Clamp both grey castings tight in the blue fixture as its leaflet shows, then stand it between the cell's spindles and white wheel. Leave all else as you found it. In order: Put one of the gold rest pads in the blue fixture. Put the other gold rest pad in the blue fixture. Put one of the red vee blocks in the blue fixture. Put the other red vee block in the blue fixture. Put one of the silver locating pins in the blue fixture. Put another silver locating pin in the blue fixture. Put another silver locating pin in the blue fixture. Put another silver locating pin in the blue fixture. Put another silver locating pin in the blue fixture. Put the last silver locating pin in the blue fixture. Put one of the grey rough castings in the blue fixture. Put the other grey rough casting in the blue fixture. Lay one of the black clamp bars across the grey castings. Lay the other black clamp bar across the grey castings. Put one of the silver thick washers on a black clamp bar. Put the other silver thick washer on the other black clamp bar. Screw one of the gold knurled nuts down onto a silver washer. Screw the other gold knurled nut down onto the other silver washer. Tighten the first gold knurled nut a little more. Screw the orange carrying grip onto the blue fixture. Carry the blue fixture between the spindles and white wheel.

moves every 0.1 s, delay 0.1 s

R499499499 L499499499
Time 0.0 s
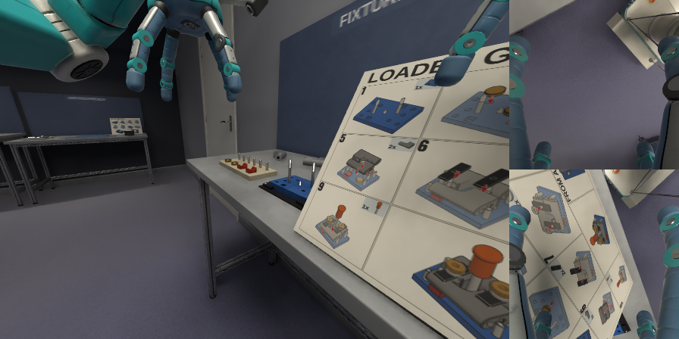C516 R550493273499600500419500559126t500427623i572500623m500572623r428500623e604468236 L479492314500600500581500441126t500573623i573500623m500427623r427500623e417470334 E536516

R500497499 L499497499
R499493499e500494499 L500493499e501495500
R499487499e500488499 L500487499e501491500
R499482499e499483499 L499482499e501486500
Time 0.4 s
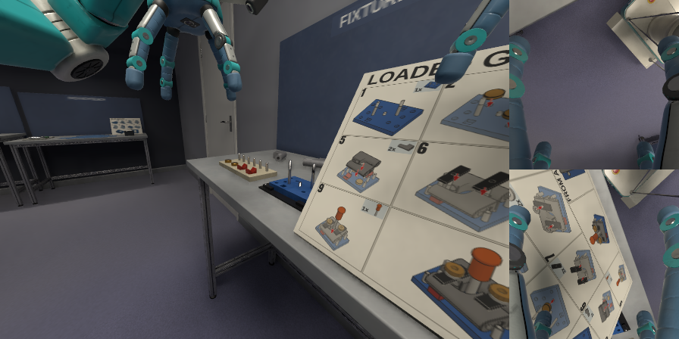C516 R550493273499600500419500559126t500427623i572500623m500572623r428500623e604469236 L479492313500600500581500441126t500573623i573500623m500427623r427500623e417471334 E536516

R499478499e499480499 L499478499e501481499
R500474499e499477499 L500474499e502479499
R500476499e499479499 L500477499e502482500
R500478499e499480499 L499478499e501482500
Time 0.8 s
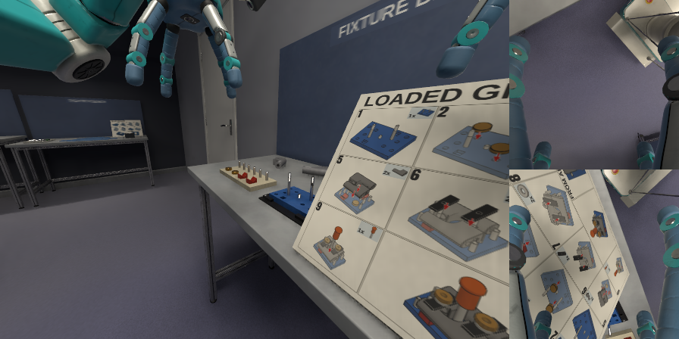C516 R550492273499600500419500559126t500427623i572500623m500572623r428500623e603468235 L479490314500600500581500441126t500573623i573500623m500427623r427500623e418471334 E536516

R499477500e499478499 L499477500e500480499
R499481499e499482499 L499480499e499483500
R500482499e500484499 L500482499e500484500
R500480499e500482499 L500481499e500482500
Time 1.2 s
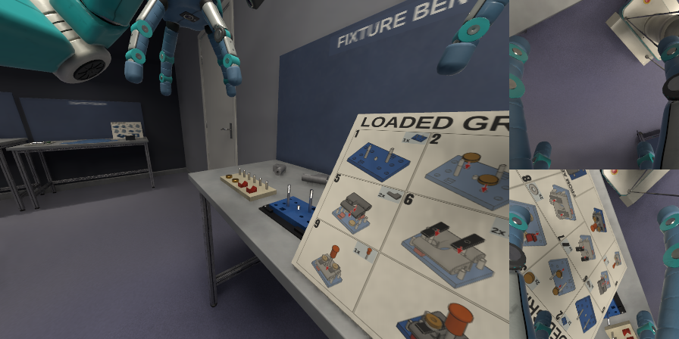C516 R550492273499600500419500559126t500427623i572500623m500572623r428500623e603467235 L479490314500600500581500441126t500573623i573500623m500427623r427500623e418471334 E536516

R499478499e499479499 L499479499e499480500
R499480499e500480499 L499479499e499480499
R499481500e500482500 L500481499e500482499
R500480500e500482500 L500480500e500481500
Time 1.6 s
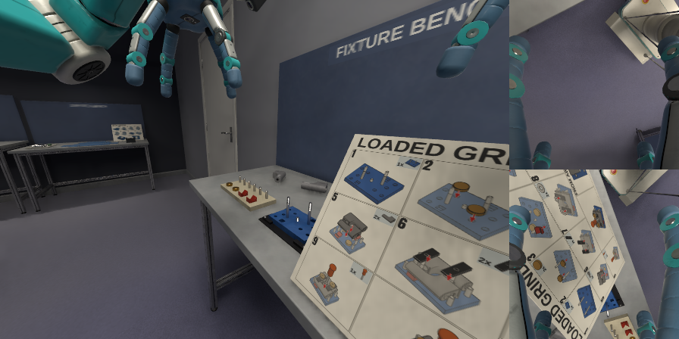C516 R550492273499600500419500559126t500427623i572500623m500572623r428500623e603467235 L479491314500600500581500441126t500573623i573500623m500427623r427500623e418471334 E536516

R500477499e500479500 L500477500e500479500
R499476499e500478499 L499476499e500478500
R499478499e500479500 L499477499e499479500
R499478499e500479500 L499478499e499479500
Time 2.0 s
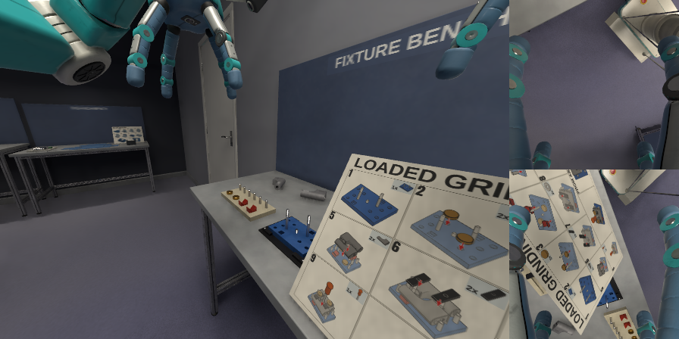C516 R550492273499600500419500559126t500427623i572500623m500572623r428500623e603468234 L479491314500600500581500441126t500573623i573500623m500427623r427500623e418472334 E536516

R500478499e500479500 L500478499e500479500
R500478499e500480500 L500479499e499479500
R499481499e501481500 L500482499e498481500
R499487499e501486500 L499486499e499486499
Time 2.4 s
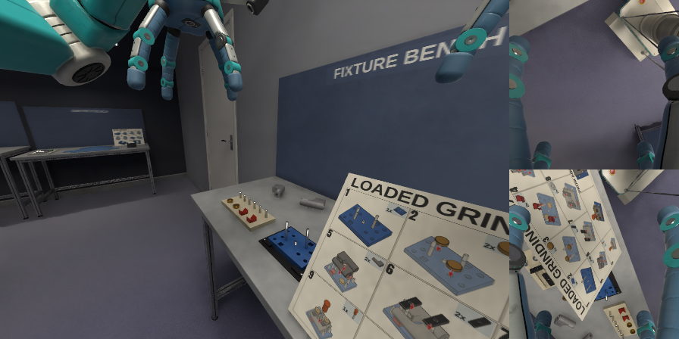C516 R550493273499600500419500559126t500427623i572500623m500572623r428500623e603469234 L479492314500600500581500441126t500573623i573500623m500427623r427500623e418473334 E536516

R500493499 L499492499e498493500
hold
hold
hold
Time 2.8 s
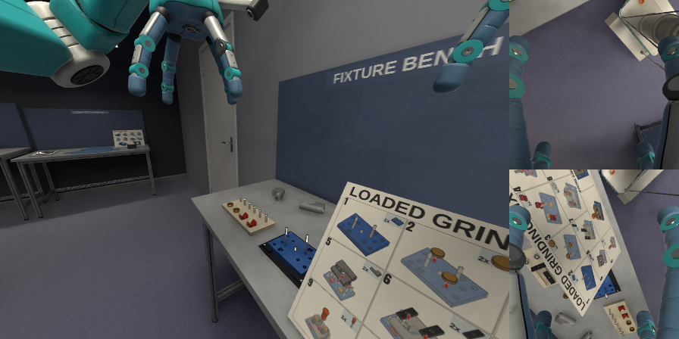C516 R550494273499600500419500559126t500427623i572500623m500572623r428500623e603469234 L479493314500600500581500441126t500573623i573500623m500427623r427500623e417472334 E536516

hold
B498500503
R499498500 B491500513
B481500529
B472500543
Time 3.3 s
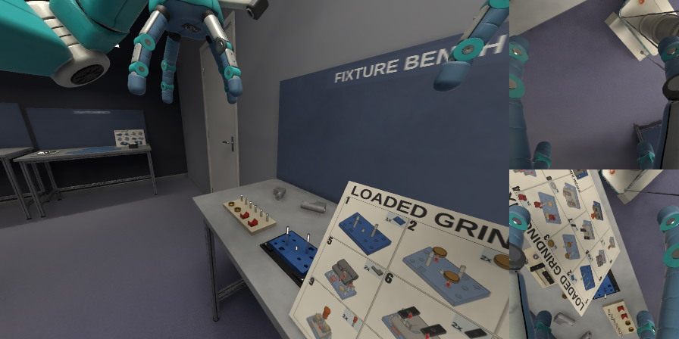C517 R550494273499600499419500559126t500427623i572500623m500572623r428500623e601468233 L479493314500600499581500441126t500573623i573500623m500427623r427500623e414472330 E536516

L495497495 B464500556
R498498498 B457501568
B454502576
L500499500 B454502585
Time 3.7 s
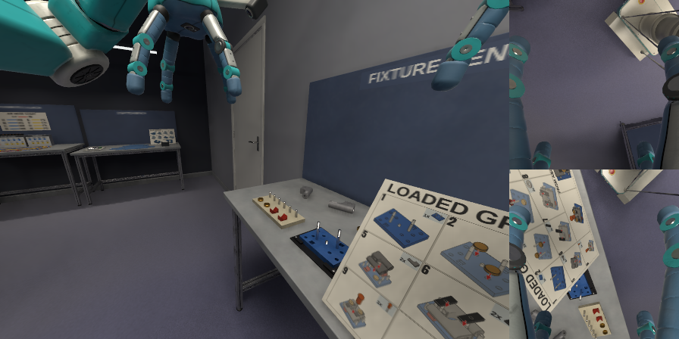C516 R550494274499600500419500559126t500427623i572500623m500572623r428500623e601469235 L479493314500600500581500441126t500573623i573500623m500427623r427500623e413472330 E536516

B456503588
B460504585
R500499500 B468506576
B477507565
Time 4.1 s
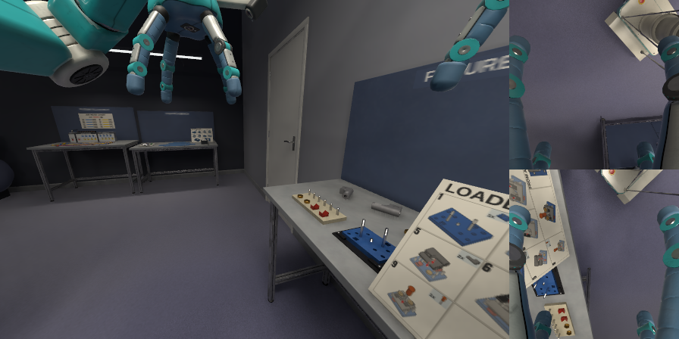C516 R550494274500600500419500559126t500427623i572500623m500572623r428500623e602469236 L478493314500600500581500441126t500573623i573500623m500427623r427500623e415472332 E536516

B487507551
B498508537
R502499501 B509509525
L502499502 B519509519
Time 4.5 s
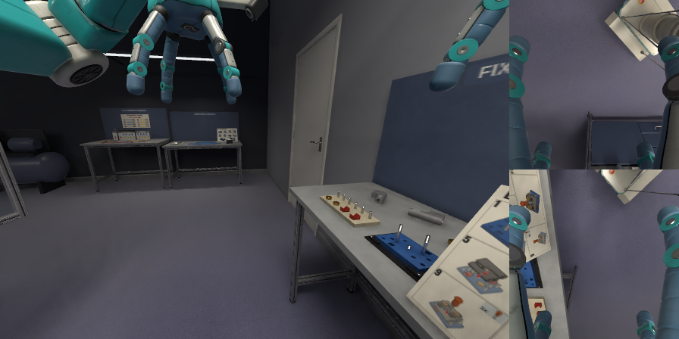C516 R550494274500600500419500559126t500427623i572500623m500572623r428500623e603469235 L478493314500600500581500441126t500573623i573500623m500427623r427500623e417472334 E536516

B528509515
R502500501 L503500502 B536509518
R501499500 L501499500 B545510527
B553510534
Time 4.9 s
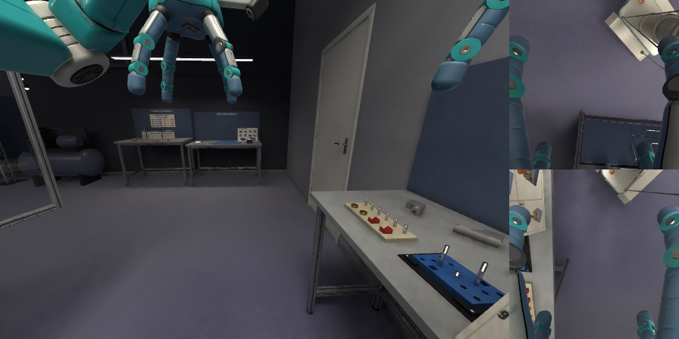C516 R550494274499600500419500559126t500427623i572500623m500572623r428500623e603469235 L479493314500600500581500441126t500573623i573500623m500427623r427500623e417472334 E536516

B558511541
B562512547
R499499499 B566513549
B566514549
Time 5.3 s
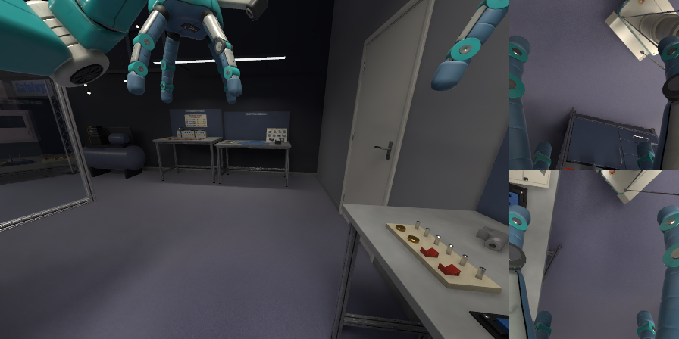C516 R550494274499600500419500559126t500427623i572500623m500572623r428500623e604469241 L479493314500600500581500441126t500573623i573500623m500427623r427500623e416472335 E536516

B566516549
B566517548
B563518544
B558520540
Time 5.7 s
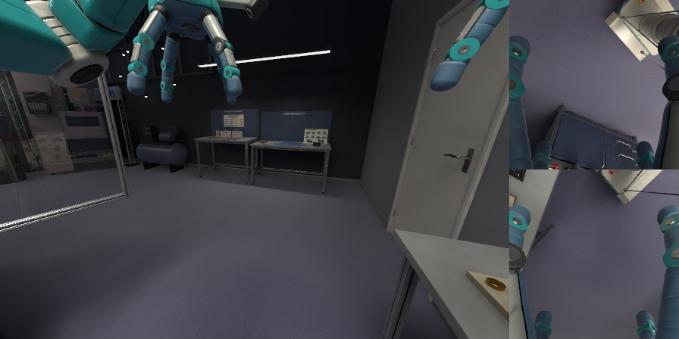C516 R550494274499600500419500559126t500427623i572500623m500572623r428500623e603469235 L479493314500600500581500441126t500573623i573500623m500427623r427500623e417472334 E536516

B553521533
B545522525
B537523517
B527524507
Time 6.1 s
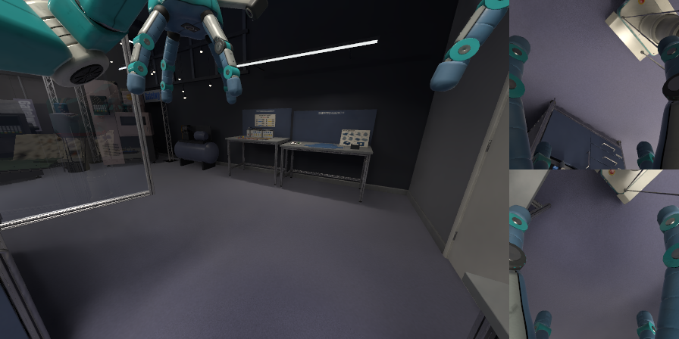C516 R550494274499600499419500559126t500427623i572500623m500572623r428500623e603468237 L479493314500600500581500441126t500573623i573500623m500427623r427500623e416472334 E536516

B518525498
B508526488
L498498497 B501527478
R500498497 B498527480
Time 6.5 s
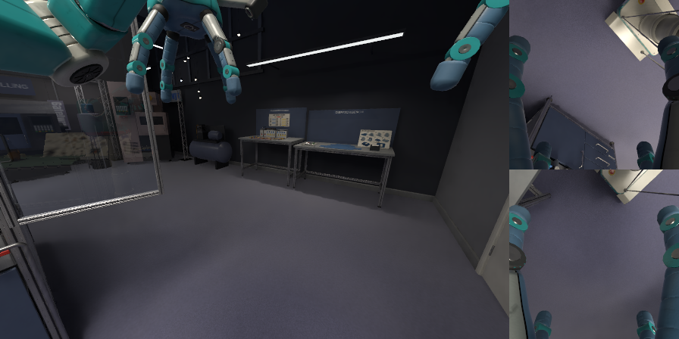C516 R550494273499600499419500559126t500427623i572500623m500572623r428500623e603468233 L478493314500600500581500441126t500573623i573500623m500427623r427500623e418472334 E536516

B499525485
B501524483
L500499501 B503524471
B504523461
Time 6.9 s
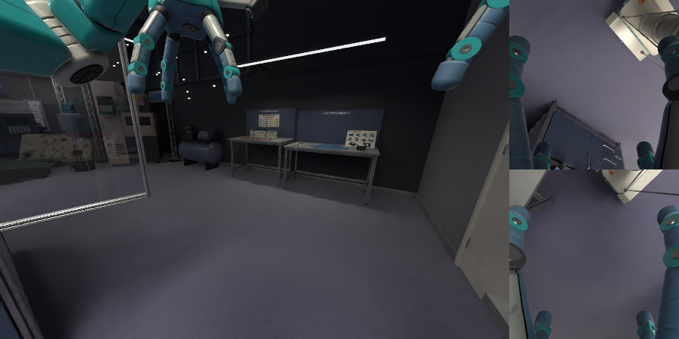C516 R550494274499600500419500559126t500427623i572500623m500572623r428500623e603468234 L479493314500600500581500441126t500573623i573500623m500427623r427500623e417472333 E536516

B505522451
R500499498 B506521446
L500499500 B507519438
B509518430
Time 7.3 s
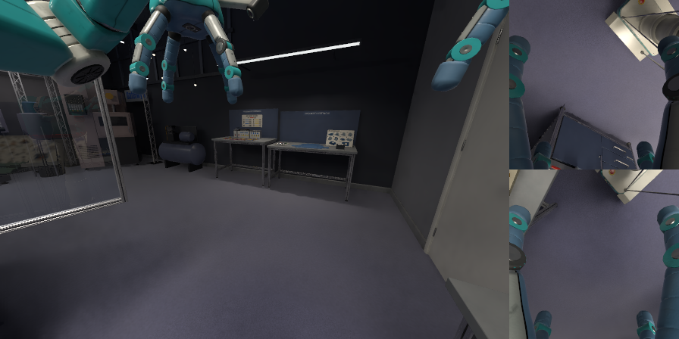C516 R550494273499600500419500559126t500427623i572500623m500572623r428500623e604469233 L479493314500600500581500441126t500573623i573500623m500427623r427500623e420472336 E536516

R501499499 B509516423
L501499500 B509514415
B510511414
L500499499 B511508413
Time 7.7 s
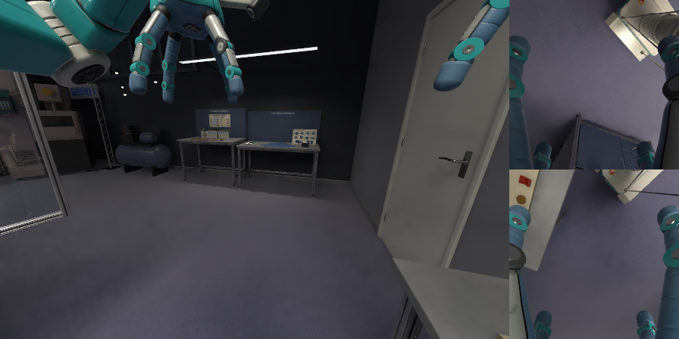C516 R550494273499600500419500559126t500427623i572500623m500572623r428500623e603469234 L479493314500600500581500441126t500573623i573500623m500427623r427500623e418472334 E536516

R501499500 B512506410
B513504408
B513501407
B514497408
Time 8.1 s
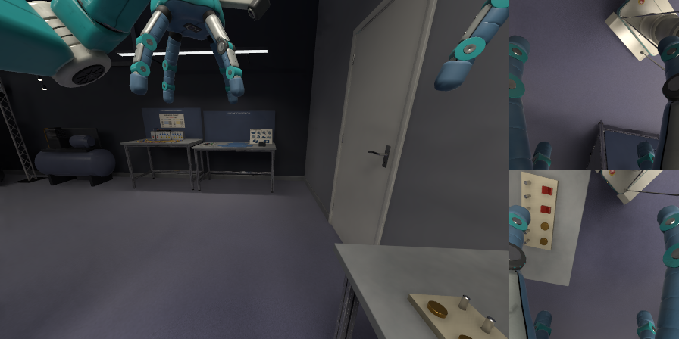C516 R550494273499600500419500559126t500427623i572500623m500572623r428500623e604469231 L479493314500600500581500441126t500573623i573500623m500427623r427500623e422472337 E536516

R501499499 B515494412
B516491417
B517488421
B517485430
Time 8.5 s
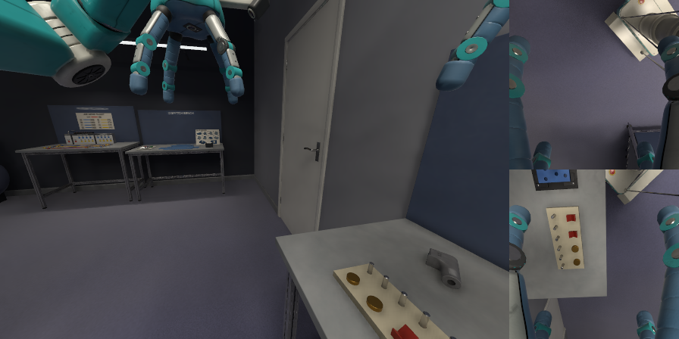C516 R550494273499600500419500559126t500427623i572500623m500572623r428500623e605469231 L479493314500600500581500441126t500573623i573500623m500427623r427500623e423472338 E536516

B516483440
B516480444
B515477446
B513475447
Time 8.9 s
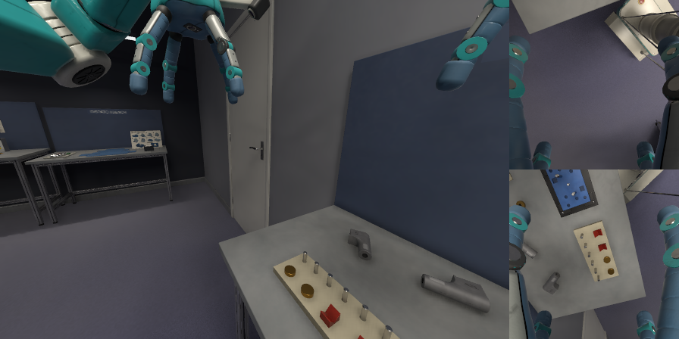C516 R550494273499600500419500559126t500427623i572500623m500572623r428500623e604469232 L479493314500600500581500441126t500573623i573500623m500427623r427500623e422472337 E536516

L501499499 B512473450
B511470455
B510468458
B509465462
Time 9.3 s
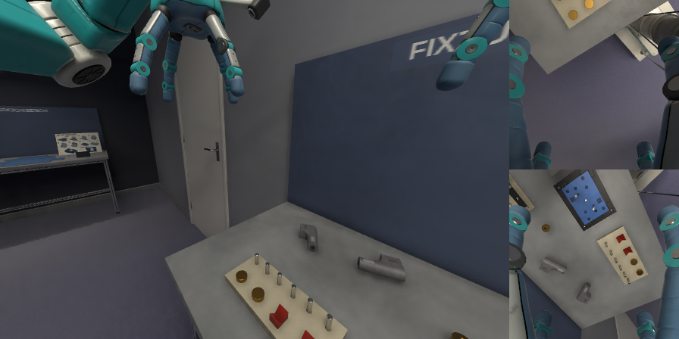C516 R550494273499600500419500559126t500427623i572500623m500572623r428500623e604469232 L479493314500600500581500441126t500573623i573500623m500427623r427500623e421472336 E536516

B508463467
B507461473
B505459479
B503458485
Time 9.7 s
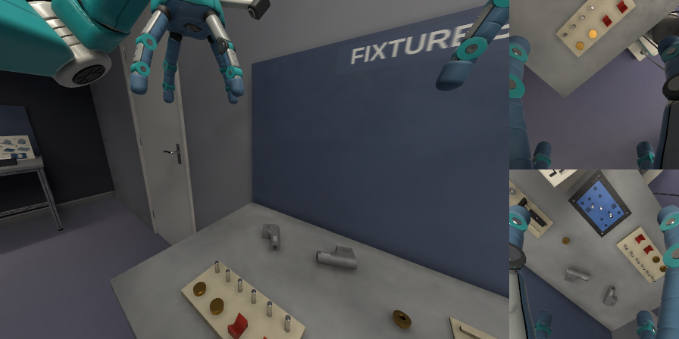C516 R550494273499600500419500559126t500427623i572500623m500572623r428500623e603469234 L479493314500600500581500441126t500573623i573500623m500427623r427500623e418472334 E536516

B502456491
B502455496
R498498499 L498498498 B501454502
B500453504
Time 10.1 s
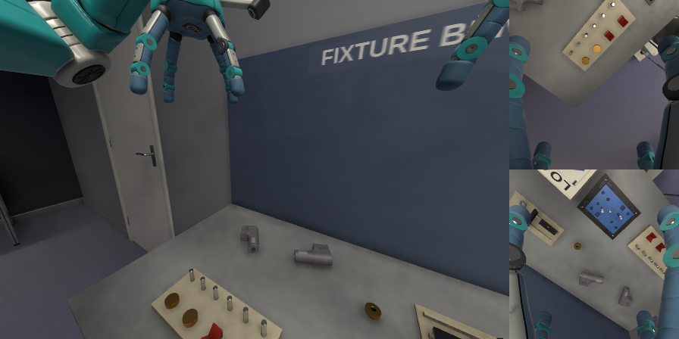C516 R550494273499600499419500559126t500427623i572500623m500572623r428500623e603469234 L479493314500600500581500441126t500573623i573500623m500427623r427500623e417472333 E536516

B499453500
hold
hold
hold
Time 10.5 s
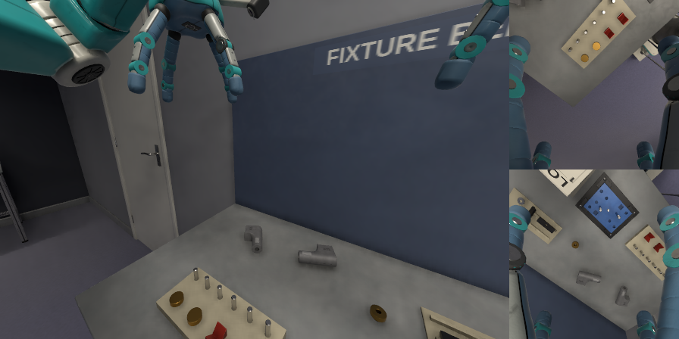C516 R550494273499600500419500559126t500427623i572500623m500572623r428500623e603469234 L479493313500600500581500441126t500573623i573500623m500427623r427500623e418472334 E536516

hold
hold
hold
hold
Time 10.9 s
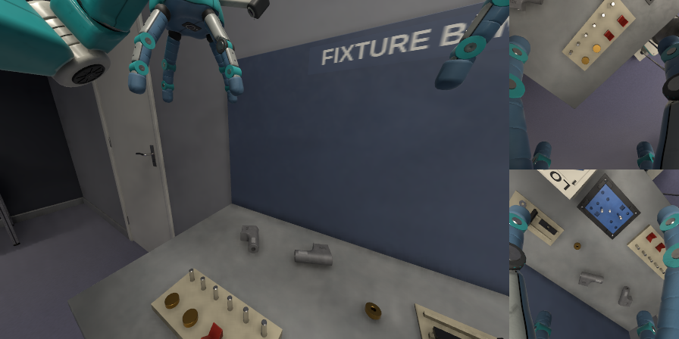C516 R550494273499600500419500559126t500427623i572500623m500572623r428500623e603468234 L479493313500600500581500441126t500573623i573500623m500427623r427500623e418472334 E536516

hold
B500500500 E499501
E486514
E460541
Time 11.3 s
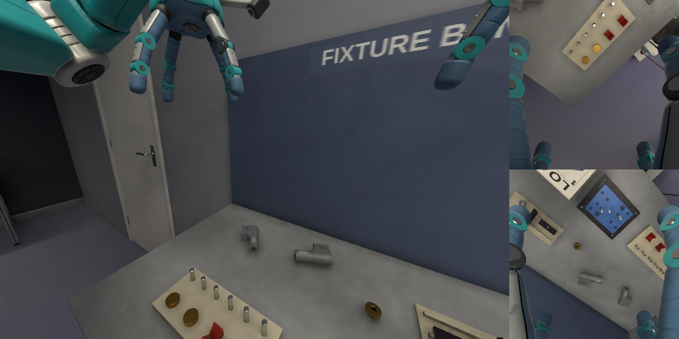C516 R550494273499600499419500559126t500427623i572500623m500572623r428500623e603468234 L479493314500600500581500441126t500573623i573500623m500427623r427500623e417472333 E536516

L498498498 E428574
R499499501 L498499500 E403600
E394610
R499498498 E403600
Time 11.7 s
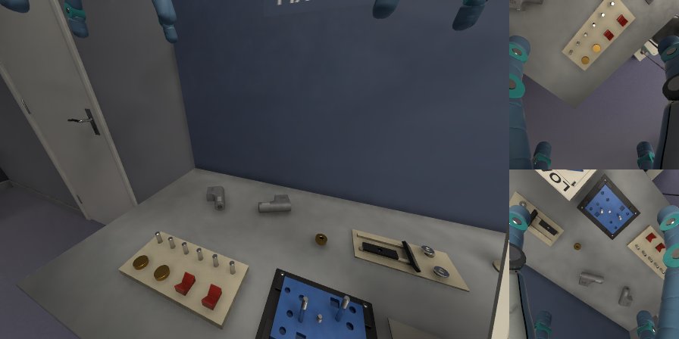C535 R532486288499600499405500531126t500427623i572500623m500572623r428500623e595460267 L452485304500600500595500469126t500573623i573500623m500427623r427500623e387464303 E518535

E430572
L501498499
R501499500 L501499501
hold
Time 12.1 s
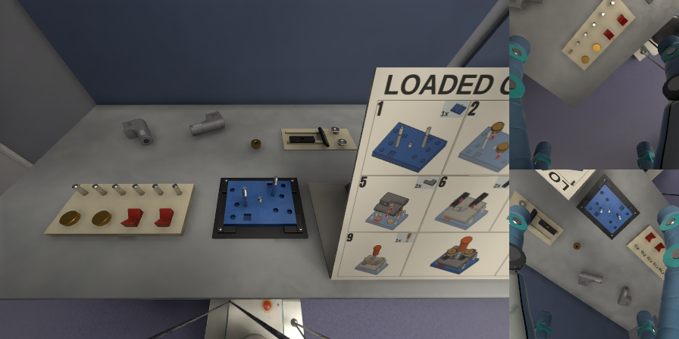C552 R513479298500600499400500502126t500427623i572500623m500572623r428500623e579453297 L432478291500600500600500498126t500573623i573500623m500427623r427500623e370457272 E501552

hold
hold
hold
R500499499
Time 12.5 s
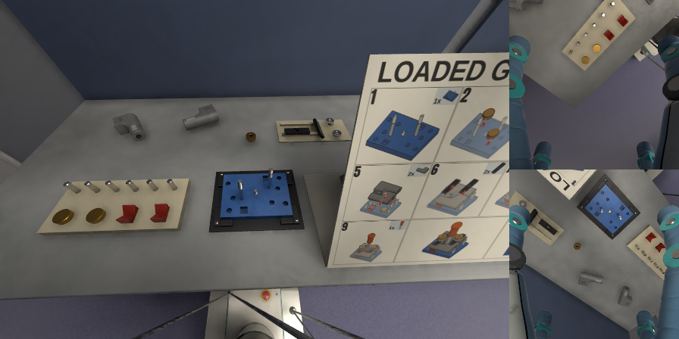C553 R512479299500600499400500501126t500427623i572500623m500572623r428500623e578453297 L431477290500600500600500499126t500573623i573500623m500427623r427500623e369457271 E500553

R500499499 Li501500499r499500499
Li507500497r493500497
Li514500493r486500493
Li514500492r486500492
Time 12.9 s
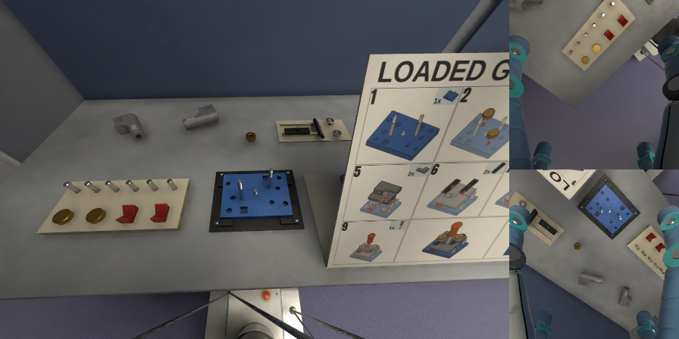C553 R512479299500600499400500501126t500427623i572500623m500572623r428500623e578453297 L431478290500600500600500499126t500573623i576500622m500427623r424500622e369457271 E500553

Li514500491r486500491
Li511500492r489500492
Li509500493r491500493
hold
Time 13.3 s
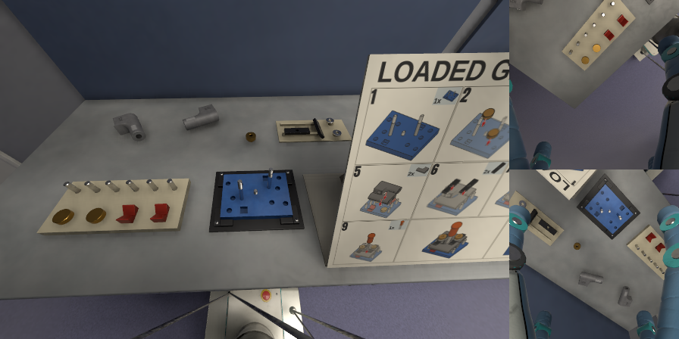C553 R512479299500600499400500501126t500427623i572500623m500572623r428500623e578453297 L431478290500600500600500499126t500573623i592500612m500427623r408500612e369457271 E500553

Li503500497r497500497
R510501500e513496497 L500509498500502500500t500492500m500509500e495499495
R529504501e536487491 L499528496500505500500t500488500m500512500e488498485
R545506501e553481483 L498542493500508500500t500489500m500511500e483497478
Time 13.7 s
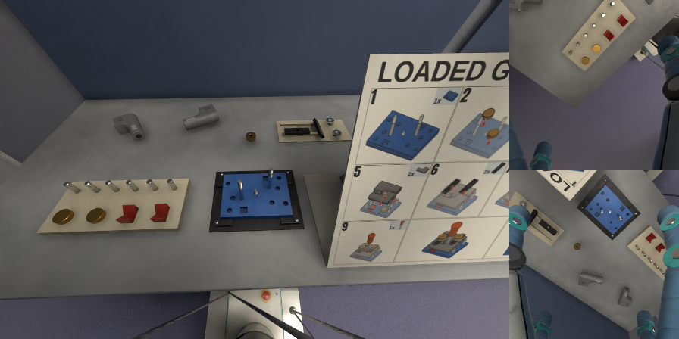C553 R516480299500600499400500501126t500427623i572500623m500572623r428500623e586451296 L431481290500600500600500497123t500568624i596500609m500432624r404500609e367457268 E500553

R553507501e559479476 L497549492500509500500t500491499m500510499e485503478
R554507502e556486472 L496552492500510500500t500493500m500511500e489515485
R554507503e551498471 L495552493500510500500m500511500
R554508504 L496553493501510500500t500495500m500512500
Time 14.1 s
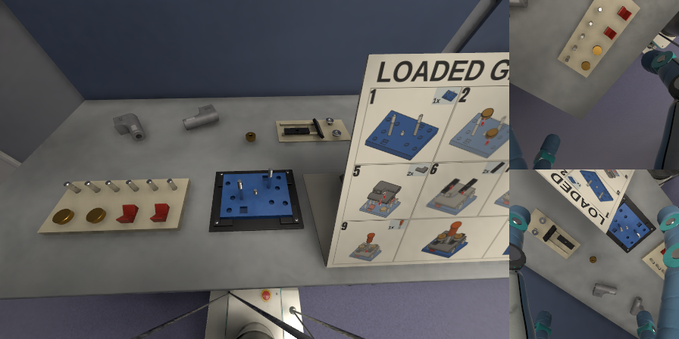C553 R536483300499600500400499501126t500427623i572500623m500572623r428500623e604445287 L430501287500600500599500484100t500557623i596500608m500444623r404500608e363459262 E500553

R554508503 L496552493501510500500t500494500m500512500
R555507502 L496552493500510500500t500493500m500512500
R554507503 L496552493500509500500t500492500m500512500e498532490
R549507503 L496553493500509500500t500492500m500512500
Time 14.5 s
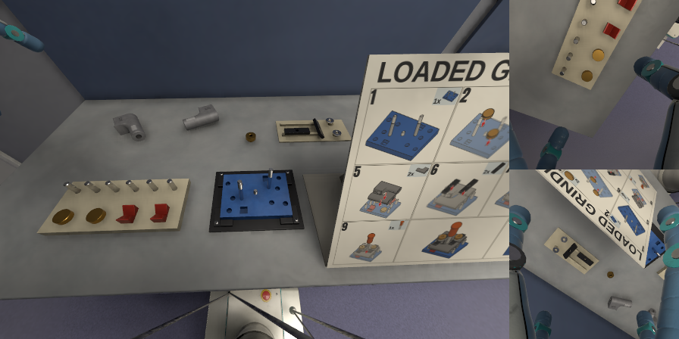C553 R563487301499600499400499501126t500427623i572500623m500572623r428500623e628449268 L427528284500600500595500467077t500549623i596500608m500459623r404500608e360475256 E500553

R541506502 L496553493500510500500t500492500m500511500
R528503501 L496553494501510500500t500491500m500505500
R512501500 L497552495501510500500t500488500m500504500
L497548495500509500500t500488500
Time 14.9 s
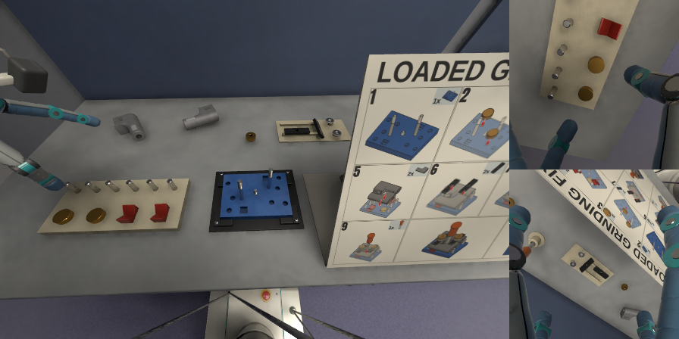C553 R578490302500600499400500501126t500427623i572500623m500572623r428500623e634449260 L426549282500600500589500455058t500541623i596500608m500469623r404500608e360484253 E500553

L498539497500507500500t500492498i499500501m500514496r501500501
L500526499500504500500t500497500i501500500m500501500r499500500
L500510499501502500500t500498500
L500501499
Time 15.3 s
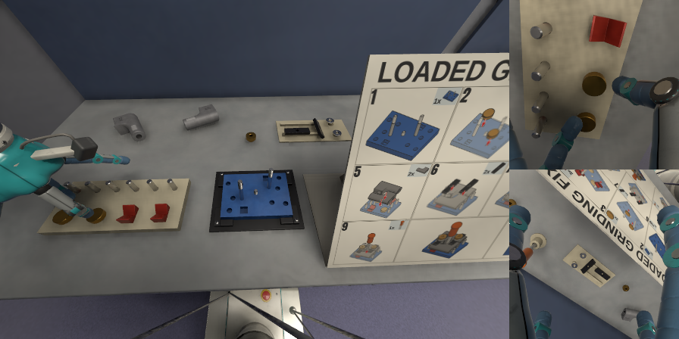C553 R579490302500600499400500501126t500427623i572500623m500572623r428500623e635449259 L426567280500600499584500446041t500530623i597500608m500476622r403500608e362494250 E500553

Lt500499500
Li499500501r501500501
hold
hold
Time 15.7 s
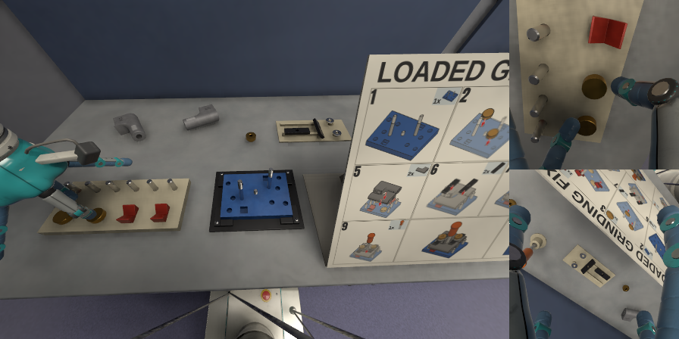C553 R579490302500600499400500501126t500427623i572500623m500572623r428500623e634449259 L425567280500600500584500445044t500529623i597500608m500472623r403500608e362494250 E500553

R500497499 L500497500
hold
hold
hold
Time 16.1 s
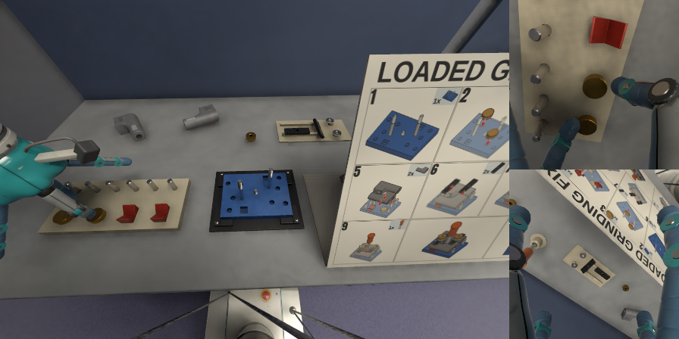C553 R579490302500600499400500501126t500427623i572500623m500572623r428500623e634449259 L425567280500600500584500445044t500529623i596500609m500472623r404500609e362493250 E500553

L499513498
L498526498499501499500
L498523498
L499514499
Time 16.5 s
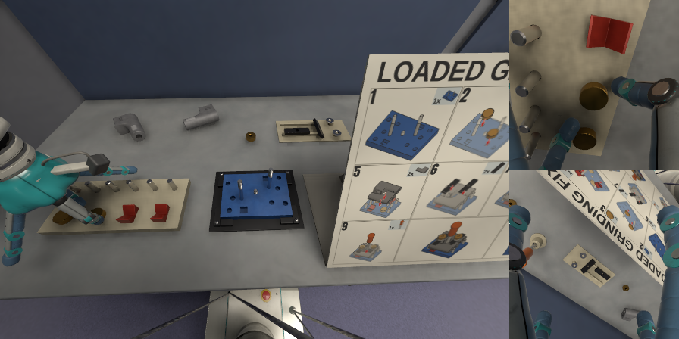C553 R579490302500600499400500501126t500427623i572500623m500572623r428500623e635449259 L425575280500600499583499445044t500529623i596500609m500472623r404500609e363497249 E500553

L500506499
L500501499
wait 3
Lt500496500m500504500
Lt500488500m500512500
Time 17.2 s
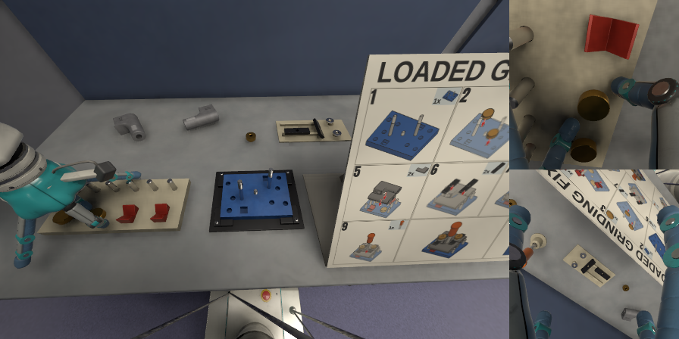C553 R579490302500600499400500501126t500427623i572500623m500572623r428500623e634449259 L425577280500600499583499444043t500528623i596500609m500472623r404500609e364498249 E500553

Lm500512500
Lt500495500m500505500
Lt500496498i499500501m500508497r501500501
Lt500492496i497500503m500513494r503500503
L500496499t500489495i494500505m500517492r506500505
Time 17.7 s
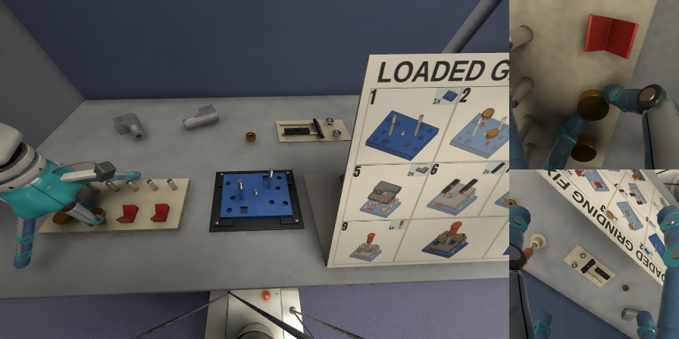C553 R579490302500600499400500501126t500427623i572500623m500572623r428500623e634449259 L425577280500600499583499444025t500519623i596500609m500481623r404500609e364498249 E500553

L501478500i494500505m500515493r506500505
L505461500501498500500t500489495i494500504m500515493r506500504
L521462501500491501500i495500504r505500504
L539472503500482501500i494500504r506500504
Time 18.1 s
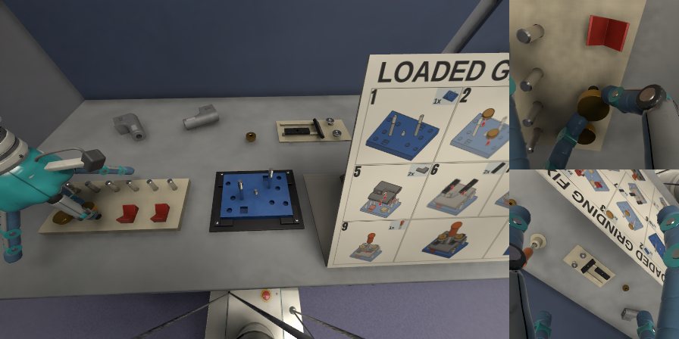C553 R579490302500600499400500501126t500427623i572500623m500572623r428500623e635449259 L427566280500600500585500447022t500518622i589500615m500482623r411500615e364495252 E500553

L551482505500477500500i494500504r506500504
L556489505500474500500
L557493504500473500500
L557493504500474500500i497500502r503500502
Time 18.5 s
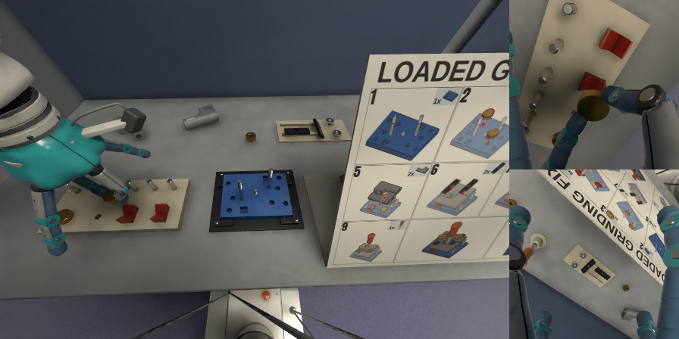C553 R579490302500600499400500501126t500427623i572500623m500572623r428500623e634449259 L449560282500600500598500480022t500518622i583500618m500482623r417500618e382508265 E500553

L558492504500474500500e555514531
L558492504500473500500e554499535
L557493504500473500500e554491533
L558493504500473500500i501500499r500500499e556493525
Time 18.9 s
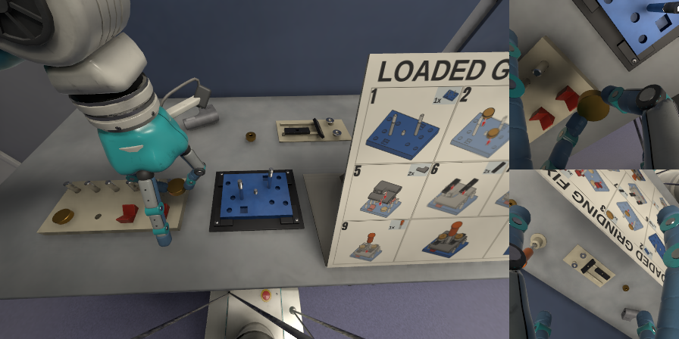C553 R579490302500600499400500501126t500427623i572500623m500572623r428500623e634449259 L472557284500600499599500515022t500518622i581500620m500482623r419500620e400511276 E500553

L558493504500474500500e557492519
L555494504501475500500e555495511
L548500503501477500500i498500501r504500502
L538509502500482500500
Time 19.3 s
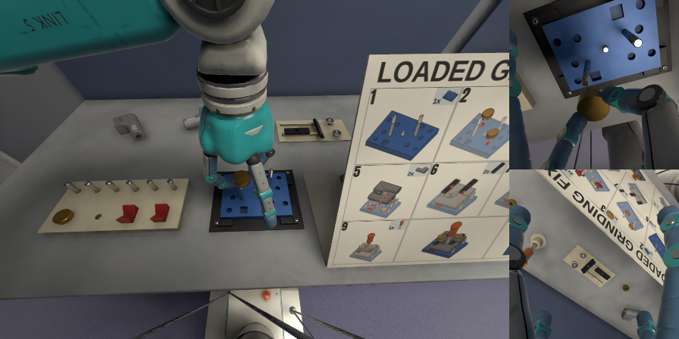C553 R579490302500600499400500501126t500427623i572500623m500572623r428500623e634449259 L500555286499600500583501556022t500518622i582500619m500482623r419500619e430509284 E500553

L521520501500490499500
L506530500
L499532499
L499527499
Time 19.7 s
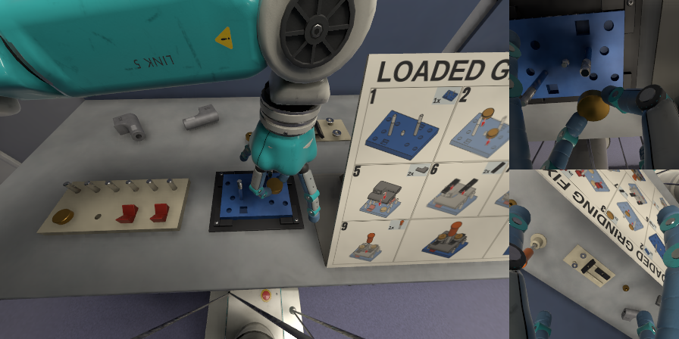C553 R579490302500600499400500501126t500427623i572500623m500572623r428500623e634449259 L507564287500600499575501566022t500518622i580500620m500482623r423500622e435512282 E500553

L500514499
L500504499
hold
hold
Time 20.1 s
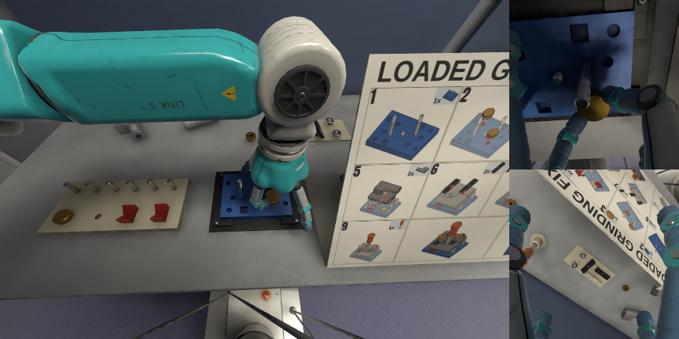C553 R579490302500600499400500501126t500427623i572500623m500572623r428500623e634449259 L507572287500600500575500566022t500518622i579500620m500482623r424500622e435514280 E500553

hold
L501499499
L501501499
L501502499
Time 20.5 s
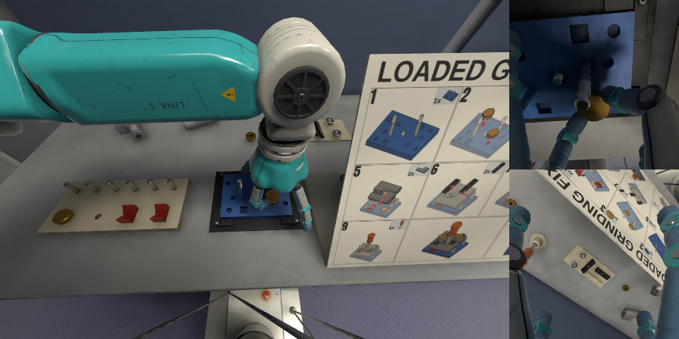C553 R579490302500600499400500501126t500427623i572500623m500572623r428500623e634449259 L508572287500600500575500566022t500518622i579500620m500482623r424500622e435514280 E500553

L500503500
L500503500
L500502499
L500502499
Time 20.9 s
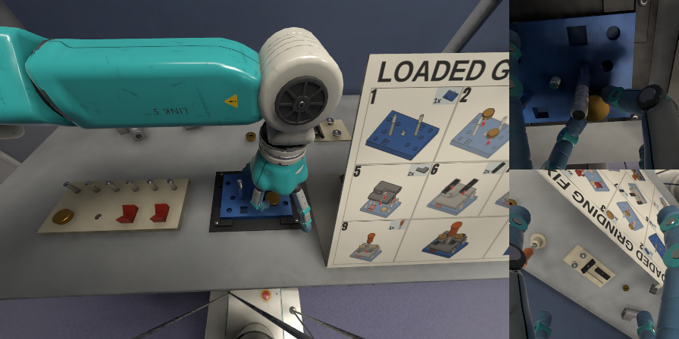C553 R579490302500600499400500501126t500427623i572500623m500572623r428500623e634449259 L508574287500600500575500566022t500518622i579500620m500482623r424500622e436515279 E500553

L500503499
L500503499
L500503499
hold
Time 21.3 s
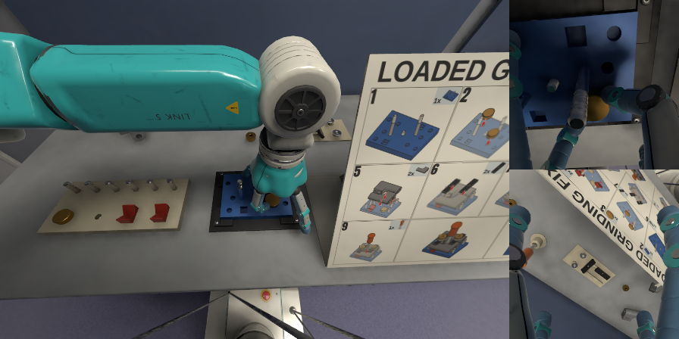C553 R579490302500600499400500501126t500427623i572500623m500572623r428500623e634449259 L508575287500600500575500566022t500518622i579500620m500482623r424500622e436515279 E500553

hold
Lt500492497i499500500m500512495r501500500
Lt500497499m500504499r501500500
Lt500501500i501500500m500499500r499500500
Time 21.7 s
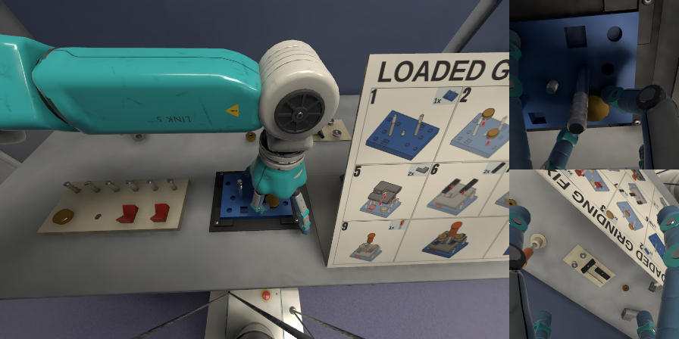C553 R579490302500600499400500501126t500427623i572500623m500572623r428500623e634449259 L508576287500600500575500566022t500517622i579500621m500482623r424500622e436515279 E500553

Lt500502500i501500500m500498500r499500500
Lt500503500m500497500
Lt500504500m500496500
Lt500510500i507500495m500491500r491500495
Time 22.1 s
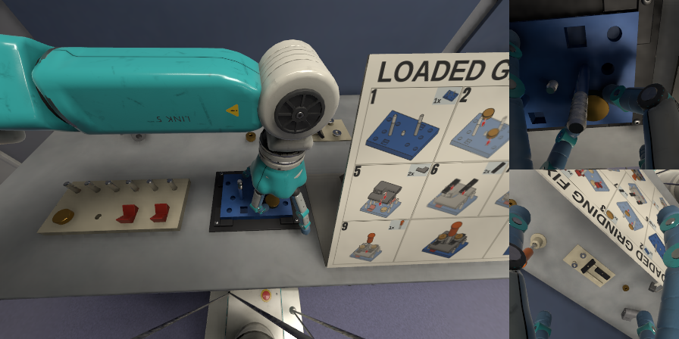C553 R579490302500600499400500501126t500427623i572500623m500572623r428500623e634449259 L508576287500600500575500566027t500520623i580500621m500480623r423500622e436515279 E500553

Lt500511500i512500492m500489500r486500491
Lt500511500i512500491m500490500r486500491
Li510500492m500492500r489500493
Li507500494m500498500r491500493
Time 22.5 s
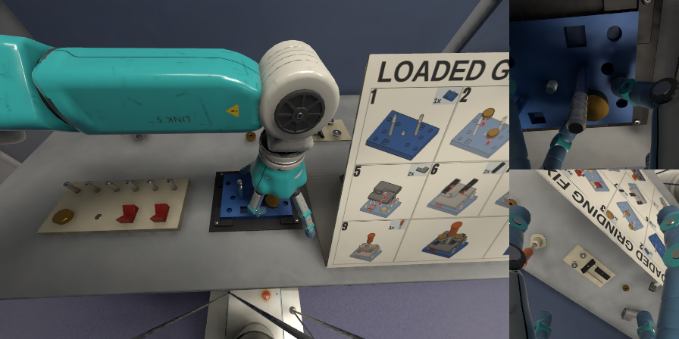C553 R579490302500600499400500501126t500427623i572500623m500572623r428500623e634449259 L508576287500600500575500566048t500531622i590500614m500470623r411500614e436515279 E500553

Lt500494499i504500497m500508498r496500497
L500496500t500489498i498500502m500516496r501500501
L500484500t500486497i495500504m500519495r504500503
L500470500r506500505
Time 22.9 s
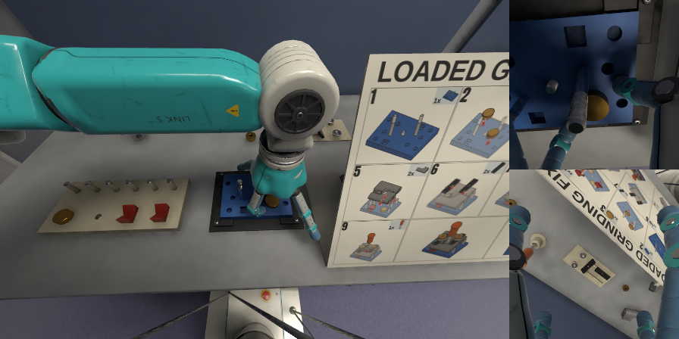C553 R579490302500600499400500501126t500427623i572500623m500572623r428500623e634449259 L508575287500600500575500566040t500528622i595500610m500475621r406500611e436515279 E500553

L500460499t500506502i504500497m500491503r496500497
L496458499500501501500e498488509
L480465501500510501500r496500496e482489509
L462476502500520500500t500503501r497500497
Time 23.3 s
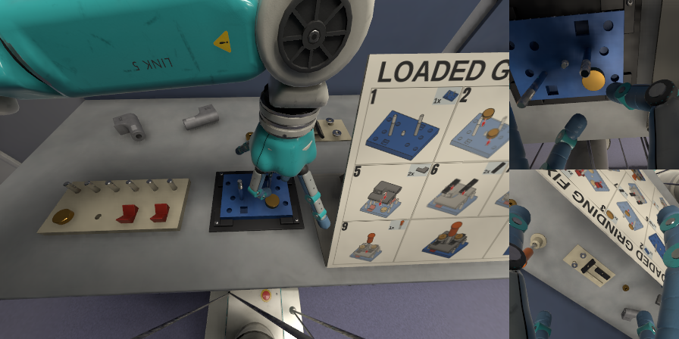C553 R579490302500600499400500501126t500427623i572500623m500572623r428500623e634449259 L507560287500600500575500566034t500526622i595500610m500478621r407500611e435510283 E500553

L449490502500523500500m500497501r497500497
L443499502500522500500r497500497
L442503501500522500500
L443504499500521500500
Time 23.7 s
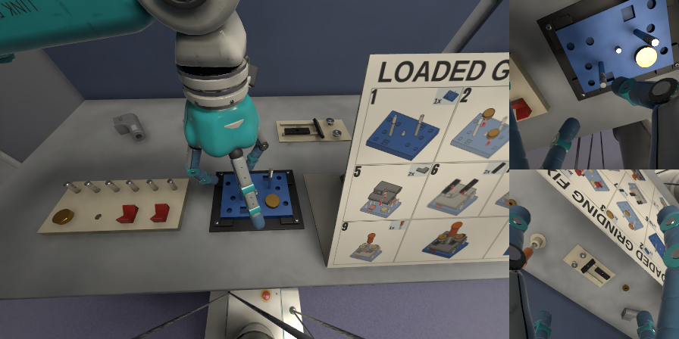C553 R579490302500600499400500501126t500427623i572500623m500572623r428500623e634449259 L483555288500600500594500535044t500529623i597500608m500471623r407500611e408504284 E500553

L443504496500521500500
L443503493500521500500
L442503491500521501500
L443504491500521501500
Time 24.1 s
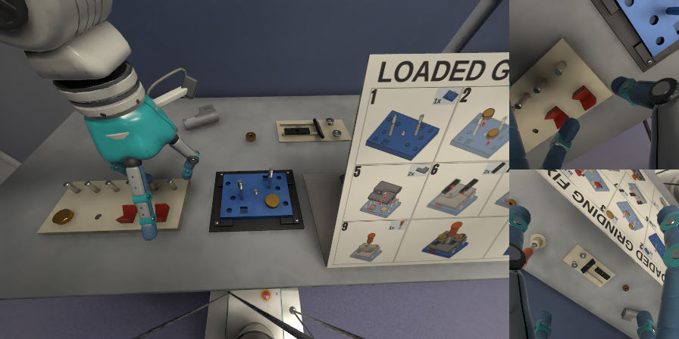C553 R579490302500600499400500501126t500427623i572500623m500572623r428500623e634449259 L461557287500600500600500507044t500529623i597500608m500471623r408500612e389498278 E500553

L443504491500521500500
L443503491500521500500
L442503491500522500500
L444504492500521500500
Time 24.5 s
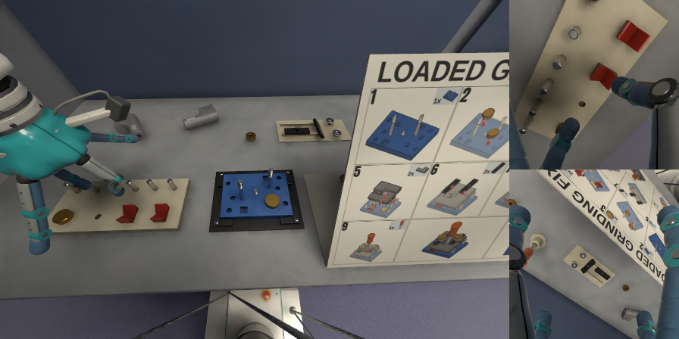C553 R579490302500600499400500501126t500427623i572500623m500572623r428500623e635449259 L432559283500600501596500471044t500529623i597500608m500471623r408500612e364483259 E500553

L447510492500520500500
L452517493500518501500
L471526496500511501500
L491533499
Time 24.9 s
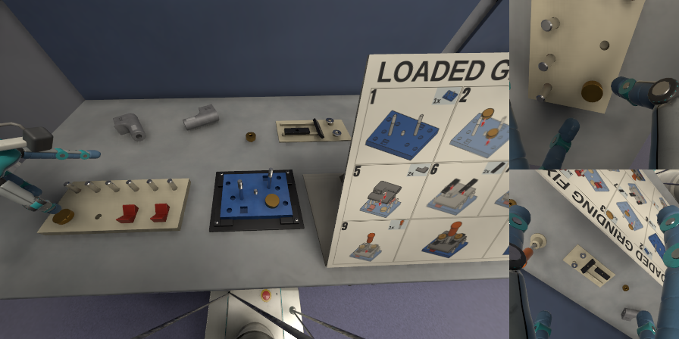C553 R579490302500600499400500501126t500427623i572500623m500572623r428500623e634449259 L412564280500600501585501447044t500529623i597500608m500471623r408500612e356475248 E500553

L500529500
L500520500
L500510499
hold
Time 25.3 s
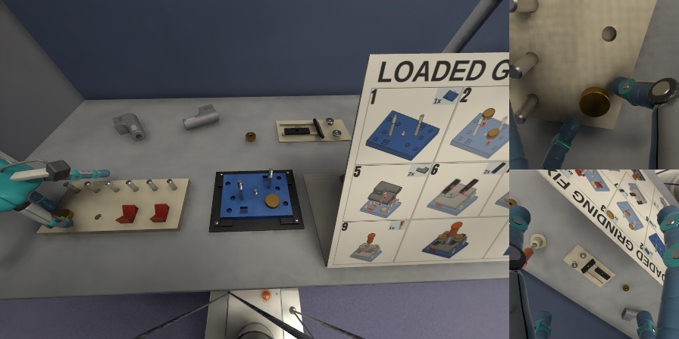C553 R579490302500600499400500501126t500427623i572500623m500572623r428500623e634449259 L410576279500600501583501445044t500529623i597500608m500471623r408500612e358482248 E500553

hold
hold
Lt500493500m500508500
Lt500489500m500512500
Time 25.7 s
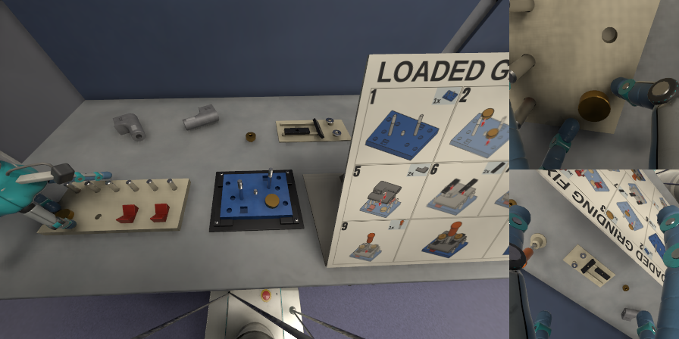C553 R579490302500600499400500501126t500427623i572500623m500572623r428500623e634449259 L410577279499600501583501445044t500528623i597500608m500471623r408500612e358483248 E500553

Lt500489500m500512500
Lt500499500m500504499
Lt500494498i498500502m500510496r498500498
Lt500494497i496500504m500511495r500500499
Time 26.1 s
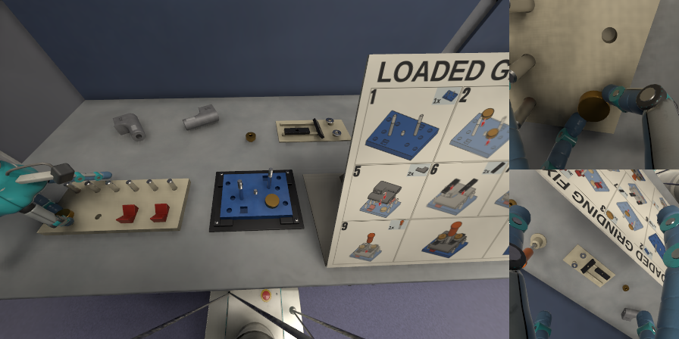C553 R579490302500600499400500501126t500427623i572500623m500572623r428500623e634449259 L410577279499600501583501445026t500519623i597500608m500480623r408500612e358483248 E500553

L500488500t500492497i494500505m500511495r502500501
L500468500t500492496i494500505m500511495r502500502
L512459502t500491496i495500504m500512495r502500501
L532466506t500490496i495500504m500514494r501500501
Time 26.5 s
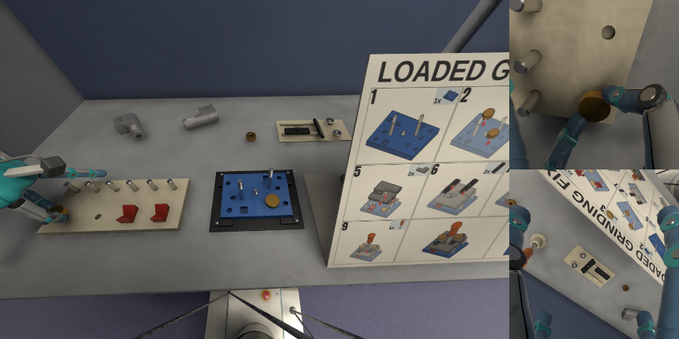C553 R579490302500600499400500501126t500427623i572500623m500572623r428500623e635449259 L410571280500600501583501445023t500518622i591500613m500482622r412500615e357479248 E500553

L547477510499500500500t500490495m500515493r502500501e519512534
L554487512i497500502r504500503e527521541
L556492512e534524542
L557493511
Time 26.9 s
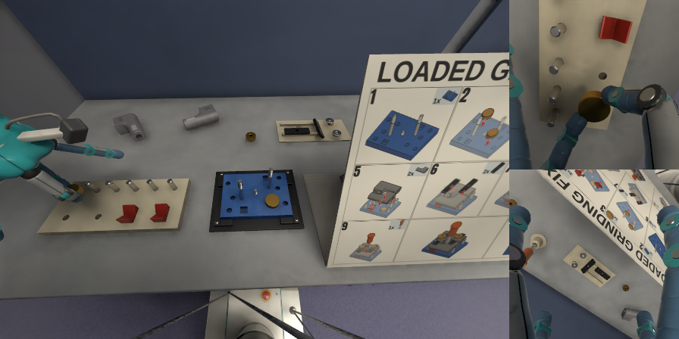C553 R579490302500600499400500501126t500427623i572500623m500572623r428500623e634449259 L428560284500600500583500445022t500518622i587500616m500482622r414500617e364482260 E500553

L557492511500500499500i498500501r501500500
L557492512i497500502
L557492513
L556492512i496500502
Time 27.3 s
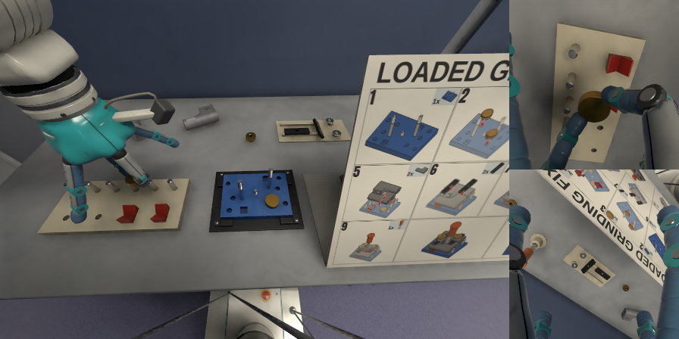C553 R579490302500600499400500501126t500427623i572500623m500572623r428500623e634449259 L453558289500600500583500445022t500518622i584500618m500482622r418500619e383492277 E500553

L556492511i498500501
L557492511
L553496511i498500501
L544504509
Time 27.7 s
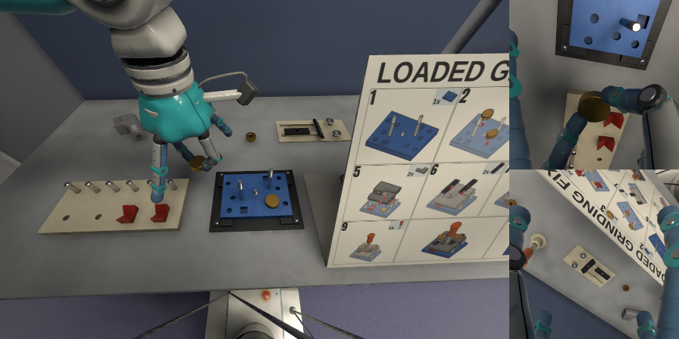C553 R579490302500600499400500501126t500427623i572500623m500572623r428500623e634449259 L482555295500600500583500445022t500518622i581500619m500482622r420500621e412495290 E500553

L529515505500501499500
L512527502
L502532500500500500500i498500501
L499530499
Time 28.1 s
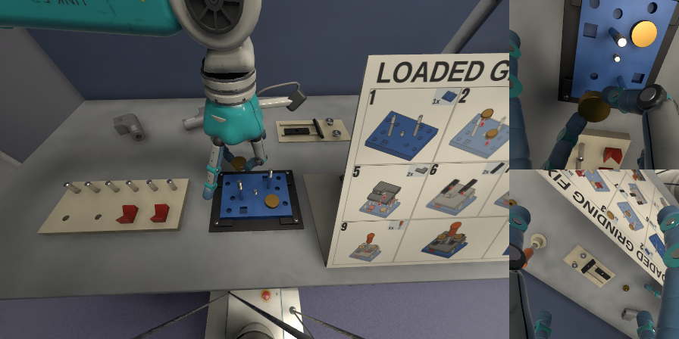C553 R579490302500600499400500501126t500427623i572500623m500572623r428500623e634449259 L492564298500600500583500444022t500518622i579500620m500482622r420500621e421500289 E500553

L500521499
L500508499
hold
hold
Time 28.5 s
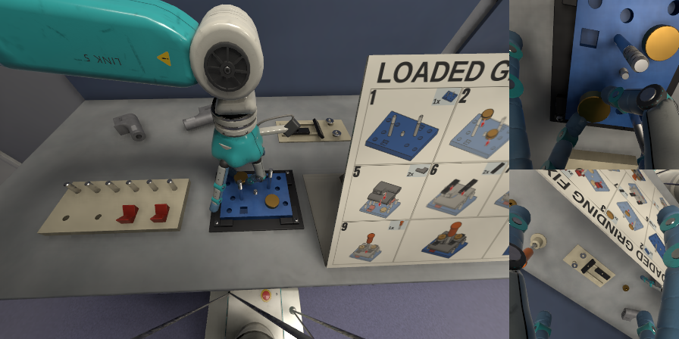C553 R579490302500600499400500501126t500427623i572500623m500572623r428500623e634449259 L492572297500600500583500444022t500518622i578500621m500482622r420500621e422503287 E500553

hold
L500499500
L499501500
L499502499
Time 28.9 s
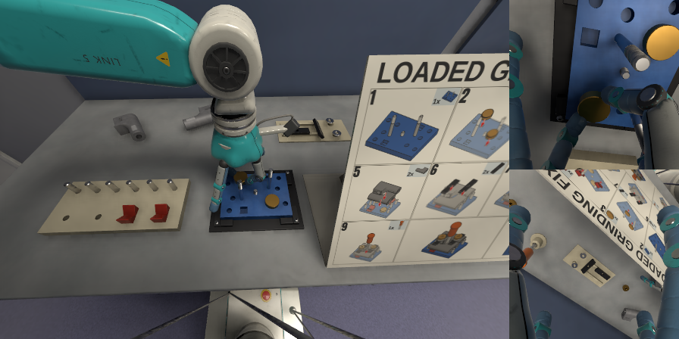C553 R579490302500600499400500501126t500427623i572500623m500572623r428500623e634449259 L492572298500600500583500444022t500518622i578500621m500482622r420500621e421503287 E500553

L499503499
L500503499
L500503499
L500503499
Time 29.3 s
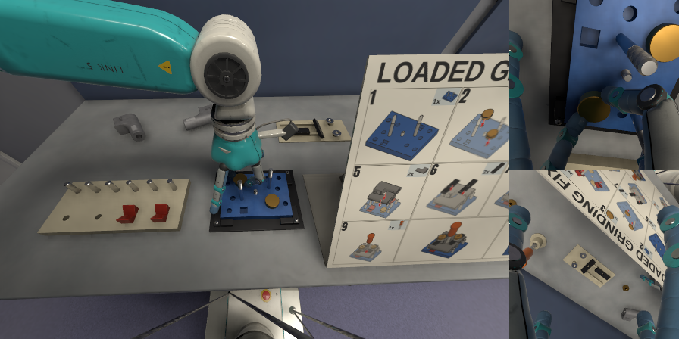C553 R579490302500600499400500501126t500427623i572500623m500572623r428500623e634449259 L492574298500600500583500444022t500518622i578500621m500482622r420500621e422504287 E500553

L500502499
L500502499
L500503499
L500503499
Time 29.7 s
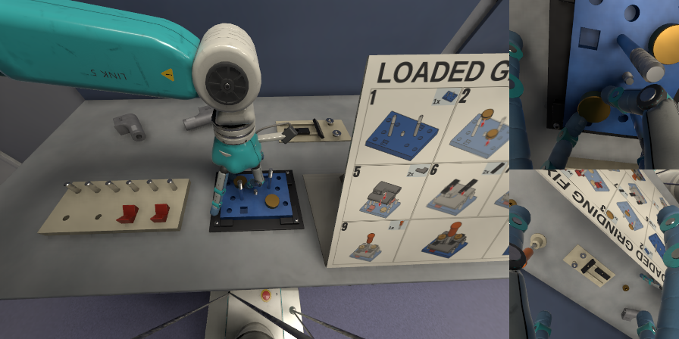C553 R579490302500600499400500501126t500427623i572500623m500572623r428500623e634449259 L492575297500600500583500444022t500518622i578500621m500482622r420500621e422504287 E500553

hold
hold
Lt500495498m500508497r498500499
Lt500499500m500501500r499500500
Lt500501500m500498500
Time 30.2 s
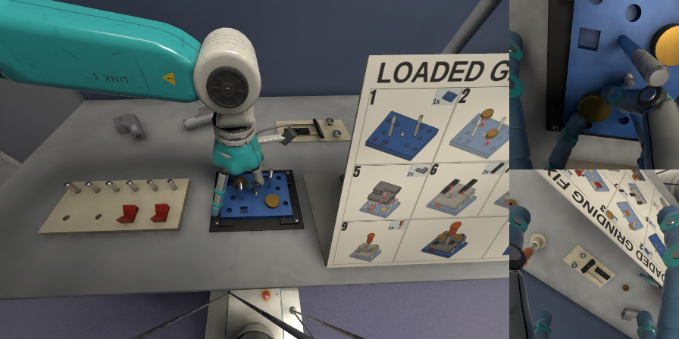C553 R579490302500600499400500501126t500427623i572500623m500572623r428500623e634449259 L491576297500600500583500444023t500518622i578500621m500482622r420500621e422505286 E500553

Lt500503500m500497500
Lt500504500m500496500
Lt500507500i505500497m500493500r496500497
Lt500509501i511500494m500491501r491500494
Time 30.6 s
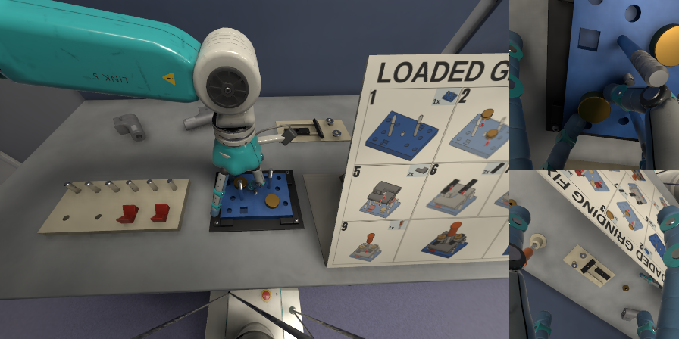C553 R579490302500600499400500501126t500427623i572500623m500572623r428500623e634449259 L492576297500600500583500444028t500521622i578500621m500479622r419500620e422505286 E500553

Lt500509501i511500493m500491501
Lt500507501i511500493m500492501r491500493
Lt500507501i508500494m500493501r494500495
L501499499i507500494r494500495
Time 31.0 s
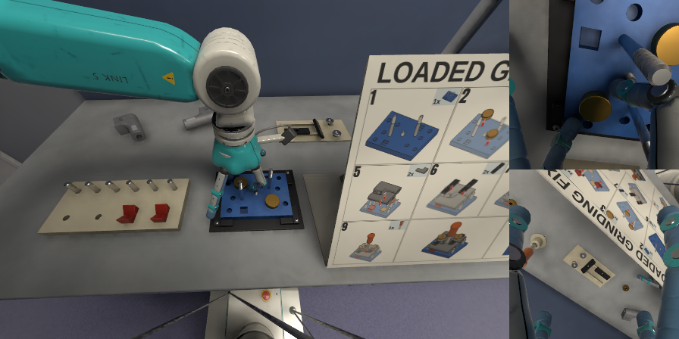C553 R579490302500600499400500501126t500427623i572500623m500572623r428500623e635449259 L491576298500600500583500444041t500527622i590500614m500473622r410500614e422505286 E500553

Lt500501500m500500501r494500495
L502491499t500495499i501500499m500508498r499500499
L501477498t500491497i495500504m500515495r505500504
L500464499t500490497i495500504m500516494r505500504
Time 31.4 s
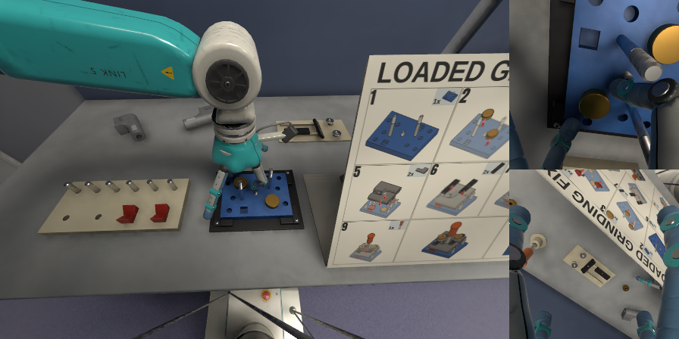C553 R579490302500600499400500501126t500427623i572500623m500572623r428500623e634449259 L492573297500600500583500444038t500525622i595500610m500474622r406500610e422504287 E500553

L500457500t500504502i502500498m500495502r497500498
L491460495500496500500e487487505
L476472485500488500500t500508503
L462486478500483500500
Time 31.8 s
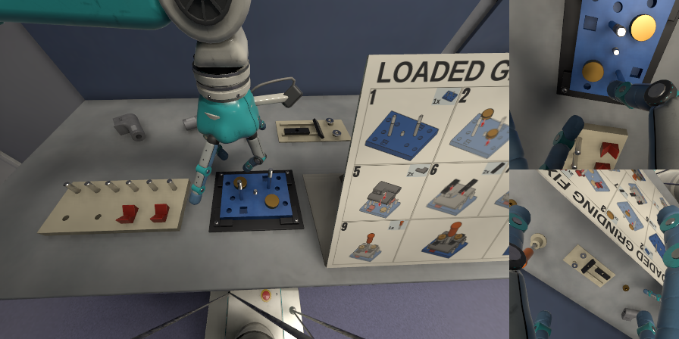C553 R579490302500600499400500501126t500427623i572500623m500572623r428500623e634449259 L489557296500600500586500449037t500526623i594500610m500475622r405500610e418497290 E500553

L454498477500482500500
L451505480500483501500
L449507484500484501500
L448507488500484500500
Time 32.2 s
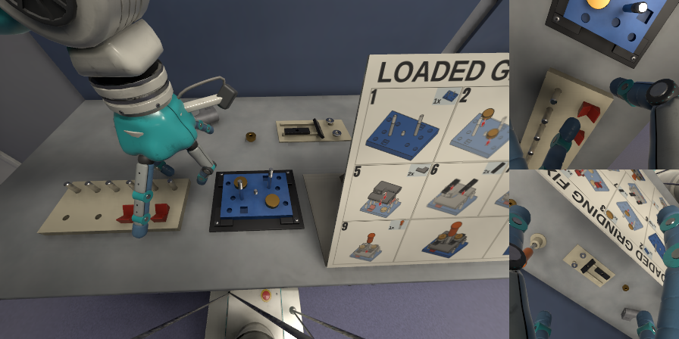C553 R579490302500600499400500501126t500427623i572500623m500572623r428500623e634449259 L466557286500600500597500476042t500527623i596500609m500472623r404500609e393498281 E500553

L447507490500484500500
L449511491500485501500
L454517491500487500500
L467525494500490500500
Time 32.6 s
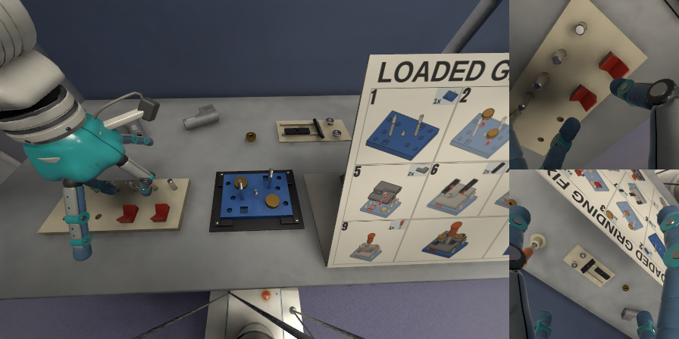C553 R579490302500600499400500501126t500427623i572500623m500572623r428500623e634449259 L444563282501600500600499499042t500527623i596500608m500472623r404500609e374495266 E500553

L485531497
L497530499
L501523500
L501513500500500500500
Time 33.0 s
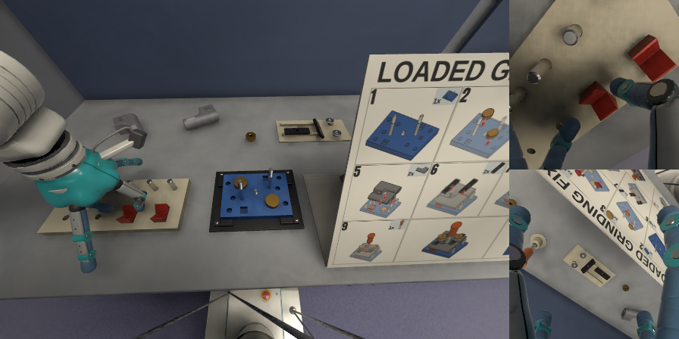C553 R579490302500600499400500501126t500427623i572500623m500572623r428500623e634449259 L440574282500600500600500503042t500527623i596500608m500472623r404500609e372499262 E500553

L500504499
hold
hold
Lt500496500m500504500
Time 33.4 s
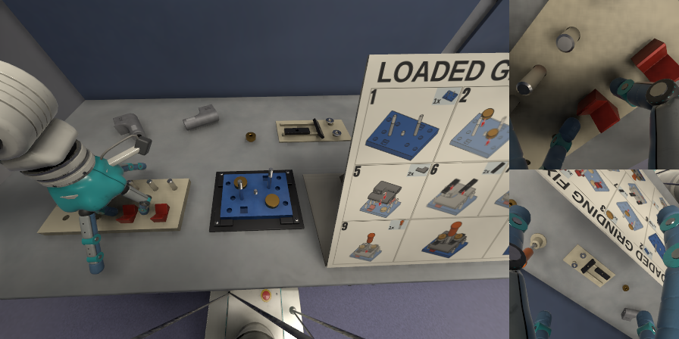C553 R579490302500600499400500501126t500427623i572500623m500572623r428500623e634449259 L440577282500600500600500503042t500527623i596500608m500472623r404500609e373501262 E500553

Lt500488500m500511500
Lt500488500m500511500
Lt500488500m500512500
Lt500497499m500504499
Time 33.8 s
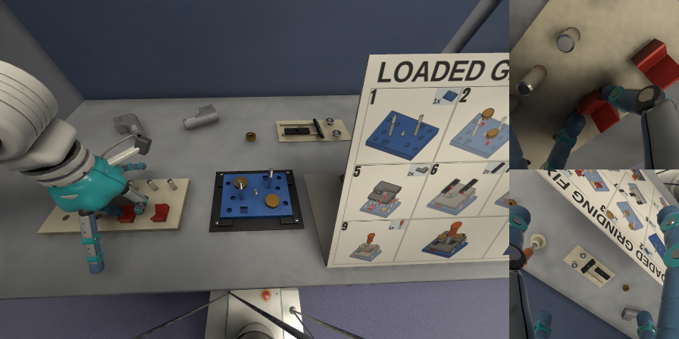C553 R579490302500600499400500501126t500427623i572500623m500572623r428500623e634449259 L440577282500600500600500503021t500516624i596500608m500482623r404500609e373501262 E500553

Lt500495497i498500502m500508496r501500501
Lt500491494i496500503m500513492r504500504
Lt500489494i495500504m500515492r505500504
L500496499i495500504r506500505
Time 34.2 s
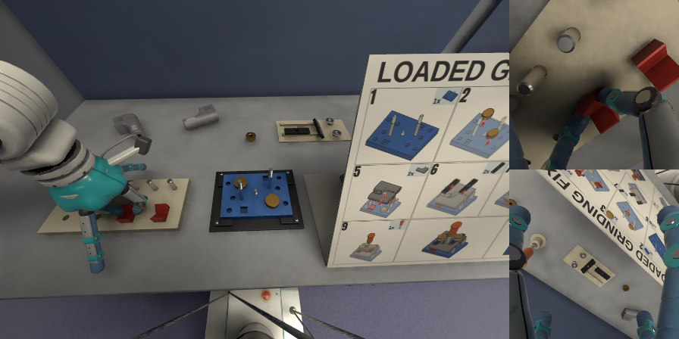C553 R579490302500600499400500501126t500427623i572500623m500572623r428500623e634449259 L440577282500600500600500503017t500515622i594500610m500484622r406500610e373501262 E500553

L501479499i495500504r505500504
L504461501i495500504r505500504
L519461506i494500504r505500504
L536470511i494500504
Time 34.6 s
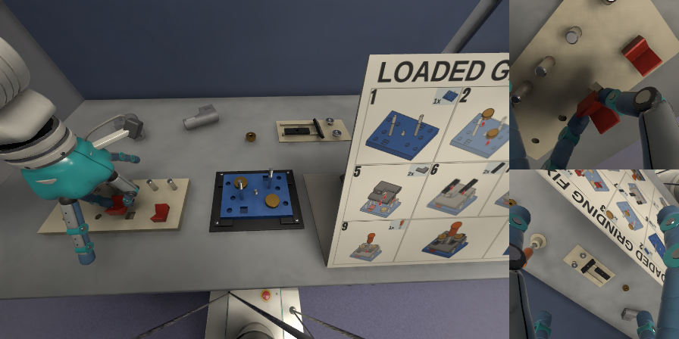C553 R579490302500600500400500501126t500427623i572500623m500572623r428500623e635449259 L443564283500600500600500503017t500515622i587500615m500484622r412500616e374497266 E500553

L548481515i494500503r503500502
L553488517i494500503
L554491517i494500503
L554491517
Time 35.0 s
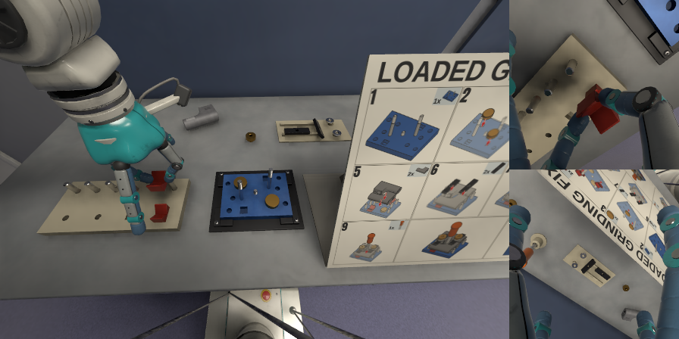C553 R579490302500600499400500501126t500427623i572500623m500572623r428500623e634449259 L463559289500600500600500503017t500515622i581500619m500484622r415500618e388500276 E500553

L554491517i496500502r501500501
L554491517
L554491517500501500500
L552493516i498500501r500500499
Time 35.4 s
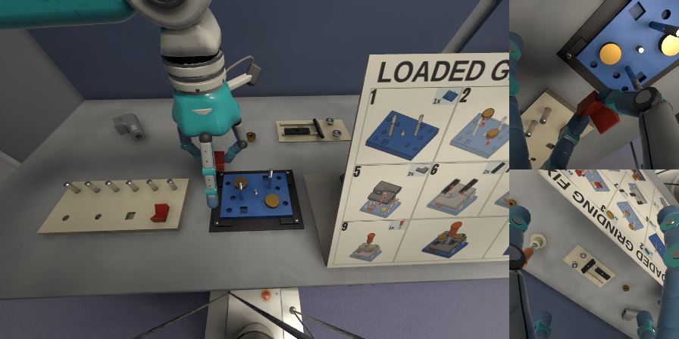C553 R579490302500600499400500501126t500427623i572500623m500572623r428500623e634449259 L490555298499600500600501502017t500515622i577500621m500484622r416500618e418500288 E500553

L545499513
L536507511
L520520506
L506531501
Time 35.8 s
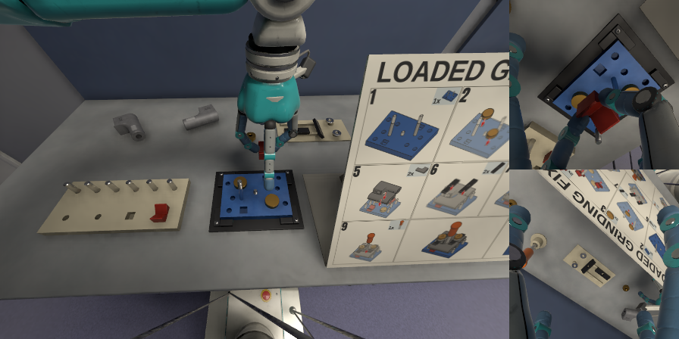C553 R579490302500600499400500501126t500427623i572500623m500572623r428500623e634449259 L505557303499600500600501502017t500515622i576500622m500484622r419500620e432499290 E500553

L500532499
L499526500
L500515499
L500504499
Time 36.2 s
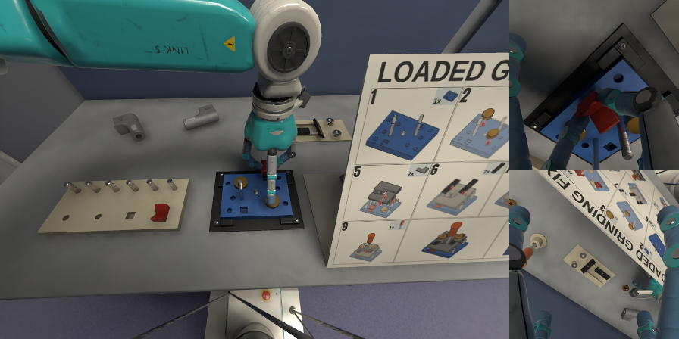C553 R579490302500600499400500501126t500427623i572500623m500572623r428500623e634449259 L505570303499600500600501502017t500515622i575500622m500484622r420500620e436504287 E500553

hold
hold
hold
L500499499
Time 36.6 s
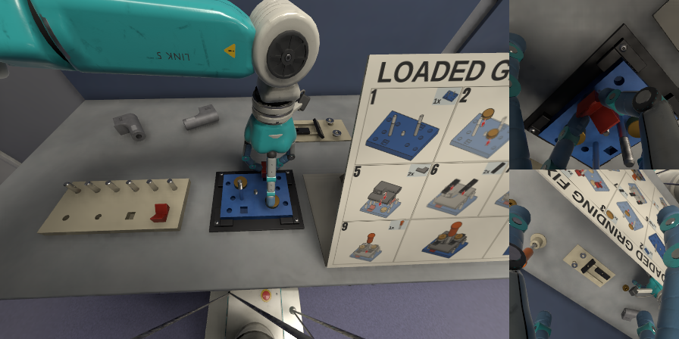C553 R579490302500600499400500501126t500427623i572500623m500572623r428500623e634449259 L505571303500600500600500502017t500515622i575500622m500484622r420500620e436505286 E500553

L499501498500499500500
L499503497
L500503496
L500503497
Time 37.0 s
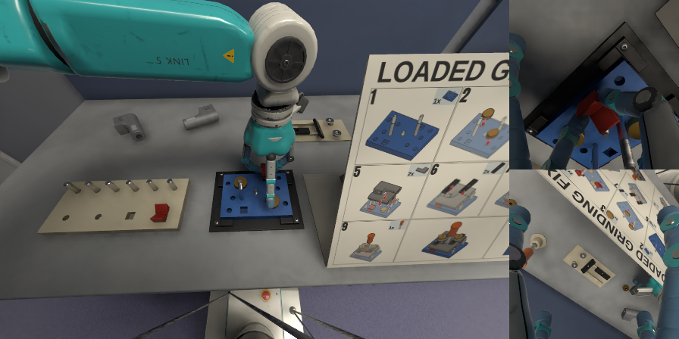C553 R579490302500600499400500501126t500427623i572500623m500572623r428500623e634449259 L505572303500600500600500503017t500515622i575500622m500484622r420500620e436505286 E500553

L500503499
L500503500
L500503499
L500503499
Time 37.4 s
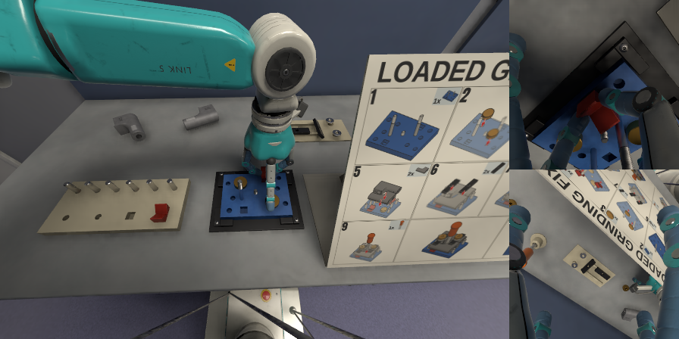C553 R579490302500600499400500501126t500427623i572500623m500572623r428500623e634449259 L505574302500600500600500503017t500515622i575500622m500484622r420500620e436506285 E500553

L500502499
L500502499
L500503499
hold
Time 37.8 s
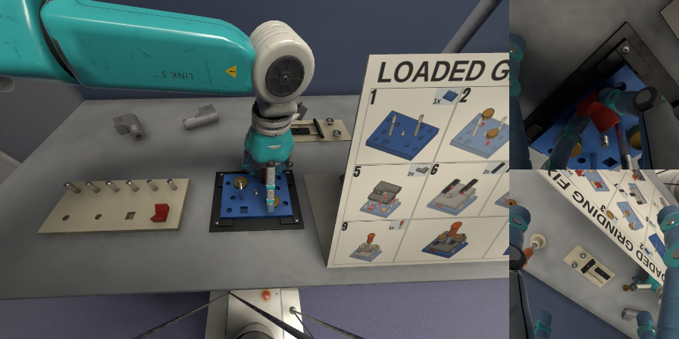C553 R579490302500600499400500501126t500427623i572500623m500572623r428500623e634449259 L505576302500600500600500503017t500514622i575500622m500484622r419500620e436507285 E500553

hold
L500499499
hold
hold
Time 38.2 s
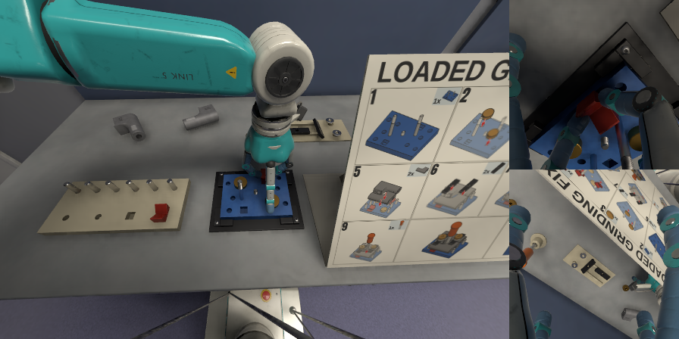C553 R579490302500600499400500501126t500427623i572500623m500572623r428500623e634449259 L505576302500600500600500502017t500514622i575500622m500484622r419500620e436507285 E500553

hold
hold
hold
hold
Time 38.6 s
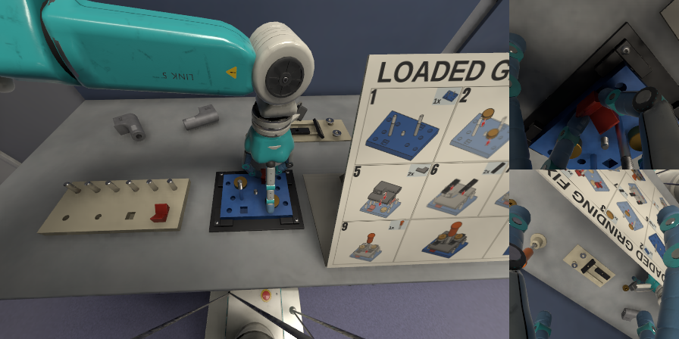C553 R579490302500600499400500501126t500427623i572500623m500572623r428500623e634449259 L505576302500600500600500503017t500514622i575500622m500484622r419500620e436507285 E500553

hold
Lt500491496m500512494r498500499
Lt500496499m500505498
L500500499t500501500m500499500r499500500
L499501499t500502500m500498500
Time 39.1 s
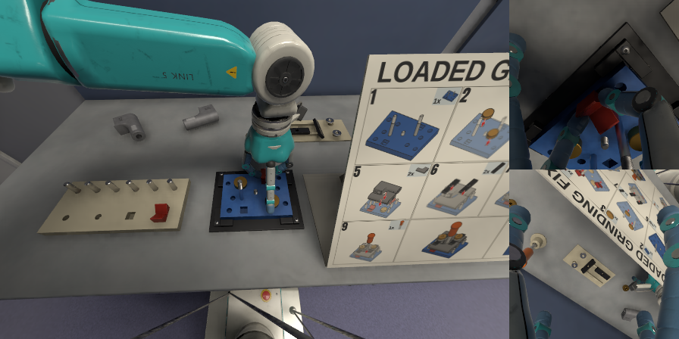C553 R579490302500600499400500501126t500427623i572500623m500572623r428500623e634449259 L505576302500600500600500503018t500514622i575500622m500483622r418500619e436507285 E500553

Lt500504500m500498500
Lt500505500m500496500r501500501
Lt500510501i509500496m500492501r494500496
Lt500511501i514500492m500490501r492500494
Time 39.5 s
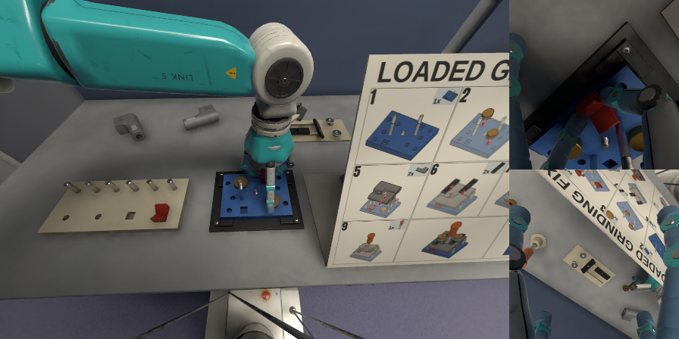C553 R579490302500600499400500501126t500427623i572500623m500572623r428500623e634449259 L505576302500600500600500503022t500517622i576500622m500482622r418500619e436507285 E500553

Lt500512502i514500492m500489502r491500494
Lt500510502i511500492m500490502r494500496
Li509500493r491500492
Lt500502501m500499501
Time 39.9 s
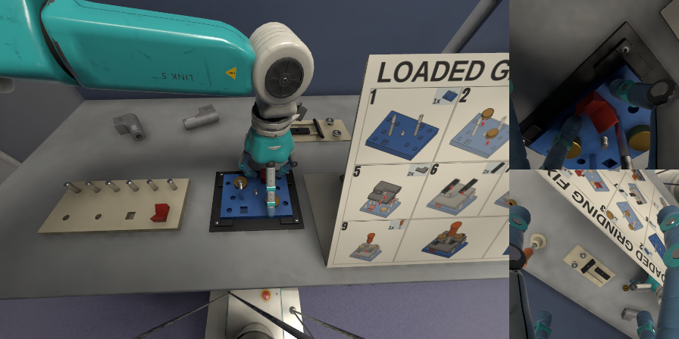C553 R579490302500600499400500501126t500427623i572500623m500572623r428500623e634449259 L505576302500600500600500503041t500528623i592500612m500473622r409500613e436507285 E500553

L499500500t500495499i502500498m500508498r496500496
L500488500t500490497i496500503m500515495r499500499
L500474500t500488496i495500504m500516494r502500502
L500461499t500502501i502500499m500495502r497500497
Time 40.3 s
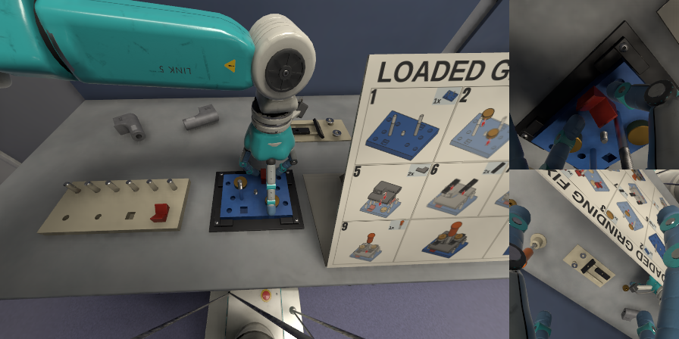C553 R579490302500600499400500501126t500427623i572500623m500572623r428500623e634449259 L505572302500600500600500503026t500521621i593500611m500482620r409500613e436506285 E500553

L498457498i504500497m500490504
L487463492i505500496r495500496
L472474483r495500496
L460487476
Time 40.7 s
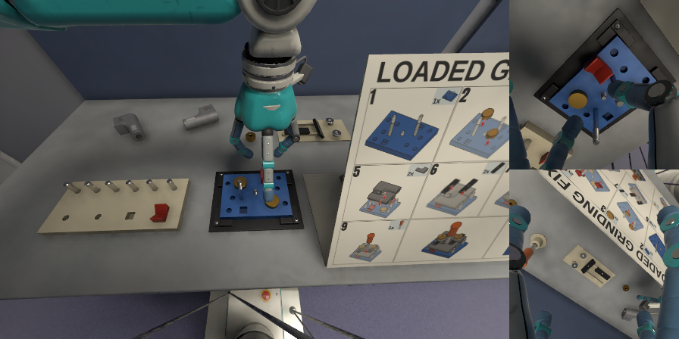C553 R579490302500600499400500501126t500427623i572500623m500572623r428500623e634449259 L499556299500600501600500503037t500525623i596500609m500475623r405500610e427499290 E500553

L454497473e453507491
L452503472
L452504473
L451507476
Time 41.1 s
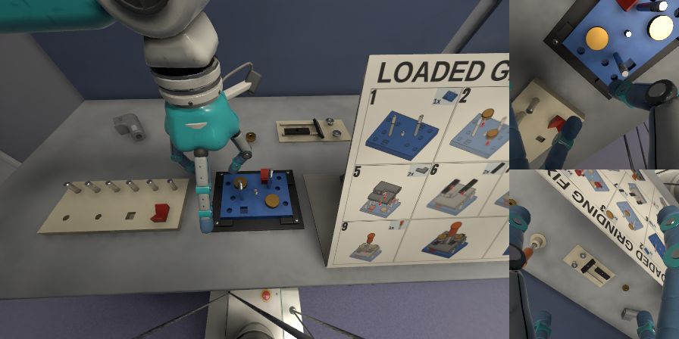C553 R579490302500600499400500501126t500427623i572500623m500572623r428500623e634449259 L478556287500600500600500503037t500526623i596500609m500475623r403500608e405501285 E500553

L449510479
L452516483
L458522486
L473529491
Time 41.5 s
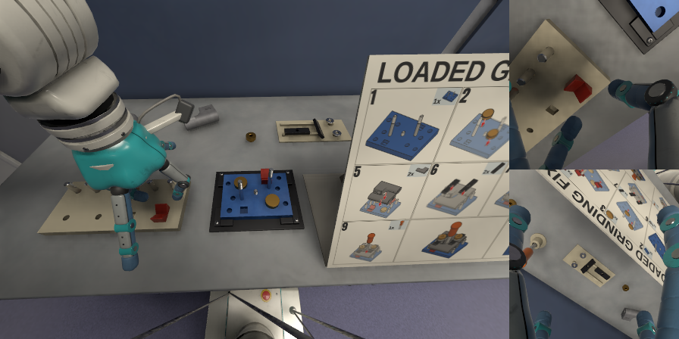C553 R579490302500600499400500501126t500427623i572500623m500572623r428500623e635449259 L459562280500600500600500503038t500526623i596500609m500475623r403500608e389501277 E500553

L491533497
L499529500
L501521500
L500511499
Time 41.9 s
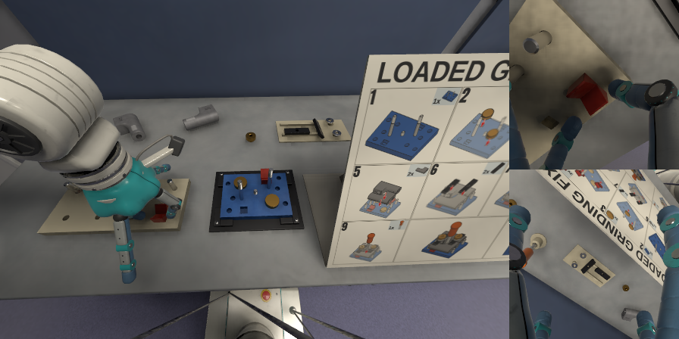C553 R579490302500600499400500501126t500427623i572500623m500572623r428500623e634449259 L455576279500600500600500503038t500526623i596500609m500475623r403500608e385506270 E500553

L500503499
hold
hold
L500498500500501500500
L501497500t500500501
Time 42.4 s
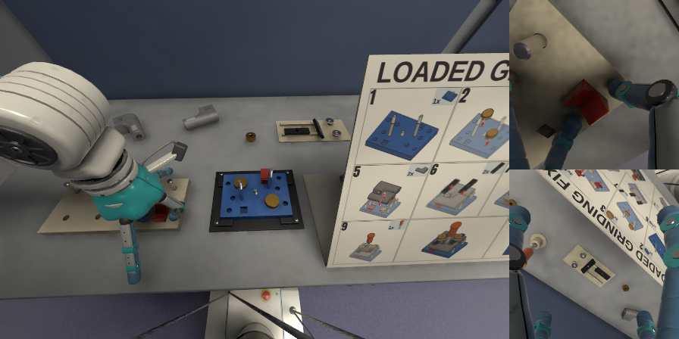C553 R579490302500600499400500501126t500427623i572500623m500572623r428500623e634449259 L455577279500600500600500503037t500525623i596500609m500475623r403500608e385506270 E500553

L501498500500501500500
hold
hold
hold
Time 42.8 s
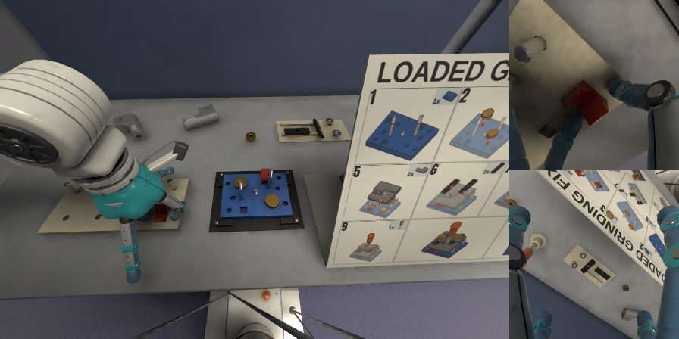C553 R579490302500600499400500501126t500427623i572500623m500572623r428500623e634449259 L455577279500600500600500501038t500525624i596500609m500475623r403500608e385506270 E500553

Lt500490499m500508500
Lt500487499m500511500
Lt500487499m500512500
Lt500495500m500505500
Lt500499499m500503498
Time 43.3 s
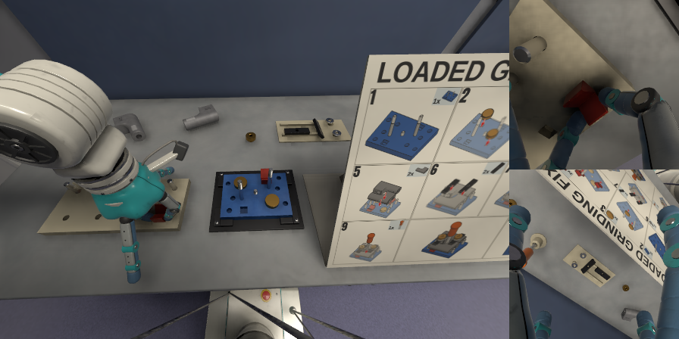C553 R579490302500600499400500501126t500427623i572500623m500572623r428500623e634449259 L455577279500600500600500501019t500515624i596500609m500482624r403500608e385506270 E500553

Lt500495497i499500501m500509495r502500501
Lt500490494i496500504m500515491r505500504
Lt500489494i493500506m500516492r505500504
L500488499t500489494r505500504
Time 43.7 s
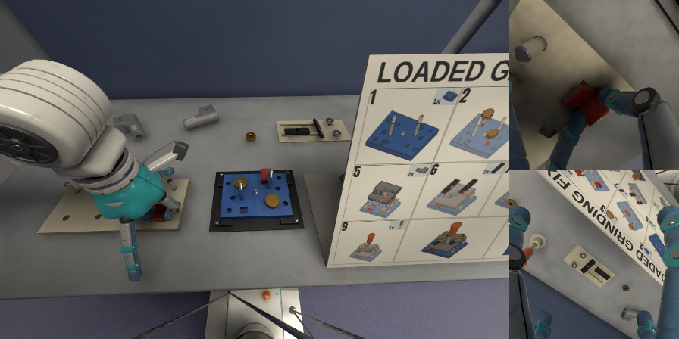C553 R579490302500600499400500501126t500427623i572500623m500572623r428500623e634449259 L455577279500600500600500501017t500514623i594500610m500484622r406500611e385506270 E500553

L500470499i494500504r505500504
L509461500i494500504r505500504
L524463501r506500504
L537471502i494500504r506500504
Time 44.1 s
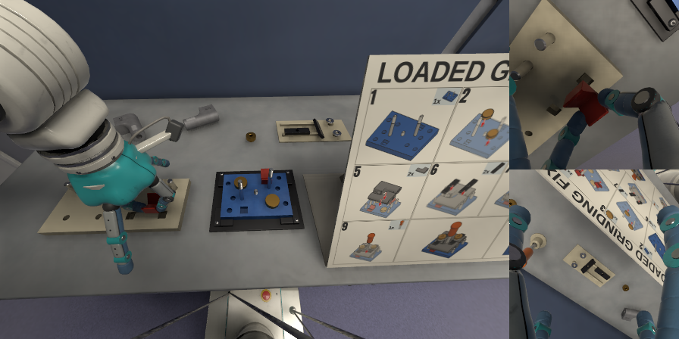C553 R579490302500600499400500501126t500427623i572500623m500572623r428500623e635449259 L460563279500600500600500501017t500514622i586500616m500484622r413500616e388502275 E500553

L546480502i494500503r506500504
L551485502i495500503r506500503
L552487501
L547492501501499500500i496500502r503500502
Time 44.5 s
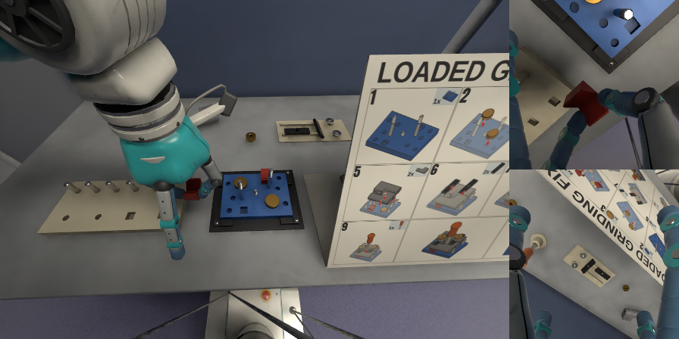C553 R579490302500600499400500501126t500427623i572500623m500572623r428500623e634449259 L481556280500600500600500501017t500514622i581500620m500484622r420500620e409504284 E500553

L540499501r504500502
L527512501
L512526500i498500501r502500501
L502532499i498500501r502500500
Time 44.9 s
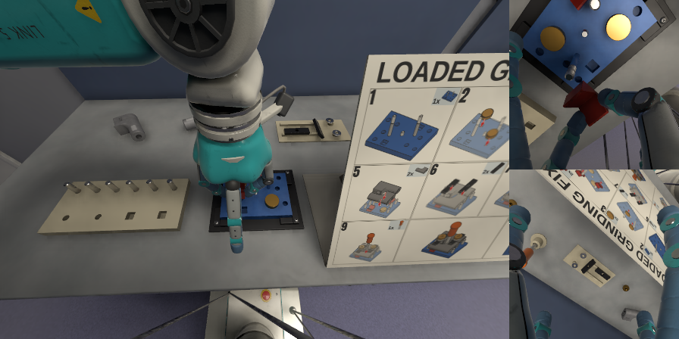C553 R579490302500600499400500501126t500427623i572500623m500572623r428500623e634449259 L494561281499600500600501502017t500514622i577500621m500484622r423500621e421507285 E500553

L499530499
L500521499
L500509499
hold
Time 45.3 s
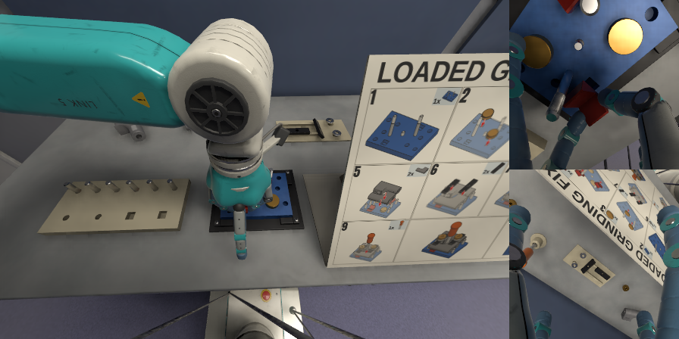C553 R579490302500600499400500501126t500427623i572500623m500572623r428500623e634449259 L494571281500600500600500502017t500514622i576500622m500484622r425500621e421510283 E500553

hold
hold
L500500499
L501502499
L502504499
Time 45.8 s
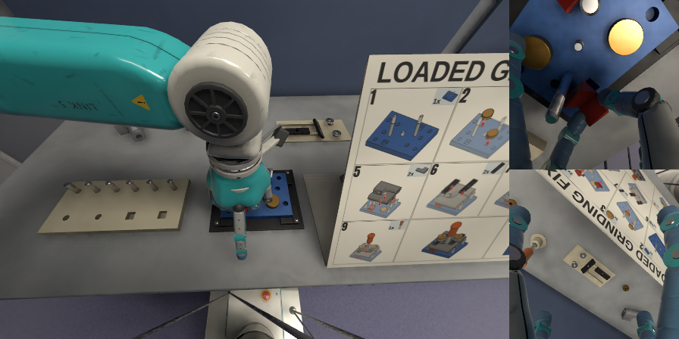C553 R579490302500600499400500501126t500427623i572500623m500572623r428500623e634449259 L493571281500600501600500502017t500514622i576500622m500484622r425500621e421511282 E500553

L501504500
L500503500
L500503499
L500503499
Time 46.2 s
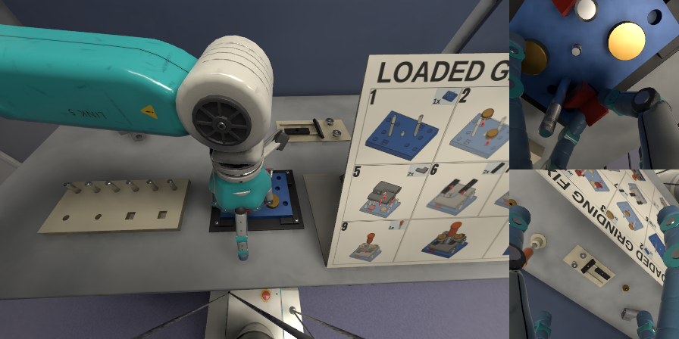C553 R579490302500600499400500501126t500427623i572500623m500572623r428500623e634449259 L494574281500600501600500502017t500514622i576500622m500484622r425500621e422511282 E500553

L500503499
L500504500
L500499500
hold
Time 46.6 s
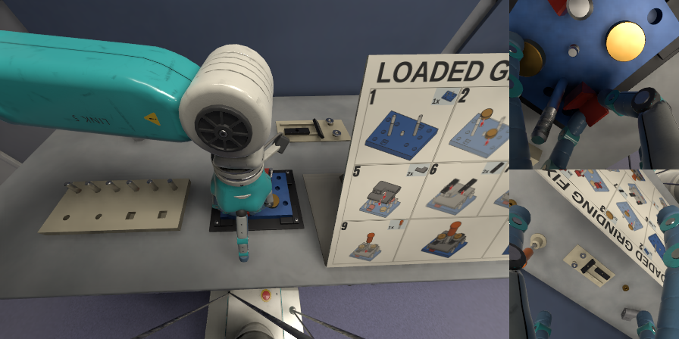C553 R579490302500600500400500501126t500427623i572500623m500572623r428500623e634449259 L494575281500600501600500502017t500514622i578500621m500484623r425500621e422512282 E500553

hold
hold
hold
hold
hold
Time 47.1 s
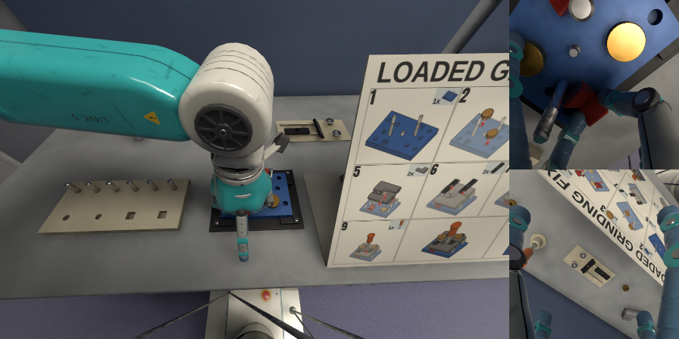C553 R579490302500600499400500501126t500427623i572500623m500572623r428500623e634449259 L494574281500600501600500502017t500514622i577500621m500484623r425500621e422512282 E500553

L499499500
L499500500
L499501500
hold
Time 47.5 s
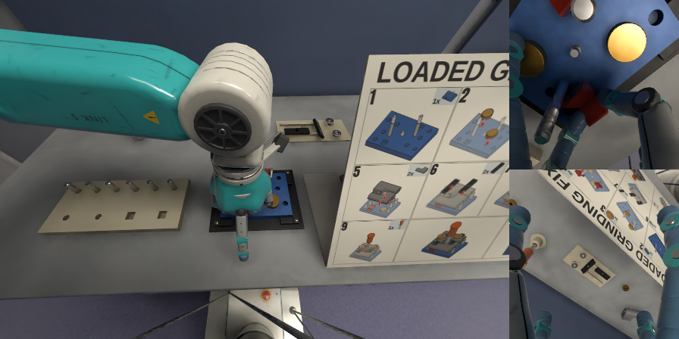C553 R579490302500600499400500501126t500427623i572500623m500572623r428500623e634449259 L494574281500600501600500502017t500514622i577500621m500484623r425500621e422512282 E500553

L499501499
L499501498
L500501498
L501501499
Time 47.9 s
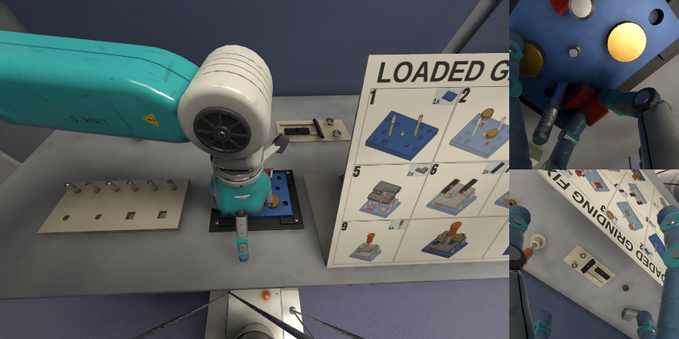C553 R579490302500600499400500501126t500427623i572500623m500572623r428500623e634449259 L494575281500600501600500502017t500514622i578500621m500484623r425500621e422512282 E500553

L501501500
L500501501
hold
L499501501
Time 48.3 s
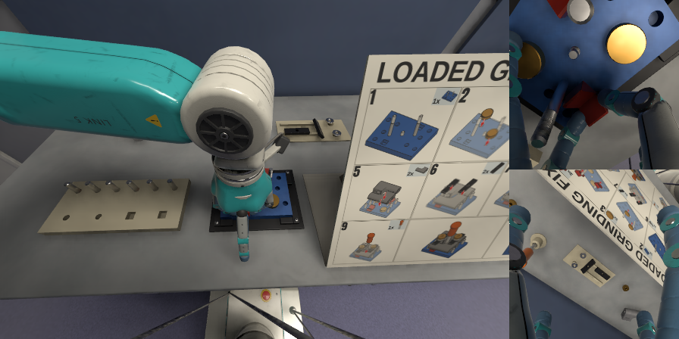C553 R579490302500600499400500501126t500427623i572500623m500572623r428500623e634449259 L494575281500600502600500502017t500514622i578500621m500484623r425500621e422512282 E500553

L498501500
L498501499
L498501498
L499501498
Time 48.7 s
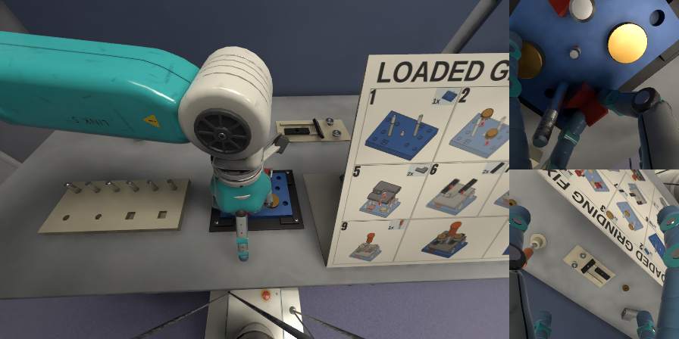C553 R579490302500600499400500501126t500427623i572500623m500572623r428500623e634449259 L494575281500600502600500502017t500514622i578500621m500484623r425500621e422512282 E500553

hold
L500501500
hold
hold
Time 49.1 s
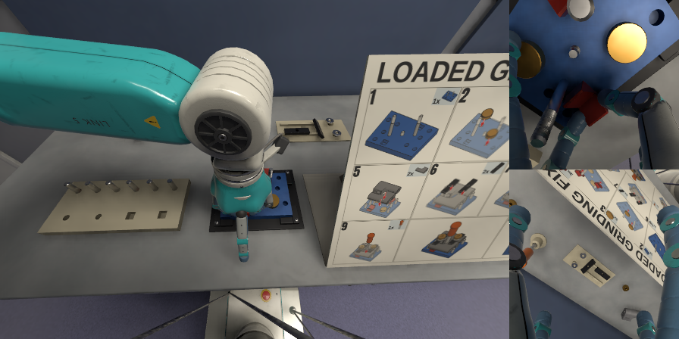C553 R579490302500600499400500501126t500427623i572500623m500572623r428500623e634449259 L494575281500600502600500502017t500514622i579500620m500484623r425500621e422512282 E500553

hold
L499503499
L499505499
L499505499
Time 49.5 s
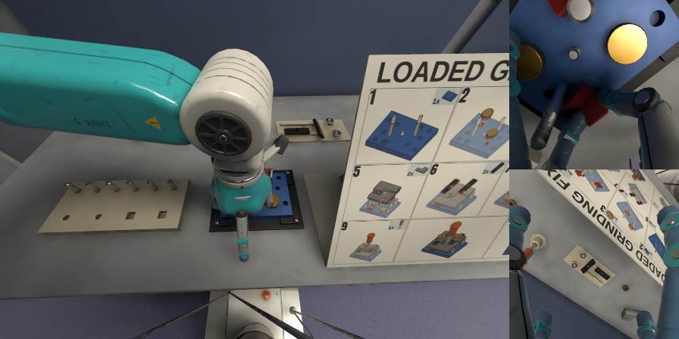C553 R579490302500600499400500501126t500427623i572500623m500572623r428500623e634449259 L494576281500600502600500502017t500514622i581500619m500484623r425500621e422512282 E500553

L499503499
hold
L500499499500500500500
hold
L499499499499500500500
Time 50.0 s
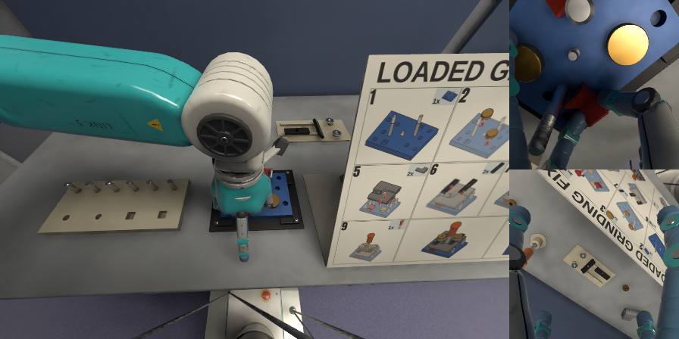C553 R579490302500600499400500501126t500427623i572500623m500572623r428500623e634449259 L494576281500600502600500502017t500514622i581500619m500484623r425500621e422512282 E500553

L499499499
hold
hold
L499500499499499500500t500493497i497500501m500510496
Lt500498499i499500500m500503499
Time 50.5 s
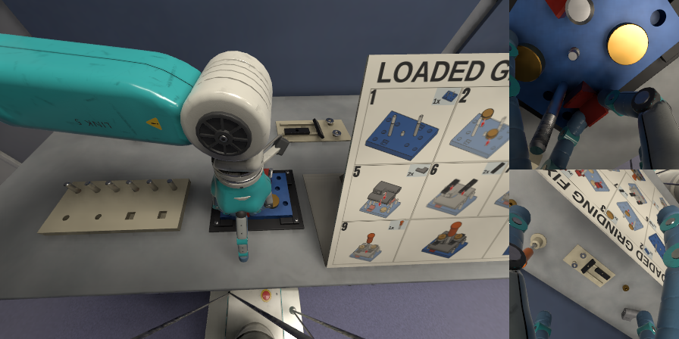C553 R579490302500600499400500501126t500427623i572500623m500572623r428500623e634449259 L494576281500600501600500501017t500514622i581500619m500484623r425500621e422512282 E500553

Lt500501500i499500500m500499500
Lt500502500i499500501m500498500
Lt500503500i499500501m500496500
L500499499t500506500i501500500m500494500r497500499
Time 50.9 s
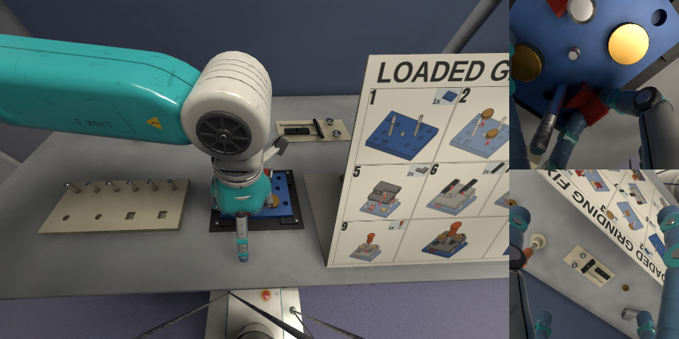C553 R579490302500600499400500501126t500427623i572500623m500572623r428500623e634449259 L494576281500600501600500502020t500516623i582500618m500482623r425500621e422512282 E500553

Lt500508500i506500496m500493500r488500494
Lt500508500i511500493m500494500r487500493
Lt500506500i512500491m500497500r486500492
Lt500504501r489500492
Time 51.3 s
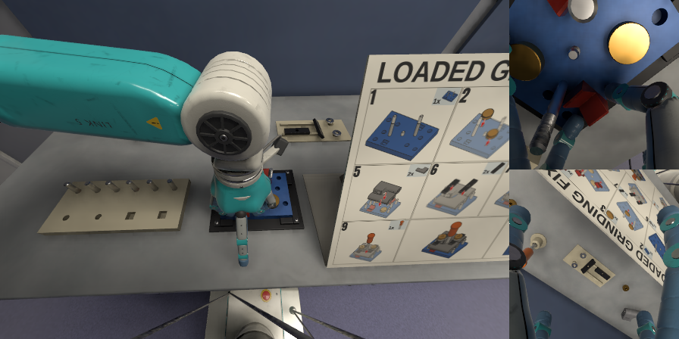C553 R579490302500600499400500501126t500427623i572500623m500572623r428500623e634449259 L494576281500600500600500502033t500523623i587500615m500476623r416500617e422512282 E500553

Lt500501500m500501500r491500493
Lt500495499i500500499m500507498r497500497
L500494500t500490497i495500504m500513495r504500503
L500481500t500489496m500515494
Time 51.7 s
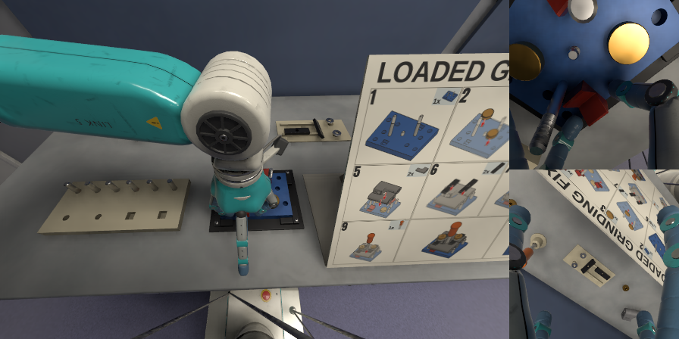C553 R579490302500600499400500501126t500427623i572500623m500572623r428500623e634449259 L494576281500600500600500502035t500525623i595500609m500477622r405500610e422512281 E500553

L500468499t500502501i498500502m500496502r501500501
L500460499i504500497r495500496
L498459501500496500500t500507503i505500496
L492468505500481500500
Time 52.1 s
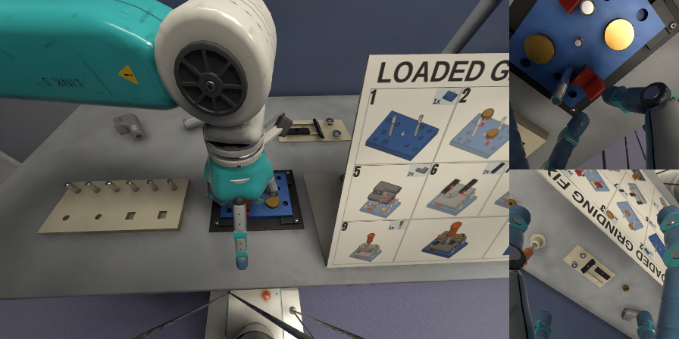C553 R579490302500600499400500501126t500427623i572500623m500572623r428500623e634449259 L494564281500600500600500502026t500521622i592500612m500482621r408500612e421507285 E500553

L485479509500467501500
L476491514500462500500
L470499518500462500500m500499500e472510487
L468503520499462500500
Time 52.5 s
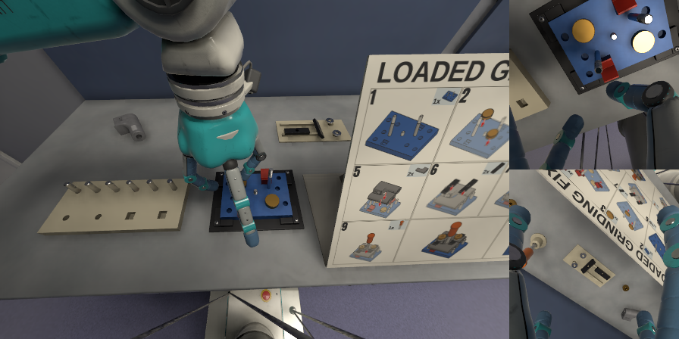C553 R579490302500600499400500501126t500427623i572500623m500572623r428500623e634449259 L486554286500600500587499549033t500523623i596500609m500477623r404500609e412507283 E500553

L467504518499462500500
L466506514500462500500
L465507509500463500500
L464509505500463500500
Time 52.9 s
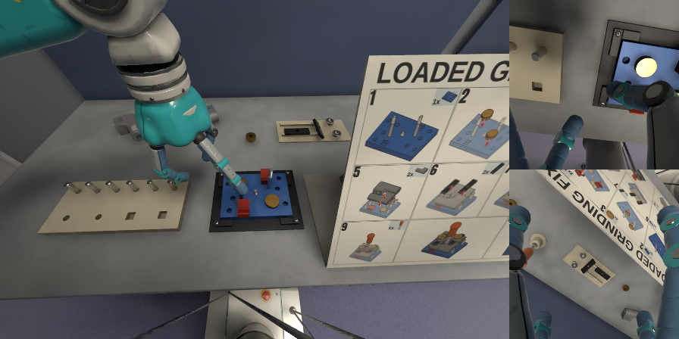C553 R579490302500600499400500501126t500427623i572500623m500572623r428500623e634449259 L473557293501600499551500586034t500523623i596500609m500476623r404500608e402510277 E500553

L466513502500465500500
L474523501500474501500
L484530501500484501500
L493528500500493500500
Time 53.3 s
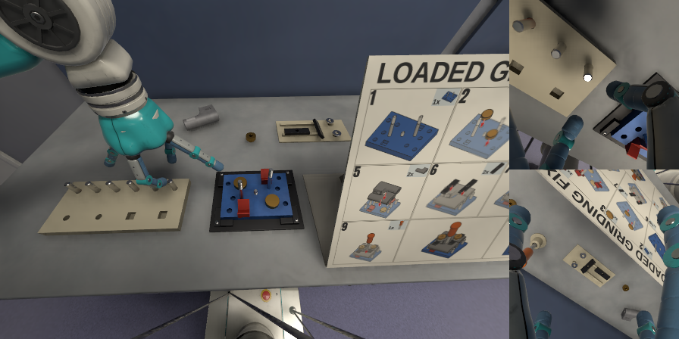C553 R579490302500600499400500501126t500427623i572500623m500572623r428500623e635449259 L458566295501600499501501600034t500523623i596500609m500476623r404500608e391516266 E500553

L498520499
L500509499
hold
L501499500
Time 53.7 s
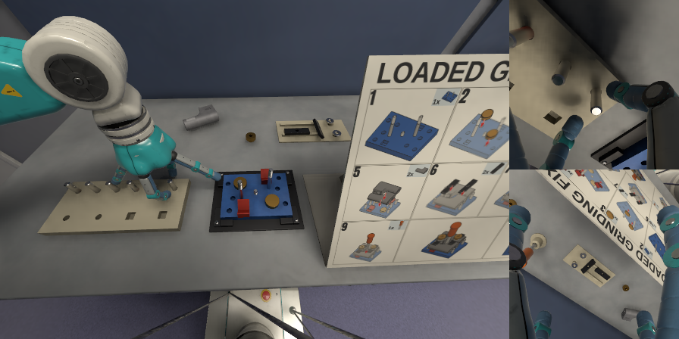C553 R579490302500600499400500501126t500427623i572500623m500572623r428500623e634449259 L457573295501600499498501600034t500523623i596500609m500476623r404500608e391517264 E500553

hold
hold
L500498500501500501500t500495500m500504500
L500497501
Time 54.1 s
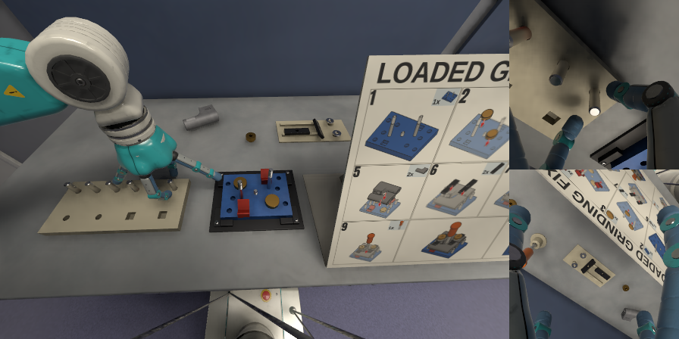C553 R579490302500600499400500501126t500427623i572500623m500572623r428500623e634449259 L457573295501600500498500600034t500523623i596500609m500476623r404500608e391517264 E500553

L500497500500500501500m500504500
Lt500497499i499500500m500505499r501500501
Lt500499500i500500499m500502500r500500499
Lt500496499i499500500m500505498r501500501
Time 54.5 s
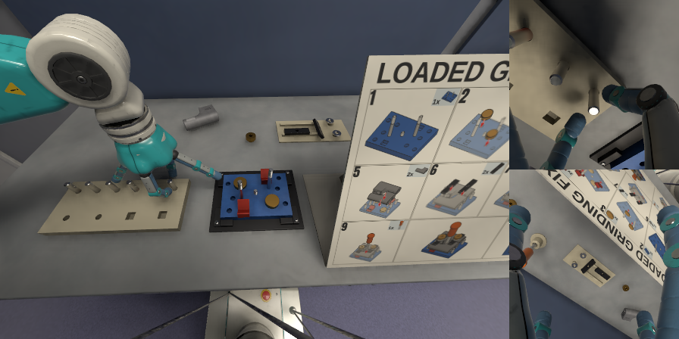C553 R579490302500600499400500501126t500427623i572500623m500572623r428500623e634449259 L457573296500600500498500600023t500518623i595500609m500481623r404500609e391517265 E500553

Lt500497501i501500499m500503501r500500499
Lt500496501m500503501
Lt500497501m500503501
Lt500495500m500505500
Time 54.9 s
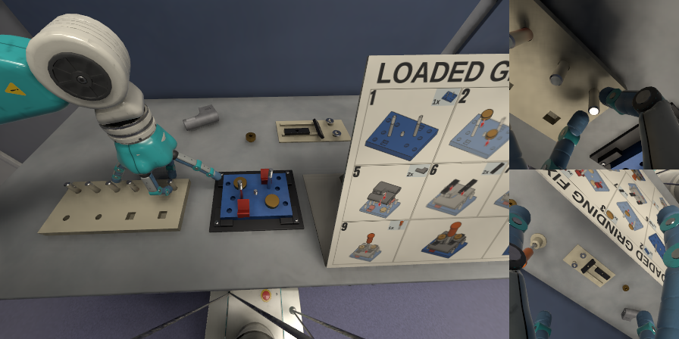C553 R579490302500600499400500501126t500427623i572500623m500572623r428500623e634449259 L457573296500600500498500600018t500515623i596500608m500484623r405500609e391517265 E500553

Lt500494500m500505500r499500500
Lt500494500m500505500
Lt500495500m500505500
Lt500497498m500505497
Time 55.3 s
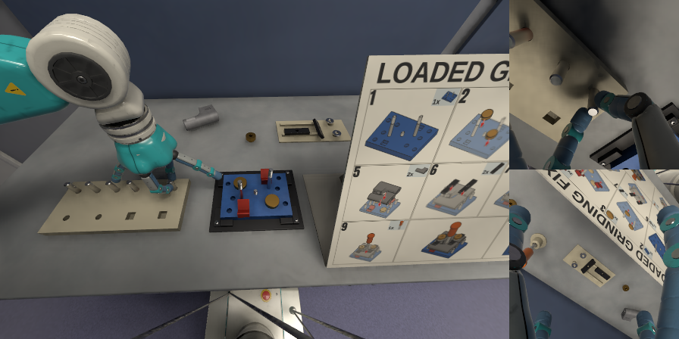C553 R579490302500600499400500501126t500427623i572500623m500572623r428500623e634449259 L457573296500600500498500600008t500509624i596500608m500488624r403500608e391517265 E500553

Lt500494495i499500501m500511493r502500502
Lt500490493i497500503m500517489r505500504
L500496500t500489493i495500504r506500505
L501479500i495500504r505500504
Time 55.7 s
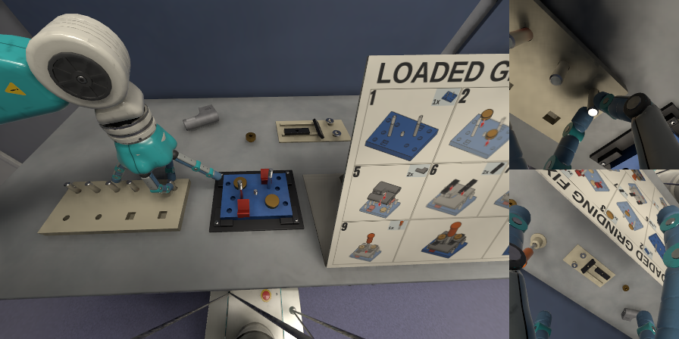C553 R579490302500600499400500501126t500427623i572500623m500572623r428500623e634449259 L457573296500600500498500600005t500509623i595500609m500490622r406500611e391517265 E500553

L504461499t500491495i495500504m500512493r505500504
L518459499t500494497i495500504m500508496r505500504e511488521
L535467499t500495498i494500504m500507497r506500504e524481533
L548476499i494500504m500506497r504500503e537482535
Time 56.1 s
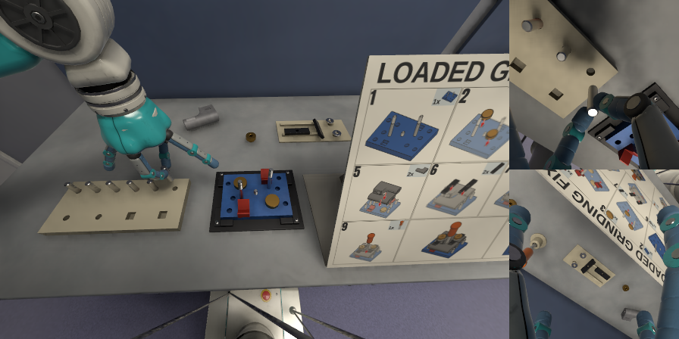C553 R579490302500600499400500501126t500427623i572500623m500572623r428500623e635449259 L463558296500600500498500600005t500509623i589500614m500490623r412500615e396511274 E500553

L554483499i494500504r501500501e545485531
L555487497r501500500e549487526
L555487497i496500503r499500499e551490519
L555486498e552489515
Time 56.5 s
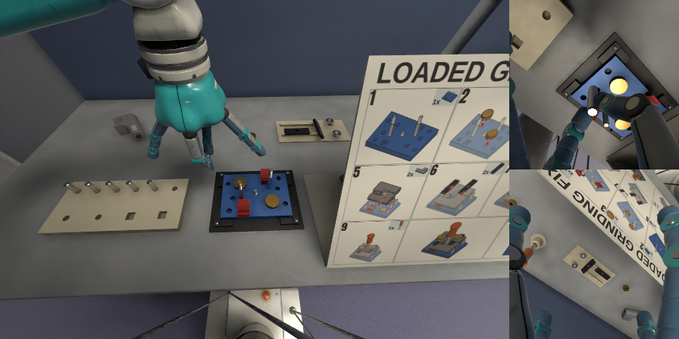C553 R579490302500600499400500501126t500427623i572500623m500572623r428500623e634449259 L486552295500600500498500600006t500509623i583500618m500489623r415500617e418505286 E500553

L554487498i498500501r502500501e550482514
L547495498e544486507
L538505498m500508496
L521522499m500507496r503500502
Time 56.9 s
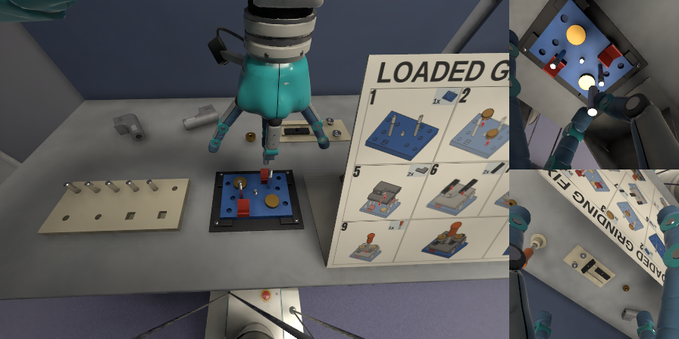C553 R579490302500600499400500501126t500427623i572500623m500572623r428500623e634449259 L508549294499600500498500600006t500509623i580500620m500489623r416500618e438500289 E500553

L506536499t500494496i499500500m500509495r503500502
L500540499t500495497i498500501m500507497r503500502
L499534500t500494497m500508496r502500501
L500519499t500493496i498500501m500510495
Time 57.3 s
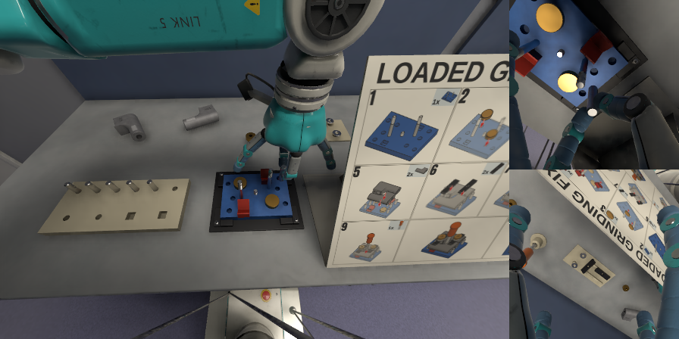C553 R579490302500600499400500501126t500427623i572500623m500572623r428500623e635449259 L512564294499600500498500600006t500509623i579500620m500489623r419500620e440506285 E500553

Lt500494497i498500501m500509496r501500500
L500499499t500495498i499500500m500507497
Li501500499
L499499500i502500499m500507496
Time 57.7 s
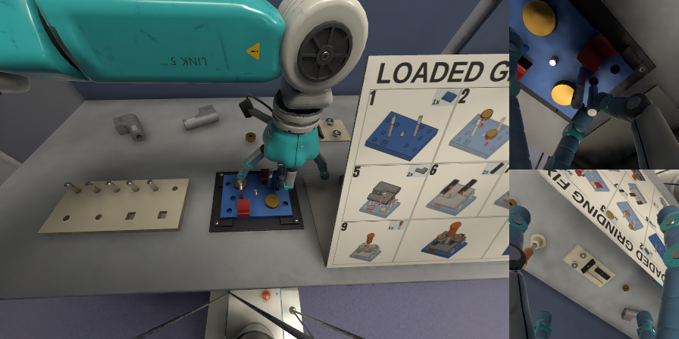C553 R579490302500600499400500501126t500427623i572500623m500572623r428500623e634449259 L512567294500600500498500600006t500509623i577500621m500489623r421500620e440507285 E500553

L499500501t500495497i503500499r499500499
L498502502
L498503502
L498503500
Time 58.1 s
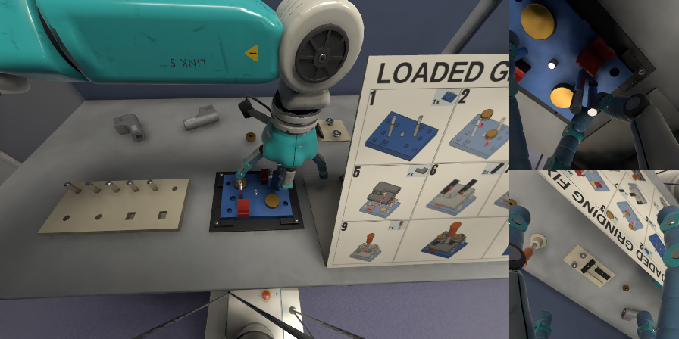C553 R579490302500600499400500501126t500427623i572500623m500572623r428500623e634449259 L511568295500600500498500600006t500509623i580500620m500489623r420500619e440507284 E500553

L500503499
L500503499
L500503499
L500503499
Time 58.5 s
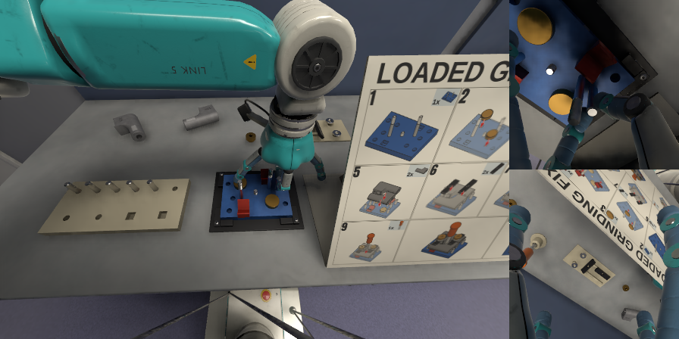C553 R579490302500600499400500501126t500427623i572500623m500572623r428500623e634449259 L511570295500600500498500600006t500509623i580500620m500489623r420500619e440508284 E500553

L500503499
L500503499
L500502499
hold
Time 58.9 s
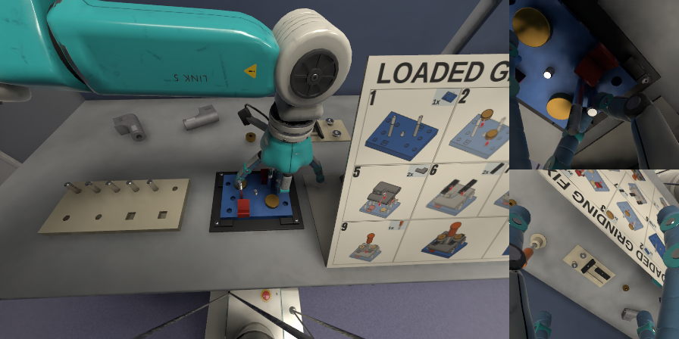C553 R579490302500600499400500501126t500427623i572500623m500572623r428500623e634449259 L511572295500600500498500600006t500508623i580500620m500489623r420500619e440508283 E500553

Lt500494497m500508496
Lt500493496i498500501m500510495r502500501
Lt500492495i497500501m500512494r503500502
Lt500496498i498500501m500507497r502500501
Lt500500501i501500499m500501500r499500499
Lt500502500m500498500r498500499
Lt500503500i502500499m500497500
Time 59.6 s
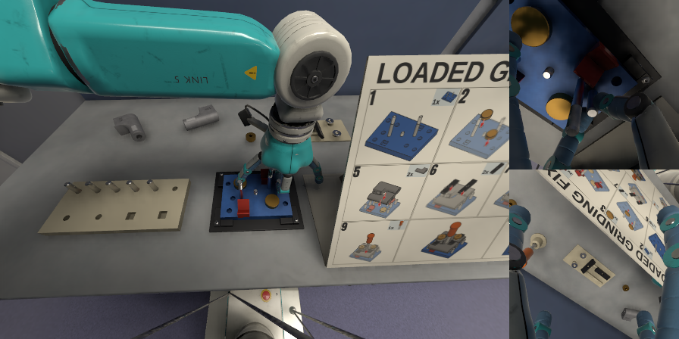C553 R579490302500600499400500501126t500427623i572500623m500572623r428500623e634449259 L511572295500600500498500600007t500509623i579500620m500489623r421500620e440508283 E500553

Lt500504499m500496499
Lt500508500i504500498m500493500r496500498
Li508500495m500495500r491500494
Li510500493m500496501r490500493
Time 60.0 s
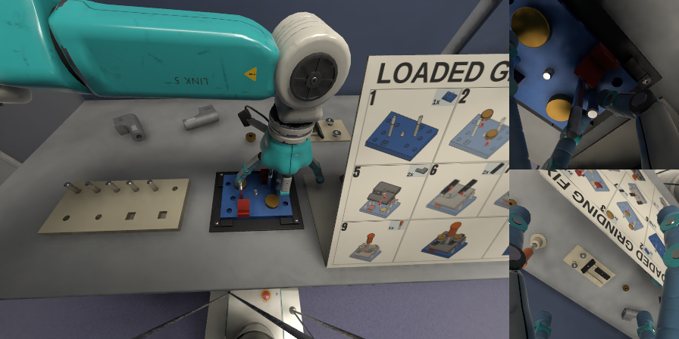C553 R579490302500600499400500501126t500427623i572500623m500572623r428500623e634449259 L511572295500600500498500600015t500514623i581500619m500486622r419500619e440508283 E500553

Lt500502500i510500493r491500494
Li507500495r494500496
Li505500497r496500497
Li504500497r496500497
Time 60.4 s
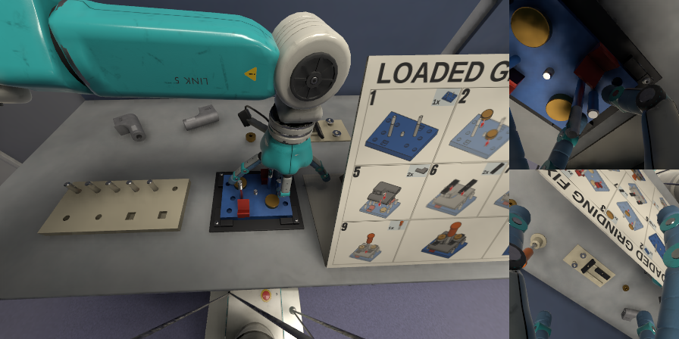C553 R579490302500600499400500501126t500427623i572500623m500572623r428500623e634449259 L511572295500600500498500600023t500518623i591500612m500482623r408500612e440508283 E500553

L500493500i503500498
L500483500r497500498
L500474499i502500498
L500468499i501500499
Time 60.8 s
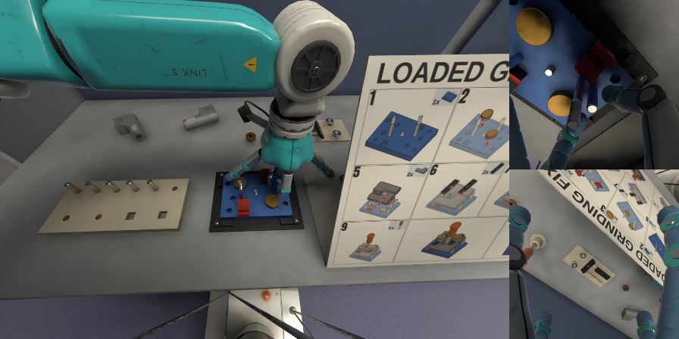C553 R579490302500600499400500501126t500427623i572500623m500572623r428500623e634449259 L511568295500600500498500600023t500518623i595500610m500482623r404500609e439506285 E500553

L491467499i501500499
L473473498i502500498
L458482498i502500498
L448493498
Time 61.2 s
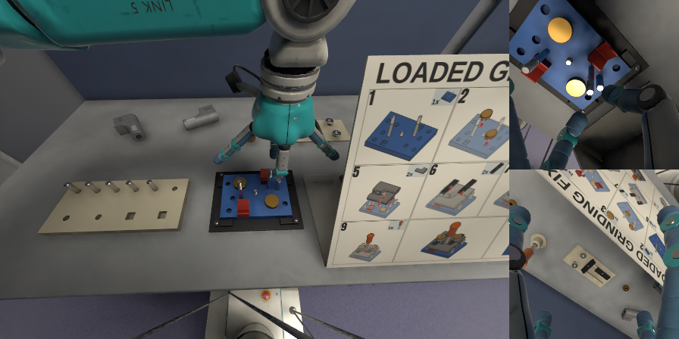C553 R579490302500600499400500501126t500427623i572500623m500572623r428500623e634449259 L503555295500600501498499600023t500518623i595500610m500482623r404500608e428502288 E500553

L445500497
L445503497500501500500
L445505498
L445506500
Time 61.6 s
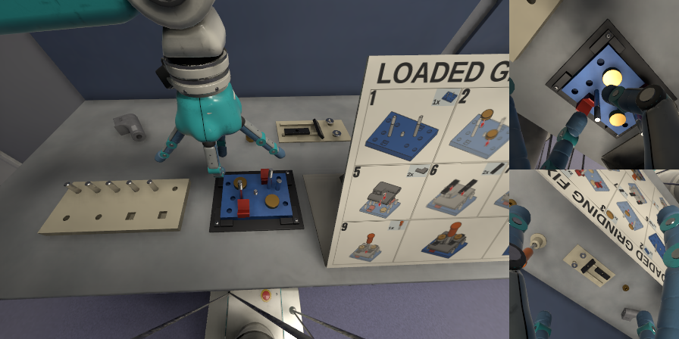C553 R579490302500600499400500501126t500427623i572500623m500572623r428500623e634449259 L479556294500600501499499600023t500518623i595500610m500482623r404500609e404502284 E500553

L444507501
L445508502
L452514502
L465526502
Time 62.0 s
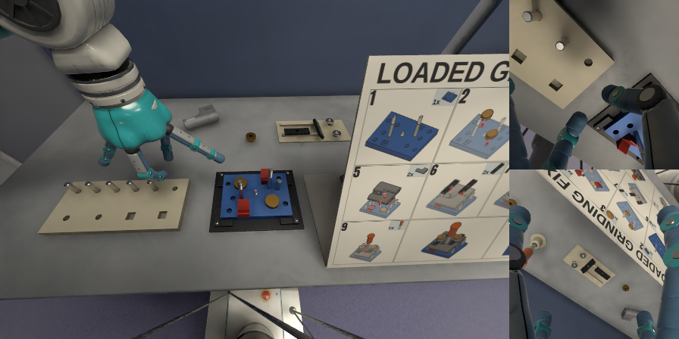C553 R579490302500600499400500501126t500427623i572500623m500572623r428500623e635449259 L457559295500600500499500600023t500518623i595500610m500482623r404500609e387499277 E500553

L479531501
L492526500
L499517500500500500500
L500507499
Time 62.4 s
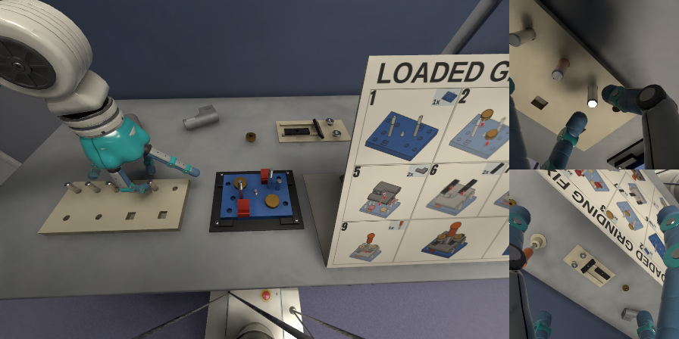C553 R579490302500600499400500501126t500427623i572500623m500572623r428500623e635449259 L447572296500600500499500600023t500518623i595500610m500482623r404500609e381502270 E500553

hold
L500499499
hold
hold
L500498499
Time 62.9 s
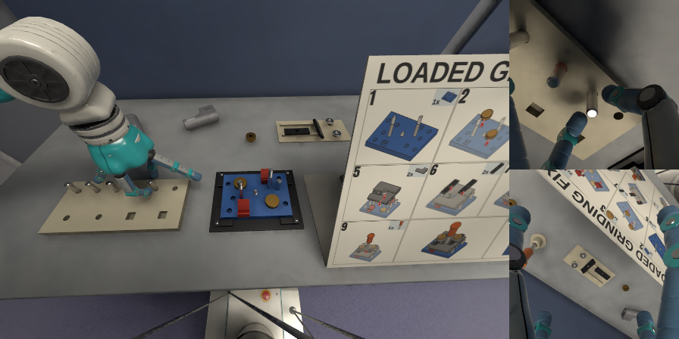C553 R579490302500600499400500501126t500427623i572500623m500572623r428500623e634449259 L447573296500600500499500600023t500518623i595500610m500482623r404500609e381502269 E500553

L500497498500499500500
hold
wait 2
Lt500495500m500505500
hold
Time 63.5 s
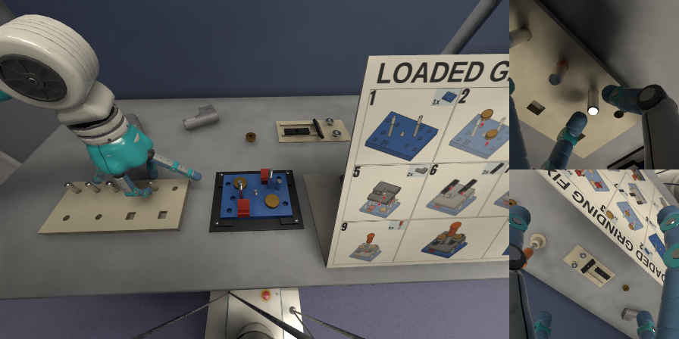C553 R579490302500600499400500501126t500427623i572500623m500572623r428500623e634449259 L447573295500600500498500600023t500518623i595500610m500482623r404500609e381502269 E500553

Lm500505500
Lt500495500m500505500
Lt500496500m500505500
Lt500495500m500505500
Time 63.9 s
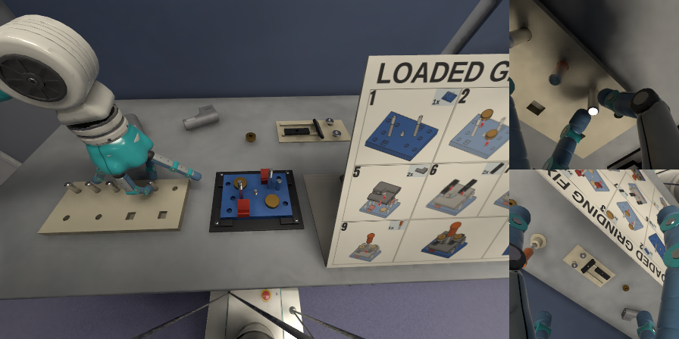C553 R579490302500600499400500501126t500427623i572500623m500572623r428500623e634449259 L447573295500600500498500600011t500512623i595500610m500487623r404500609e381502269 E500553

Lt500495500m500506500
Lt500499499m500503498
Lt500495497i500500499m500509495r501500501
Lt500492494i497500502m500514491r504500504
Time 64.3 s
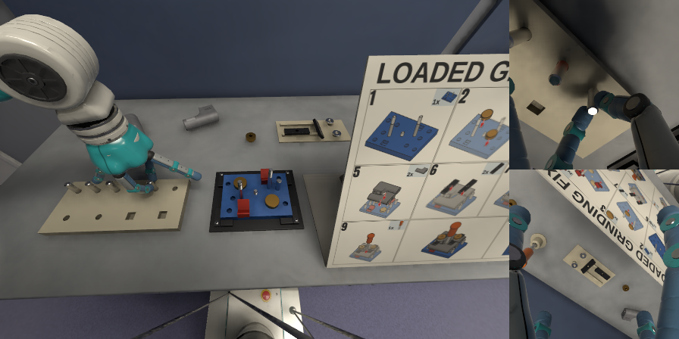C553 R579490302500600499400500501126t500427623i572500623m500572623r428500623e634449259 L447573295500600500498500600007t500510624i595500610m500490624r404500609e381502269 E500553

L500488499t500490494i495500504m500515491r507500505
L500470499t500490494i495500504m500515491r506500505
L510461498i496500503r505500504
L526465496m500515491r506500504
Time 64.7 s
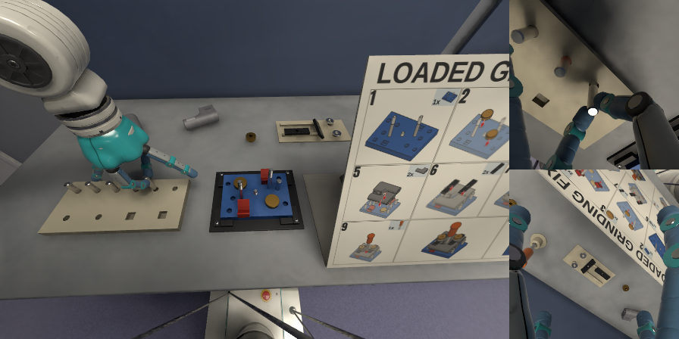C553 R579490302500600499400500501126t500427623i572500623m500572623r428500623e635449259 L447565295500600500498500600005t500509622i587500616m500491623r410500613e381498272 E500553

L541475494t500490495i498500501m500516491
L549486493t500490494r505500503
L553492492r506500503
L554494492t500489494r506500503
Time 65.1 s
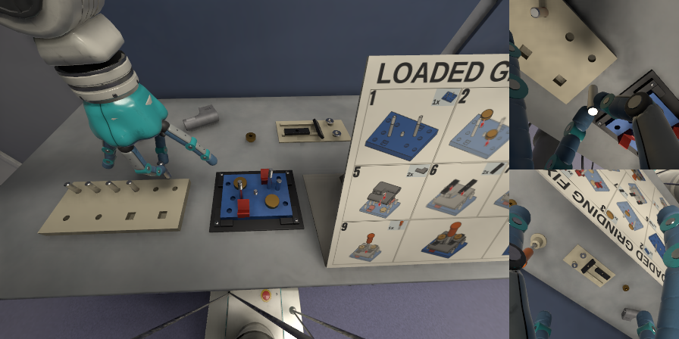C553 R579490302500600499400500501126t500427623i572500623m500572623r428500623e634449259 L466556293500600500498500600005t500509622i582500619m500491623r416500617e397501281 E500553

L550498493
L542505494m500516490r506500503
L528513495
L511520498500500500500
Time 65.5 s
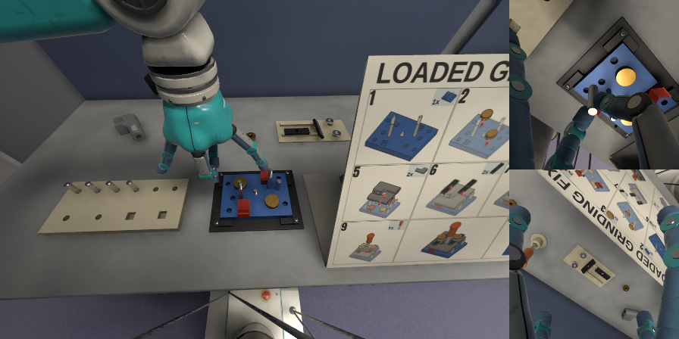C553 R579490302500600499400500501126t500427623i572500623m500572623r428500623e634449259 L486557290500600500498500600004t500509623i581500620m500491623r422500621e414505285 E500553

L502523499
L499520499
L500513499
L500505499
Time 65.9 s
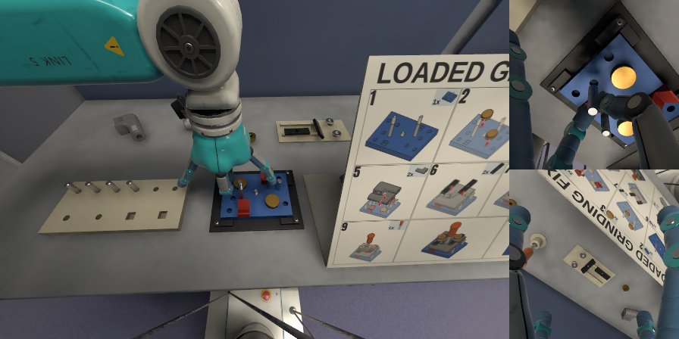C553 R579490302500600499400500501126t500427623i572500623m500572623r428500623e635449259 L487567290500600500498500600004t500509623i581500620m500491623r425500622e416509283 E500553

hold
hold
hold
L501499499
L502501498
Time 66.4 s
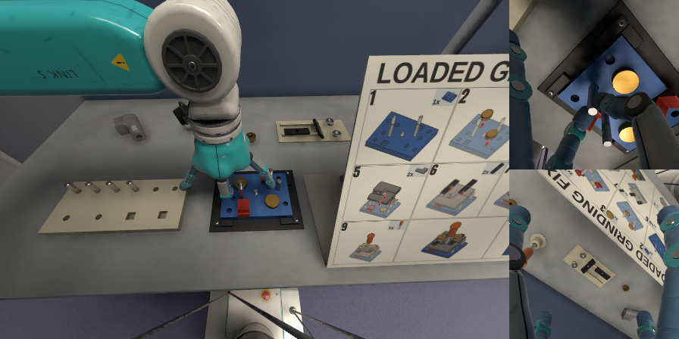C553 R579490302500600499400500501126t500427623i572500623m500572623r428500623e634449259 L488567290500600500498500600004t500509623i581500620m500491623r425500622e416509283 E500553

L503502497
L502503498
L500503499
L500503499
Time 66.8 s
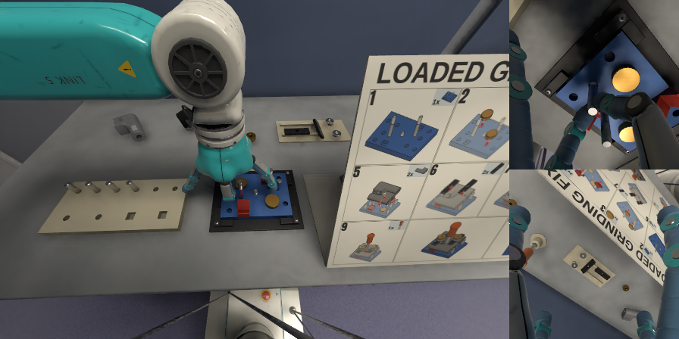C553 R579490302500600499400500501126t500427623i572500623m500572623r428500623e634449259 L488569289500600500498500600004t500509623i581500620m500491623r425500622e416510282 E500553

L500503500
L500503500
L500503499
L500503499
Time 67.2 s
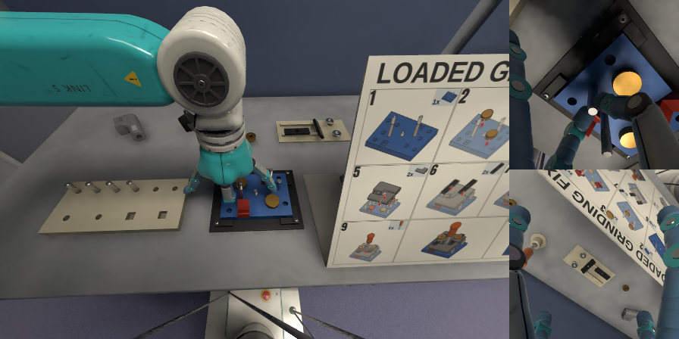C553 R579490302500600499400500501126t500427623i572500623m500572623r428500623e634449259 L488571289500600500498500600004t500509623i581500620m500491623r425500622e417511282 E500553

L500503499
hold
hold
Lt500493496i503500498m500511494
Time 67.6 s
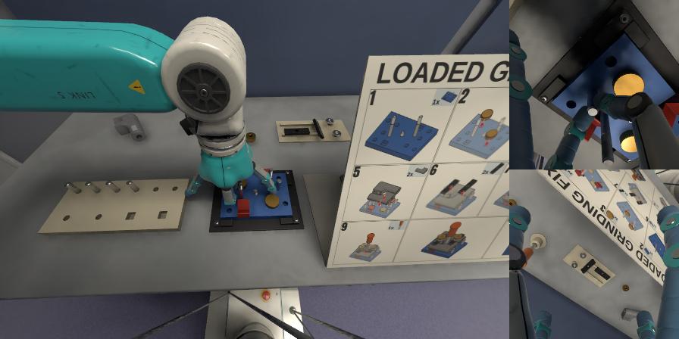C553 R579490302500600499400500501126t500427623i572500623m500572623r428500623e634449259 L489572289500600500498500600004t500509623i581500620m500491623r425500622e417511281 E500553

Lt500498499i501500500m500503499
Lt500501500m500499500
Lt500502500m500498500
Lt500503500m500497500
Lt500504500m500495500r499500499
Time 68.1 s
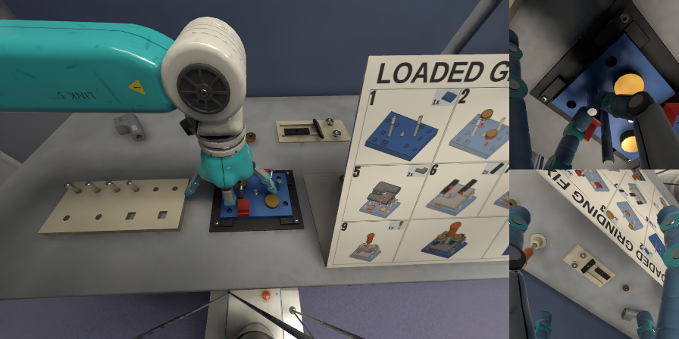C553 R579490302500600499400500501126t500427623i572500623m500572623r428500623e634449259 L488572289500600500498500600008t500511623i581500620m500489623r425500622e417511281 E500553

Lt500507500i508500495m500492500r489500494
Li508500494r488500494
Lr488500493
Li507500494m500498500r489500492
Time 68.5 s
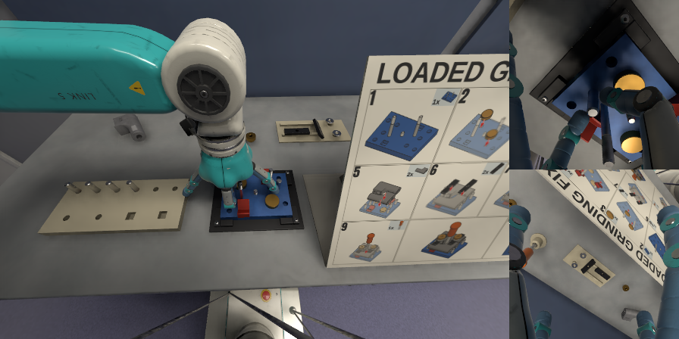C553 R579490302500600499400500501126t500427623i572500623m500572623r428500623e634449259 L488572289500600500498500600022t500517623i587500616m500483623r415500617e417511281 E500553

Li508500494r492500494
Lr493500494
L500496500i504500496
L500486500r498500498
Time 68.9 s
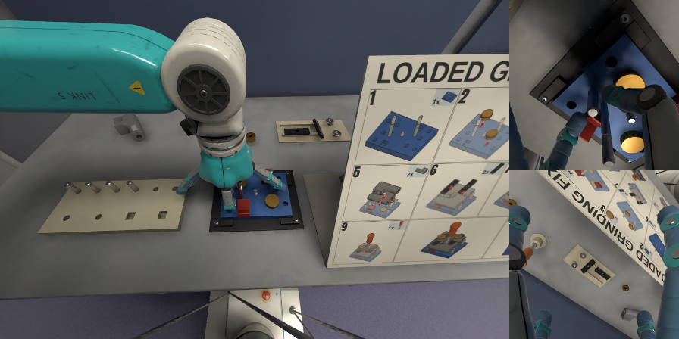C553 R579490302500600499400500501126t500427623i572500623m500572623r428500623e634449259 L488572289500600500498500600023t500518623i595500609m500481623r405500610e417511281 E500553

L500476499r498500498
L500468499r498500498
L496466500500503500500i502500498r498500498
L480473505500513500500i502500498
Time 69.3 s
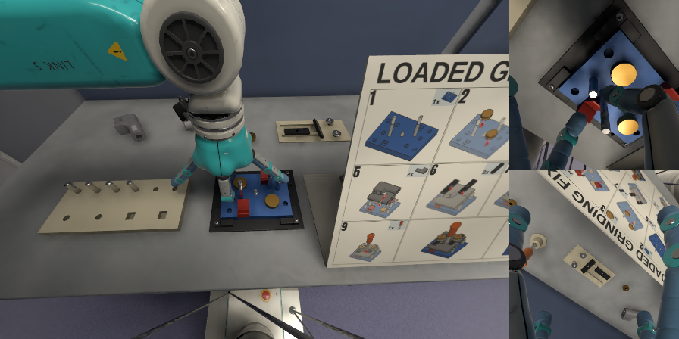C553 R579490302500600499400500501126t500427623i572500623m500572623r428500623e634449259 L488563289500600500498500600024t500518623i593500612m500481623r407500611e416508284 E500553

L463483509500522500500i502500498r498500498
L452495509500524500500i502500498
L447504507500522500500i502500498r498500498
L445506504500522500500r498500498
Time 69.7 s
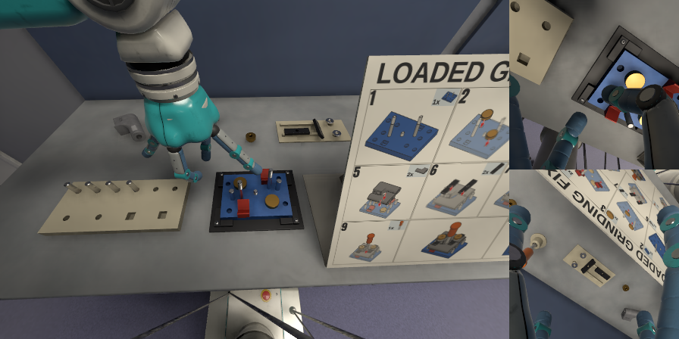C553 R579490302500600499400500501126t500427623i572500623m500572623r428500623e635449259 L474556293500600500525500597024t500518623i591500613m500481623r408500613e402500284 E500553

L445506503500522500500
L445506502500522500500
L448509501500521500500
L459520501500517500500r496500497
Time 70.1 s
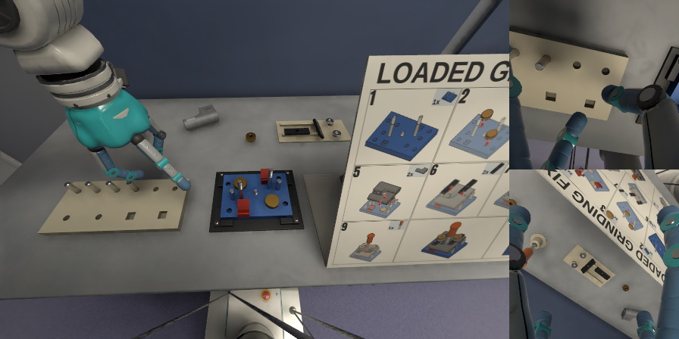C553 R579490302500600499400500501126t500427623i572500623m500572623r428500623e635449259 L447560295500600500558500581024t500518623i590500614m500481623r410500614e377490273 E500553

L472529501500511500500
L487527500500505500500
L496519500r497500497
L500509500r497500497
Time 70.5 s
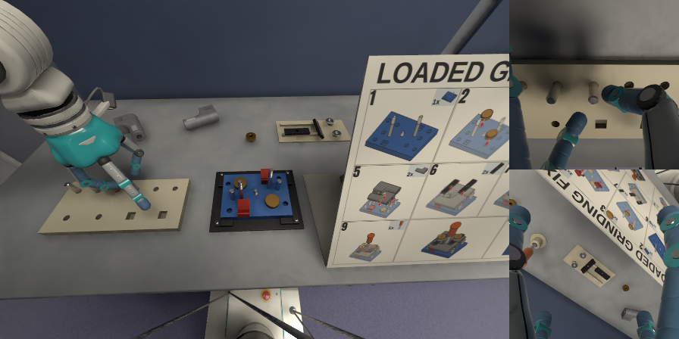C553 R579490302500600499400500501126t500427623i572500623m500572623r428500623e635449259 L437570295500600500569500572024t500518623i590500614m500481623r407500611e374492268 E500553

Lr497500497
Lr498500498
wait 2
L501499498r498500498
L501499498500500501500r496500496
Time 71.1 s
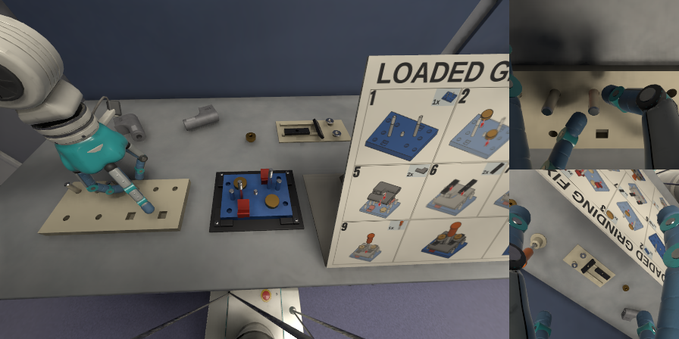C553 R579490302500600499400500501126t500427623i572500623m500572623r428500623e634449259 L437573295500600500569500572024t500518623i590500614m500481623r408500613e374493268 E500553

hold
hold
Li506500495m500501500
Lt500496500m500505500
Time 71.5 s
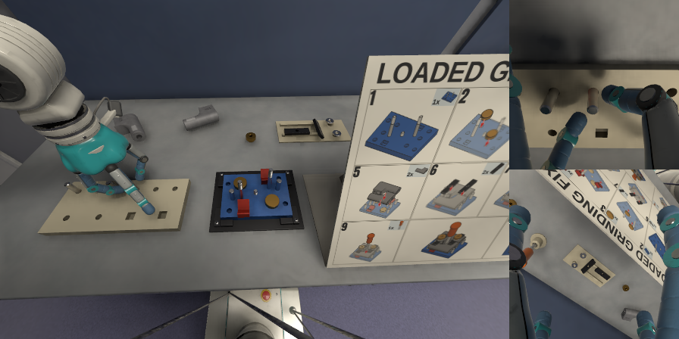C553 R579490302500600499400500501126t500427623i572500623m500572623r428500623e634449259 L437573295499600500569500572023t500518623i590500614m500481623r408500612e374494268 E500553

Li506500495
Lt500496500m500505500
Lt500496500m500505500
Lt500496500m500505500
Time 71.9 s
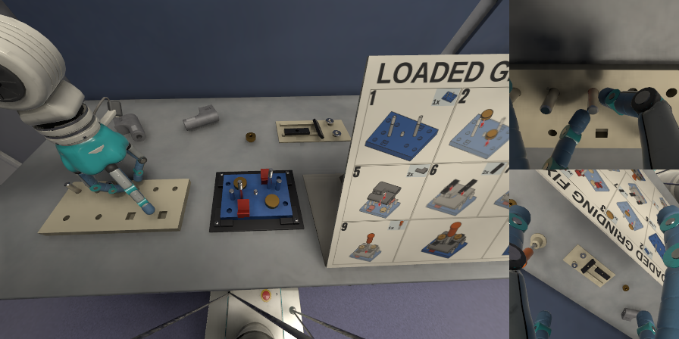C553 R579490302500600499400500501126t500427623i572500623m500572623r428500623e634449259 L437573295499600500569500572014t500514623i596500609m500487623r408500612e374494268 E500553

Lt500496500m500505500
Lt500496500m500506500
Lm500502499
Lt500497498i499500500m500507496r496500497
Lt500493495i497500502m500512492r499500499
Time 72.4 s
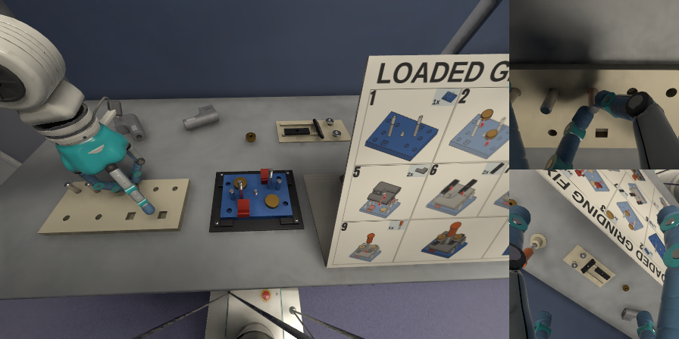C553 R579490302500600499400500501126t500427623i572500623m500572623r428500623e634449259 L437573295499600500569500572007t500510624i596500609m500490624r408500612e374494268 E500553

Lt500491494i495500504m500516490r502500502
L500498499i495500504m500514491r506500504
L500486499t500491495i495500504m500514492r505500504
L500468499t500490495i495500504r505500504
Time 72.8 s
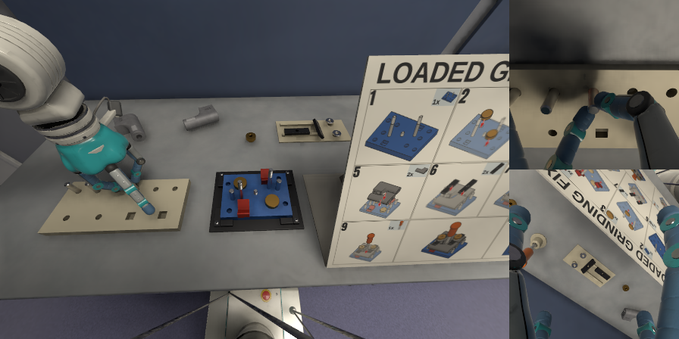C553 R579490302500600499400500501126t500427623i572500623m500572623r428500623e634449259 L437572295499600500569501572005t500510622i591500612m500492622r410500614e374492268 E500553

L511461500500504500500i494500504m500514492r506500504
L527466501500510500500i494500504m500515491e514487521
L542476503500515500500t500490494i494500504r503500502
L550486504500518500500i494500503r503500502
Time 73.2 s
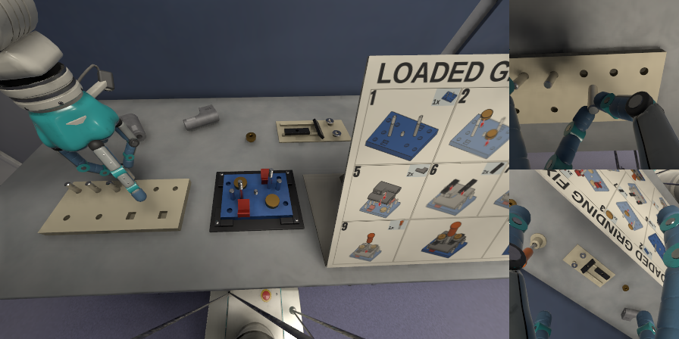C553 R579490302500600500400500501126t500427623i572500623m500572623r428500623e635449259 L443559295500600500574500567005t500509622i586500616m500491623r416500618e376487273 E500553

L553491504500519500500i494500503r503500502
L553492504500519499500i495500503r502500501
L553492503500519499500i495500502
L554492503500520500500
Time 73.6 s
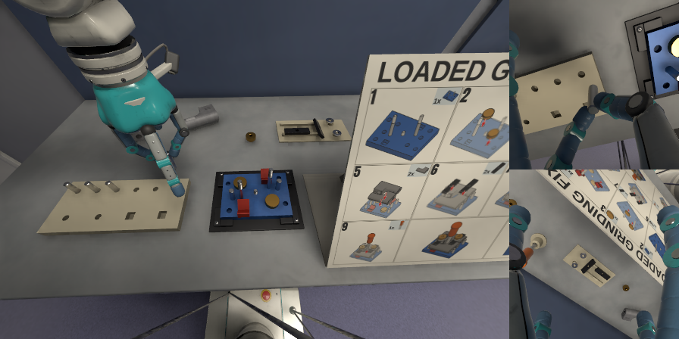C553 R579490302500600499400500501126t500427623i572500623m500572623r428500623e634449259 L465554297500600500590500543005t500509622i579500620m500491623r419500620e394489286 E500553

L554492504500520500500i497500501r501500501
L553492504500519499500
L553492503500519499500
L553492503500519499500r498500498
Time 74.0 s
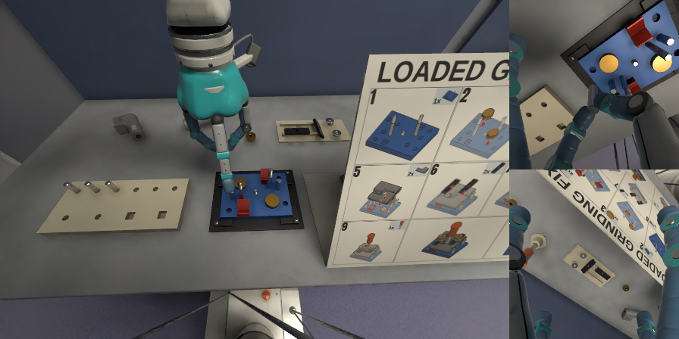C553 R579490302500600499400500501126t500427623i572500623m500572623r428500623e634449259 L492551299500600500599500511005t500509622i575500622m500491623r419500620e423488294 E500553

L548497503500517499500
L540505503500515499500
L525517502501510500500
L510528500
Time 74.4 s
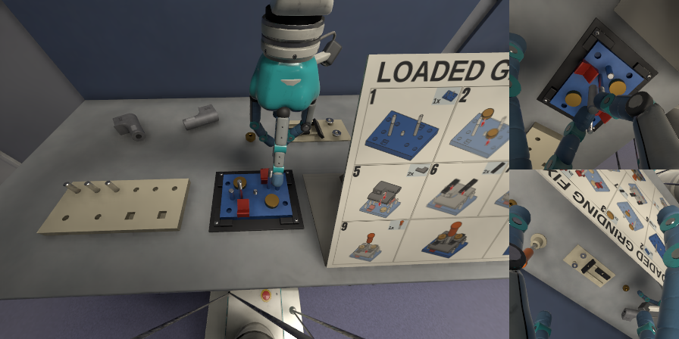C553 R579490302500600499400500501126t500427623i572500623m500572623r428500623e634449259 L511552301500600500599500486005t500509622i575500622m500491623r420500621e441488294 E500553

L501532499
L499530499
L500520499
L500507499
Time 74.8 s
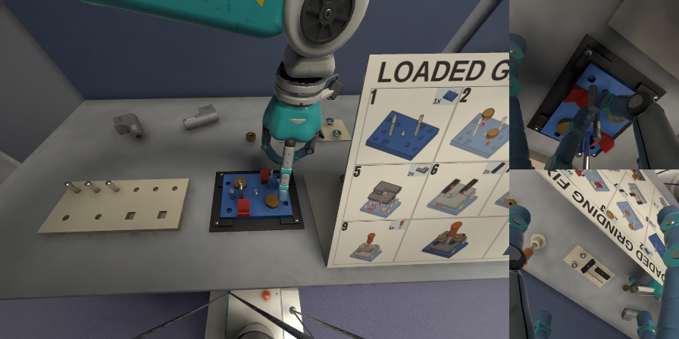C553 R579490302500600499400500501126t500427623i572500623m500572623r428500623e634449259 L512566301500600500599500485005t500509622i575500622m500491623r420500621e443494291 E500553

hold
hold
hold
hold
L499500500
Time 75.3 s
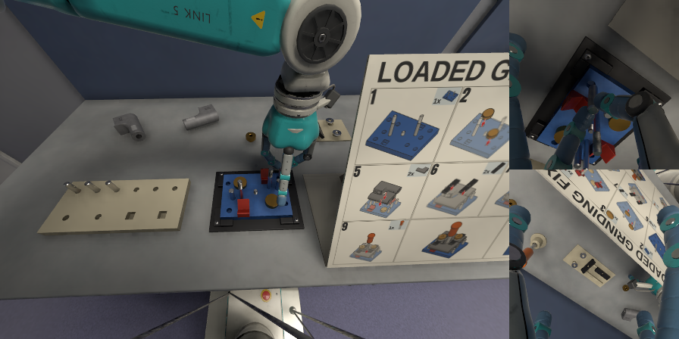C553 R579490302500600499400500501126t500427623i572500623m500572623r428500623e634449259 L513566301500600501599500485005t500509622i575500622m500491623r420500621e443494291 E500553

L498502500
L498504501
L499504500
L500503499
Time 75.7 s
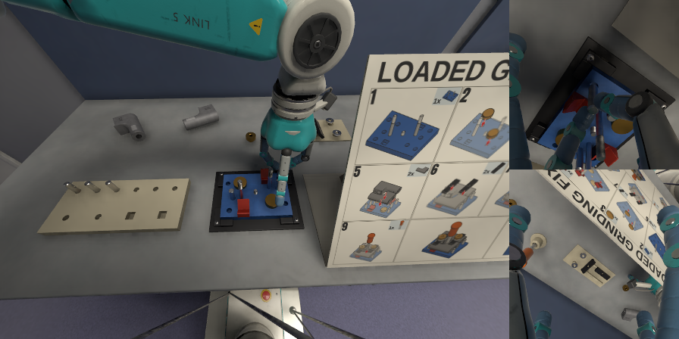C553 R579490302500600499400500501126t500427623i572500623m500572623r428500623e634449259 L512568302500600501599500485005t500509622i575500622m500491623r420500621e442495291 E500553

L500503499
L500503499
L500503499
L500503499
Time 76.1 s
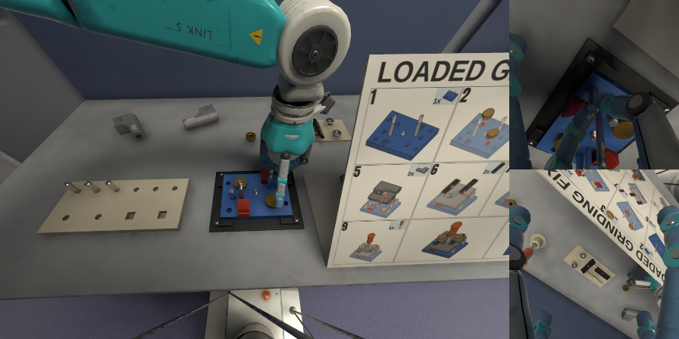C553 R579490302500600499400500501126t500427623i572500623m500572623r428500623e634449259 L512570302500600501599500485005t500509622i575500622m500491623r420500621e443496290 E500553

L500503499
L500503499
hold
hold
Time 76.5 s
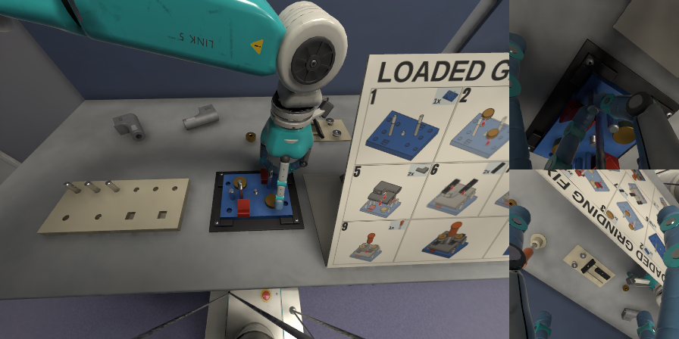C553 R579490302500600499400500501126t500427623i572500623m500572623r428500623e634449259 L512572302500600501599500485004t500509622i575500622m500491623r420500621e443497290 E500553

Lt500493496m500512494
Lt500498499m500504498r499500499
Lt500501500m500499500r499500500
Lt500502500m500498500
Lt500503500m500497500
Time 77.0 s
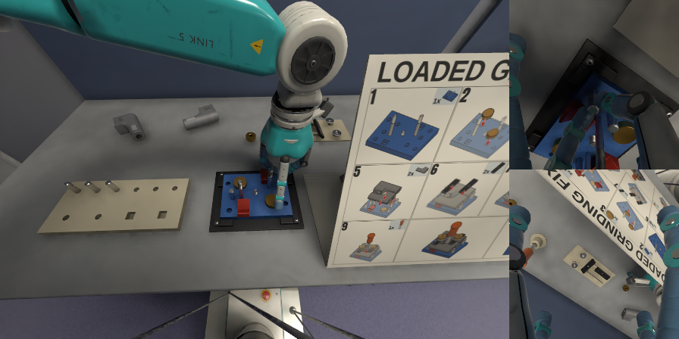C553 R579490302500600499400500501126t500427623i572500623m500572623r428500623e634449259 L512572302500600501599500485008t500511622i575500622m500490623r421500621e443497290 E500553

Lt500504500m500496500
Lt500507500i510500495m500492500r492500495
Li514500492r492500495
Li512500493m500495500r488500491
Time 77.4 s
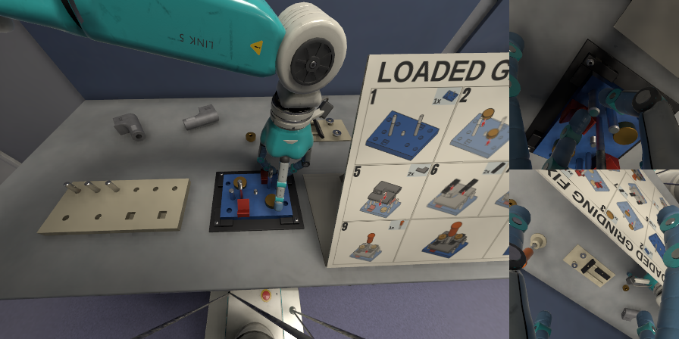C553 R579490302500600499400500501126t500427623i572500623m500572623r428500623e634449259 L512572302500600501599500485018t500516622i579500620m500485623r417500619e443497289 E500553

Lt500501501i511500493r493500495
Lt500501501i508500494
Li507500495r497500497
L500497500r497500497
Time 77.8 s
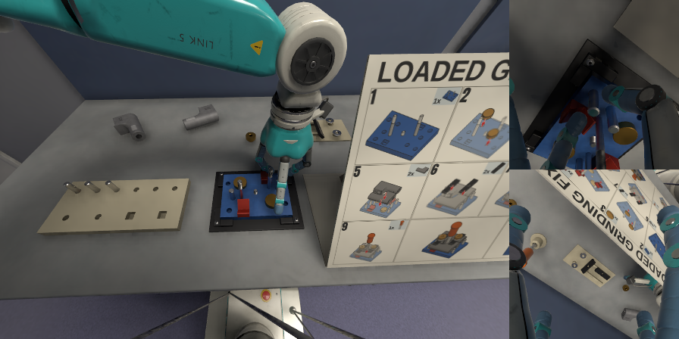C553 R579490302500600499400500501126t500427623i572500623m500572623r428500623e634449259 L512572302500600501599500485024t500519623i593500611m500481623r409500614e443497289 E500553

L500488500i503500497r497500497
L500477499
L500469499i502500498
L496466499i503500497
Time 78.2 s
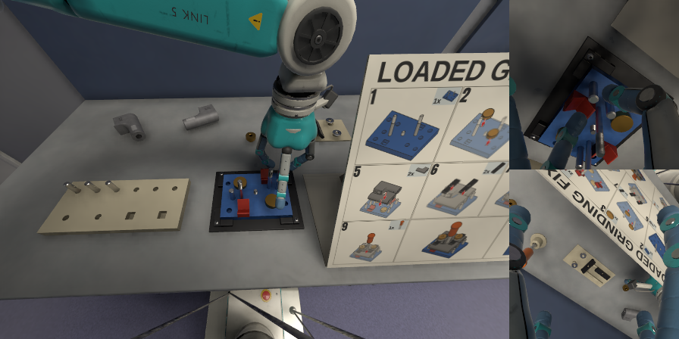C553 R579490302500600499400500501126t500427623i572500623m500572623r428500623e634449259 L512563302500600501599500485024t500519623i594500611m500481623r410500614e442492292 E500553

L482470495499499500500
L466478492500497500500
L454489489500496500500
L448499488499497500500
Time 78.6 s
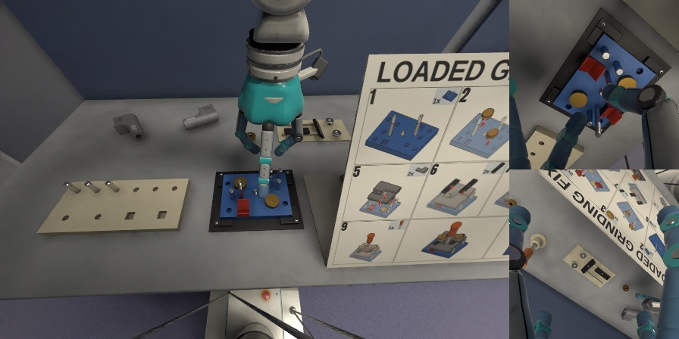C553 R579490302500600499400500501126t500427623i572500623m500572623r428500623e634449259 L502554299501600501599499488024t500519623i594500611m500481623r410500614e432488294 E500553

L447503488500497501500e448503493
L447503488500497501500
L447503490500497500500
L446503494500497500500
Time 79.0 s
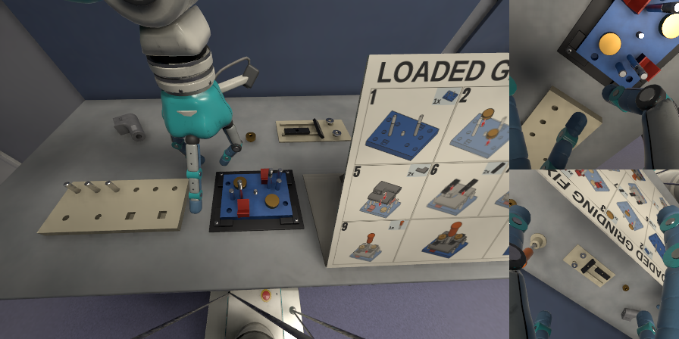C553 R579490302500600499400500501126t500427623i572500623m500572623r428500623e634449259 L475556294501600501600499493024t500519623i594500611m500481623r410500614e403488290 E500553

L446504498499497501500
L446505500499497501500
L447505501500497500500
L447505501500497500500
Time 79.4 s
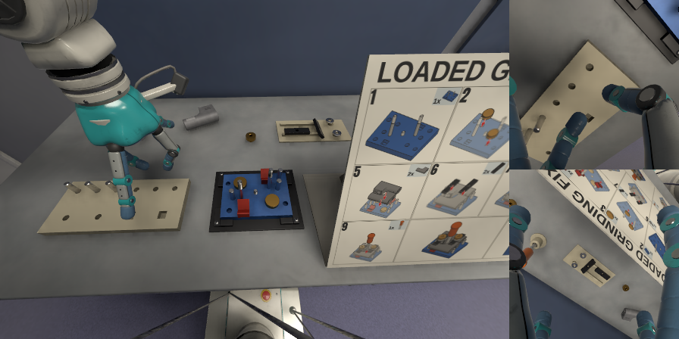C553 R579490302500600499400500501126t500427623i572500623m500572623r428500623e634449259 L454558294500600500600500497024t500519623i594500611m500481623r410500614e387485283 E500553

L446505501500497500500
L449507501500498500500
L461518501500498501500
L475529500
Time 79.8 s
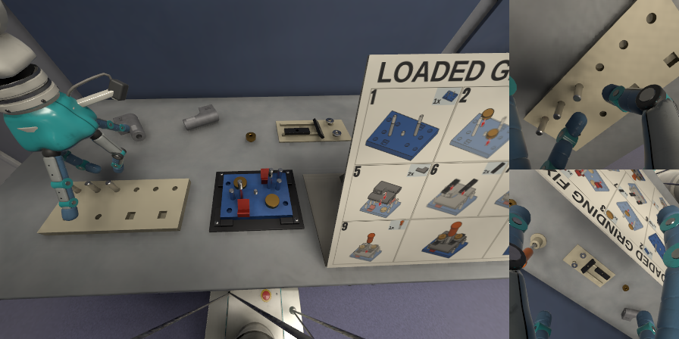C553 R579490302500600499400500501126t500427623i572500623m500572623r428500623e635449259 L431562295500600500600500501024t500519623i594500611m500481623r410500614e371480270 E500553

L488528500500499500500
L497520500
L500510499
L501502499
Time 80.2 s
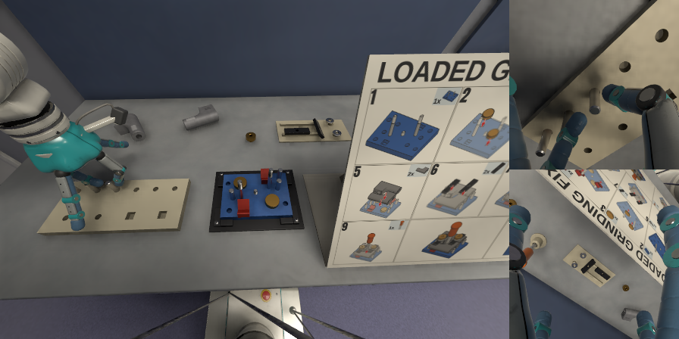C553 R579490302500600499400500501126t500427623i572500623m500572623r428500623e634449259 L427573295500600499600500502024t500519623i594500611m500481623r410500614e369485266 E500553

hold
hold
Lt500495500i503500498m500503500r493500494
Lm500504500
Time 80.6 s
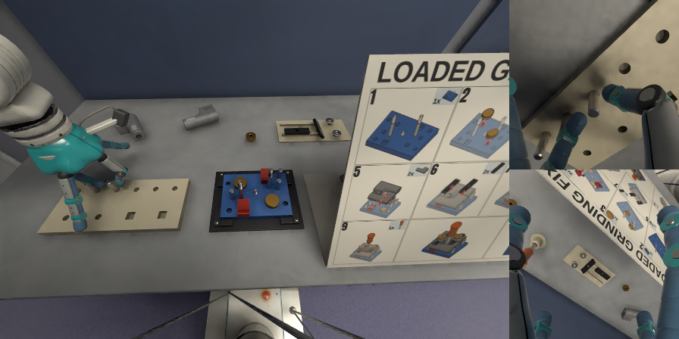C553 R579490302500600499400500501126t500427623i572500623m500572623r428500623e634449259 L427573295500600500600500502024t500519623i594500611m500481623r410500614e369485266 E500553

Lt500494500r494500495
Lt500494500m500505500
Lt500495500m500505500
Lt500494500
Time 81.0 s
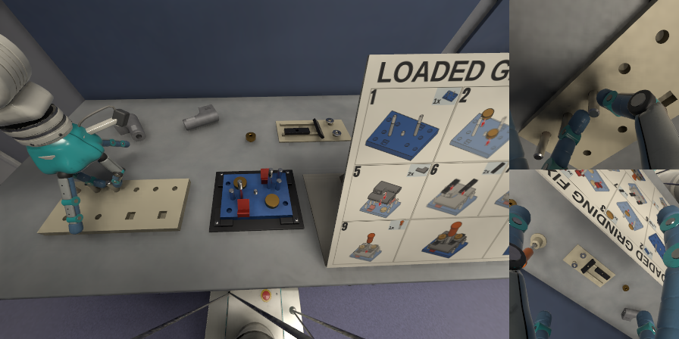C553 R579490302500600499400500501126t500427623i572500623m500572623r428500623e634449259 L427573295500600500600500502011t500511624i596500609m500487623r404500609e369485267 E500553

Lt500494500m500505500
Lt500499500m500502500
Lt500496497i499500501m500508496r501500500
Lt500492494i495500504m500514492r503500503
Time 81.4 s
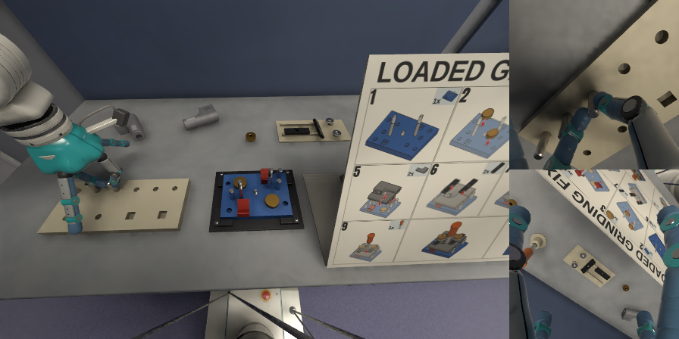C553 R579490302500600499400500501126t500427623i572500623m500572623r428500623e634449259 L427573295500600500600500502007t500509624i596500608m500488624r404500609e369485267 E500553

L500496499t500488492m500517489r505500504e500495502
L500477499t500489493i495500504m500516490r505500504
L505459499t500489494i495500504r505500504
L523460497500499500500i495500504r505500504
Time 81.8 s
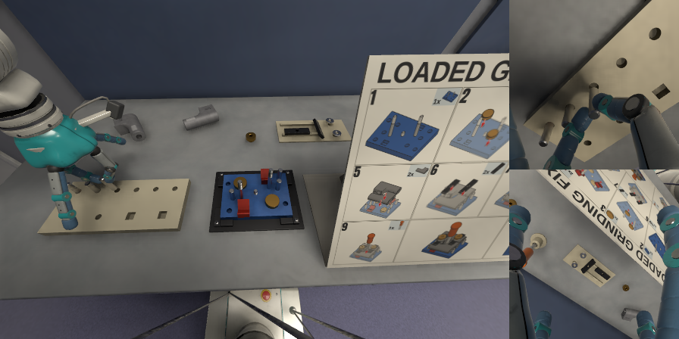C553 R579490302500600499400500501126t500427623i572500623m500572623r428500623e635449259 L428564295500600500600500502004t500507623i591500613m500490622r409500613e368479267 E500553

L543472495500498500500i494500504r506500504
L555483495500497500500i494500504r506500504
L559490494500496500500i494500504r506500504
L560492494500496500500i494500503r506500503
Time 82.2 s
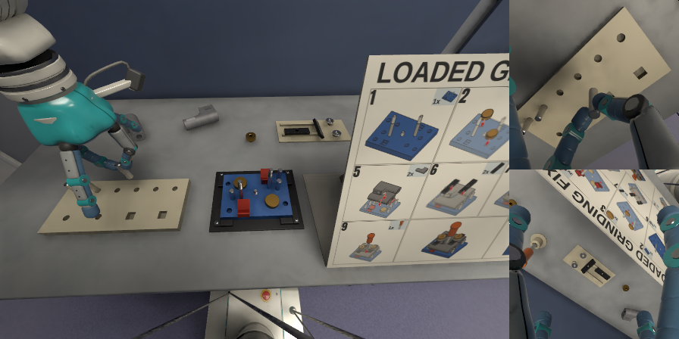C553 R579490302500600499400500501126t500427623i572500623m500572623r428500623e634449259 L450556293500600500600500507004t500507623i584500618m500490622r416500618e381483279 E500553

L560493493500497500500i494500503r505500503e552513530
L560493493500497500500
L560492494500497500500i495500502r504500502
L560492494500496500500
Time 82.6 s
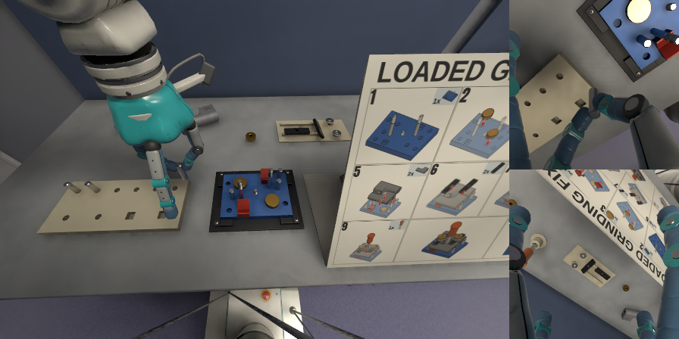C553 R579490302500600499400500501126t500427623i572500623m500572623r428500623e634449259 L473553290500600500599500511004t500508623i579500620m500490622r420500620e398487288 E500553

L560492493500496500500
L560492493500497500500
L558494494500497500500
L551500494500497499500
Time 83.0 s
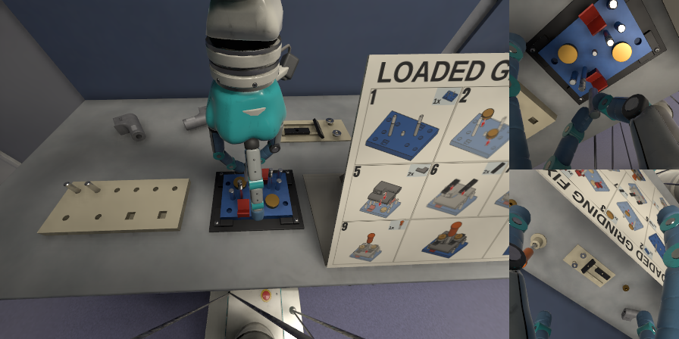C553 R579490302500600499400500501126t500427623i572500623m500572623r428500623e634449259 L500551288499600500599501516004t500508623i576500621m500490622r423500621e425490294 E500553

L540508495500498499500
L522521497
L506531499
L500532499
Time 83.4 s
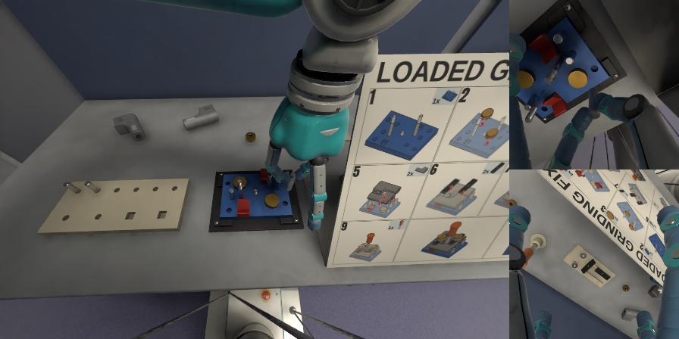C553 R579490302500600499400500501126t500427623i572500623m500572623r428500623e634449259 L514559286500600499598501519004t500508623i576500621m500490622r423500621e442495291 E500553

L499527500
L500515499501499500500
hold
hold
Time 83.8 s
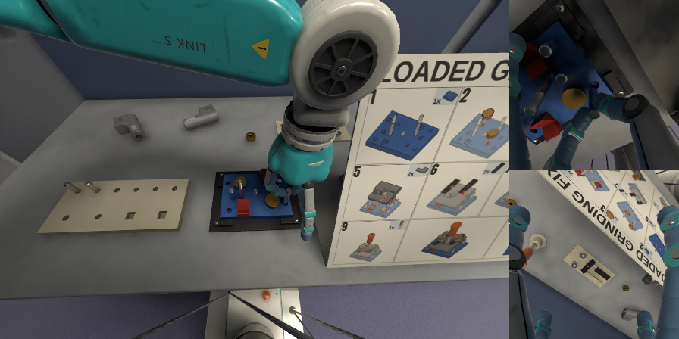C553 R579490302500600499400500501126t500427623i572500623m500572623r428500623e634449259 L514567287500600500598500520004t500508623i576500621m500490622r423500621e443498289 E500553

hold
hold
hold
L500500500
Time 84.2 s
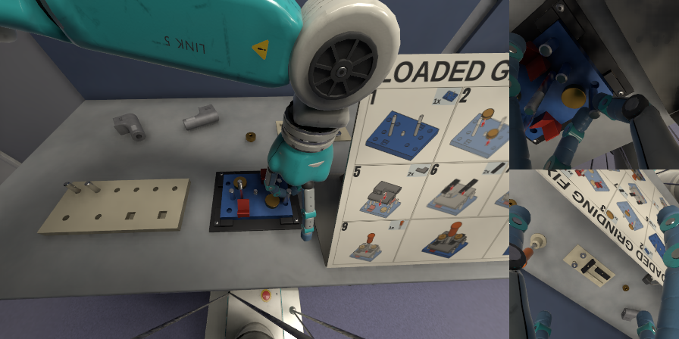C553 R579490302500600499400500501126t500427623i572500623m500572623r428500623e634449259 L514567287500600500598500520004t500508623i576500621m500490622r423500621e443498289 E500553

L501502500
L502504500
L502504499
L501503499
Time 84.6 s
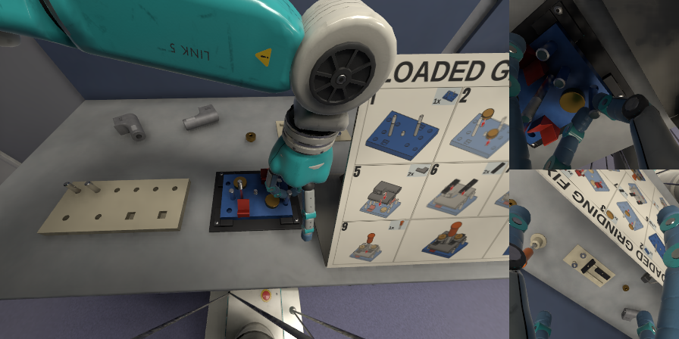C553 R579490302500600499400500501126t500427623i572500623m500572623r428500623e634449259 L514569287500600500598500520004t500508623i576500621m500490622r423500621e444499288 E500553

L500503500
L500503500
L500503499
L500503499
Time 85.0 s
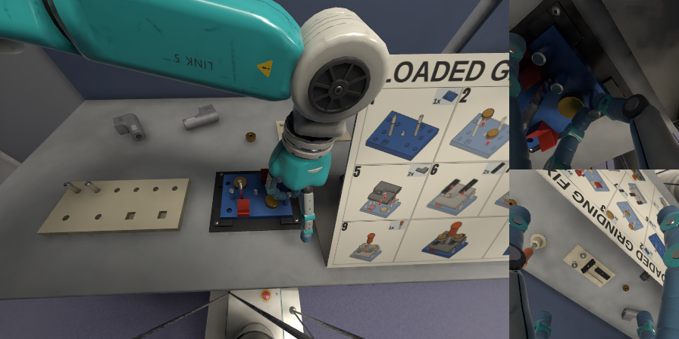C553 R579490302500600499400500501126t500427623i572500623m500572623r428500623e634449259 L514570287500600500598500520004t500508623i576500621m500490622r423500621e444500288 E500553

L500503499
L500503499
L500502499
hold
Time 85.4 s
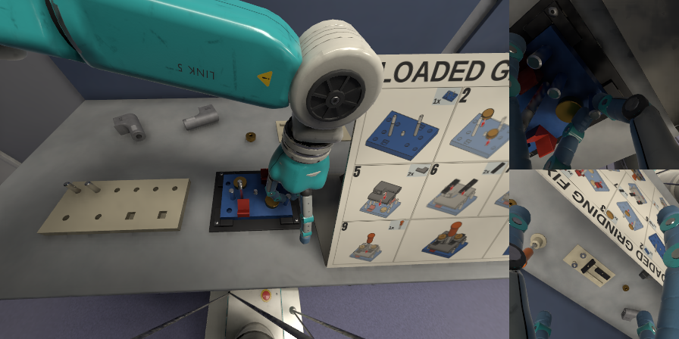C553 R579490302500600499400500501126t500427623i572500623m500572623r428500623e634449259 L515572287500600500598500520004t500507623i576500621m500490622r423500621e444501287 E500553

hold
Lt500492496m500511495r501500500
Lt500498499m500503499
Lt500501500m500499500r499500500
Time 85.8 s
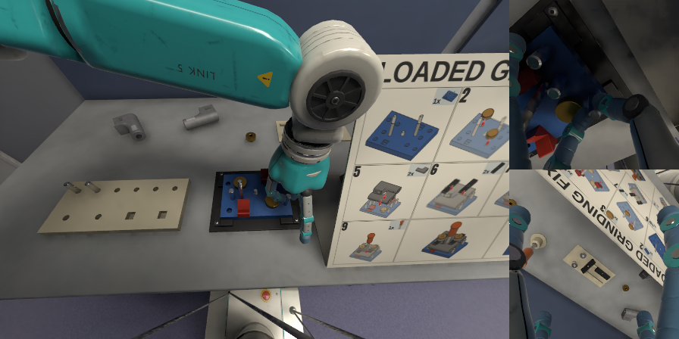C553 R579490302500600499400500501126t500427623i572500623m500572623r428500623e634449259 L515572287500600500598500520005t500508623i576500621m500489623r424500622e444501287 E500553

Lt500502500m500498500r499500500
Lt500503500m500497500
Lt500505500i501500499m500496500r499500499
Lt500509500i510500495m500492500r490500494
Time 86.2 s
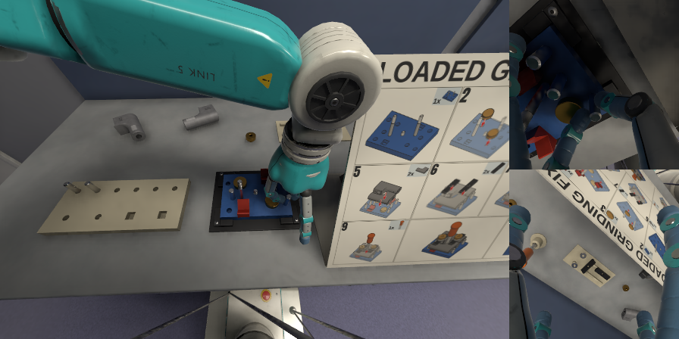C553 R579490302500600499400500501126t500427623i572500623m500572623r428500623e634449259 L514572287500600500598500520012t500511623i575500621m500486623r423500621e444501287 E500553

Li512500494m500495500r486500491
Li515500491r487500491
Li510500493r490500493
Li509500493r493500495
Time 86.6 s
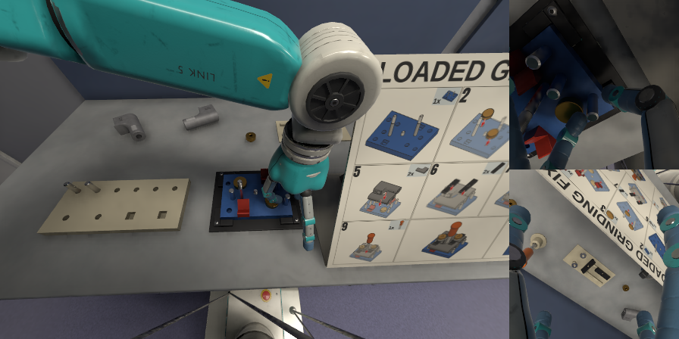C553 R579490302500600499400500501126t500427623i572500623m500572623r428500623e634449259 L514572287500600500598500520024t500519623i590500614m500482623r409500613e444501287 E500553

Li506500495r495500496
L500496500
L499486500
L499475499i501500499r497500497
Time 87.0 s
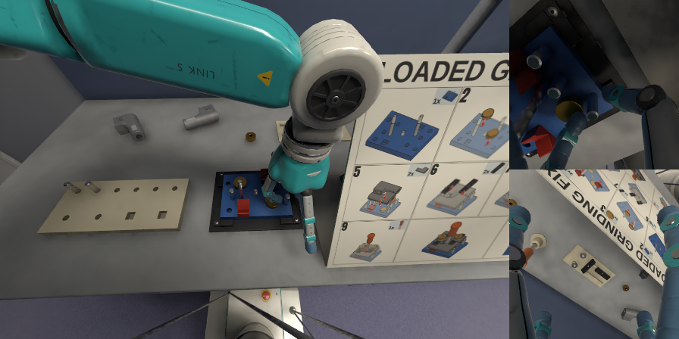C553 R579490302500600499400500501126t500427623i572500623m500572623r428500623e634449259 L514570287500600500598500520024t500519623i595500609m500482623r406500611e444500288 E500553

L500467499r497500497
L496465500500501500500
L478471503500502500500r497500497
L458479506499503500500e458492508
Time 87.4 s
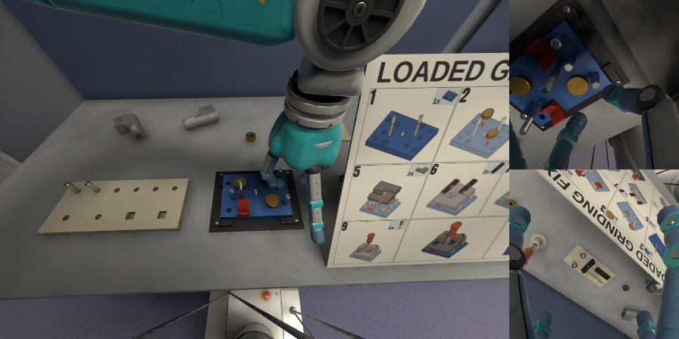C553 R579490302500600499400500501126t500427623i572500623m500572623r428500623e634449259 L513558287500600500598500519024t500519623i596500609m500482623r406500611e442494291 E500553

L446490508500503500500
L441500508500503500500
L440503507500503500500
L441503507500503501500
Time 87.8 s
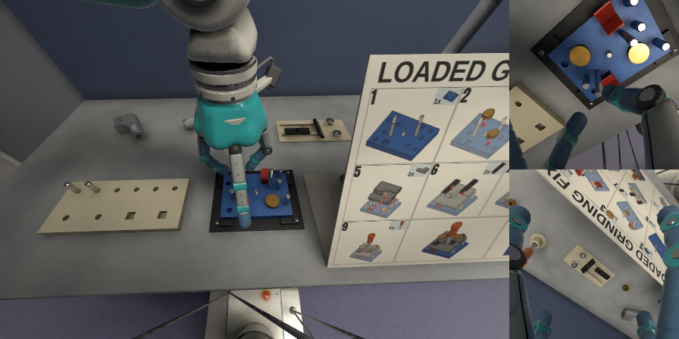C553 R579490302500600499400500501126t500427623i572500623m500572623r428500623e634449259 L485555291501600500599499514024t500519623i596500608m500482623r406500611e413490292 E500553

L440503505500503501500
L440504503499503500500
L440504502499503500500
L440504501500503500500
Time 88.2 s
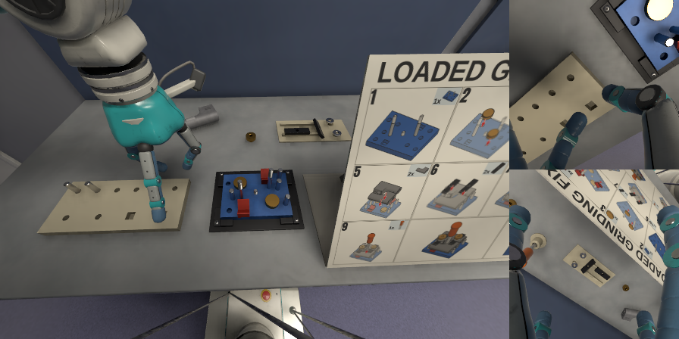C553 R579490302500600499400500501126t500427623i572500623m500572623r428500623e635449259 L459557293500600500600500509024t500519623i596500608m500482623r406500611e389486284 E500553

L440504500500503500500
L439504500500503500500
L440504501500503500500
L443507501500503500500e470480469
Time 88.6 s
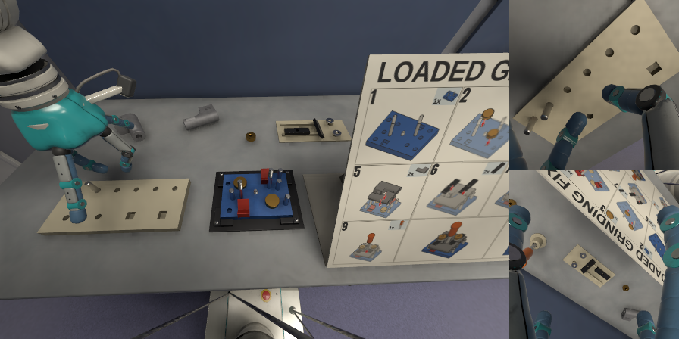C553 R579490302500600499400500501126t500427623i572500623m500572623r428500623e635449259 L432560294501600500600499504024t500519623i596500608m500482623r406500611e369478269 E500553

L454518501
L467528501500501501500
L483528500
L496521500
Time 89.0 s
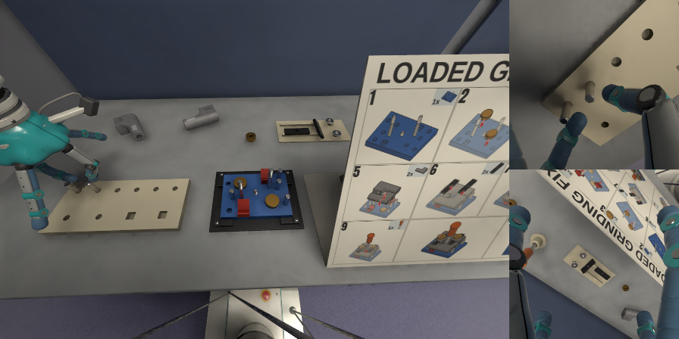C553 R579490302500600499400500501126t500427623i572500623m500572623r428500623e635449259 L417570294500600499600500502024t500519623i596500608m500482623r406500611e364478262 E500553

L500511499
hold
hold
hold
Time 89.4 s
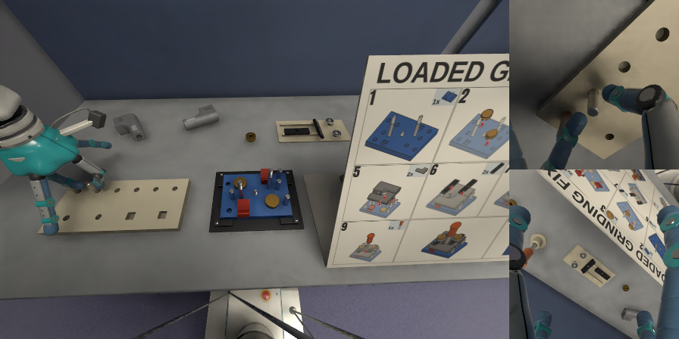C553 R579490302500600499400500501126t500427623i572500623m500572623r428500623e634449259 L417573294500600499600500502024t500519623i596500608m500482623r406500611e365480262 E500553

Lt500495500m500504500r497500497
hold
Lt500495500m500504500
Lt500495500m500504500
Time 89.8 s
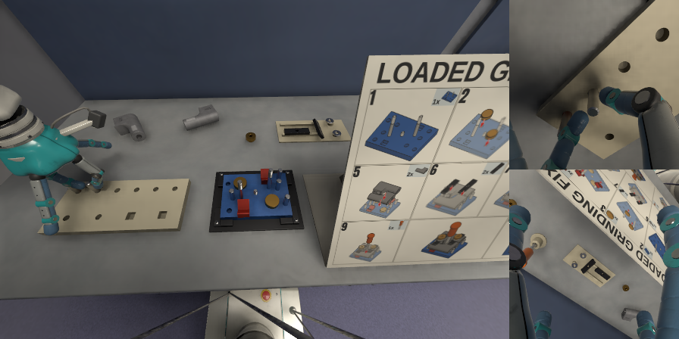C553 R579490302500600499400500501126t500427623i572500623m500572623r428500623e634449259 L417573294500600499600500502016t500514623i596500608m500485623r407500611e365480262 E500553

Lt500495500m500504500r497500497
Lt500495500m500504500
Lt500495500m500505500
Lt500494500m500505500
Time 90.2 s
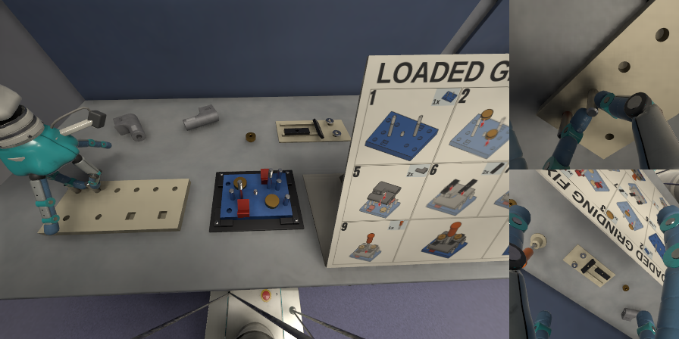C553 R579490302500600499400500501126t500427623i572500623m500572623r428500623e634449259 L417573294500600499600500502008t500510624i596500608m500488623r407500611e365480262 E500553

Lt500497498m500505498r497500497
Lt500493495i498500502m500511493r499500499
Lt500489492i496500503m500517488r502500502
Li495500504m500516490r504500503
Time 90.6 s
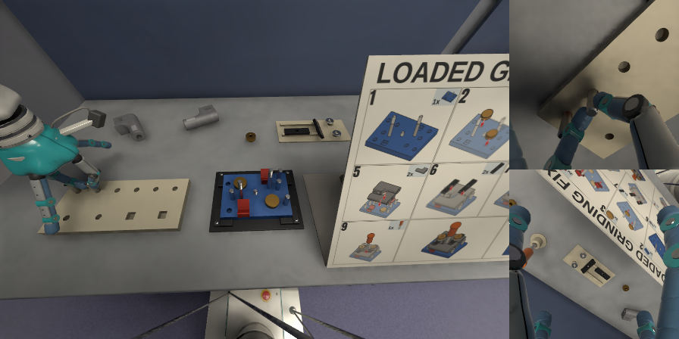C553 R579490302500600499400500501126t500427623i572500623m500572623r428500623e634449259 L417573294500600499600500502005t500508623i594500610m500490623r408500613e365480262 E500553

L500495500t500488493i495500504m500516491r505500503
L501477500i495500504r504500503
L505461500i495500504r506500504
L521463500i494500504r506500504
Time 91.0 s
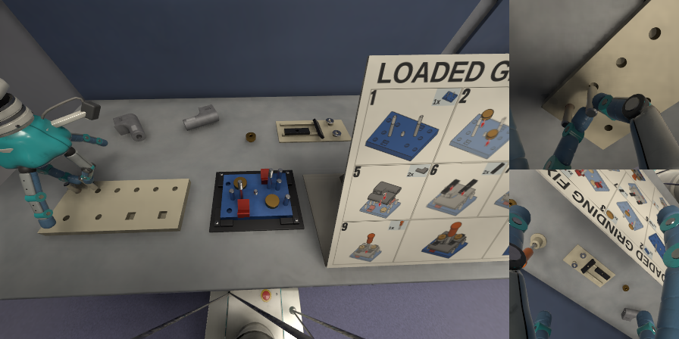C553 R579490302500600499400500501126t500427623i572500623m500572623r428500623e635449259 L417567294500600500600500502004t500507623i589500614m500490623r413500616e364478262 E500553

L539473501t500489494i494500504r504500502
L551484502i494500503r502500501
L555492503i494500503r502500501e533514535
L556495503i494500503r504500502e538514535
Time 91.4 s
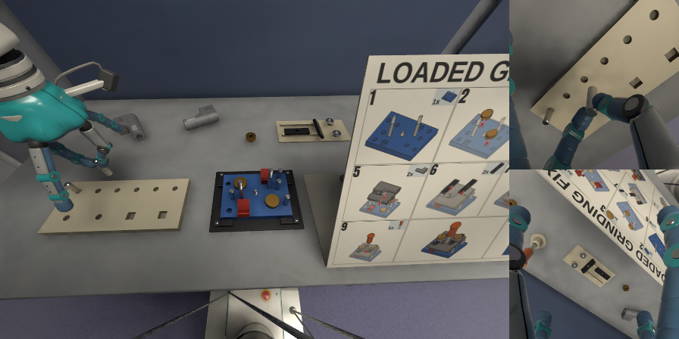C553 R579490302500600499400500501126t500427623i572500623m500572623r428500623e634449259 L438557295500600500600500502004t500507623i582500618m500490623r418500619e373478273 E500553

L557495503e542514533
L557495503
L556495503501500499500i497500502r503500501
L557495503
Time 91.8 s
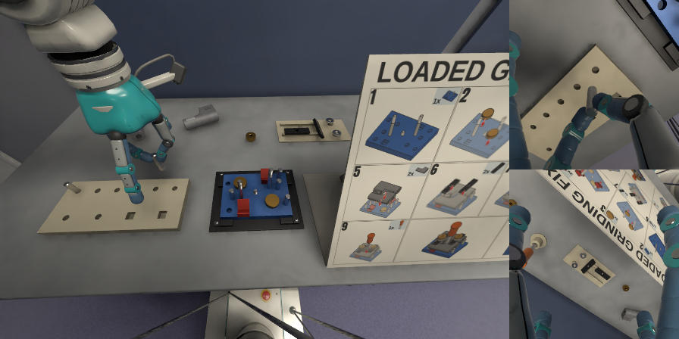C553 R579490302500600499400500501126t500427623i572500623m500572623r428500623e634449259 L463555297500600500600500502004t500507623i578500620m500490623r422500621e393484287 E500553

L554496502
L547502502
L536510501i499500500r501500501
L518518500
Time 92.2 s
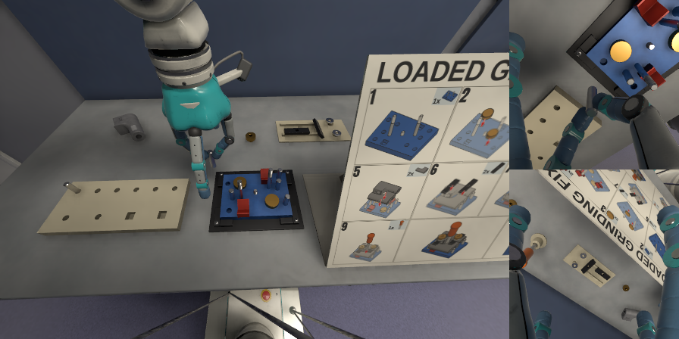C553 R579490302500600499400500501126t500427623i572500623m500572623r428500623e634449259 L482556298500600500600500502004t500507623i576500622m500490623r424500621e409487292 E500553

L505523500
L500522499
L499517499
L500508499
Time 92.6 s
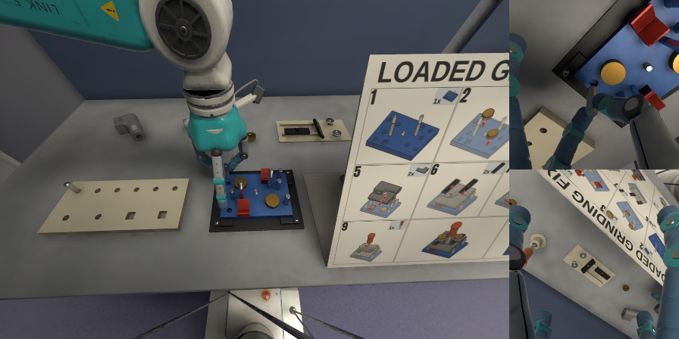C553 R579490302500600499400500501126t500427623i572500623m500572623r428500623e635449259 L485565298500600500600500502004t500507623i575500622m500490623r424500622e415493291 E500553

hold
L500499500
hold
L499499499
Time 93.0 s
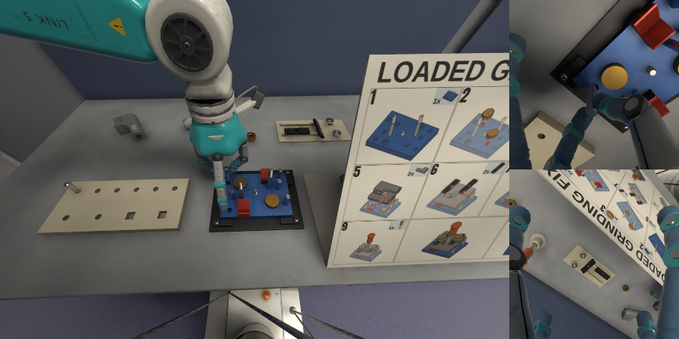C553 R579490302500600499400500501126t500427623i572500623m500572623r428500623e634449259 L485567299501600500600499502004t500507623i575500622m500490623r425500622e415494291 E500553

L499501498
L499503497
L500503497
L500503498
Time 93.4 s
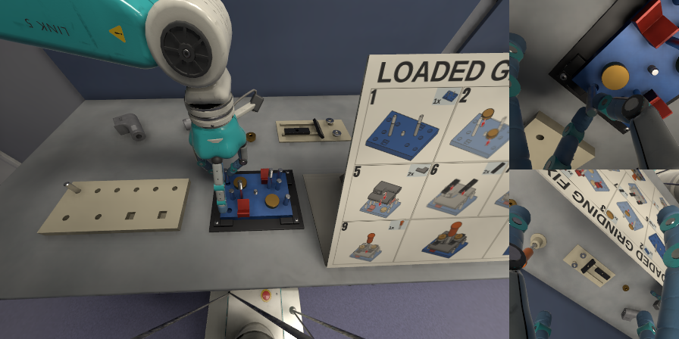C553 R579490302500600499400500501126t500427623i572500623m500572623r428500623e634449259 L485569298501600500600499502004t500507623i575500622m500490623r425500622e415495290 E500553

L500503499
L500503499
L500503499
L500503499
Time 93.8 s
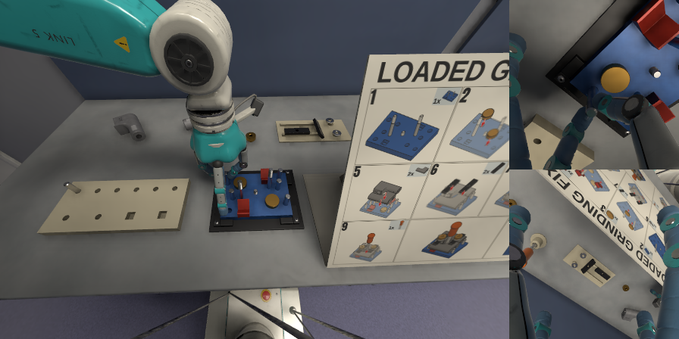C553 R579490302500600499400500501126t500427623i572500623m500572623r428500623e634449259 L485570298501600500600499502004t500507623i575500622m500490623r425500622e415496290 E500553

L500503499
L500503499
L500503499
hold
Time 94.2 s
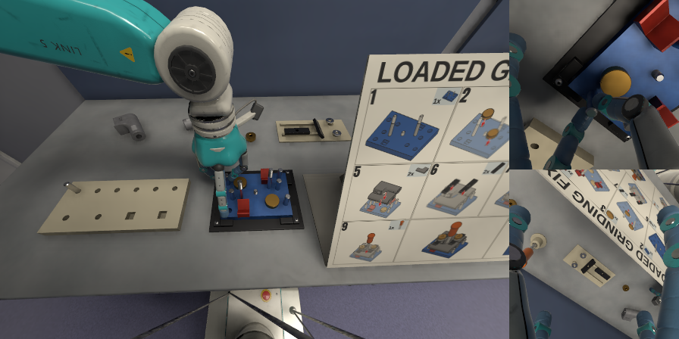C553 R579490302500600499400500501126t500427623i572500623m500572623r428500623e634449259 L485572298501600500600499502004t500507623i575500622m500490623r425500622e416497290 E500553

hold
L499500500
hold
L500499499
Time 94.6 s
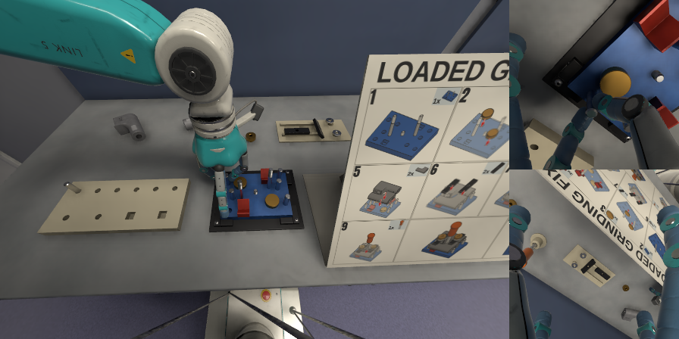C553 R579490302500600499400500501126t500427623i572500623m500572623r428500623e634449259 L485572298501600501600499502004t500507623i575500622m500490623r425500622e416497290 E500553

hold
hold
hold
hold
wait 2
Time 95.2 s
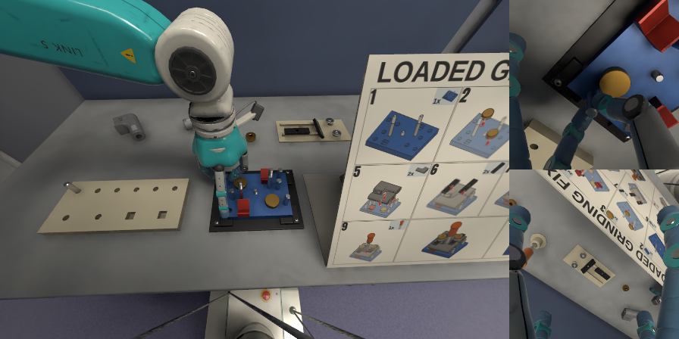C553 R579490302500600499400500501126t500427623i572500623m500572623r428500623e634449259 L485572297501600500600499502004t500507623i575500622m500490623r425500622e416497290 E500553

hold
Lt500491495m500513493
Lt500497498m500505497
L499500500t500501500m500499500
Lt500502500m500498500
Lt500503500m500497500
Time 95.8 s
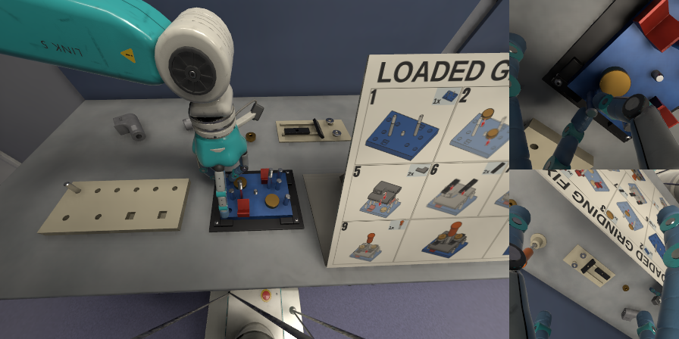C553 R579490302500600499400500501126t500427623i572500623m500572623r428500623e634449259 L485572298501600500600499502007t500509623i575500622m500488623r425500622e415497290 E500553

Lt500504500m500496500
Lt500509500i509500496m500492500r491500495
Li512500494m500495500r486500491
Li514500492r486500491
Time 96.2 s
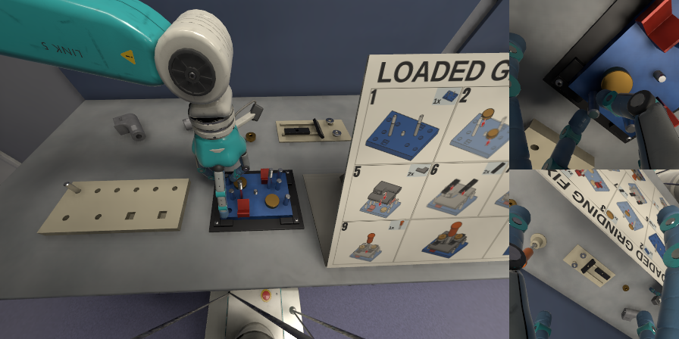C553 R579490302500600499400500501126t500427623i572500623m500572623r428500623e634449259 L485572298501600500600499502019t500515623i579500620m500483623r421500621e415497290 E500553

Li511500492r489500493
Li509500493r491500493
Li507500494r494500495
L500497499r497500497
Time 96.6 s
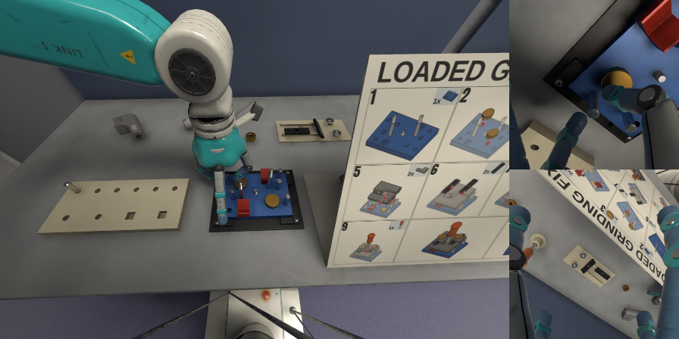C553 R579490302500600499400500501126t500427623i572500623m500572623r428500623e634449259 L485572298501600500600499502024t500519623i592500611m500482623r406500611e415497290 E500553

L500488499r498500498
L500477499r498500498
L500469500
L498465499r496500496
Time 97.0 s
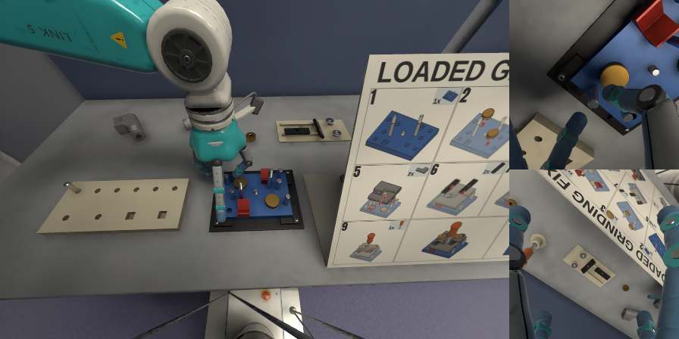C553 R579490302500600499400500501126t500427623i572500623m500572623r428500623e634449259 L485568298501600501600499502024t500519623i596500609m500482623r408500612e415495291 E500553

L483470498
L465478498
L451489497
L446499496
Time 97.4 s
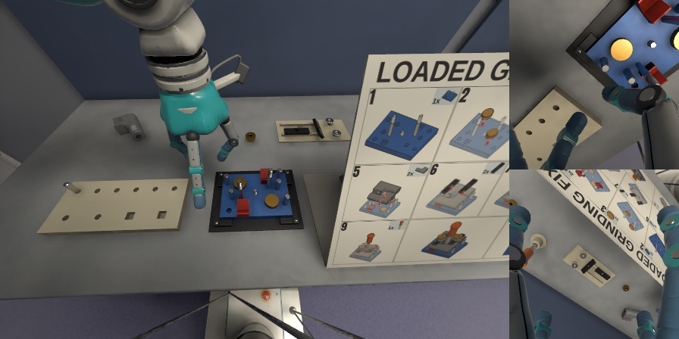C553 R579490302500600499400500501126t500427623i572500623m500572623r428500623e634449259 L474555297501600501600499502024t500519623i596500608m500482623r408500612e400486289 E500553

L444504496
L444505497499500501500
L443505497
L444504496
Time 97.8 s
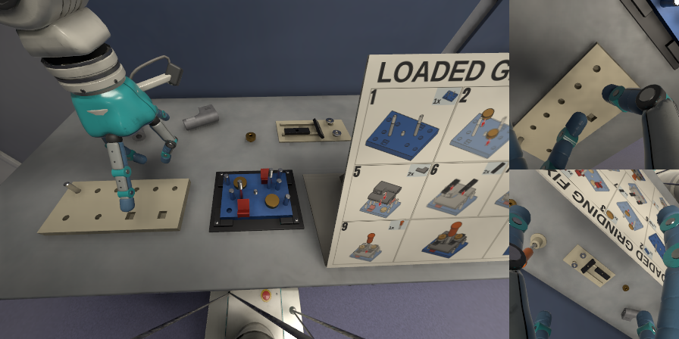C553 R579490302500600499400500501126t500427623i572500623m500572623r428500623e634449259 L449557296500600500600500502024t500519623i596500608m500482623r408500612e379481278 E500553

L444504496
L444504496
L444505497e472480468
L445506497
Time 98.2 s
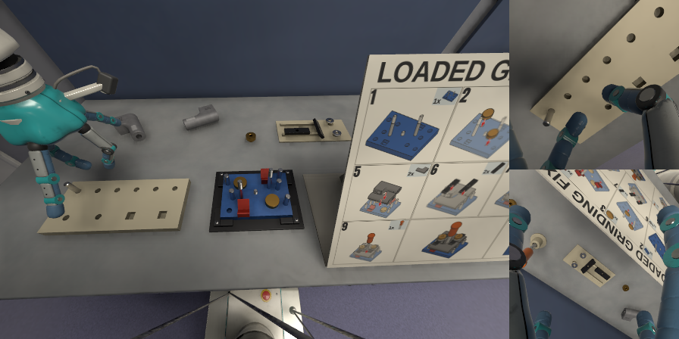C553 R579490302500600499400500501126t500427623i572500623m500572623r428500623e634449259 L424559295500600499600500502024t500519623i596500608m500482623r408500612e364474263 E500553

L456515498
L468527498
L483527499
L495521500
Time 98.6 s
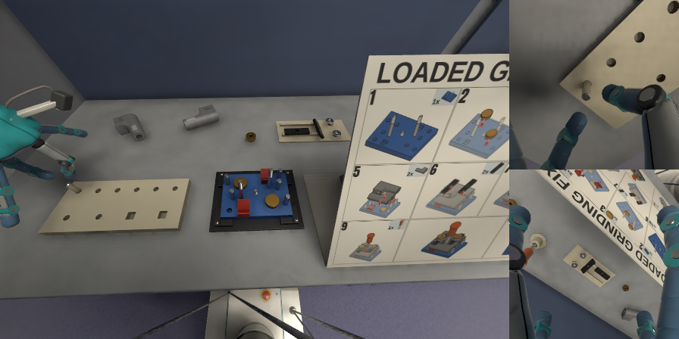C553 R579490302500600499400500501126t500427623i572500623m500572623r428500623e635449259 L407568294500600499600500502024t500519623i596500608m500482623r408500612e360474256 E500553

L500512500
hold
L500499499
hold
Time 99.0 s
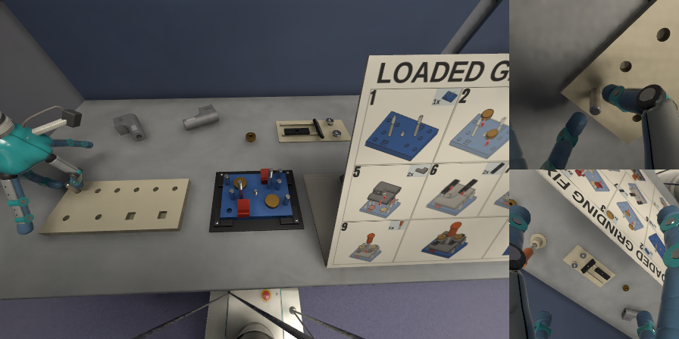C553 R579490302500600499400500501126t500427623i572500623m500572623r428500623e634449259 L406573294500600499600500502024t500519623i596500608m500482623r408500612e361477257 E500553

Lt500496500m500502501
Lt500495500m500504501
Lt500495500
Lt500495500m500506500
Lt500495500m500507499
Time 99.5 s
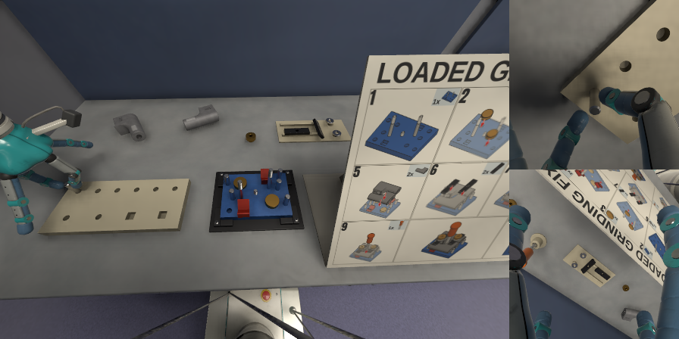C553 R579490302500600499400500501126t500427623i572500623m500572623r428500623e634449259 L406573294500600499600500502017t500514623i596500608m500484624r408500612e361477257 E500553

Lt500495500m500507499
Lt500495500m500506500
Lt500498499m500503499
Lt500494496i499500501m500509495r497500498
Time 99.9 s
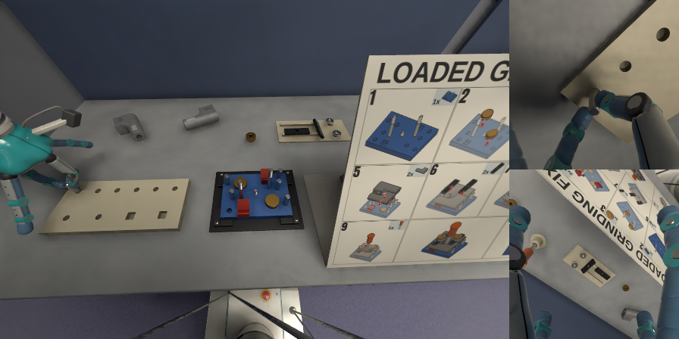C553 R579490302500600499400500501126t500427623i572500623m500572623r428500623e634449259 L406573294500600499600500502007t500510624i596500608m500489624r408500612e361476257 E500553

Lt500490493i497500503m500515490r501500500
L500497499t500488493i495500504m500517489r503500503
L501481499i495500504m500516490r505500504
L503462499t500492496i495500504m500511494r505500504
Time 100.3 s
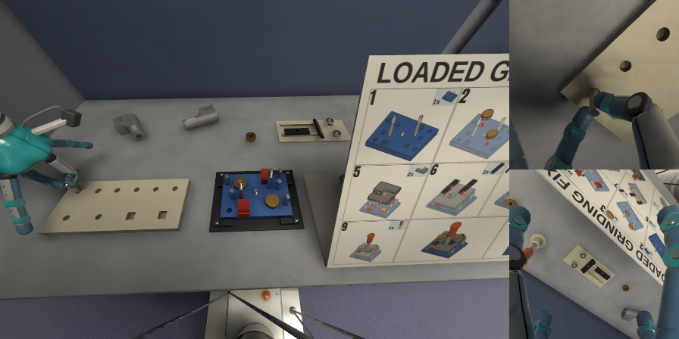C553 R579490302500600499400500501126t500427623i572500623m500572623r428500623e635449259 L406572294500600499600500502005t500509623i593500611m500491623r409500613e360475256 E500553

L518461497500502500500t500495498i495500504m500507497r506500504
L536472494500503500500i494500504r504500503
L548483493500503500500i494500504m500507496r503500502e516507525
L554491492500503500500i494500504m500508496r502500501e523514532
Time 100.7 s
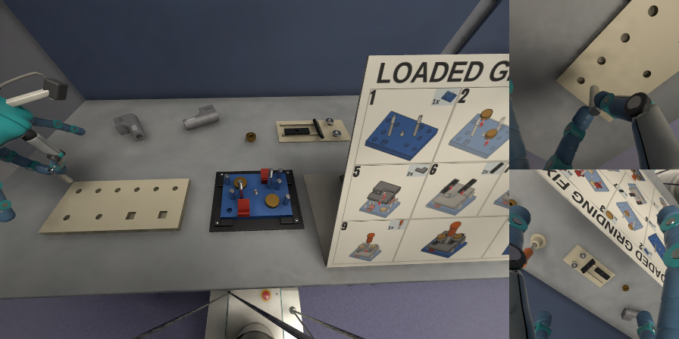C553 R579490302500600500400500501126t500427623i572500623m500572623r428500623e635449259 L415558293500600500600500500006t500509623i588500615m500490623r414500617e361471258 E500553

L556496491500504500500i494500503r499500500e529519535
L556496491500504500500i496500502r500500499
L555495492500503500500r501500500
L556496492500503500500
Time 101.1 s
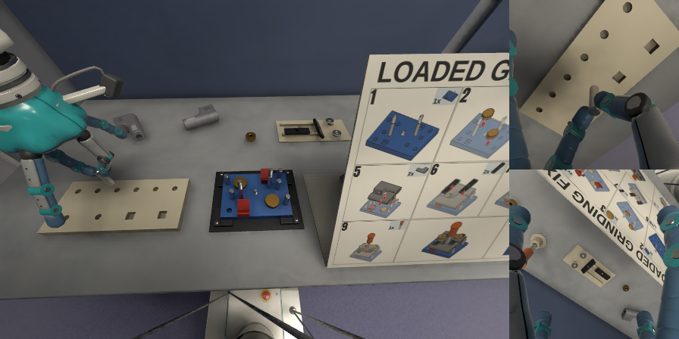C553 R579490302500600499400500501126t500427623i572500623m500572623r428500623e634449259 L442555289500600500600500494006t500509623i580500619m500490623r416500617e377480276 E500553

L557496492500503500500r503500502
L556495491500503500500
L556495491501504500500
L555496491501504499500
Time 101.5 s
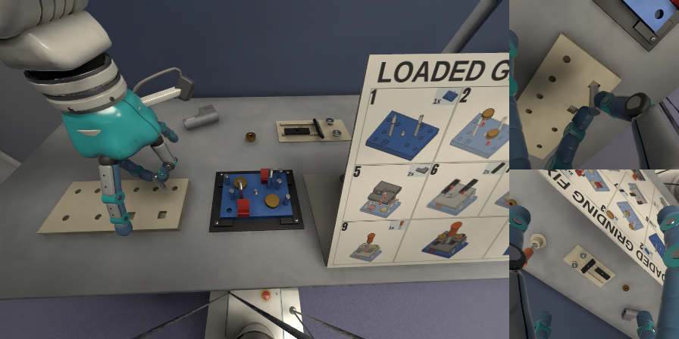C553 R579490302500600499400500501126t500427623i572500623m500572623r428500623e634449259 L464554286500600500599500490006t500509623i580500619m500490623r418500619e393486286 E500553

L548502493500503499500
L538510494500502500500
L521517496
L507522498
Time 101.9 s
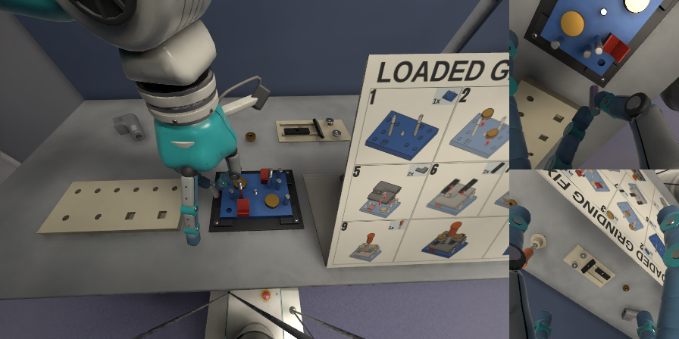C553 R579490302500600499400500501126t500427623i572500623m500572623r428500623e634449259 L486557283500600500599500485006t500509623i580500619m500490623r419500619e416493291 E500553

L500522499
L499518499
L499510499
L500503499
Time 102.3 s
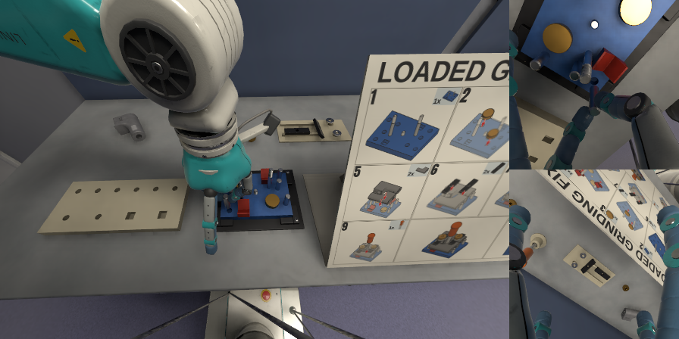C553 R579490302500600499400500501126t500427623i572500623m500572623r428500623e634449259 L487566282500600500599500485006t500509623i580500619m500490623r419500619e416497290 E500553

hold
hold
hold
L500500500
L500503500
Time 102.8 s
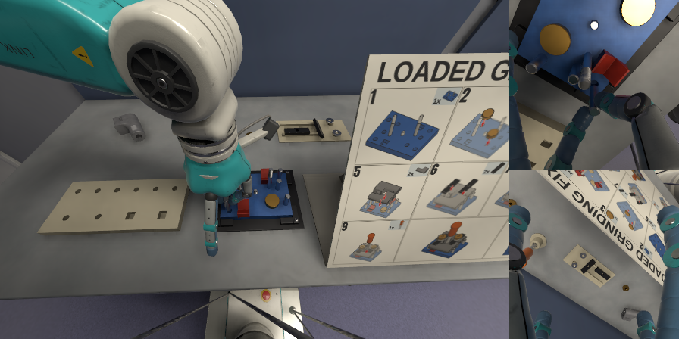C553 R579490302500600499400500501126t500427623i572500623m500572623r428500623e634449259 L487567282500600500599500485006t500509623i580500619m500490623r419500619e416498289 E500553

L500504500
L500503499
L500503499
L500503499
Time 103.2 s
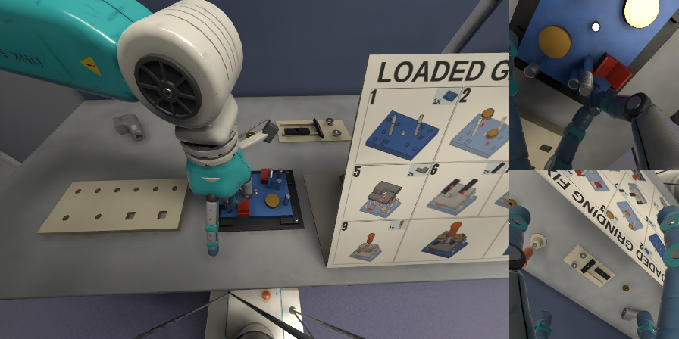C553 R579490302500600499400500501126t500427623i572500623m500572623r428500623e634449259 L487569283500600500599500485006t500509623i580500619m500490623r419500619e416498289 E500553

L500503499
L500503499
L500503499
L500503499
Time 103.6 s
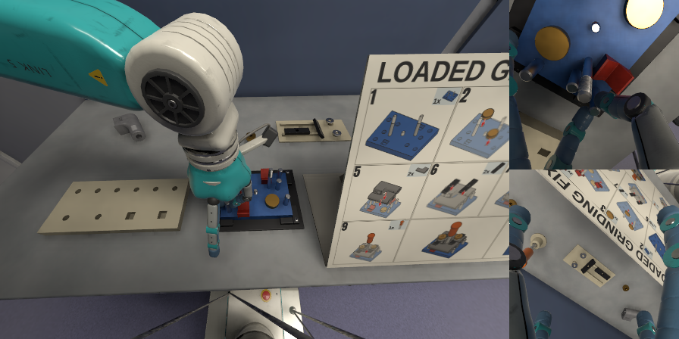C553 R579490302500600499400500501126t500427623i572500623m500572623r428500623e634449259 L487570283500600500599500485006t500509623i580500619m500490623r419500619e416499289 E500553

hold
L500500500
hold
hold
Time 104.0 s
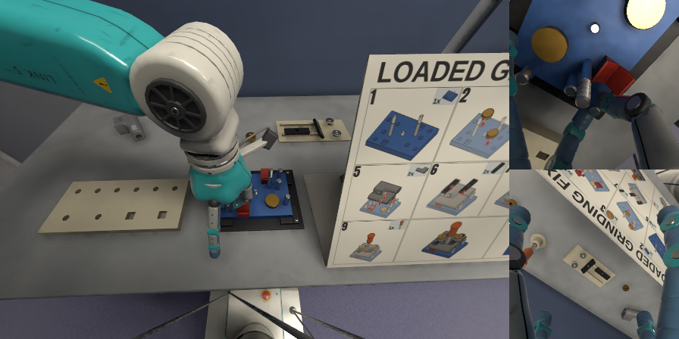C553 R579490302500600499400500501126t500427623i572500623m500572623r428500623e634449259 L487572283500600500599500485006t500509623i580500619m500490623r419500619e417500288 E500553

Lm500507496
L500499499t500498499m500503499
Lt500501500m500499500
Lt500502500m500498500
Lt500503500m500497500
Lt500504500m500496500
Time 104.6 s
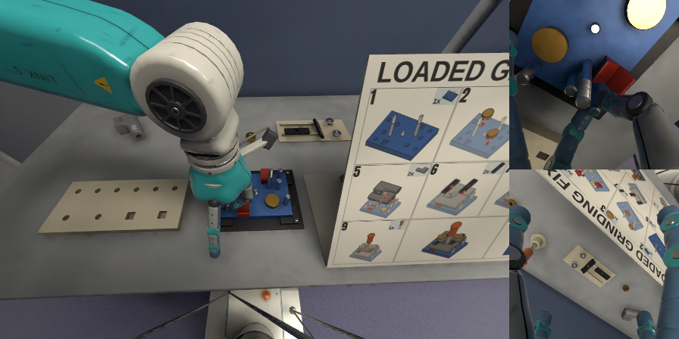C553 R579490302500600499400500501126t500427623i572500623m500572623r428500623e634449259 L487572283500600500599500485009t500511624i580500619m500489623r419500619e417500288 E500553

Lt500511500i507500496m500489500r493500496
Lt500518500i510500494m500482500r489500493
Lt500524500i511500493m500476500r490500493
Lt500526500i509500493m500472500r492500493
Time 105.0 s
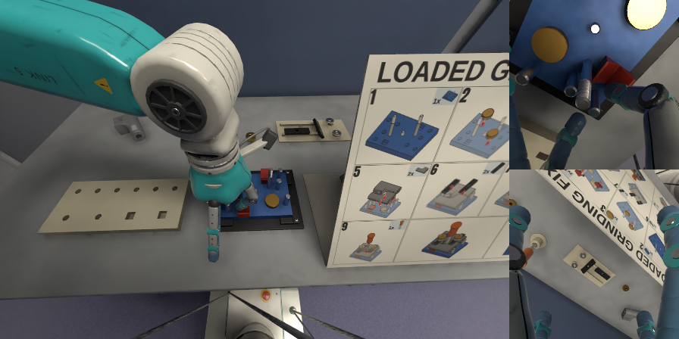C553 R579490302500600499400500501126t500427623i572500623m500572623r428500623e634449259 L487572283500600500599500485042t500529624i589500614m500473624r410500614e417500288 E500553

Lt500527499i507500495m500471499r497500497
Lt500527499i505500496m500471499
hold
hold
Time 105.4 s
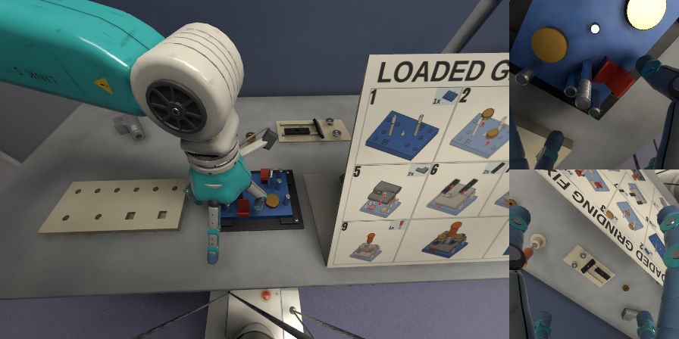C553 R579490302500600499400500501126t500427623i572500623m500572623r428500623e634449259 L487572283500600500599500485100t500558623i596500609m500444624r410500614e417500288 E500553

Lr496500497
hold
hold
Lr497500497
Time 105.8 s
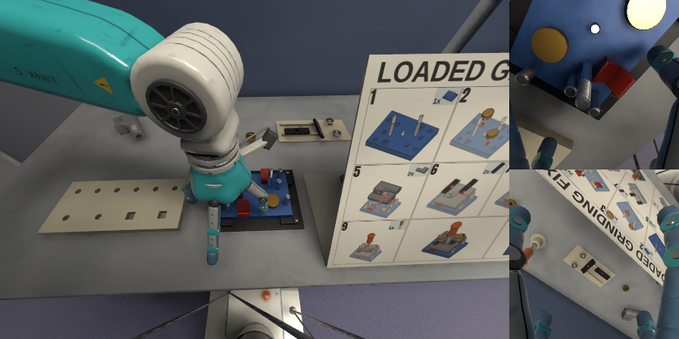C553 R579490302500600499400500501126t500427623i572500623m500572623r428500623e634449259 L487572283500600500599500485114t500564623i596500609m500437623r408500612e417500288 E500553

Lr497500497
Lr497500497
L500497499r498500498
L500489499
L500479500
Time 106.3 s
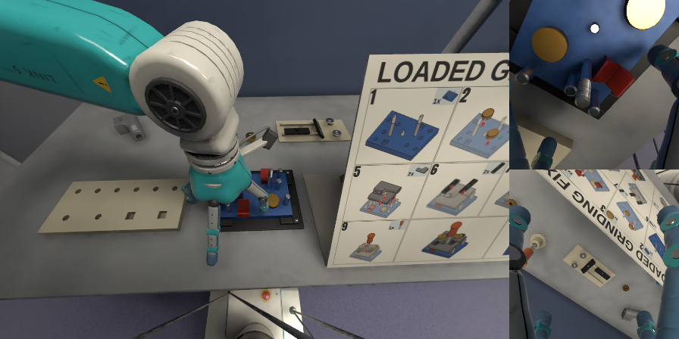C553 R579490302500600499400500501126t500427623i572500623m500572623r428500623e634449259 L487571283500600500599500485114t500564623i596500609m500437623r408500612e417500288 E500553

L500471499r498500498
L499467500500501500500r498500498
L492471506500504500500
L484478513500508500500r497500497
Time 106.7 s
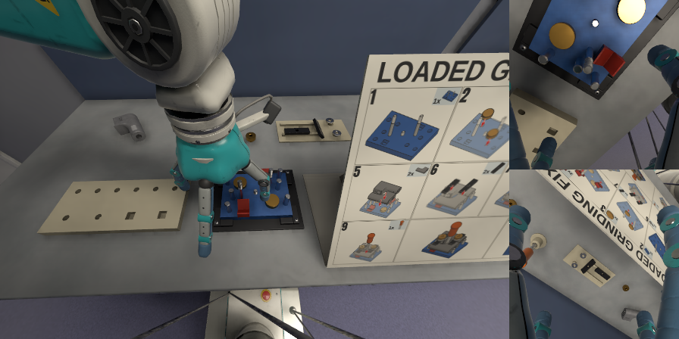C553 R579490302500600499400500501126t500427623i572500623m500572623r428500623e634449259 L486558283500600501599500483114t500564623i596500609m500437623r410500614e415494291 E500553

L477488519499510500500
L474497522500509500500
L473502523500509500500
L473503523500509500500
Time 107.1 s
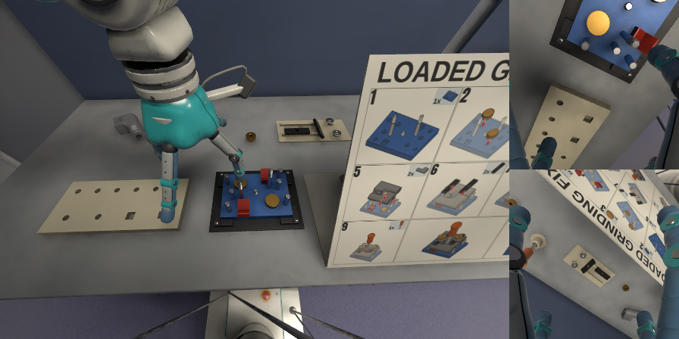C553 R579490302500600499400500501126t500427623i572500623m500572623r428500623e635449259 L476555292500600500595500470114t500564623i596500609m500437623r410500614e406487291 E500553

L472503523500508500500
L472503523500508500500
L472503523500508500500
L473503523500508500500
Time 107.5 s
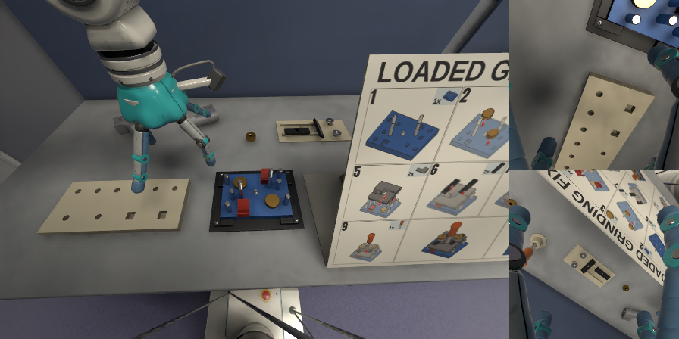C553 R579490302500600499400500501126t500427623i572500623m500572623r428500623e635449259 L464557303500600500591500458114t500564623i596500609m500437623r410500614e396483289 E500553

L473503523500508500500
L473503523500508500500
L473503523500508500500
L473503523500509500500
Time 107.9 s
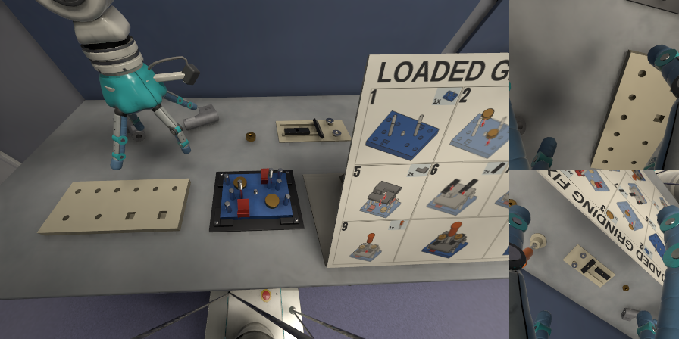C553 R579490302500600499400500501126t500427623i572500623m500572623r428500623e634449259 L452559313500600500585500447114t500564623i596500609m500437623r410500614e390481286 E500553

L472503524500509500500
L473502524501508500500
L473502523501508500500
L473503523500508500500
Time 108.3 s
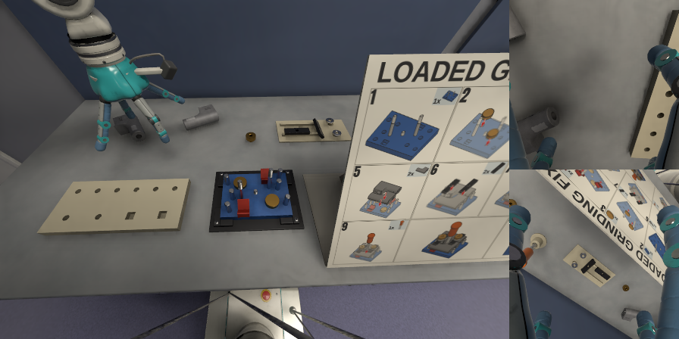C553 R579490302500600499400500501126t500427623i572500623m500572623r428500623e634449259 L438561326500600500576500435114t500564623i596500609m500437623r410500614e385479283 E500553

L473503523500508500500
L473502523500509500500
L473502523500509500500
L473503523501508500500
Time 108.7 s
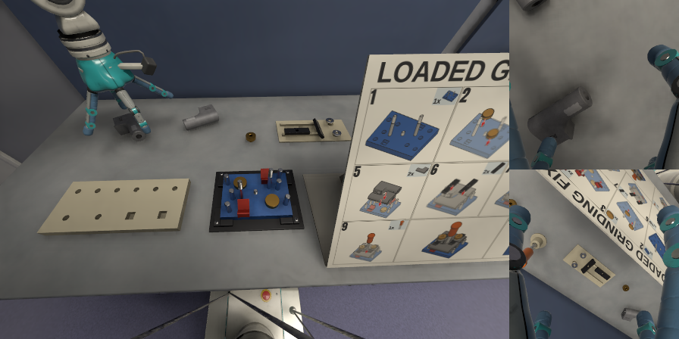C553 R579490302500600499400500501126t500427623i572500623m500572623r428500623e634449259 L426563336500600499567500426114t500564623i596500609m500437623r410500614e385480283 E500553

L474505522501509500500
L476506520500509500500
L483508515500507500500
L490511509500505500500
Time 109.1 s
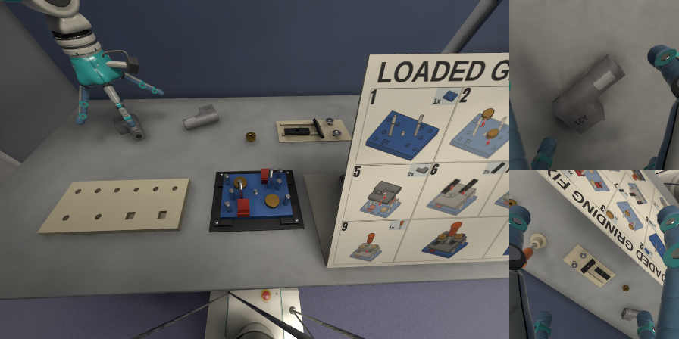C553 R579490302500600499400500501126t500427623i572500623m500572623r428500623e635449259 L415566345500600499557500418114t500564623i596500609m500437623r410500614e389483284 E500553

L495507503
L499501500501501500500
hold
hold
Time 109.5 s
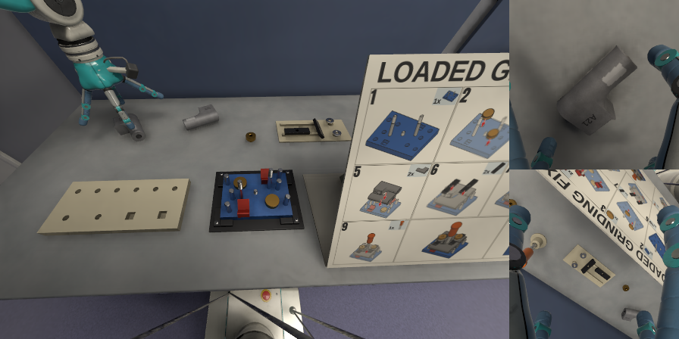C553 R579490302500600499400500501126t500427623i572500623m500572623r428500623e634449259 L414568346500600500555500417114t500564623i596500609m500437623r410500614e390484285 E500553

hold
hold
L496505497500499500500
L493511496500498500500
L495516496
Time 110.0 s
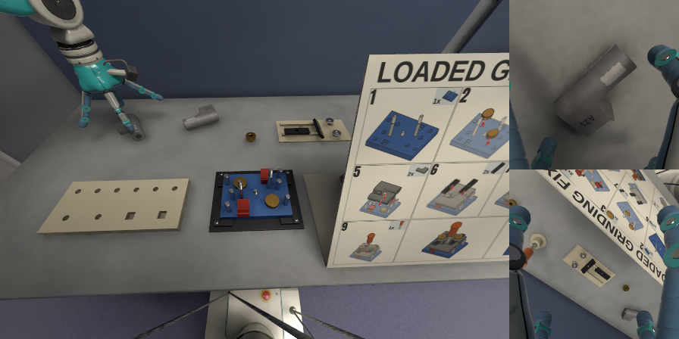C553 R579490302500600499400500501126t500427623i572500623m500572623r428500623e634449259 L413571345500600500557500418114t500564623i596500609m500437623r410500614e390486284 E500553

L499518498
L501512499
hold
hold
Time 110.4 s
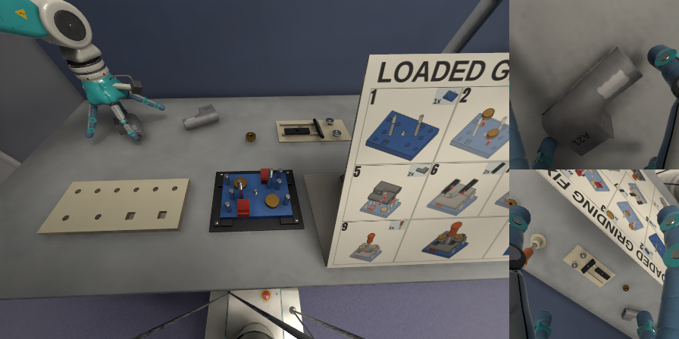C553 R579490302500600499400500501126t500427623i572500623m500572623r428500623e634449259 L412576345500600500557500418114t500564623i596500609m500437623r410500614e391489284 E500553

hold
Lt500491500m500509500r494500494
Lt500488500m500513500
Lt500489500m500512500
Lt500493500m500506500
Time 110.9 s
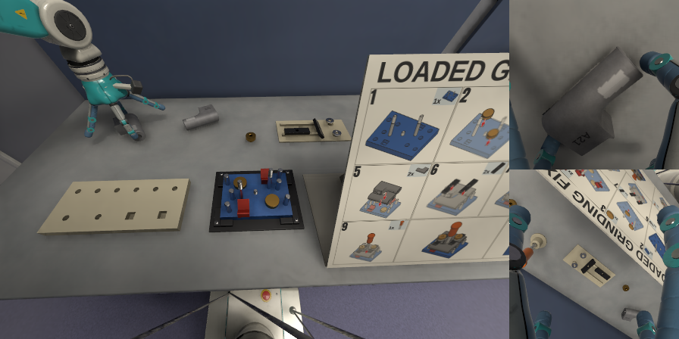C553 R579490302500600499400500501126t500427623i572500623m500572623r428500623e634449259 L413576345500600500557500418097t500555623i596500609m500445623r408500613e391489284 E500553

Lt500503501m500506501
Lt500496501i498500502m500517500r498500498
Lt500488501i495500504m500527498r501500501
Lt500483500i494500505m500527497r503500503
L503489498500498500500t500477498i494500505m500528495r504500503
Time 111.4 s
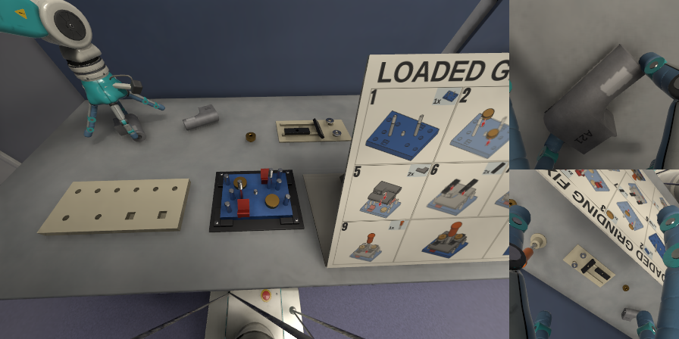C553 R579490302500600499400500501126t500427623i572500623m500572623r428500623e634449259 L412576345500600500557500418093t500556624i593500611m500450623r409500613e392489284 E500553

L509473495500494500500i495500504r504500503
L520466489501489500500i495500504m500528495r504500503
L536473479500486500500t500480498i495500503m500529495
L546483474499485500500
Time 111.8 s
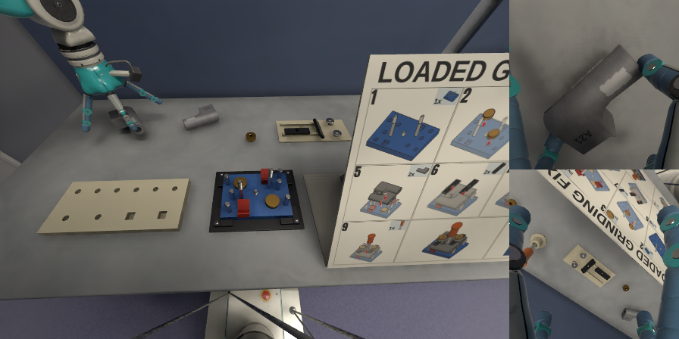C553 R579490302500600499400500501126t500427623i572500623m500572623r428500623e635449259 L417568343500600500564500423092t500554623i588500615m500449623r413500616e388483283 E500553

L549487473500484500500
L550488472500484500500t500481499i496500502m500528495e510494508
L550487472500485500500t500482499i494500503m500527496
L550487473500485500500i494500503
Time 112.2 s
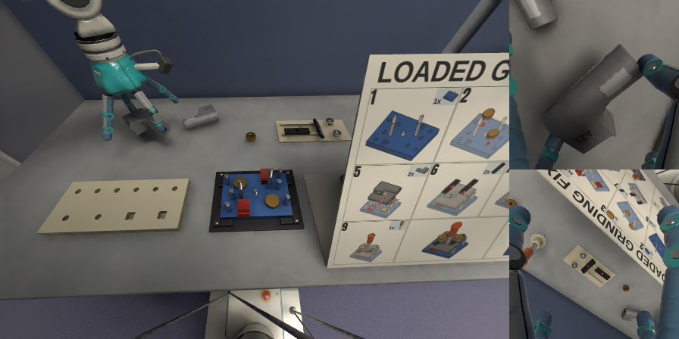C553 R579490302500600499400500501126t500427623i572500623m500572623r428500623e635449259 L441561330500600500582500442092t500555623i583500618m500449623r415500618e391479286 E500553

L550488472499485500500t500483499i495500503m500526496
L549487473499485500500i495500502
L549487473500484500500m500525497
L550487473500484500500
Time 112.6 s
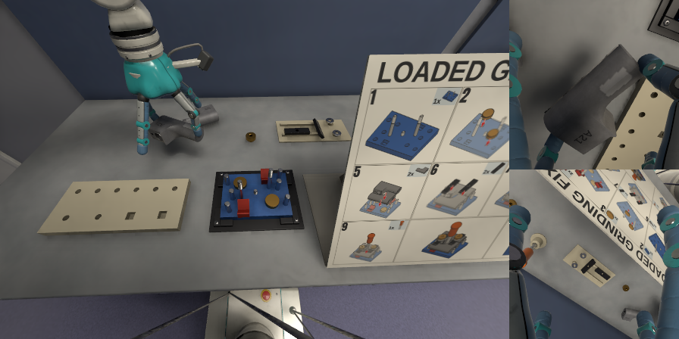C553 R579490302500600499400500501126t500427623i572500623m500572623r428500623e634449259 L460557319500600500592500460092t500555623i578500621m500449623r415500618e398480290 E500553

L550488473500485501500
L550488473500485500500
L550487472500485500500
L543492475500485500500t500480499m500529495
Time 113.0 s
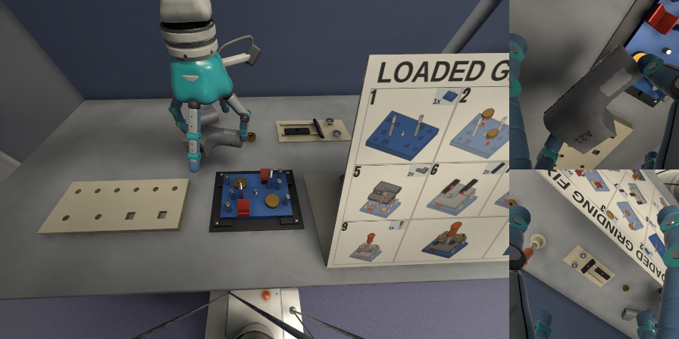C553 R579490302500600499400500501126t500427623i572500623m500572623r428500623e634449259 L485552306500600500599500485092t500555623i575500622m500449623r415500618e418482295 E500553

L534499480500487500500t500479499
L522503487500491500500
L509501494500496500500
hold
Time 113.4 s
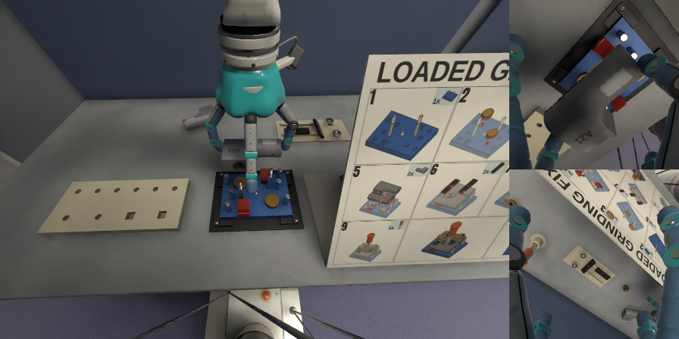C553 R579490302500600499400500501126t500427623i572500623m500572623r428500623e634449259 L498552299500600500600500501092t500555623i575500622m500449623r415500618e427484296 E500553

hold
hold
hold
hold
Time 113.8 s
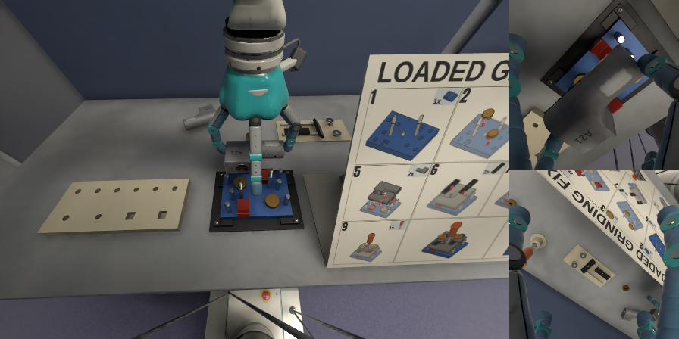C553 R579490302500600499400500501126t500427623i572500623m500572623r428500623e634449259 L499552299500600500600500502092t500555623i575500622m500449623r415500618e427485295 E500553

hold
L498501500500499500500
L497505500
L497512500
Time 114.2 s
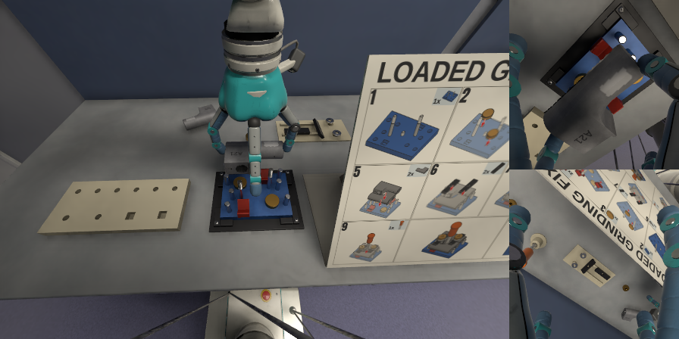C553 R579490302500600499400500501126t500427623i572500623m500572623r428500623e634449259 L498553299500600500600500503092t500555623i575500622m500449623r415500618e427485295 E500553

L499517500
L500517499
L500515499
L500508499
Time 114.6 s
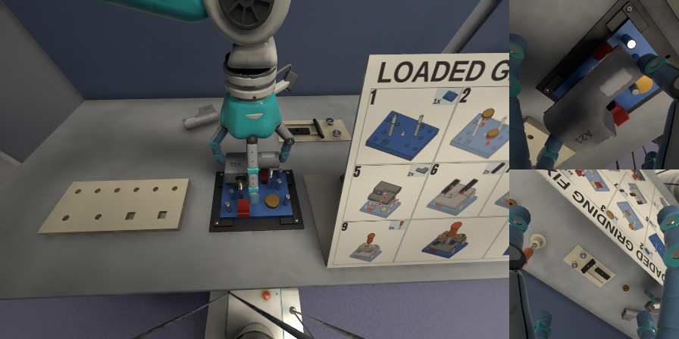C553 R579490302500600499400500501126t500427623i572500623m500572623r428500623e634449259 L497562299500600500600500503092t500555623i575500622m500449623r415500618e427490294 E500553

hold
hold
L501498499
hold
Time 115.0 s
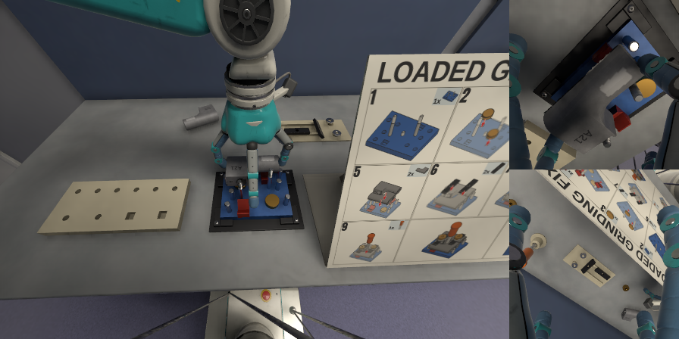C553 R579490302500600499400500501126t500427623i572500623m500572623r428500623e634449259 L498562299500600500600500503092t500555623i575500622m500449623r415500618e427490294 E500553

L501499499
L501500498
L500502498
L500503499
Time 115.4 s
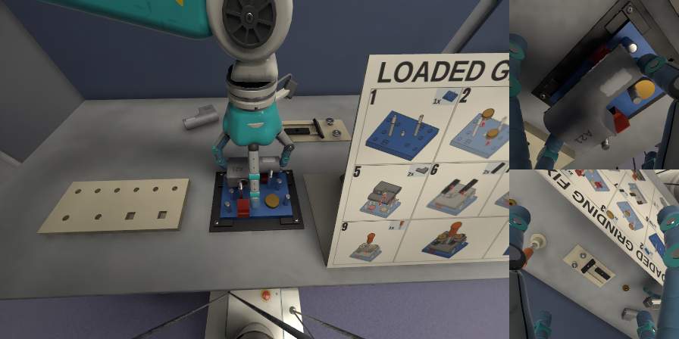C553 R579490302500600499400500501126t500427623i572500623m500572623r428500623e634449259 L498563299500600500600500503092t500555623i575500622m500449623r415500618e428491293 E500553

L500503500
L500503499
L500503499
L500503499
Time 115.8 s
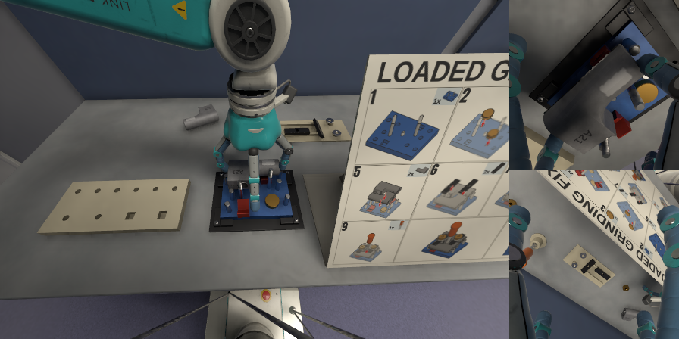C553 R579490302500600499400500501126t500427623i572500623m500572623r428500623e634449259 L498566299500600500600500503092t500555623i575500622m500449623r415500618e428492293 E500553

L500503499
L500503499
L500503499
L500503499
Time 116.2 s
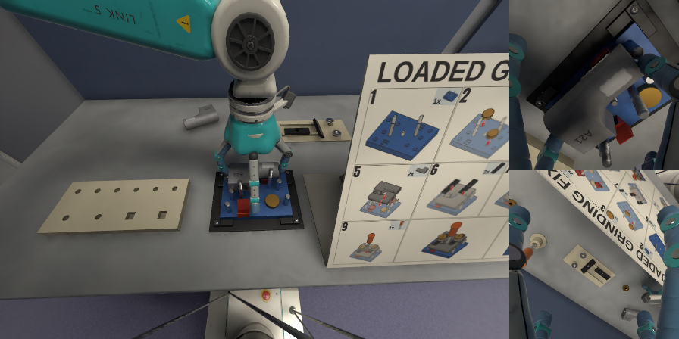C553 R579490302500600499400500501126t500427623i572500623m500572623r428500623e634449259 L498568299500600500600500503092t500555623i575500622m500449623r415500618e428493293 E500553

L500502499
L500498499
hold
hold
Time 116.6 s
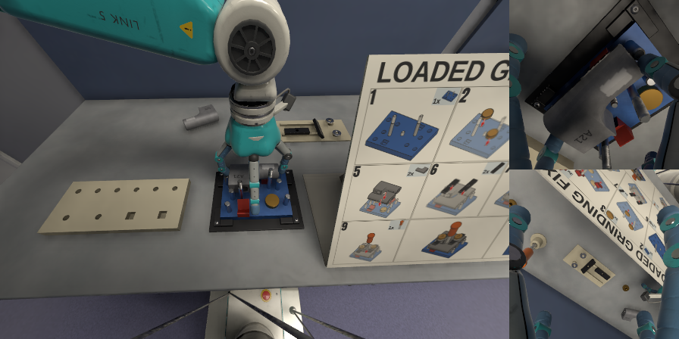C553 R579490302500600499400500501126t500427623i572500623m500572623r428500623e634449259 L498568299500600500600500503092t500555623i575500622m500449623r415500618e429493292 E500553

hold
hold
hold
Lt500482499m500525497
Lt500493500m500511500
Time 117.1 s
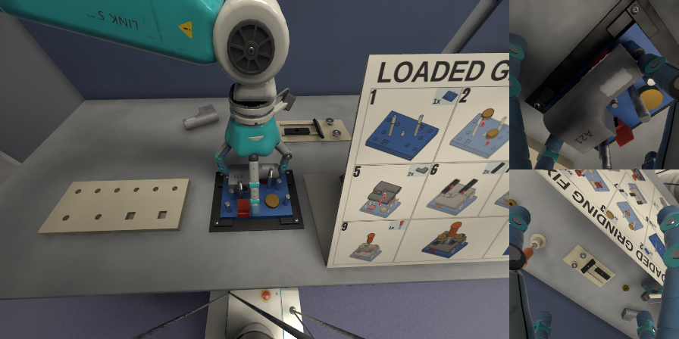C553 R579490302500600499400500501126t500427623i572500623m500572623r428500623e634449259 L498568299500600500600500503092t500555623i575500622m500449623r415500618e429493292 E500553

Lt500501500m500499500
Lt500502500m500498500
Lt500503500m500497500
Lt500503500m500496500
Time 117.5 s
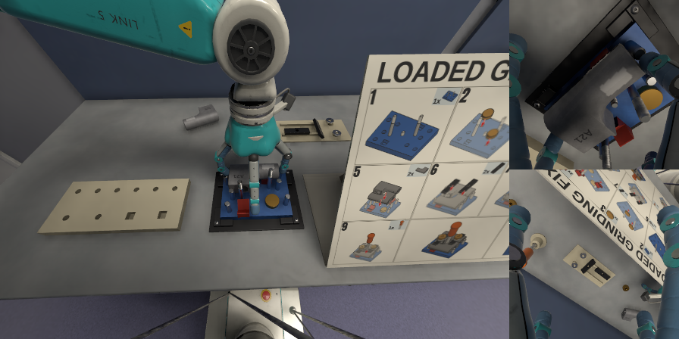C553 R579490302500600499400500501126t500427623i572500623m500572623r428500623e634449259 L498568299500600500600500503096t500557623i575500622m500447623r415500618e429493293 E500553

Lt500511501i509500496m500486500r495500497
Lt500512500i514500492m500484500r492500494
Lt500508500i512500493
Li511500493r496500497
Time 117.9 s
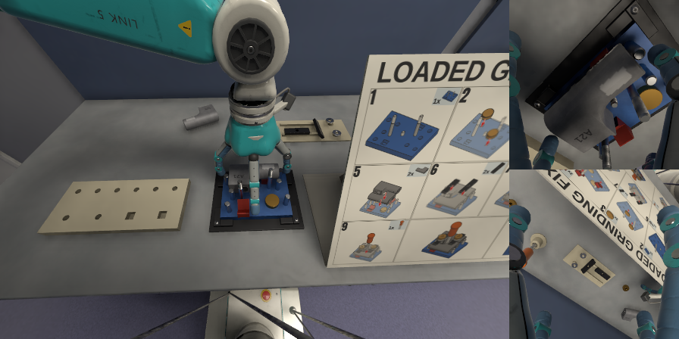C553 R579490302500600499400500501126t500427623i572500623m500572623r428500623e634449259 L498568299500600500600500503122t500569624i584500618m500433624r411500615e429493293 E500553

Li508500494r496500497
Li507500495r496500497
Li505500496
Lr497500497
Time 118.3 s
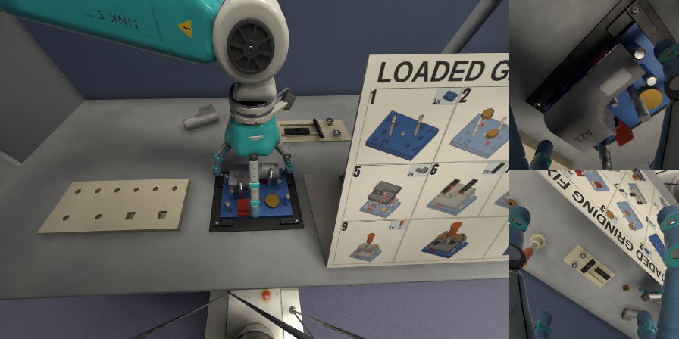C553 R579490302500600499400500501126t500427623i572500623m500572623r428500623e634449259 L498568299500600500600500503126t500569624i592500611m500430623r407500612e429493293 E500553

L500497499
L500483499i501500499
L499467501r499500499
L490467513500496500500
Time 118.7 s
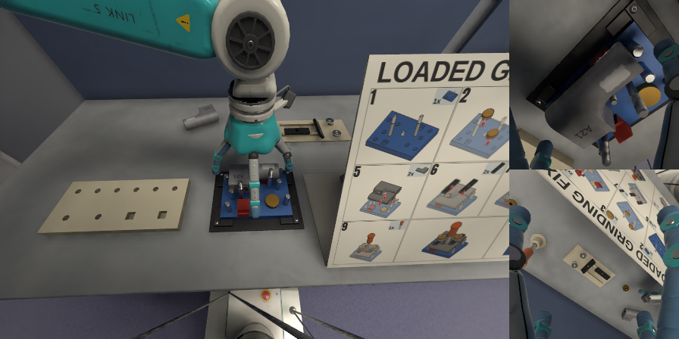C553 R579490302500600499400500501126t500427623i572500623m500572623r428500623e634449259 L498565299500600500600500503126t500569624i596500609m500430623r405500609e428492293 E500553

L479477529500491500500
L472491541500489500500
L469503546500489500500
L469508546500490500500
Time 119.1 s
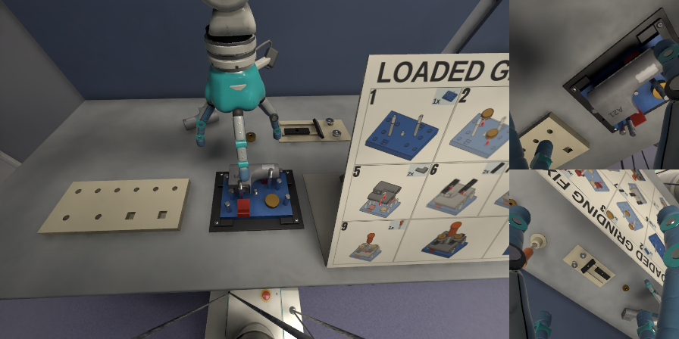C553 R579490302500600499400500501126t500427623i572500623m500572623r428500623e635449259 L488556313500600500599500516126t500569624i596500608m500430623r404500609e419485295 E500553

L469508547500490500500
L468508546500490500500
L468508546500490500500
L468508547501490500500
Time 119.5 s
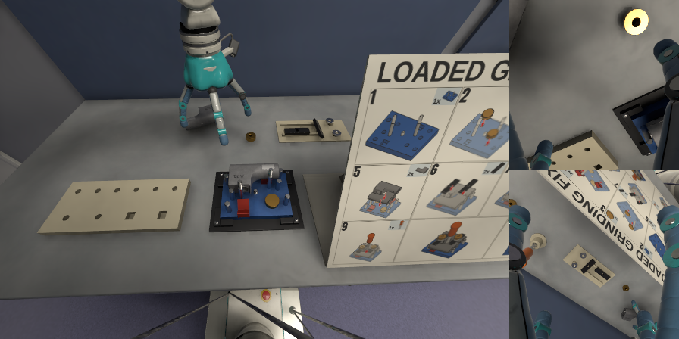C553 R579490302500600499400500501126t500427623i572500623m500572623r428500623e634449259 L474560335500600499595500531126t500569624i596500608m500430623r404500609e418486294 E500553

L470509545501490500500
L475513537501491500500
L482516527500492500500
L490512514
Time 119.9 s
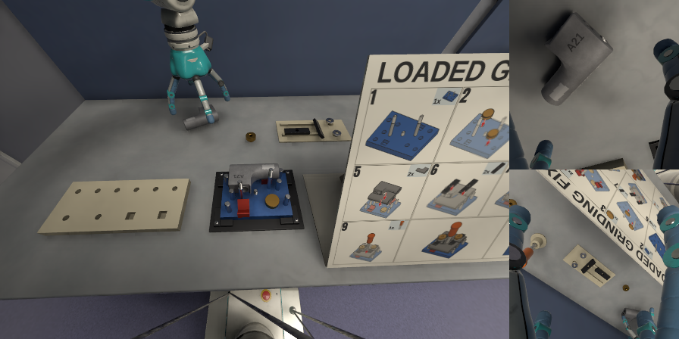C553 R579490302500600499400500501126t500427623i572500623m500572623r428500623e634449259 L463565351500600500590500543126t500569624i596500608m500430623r404500609e424488294 E500553

L497503504501498500500
hold
hold
L496504499501501501500t500498500m500502500
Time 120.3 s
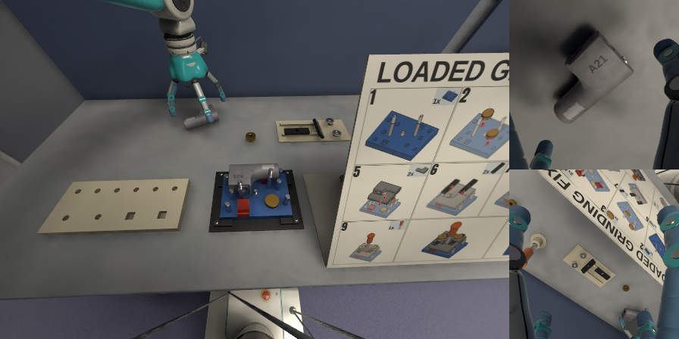C553 R579490302500600499400500501126t500427623i572500623m500572623r428500623e634449259 L460568355500600500588500547126t500569624i596500608m500430623r404500609e430490294 E500553

L494511499t500496500m500505500
L495516499
L499518499t500497500m500504500
L501512499t500499500m500503501
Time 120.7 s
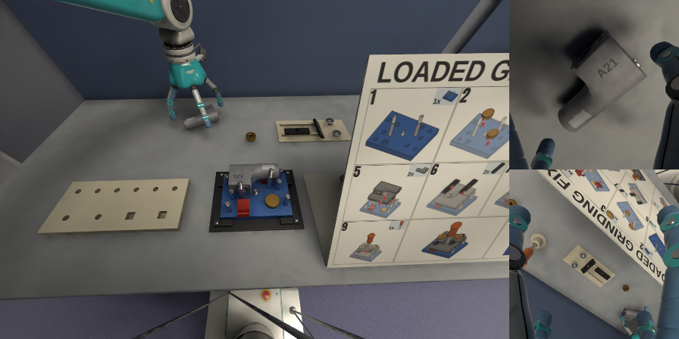C553 R579490302500600499400500501126t500427623i572500623m500572623r428500623e635449259 L459574355500600500589500546118t500566624i596500608m500435623r404500609e435494292 E500553

Lt500493501i497500503m500512502r502500502
Lt500501500i500500501m500502500r499500500
Lt500493501i497500502m500512501r502500502
Lt500500499i501500499m500499499r499500499
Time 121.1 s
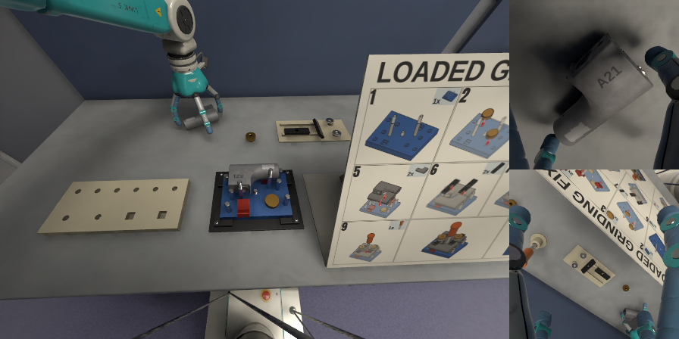C553 R579490302500600499400500501126t500427623i572500623m500572623r428500623e635449259 L459576355500600500589500546108t500563624i595500609m500441625r404500609e437494292 E500553

Lt500491499m500507499
Lt500492499m500506499
Lt500494499m500498499r498500498
Lt500499500i501500499m500504500r499500499
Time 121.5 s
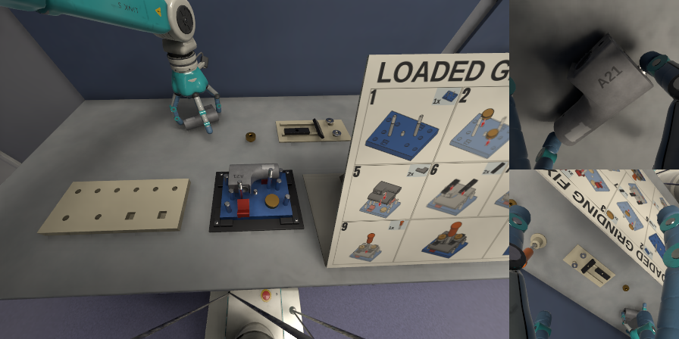C553 R579490302500600499400500501126t500427623i572500623m500572623r428500623e634449259 L459576355499600500589500546096t500555624i594500610m500446624r406500610e437494292 E500553

Lt500492501i499500501m500515500r501500501
Lt500485500i496500503m500527498r504500503
Lt500484500i494500505r506500504
L500496499t500479498i494500505m500528496r506500505
L502487496500501500500i495500504r506500504
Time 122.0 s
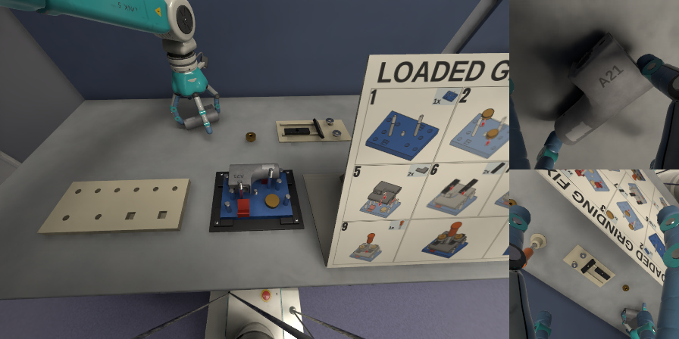C553 R579490302500600499400500501126t500427623i572500623m500572623r428500623e634449259 L459576355500600501589500546093t500554624i590500614m500448624r411500614e436494292 E500553

L503476493500503500500t500479498i496500503r506500504
L505471489500504500500i497500502
L513475477500505500500r505500503
L521481465500507500500r505500503
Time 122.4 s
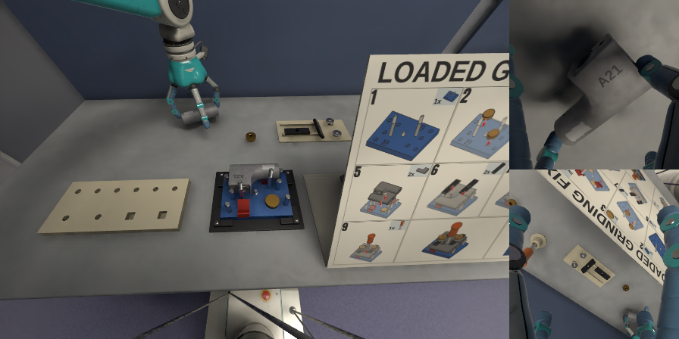C553 R579490302500600499400500501126t500427623i572500623m500572623r428500623e635449259 L461567351499600501591500542092t500553624i585500617m500448624r417500618e422489294 E500553

L524484457500508500500
L526485454500508500500i498500501
L528486452500508500500
L529486451500508500500
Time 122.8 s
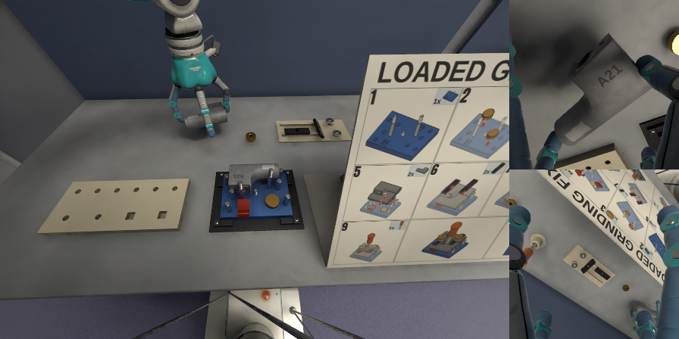C553 R579490302500600499400500501126t500427623i572500623m500572623r428500623e635449259 L470562335499600501595500533092t500553624i584500618m500448624r421500621e415486294 E500553

L528486452499508500500i497500501
L527487453499508500500
L527487452500508500500i497500502
L528486452500508500500i496500502e514504501
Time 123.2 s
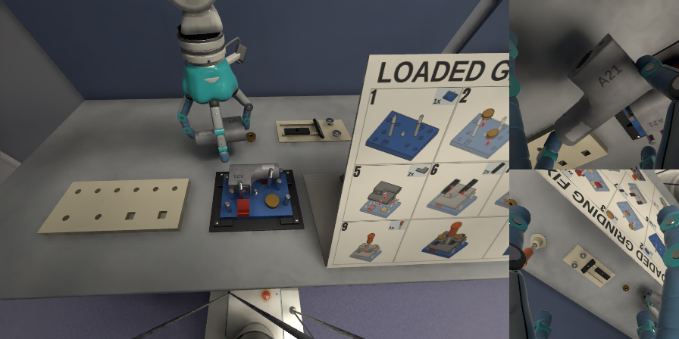C553 R579490302500600499400500501126t500427623i572500623m500572623r428500623e634449259 L483557314499600501598500521092t500553624i581500619m500448624r421500621e415484294 E500553

L528486452499508500500e518505501
L527487452499508500500i498500501m500529496e523501502
L523492460500508500500i498500501
L518500469500507500500
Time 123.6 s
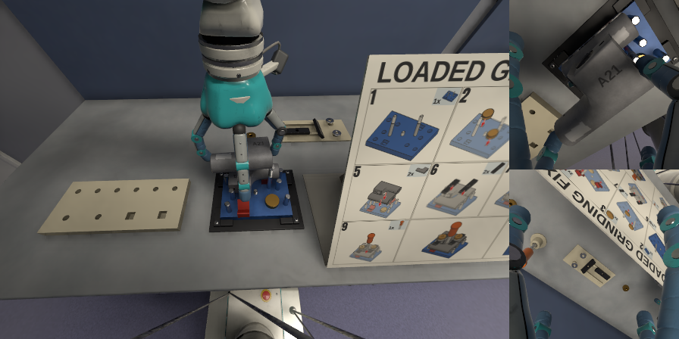C553 R579490302500600499400500501126t500427623i572500623m500572623r428500623e634449259 L495552293500600501600500509092t500553624i577500621m500448624r421500621e423485295 E500553

L511502481500504500500
hold
hold
hold
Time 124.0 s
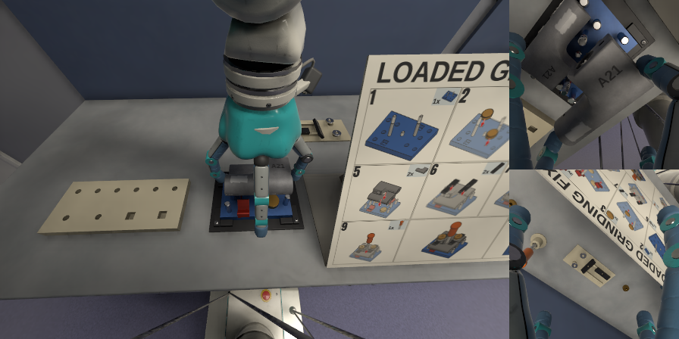C553 R579490302500600499400500501126t500427623i572500623m500572623r428500623e634449259 L500552285499600501600501502092t500553624i576500622m500448624r421500621e429486295 E500553

hold
L501501499
L501504500
L500510500
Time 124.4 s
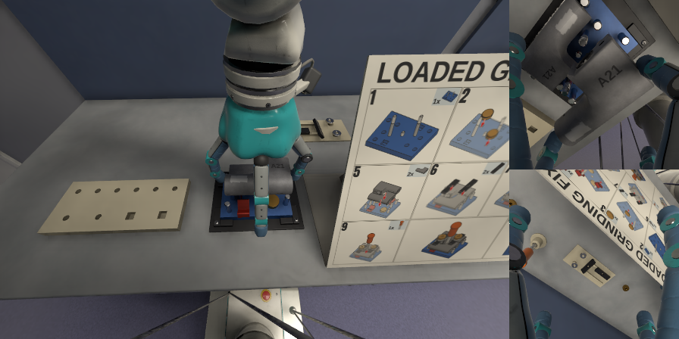C553 R579490302500600499400500501126t500427623i572500623m500572623r428500623e634449259 L500553285500600501600500502092t500553624i576500622m500448624r421500621e430487295 E500553

L500516499
L500518498500499499500
L500516499
L500508499500500500500
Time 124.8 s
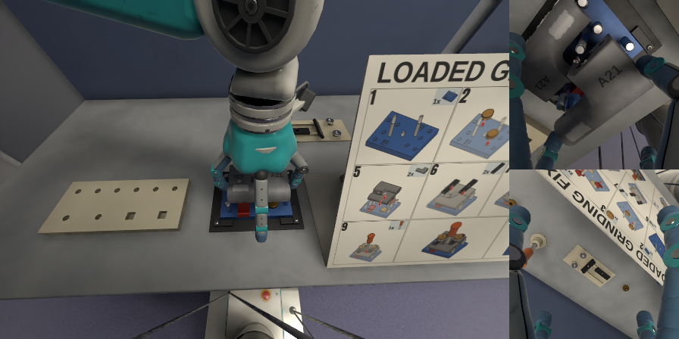C553 R579490302500600499400500501126t500427623i572500623m500572623r428500623e634449259 L500560285500600501600500503092t500553624i576500622m500448624r421500621e430491294 E500553

hold
hold
L500499500
L500501500
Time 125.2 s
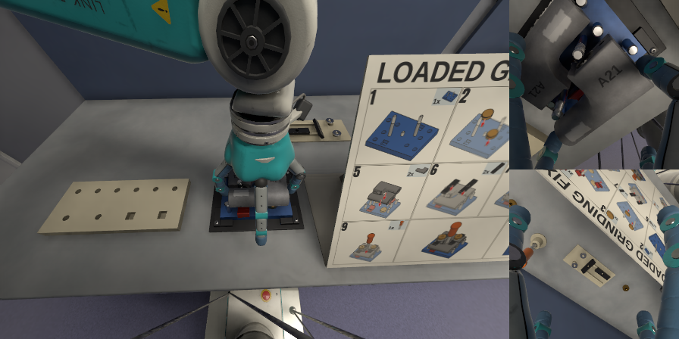C553 R579490302500600499400500501126t500427623i572500623m500572623r428500623e634449259 L500562285500600500600500503092t500553624i576500622m500448624r421500621e430492293 E500553

L500502499
L500503499
L500503499
L500503499
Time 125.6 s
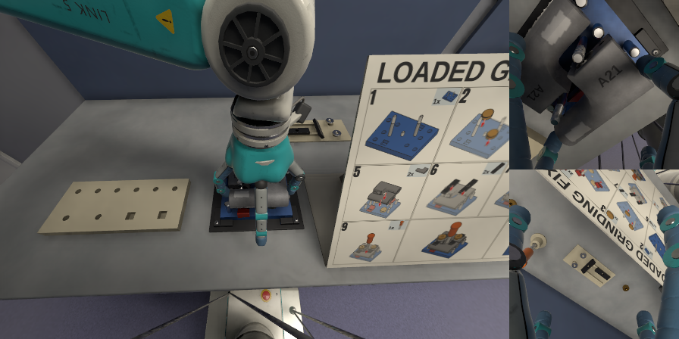C553 R579490302500600499400500501126t500427623i572500623m500572623r428500623e634449259 L500564285500600500600500503092t500553624i576500622m500448624r421500621e430493293 E500553

L500503499
L500503499
L500503499
L500503499
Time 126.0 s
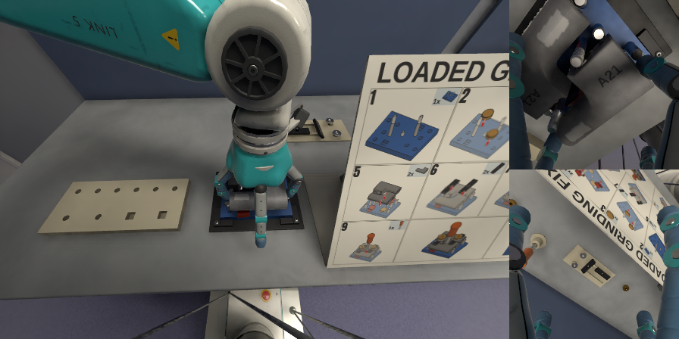C553 R579490302500600499400500501126t500427623i572500623m500572623r428500623e634449259 L500566285500600500600500503092t500553624i576500622m500448624r421500621e430494292 E500553

L500503499
L500504499
L500504499
hold
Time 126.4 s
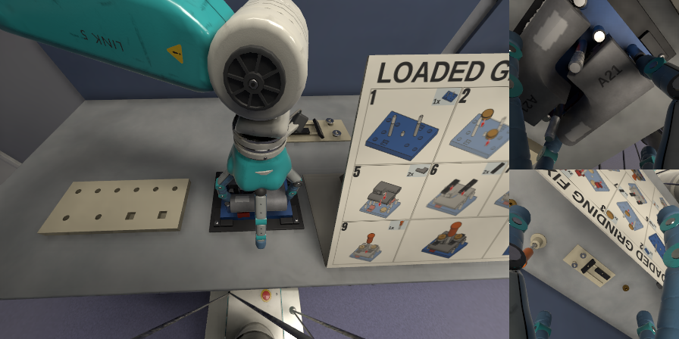C553 R579490302500600499400500501126t500427623i572500623m500572623r428500623e634449259 L500568285500600501600500503092t500553624i579500620m500448624r421500621e431495292 E500553

L500498499
hold
hold
hold
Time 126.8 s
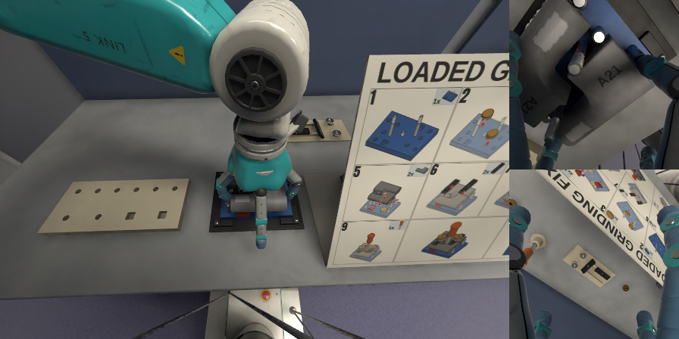C553 R579490302500600499400500501126t500427623i572500623m500572623r428500623e634449259 L500568285500600501600500503092t500553624i579500621m500448624r421500621e431495292 E500553

hold
hold
hold
hold
hold
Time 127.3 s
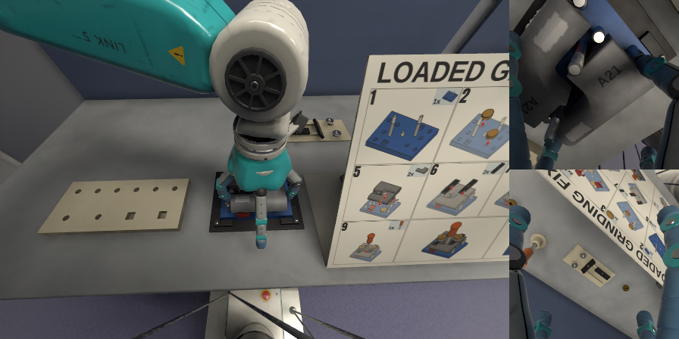C553 R579490302500600499400500501126t500427623i572500623m500572623r428500623e634449259 L500568285500600501600500503092t500553624i579500621m500448624r421500621e431495292 E500553

hold
L500499499t500483498i498500501m500525497
Lt500493500i499500500m500510500
Lt500501500i500500501m500499500
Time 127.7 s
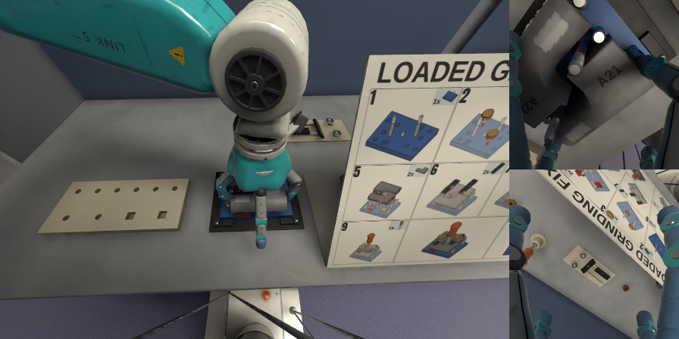C553 R579490302500600499400500501126t500427623i572500623m500572623r428500623e634449259 L500568285500600501600500503092t500553623i579500621m500448624r421500621e431495292 E500553

Lt500502500i499500500m500498500
Lt500503500i499500500m500497500
Lt500503500m500497500
hold
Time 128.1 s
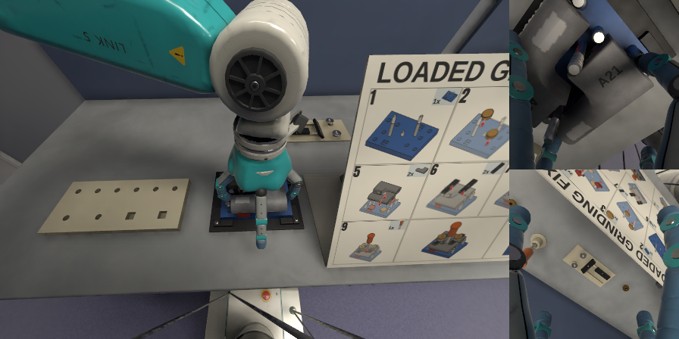C553 R579490302500600499400500501126t500427623i572500623m500572623r428500623e634449259 L500568285500600501600500503099t500557624i579500621m500445624r421500621e431495292 E500553

Lt500499500i500500499
Lt500498500i500500499
Li501500498
Li501500498
Lt500499500i500500498
L500498498
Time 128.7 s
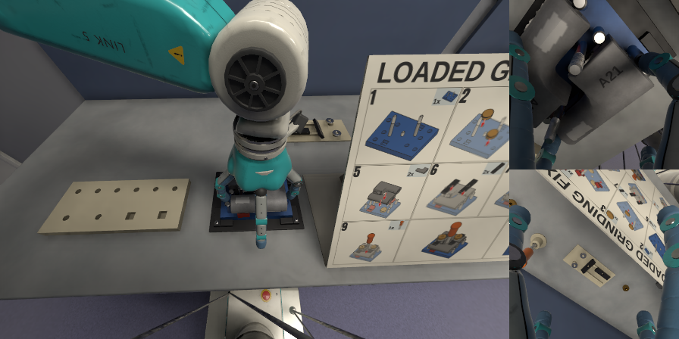C553 R579490302500600499400500501126t500427623i572500623m500572623r428500623e634449259 L500568285500600501600500503100t500556623i579500621m500443624r421500621e431495292 E500553

L500490498i500500497
L500480499i499500498
L500477500i499500500
L499479500t500503500i508500497m500496500r492500495
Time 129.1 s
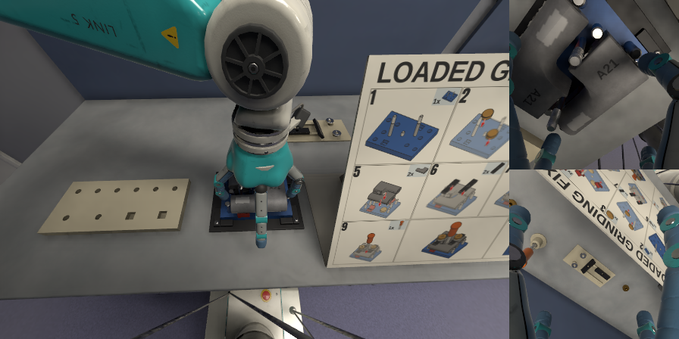C553 R579490302500600499400500501126t500427623i572500623m500572623r428500623e634449259 L500563285500600501600500503099t500556623i578500619m500443624r421500621e430492293 E500553

L499486500t500504500i510500496r490500494
Lt500505500i514500492m500496500r490500493
Li510500493r491500494
Lt500502500i508500494
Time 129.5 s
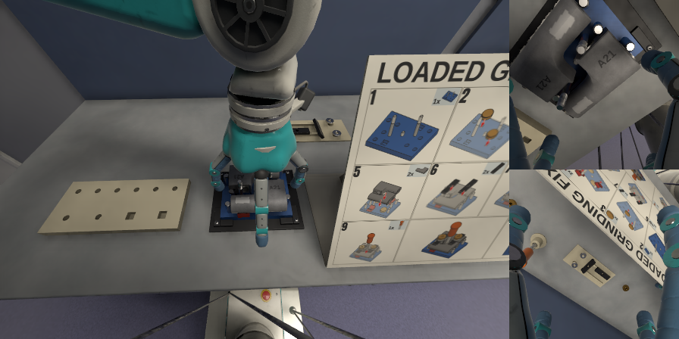C553 R579490302500600499400500501126t500427623i572500623m500572623r428500623e634449259 L500559285500600501600500503107t500560624i590500614m500439624r411500615e430490294 E500553

hold
R500495499e500502502 L500495499r496500497e501495500
R500487499e500501504 L500487499e501487501
R500480499e499497505 L501480499r497500497e501480501
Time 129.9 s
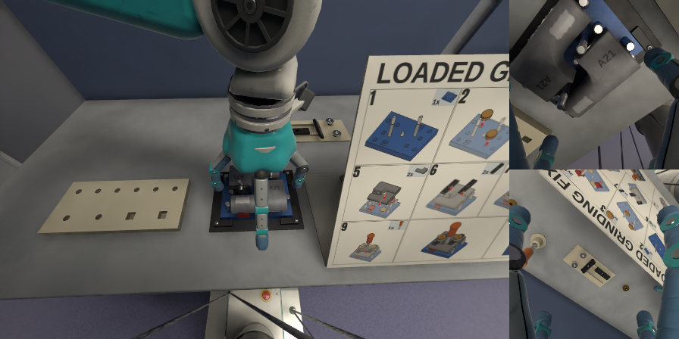C553 R579490302500600499400500501126t500427623i572500623m500572623r428500623e634450260 L500559285500600500600500503109t500561624i596500609m500439624r408500613e430488294 E500553

R500476499e499494505 L500476499r497500497e501477501
R500477499e499492505 L500476499t500501500r497500497e500477501
R500481499e499492503 L500481499e501480500
R500489499e499497503 L500490499r497500497e501487499
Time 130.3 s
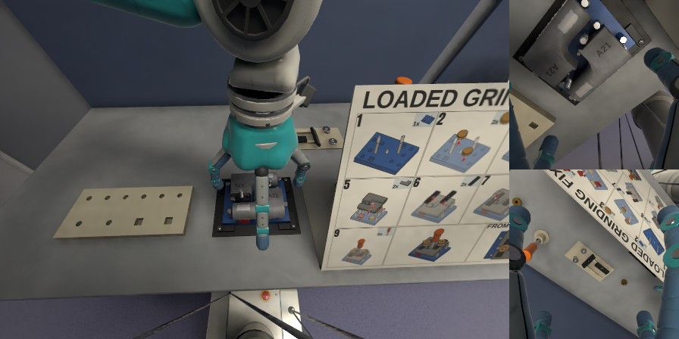C553 R579488302500600500400500501126t500427623i572500623m500572623r428500623e634455262 L500557285500600501600500503109t500561624i596500609m500439624r408500612e430488294 E500553

Re499501502
Lr495500495
Lr494500495
L500497500
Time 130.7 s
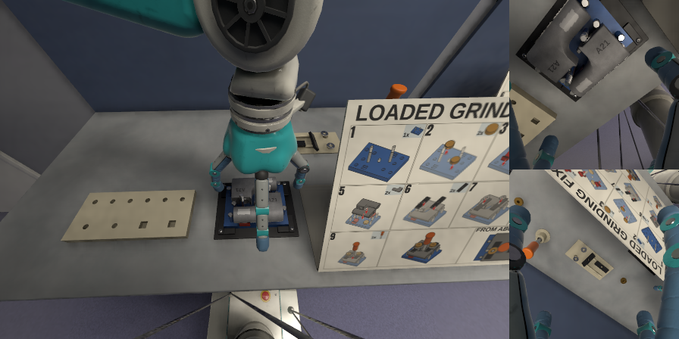C553 R579489302500600499400500501126t500427623i572500623m500572623r428500623e634458262 L500558285500600500600500503110t500562624i596500609m500439624r408500612e430488294 E500553

Lr497500497
B500500505
Lr499500499 B498500517
Lr498500498 B496500534
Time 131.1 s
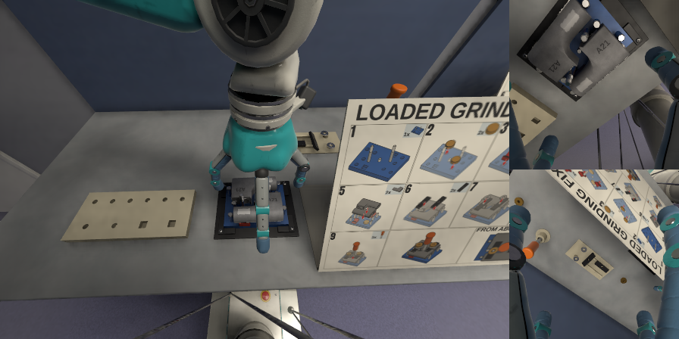C553 R579489302500600499400500501126t500427623i572500623m500572623r428500623e633458263 L500558285500600500600500503110t500562624i596500609m500439624r406500611e429488293 E500553

R499498498 Lr498500498 B495501549
L499499499r497500497 B494502559
B494504566
R499500501 L499499500r498500498 B494505570
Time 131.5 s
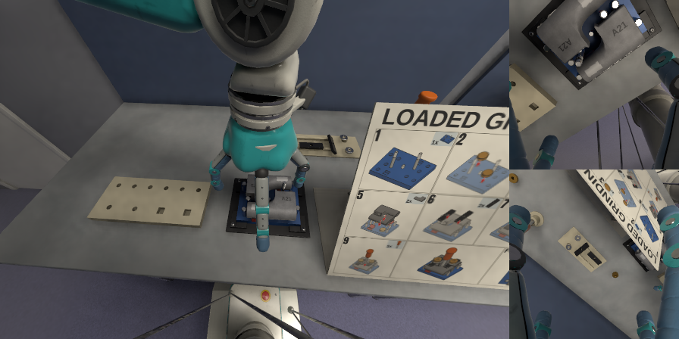C553 R579489302500600499400500501126t500427623i572500623m500572623r428500623e633458266 L500558285500600501600500503110t500562624i596500609m500439624r406500611e428488293 E500553

R499499500 B494507568
B494509560
B496511549
Lr498500498 B498513535
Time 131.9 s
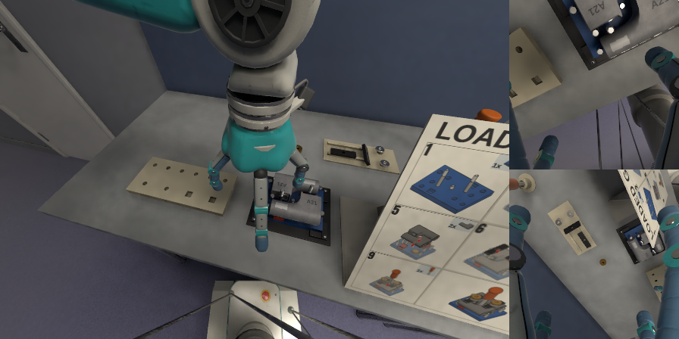C553 R578489303500600499400500501126t500427623i572500623m500572623r428500623e633458265 L500558285500600501600500503110t500562624i596500609m500439624r407500611e429488293 E500553

B500515518
R501499499 L501499500
R502498496 Lr498500498
hold
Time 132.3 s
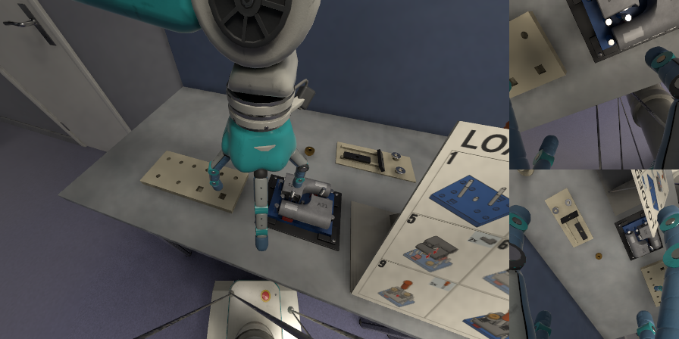C553 R579489302500600499400500501126t500427623i572500623m500572623r428500623e634458262 L500558285500600500600500503110t500562624i596500609m500439624r408500612e430488294 E500553

Lr498500498
Lr498500498
hold
L501498498r497500497
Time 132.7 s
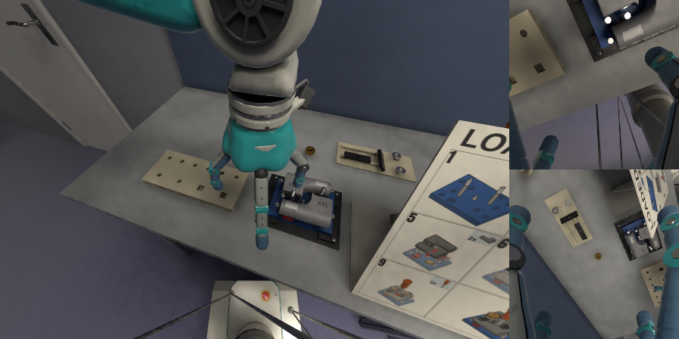C553 R579489302500600499400500501126t500427623i572500623m500572623r428500623e634458262 L500558285500600500600500503110t500562624i596500609m500439624r409500613e430488294 E500553

hold
hold
B500500500
Re501488496
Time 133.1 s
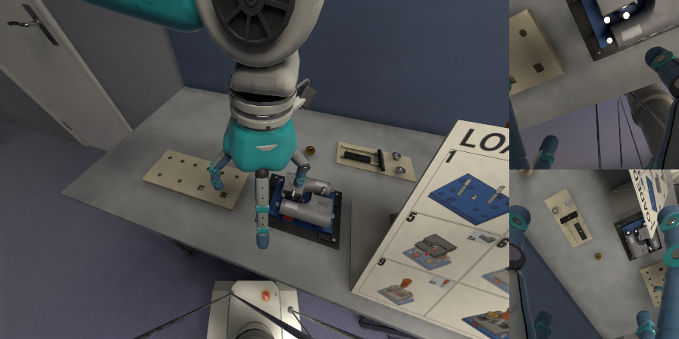C553 R579489302500600499400500501126t500427623i572500623m500572623r428500623e634458262 L500558285500600500600500503110t500562624i596500609m500439624r410500614e430488293 E500553

Re502477492
Re502476491
R500499500e501477491
R501499499e500478491 L501500500
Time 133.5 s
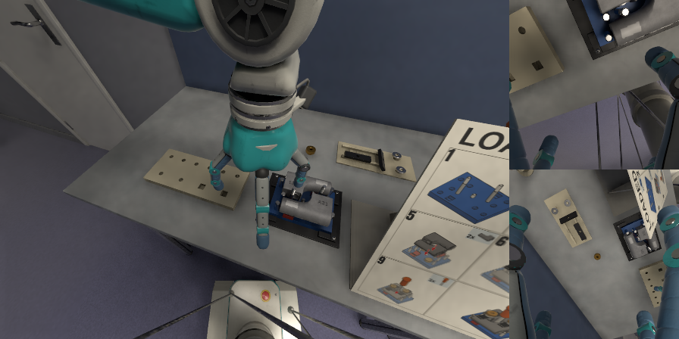C553 R579489302500600499400500501126t500427623i572500623m500572623r428500623e634448259 L500558285500600501600500503110t500562624i596500609m500439624r410500614e430488295 E500553

Re499480492
Re498482494 L500498498
Re497482495
R499499500e496482496
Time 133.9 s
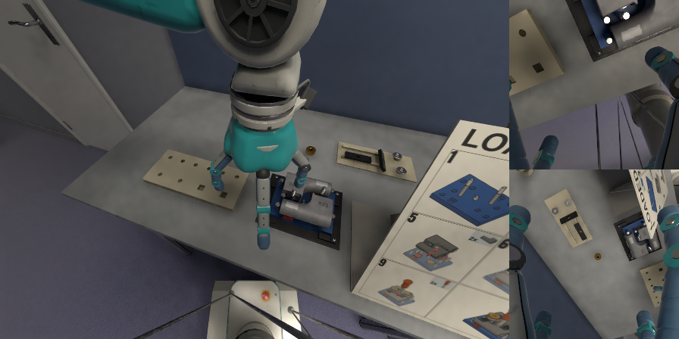C553 R579489302500600500400500501126t500427623i572500623m500572623r428500623e634439256 L500558285500600500600500503110t500562624i596500609m500439624r410500614e430488295 E500553

Re496484496
Re495483496
R500498499500500499500e494483497 L499498498
Re494484497
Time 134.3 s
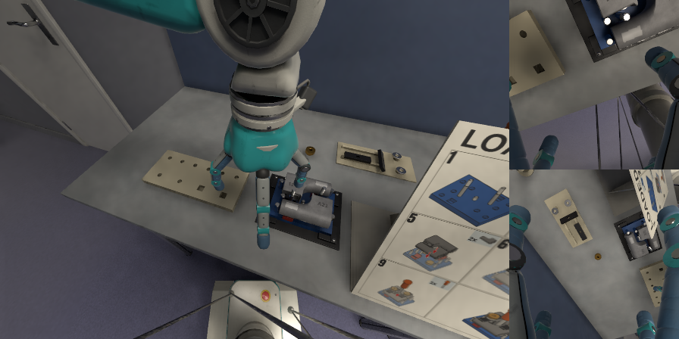C553 R579489302500600499400500501126t500427623i572500623m500572623r428500623e632434254 L500558285500600500600500503110t500562624i596500609m500439624r410500614e430488294 E500553

Re494484496
Re495486496
hold
hold
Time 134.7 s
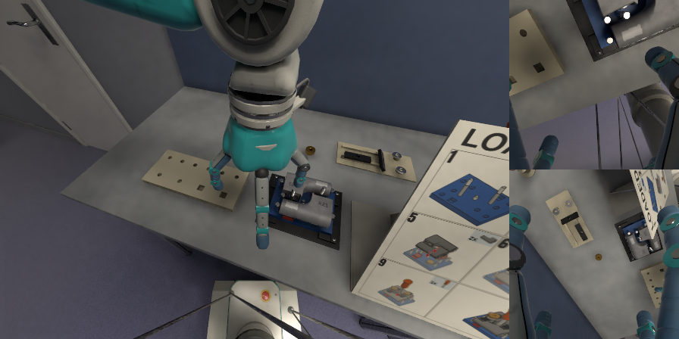C553 R579489302500600499400500501126t500427623i572500623m500572623r428500623e630426253 L500558285500600500600500503110t500562624i596500609m500439624r410500614e430488294 E500553

hold
hold
Ri504500498r496500498
Ri511500494r489500494
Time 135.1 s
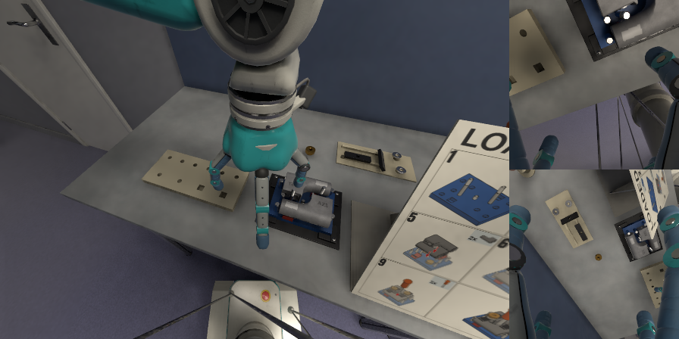C553 R579489302500600499400500501126t500427623i572500623m500572623r428500623e630426253 L500558285500600500600500503110t500562624i596500609m500439624r410500614e430488294 E500553

Ri517500490r483500490
Ri516500491r484500491
Ri512500492r488500492
Ri508500494r492500494
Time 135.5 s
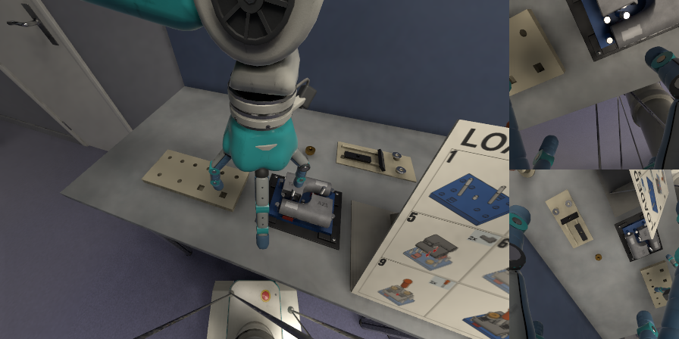C553 R579489302500600499400500501126t500427623i589500614m500572623r411500614e630426253 L500558285500600500600500503110t500562624i596500609m500439624r410500614e430488294 E500553

Ri505500496r495500496
Ri503500497r497500497
R500500499t500503500i504500496m500497500r496500496 L499498500
R499509502500496500500t500512500m500489500 L487490502
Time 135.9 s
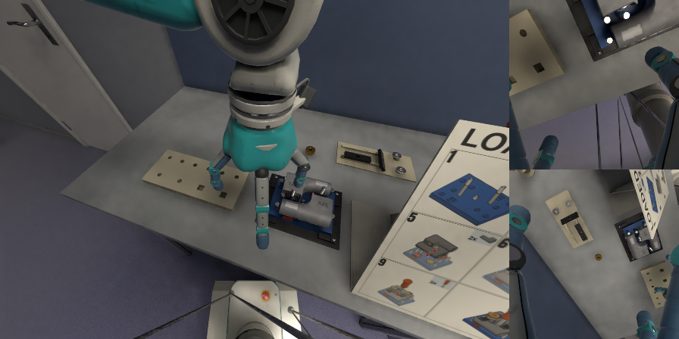C553 R579489302500600499400500501126t500427623i593500611m500572623r407500611e630426253 L500558285500600500600500503110t500562624i596500609m500439624r410500614e430488294 E500553

R498520505500492500500t500512500m500488500 L472481505
R496528507500489500500t500511500m500489500 L457483509
R496532508500487500500t500507499m500490499 L447491510
R497534509500487501500t500505500m500489500e495509516 L443496511
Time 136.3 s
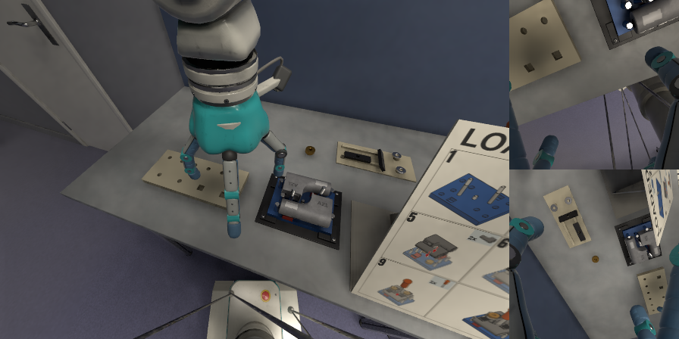C553 R578497304500600499400500490107t500440623i592500612m500560624r408500612e629429256 L489552287500600501600500503110t500562624i596500609m500439624r410500614e418483295 E500553

R497534509500487501500t500505500m500489500 L443497511
R497533509501487500500t500506500m500488500 L444496510
R497534508501487500500t500507500m500489500 L443496510
R497534508501487500500t500508500m500488500 L443496511
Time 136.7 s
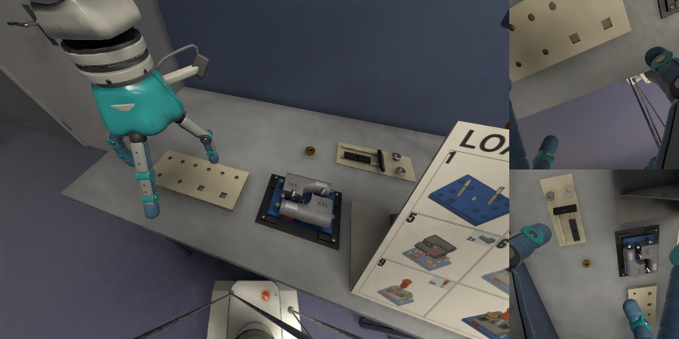C553 R577515309500600499405500468085t500448623i592500612m500546623r408500612e626436266 L461551293500600500600500503110t500562624i596500609m500439624r410500614e388476286 E500553

R497534509500487500500t500508500m500488500 L443496511
R497534509500487500500t500508500m500488500e491516517 L444496511
R497533508501487500500t500507500m500495500e491515515 L445496511e467480469
R497533508501487501500t500511500m500495500e491518515 L443496511500500500500e471480469
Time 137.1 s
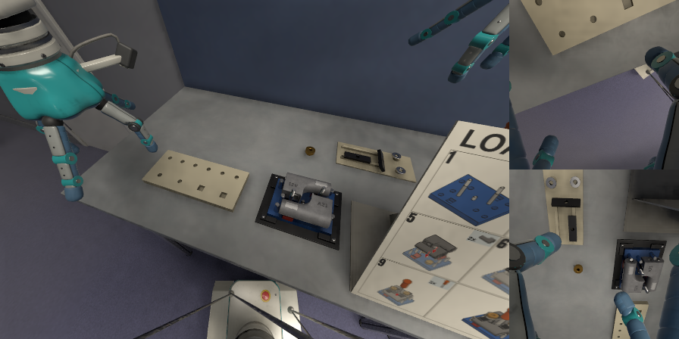C553 R575531313500600499414500449062t500457623i592500612m500533623r408500612e622443273 L436550298500600500600500503110t500562624i596500609m500439624r410500614e371468272 E500553

R497533509500487501500t500512500 L445496511
R497534509500487500500t500507498i503500497m500487496r497500497 L451497509
R497534509501487500500t500502500i504500496m500499500r496500496 L460497507
R497534509501487500500t500502500i503500497r497500497 L477497504
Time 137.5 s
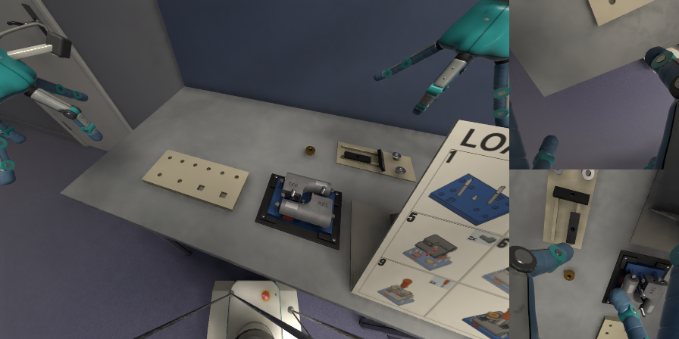C553 R574546318500600499426499433044t500468623i592500612m500526622r408500612e618453280 L413549303500600500600500503110t500562624i596500609m500439624r410500614e362462260 E500553

R497534509501487500500 L493498501
R497533509500487500500e486521512
R497533509500487500500m500501500
R497533509501486500500
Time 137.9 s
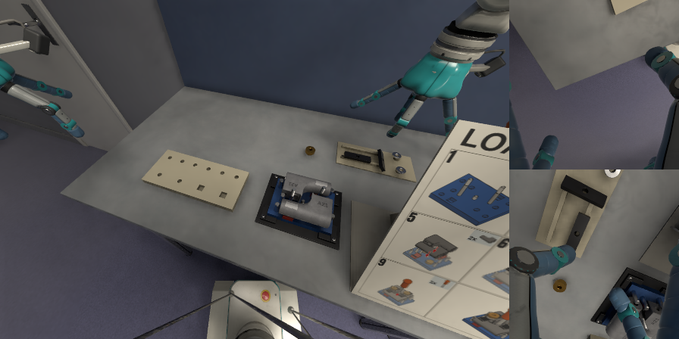C553 R573562322500600499441499419046t500470623i592500612m500529623r408500612e612463285 L409548304500600500600500503110t500562624i596500609m500439624r410500614e361462259 E500553

R497534508501486501500
R497533507501486501500 L500498499
R497531506501487500500
R498525505500491500500
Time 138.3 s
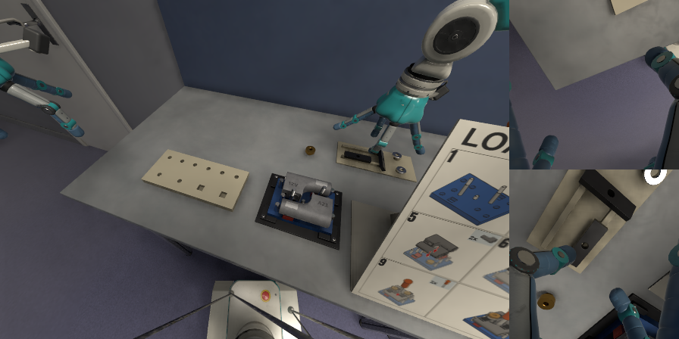C553 R572576325499600500458499409046t500470623i592500613m500530623r408500613e608473287 L409548304500600500600500503110t500562624i596500609m500439624r410500614e361461259 E500553

R499518502500495500500
R500510500501497500500
hold
hold
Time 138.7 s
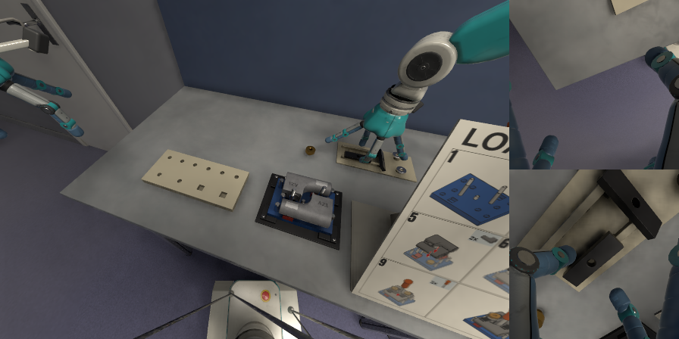C553 R572585327500600500467500405046t500470623i592500613m500530623r408500613e604480287 L409548304500600500600500503110t500562624i596500609m500439624r410500614e361461259 E500553

hold
R498503501t500503500i505500496m500496500r495500496
R497508502t500505500m500495500e491506503
R497511501t500503500m500498500
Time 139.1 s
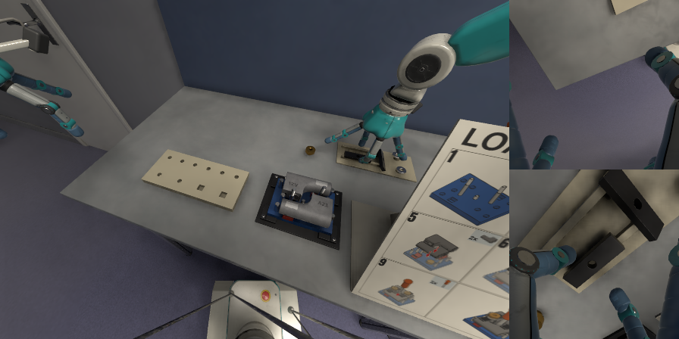C553 R571586327500600500467500405043t500472623i593500612m500528623r407500612e603482288 L409548304500600500600500503110t500562624i596500609m500439624r410500614e361461259 E500553

R498510500t500507498i502500499m500489496r498500499
R500507499500501499500t500501500i501500499m500499500r499500499
Rt500507498i499500500m500490497r501500500
R500499499500500500500t500498501i501500499m500503502r499500499
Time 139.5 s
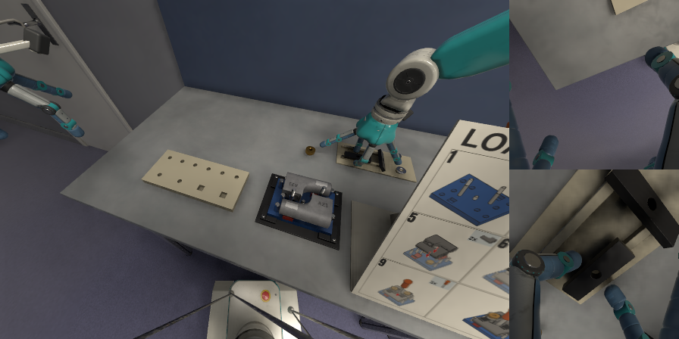C553 R570590328500600500467500406032t500477622i595500609m500522622r405500609e600484288 L409548304500600500600500503110t500562624i596500609m500439624r410500614e361462260 E500553

Rm500503501
hold
Rt500503501m500497501
Rt500511500m500489500
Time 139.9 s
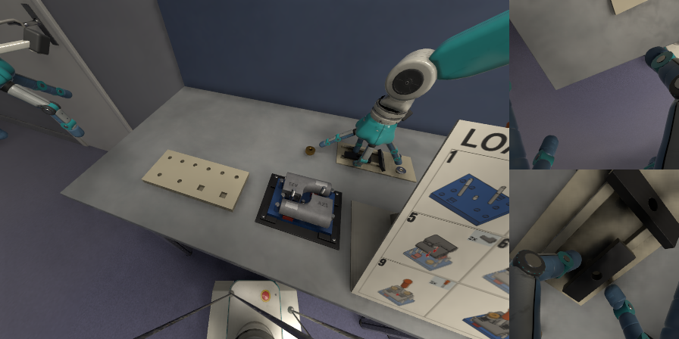C553 R571590327500600500467500406035t500475623i596500608m500524623r404500608e601484288 L409548304500600500600500503110t500562624i596500609m500439624r410500614e361462259 E500553

Rt500512500m500488500
Rt500503499m500496499
Rt500506497i498500502m500491496r502500502
Rt500509495i495500504m500486492r505500504
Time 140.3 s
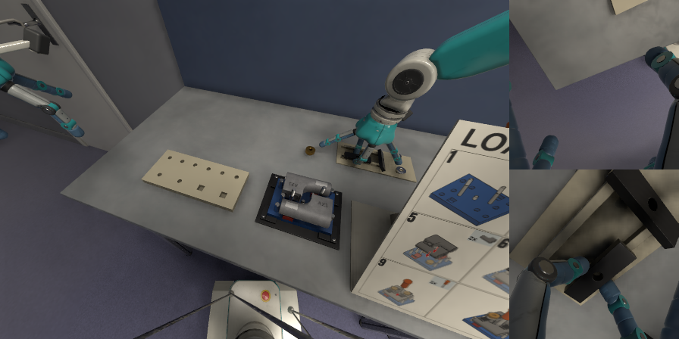C553 R571590327500600500467500406019t500484623i596500608m500516623r404500608e601484288 L409548304500600500600500503110t500562624i596500609m500439624r410500614e361462259 E500553

R500496498500499500500t500512494m500484491
R496482496500492500500t500511495i495500504m500485492r505500504 L500499499
R491469493500483500500i495500504r505500504
R479471485501475500500i495500504r505500504
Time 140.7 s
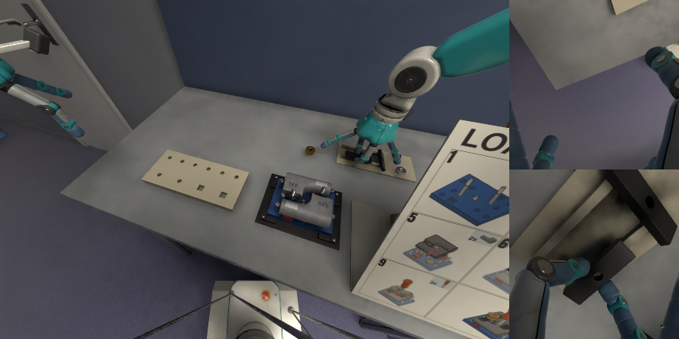C553 R569586326500600500475500403015t500486622i591500613m500514622r409500613e603479288 L409548304500600500600500503110t500562624i596500609m500439624r410500614e361462259 E500553

R468481476500470500500i494500504r506500504
R462486471500467499500i494500504r506500504e486486509
R459487470500467500500i494500504r506500504e482486510
R458486470500468500500i494500503r506500503
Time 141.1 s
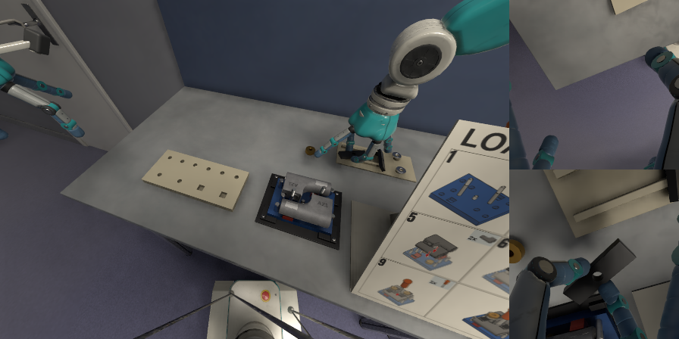C553 R555578316500600500521500402015t500486623i585500617m500514622r415500617e598472292 L409548304500600500600500503110t500562624i596500609m500439624r410500614e361462259 E500553

R458486469500468500500
R458487469500468500500
R458487469500468500500i496500502r504500502
R459488470500468500500
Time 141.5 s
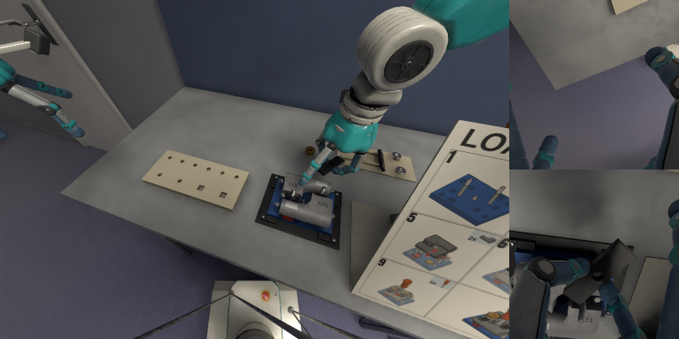C553 R536572303500600500565500424015t500486623i579500620m500514622r421500620e586470296 L409549304500600500600500503110t500562624i596500609m500439624r410500614e361462260 E500553

R461489471500469500500
R469495477500473500500
R479502484500479500500
R489503492500488500500
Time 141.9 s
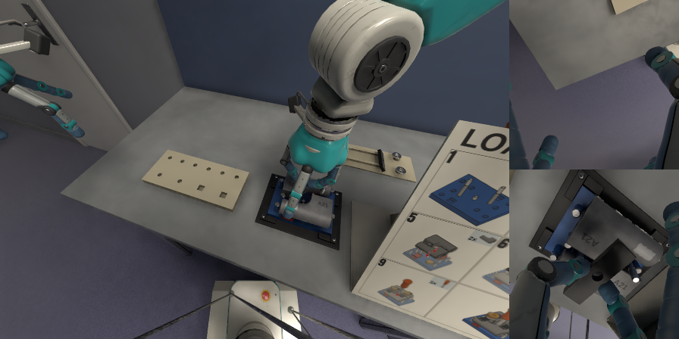C553 R522570293500600500590500456015t500486623i576500622m500514622r424500622e576469298 L409549304500600500600500503110t500562624i596500609m500439624r410500614e361462260 E500553

hold
hold
hold
R500499499500500500500
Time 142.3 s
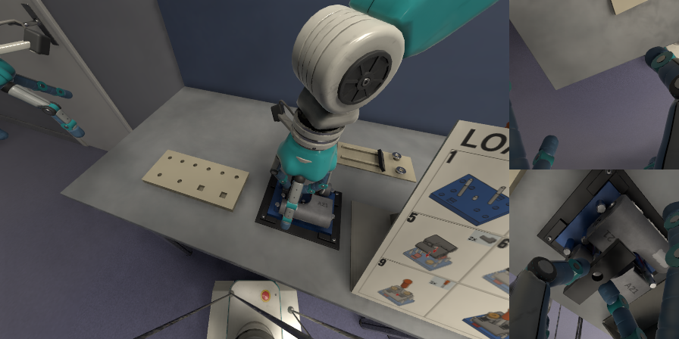C553 R519571291500600500594500466015t500486623i576500622m500514622r424500622e573470298 L409549304500600500600500503110t500562624i596500609m500439624r410500614e361462260 E500553

R500501498502500499500
R500502498504500498500
R500503498
R500503499
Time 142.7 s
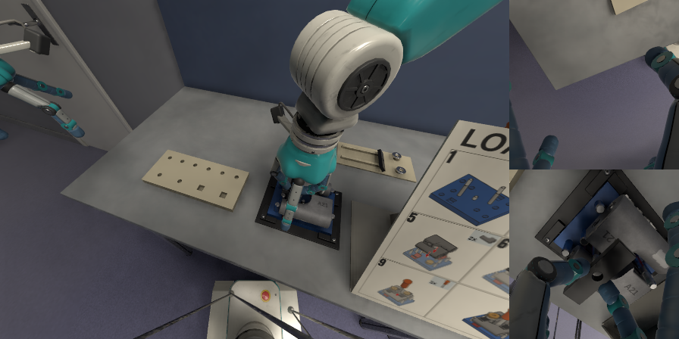C553 R519572291501600503594500466015t500486623i576500622m500514622r424500622e571470298 L409549304500600500600500503110t500562624i596500609m500439624r410500614e361462259 E500553

R500503499501500500500
R500503499
R500504499
R500504499
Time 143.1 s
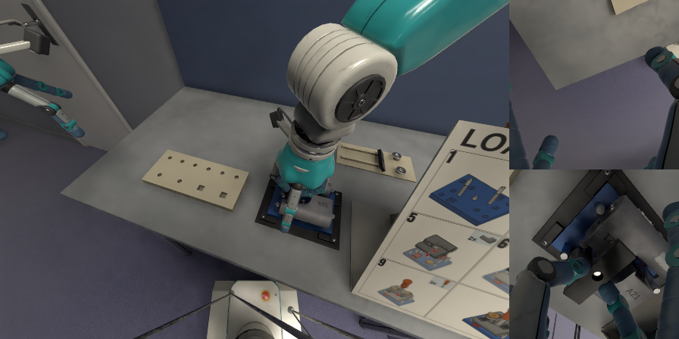C553 R519574291502600504594500466015t500486623i576500622m500514622r424500622e571472298 L409549304500600500600500503110t500562624i596500609m500439624r410500614e361462259 E500553

R500504499
R499504499
R499504499
R500504500
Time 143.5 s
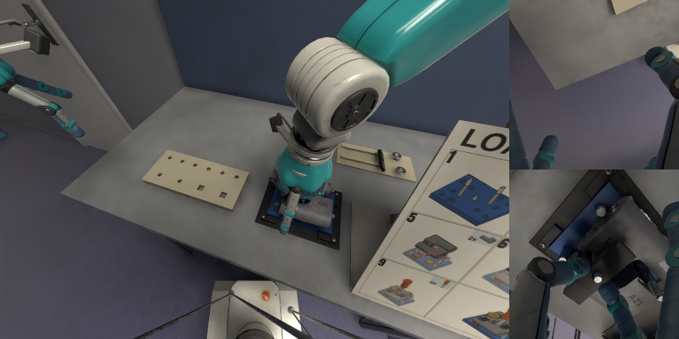C553 R518576291502600504594500466015t500486623i576500622m500514622r424500622e570474297 L409549304500600500600500503110t500562624i596500609m500439624r410500614e361462260 E500553

R501504500
R500503499
R500501499
R500498499
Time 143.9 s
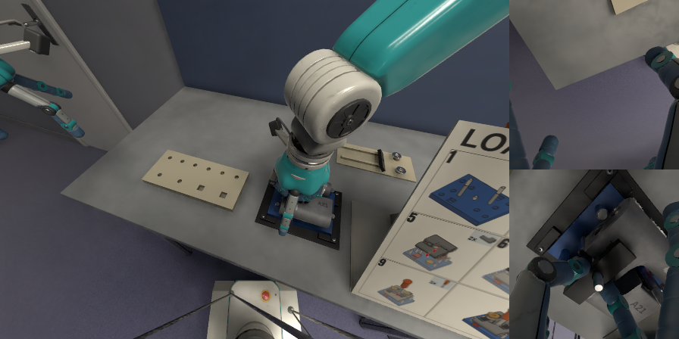C553 R519578291502600504594500466015t500486622i576500622m500514622r424500622e570476297 L409549304500600500600500503110t500562624i596500609m500439624r410500614e361462260 E500553

hold
hold
hold
hold
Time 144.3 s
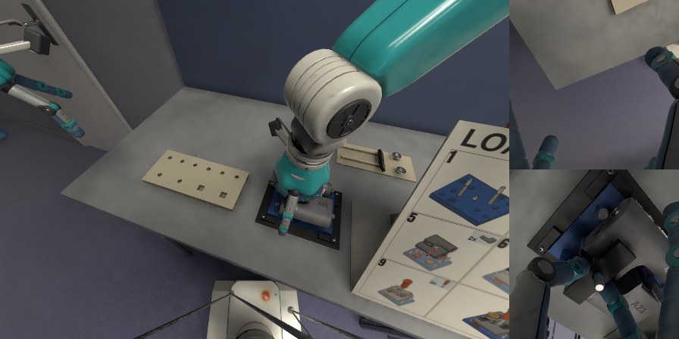C553 R519578291502600504594500466015t500486623i576500622m500514622r424500622e570475297 L409549304500600500600500503110t500562624i596500609m500439624r410500614e361462260 E500553

hold
Ri499500500m500487494r501500500
R500499499t500505497m500493497
Rt500499500i501500500m500500499r499500500
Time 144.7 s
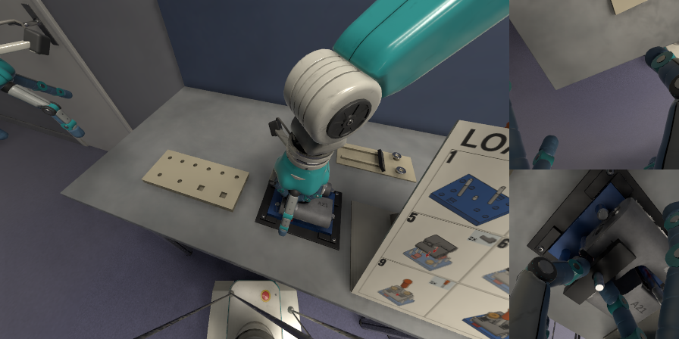C553 R519578291502600505594500466015t500486622i575500622m500514622r425500622e570476297 L409549304500600500600500503110t500562624i596500609m500439624r410500614e361462260 E500553

Rt500498500i501500500m500501500r499500500
Rt500497500m500503500
Rt500496500m500503500
Rt500491500i506500497m500509500r494500497
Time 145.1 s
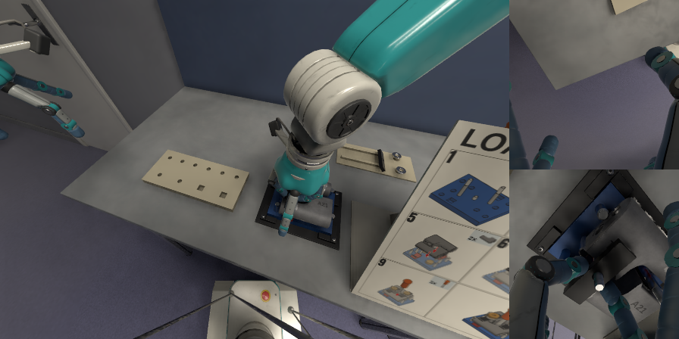C553 R519578291502600505594500466020t500483623i576500622m500517623r424500622e570476297 L409549304500600500600500503110t500562624i596500609m500439624r410500614e361462260 E500553

Rt500484500i511500494m500517500r489500494
Rt500477501i512500493m500524501r486500491
Rt500475500i510500493m500526500r487500491
Rt500482500i508500494m500519500r490500492
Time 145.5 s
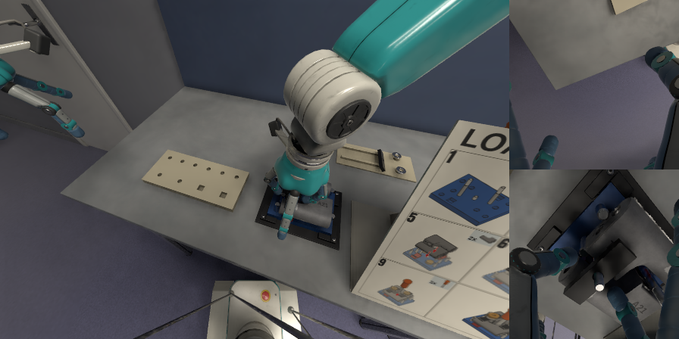C553 R518578291502600505594500466056t500464623i587500616m500533623r413500616e570476297 L409549304500600500600500503110t500562624i596500609m500439624r410500614e361462260 E500553

Ri507500494m500517500
Ri506500495m500517500r496500497
Rm500518500
Ri503500498m500520500
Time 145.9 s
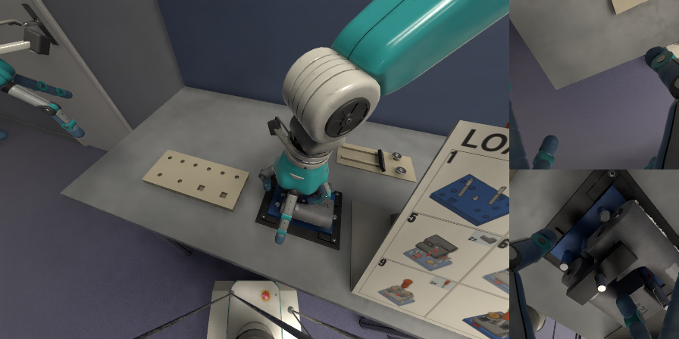C553 R518578291502600505594500466076t500451623i593500611m500540622r405500610e570475297 L409549304500600500600500503110t500562624i596500609m500439624r410500614e361462259 E500553

Rm500521499
Rm500522499
Rm500521498
Rm500521498
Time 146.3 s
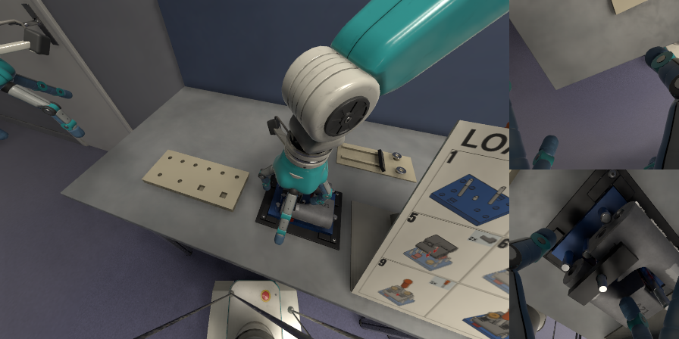C553 R518578291502600505594500466081t500450623i596500608m500545622r404500609e570475297 L409549304500600500600500503110t500562624i596500609m500439624r410500614e361462260 E500553

Rm500522498
Rm500522498
Rm500523498
Rm500524498
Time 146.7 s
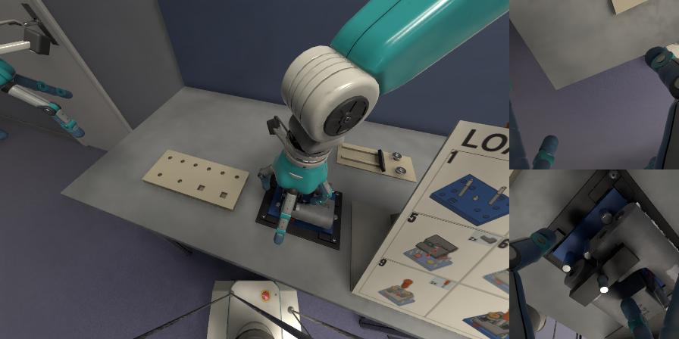C553 R518577292501600505594500466082t500450623i596500608m500546622r404500609e570475297 L409549304500600500600500503110t500562624i596500609m500439624r410500614e362462259 E500553

hold
Rm500524498
Rm500525497
hold
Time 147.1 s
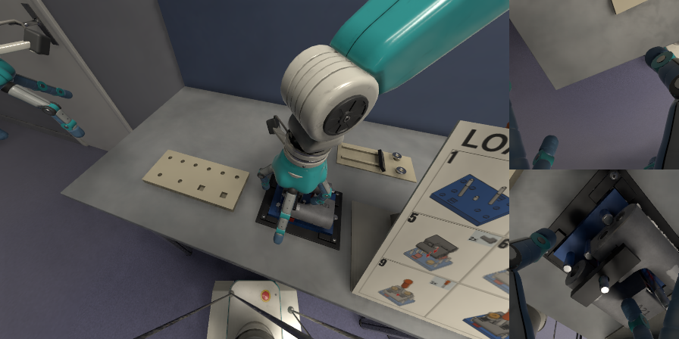C553 R518577292501600505594500466083t500450623i596500608m500547623r404500609e570475297 L409549304500600500600500503110t500562624i596500609m500439624r410500614e362462259 E500553

Rm500526497
hold
R506493497m500526496
R507480497m500527496
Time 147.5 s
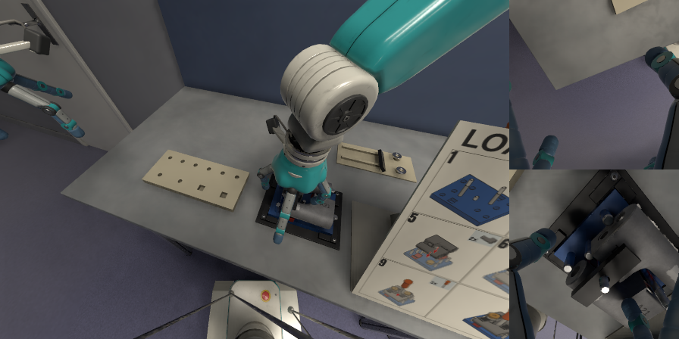C553 R517577292501600505594500466084t500450623i596500608m500548624r404500609e570474297 L409549304500600500600500503110t500562624i596500609m500439624r410500614e362462259 E500553

R513475504500509501500m500508498
R525479513500523501500m500486502
R538490520500531501500m500480503
R546501523500531501500m500484502
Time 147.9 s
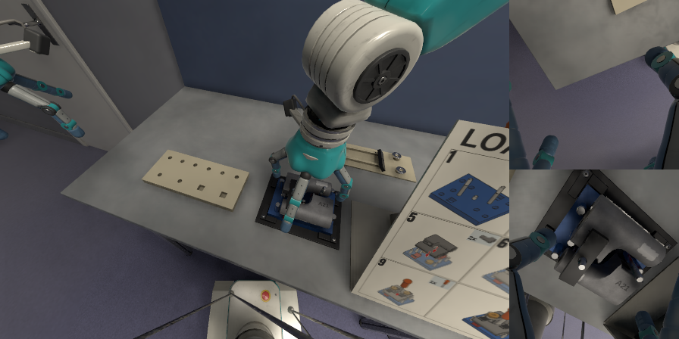C553 R526568295502600504584501446098t500450623i596500608m500562622r404500609e582468297 L409549304500600500600500503110t500562624i596500609m500439624r410500614e361462260 E500553

R549508525500530501500
R550510525500529501500m500496500
R549510525500529501500
R549509525500529501500
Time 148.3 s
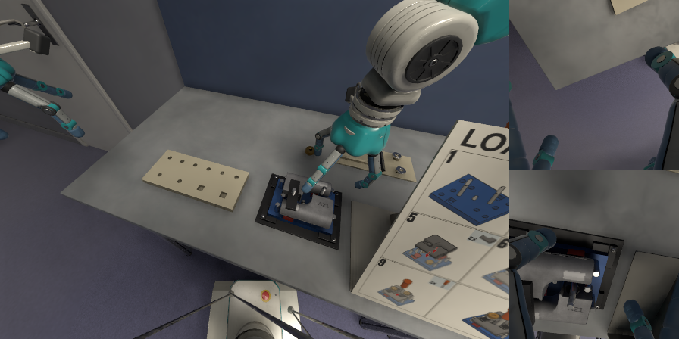C553 R545572305502600503556501417087t500450623i596500608m500551623r404500609e596469293 L409548304500600500600500503110t500562624i596500609m500439624r410500614e361462260 E500553

R549509525500529501500
R549509525500529502500
R549510525499529502500e517506489
R548510525499530501500e512508491
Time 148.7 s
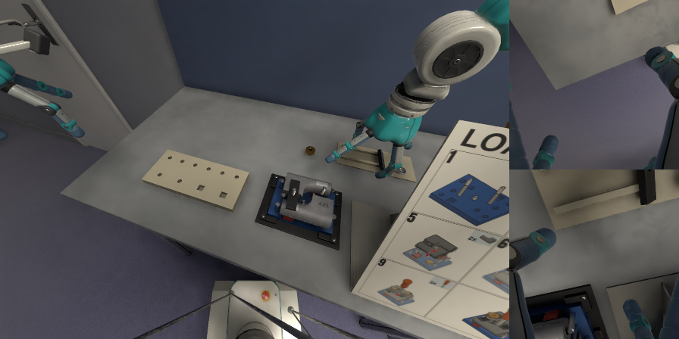C553 R570577317501600501508501400086t500450623i596500608m500550623r404500609e610472285 L409549304500600500600500503110t500562624i596500609m500439624r410500614e361462260 E500553

R541512521499527501500
R530517514499523501500
R517513508500516501500
hold
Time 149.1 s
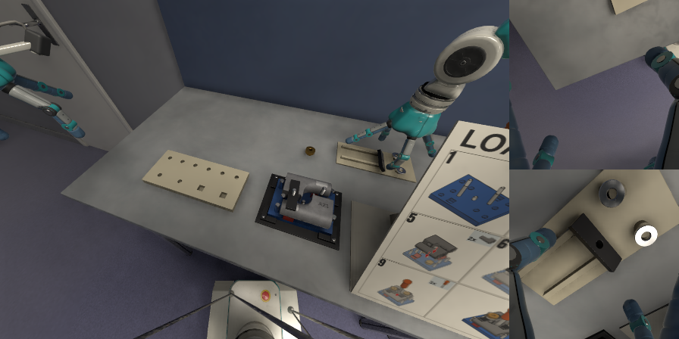C553 R585583325500600499473499404086t500450623i596500608m500550623r404500609e612477283 L409549304500600500600500503110t500562624i596500609m500439624r410500614e361462260 E500553

R500499500
hold
R500499499t500499500
R501504499t500500501m500497500
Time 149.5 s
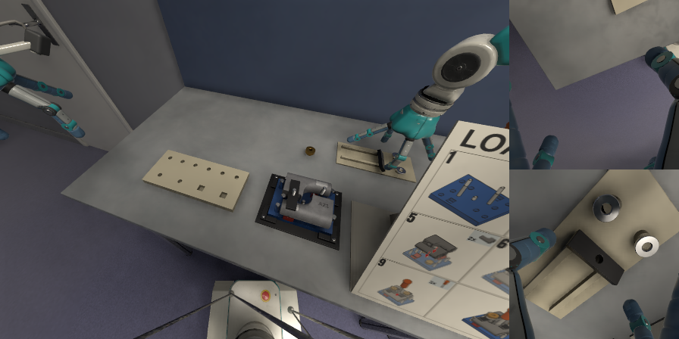C553 R587585326499600500467500406086t500450623i596500608m500550623r404500609e613479283 L409549304500600500600500503110t500562624i596500609m500439624r410500614e361462260 E500553

R502511498501500499500t500505500i499500501m500491500r501500501
R501514497t500501500i499500500m500497500r500500499
R500513498t500506499i499500501m500491499r501500501
R500508499500501500500t500499500i501500499m500503500r500500499
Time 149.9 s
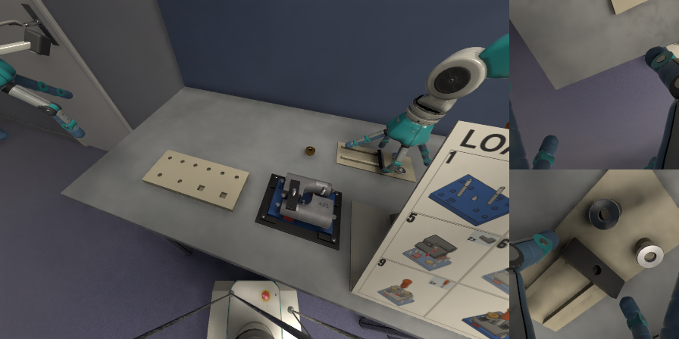C553 R588590325500600500467501406078t500453623i595500609m500544623r405500610e611483282 L409549304500600500600500503110t500562624i596500609m500439624r410500614e361462260 E500553

Rr498500498
R500500499t500498500
Rr498500498
Rt500501500i501500499m500499500
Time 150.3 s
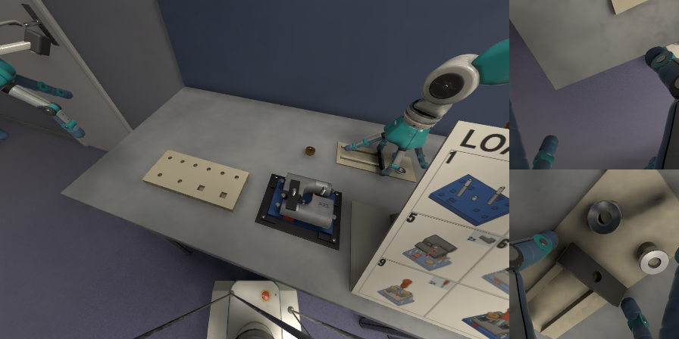C553 R588591325500600500466500406081t500452623i595500610m500547623r406500611e611484283 L409549304500600500600500503110t500562624i596500609m500439624r410500614e361462260 E500553

Rt500509500m500490500
Rt500512500m500488500
Rt500508500m500493500
Rt500504499i501500499m500493499
Rt500507498i499500501m500488497r500500499
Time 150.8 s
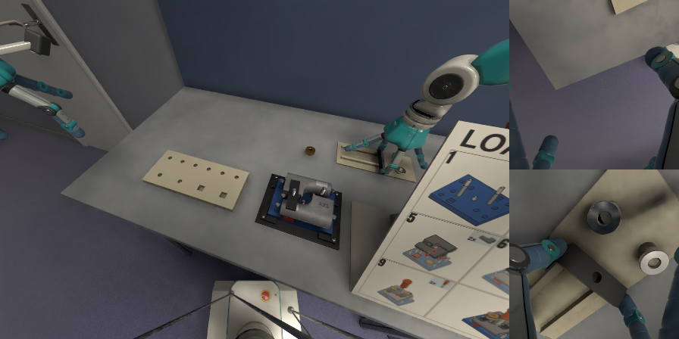C553 R588592325500600500466500406065t500461623i595500610m500540623r407500611e611484282 L409549304500600500600500503110t500562624i596500609m500439624r410500614e361462260 E500553

Rt500512497i496500504m500482495r503500502
R500495499i494500505m500483496r505500504
R500489499t500513497i493500505m500482496r504500503
R497489501r503500502
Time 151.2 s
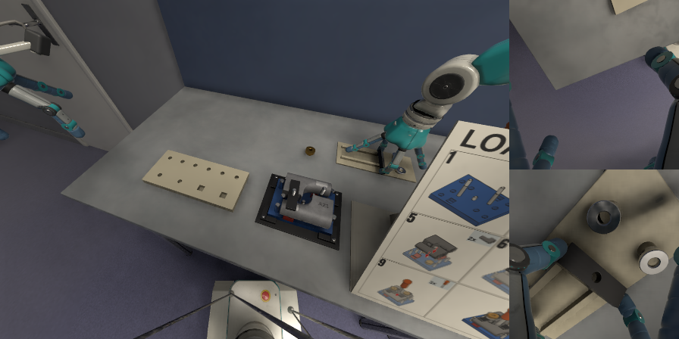C553 R588590325500600500466500406063t500461623i591500613m500538623r412500616e611483282 L409549304500600500600500503110t500562624i596500609m500439624r410500614e361462260 E500553

R491494503i495500503
R488497503i494500504
R488498503
R491498502i494500503r498500499e492499506
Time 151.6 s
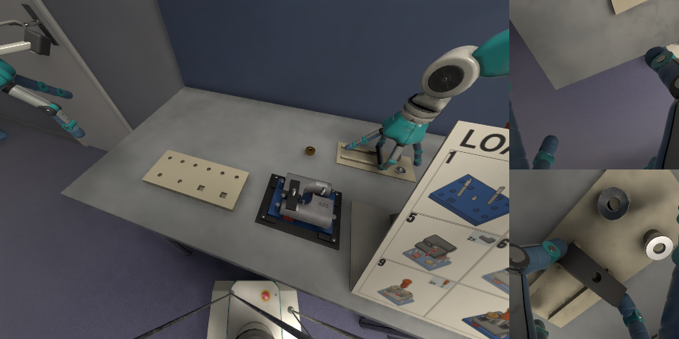C553 R585589326500600500466500406063t500461623i585500617m500538623r417500619e610482283 L409549304500600500600500503110t500562624i596500609m500439624r410500614e361462260 E500553

Ri497500501
hold
Ri497500501
Ri496500502
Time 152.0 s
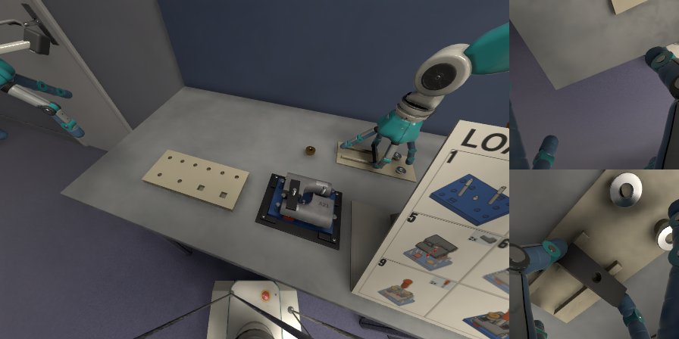C553 R582588327500600500466500406063t500461623i580500620m500538623r415500618e608482285 L409548304500600500600500503110t500562624i596500609m500439624r410500614e361462259 E500553

R500500500
R499502500
R498502500
R497501500
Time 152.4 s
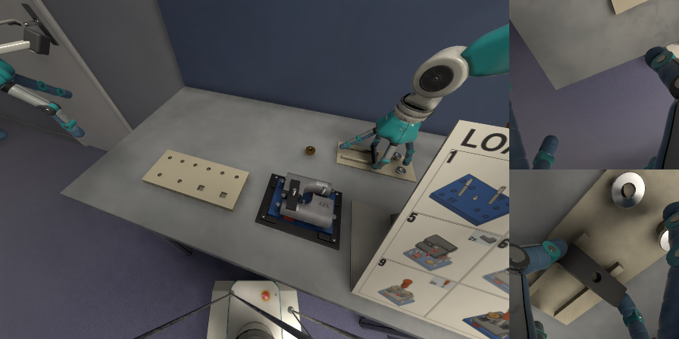C553 R582589327500600500466500406063t500461623i576500622m500538623r415500618e607483285 L409548304500600500600500503110t500562624i596500609m500439624r410500614e361462259 E500553

R497501500
R496502500
R496502500
R496502500
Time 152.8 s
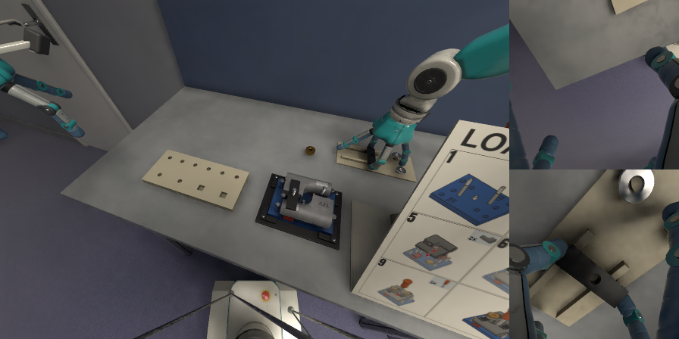C553 R581590328500600500466500406063t500461623i576500622m500538623r415500618e606484285 L409548304500600500600500503110t500562624i596500609m500439624r410500614e361462260 E500553

R498501500
R499500500
hold
hold
R500478499
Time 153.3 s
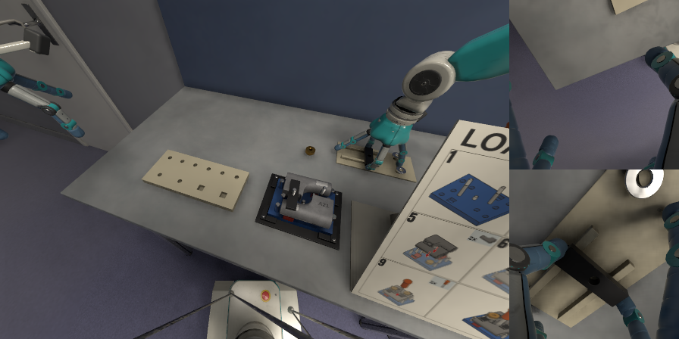C553 R580591328500600500466500406063t500462623i576500622m500538623r415500618e605485286 L409548304500600500600500503110t500562624i596500609m500439624r410500614e361462260 E500553

R497458496
R484456487
R470467474e500471505
R460479467499499499500e491480508
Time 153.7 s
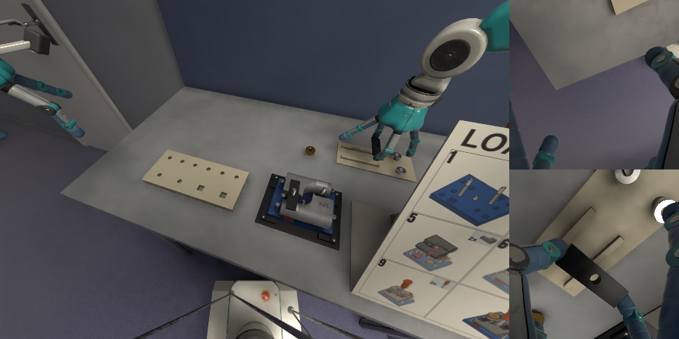C553 R574577324500600501466501406063t500462623i576500622m500538623r415500618e609471286 L409548304500600500600500503110t500562624i596500609m500439624r410500614e361462260 E500553

R455487464
R454491463500500500500
R455491463
R454491463
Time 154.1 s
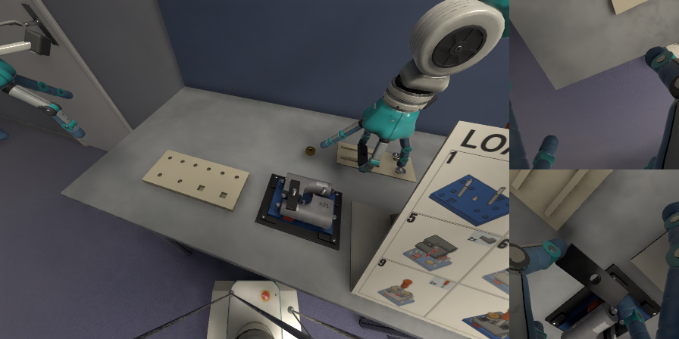C553 R557572311501600500467500406063t500462623i576500622m500538623r415500618e605469289 L409549304500600500600500503110t500562624i596500609m500439624r410500614e361462259 E500553

R456492464
R463498470
R473504478
R485504487
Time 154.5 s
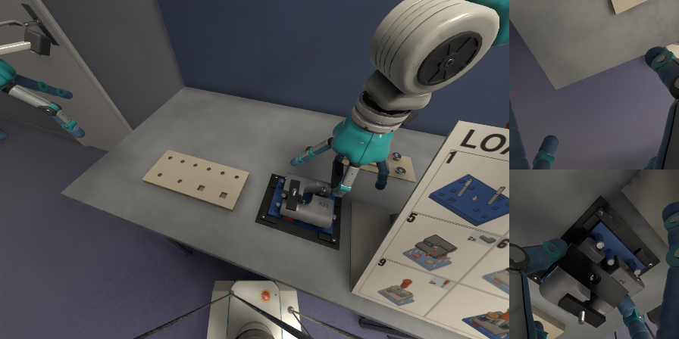C553 R537570295500600500467500406063t500462623i576500622m500538623r415500618e593473294 L409549304500600500600500503110t500562624i596500609m500439624r410500614e361462260 E500553

hold
hold
hold
R500499500498500495500
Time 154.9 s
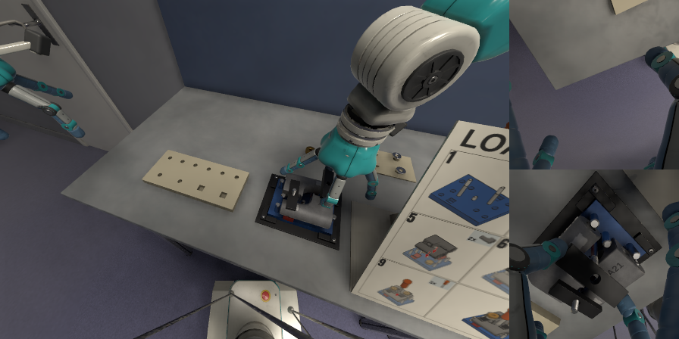C553 R534571293500600500467500406063t500462623i576500622m500538623r415500618e591474294 L409549304500600500600500503110t500562624i596500609m500439624r410500614e361462260 E500553

R499499500496500490500
R498499499496500488500
R498499499496500489500
R499499499498500493500
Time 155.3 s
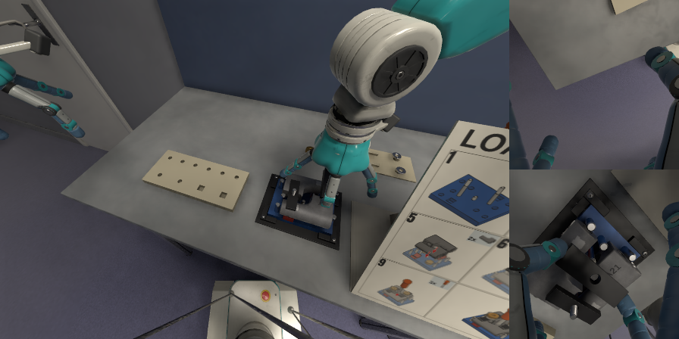C553 R534571293512599495467500406063t500462623i576500622m500538623r415500618e585474296 L409549304500600500600500503110t500562624i596500609m500439624r410500614e361462260 E500553

hold
hold
hold
hold
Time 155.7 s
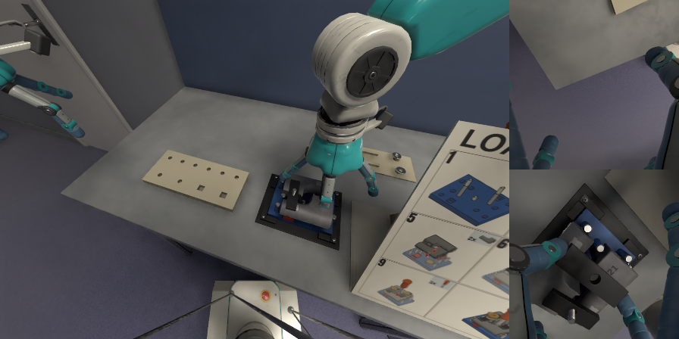C553 R534572293518598493467500406063t500462623i576500622m500538623r415500618e581474297 L409549304500600500600500503110t500562624i596500609m500439624r410500614e361462260 E500553

R500499500
R501501500
R501502500
R500503499
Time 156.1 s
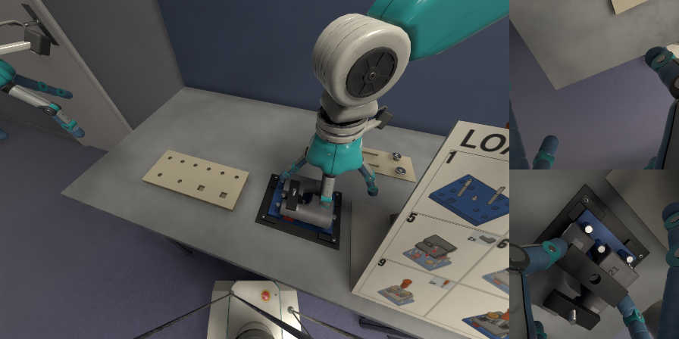C553 R534572293518598493467500406063t500462623i576500622m500538623r415500618e581474296 L409549304500600500600500503110t500562624i596500609m500439624r410500614e361462260 E500553

R500504499
R500504499
R500504500
R500504500
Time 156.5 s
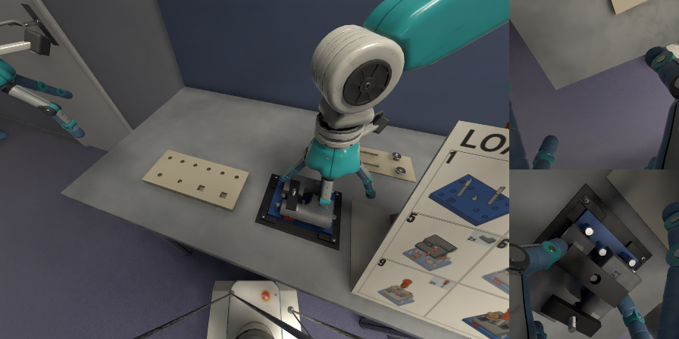C553 R534574293518598494467500406063t500462623i576500622m500538623r415500618e580476296 L409549304500600500600500503110t500562624i596500609m500439624r410500614e361462260 E500553

R500504499e497503500
R500504499e497502500
R500504499e497503500
R500504499
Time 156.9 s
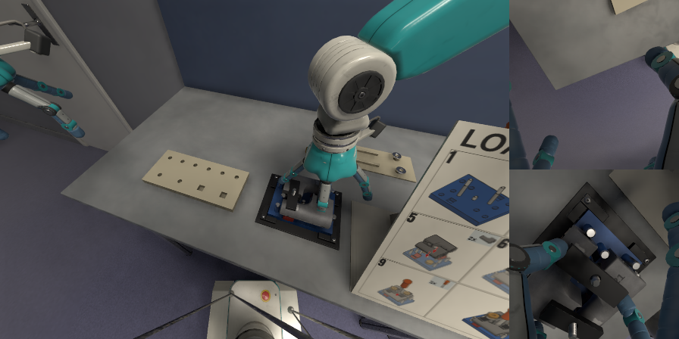C553 R534577293518598494467500406063t500462623i576500622m500538623r415500618e580477296 L409549304500600500600500503110t500562624i596500609m500439624r410500614e361462260 E500553

R500502499
R500498499
hold
hold
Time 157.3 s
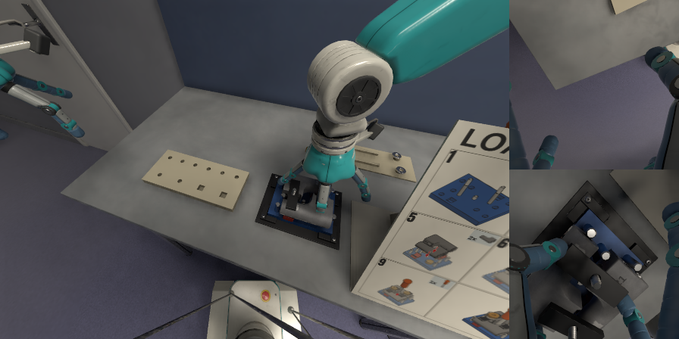C553 R534577293518598493467500406063t500462623i576500622m500538623r414500617e579478296 L409548304500600500600500503110t500562624i596500609m500439624r410500614e361462260 E500553

L500499499
hold
hold
R501499500
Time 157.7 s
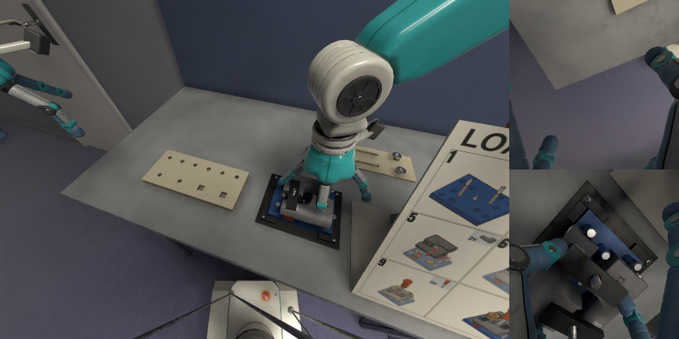C553 R534577293518598494467500406063t500462623i576500622m500538623r414500617e579478296 L409549304500600500600500503110t500562624i596500609m500439624r410500614e361462260 E500553

R501501500
R501502499
R500498499
hold
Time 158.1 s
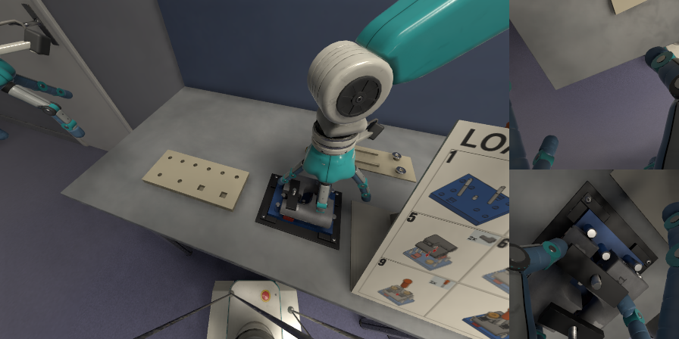C553 R534577293518598493467500406063t500462623i576500622m500538623r414500617e579478296 L409549304500600500600500503110t500562624i596500609m500439624r410500614e361462260 E500553

hold
hold
hold
hold
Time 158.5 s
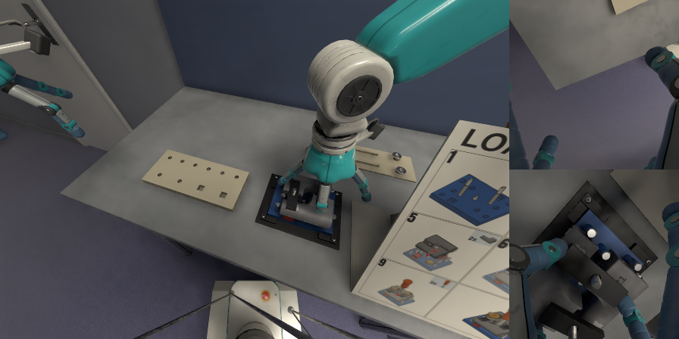C553 R534577293518598493467500406063t500462623i576500622m500538623r414500617e579478296 L409549304500600500600500503110t500562624i596500609m500439624r410500614e361462260 E500553

Rt500508499m500489498r501500500
R501499499t500501500m500498500r501500500
Rt500499500m500501500r499500500
Rt500498500m500503500r497500498
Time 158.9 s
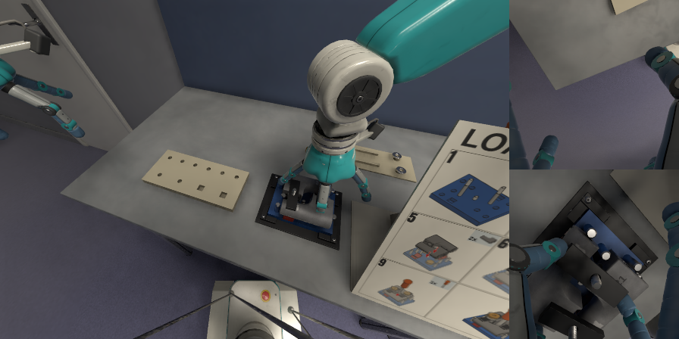C553 R534577293518598494467500406064t500461623i576500622m500538623r415500617e579478296 L409549304500600500600500503110t500562624i596500609m500439624r410500614e361462260 E500553

Rt500497500m500504500r496500498
Rt500494500i504500498m500507500r499500500
Ri511500494m500508500r496500497
Rt500496500i512500493m500508500r495500496
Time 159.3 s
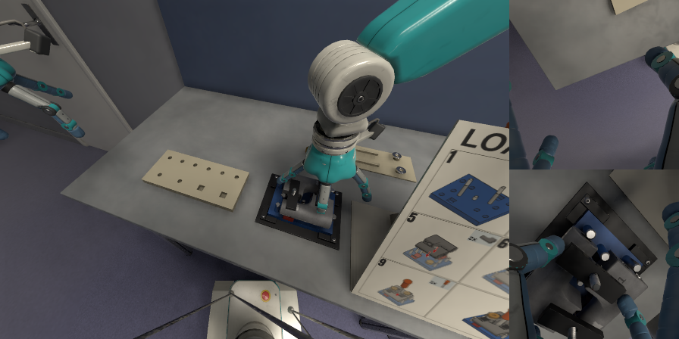C553 R535577293518598493467500406073t500456623i577500621m500543623r411500615e579478296 L409549304500600500600500503110t500562624i596500609m500439624r410500614e361462260 E500553

Ri511500493m500506500
Ri511500492r495500496
Rm500499500
Ri506500495r497500498
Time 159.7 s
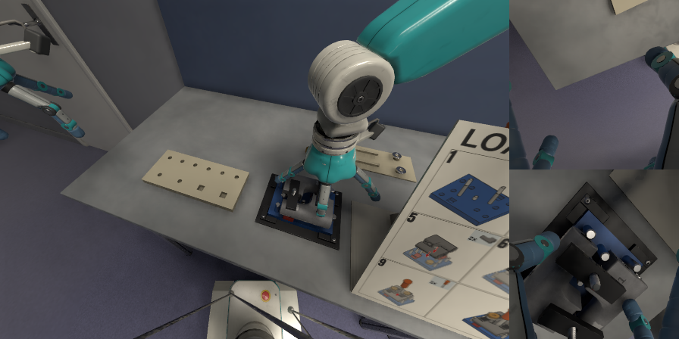C553 R535577293518598493467500406082t500454623i591500613m500549623r406500611e579478296 L409549304500600500600500503110t500562624i596500609m500439624r410500614e361462260 E500553

R500490499i504500497
R500470499m500498500
R509463504501503500500
R529478515503513502500
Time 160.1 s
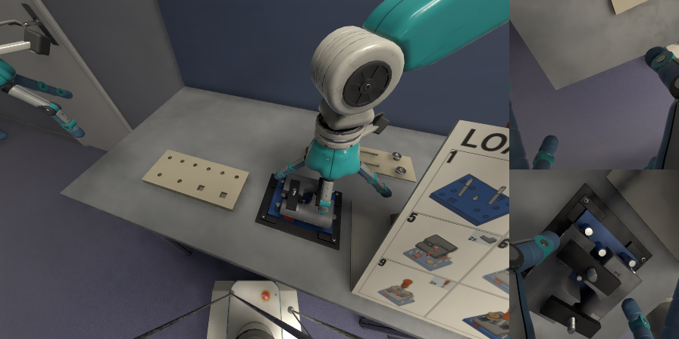C553 R535572293518598493467500406081t500454623i596500608m500548623r405500609e581474297 L409549304500600500600500503110t500562624i596500609m500439624r410500614e361462259 E500553

R547495523504520503500
R554504525504522504500
R554506527504522504500e543496482
R553506526504522504500e539497480
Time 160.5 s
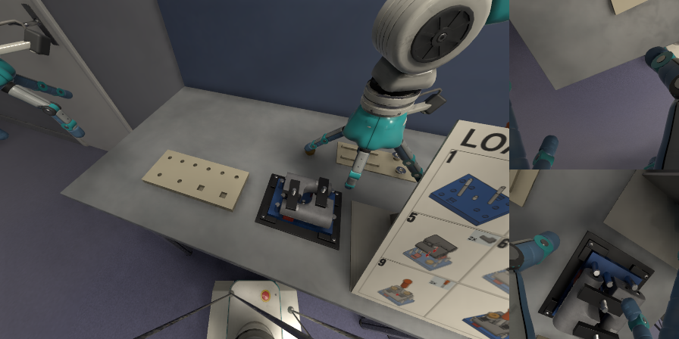C553 R555568303512599495440503420080t500454623i596500608m500547623r404500609e603467290 L409548304500600500600500503110t500562624i596500609m500439624r410500614e361462259 E500553

R553506526504521504500e534499480
R554507526503521505500
R551507525503520505500
R543504522503517504500
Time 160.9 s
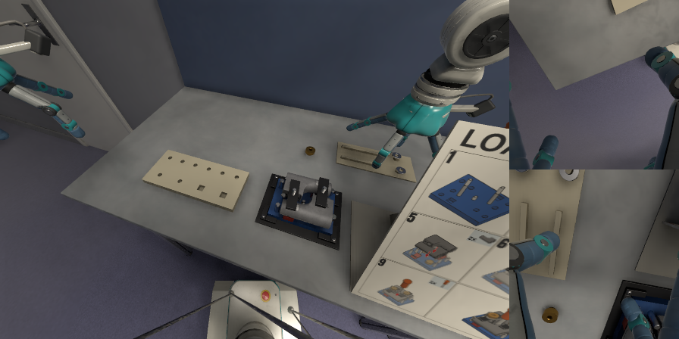C553 R576571314505600497420502440080t500454623i596500608m500547623r404500609e614468283 L409549304500600500600500503110t500562624i596500609m500439624r410500614e361462260 E500553

R532502515502513503500
R516500507
hold
R499499499
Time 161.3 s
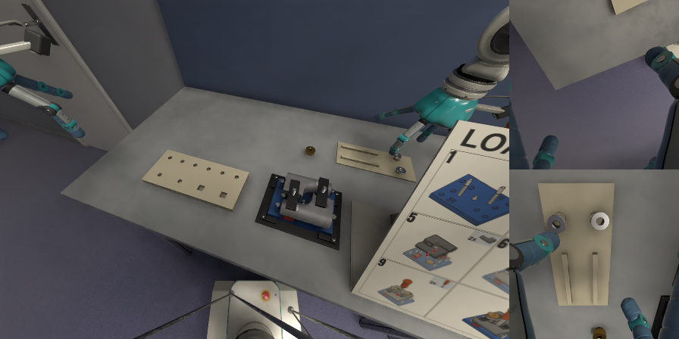C553 R590573321500600499410500457080t500454623i596500608m500547623r404500609e620470278 L409549304500600500600500503110t500562624i596500609m500439624r410500614e361462260 E500553

hold
hold
hold
Rt500497501i498500502m500503501r502500502
Rt500489502i491500507m500510502r509500507
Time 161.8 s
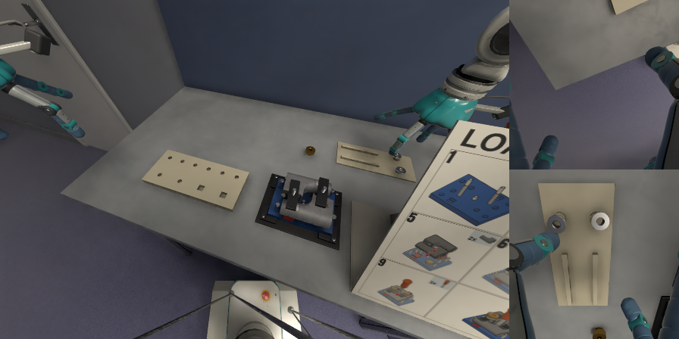C553 R590573320500600500410500457080t500454623i596500608m500547623r404500609e620470278 L409549304500600500600500503110t500562624i596500609m500439624r410500614e361462260 E500553

Rt500481501i483500511m500519501r517500511
Rt500478499i479500512m500522499r521500512
Ri484500509r516500509
Rt500491499
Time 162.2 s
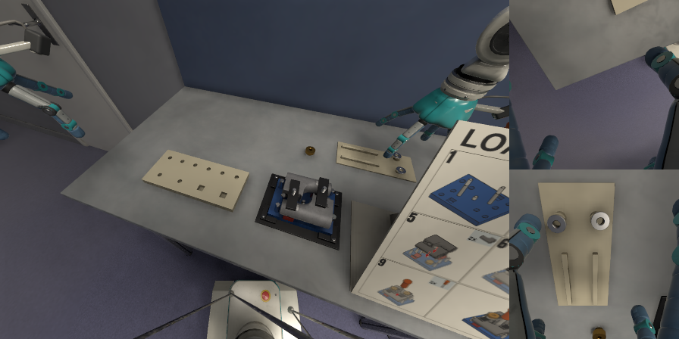C553 R590573320500600500410500457121t500433624i579500620m500567624r421500620e620470278 L409549304500600500600500503110t500562624i596500609m500439624r410500614e361462260 E500553

Ri496500502m500504499r504500502
Rt500499500
Rt500503500i496500500m500498500r503500500
R500497499t500511500i489500500m500488500r511500500
R500495499t500512500i488500500m500488500r512500500
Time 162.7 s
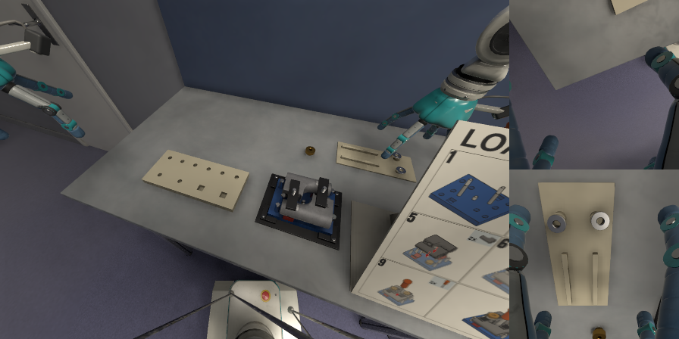C553 R590573320500600500410500457126t500429624i571500623m500571623r429500623e620469278 L409549304500600500600500503110t500562624i596500609m500439624r410500614e361462260 E500553

R501493499t500510500i489500500m500489500r511500500
R502493498t500507499i489500499m500489499r511500499
R503497497t500506500i489500500m500489500r511500500
R504502497t500505500i488500500m500489500r511500500
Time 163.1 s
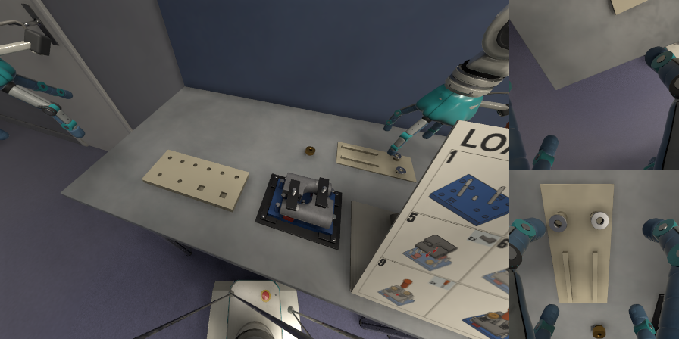C553 R590571320500600500410500457104t500441624i558500623m500558623r442500623e621468277 L409549304500600500600500503110t500562624i596500609m500439624r410500614e361462260 E500553

R505505496t500506500i488500500m500488500r512500500
R505507496t500507500i488500500m500488500r512500500
R505508496501501501500t500508500i488500500m500488500r512500500
R504507496t500508500i488500500m500488500r512500500
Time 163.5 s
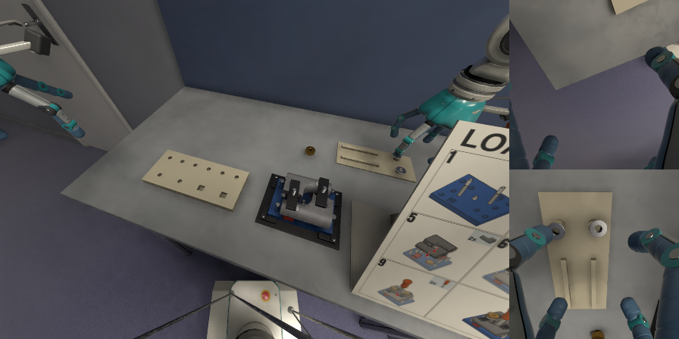C553 R592574319500600500410500457080t500449624i543500623m500542623r457500623e622470276 L409549304500600500600500503110t500562624i596500609m500439624r410500614e361462260 E500553

R504507496500500500500t500509500i490500500m500490500r511500500
R504508497t500509500i495500500m500495500r505500500
R503508497t500512500i496500500m500496500r504500500e498502501
R503507497t500502499i497500499m500497499r503500499
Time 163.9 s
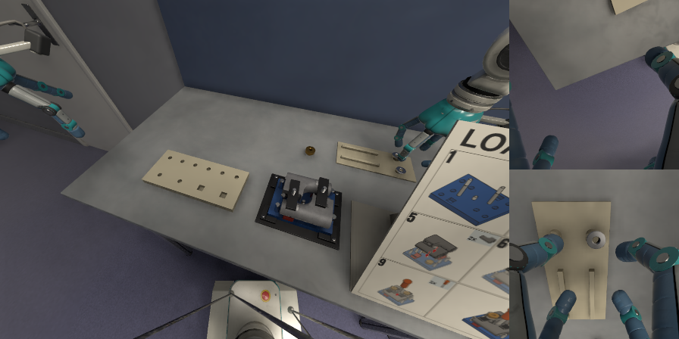C553 R594577318500600500410500457061t500459624i533500623m500533623r467500623e622472276 L409549304500600500600500503110t500562624i596500609m500439624r410500614e361462260 E500553

R503507497t500505499i491500498m500491498r510500498
R503507497t500505500i499500500m500499500r501500500
R503506498t500506499i495500499m500495499r504500499
R502506498t500501500i503500501m500503501r496500501
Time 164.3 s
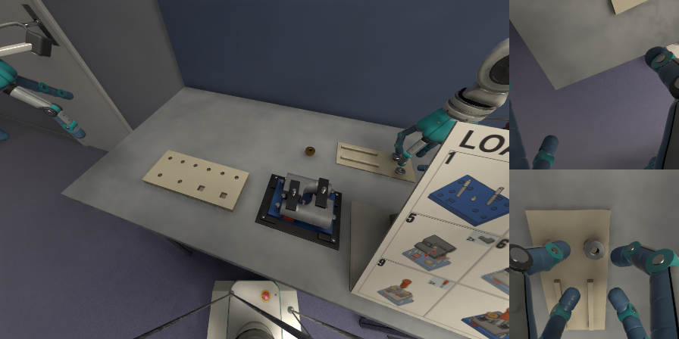C553 R595581316500600500410500457048t500466623i527500622m500527622r473500622e622474276 L409549304500600500600500503110t500562624i596500609m500439624r410500614e361462260 E500553

R501505498t500501500i503500501
R501505498
R501505499
R500504499i501500500m500501500
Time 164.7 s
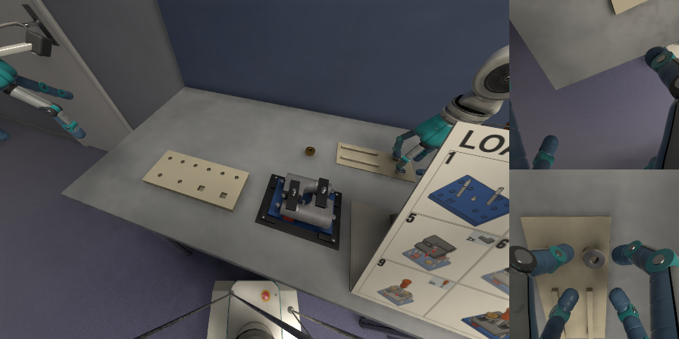C553 R596585316500600500410500457048t500469623i530500623m500530623r470500623e621477276 L409549304500600500600500503110t500562624i596500609m500439624r410500614e361462260 E500553

R500502500
R500501500
R500501499
hold
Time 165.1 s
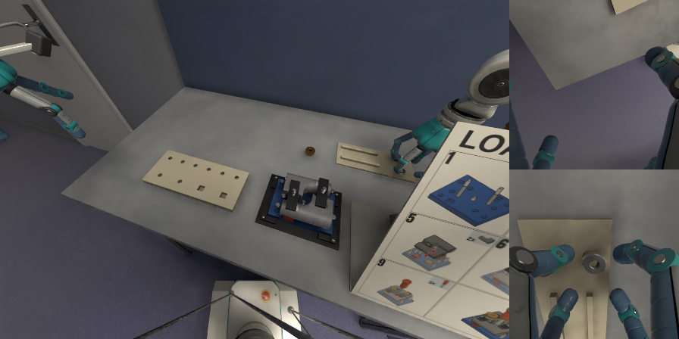C553 R596586316500600500410500457048t500469623i531500623m500530623r469500623e621477276 L409549304500600500600500503110t500562624i596500609m500439624r410500614e361462260 E500553

hold
R500503500t500502500i497500500m500498500r502500500
R500508501t500505500i495500500m500495500r505500500
R499510501
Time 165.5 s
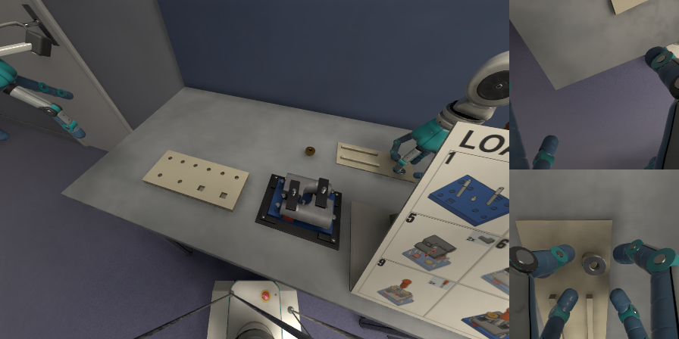C553 R596587316500600500410500457047t500469623i530500623m500530623r470500623e621478276 L409549304500600500600500503110t500562624i596500609m500439624r410500614e361462260 E500553

R499508500t500503499i495500499m500495499r505500499
R500504499t500501500i499500500m500499500r502500500
Rt500501500
hold
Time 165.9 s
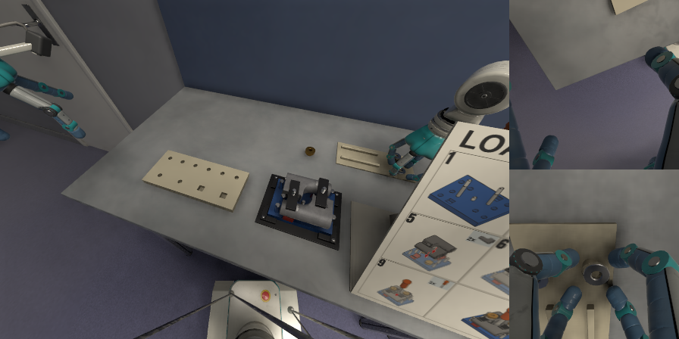C553 R596591316500600500410500457038t500474623i526500623m500526623r475500623e619482277 L409549304500600500600500503110t500562624i596500609m500439624r410500614e361462260 E500553

hold
Rt500503500i496500500m500496500r504500500
Rt500511500i488500500m500488500r512500500
Rt500511500i488500500r512500500
Rt500507500i493500500m500493500r507500500
Rt500504498i493500497m500493497r507500497
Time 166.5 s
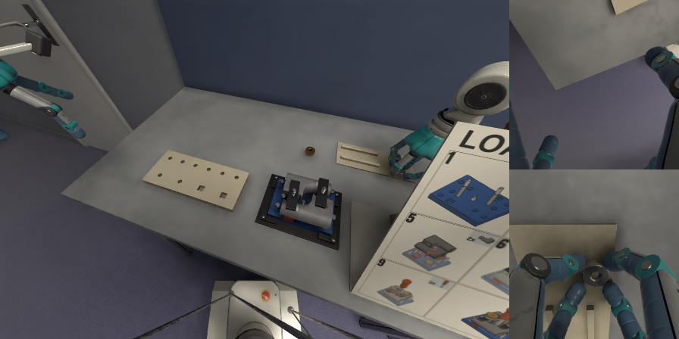C553 R596591316500600500410500457021t500483623i517500624m500517624r483500624e619481277 L409549304500600500600500503110t500562624i596500609m500439624r410500614e361462260 E500553

Rt500507495i488500493m500488493r512500493
R500496499t500511494i483500491m500483491r516500491
R500478499t500510495i485500492m500486493
R497461498t500509496
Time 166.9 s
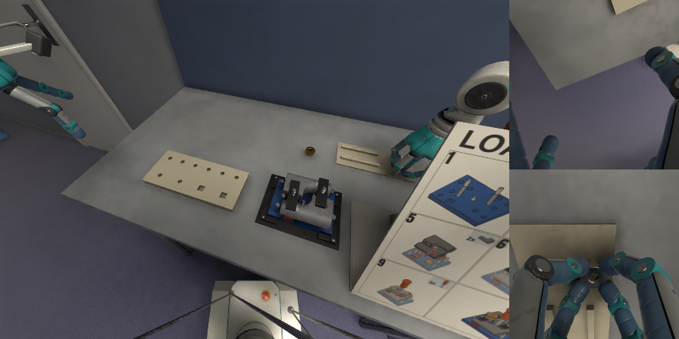C553 R596589316500600500410500457016t500485622i515500622m500515622r485500622e620479276 L409549304500600500600500503110t500562624i596500609m500439624r410500614e361462260 E500553

R482460493e507470499
R464469487m500486493e497477506
R452480484e490488511
R447490482500500500500e482499516
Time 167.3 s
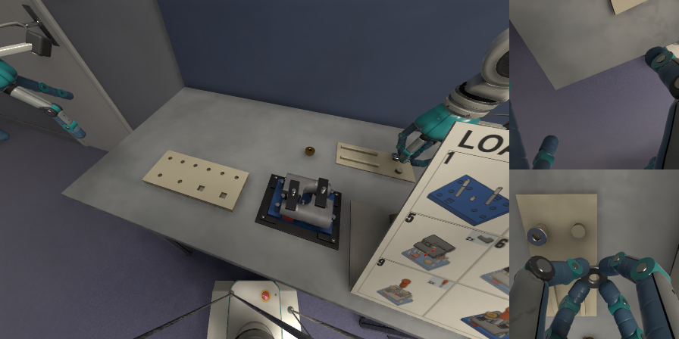C553 R585575313500600500410500457016t500485622i515500622m500515622r485500622e620469278 L409549304500600500600500503110t500562624i596500609m500439624r410500614e361462260 E500553

R446494481
R445493481
R446495480
R445494482
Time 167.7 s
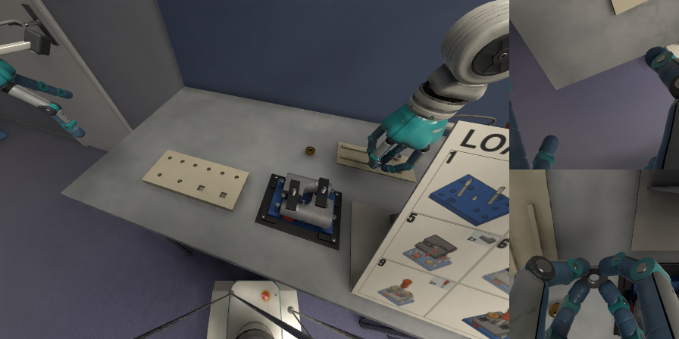C553 R561572305500600500410500457016t500485622i515500622m500515622r485500622e610471286 L409549304500600500600500503110t500562624i596500609m500439624r410500614e361462260 E500553

R445494482
R446494481e461510517
R446494481e458508516
R447495482
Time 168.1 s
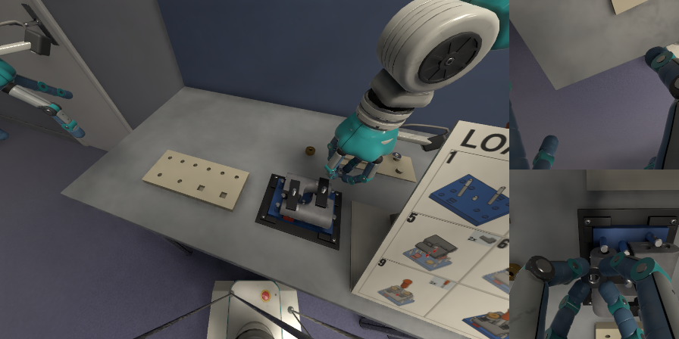C553 R537570297500600500410500457016t500485622i515500622m500515622r485500622e593475293 L409549304500600500600500503110t500562624i596500609m500439624r410500614e361462260 E500553

R457500485
R469506488
R484505493
R495501498
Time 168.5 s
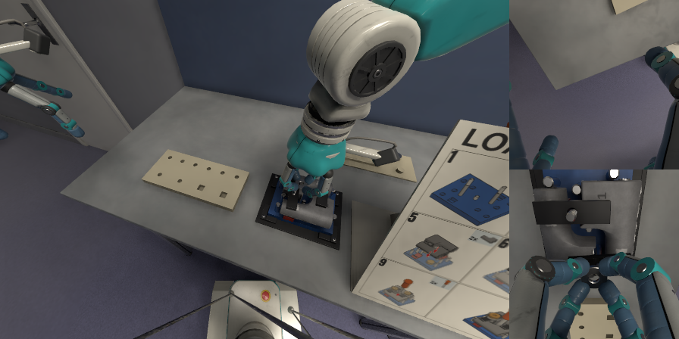C553 R519571292500600500410500457016t500485622i515500622m500515622r485500622e581480295 L409548304500600500600500503110t500562624i596500609m500439624r410500614e361462260 E500553

hold
hold
hold
R501501499
R501503499
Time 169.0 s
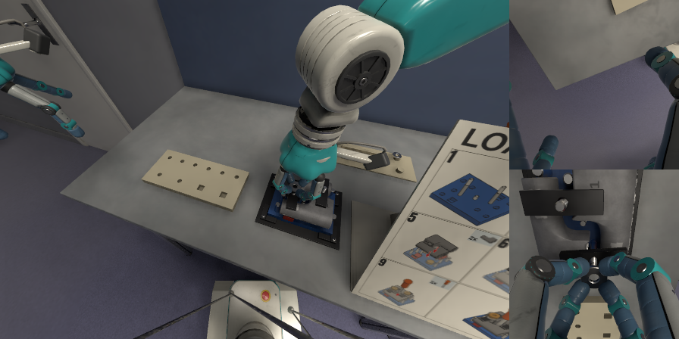C553 R519571292499600500410499457016t500485622i515500622m500515622r485500622e581480295 L409548304500600500600500503110t500562624i596500609m500439624r410500614e361462260 E500553

R501504500
R501504500
R500503499
R500503499
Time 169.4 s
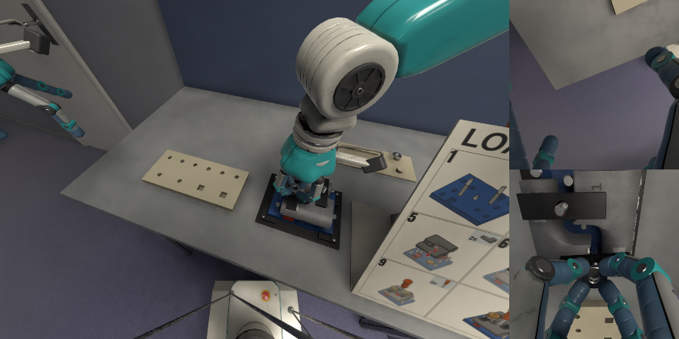C553 R519573292499600500410499457016t500485622i515500622m500515622r485500622e581481295 L409548304500600500600500503110t500562624i596500609m500439624r410500614e361462260 E500553

R500503499
R500503499i487499493r514499492
R500503499
R500503499
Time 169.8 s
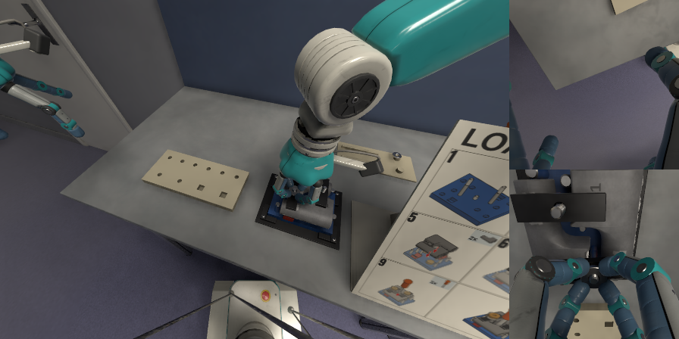C553 R519575292499600500410499457016t500485622i515500622m500515622r485500622e580483295 L409548304500600500600500503110t500562624i596500609m500439624r410500614e361462260 E500553

R500502500
R500499499
hold
R500499500
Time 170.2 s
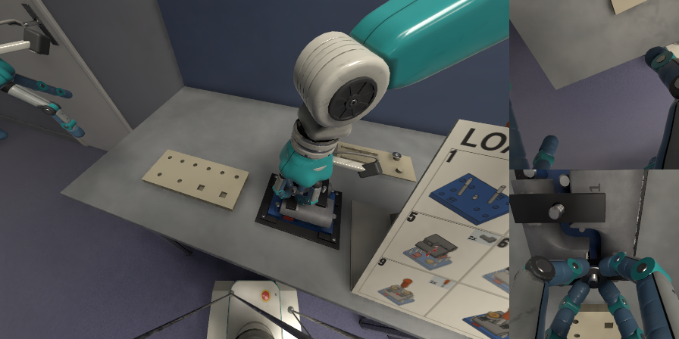C553 R519576292499600500410499457016t500485622i515500622m500515622r485500622e580483295 L409548304500600500600500503110t500562624i596500609m500439624r410500614e361462260 E500553

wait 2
Rt500509495i487499494m499487493r514499493
Rt500506497i491499496m499490496r510499496
Rt500502499i497500499m500497499r503500499
Rt500499500i501500500m500501500r499500500
Rt500498500i502500500m500502500r498500500
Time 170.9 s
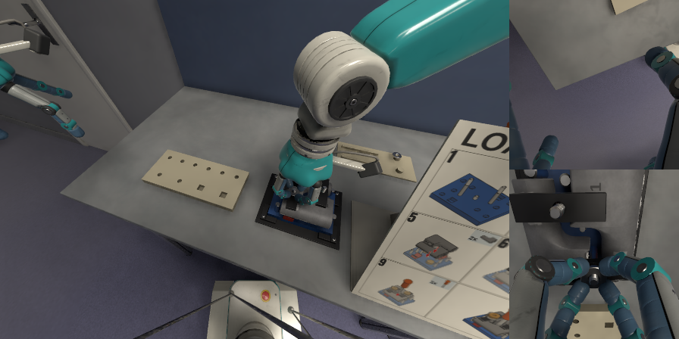C553 R519576292499600500410499457018t500484622i515500622m500515623r484500623e580483295 L409548304500600500600500503110t500562624i596500609m500439624r410500614e361462260 E500553

Rt500497500i503500500m500503500r497500500
Rt500496500i505500500m500505500r496500500
Rt500487500i515500500m500515500r486500500
Ri517500500m500513500r483500500
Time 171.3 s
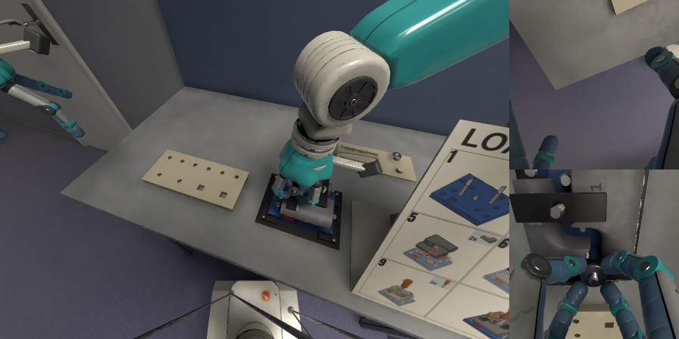C553 R519576292499600500410499457023t500481622i518500622m500518622r482500622e580483295 L409548304500600500600500503110t500562624i596500609m500439624r410500614e361462260 E500553

Ri517500500r484500500
Rt500497501i506500501m500504501r494500501
Rt500499501i500500501r500500501
R500498499i497500501
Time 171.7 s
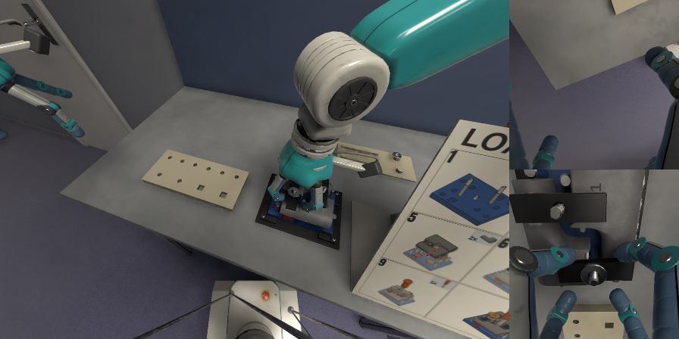C553 R519576292499600500410499457048t500470623i534500623m500531623r467500623e580483295 L409548304500600500600500503110t500562624i596500609m500439624r410500614e361462260 E500553

R500496499i497500500r503500500
R501489500
R504482503500503499500
R515481516500515500500
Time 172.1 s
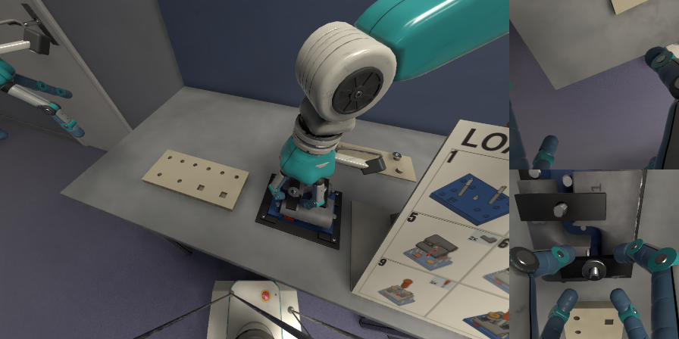C553 R520573292500600500409500458048t500469623i531500623m500531623r469500623e581482295 L409548304500600500600500503110t500562624i596500609m500439624r410500614e361462260 E500553

R528486529500525500500
R537496537500528500500
R540505541500527500500
R540508542500525500500
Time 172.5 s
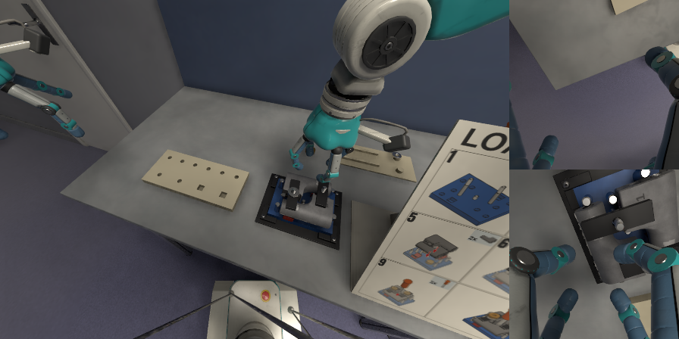C553 R533569306500600500400500492048t500470623i531500623m500531623r469500623e591478293 L409548304500600500600500503110t500562624i596500609m500439624r410500614e361462260 E500553

R540508541500525500500
R543509538500526500500e515503493
R547509532500526500500
R552509521500526500500
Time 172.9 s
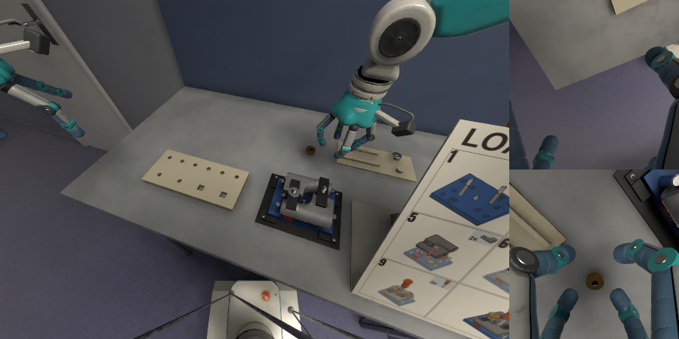C553 R554574325500600500407501536048t500470623i531500623m500531623r469500623e602480289 L409548304500600500600500503110t500562624i596500609m500439624r410500614e361462259 E500553

R556509510500526500500
R559509505500526500500
R558508504501525500500e524501484
R557509503501525500500e521501484
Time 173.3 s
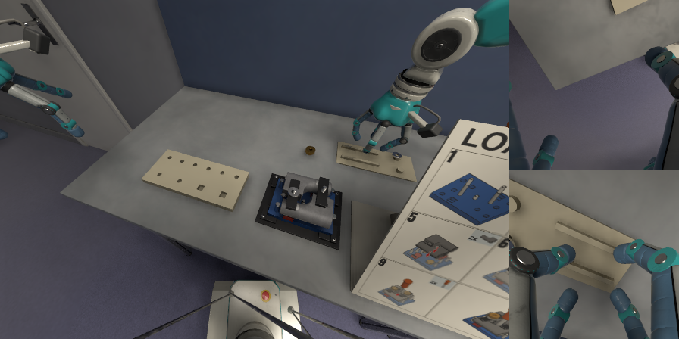C553 R580579328500600500428500569048t500470623i531500623m500531623r469500623e613481282 L409548304500600500600500503110t500562624i596500609m500439624r410500614e361462260 E500553

R554510503500525500500e516505486
R544514502500522500500e508510491
R530516501500518500500
R514510500500510500500
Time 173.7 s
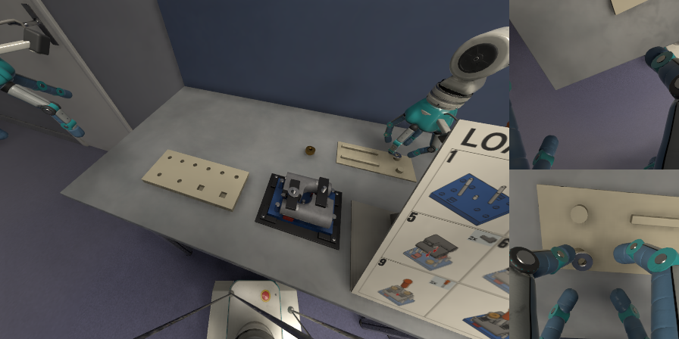C553 R598584329500600500452500588048t500470623i531500623m500531623r469500623e617484278 L409548304500600500600500503110t500562624i596500609m500439624r410500614e361462260 E500553

hold
hold
hold
R500504498t500505500i495500500m500495500r505500500
R500508497
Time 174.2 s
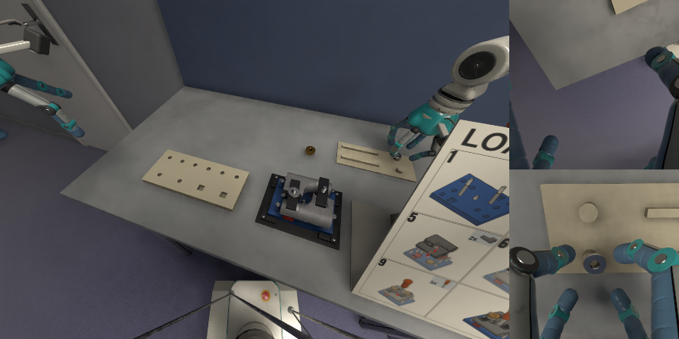C553 R601586329500600500457500590048t500470623i531500623m500531623r469500623e617486277 L409548304500600500600500503110t500562624i596500609m500439624r410500614e361462260 E500553

R499509497
R499508499t500504498i495500498m500494498r506500498
Rt500501500i499500500m500499500r501500500
R500500499t500499500
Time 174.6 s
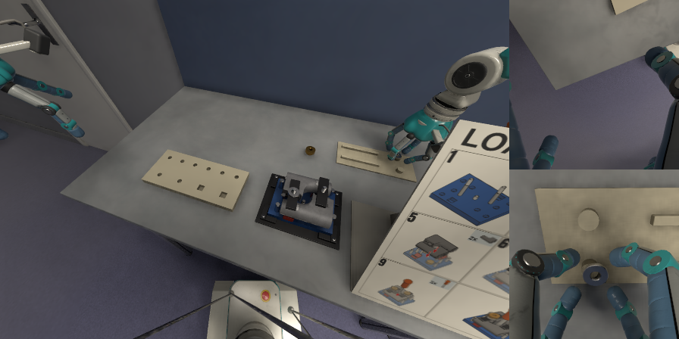C553 R600590329500600500457500590036t500476622i525500622m500525623r475500623e616489277 L409548304500600500600500503110t500562624i596500609m500439624r410500614e361462260 E500553

hold
Rt500499500m500501500
Rt500504500i496500500m500496500r504500500
Rt500512500i488500500m500488500r512500500
Rm500488500r512500500
Rt500507500i493500500m500493500r506500500
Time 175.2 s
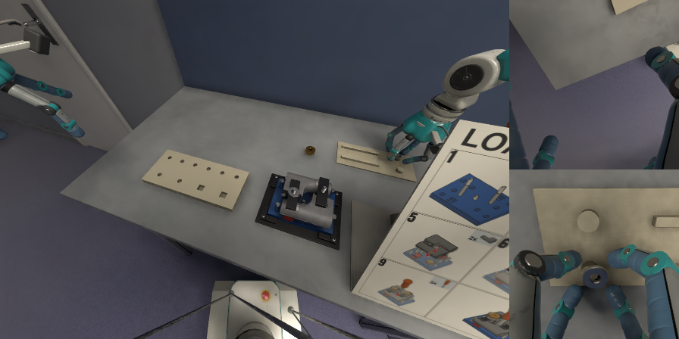C553 R600590329500600500457500590026t500481623i521500623m500520624r480500624e616489277 L409548304500600500600500503110t500562624i596500609m500439624r410500614e361462260 E500553

Rt500504498i493500497m500492497r507500497
Rt500508496i488500494m500487493r512500494
R499496499t500511494i484500491m500483490r516500491
R494483499
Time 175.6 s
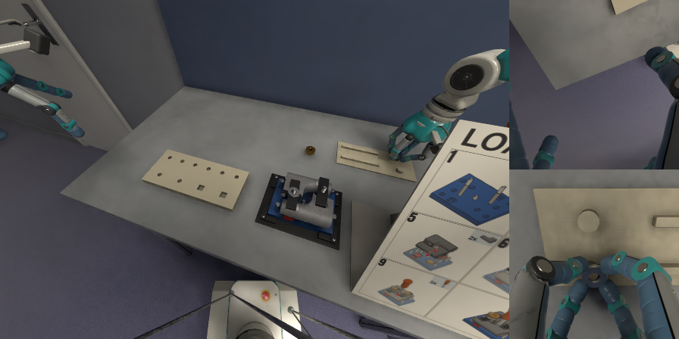C553 R600590328500600500457500590017t500485623i516500622m500515623r485500623e616489277 L409548304500600500600500503110t500562624i596500609m500439624r410500614e361462260 E500553

R486470498i486500493m500485492
R469472497
R453482496m500486493e489489513
R446488495e483493515
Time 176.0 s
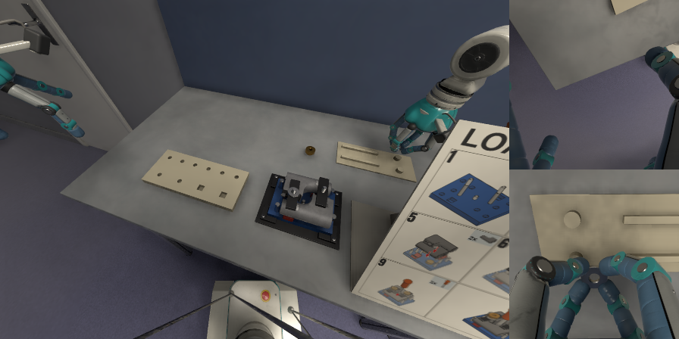C553 R590581328500600500457500590016t500485623i515500622m500515622r485500622e616482279 L409548304500600500600500503110t500562624i596500609m500439624r410500614e361462260 E500553

R446489495e479496517
R446489493e478500515
R448489489e478500514
R454489479
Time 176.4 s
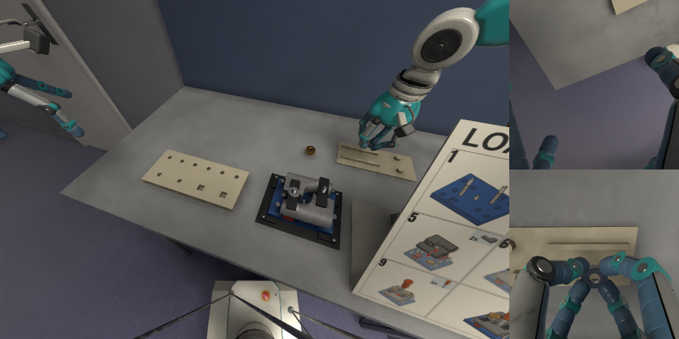C553 R566577326500600500457500590016t500485623i515500622m500515623r486500622e607481286 L409548304500600500600500503110t500562624i596500609m500439624r410500614e361462259 E500553

R459489468
R464489460
R467490457500500500500
R469490455
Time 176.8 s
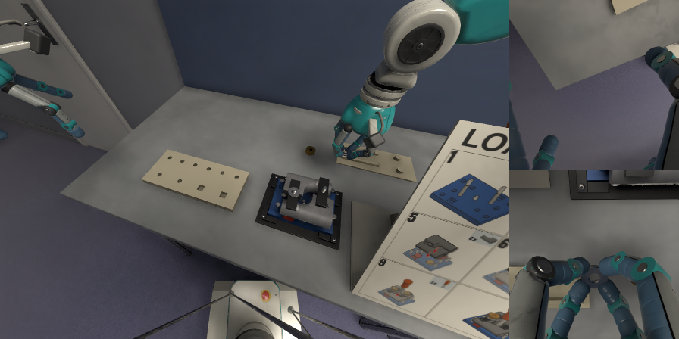C553 R548572312500600500457500590016t500485623i515500622m500515623r486500622e603480288 L409549304500600500600500503110t500562624i596500609m500439624r410500614e361462260 E500553

R470491457
R475497465500500500500e484505506
R482504474e486508504
R490504486i487499494r514499493
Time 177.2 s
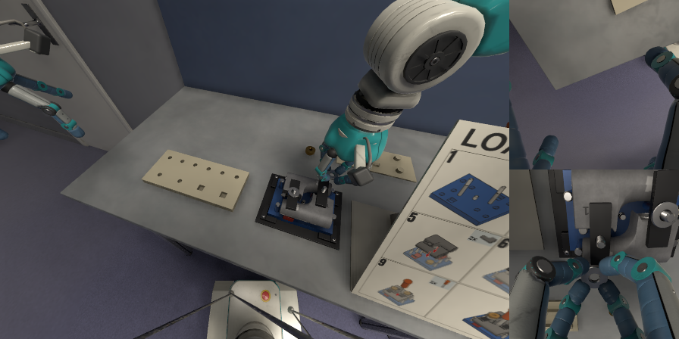C553 R536570295500600500457500590016t500485623i515500622m500515623r486500622e598482290 L409549304500600500600500503110t500562624i596500609m500439624r410500614e361462260 E500553

Rt500510494i487499493r514499493
Ri487499493r514499493
Ri486499493r514499493
Rt500510495i487499493r514499493
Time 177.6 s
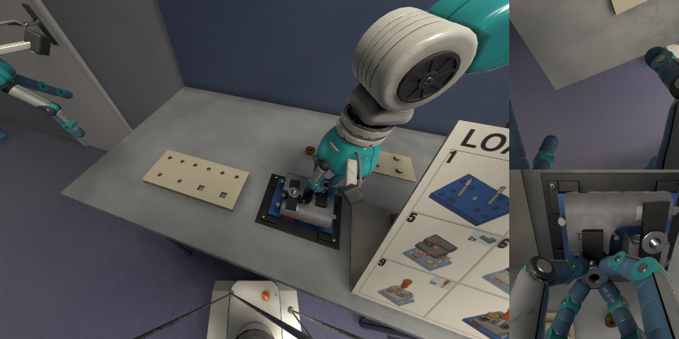C553 R534572293500600500457500590016t500485622i515500622m500515623r486500622e597483290 L409549304500600500600500503110t500562624i596500609m500439624r410500614e361462260 E500553

R501501499i487499493r514499492
R502503499i487499493r514499492
R501504500i487499494r514499493
R500503500i487498493r513498493
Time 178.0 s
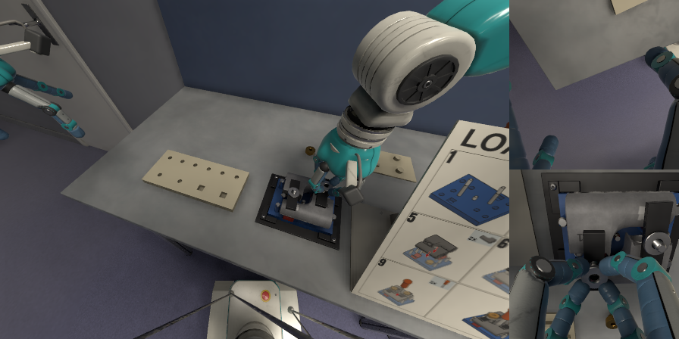C553 R535572293500600500457500590016t500485622i515500622m500515623r486500622e597483290 L409549304500600500600500503110t500562624i596500609m500439624r410500614e361462260 E500553

R500503499i487498493r513498493
R500503499i487498493r513498493
R500503499i487498493r513498493
R500503499i487498493r513498493
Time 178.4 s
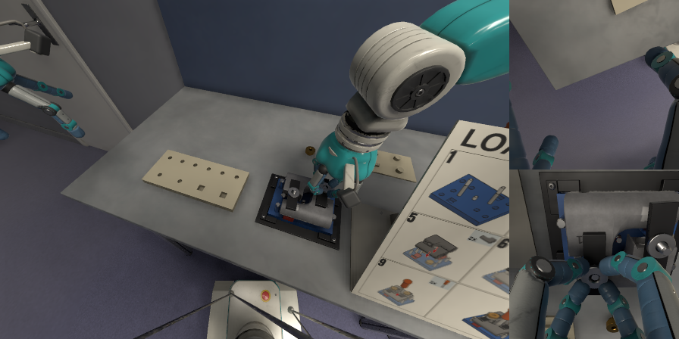C553 R535575293500600500457500590016t500485622i515500622m500515623r486500622e597485289 L409549304500600500600500503110t500562624i596500609m500439624r410500614e361462260 E500553

R500503499i487498493r513498493
R500503500i487498493r513498493
Ri487498494r514498493
R500499499i487498494r513498493
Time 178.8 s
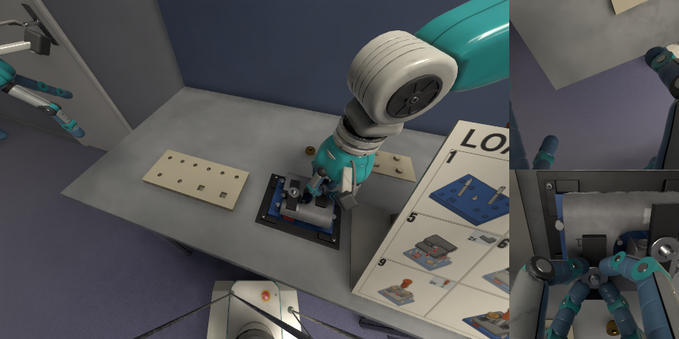C553 R535576293500600500457500590016t500485622i515500622m500514622r486500622e597486289 L409549304500600500600500503110t500562624i596500609m500439624r410500614e361462260 E500553

Ri487498494r513498493
Ri487498493r513498493
Ri486498493r513498493
Ri486498493r513498493
Ri487498493r513498493
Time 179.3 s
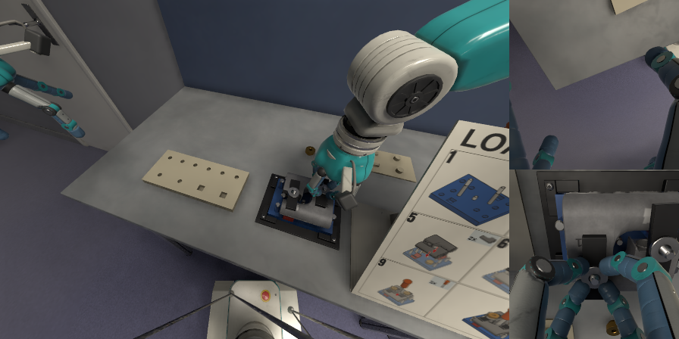C553 R535576293500600500457500590016t500485622i515500622m500515622r486500622e597486289 L409549304500600500600500503110t500562624i596500609m500439624r410500614e361462260 E500553

Rt500507496i490498495m500490495r510498495
Rt500502499i497500499m500497499r503500499
Rt500499500i501500500m500501500r499500500
Rt500498500i502500500m500502500r498500500
R500499500t500497500i503500500m500504500r497500500
Rt500496500i504500500m500506500r495500500
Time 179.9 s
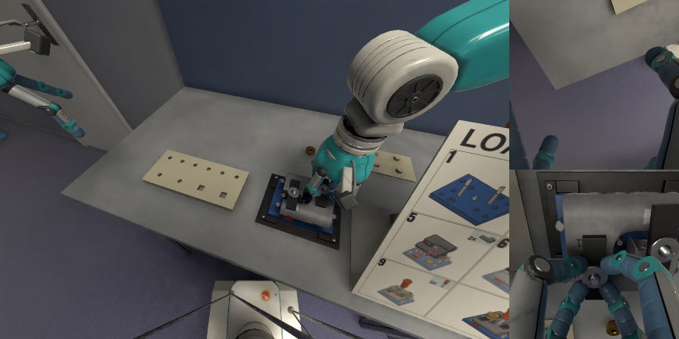C553 R535576293500600500457500590020t500483623i517500622m500516623r484500622e597486289 L409549304500600500600500503110t500562624i596500609m500439624r410500614e361462260 E500553

Rt500487500i515500500m500516500r484500500
Rt500484501i518500501m500523500r481500501
Ri515500501m500520500r485500501
Rt500493500m500509500
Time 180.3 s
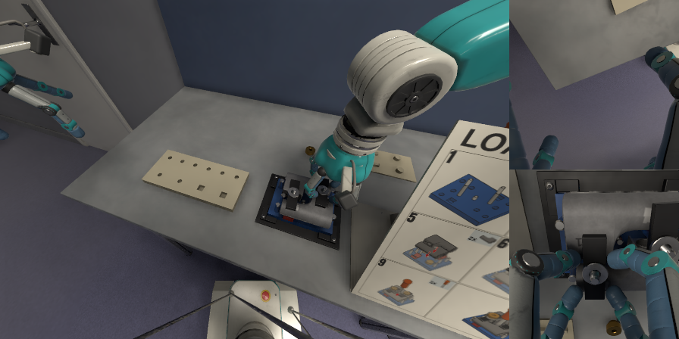C553 R535576293500600500457500590050t500469623i531500623m500532623r470500623e597486289 L409549304500600500600500503110t500562624i596500609m500439624r410500614e361462260 E500553

Rt500497500i503500500m500501500
Rm500497501
hold
hold
R500496499m500499500
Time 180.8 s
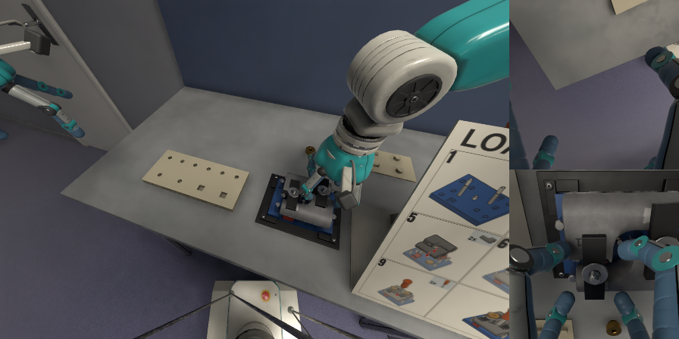C553 R535576293500600500457500590058t500465623i536500623m500536623r465500623e597486289 L409549304500600500600500503110t500562624i596500609m500439624r410500614e361462260 E500553

R500489499
R501482501500496500500
R502481506500482499500
R503484513500468499500
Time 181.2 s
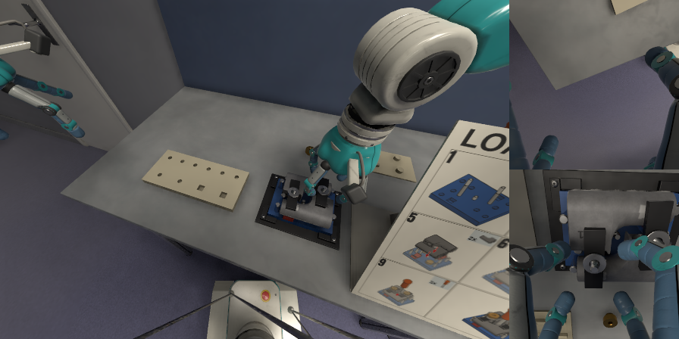C553 R535571294500600500451500587057t500465623i536500623m500535623r465500623e598483290 L409549304500600500600500503110t500562624i596500609m500439624r410500614e361462260 E500553

R503492521500462500500
R503499527500461500500
R504503529500461500500e491491505
R504505531500461500500
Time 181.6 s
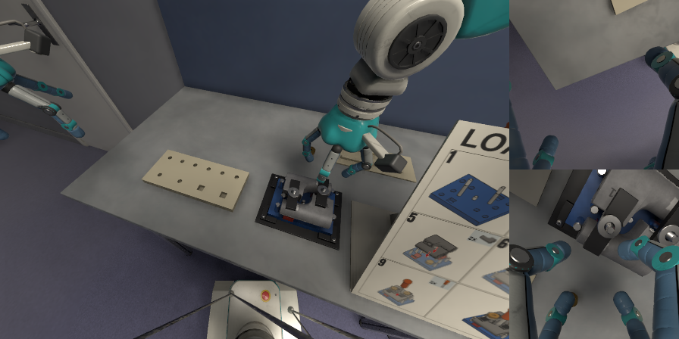C553 R536569304500600500412500547057t500465623i536500623m500535623r465500623e596476292 L409549304500600500600500503110t500562624i596500609m500439624r410500614e361462260 E500553

R504506532500460500500
R504506532500460500500
R505505533501461500500
R504505532501461500500
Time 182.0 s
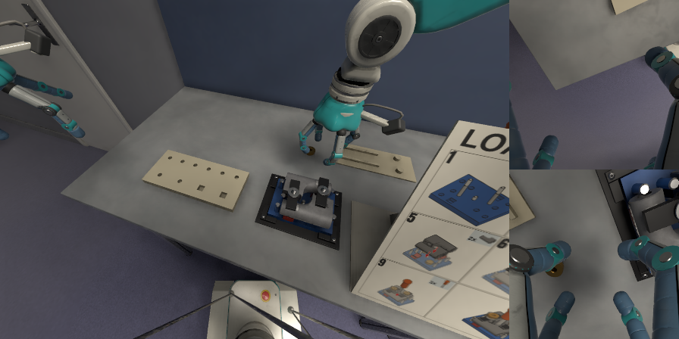C553 R539572319500600500401500489057t500465623i536500623m500535623r465500623e592476294 L409549304500600500600500503110t500562624i596500609m500439624r410500614e361462260 E500553

R503507529500460500500
R504510527500460500500e485511502
R503515521500461501500
R502519515501461501500
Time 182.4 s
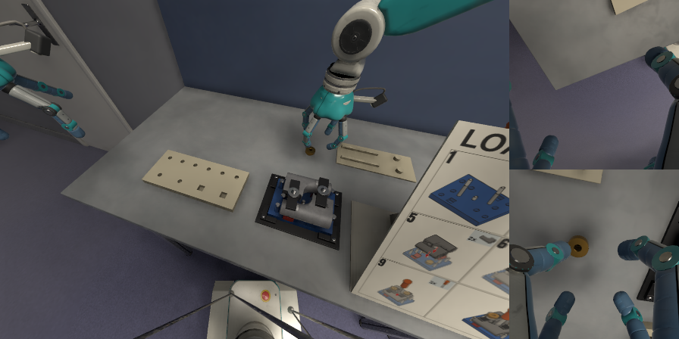C553 R541577333500600499429499430057t500465623i536500623m500535623r465500623e585482294 L409549304500600500600500503110t500562624i596500609m500439624r410500614e361462260 E500553

R501523508501462500500
R500523504501467500500
R500513500501481500500
R500503499
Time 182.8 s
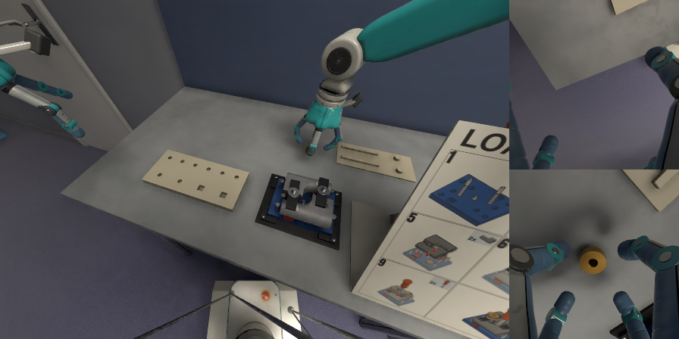C553 R541586335500600500465500406057t500465623i536500623m500535623r465500623e581489293 L409549304500600500600500503110t500562624i596500609m500439624r410500614e361462260 E500553

hold
hold
R500503500t500505500i495500500m500495500r505500500
R499508500
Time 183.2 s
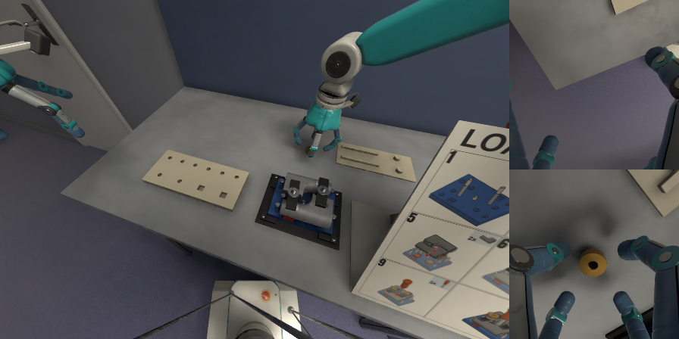C553 R541587335500600500467500405057t500465623i536500623m500535623r465500623e581490293 L409549304500600500600500503110t500562624i596500609m500439624r410500614e361462260 E500553

R499511499t500505500i495500500m500495500r505500500
R500511499t500504500i495500500m500495500r505500500
R500507499t500503499i495500499m500495499r505500499
Rt500502500i497500500m500497500r503500500
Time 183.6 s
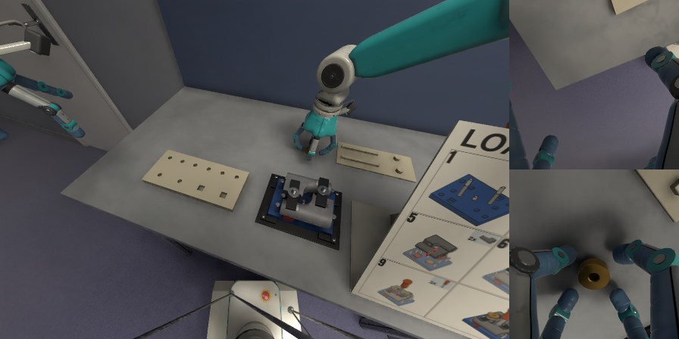C553 R541592335500600500467500405044t500471623i529500623m500529623r471500623e578494291 L409549304500600500600500503110t500562624i596500609m500439624r410500614e361462260 E500553

Rt500504499i495500498m500494498r506500498
R500498499t500499500i501500500m500500501r500500501
Rt500503500i497500500m500497500r503500500
Rt500510501i491500501m500490501r510500501
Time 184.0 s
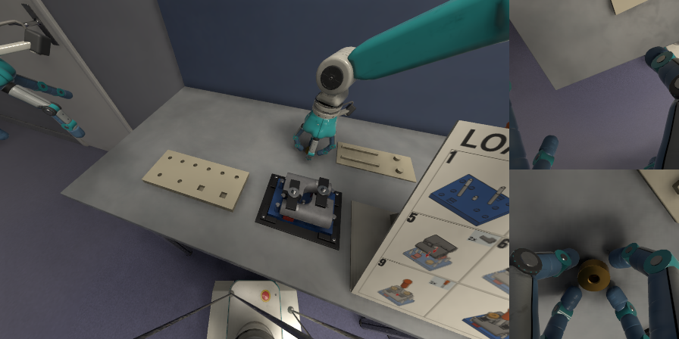C553 R541592335500600500467500405039t500473623i526500622m500526623r474500623e578494291 L409549304500600500600500503110t500562624i596500609m500439624r410500614e361462260 E500553

Ri490500501m500489500r511500500
Rt500506500i494500500m500497499r503500499
Rt500504498i493500498m500492497r508500497
Rt500508496i488500494m500487494r512500494
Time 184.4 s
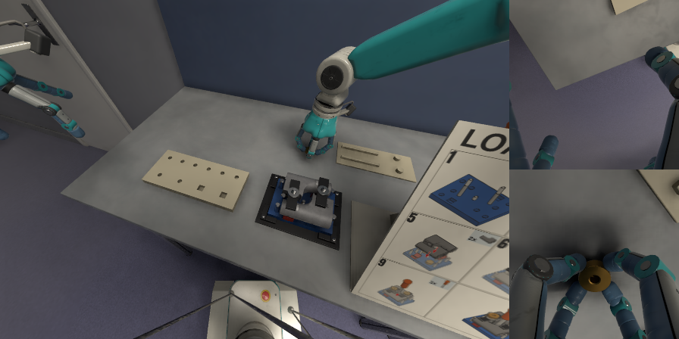C553 R541592335500600500467500406025t500481624i520500624m500520623r481500623e578494291 L409549304500600500600500503110t500562624i596500609m500439624r410500614e361462260 E500553

R500496499500498500500t500511494i484500491m500482491r517500492
R500484499500490500500i484500492m500483492e505486505
R500470498500481500500r515500493
R497464492500472500500
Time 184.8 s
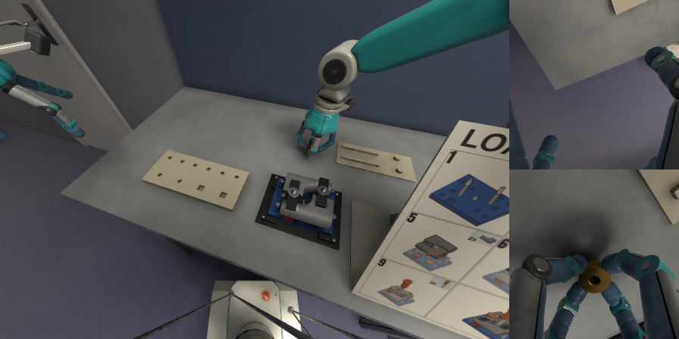C553 R541586335500600500482500402022t500482622i518500622m500518623r483500622e580489293 L409549304500600500600500503110t500562624i596500609m500439624r410500614e361462260 E500553

R493466484500466500500
R488474474500464500500
R484482465500464499500e505480503
R482487460500464499500e501483503
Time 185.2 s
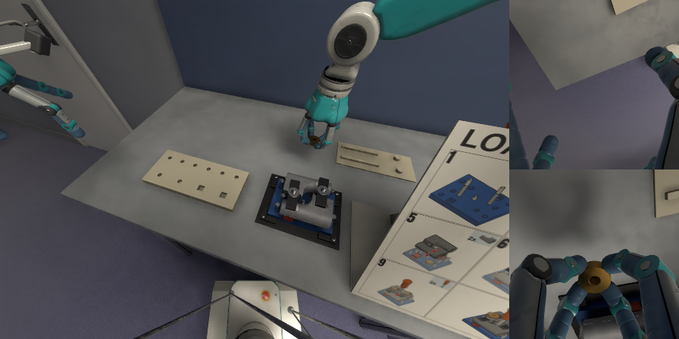C553 R535575324500600500535500406022t500482622i518500622m500518623r483500622e585478295 L409549304500600500600500503110t500562624i596500609m500439624r410500614e361462260 E500553

R481488458500464500500e498487503
R481488458500464500500e495489503
R481488459500464500500e489488504
R481489458500465499500
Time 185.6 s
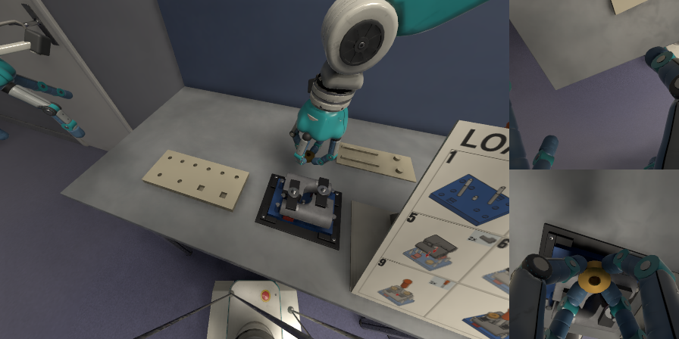C553 R527570306500600500579500439022t500482622i518500622m500518623r483500622e583473296 L409549304500600500600500503110t500562624i596500609m500439624r410500614e361462260 E500553

R482491461500465500500
R486497468499468500500
R490503477499475500500
R494503488500486500500
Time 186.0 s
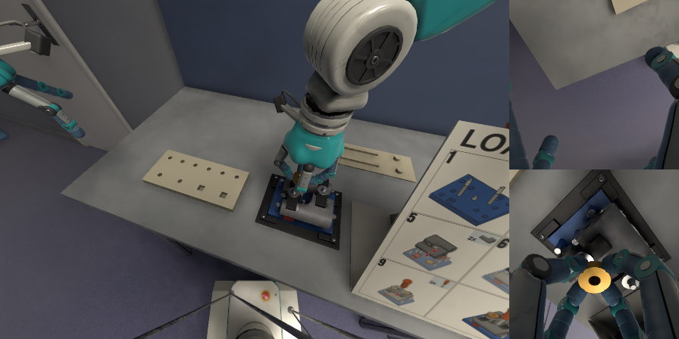C553 R520569293500600500598500482022t500482622i518500622m500518623r483500622e577471297 L409549304500600500600500503110t500562624i596500609m500439624r410500614e361462260 E500553

hold
hold
R501498500500500500500
hold
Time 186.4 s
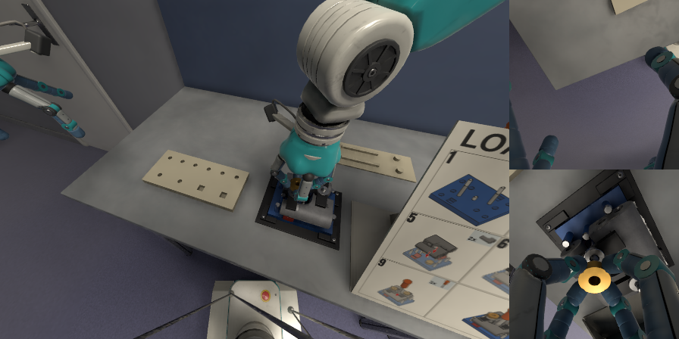C553 R520569292500600500599500486022t500482622i518500622m500518623r483500622e576471297 L409549304500600500600500503110t500562624i596500609m500439624r410500614e361462260 E500553

hold
R500499499
R499501499
R498503499
R499504500
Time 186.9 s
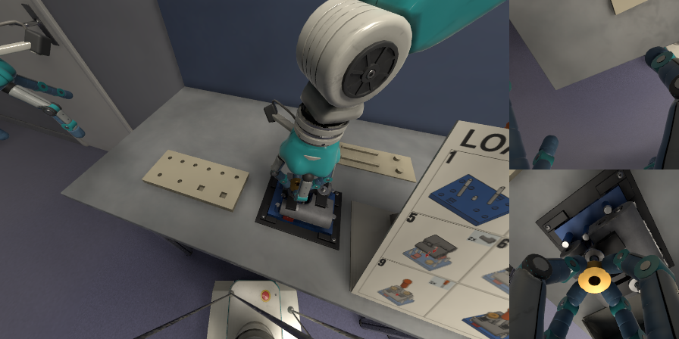C553 R519570292500600500599500486022t500482622i518500622m500518623r483500622e576471297 L409549304500600500600500503110t500562624i596500609m500439624r410500614e361462260 E500553

R499504500
R500503499
R500503499
R500504499
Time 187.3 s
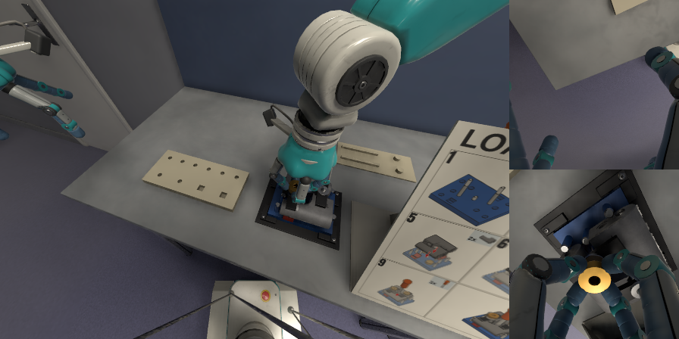C553 R519572292500600500599500486022t500482622i518500622m500518623r483500622e575473297 L409549304500600500600500503110t500562624i596500609m500439624r410500614e361462260 E500553

R499504499
R500498499
hold
hold
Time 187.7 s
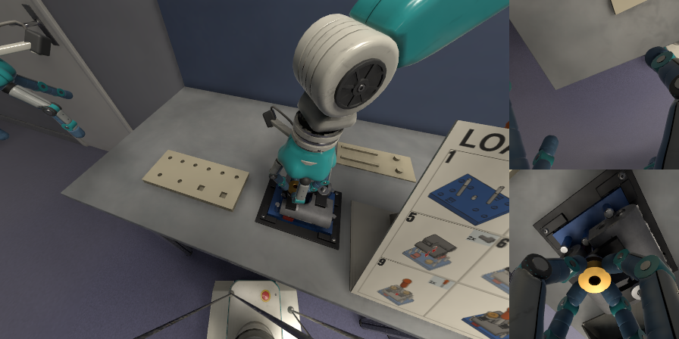C553 R519572292500600500599500486022t500482622i518500622m500518623r483500622e575474297 L409549304500600500600500503110t500562624i596500609m500439624r410500614e361462260 E500553

hold
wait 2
R499500499500524500500
R499500499500549500500
R500500499500557500500
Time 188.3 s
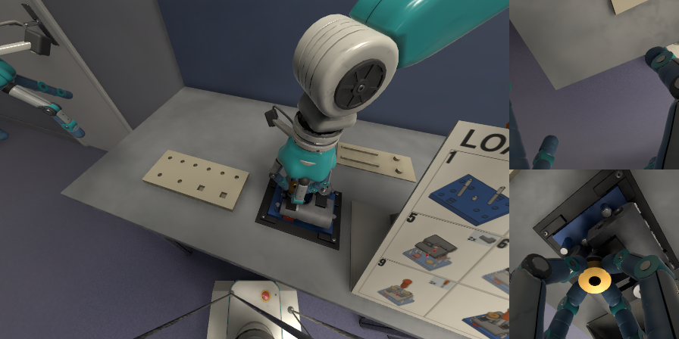C553 R519572292500600500596500472022t500482622i518500622m500518623r483500622e576475297 L409549304500600500600500503110t500562624i596500609m500439624r410500614e361462260 E500553

R500500499500557500500
R500500499500558501500
R500500499500557501500
R500499499500558500500
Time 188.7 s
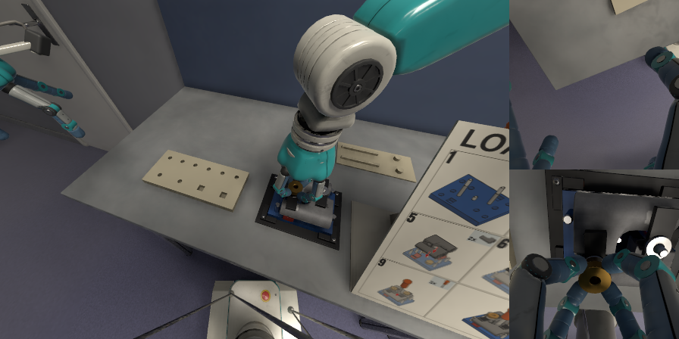C553 R519573292500600500541500409022t500482622i518500622m500518623r483500622e581481295 L409549304500600500600500503110t500562624i596500609m500439624r410500614e361462260 E500553

R500499499500558500500
R500500499500558500500
R500499499500557500500
R500499499500557500500
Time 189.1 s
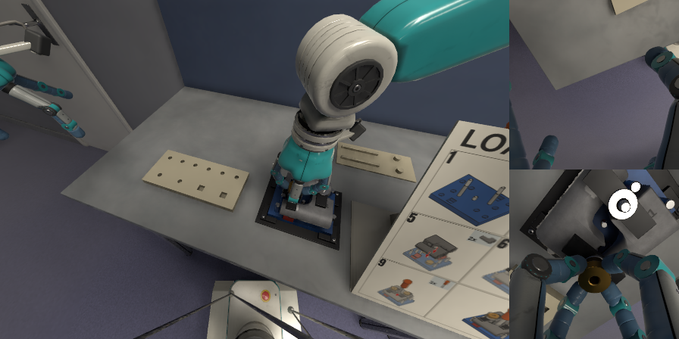C553 R519573292500600500456500410022t500482622i518500622m500517623r483500622e585489292 L409549304500600500600500503110t500562624i596500609m500439624r410500614e361462260 E500553

R499499499500557500500
R499499499500558500500
R499499499500557501500e504516491
R499499499500557501500
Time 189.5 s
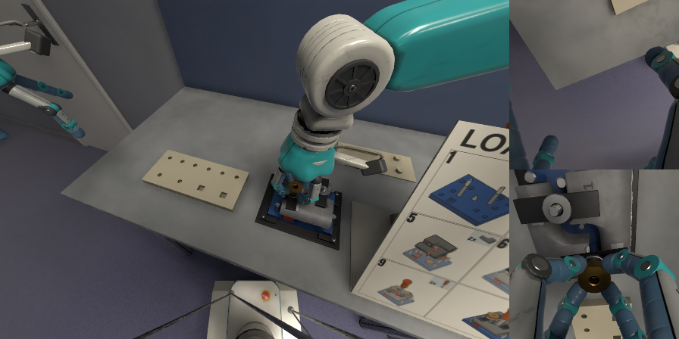C553 R519573292500600500401500487022t500482622i518500622m500517623r483500622e588499287 L409549304500600500600500503110t500562624i596500609m500439624r410500614e361462260 E500553

R499499499500557500500
R499499499500557500500
R499499499500557501500
R499499499500558501500
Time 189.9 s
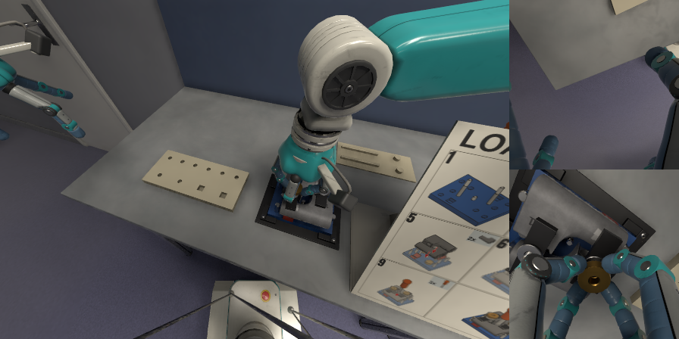C553 R519573292500600500419500558022t500482622i518500622m500517623r483500622e589505283 L409549304500600500600500503110t500562624i596500609m500439624r410500614e361462260 E500553

R499499499500557500500
R499499499500557500500
R499499500500557501500e497519485
R499498500500557501500
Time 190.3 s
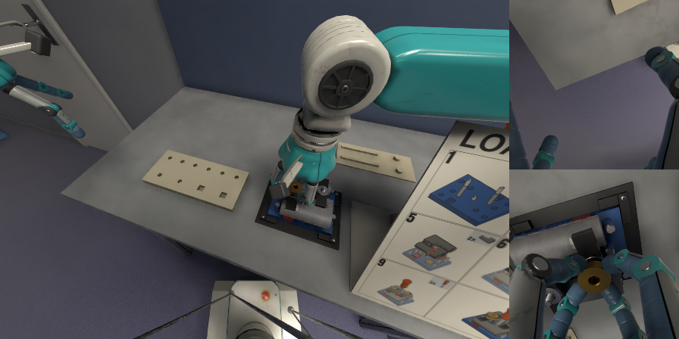C553 R519573292500600500504500600022t500482622i518500622m500517623r483500623e589516275 L409549304500600500600500503110t500562624i596500609m500439624r410500614e361462260 E500553

R499500498500558500500
R501498501500501500500
hold
Ri485499492m499485492r515499493
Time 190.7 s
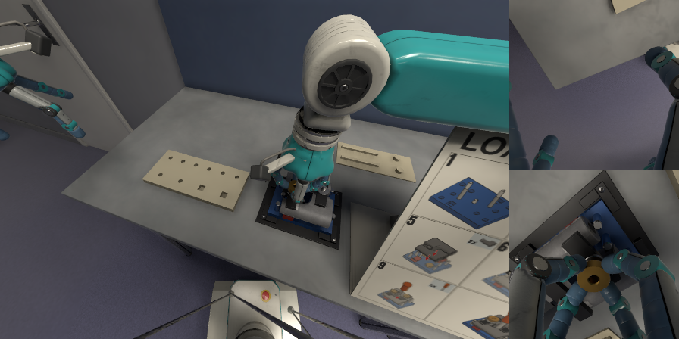C553 R520573293500600500522499598022t500481623i518500623m500517623r483500623e589517275 L409549304500600500600500503110t500562624i596500609m500439624r410500614e362462260 E500553

Ri484499492r515499493
Ri484499492m499485493r515499493
R501499501i484498492m499485493r515498493
Ri484498492m499485493r515498493e501494505
Ri485498492m499485492r515498493
R501499501t500508497i487499494m499488494r512499495e500501499
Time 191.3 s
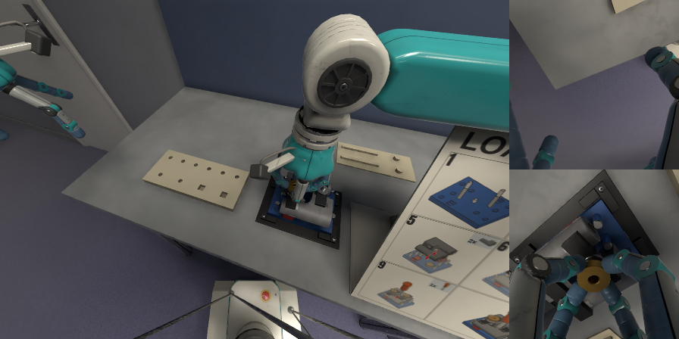C553 R520573292500600500521500598022t500482622i518500622m500517623r483500623e589515276 L409549304500600500600500503110t500562624i596500609m500439624r410500614e361462260 E500553

R501499501500499500500t500503499i495499498m500495498r504499498e500503497
R501499500500496500500t500499500i501500500m500501500r499500500
R501499500501486500500t500498500i502500500m500502500r498500500
R501500501501475500500t500497500i503500500m500503500r497500500
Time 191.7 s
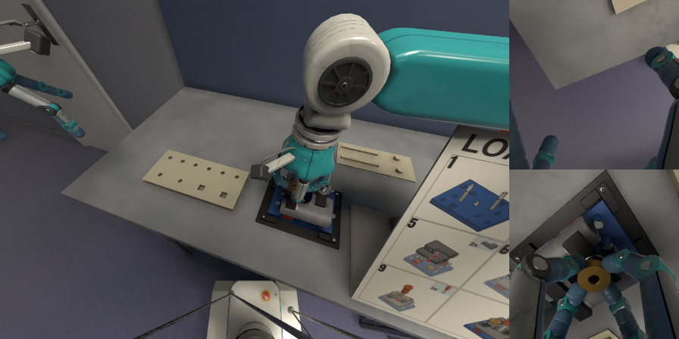C553 R520573292500600500516500599025t500480623i520500623m500518623r482500623e589515276 L409549304500600500600500503110t500562624i596500609m500439624r410500614e361462260 E500553

R500499500500462500500t500497500i503500500m500504500r496500500
R500499499500451499500t500498499m500503500r497500500
R500499499500446499500t500500499
R500499499500445500500t500500499m500503500r498500500
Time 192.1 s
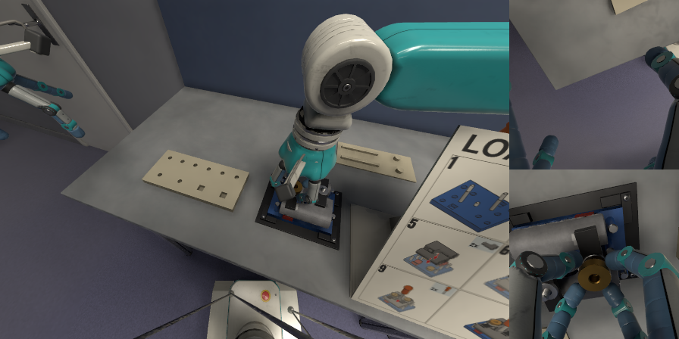C553 R520573293501600500455500589031t500477623i523500623m500521623r478500623e589508281 L409549304500600500600500503110t500562624i596500609m500439624r410500614e361462260 E500553

R500499499500445500500t500500501i501500500r498500500e499479514
R500499499500445500500t500499501
R500498499500445500500
R500498499500445500500
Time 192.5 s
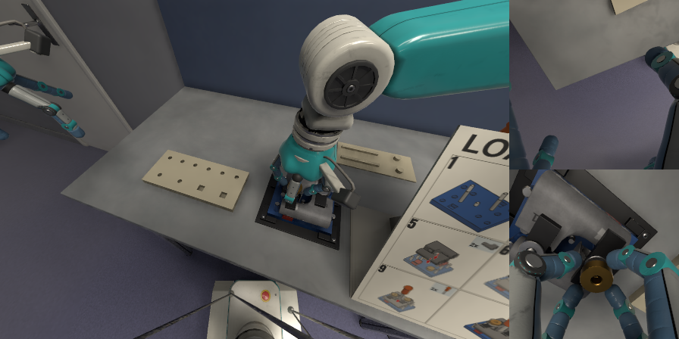C553 R520573293500600500407500536034t500477623i524500623m500524623r477500623e589502285 L409549304500600500600500503110t500562624i596500609m500439624r410500614e361462260 E500553

R500499499500445500500
R500499499500445499500
R500499499500445499500
R500499499500445500500e493481509
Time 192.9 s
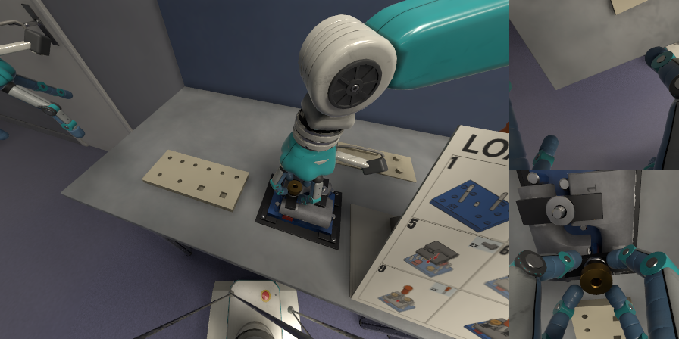C553 R520573293500600500416500446034t500476623i524500623m500524623r476500623e586492291 L409549304500600500600500503110t500562624i596500609m500439624r410500614e361462260 E500553

R500499498500445500500
R500499498500445500500
R500499499500445500500
R500498499500445500500
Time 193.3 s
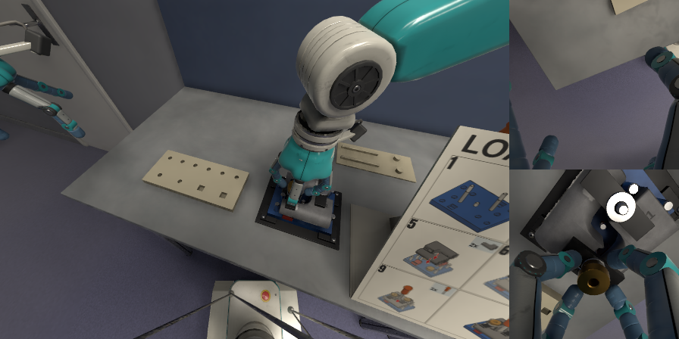C553 R520573292500600500484499401034t500476623i524500623m500524623r476500623e583485294 L409549304500600500600500503110t500562624i596500609m500439624r410500614e361462260 E500553

R500498499500445500500
R500499499500445500500
R500499499500445500500
R500499499500447500500
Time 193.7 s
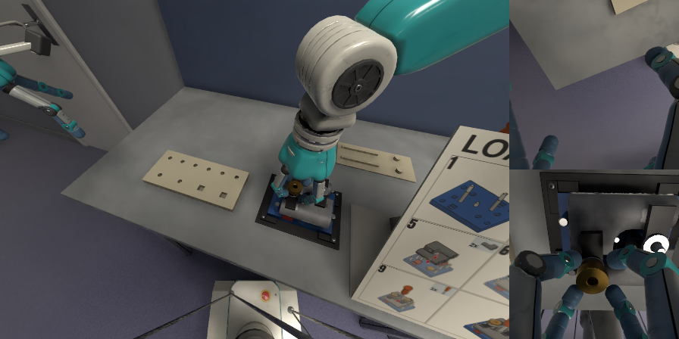C553 R520573292500600499563499422034t500476623i524500623m500524623r476500623e579479296 L409549304500600500600500503110t500562624i596500609m500439624r410500614e361462260 E500553

R500499499500466500500
R500498500501488500500
hold
R501499499500500500500
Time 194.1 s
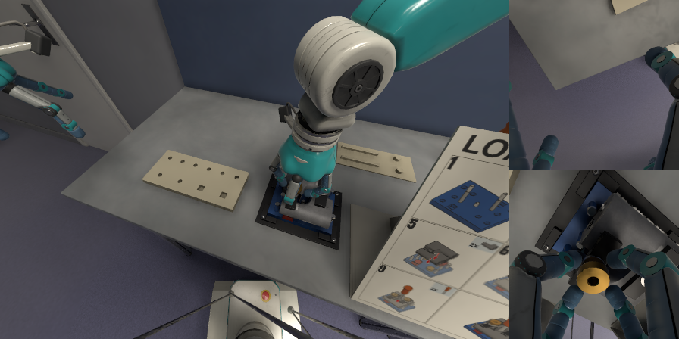C553 R519573292500600500589500454034t500476623i524500623m500524623r476500623e578477297 L409549304500600500600500503110t500562624i596500609m500439624r410500614e361462260 E500553

hold
Re496497501
Re486484504
R499499499e478476505
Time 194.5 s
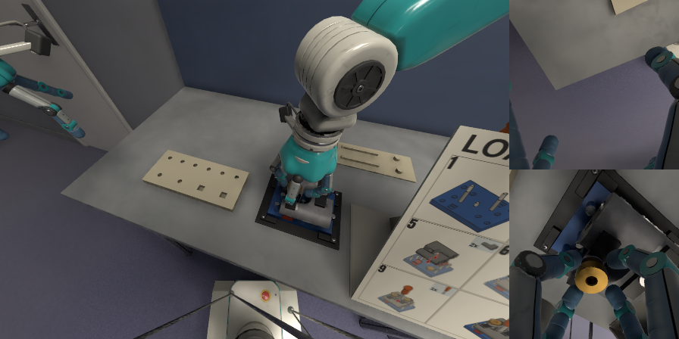C553 R520573292500600500589500454034t500476623i524500623m500524623r476500623e575473297 L409549304500600500600500503110t500562624i596500609m500439624r410500614e361462260 E500553

Re473472504
Re469472502
R501499499e468473500
Re466475497
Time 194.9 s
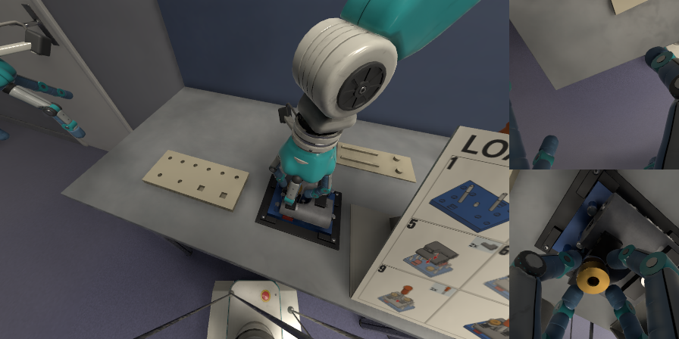C553 R519573292500600500589500454034t500476623i524500623m500524623r476500623e562462298 L409549304500600500600500503110t500562624i596500609m500439624r410500614e361462260 E500553

Re466479495
R501499499500500499500e479488496
Re491495498
hold
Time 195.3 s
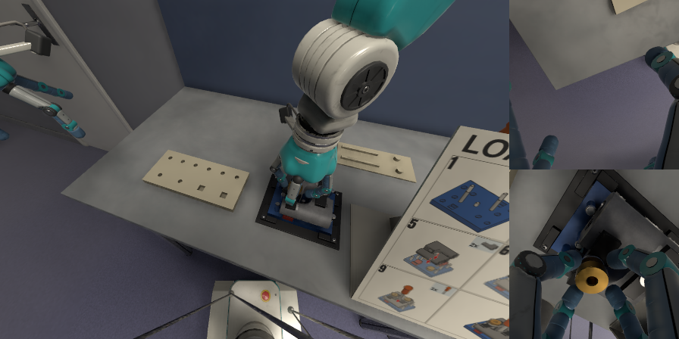C553 R520573292500600500589500454034t500476623i524500623m500524623r476500623e553455297 L409549304500600500600500503110t500562624i596500609m500439624r410500614e361462260 E500553

hold
hold
Rt500505500i495500500m500495500r505500500
hold
Rt500505500i495500500r505500500
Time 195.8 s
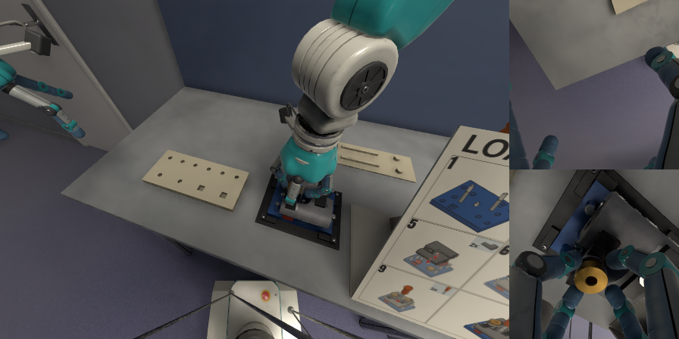C553 R519573292500600500589500454030t500478624i521500623m500521623r479500623e553455297 L409549304500600500600500503110t500562624i596500609m500439624r410500614e361462260 E500553

Rt500500499i495500500m500495500r505500500
Ri495500500m500495500r501500500
Rt500505499i497500499m500497499r504500499
Rt500510497i492500496m500492496r509500496
Rt500514495i487500493m500488494r515500493
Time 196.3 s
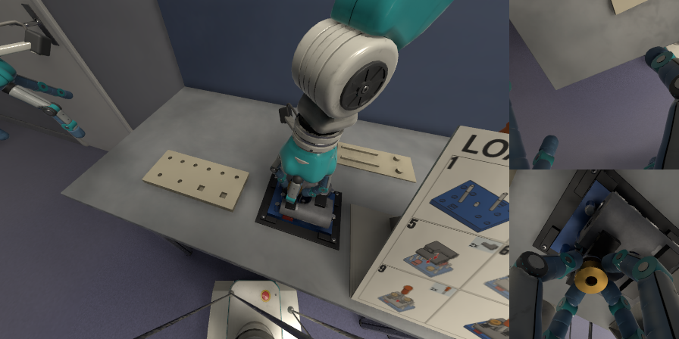C553 R520573292500600500589500454025t500478624i518500624m500517623r481500624e553455297 L409549304500600500600500503110t500562624i596500609m500439624r410500614e361462260 E500553

Rt500511495i489500494m500490495r513500494
Ri490500495m500492495r512500494
R500498499500505500500m500492496e505503501
R500498499500525500500t500511495i489500494m500491495r513500493e519512504
R500498499500545500500t500510496i491500496m500492497r511500495
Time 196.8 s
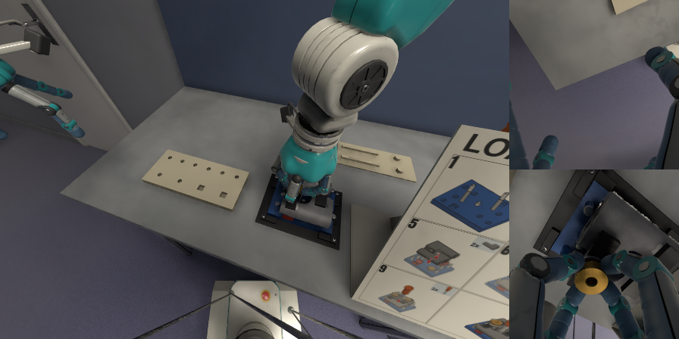C553 R520573292500600499580499440023t500479623i517500623m500516622r482500623e557457298 L409549304500600500600500503110t500562624i596500609m500439624r410500614e362462260 E500553

R500498500501553501500i489500495m500491496r512500495
R500498500501554500500i491500496m500492497
R500498500500555500500i490500496m500491496r513500494e509508502
R500498501500555500500i491500496m499492496
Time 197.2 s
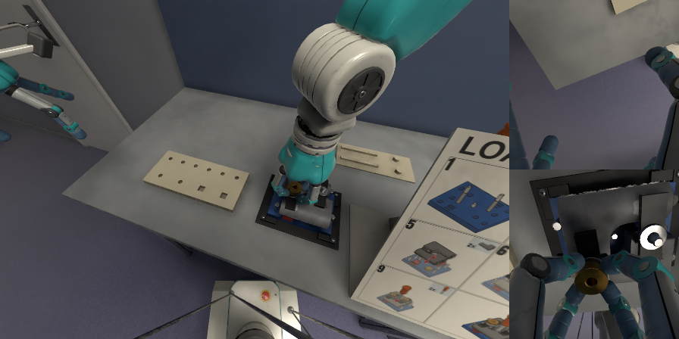C553 R519573292500600499511500401023t500480623i517500622m500516622r481500623e562462298 L409549304500600500600500503110t500562624i596500609m500439624r410500614e361462260 E500553

R501498501500555500500m499491496
R501498501501555500500t500511495i488500494m499489494r515500492
R501498501501555500500t500512494i487500493m499487493r517500491e509508500
R502498501500555500500i486500493m499486493r518500491
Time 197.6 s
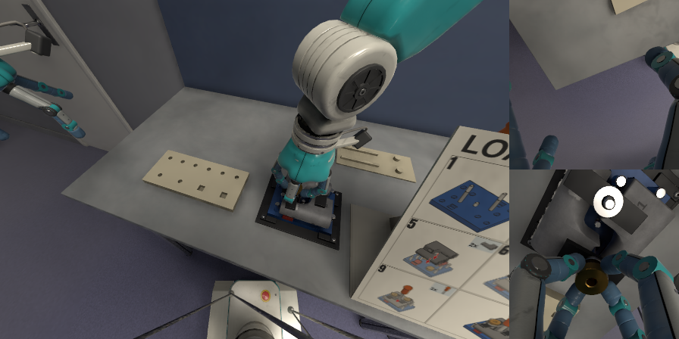C553 R519573292499600500434499425023t500480623i517500622m500516622r481500623e567465298 L409549304500600500600500503110t500562624i596500609m500439624r410500614e361462260 E500553

R502498501500554500500t500512494m499487493
R502497501500554500500m499487493r517500491
R502497501501555500500m499487493e510508499
R502498500501555500500
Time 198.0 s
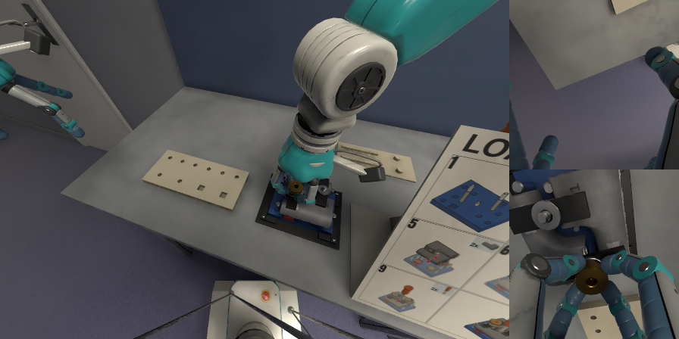C553 R519573292499600500400499498023t500480623i517500622m500517622r481500623e572470298 L409549304500600500600500503110t500562624i596500609m500439624r410500614e361462260 E500553

R502497500500555500500m499487494
R502497500500555500500m499487494
R502497499500555500500m499487494e511512497
R502497499500555500500m499487494
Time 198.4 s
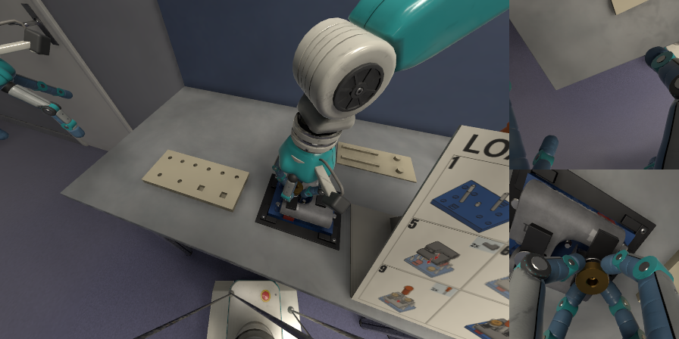C553 R519573292500600500431500573023t500480623i517500623m500517622r482500623e577476297 L409549304500600500600500503110t500562624i596500609m500439624r410500614e361462259 E500553

R502497499500554500500m499486493e509510497
R502497498500554500500m498487493
R501497498500555500500m498487494
R501497498500555500500m498487494
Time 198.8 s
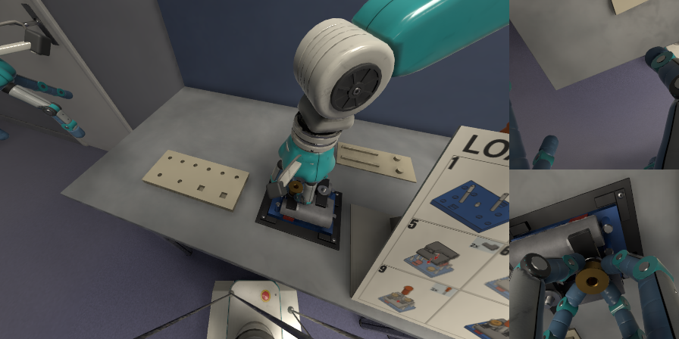C553 R519573293500600500497500600023t500480623i517500623m500516622r482500623e579480295 L409549304500600500600500503110t500562624i596500609m500439624r410500614e361462259 E500553

R500497498500555500500m498487494e508513495
R500497498500554501500m498487494
R499497498500555501500m498488494
R499497498500550500500m498488494e506512495
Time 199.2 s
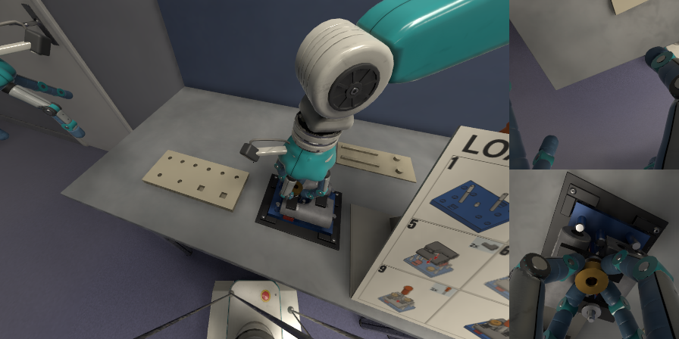C553 R520574293500600500579500561023t500480623i517500623m500516622r482500623e585489292 L409549304500600500600500503110t500562624i596500609m500439624r410500614e361462259 E500553

R499497498500529500500m498488494
Rt500511495i488501494m498490495r514501493
Rt500510496i489501495m498492496r513501494
Rt500511495i488501494m498490495r514501493
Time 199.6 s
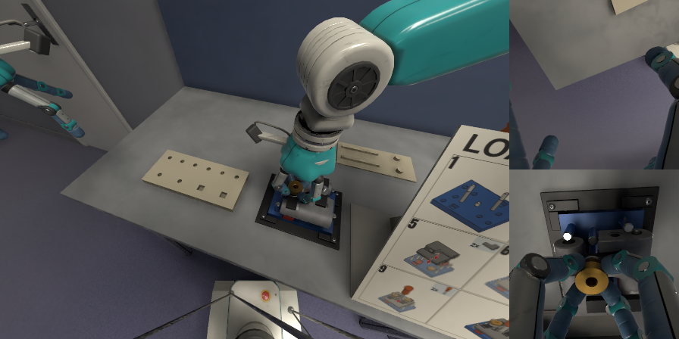C553 R520573292500600500592500539023t500480623i517500623m500516622r481500623e585490291 L409549304500600500600500503110t500562624i596500609m500439624r410500614e361462259 E500553

Rt500508496i491500495m499492496r511500495
R498497498500498500500t500502499i497500499m500497499r503500499
R498497498500494500500t500499500i501500500m500501500r499500500
R499497498500484500500t500498500i502500500m500502500r498500500
R499497498500473500500t500497500i503500500m500503500r497500500
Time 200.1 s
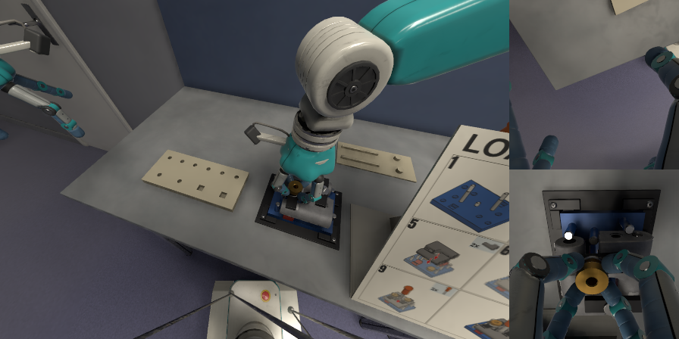C553 R520573292500600500587500550027t500479623i519500623m500519623r480500623e585489292 L409549304500600500600500503110t500562624i596500609m500439624r410500614e361462259 E500553

R499498499500459500500t500497500i503500500e494488505
R500499499500447500500m500502500r498500500
R500499499500444500500e490482507
R500499499500444500500i502500500m500502500r499500500
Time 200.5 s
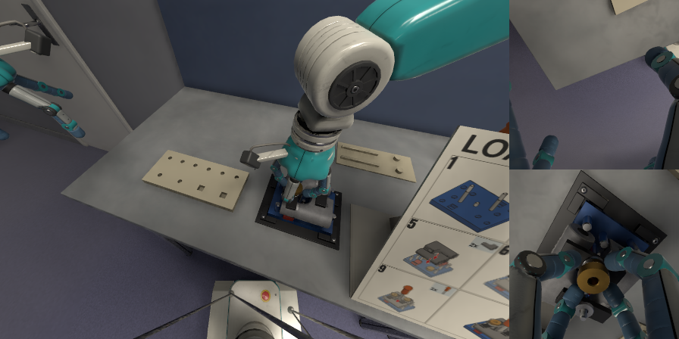C553 R519573292500600500541500591031t500476623i522500623m500521623r478500623e583485294 L409549304500600500600500503110t500562624i596500609m500439624r410500614e361462260 E500553

R500498499500443500500i502500500m500503500r499500500
R500499499500443499500r499500500
R500499499500442499500r499500500e488484505
R500499499500442500500i501500500
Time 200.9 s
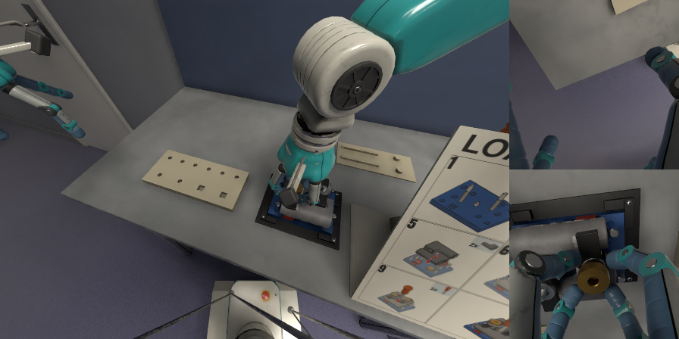C553 R519573292500600500447500585034t500476623i524500623m500523623r477500623e577477297 L409549304500600500600500503110t500562624i596500609m500439624r410500614e361462260 E500553

R500498499500443500500
R500498499500443500500e487485503
R500498499500443500500
R500499499500443500500
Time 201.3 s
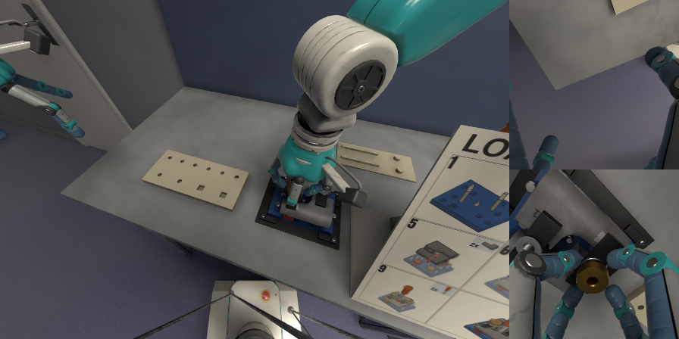C553 R519573292500600500403500525035t500476623i524500623m500524623r476500623e573472298 L409549304500600500600500503110t500562624i596500609m500439624r410500614e361462260 E500553

R500499499500443499500
R500499499500443499500e486488501
R500498499500443500500
R499498499500443500500
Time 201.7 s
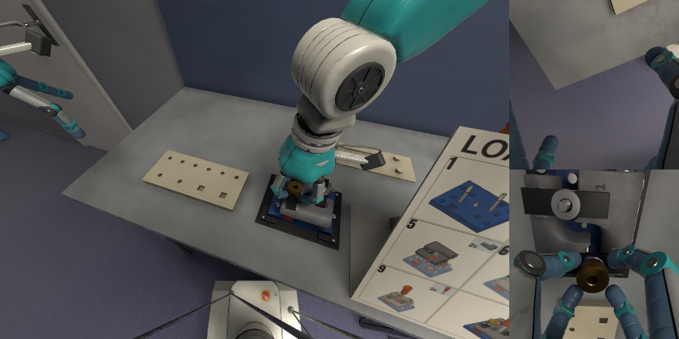C553 R519573292500600500425500434035t500476623i524500623m500524623r476500623e567466298 L409549304500600500600500503110t500562624i596500609m500439624r410500614e361462260 E500553

R500499499500443500500e486490500
R500499499500443500500
R500498499500443500500
R500498499500442500500
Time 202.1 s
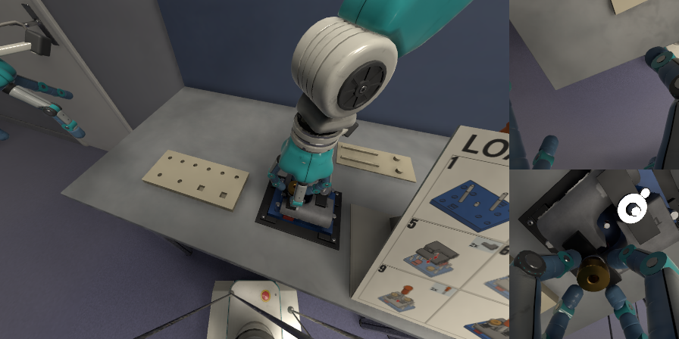C553 R519573292499600500492500400035t500476623i524500623m500524623r476500623e563462298 L409549304500600500600500503110t500562624i596500609m500439624r410500614e361462260 E500553

R500499499500443499500e487492499
R499499500500443499500
R500499500500442500500
R500499498500448500500e490494498
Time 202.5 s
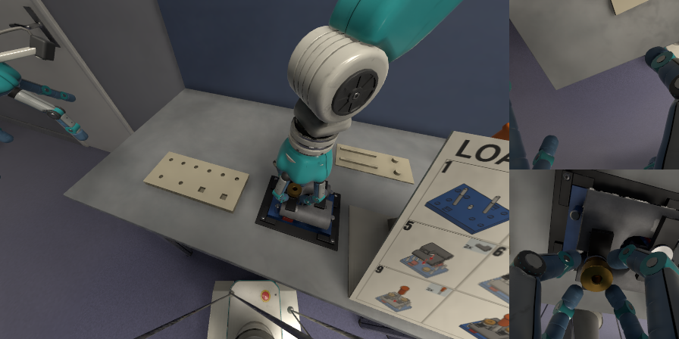C553 R519574292500600499571499430035t500476623i524500623m500524623r476500623e558460298 L409551304500600500600500503110t500562624i596500609m500439624r410500614e362463260 E500553

R500498499500469500500
hold
hold
hold
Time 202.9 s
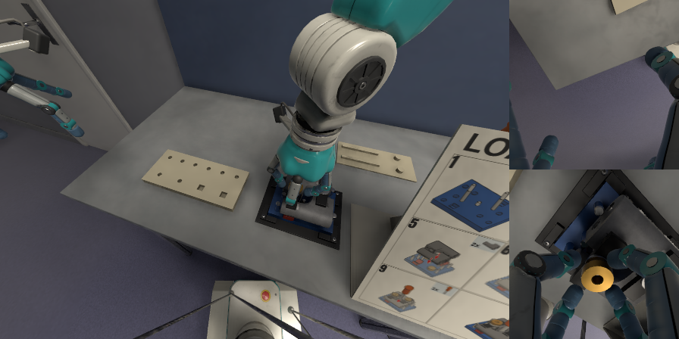C553 R519572292500600500592500461035t500476623i524500623m500524623r476500623e556456297 L409548304500600500600500503110t500562624i596500609m500439624r410500614e361462260 E500553

R501500500t500505500i495500500m500496500r505500500
R502500500
R502499500t500505500i495500500m500496500r505500500
R501499500500504500500t500505500i495500500m500495500r505500500
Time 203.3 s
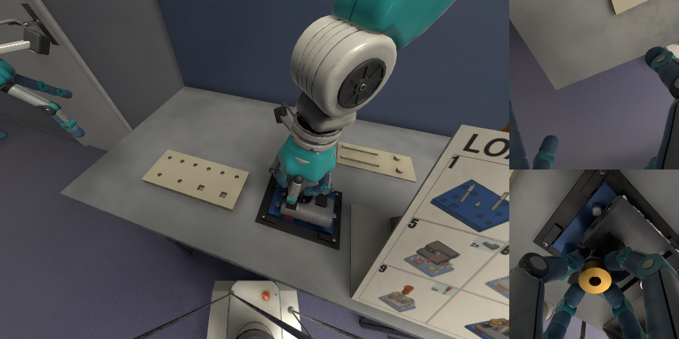C553 R519572292500600500592500461027t500480623i520500623m500521623r480500623e556457297 L409548304500600500600500503110t500562624i596500609m500439624r410500614e361462260 E500553

R500499499500523500500t500503500i495500500r505500500
R500499499500544500500t500500499i499500500m500495500r501500500
R501499499500554500500t500504498i495500497m500495498r506500497e507504501
R501499499501555500500t500509496i488500494m500490495r512500494
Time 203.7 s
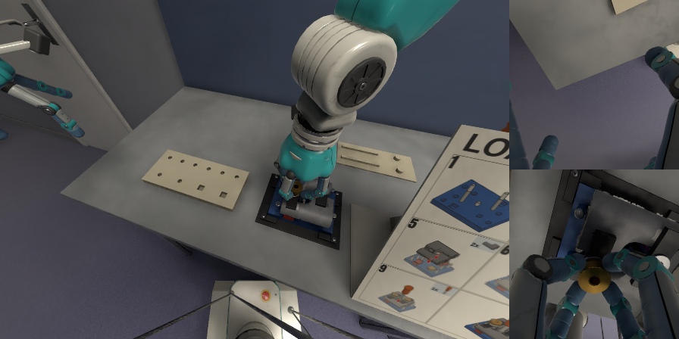C553 R519572292500600499558499418024t500480623i519500624m500518624r481500624e559458298 L409548304500600500600500503110t500562624i596500609m500439624r410500614e361461259 E500553

R500499499501556500500t500514494i483500491m500485492r518500491
R500498499500556500500m500485492
R500498500500556500500
R500498499501555500500
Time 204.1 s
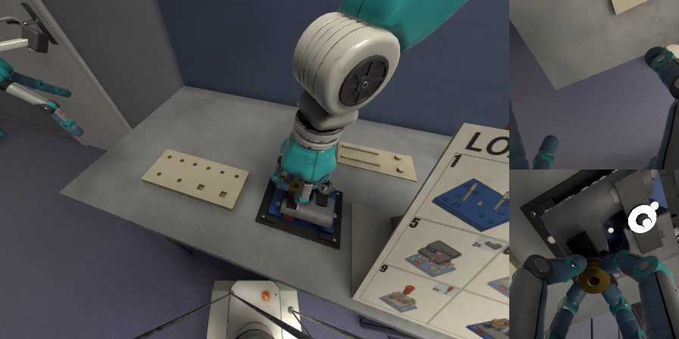C553 R519572292500600499477499403022t500482623i518500623m500518623r482500623e564462298 L409548304500600500600500503110t500562624i596500609m500439624r410500614e361461259 E500553

R500498499501555500500
R500498499500556501500
R500498499500556501500e512510499
R500498499500555500500
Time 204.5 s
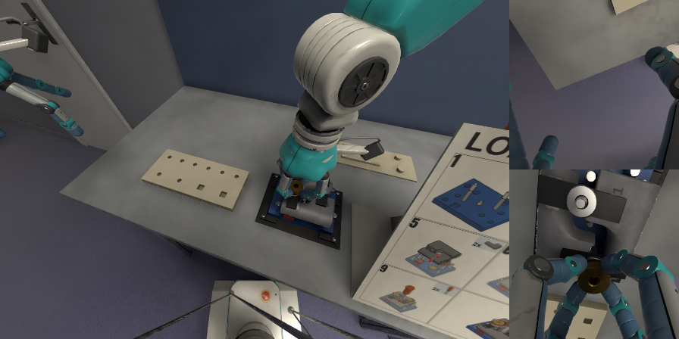C553 R519573292500600500412500453022t500482623i518500623m500518623r482500623e569467298 L409549304500600500600500503110t500562624i596500609m500439624r410500614e361462260 E500553

R500498499500555500500e509510499
R500497499500555500500
R500497499500556500500
R500498499501556501500
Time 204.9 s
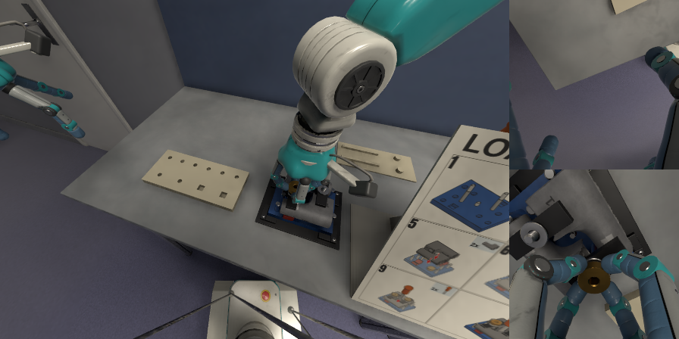C553 R519573292500600500406500535022t500482623i518500623m500518623r482500623e574472297 L409549304500600500600500503110t500562624i596500609m500439624r410500614e361462259 E500553

R500498499501555501500e510512497
R500497499500555500500
R500498499500556500500e509512497
R500497500500556501500
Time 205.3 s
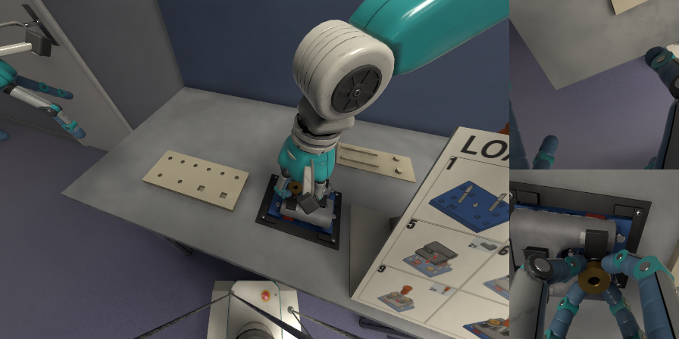C553 R519573292501600500454500589022t500482623i518500623m500518623r482500623e577477296 L409549304500600500600500503110t500562624i596500609m500439624r410500614e361462260 E500553

R500497500500556501500
R500497500500556500500e508514495
R500497500500555500500
R500497500501555500500e508513495
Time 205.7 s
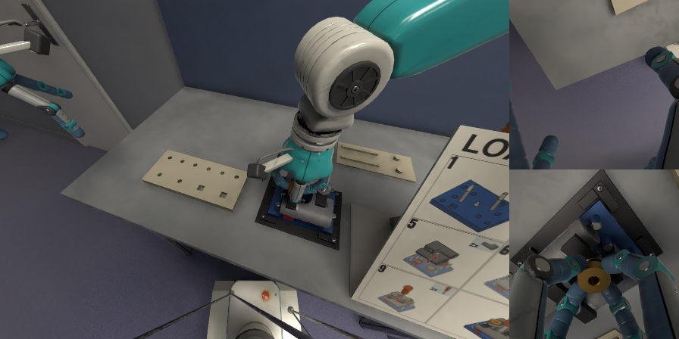C553 R519573292501600499536500593022t500482623i518500623m500518623r482500623e581483295 L409549304500600500600500503110t500562624i596500609m500439624r410500614e361462260 E500553

R500497500501555500500
R500497500500551500500
R500497500500532501500e505507496
R500497500501512500500
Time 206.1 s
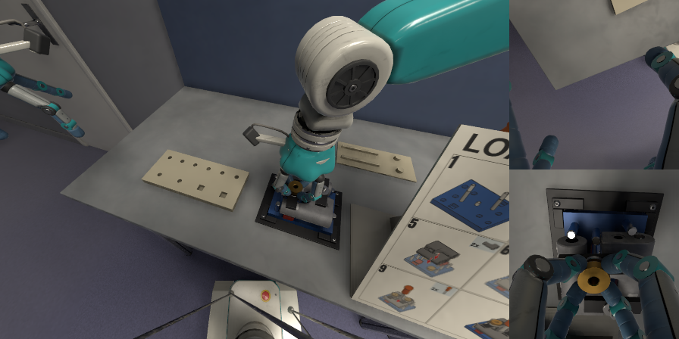C553 R520573292500600499591500542022t500482623i518500623m500518623r482500623e585490292 L409548304500600500600500503110t500562624i596500609m500439624r410500614e361462260 E500553

hold
hold
R500497500500497500500t500509496i488499495m500488495r513499494
R500497500500494500500t500503498i496500498m500496498r505500498
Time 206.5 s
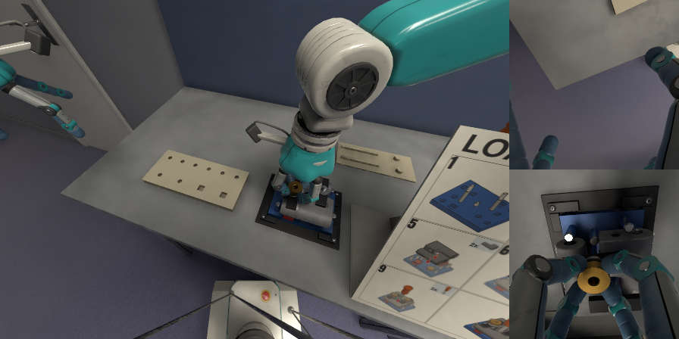C553 R520573292501600500593500537022t500482623i518500623m500518623r482500623e585490292 L409549304500600500600500503110t500562624i596500609m500439624r410500614e361462260 E500553

R500497500500485500500t500499500i501500500m500501500r499500500
R500497499500473500500t500498500i502500500m500502500r498500500
R500498499500459500500t500497500i503500500m500503500r497500500e494486506
R500499499500448500500t500496500i505500500m500504500r497500500
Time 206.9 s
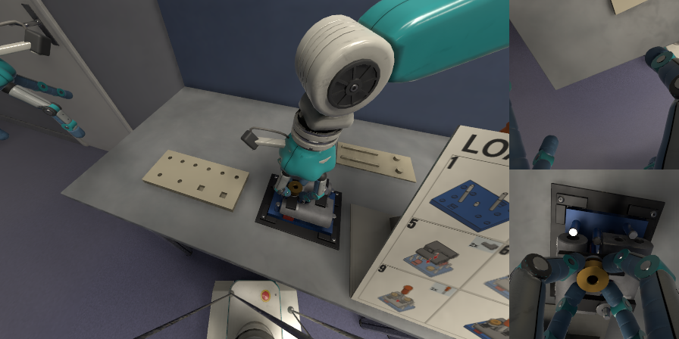C553 R519573293500600500571500570027t500479624i520500623m500520623r479500624e583487293 L409549304500600500600500503110t500562624i596500609m500439624r410500614e361462260 E500553

R500499499500443500500t500496499i505500500m500505500r496500499
R500499498500442500500i503500500m500503500e491484506
R500499498500442500500m500502500
R500499498500443499500r499500500
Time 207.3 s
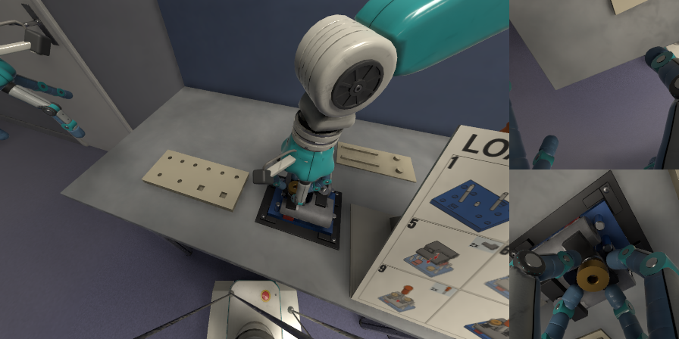C553 R519573292500600500491500600035t500475623i524500623m500524623r476500623e580480296 L409549304500600500600500503110t500562624i596500609m500439624r410500614e361462260 E500553

R500499499500443499500e490486504
R500499499500443500500
R500499499500443500500e488483504
R500499499500442500500
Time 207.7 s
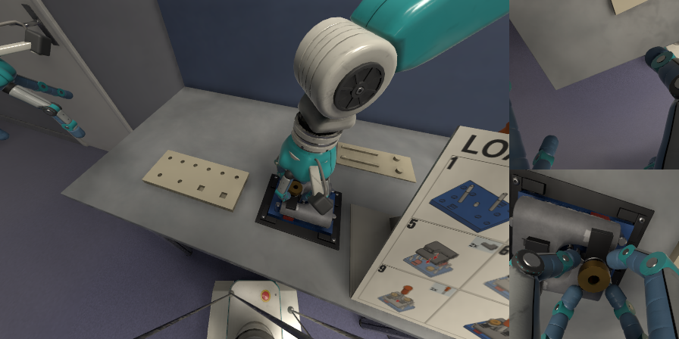C553 R519573292500600500425500566035t500475623i524500623m500524623r475500623e577476297 L409549304500600500600500503110t500562624i596500609m500439624r410500614e361462260 E500553

R500498499500442499500
R500499499500443499500
R500499499500443500500e488489501
R501499500500442500500
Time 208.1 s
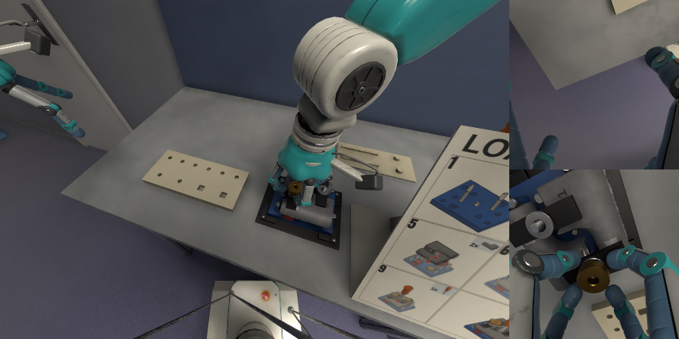C553 R519573292500600500401500485035t500475623i524500623m500524623r475500623e571470298 L409549304500600500600500503110t500562624i596500609m500439624r410500614e361462260 E500553

R500499500500442500500
R500499499500442499500e487488501
R500498499500443499500
R500498499500443500500e486489500
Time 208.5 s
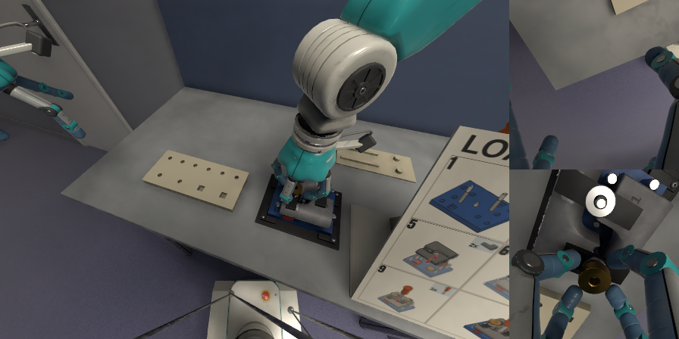C553 R519573293500600500449500414035t500475623i524500623m500524623r475500623e566464298 L409549304500600500600500503110t500562624i596500609m500439624r410500614e361461260 E500553

R500498499500443500500
R500499499500443500500
R500499499500442500500
R500499500500442499500
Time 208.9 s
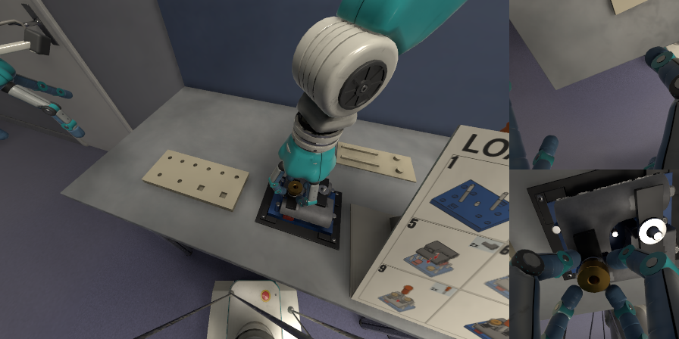C553 R519573292500600500533500406035t500475623i524500623m500524623r475500623e561460298 L409549304500600500600500503110t500562624i596500609m500439624r410500614e361462260 E500553

R500499499500443499500e486492498
R500499499500447500500
R500499499500467500500
R500499499500488500500
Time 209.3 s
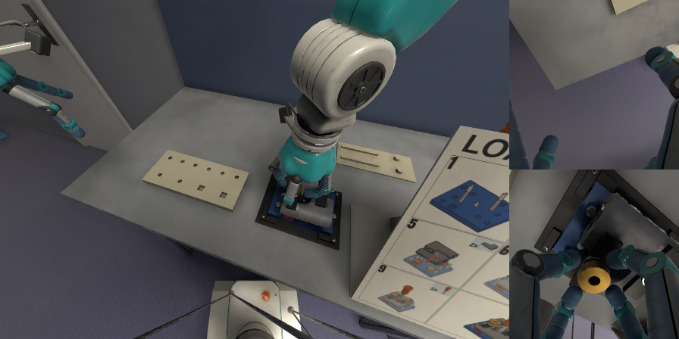C553 R519573292500600500592500460035t500475623i524500623m500524623r475500623e556457297 L409549304500600500600500503110t500562624i596500609m500439624r410500614e361462260 E500553

hold
hold
R500498500t500503500i496500500m500496500r504500500
Rt500510500m500495500r510500500
R501498500i495500500r505500500
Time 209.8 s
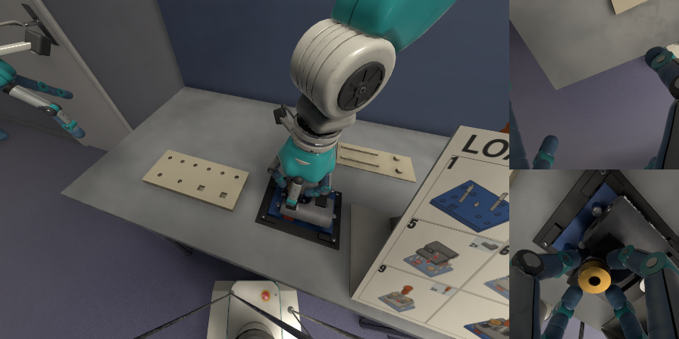C553 R519573293500600500593500462033t500477623i522500623m500523623r477500623e556457297 L409549304500600500600500503110t500562624i596500609m500439624r410500614e361462260 E500553

R501498500500504500500t500504500i495500500m500495500r505500500
R500499499500523500500t500498500i495500500m500495500r501500499e513510502
R500499499500544500500t500502499i499500499m500499499r503500499
R501498499500554501500t500507498i494500497m500493497r508500497
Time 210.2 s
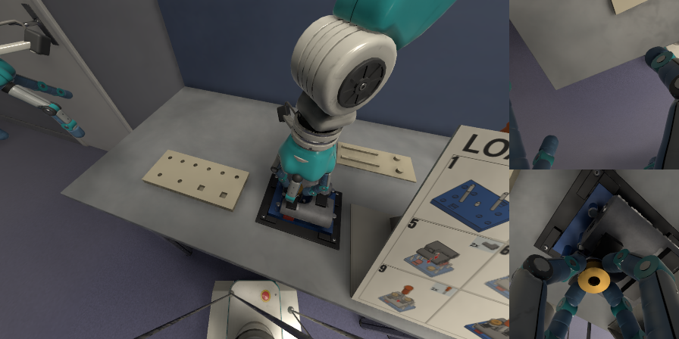C553 R519572293500600500581500441025t500480623i519500624m500519624r481500624e560458298 L409548304500600500600500503110t500562624i596500609m500439624r410500614e361461259 E500553

R500498500501555500500t500512495i488500494m500488494r514500494
R500499499500555500500t500510496i489500495m500489495
R500498499500556500500t500510496i489500495m500488495
R500498499500556500500
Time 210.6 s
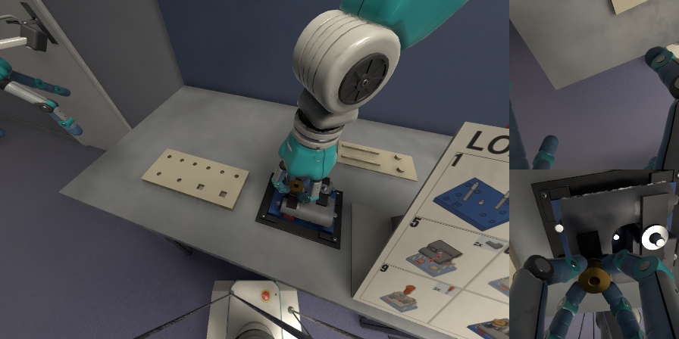C553 R519572293500600500520500402023t500483623i518500623m500519623r482500623e564462298 L409548304500600500600500503110t500562624i596500609m500439624r410500614e361461259 E500553

R500498499501555500500
R500498499501555500500
R500498499500556501500e510509499
R500498500500556501500
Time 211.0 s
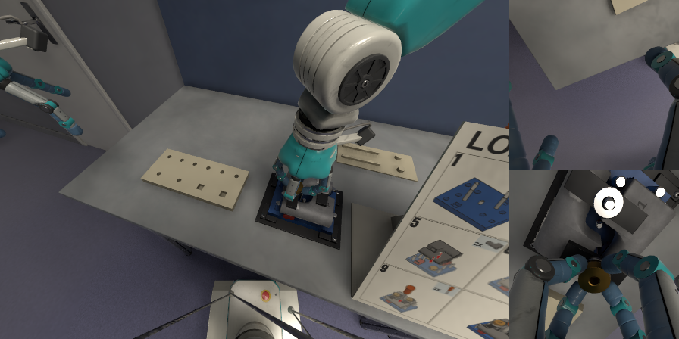C553 R519572292500600500432500427023t500483624i518500623m500518623r482500623e571467298 L409548304500600500600500503110t500562624i596500609m500439624r410500614e361461259 E500553

R499498500500556500500
R499498500500556500500
R499498500500556501500
R500498500501555501500t500510495i488499495m500487494r513499494e511512497
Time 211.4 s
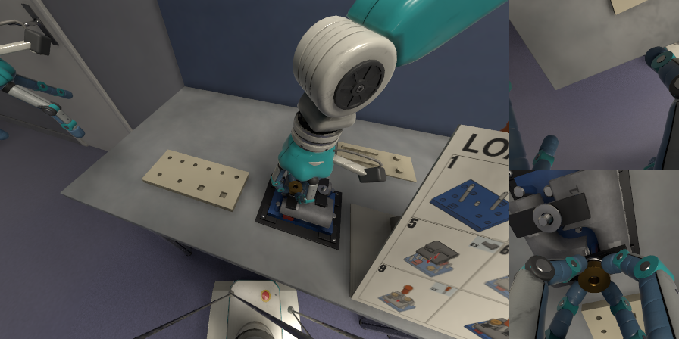C553 R519573292500600500400500492022t500483624i518500623m500518623r482500623e574473298 L409549304500600500600500503110t500562624i596500609m500439624r410500614e361462260 E500553

R500498500501555500500t500511494i486499494m500486493r515499493
R499498500500556500500t500513494i485499493m500484492r516499492
R500498500500556501500r516499492e509513496
R500497500500555501500t500512494i485499493r516499492
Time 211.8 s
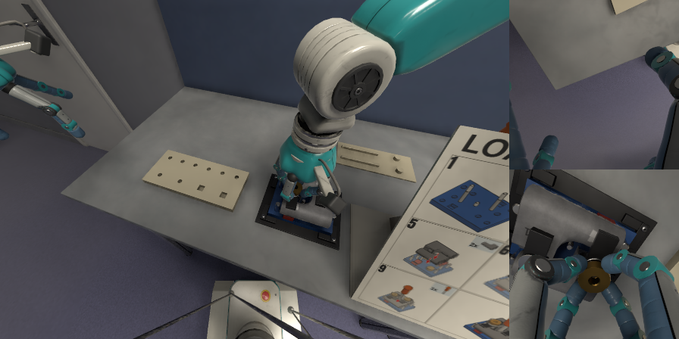C553 R519573292500600500436500577022t500483623i518500623m500518623r482500623e580480296 L409549304500600500600500503110t500562624i596500609m500439624r410500614e361462260 E500553

R500497500500555500500i485499493m500485492r516499492
R500498500500556500500e507514495
R500498500501556500500t500509495i490499495m500490495r511499495
R500497500501556500500i489499495m500489495r512499494
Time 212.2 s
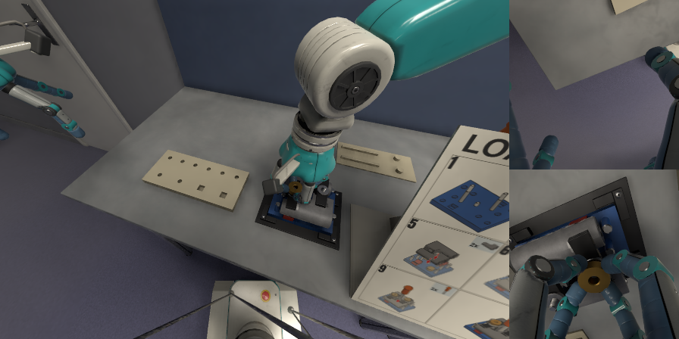C553 R519573292500600500504500600022t500482623i518500623m500518623r482500623e582485294 L409549304500600500600500503110t500562624i596500609m500439624r410500614e361462260 E500553

R500497500500555501500t500511494i488499494m500488494r514499493e508515493
R500497500500555501500t500510496i490499496m500490496r512499495
R500497500500552500500t500511495i489499494m500488494r513499494
R500497500500533500500t500512495i487499494m500487494r515499493
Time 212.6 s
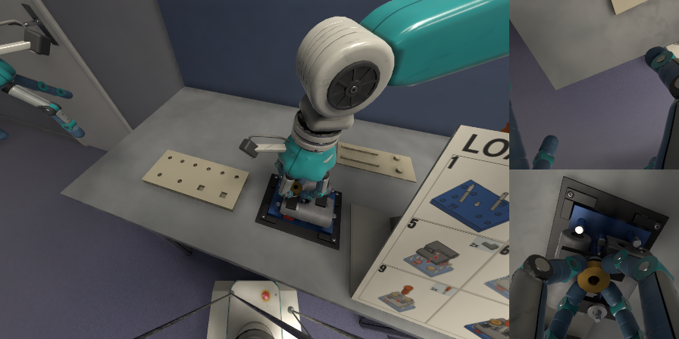C553 R519573292500600500583500555023t500482623i518500623m500518623r482500623e587494290 L409549304500600500600500503110t500562624i596500609m500439624r410500614e361462260 E500553

Rt500513493i485498492m500485492r517498491
Ri486498493r517498492
Ri486498493r517498492
R500499499500500500500t500512494i486498493r517498492
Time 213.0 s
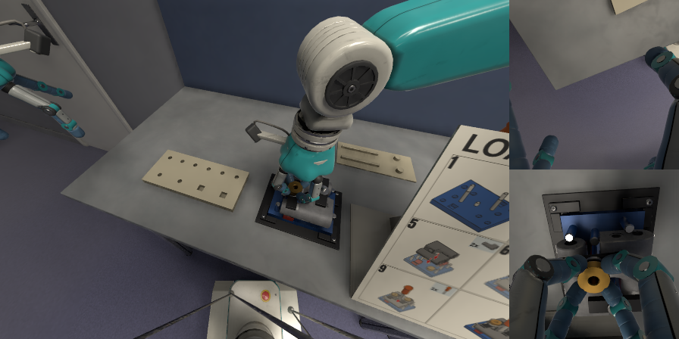C553 R519573292500600499592500538022t500482623i517500622m500518623r482500623e587495289 L409549304500600500600500503110t500562624i596500609m500439624r410500614e361462260 E500553

Ri486498493r517498492
Ri486498493r517498492
Ri486498493r517498492
Rt500511495i488498494m500487494r514498493
R500497500500498500500t500504498i495499498m500495498r506499498
R500497500501496500500t500499500i501500500m500501500r499500500
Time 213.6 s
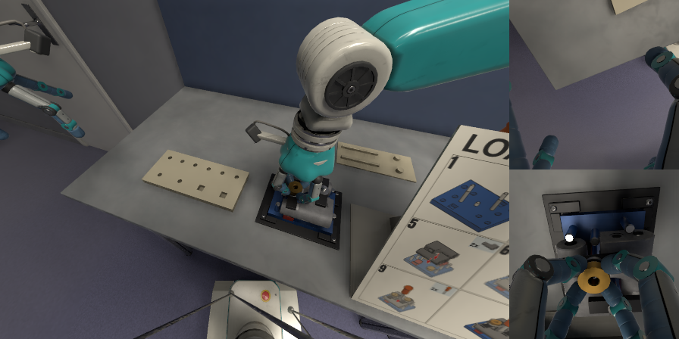C553 R519573292500600499592500539023t500482623i518500623m500518623r481500623e587495289 L409549304500600500600500503110t500562624i596500609m500439624r410500614e361462260 E500553

R500497500501488500500t500498500i502500500m500502500r498500500
R500497500500477500500t500497500i503500500m500503500r497500500
R500498499500464500500t500496500i504500500m500504500r497500500
R500499499500453500500t500496500i504500500m500504500r496500499e494484508
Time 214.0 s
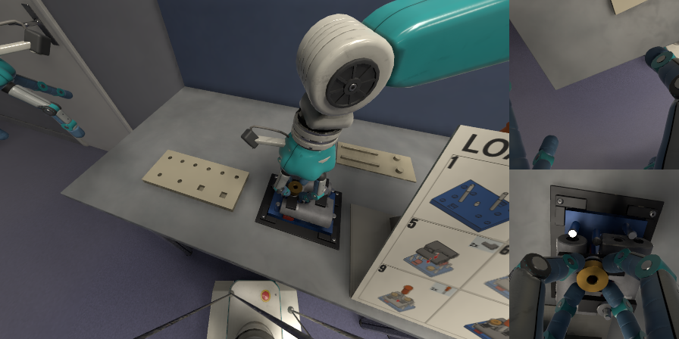C553 R519573293500600500574500568029t500479623i520500623m500521623r478500624e586493290 L409549304500600500600500503110t500562624i596500609m500439624r410500614e361462260 E500553

R500500498500447499500
R500499499500446499500i502500500r499500499
R500499499500447500500
R501499499500446500500i501500500e492484506
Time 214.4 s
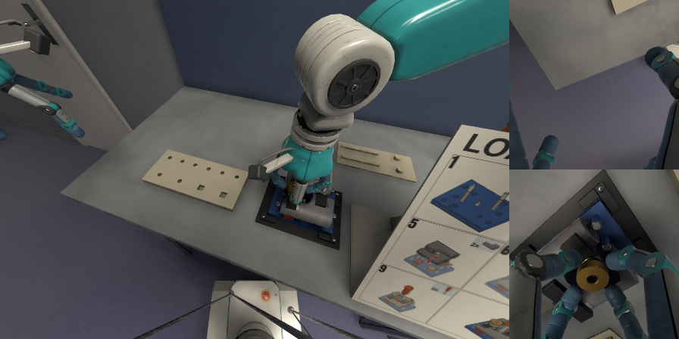C553 R519573293500600500502500600034t500476623i523500623m500524623r476500623e583486293 L409549304500600500600500503110t500562624i596500609m500439624r410500614e361462260 E500553

R501499499500446500500
R500498499500446500500
R500499499500447499500e490485505
R500499499500447499500
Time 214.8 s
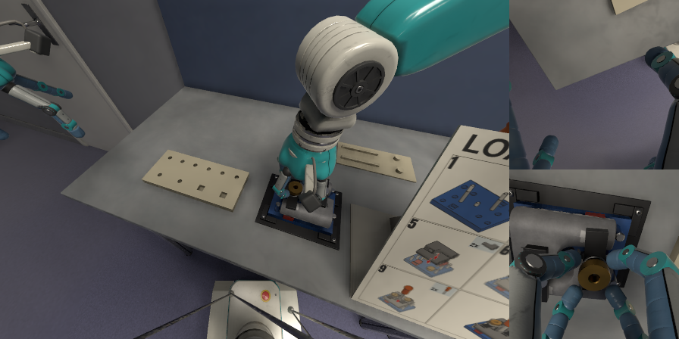C553 R520573293500600500428500570035t500476623i524500623m500524623r476500623e579479296 L409549304500600500600500503110t500562624i596500609m500439624r410500614e361462260 E500553

R500499499500447500500
R500498499500446500500
R500499499500446500500e489487503
R500499500500446499500
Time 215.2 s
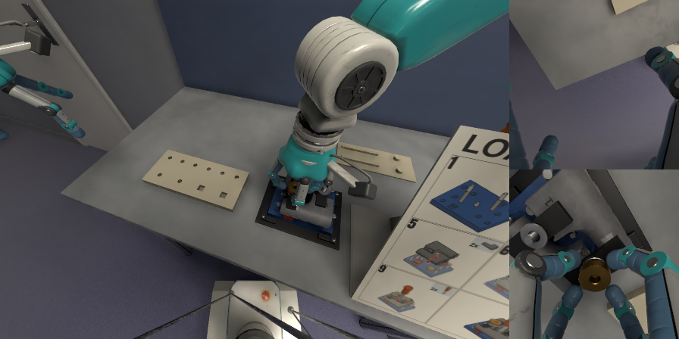C553 R519573293499600500400499496035t500476623i524500623m500524623r476500623e575474297 L409549304500600500600500503110t500562624i596500609m500439624r410500614e361462260 E500553

R500498500500447499500
R500499499500447500500e489488502
R500499499500447500500
R500499499500446500500
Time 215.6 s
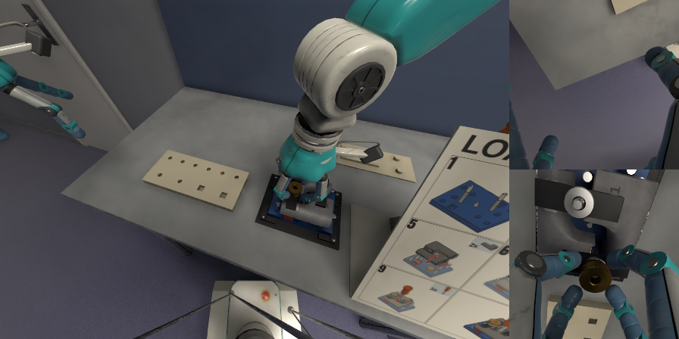C553 R519573293499600500427500432035t500476623i524500623m500524623r476500623e571469298 L409549304500600500600500503110t500562624i596500609m500439624r410500614e361462260 E500553

R500499499500447500500
R500499499500447499500e488488501
R500498500500446499500 Le499500499
R500498499500446500500
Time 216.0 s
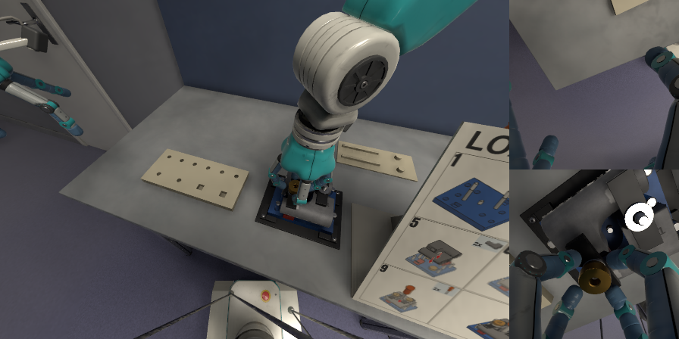C553 R519572293500600499510499401035t500476623i524500623m500524623r476500623e565462298 L409548304500600500600500503110t500562624i596500609m500439624r410500614e361461259 E500553

R500498500500447500500
R501500499500448500500
R500499499500465500500
R500499499500487500500
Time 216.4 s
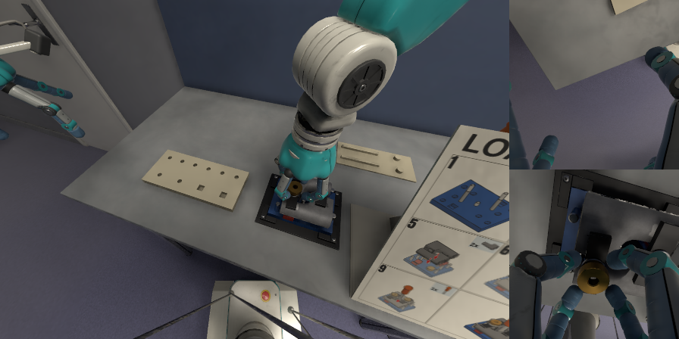C553 R519573293500600500572500430035t500476623i524500623m500524623r476500623e562461298 L409549304500600500600500503110t500562624i596500609m500439624r410500614e361462260 E500553

R500498499500497500500
hold
Rt500503499i499500500m500498500r502500500
R499500499t500506499i491500500m500496500r510500500
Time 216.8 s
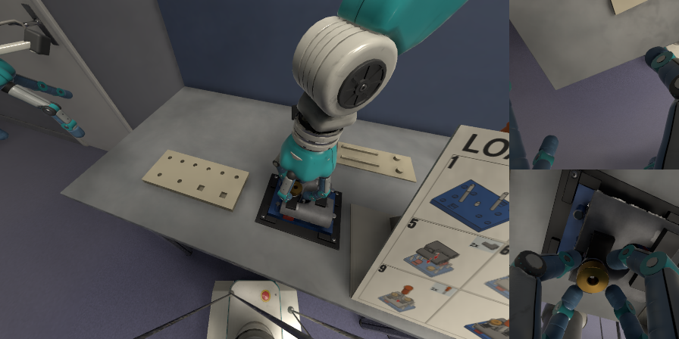C553 R519573293500600500574500432035t500476623i524500623m500524623r476500623e562461298 L409549304500600500600500503110t500562624i596500609m500439624r410500614e361462260 E500553

Rt500505500m500496500
Rt500504500i496500500m500495500r505500500
R500499499t500499500i501500500m500495500r499500500
Rm500495500
R500499499500502500500t500505498i491500497m500494497r509500496
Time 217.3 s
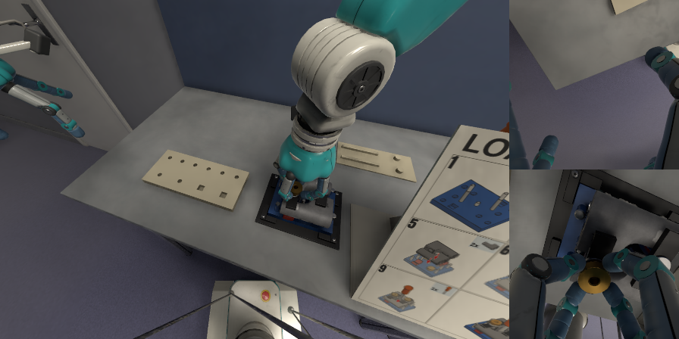C553 R519573293500600500574500432026t500480623i520500624m500519624r480500624e561461298 L409549304500600500600500503110t500562624i596500609m500439624r410500614e361462260 E500553

R500499499500520500500t500512495i483500492m500486492r518500491
R500499499500542500500t500513495i481500491m500485491r519500491e506504501
R500499499500553500500
R500498499500556500500i483500492m500485493
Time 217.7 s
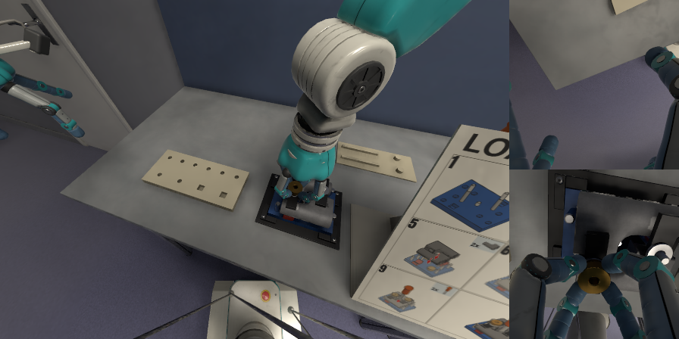C553 R519573292500600499549500413023t500482623i518500623m500518622r482500623e563462298 L409548304500600500600500503110t500562624i596500609m500439624r410500614e361461259 E500553

R500498499501557500500r517500492
R500499499501558500500
R500498499500557501500
R500498499500556501500e511510499
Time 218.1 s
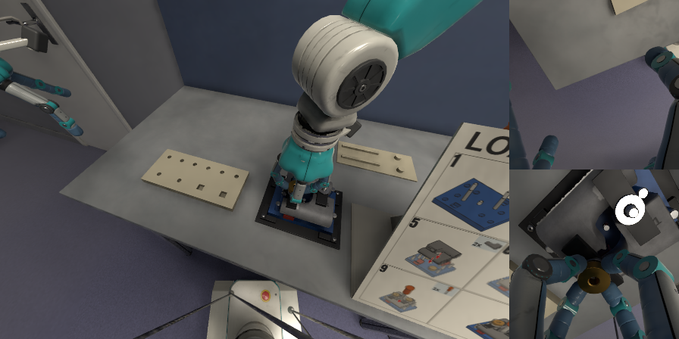C553 R519573292500600500455500411022t500482623i518500623m500518622r482500623e570467298 L409548304500600500600500503110t500562624i596500609m500439624r410500614e361461259 E500553

R500499499500556500500
R500499499500557500500
R500498499500557500500
R500498499500557501500
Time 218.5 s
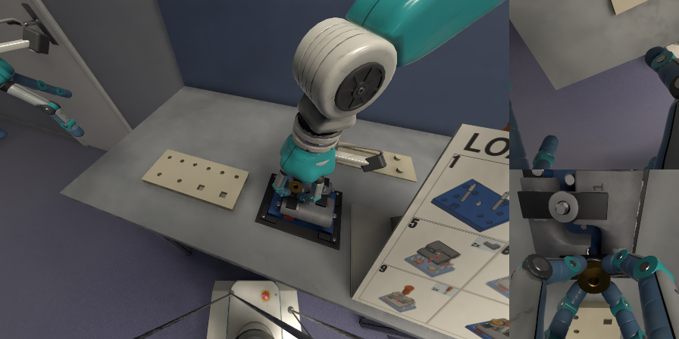C553 R519573292500600500403500476022t500482623i518500623m500518622r482500623e575473297 L409548304500600500600500503110t500562624i596500609m500439624r410500614e361461260 E500553

R500499499500557501500e510512497
R500498499500557500500
R500498499500557500500
R500499499500557501500
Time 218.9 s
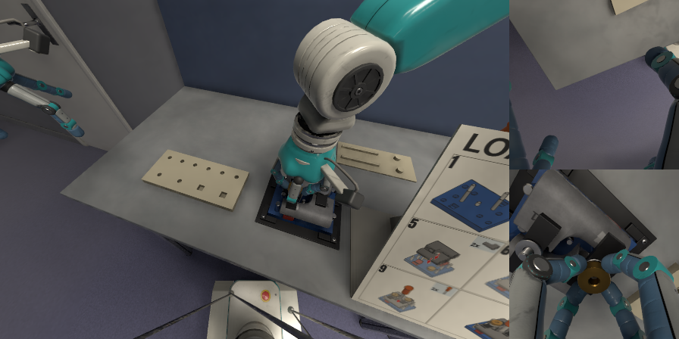C553 R519573292500600500413500549022t500482623i518500623m500518622r482500623e578478296 L409548304500600500600500503110t500562624i596500609m500439624r410500614e361462259 E500553

R500498499500557501500e509514495
R500498499500557500500i483501492m500486494r517501492
R500499499500557500500i483501491m500486493r517501491
R500498499500557500500i483501491r517501491
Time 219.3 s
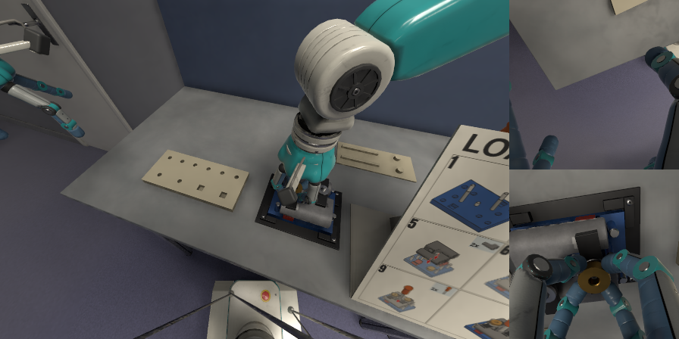C553 R520574292500600500492500600023t500482623i518500623m500518623r482500623e583487293 L409549304500600500600500503110t500562624i596500609m500439624r410500614e361462260 E500553

R500498499500557500500i483502491r518502491e507515493
R500498499501557500500i483502491r517502491
R500498499501556500500i483502491r517502491
R500498499500555501500i483502491r517502491e506517491
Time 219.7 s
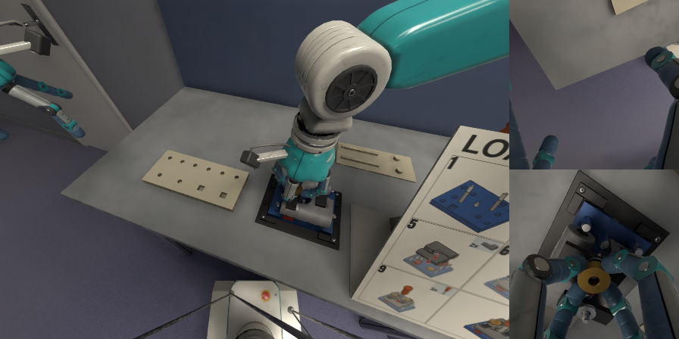C553 R520574292501600500570500571023t500482623i518500623m500518623r482500623e586495289 L409549304500600500600500503110t500562624i596500609m500439624r410500614e361462260 E500553

R500498499500538501500t500511494i483502491r517502491
R500498499500515500500t500513493i481502490m500484492r519502490
Rt500514492i479502488m500482490r522502488
Rt500516491i476502486m500480489r524502487
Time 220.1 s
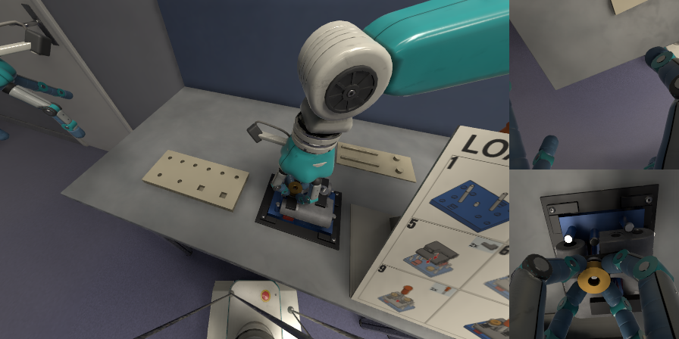C553 R520574292500600500594500534023t500482623i518500623m500518623r482500623e587497288 L409549304500600500600500503110t500562624i596500609m500439624r410500614e361462260 E500553

Ri476502487r524502487
Ri477502487r523502487
Rt500515492i477502487r523502487
R500497499i477502487r523502487
Ri477503487r523503487
Ri477503486r523503487
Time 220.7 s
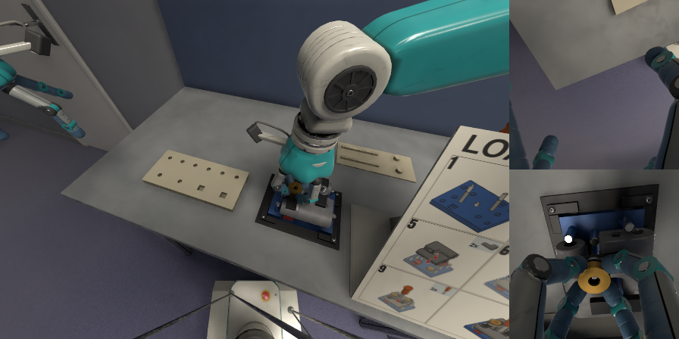C553 R520574292500600500594500534023t500482623i518500623m500519623r482500623e587497288 L409549304500600500600500503110t500562624i596500609m500439624r410500614e361462260 E500553

Ri477503487r523503487
Ri477503487r523503487
Rt500510495i485502493m500488494r515502493
Rt500502499i497500499m500498499r503500499
Rt500499500i501500500m500501500r499500500
Rt500498500i502500500m500502500r498500500
Rt500497500i503500500m500503500r497500500
Rt500494500i507500500m500506500r493500500
Rt500485500i515500499m500514500r485500499
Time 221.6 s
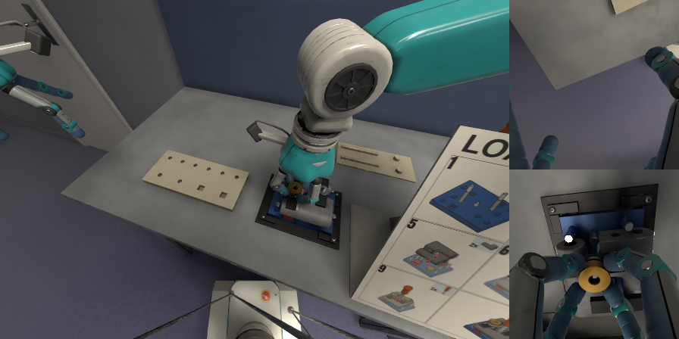C553 R519573292500600500594500534030t500478623i522500623m500522623r478500624e587497288 L409549304500600500600500503110t500562624i596500609m500439624r410500614e361462260 E500553

Rm500514500
Ri510500500r490500500
Rr495500500
hold
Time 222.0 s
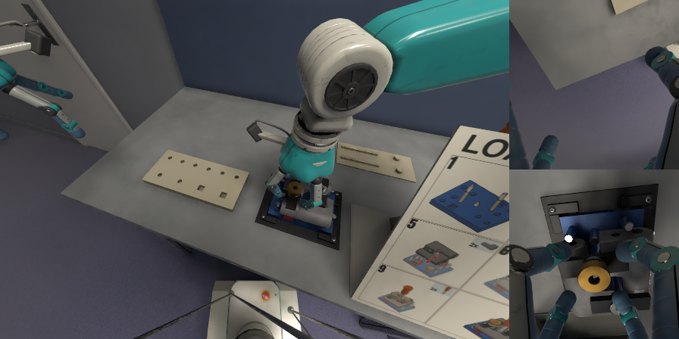C553 R520573292500600500594500534056t500465623i534500623m500534623r466500623e587497288 L409549304500600500600500503110t500562624i596500609m500439624r410500614e361462260 E500553

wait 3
R500498499
hold
R500494499
R500484499
R508477504500497500500
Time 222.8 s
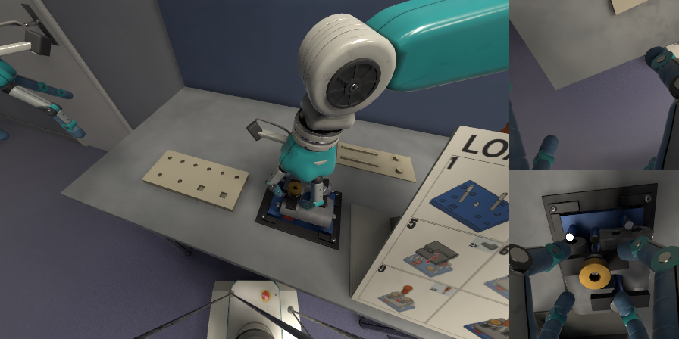C553 R519570292500600499594500534058t500465623i535500623m500536623r465500623e588496289 L409549304500600500600500503110t500562624i596500609m500439624r410500614e361462260 E500553

R526477516501489500500
R544481524501483500500e537472497
R553488523500480500500e543472491
R557495517500480500500e543477485
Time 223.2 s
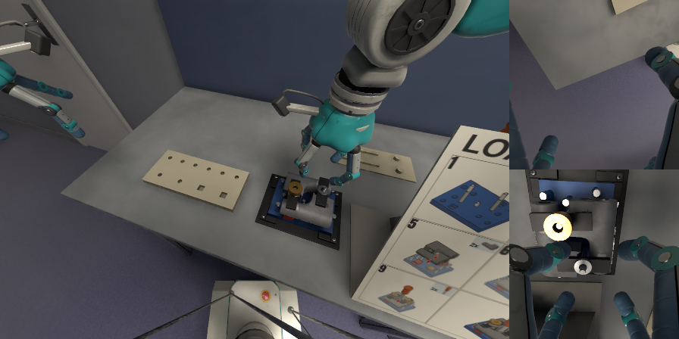C553 R536563301500600500584500554058t500465623i535500623m500536623r465500623e602485287 L409549304500600500600500503110t500562624i596500609m500439624r410500614e361462260 E500553

R559498510500481500500e542480480
R560500504500483500500e542482475
R560501496500484500500e540483471
R560502491500485499500e537482469
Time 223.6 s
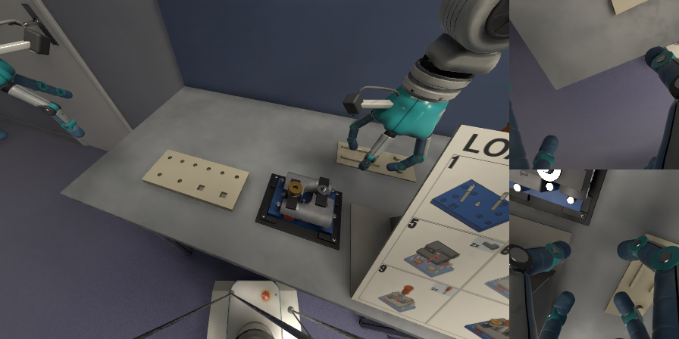C553 R559563303499600500569500572058t500465623i535500623m500536623r465500623e617478280 L409549304500600500600500503110t500562624i596500609m500439624r410500614e361462260 E500553

R559502489500485499500
R558502489500485500500
R559502488500486500500
R559502488500486500500
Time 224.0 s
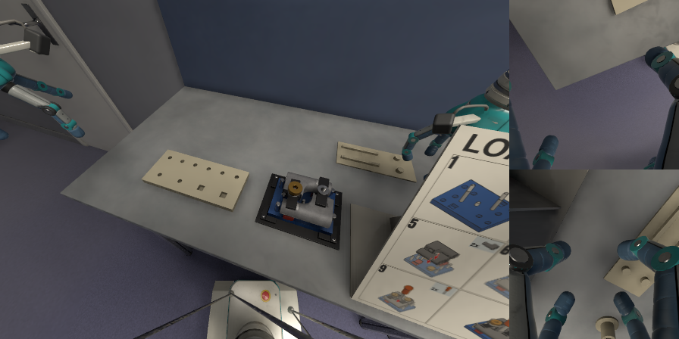C553 R586564298500600500551500586058t500465623i535500623m500536623r465500623e632470265 L409549304500600500600500503110t500562624i596500609m500439624r410500614e361462260 E500553

R559502488500485500500
R559503489500485500500
R559503490500485500500e510486476
R559505492500486500500
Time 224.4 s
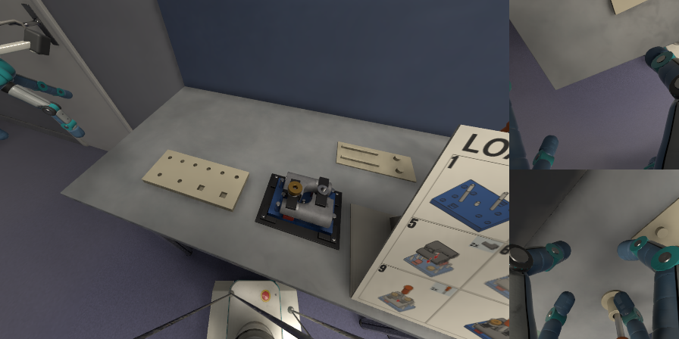C553 R612566293499600500531500595058t500465623i535500623m500536623r465500623e641464250 L409549304500600500600500503110t500562624i596500609m500439624r410500614e361462260 E500553

R559508497500487500500
R558512501500488500500
R557515506501489500500
R556518509501489500500
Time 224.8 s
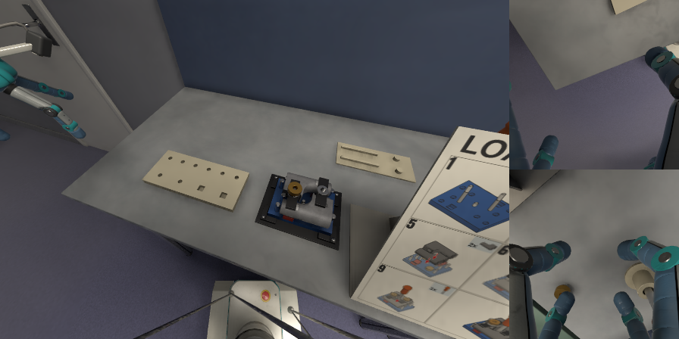C553 R642571293499600500511500599058t500465623i535500623m500536623r465500623e643465244 L409549304500600500600500503110t500562624i596500609m500439624r410500614e361462260 E500553

R555521510500489500500
R548524508500489500500
R533528505501491499500
R518526503501494499500
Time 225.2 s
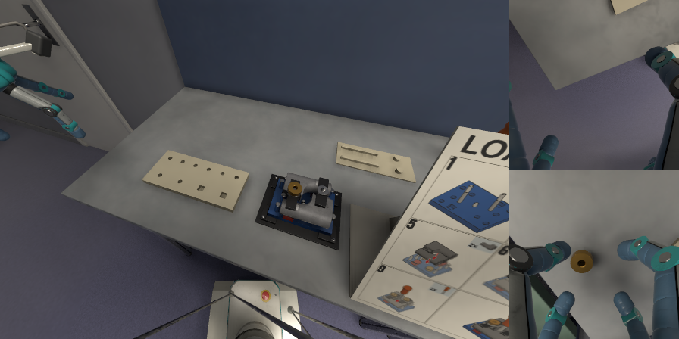C553 R662582296499600500495500600058t500465623i535500623m500536623r465500623e640479248 L409549304500600500600500503110t500562624i596500609m500439624r410500614e361462260 E500553

R508514501
hold
hold
R500503497t500502500i497500500m500498500r502500500
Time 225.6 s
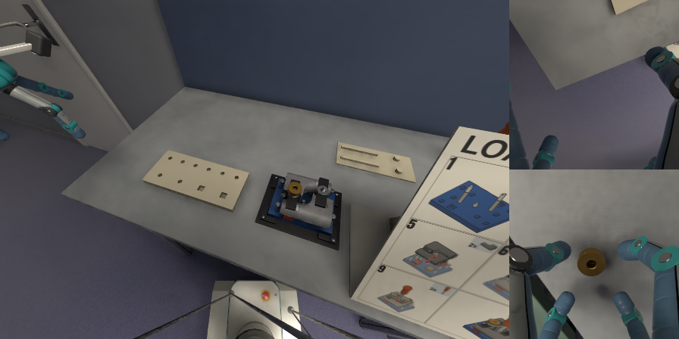C553 R664586296499600500493500600058t500465623i535500623m500536623r465500623e638484250 L409549304500600500600500503110t500562624i596500609m500439624r410500614e361462260 E500553

R500508496t500504500i495500500m500495500r505500500e498505503
R500511497i495500500
R500509500t500504500i495500500m500495500r505500500
R500505499t500504500i496500500m500495500r504500500
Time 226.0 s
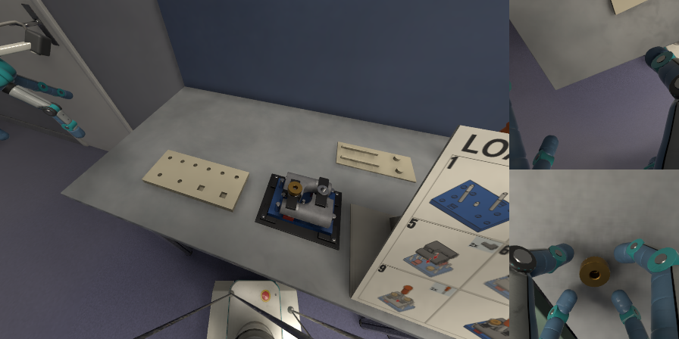C553 R664590295500600500493500600049t500469623i530500623m500531623r469500623e637487251 L409549304500600500600500503110t500562624i596500609m500439624r410500614e361462260 E500553

R500501499t500502500i495500499m500496499r504500499
Rt500507498i488500496m500489497r512500497
Rt500501500i496500499m500497499r503500499
Rt500507498i491500497m500491497r509500497
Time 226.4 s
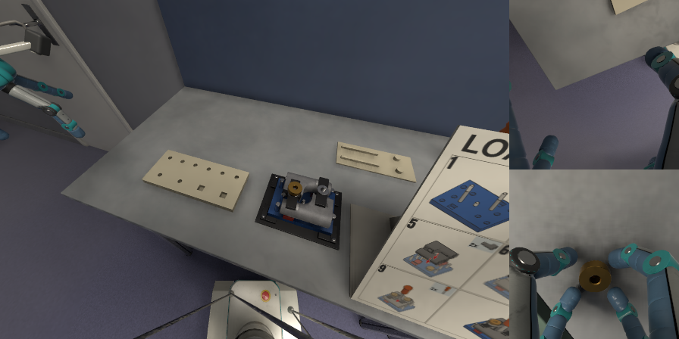C553 R664591295500600500493500600036t500474622i522500621m500524621r477500621e637487251 L409549304500600500600500503110t500562624i596500609m500439624r410500614e361462260 E500553

Rt500498501i506500502m500504502r495500502
R500499500t500498501
hold
hold
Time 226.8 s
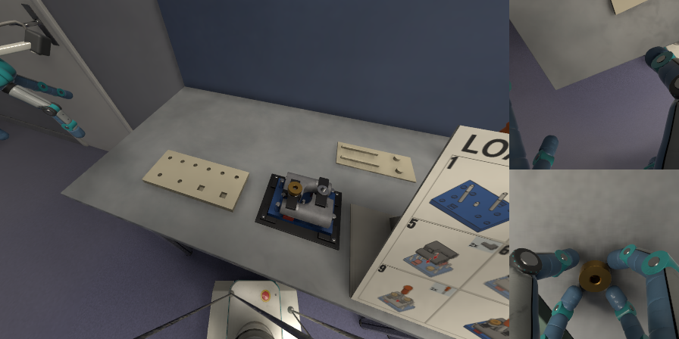C553 R664591296500600500493500600040t500473623i526500623m500526623r473500623e636488251 L409549304500600500600500503110t500562624i596500609m500439624r410500614e361462260 E500553

Rr499500500
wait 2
Rt500508500i492500500m500492500r509500500
Rt500511500i488500500m500488500r512500500
Rt500512500i488500500r512500500
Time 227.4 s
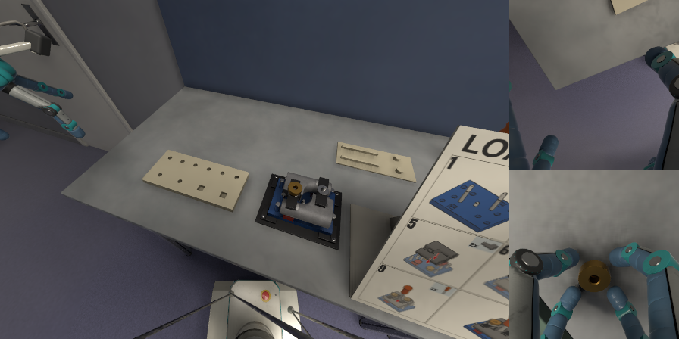C553 R664591296500600500493500600035t500476623i525500623m500525623r475500623e636488251 L409549304500600500600500503110t500562624i596500609m500439624r410500614e361462260 E500553

Rt500503499i494500498m500494498r506500498
Rt500506497i490500495m500490495r510500495
Rt500510494i484500491m500484491r515500491
R496489499r515500492
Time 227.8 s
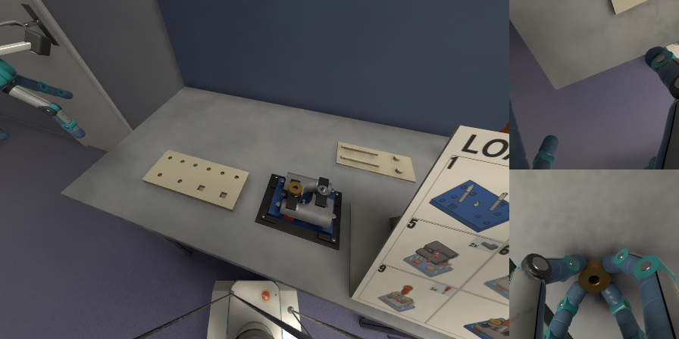C553 R664591296500600500493500600023t500482623i518500623m500518623r482500623e636488251 L409549304500600500600500503110t500562624i596500609m500439624r410500614e361462260 E500553

R489471498499499499500t500507497i490500496m500490496r509500496
R477461496t500506497
R459466492
R448472491500500500500i490500495
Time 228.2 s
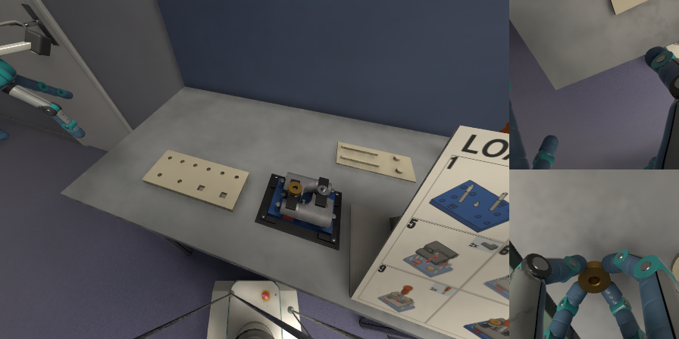C553 R653578294501600500492500600023t500482622i518500623m500518623r482500622e642472247 L409549304500600500600500503110t500562624i596500609m500439624r410500614e361462260 E500553

R444476491t500508497i488500495m500488495r511500495
R443478493500499500500t500506497i490500495m500490495r509500496e500479500 Le501500500
R442481496
R441485502500498500500
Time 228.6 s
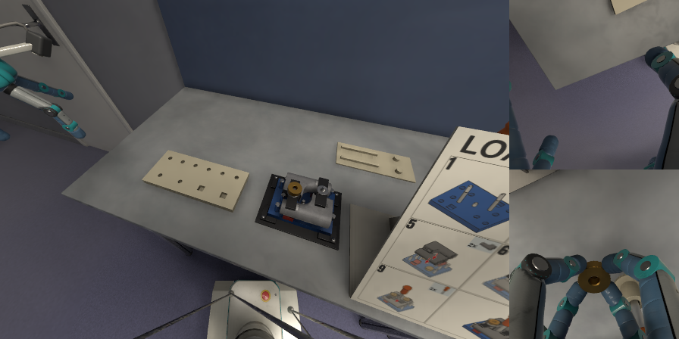C553 R631571292501600500491500600022t500482622i518500623m500518623r482500622e642464245 L409549304500600500600500503110t500562624i596500609m500439624r410500614e361462260 E500553

R441490508499497500500
R441493512499497501500
R441495514500496501500
R441496514500496500500e482512533
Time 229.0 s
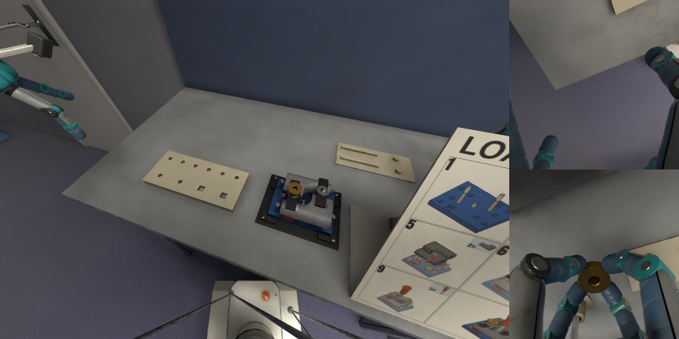C553 R602567297500600500486500599023t500482622i518500622m500518622r482500622e638467256 L409549304500600500600500503110t500562624i596500609m500439624r410500614e361462260 E500553

R441495513500496500500e477510537
R441495513500496500500
R442495513500496500500
R442495514500496500500
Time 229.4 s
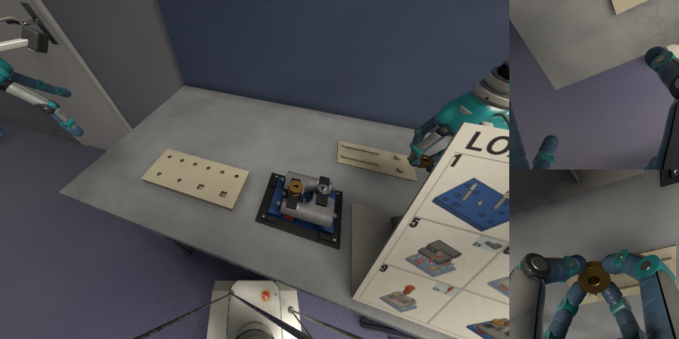C553 R579564303500600500481500598023t500482622i518500622m500518622r482500622e630469268 L409548304500600500600500503110t500562624i596500609m500439624r410500614e361462259 E500553

R442496514500496500500
R441496511500496500500
R440495508500496500500e457509528
R448496498500489500500e461506522
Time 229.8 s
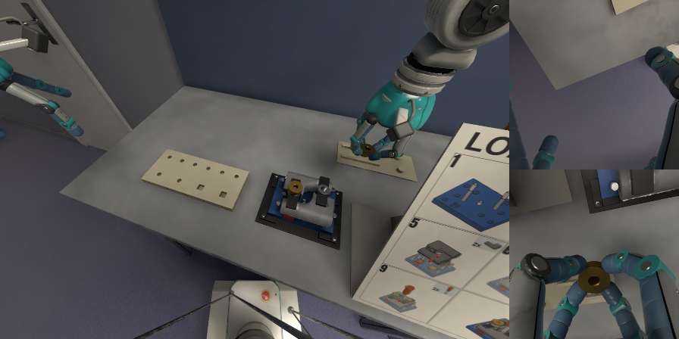C553 R549564309501600499474501597023t500482622i518500622m500518622r482500622e608477286 L409548304500600500600500503110t500562624i596500609m500439624r410500614e361462259 E500553

R462498486501475501500e473502514
R475501475501465501500
R483501469501462500500
R489505470500464500500
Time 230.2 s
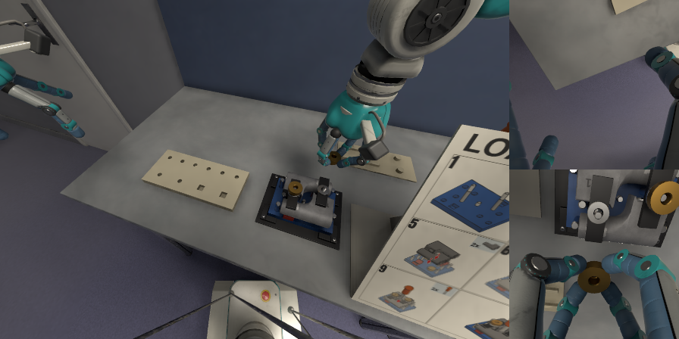C553 R536564300500600501433500574023t500482622i518500622m500518622r482500622e599477290 L409548304500600500600500503110t500562624i596500609m500439624r410500614e361462259 E500553

R493512475500466500500
R496512483500475500500t500507497i490499496r509499496
R499505492500489500500i490499496r509499496
R500500498i490499496r509499496
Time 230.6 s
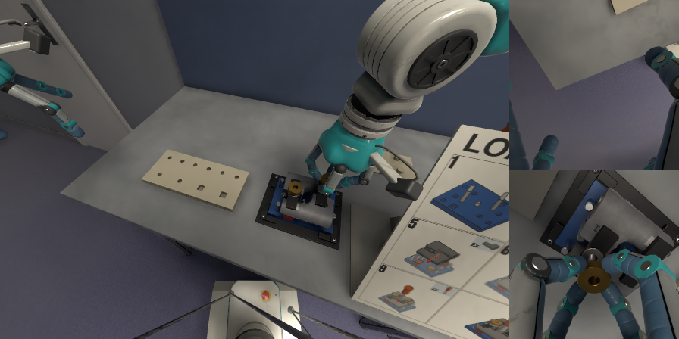C553 R534569293500600500411500546023t500482622i518500622m500518622r482500622e597479291 L409548304500600500600500503110t500562624i596500609m500439624r410500614e361462259 E500553

Ri490499496r509499496
Ri490499496r509499496
Ri490499496r509499496e494491504
R500499499i490498496m500491496r509498496e486479509
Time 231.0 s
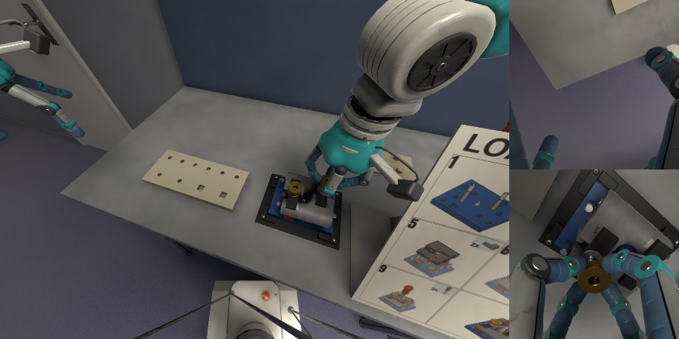C553 R534569293500600500411500546023t500482622i518500622m500518622r482500622e597480291 L409548304500600500600500503110t500562624i596500609m500439624r410500614e361462259 E500553

Ri490498496r509498496e482475510
R500499499i490498496r509498496e480475509
R501499499500500499500i490498496r509498496e477473509
Ri490498495r509498496e475473508
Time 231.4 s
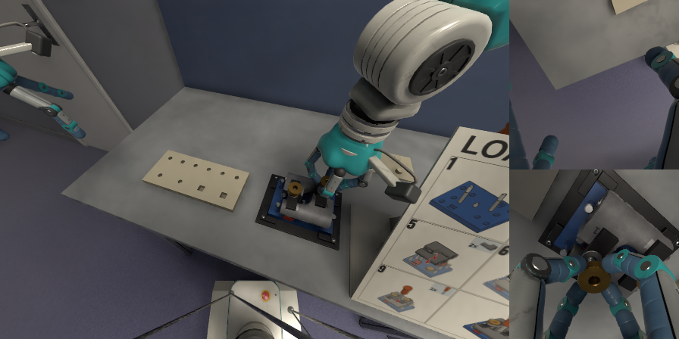C553 R534569293500600501411500546023t500482622i518500623m500518622r482500622e587467296 L409549304500600500600500503110t500562624i596500609m500439624r410500614e361462260 E500553

Ri490498495r509498496e479479506
Ri490498495r509498496
Ri490498496r509498496
Ri490498496r509498496
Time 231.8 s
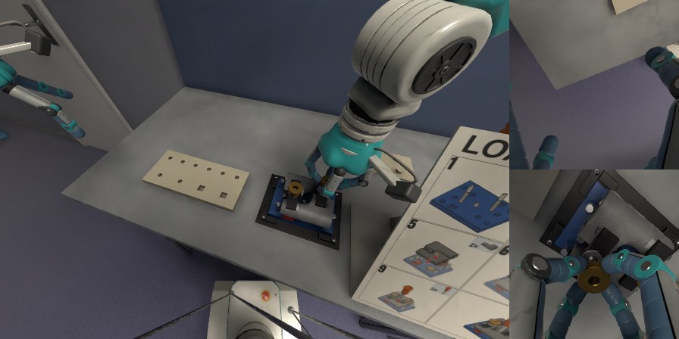C553 R534569293500600500411500546023t500482622i518500622m500518622r482500622e582462297 L409549304500600500600500503110t500562624i596500609m500439624r410500614e361462260 E500553

Ri490498496r509498496
Ri490498496r509498496
R500499499i490498496r509498496
R501501500i490498496r509498496
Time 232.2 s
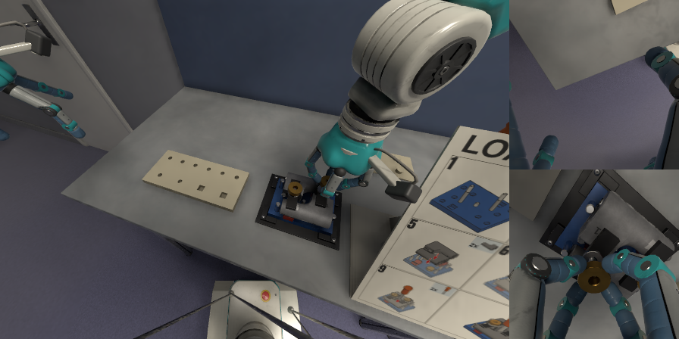C553 R534569293500600500411500546023t500482622i518500622m500518622r482500622e582462297 L409549304500600500600500503110t500562624i596500609m500439624r410500614e361462260 E500553

R501503500i490498496r509498496
R501503499i490498496r509498496
R500503499i490498496r509498496
R500503500i490498495r509498496
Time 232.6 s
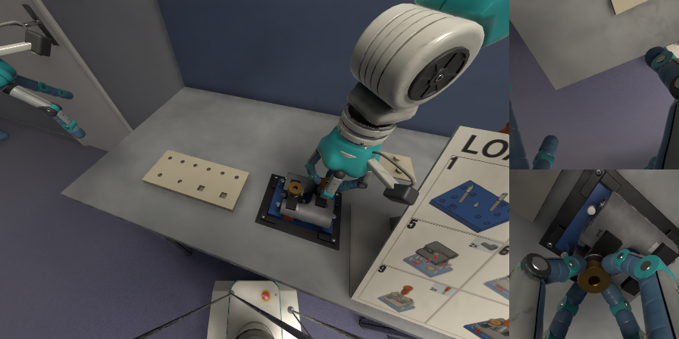C553 R534571293501600500411500546023t500482622i518500623m500518622r482500622e582463297 L409549304500600500600500503110t500562624i596500609m500439624r410500614e361462260 E500553

R500504500i490498495r509498496
R500504499i490498495r509498496
R500503498i490498496r510498496
R500498499t500508496i489498495m500489495r512498494
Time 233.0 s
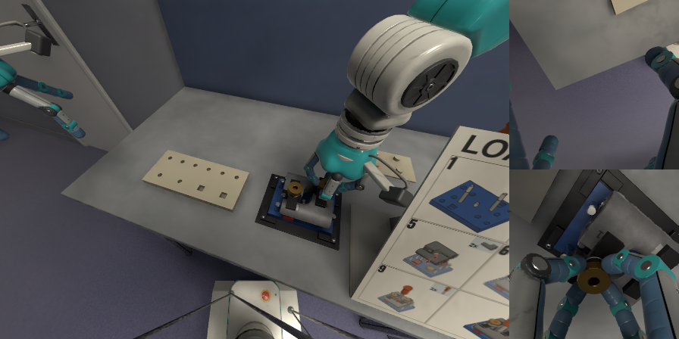C553 R534573293500600501411500546022t500482622i518500622m500518622r482500623e582465297 L409549304500600500600500503110t500562624i596500609m500439624r410500614e361462260 E500553

Rt500509496i488498495r512498494
Ri488498495m500488495r512498494
Ri488498495r512498495
Ri488498495r512498495
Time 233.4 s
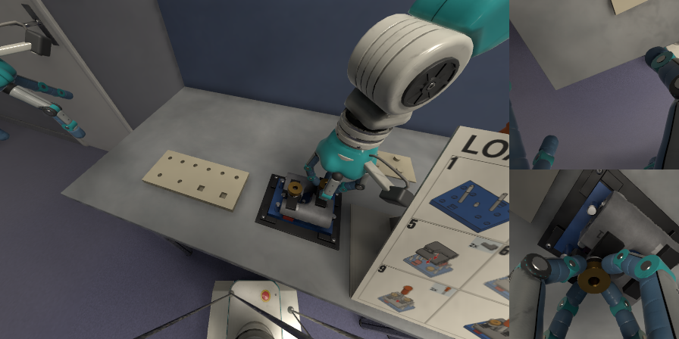C553 R535572293501600500411500546022t500482622i518500622m500518622r482500622e582464297 L409549304500600500600500503110t500562624i596500609m500439624r410500614e361462260 E500553

Ri488498495r512498495
R500499498500506500500t500507497i491498496m500491496r510498496
R500500498500526500500i491498496r510498495
R500500498500543501500i490498496m500490496r510498495
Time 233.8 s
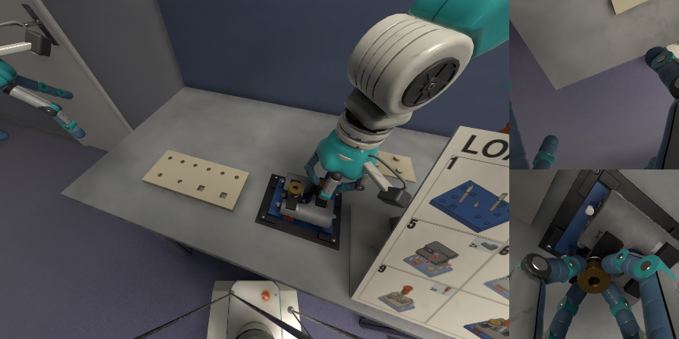C553 R535572293501600500415500553022t500482622i518500622m500518622r482500623e582465297 L409549304500600500600500503110t500562624i596500609m500439624r410500614e361462259 E500553

R500500498500550501500t500508496i489498495m500488495r512498494e513515496
R499500499500552500500t500509496i487498494m500487494r514498493
R499499499500552500500t500510496i486498494m500485493r515498493
R499499499500551501500t500510495i486498493r515498493e511514495
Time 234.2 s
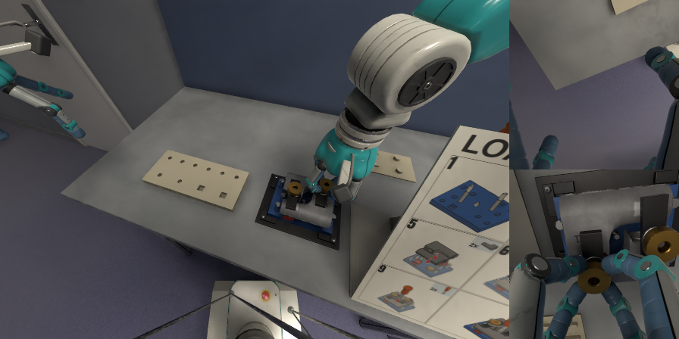C553 R535573293501600500484500599022t500482622i518500622m500518622r482500622e589472295 L409549304500600500600500503110t500562624i596500609m500439624r410500614e361462260 E500553

R499500499500552501500i486498494r515498493
R499500499500552500500i486498494r515498493
R499499499500551500500i487498494r515498493e508513495
R499499499500551501500i486498494r515498493
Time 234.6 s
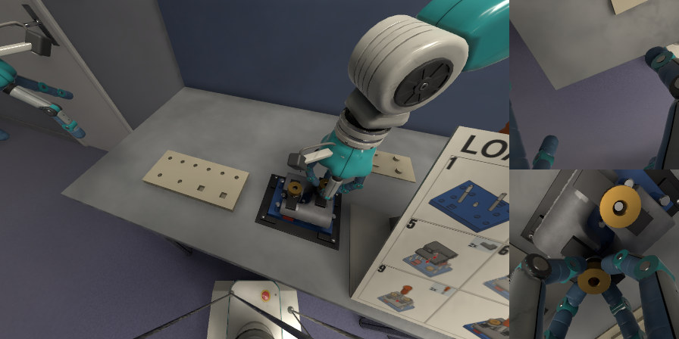C553 R535573293501600499550500586022t500483622i518500622m500518622r482500622e593477293 L409549304500600500600500503110t500562624i596500609m500439624r410500614e361462260 E500553

R499499499500551501500i486498494r515498493
R499499499500545500500i486498494r515498493e507513494
R499499499500526500500i486498493r515498493
Rt500509496i487498494m500486494r513498494
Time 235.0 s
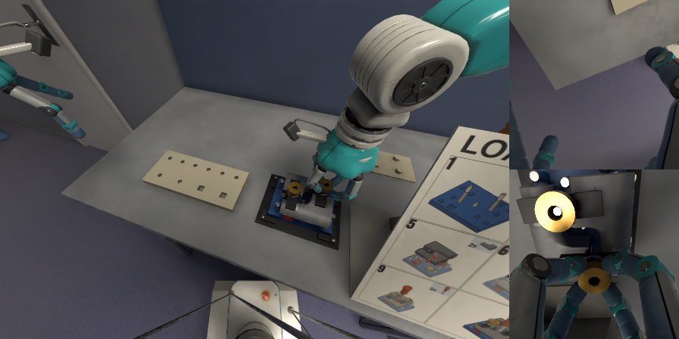C553 R535573293500600499594500533022t500483622i518500622m500518622r482500622e596483290 L409549304500600500600500503110t500562624i596500609m500439624r410500614e361462260 E500553

Ri487498494r513498494
Ri486498493m500485493r515498493
Rt500506497i491498496m500490496r510498496
R499499499500498500500t500502499i498500499m500498499r502500499
R499499499500493500500t500499500i501500500m500501500r499500500
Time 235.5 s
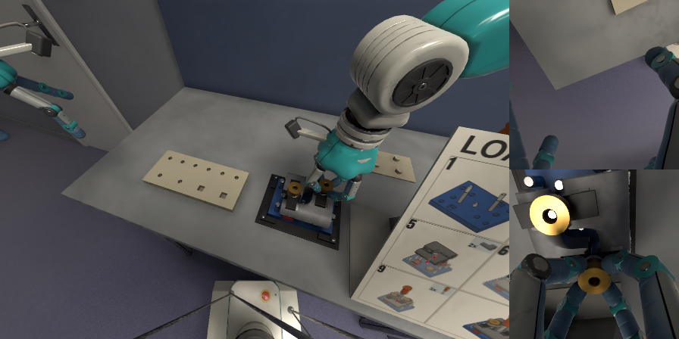C553 R535573293500600499595500532022t500482622i518500622m500518623r482500623e597483290 L409549304500600500600500503110t500562624i596500609m500439624r410500614e361462260 E500553

R499500499500483500500t500498500i502500500m500502500r498500500
R500500499500471500500t500496500i503500500m500503500r497500500
R500499499500457500500t500497500e491486507
R500498499500448500500i502500500
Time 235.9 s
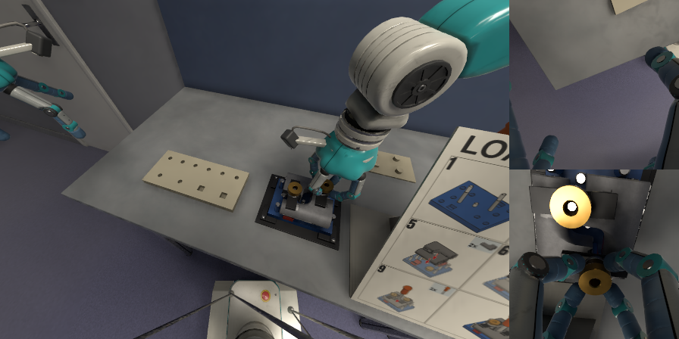C553 R535573293500600499578500562029t500479622i521500623m500521623r479500623e596482291 L409549304500600500600500503110t500562624i596500609m500439624r410500614e361462260 E500553

R500499499501445500500i502500500m500502500r498500500
R501499499500443500500t500499500r498500500e488486506
R501499499500443499500t500498501i502500500r498500500
R500499500500444499500m500501500e486485506
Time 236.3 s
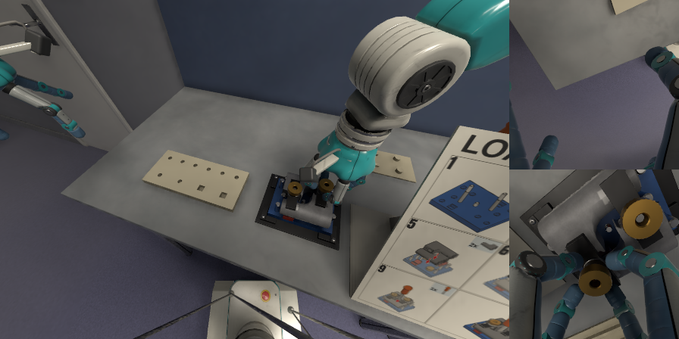C553 R534573293500600500494500600032t500478622i523500623m500523623r477500623e589473295 L409549304500600500600500503110t500562624i596500609m500439624r410500614e361462260 E500553

R500499499500444500500
R500498499500443500500e485484505
R501499499500444500500t500499500
R500499500500451499500
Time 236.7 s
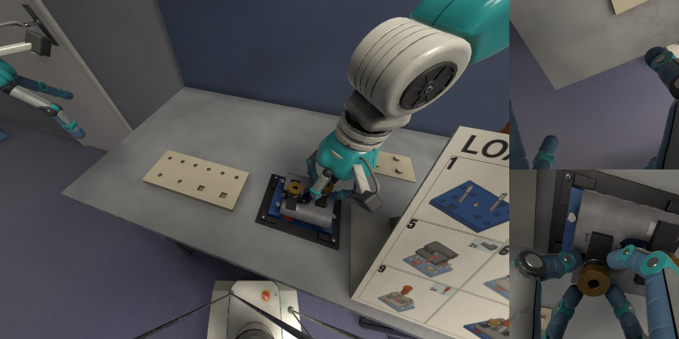C553 R535573293500600500421500561034t500476623i524500623m500524623r476500623e584467297 L409549304500600500600500503110t500562624i596500609m500439624r410500614e361462260 E500553

R500499500500472499500
hold
R500498499
hold
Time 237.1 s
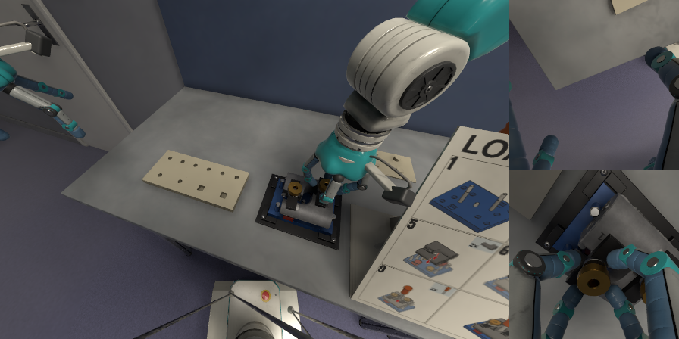C553 R535573293501600500408500540035t500476623i524500623m500524623r476500623e582465297 L409549304500600500600500503110t500562624i596500609m500439624r410500614e361462260 E500553

hold
R500498499t500501500i499500500m500498500r501500500
R500497499t500505500i491500500m500495500r504500500
hold
R500498499500503500500t500505500i496500500m500495500r504500500
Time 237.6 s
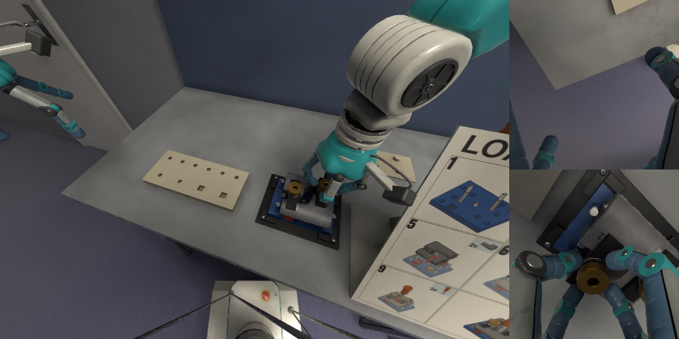C553 R534573293501600500408500540030t500478623i521500623m500522623r478500623e582465297 L409549304500600500600500503110t500562624i596500609m500439624r410500614e361462260 E500553

R500499499500522500500t500505500i498500500m500495500r504500500e504505499
R500499499500542501500t500503500i501500500m500497500r499500500
R501499500500551501500t500504498i493500497m500493497r507500497e514514496
R500499499500552500500t500507496i487500495m500489494r512500495
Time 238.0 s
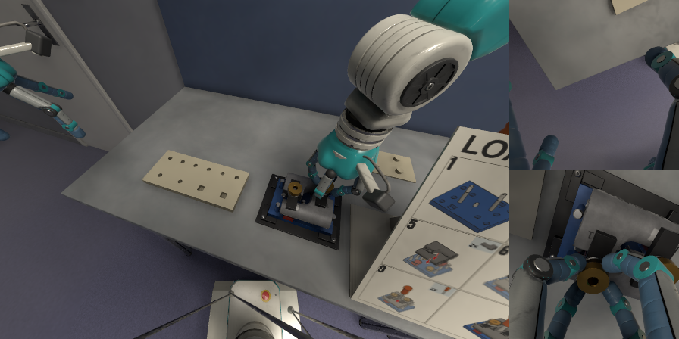C553 R534573293500600500441500581024t500481624i518500623m500519624r480500623e586468296 L409549304500600500600500503110t500562624i596500609m500439624r410500614e361462260 E500553

R500499499500552500500t500507496i487500494m500487494r512500495
R500499499501552500500m500488494e512514495
R501498499501553500500t500507497m500488494r511500495
R501498499500553500500m500487494r512500495e510512495
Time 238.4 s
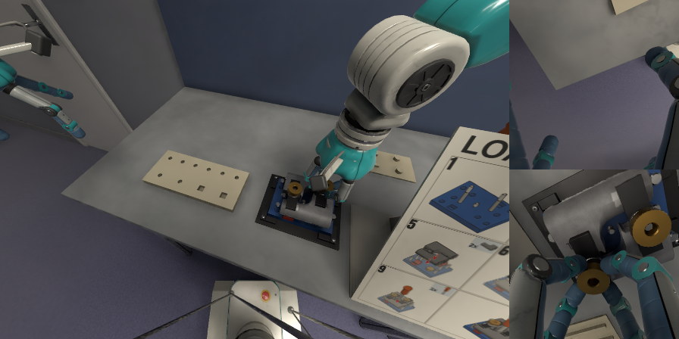C553 R534573293501600500506500600023t500482623i517500623m500518623r481500623e590473294 L409549304500600500600500503110t500562624i596500609m500439624r410500614e361462259 E500553

R501498499500553501500t500508496i486500493m500486493r513500494
R500498499500553501500t500509495i484500492m500484492r514500493
R500498498500552500500t500510495r515500493e508514494
R500498498500549500500
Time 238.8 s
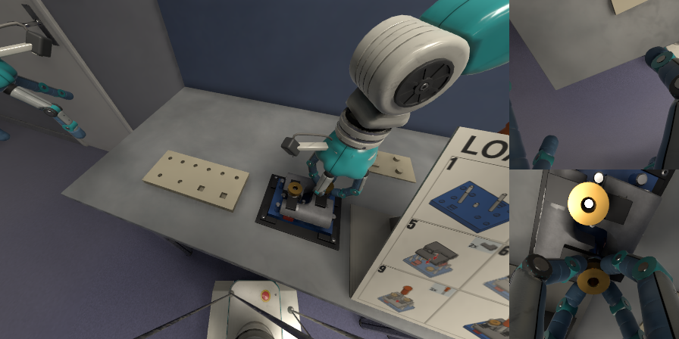C553 R534573293500600500583500556022t500482622i517500623m500518623r481500622e595481291 L409549304500600500600500503110t500562624i596500609m500439624r410500614e361462259 E500553

R500498498500530500500
R500498498500510500500
hold
R500498498500500500500
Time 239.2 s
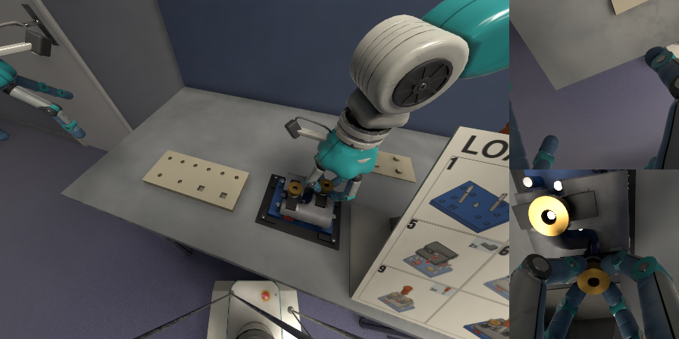C553 R535573293500600500595500532022t500482622i517500623m500518623r481500622e597483290 L409549304500600500600500503110t500562624i596500609m500439624r410500614e361462259 E500553

hold
Rt500507497i488500494m500488494r511500495
R500498498500498500500t500502499i496500498m500496498r504500499
R500498498500494500500t500499500i501500500m500501500r499500500
R500498498500485500500t500498500i502500500m500502500r498500500e496492504
R500498498500474500500t500497500i503500500m500503500r497500500
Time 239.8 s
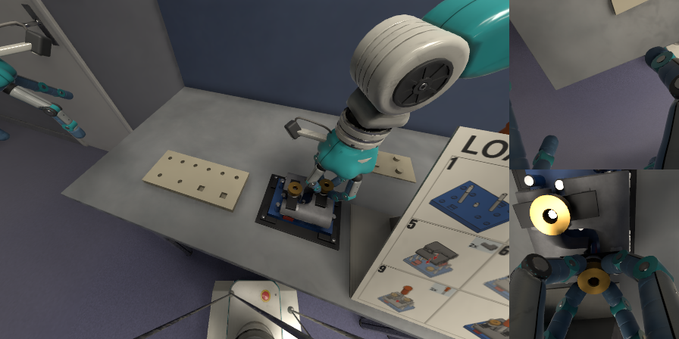C553 R535573293500600500592500538025t500481623i519500623m500519623r481500623e596482291 L409549304500600500600500503110t500562624i596500609m500439624r410500614e361462260 E500553

R500498499500460500500t500497500i503500500m500503500r496500500
R499499499500449500500r498500500e491487506
R500499499500445500500i502500500m500502500
R500499499500443499500t500499500i502500500m500502500r499500500e488484507
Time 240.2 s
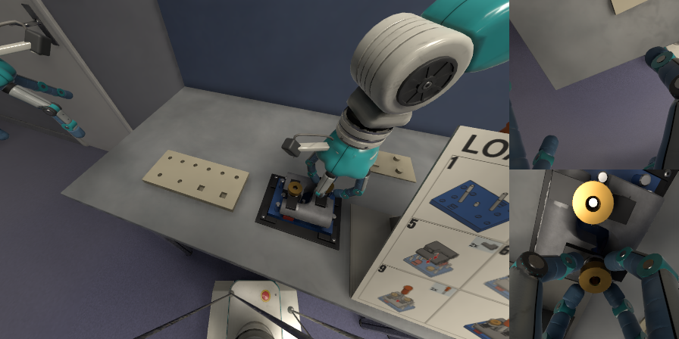C553 R534573293500600500551500586031t500478623i522500623m500522623r478500623e593477293 L409549304500600500600500503110t500562624i596500609m500439624r410500614e361462260 E500553

R500499500500443499500t500499500i502500500
R500499500500443500500t500498500e486484506
R500499499500444500500
R500498499500444500500r499500501
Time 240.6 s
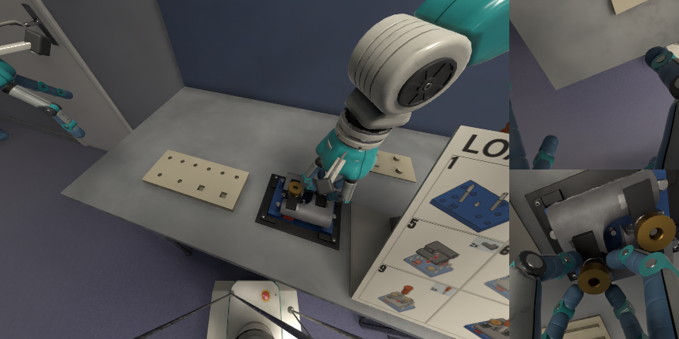C553 R535573293500600500467500595034t500476623i524500623m500524623r477500623e587470296 L409549304500600500600500503110t500562624i596500609m500439624r410500614e361462260 E500553

R500499499500443500500e485487504
R500499499500447499500
R500499499500468499500
R500499499500489500500
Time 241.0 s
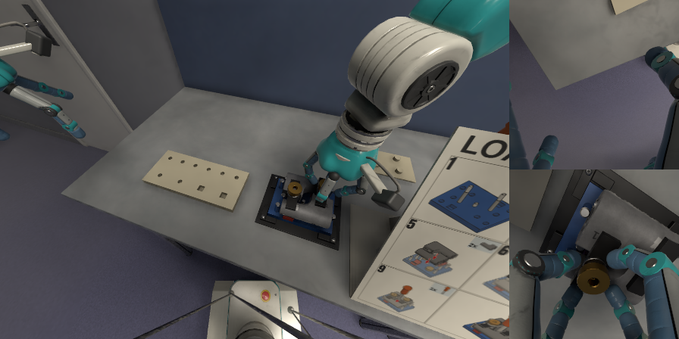C553 R534573293500600500410500543035t500476623i524500623m500524623r476500624e582465297 L409549304500600500600500503110t500562624i596500609m500439624r410500614e361462260 E500553

hold
hold
R500498499t500503501i495500500m500495500r505500500
Rt500510501r506500500
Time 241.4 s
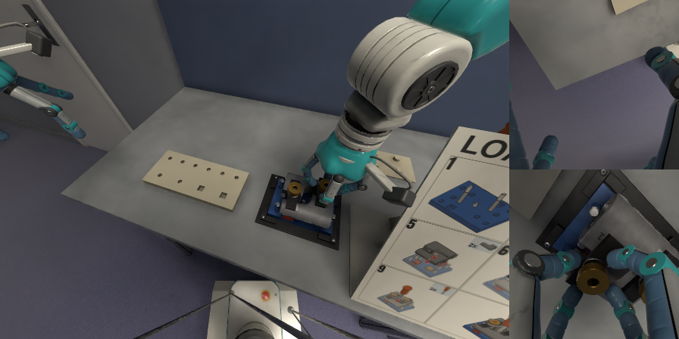C553 R534573293500600500408500540035t500476623i524500623m500524623r476500624e582465297 L409549304500600500600500503110t500562624i596500609m500439624r410500614e361462260 E500553

Rt500505501i494500500m500495500r506500500
R500499500t500506500i494500500m500494500
R500499500t500503498i498500499m500498499r504500498
Rt500508496i493500496m500492496r510500495
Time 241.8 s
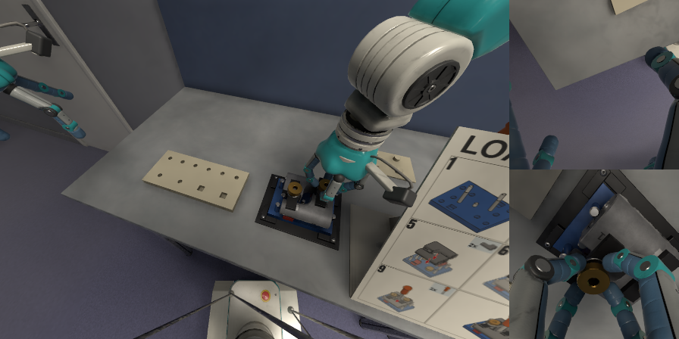C553 R534573293500600500408500540025t500481624i519500624m500519624r480500624e582465297 L409549304500600500600500503110t500562624i596500609m500439624r410500614e361462260 E500553

Rt500512494i487500493m500487493r515500493
Rt500510495i489500494m500488494r513500494
hold
Rt500509496i490500496
R500498500500503500500
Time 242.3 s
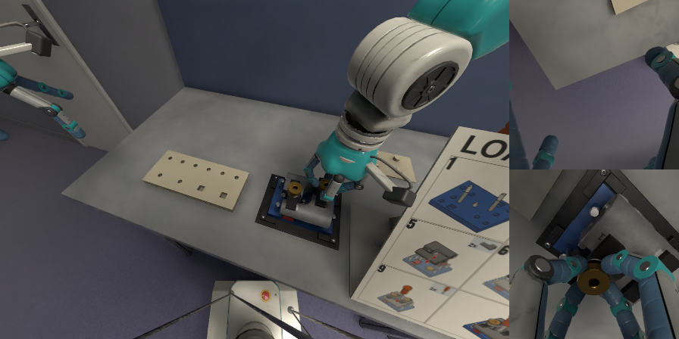C553 R535573293500600500408500540023t500483623i517500622m500519623r481500623e582465297 L409549304500600500600500503110t500562624i596500609m500439624r410500614e361462260 E500553

R500498500500522500500
R500498500500542500500e509508498
R500498499500551501500
R500498499500553500500t500510496i489500495m500487495
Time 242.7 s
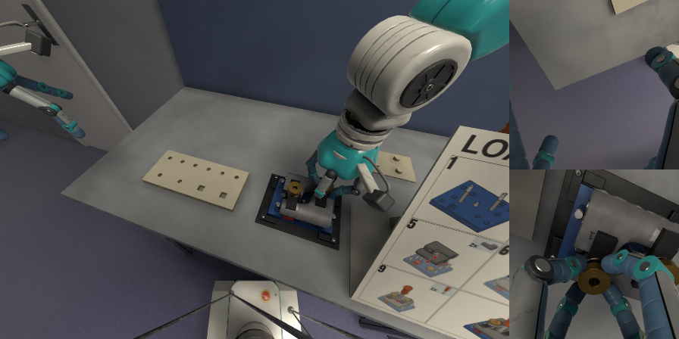C553 R535573293500600500433500574023t500483623i518500623m500519623r481500623e584467297 L409549304500600500600500503110t500562624i596500609m500439624r410500614e361462260 E500553

R500498499500552500500
R500498499501552500500e512514495
R500498499501552500500
R501498499500552501500e510511495
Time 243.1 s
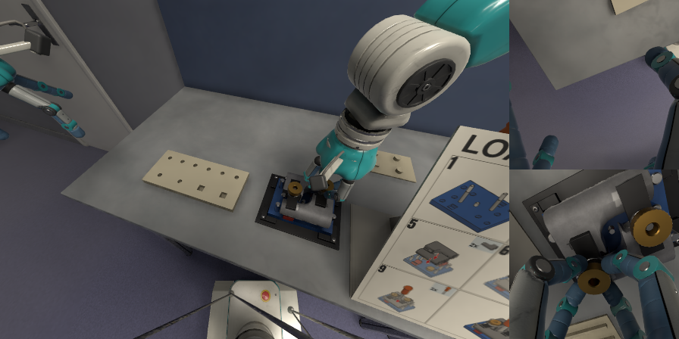C553 R534573293501600500517500599023t500483623i518500623m500519623r481500623e591475294 L409549304500600500600500503110t500562624i596500609m500439624r410500614e361462260 E500553

R501498499500552501500
R501498499500553500500
R501498499500553500500t500511495i487500494m500485493r514500494
R501498498500549500500t500512494i485500493m500484492r516500493e507513494
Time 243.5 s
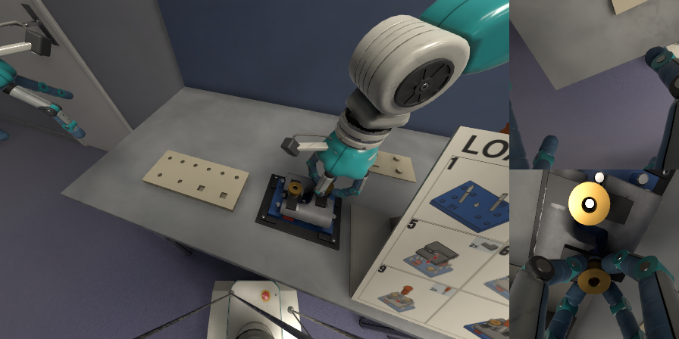C553 R535573293500600499582500557023t500483624i518500623m500519623r481500623e596481291 L409549304500600500600500503110t500562624i596500609m500439624r410500614e361462259 E500553

R501498498500530500500t500513493i484500492m500483491r516500492
R500498498500510500500
hold
hold
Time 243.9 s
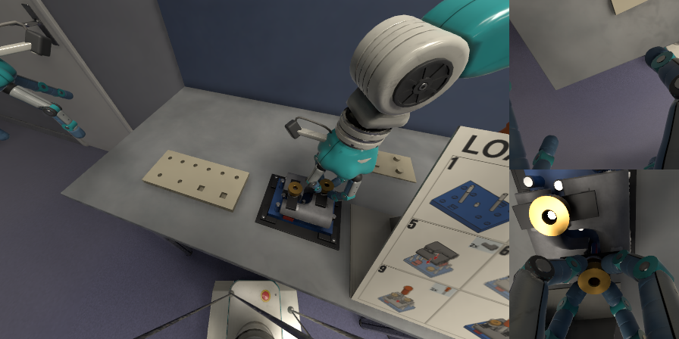C553 R535573293500600499595500532022t500483623i518500623m500518623r482500623e597483290 L409549304500600500600500503110t500562624i596500609m500439624r410500614e361462259 E500553

R500498498500498500500t500510496i488500495m500487494r512500495
R500498498500495500500t500503498i496500498m500496498r504500498
R500498498500485500500t500499500i501500500m500501500r499500500
R500498498500474500500t500498500i502500500m500502500r498500500
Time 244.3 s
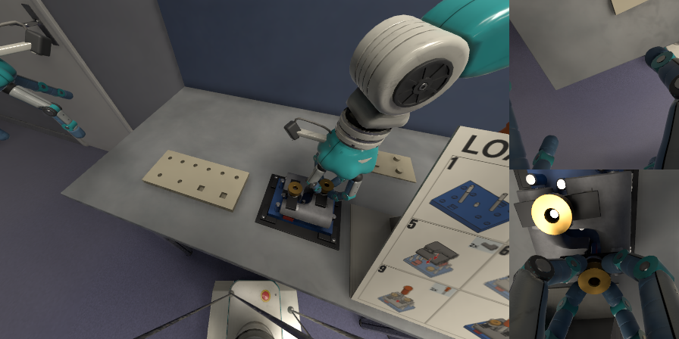C553 R535573293500600499591500543025t500482624i519500623m500520623r481500623e596482291 L409549304500600500600500503110t500562624i596500609m500439624r410500614e361462259 E500553

R500498499500460500500t500497500i503500500m500503500r497500500e493487506
R500499499500449500500t500496500i503500500m500504500r496500500
R500499499500445500500t500495500i504500500r496500500e489484507
R500499500500444500500i503500500m500502500
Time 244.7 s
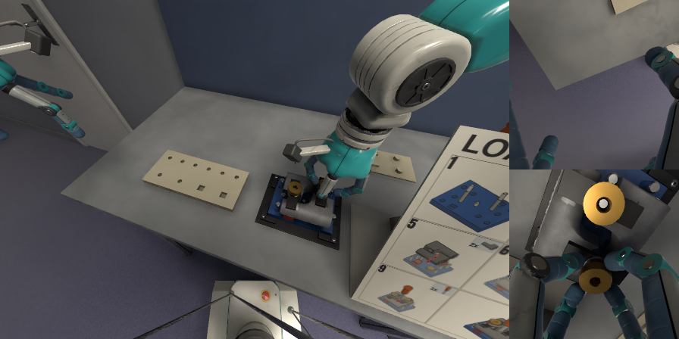C553 R535573293500600499541500591032t500477624i522500623m500523623r477500623e592476293 L409549304500600500600500503110t500562624i596500609m500439624r410500614e361462260 E500553

R500499500500443500500
R500499499500444499500e486485506
R500498499500444500500
R500498500500444500500e486484505
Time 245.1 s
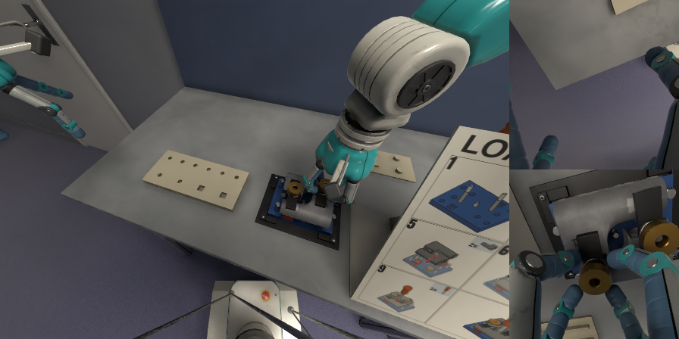C553 R535573293500600500457500591035t500475624i524500623m500524623r476500623e587470296 L409549304500600500600500503110t500562624i596500609m500439624r410500614e361462260 E500553

R500499499500444500500
R500499499500448500500
R500499499500467500500e490492502
hold
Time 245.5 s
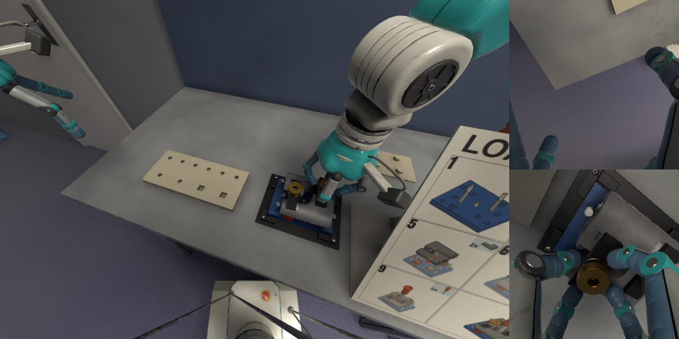C553 R534573293500600500410500544035t500475624i524500623m500524623r476500623e583466297 L409549304500600500600500503110t500562624i596500609m500439624r410500614e361462260 E500553

hold
hold
Rt500505500i496500500m500495500r504500500
R500498499t500506500i495500500r505500500
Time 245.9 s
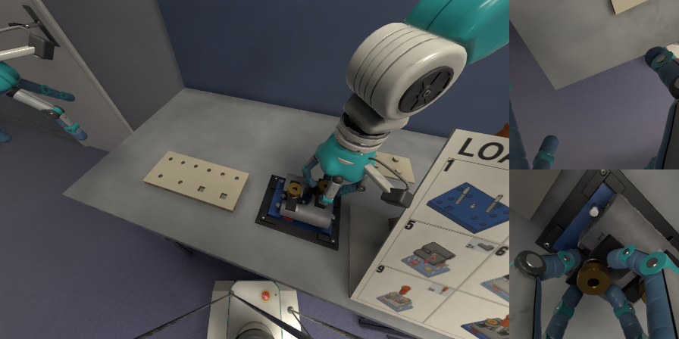C553 R535574293500600500408500540035t500475624i524500623m500524623r476500623e581465297 L409550304500600500600500503110t500562624i596500609m500439624r410500614e361463260 E500553

Rt500506500i495500500m500494500r505500500
Rt500506500i495500500m500494500r506500500
Rt500503500i495500500m500497500r501500500
Rt500504498i496500498m500495498r505500498
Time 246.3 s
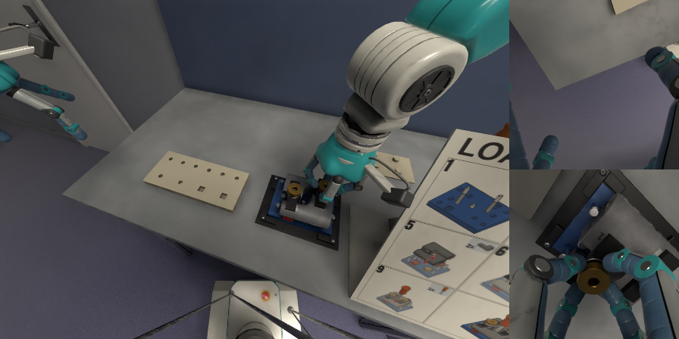C553 R535574293500600500408500540024t500482624i518500624m500519624r480500624e581465297 L409550304500600500600500503110t500562624i596500609m500439624r410500614e361463260 E500553

Rt500508495i491500495m500488494r511500494
Rt500510495i489500494m500487493r514500493
Ri490500495r512500494
R500498499t500509496
R500498499500503500500
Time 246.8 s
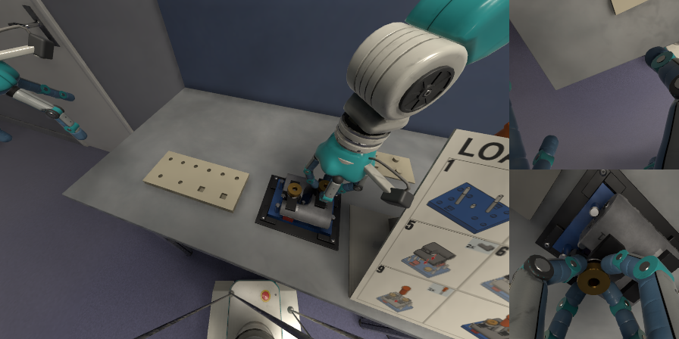C553 R535574293500600500408500540022t500482623i517500622m500518623r481500623e581465297 L409550304500600500600500503110t500562624i596500609m500439624r410500614e361463260 E500553

R500498499500522500500
R500498499500542500500
R501498499500551500500e514513496
R501498499501552500500
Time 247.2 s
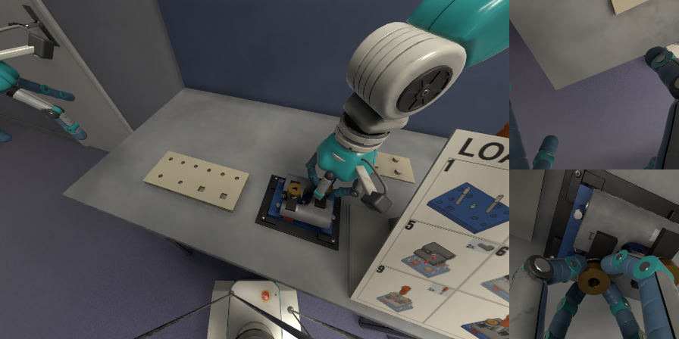C553 R535574293500600500441500581022t500483623i517500622m500518623r481500623e586470296 L409550304500600500600500503110t500562624i596500609m500439624r410500614e361463260 E500553

R501498499501553500500
R501498499500553500500t500510495i488500494m500485493r514500494e512513495
R501498499500552500500t500511495i486500494m500483492r515500493
R501498499500552500500t500512494i486500493m500483491r516500492
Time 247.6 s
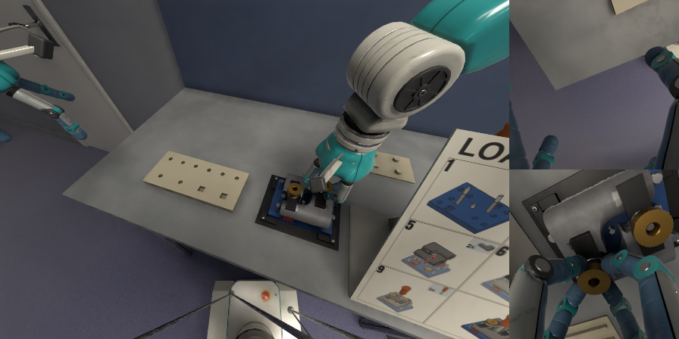C553 R535574293500600500507500600022t500483623i518500622m500518623r482500623e590474294 L409550304500600500600500503110t500562624i596500609m500439624r410500614e361463260 E500553

R501498499500553500500e511513494
R501498499500553500500
R501498498500553500500r515500493
R501497498501549500500e510512493
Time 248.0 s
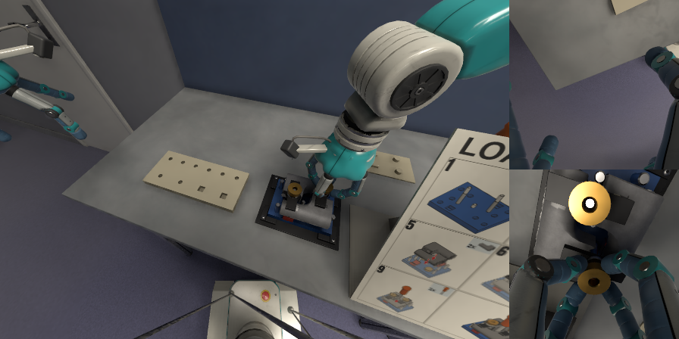C553 R535574293500600499582500557022t500483623i518500623m500518623r482500623e596483291 L409550304500600500600500503110t500562624i596500609m500439624r410500614e361462260 E500553

R501497498501530500500
R501498498500511500500
hold
hold
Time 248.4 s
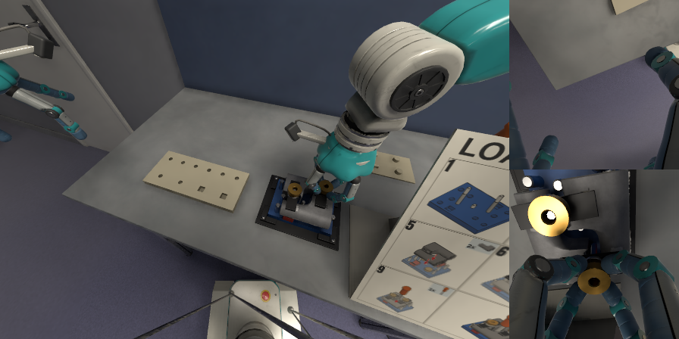C553 R535574293500600500595500532022t500483623i518500623m500518623r482500623e597485289 L409550304500600500600500503110t500562624i596500609m500439624r410500614e361462260 E500553

R501497498500498500500t500506497i492500497m500491496r508500497
R501497498500494500500t500501500i499500500m500499500r501500500
R501498498500484500500t500499500i501500500m500502500r499500500
R501498498500473500500t500498500i503500500m500503500r497500500
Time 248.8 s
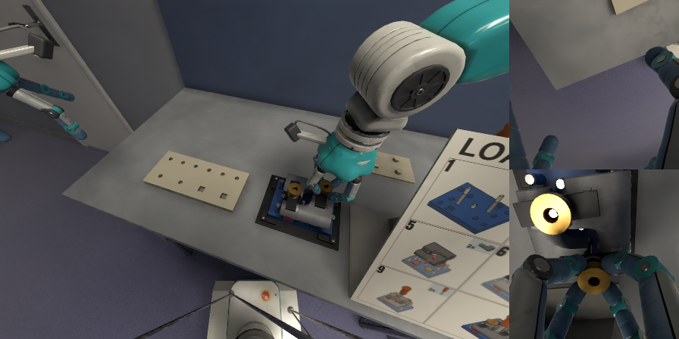C553 R535574293500600500593500538024t500481624i519500623m500519623r481500623e597484290 L409550304500600500600500503110t500562624i596500609m500439624r410500614e361463260 E500553

R500498498500460500500t500497499i503500499m500504499r496500499e491486507
R500499499500449500500t500496500i503500500m500504500r496500500
R499499499500444500500t500497500i503500499
R500498499500444499500i502500500e488485507
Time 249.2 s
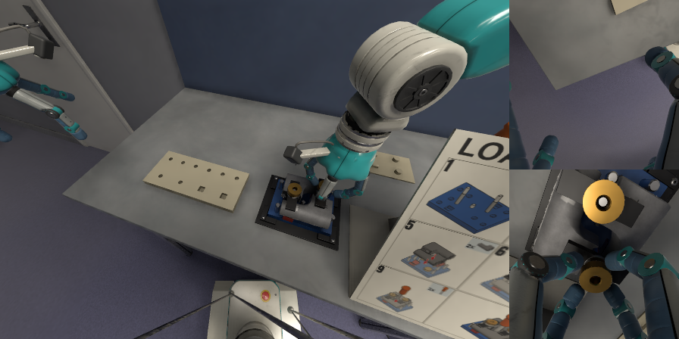C553 R535574293500600500541500591032t500477623i523500623m500523623r477500623e593478293 L409550304500600500600500503110t500562624i596500609m500439624r410500614e361463260 E500553

R500498499500444499500t500499500r499500500
R499499499500444500500m500501500r499500500e485483507
R500499500500443500500
R500498500500444500500
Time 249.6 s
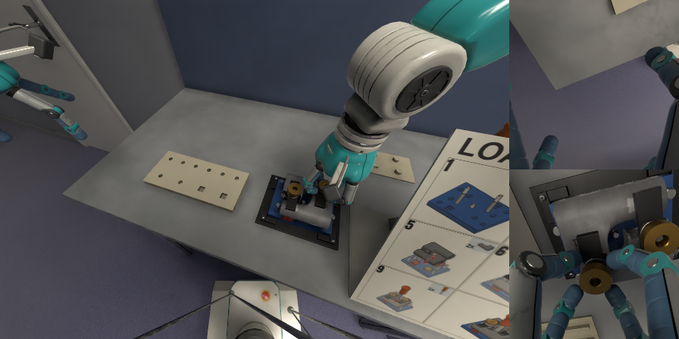C553 R535574293500600500457500590034t500476623i524500623m500524623r476500623e587471296 L409550304500600500600500503110t500562624i596500609m500439624r410500614e361463260 E500553

R500499499500444500500e485487504
R500499499500448500500
R500499500500468500500
R500499499500489499500
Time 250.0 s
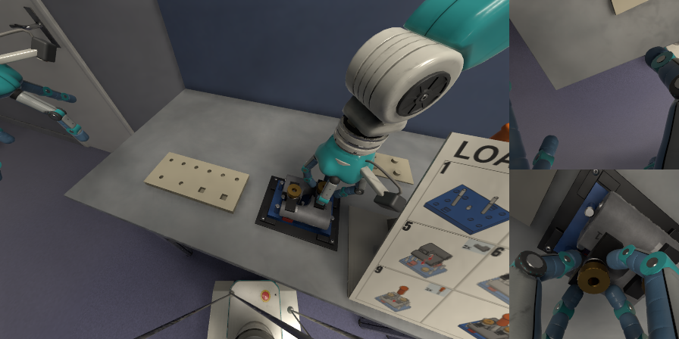C553 R535575293500600500410500544034t500476623i524500623m500524623r476500623e583467297 L409551304500600500600500503110t500562624i596500609m500439624r410500614e362463260 E500553

R500498499
R500498499500500500500
hold
Rt500505499i497500500m500496500r504500500
Rt500506499i496500500
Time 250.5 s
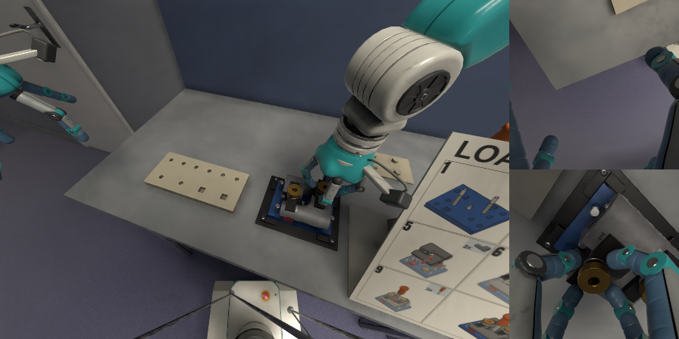C553 R535575293500600500408500540033t500477623i523500623m500524623r477500623e582467297 L409551304500600500600500503110t500562624i596500609m500439624r410500614e362463260 E500553

R500499499t500506500m500495500r505500500
Rt500504500i496500500m500495500r505500500
Rt500499500i496500500m500495500r505500500
Ri496500501m500500499r499500500
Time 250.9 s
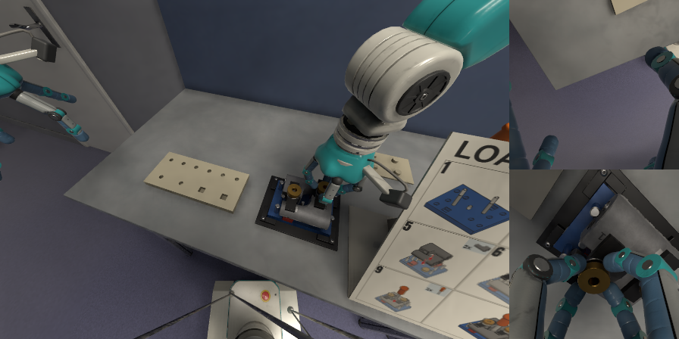C553 R535575293500600500408500540026t500481623i519500623m500520624r480500624e582467297 L409551304500600500600500503110t500562624i596500609m500439624r410500614e362463260 E500553

Rt500502500i499500500m500498499r502500499
Rt500507498i493500497m500491496r509500496
Rt500511496i488500493m500485494r515500493
Rt500509496i489500494m500486494r514500494
hold
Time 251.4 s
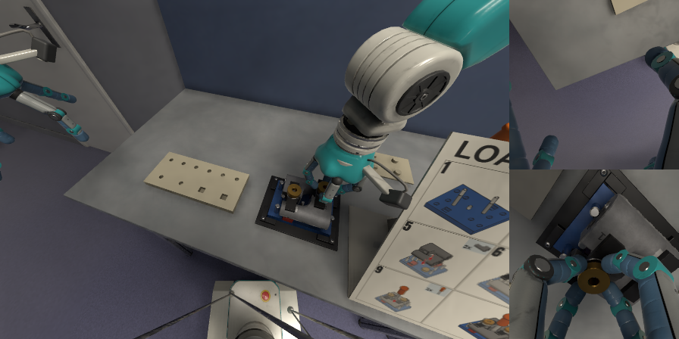C553 R535575293500600500408500540023t500483623i518500623m500519623r481500623e582467297 L409551304500600500600500503110t500562624i596500609m500439624r410500614e362463260 E500553

hold
R500499499500504500500
R499499499500522500500i490500496
R500499499500542500500
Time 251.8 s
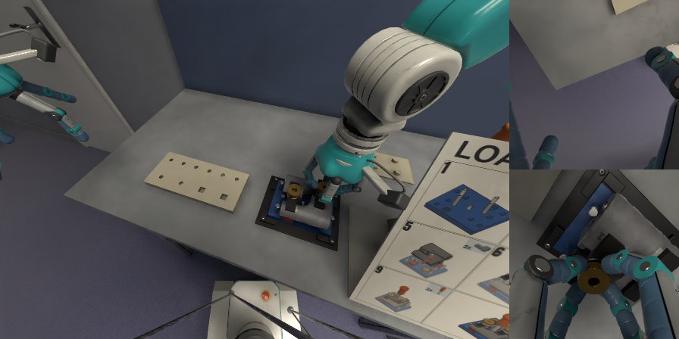C553 R535575293501600500415501553023t500483623i517500622m500519623r481500623e583468297 L409551304500600500600500503110t500562624i596500609m500439624r410500614e362463260 E500553

R500498499500551501500e513512496
R500498499501553501500r512500495
R500499499500553500500
R500499499500553500500
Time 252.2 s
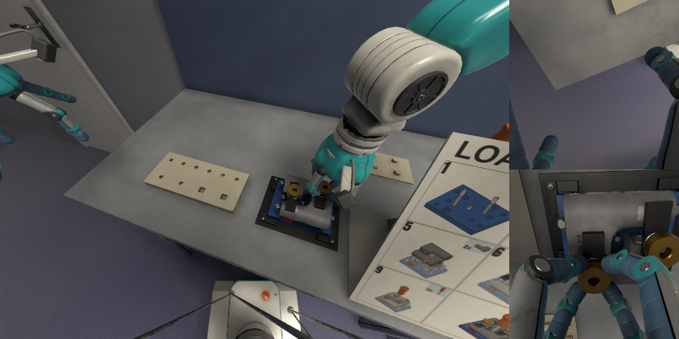C553 R535575293500600500478500598023t500483623i518500623m500519623r481500623e589474295 L409551304500600500600500503110t500562624i596500609m500439624r410500614e362463260 E500553

R500498499500553500500e511515494
R501498499500553501500
R501499499500553501500t500509495i488500494m500486493r513500494e511514493
R501498499500553500500t500509496i489500495m501487494
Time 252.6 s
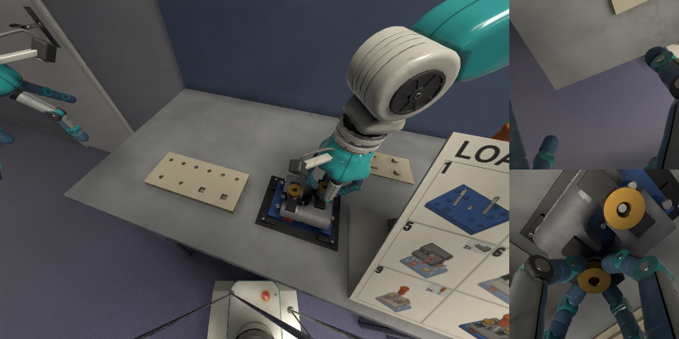C553 R535575293500600499547501588023t500483623i518500623m500519623r482500623e593479292 L409551304500600500600500503110t500562624i596500609m500439624r410500614e362463260 E500553

R501498499500554500500t500510495i487500494m501485493r514500494
R501498499500550500500t500511495i486500493m501483492r515500493e508513493
R501498499500531500500t500512494i485500492m501483491r516500492
Rm501483492
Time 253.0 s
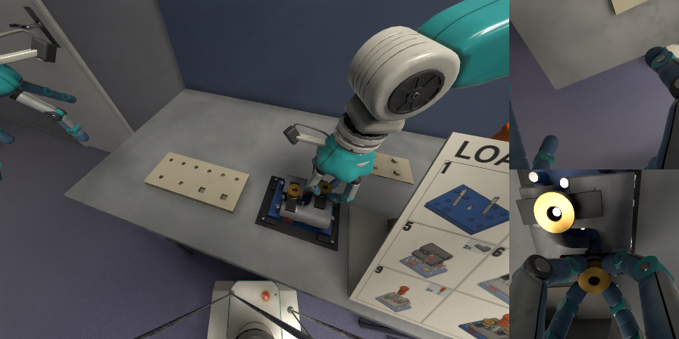C553 R535575293499600499595501531022t500483623i518500623m500518623r482500623e597486289 L409551304500600500600500503110t500562624i596500609m500439624r410500614e362463260 E500553

Ri485500493m501483492
Ri486500493m501483492
Rt500509495i489500495m501487494r512500494
R501498498501498499500t500503498i496500498m500496498r504500498
R501498498501495499500t500499500i501500500m500501500r499500500
R500498498500485500500t500498500i502500500m500502500r498500500
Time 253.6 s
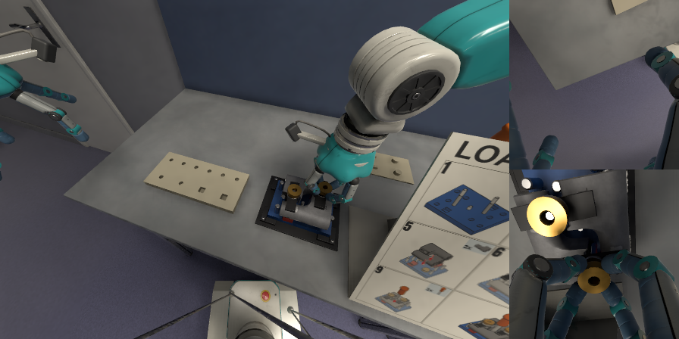C553 R535575293500600500595500531024t500482623i519500623m500519623r482500623e597486289 L409551304500600500600500503110t500562624i596500609m500439624r410500614e362463260 E500553

R500498499500473500500t500497500i503500500m500503500r497500500
R500499499500459500500t500496500i503500500m500504500r496500500e492487507
R500499499500448500500m500503500
R499499500500444500500
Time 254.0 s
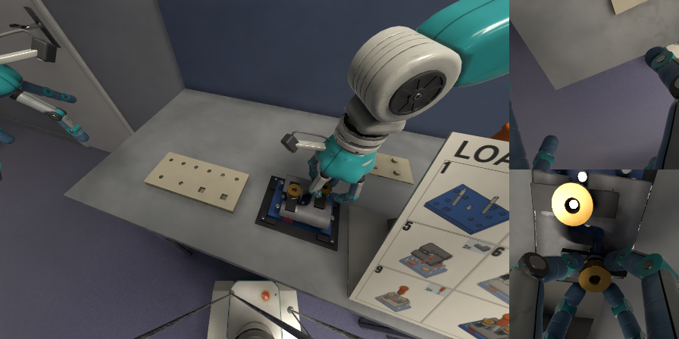C553 R535575293500600500569500572031t500478623i522500623m500522623r478500623e594481292 L409551304500600500600500503110t500562624i596500609m500439624r410500614e361463260 E500553

R500499499500444499500t500499500i501500500m500501500r498500500e487484508
R500499499500443499500i501500500m500501500
R499498499500442500500
R500498500500443500500i501500500e486484506
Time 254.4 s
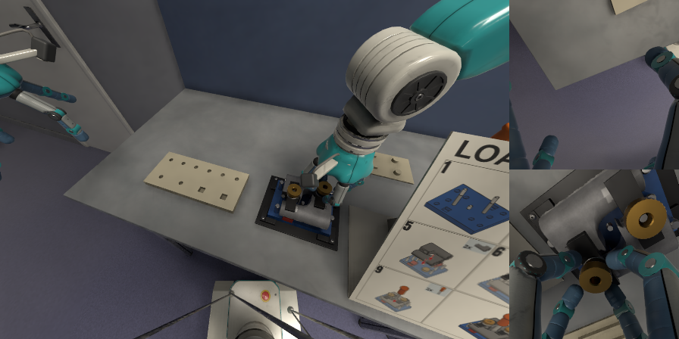C553 R535575293501600500490500599034t500476623i523500623m500524623r476500623e589475294 L409551304500600500600500503110t500562624i596500609m500439624r410500614e362463260 E500553

R501499499500443500500
R500499499500443499500
R500499499500447499500e482485505
R500499500500467500500
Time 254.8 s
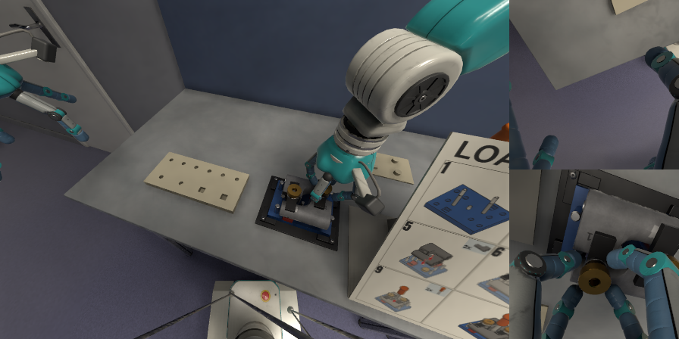C553 R535575293501600500418500557034t500476623i524500623m500524623r476500623e582468297 L409551304500600500600500503110t500562624i596500609m500439624r410500614e361463260 E500553

R500499500500489500500
hold
hold
Rt500504500i495500500m500496500r504500500
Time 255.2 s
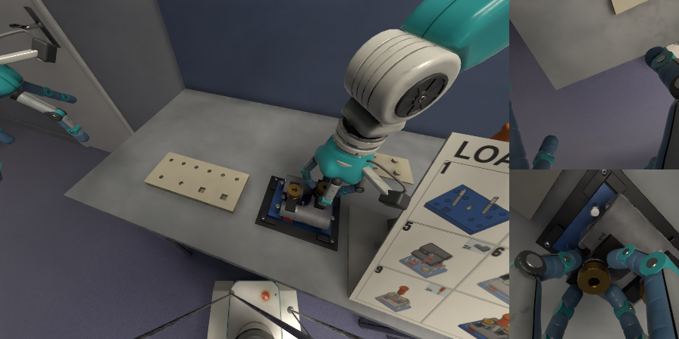C553 R535575293500600500408500540034t500476623i524500623m500524623r476500623e581467297 L409551304500600500600500503110t500562624i596500609m500439624r410500614e361463260 E500553

R499498499t500505500m500495500r505500500
Rt500505500i495500500m500495500r505500500
R500498499t500505500i494500500m500495500r505500500
Rt500501500i495500500m500495500r505500500
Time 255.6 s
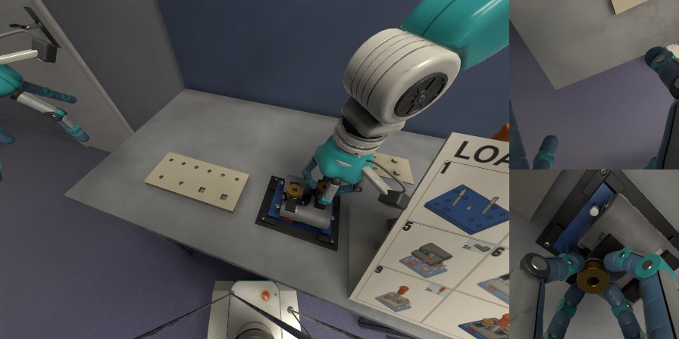C553 R534575293500600500408500540026t500481623i520500623m500520623r480500623e581467297 L409551304500600500600500503110t500562624i596500609m500439624r410500614e362463260 E500553

Rt500503498i496500498m500496498r505500498
Rt500507496i491500495m500490495r510500495
Rt500509496i489500494m500488494r512500494
hold
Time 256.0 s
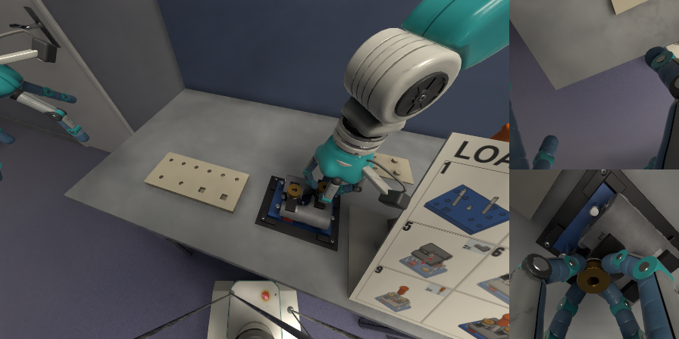C553 R534575293500600500408500540023t500482623i517500623m500518623r481500623e581467297 L409551304500600500600500503110t500562624i596500609m500439624r410500614e362463260 E500553

Rm500489495
R500498499500504500500
R500498499500522500500
R500498499500542500500
R500498499500551501500
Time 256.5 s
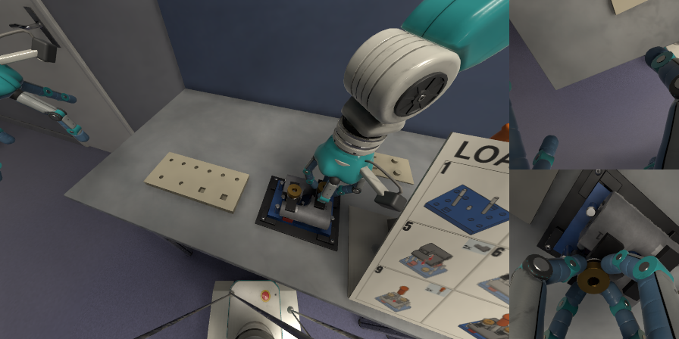C553 R535575293501600500415500553023t500482623i517500623m500518623r481500623e583468297 L409551304500600500600500503110t500562624i596500609m500439624r410500614e362463260 E500553

R501498499500554501500e514514495
R501498499500554500500
R500498499500553500500
R501498499500553500500t500509496i487500494m500486494r513500494e512514494
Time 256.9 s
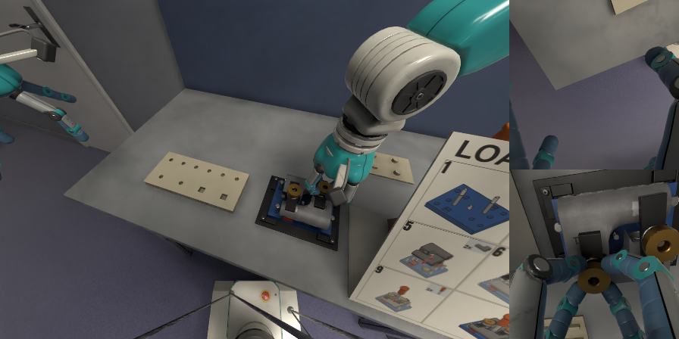C553 R535575293500600499488501599022t500482623i517500623m500518623r481500623e591476294 L409551304500600500600500503110t500562624i596500609m500439624r410500614e362463260 E500553

R501498498501553500500t500508496i489500494m500488494r512500494
R501498498501553500500
R501498499500553501500t500509496i487500494m500487494r513500494e510513493
R501498499500553501500t500510495i485500493m500485492r514500493
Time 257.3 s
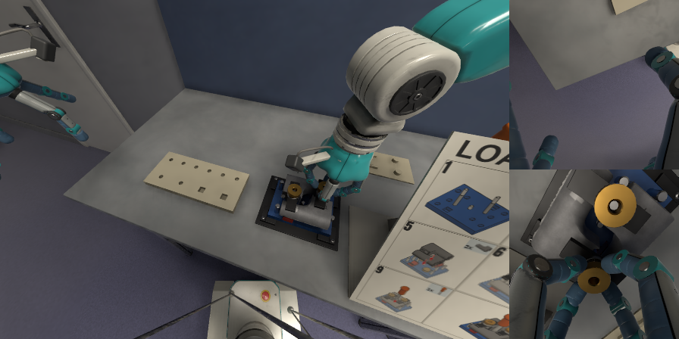C553 R535575293500600500564500577022t500482623i518500623m500518623r482500623e595482291 L409551304500600500600500503110t500562624i596500609m500439624r410500614e362463260 E500553

R501498498500550500500i484500492m500484492r515500492
R501498498500531500500
hold
hold
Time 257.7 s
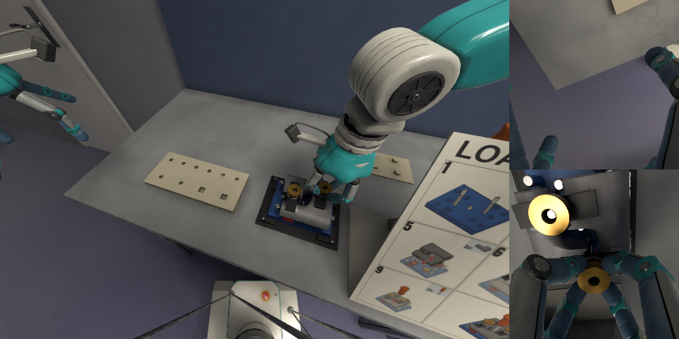C553 R535575293500600500595500531022t500482623i518500623m500518623r482500622e598487288 L409551304500600500600500503110t500562624i596500609m500439624r410500614e362463260 E500553

hold
R501498498500498500500t500506498i492500497m500492497r508500497
R501498498500495500500t500499500i499500500m500499500r501500500
R500498498500485499500t500498500i501500500m500501500r498500500e496493504
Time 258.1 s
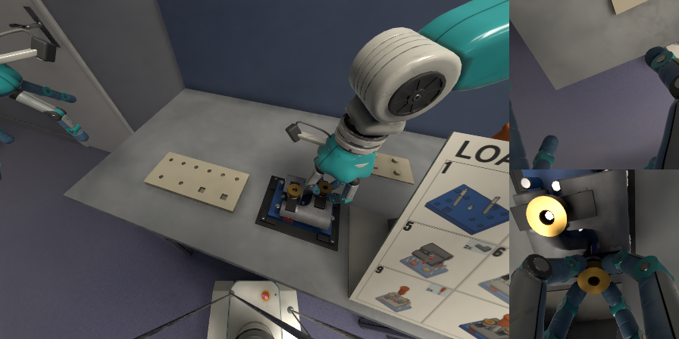C553 R535575293500600500595501532023t500481623i518500623m500518623r482500623e598487288 L409551304500600500600500503110t500562624i596500609m500439624r410500614e362463260 E500553

R500498498500473499500t500497500i503500500m500503500r497500500
R500498499500460500500t500497499i503500499m500504499r496500499
R499499499500449500500e490484508
R499499499500444500500t500498500i502500499r498500500
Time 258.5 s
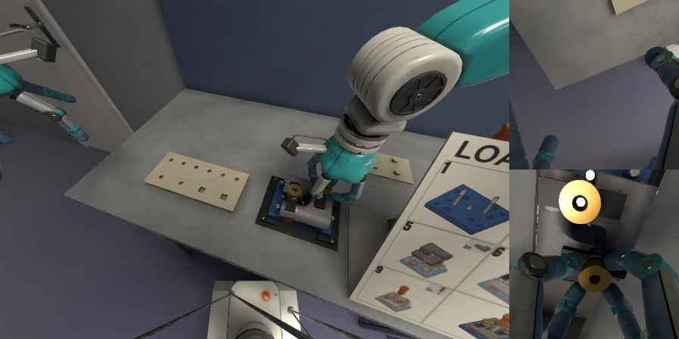C553 R535575293500600500562500579030t500478623i522500623m500521622r479500622e594482291 L409551304500600500600500503110t500562624i596500609m500439624r410500614e361463260 E500553

R500499499500443499500i502500500m500502500r498500500
R500499499500444499500m500502501r498500501e487483508
R500498500500444500500
R500498500500443500500t500499500
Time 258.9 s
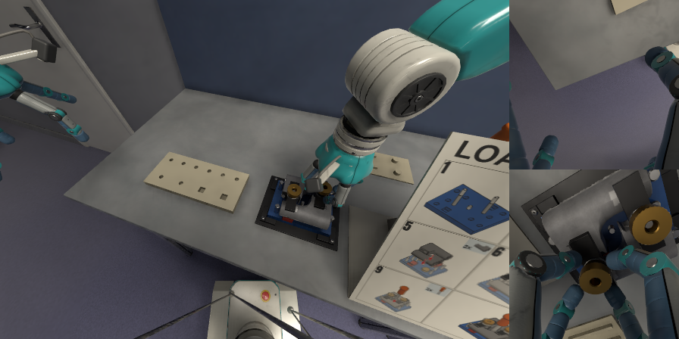C553 R535575293500600500481500598033t500477623i523500623m500523623r476500623e589474295 L409551304500600500600500503110t500562624i596500609m500439624r410500614e362463260 E500553

R500499499500443500500e484484506
R500499499500444499500
R499498499500448499500
R499499499500467500500
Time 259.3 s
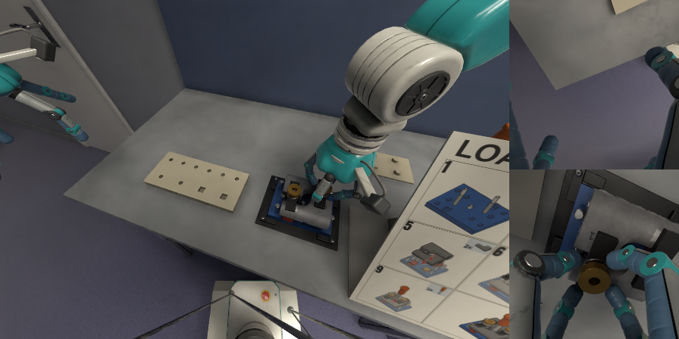C553 R534575293500600500414500551035t500476623i523500623m500524623r476500623e583468297 L409551304500600500600500503110t500562624i596500609m500439624r410500614e362463260 E500553

R500499499500489500500
hold
hold
R500499500t500504500i497500500m500496500r504500500
Rt500505500i496500500m500495500r505500500
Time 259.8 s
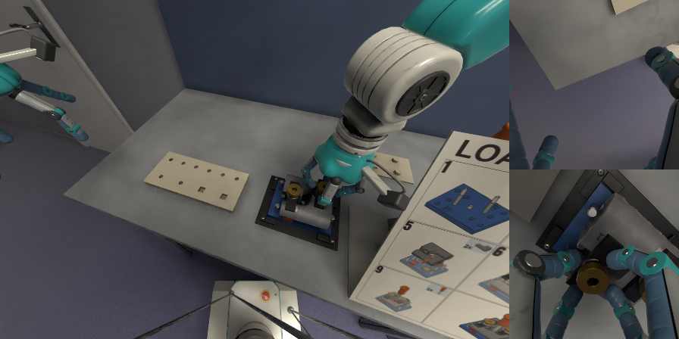C553 R534575293500600500410500543035t500476623i523500623m500524623r476500623e582467297 L409551304500600500600500503110t500562624i596500609m500439624r410500614e361463260 E500553

Rm500495500r505500500
R501499499t500505500i496500500m500495500r505500500
Rt500505500i496500500m500495500r501500500
Rt500499500m500499500
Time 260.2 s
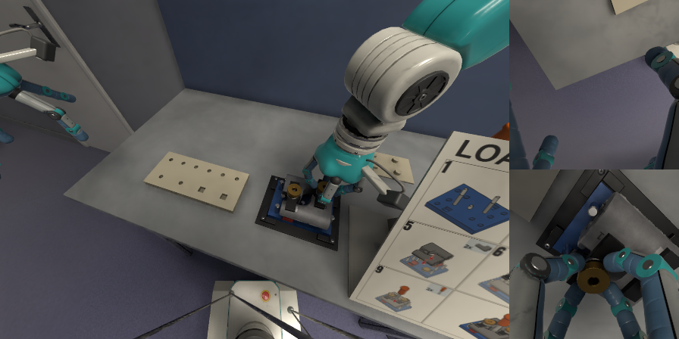C553 R535575293500600500410500543025t500481624i519500623m500519624r480500624e582467297 L409551304500600500600500503110t500562624i596500609m500439624r410500614e362463260 E500553

Rt500503499i497500499m500494498r506500498
Rt500507496i492500496m500488494r513500494
Rt500509496i490500495m500486494r515500494
Ri490500495m500487494r513500494
R500499499500503500500
R500499499500522500500
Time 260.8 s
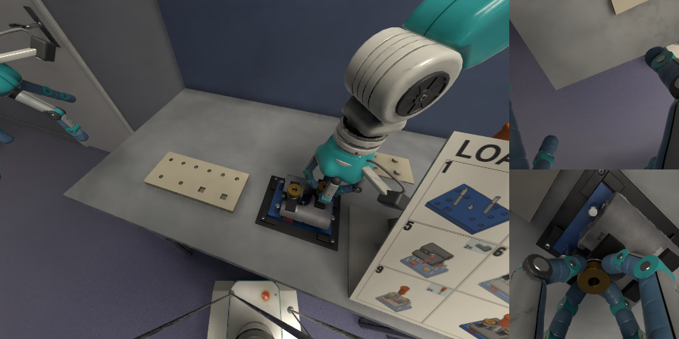C553 R535575293500600500410500543023t500482623i518500622m500519623r481500623e582467297 L409551304500600500600500503110t500562624i596500609m500439624r410500614e361463260 E500553

R500499499500542500500e511510497
R500499499500550500500
R500498499500552500500
R501498499500553501500t500508496i489500495m500487493r513500494e513515494
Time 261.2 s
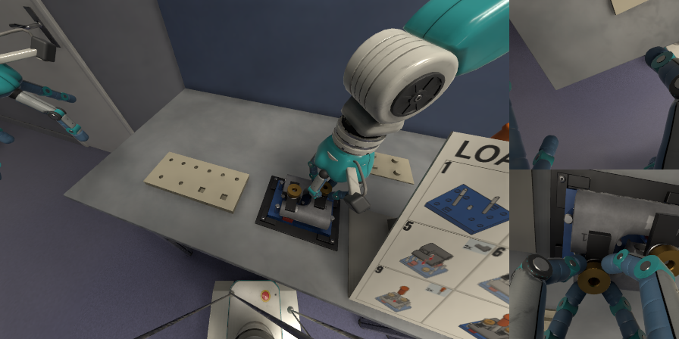C553 R535575293501600500452501587023t500482623i518500622m500518623r482500623e586471296 L409551304500600500600500503110t500562624i596500609m500439624r410500614e361463260 E500553

R501499499500553501500t500509496i488500495m500486493r514500494
R500499499500553500500t500510495i486500493m500484492r515500493
R500498499500552500500r516500492e510514494
R501498499501553500500t500511495i485500493m500483492
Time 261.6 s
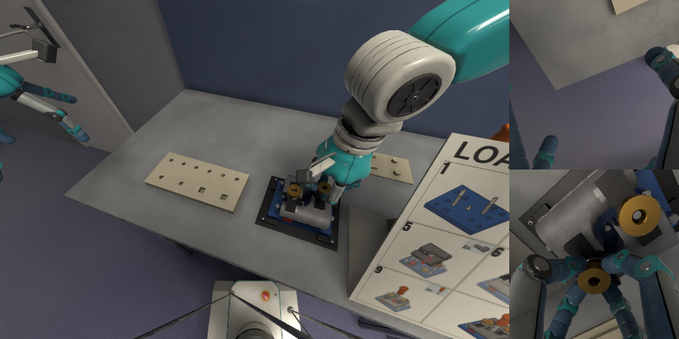C553 R535576293500600499539501592022t500482623i518500622m500518623r482500623e593480292 L409551304500600500600500503110t500562624i596500609m500439624r410500614e362463260 E500553

R501498499501553500500e510514493
R501498499500552501500
R501498499500548501500e508513493
R501498499500531500500
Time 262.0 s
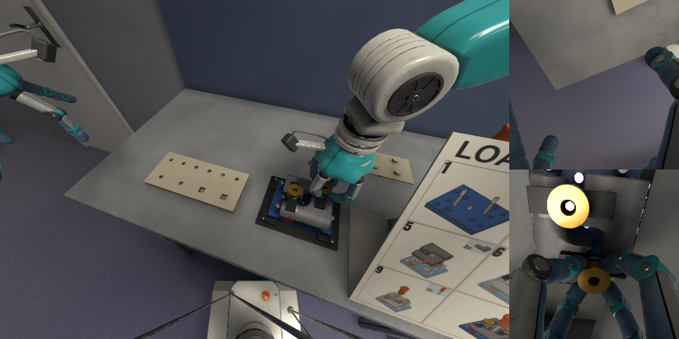C553 R535575293500600499592501539022t500482623i518500622m500518623r482500623e597486289 L409551304500600500600500503110t500562624i596500609m500439624r410500614e361463260 E500553

hold
hold
hold
R500498499500498500500t500506498i492500497m500492497r508500497
R500498499500495500500t500501500i499500500m500499500r501500500
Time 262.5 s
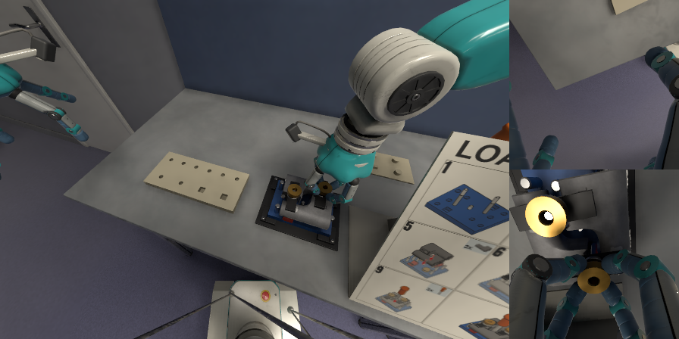C553 R535575293500600499595501530022t500482623i518500622m500518623r482500623e598486289 L409551304500600500600500503110t500562624i596500609m500439624r410500614e362463260 E500553

R500498499501485500500t500498500i501500500m500501500r499500500
R500499498501474500500t500497500i503500500m500502500r498500500
R500499499500460499500t500496499i503500499m500503499r497500499e492487507
R500499499500448499500i503500499m500503499r496500499
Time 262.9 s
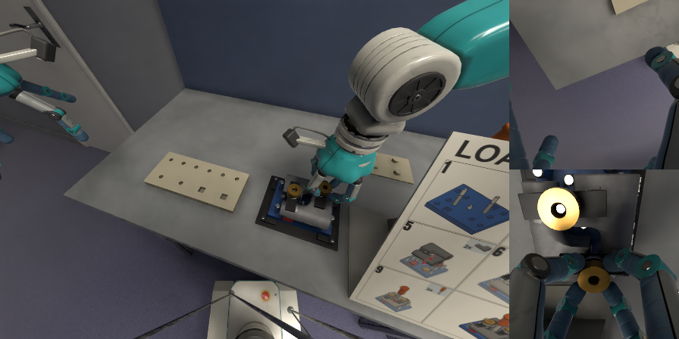C553 R535575293500600500582500557027t500479623i521500623m500520624r480500623e596483291 L409551304500600500600500503110t500562624i596500609m500439624r410500614e361463260 E500553

R499498500500444500500r497500500e489483508
R500498499500443500500t500499500i502500500m500503500r497500500
R500499499500443500500i501500501
R500499499500443499500i501500501e486485507
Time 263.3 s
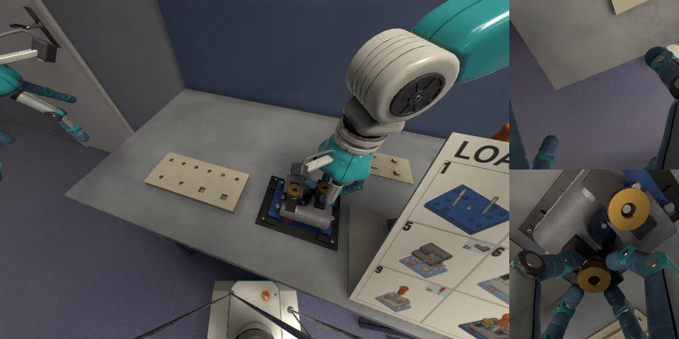C553 R535575293500600500522500597032t500476623i523500622m500522623r477500623e592478293 L409551304500600500600500503110t500562624i596500609m500439624r410500614e362463260 E500553

R500499500500443499500
R499499499500443500500e485484506
R500499499500443500500
R500498499500447499500
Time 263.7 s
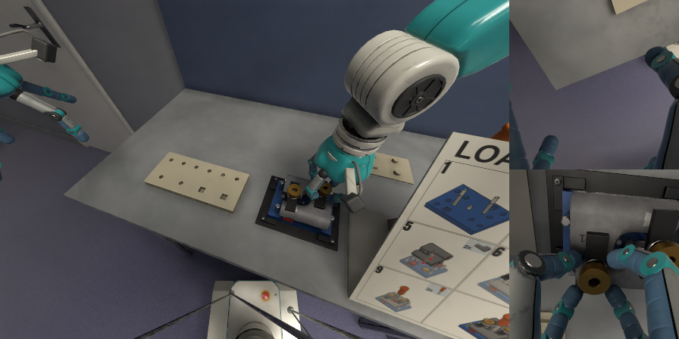C553 R535576293500600500440500580034t500476623i524500623m500524623r476500623e586471296 L409551304500600500600500503110t500562624i596500609m500439624r410500614e362463260 E500553

R500498499500467499500
hold
hold
hold
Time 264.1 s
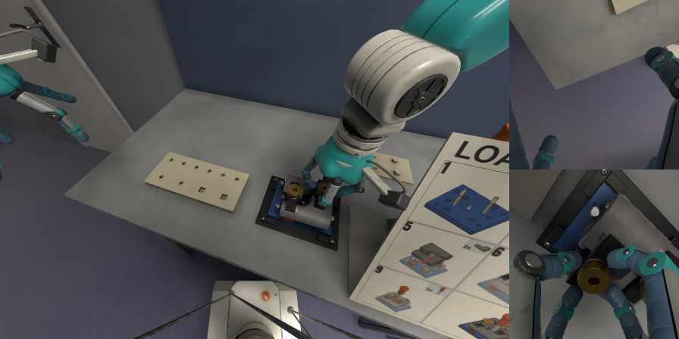C553 R535575293501600500408500540034t500476623i524500623m500524623r476500623e582468297 L409551304500600500600500503110t500562624i596500609m500439624r410500614e362463260 E500553

Rt500504500i495500500m500495500r507500500
R499500500r509500500
Rt500504500i495500500r504500500
R500499499500503500500t500504500i495500500m500495500r505500500e499500500
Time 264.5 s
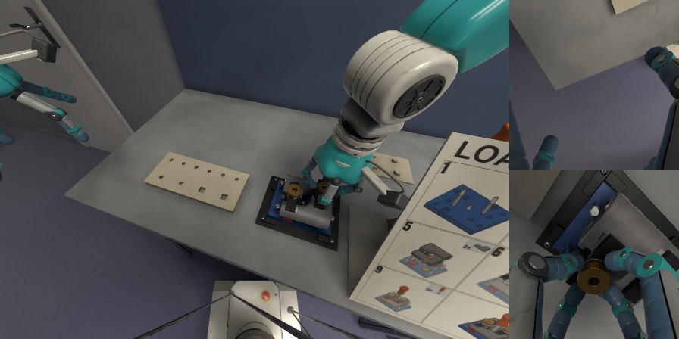C553 R535576293501600501408500540027t500480623i520500623m500520623r481500623e582468297 L409551304500600500600500503110t500562624i596500609m500439624r410500614e362463260 E500553

R500498498500522501500t500504500i495500500m500495500r499500500e504503499
R500499499500543501500t500501500i497500499m500498499r503500499
R500499499500551500500t500505497i491500495m500492496r510500495
R500499499500553500500t500509495i486500492m500486492r517500492
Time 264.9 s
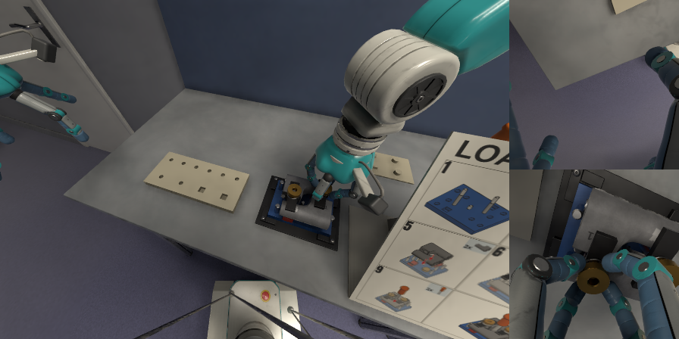C553 R535575293500600500434500575025t500481624i519500624m500519624r481500623e585470296 L409551304500600500600500503110t500562624i596500609m500439624r410500614e362463260 E500553

R500499499500553500500t500507496i489500494m500489494r513500494e512514495
R500498499500553501500i490500495m500490495
R500498499500553501500
R500498499500554500500e510514494
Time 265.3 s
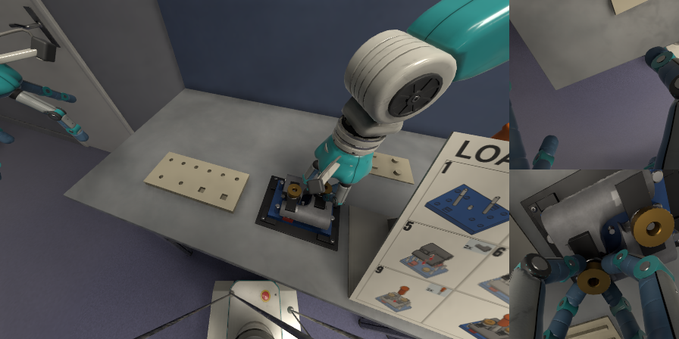C553 R535576293500600499518501598023t500482622i518500623m500518622r482500623e592478293 L409551304500600500600500503110t500562624i596500609m500439624r410500614e361463260 E500553

R500498499500553500500
R500498499501553500500
R500498499501553500500e509515492
R500498499500549501500
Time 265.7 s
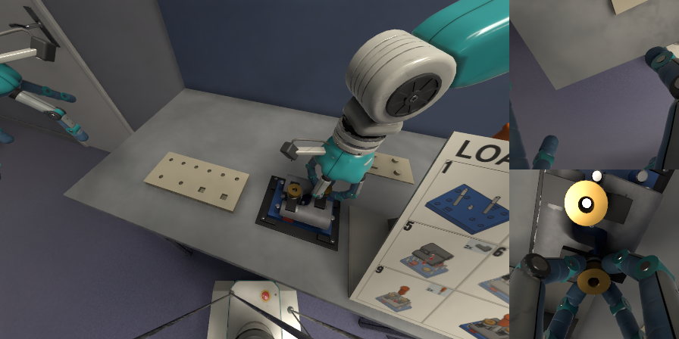C553 R535576293501600500578500563023t500482622i518500623m500518622r482500623e595483291 L409551304500600500600500503110t500562624i596500609m500439624r410500614e361463260 E500553

R500498499500531501500
hold
hold
R500498499500500500500
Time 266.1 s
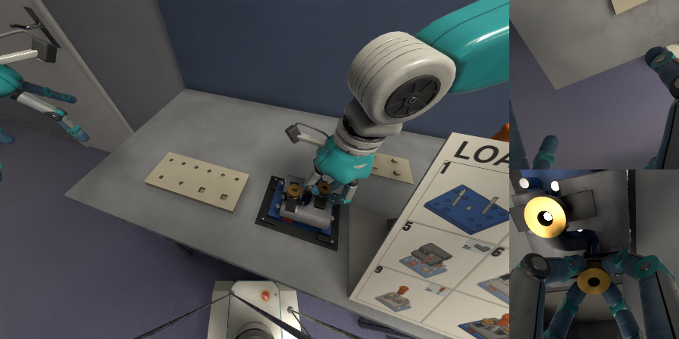C553 R535576293500600499595500530023t500481622i518500623m500518622r482500623e598488288 L409551304500600500600500503110t500562624i596500609m500439624r410500614e362463260 E500553

Rt500505498i492500497m499492497r509500496
R500498499500498500500t500502499i497500499m500497499r503500499
R500498499500495500500t500499500i501500500m500501500r499500500e497495503
R500498499500486500500t500498500i502500500m500502500r498500500
R500498499501474500500t500497500i503500500m500503500r497500500
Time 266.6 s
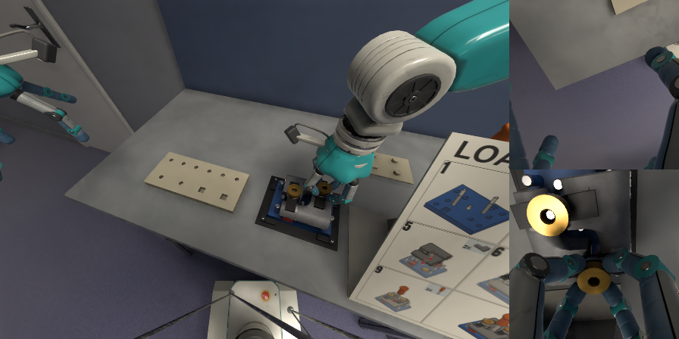C553 R535576293500600499592500540026t500480623i520500623m500519623r481500623e597486289 L409551304500600500600500503110t500562624i596500609m500439624r410500614e362463260 E500553

R499498499501460500500
R499499499500449499500m500502500r498500500e490486508
R500499500500445499500
R500499500500444500500i502500500m500502500r498500500e488483508
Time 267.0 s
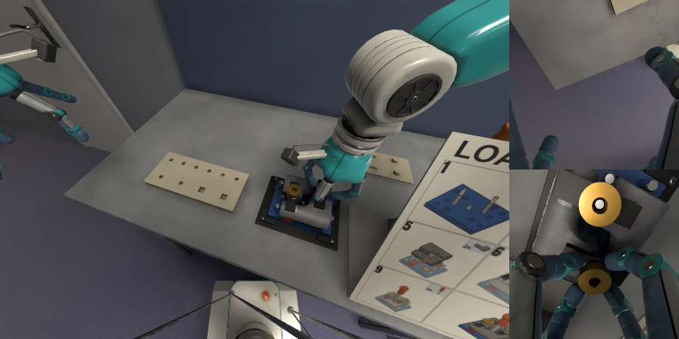C553 R535576293500600500553500585030t500478623i522500623m500521623r478500623e594482291 L409551304500600500600500503110t500562624i596500609m500439624r410500614e361463260 E500553

R500499499500444500500t500499500r498500500
R500498499500444499500i502500500m500502500r498500500
R500498499500443499500t500498500e487485506
R500499499500443500500e485484506
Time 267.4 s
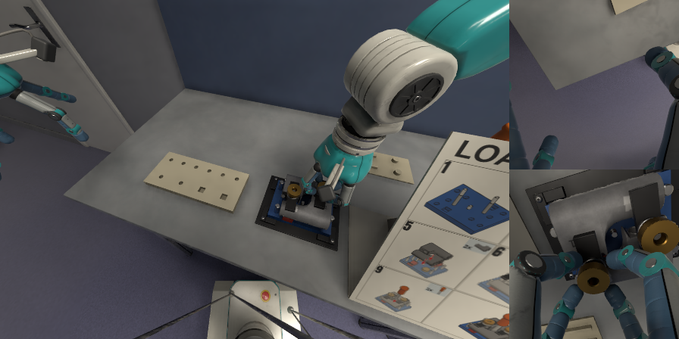C553 R535575293501600500470500596033t500477623i524500623m500523623r477500623e589475294 L409551304500600500600500503110t500562624i596500609m500439624r410500614e361463260 E500553

R500499499500444500500
R500498499500448499500
R500498499500468499500e489490503
R500499499500489500500
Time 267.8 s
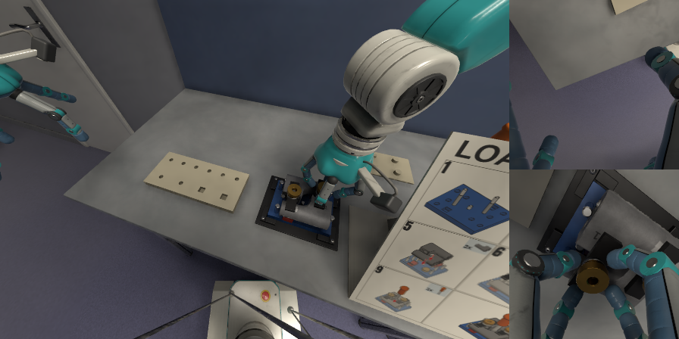C553 R534575293500600501410500544035t500476623i524500623m500524623r476500623e582468297 L409551304500600500600500503110t500562624i596500609m500439624r410500614e362463260 E500553

hold
hold
R501498500t500503500i496500500m500497500r504500500
Rt500510500i495500500m500496500r505500500
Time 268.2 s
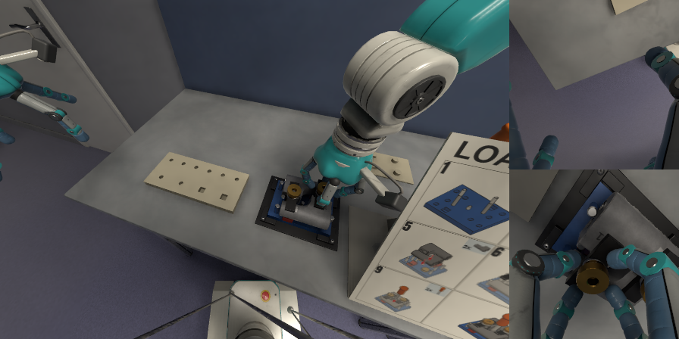C553 R534576293500600500410500543034t500476623i524500623m500523623r477500623e582468297 L409551304500600500600500503110t500562624i596500609m500439624r410500614e362463260 E500553

Rt500509501i495500500
R500499499500503500500t500504500i495500500m500496500r505500500
R500499499500522500500t500498500i495500500m500496500r505500500
R500499500500542500500t500503499i498500499m500499500r502500499
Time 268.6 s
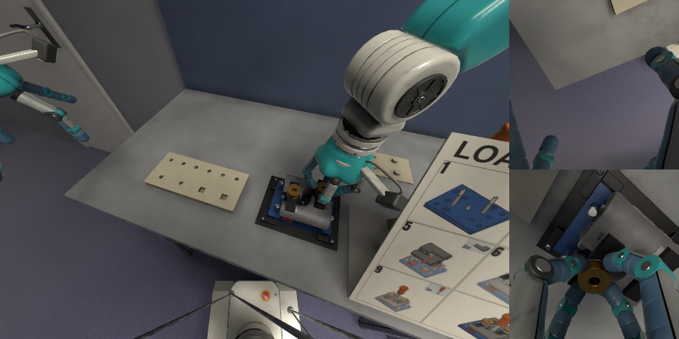C553 R535575293500600500413500549025t500481624i519500624m500520623r480500623e582468297 L409551304500600500600500503110t500562624i596500609m500439624r410500614e361463260 E500553

R500499499500551500500t500508497i493500496m500494497r507500496e513513496
R500499499500552500500t500513495i487500493m500489494r513500493
R500498499500552501500t500514494i483500491m500484492r516500492
R500498500501553501500t500513494i484500492m500485493e513513494
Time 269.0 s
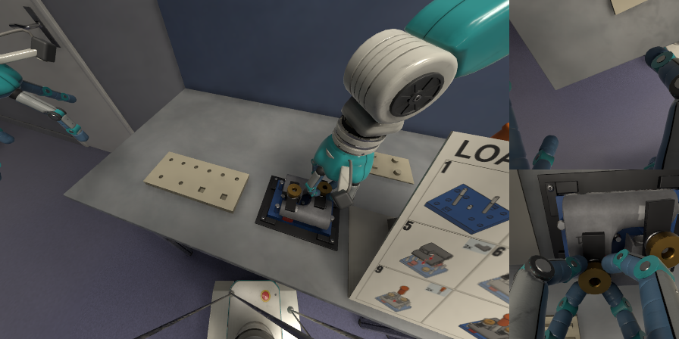C553 R535575293501600499470501595022t500483623i518500623m500519622r482500623e588473295 L409551304500600500600500503110t500562624i596500609m500439624r410500614e361463260 E500553

R500498500501553500500
R500498500500552500500
R500498500500552500500e510513494
R500498500500553500500
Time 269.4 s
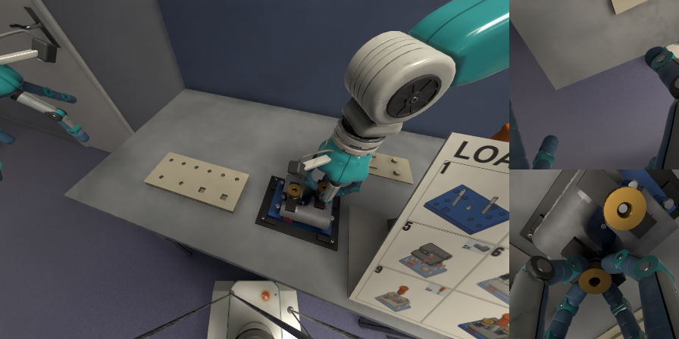C553 R535576293500600499556500583022t500483623i518500623m500519622r482500622e594481292 L409551304500600500600500503110t500562624i596500609m500439624r410500614e362463260 E500553

R501498500500553500500
R501497499501548501500e509511493
R501498499501530500500
hold
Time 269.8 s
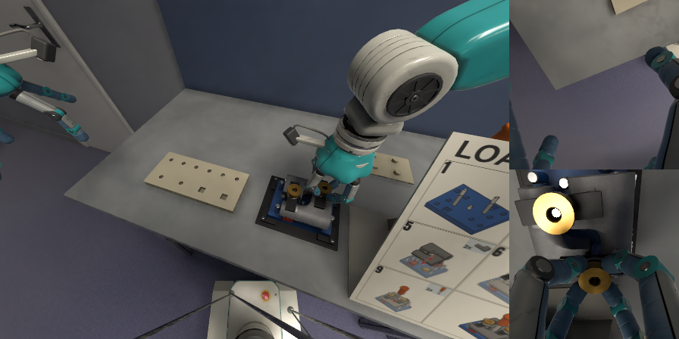C553 R535576293500600500595500531022t500483623i518500623m500518622r482500622e597486289 L409551304500600500600500503110t500562624i596500609m500439624r410500614e362463260 E500553

hold
R501498499500500500500
Rt500509496i488499495m500489495r511499495
R501497499500498500500t500503499i496500499m500496499r504500499
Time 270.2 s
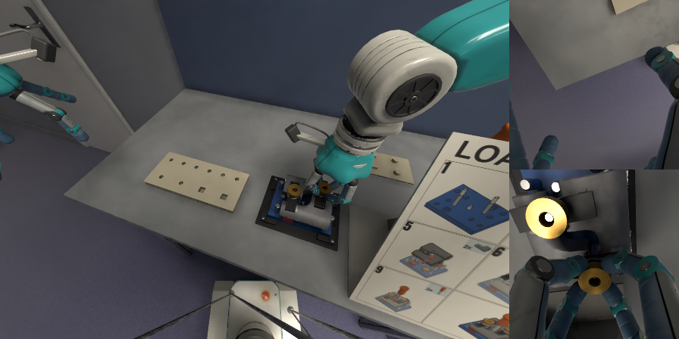C553 R535576293500600499596500529022t500483623i518500623m500518622r482500622e597487289 L409551304500600500600500503110t500562624i596500609m500439624r410500614e362463260 E500553

R501498499500494500500t500499500i501500500m500501500r499500500
R501498499500484500500t500498500i502500500m500502500r498500500
R500498499500473499500t500497499i503500499m500503499r497500499
R500499499500460499500t500497500i504500500m500505500r496500500
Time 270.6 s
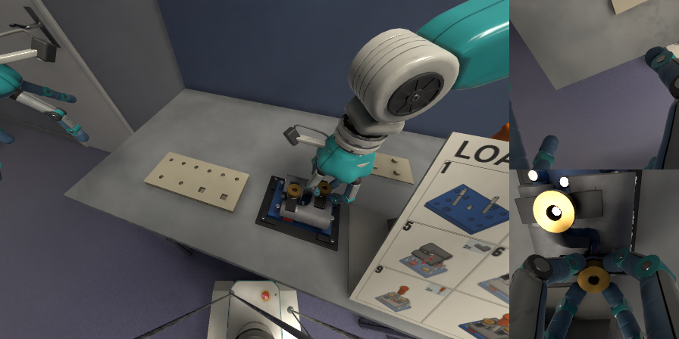C553 R535575293500600499589500545026t500480624i520500623m500520623r480500623e597486289 L409551304500600500600500503110t500562624i596500609m500439624r410500614e362463260 E500553

R500499499500449500500t500495499i505500500m500503500r495500500e490485508
R500499499500444500500t500496500i503500501m500502501r497500501
R500499499500442500500i501500500e488483508
R500499499500443500500m500501501
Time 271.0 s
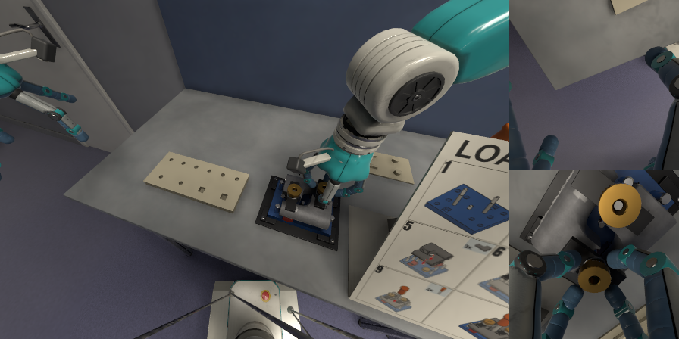C553 R535575293500600500522500597035t500475623i524500623m500523623r476500623e592478293 L409551304500600500600500503110t500562624i596500609m500439624r410500614e361463260 E500553

R500498499500443500500
R500499499500443499500t500501500e486485506
R500499499500443499500
R499499499500443500500e482483506
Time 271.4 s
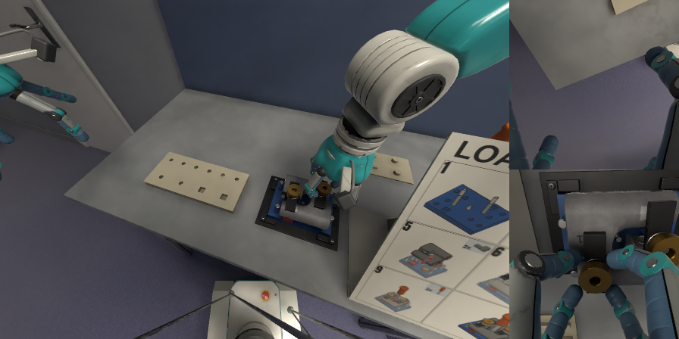C553 R535576293501600500440500580035t500476623i524500623m500524623r476500623e586472296 L409551304500600500600500503110t500562624i596500609m500439624r410500614e362463260 E500553

R500499499500446500500
R500498499500467500500
R500499499500489500500
hold
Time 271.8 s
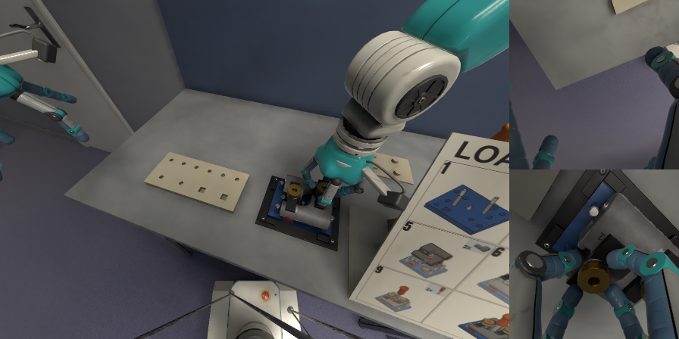C553 R535576293500600500408500540034t500476623i524500623m500524623r476500623e582467297 L409551304500600500600500503110t500562624i596500609m500439624r410500614e362463260 E500553

hold
Rt500505500i496500500m500495500r505500500
Rt500506500i495500500m500494500r506500500
Rt500506500
R500499499500503500500t500506500i495500500m500494500r506500500
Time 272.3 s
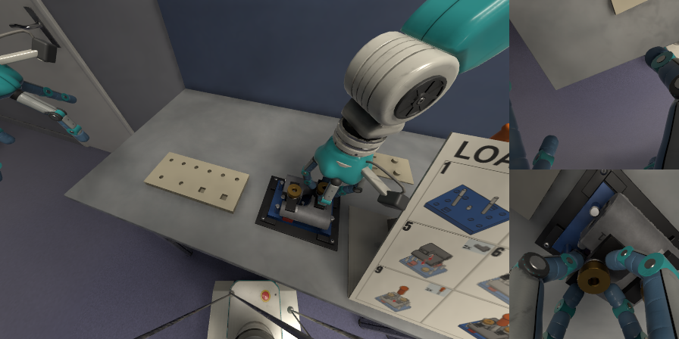C553 R535576293500600500408500540028t500480623i521500623m500521624r479500624e582468297 L409551304500600500600500503110t500562624i596500609m500439624r410500614e362463260 E500553

R499499499500522500500t500500499i495500500m500499499r501500499
R499499499500543500500t500504498i496500498m500494497r506500497
R500499499500552500500t500509495i490500495m500489494r512500494e513513496
R501498499500553500500t500514494i486500492m500484492r518500491
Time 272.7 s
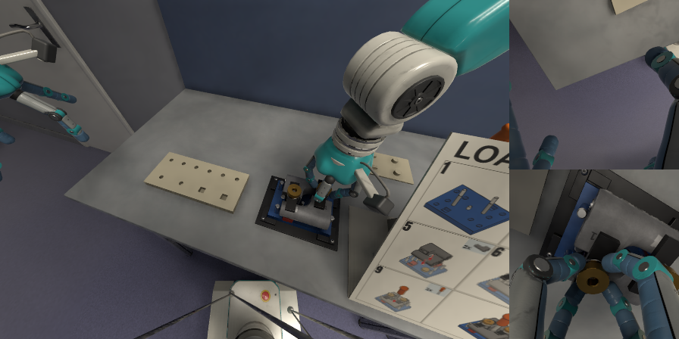C553 R534576293500600500434500575024t500481624i518500623m500518623r481500623e586472296 L409551304500600500600500503110t500562624i596500609m500439624r410500614e362463260 E500553

R500498499500553500500t500513494i485500492m500484492r518500491
R500498499500553501500m500484492e513514494
R500498499501553501500
R500497499500553500500r517500492
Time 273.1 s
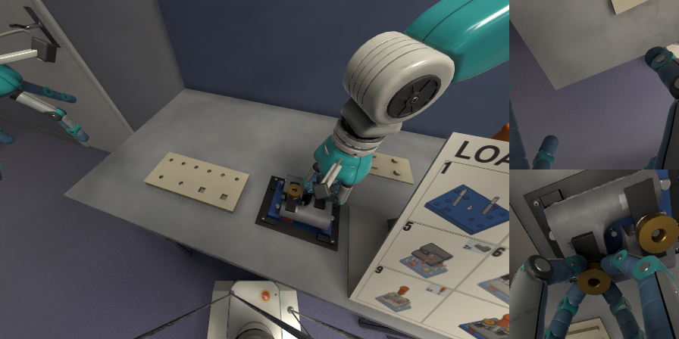C553 R535576293500600500509500600022t500483623i517500622m500518623r482500623e591478293 L409551304500600500600500503110t500562624i596500609m500439624r410500614e361463260 E500553

R500497499500553500500e510512494
R500497499500553500500
R500497498500553500500
R500497498501550501500
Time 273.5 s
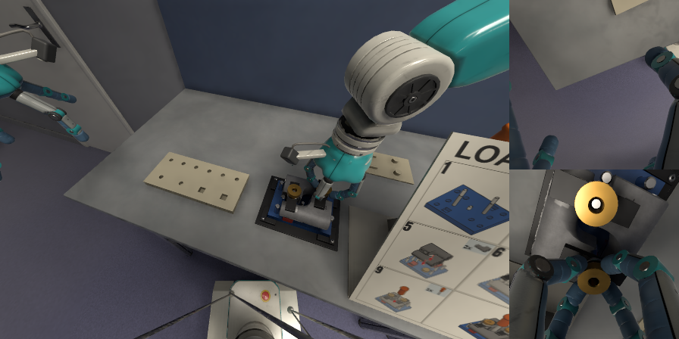C553 R535576293501600499578500563022t500483623i517500622m500518623r482500623e596485290 L409551304500600500600500503110t500562624i596500609m500439624r410500614e362463260 E500553

R500497498501531501500e505506496
R500497498500510500500
hold
R500497498500500500500
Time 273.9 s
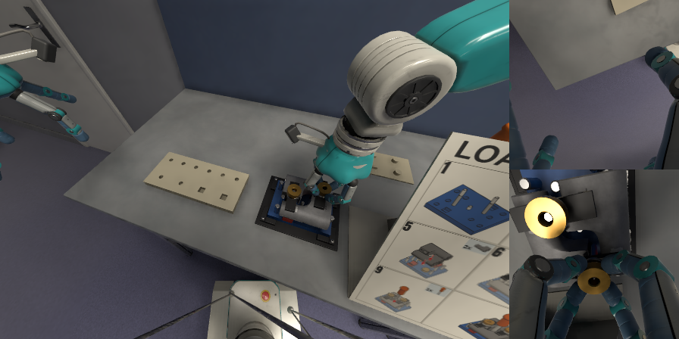C553 R535576293500600499596500530022t500483623i518500622m500518623r482500623e597487289 L409551304500600500600500503110t500562624i596500609m500439624r410500614e362463260 E500553

hold
Rt500509496i489500495m500488495r513500494
R500497498500498500500t500503499i496500499m500496499r504500499
R500497498500495500500t500499500i501500500m500501500r499500500
R500498499500485500500t500498500i502500500m500502500r498500500
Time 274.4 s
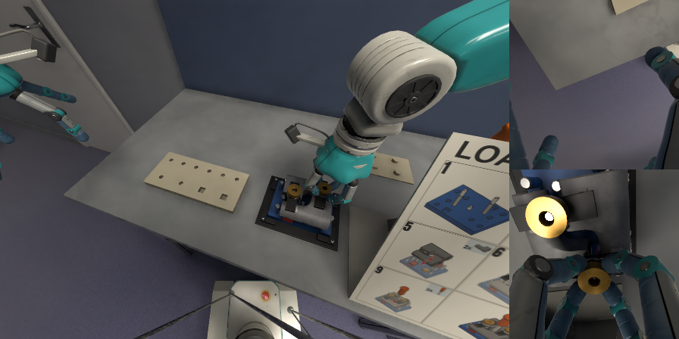C553 R535576293500600499594500533024t500481624i519500623m500519623r481500624e597486289 L409551304500600500600500503110t500562624i596500609m500439624r410500614e362463260 E500553

R500498499500474500500t500497499i503500499m500503499r497500499
R500498499501461500500t500496499i503500499m500504499r496500499
R500499499501449500500t500496500i504500500m500504500r496500500e490485508
R500499500500444499500
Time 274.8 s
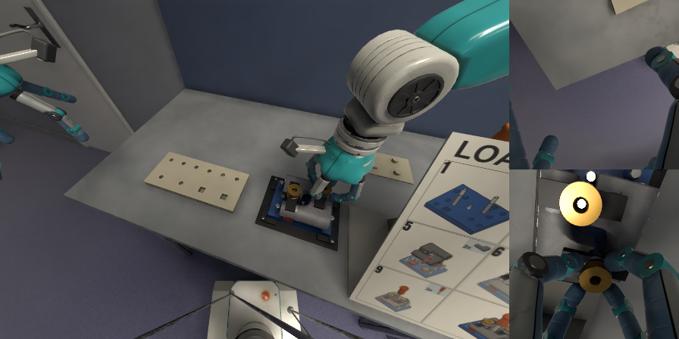C553 R535576293500600500562500579032t500477623i522500622m500523623r478500623e594482291 L409551304500600500600500503110t500562624i596500609m500439624r410500614e361463260 E500553

R500499500500444499500
R500499499500444500500e488484507
R500499499500443500500r499500500
R500499500500444499500
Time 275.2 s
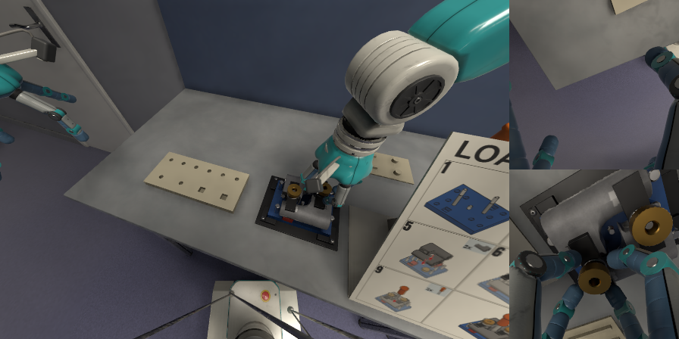C553 R535576293500600500481500598034t500476623i524500623m500524623r476500623e589475294 L409551304500600500600500503110t500562624i596500609m500439624r410500614e361463260 E500553

R500499500500444499500e485485506
R500499499500444500500
R500499499500447500500
R500499499500467499500
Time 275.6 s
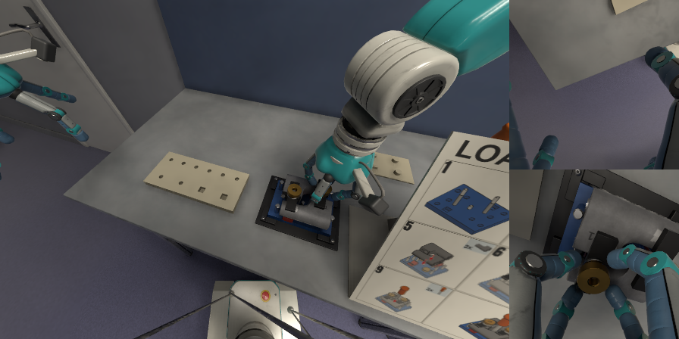C553 R535576293500600500419500559035t500476623i524500623m500524623r476500623e585470296 L409551304500600500600500503110t500562624i596500609m500439624r410500614e362463260 E500553

R500498499500489499500
hold
hold
Rt500505500i496500500m500496500r504500500
Ri495500500m500495500r505500500
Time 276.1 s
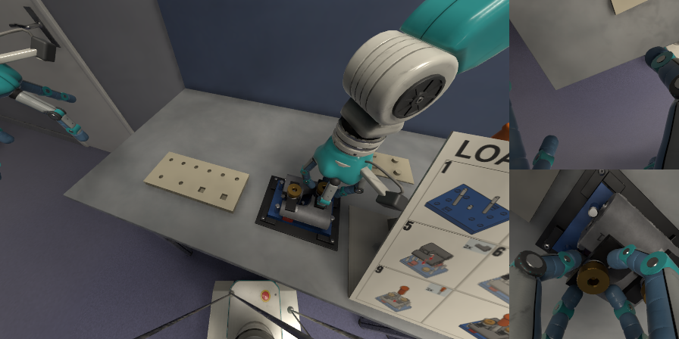C553 R534575293501600500409500542033t500477623i524500623m500524623r476500623e582468297 L409551304500600500600500503110t500562624i596500609m500439624r410500614e361463260 E500553

Rt500506500r505500500
Rt500506500i495500500m500495500r505500500
Rt500501500i495500500m500495500r501500500
R500499499t500500499i495500500m500499500
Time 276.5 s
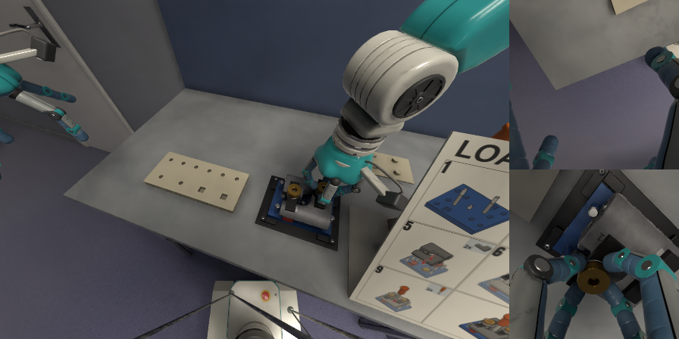C553 R534575293501600500409500543025t500481624i519500624m500519624r480500624e582468297 L409551304500600500600500503110t500562624i596500609m500439624r410500614e361463260 E500553

Rt500508496i493500496m500491496r510500496
Rt500514493i486500492m500484491r518500491
Rt500514494i485500492m500484492r519500491
Rm500484492
Ri486500493r517500492
hold
R500498500500504500500e499500500
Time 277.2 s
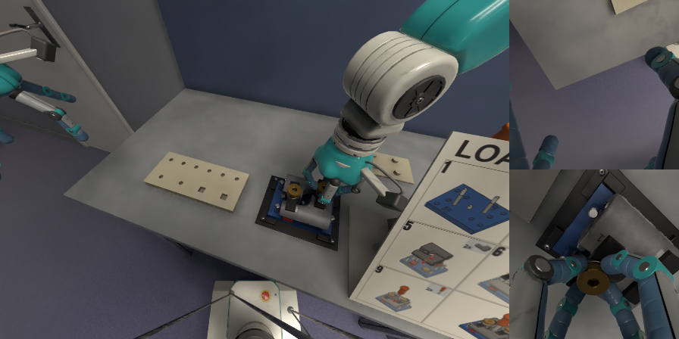C553 R535576293501600500409501543022t500483623i517500622m500518623r481500623e582468297 L409551304500600500600500503110t500562624i596500609m500439624r410500614e361463260 E500553

R500498500500522501500e504502499
R500498500500542501500
R500498499500551500500t500513494i485500492m499483491r518500491
R500498499500553500500t500512494i486500493m499484492
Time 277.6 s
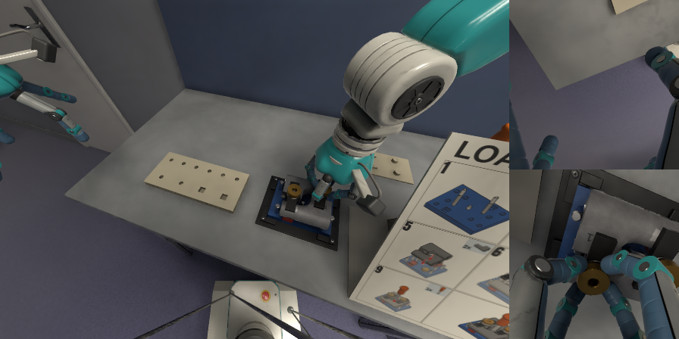C553 R535576293500600500435500576022t500483623i517500622m500518623r481500623e585470296 L409551304500600500600500503110t500562624i596500609m500439624r410500614e362463260 E500553

R501498499500552500500m499484492r517500492e512513495
R501498499500552500500m499483492
R501498499501552500500t500512494i485500492m499482491r518500491
R501498499501553501500t500514493i483500491m499480489r520500489e512514493
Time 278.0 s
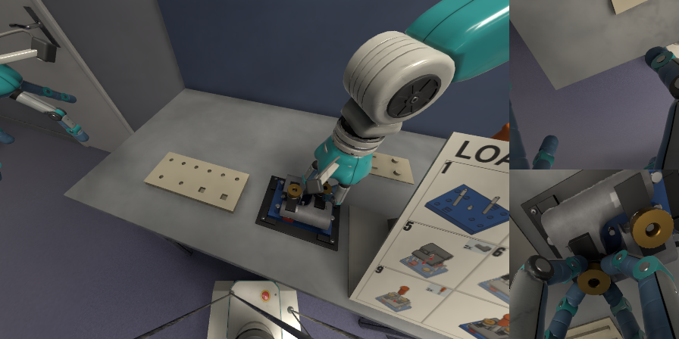C553 R535576293501600499510501600022t500483623i517500622m500519623r481500623e590477294 L409551304500600500600500503110t500562624i596500609m500439624r410500614e362463260 E500553

R501498499500553501500t500515492i481500489m499478488r522500488
R501498499500553500500t500516492i479500489m499477487r523500488
R501497498500552500500m499477487e510515492
R501497498500549500500m499478488r522500488
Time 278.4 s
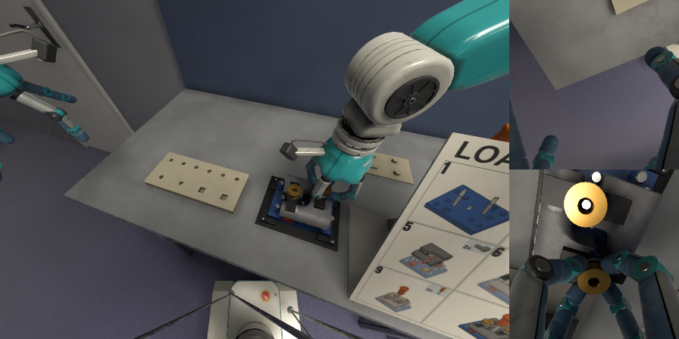C553 R535576293500600499584500554022t500483623i518500623m500518623r482500623e596485290 L409551304500600500600500503110t500562624i596500609m500439624r410500614e362463260 E500553

R501497499500531500500i479500488m499478488
hold
hold
hold
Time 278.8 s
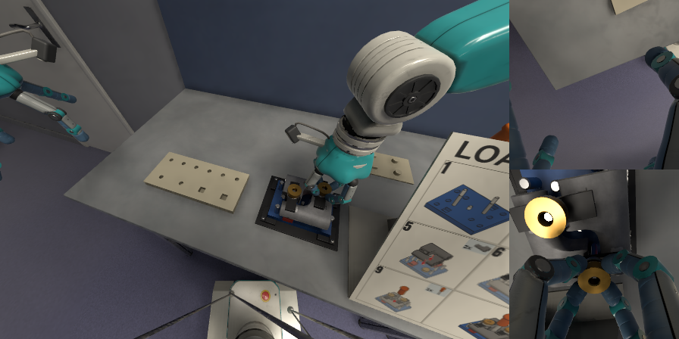C553 R535576293500600499596500529022t500483623i518500623m500518623r483500623e598488288 L409551304500600500600500503110t500562624i596500609m500439624r410500614e362463260 E500553

R500499499500500500500
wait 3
Rt500510495i486500493m500486493r513500493
Rt500502499i498500499m500497499r502500499
Rt500499500i501500500m500501500r499500500
Rt500498500i502500500m500502500r498500500
Rt500497500i503500500m500503500r497500500
Rt500495500i504500500m500505500r495500500
Ri505500500r496500500
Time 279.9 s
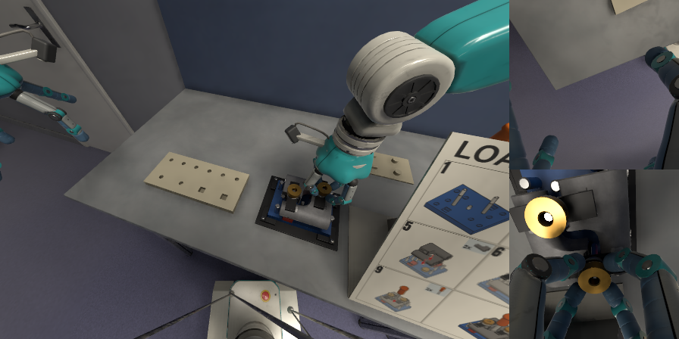C553 R535576293500600499596500529027t500480624i520500623m500520623r480500623e598488288 L409551304500600500600500503110t500562624i596500609m500439624r410500614e362463260 E500553

Ri503500500m500503500
Rm500501500
hold
R500498499500499500500
R500498499500498500500
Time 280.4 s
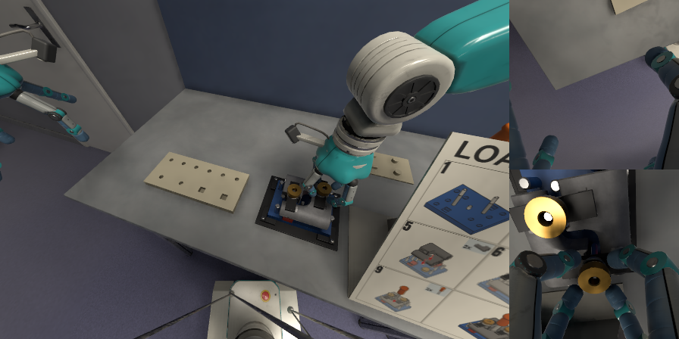C553 R535576293500600499596500529035t500476624i524500623m500524623r476500623e598488288 L409551304500600500600500503110t500562624i596500609m500439624r410500614e362463260 E500553

R500498499500493500500
R500498499501482500500
R500498499501470500500
R500499499500458500500e492487507
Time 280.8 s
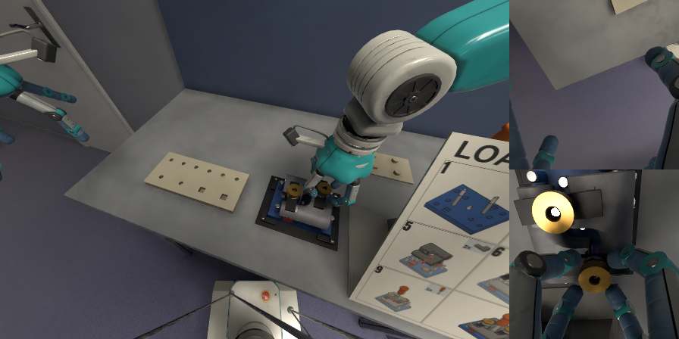C553 R535576293500600500590500543035t500476624i524500623m500524623r476500623e597487289 L409551304500600500600500503110t500562624i596500609m500439624r410500614e362463260 E500553

R500499499500449500500
R500499500500446499500
R500499499500445499500e488485508
R500499499500445500500
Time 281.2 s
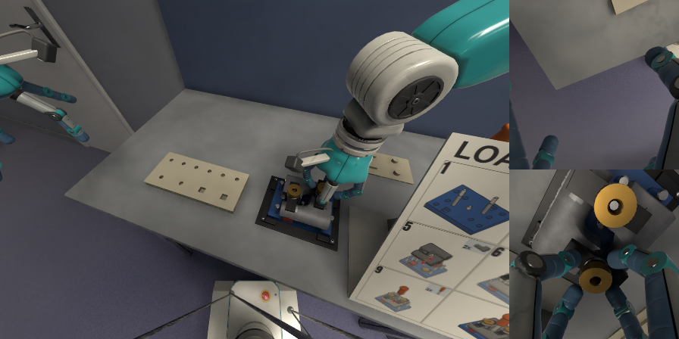C553 R535576293500600500540500592035t500476624i524500623m500524623r476500623e594481292 L409551304500600500600500503110t500562624i596500609m500439624r410500614e362463260 E500553

R500499499500445500500e487484507
R500499500500445499500
R500499500500446499500
R500499499500446500500e486486505
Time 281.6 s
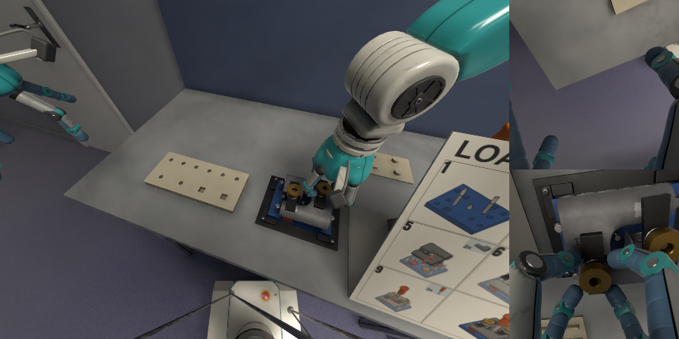C553 R535576293500600500458500591035t500476624i524500623m500524623r476500623e588474295 L409551304500600500600500503110t500562624i596500609m500439624r410500614e361463260 E500553

R500499499500454500500
R500499499500475499500
hold
R500498499500499500500
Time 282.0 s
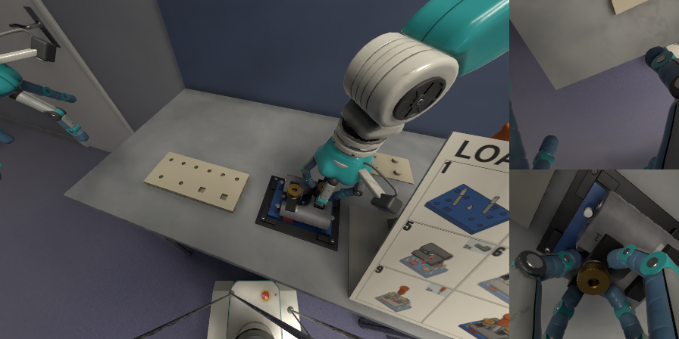C553 R535576293501600501412500548035t500476624i524500623m500524623r476500623e583469297 L409551304500600500600500503110t500562624i596500609m500439624r410500614e362463260 E500553

hold
hold
Rt500506499i495500500m500495500r505500500
hold
Rt500506500i495500500m500495500
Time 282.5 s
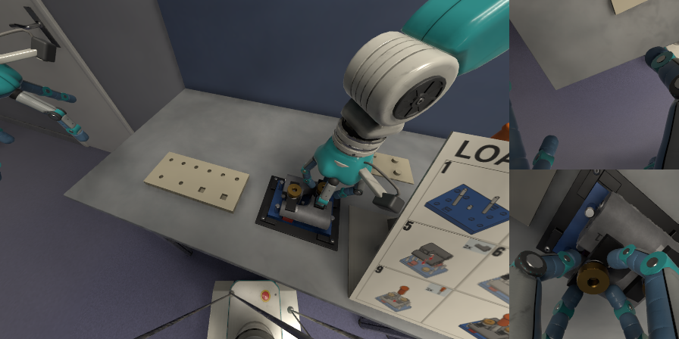C553 R535576293500600501412500548031t500478623i523500623m500522623r478500623e583469297 L409551304500600500600500503110t500562624i596500609m500439624r410500614e362463260 E500553

Rt500505500i495500500m500495500r505500500
Rt500499500i495500500m500495500r501500500
Rt500503498i496500498m500496498r504500498
Rt500511494i486500492m500485492r515500492
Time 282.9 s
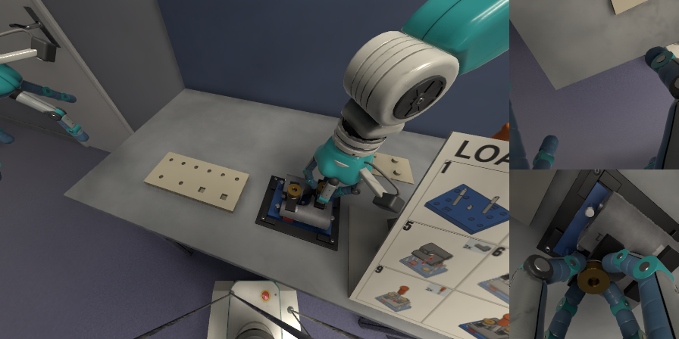C553 R535576293500600501412500548025t500481624i518500624m500519624r480500624e583469297 L409551304500600500600500503110t500562624i596500609m500439624r410500614e361463260 E500553

Rt500516492i481500489m500479488r522500488
Rm500480489
Rt500515493i481500490m500479489r521500489
Rt500517491i478500487m500477486r523500487
Rt500518490i476500485m500474484r526500485
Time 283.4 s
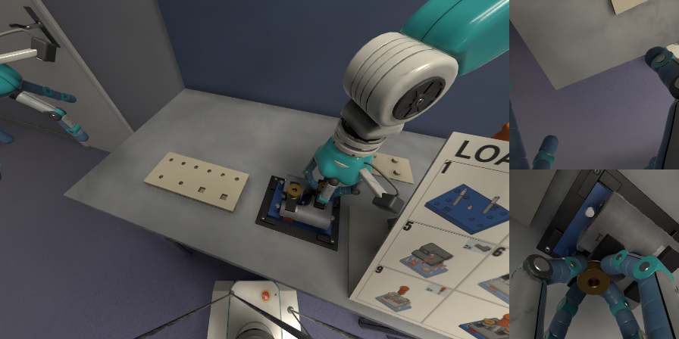C553 R535576293500600501412500548022t500483623i517500622m500518623r482500622e583469297 L409551304500600500600500503110t500562624i596500609m500439624r410500614e361463260 E500553

R500498499500508500500t500519489i475500484m500473483r527500483
R500498500500525500500
R500498500500540501500t500518490i477500486m500475485r525500485
R500498499500545501500t500514493i483500491m500481490r519500490e511511496
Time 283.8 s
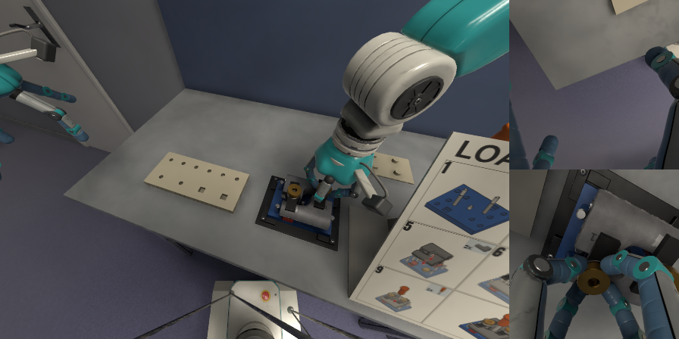C553 R535576293500600500433500575021t500483623i517500622m500517622r482500622e586472296 L409551304500600500600500503110t500562624i596500609m500439624r410500614e362463260 E500553

R500497499500543500500
R500497499500537500500
R500498499500532500500t500516492i480500489m500478487r522500488
R500498499500531500500t500518490i477500486m500475485r524500486
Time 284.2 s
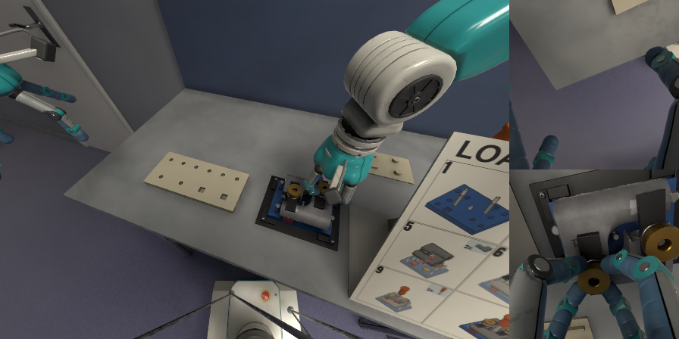C553 R535576293500600500479501598022t500483623i517500622m500518623r482500622e589475294 L409551304500600500600500503110t500562624i596500609m500439624r410500614e362463260 E500553

R500497499500531500500t500519489i475500484m500473483r527500484e506506497
R501497499501530500500
R501498499501530500500
R501497499500530501500
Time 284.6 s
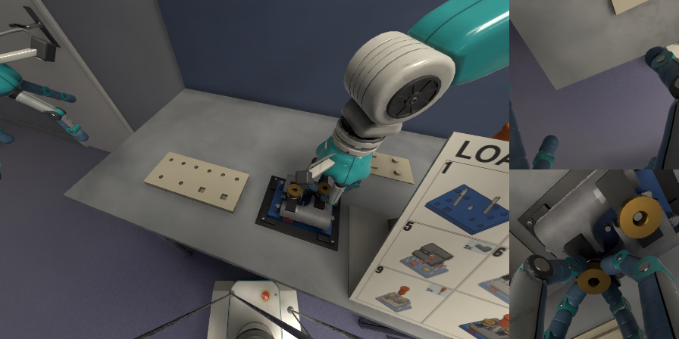C553 R535576293501600500530500595021t500483623i517500622m500518623r482500622e593480292 L409551304500600500600500503110t500562624i596500609m500439624r410500614e362463260 E500553

R501497499500527501500
R501497499500519500500e502503498
R501497499500513500500
R500497499500511500500
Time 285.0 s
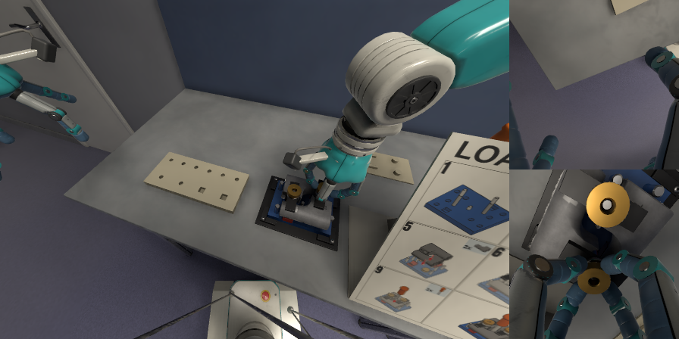C553 R535576293500600499558501582021t500483623i517500622m500518623r482500622e595483291 L409551304500600500600500503110t500562624i596500609m500439624r410500614e362463260 E500553

R501497499500511500500
R501497499500510500500
R501497499500510500500
R501497499501511500500
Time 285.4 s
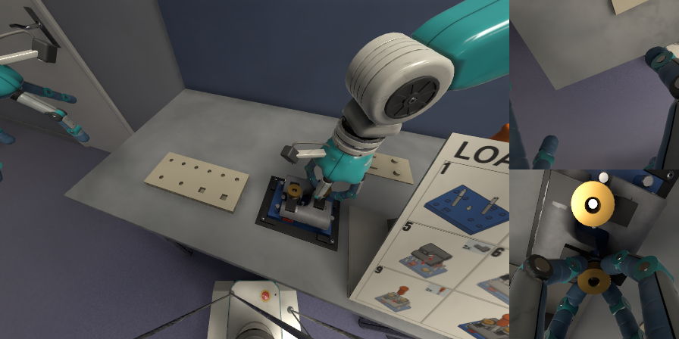C553 R535576293500600499569501572021t500483623i517500622m500518623r482500622e596484290 L409551304500600500600500503110t500562624i596500609m500439624r410500614e362463260 E500553

R501497499501511500500
R501497499500510500500
R501497499500510500500
R501497499500510500500
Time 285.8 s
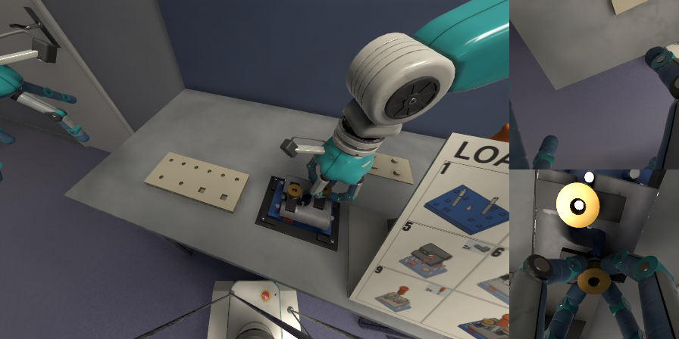C553 R535576293500600499579501561021t500483623i517500622m500518623r482500622e597486289 L409551304500600500600500503110t500562624i596500609m500439624r410500614e362463260 E500553

R501497499500511500500e500500500
R501497499500511500500
R501497499500510499500
R501497499500510499500
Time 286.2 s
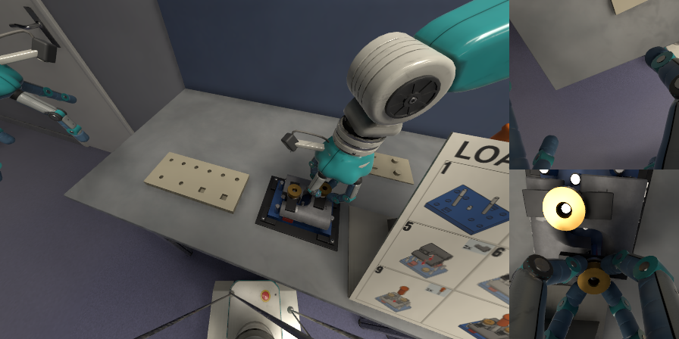C553 R535576293500600499588500548021t500483623i517500622m500517623r482500622e597486289 L409551304500600500600500503110t500562624i596500609m500439624r410500614e362463260 E500553

R501497499501511500500
R501497499501511500500
R501497499500509500500
R501497499500505500500
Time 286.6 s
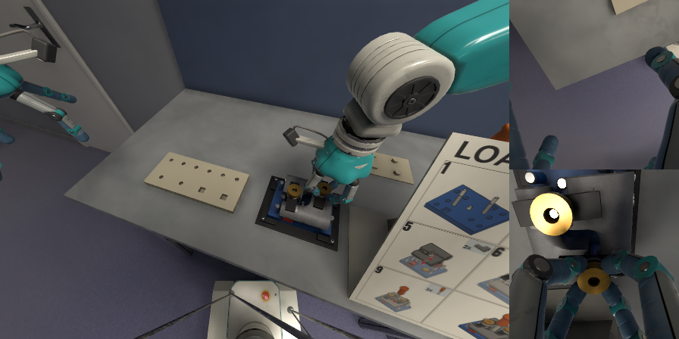C553 R535576293500600499594500535021t500483623i517500622m500517623r482500622e598488288 L409551304500600500600500503110t500562624i596500609m500439624r410500614e362463260 E500553

hold
hold
hold
hold
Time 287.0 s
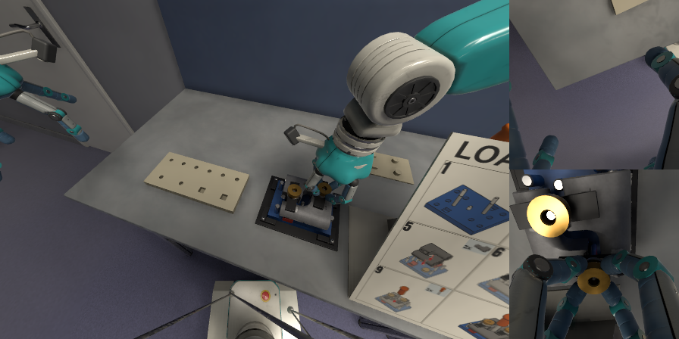C553 R535576293500600500594500534021t500483623i517500622m500517623r482500622e598488288 L409551304500600500600500503110t500562624i596500609m500439624r410500614e362463260 E500553

hold
hold
hold
hold
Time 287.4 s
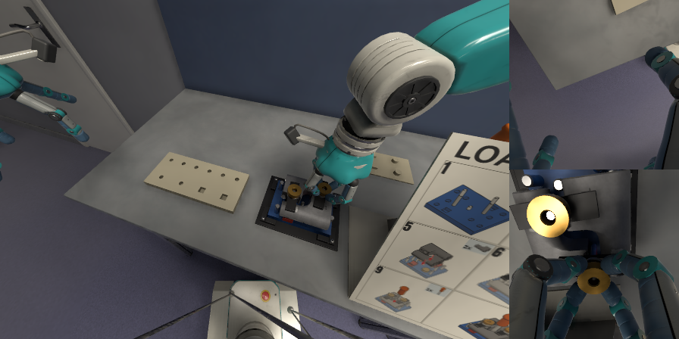C553 R535576293500600500594500534021t500483623i517500622m500517623r482500622e598488288 L409551304500600500600500503110t500562624i596500609m500439624r410500614e362463260 E500553

R501497499500506500500
R501497499500511500500i475499485r526499484
R501497499500513500500
R501497499500513500500
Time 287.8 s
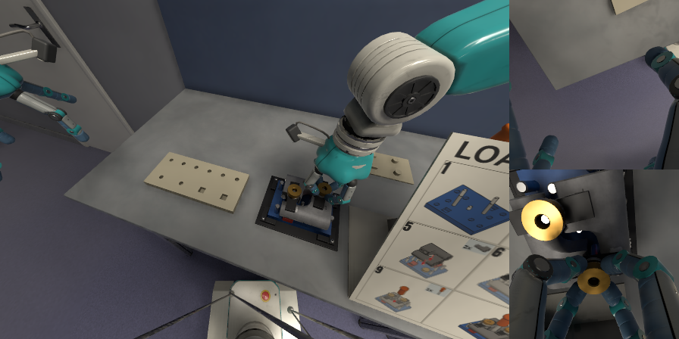C553 R535576293500600499598500521022t500483623i517500622m500518623r482500623e598489287 L409551304500600500600500503110t500562624i596500609m500439624r410500614e362463260 E500553

R500499499500495500500i475499485r527499484
Ri476499485r528499483
Ri476499486r528499483
Ri476499486r528499483
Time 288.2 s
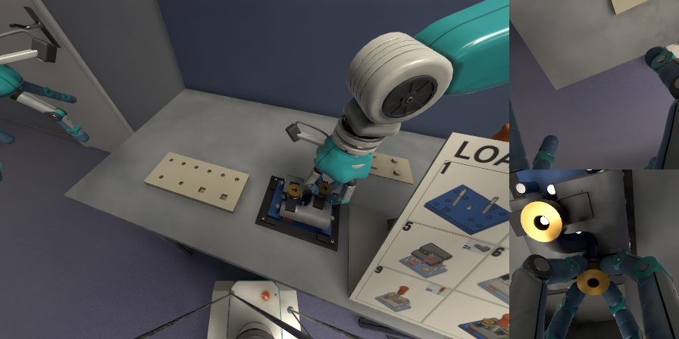C553 R535576293500600499597501526021t500483623i516500622m500517623r481500623e598489287 L409551304500600500600500503110t500562624i596500609m500439624r410500614e362463260 E500553

Ri476499486r528499483
Rt500510495i487499494m500485493r515499493
R501498498t500501500i499500500m500499500r501500500
Rt500499500i501500500m500501500r499500500
Rt500498500i502500500m500503500r497500500
Rt500497499i503500499m500503499r496500499
Rt500495499i505500499m500506499r494500499
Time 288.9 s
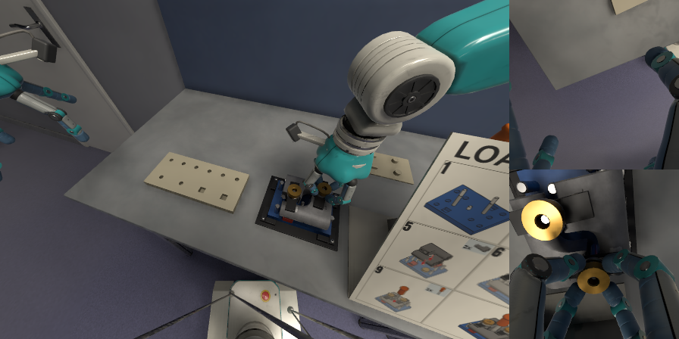C553 R535576293500600499597501526026t500480623i519500623m500520623r479500623e598489287 L409551304500600500600500503110t500562624i596500609m500439624r410500614e362463260 E500553

Rt500495500i506500500m500505500r496500500
hold
hold
hold
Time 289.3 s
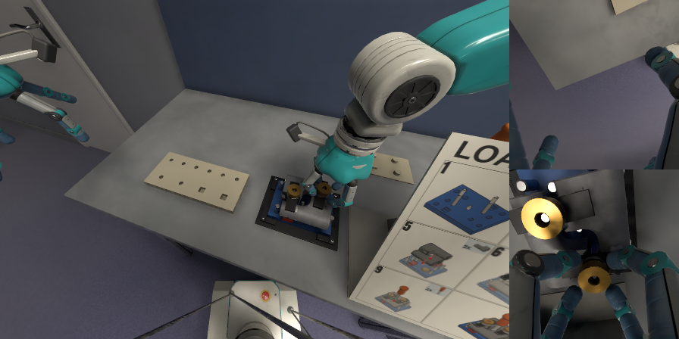C553 R535576293500600499597501525037t500475623i525500623m500525623r475500623e599489287 L409551304500600500600500503110t500562624i596500609m500439624r410500614e362463260 E500553

hold
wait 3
R500495499500490500500
R500490499500473500500e497486506
R500486499500462500500e495479509
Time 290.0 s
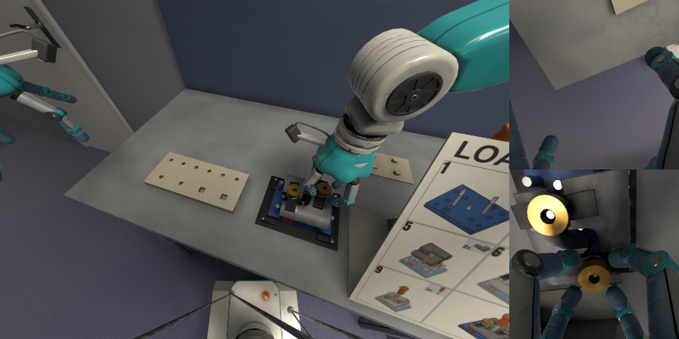C553 R535574293500600499590501544037t500475623i526500623m500525623r475500623e598486289 L409551304500600500600500503110t500562624i596500609m500439624r410500614e361463260 E500553

R500485499500459500500e495479508
R496488499500456500500e492481508
R489494499500452500500e484487509
R484498497500450500500e478489510
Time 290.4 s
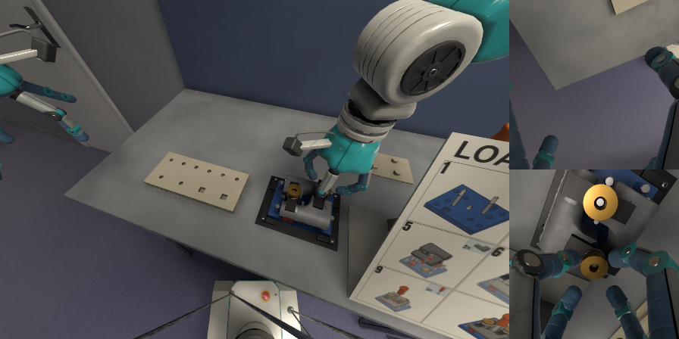C553 R533570293500600499543501590037t500475623i526500623m500525623r475500623e594478292 L409551304500600500600500503110t500562624i596500609m500439624r410500614e361463260 E500553

R482498497500449500500
R483498498500448500500
R483498498500448500500
R483498497500449500500e475491506
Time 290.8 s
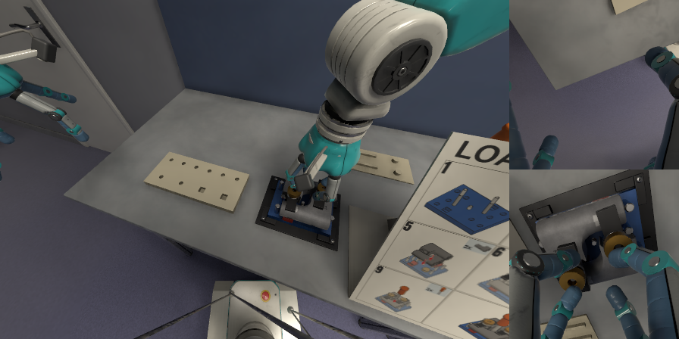C553 R525570292500600499466501594037t500475623i526500623m500525623r475500623e583474296 L409551304500600500600500503110t500562624i596500609m500439624r410500614e361463260 E500553

R483498497500449500500e476491505
R487502498500451500500e478492504
R494508499500454500500
R499512499500457500500
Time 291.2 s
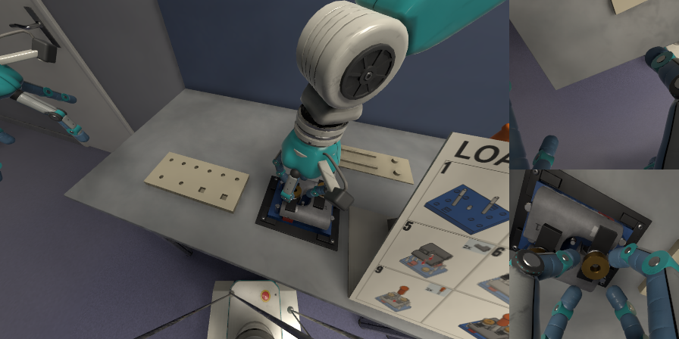C553 R520571292500600499411501547037t500475623i526500623m500525623r475500623e574471298 L409551304500600500600500503110t500562624i596500609m500439624r410500614e362463260 E500553

R500513499500459501500
R500510499500468501500
R500503499501485500500
hold
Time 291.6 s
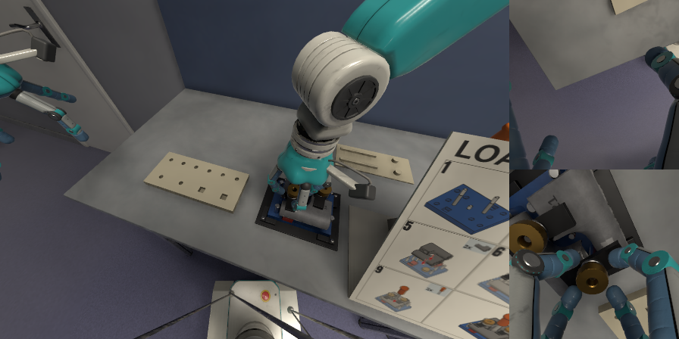C553 R519576292500600500400500504037t500475623i526500623m500525623r475500623e572472298 L409551304500600500600500503110t500562624i596500609m500439624r410500614e362463260 E500553

R500499499500500500500
hold
hold
R500498500t500508500i492500500m500492500r508500500
R501498500t500503499i497500499m500497499r503500499
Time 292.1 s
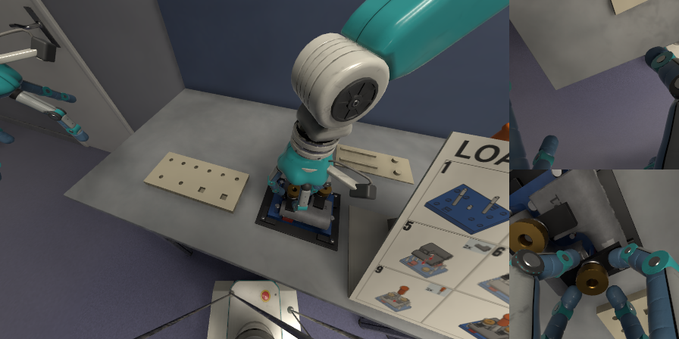C553 R519576292500600500400500504037t500475623i526500623m500525623r475500623e572472298 L409551304500600500600500503110t500562624i596500609m500439624r410500614e362463260 E500553

Rt500509496i487500495m500488495r512500495
Rt500505500i495500500m500495500r505500500
Rt500502501i498500501m500502501r498500501
R500498499500503500500t500499500i498500500m500497499r504500499
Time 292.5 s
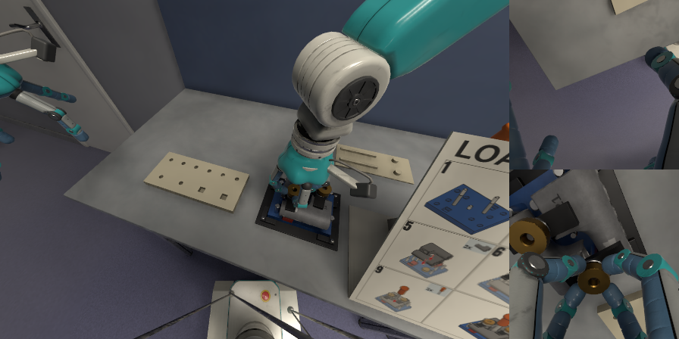C553 R520576292500600500400500504024t500482621i518500621m500519622r480500622e572472298 L409551304500600500600500503110t500562624i596500609m500439624r410500614e362463260 E500553

R500499499500520500500t500507495i486500492m500485492r515500492e503504499
R500500499500539500500t500515491i477500485m500475485r525500485
R500499499500547500500t500516491i477500485m500475485r526500484e509510498
R501498500500548500500i479500487m500476486
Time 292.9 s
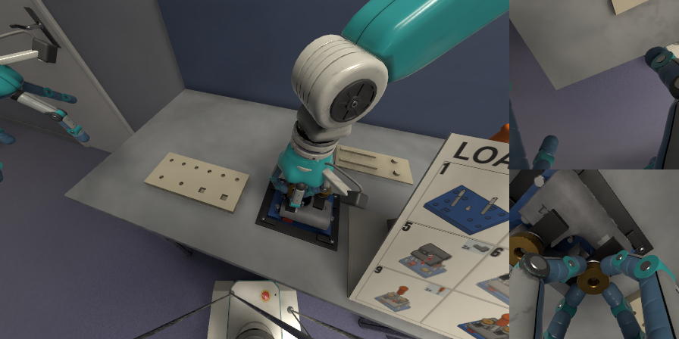C553 R520576292500600500406500533022t500483621i516500621m500518621r480500622e573475297 L409551304500600500600500503110t500562624i596500609m500439624r410500614e362463260 E500553

R501498500500548500500t500513493
R501498500501548500500
R502498500501541500500e508509497
R501498499500534501500i478500487r523500486
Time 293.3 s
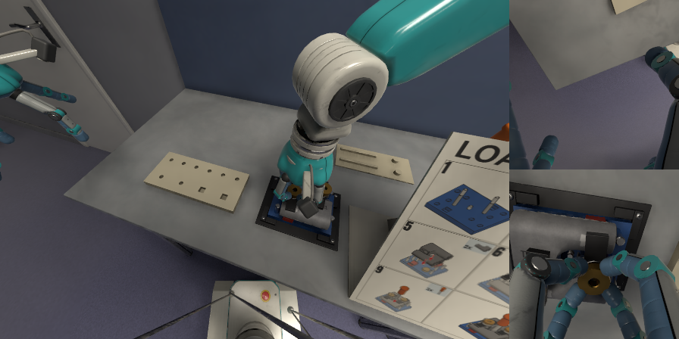C553 R519576292500600500458500591021t500484621i517500621m500518621r482500621e578481296 L409551304500600500600500503110t500562624i596500609m500439624r410500614e362463260 E500553

R501498499500532500500
R501498499500530500500
R501498499500522500500
R501499499500515500500e501502499
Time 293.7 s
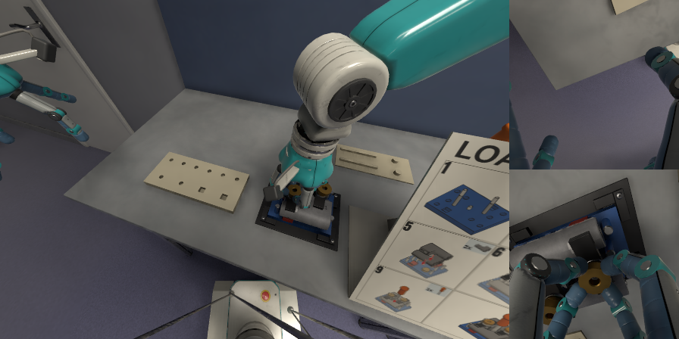C553 R520576292500600500501500600021t500483621i517500621m500518621r482500621e581484294 L409551304500600500600500503110t500562624i596500609m500439624r410500614e362463260 E500553

R501499499500512500500
R501498499500511500500
R500499499500497500500
R500499499500493500500
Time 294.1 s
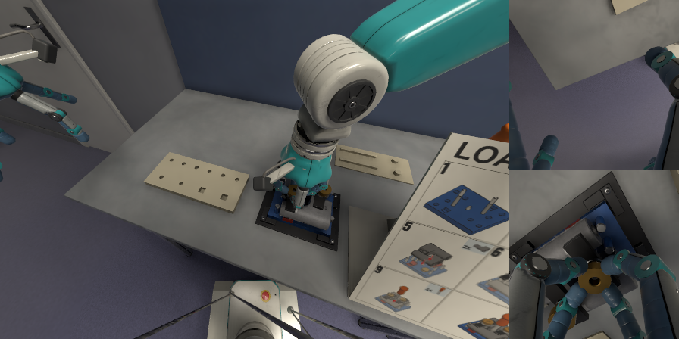C553 R520576292500600500515500599021t500483621i517500621m500518621r483500621e581485294 L409551304500600500600500503110t500562624i596500609m500439624r410500614e362463260 E500553

hold
Ri477501485r522501487
hold
Rt500509496i484501492m500484492r515501493
Rt500502499i496500499m500496499r504500499
Rt500499500i501500500m500501500r499500500
Rt500498500i502500500m500502500r498500500
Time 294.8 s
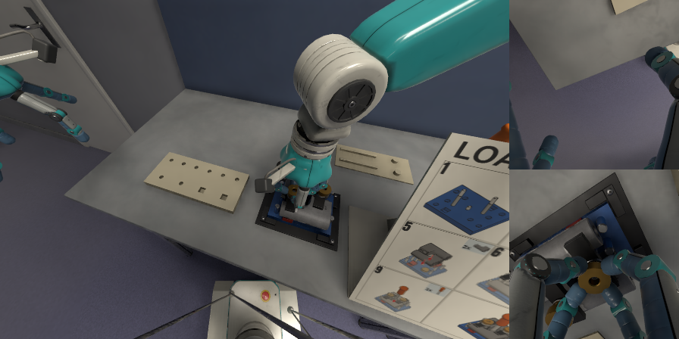C553 R519576292500600500509500600022t500483621i518500621m500518622r482500621e581484294 L409551304500600500600500503110t500562624i596500609m500439624r410500614e362463260 E500553

Rt500497500i503500500m500503500r497500500
Rt500494500i506500500m500505500r495500500
Rt500484501i517500501m500516501r485500501
Rt500483501i517500501m500516501r484500501
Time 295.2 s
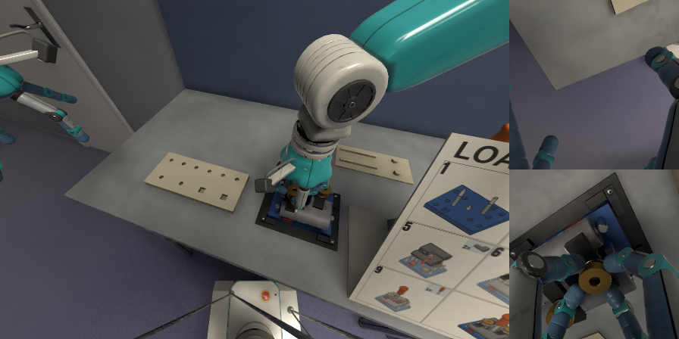C553 R520576292500600500510500600032t500478621i522500622m500523622r478500622e581485294 L409551304500600500600500503110t500562624i596500609m500439624r410500614e362463260 E500553

Rt500487501m500513501r486500501
hold
hold
Rm500502500
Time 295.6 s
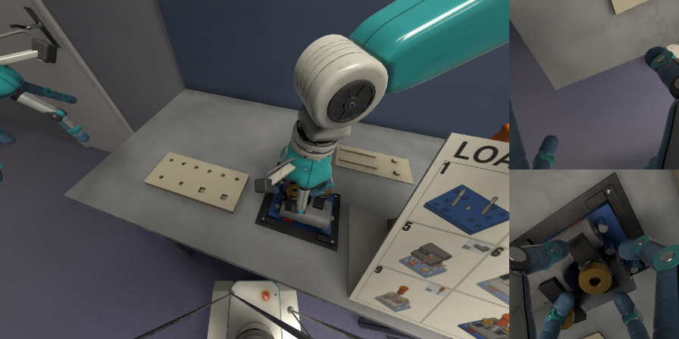C553 R519576292500600500510500600061t500462623i537500623m500537623r463500623e581485294 L409551304500600500600500503110t500562624i596500609m500439624r410500614e362463260 E500553

Rr498500500
Rt500499500
R500498499
hold
R501495500
R501485500
R503475503500496500500
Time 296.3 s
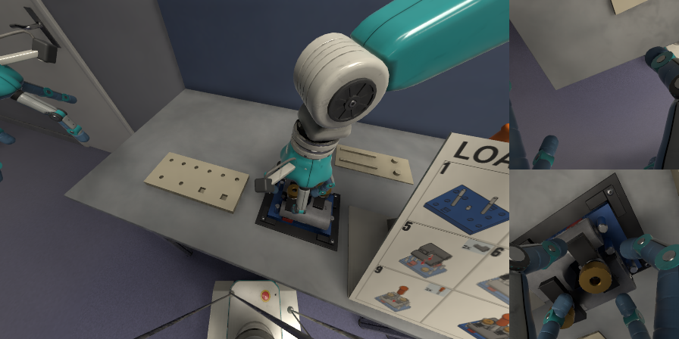C553 R520575292500600500510500600064t500461623i538500623m500539623r461500623e581483295 L409551304500600500600500503110t500562624i596500609m500439624r410500614e362463260 E500553

R513468514500483499500
R523466525500470499500
R532471530500464500500e525464498
R538477530500462500500
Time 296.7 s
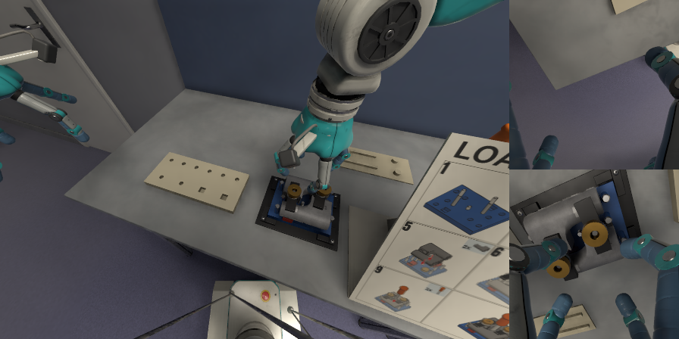C553 R527561300500600500479500598064t500461623i538500623m500539623r461500623e590469295 L409551304500600500600500503110t500562624i596500609m500439624r410500614e362463260 E500553

R541480530500461500500
R543482528500461500500
R548484524500462499500
R551488517500464499500
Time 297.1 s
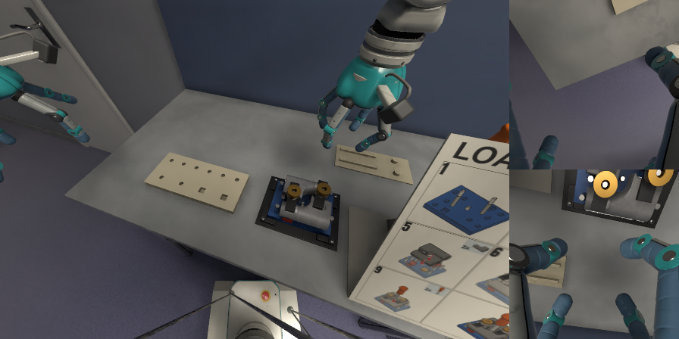C553 R546553313499600500428499570064t500461623i538500623m500539623r461500623e604460290 L409551304500600500600500503110t500562624i596500609m500439624r410500614e362463260 E500553

R555492510500466500500e535488478
R558495505500468500500e535489475 L500498499
R559495502500468500500e531492475
R559496501500468500500
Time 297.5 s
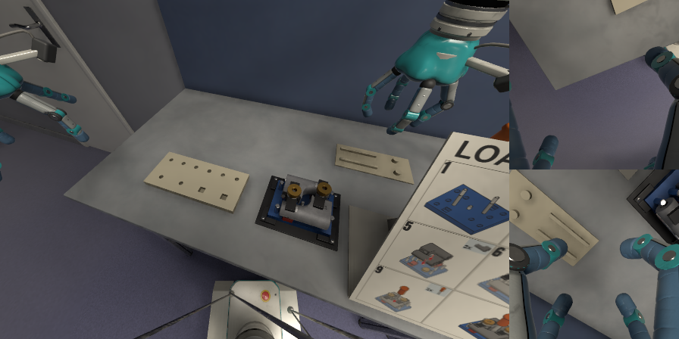C553 R570550317499600500403499526064t500461623i538500623m500539623r461500623e619455279 L409551304500600500600500503110t500562624i596500609m500439624r410500614e361463260 E500553

R559497501500469499500
R560497502500469499500
R559497502500469500500
R559496502500468500500e517497477
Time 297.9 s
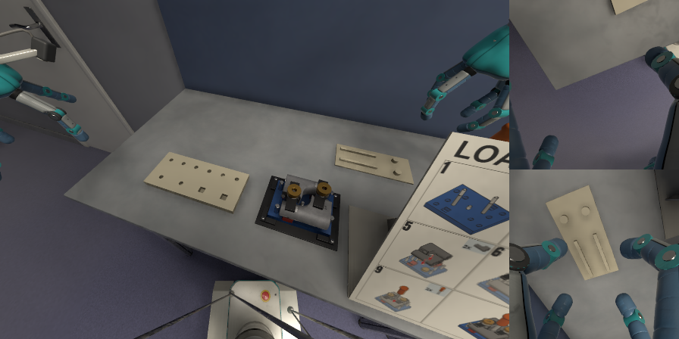C553 R597549318500600500402500479064t500461623i538500623m500539623r461500623e630454267 L409551304500600500600500503110t500562624i596500609m500439624r410500614e361463260 E500553

R559496501500468500500e513498481
R559497501501468500500e512501482
R558500501501467500500
R552504501500468500500
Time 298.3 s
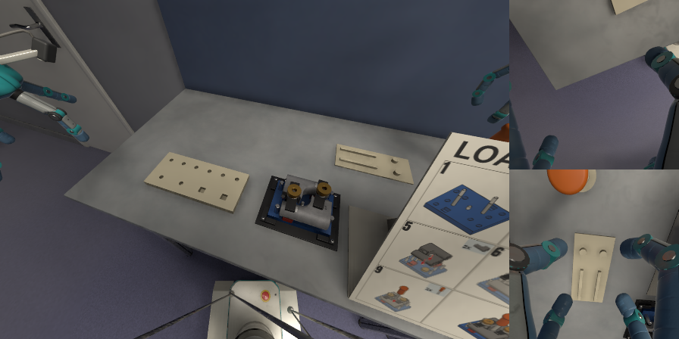C553 R623548319499600500423500437064t500461623i538500623m500539623r461500623e635455259 L409551304500600500600500503110t500562624i596500609m500439624r410500614e362463260 E500553

R537514501500474500500
R520518501501483500500
R509511500501492499500
R502502500
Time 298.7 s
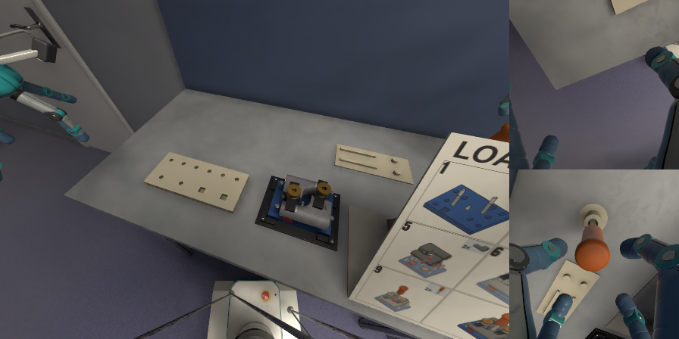C553 R638554319499600500448499415064t500461623i538500623m500539623r461500623e636460259 L409551304500600500600500503110t500562624i596500609m500439624r410500614e361463260 E500553

hold
R500499499500500500500
hold
hold
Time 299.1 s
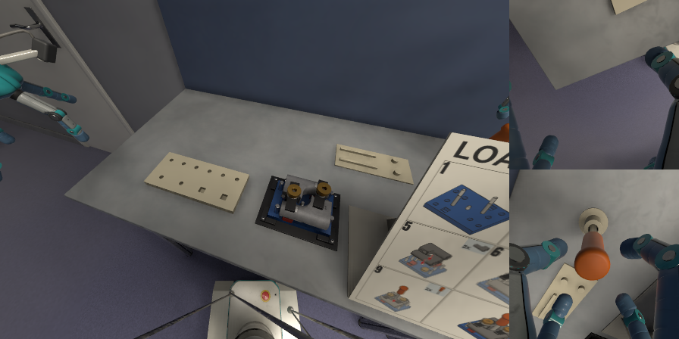C553 R638555319500600500448500414064t500461623i538500623m500539623r461500623e636461260 L409551304500600500600500503110t500562624i596500609m500439624r410500614e362463260 E500553

R499509500t500504500i496500500m500495500r505500500
R498519500
R498523500t500504500m500495500
R499520500t500504500i496500500m500495500r504500500
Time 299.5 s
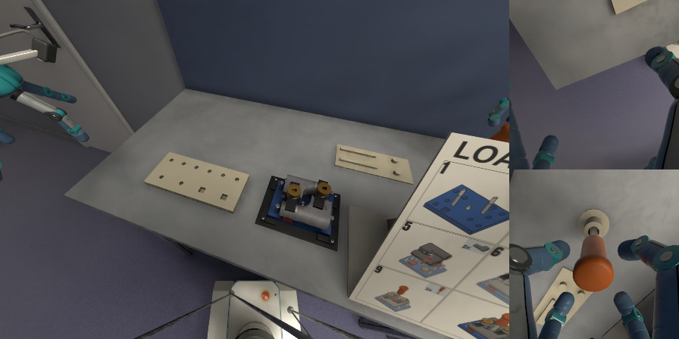C553 R637561319500600500448500414057t500464623i535500623m500535623r465500623e635463261 L409551304500600500600500503110t500562624i596500609m500439624r410500614e362463260 E500553

R500511499t500504500i496500500r504500500
Rt500502500m500496499r504500500e498500504
Rt500509498i487500497m500486496r514500497
Rt500503500i496500499m500495499r504500499
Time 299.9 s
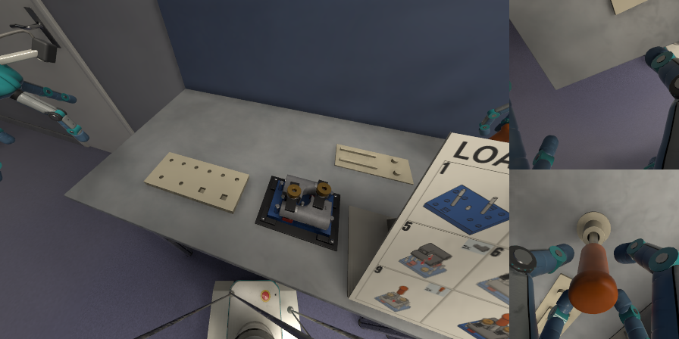C553 R638565319500600500448500414046t500469622i530500622m500529622r471500623e633466263 L409551304500600500600500503110t500562624i596500609m500439624r410500614e362463260 E500553

Rt500501501i499500501m500499501r501500501
Rt500506501i495500502m500495502r505500502
Rt500510500i491500501m500491501r509500501
Rt500512500i489500500r511500500
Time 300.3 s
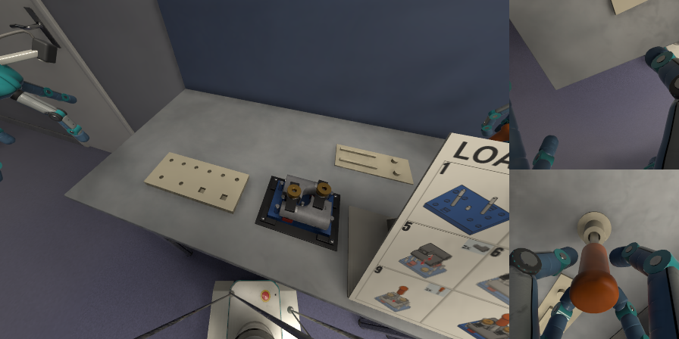C553 R637565319500600500448500414032t500477623i523500623m500522623r477500623e633466263 L409551304500600500600500503110t500562624i596500609m500439624r410500614e362463260 E500553

Rt500504499i494500498m500494498r506500498
Rt500508496i487500494m500487494r513500494
Rt500513493i480500489m500480489r519500489
Rt500514493i480500489m500480489r520500489
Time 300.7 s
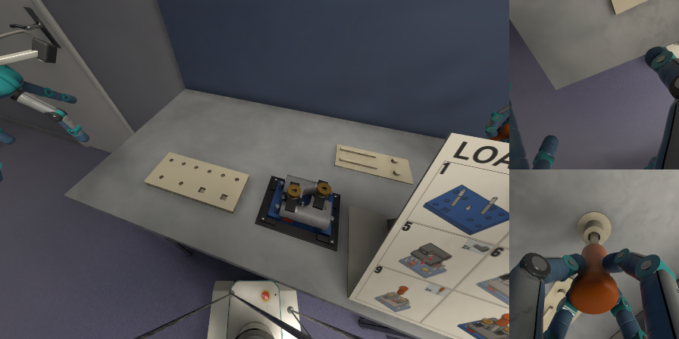C553 R637565319500600500448500414023t500481622i519500622m500518622r482500622e633466263 L409551304500600500600500503110t500562624i596500609m500439624r410500614e361463260 E500553

R500496500
R500485500
R500473499
R500464499
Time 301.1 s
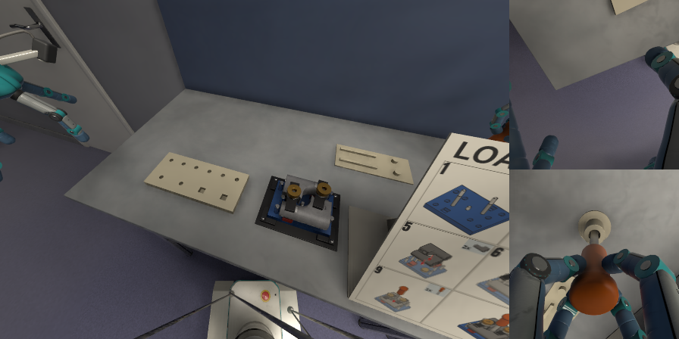C553 R637560319500600500448500414022t500482622i518500622m500517622r483500622e635463261 L409551304500600500600500503110t500562624i596500609m500439624r410500614e361463260 E500553

R497460498500497500500
R483462494500487500500t500514492i479500488m500479488r521500488
R466468490500477500500
R454480487500473500500e500484496
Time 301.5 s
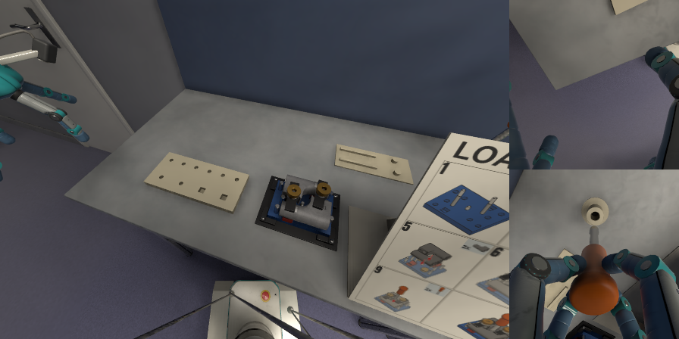C553 R630544317500600500465500406022t500482622i518500622m500517622r483500622e637454256 L409551304500600500600500503110t500562624i596500609m500439624r410500614e361463260 E500553

R447490486500474500500
R444495485500476500500
R443496485500476500500
R444496485500475500500
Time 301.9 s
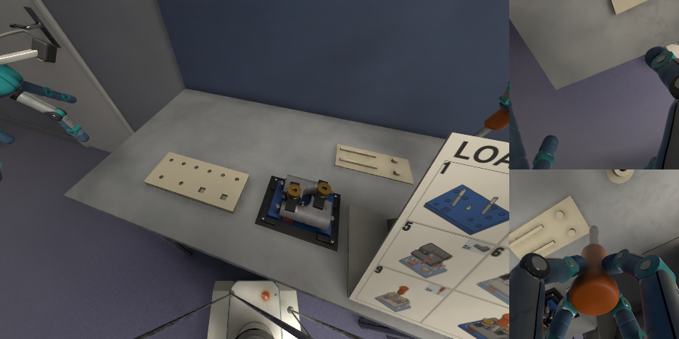C553 R608542312500600500498500400022t500482622i518500622m500517622r483500622e636451257 L409551304500600500600500503110t500562624i596500609m500439624r410500614e362463260 E500553

R444496485500475500500e488498519
R444496485500476500500
R444496485500476500500
R444496485499476500500
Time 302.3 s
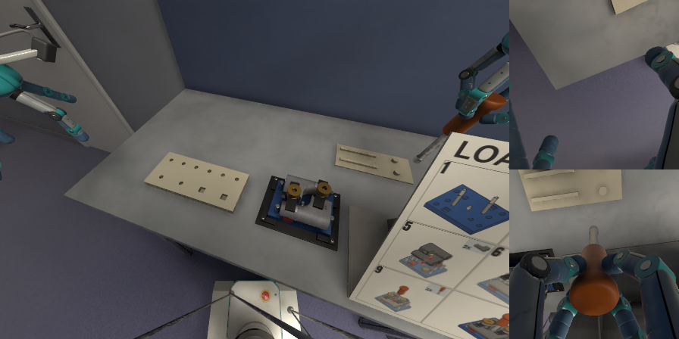C553 R583541306500600500536500407022t500482622i518500622m500517622r483500622e631450264 L409551304500600500600500503110t500562624i596500609m500439624r410500614e362463260 E500553

R444495485499476500500
R444495485500476501500
R444496485500476501500e466502531
R444496485500475500500e459501532
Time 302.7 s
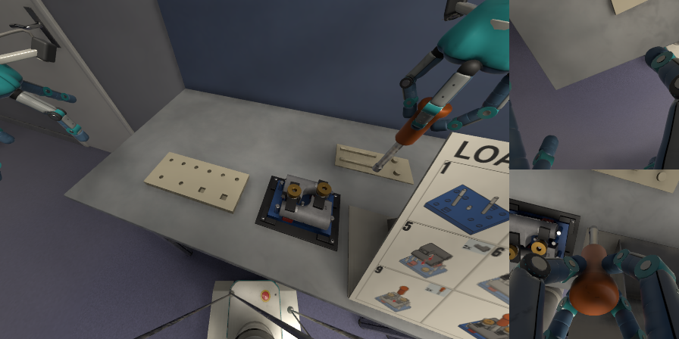C553 R558539300500600499567500426022t500482622i518500622m500517622r483500622e620453277 L409551304500600500600500503110t500562624i596500609m500439624r410500614e362463260 E500553

R444497485501475500500e456502530
R444501485500474500500
R449507486500473500500
R466518491500476501500
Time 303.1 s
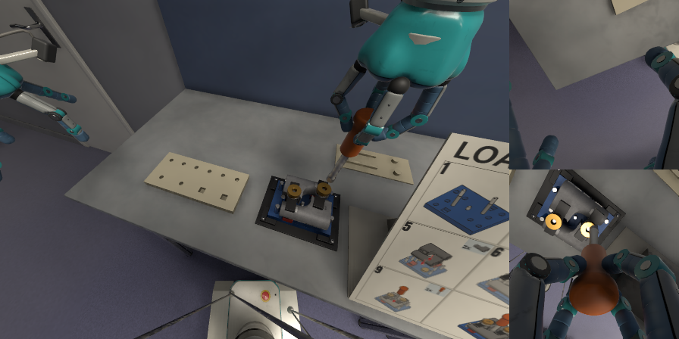C553 R531541294500600500593500463022t500482622i518500622m500517622r483500622e595456293 L409551304500600500600500503110t500562624i596500609m500439624r410500614e362463260 E500553

R485526496500482501500
R496518498500490500500
R500505499
hold
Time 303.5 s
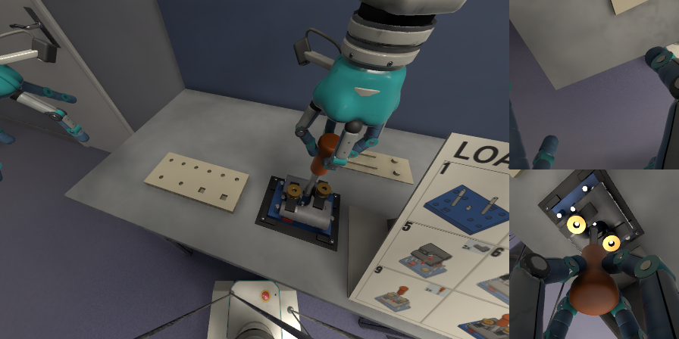C553 R527549293500600500598500480022t500482622i518500622m500517622r483500622e590461295 L409551304500600500600500503110t500562624i596500609m500439624r410500614e361463260 E500553

hold
hold
Re493488501
R500499499e485475503
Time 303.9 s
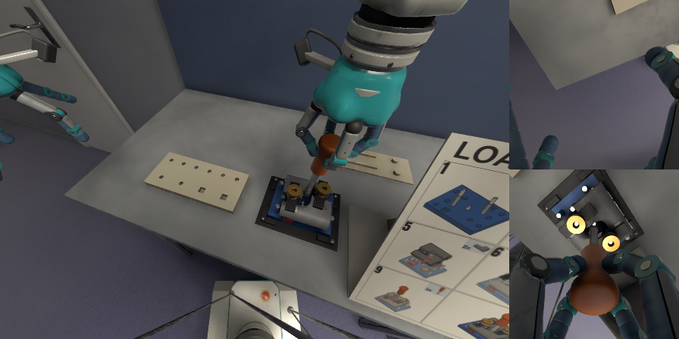C553 R527549293500600500598500480022t500482622i518500622m500517622r483500622e590461295 L409551304500600500600500503110t500562624i596500609m500439624r410500614e361463260 E500553

R499498498e481470502
Re479471501
Re478474500
Re480477499
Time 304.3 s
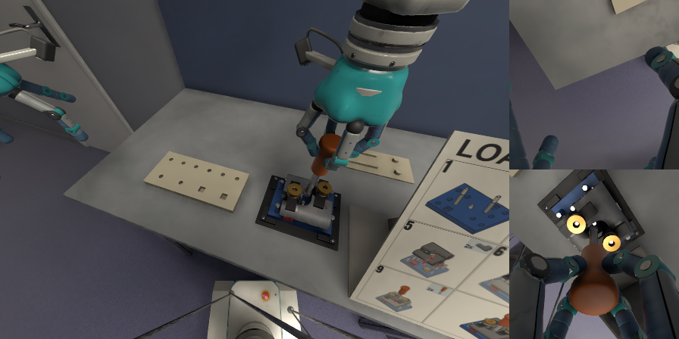C553 R527549293500600500598500480022t500482622i518500622m500517622r483500622e580446296 L409551304500600500600500503110t500562624i596500609m500439624r410500614e361463260 E500553

hold
hold
hold
hold
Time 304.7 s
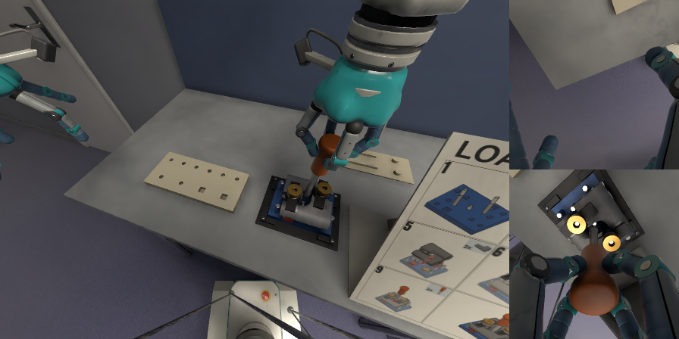C553 R527548293500600500598500480022t500482622i518500622m500517622r483500622e578444296 L409551304500600500600500503110t500562624i596500609m500439624r410500614e362463260 E500553

hold
R500499500
R501502500500500499500
R501504500
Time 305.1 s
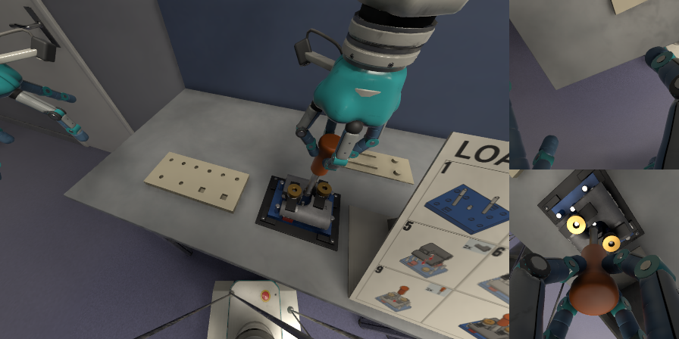C553 R527549293500600500598500480022t500482622i518500622m500517622r483500622e578444296 L409551304500600500600500503110t500562624i596500609m500439624r410500614e362463260 E500553

R500503499
R499503499
R499503499
R500503499
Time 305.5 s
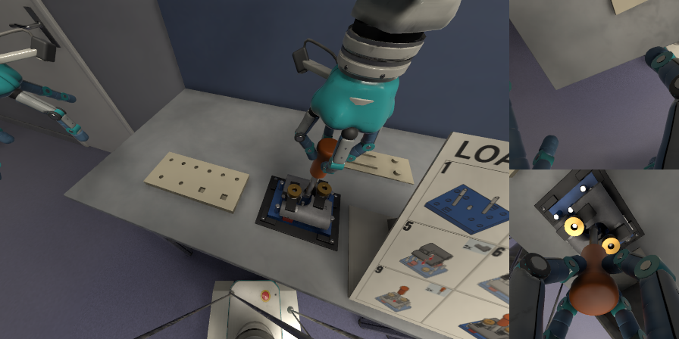C553 R527551293501600500598499480022t500482622i518500622m500517622r483500622e577446296 L409551304500600500600500503110t500562624i596500609m500439624r410500614e361463260 E500553

R500503499
R500504499
R500504499
R500503499
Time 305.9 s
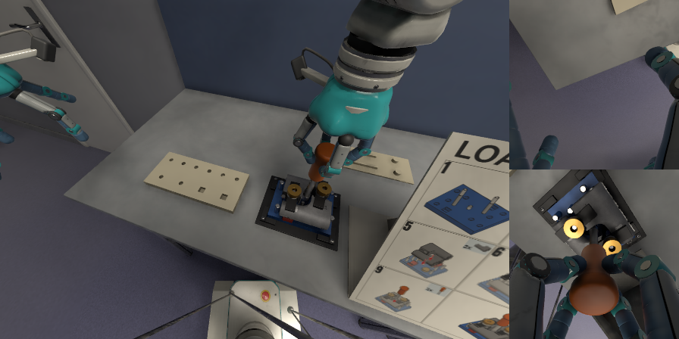C553 R527553293501600500598499480022t500482622i518500622m500517622r483500622e576447297 L409551304500600500600500503110t500562624i596500609m500439624r410500614e361463260 E500553

R500503499
R500503499
R500498499m501479488r520500489
hold
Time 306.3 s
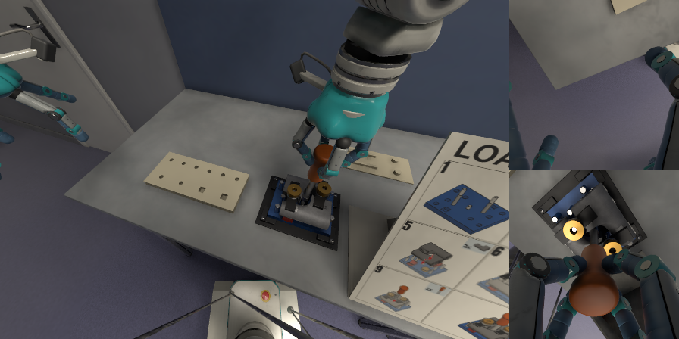C553 R527554293501600500598499480022t500482622i518500622m500517622r483500622e576448297 L409551304500600500600500503110t500562624i596500609m500439624r410500614e362463260 E500553

hold
hold
hold
hold
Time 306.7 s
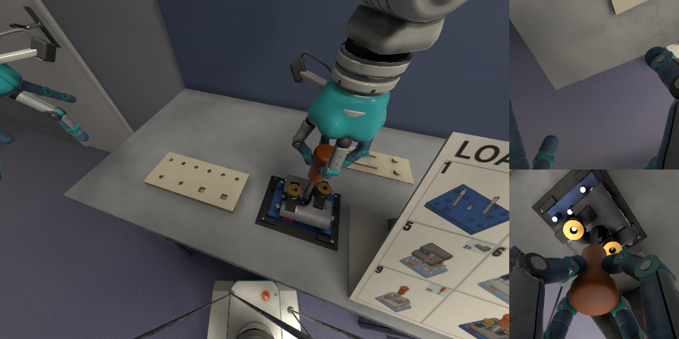C553 R527554293501600500598499480022t500482622i518500622m500517622r483500622e576448297 L409551304500600500600500503110t500562624i596500609m500439624r410500614e362463260 E500553

hold
hold
R501500499
R501501500
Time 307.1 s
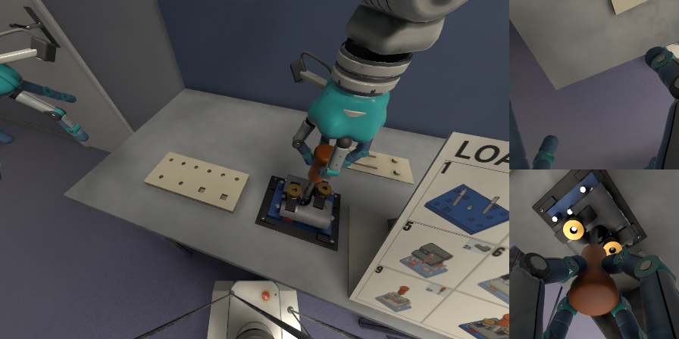C553 R527554293501600500598499480022t500482622i518500622m500517622r483500622e576448297 L409551304500600500600500503110t500562624i596500609m500439624r410500614e361463260 E500553

R500501500
R499502499
R499501498
R500501498
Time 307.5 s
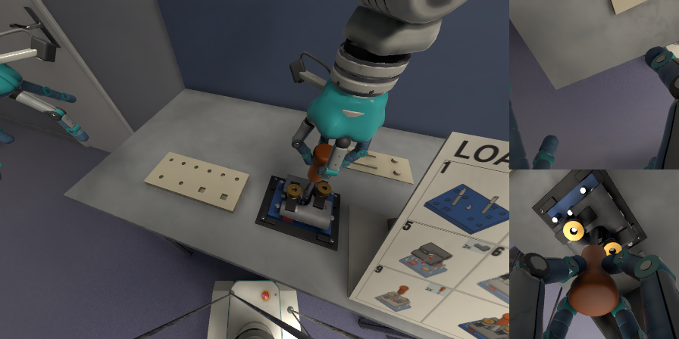C553 R526554293501600500598499480022t500482622i518500622m500517622r483500622e576449297 L409551304500600500600500503110t500562624i596500609m500439624r410500614e362463260 E500553

R501501498
R502501498
R502501499
R502501500
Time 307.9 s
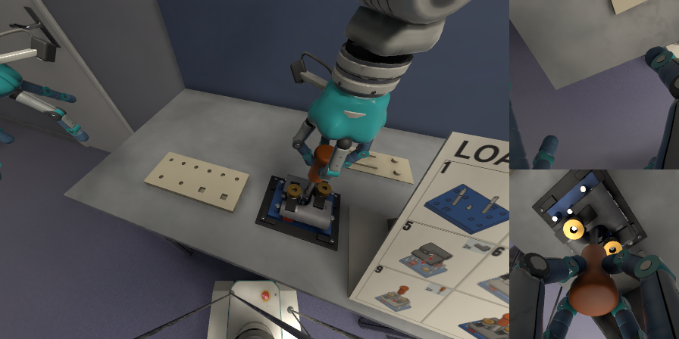C553 R527554293501600500598499480022t500482622i518500622m500517622r483500622e576448297 L409551304500600500600500503110t500562624i596500609m500439624r410500614e361463260 E500553

R501501501
R499501501
hold
R499502498
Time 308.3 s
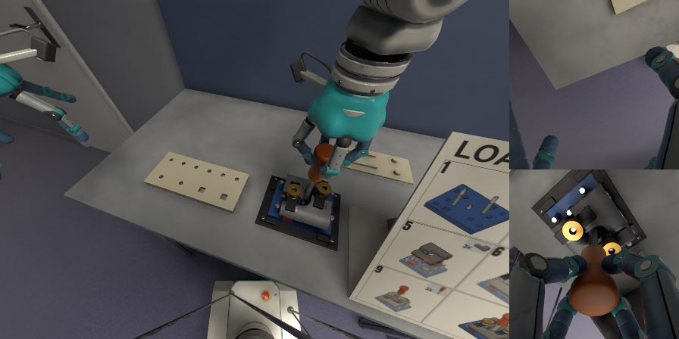C553 R527554293501600500598499480022t500482622i518500622m500517622r483500622e576449297 L409551304500600500600500503110t500562624i596500609m500439624r410500614e362463260 E500553

hold
R500501497
R501501498
Rt500514493m501479488
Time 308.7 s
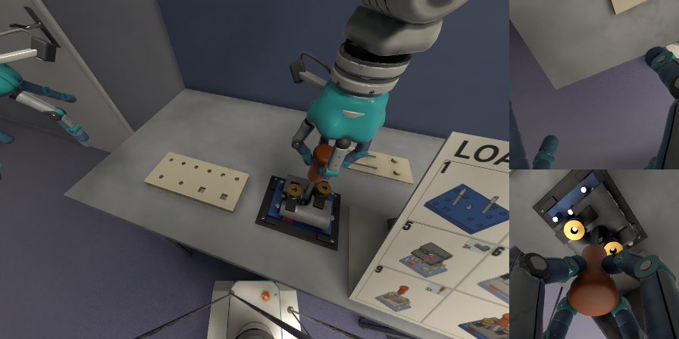C553 R526554293501600500598499480022t500482622i518500622m500517622r483500622e576449297 L409551304500600500600500503110t500562624i596500609m500439624r410500614e361463260 E500553

R501501500m501479488
Rm501479488
Rm501479488
Rm501479488
Rm501479488
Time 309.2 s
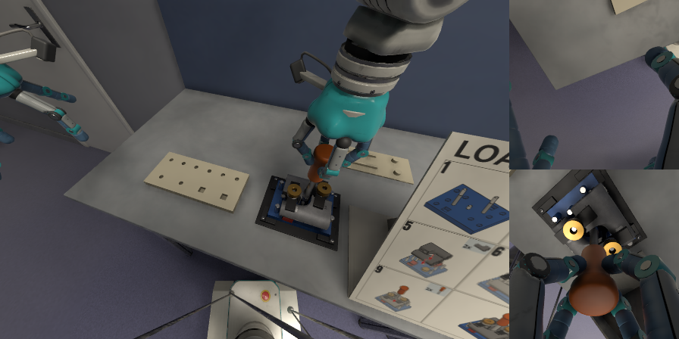C553 R527554293501600500598499480022t500482622i518500622m500517622r483500622e576449297 L409551304500600500600500503110t500562624i596500609m500439624r410500614e361463260 E500553

Rm501479488
Rm501479488
Rm501479488
R501500499m501479488
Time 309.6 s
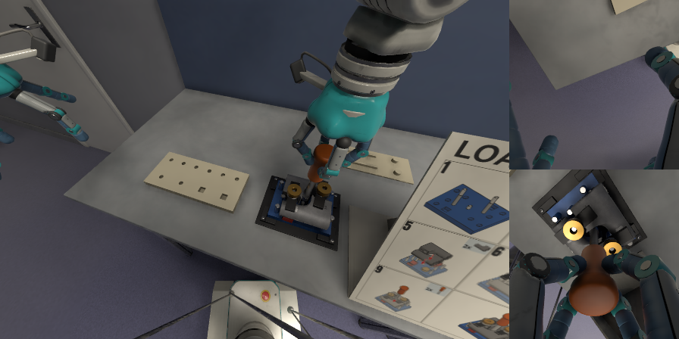C553 R527554293501600500598499480022t500482622i518500622m500517622r483500622e576449297 L409551304500600500600500503110t500562624i596500609m500439624r410500614e362463260 E500553

Rm501479488
Rm501479488
R500498499i479499488m501479488
R500498498i479499488m501479488
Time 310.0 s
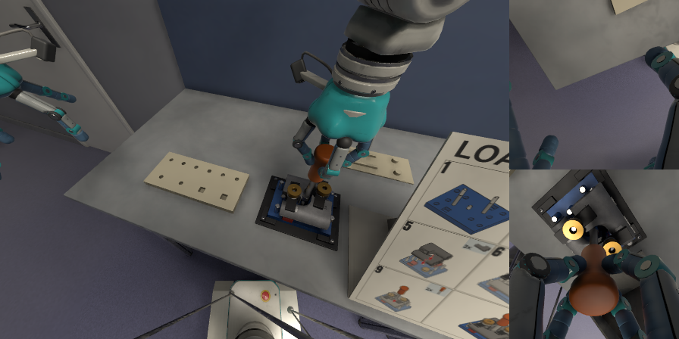C553 R527554293501600500598499480022t500482622i518500622m500517622r483500622e576448297 L409551304500600500600500503110t500562624i596500609m500439624r410500614e361463260 E500553

R499499498i479499488m501479488
R498498500i479499488m501479488
Ri479499488m502479488
R499499500t500515492i479499488m502479488
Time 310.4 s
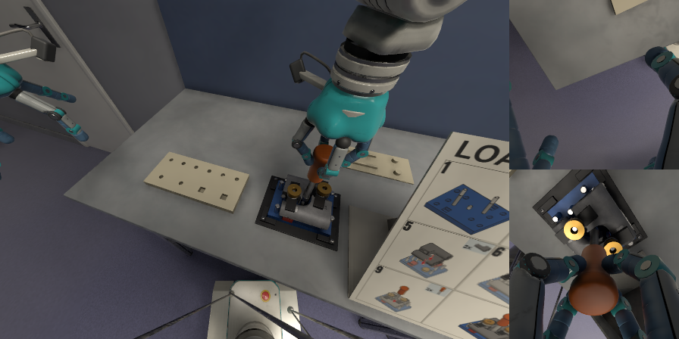C553 R526554293501600500598499480022t500482622i518500622m500517622r483500622e576448297 L409551304500600500600500503110t500562624i596500609m500439624r410500614e361463260 E500553

R499500499i479499488m502479488
R500501499i479499488m502479488
Ri479499488m502479488
R501501498i479499488m502479488
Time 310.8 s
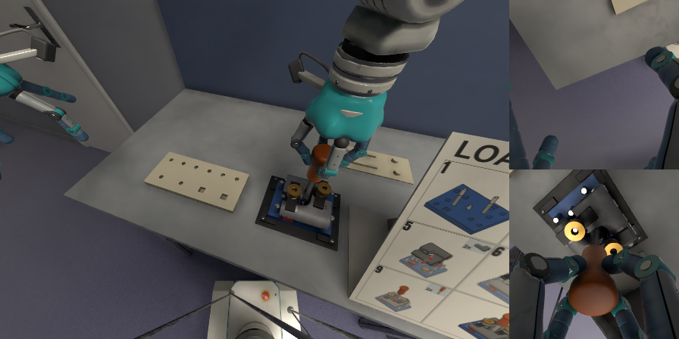C553 R526554293501600500598499480022t500482622i518500622m500517622r483500622e576449297 L409551304500600500600500503110t500562624i596500609m500439624r410500614e361463260 E500553

R501501499i479499488m502479488
R502500501i479499488m502479488
Ri479499488m502479488
R501499500i479499488m502479488r519499490
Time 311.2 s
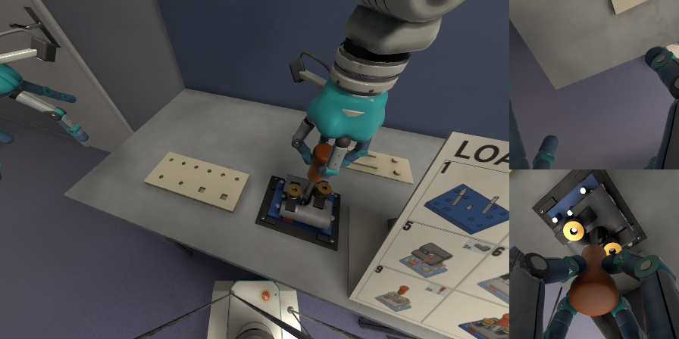C553 R527554293501600500598499480022t500482622i518500622m500517622r483500622e576449297 L409551304500600500600500503110t500562624i596500609m500439624r410500614e361463260 E500553

R501498499i479499488m502479488r519499490
Ri479499488m502479488r520499490
R502498499i479499488m502479488r520499489
R502497499i479499488m502479488r520499489
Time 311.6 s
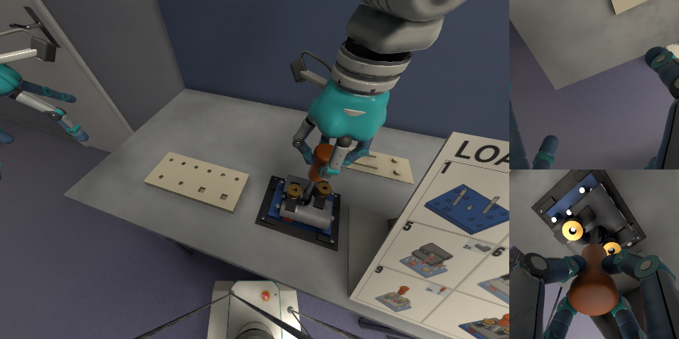C553 R527554293501600500598499480022t500482622i518500622m500517622r483500622e577448297 L409551304500600500600500503110t500562624i596500609m500439624r410500614e362463260 E500553

R501498499i479499488m502479488r520499489
R500500499i479499488m502479488r520499489
R500501499i479499488m502479488r520499489
R500501499i479499488m502479488r520499489
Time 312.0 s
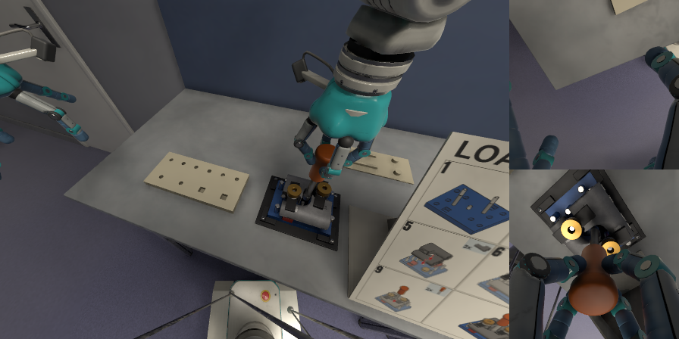C553 R527554293501600500598499480022t500482622i518500622m500517622r483500622e577449297 L409551304500600500600500503110t500562624i596500609m500439624r410500614e362463260 E500553

R500501499i479499488m502479488r520499489
R500501499i479499488m502479488r520499489
R500501499i479499488m502479488r520499489
R500501499i479499488m502479488r520499489
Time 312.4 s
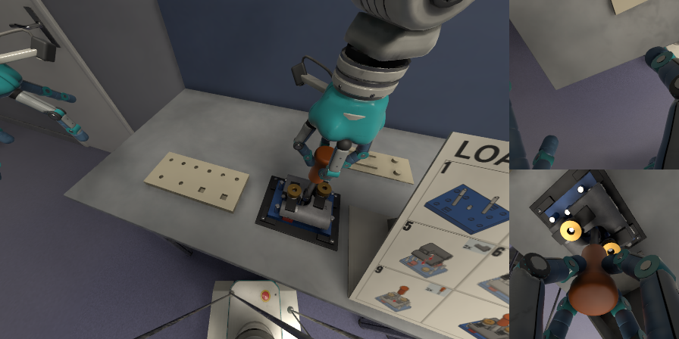C553 R527556293501600500598499480022t500482622i518500622m500517622r483500622e577450297 L409551304500600500600500503110t500562624i596500609m500439624r410500614e361463260 E500553

R500501499i479499488m502479488r520499489
R500501499i479499488m502479488r520499489
R500501499i479499488m502479488r520499489
R500501499i479499488m502479488r520499489
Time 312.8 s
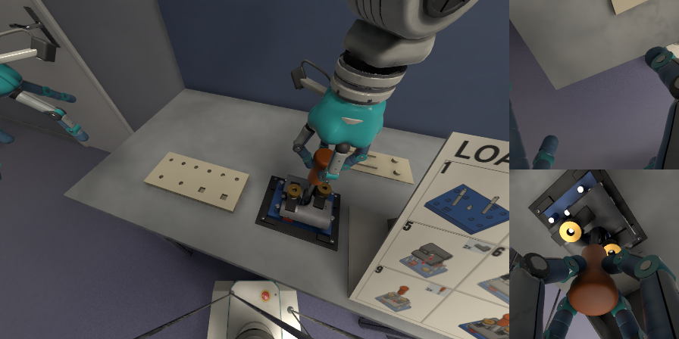C553 R527557293501600500598499480022t500482622i518500622m500517622r483500622e576451297 L409551304500600500600500503110t500562624i596500609m500439624r410500614e361463260 E500553

R500501500i479499488m502479488r520499489
R500501500i479499488m502479488r520499489
R500502499i479499488m502479488r520499489
Ri479499488m502479488r520499489
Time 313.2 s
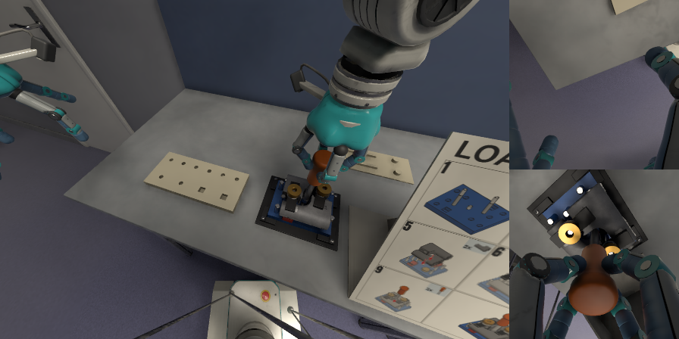C553 R527558293501600500598499480022t500482622i518500622m500517622r483500622e576452297 L409551304500600500600500503110t500562624i596500609m500439624r410500614e361463260 E500553

R500501499i479499488m502479488r520499489
R500501499i479499488m502479488r520499489
R500502499i479499488m502479488r520499489
Ri479499488m502479488r520499489
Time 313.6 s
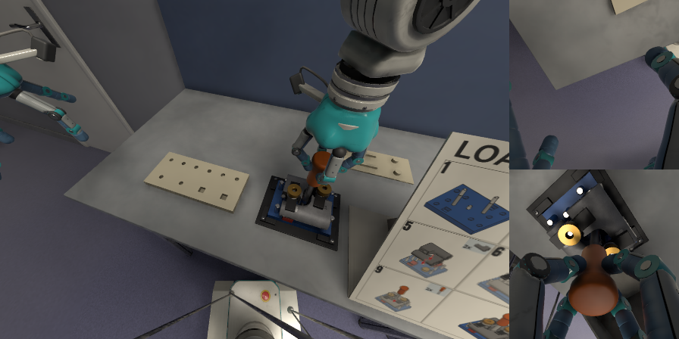C553 R527559293501600500598499480022t500482622i518500622m500517622r483500622e576452298 L409551304500600500600500503110t500562624i596500609m500439624r410500614e362463260 E500553

Ri479499489m502479489r520499490
Ri479499489m502479489r520499490
Ri479499489m502479489r520499490
Ri479499488m502479488r520499489
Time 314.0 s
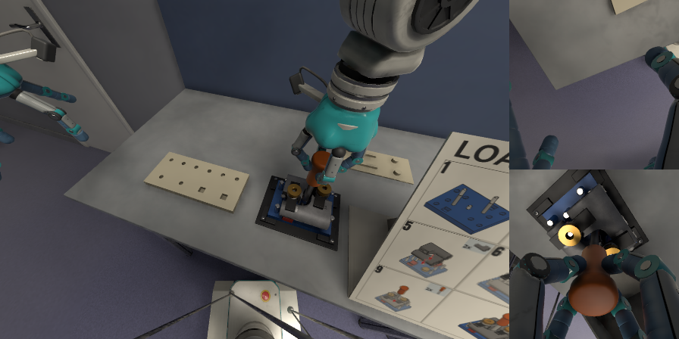C553 R527559293501600500598499480022t500482622i518500622m500517622r483500622e576452298 L409551304500600500600500503110t500562624i596500609m500439624r410500614e362463260 E500553

R501501498i479499488m502479488r520499489
R500498499i479499488m502479488r520499489
R500499500i479499489m502479489r520499490
Ri479499488m502479488r520499489
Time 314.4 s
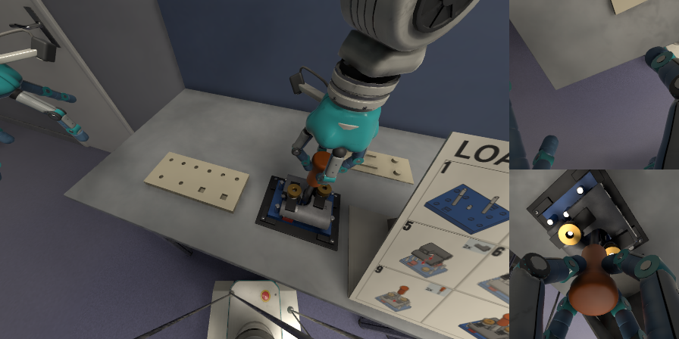C553 R527558293501600500598499480022t500482622i518500622m500517622r483500622e576452297 L409551304500600500600500503110t500562624i596500609m500439624r410500614e361463260 E500553

Ri479499488m502479488r520498489
Ri479498488m502479488r520498489
Ri479498488m502479488r520498489
Ri479498488m502479488r520498489
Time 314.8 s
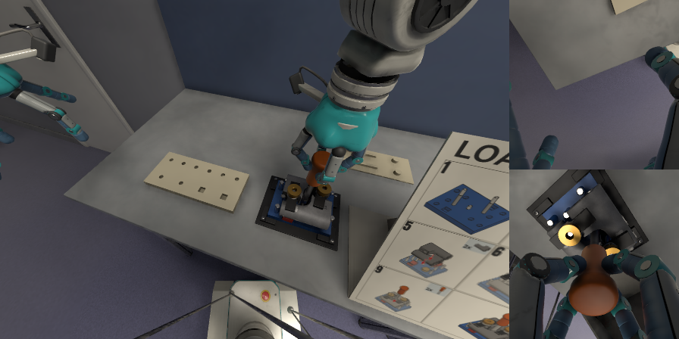C553 R527559294501600500598499480022t500482622i518500622m500517622r483500622e576452297 L409551304500600500600500503110t500562624i596500609m500439624r410500614e361463260 E500553

R500502499i479498489m502479489r520498490
R500504499i479498489m502479489r520498490
R500498499i479498489m502479489r520498490
Ri479498488m502479488r520498489
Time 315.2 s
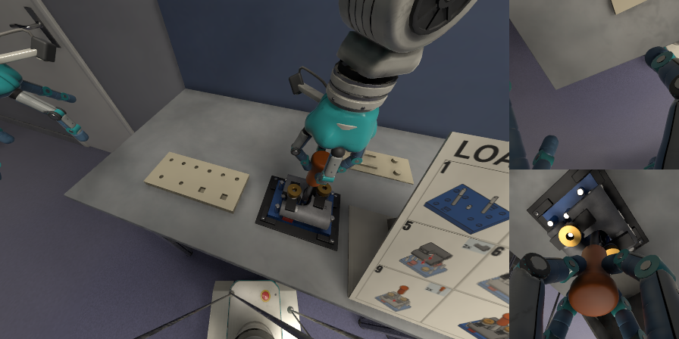C553 R527559294501600500598499480022t500482622i518500622m500517622r483500622e576452298 L409551304500600500600500503110t500562624i596500609m500439624r410500614e362463260 E500553

Ri479498488m502479488r520498489
Ri479498488m502479488r520498489
R500499499i479498488m502479488r520498489
Ri479498488m502479488r520498489
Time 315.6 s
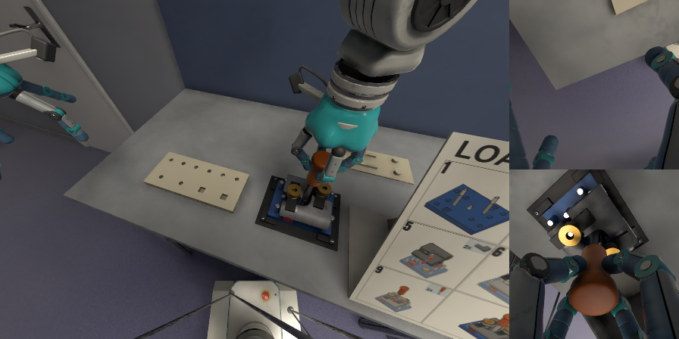C553 R527558294501600500598499480022t500482622i518500622m500517622r483500622e576452297 L409551304500600500600500503110t500562624i596500609m500439624r410500614e362463260 E500553

Ri479498488m502479488r520498489
Ri479498488m502479488r520498489
Ri479498488m502479488r520498489
R500498498i479498488m502479488r520498489
R499498497i479498488m502479488r520498489
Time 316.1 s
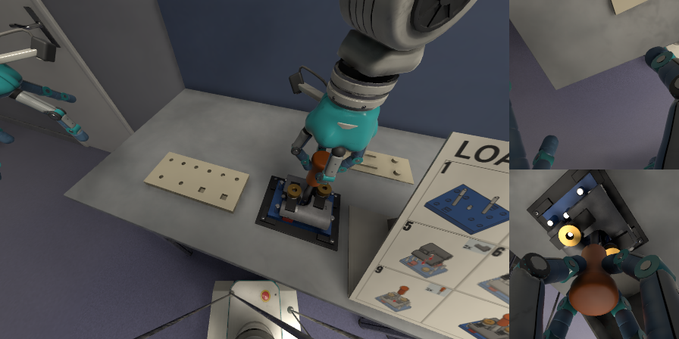C553 R527558294501600500598499480022t500482622i518500622m500517622r483500622e576452297 L409551304500600500600500503110t500562624i596500609m500439624r410500614e361463260 E500553

R498498497i479498488m502479488r520498489
R498499497i479498488m502479488r520498489
R499500498i479498488m502479488r520498489
R500501499i479498488m502479488r520498489
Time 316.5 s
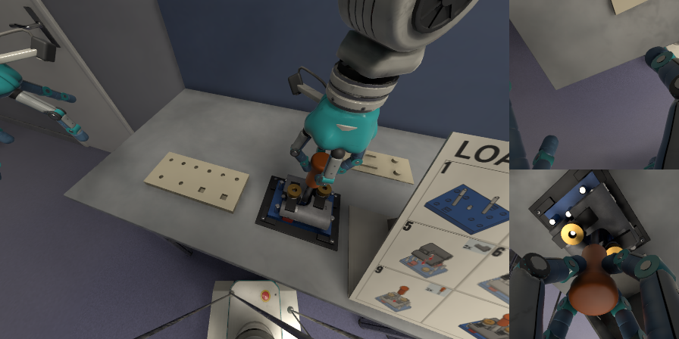C553 R526559292501600500598499480022t500482622i518500622m500517622r483500622e575452298 L409551304500600500600500503110t500562624i596500609m500439624r410500614e362463260 E500553

R500502500i479498488m502479488r520498489
R500503499i479498488m502479488r520498489
R500504499i479498488m502479488r520498489
Ri479498488m502479488r520498489
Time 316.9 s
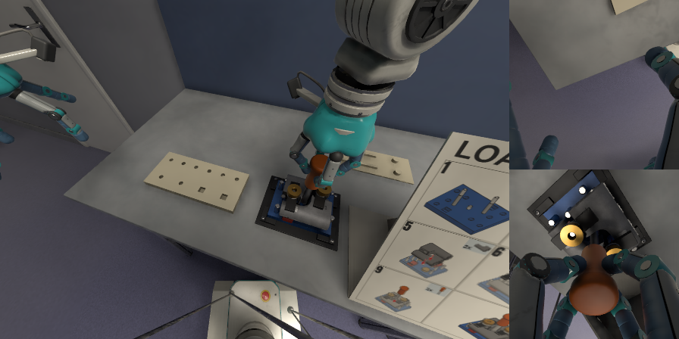C553 R527560293501600500598499480022t500482622i518500622m500517622r483500622e575454298 L409551304500600500600500503110t500562624i596500609m500439624r410500614e361463260 E500553

R500498499i479498489m502479488r520498490
Ri479498489m502479488r519498490
Ri479498488m502479488r520498489
Ri479498488m502479488r520498489
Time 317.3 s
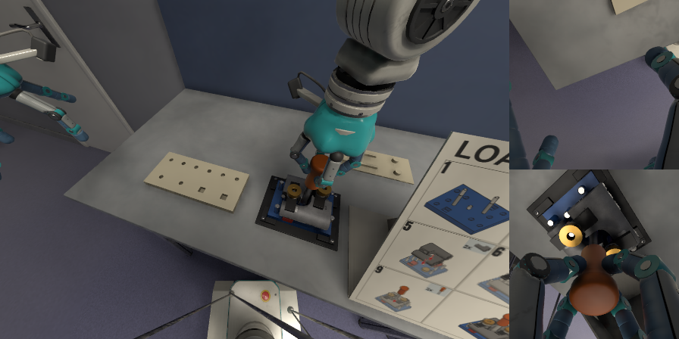C553 R527560293501600499598499480022t500482622i518500622m500517622r483500622e575453298 L409551304500600500600500503110t500562624i596500609m500439624r410500614e362463260 E500553

Ri479498488m502479488r520498489
Ri479498488m502479488r520498489
Ri479498488m502479488r520498489
Ri479498488m502479488r520498489
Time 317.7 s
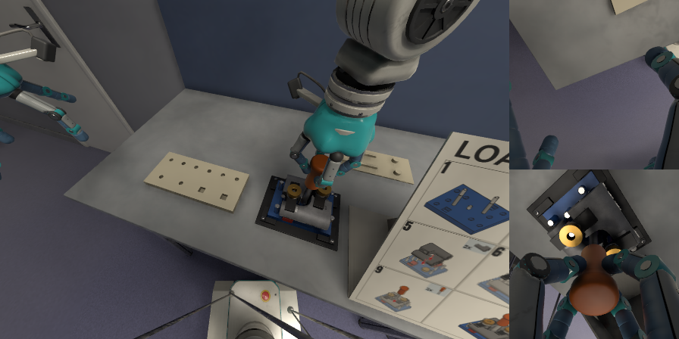C553 R527560293501600500598499480022t500482622i518500622m500517622r483500622e575454298 L409551304500600500600500503110t500562624i596500609m500439624r410500614e361463260 E500553

R499499499500503500500t500514493i480498489m502480489r519498490
R499499498501522500500t500513493i482498490m502482490r517498491
R499500498501544500500t500512494i483498491m502483491r515498492
R499500499500555501500t500511495i484498492m502484492r514498493
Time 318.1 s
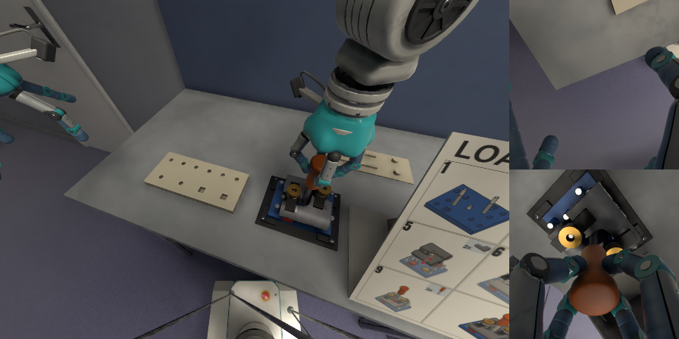C553 R527560293501600500594499466022t500482622i518500622m500517622r483500622e576454298 L409551304500600500600500503110t500562624i596500609m500439624r410500614e361463260 E500553

R500500499500558501500i484498492m502484492r513498494
R500500499500558500500i485498493m502485493r513498494
R500500499500559500500t500511495i485498493m502485493r513498494e508511499
R500500499500559500500i485498493m502486493r513498494
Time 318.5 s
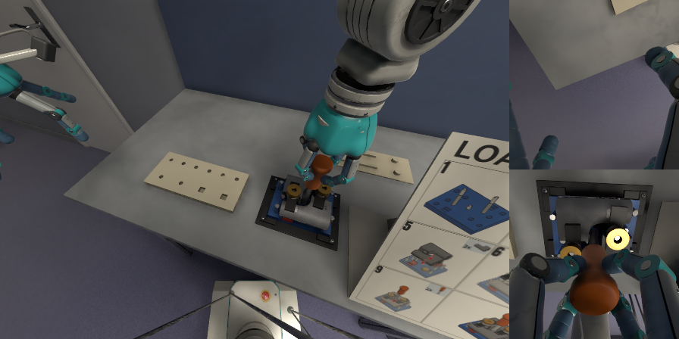C553 R527560293500600499527499404022t500482622i518500622m500517622r483500622e582460297 L409551304500600500600500503110t500562624i596500609m500439624r410500614e361463260 E500553

R500500498500558500500i485498493m502486493r512498495
R500500498500559500500i485498493m502486493r512498495
R500500498500559500500i485498493m502486493r512498495e508512498
R500500498500559500500i486498493m502486493r512498494
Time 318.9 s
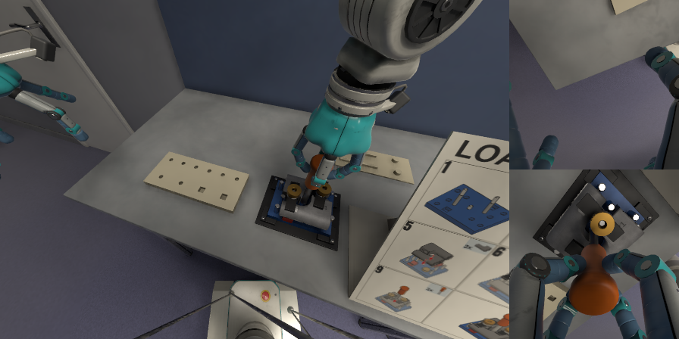C553 R527560293500600499443499418022t500481622i518500622m500517622r482500622e585465296 L409551304500600500600500503110t500562624i596500609m500439624r410500614e361463260 E500553

R500500498500558500500t500511495i486498493m502486493r512498494
R500500498500558501500i486498493m502486493r512498494
R500500498500558501500i486498494m502487494r512498495e507512497
R500500498500559500500i486498494m502487494r512498495
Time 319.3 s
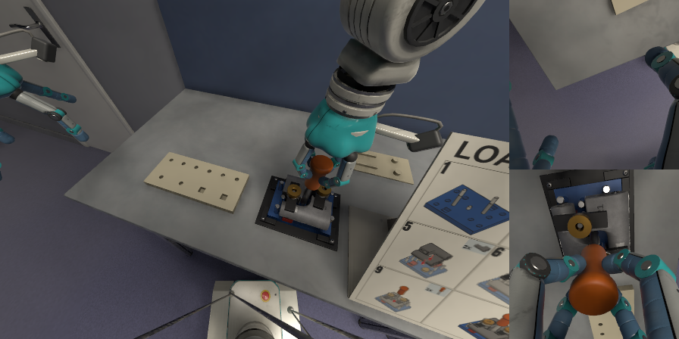C553 R527560293499600500400499492022t500481622i518500622m500517622r482500622e589470295 L409551304500600500600500503110t500562624i596500609m500439624r410500614e361463260 E500553

R500500498500558500500i486498494m502486494r512498495
R500500498500558501500i486498493m502486493r513498494
R500500498500558501500i486498493m502486493r513498494
R499500498499558500500i486498493m502486493r513498494e505515496
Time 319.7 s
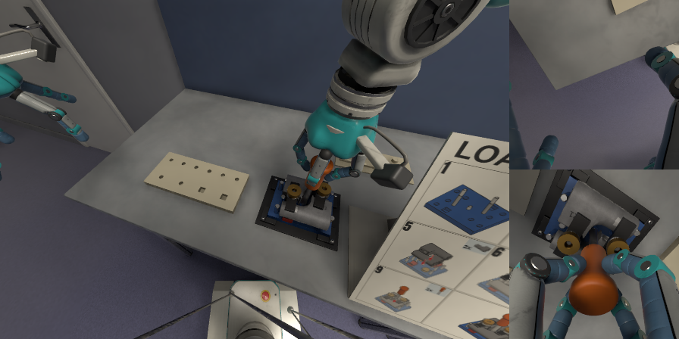C553 R527560293499600501430499572022t500482622i518500622m500518622r482500622e592477293 L409551304500600500600500503110t500562624i596500609m500439624r410500614e361463260 E500553

R499500498499558500500i486498493m502486493r513498494
R499500498500558501500i486498493m502486493r513498494
R499500498500558501500i486498494m502486493r513498494
R499500498500558501500i486498494m502486493r513498494e503516494
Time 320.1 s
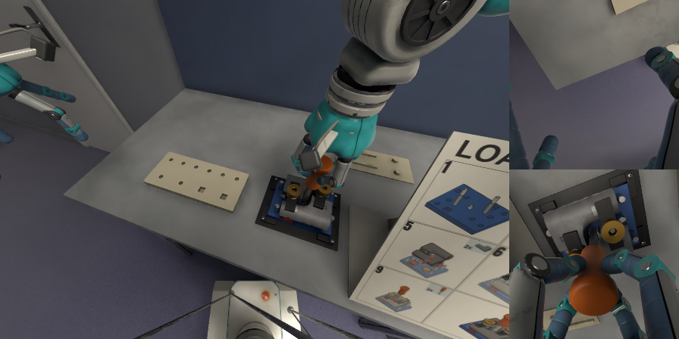C553 R527560293500600501499499600022t500482622i518500622m500518622r482500622e594482291 L409551304500600500600500503110t500562624i596500609m500439624r410500614e361463260 E500553

R499500498500558500500t500510495i486498493m502486493r513498494
R499500498500558500500i486498493m502486493r513498494
R499500498500555501500i486498493m502485493r513498494
R499500498500536501500i486498493m502486493r513498494e502510495
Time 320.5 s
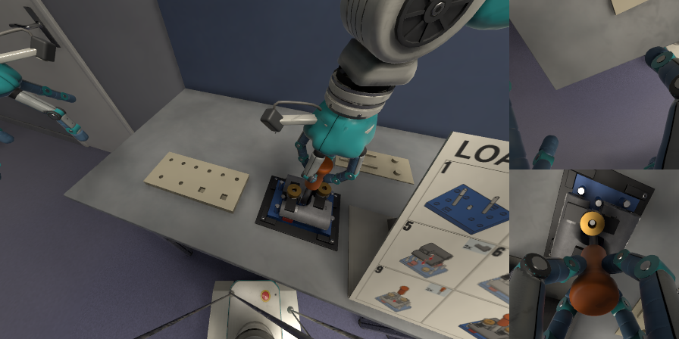C553 R527561293501600500583499556022t500482622i518500622m500518622r482500622e596491288 L409551304500600500600500503110t500562624i596500609m500439624r410500614e361463260 E500553

R499499498500513500500i486498493m502485493r513498494
Ri486498493m502486493r512498495
Ri486498493m502485493r512498495
Ri486498493m502485493r512498495
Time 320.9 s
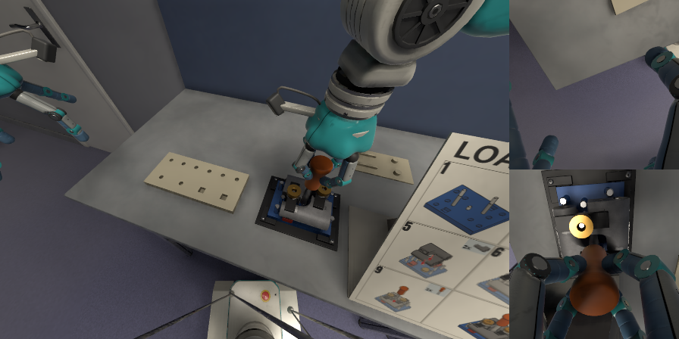C553 R527561292501600500593499537022t500482622i518500622m500518622r482500622e596491287 L409551304500600500600500503110t500562624i596500609m500439624r410500614e362463260 E500553

Ri486498493m502485493r512498495
R499500498t500508496i489499495m502488495r510499496
R499500498500498500500t500503498i496499498m501495498r504499498
R499500498500495500500t500499500i501500500m500501500r499500500
R499500498500486500500t500498500i502500500m500502500r498500500
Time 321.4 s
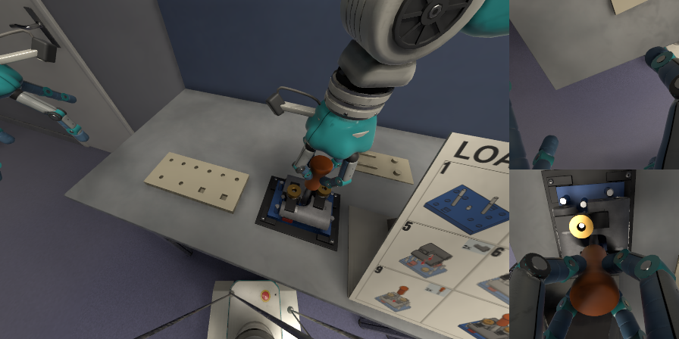C553 R527561292501600500593499538023t500482622i519500622m500518622r482500622e596491288 L409551304500600500600500503110t500562624i596500609m500439624r410500614e361463260 E500553

R499500499500475500500t500497500i503500500m500503500r497500500
R500499499500462500500t500496500i503500500m500503500r496500500
R500499499500451500500t500497500
R500499499500447500500t500499500e496483507
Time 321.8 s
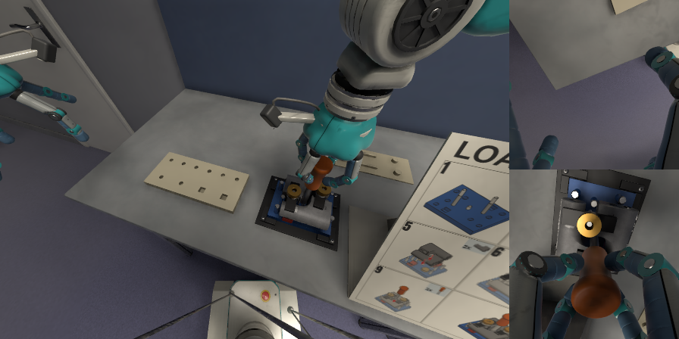C553 R527561292501600501566499575031t500478622i522500623m500522623r479500622e595488289 L409551304500600500600500503110t500562624i596500609m500439624r410500614e362463260 E500553

R500499500500446500500
R500498500500446500500i501500500m500501500r498500500
R501498499500445499500t500498501i502500500m500502500
R501499499500445499500e494484506
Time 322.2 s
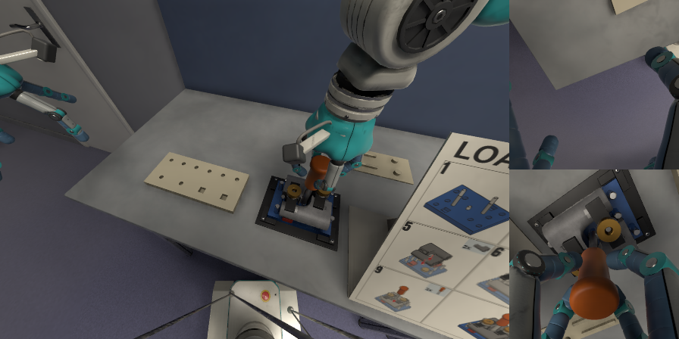C553 R527561292500600501490499599032t500477622i523500623m500523623r477500622e594481292 L409551304500600500600500503110t500562624i596500609m500439624r410500614e362463260 E500553

R500499499500446500500m500502500r498500501
R499498499500446500500t500498500
R500498499500445500500t500499500
R500499499500445500500e491484505
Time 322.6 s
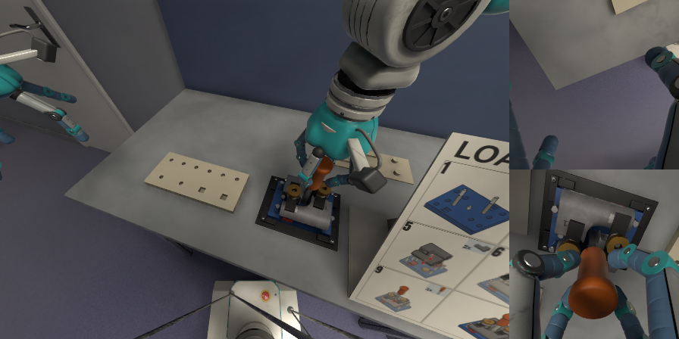C553 R527561292499600500419499559037t500475623i525500623m500525623r475500623e591475294 L409551304500600500600500503110t500562624i596500609m500439624r410500614e362463260 E500553

R500499500500446499500
R500499500500446499500
R500499499500446500500
R500498499500445500500
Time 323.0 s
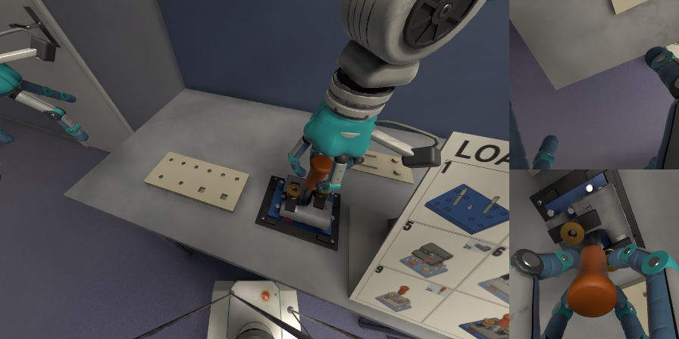C553 R527561292500600500400500491037t500475623i525500623m500525623r474500623e588469295 L409551304500600500600500503110t500562624i596500609m500439624r410500614e362463260 E500553

R500498499500445500500
R500499499500445500500e489486503
R500499499500445500500
R500498499500446499500
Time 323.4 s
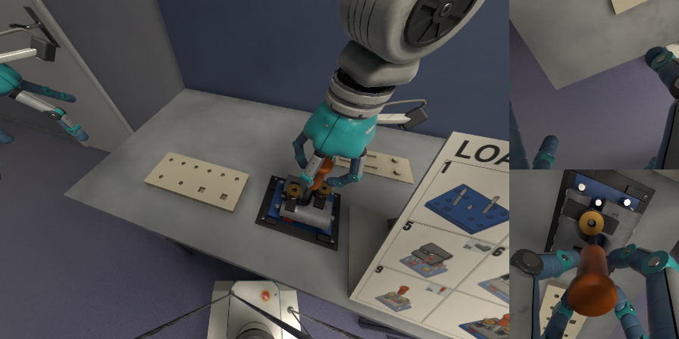C553 R527561292499600499440499420037t500475623i525500623m500525623r474500623e585464297 L409551304500600500600500503110t500562624i596500609m500439624r410500614e361463260 E500553

R500498499500446499500
R500499499500445500500
R500499499500445500500
R500499499500446500500e490490501
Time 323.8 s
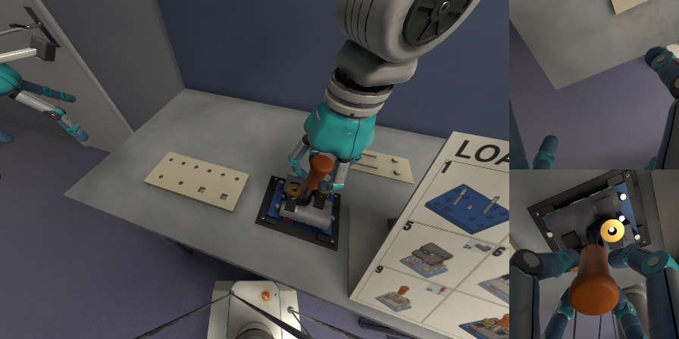C553 R526560292500600499529499404037t500475623i525500623m500525623r474500623e580459297 L409551304500600500600500503110t500562624i596500609m500439624r410500614e361463260 E500553

R500498500500446500500
R500498500500445500500
R500499499500448500500
R501499499500466500500
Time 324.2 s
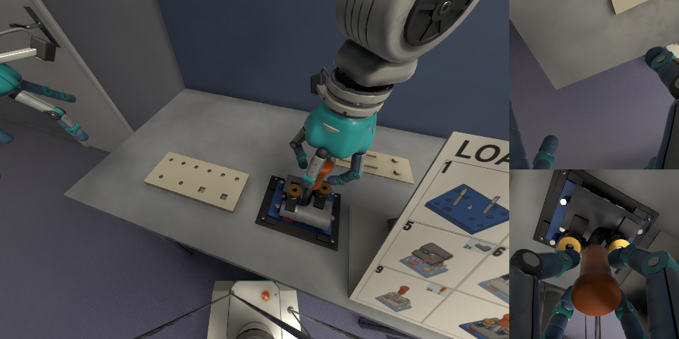C553 R526560293500600500585499447037t500475623i525500623m500525623r474500623e577456298 L409551304500600500600500503110t500562624i596500609m500439624r410500614e362463260 E500553

R500499499500488500500
hold
hold
R501498499t500502500i498500500m500497500r504500500
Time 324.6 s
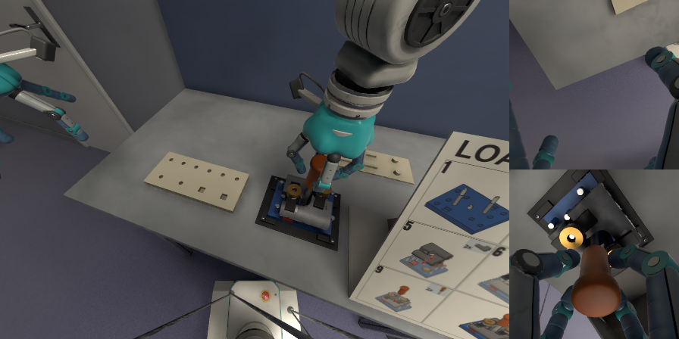C553 R526560293501600500597499475037t500475623i525500623m500525623r474500623e576454298 L409551304500600500600500503110t500562624i596500609m500439624r410500614e361463260 E500553

R501497499t500511500i490500500m500489500r511500500
R501497500t500502499i496500499m500496499r505500498
R501498500500504500500t500501500i498500500m500498500r503500499
R500498499500524500500t500501500i499500500m500497500r503500500e501501500
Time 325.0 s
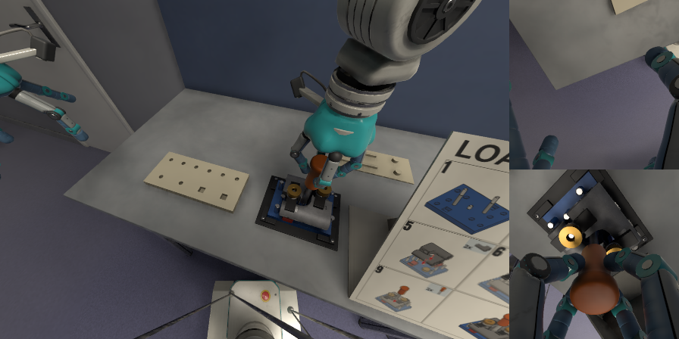C553 R527560293501600500597499474027t500479623i520500623m500520623r481500623e576454298 L409551304500600500600500503110t500562624i596500609m500439624r410500614e361463260 E500553

R500498499500546500500t500506499i493500498m500493498r508500498
R500499499500555500500t500510497i487500495m500487495r513500495
R500499499501557500500t500510496i486500494m500487494r514500493
R500499499501558500500t500508496i489500495m500490495r511500494
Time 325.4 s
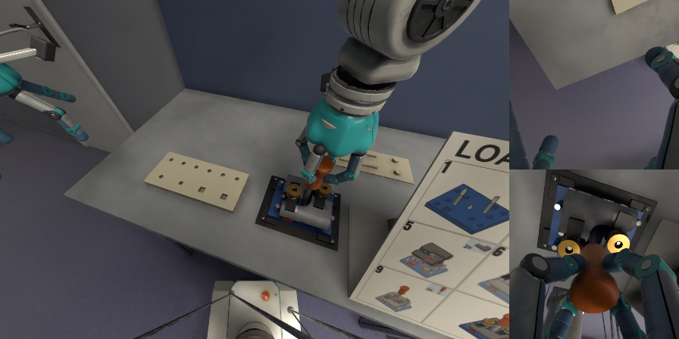C553 R527560293500600499559499419023t500481623i519500623m500518623r482500623e579456298 L409551304500600500600500503110t500562624i596500609m500439624r410500614e362463260 E500553

R501499499500558500500r511500495
R501499499500558500500e509509499
R501499499500557500500i489500495m500490495r512500494
R501499499500558500500t500509496i487500494m500488494r514500493
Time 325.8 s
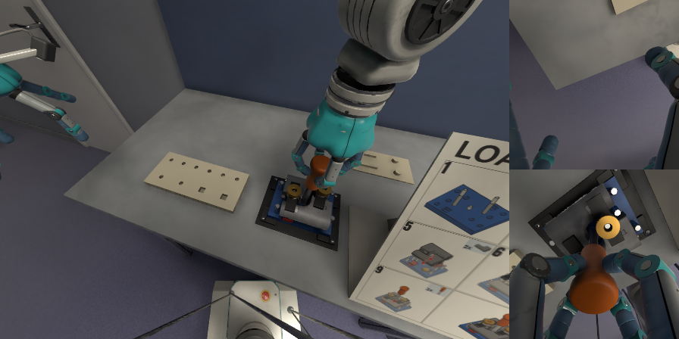C553 R527560293500600499475499403023t500481623i519500622m500517622r482500623e583461297 L409551304500600500600500503110t500562624i596500609m500439624r410500614e362463260 E500553

R501499499500558500500t500510495i486500493m500486493r515500492
R501499499500558500500t500511495i485500493r516500492
R501499498501558500500e507509498
R501498498501558500500
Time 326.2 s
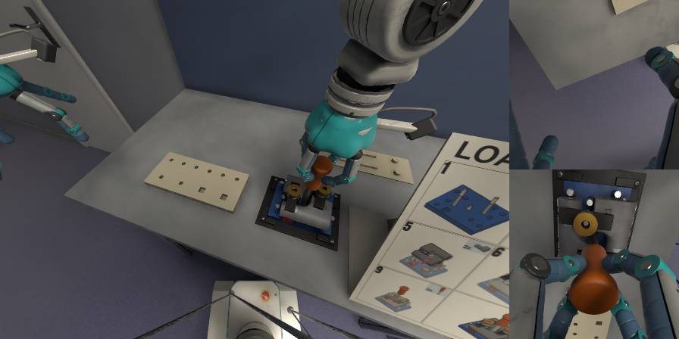C553 R527560293499600499410499457023t500481622i519500622m500517622r482500622e587467296 L409551304500600500600500503110t500562624i596500609m500439624r410500614e362463260 E500553

R501498498500557501500
R501499498500557501500
R501499498500558500500
R500498498500558500500e507514496
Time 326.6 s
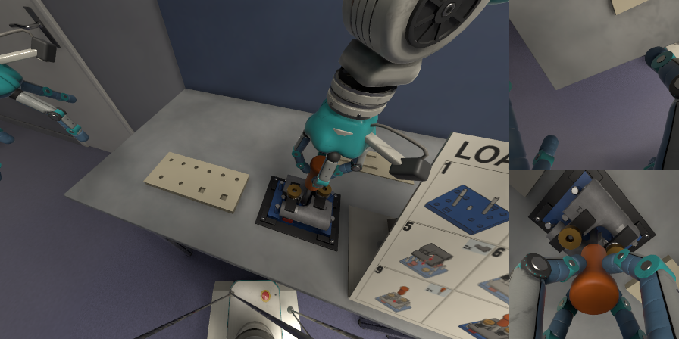C553 R527560293499600501414499552023t500482622i518500622m500518622r482500622e591474294 L409551304500600500600500503110t500562624i596500609m500439624r410500614e361463260 E500553

R500498498500557501500
R500498498500558501500e505512496
R500498498500558500500
R500499498500557500500
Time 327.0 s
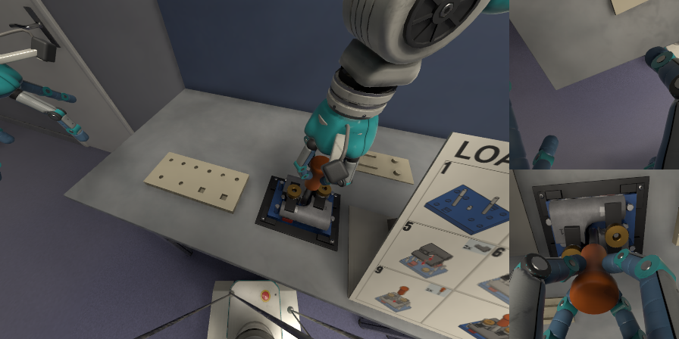C553 R527561293500600501485499599023t500481622i519500622m500518622r483500622e593480292 L409551304500600500600500503110t500562624i596500609m500439624r410500614e361463260 E500553

R500498498500557501500
R500498498500558501500e504515494
R499498498500558500500
R499498498500558500500
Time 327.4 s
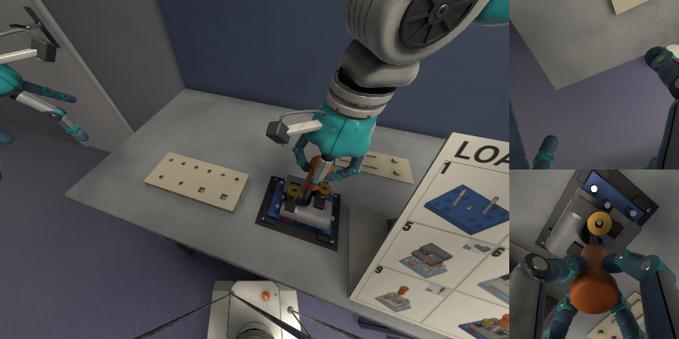C553 R527561293501600500567499575023t500481622i519500622m500517622r483500622e595487289 L409551304500600500600500503110t500562624i596500609m500439624r410500614e361463260 E500553

R499498498500553501500
R499498498500533501500
hold
R499498499
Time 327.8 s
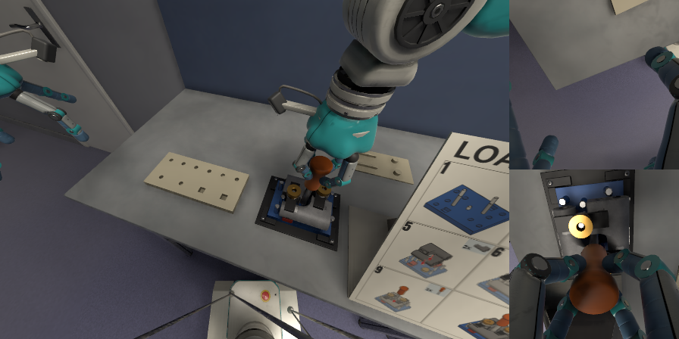C553 R527561292500600500595500532023t500481622i519500622m500517622r483500622e597492287 L409551304500600500600500503110t500562624i596500609m500439624r410500614e361463260 E500553

R499498499500500500500
hold
hold
hold
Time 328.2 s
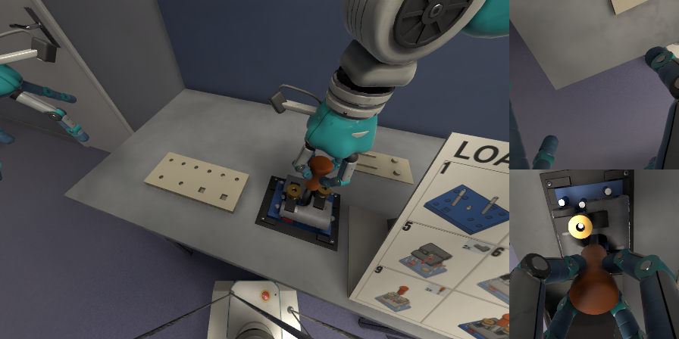C553 R527561292501600500595500532023t500481622i519500622m500517622r483500622e597492287 L409551304500600500600500503110t500562624i596500609m500439624r410500614e361463260 E500553

hold
hold
hold
hold
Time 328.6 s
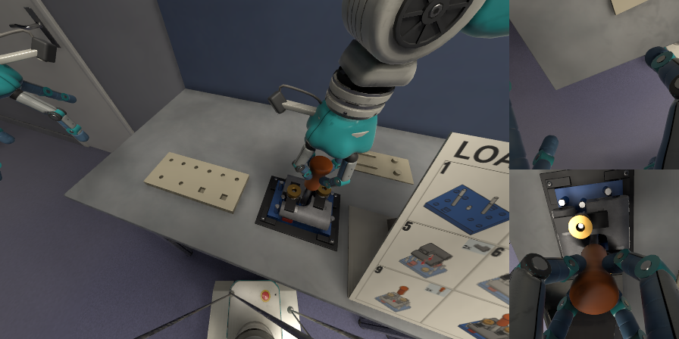C553 R527561292500600500595500532023t500481622i519500622m500518622r483500622e596492287 L409551304500600500600500503110t500562624i596500609m500439624r410500614e361463260 E500553

hold
hold
hold
hold
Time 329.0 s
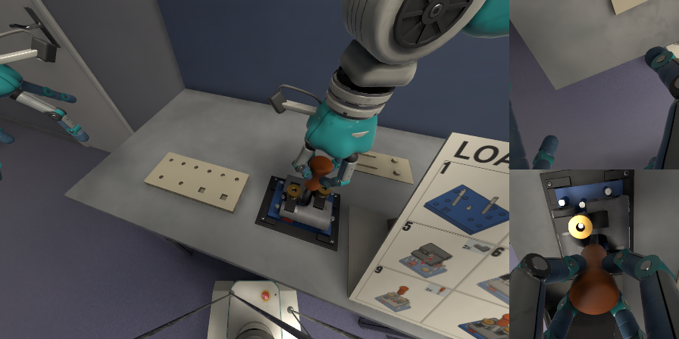C553 R527561292500600500595500532023t500481622i519500622m500518622r483500622e596492287 L409551304500600500600500503110t500562624i596500609m500439624r410500614e361463260 E500553

R500498499501498500500t500508497i489500495m500490496r511500495e499496502
R499498499501495500500t500502499i497500499m500497499r503500499
R499498499500486500500t500499500i501500500m500501500r499500500
R500498499500475500500t500498500i502500500m500502500r498500500
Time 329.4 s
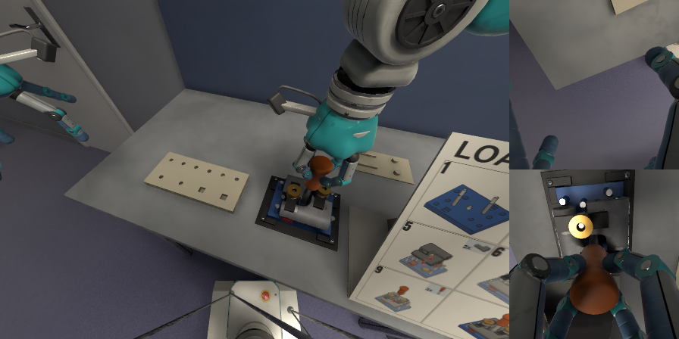C553 R527561292500600501591499542025t500481623i520500623m500519623r482500623e596490288 L409551304500600500600500503110t500562624i596500609m500439624r410500614e361463260 E500553

R500499499500461499500t500496500i503500500m500503500r497500500
R500499499500450499500t500496500i504500500m500503500r496500500e496485507
R500499499500446500500m500503500
R501499499500445500500
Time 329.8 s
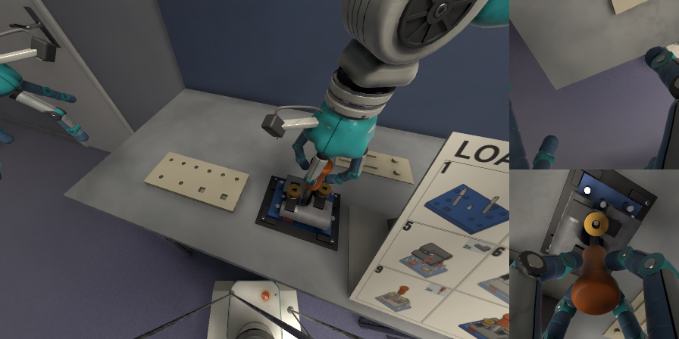C553 R527560292500600501552499585032t500477623i523500623m500522623r479500623e595486290 L409551304500600500600500503110t500562624i596500609m500439624r410500614e362463260 E500553

R501499499500445499500t500499500m500502500r497500500e495484506
R500499500500445499500t500499500i501500500m500502500
R500499500500445500500t500499500i501500500m500502500
R500499499500446500500t500499500i501500500e495484505
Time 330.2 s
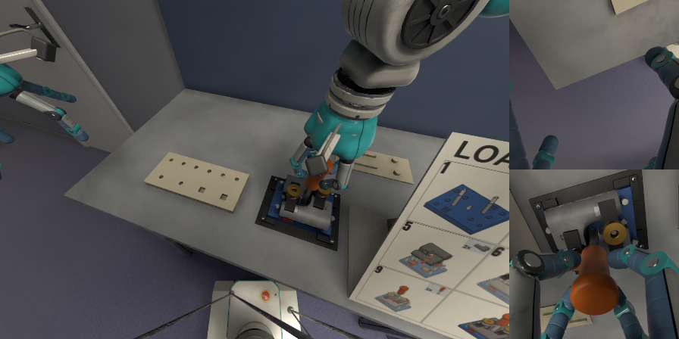C553 R527561292500600501461499592036t500475623i525500623m500524623r475500623e593478293 L409551304500600500600500503110t500562624i596500609m500439624r410500614e362463260 E500553

R500498499500446500500r499500500
R500498499500445499500
R500499499500445499500
R500499499500445500500
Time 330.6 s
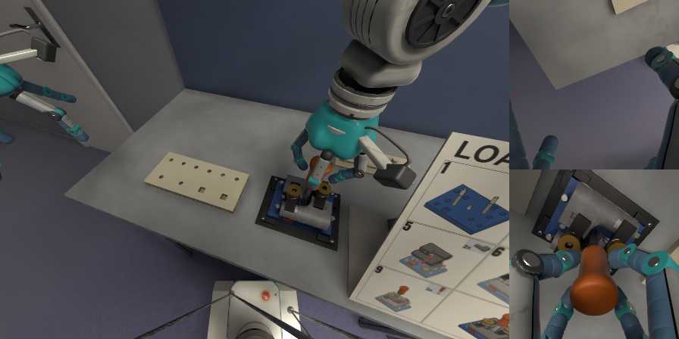C553 R527561292499600500410499543037t500475623i525500623m500525623r475500623e591473294 L409551304500600500600500503110t500562624i596500609m500439624r410500614e362463260 E500553

R500499499500445500500e491485504
R500498499500445499500
R500498500500445499500
R500499499500445500500
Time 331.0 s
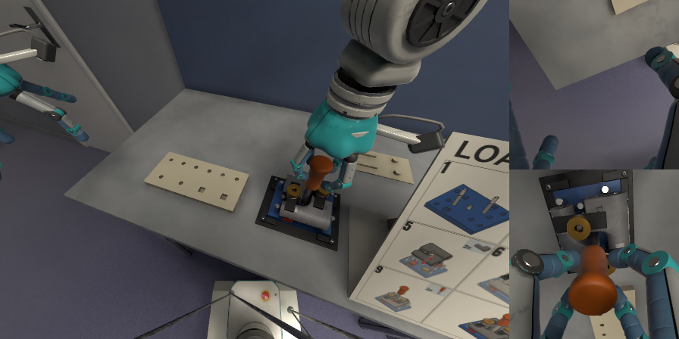C553 R527560293500600500412500452037t500475623i525500623m500525623r475500623e587466296 L409551304500600500600500503110t500562624i596500609m500439624r410500614e362463260 E500553

R500499499500445500500
R500498499500445500500
R500498499500446500500e491489502
R500499499500445499500
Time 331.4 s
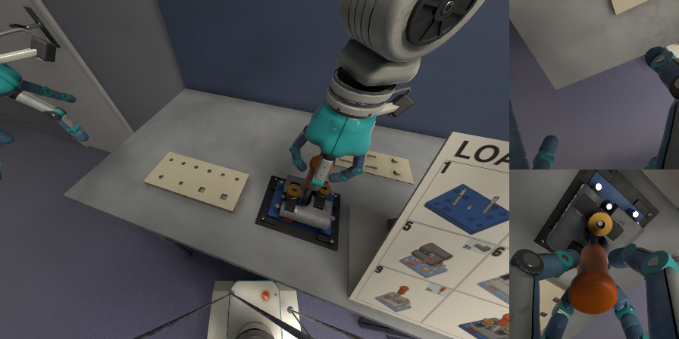C553 R527560293499600499466499406037t500475623i525500623m500525623r475500623e584463297 L409551304500600500600500503110t500562624i596500609m500439624r410500614e361463260 E500553

R500499500500445499500
R500499499500445500500
R501499499500446500500e490488501
R500498499500445500500
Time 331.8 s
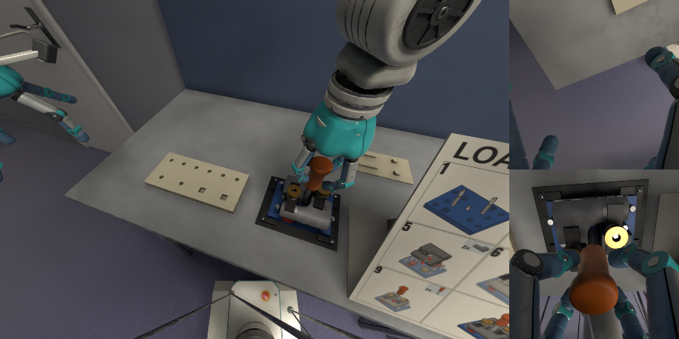C553 R527561293500600499556499417037t500475623i525500623m500525623r475500623e579457297 L409551304500600500600500503110t500562624i596500609m500439624r410500614e361463260 E500553

R500498499500445500500
R500499499500449500500
R500499499500468500500
R500499499500489499500
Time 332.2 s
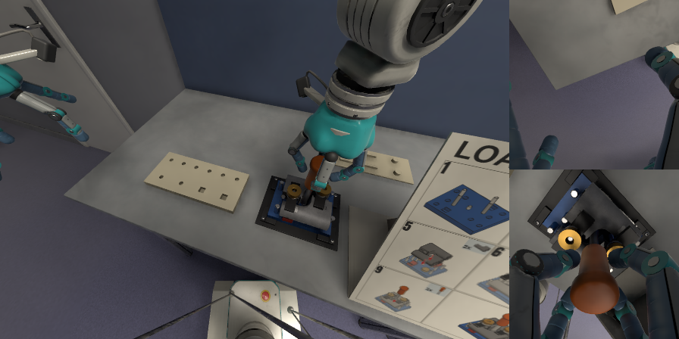C553 R527560293500600500595500469037t500475623i525500623m500525623r475500623e576454298 L409551304500600500600500503110t500562624i596500609m500439624r410500614e362463260 E500553

hold
hold
Rt500507500i492500500m500492500r508500500
Rt500502500i498500499m500498499r502500499
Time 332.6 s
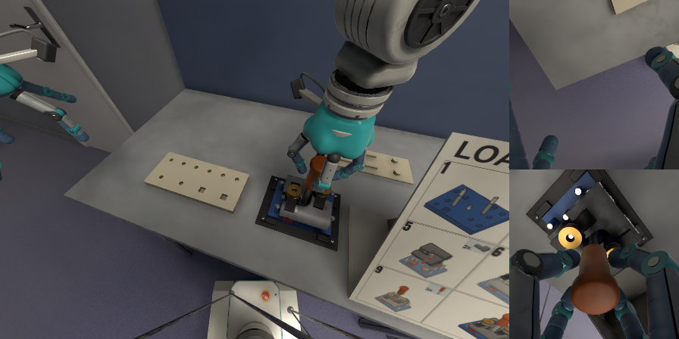C553 R527560293501600500596499473035t500476623i524500623m500524623r475500623e575454298 L409551304500600500600500503110t500562624i596500609m500439624r410500614e362463260 E500553

Rt500505498i492500497m500492497r508500497
Rt500504500i495500500m500495500r505500500
Rt500503501i497500501m500497501r503500501
R500498499t500498501i502500501m500502501r497500501
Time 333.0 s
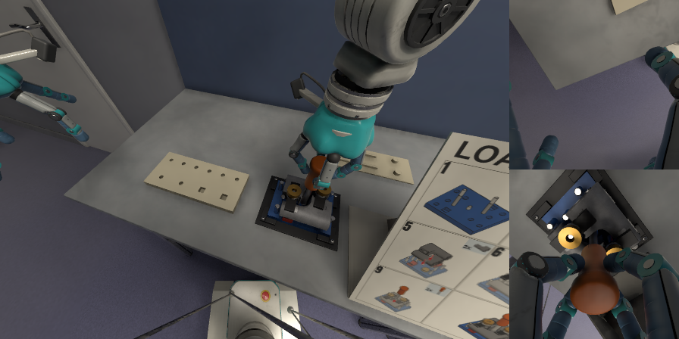C553 R527560293501600500596499473025t500480623i520500623m500519623r481500623e575454298 L409551304500600500600500503110t500562624i596500609m500439624r410500614e362463260 E500553

Rt500502498i495500497m500495497r504500497
Rt500506496i488500494m500489494r510500495
Rt500508496i487500494m500488494r512500495
Rt500505498i491500496m500492496r508500497
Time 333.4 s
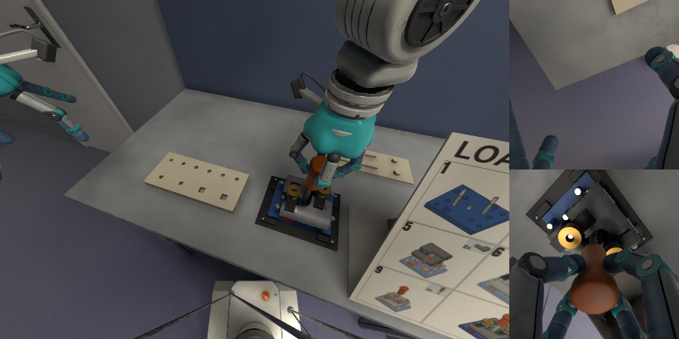C553 R527560293501600500596499473024t500481622i519500622m500518622r482500621e575454298 L409551304500600500600500503110t500562624i596500609m500439624r410500614e362463260 E500553

Rr507500497
hold
R500498499500513500500
R500498499500536501500
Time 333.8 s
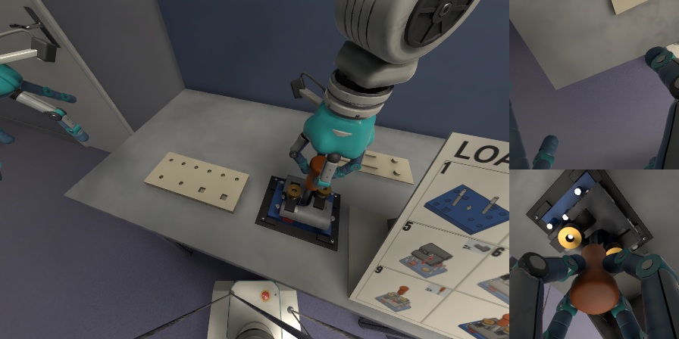C553 R527560293501600500594499465024t500481622i519500622m500518622r482500621e576454298 L409551304500600500600500503110t500562624i596500609m500439624r410500614e362463260 E500553

R500499499500552501500
R500498499500557500500e509509499
R500498499500558500500
R500498499501557500500
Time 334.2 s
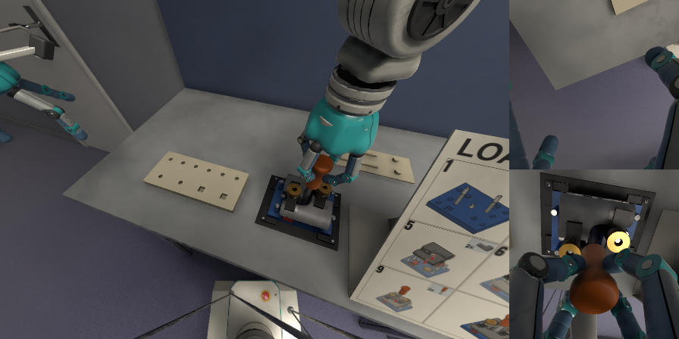C553 R527559293500600499548499412024t500481622i519500622m500518621r482500622e579456297 L409550304500600500600500503110t500562624i596500609m500439624r410500614e361462260 E500553

R500499499500558500500
R500499499500558500500
R500498499500557500500e507508499
R501498499500557500500
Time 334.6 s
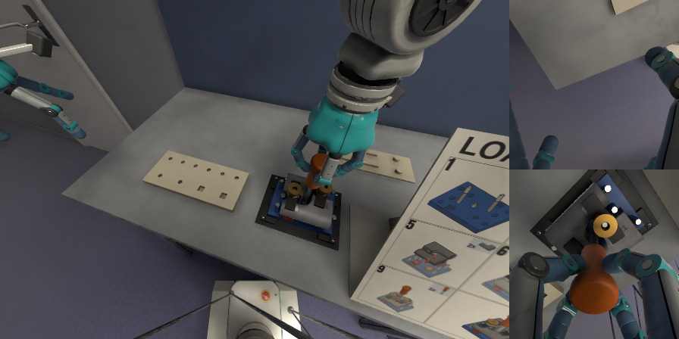C553 R527559293500600499454499411024t500481622i519500622m500518621r482500622e584462297 L409549304500600500600500503110t500562624i596500609m500439624r410500614e361462260 E500553

R501499499500558500500
R500498499500558500500
R500498498500558500500
R500498498500558500500t500506498i490500496m500491497r510500496
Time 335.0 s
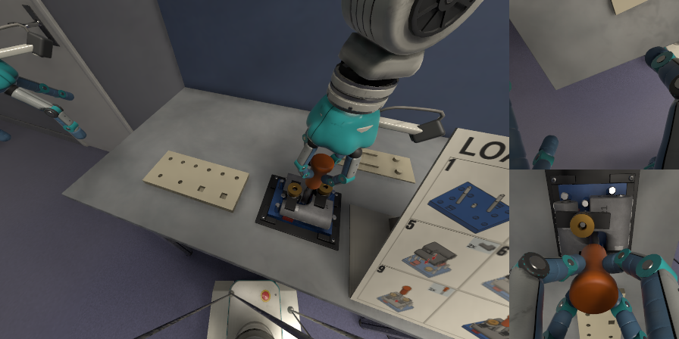C553 R527559293499600499402499479024t500481622i519500622m500518621r482500622e588467296 L409549304500600500600500503110t500562624i596500609m500439624r410500614e361462260 E500553

R500498498500558500500i491500496m500492497r509500496
R500498498501558501500t500507497i489500495m500490496r510500495e507511496
R500498498501558501500t500508496i488500494m500489494r512500494
R500499498500558500500i487500494m500488494r513500494
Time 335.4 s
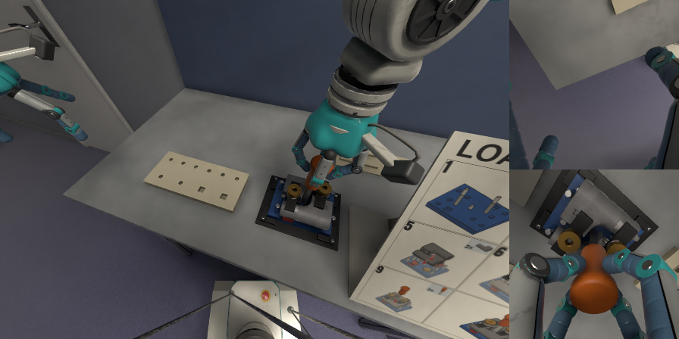C553 R527561293499600501415499553024t500481622i519500622m500518622r482500622e590473294 L409551304500600500600500503110t500562624i596500609m500439624r410500614e361463260 E500553

R499498498500558500500
R499498498500557501500e505513496
R499498498500557501500
R499498498500557501500
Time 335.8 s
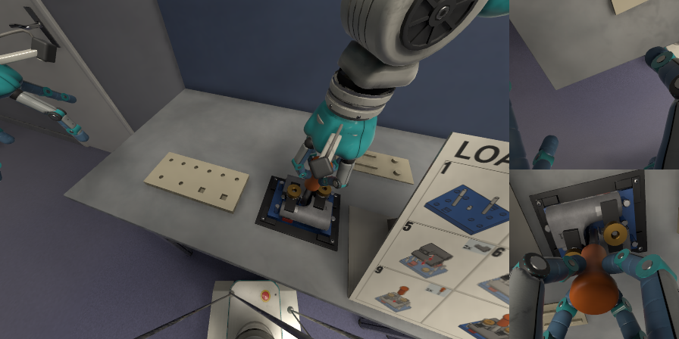C553 R527561293500600501487499599023t500481622i519500622m500518622r482500621e593479292 L409551304500600500600500503110t500562624i596500609m500439624r410500614e361463260 E500553

R499498498500557501500
R499498498500558500500e503516494
R499498499500558500500
R499498499500557500500e503515494
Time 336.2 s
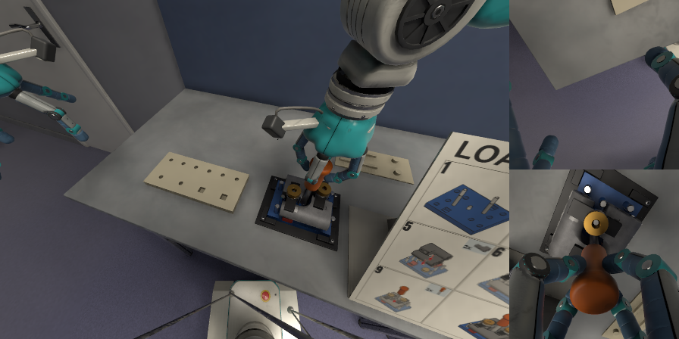C553 R527561292501600500575499566023t500481622i519500622m500518622r482500621e595488289 L409551304500600500600500503110t500562624i596500609m500439624r410500614e361463260 E500553

R499498499501545501500t500506498i490500496m500490496r510500496
R499498499501521500500t500505498i491500496m500492497r508500496
R499498499500505500500r509500496
Rt500504498i492500497m500493497r508500497
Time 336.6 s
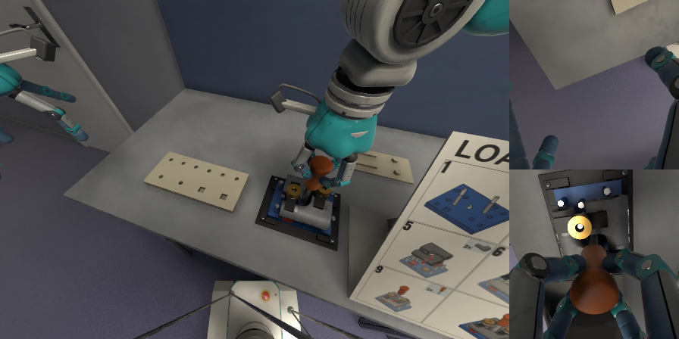C553 R527561292501600500595499530024t500481622i519500622m500518622r482500622e596491288 L409551304500600500600500503110t500562624i596500609m500439624r410500614e361463260 E500553

Rt500505497i491500496m500491496r509500496
Rt500506497i489500495m500490495r511500495
Rt500507496i488500494m500488494r512500494
Rt500504498i492500497m500493497r507500497
R499498499500498500500t500501500i499500500m500499500r501500500
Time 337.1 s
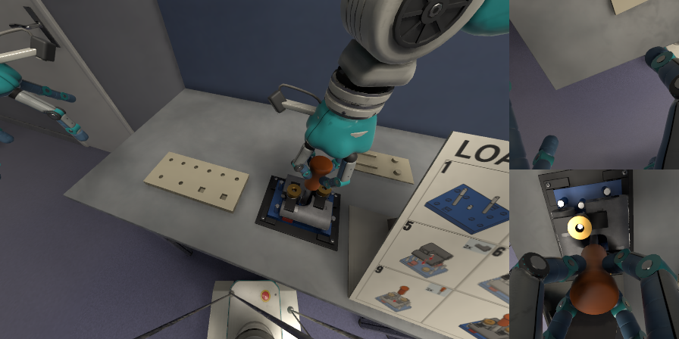C553 R527561292501600500595499530023t500481622i519500622m500518622r482500621e596491288 L409551304500600500600500503110t500562624i596500609m500439624r410500614e361463260 E500553

R499498499500492500500t500499500i501500500m500501500r499500500
R499498499500482500500t500497500i503500500m500503500r497500500
R500499499500470500500t500496500i503500500m500503500r497500500
R500499499500457500500t500497500i503500500e497486506
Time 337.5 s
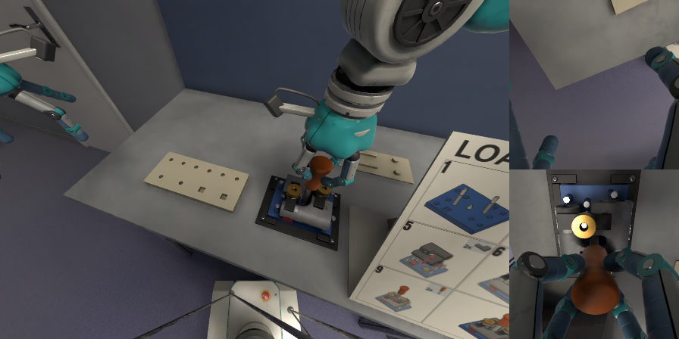C553 R527560292501600500587499549028t500479622i521500622m500521622r480500622e596490288 L409551304500600500600500503110t500562624i596500609m500439624r410500614e361463260 E500553

R500499499500449500500
R500498500500446500500m500501500r499500500
R501499499500444500500t500499500i502500500m500502500r498500500e496483506
R501499499501444500500t500498501m500503501r497500501
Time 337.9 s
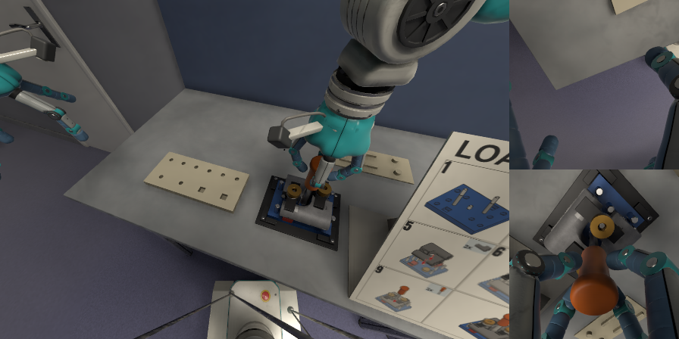C553 R527560292500600500529500596032t500477622i523500622m500523622r478500622e595484291 L409551304500600500600500503110t500562624i596500609m500439624r410500614e361463260 E500553

R500499500501444499500t500498501i502500501r497500501
R500499500500445499500t500498501
R500498499500445500500e494484505
R501498499500444500500
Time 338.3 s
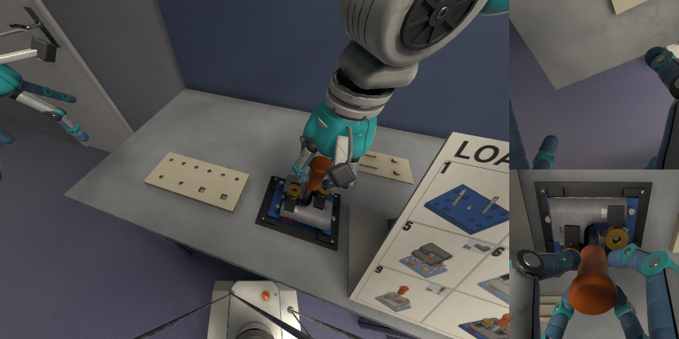C553 R527561293500600501447499585037t500475623i525500623m500525623r475500623e592478293 L409551304500600500600500503110t500562624i596500609m500439624r410500614e362463260 E500553

R500499499500444499500r499500500
R500499499500445499500
R500499499500445500500
R500499499500445500500e492487503
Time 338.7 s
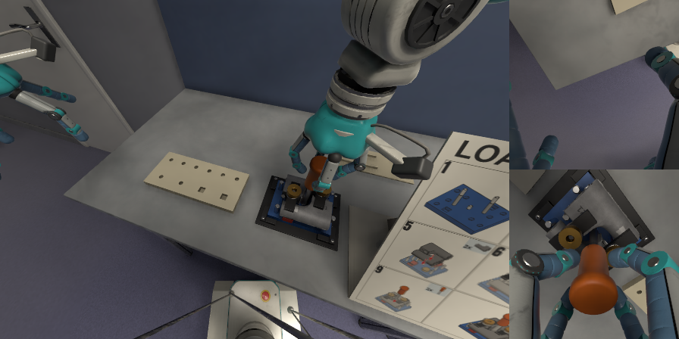C553 R527561293499600500400499506037t500475623i525500623m500525623r474500623e589470295 L409551304500600500600500503110t500562624i596500609m500439624r410500614e362463260 E500553

R500499499500445499500
R500498500500444499500
R500499499500444500500
R500498499500444500500
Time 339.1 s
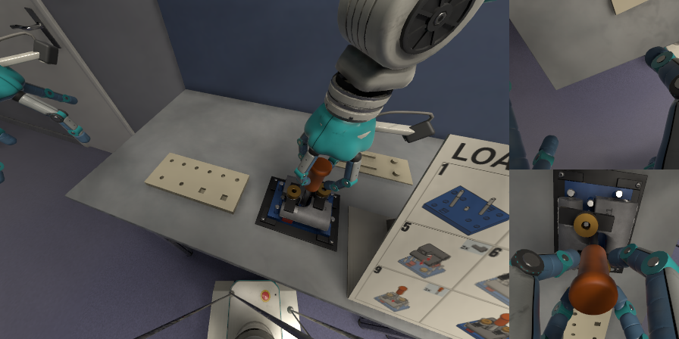C553 R527561293499600500422499437037t500475623i525500623m500525623r474500623e586467296 L409552304500600500600500503110t500562624i596500609m500439624r410500614e362463260 E500553

R501499499500444499500e489487503
R500499499500445499500
R499498499500445500500
R500498499500445500500
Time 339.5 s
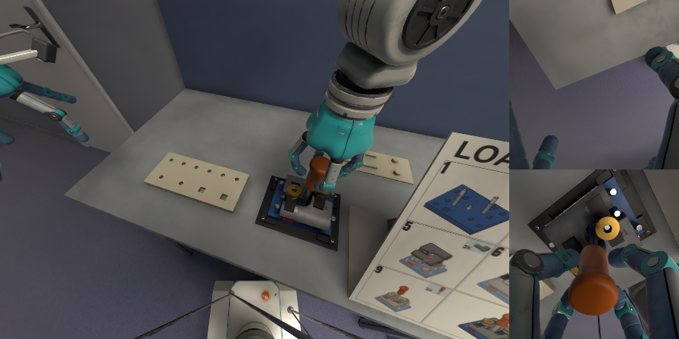C553 R527561293500600499506499400037t500475623i525500623m500525623r474500623e581460297 L409551304500600500600500503110t500562624i596500609m500439624r410500614e362463260 E500553

R501499499500445500500
R500499499500445500500e489488501
R500499499500444499500
R500498499500444499500
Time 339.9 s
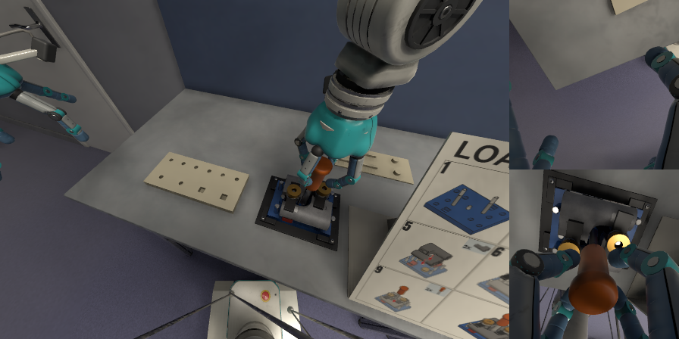C553 R527561293500600500571500430037t500475623i526500623m500525623r474500623e578456298 L409551304500600500600500503110t500562624i596500609m500439624r410500614e361463260 E500553

R500498500500454500500
R501499499500475500500
hold
hold
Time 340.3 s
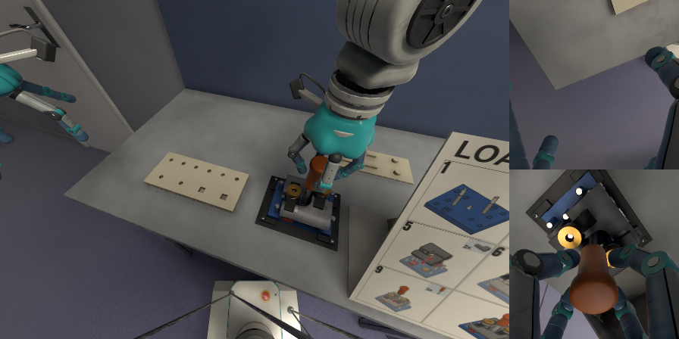C553 R527561293501600500597499477037t500475623i525500623m500525623r474500623e575453298 L409551304500600500600500503110t500562624i596500609m500439624r410500614e361463260 E500553

Rt500502500i497500500m500497500r502500500
Rt500510500i489500500m500490500r510500500
R499499499t500503499i495500498m500495498r505500499
Rt500501500i498500500m500498500r501500500
Rt500499500i499500500m500499500r505500500
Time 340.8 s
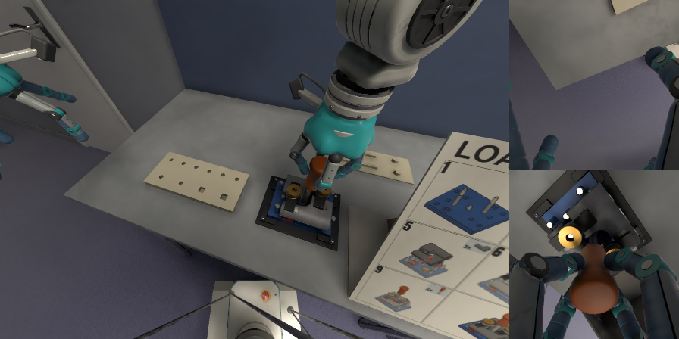C553 R527561293501600500597499477027t500480623i520500623m500520623r480500623e575454298 L409551304500600500600500503110t500562624i596500609m500439624r410500614e361463260 E500553

Rt500499500i500500501m500501500r504500500
Rt500499500i500500499
Rt500503499i494500498m500495498r504500498
Rt500509497i485500494m500486495r512500494
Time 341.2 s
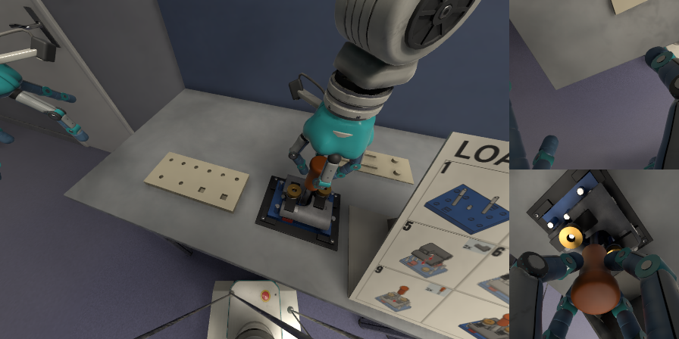C553 R527561293501600500597499476029t500478623i521500624m500520623r482500623e575454298 L409551304500600500600500503110t500562624i596500609m500439624r410500614e361463260 E500553

Rt500515494i478500489m500479490r520500489
Rt500514493i477500487m500478488r522500487
hold
Rr521500488
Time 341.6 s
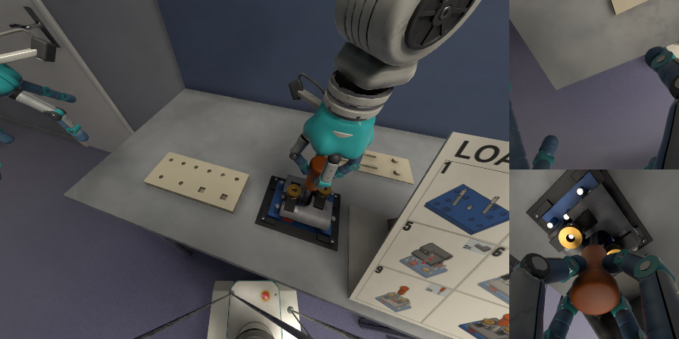C553 R527561293501600500597499476022t500482622i519500623m500518622r483500622e575454298 L409551304500600500600500503110t500562624i596500609m500439624r410500614e361463260 E500553

hold
hold
hold
R500498499500501500500
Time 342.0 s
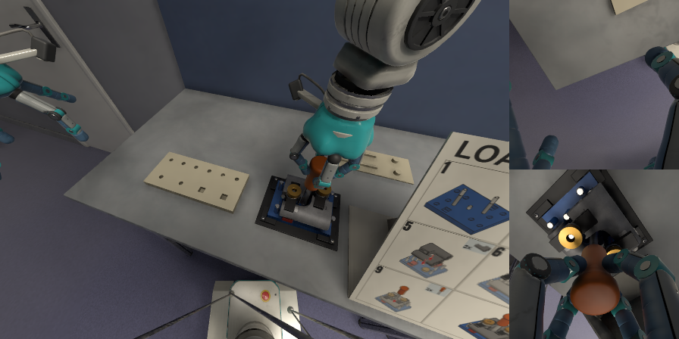C553 R527561293501600500597499477022t500482622i519500623m500518622r483500622e575454298 L409551304500600500600500503110t500562624i596500609m500439624r410500614e361463260 E500553

R500498499500519500500
R500498499500543500500
R500498499500555501500
R500498499500558501500e510508499
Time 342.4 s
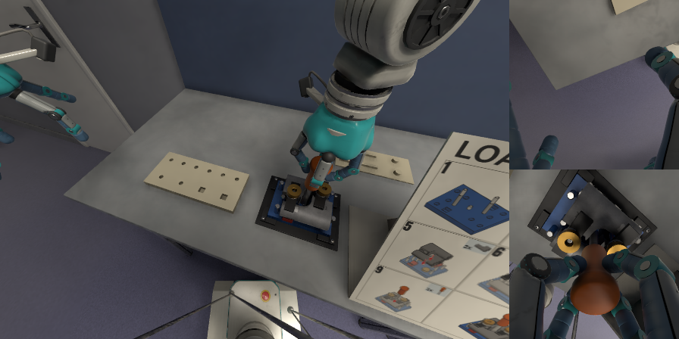C553 R527561293501600499579499439022t500482622i519500623m500518622r483500622e578457298 L409551304500600500600500503110t500562624i596500609m500439624r410500614e361463260 E500553

R500498499500558500500
R500498499500557500500
R500498499500558500500
R500498499500558500500
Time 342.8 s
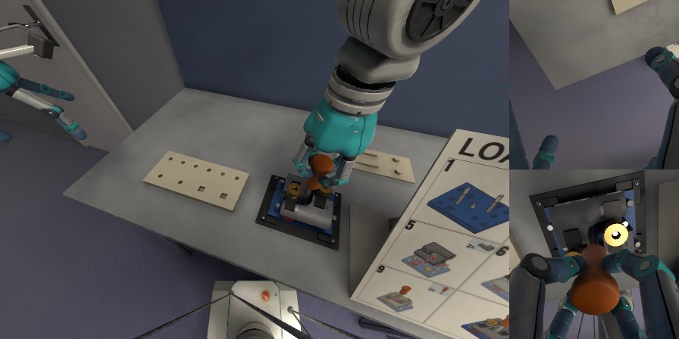C553 R527560293500600499515499401022t500482622i518500623m500517622r483500622e581459297 L409550304500600500600500503110t500562624i596500609m500439624r410500614e361462260 E500553

R500498499500558500500
R500498498500558500500
R500498498501558500500e508510498
R500498498500557500500
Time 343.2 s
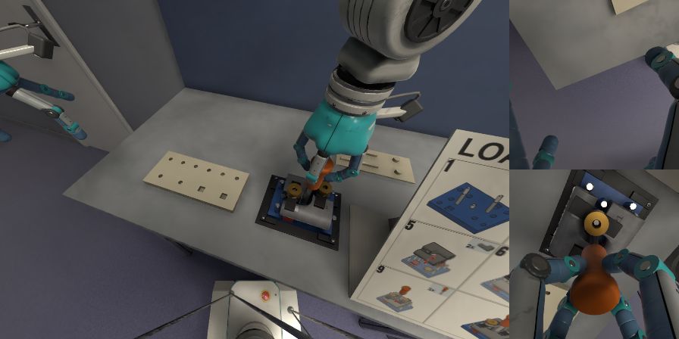C553 R527560293500600499425499434022t500482622i518500623m500517622r483500622e586465296 L409550304500600500600500503110t500562624i596500609m500439624r410500614e361462260 E500553

R499498498500557501500
R499498498500558501500e507512497
R499498498500558500500
R499498498500558500500
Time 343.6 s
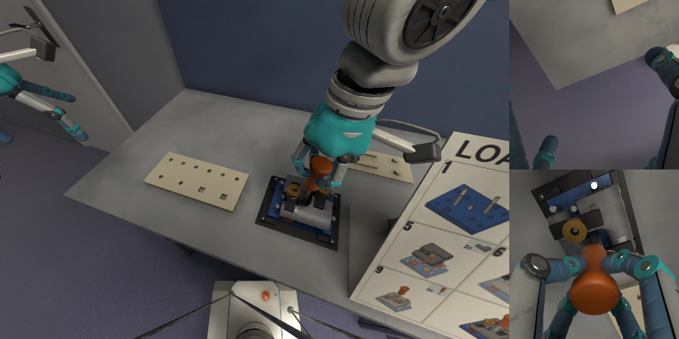C553 R527561293499600500401499515022t500482622i518500623m500517622r483500622e589471295 L409551304500600500600500503110t500562624i596500609m500439624r410500614e361463260 E500553

R499498498500558501500
R499498498500557501500e505513496
R498498498500557500500
R498498498500558500500
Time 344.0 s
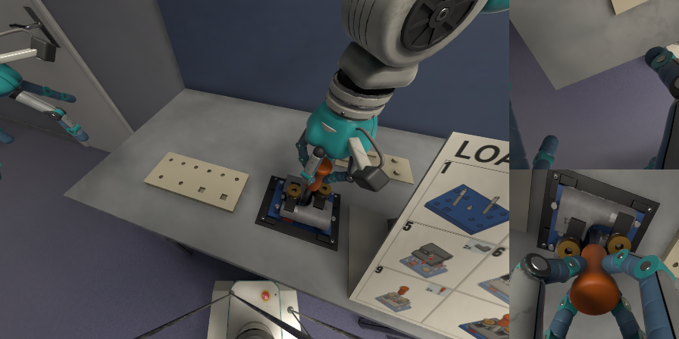C553 R527561293500600500448500586022t500482622i518500623m500517622r483500622e592478293 L409551304500600500600500503110t500562624i596500609m500439624r410500614e361463260 E500553

R498498498501558501500
R498498498501557501500e504515495
R498498498500557501500
R498498499500558501500
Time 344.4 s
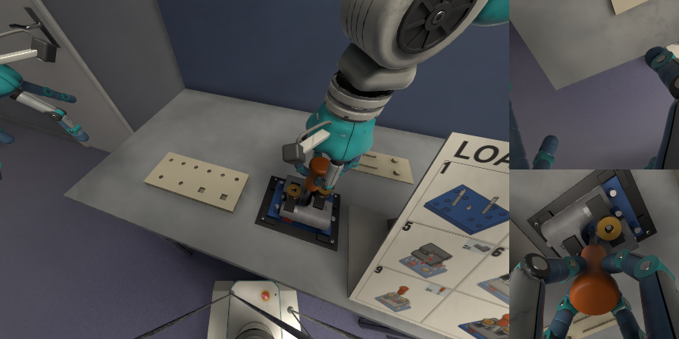C553 R527561293500600501532499595022t500482622i518500623m500517622r483500622e594485290 L409551304500600500600500503110t500562624i596500609m500439624r410500614e361463260 E500553

R498498499500558501500e502515494
R498498499500556500500
R498498499500538500500
hold
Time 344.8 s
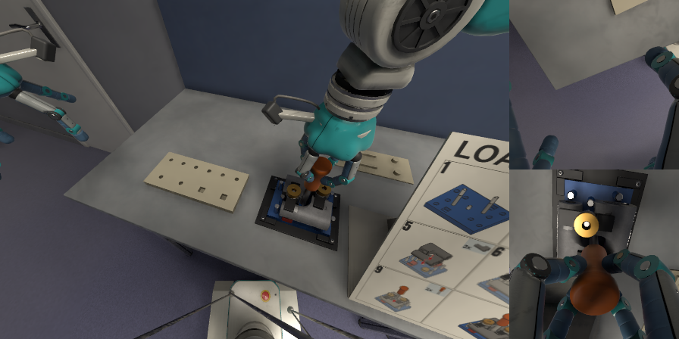C553 R527561292501600500589499546022t500482622i518500623m500517622r483500622e596490288 L409551304500600500600500503110t500562624i596500609m500439624r410500614e361463260 E500553

hold
Ri478501488m499479488r521501488
R498498499500500500500t500510495i481501490m499481490r518501490
Rt500504498i492500497m500492497r508500497
Rt500499500i501500500m500501500r499500500
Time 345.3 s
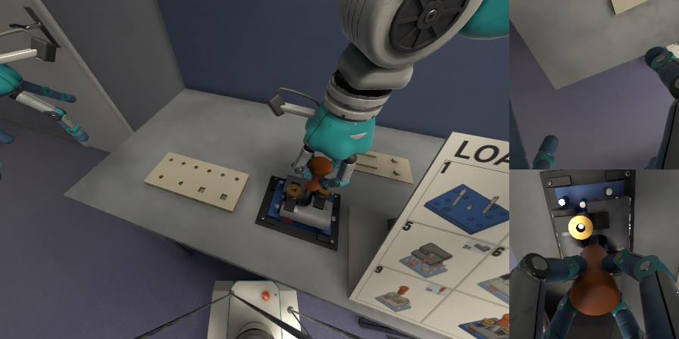C553 R527561292501600500594499534022t500482622i518500623m500518622r483500622e596491288 L409551304500600500600500503110t500562624i596500609m500439624r410500614e361463260 E500553

Rt500498500i502500500m500502500r498500500
Rt500497500i503500500m500503500r497500500
Rt500496500i503500500m500503500r497500500
Rt500498500i503500500r497500500
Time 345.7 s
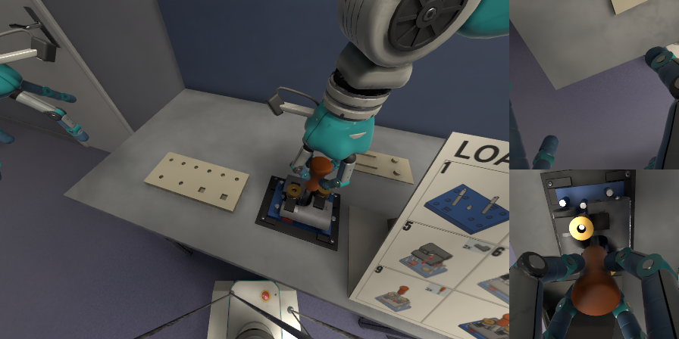C553 R526561292501600500594499534029t500479622i521500623m500521623r480500623e596491288 L409551304500600500600500503110t500562624i596500609m500439624r410500614e361463260 E500553

Rt500499500m500502499
hold
Rt500499500i502500500m500502500r497500500
Rt500498501
R500499499500499500500t500497501m500502501
R500499499500496500500i501500500r498500500
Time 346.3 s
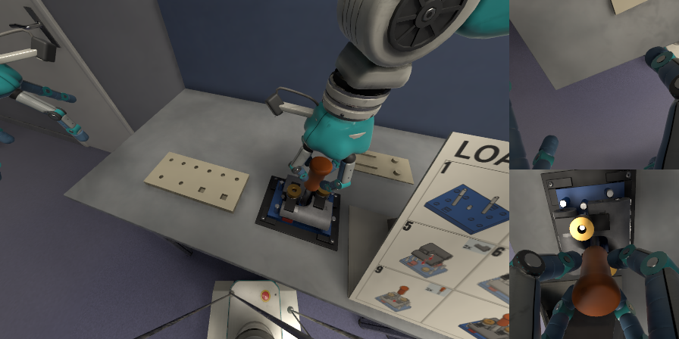C553 R526561292501600500594499535035t500476623i525500623m500524623r476500623e595491288 L409551304500600500600500503110t500562624i596500609m500439624r410500614e361463260 E500553

R500498499500487500500
R500498500500477500500
R500499500501464500500
R500499499501453500500e497483507
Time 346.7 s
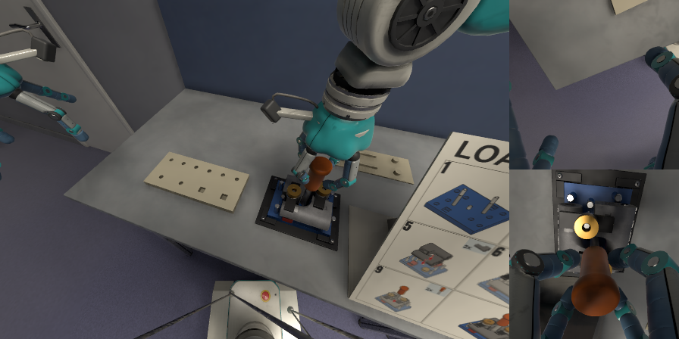C553 R526561293501600500582499558037t500475623i525500623m500525623r474500623e595490289 L409551304500600500600500503110t500562624i596500609m500439624r410500614e361463260 E500553

R501498499500448500500
R500498499500446500500
R500499499500445499500
R500499499500445499500
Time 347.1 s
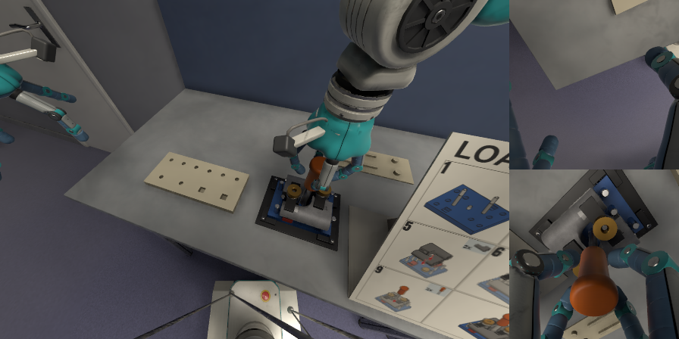C553 R526561292500600501505499600037t500475623i525500623m500525623r474500623e593482292 L409551304500600500600500503110t500562624i596500609m500439624r410500614e361463260 E500553

R500499499500446500500e495485505
R500499499500446500500
R501498500500446499500
R500498500500446499500
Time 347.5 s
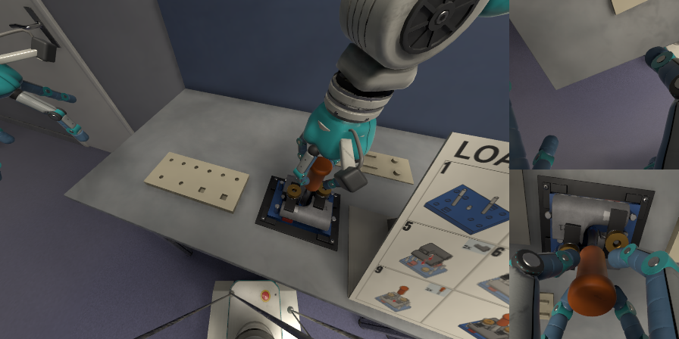C553 R527561293500600501430499571037t500475623i525500623m500525623r474500623e591475294 L409551304500600500600500503110t500562624i596500609m500439624r410500614e362463260 E500553

R500499499500446500500e493486504
R500499499500446500500
R500498499500446499500
R500499499500446499500
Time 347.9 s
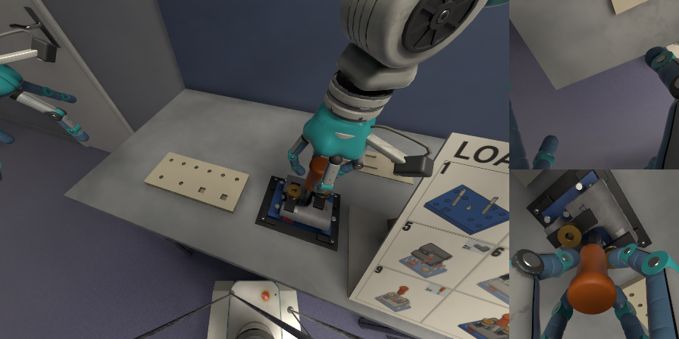C553 R526561293499600500400499497037t500475623i525500623m500525623r474500623e588470295 L409551304500600500600500503110t500562624i596500609m500439624r410500614e362463260 E500553

R500499499500446500500e492487503
R500498500500446500500
R500498499500445499500
R500499499500447499500
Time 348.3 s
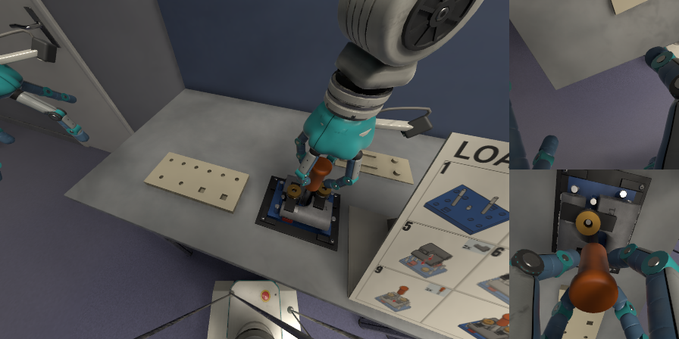C553 R526561293500600500435499424037t500475623i525500623m500525623r474500623e584464297 L409551304500600500600500503110t500562624i596500609m500439624r410500614e362463260 E500553

R500499499500465500500
R501499499500486500500
hold
hold
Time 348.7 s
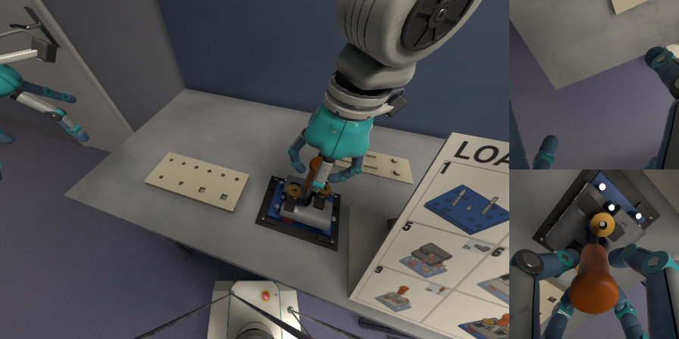C553 R527561293500600499462499407037t500475623i525500623m500525623r474500623e583463297 L409551304500600500600500503110t500562624i596500609m500439624r410500614e362463260 E500553

Rt500502500i498500500m500498500r502500500
R501498500t500510500i489500500m500490500r510500500
Rt500503499i495500499m500495499r504500499
Rt500509496i486500494m500485494r514500494
R500499499t500500501i499500500m500499500r505500500
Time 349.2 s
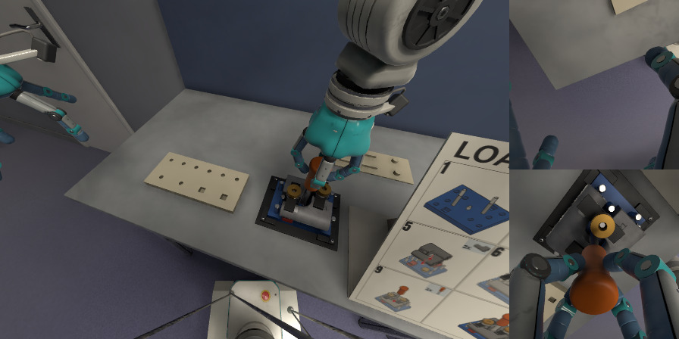C553 R527561293500600499462499408027t500480623i519500623m500520623r480500623e583463297 L409551304500600500600500503110t500562624i596500609m500439624r410500614e361463260 E500553

R500499499500504500500t500503499i494500498m500494498r505500498
R500498499500522500500t500510496i484500493m500484493r515500493
R500499499500542500500t500516491i475500486m500476486r523500487e504507499
R500499499500551500500t500513494i480500490m500481490r519500491
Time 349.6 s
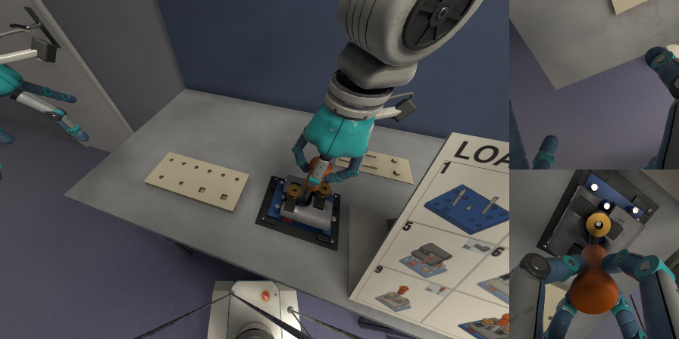C553 R527561293500600499434499425023t500482622i518500622m500518622r482500622e584464297 L409551304500600500600500503110t500562624i596500609m500439624r410500614e361463260 E500553

R500499499500552500500t500512494i481500490r518500491
R500499500500552501500
R500499499501552501500
R500499499500553500500m500481490r519500490e504509498
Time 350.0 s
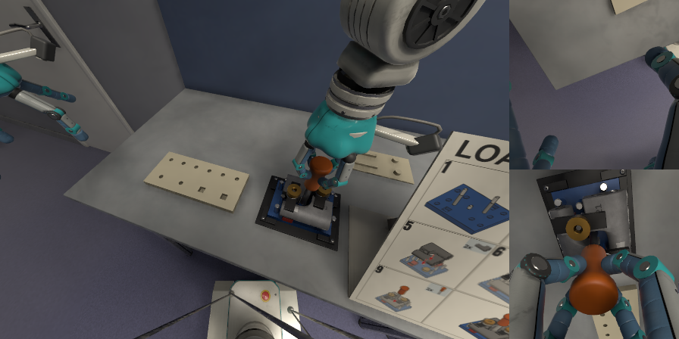C553 R527561293499600500401499484022t500482622i517500622m500518622r482500622e588468296 L409551304500600500600500503110t500562624i596500609m500439624r410500614e361463260 E500553

R500499500500553500500
R499499499500553500500
R500498499500552500500t500514493i479500488m500479488r521500488
R500499499500552501500
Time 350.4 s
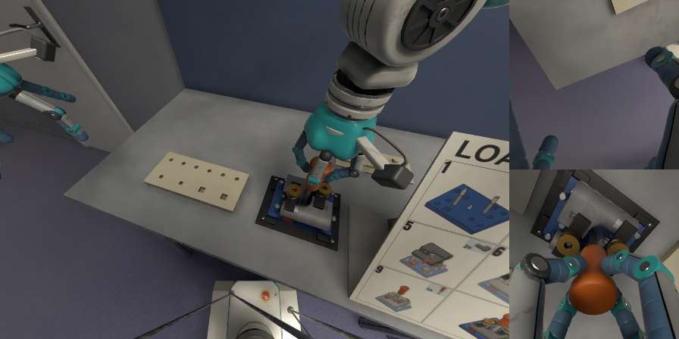C553 R527561293500600500426500568022t500482622i517500622m500518622r482500622e591474294 L409551304500600500600500503110t500562624i596500609m500439624r410500614e361463260 E500553

R499499499500551501500t500515492i477500487m500478487r522500487
R500498499500543500500t500516492i476500486m500476486r523500487
R500498499500535500500t500517491i475500485m500475485r525500485
R499498499501531500500t500517490i474500483m500474484r525500484e501506498
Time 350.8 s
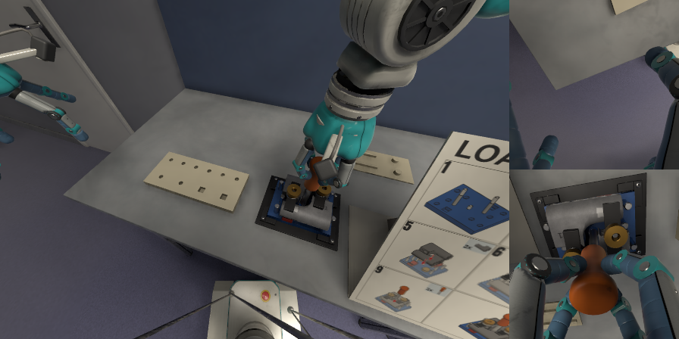C553 R527561293500600500483500599022t500482622i517500622m500518622r482500622e593480292 L409551304500600500600500503110t500562624i596500609m500439624r410500614e361463260 E500553

R499498499501530500500
R500498499500530500500
R500498499500529501500
R500498499500522500500
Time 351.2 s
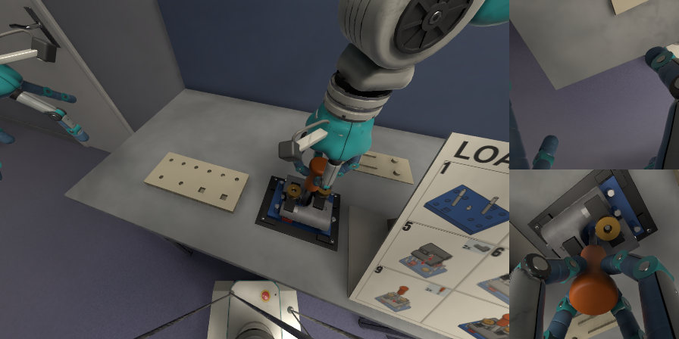C553 R527561293500600500522500598022t500482622i517500622m500517622r482500622e594483291 L409551304500600500600500503110t500562624i596500609m500439624r410500614e361463260 E500553

R500499499500494500500
hold
Ri475500485
hold
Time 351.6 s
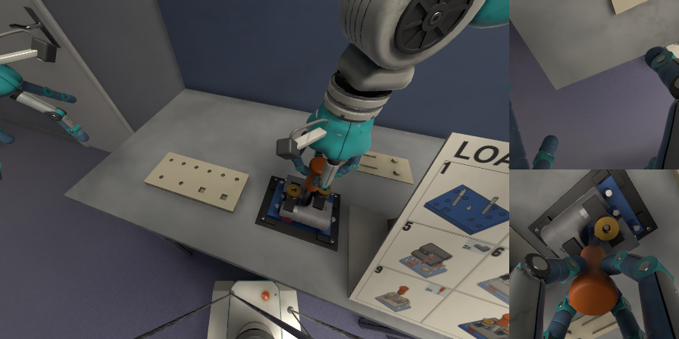C553 R527561293500600501521500598022t500482622i517500622m500517622r482500622e594483291 L409551304500600500600500503110t500562624i596500609m500439624r410500614e362463260 E500553

hold
hold
hold
hold
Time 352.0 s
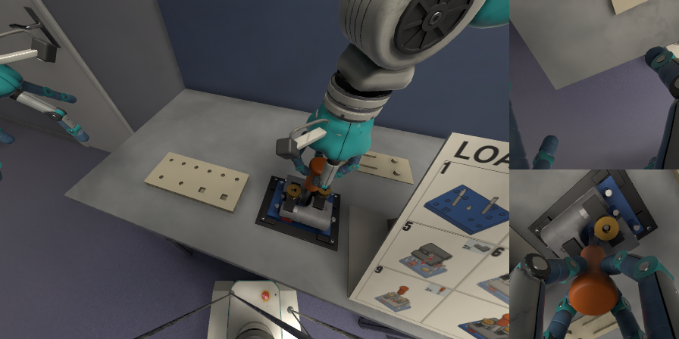C553 R527561293500600501521500598022t500482622i517500622m500517622r482500622e594483291 L409551304500600500600500503110t500562624i596500609m500439624r410500614e362463260 E500553

hold
hold
hold
hold
hold
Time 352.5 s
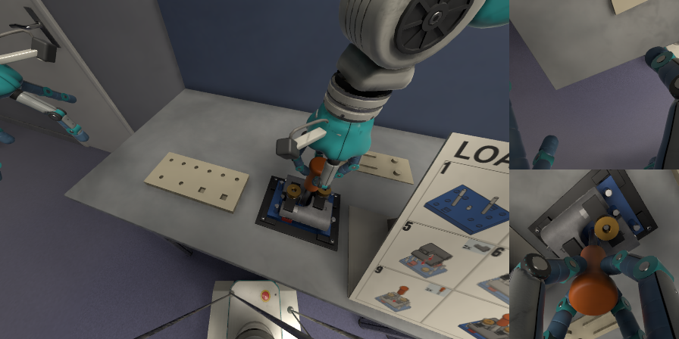C553 R527561293500600501521500598022t500482622i517500622m500517622r482500622e594483291 L409551304500600500600500503110t500562624i596500609m500439624r410500614e362463260 E500553

hold
hold
hold
hold
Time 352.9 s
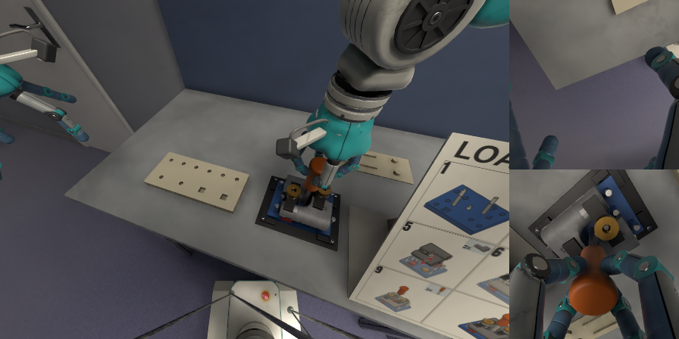C553 R527561293500600501521500598022t500482622i517500622m500517622r482500622e594483291 L409551304500600500600500503110t500562624i596500609m500439624r410500614e362463260 E500553

hold
hold
hold
hold
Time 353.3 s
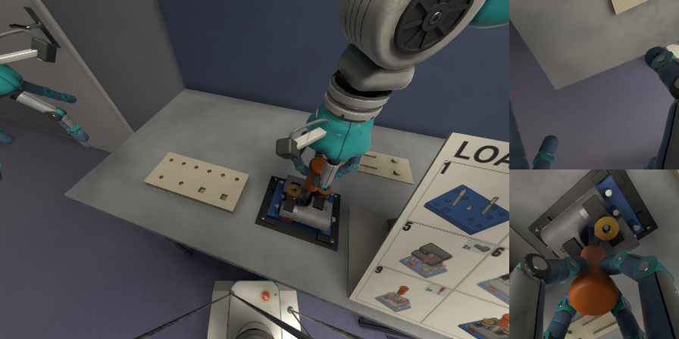C553 R527561293500600501521500598022t500482622i517500622m500517622r482500622e594483291 L409551304500600500600500503110t500562624i596500609m500439624r410500614e362463260 E500553

hold
hold
hold
hold
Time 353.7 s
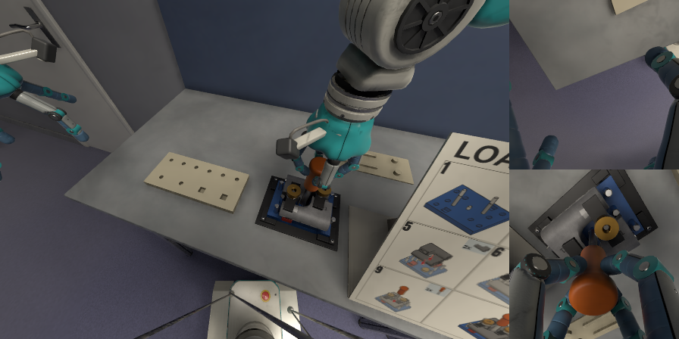C553 R527561293500600501521500598022t500482622i517500622m500517622r482500622e594483291 L409551304500600500600500503110t500562624i596500609m500439624r410500614e362463260 E500553

hold
hold
hold
hold
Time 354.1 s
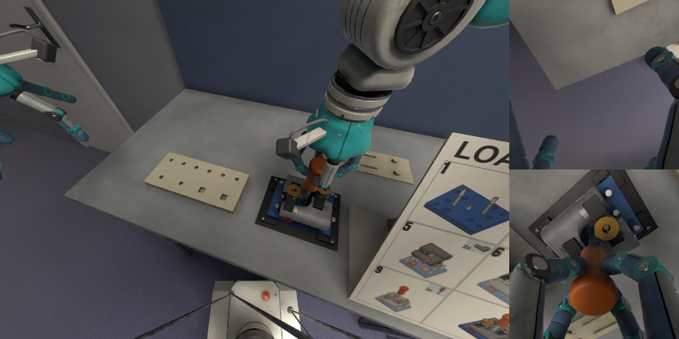C553 R527561293500600501521500598022t500482622i517500622m500517622r482500622e594483291 L409551304500600500600500503110t500562624i596500609m500439624r410500614e362463260 E500553

hold
hold
hold
hold
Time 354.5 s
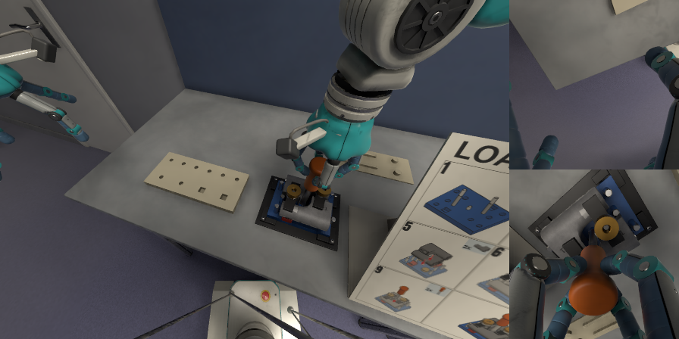C553 R527561293500600501521500598022t500482622i517500622m500517622r482500622e594483291 L409551304500600500600500503110t500562624i596500609m500439624r410500614e362463260 E500553

hold
hold
hold
hold
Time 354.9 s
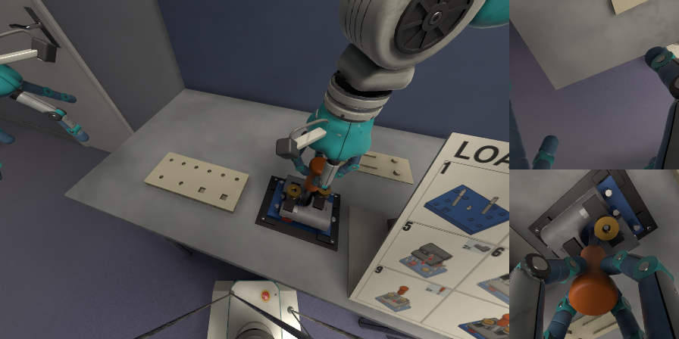C553 R527561293500600501521500598022t500482622i517500622m500517622r482500622e594483291 L409551304500600500600500503110t500562624i596500609m500439624r410500614e362463260 E500553

hold
hold
hold
hold
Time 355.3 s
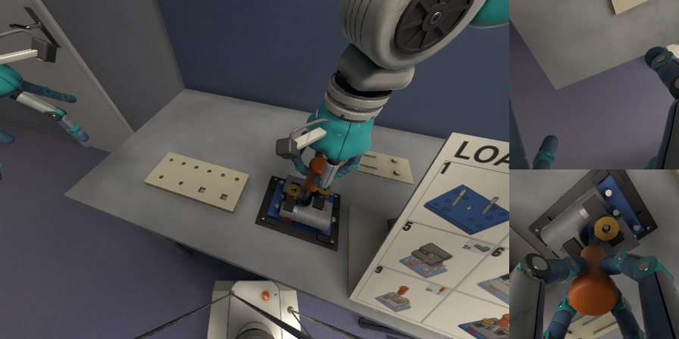C553 R527561293500600501521500598022t500482622i517500622m500517622r482500622e594483291 L409551304500600500600500503110t500562624i596500609m500439624r410500614e362463260 E500553

hold
hold
hold
hold
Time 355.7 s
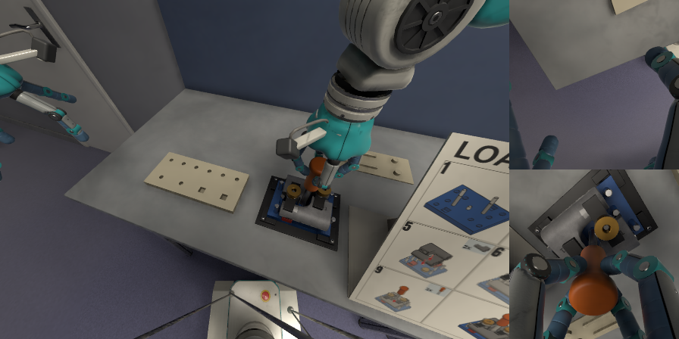C553 R527561293500600501521500598022t500482622i517500622m500517622r482500622e594483291 L409551304500600500600500503110t500562624i596500609m500439624r410500614e362463260 E500553

hold
hold
hold
hold
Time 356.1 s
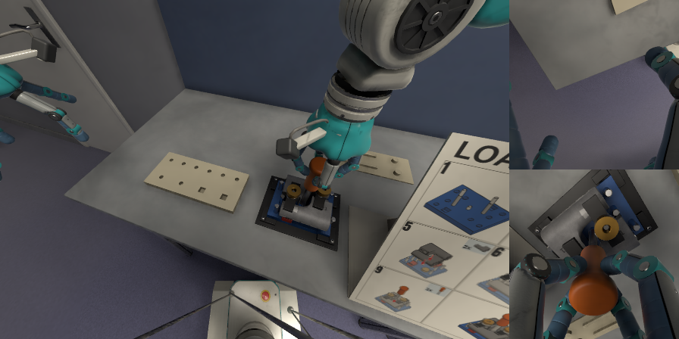C553 R527561293500600501521500598022t500482622i517500622m500517622r482500622e594483291 L409551304500600500600500503110t500562624i596500609m500439624r410500614e362463260 E500553

hold
hold
hold
hold
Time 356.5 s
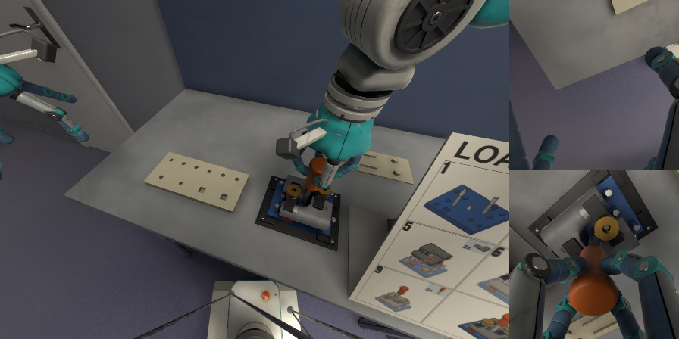C553 R527561293500600501521500598022t500482622i517500622m500517622r482500622e594483291 L409551304500600500600500503110t500562624i596500609m500439624r410500614e362463260 E500553

hold
hold
hold
hold
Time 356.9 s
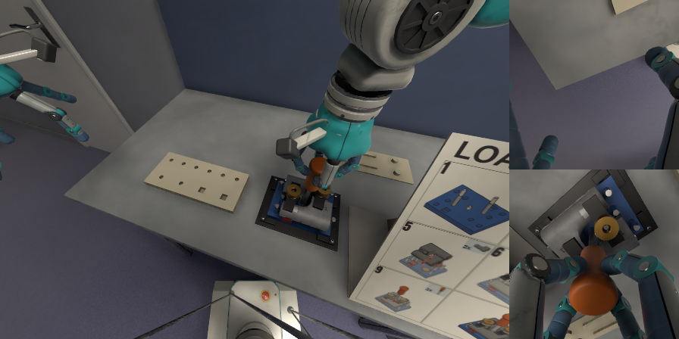C553 R527561293500600501521500598022t500482622i517500622m500517622r482500622e594483291 L409551304500600500600500503110t500562624i596500609m500439624r410500614e362463260 E500553

hold
Rm499474484
Rm499474484
Rm499474484
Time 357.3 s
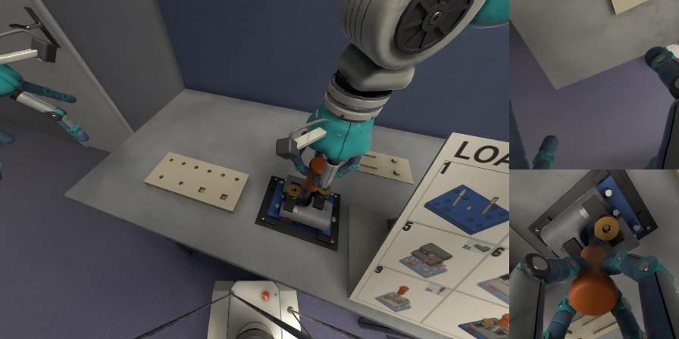C553 R527561293500600501521500598022t500482622i517500622m500517622r482500622e594483291 L409551304500600500600500503110t500562624i596500609m500439624r410500614e362463260 E500553

Rm499474484
Rm499474484
Rm499474484
Rm499474484
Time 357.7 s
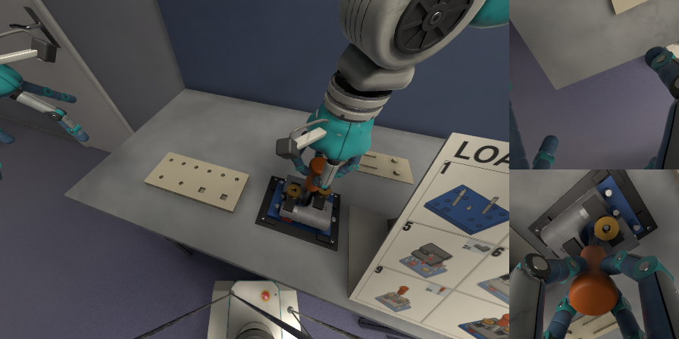C553 R527561293500600501521500598022t500482622i517500622m500517622r482500622e594483291 L409551304500600500600500503110t500562624i596500609m500439624r410500614e362463260 E500553

Rm499474484
Rm499474484
Rm499474484
Ri476500485m498474484
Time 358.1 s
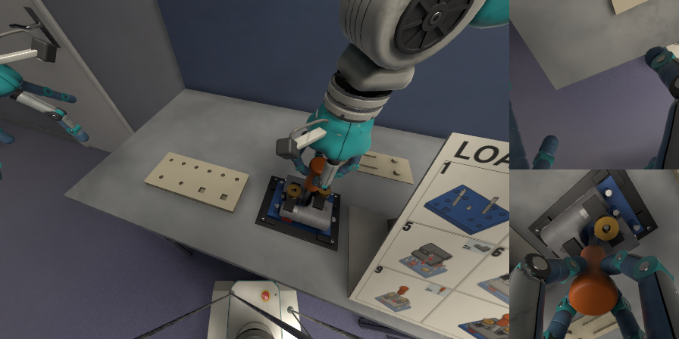C553 R527561293500600501521500598022t500482622i517500622m500517622r482500622e594483291 L409551304500600500600500503110t500562624i596500609m500439624r410500614e362463260 E500553

Rm498474484
Rm498474484
Rm498474484
Rm498474484
Rm498474484
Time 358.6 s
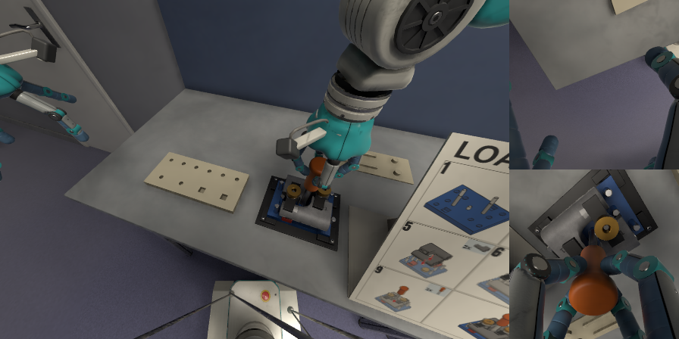C553 R527561293500600501521500598022t500482622i517500622m500517622r482500622e594483291 L409551304500600500600500503110t500562624i596500609m500439624r410500614e362463260 E500553

Rm498474484
Rm498474484
Rm498474484
Rm498474484
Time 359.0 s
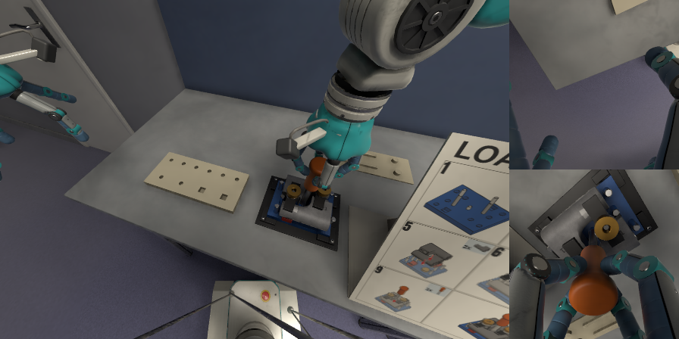C553 R527561293500600501521500598022t500482622i517500622m500517622r482500622e594483291 L409551304500600500600500503110t500562624i596500609m500439624r410500614e362463260 E500553

Rm498474484
Rm498474484
Rm498474484
Rm498474484
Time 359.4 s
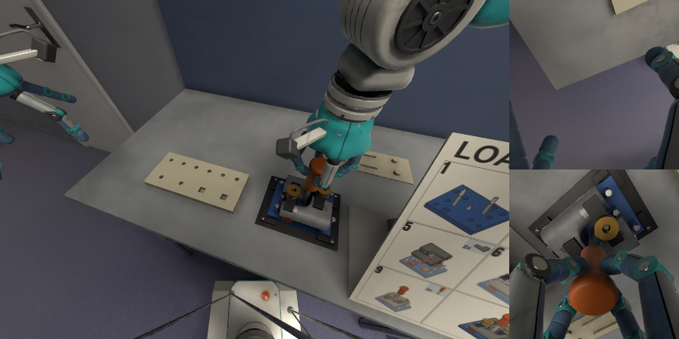C553 R527561293500600501521500598022t500482622i517500622m500517622r482500622e594483291 L409551304500600500600500503110t500562624i596500609m500439624r410500614e362463260 E500553

Rm498474484
Rm498474484
Rm498474484
Rm498474484
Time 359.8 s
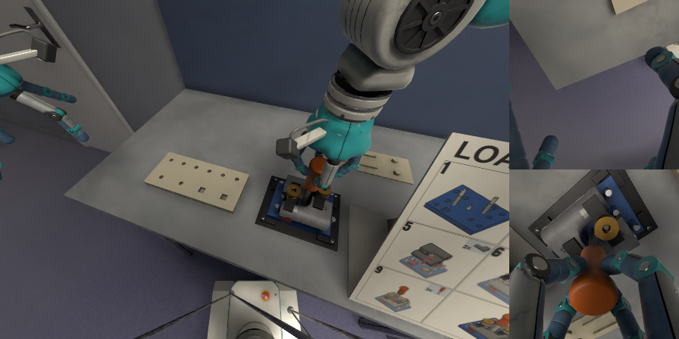C553 R527561293500600501521500598022t500482622i517500622m500517622r482500622e594483291 L409551304500600500600500503110t500562624i596500609m500439624r410500614e362463260 E500553

Rm498474484
Rm498474484
Rm498474484
Rm498474484
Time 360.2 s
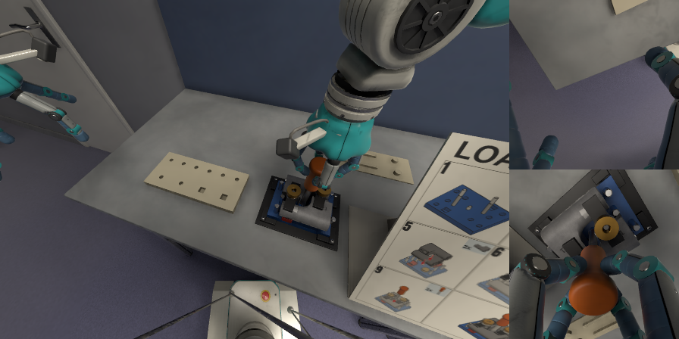C553 R527561293500600501521500598022t500482622i517500622m500517622r482500622e594483291 L409551304500600500600500503110t500562624i596500609m500439624r410500614e362463260 E500553

Rm498474484
Rm498474484
Rm498474484
Rm498474484
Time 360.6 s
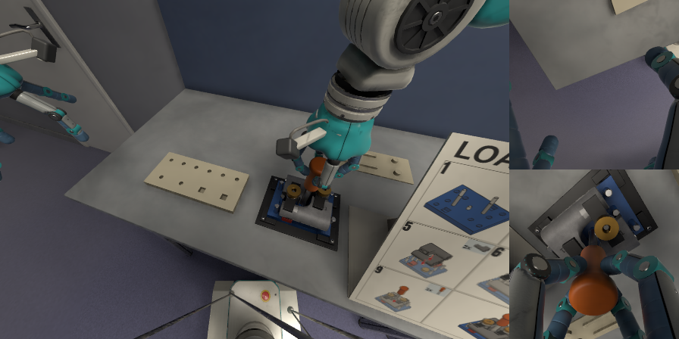C553 R527561293500600501521500598022t500482622i517500622m500517622r482500622e594483291 L409551304500600500600500503110t500562624i596500609m500439624r410500614e362463260 E500553

Rm498474484
Rm498474484
Rm498474484
Rt500511495i485500493m499483492r516500492
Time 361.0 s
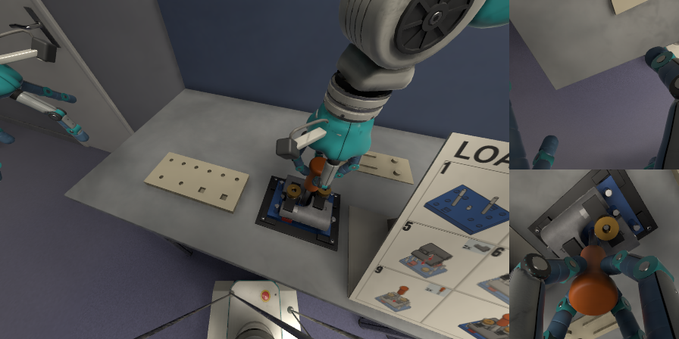C553 R527561293500600501521500598022t500482622i517500622m500517622r482500622e594483291 L409551304500600500600500503110t500562624i596500609m500439624r410500614e362463260 E500553

R500498499t500502499i497500499m500497499r503500499
Rt500499500i501500500m500501500r499500500
Rt500498500i502500500m500502500r498500500
Rt500497500i503500500m500503500r497500500
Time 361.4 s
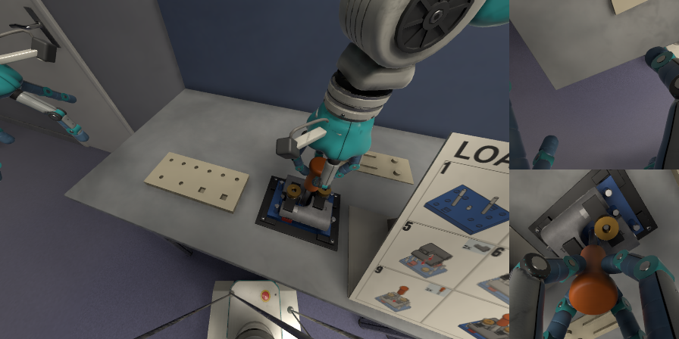C553 R527561293500600500521500598024t500481622i518500623m500519623r480500622e594483291 L409551304500600500600500503110t500562624i596500609m500439624r410500614e362463260 E500553

Rt500494500i507500500m500507500r494500500
Rt500484501i517500501m500517500r485500501
Rt500486501m500515500
hold
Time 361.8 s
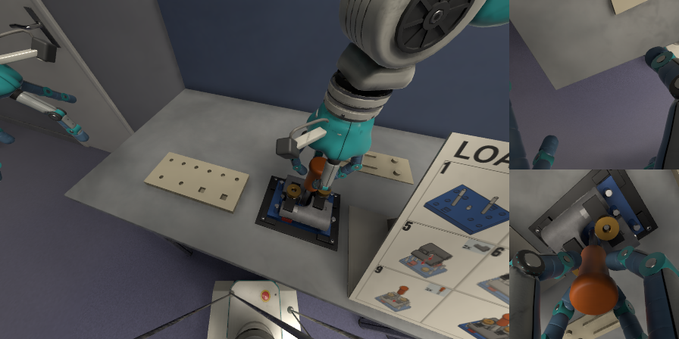C553 R527561293500600500521500598045t500470623i528500623m500529623r471500623e594483291 L409551304500600500600500503110t500562624i596500609m500439624r410500614e362463260 E500553

Rt500496500r495500500
hold
hold
Rr499500500
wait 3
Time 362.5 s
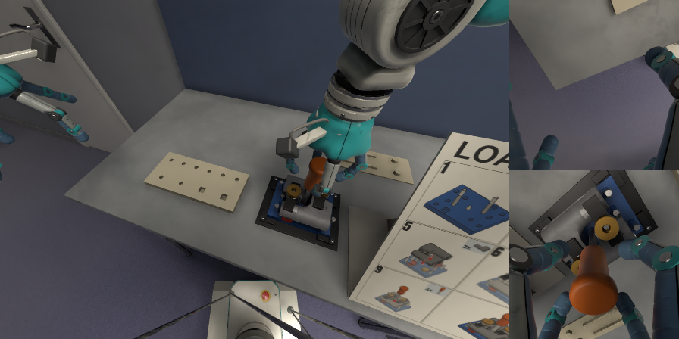C553 R527561293500600500521500598059t500464623i536500623m500536623r464500623e594483291 L409551304500600500600500503110t500562624i596500609m500439624r410500614e362463260 E500553

R500498499500503500500
R500499499500509500500
R500499499500514500500
R500499499500516500500
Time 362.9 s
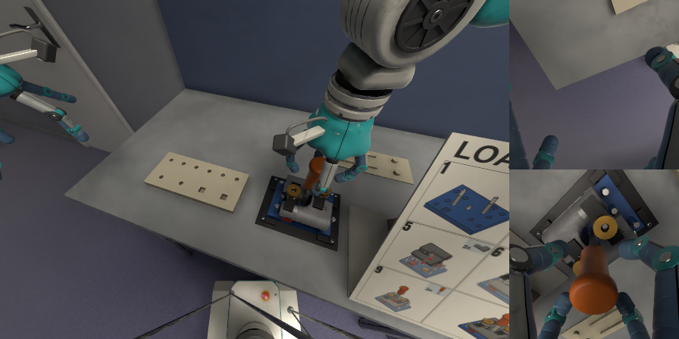C553 R527561293500600500530500595059t500464623i536500623m500536623r464500623e594484291 L409551304500600500600500503110t500562624i596500609m500439624r410500614e362463260 E500553

R500499499500517500500
R500498499500516500500
R500499499503513501500e501501499
R501501498511507502500
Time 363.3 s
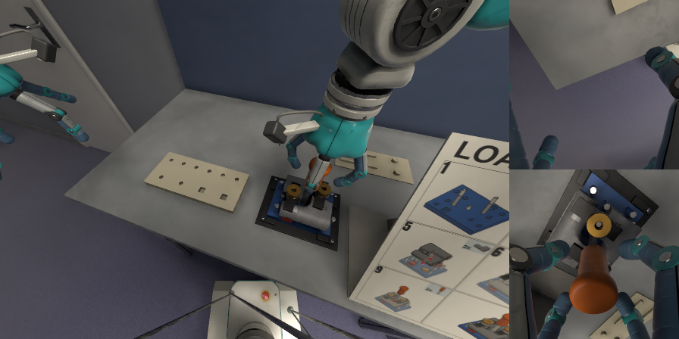C553 R527561293500600502554498584059t500464623i536500623m500536623r464500623e595486290 L409551304500600500600500503110t500562624i596500609m500439624r410500614e362463260 E500553

R501502497518502504500
R501502496520500505500
R501502497520500504500
R500503498520501504500
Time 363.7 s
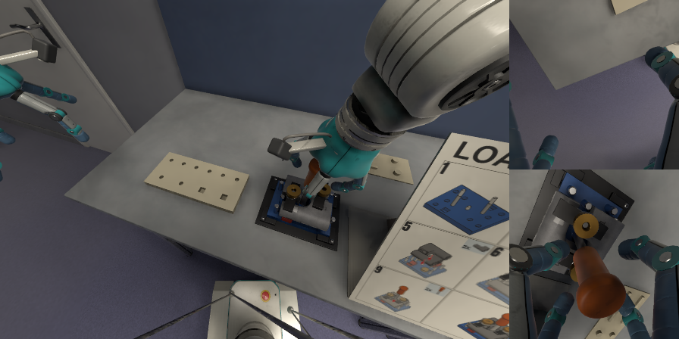C553 R527563292495596526556481580059t500464623i536500623m500537623r464500623e597489288 L409551304500600500600500503110t500562624i596500609m500439624r410500614e361463260 E500553

R499503498521500505500
R500503497521500504500
R501501497517500504500
R500499498509500502500
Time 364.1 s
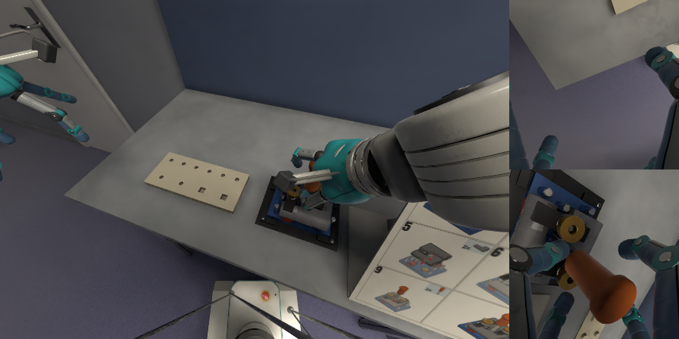C553 R527564292490584554558461572059t500464623i536500623m500537623r464500623e598498284 L409551304500600500600500503110t500562624i596500609m500439624r410500614e362463260 E500553

hold
hold
hold
Lt500497501i498500501m500501500r498500498
Lt500480505i489500508m500504503r512500508
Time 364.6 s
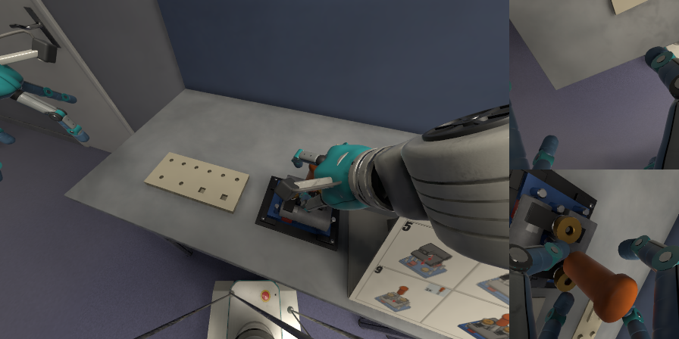C553 R527564292489581558559459570059t500464623i536500623m500537623r464500623e598500283 L409551304500600500600500503109t500561624i595500609m500439624r410500614e362463260 E500553

R500499500 Lt500457506i458500521m500526506r534500516
Lt500439498i440500521m500537507r559500516
Lt500432481i434500514m500540503r559500510
Lt500451479i453500504m500523501
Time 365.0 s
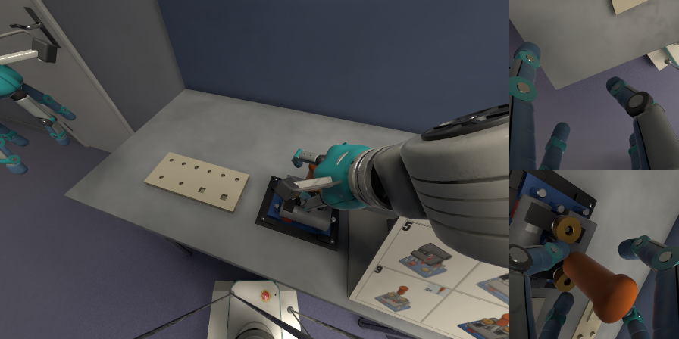C553 R527564292489581558559459570059t500464623i536500623m500537623r464500623e598500283 L409551304500600500600500503021t500502626i545500632m500468631r458500632e362463260 E500553

Lm500511500r522500499
Lt500494495i489500498m500503500r510500498
Lt500499499i492500495m500511494r510500494
Lt500510506i494500482m500510483r507500483
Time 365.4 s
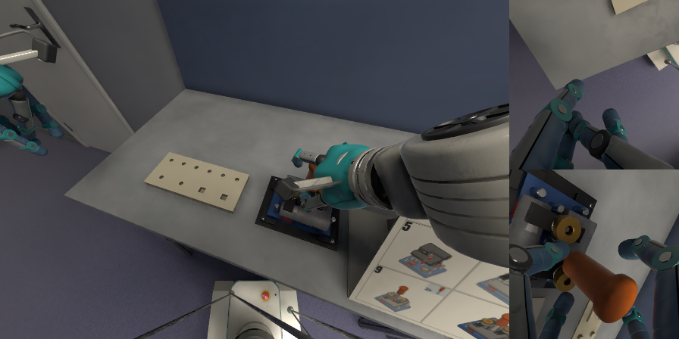C553 R527564292489581558559459570059t500464623i536500623m500537623r464500623e598500283 L409551304500600500600500503000t500481614i518500630m500477631r482500630e362463260 E500553

Lt500516508i498500468m500509467r503500468
Lt500519510i505500465m500503466r495500468
Lt500517509i509500476m500502471
Lt500507503m500499483
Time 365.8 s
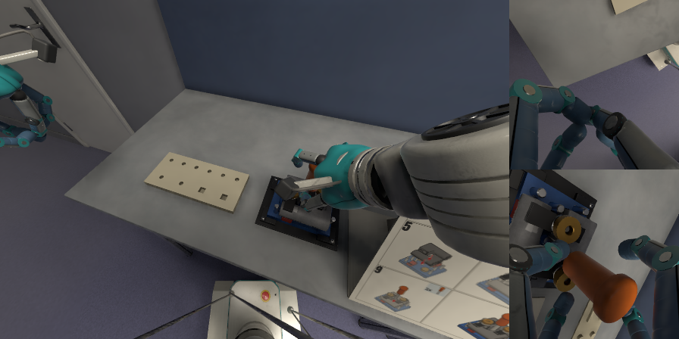C553 R527564292489581558559459570059t500464623i536500623m500537623r464500623e598500283 L409551304500600500600500503001t500498623i516500594m500483597r485500596e362463260 E500553

Lt500502500r496500498
Lm500499497r497500497
R500498499497494497500t500501500i497500500m500498500r502500500
R500495500490481488500t500506499i491500498m500492499r509500498
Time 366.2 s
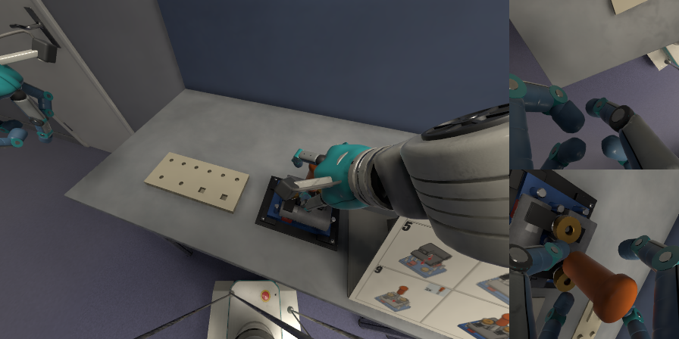C553 R527564292488582556555459573059t500464623i536500623m500536623r464500623e598499283 L409551304500600500600500503005t500500623i519500591m500481591r481500592e362463260 E500553

R500493502484470482500t500501500i497500500m500498500r502500500
R500493503479466481500i501500500
R500493502475466482500t500498501r497500501
R499492501473467485500
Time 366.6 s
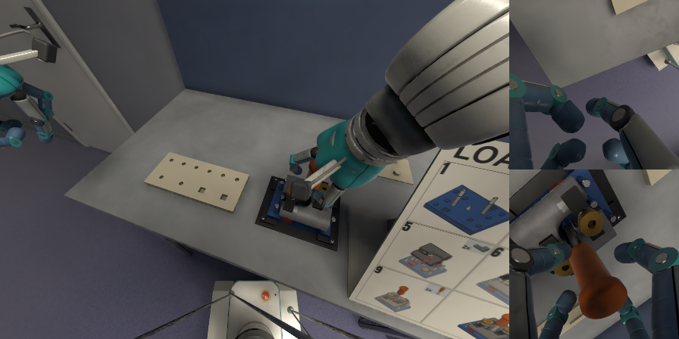C553 R527562292492596528511472596055t500465623i533500623m500533623r467500623e596484290 L409551304500600500600500503006t500500623i519500591m500481591r480500591e362463260 E500553

R498493501476466488500
R498495501487461493500e482478508
R498497499496457498500
R499498499499455499500
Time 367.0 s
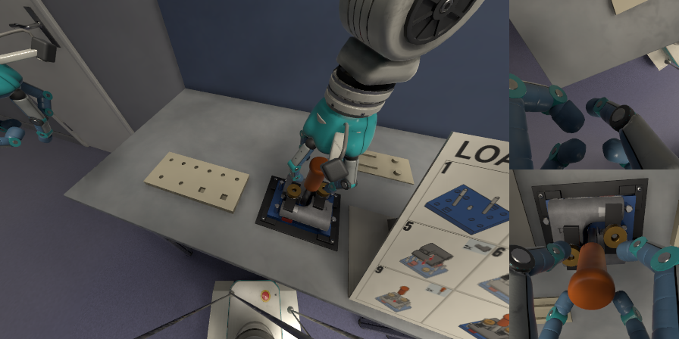C553 R526559293499600500447500585056t500465624i534500623m500534623r466500623e587467296 L409551304500600500600500503006t500500623i519500591m500481591r480500591e362463260 E500553

R499498499500455499500
R498498499500455500500
R499499499500455500500e492490502
R500499500500454500500
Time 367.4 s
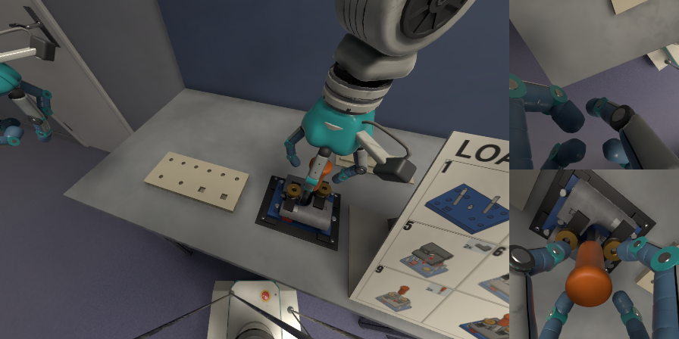C553 R526559293500600500409500541056t500465624i534500623m500534623r466500623e585465296 L409551304500600500600500503006t500500623i519500591m500481591r480500591e362463260 E500553

R500499499500455500500
R500500499500455500500
R501501499500455499500
R503502498500456499500e494493501
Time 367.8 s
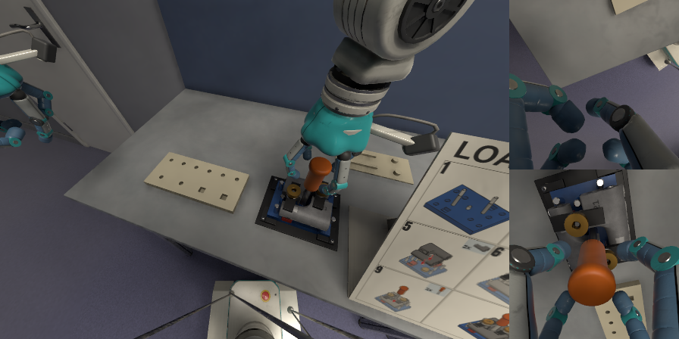C553 R526560293500600499406500465056t500465624i534500623m500534623r466500623e581461297 L409551304500600500600500503006t500500623i519500591m500481591r480500591e361463260 E500553

R504502498500463500500
R502500498500480500500
hold
hold
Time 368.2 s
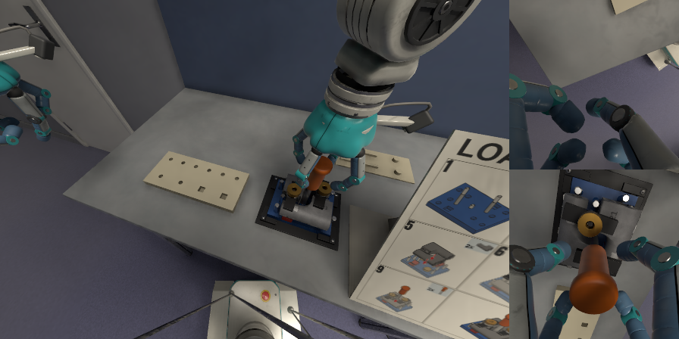C553 R527560293500600500424500435056t500465624i534500623m500534623r466500623e580459297 L409550304500600500600500503006t500500623i519500591m500481591r480500591e361463260 E500553

R500499499t500503499i498500500m500498500r503500500
Rt500512499i489500500m500490500r511500500
Rt500513500i488500500m500489500r512500500
Rt500512500i488500500m500489500r512500500
Rt500511500i488500500m500488500r512500500
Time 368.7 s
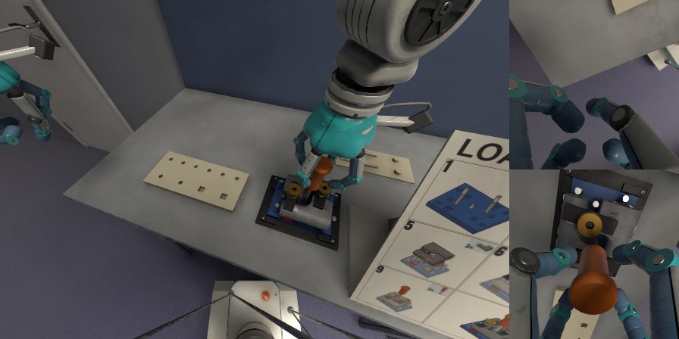C553 R527560293500600500424500435037t500476623i526500623m500526623r475500623e580459297 L409550304500600500600500503006t500500623i519500591m500481591r480500591e361463260 E500553

Rt500505500i495500500m500490500r506500500
Rt500501500i494500500m500495500r506500500
Rt500503499i496500499m500497499r505500498
Rt500511495i486500493m500487493r515500492
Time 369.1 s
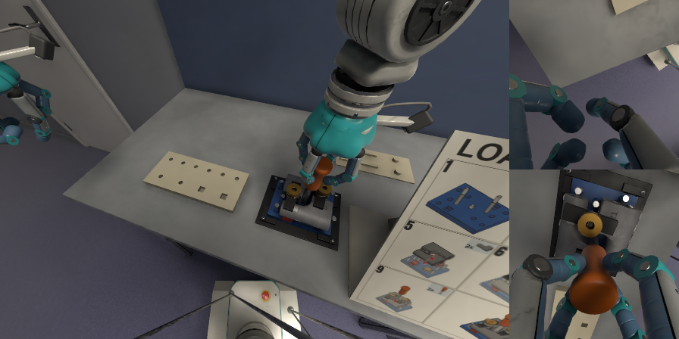C553 R527560293500600500424500435025t500480624i519500624m500519624r480500624e580459297 L409550304500600500600500503006t500500623i519500591m500481591r480500591e361463260 E500553

Rt500518491i477500486m500478487r525500486
Rt500521488i473500482m500474483r529500482
Rt500519490i475500485m500476486r526500484
Rt500514493i481500490m500482490r520500489
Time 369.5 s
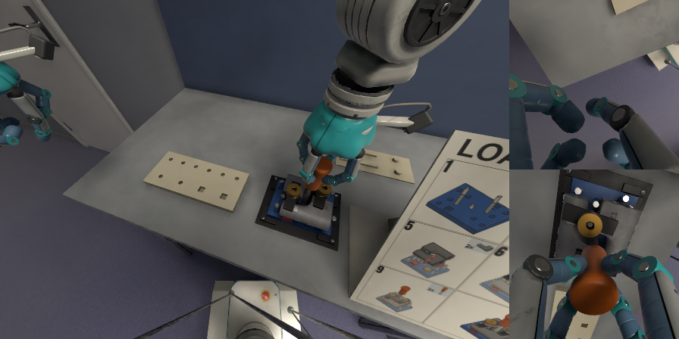C553 R527560293500600500424500435022t500482623i517500623m500517622r482500623e580459297 L409550304500600500600500503006t500500623i519500591m500481591r480500591e361463260 E500553

Rt500516492i479500488m500480489r523500487 L506500498500494499500
Rt500515492i479500489r522500488 L513503497499487497500
Rt500514493i481500490m500482491r520500489 L518504497498484496500
L520505497497482496500
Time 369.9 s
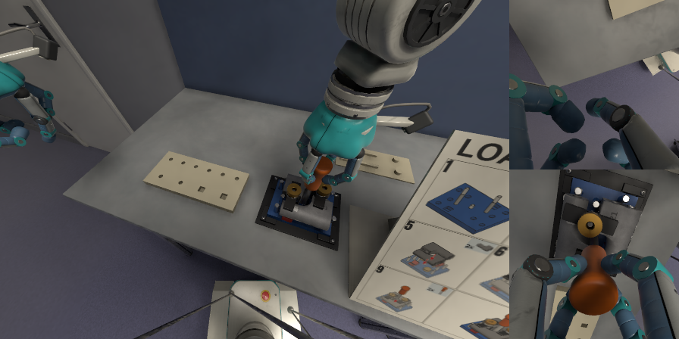C553 R527560293500600500424500435022t500482623i517500623m500518623r482500623e580459297 L412551303502600499599498512006t500500623i519500591m500481591r480500591e362464261 E500553

L520505496497481496500
L520505496497482495500
L520504497497482495500
L520504497497481496500
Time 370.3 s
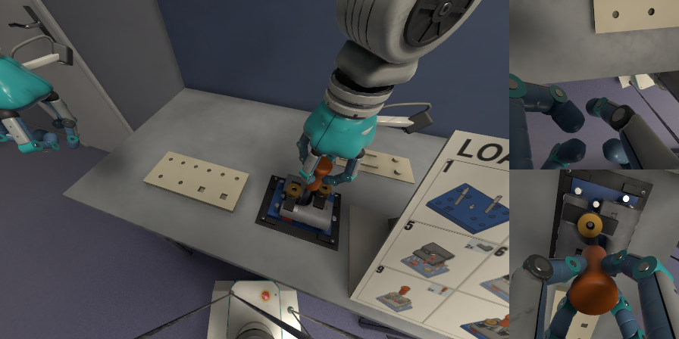C553 R527560293500600500424500435022t500482623i517500623m500518623r482500623e580459297 L422554302510599496590492542006t500500623i519500591m500481591r480500591e365469265 E500553

L520505496496482497500
L519505496496482496500
R500495499 L520505497496482496500e507508507
R500491499 L520504497495482497500e508507508
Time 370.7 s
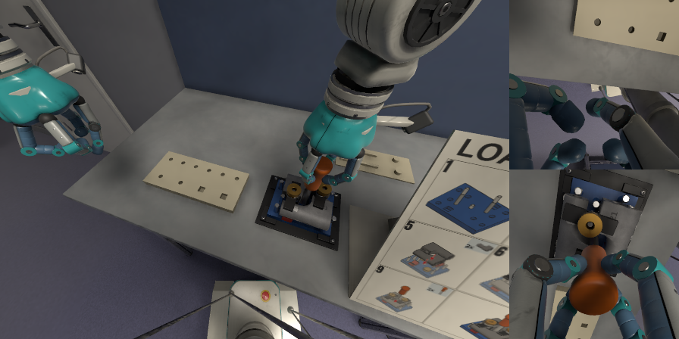C553 R527560293500600500424500435022t500482623i517500623m500518623r482500623e580459297 L431557301517598494574491567006t500500623i519500591m500481591r480500591e367473267 E500553

R500488499t500516492i479499488m500479488r523499487 L520504497494482497500
R500484499t500518490i476499486m500476486r525499485 L520505496494482496500
R497482499501505501500t500520489i473500483m500474484r528500483 L519504496495482496500
R495483500501510500500 L519505495494482497500
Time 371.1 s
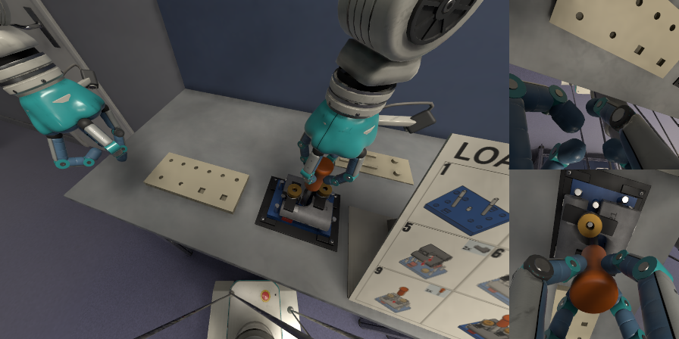C553 R527559292500600499424500435022t500482623i518500623m500518623r482500623e581458297 L439560300524597491555494583006t500500623i519500591m500481591r480500591e370478269 E500553

R496481500500514500500t500519489 L519505496494483497500
R496485500500517500500 L520504497493483497500
R497490500500520500500 L520504496493482497500
R499494499500523500500e500502500 L519505495493482498500e504507502
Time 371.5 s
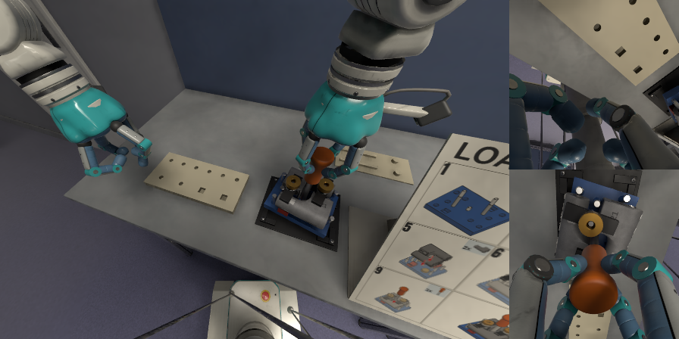C553 R525555293500600499412500452022t500482623i517500623m500518623r482500623e581456297 L448563299531595489531501595006t500500623i519500591m500481591r480500591e373483271 E500553

R499493499501527500500e501502500 L519505496492483498500e509511505
R499493498501531500500e502503500 L520505497492483498500e510514505
R500493498500536501500e503504499 L520505496492483498500e509513504
R500492499500540501500e504503499 L519505496491484497500e505506503
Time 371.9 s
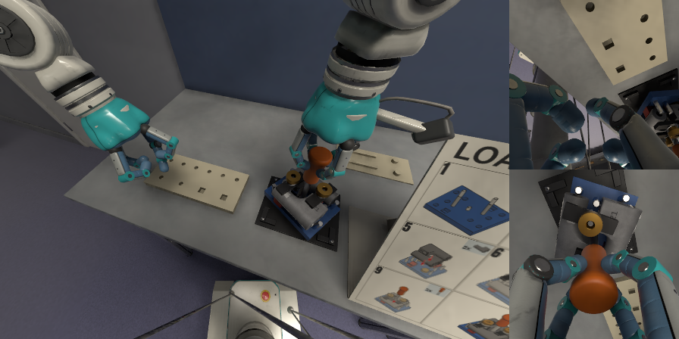C553 R525555293501600500400501491022t500482623i517500623m500518623r482500623e582458297 L457565298537592487505512599006t500500623i519500591m500481591r480500591e377488274 E500553

R501493498500544500500e504505499 L519506496491484497500e510514502
R501493498500546500500e505501499 L519506496491483498500
R501493498501548501500 L519507496490483498500
R501493498501550501500 L519507497490484497500
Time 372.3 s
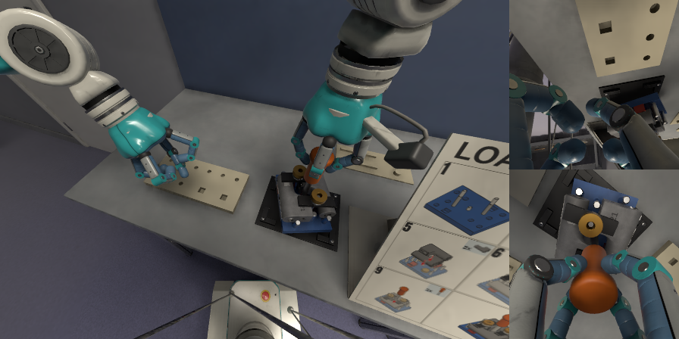C553 R525555293500600499421500561022t500482623i517500623m500518623r482500623e585461296 L466569296545588484477528593006t500500623i519500591m500481591r480500591e383495275 E500553

R501494497500550500500 L518507496490485496500
R501493498500548500500 L518507496490485496500
R501493498500546500500e505507498 L518508497489485496500
R501493498500543500500e504506499 L518509497489485497500e505511498
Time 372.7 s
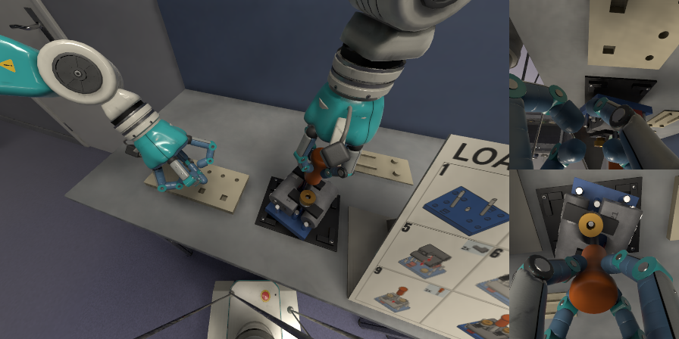C553 R526555293500600500483500599022t500482623i517500623m500518623r482500623e588466295 L475573295554582482459544580006t500500623i519500591m500481591r480500591e387502274 E500553

R501493498500539500500e504505499 L517509497489485498500e511514499
R501492498501535501500e506501498 L518508497488486499500
R501493497501531500500e504500499 L517509496488486499500
R500493498500527500500e503501499 L517509497488485499500
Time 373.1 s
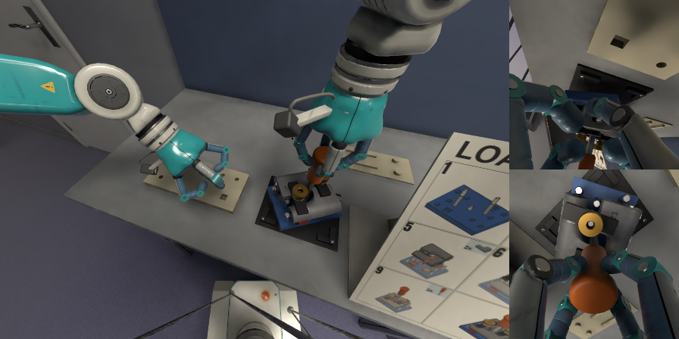C553 R527555292500600500540500592022t500482623i517500623m500518623r482500624e590468295 L483577295560577480444558559006t500500623i519500591m500481591r480500591e392508274 E500553

R499493499500523500500e504501499 L517510497487486500500
R499493499501519500500e503501499 L518509497487487501500
R500494498501516500500e503501499 L516508497489488502500
R500493498500514500500e502498500 L513506497491490502500
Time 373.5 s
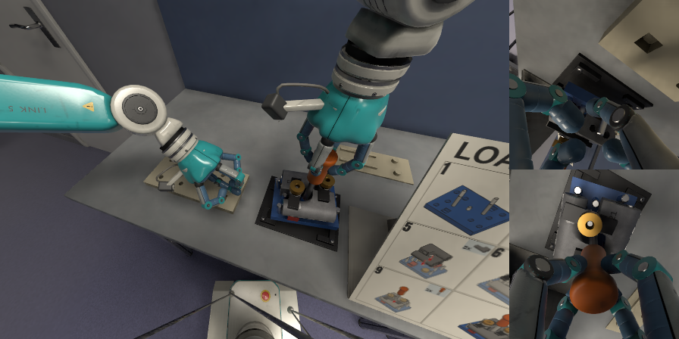C553 R527555292500600500568500574022t500482623i517500623m500518623r482500624e591470294 L491582294564574478434567533006t500500623i519500591m500481591r480500591e399513274 E500553

R500493498500509500500 L507504497494494501500
L502500498
hold
hold
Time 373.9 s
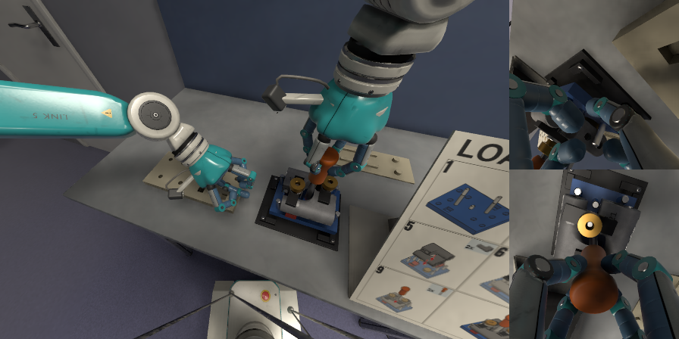C553 R527554292500600500575500566022t500482623i517500623m500518623r482500624e591469294 L494583294565573478431568523006t500500623i519500591m500481591r480500591e401513274 E500553

hold
hold
hold
R499493497
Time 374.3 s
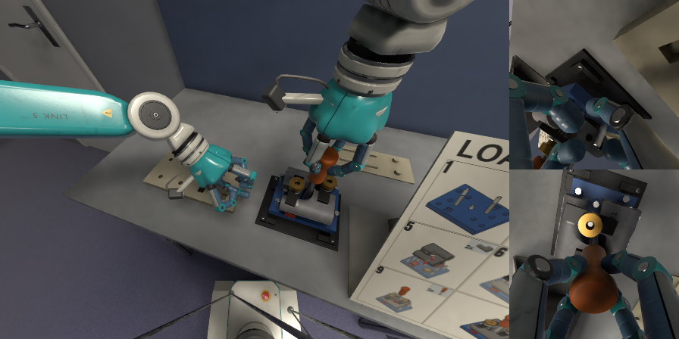C553 R527554292500600500575500566022t500482623i517500623m500518623r482500624e591469294 L494583294565573478431568524006t500500623i519500591m500481591r480500591e401513274 E500553

hold
hold
hold
hold
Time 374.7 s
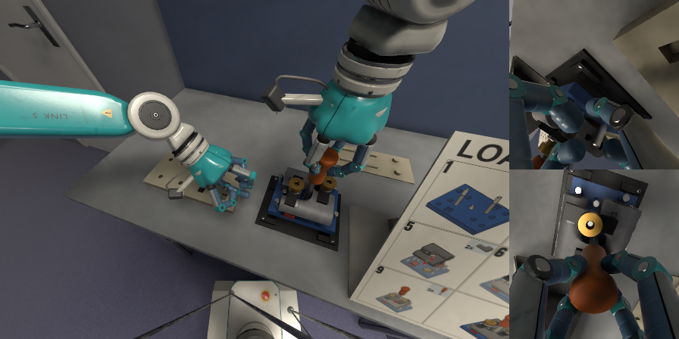C553 R527554292500600500575500566022t500482623i517500623m500518623r482500624e591469294 L494583294565573478431568524006t500500623i519500591m500481591r480500591e401513274 E500553

hold
hold
hold
hold
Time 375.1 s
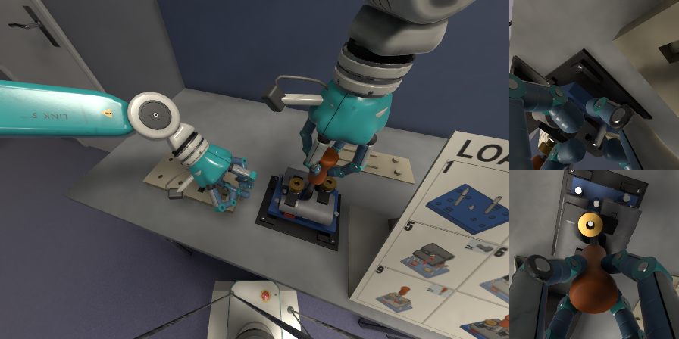C553 R527554292500600500575500566022t500482623i517500623m500518623r482500624e591469294 L494583294565573478431568524006t500500623i519500591m500481591r480500591e401513274 E500553

hold
hold
hold
hold
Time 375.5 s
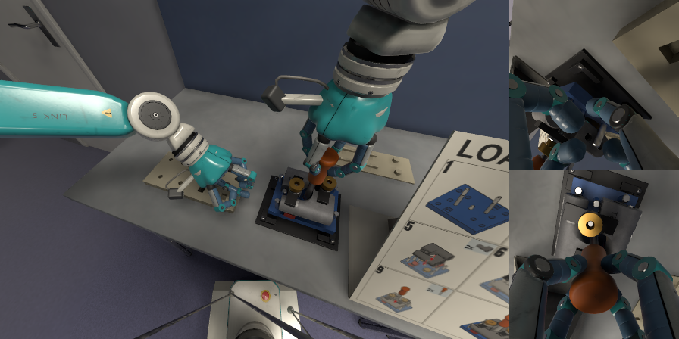C553 R527554292500600500575500566022t500482623i517500623m500518623r482500624e591469294 L494583294565573478431568524006t500500623i519500591m500481591r480500591e401513274 E500553

hold
hold
hold
hold
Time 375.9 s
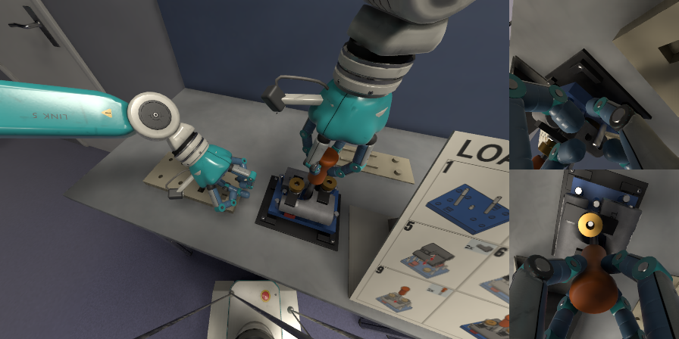C553 R527554292500600500575500566022t500482623i517500623m500518623r482500624e591469294 L494583294565573478431568524006t500500623i519500591m500481591r480500591e401513274 E500553

R499494499
R499497500499499501500
R499498500
R500498500
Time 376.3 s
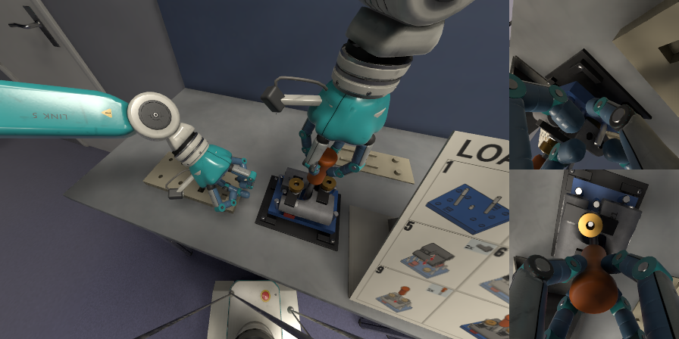C553 R526555293499600499575501566022t500482623i517500623m500518623r482500624e591470294 L494583294565573478431568524006t500500623i519500591m500481591r480500591e401513274 E500553

R500499499
R500499498
R500499498
R499499498
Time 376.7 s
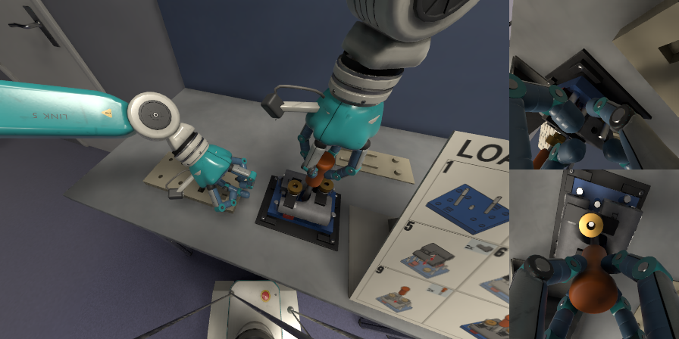C553 R527558293499600499575501567022t500482623i517500623m500518623r482500624e591472294 L494583294565573478431568524006t500500623i519500591m500481591r480500591e401513274 E500553

R499499499
R500498499
R500498498
R499499498
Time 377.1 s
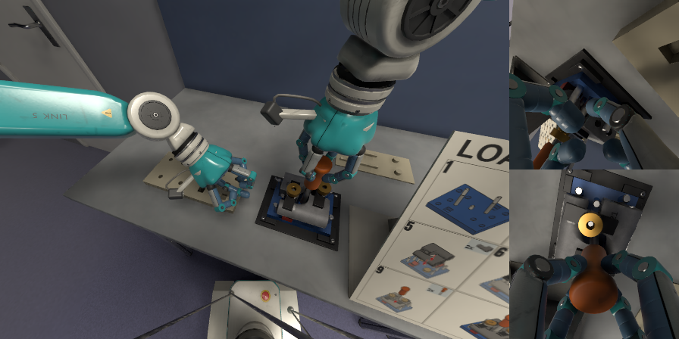C553 R527560293499600499575501567022t500482623i517500623m500518623r482500624e591474294 L494583294565573478431568524006t500500623i519500591m500481591r480500591e401513274 E500553

R499499498
R500501498
R500493499
hold
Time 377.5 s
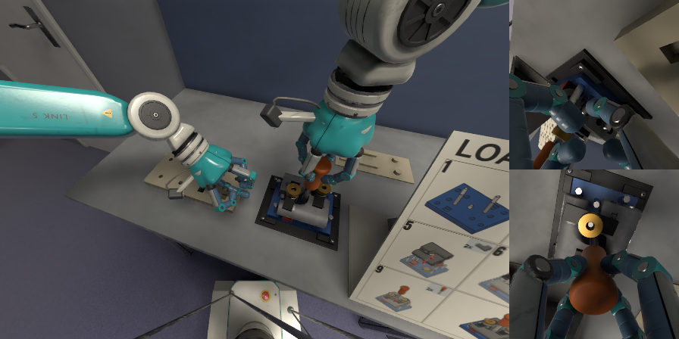C553 R526561293499600499575501567022t500483623i517500623m500518623r482500623e591474294 L494583294565573478431568524006t500500623i519500591m500481591r480500591e401514274 E500553

hold
R499494498
hold
hold
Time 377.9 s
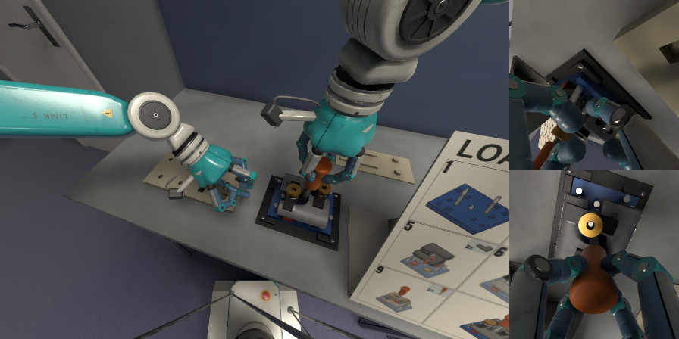C553 R526560293499600499575501567022t500483623i517500623m500518623r482500624e591474294 L494583294565573478431568524006t500500623i519500591m500481591r480500591e401513274 E500553

hold
hold
hold
hold
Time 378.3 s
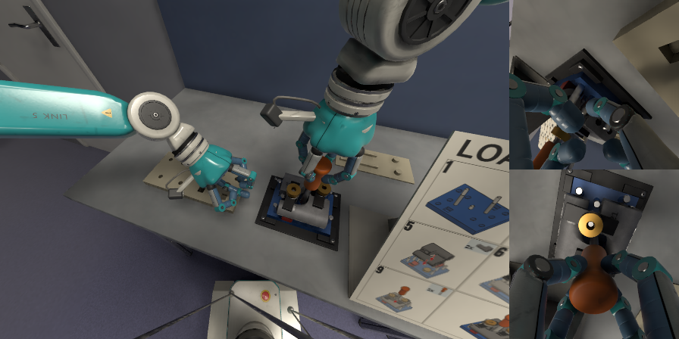C553 R526560293499600499575501567022t500483623i517500623m500518623r482500624e591474294 L494583294565573478431568524006t500500623i519500591m500481591r480500591e401513274 E500553

hold
hold
hold
hold
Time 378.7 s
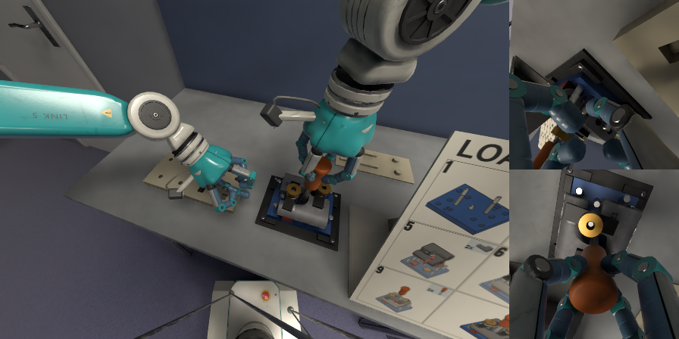C553 R526560293499600499575501567022t500483623i517500623m500518623r482500624e591474294 L494583294565573478431568524006t500500623i519500591m500481591r480500591e401513274 E500553

R500495498 L515504494
R500497498 L530509490
R500498498 L529507491
R500499498 L520502493
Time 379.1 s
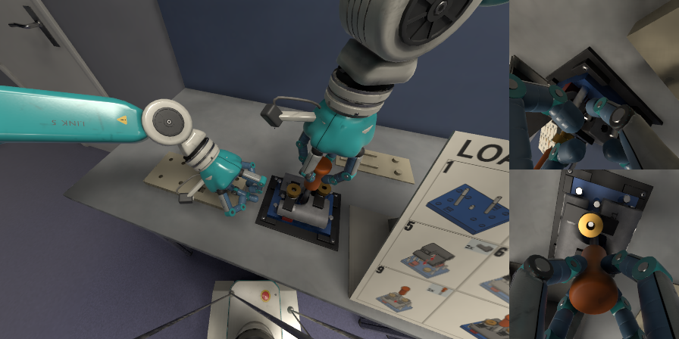C553 R526561293499600499575501567022t500483623i517500623m500518623r482500623e591474294 L502585291565573478431568524006t500500623i519500591m500481591r480500591e408516275 E500553

L509500496
hold
hold
hold
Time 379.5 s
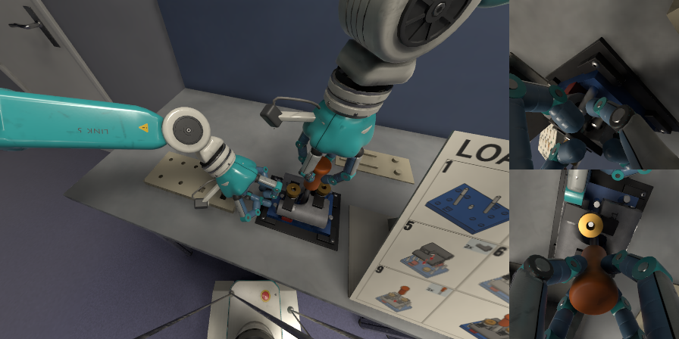C553 R526561293499600499575501567022t500483623i517500623m500518623r482500623e591474294 L506586290565573478431568524006t500500623i519500591m500481591r480500591e410517275 E500553

L502498498
L504499497
L506499497
L507500497
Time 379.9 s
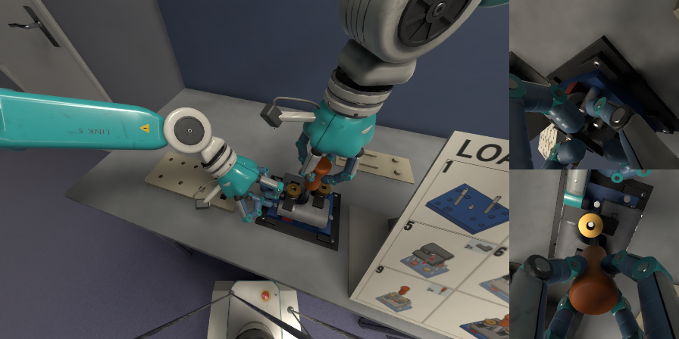C553 R526561293499600499575501567022t500483623i517500623m500518623r482500623e591474294 L507586290565573478431568524006t500500623i519500591m500481591r480500591e412517275 E500553

L507499496
L508499495t500499500
L508499495
R499499499 L508499496t500497499
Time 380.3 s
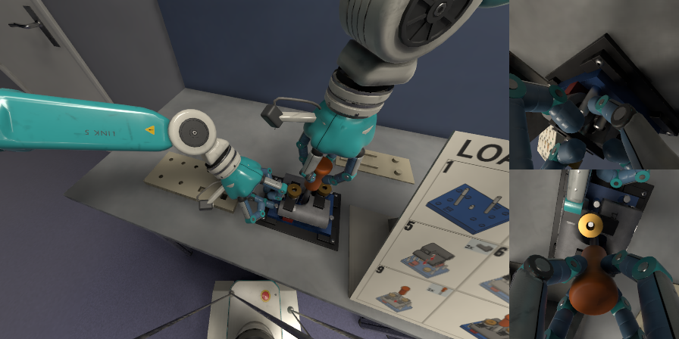C553 R527561293500600499575501567022t500483623i517500623m500518623r482500623e591474294 L508587290564573478430568524008t500503624i519500591m500481591r480500591e413517275 E500553

L508498495t500495498
L509498494t500494497
hold
L509498494t500492496
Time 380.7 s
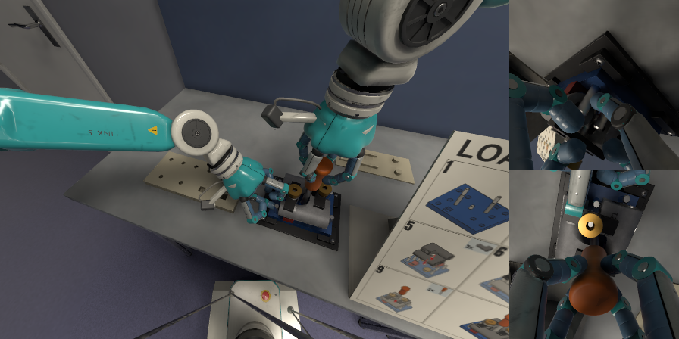C553 R527561293500600499575501567022t500483623i517500623m500518623r482500623e591474294 L509587290564574479430567524011t500506626i519500591m500481591r480500591e414517276 E500553

L509498493t500491495
L510498493t500490495
L506500493t500491495
L506499493
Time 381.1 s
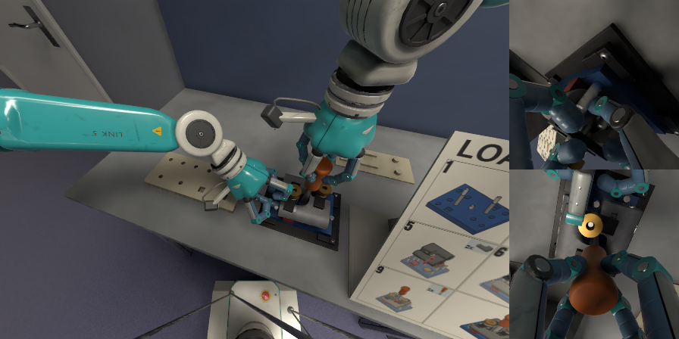C553 R527561293499600499574501567022t500483623i517500623m500518623r482500623e591474294 L510587289564574479430568524007t500501624i519500591m500481591r480500591e414517276 E500553

L507499493
L509499492t500493496
hold
hold
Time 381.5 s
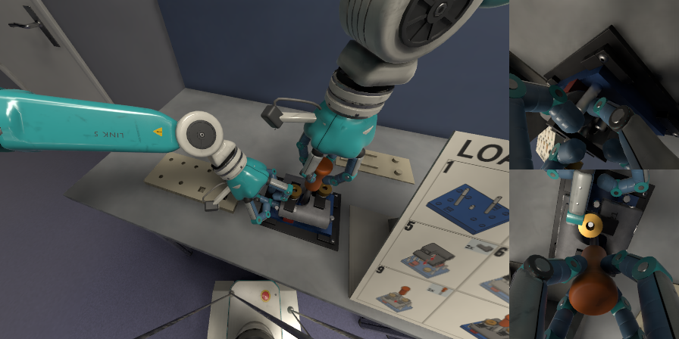C553 R527561293500600499575501567022t500483623i517500623m500518623r482500623e591474294 L511587289564574479430567524006t500500623i519500591m500481591r480500591e415517276 E500553

Lt500494496
hold
hold
L510498492
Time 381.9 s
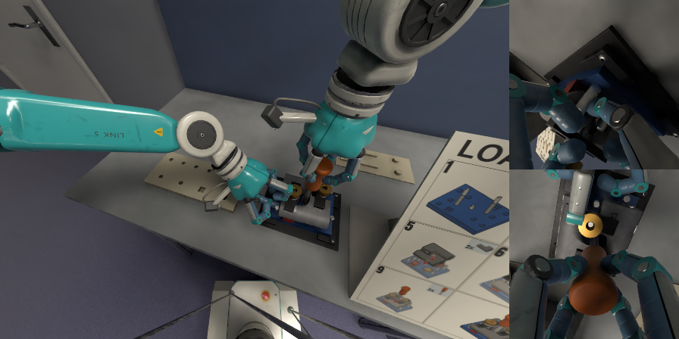C553 R527561293500600499575501567022t500483623i517500623m500518623r482500623e591474294 L511587289564574479430567524006t500500623i519500591m500481591r480500591e415517276 E500553

L512499491
L514499490
L516499490
hold
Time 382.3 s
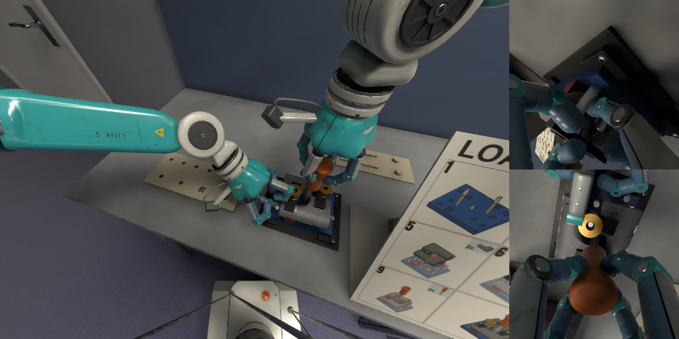C553 R527561293500600499575501567022t500483623i517500623m500518623r482500623e592474294 L511587290564574479430567524005t500499622i519500591m500481591r480500591e416517276 E500553

L517498489
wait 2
L517499489
Lm500499501
Lt500493497
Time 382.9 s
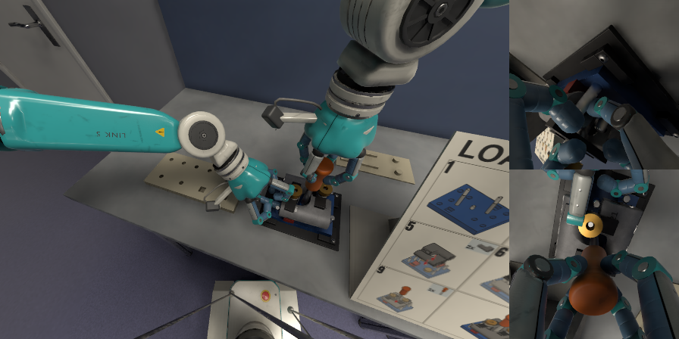C553 R527561293500600499575501567022t500483623i517500623m500518623r482500623e592474294 L511587289564574479429567524005t500500622i519500591m500481590r480500591e416517276 E500553

hold
Lt500494498
L518499489
hold
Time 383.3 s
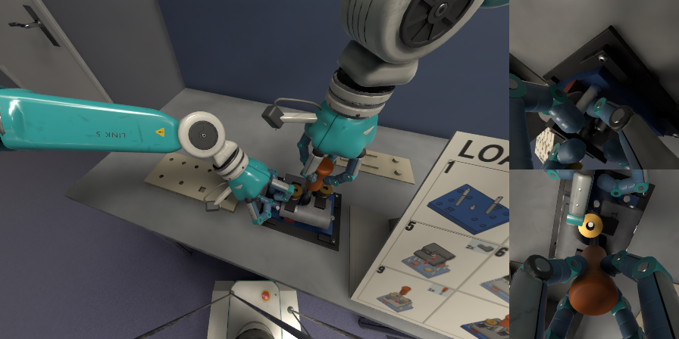C553 R527561293500600499575501567022t500483623i517500623m500518623r482500623e592474294 L511587290564574479429567524006t500500623i519500591m500481591r480500591e416517276 E500553

L517499489
hold
hold
hold
hold
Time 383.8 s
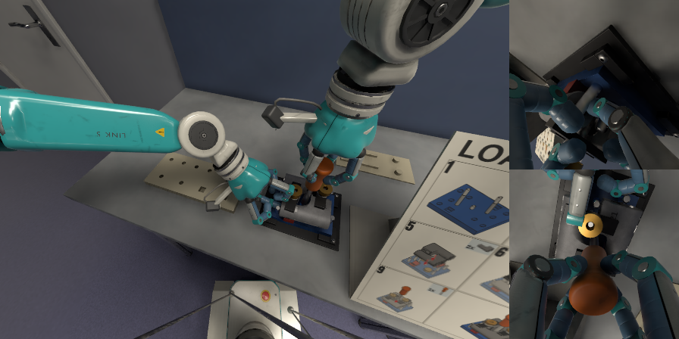C553 R527561293500600499575501567022t500483623i517500623m500518623r482500623e592474294 L511587289564574479430567524006t500500624i519500591m500481591r480500591e416517276 E500553

Ri475501484r528501482
Lm500499501
L517499489498501497500
L518499489498501495500
L518499489498501494500t500494496
L518499489497501494500t500494496
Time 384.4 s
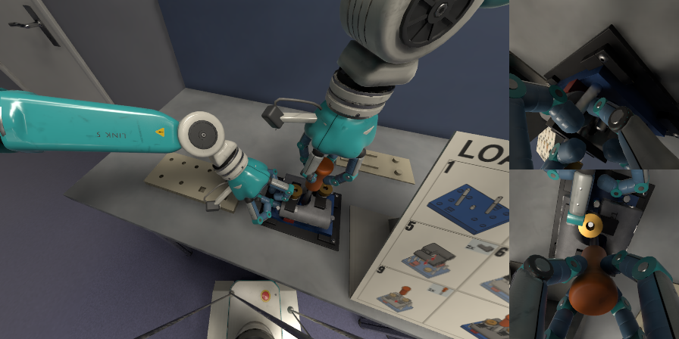C553 R527561293500600499575501567022t500483623i517500623m500518623r482500623e592474294 L511587290565573479431568524006t500500624i519500591m500480591r480500591e416518275 E500553

L518499489498501494500t500494496
L518499489498500495500m500500499
hold
L519498488499501497500
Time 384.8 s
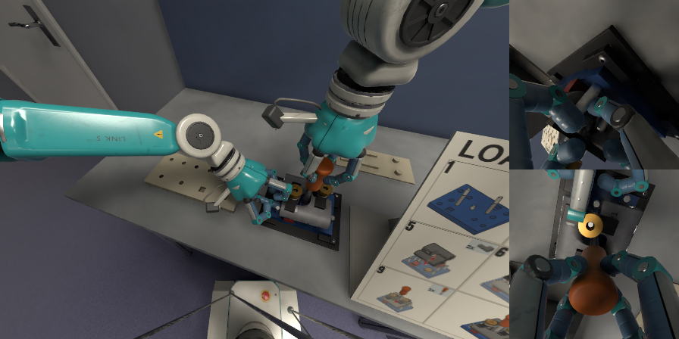C553 R527561293500600499575501567022t500483623i517500623m500518623r482500623e592474294 L511587289568570478434572522007t500500623i519500591m500480591r480500591e415520273 E500553

hold
hold
Rm499474483r528501482
Lt500493497
hold
hold
Ri475501485m499474484r528501482
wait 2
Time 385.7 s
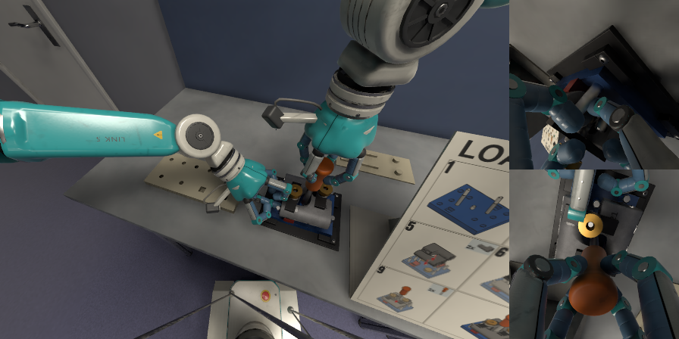C553 R527561292500600499575501567021t500483623i517500623m500518623r482500623e592474294 L511587289568569478434572522007t500500623i519500591m500480591r480500591e415520273 E500553

hold
Lt500493496
hold
Ri475501485m499474484r528501482
Ri475501485m499474484r528501482
Ri475501485m499474484r528501482
Ri475501485m499474484r528501482
Ri475501485m499474484r528501482
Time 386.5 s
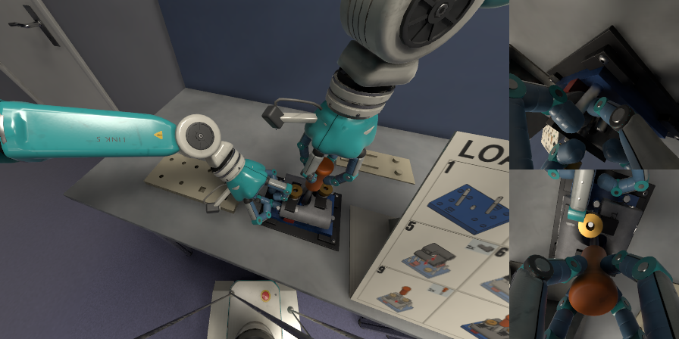C553 R527561292500600499575501567021t500483623i517500623m500518623r482500623e592474294 L511587289568569478434572522006t500500623i519500591m500480591r480500591e415520273 E500553

Ri475501485m499474484r528501482
Ri475501485m499474484r528501482
Ri475501485m498474484r528501482
Ri475501485m498474484r528501482
Ri475501485m498474484r528501482
Ri475501485m498474484r528501482
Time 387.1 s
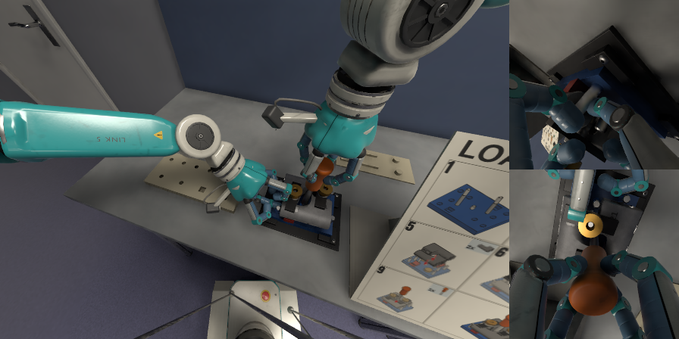C553 R527561292500600499575501567021t500483623i517500623m500518623r482500623e592474294 L511587289568569478434572522007t500500623i519500591m500480591r480500591e415520273 E500553

Ri475501485m498474484r528501482 L517498490
Ri475501485m498474484r528501482 L511497492
Ri475501485m498474484r528501482 L504496497t500493496
Ri475501485m498474484r528501482 L496495505t500492496
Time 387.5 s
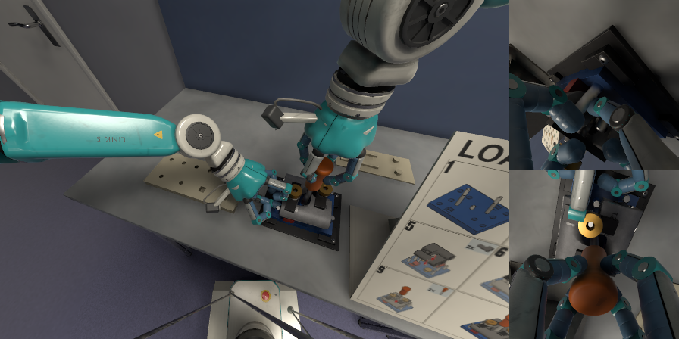C553 R527561292500600499575501567021t500483623i517500623m500518623r482500623e591474294 L511587289569569477435573522007t500501624i519500591m500480591r480500591e414520273 E500553

Ri475501485m498474484r528501482 L491494515
Ri475501485m498474484r528501482 L496496526500500499500t500498499
Ri475501485m498474484r528501482 L507498532t500505502
Ri475501485m498474484r528501482 L514498529t500506503
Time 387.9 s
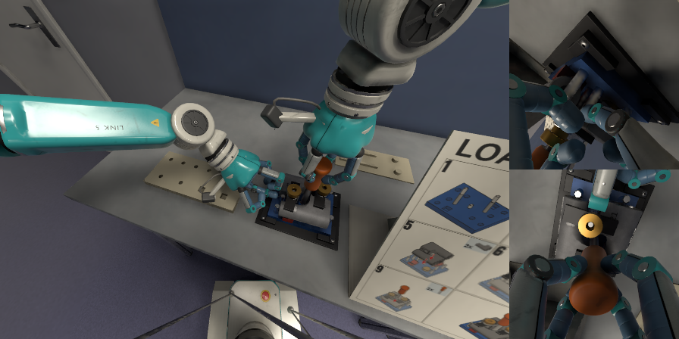C553 R527561293500600499575501567021t500483623i517500623m500518623r482500623e591474294 L509586298570567476436574522000t500494620i519500591m500480591r480500591e419519275 E500553

Ri475501485m498474484r528501482 L515498522t500505503
Ri475501485m498474484r528501482 L515498513t500504502
Ri475501484m498474484r528501482 L518497512t500506503
R499499500499500501500i474501484m498474483r528501482 L519497511t500507504
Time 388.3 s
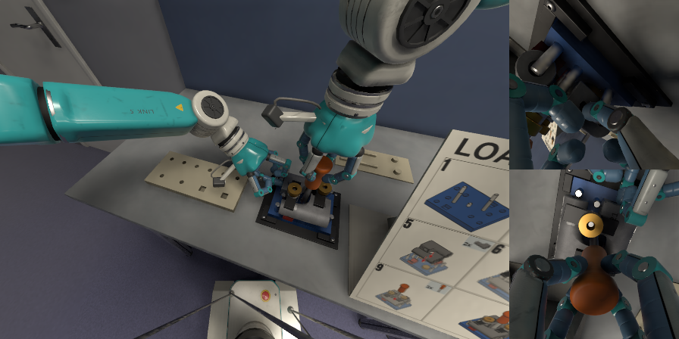C553 R527561294500600500575500566022t500483623i517500623m500518623r482500623e592475295 L513586304569568474436573522002t500496621i519500591m500480591r480500591e426518278 E500553

Ri475501484m498474483r528501482 Lt500506504
R503495503500500500500i475502484m498474483r528502482 L502500502500500500500t500507505
Ri475502484m498473483r528502482 Lt500507505
Ri474502484m498474484r528502482 Lt500507504
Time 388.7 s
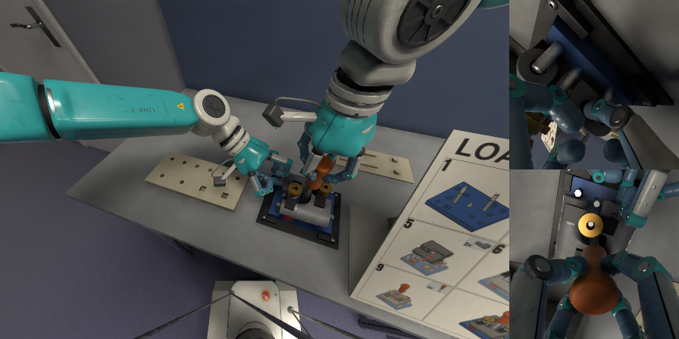C553 R527561293500600500575500566022t500482623i517500623m500518622r482500623e591474294 L512586303568568473435573522005t500499622i519500591m500480591r480500591e425518277 E500553

R501496500i474502484m498474484r528502482
Ri474502484m498474484r528502482
Ri474502484m498474484r528502482 Lt500506503
Ri474502484m498474484r528502482
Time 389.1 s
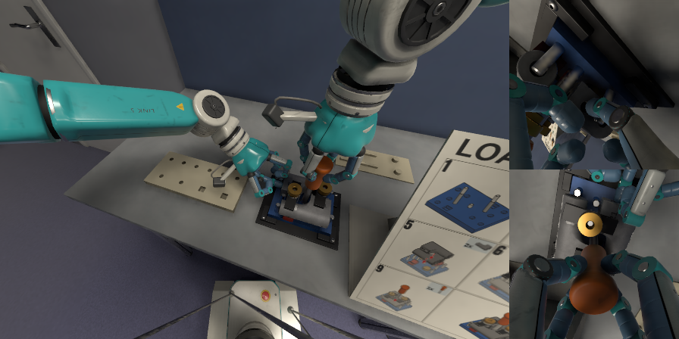C553 R527561293500600499575500566022t500483623i517500623m500518622r482500623e591474294 L513586302568568473435573522006t500500623i519500591m500480591r480500591e425518277 E500553

Ri474502484m498474484r528502482
Ri474502484m498474484r528502482
Ri474502484m498474484r528502482 Lt500506503
Ri474502484m498474484r528502482
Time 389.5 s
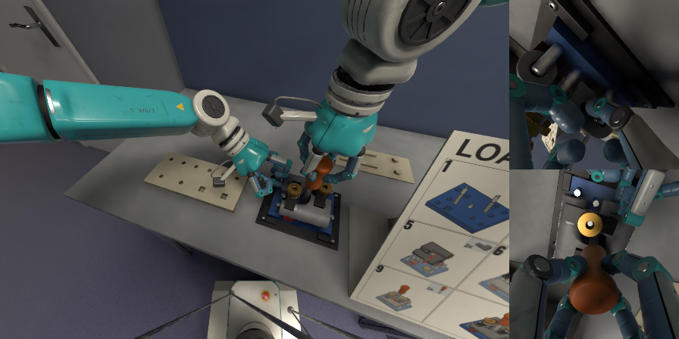C553 R527561293500600499575500566022t500483623i517500623m500518623r482500623e591474294 L513586302568568473435573522006t500499623i519500591m500480591r480500591e425518277 E500553

Ri474502484m498474484r528502482
Ri474502484m498474484r528502482 Lt500507503
Ri474502484m498474484r528502482
Ri474502484m498474484r528502482 Lt500507504
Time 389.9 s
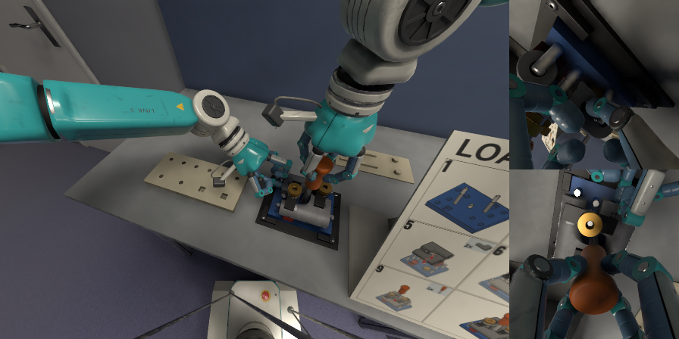C553 R527561293500600499575500566022t500483623i517500623m500518623r482500623e591474294 L513586302568568473435573522006t500500623i519500591m500480591r480500591e425518277 E500553

Ri474502484m498474484r528502482
Ri474502484m498474484r528502482
Ri474502484m498475484r528502482
Ri474502484m498475484r528502482 L502501503
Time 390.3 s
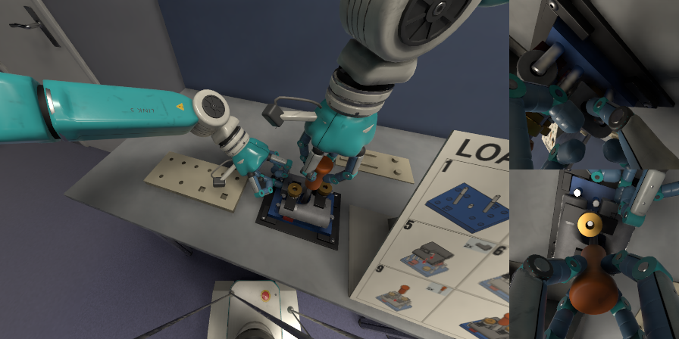C553 R527561293500600499575500566022t500482623i517500623m500518622r482500623e591474294 L513586302568568473435573522006t500500624i519500591m500480591r480500591e425518277 E500553

Ri474502484m498475484r528502482
Ri474502484m498475484r528502482
Ri474502484m498475484r528502482 Lt500507503
Ri474502484m498475484r528502482
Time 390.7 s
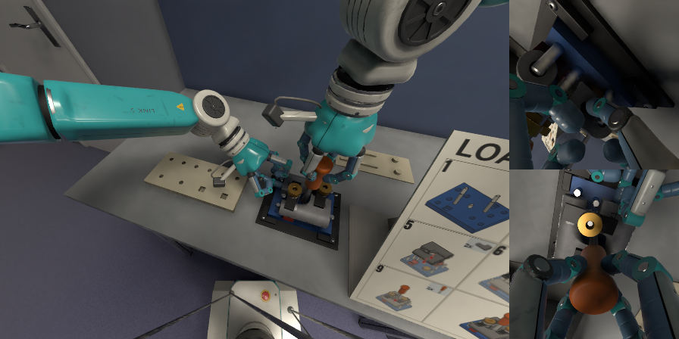C553 R527561293500600499575500566022t500483623i517500623m500518622r482500623e591474294 L513586302568568473435573522006t500500624i519500591m500480591r480500591e425518277 E500553

Ri474502484m498475484r528502482
Ri474502484m498475484r528502482
Ri474502484m498475484r528502482
Ri474502484m498475484r528502482
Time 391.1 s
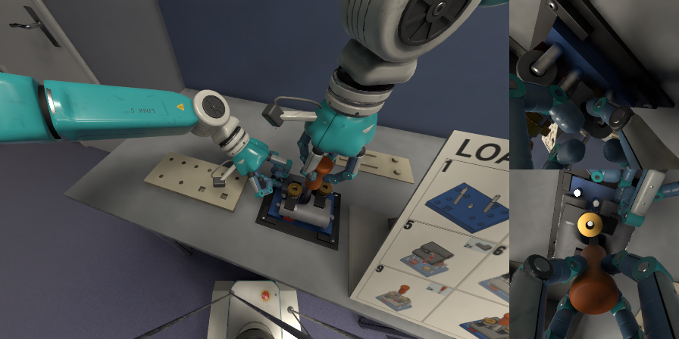C553 R527561293500600499575500566022t500483623i517500623m500518622r482500623e591474294 L513586302568568473435573522006t500500623i519500591m500480591r480500591e425518277 E500553

Ri474502484m499475484r528502482
Ri474502484m499475484r528502482
Ri474502484m499475484r528502482
Ri474502484m499475484r528502482
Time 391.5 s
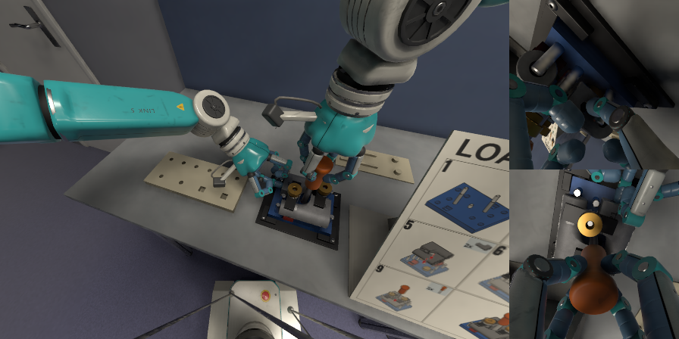C553 R527561293500600499575500566022t500483623i517500623m500518622r482500623e591474294 L513586302568568473435573522006t500500623i519500591m500480591r480500591e425518277 E500553

Ri474502484m499475484r528502482
Ri474502484m499475484r528502482
Ri474502484m499475484r528502482
Ri474502484m499475484r528502482
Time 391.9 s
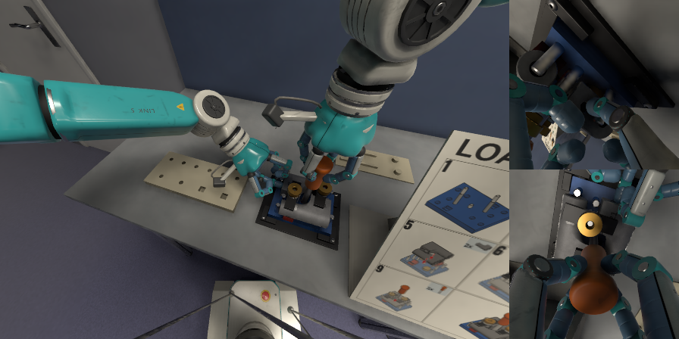C553 R527561293500600499575500566022t500483623i517500623m500518622r482500623e591474294 L513586302568568473435573522006t500500623i519500591m500480591r480500591e425518277 E500553

Ri474502484m499475485r528502482
Ri474502484m499475485r528502482
Ri474502484m499475485r528502483 Lt500506503
Ri474502484m499475485r528502483
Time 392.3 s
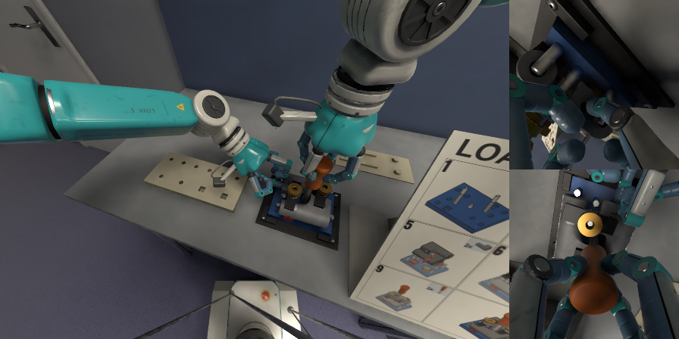C553 R527561293500600499575500566022t500483623i517500623m500518623r482500623e591474294 L513586302568568473435573522006t500500623i519500591m500480591r480500591e425518277 E500553

Ri474502484m499475484r528502482
Ri474502484m499475485r528502482
Rt500519489i474502484m499475485r528502482
Ri474502484m499475485r528502482
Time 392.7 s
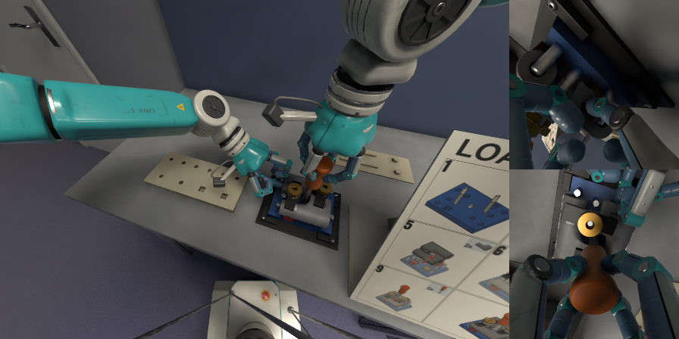C553 R527561293500600499575500566022t500483623i517500623m500518623r482500623e591474294 L513586302568568473435573522006t500500623i519500591m500480591r480500591e425518277 E500553

Ri474502484m499475485r528502482
Ri474502484m499475485r528502482
Ri474502484m499475485r528502482
Ri474502484m499475485r528502482
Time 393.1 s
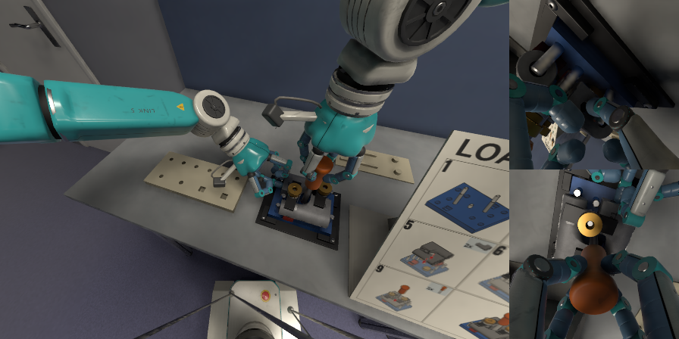C553 R527561293500600499575500566022t500483623i517500623m500518623r482500623e591474294 L513586302568568473435573522006t500500623i519500591m500480591r480500591e425518277 E500553

Ri474502484m499475485r528502482
Ri474502484m499475485r528502482
Ri474502484m499475485r528502482 Lt500506502
Ri474502484m499475485r528502482
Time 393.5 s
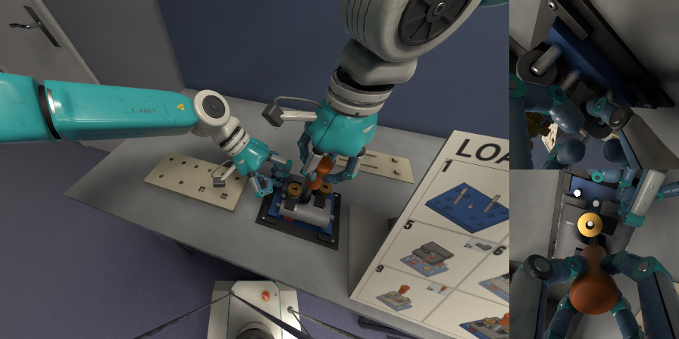C553 R527561293500600499575500566022t500483623i517500623m500518623r482500623e591474294 L513586302568568473435573522006t500500623i519500591m500480591r480500591e425518277 E500553

Ri474502484m499475485r528502482
Ri474502484m499475485r528502482 Lt500506503
Ri474502484m499475485r528502482 Lt500505503
Ri474502484m499475485r528502482
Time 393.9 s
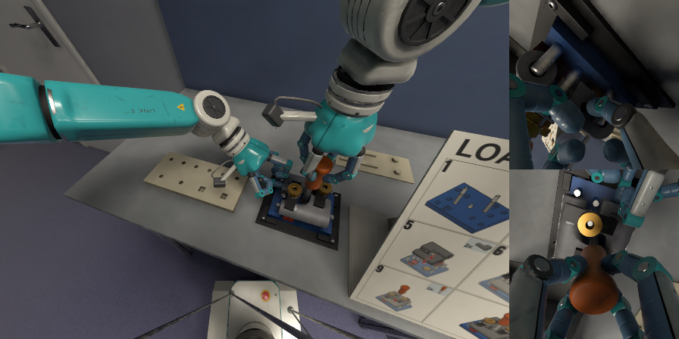C553 R527561293500600499575500566022t500483623i517500623m500518623r482500623e591474294 L513586302568568473435573522007t500501623i519500591m500480591r480500591e425518277 E500553

Ri474502484m499475485r528502482
Ri474502484m499475485r528502482
Ri474502484m499475485r528502482
Ri474502484m499475485r528502482
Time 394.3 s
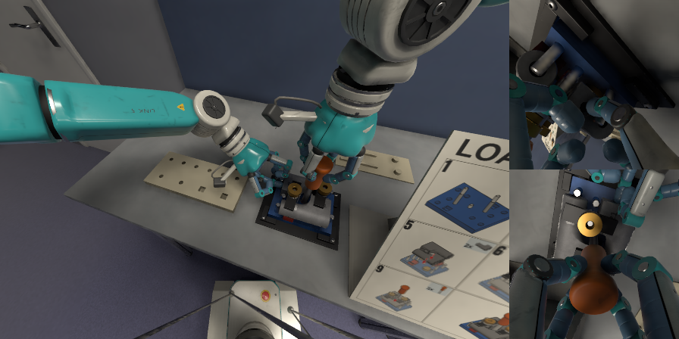C553 R527561293500600499575500566022t500483623i517500623m500518623r482500623e591474294 L513586302568568473435573522007t500500623i519500591m500480591r480500591e425518277 E500553

Ri474502484m499475485r528502482
Ri474502484m499475485r528502482 Lt500505503
Ri474502484m499475485r528502482
Ri474502484m499475485r528502483 L500500502
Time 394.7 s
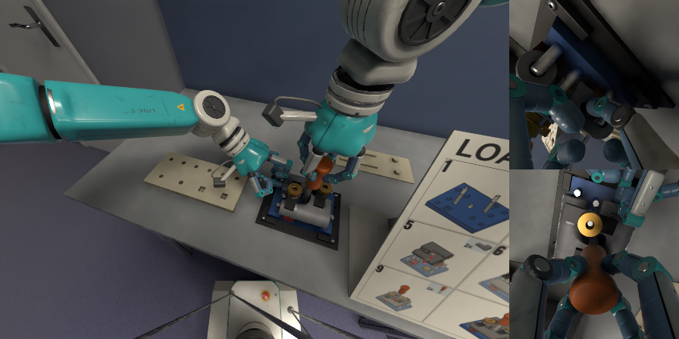C553 R527561293500600499575500566022t500483623i517500623m500518623r482500623e591474294 L513586302568568473435573522007t500500623i519500591m500480591r480500591e425518277 E500553

Ri474502484m499475485r528502483 L499500500
Ri474502484m499475485r528502483 L498500499t500505503
Ri474502484m499475485r528502482 L497500498
Ri474502484m499475485r528502482 L497499498
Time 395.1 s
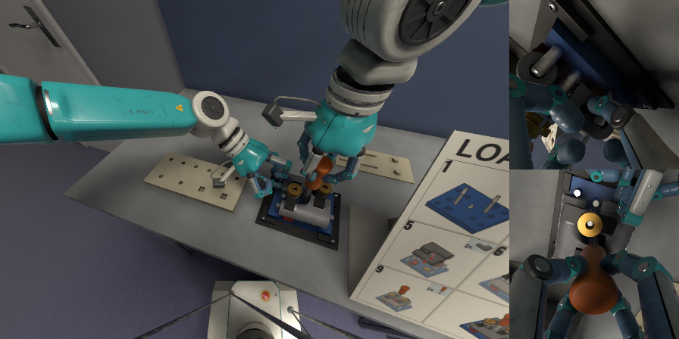C553 R527561293500600499575500566022t500482623i517500623m500518623r482500623e591474294 L512586302568568473435573522010t500503625i519500591m500480591r480500591e424518276 E500553

Ri474502484m499475485r528502482
Ri474502484m499475485r528502482 L500499498t500497498
Ri474502484m499475485r528502482 Lt500495497
Ri474502484m499475485r528502482 L500499499
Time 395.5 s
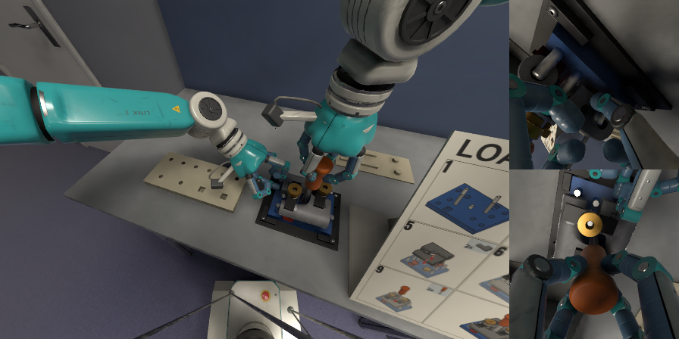C553 R527561293500600499575500566022t500482623i517500623m500518623r482500623e591474294 L512586302568568474435573522011t500505626i519500591m500480591r480500591e423518276 E500553

Ri474502484m499475485r528502482
Ri474502484m499475485r528502482 L497498500
Ri474502484m499475485r528502482 L490497501
Ri474502484m499475485r528502482 L485496503
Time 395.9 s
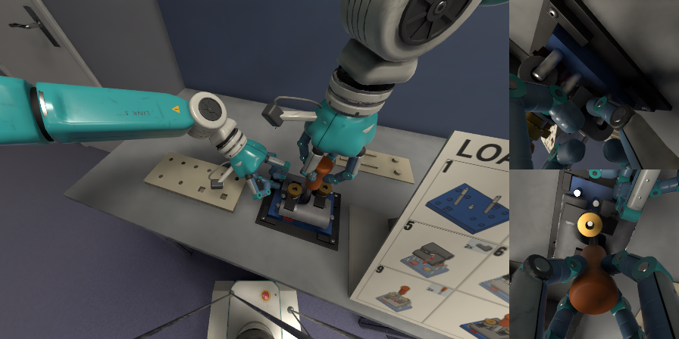C553 R527561293500600499575500566022t500482623i517500623m500517623r482500623e591474294 L511586302568568474435573522007t500500623i519500591m500480591r480500591e421518276 E500553

Ri474502484m499475485r528502482 L487495505
Ri474502484m499475485r528502482 L493495508
Ri474502484m499475485r528502482 L500496512
Ri474502483m499475485r528502482 L505498513
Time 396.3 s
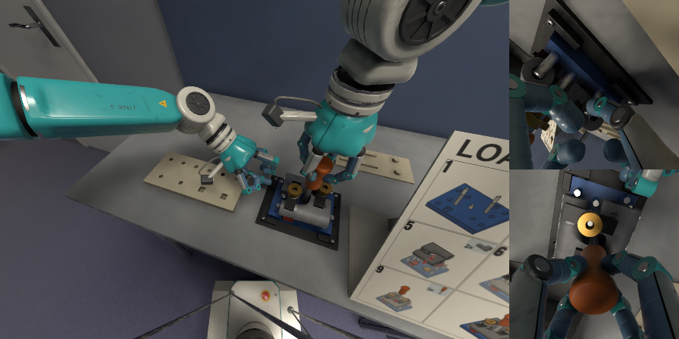C553 R527561293500600499575500566022t500482623i517500623m500518623r482500623e591474294 L506585304568568474435573522007t500500623i519500591m500480591r480500591e419517277 E500553

Ri474502484m499475485r528502482 L508498512
Ri474502484m499475486r528502483 L509499507
Ri474502484m499475486r528502483 L510499501
Ri474502483m499475485r528502482 L510499496
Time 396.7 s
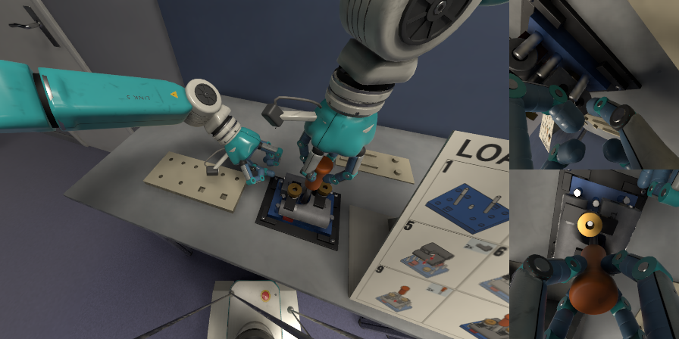C553 R527561293500600499575500566022t500482623i517500623m500517623r482500623e591474294 L509585309568568473435573522007t500500623i519500591m500480591r480500591e426516278 E500553

Ri474502484m499475485r528502483 L509499495
Ri474502484m499475485r528502483 L507498496
Ri474502484m499475485r528502483
Ri474502484m499475485r528502483
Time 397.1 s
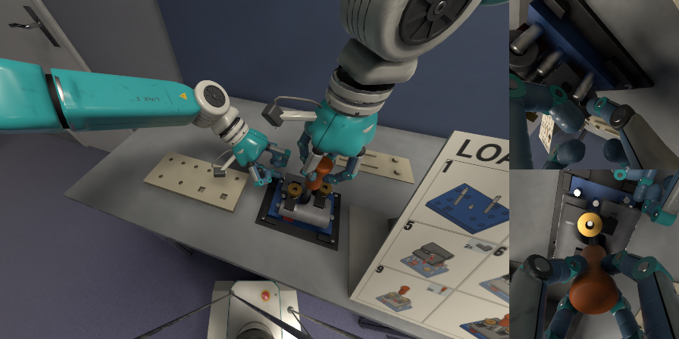C553 R527561293500600499575500566022t500482623i517500623m500517623r482500623e591474294 L513585308568568474435573522007t500500623i519500591m500480591r480500591e428516278 E500553

Ri474502484m499475485r528502483 L500499499
Ri474502484m499475485r528502483
Ri474502484m499475485r528501483 L501499499
Ri474501484m499475485r528501483 L504499498
Ri474501484m499475485r528501483 L506500497
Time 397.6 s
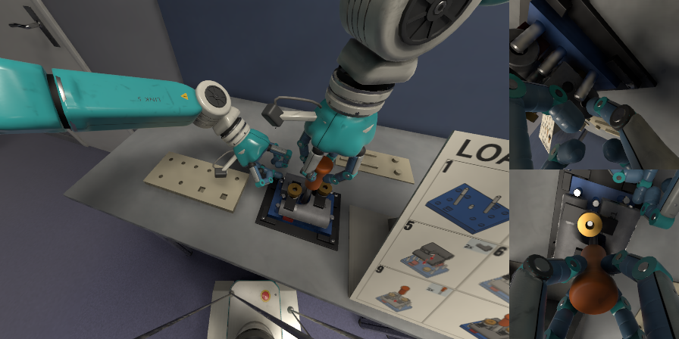C553 R527561293500600499575500566022t500482623i517500623m500517623r482500623e591474294 L513585308568568474435573522007t500500623i519500591m500480591r480500591e428516278 E500553

Ri474501484m499475485r528501483 L507500497
Ri474501484m499475485r528501483 L507499497
Ri474501484m499475485r528501483 L508499496
Ri474501484m499475485r528501483 L511499495
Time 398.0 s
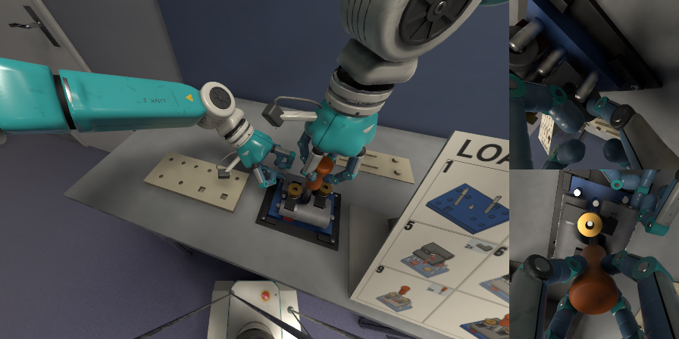C553 R527561293501600499575500566022t500482623i517500623m500518623r482500623e591474294 L515585308568569474435573522007t500500623i519500591m500480591r480500591e430516278 E500553

Ri474501484m499475485r528501482 L513499494
Ri474501484m499475485r528501482 L516499493
Ri474501484m499475485r528501483 L518499493
Ri474501484m499475484r528501482 L519499492
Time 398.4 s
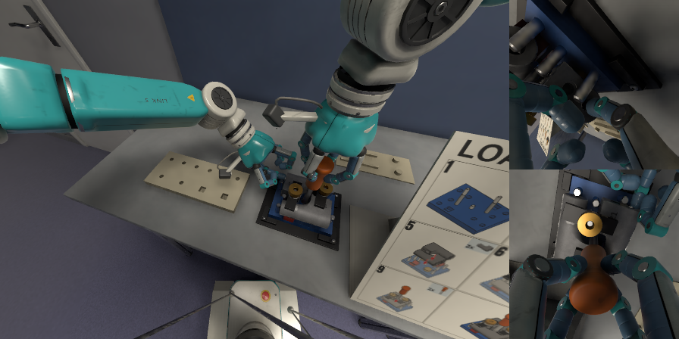C553 R528561293501600499575500566022t500483623i517500623m500518623r482500623e592474294 L516586308567570474434572522006t500500622i519500591m500480591r480500591e431516279 E500553

Ri474501484m499475484r528501482 Lt500499501
Ri474501484m499475484r528501482 L520499492
Ri474501484m499475484r528501482
Ri474501484m499475484r528501482 L521499491t500500501
Ri474501484m499475484r528501482
Ri474501484m499475484r528501482 Lt500501501
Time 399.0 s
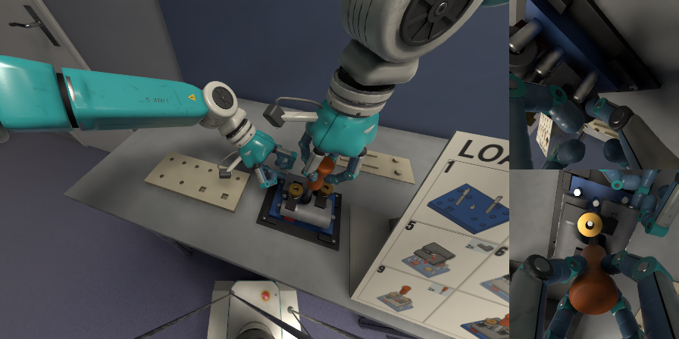C553 R528561293501600499575500566022t500483623i517500623m500518623r482500623e592474294 L516586308567570474434572522006t500499623i519500591m500480591r480500591e432516279 E500553

Ri474501484m499475484r528501482 L520499491
Ri474501484m499475484r528501482
Ri474501484m499475484r528501482 Lt500501501
Ri474501484m499475484r528501482
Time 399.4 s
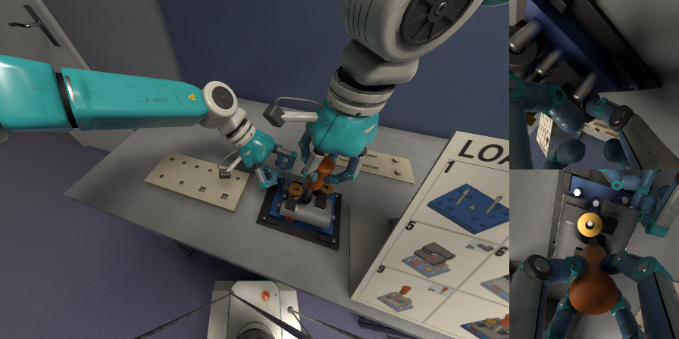C553 R528561293501600499575500566022t500483623i517500623m500518623r482500623e592474294 L516586308567570474434572522006t500500623i519500591m500480591r480500591e431516279 E500553

Ri474501484m499475484r528501482 L521500491
Ri474501484m499475484r528501482
Ri474501484m499475484r528501482
Ri474501484m499475484r528501482 L520499491
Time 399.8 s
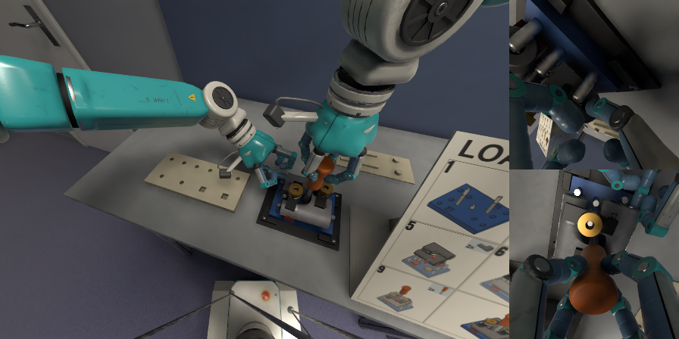C553 R528561293501600499575500566022t500483623i517500623m500518623r482500623e592474294 L516586308567570474434572522006t500499623i519500591m500480591r480500591e432516279 E500553

Ri474501484m499475484r528501482 Lt500502502
Ri474501484m499475484r528501482
Ri474501484m499475484r528501482
Ri474501484m499475484r528501482 L521500491
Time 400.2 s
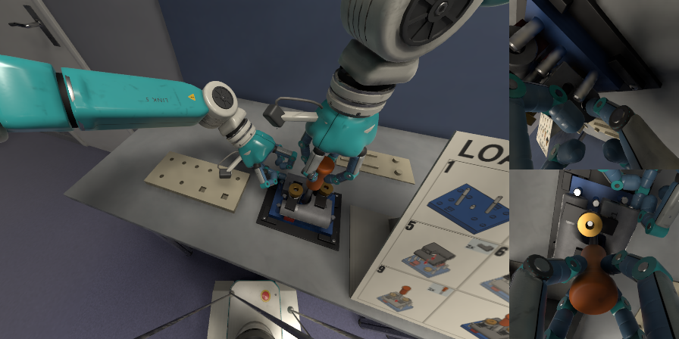C553 R528561293501600499575500566022t500483623i517500623m500518623r482500623e592474294 L516586308567570474434572522006t500500623i519500591m500480591r480500591e432516279 E500553

Ri474501484m499475484r528501482
Ri474501484m499475484r528501482 L520500491
Ri474501484m499475484r528501482
Ri474501484m499475484r528501482
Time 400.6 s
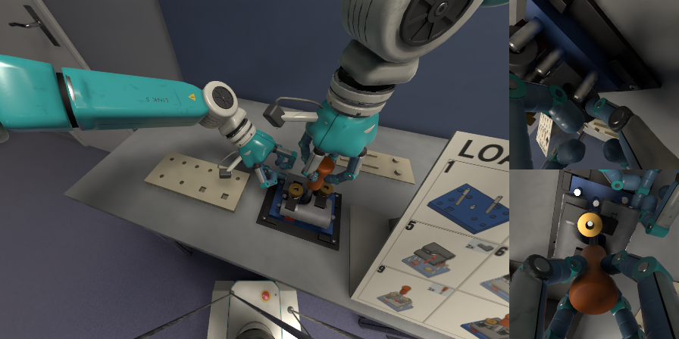C553 R528561293501600499575500566022t500483623i517500623m500518623r482500623e592474294 L516586308567570474434572522006t500499623i519500591m500480591r480500591e432516279 E500553

Ri474501484m499475484r528501482 Lt500503502
Ri474501484m499475484r528501482
Ri474501484m499475484r528501482
Ri474501484m499475484r528501482
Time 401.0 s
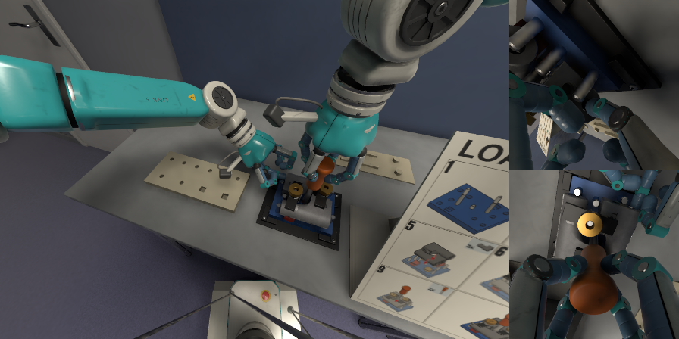C553 R528561293501600499575500566022t500483623i517500623m500518623r482500623e592474294 L516586308567570474434572522006t500499623i519500591m500480591r480500591e432516279 E500553

Ri474501484m499475484r528501482
Ri474501484m499475484r528501482 L520500491
Ri474501484m499475484r528501482
Ri474501484m499475484r528501482
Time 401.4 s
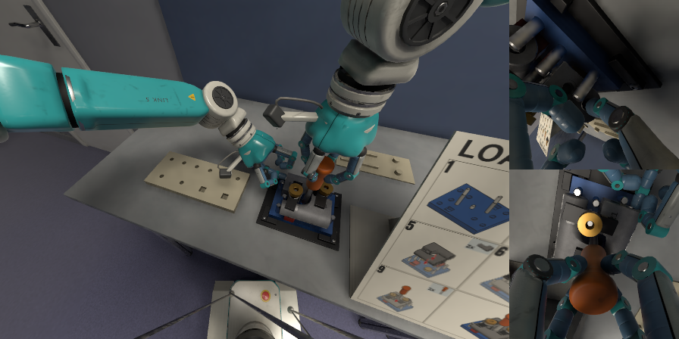C553 R528561293501600499575500566022t500483623i517500623m500518623r482500623e592474294 L516586308567570474434572522006t500500623i519500591m500480591r480500591e432516279 E500553

Ri474501484m499475484r528501482
Ri474501484m499475484r528501482 L521500491
Ri474501484m499475484r528501482
Ri474501484m499475484r528501482 L520500491t500503502
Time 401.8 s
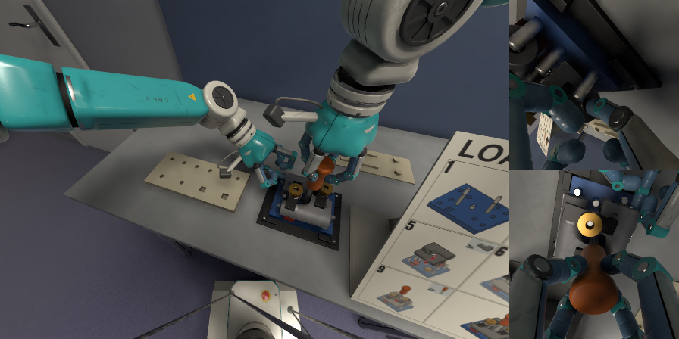C553 R528561293501600499575500566022t500483623i517500623m500518623r482500623e592474294 L516585308567570474434572522006t500500623i519500591m500480591r480500591e432516279 E500553

Ri474501484m499475484r528501482
Ri474501484m499475484r528501482 Lt500503501
Ri474501484m499475484r528501482
Ri474501484m499475484r528501482
Ri474501484m499475484r528501482
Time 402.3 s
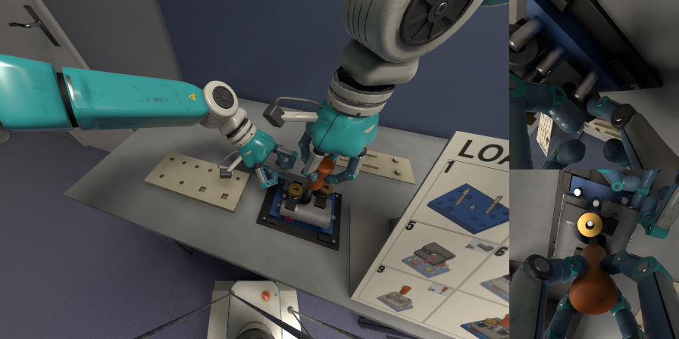C553 R528561293501600499575500566022t500482623i517500623m500518623r482500623e592474294 L516585308567570474434572522007t500501623i519500591m500480591r480500591e432516279 E500553

Ri474501484m499475484r528501482
Ri474501484m499475484r528501482 Lt500502502
Ri474501484m499475484r528501482
Ri474501484m499475484r528501482
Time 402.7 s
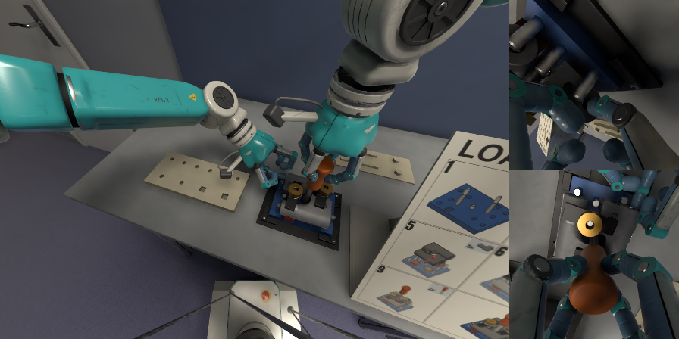C553 R528561293501600499575500566022t500483623i517500623m500518623r482500623e592474294 L516586308567570474434572522007t500501623i519500591m500480591r480500591e432516279 E500553

Ri474501484m499475484r528501482
Ri474501484m499475484r528501482
Ri474501484m499475484r528501482 Lt500501502
Ri474501484m499475484r528501482
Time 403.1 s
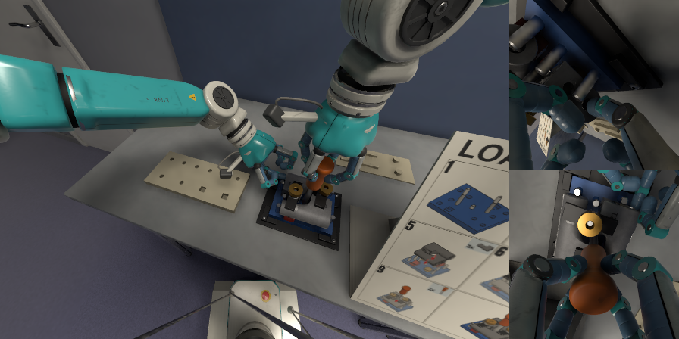C553 R528561293501600499575500566022t500483623i517500623m500518623r482500623e592474294 L516586308567570474434572522007t500501623i519500591m500480591r480500591e432516279 E500553

Ri474501484m499475484r528501482
Ri474501484m499475484r528501482 Lt500501502
Ri474501484m498475484r528501482
Ri474501484m498475484r528501482
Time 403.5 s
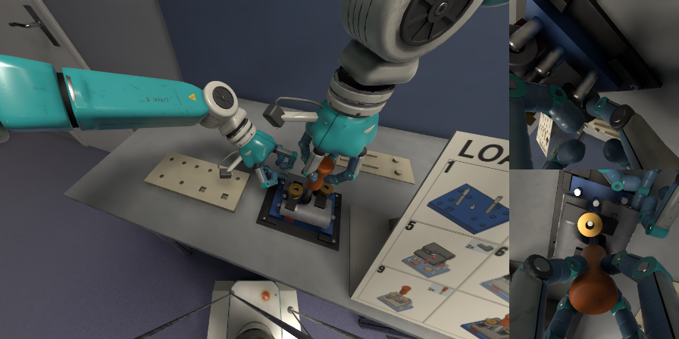C553 R528561293501600499575500566022t500483623i517500623m500518623r482500623e592474294 L516586308567570474434572522006t500500623i519500591m500480591r480500591e432516279 E500553

Ri474501484m498475484r528501482 L520500491t500502502
Ri474501484m498475484r528501482
Ri474501484m498475484r528501482
Ri474501484m498475484r528501482
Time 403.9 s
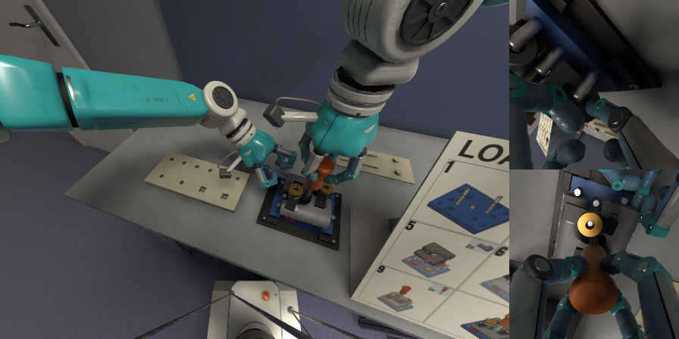C553 R528561293501600499575500566022t500483623i517500623m500518623r482500623e592474294 L516586308567570474434572522006t500499623i519500591m500480591r480500591e432516279 E500553

Ri474501484m498474484r528501482 L521500491t500503502
Ri474501484m498474484r528501482 L521500490
Ri474501484m498474484r528501482 L522500490
Ri474501484m498475484r528501482 Lt500503502
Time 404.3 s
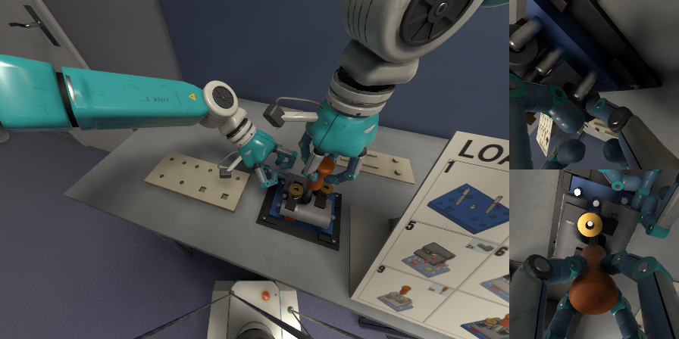C553 R528561293501600499575500566022t500483623i517500623m500518623r482500623e592474294 L516585308567570474434572522006t500500624i519500591m500480591r480500591e432516279 E500553

Ri474501484m498474484r528501482
Ri474501484m498474484r528501482
Ri474501484m498474484r528501482 L523500490t500504502
Ri474501484m498474484r528501482
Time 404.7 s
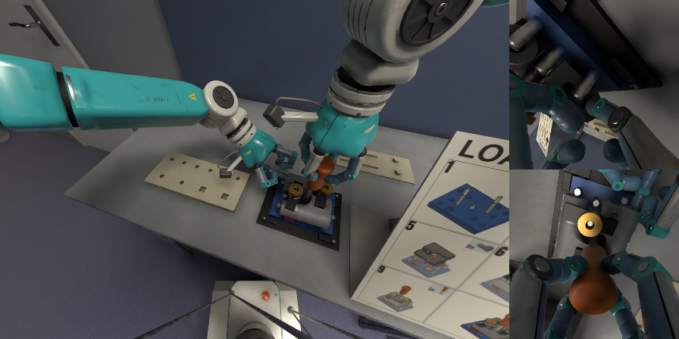C553 R528561293501600499575500566022t500483623i517500623m500518623r482500623e592474294 L516585308567570474434571522006t500500624i519500591m500480591r480500591e432516279 E500553

Ri474501484m498474484r528501482
Ri474501484m498474484r528501482 L522501490
Ri474501484m498474484r528501482
Ri474501484m498474484r528501482 Lt500502501
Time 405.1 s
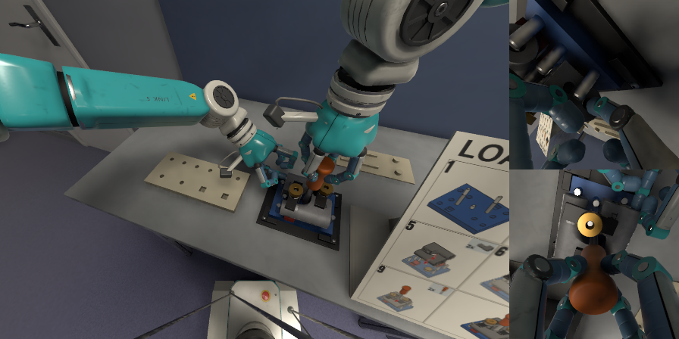C553 R528561293501600499575500566022t500483623i517500623m500518623r482500623e592474294 L516585308567570474434571522007t500500623i519500591m500480591r480500591e432516279 E500553

Ri474501484m498474484r528501482
Ri474501484m498474484r528501482
Ri474501484m498474484r528501482 L522500490t500502502
Ri474501484m498474484r528501482 L523500490
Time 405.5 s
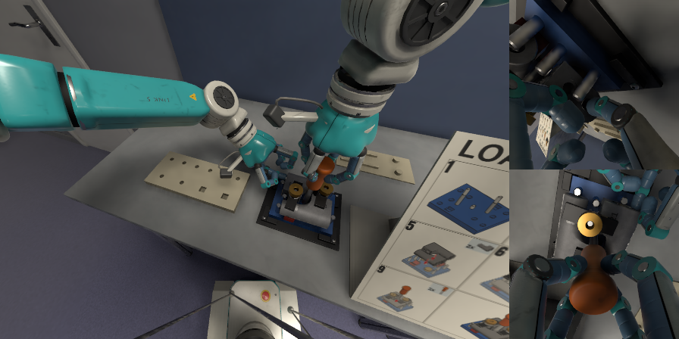C553 R528561293501600499575500566022t500483623i517500623m500518623r482500623e592474294 L516586308567570474433571522007t500500623i519500591m500480591r480500591e432516279 E500553

Ri474501484m498474484r528501482
Ri474501484m498474484r528501482 Lt500502502
Ri474501484m498474484r528501482
Ri474501484m498474484r528501482 L522500490
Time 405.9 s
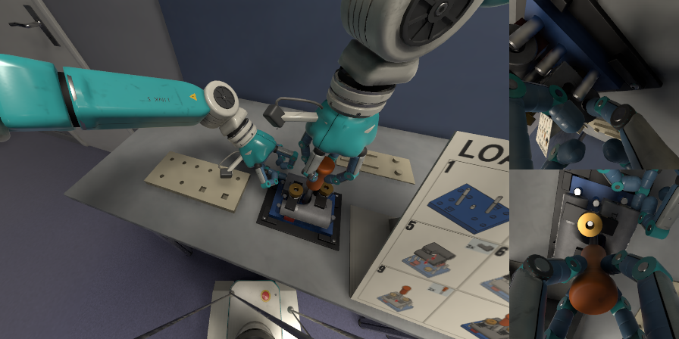C553 R528561293501600499575500566022t500483623i517500623m500518623r482500623e592474294 L516586308567570474433571522007t500500623i519500591m500480591r480500591e432516279 E500553

Ri474501484m498474484r528501482
Ri474501484m498474484r528501482
Ri474501484m498474484r528501482
Ri474501484m498474484r528501482 Lt500501502
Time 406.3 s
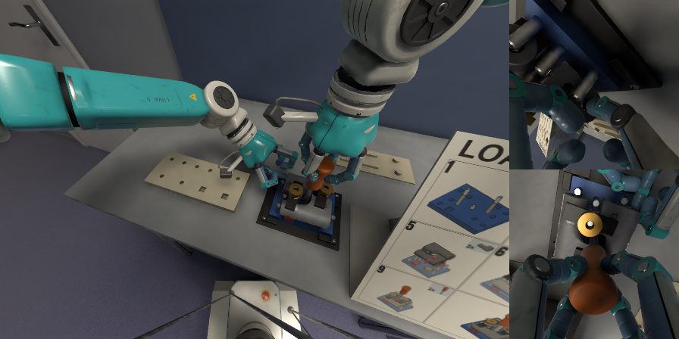C553 R528561293501600499575500566022t500483623i517500623m500518623r482500623e592474294 L516586308567570474434571522007t500500623i519500591m500480591r480500591e432516279 E500553

Ri474501484m498474484r528501482 L523500490
Ri474501484m498474484r528501482
Ri474501484m498474484r528501482
Ri474501484m498474484r528501482
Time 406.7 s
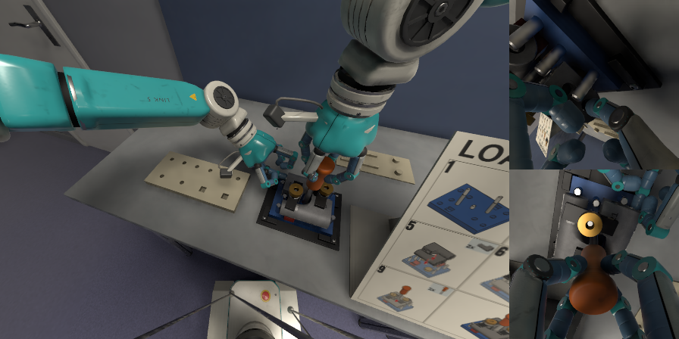C553 R528561293501600499575500566022t500483623i517500623m500518623r482500623e592474294 L516586308567570474433571522006t500499623i519500591m500480591r480500591e432516279 E500553

Ri474501484m498474484r528501482 L522500490
Ri474501484m498474484r528501482
Ri474501484m498474484r528501482 Lt500502502
Ri474501484m498474483r528501482
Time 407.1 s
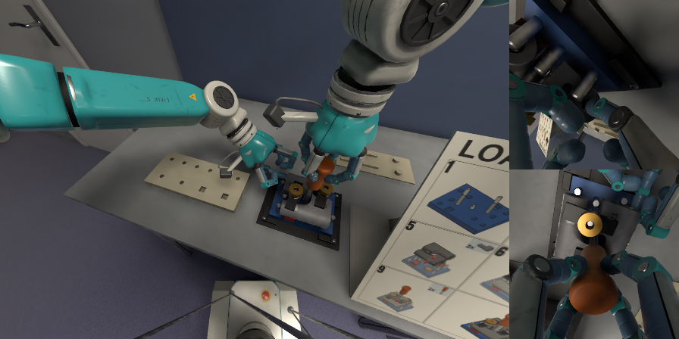C553 R528561293501600499575500566022t500483623i517500623m500518623r482500623e592474294 L516586308567570474434571522006t500499623i519500591m500480591r480500591e432516279 E500553

Ri474501484m498474483r528501482 Lt500503502
Ri474501484m498474483r528501482
Ri474501484m498474484r528501482 L523500489
Ri474501484m498474484r528501482
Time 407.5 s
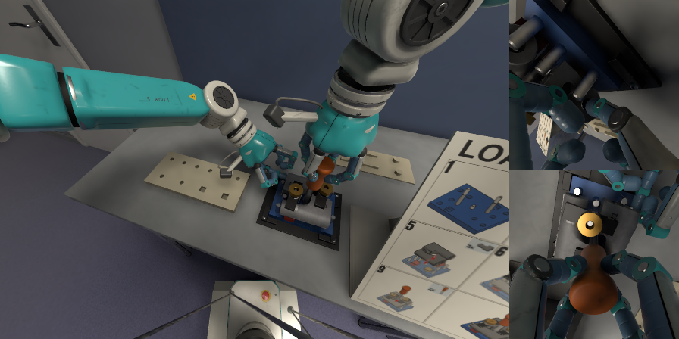C553 R528561293501600499575500566022t500482623i517500623m500518623r482500623e592474294 L516585308567570474434571522006t500499623i519500591m500480591r480500591e432516279 E500553

Ri474501484m498474483r528501482 Lt500503502
Ri474501484m498474483r528501482 L522500490
Ri474501484m498474483r528501482 L517500491
Ri474501484m498474483r528501482 L510499494
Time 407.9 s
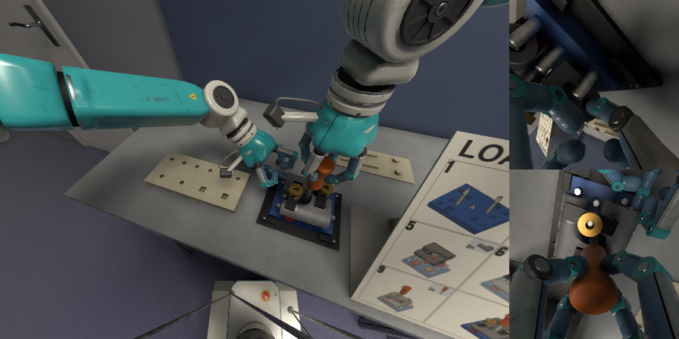C553 R528561293501600499575500566022t500482623i517500623m500517623r482500623e592474294 L516585308567570474434572522007t500501624i519500591m500480591r480500591e431516279 E500553

Ri474501484m498474484r528501482 L499497496
Ri474501484m498475484r528501482 L489496499t500502501
Ri474501484m498475484r528501482 L480495499
Ri474501484m498475484r528501483 L478493494t500498498
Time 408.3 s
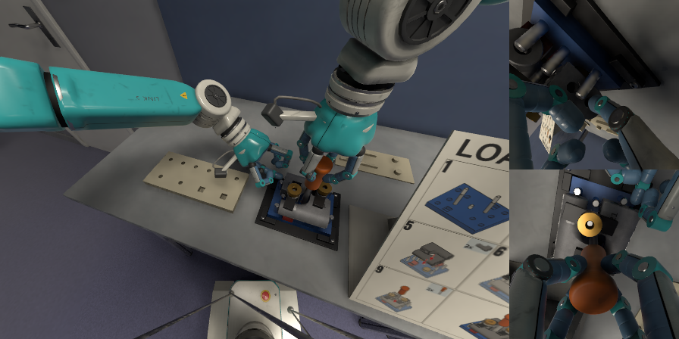C553 R527560293500600499575500566022t500482623i517500623m500517623r482500623e591474294 L511584307568568474435573522009t500503625i519500591m500480591r480500591e425516279 E500553

Ri474501484m498475484r528501482 L481494483
Ri474501484m498475484r528501482 L485496473t500498498
Ri474501484m498475484r528501482 L489497469
Ri474501484m498475484r528501482 L493498469
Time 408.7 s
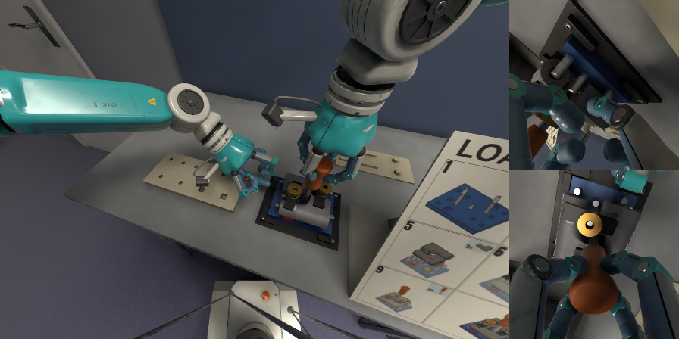C553 R527560293500600499575500566022t500482623i517500623m500517623r482500623e591474294 L504582297568568474435573522007t500500623i519500591m500480591r480500591e411516276 E500553

Ri474501484m498475484r528501482 L498499475
Ri474501484m498475484r528501482 L501499484
Ri474501484m498475484r528501482 L502498492
Ri474501484m498475484r528501483 L501499497
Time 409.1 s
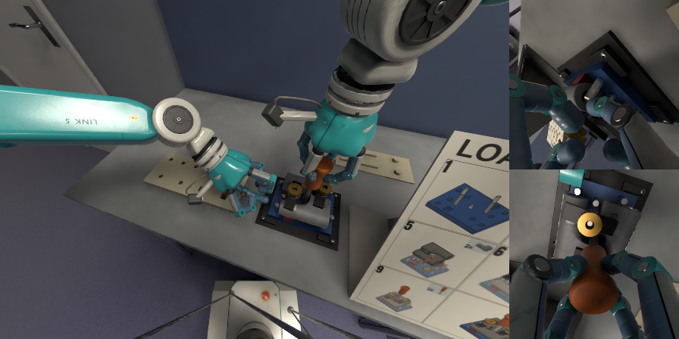C553 R527561293500600499575500566022t500482623i517500623m500517623r482500623e591474294 L504582290568568474435573522007t500500623i519500591m500480591r480500591e408516275 E500553

Ri474501484m498475484r528501483
Ri474501484m498475484r528501482
Ri474501484m498475484r528501482
Ri474501484m498475484r528501482 L505499499
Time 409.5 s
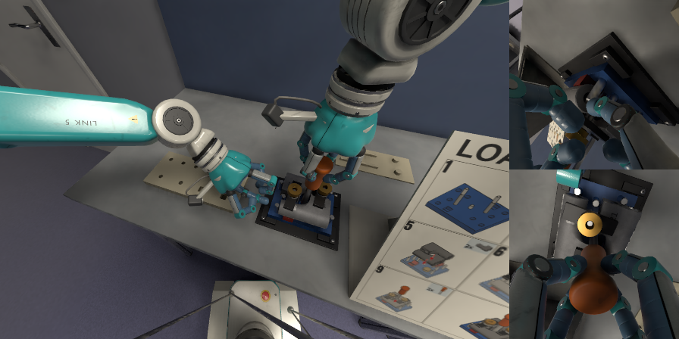C553 R527561293500600499575500566022t500482623i517500623m500517623r482500623e591474294 L504582290568568474435573522007t500500623i519500591m500480591r480500591e408516275 E500553

Ri474501484m498475484r528501483 L510499498500500501500
Ri474501484m498475484r528501483 L512499498
Ri474501484m498475484r528501483 L510500498
Ri474501484m498475484r528501482 L506500498
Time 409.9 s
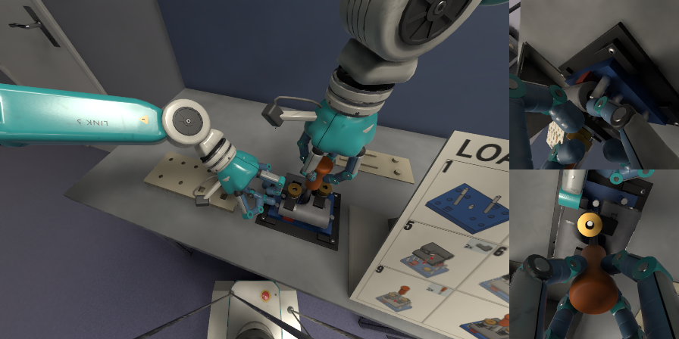C553 R527561293500600499575500566022t500482623i517500623m500517623r482500623e591474294 L508582289568569473435573522007t500500623i519500591m500480591r480500591e411516275 E500553

Ri474501484m498475484r528501482 L502499498
Ri474501484m498475484r528501483
Ri474501484m498475484r528501483
Ri474501484m498475484r528501483
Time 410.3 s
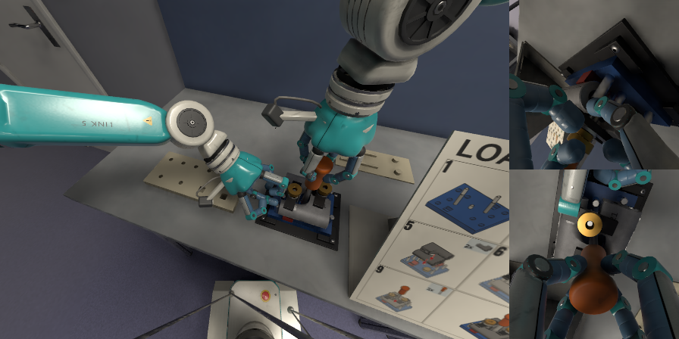C553 R527561293500600499575500566022t500482623i517500623m500517623r482500623e591474294 L509583289568569474435573522007t500500623i519500591m500480591r480500591e412517276 E500553

Ri474501484m498475484r528501482
Ri474501484m498475484r528501482 L502499499
Ri474501484m498475484r528501483 L505499498
Ri474501484m498475484r528501483 L506499497
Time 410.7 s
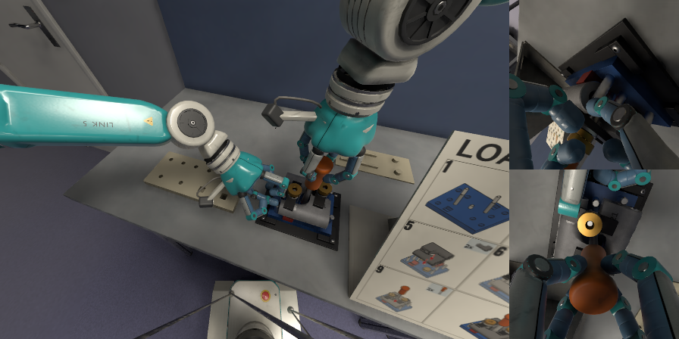C553 R527561293500600499575500566022t500482623i517500623m500517623r482500623e591474294 L510583289568569474435573522007t500500623i519500591m500480591r480500591e413517276 E500553

Ri474501484m498475484r528501483 L506499497
Ri474501484m498475484r528501483 L508499496t500500501
Ri474501484m498475484r528501482 L511499495
Ri474501484m498474484r528501482 L514499494
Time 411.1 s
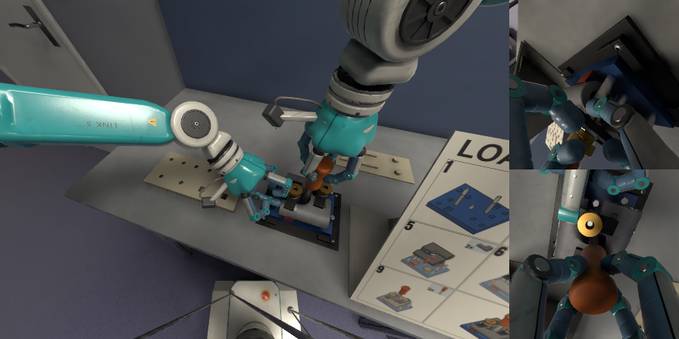C553 R527561293501600499575500566022t500482623i517500623m500517623r482500623e592474294 L510583289567569474434572521006t500499623i519500591m500480591r480500591e414517276 E500553

Ri474501484m498474484r528501482 L516499493
Ri474501484m498474484r528501482 L517499493
Ri474501484m498474484r528501482 L518499493
Ri474501484m498474484r528501482
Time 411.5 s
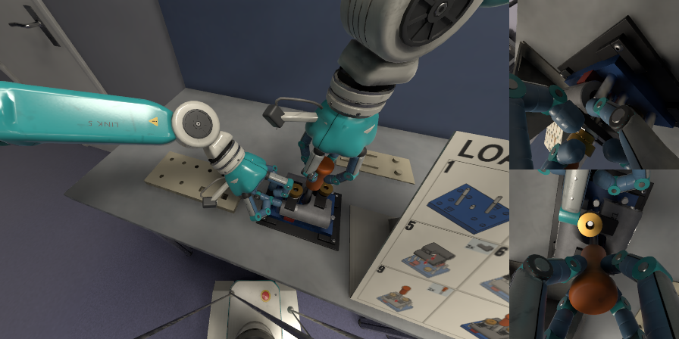C553 R528561293501600499575500566022t500482623i517500623m500517623r482500623e592474294 L511583289567570474433571522006t500500623i519500591m500480591r480500591e415516277 E500553

Ri474501484m498474484r528501482 L518500492
Rm498474484
Rm498474484 Lt500501501
Rm498474484 L519500492
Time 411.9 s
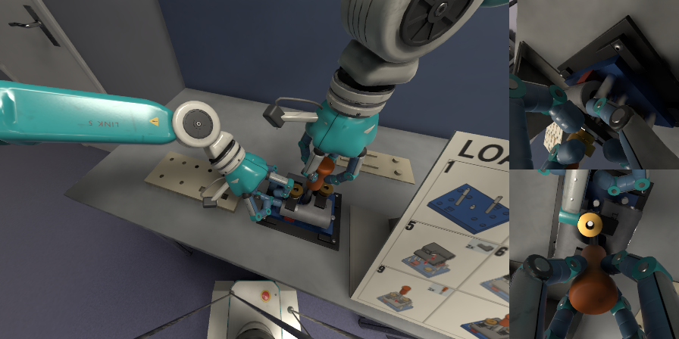C553 R528561293501600499575500566022t500482623i517500623m500517623r482500623e592474294 L511583289567570474433571522006t500500623i519500591m500480591r480500591e415516277 E500553

Rm498474484
Rm498474484
Rm498474484
Rm498474484
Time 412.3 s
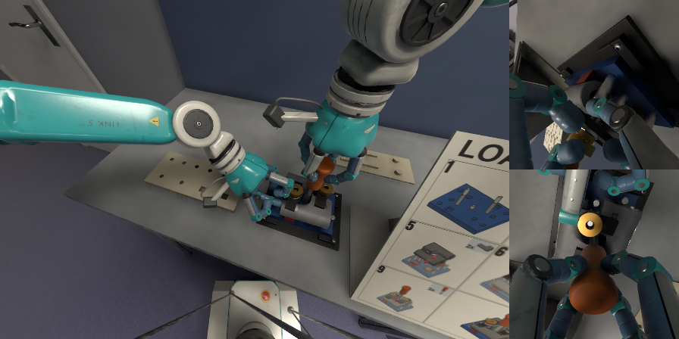C553 R528561293501600499575500566022t500482623i517500623m500517623r482500623e592474294 L511583289567570474433571522006t500500623i519500591m500480591r480500591e415516277 E500553

Rm498474484 L518500492
Rm498474484
Rm498474484
Rm498474484
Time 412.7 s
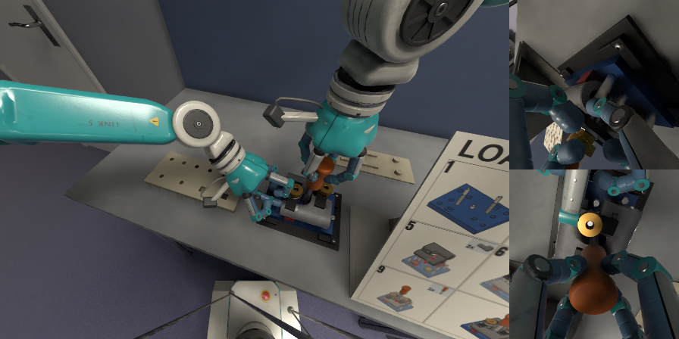C553 R528561293501600499575500566022t500482623i517500623m500517623r482500623e592474294 L511583289567570474433571522006t500500623i519500591m500480591r480500591e415516277 E500553

Rm498474484 L519500492
Rm498474484
Rm498474484
Rm498474484
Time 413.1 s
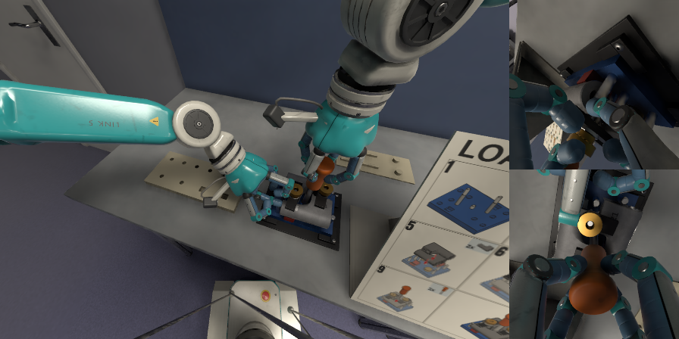C553 R528561293501600499575500566022t500482623i517500623m500517623r482500623e592474294 L511583289567570474433571522006t500500623i519500591m500480591r480500591e415516277 E500553

Rm498474484
Rm498474484
Rm498474484
Rm498474484 L518500492t500501501
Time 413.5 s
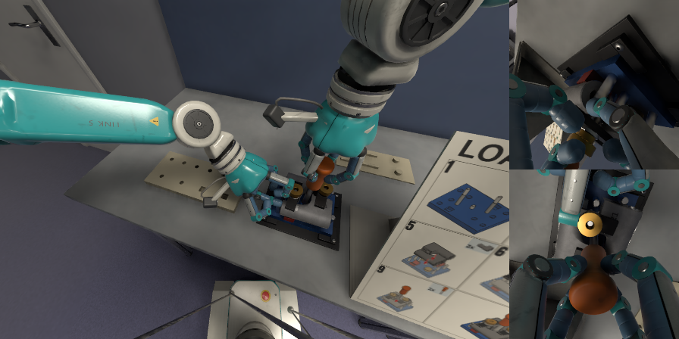C553 R528561293501600499575500566022t500482623i517500623m500517623r482500623e592474294 L511583289567570474433571522006t500500623i519500591m500480591r480500591e415516277 E500553

Rm498474484
Rm498474484
Rm498474484
Rm498474484
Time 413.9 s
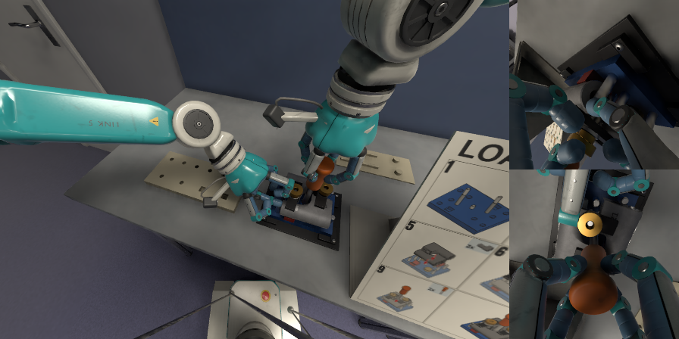C553 R528561293501600499575500566022t500482623i517500623m500517623r482500623e592474294 L511583289567570474433571522006t500500623i519500591m500480591r480500591e415516277 E500553

Rm498474484
Rm498474484
Rm498474484 L514499494
Rm498474484 L507499496
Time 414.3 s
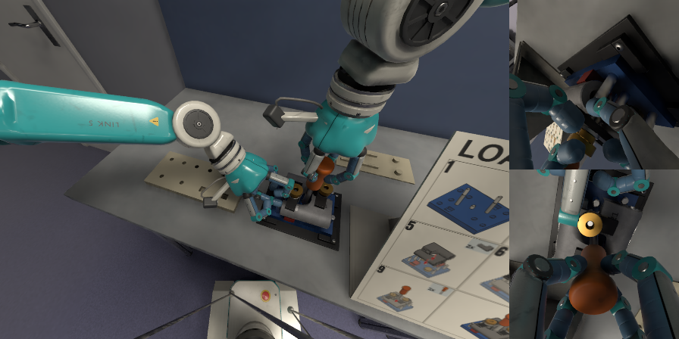C553 R528561293501600499575500566022t500482623i517500623m500517623r482500623e592474294 L511583289567570474433571522007t500500623i519500591m500480591r480500591e415516277 E500553

Rm498474484 L497499500
Rm498475484 L486497504
Rm498475484 L473495508
Rm498475484 L467492510
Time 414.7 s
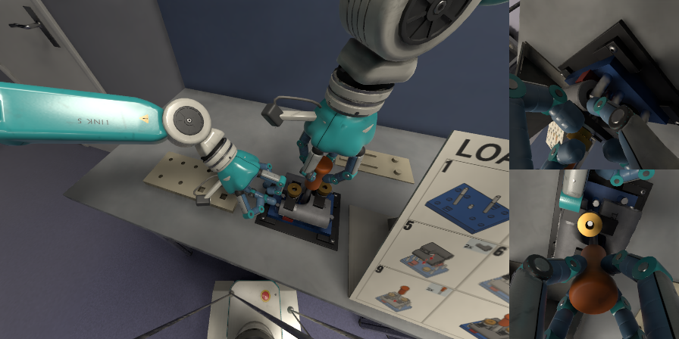C553 R527560293500600499575500566022t500482623i517500623m500517623r482500623e591474294 L506582290568569474435573522007t500501624i519500591m500480591r480500591e411516276 E500553

R501496501500502500500m498474484 L465490510t500499499
R501496501500505500500m498474484 L465488509
R501496501501508500500m498475484 L465485507
R501496501501509500500m498475484 L465483506
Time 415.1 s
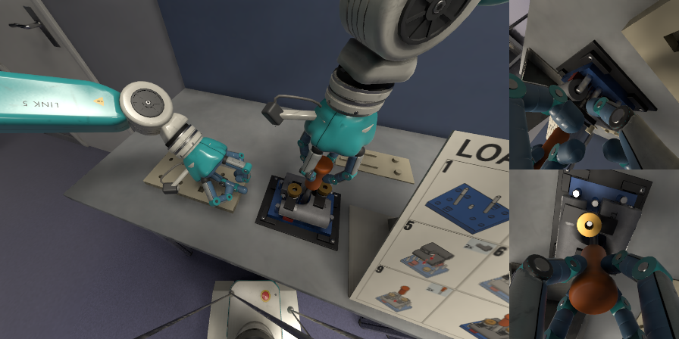C553 R527561293500600499579501562022t500482623i517500623m500517623r482500623e591475294 L489577295568569474435573521006t500500623i519500591m500480591r480500591e396511274 E500553

R501496501501510500500m498474484 L468483504
R501496501501511500500m498475484 L471483503
R500493499500496500500m498475484 L512505497
Rm498475484 L525512496
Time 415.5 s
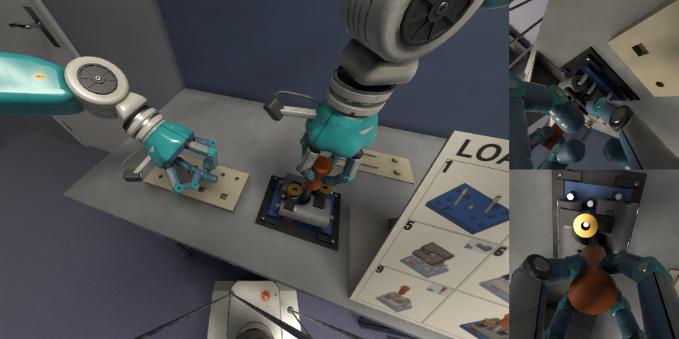C553 R527560293500600499582500558022t500482623i517500623m500517623r482500623e592475294 L482574296568569474435573521006t500500623i519500591m500480591r480500591e391508272 E500553

Rm498475484
Rm498475484r527500483
Rm498475484
Rm498475484
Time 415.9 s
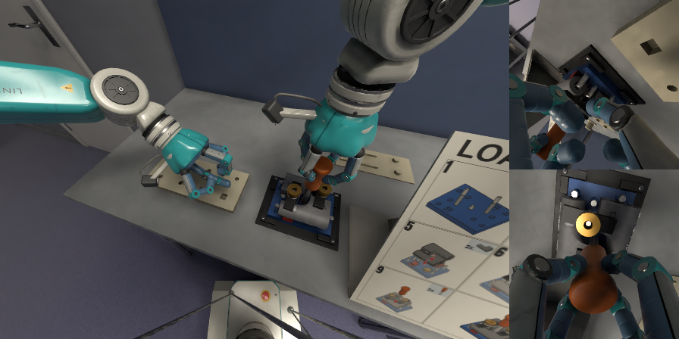C553 R527560293500600499580501560022t500482623i517500623m500517623r482500623e592475294 L484575296568569473435573521006t500500623i519500591m500480591r480500591e393509273 E500553

R501494500m498475484
Rm498475484
Rm498475484
R500493498500500500500m498475484
Rm498475484
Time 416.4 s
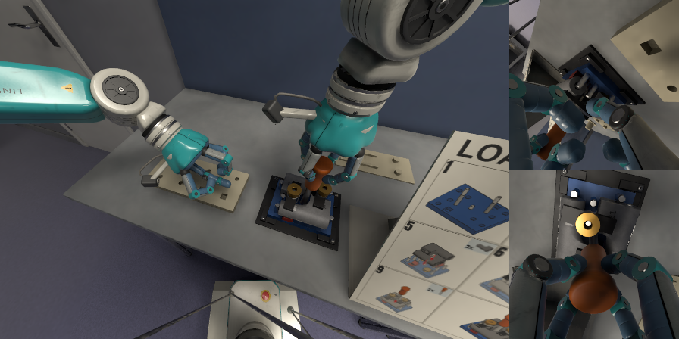C553 R527560293500600499580501560022t500482623i517500623m500517623r482500623e592475294 L484575296568569473435573521006t500500623i519500591m500480591r480500591e392509273 E500553

Rm498475484
Rm498475484
R500493498500500500500m498475484
Ri474499483m498475484r527499483
Ri474499483m498475484r527499483
Ri474499483m498475484r527499483
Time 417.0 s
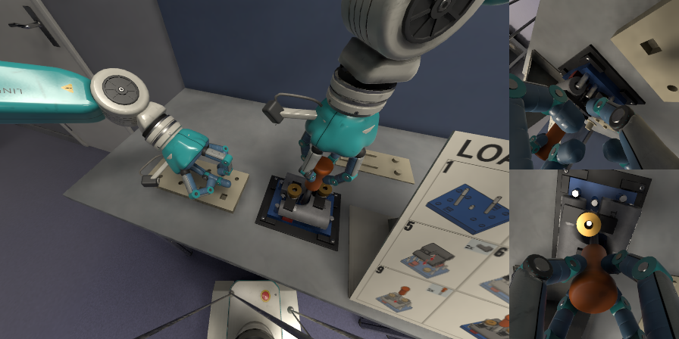C553 R527560292500600499580501561022t500482623i517500623m500517623r482500623e592475293 L484575296568569473435573521006t500500623i519500591m500480591r480500591e392509273 E500553

R500499499t500514493i480499489m498482490r520499489 L497497498
R500500500500501500500t500504499i494500498m499494498r506500498 L487493497501500503500
R501499500500502500500t500499500i501500500m500501500r499500500 L476489497502500505500
R501500500t500498500i502500500m500502500r498500500 L469486498502500506500
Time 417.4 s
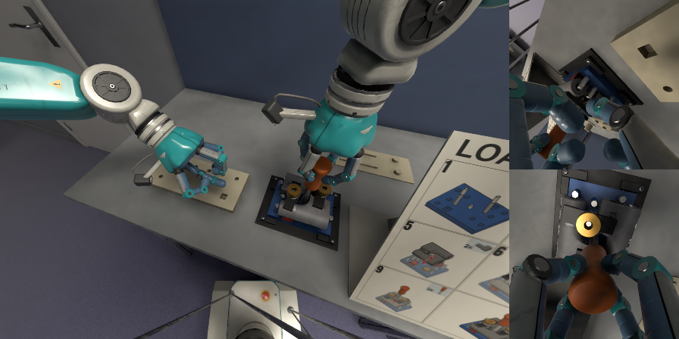C553 R527561293500600499580501560023t500481624i518500623m500518623r481500624e592475294 L480573295566571474433570522006t500500623i519500591m500480591r480500591e390508273 E500553

Rt500497499i503500499m500503499r497500499 L465485497502500506500
Rt500496499i505500499m500505499r496500499 L464484497502500506500
R500500499500499499500t500487499i513500500m500513500r486500499 L464484496502500507500
R500500498500493499500t500484500i516500501m500516501r484500500 L464484496502501507500
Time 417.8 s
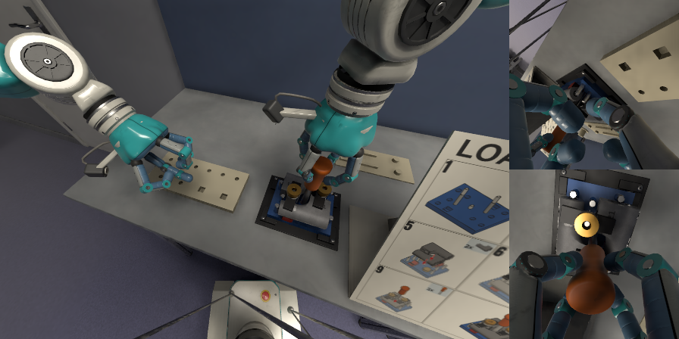C553 R527561293500600499580501560035t500475623i524500623m500523622r476500623e592476294 L463566294558578477425562524006t500500623i519500591m500480591r480500591e376495269 E500553

R500499498500488500500t500488500r487500500 L464484497502501506500
R500499499500486500500t500495500i508500500 L464484497502500506500
R500499499501485500500m500504500r498500500 L465484497502500507500
R500498499500485500500 L465484497502500507500
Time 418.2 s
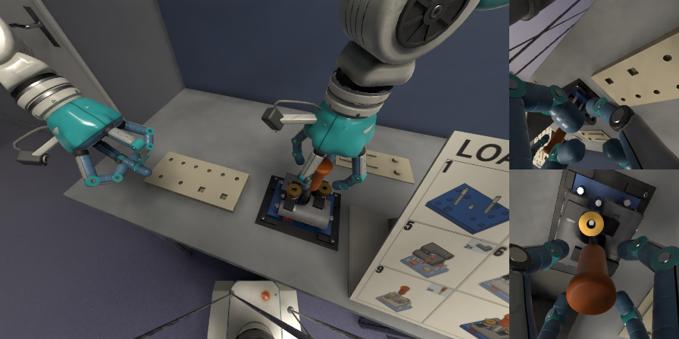C553 R527561293500600499567500575059t500463623i536500623m500536623r463500623e591475294 L447560293550584480420553526006t500500623i519500591m500480591r480500591e367485264 E500553

R501499499502487500500 L465484497502500506500
R501501498510493502500 L465485496502500506500
R500502497517498503500 L465485496502500507500
R500502496520500504500 L465484496502501507500
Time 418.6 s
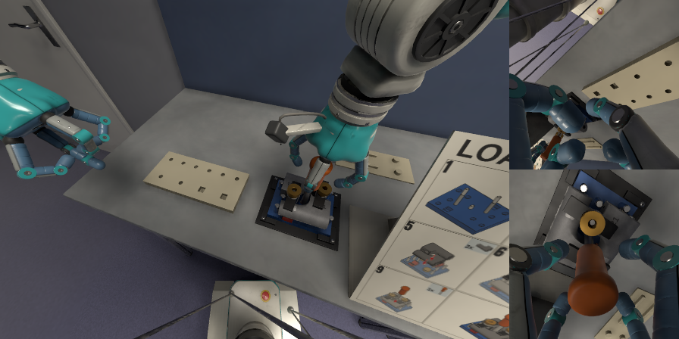C553 R527562293498599513557491582060t500463623i537500623m500537623r463500623e592475294 L431554292541590483415544528006t500500623i519500591m500480591r480500591e360475257 E500553

R501502497521500504500e501513497 L465484497502501506500
R500502497521500505500e503522494 L465485497502500506500
R499502497521500505500e508535488 L467486497502500506500
R501503497521500504500e511543482 L474487497502500505500
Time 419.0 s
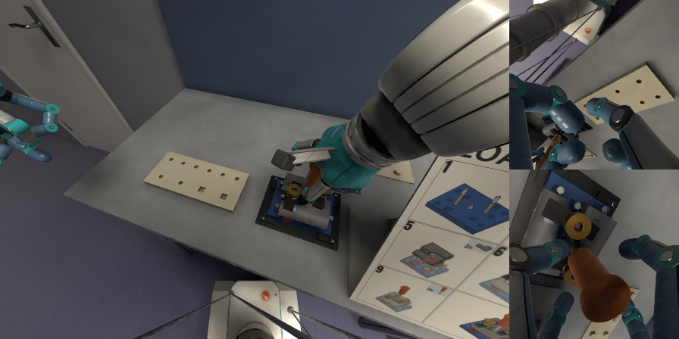C553 R527563292492590543558470576060t500463623i537500623m500537623r463500623e594485291 L415548291532594486411535529006t500500623i519500591m500480591r480500591e356466249 E500553

R501502498519500504500e511540480 L481490498501500504500
R500500499511500503500 L490495499
hold
R500499501501500500500
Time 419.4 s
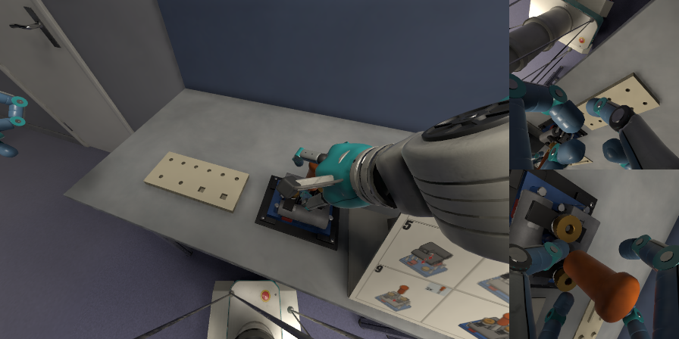C553 R527564292488581558559459569060t500463623i537500623m500537623r463500623e597496286 L410546291529595486410532530006t500500623i519500591m500480591r480500591e355463246 E500553

R500499500
Rt500505500i495500500m500495500r505500500
R501499498t500512500i488500500m500488500r512500500e503506496
R501499497i488500500m500488500r512500500e505508494
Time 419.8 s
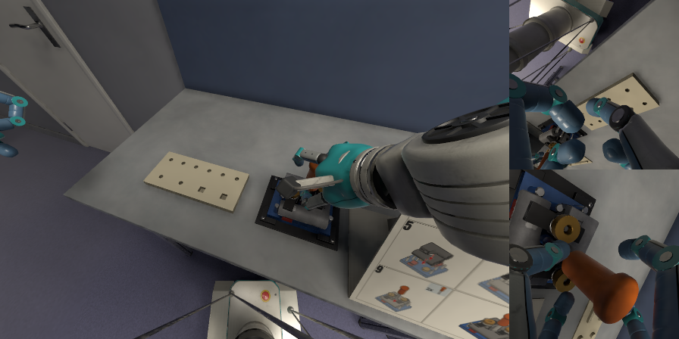C553 R527564292488581558559459569052t500468623i533500623m500533623r467500623e597497285 L410546291529595486410532530006t500500623i519500591m500480591r480500591e355463246 E500553

Rt500512500i488500500m500488500r512500500
Rt500512500i487500500m500488500r513500500
Rt500503500i496500499m500496499r504500499
Rt500506496i489500495m500490495r510500495
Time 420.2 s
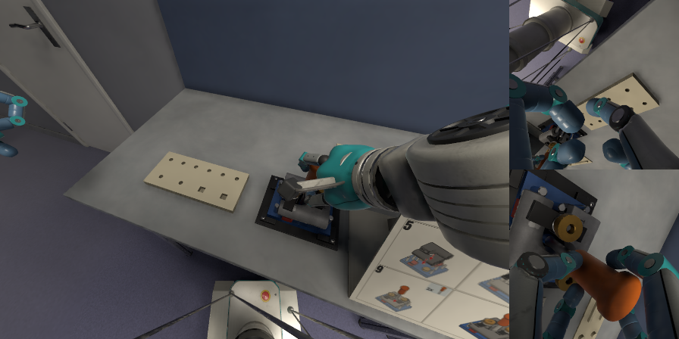C553 R527564292488581558559459569029t500478624i522500624m500521624r479500624e598498284 L410546291529595486410532530006t500500623i519500591m500480591r480500591e355463246 E500553

Rt500512493i481500489m500482490r518500490
Rm500484492r516500492
Rt500512494r516500492
L500498499501500500500
Rt500511495i483500492m500487494r514500493
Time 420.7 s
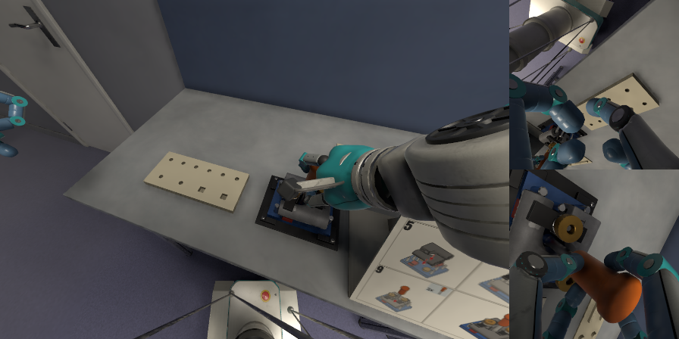C553 R527564292489581558559459569026t500479622i521500623m500519622r481500622e598498284 L410546291529595486410532530006t500500623i519500591m500480591r480500591e355463246 E500553

Ri483500491 L500499499
Ri482499491m500486493r516499492
R501497499i482499490
R501494499i483499491m500487494r514499493e503502498
R501491499t500512495i482499490m500486493r515499492e504504496
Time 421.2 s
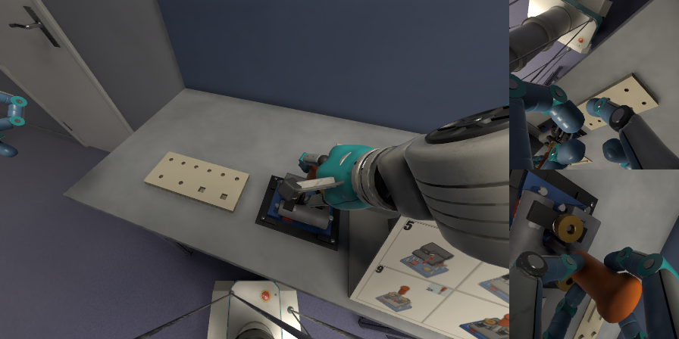C553 R527564292489581558559459569026t500479622i521500623m500519622r481500622e598498284 L410546291529595487410532530006t500500623i519500591m500480591r480500591e355463246 E500553

R501488499t500514493i479499488m500483491r518499490e505503496
R500485499t500516492i477499487m500481490r520499489e505502496
R498483500i476500486m500479487r523500487e504501497
R498482500e503500498
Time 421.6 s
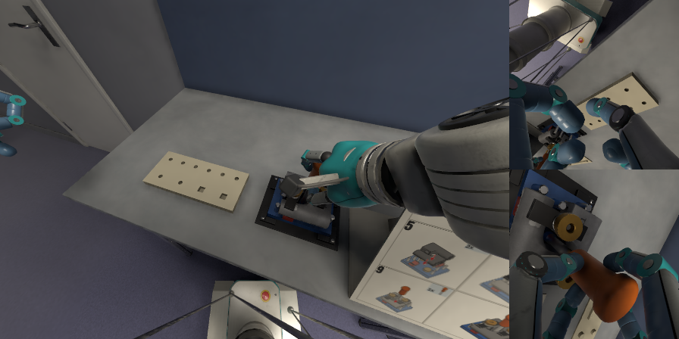C553 R528562291489581557559459570026t500479622i520500622m500518622r481500622e600499282 L410545291529595487410532530006t500500623i519500591m500480591r480500591e355462245 E500553

R499472499e502493502
R499467502501499500500e501485507
R495465511502495500500e502477510
R493467519501491500500e505471510
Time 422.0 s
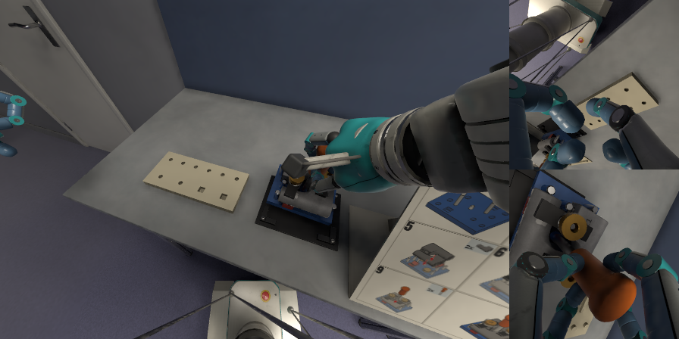C553 R527553293489581557559459570025t500479622i520500622m500518622r482500622e601497283 L410546291529595487410532530006t500500623i519500591m500480591r480500591e355463245 E500553

R491466526501489501500e507466509
R491468529501489501500e506466507
R491469530501489500500e503465507
R490469530502488500500e502466506
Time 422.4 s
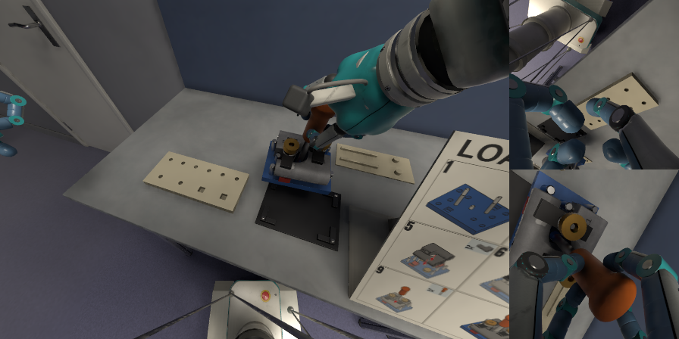C553 R523541306479581554546459579025t500480622i520500622m500518622r482500622e603480287 L410546291529595487410532530006t500500623i519500591m500480591r480500591e355463245 E500553

R490469529502488500500e504468504
R491469528501489501500e501472503 Le499500500
R492470527501490501500e501472502
R493473522501491501500
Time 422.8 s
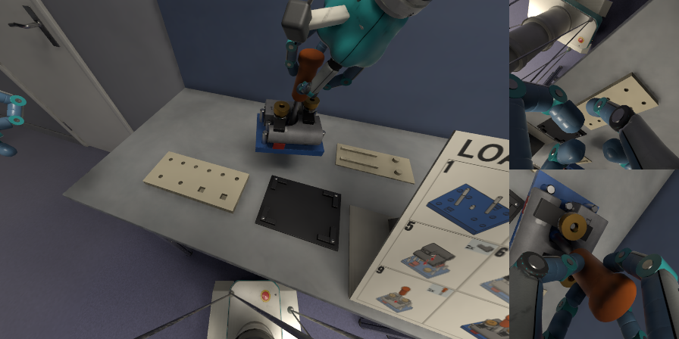C553 R519529320470581550532459585025t500480622i520500622m500518622r482500622e604467289 L410545291529595487410532530006t500500623i519500591m500480591r480500591e355462245 E500553

R496481511
R499490501
R501493497501500500500
hold
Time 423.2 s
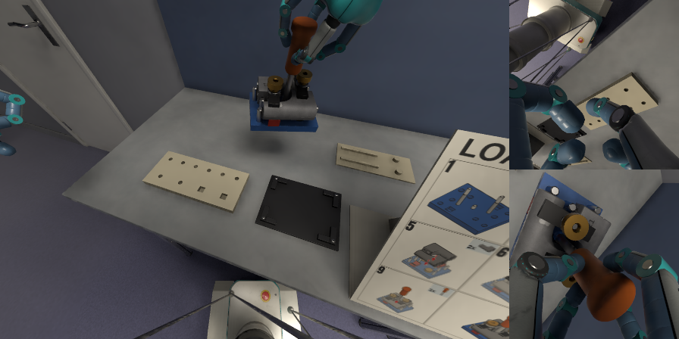C553 R517525325467581549526459587024t500480622i520500622m500518621r482500622e603464289 L410545291529595487410532530006t500500623i519500591m500480591r480500591e355462245 E500553

hold
hold
hold
R500493497
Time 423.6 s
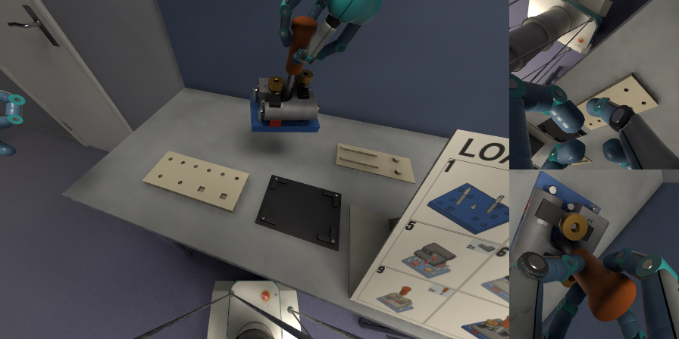C553 R517525325467581549526458587024t500480622i520500622m500518622r482500622e603464289 L410545291529595487410532530006t500500623i519500591m500480591r480500591e355462245 E500553

hold
hold
hold
hold
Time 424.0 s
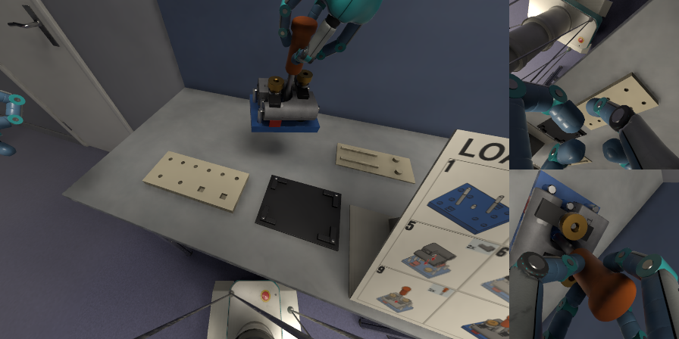C553 R517525325467581549526458587024t500480622i520500622m500518622r482500622e603464290 L410545291529595487410532530006t500500623i519500591m500480591r480500591e355462245 E500553

hold
B495500501
B487500502
R500492495502500501500 B479500504
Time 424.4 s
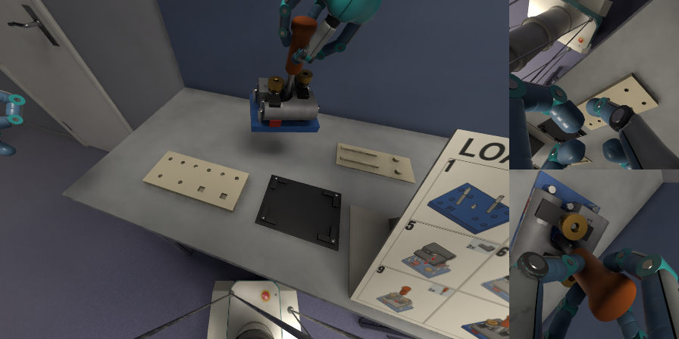C553 R517525325467581548526458587024t500480622i520500622m500518622r482500622e603464288 L410545291529595487410532530006t500500623i519500591m500480591r480500591e355462243 E500553

R500491493 B471500505
B463500506
B455500508
B449500509
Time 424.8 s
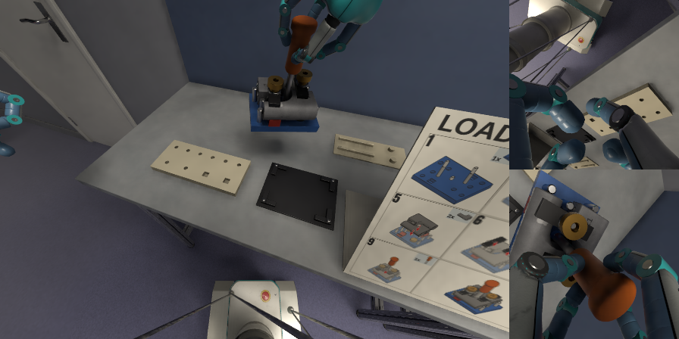C553 R517525325467581549526458587024t500480622i520500622m500518622r482500622e603464287 L410545291529595487410532530006t500500623i519500591m500480591r480500591e355462242 E500553

B443500511
B439500512
B436501512
B433501513
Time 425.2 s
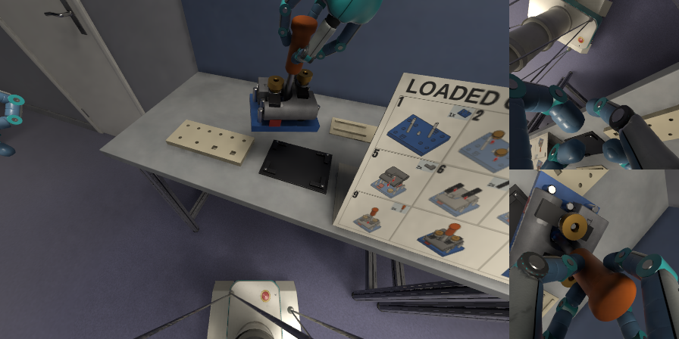C553 R517525325467581549526458587024t500480622i520500622m500518622r482500622e603464286 L410545291529595487410532530006t500500623i519500591m500480591r480500591e355462241 E500553

B431500517
B431500517
B431501517
L500498498 B434500518
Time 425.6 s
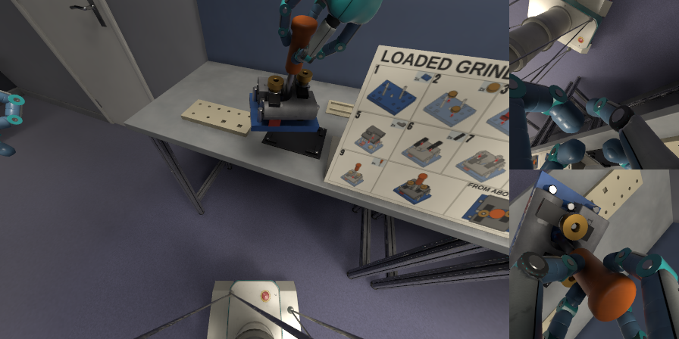C553 R517525325467581549526458587024t500480622i520500622m500518622r482500622e603464289 L410545291529595487410532530006t500500623i519500591m500480591r480500591e355462245 E500553

B436500520
B440500519
B446500519
B452500519
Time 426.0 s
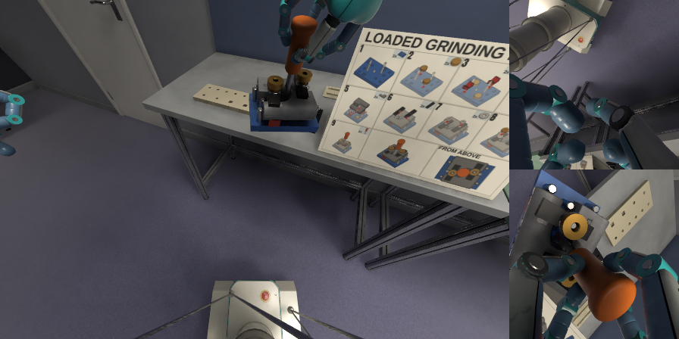C553 R517525325467581549526458587024t500480622i520500623m500518622r482500622e603464287 L410545291529595487410532530006t500500623i519500591m500480591r480500591e355462242 E500553

B458500518
B465500517
B474500517
B483500516
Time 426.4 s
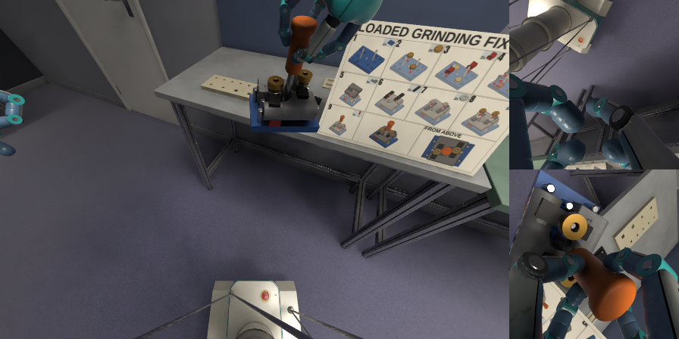C553 R517525325467581549526458587024t500480622i520500623m500518622r482500622e603464289 L410545291529595487410532530006t500500623i519500591m500480591r480500591e355462244 E500553

B491501512
B497501507
B499501501
B499501494
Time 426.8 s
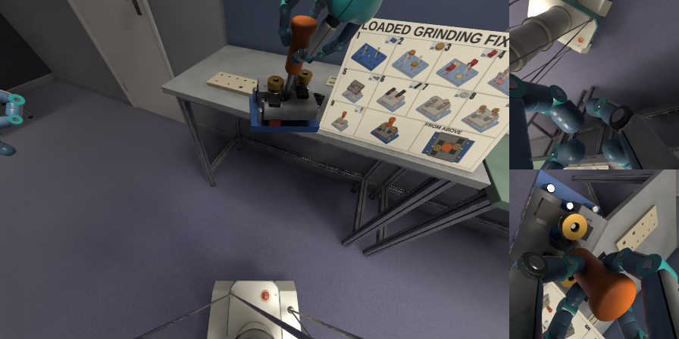C553 R517525325467581549526458587024t500480622i520500623m500518622r482500622e603464289 L410545291529595487410532530006t500500623i519500591m500480591r480500591e355462245 E500553

B498502487
B498501480
B497501477
B496500472
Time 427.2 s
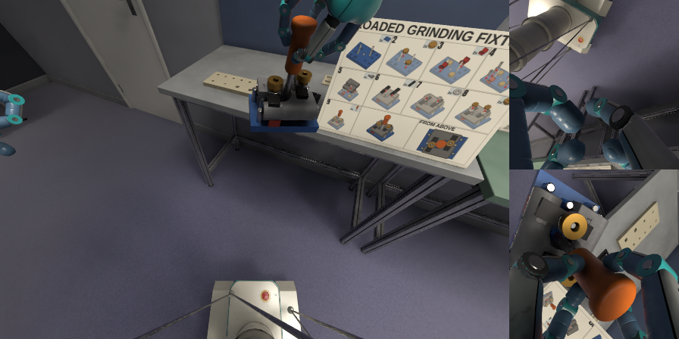C553 R517525325467581549526458587024t500480622i520500623m500518622r482500622e603464290 L410545291529595487410532530006t500500623i519500591m500480591r480500591e355462245 E500553

R501493497 B495499470
R501493496 L500498498 B494498467
B494497463
B493495459
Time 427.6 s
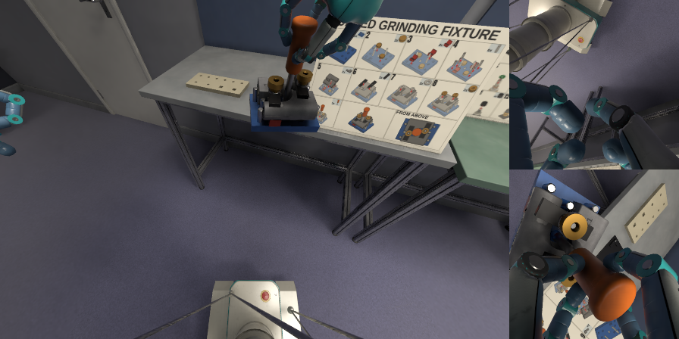C553 R517525325467581549526458587024t500480622i520500623m500518622r482500622e605464288 L410545291529595487410532530006t500500623i519500591m500480591r480500591e355462247 E500553

R501494498 L501499499 B492494455
B492493449
R501493497 B492491444
B491490438
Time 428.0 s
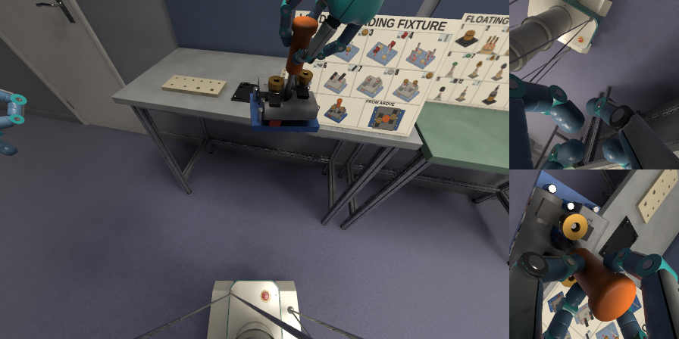C553 R517525325467581549526458587024t500480622i520500623m500518622r482500622e605464287 L410545291529595487410532530006t500500623i519500591m500480591r480500591e355462248 E500553

B490488433
B488486428
L500498499 B487485424
R500493496 L500498498 B487483417
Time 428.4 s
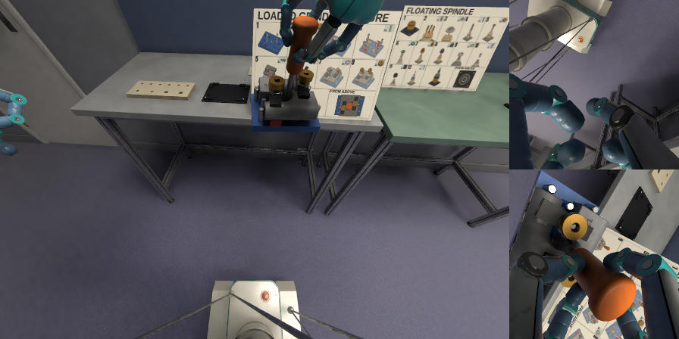C553 R518525325467581549526458587024t500480622i520500623m500518622r482500622e605464286 L410545291529595487410532530006t500500623i519500591m500480591r480500591e355462249 E500553

R501493497 B486481412
B486479408
B486477402
B486474399
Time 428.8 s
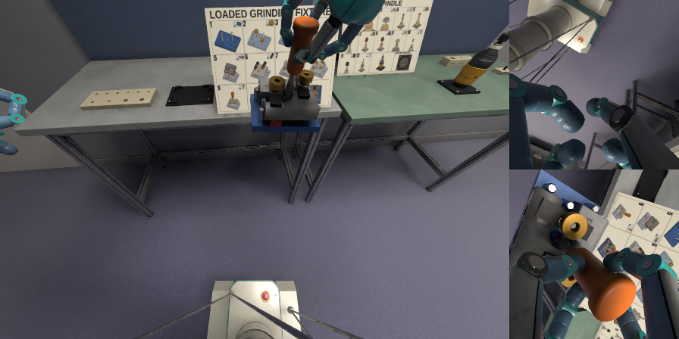C553 R518525325467581549526458587024t500480622i520500623m500518622r482500622e606464286 L410545291529595487410532530006t500500623i519500591m500480591r480500591e356462249 E500553

R501494497 L500499499 B486472395
L501498499 B487470394
B488467391
B490465390
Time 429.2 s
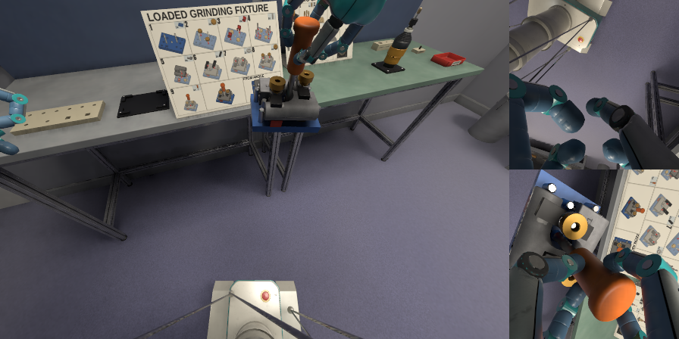C553 R518525325467581549526458587024t500480622i520500623m500518622r482500622e604464289 L410545292529595487410532530006t500500623i519500591m500480591r480500591e355462246 E500553

R500493498500500501500 L500499499500501500500 B491463388
B491461387
B490458387
B490456387
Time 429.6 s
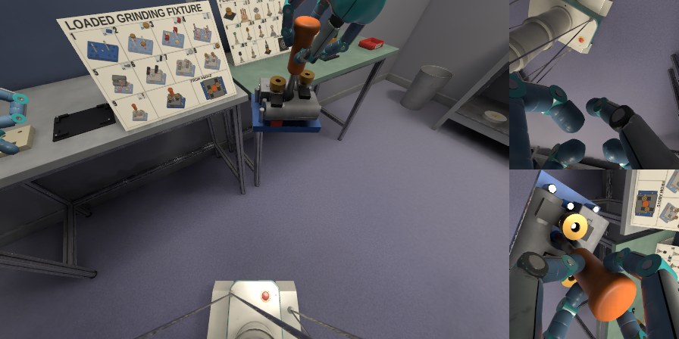C553 R518525325467581549527458587024t500480622i520500623m500518622r482500622e606464285 L410545292529595487410532531006t500500623i519500591m500480591r480500591e356463251 E500553

B490453388
B489451387
B489448388
B489446387
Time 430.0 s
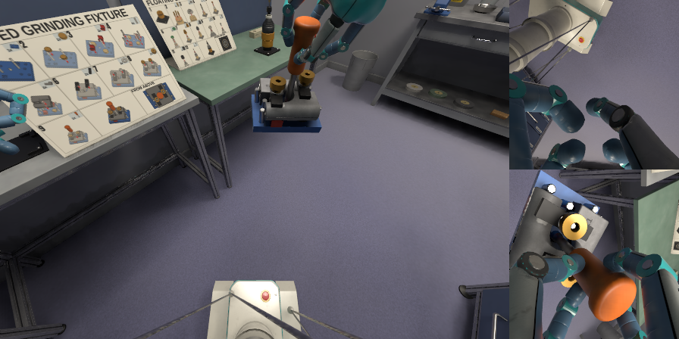C553 R518525325467581549526458587024t500480622i520500623m500518622r482500622e607464285 L410545292529595486410532531006t500500623i519500591m500480591r480500591e356463251 E500553

B488443388
B488441388
R501493498 B488438390
L501499499 B488435394
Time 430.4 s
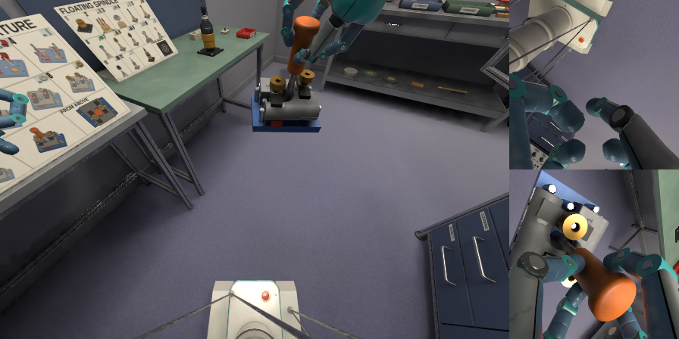C553 R518525325467581549526458587024t500480622i520500623m500518622r482500622e606464286 L410545292529595487410532531006t500500623i519500591m500480591r480500591e356463251 E500553

B488432395
B488430396
B488426404
R501494498 B488423415
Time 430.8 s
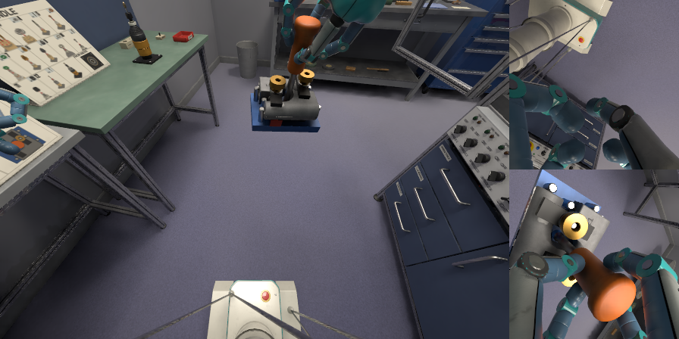C553 R518525325467581549527458587024t500480622i520500623m500518622r482500622e607464286 L411545292529595487410532531006t500500623i519500591m500480591r480500591e356463251 E500553

B488420422
L497499496500499500500 B487418416
B487416409
B488413416
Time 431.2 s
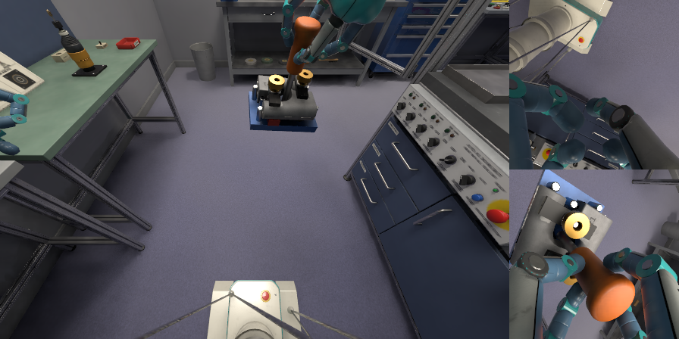C553 R518525325467581549526458587024t500480622i520500622m500518622r483500621e607464286 L411545292529595487410532530006t500500623i519500591m500480591r480500591e357463252 E500553

L503498501 B489411427
B489410419
B492408419
B496405421
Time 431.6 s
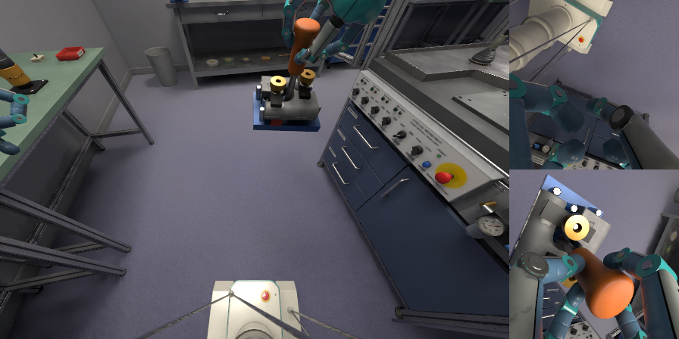C553 R518525326467581549526458587024t500480622i520500623m500517621r483500621e606464287 L411545291529595487410532530006t500500623i519500591m500480591r480500591e356463249 E500553

B498404421
B500404429
B504403458
L498499497 B505400483
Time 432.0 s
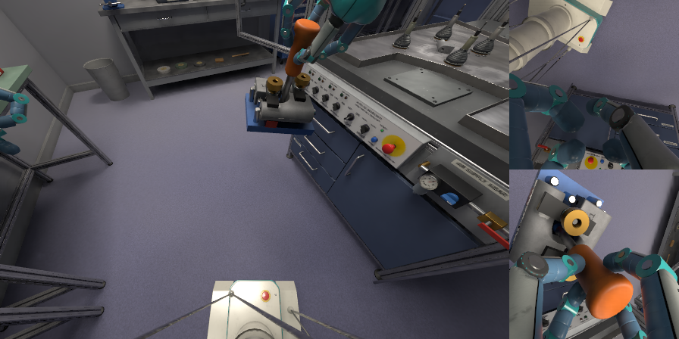C553 R518525325467581549527459587024t500480622i520500623m500518622r483500621e604464289 L411545292529595487410532530006t500500623i519500591m500480591r480500591e355463246 E500553

R494490494 B503398490
L498498495 B501397493
B499396485
B496399455
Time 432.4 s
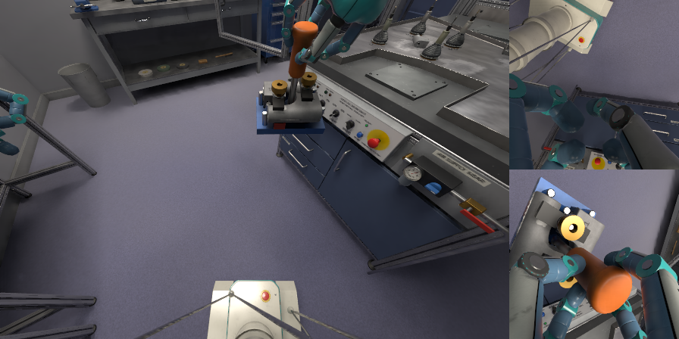C553 R518525325467581548526459587024t500480622i520500623m500518622r484500621e604464288 L410545291529595486410532530006t500500623i519500591m500480591r480500591e355462246 E500553

R503494499 B498398452
B500398455
B504397478
B507396510
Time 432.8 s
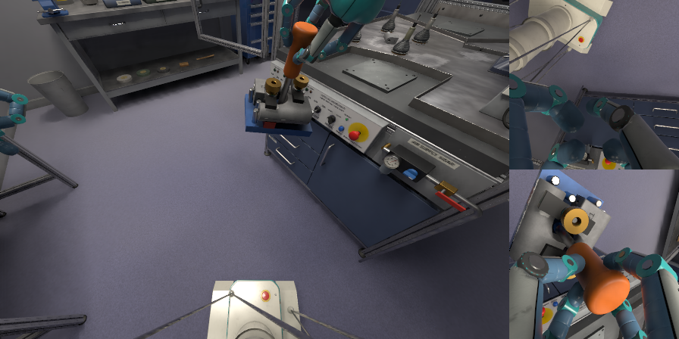C553 R519525325467581549527459587024t500480622i521500623m500518622r483500621e605464289 L411545291529595487410532530006t500500623i519500591m500480591r480500591e355462248 E500553

R492491496501499502500
L496498493
L500497494
hold
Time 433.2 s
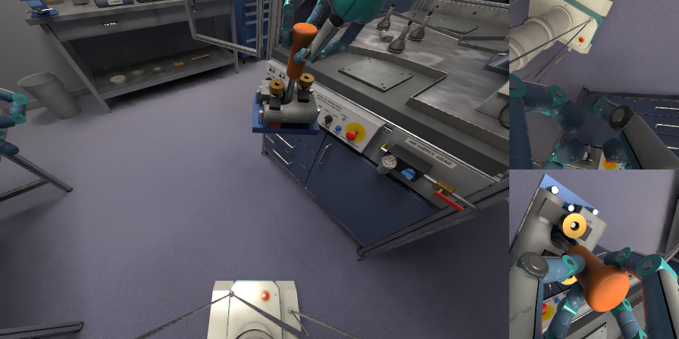C553 R518525325467581548526459587024t500480622i521500623m500517622r483500620e604464289 L410545291529595486410532530006t500500623i519500591m500480591r480500591e355462245 E500553

R503494499
L502499502
hold
hold
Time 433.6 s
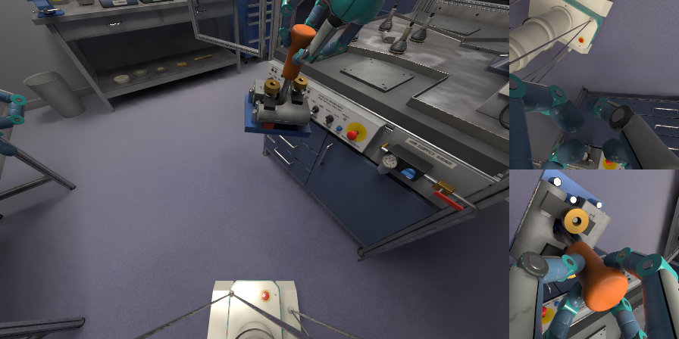C553 R518525325467581548526459587024t500480622i521500623m500517622r484500620e605464289 L411545291529595487410532530006t500500623i519500591m500480591r480500591e355462247 E500553

Rt500515492r519500490 L496499496
R494490493
R499492493500500501500 L499498495 B500501487
R510494495500502501500 L507497504501502500500
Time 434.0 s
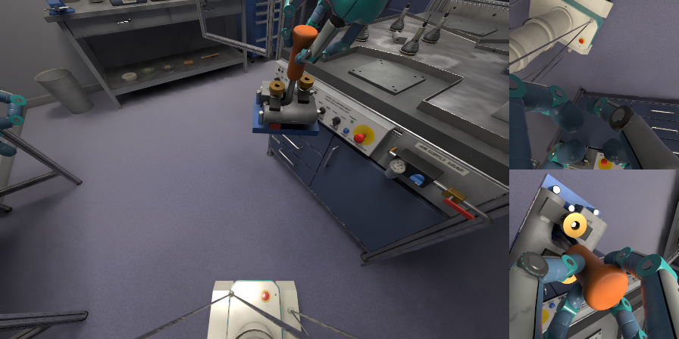C553 R517525325467581548526459588024t500480622i520500623m500517622r485500620e605464290 L410545291529595487410532530006t500500623i519500591m500480591r480500591e356462248 E500553

R520498505500504500500 L512499514499503500500
R511497501 L505499507
R495489493502500501500 L495497492501500500500
R483488491502497502500 L489498486501498500500
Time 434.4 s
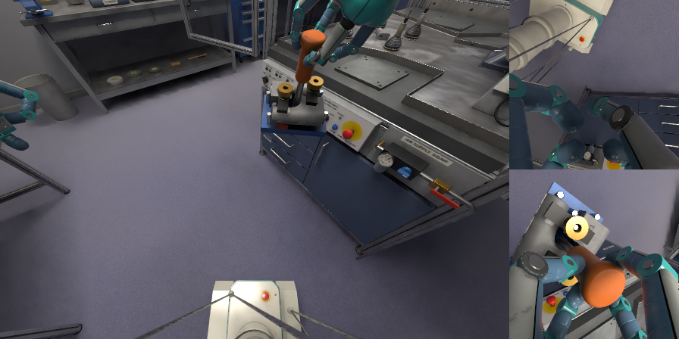C553 R522526325470583548529460587023t500481621i522500624m500516621r483500620e605463287 L412545293528595485411532532006t500500623i519500591m500480591r480500591e355463247 E500553

R488493497501497502500 L492499492
R498495502i477500486 L498499498500499500500
R503494503 L501498498500499500500
hold
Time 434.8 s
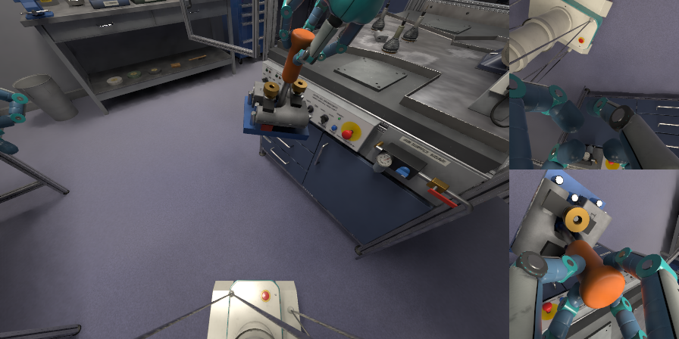C553 R518526325467582546526461588023t500481621i520500623m500517622r484500620e604464289 L410545291529595486410532530006t500500623i519500591m500480591r480500591e355462246 E500553

hold
hold
hold
hold
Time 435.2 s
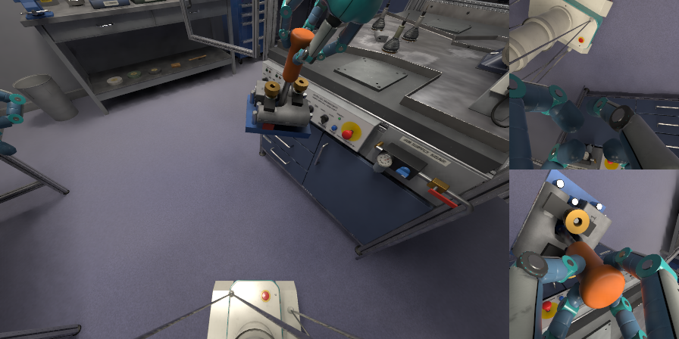C553 R518526325468582547526460588023t500481621i520500623m500517622r484500620e604464290 L410545291529595487410532530006t500500623i519500591m500480591r480500591e355462246 E500553

hold
hold
hold
R501493497503500502500 L500498498
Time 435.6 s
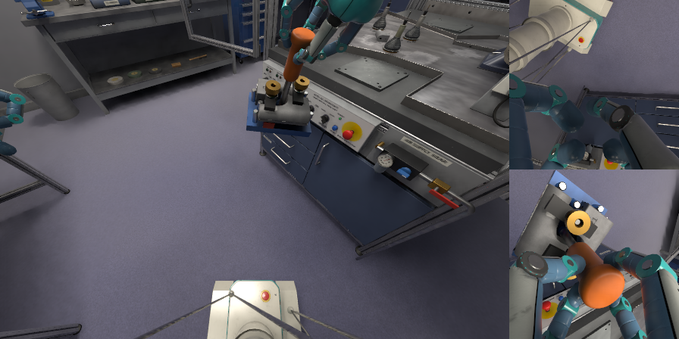C553 R518526325468582547526460588023t500481621i520500623m500517622r484500620e604464289 L410545291529595487410532530006t500500623i519500591m500480591r480500591e355462246 E500553

L501498500
R501493498502500501500
hold
hold
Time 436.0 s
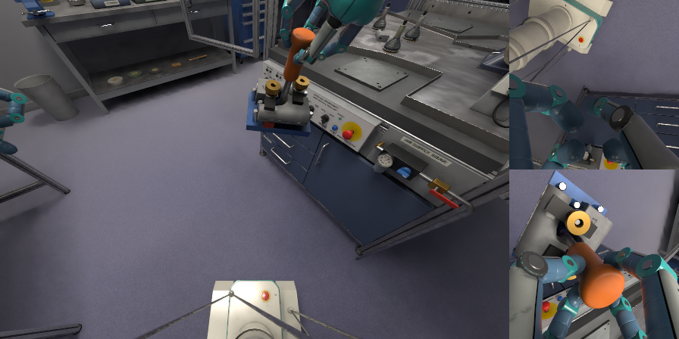C553 R518526325468582548527459587023t500481621i520500623m500517622r484500620e604464289 L410545291529595486410532530006t500500623i519500591m500480591r480500591e355462246 E500553

hold
L500499498
hold
hold
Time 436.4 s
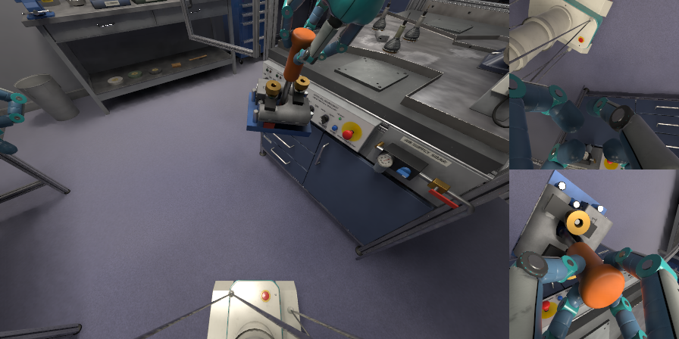C553 R518526325468582548526459587023t500481621i520500623m500517622r484500620e604464289 L410545291529595487410532530006t500500623i519500591m500480591r480500591e355462246 E500553

hold
hold
E496496
E479477
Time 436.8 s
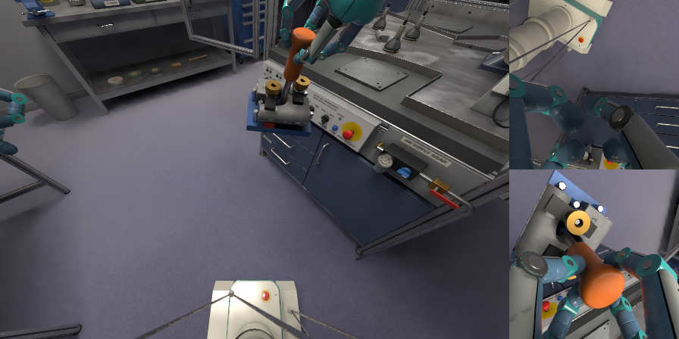C553 R518526325468582548526459587023t500481621i520500623m500517622r484500620e604464289 L410545291529595487410532530006t500500623i519500591m500480591r480500591e355462246 E500553

E451446
E423414
E404393
E400388
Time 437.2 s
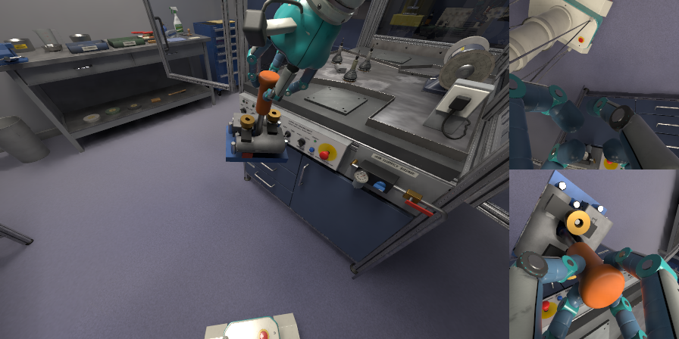C542 R501530325460582542511459591023t500481621i520500623m500517622r484500620e592468304 L401549273531595492406532514006t500500623i519500591m500480591r480500591e354467219 E490542

E413403
E441434
hold
hold
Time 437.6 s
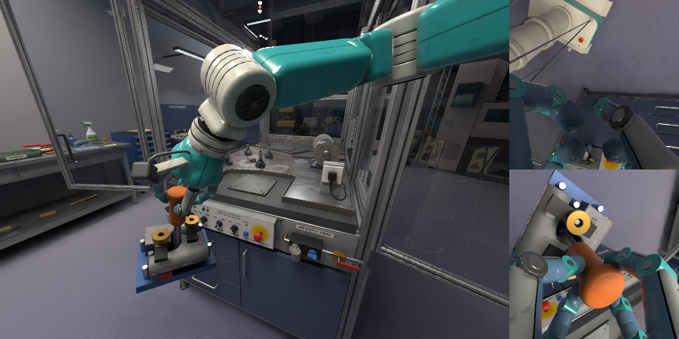C517 R464540317447582524476459588023t500481621i520500623m500517622r484500620e556479331 L391560231532595504408532478006t500500623i519500591m500480591r480500591e368477163 E468517

hold
hold
hold
hold
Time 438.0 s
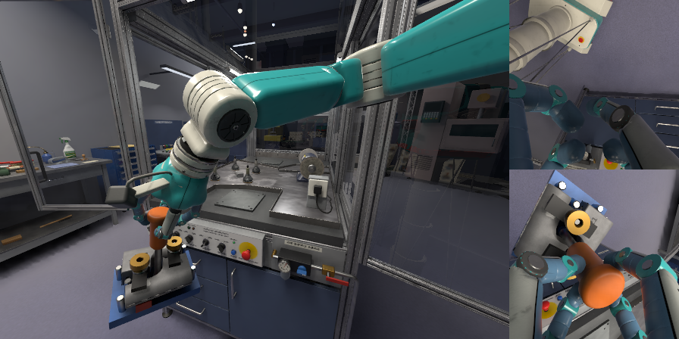C515 R460542315446582521472459587023t500481621i520500623m500517622r484500620e552480334 L390561226532595505409532474006t500500623i519500591m500480591r480500591e371478158 E466514

R504493500 L504498500
B503503498
L502498499 B513503493
B524503483
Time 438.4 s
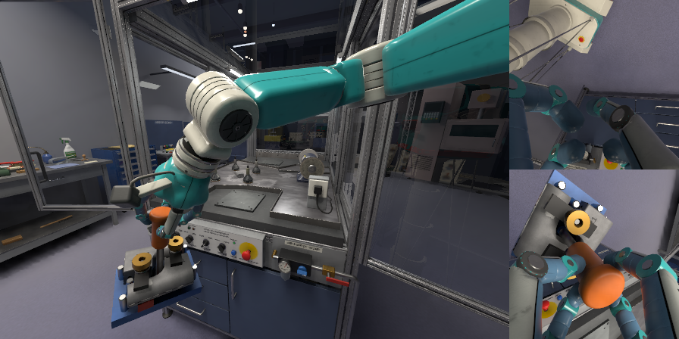C514 R461542316446582521473459587023t500481621i521500623m500517622r484500620e552480334 L391561227531595505409532474006t500500623i519500591m500480591r480500591e370479158 E466514

B535502469
R500494502 B545500458
L501499502500501500500 B552499452
B558497451
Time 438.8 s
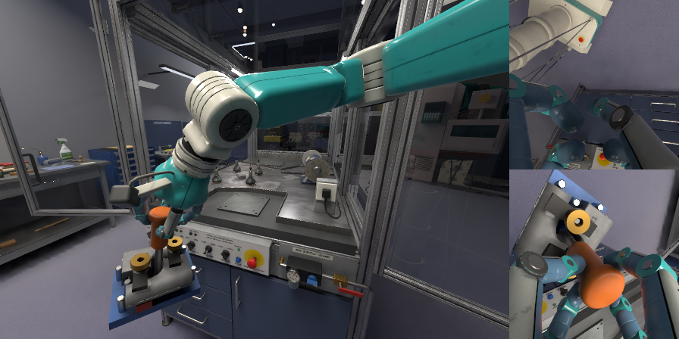C514 R461541316446582521472459587023t500481621i520500623m500517622r484500620e552480336 L391561227532595506409532474006t500500623i519500591m500480591r480500591e368479163 E466514

L500499500 B562495453
B563493458
B560492466
B556491477
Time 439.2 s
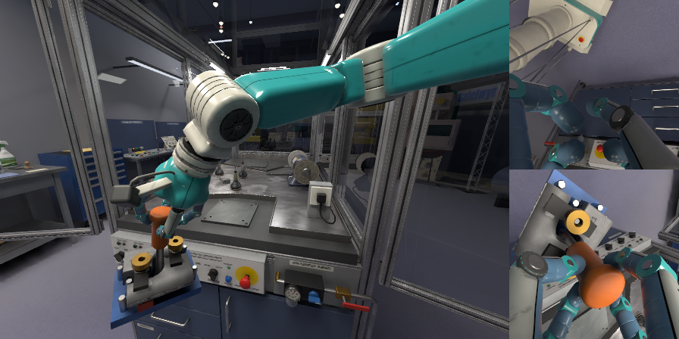C515 R461542316446582521472459587023t500481621i520500623m500517622r484500620e553480336 L391561227532595505409532475006t500500623i519500591m500480591r480500591e368479163 E466514

B548490490
L502498495 B537490502
B526489511
B514489518
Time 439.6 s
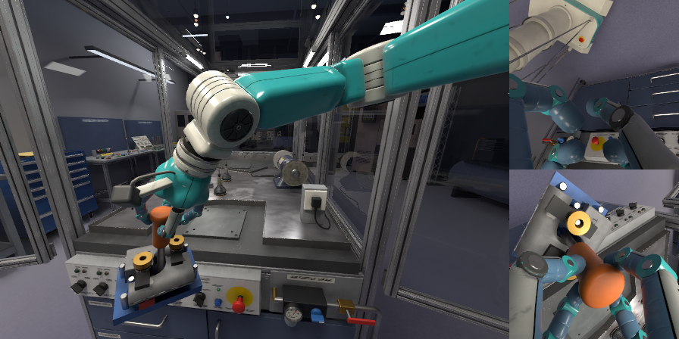C515 R461542316447582521472459587023t500481621i520500623m500517622r484500620e553480334 L391561227532595505409532474006t500500623i519500591m500480591r480500591e370478158 E466514

hold
B502489513
B502490502
B503490500
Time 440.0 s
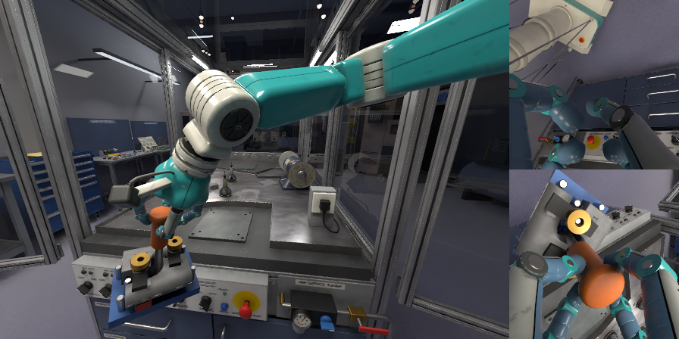C514 R461541315446581521472459587023t500481621i520500623m500517622r484500620e552480335 L391561227532595505409532475006t500500623i519500591m500480591r480500591e370479159 E466514

B504490499
B505490498
B505490498
B506490500
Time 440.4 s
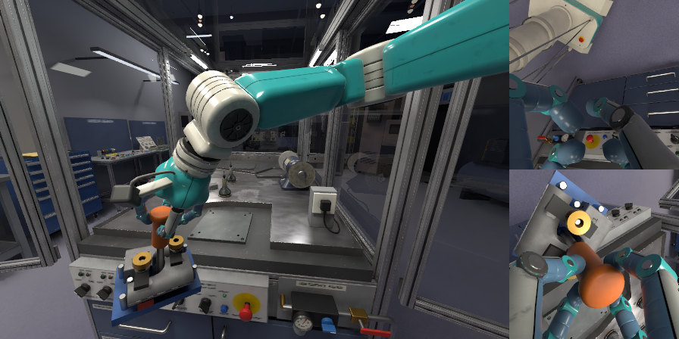C515 R461542316446582521472459587023t500481621i520500623m500517622r484500620e553480334 L391561227532595505409532475006t500500623i519500591m500480591r480500591e371479158 E466514

B507490499
B508490500
B508489500
L501498498 B508489503
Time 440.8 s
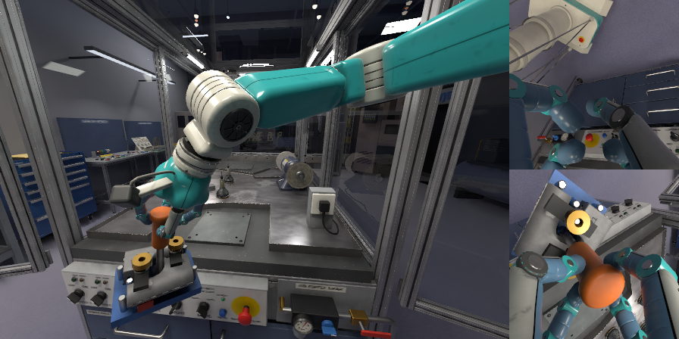C515 R461542316446582521472459587023t500481621i520500623m500517622r484500620e553480334 L391561227532595505409532475006t500500623i519500591m500480591r480500591e370479158 E466514

B509489503
B510489504
B510488505
B510488506
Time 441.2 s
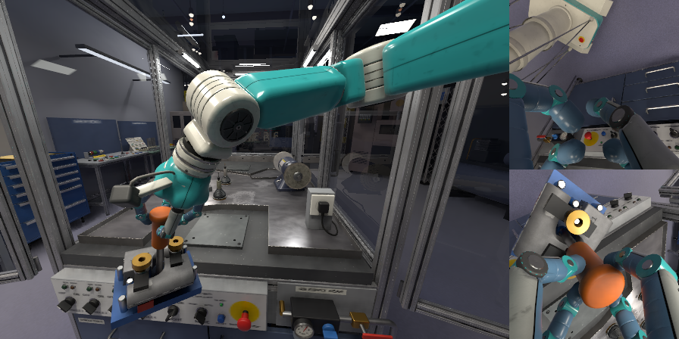C515 R461542315446582521472459587023t500481621i520500623m500517622r484500620e553480334 L391561227532595505409532475006t500500623i519500591m500480591r480500591e370479159 E466514

B510488507
B510488508
B510487507
R501493498 B509487507
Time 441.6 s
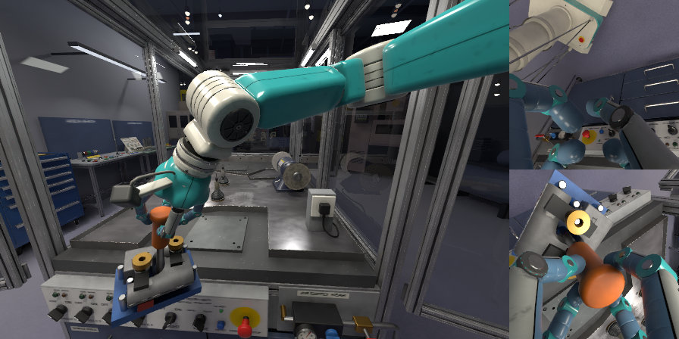C515 R461541316446582521472459587023t500481621i520500623m500517622r484500620e553480334 L391561227532595505409532475006t500500623i519500591m500480591r480500591e371479158 E466514

B509487508
B509487507
B508487509
B507487508
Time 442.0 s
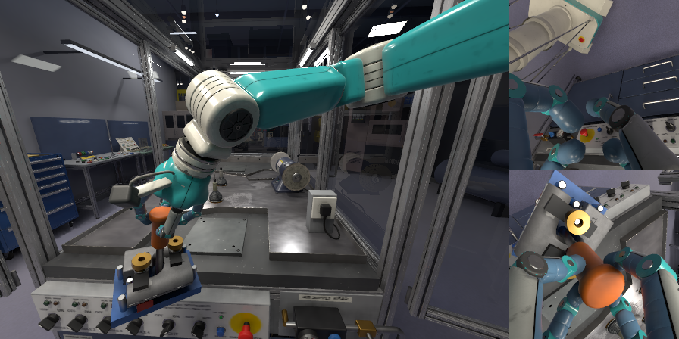C515 R461542316446582521472459587023t500481621i520500623m500517622r484500620e553480334 L391561227532595505409532475006t500500623i519500591m500480591r480500591e371479158 E466514

B506487507
B506487506
B505487504
B504487505
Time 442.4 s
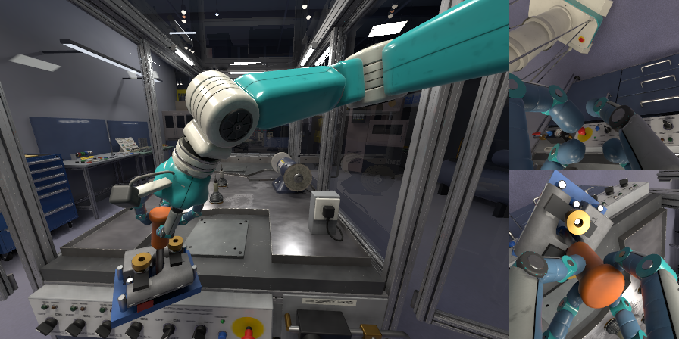C515 R461542316446582521472459587023t500481621i520500623m500517622r484500620e552480334 L391561227532595505409532474006t500500623i519500591m500480591r480500591e370479158 E466514

B503487504
B502487504
hold
hold
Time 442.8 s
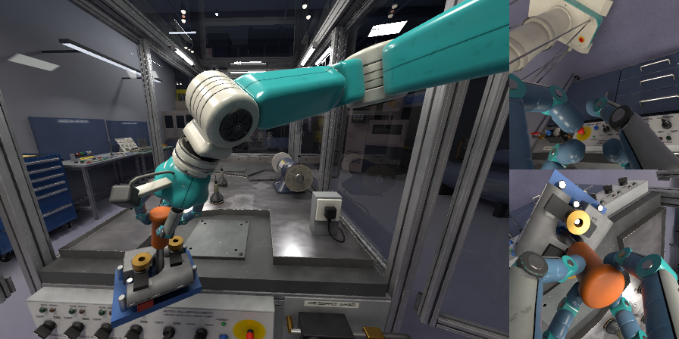C515 R461542316446582521472459587023t500481621i520500623m500517622r484500620e552480334 L391561227532595505409532475006t500500623i519500591m500480591r480500591e371479158 E466514

B500487501
hold
hold
B500487498
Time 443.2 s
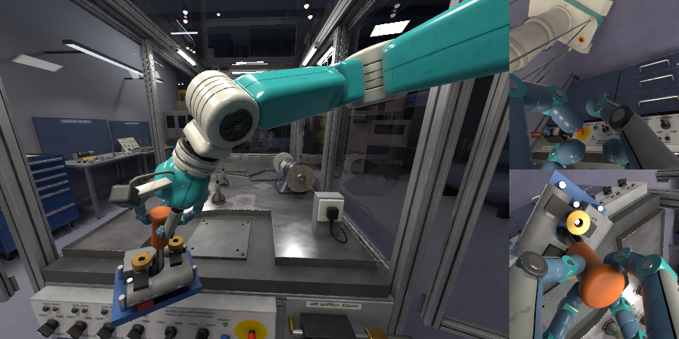C515 R461541316446582521472459587023t500481621i520500623m500517622r484500620e552480334 L391561227532595505409532474006t500500623i519500591m500480591r480500591e370479158 E466514

hold
B501487498
hold
B501487500
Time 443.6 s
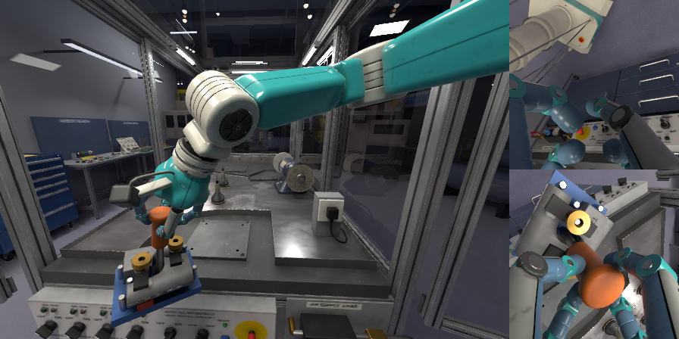C515 R461542316446582521472459587023t500481621i520500623m500517622r484500620e552480334 L391561227532595505409532474006t500500623i519500591m500480591r480500591e371479158 E466514

B502487499
B502487500
B503487500
B503487499
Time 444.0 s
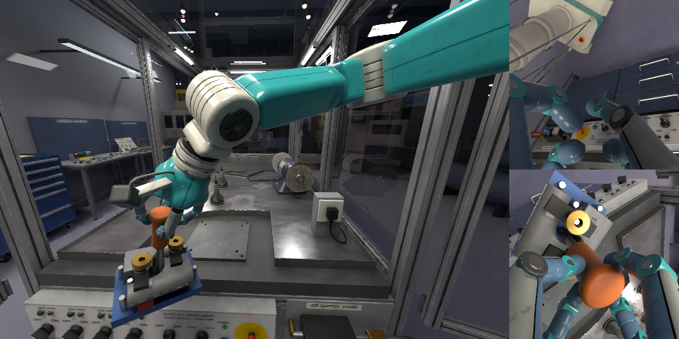C515 R461542316446582521472459587023t500481621i520500623m500517622r484500620e553480334 L391561227532595505409532474006t500500623i519500591m500480591r480500591e370479159 E466514

B503486501
B503486500
B503486501
B503486500
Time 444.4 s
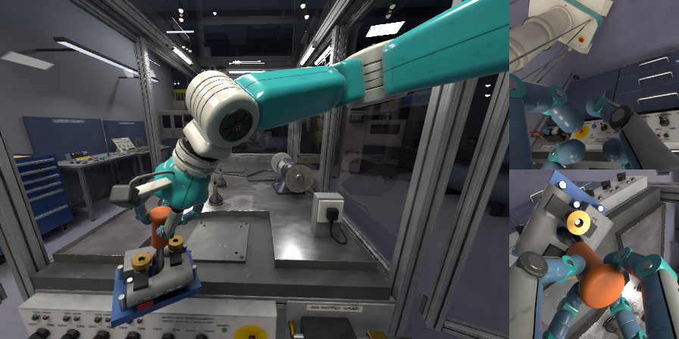C515 R461542316446582521472459587023t500481621i520500623m500517622r484500620e552480334 L391561227532595505409532475006t500500623i519500591m500480591r480500591e370479158 E466514

B504486500
B504486499
B504486502
B504486501
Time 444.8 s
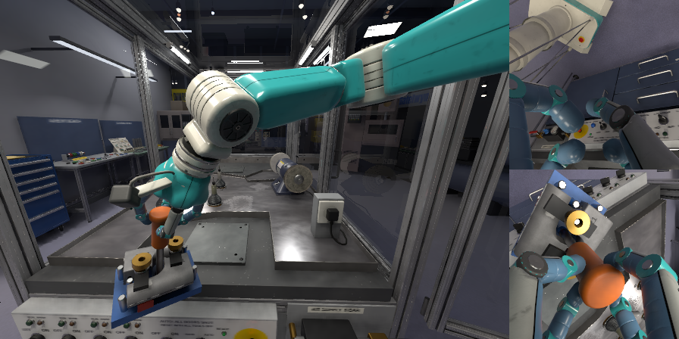C515 R461542316446582521472459587023t500481621i520500623m500517622r484500620e553480334 L391561227532595505409532474006t500500623i519500591m500480591r480500591e371479158 E466514

B504485502
B504485501
B504485502
B504485502
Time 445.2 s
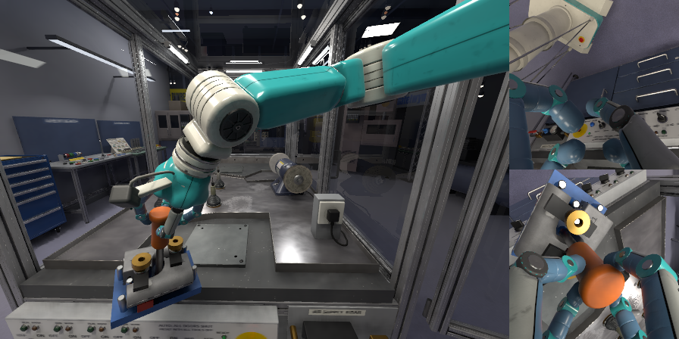C515 R461542315446582521472459587023t500481621i520500623m500517622r484500620e553480334 L391561227532595505409532475006t500500623i519500591m500480591r480500591e370479158 E466514

B504485502
B504485502
B504485502
B504485502
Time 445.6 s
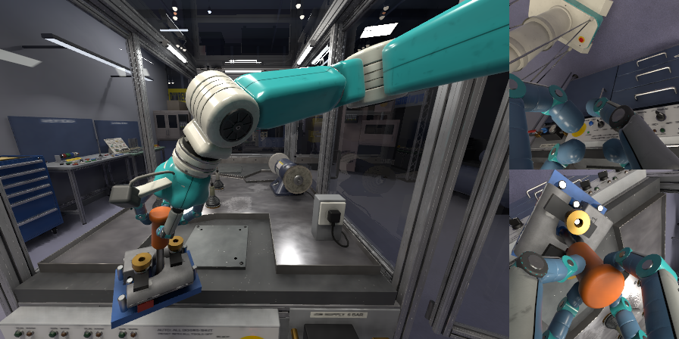C515 R461542315446582521472459587023t500481621i520500623m500517622r484500620e553480334 L391561227532595505409532475006t500500623i519500591m500480591r480500591e371479158 E466514

B504485502
B504484503
B503484503
B503484503
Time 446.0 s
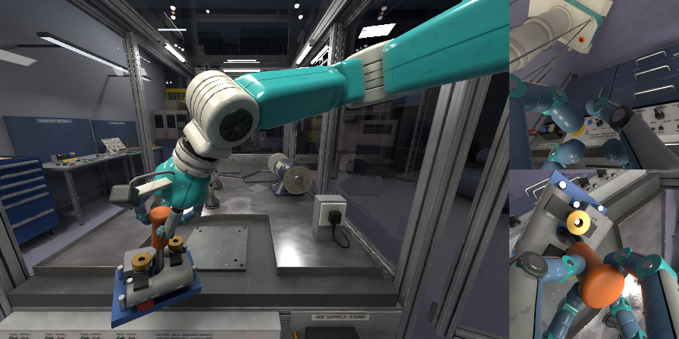C515 R461542316446582521472459587023t500481621i520500623m500517622r484500620e552480334 L391561227532595505409532475006t500500623i519500591m500480591r480500591e371479158 E466514

B503484502
B503484503
B503484502
B502484502
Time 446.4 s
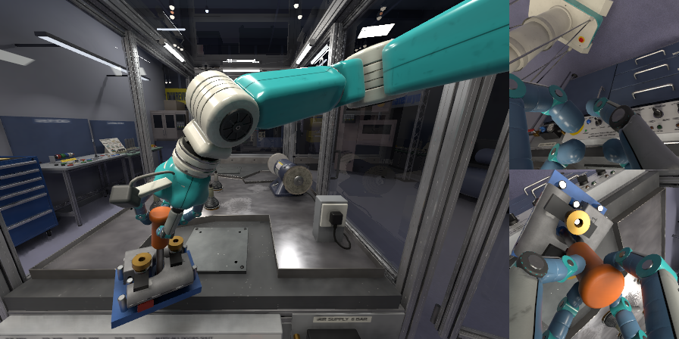C515 R461542316446582521472459587023t500481621i520500623m500517622r484500620e552480334 L391561227532595505409532474006t500500623i519500591m500480591r480500591e371479158 E466514

B502484502
hold
B501484502
B501484500
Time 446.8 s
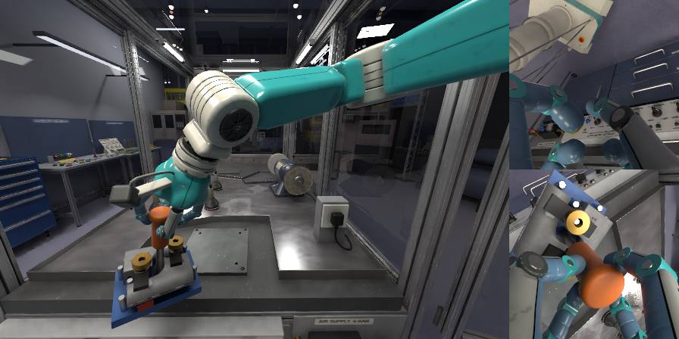C515 R461542316446582521472459587023t500481621i520500623m500517622r484500620e553480334 L391561227532595505409532474006t500500623i519500591m500480591r480500591e370479158 E466514

B501484501
hold
B500484500
hold
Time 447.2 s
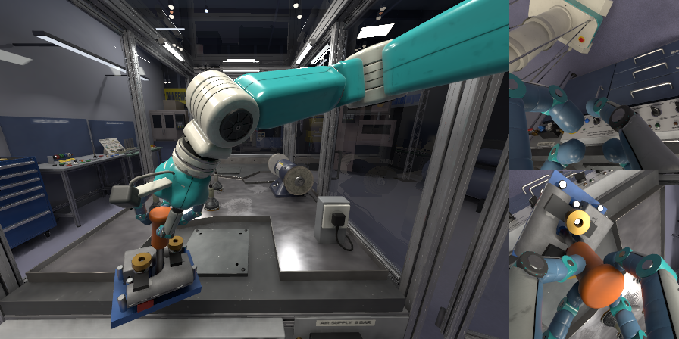C515 R461542316446582521472459587023t500481621i520500623m500517622r484500620e553480334 L391561227532595505409532475006t500500623i519500591m500480591r480500591e370479158 E466514

hold
hold
B506484496
B517484491
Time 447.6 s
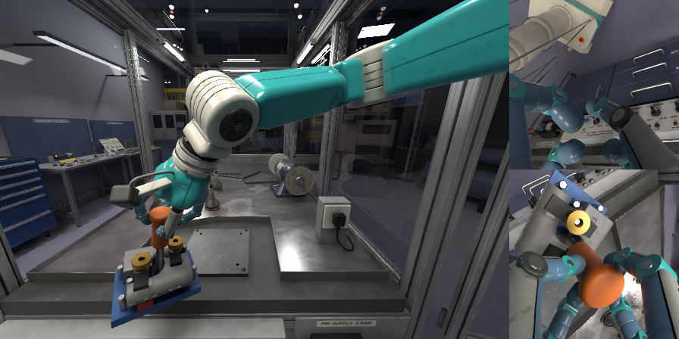C515 R461542316446582521472459587023t500481621i520500623m500517622r484500620e552480334 L391561227532595505409532475006t500500623i519500591m500480591r480500591e370479158 E466514

B524484498
B521485507
hold
B503484529
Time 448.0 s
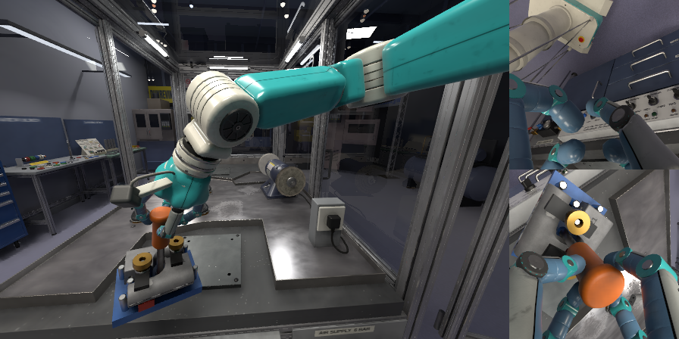C515 R461542316447582521473460587023t500481621i521500623m500517621r484500620e551480333 L391561227532595505409532475006t500500623i519500591m500480591r480500591e373478153 E466514

L507496487501499501500 B505486524
B509488530
B513488550
R494498510 B517488568
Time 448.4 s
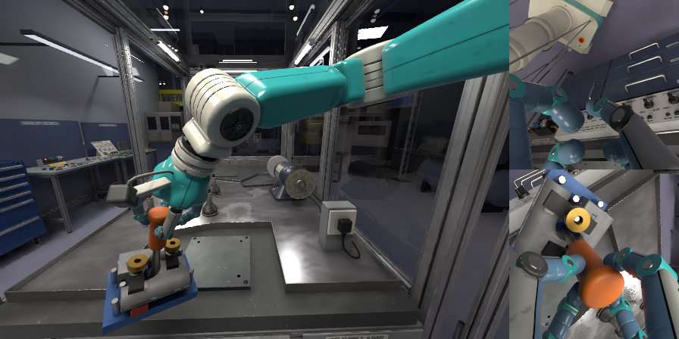C514 R461541315446582521472459587024t500481621i521500623m500518622r484500620e549480337 L391561227531595506409531474006t500500623i519500591m500480591r480500591e369479159 E466514

L496500501 B520488583
R500491493 L501498493 B523491592
R504490491501499503500 B525495594
L502498498 B526499598
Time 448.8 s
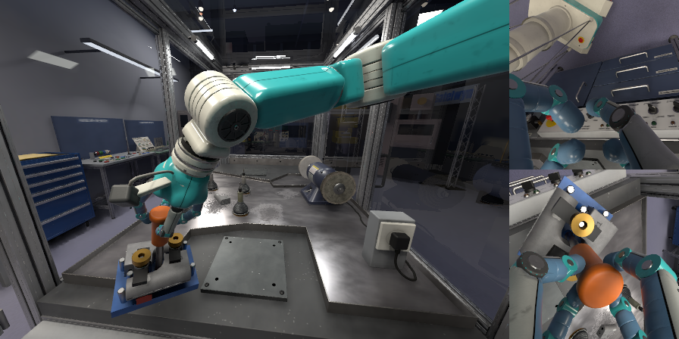C514 R460541316446581522473459587023t500480621i520500623m500517621r484500620e548480337 L391561226531595505409532474006t500500623i519500591m500480591r480500591e371479156 E466514

R499495501 B528501599
B530503600
L500499498 B529506591
B528510575
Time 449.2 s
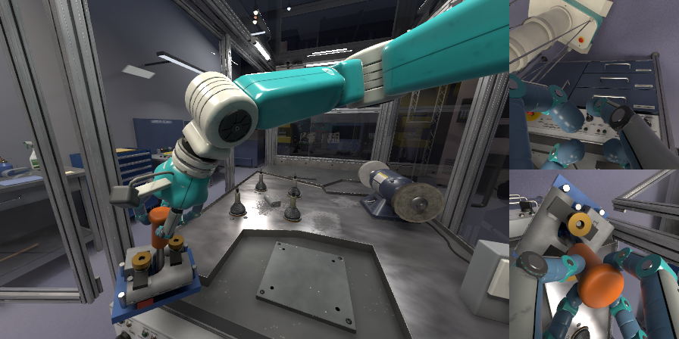C515 R460542316446581521472459587023t500480621i520500623m500517621r483500620e547480337 L391561226531595505409532474006t500500623i519500591m500480591r480500591e372478153 E466514

R502492496501500501500 B527514553
B524516533
R503494502 L501498501 B520518526
L501498500 B516519517
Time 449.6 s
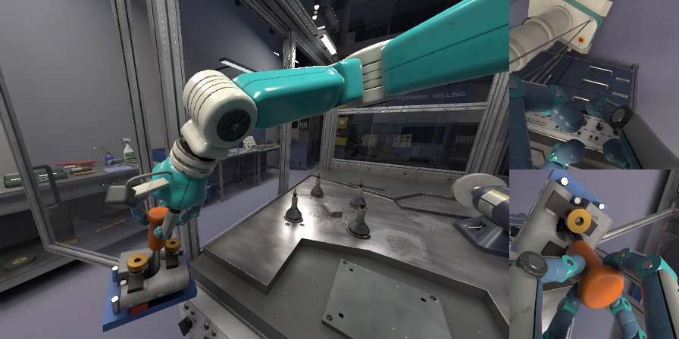C515 R460542316447582521472459587023t500480621i520500623m500517622r483500620e549480336 L391561226531595505409532474006t500500623i519500591m500480591r480500591e371478156 E466514

R502492496 B510521505
R503492495 B504522493
L503497497
hold
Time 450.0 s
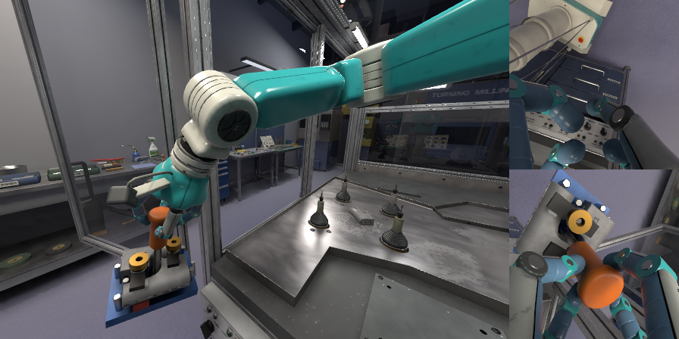C515 R461542315446582521472459587023t500480621i520500623m500517622r484500620e554480333 L391561226532595505409532474006t500500623i519500591m500480591r480500591e371478159 E466514

hold
L500499498
hold
hold
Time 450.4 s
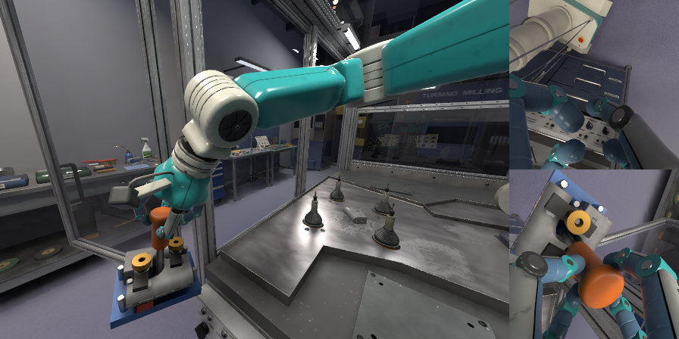C515 R461542315447582522472459587023t500480621i520500623m500517622r484500620e552480334 L391561227531595505409532474006t500500623i519500591m500480591r480500591e371478158 E466514

hold
hold
hold
hold
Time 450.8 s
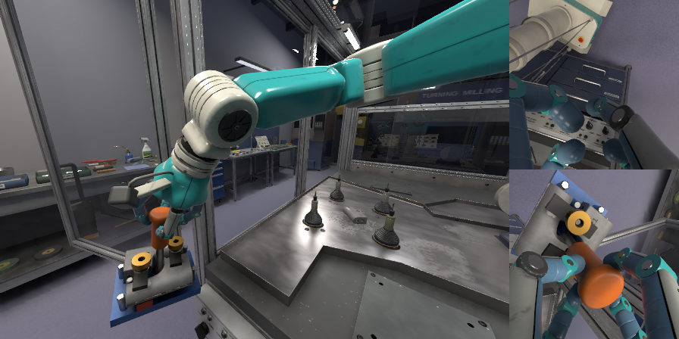C515 R461542316447582522472459587023t500480621i520500623m500517621r483500620e552480334 L391561227531595505409532474006t500500623i519500591m500480591r480500591e370479158 E466514

R503494498 B500500500
R503494498
hold
R501492496 L502498496
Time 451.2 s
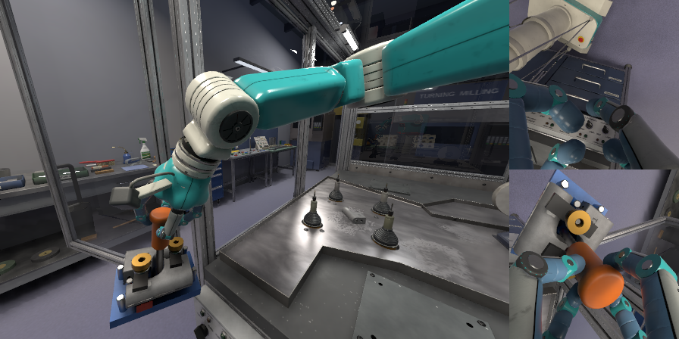C515 R461542315447582521472459587023t500480621i520500623m500517622r483500620e553480333 L391561227531595505409532474006t500500623i519500591m500480591r480500591e371478157 E466514

L502497493
R501492496 L501498496
hold
hold
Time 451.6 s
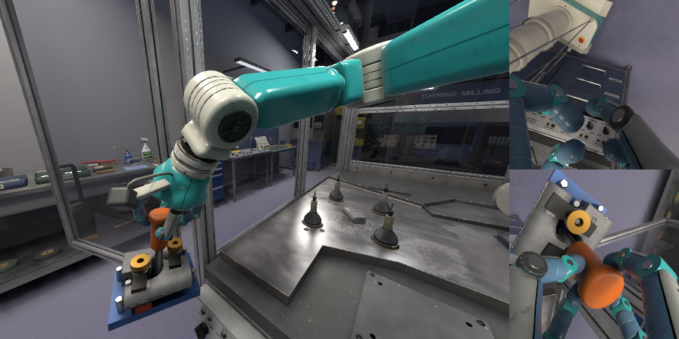C514 R461542315446582521472459587024t500480621i520500623m500517622r484500620e552480335 L391561226531595505409532474006t500500623i519500591m500480591r480500591e370478158 E466514

R502493499
L502498498
R504492496 L502498499
hold
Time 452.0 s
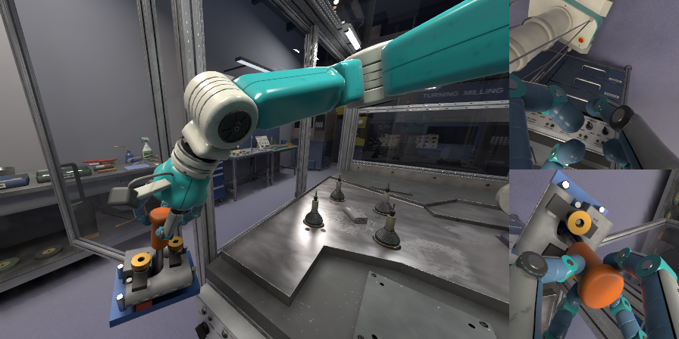C514 R461542315446582522472459587024t500480621i520500623m500517622r483500620e552480334 L391561227531595505409532474006t500500623i519500591m500480591r480500591e370479158 E466514

hold
R501493499
hold
hold
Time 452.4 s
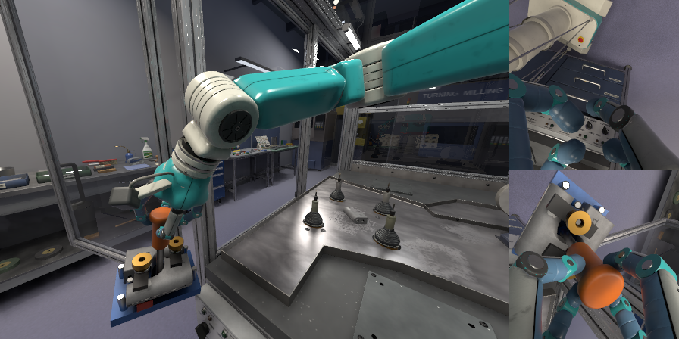C515 R461542316447582522472459587023t500480621i520500623m500517622r483500620e552480334 L391561227531595505409532474006t500500623i519500591m500480591r480500591e371479158 E466514

hold
hold
hold
hold
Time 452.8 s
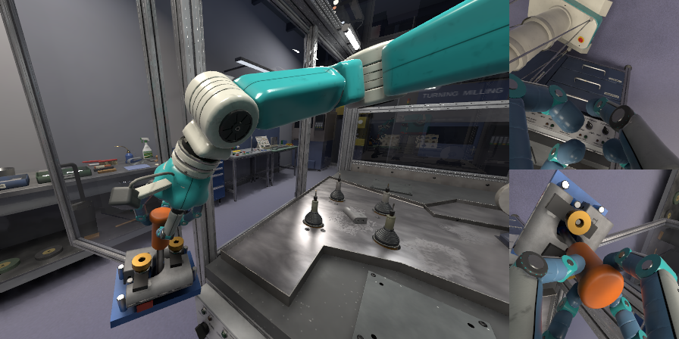C515 R461542315447582522472459587024t500480621i520500623m500517622r483500620e552480334 L391561227531595505409532474006t500500623i519500591m500480591r480500591e371479158 E466514

hold
R519490508
R536487519
R546486525501501502500
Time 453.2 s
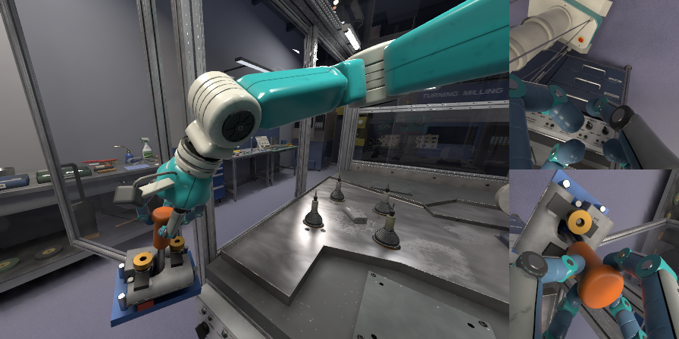C515 R464541317446582521472459587024t500480621i520500623m500517622r484500620e556480334 L391561227531595505409532474006t500500623i519500591m500480591r480500591e371479158 E466514

R548486525e552481494
R545485523501501502500
R543485523
R544486525500500503500
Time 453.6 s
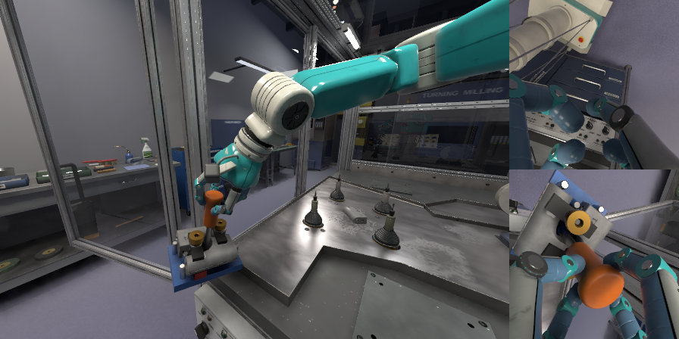C515 R485538330446581523473458587024t500480621i520500623m500517622r484500620e584472331 L391561227531595505409532474006t500500623i519500591m500480591r480500591e370479158 E466514

R546485526500501503500
R545483525501506502500
R542482524501511502500
R541481524500513502500
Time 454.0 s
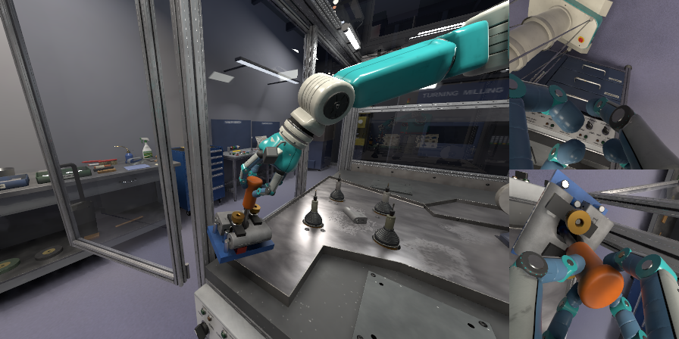C515 R502534340446581524477458588024t500480621i520500623m500517622r483500620e598467324 L391561227531595505409532474006t500500623i519500591m500480591r480500591e370479158 E466514

R541481526500515502500
R542481527501516501500
R542480526501516501500
R540479525501515502500
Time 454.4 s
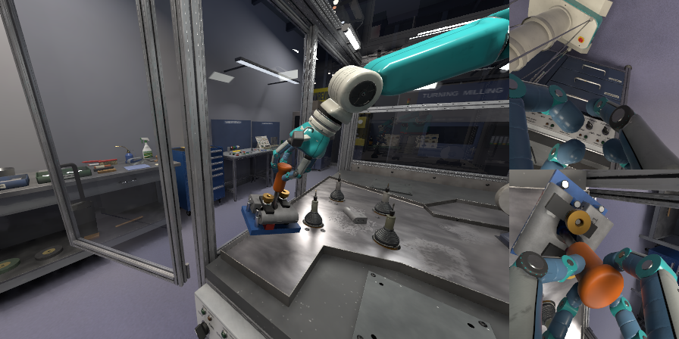C515 R522528354454581537500459591024t500480621i520500623m500517622r483500620e613461312 L391561227531595505409532474006t500500623i519500591m500480591r480500591e370479158 E466514

R540479525501515502500
R540479525501515502500
R541479525501516501500
R542480522502516501500
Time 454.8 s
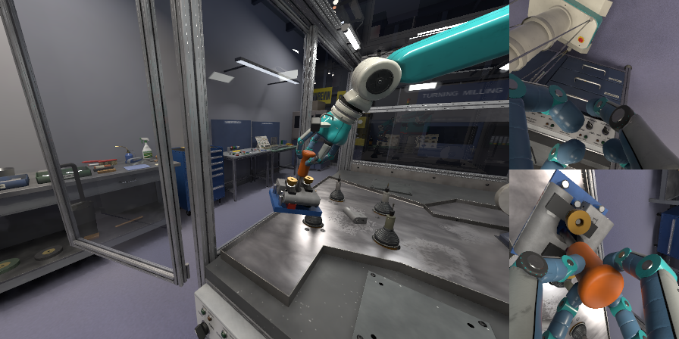C515 R541522367464581546521459589023t500480621i520500623m500517622r483500620e619457305 L391561227531595505409532474006t500500623i519500591m500480591r480500591e370479158 E466514

R544481518502516502500
R547482513502517501500
R548483509501517501500
R549485505501517501500
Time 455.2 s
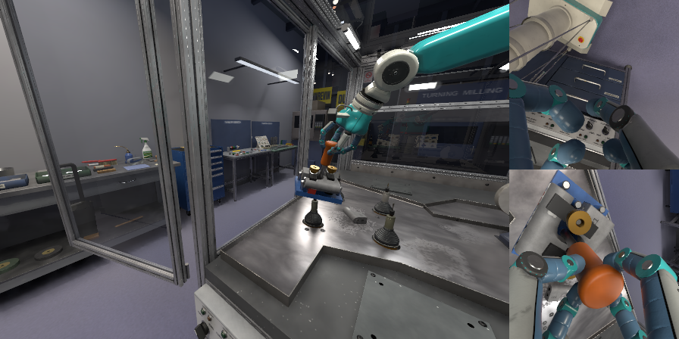C515 R561517375477581554543459581023t500480621i520500623m500517622r483500620e623455297 L391561227531595505409532474006t500500623i519500591m500480591r480500591e370479158 E466514

R549486501502517501500e511499479
R550487498502517501500e511500478
R550488496502516501500e509498478
R550488495502516500500e507495479
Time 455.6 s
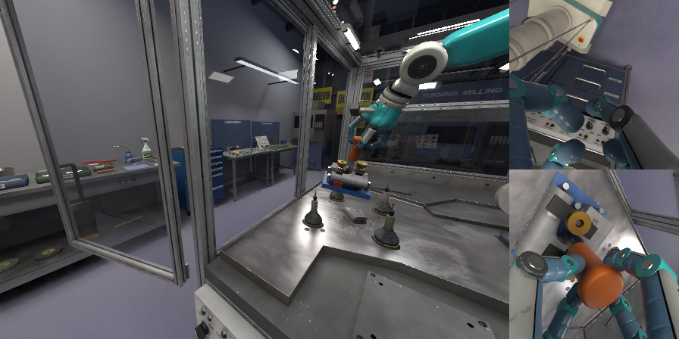C515 R583515377491581557562460567024t500480621i520500623m500517622r483500620e628453287 L391561227531595505409531474006t500500623i519500591m500480591r480500591e370479158 E466514

R550488495502517500500
R549487495502516500500
R549488495502516500500
R549489495502517500500
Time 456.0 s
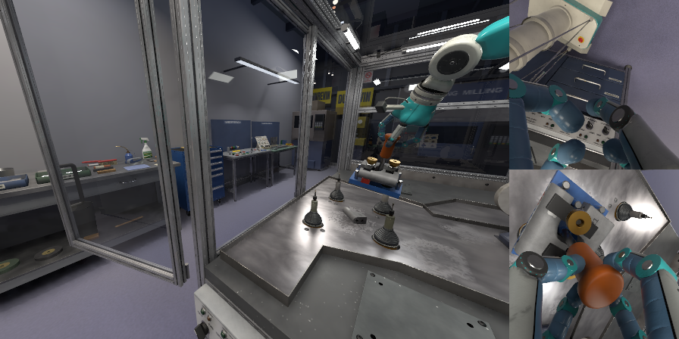C515 R603513376504581558575459552024t500480621i520500623m500517622r483500620e630452281 L391561227531595505409531474006t500500623i519500591m500480591r480500591e370479158 E466514

R550490495502517500500
R549494496502517500500
R548498496502517500500
R546503496502516500500e501503501
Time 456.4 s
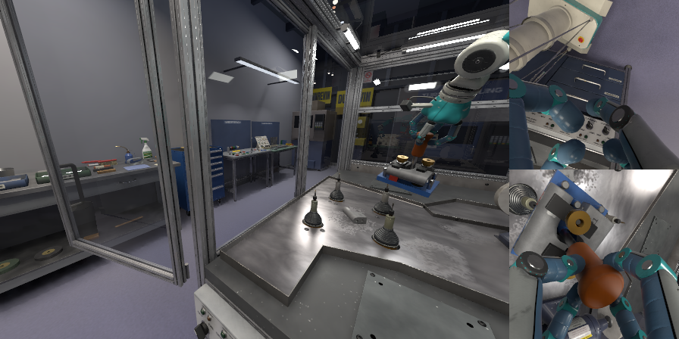C515 R626512375519581555586459531024t500480621i520500623m500517622r483500620e631451277 L391561227531595505409531474006t500500623i519500591m500480591r480500591e370479158 E466514

R545509496502514500500e501505504
R542515496502512499500
R540521496502511499500
R537527497501510499500
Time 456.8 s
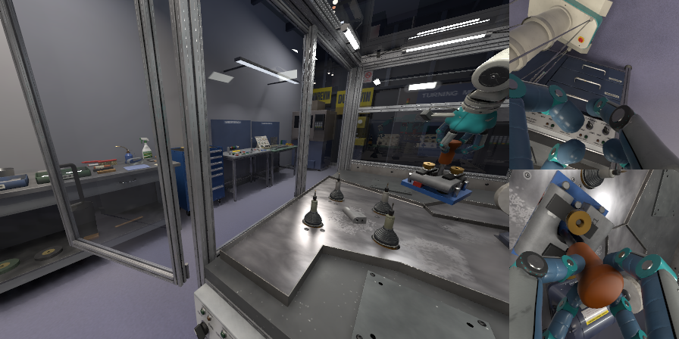C515 R646519374530581550591459511023t500480621i520500623m500517622r483500620e630452279 L391561227531595505409531474006t500500623i519500591m500480591r480500591e370479158 E466514

R533530499501510500500
R528531501502509500500
R523529502502507499500
R518526502
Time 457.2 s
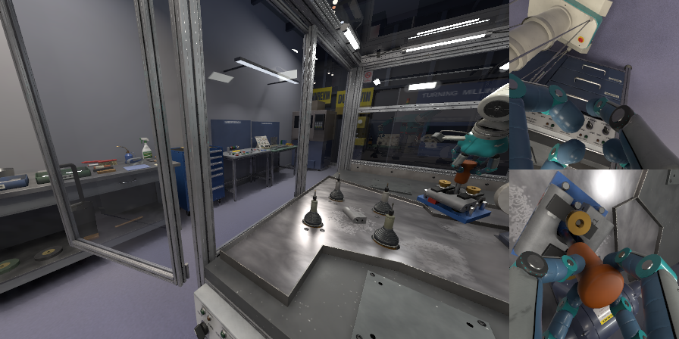C515 R663536375537582544592460497023t500480621i520500623m500517622r483500620e626457292 L391561227531595505409531474006t500500623i519500591m500480591r480500591e370479158 E466514

R514525502
R512524503
R512523504
R511522504501501499500
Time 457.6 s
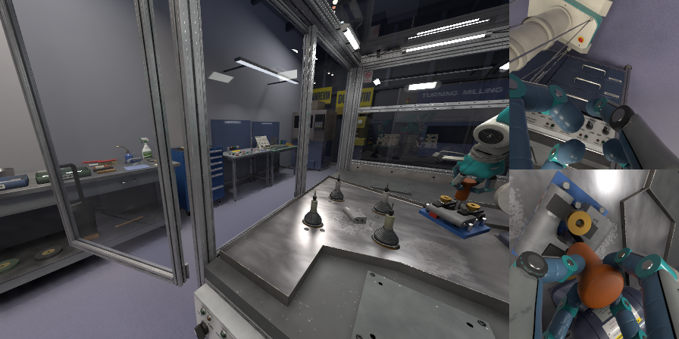C515 R669551378538581544591460495024t500480621i520500623m500517622r483500620e622465303 L391561227531595505409531474006t500500623i519500591m500480591r480500591e370479158 E466514

R510519504
R507508502
hold
hold
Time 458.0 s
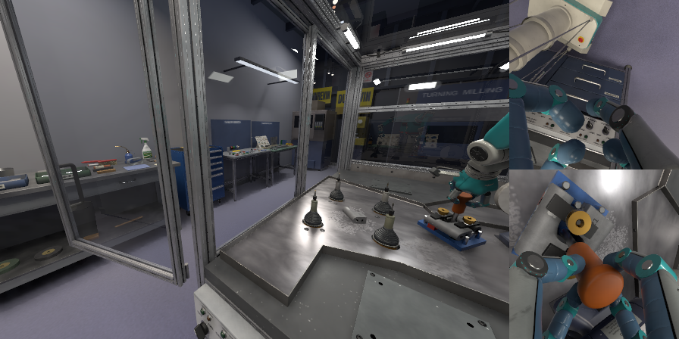C515 R672560379538582543591460495024t500480621i520500623m500517622r483500620e619472308 L391561227531595505409531474006t500500623i519500591m500480591r480500591e370479158 E466514

hold
hold
R501493499
R502492499502500498500
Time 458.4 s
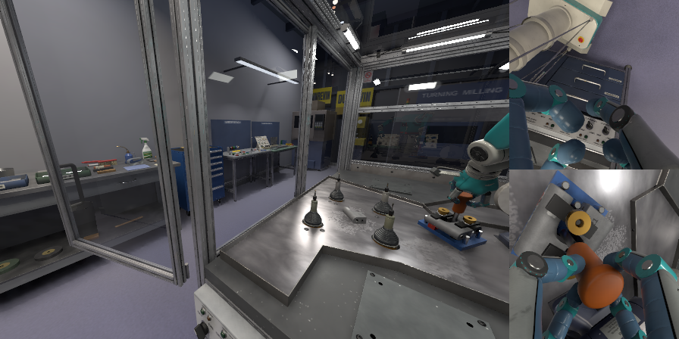C515 R672559379539582543591459495024t500480621i520500623m500517622r483500620e620472308 L391561227531595505409531474006t500500623i519500591m500480591r480500591e370479158 E466514

R502491499
hold
hold
hold
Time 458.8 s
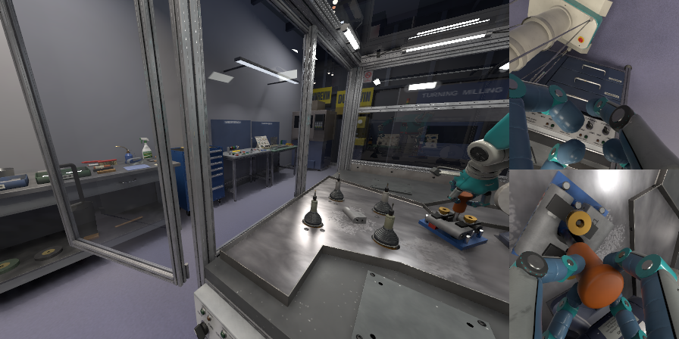C515 R673559380539581543591459495024t500480621i520500623m500517622r483500620e619472308 L391561227531595505409531474006t500500623i519500591m500480591r480500591e370479158 E466514

hold
hold
R501493499
R501495499
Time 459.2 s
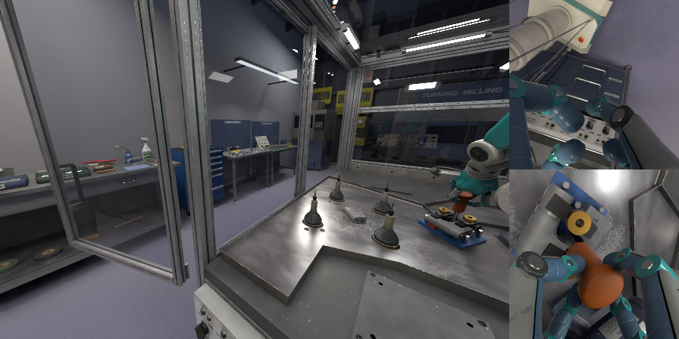C515 R672559380539581543591459495024t500480621i520500623m500517622r483500620e619472308 L391561227531595505409531474006t500500623i519500591m500480591r480500591e370479158 E466514

R501498499
R501499499
R501498498
R501498497
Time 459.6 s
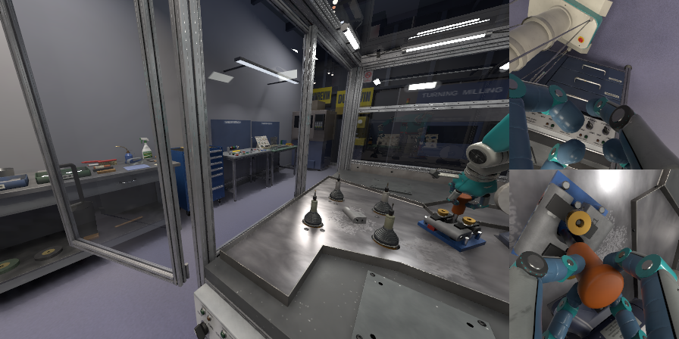C515 R672561380539581543591459495024t500480621i520500623m500517622r483500620e619474308 L391561227531595505409531474006t500500623i519500591m500480591r480500591e370479158 E466514

R498492497
R499492498
hold
hold
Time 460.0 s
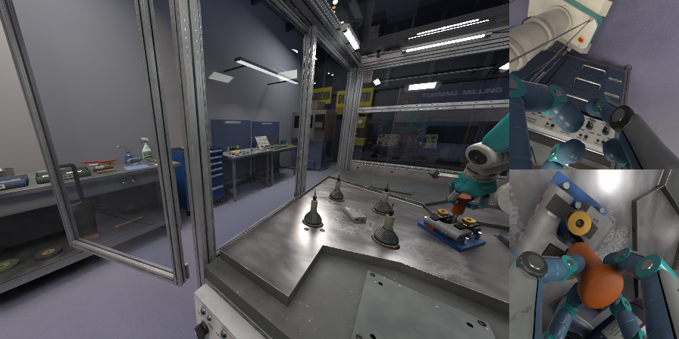C515 R672561380539581543591459495024t500480621i520500623m500517622r483500620e619473308 L391561227531595505409531474006t500500623i519500591m500480591r480500591e370479158 E466514

hold
hold
R505494502
R507496504
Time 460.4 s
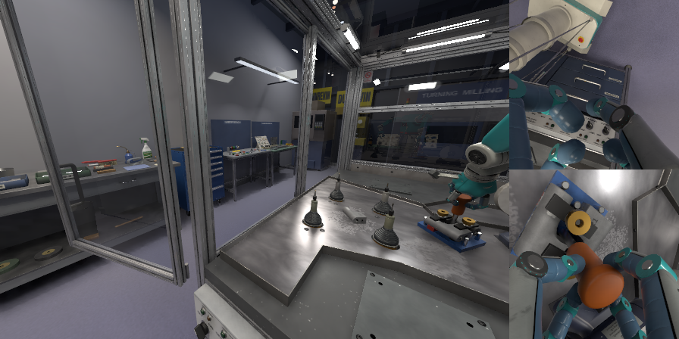C515 R672561380539581543591459495024t500480621i520500623m500517622r483500620e619473308 L391561227531595505409531474006t500500623i519500591m500480591r480500591e370479158 E466514

R507497505
R507498506
R508499507502500499500
R509500506502500499500
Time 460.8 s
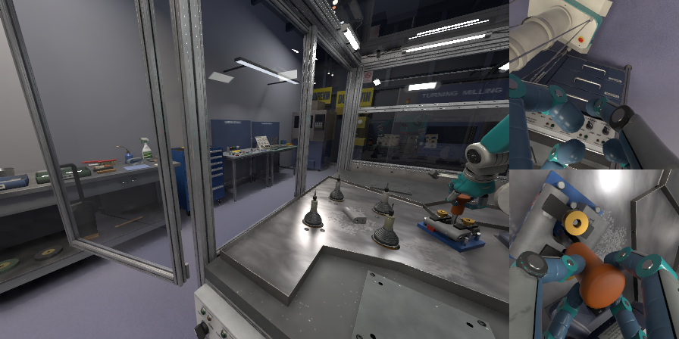C515 R675562383539582543591459495024t500480621i521500623m500518622r484500619e619481310 L391561227531595505409531474006t500500623i519500591m500480591r480500591e370479158 E466514

R508500506502500499500i475500484m500479487r518500491
R507500505
R506499503
hold
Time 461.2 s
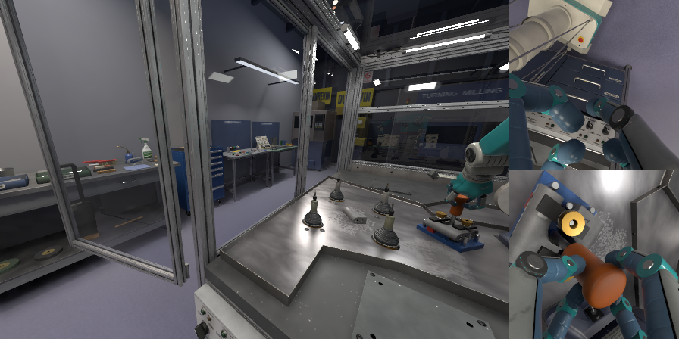C515 R677564385538583541592460496024t500481620i522500624m500518622r483500619e618488311 L391561227531595505409532474006t500500623i519500591m500480591r480500591e370479158 E466514

hold
Rt500513494i473500483m501478485r518500492
R503497501
R505499503
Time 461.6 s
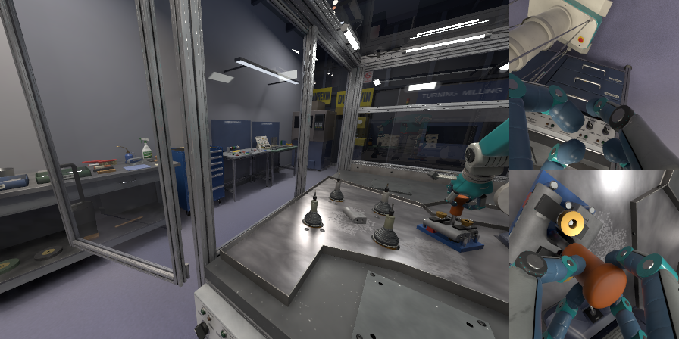C514 R677564385538583541592460495024t500481620i522500624m500518622r483500619e618488311 L391561227531595505409532474006t500500623i519500591m500480591r480500591e370479158 E466514

R507501503
R507501503m501478485r517501493
R507502501
R505502499503499498500
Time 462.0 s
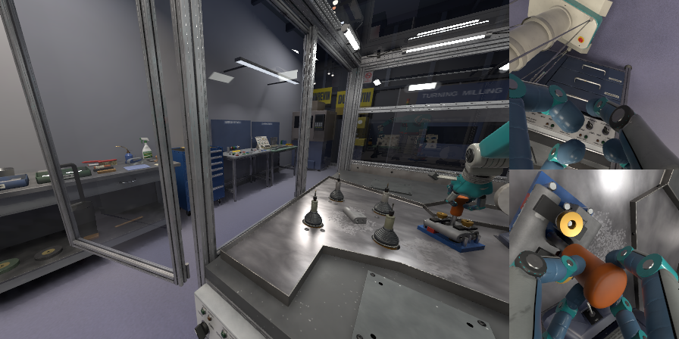C514 R679565386538583541592461495024t500481620i523500624m500518622r483500618e616495311 L391561227531595505409532474006t500500623i519500591m500480591r480500591e370479158 E466514

Rt500513495i472501482m501478486r516501495e500509498
Ri472501482m501478486r516501495e499509498
Ri472501482m502478486r516501495e499510499
Ri472501482m502478486r516501495e498509500
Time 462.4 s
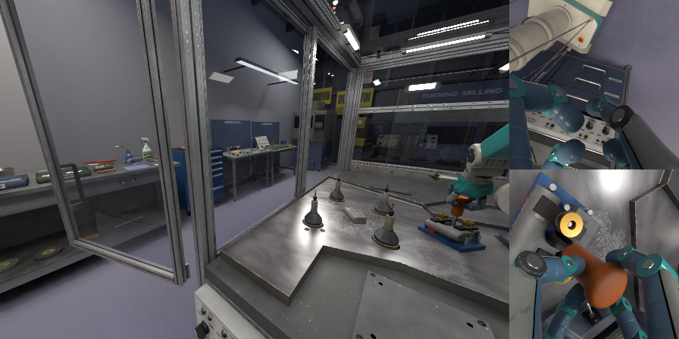C514 R679565386538583542592461495024t500481620i523500624m500518622r483500618e616495311 L391561227531595505409532474006t500500623i519500591m500480591r480500591e370479158 E466514

Ri472501482m502478486r516501495e498509500
Ri472501481m502478485r516501495e498509500
Ri472501481m502478485r516501495e498509500
Ri472501481m502478485r516501495e498509500
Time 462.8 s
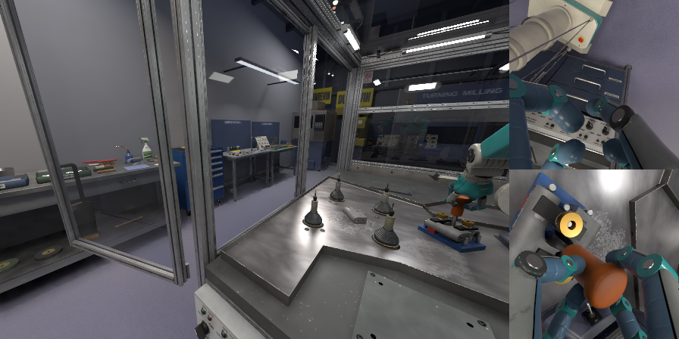C514 R679565386538583542592461495024t500481620i523500624m500518622r483500619e616495311 L391561227531595505409532474006t500500623i519500591m500480591r480500591e370479158 E466514

Ri472501481m502478485r516501495e498509500
Ri471501481m502478485r516501495e498509500
Ri471501481m502478485r516501495e498509500
R500494498502500499500i471501481m503478485r516501495
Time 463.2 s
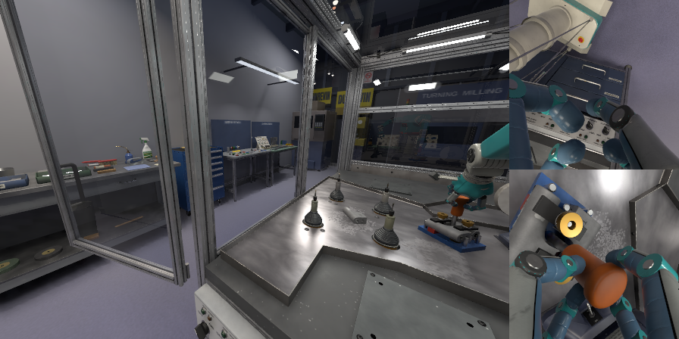C514 R679565386538583542592461495024t500481620i523500624m500518622r483500619e616495311 L391561227531595505409532474006t500500623i519500591m500480591r480500591e370479158 E466514

Ri471501481m503478485r516501495
Ri472501481m503478485r516501494
Ri472501481m503478485r516501493
Ri472501481m503478485r516502493
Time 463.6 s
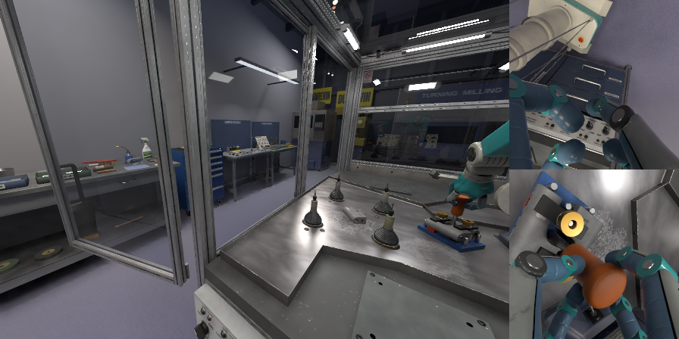C514 R678564385537583541592462495024t500481620i522500624m500518622r483500620e617491311 L391561227531595505409531474006t500500623i519500591m500480591r480500591e370479158 E466514

Rt500512495i472501481m503478485r516502493
Ri472501480m503478484r516502493
R499493498502500499500i472501480m503478484r516502493
Ri472502480m503478484r516502493
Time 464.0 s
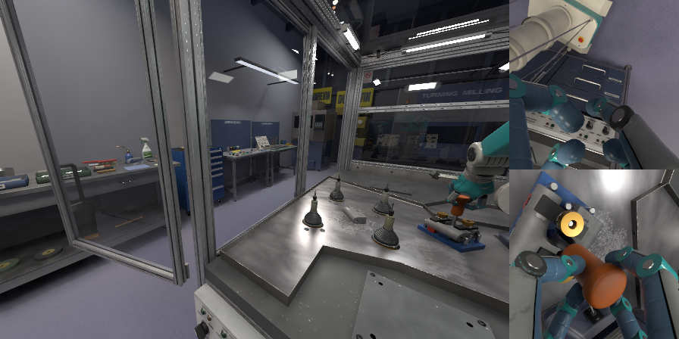C515 R678564385536584540592462495024t500480620i521500623m500517622r483500620e617490311 L391561227531595505409531474006t500500623i519500591m500480591r480500591e370479158 E466514

R501495499i472502481m503478485r516502493
Ri473501481m503478485r516502493
R502500501501500499500t500509497i478501487m502483490r512501495
R502500501t500503499i492500497m501494497r504500499
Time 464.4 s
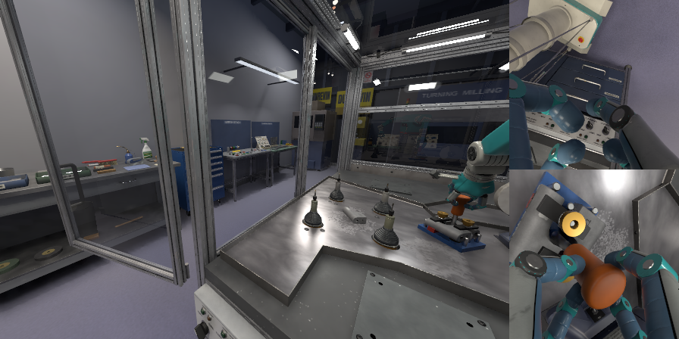C514 R678564385536584540593462495024t500480620i521500623m500518621r483500620e617491311 L391561227531595505409531474006t500500623i519500591m500480591r480500591e370479158 E466514

Rt500499500i501500500m500501500r499500500
Rt500498500i502500500m500502500r498500500
Rt500497500i502500499m500502499r496500500
Rt500496500i502500499m500503499r495500501
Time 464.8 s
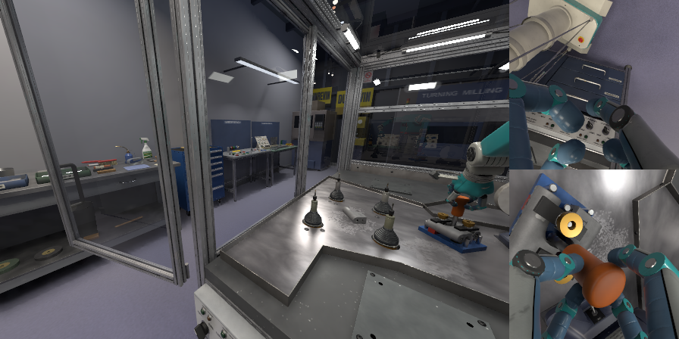C514 R678564385537583541592462495031t500478621i527500625m500522623r481500620e617492311 L391561227531595505409531474006t500500623i519500591m500480591r480500591e370479158 E466514

Rt500485501i512500498m500515499r485500502
Rt500482502i515500498m500519500r483500503
Rt500488502i513500499m500515501
Ri505500500m500507501r491500501
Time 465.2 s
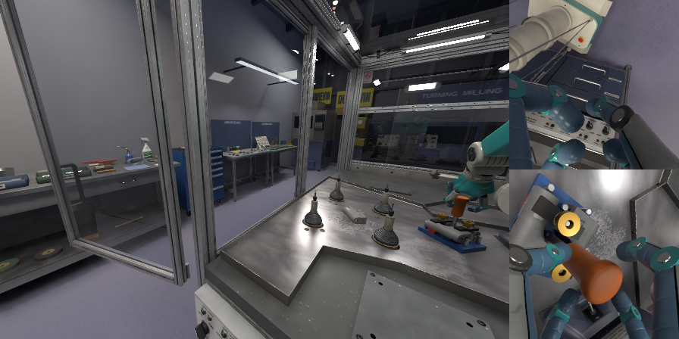C514 R679563385537583541592461495059t500463622i537500623m500535622r468500623e617491311 L391561227531595505409532474006t500500623i519500591m500480591r480500591e370479158 E466514

R500499499
R499494497501499498500
R497488494
R493482490500499499500
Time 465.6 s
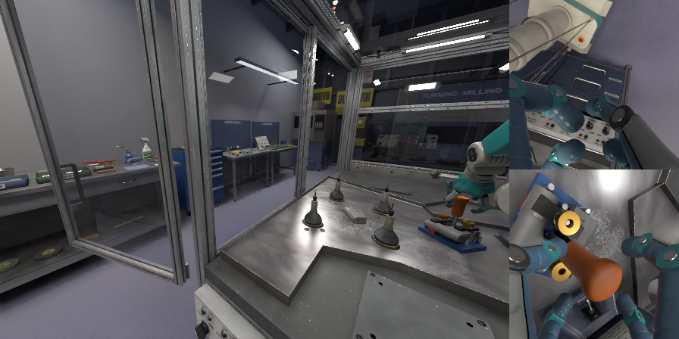C514 R678562385538582542591460495064t500461623i539500623m500539623r462500623e618488310 L391561227531595505409532474006t500500623i519500591m500480591r480500591e370479158 E466514

R488478487
R483476481
R479477475
R476480470
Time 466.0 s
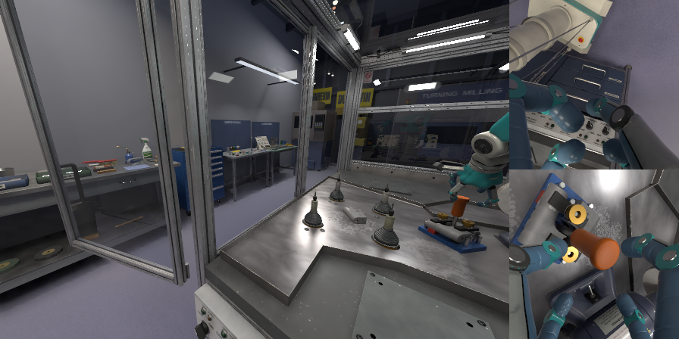C514 R671552376538582542591460496064t500461623i539500623m500539623r462500623e623465303 L391561227531595505409532474006t500500623i519500591m500480591r480500591e370479158 E466514

R474483468
R474484470500500499500e507472472
R477486475
R484491483500500500500
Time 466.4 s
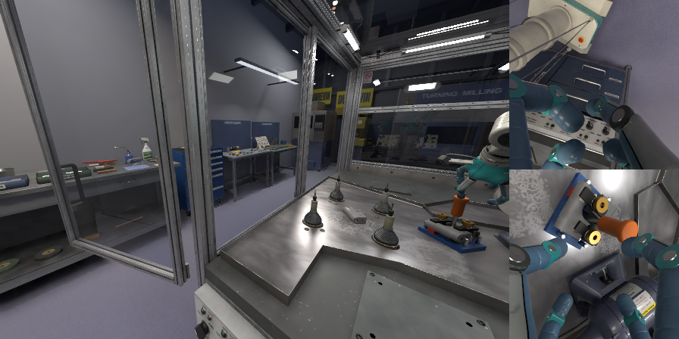C514 R661546365539582542591459496064t500461623i539500623m500539623r462500623e626455293 L391561227531595505409532474006t500500623i519500591m500480591r480500591e370479159 E466514

R492496493
hold
hold
hold
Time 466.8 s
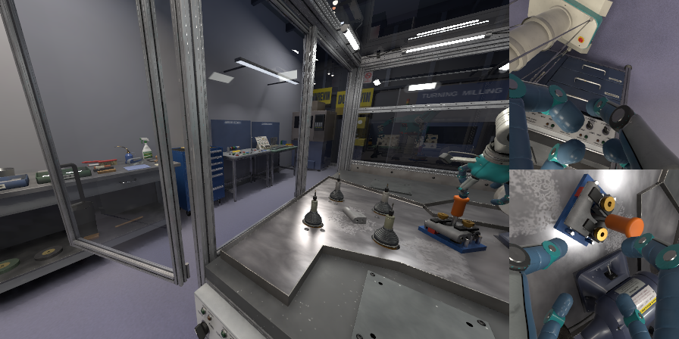C514 R657545362538582543591460495064t500461623i539500623m500539623r462500623e627451288 L391561227531595505409532474006t500500623i519500591m500480591r480500591e370479158 E466514

hold
hold
R500501499
hold
hold
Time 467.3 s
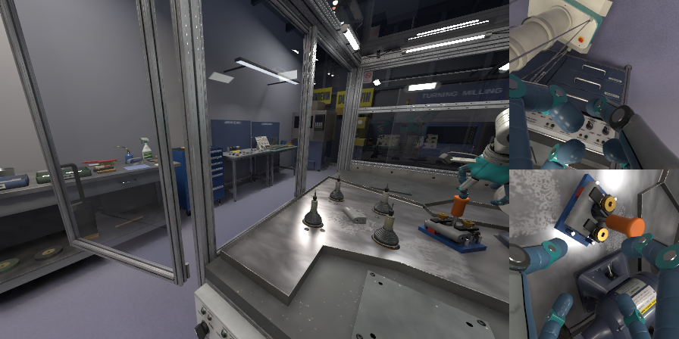C514 R657545362538582543591460496064t500461623i539500623m500539623r462500623e627451289 L391561227531595505409532474006t500500623i519500591m500480591r480500591e370479158 E466514

R500499499
hold
hold
hold
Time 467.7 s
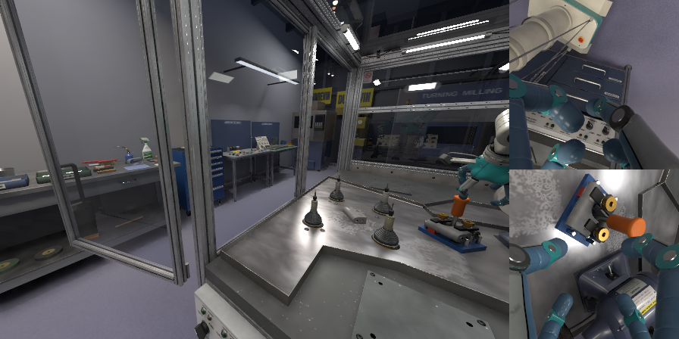C514 R657545362538582542591460496064t500461623i539500623m500539623r462500623e627451289 L391561227531595505409532474006t500500623i519500591m500480591r480500591e370479158 E466514

hold
hold
hold
hold
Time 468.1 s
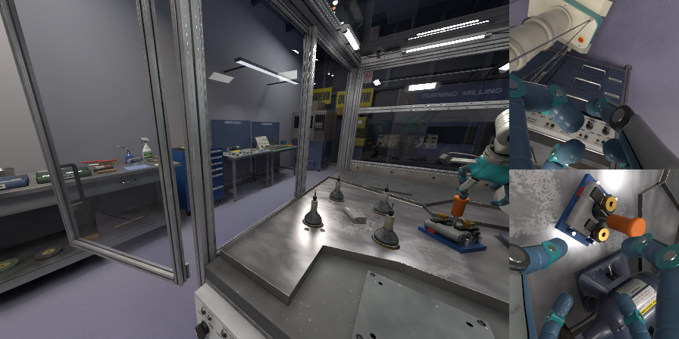C514 R657545362538582542591460496064t500461623i539500623m500539623r462500623e627451289 L391561227531595505409532474006t500500623i519500591m500480591r480500591e370479158 E466514

done
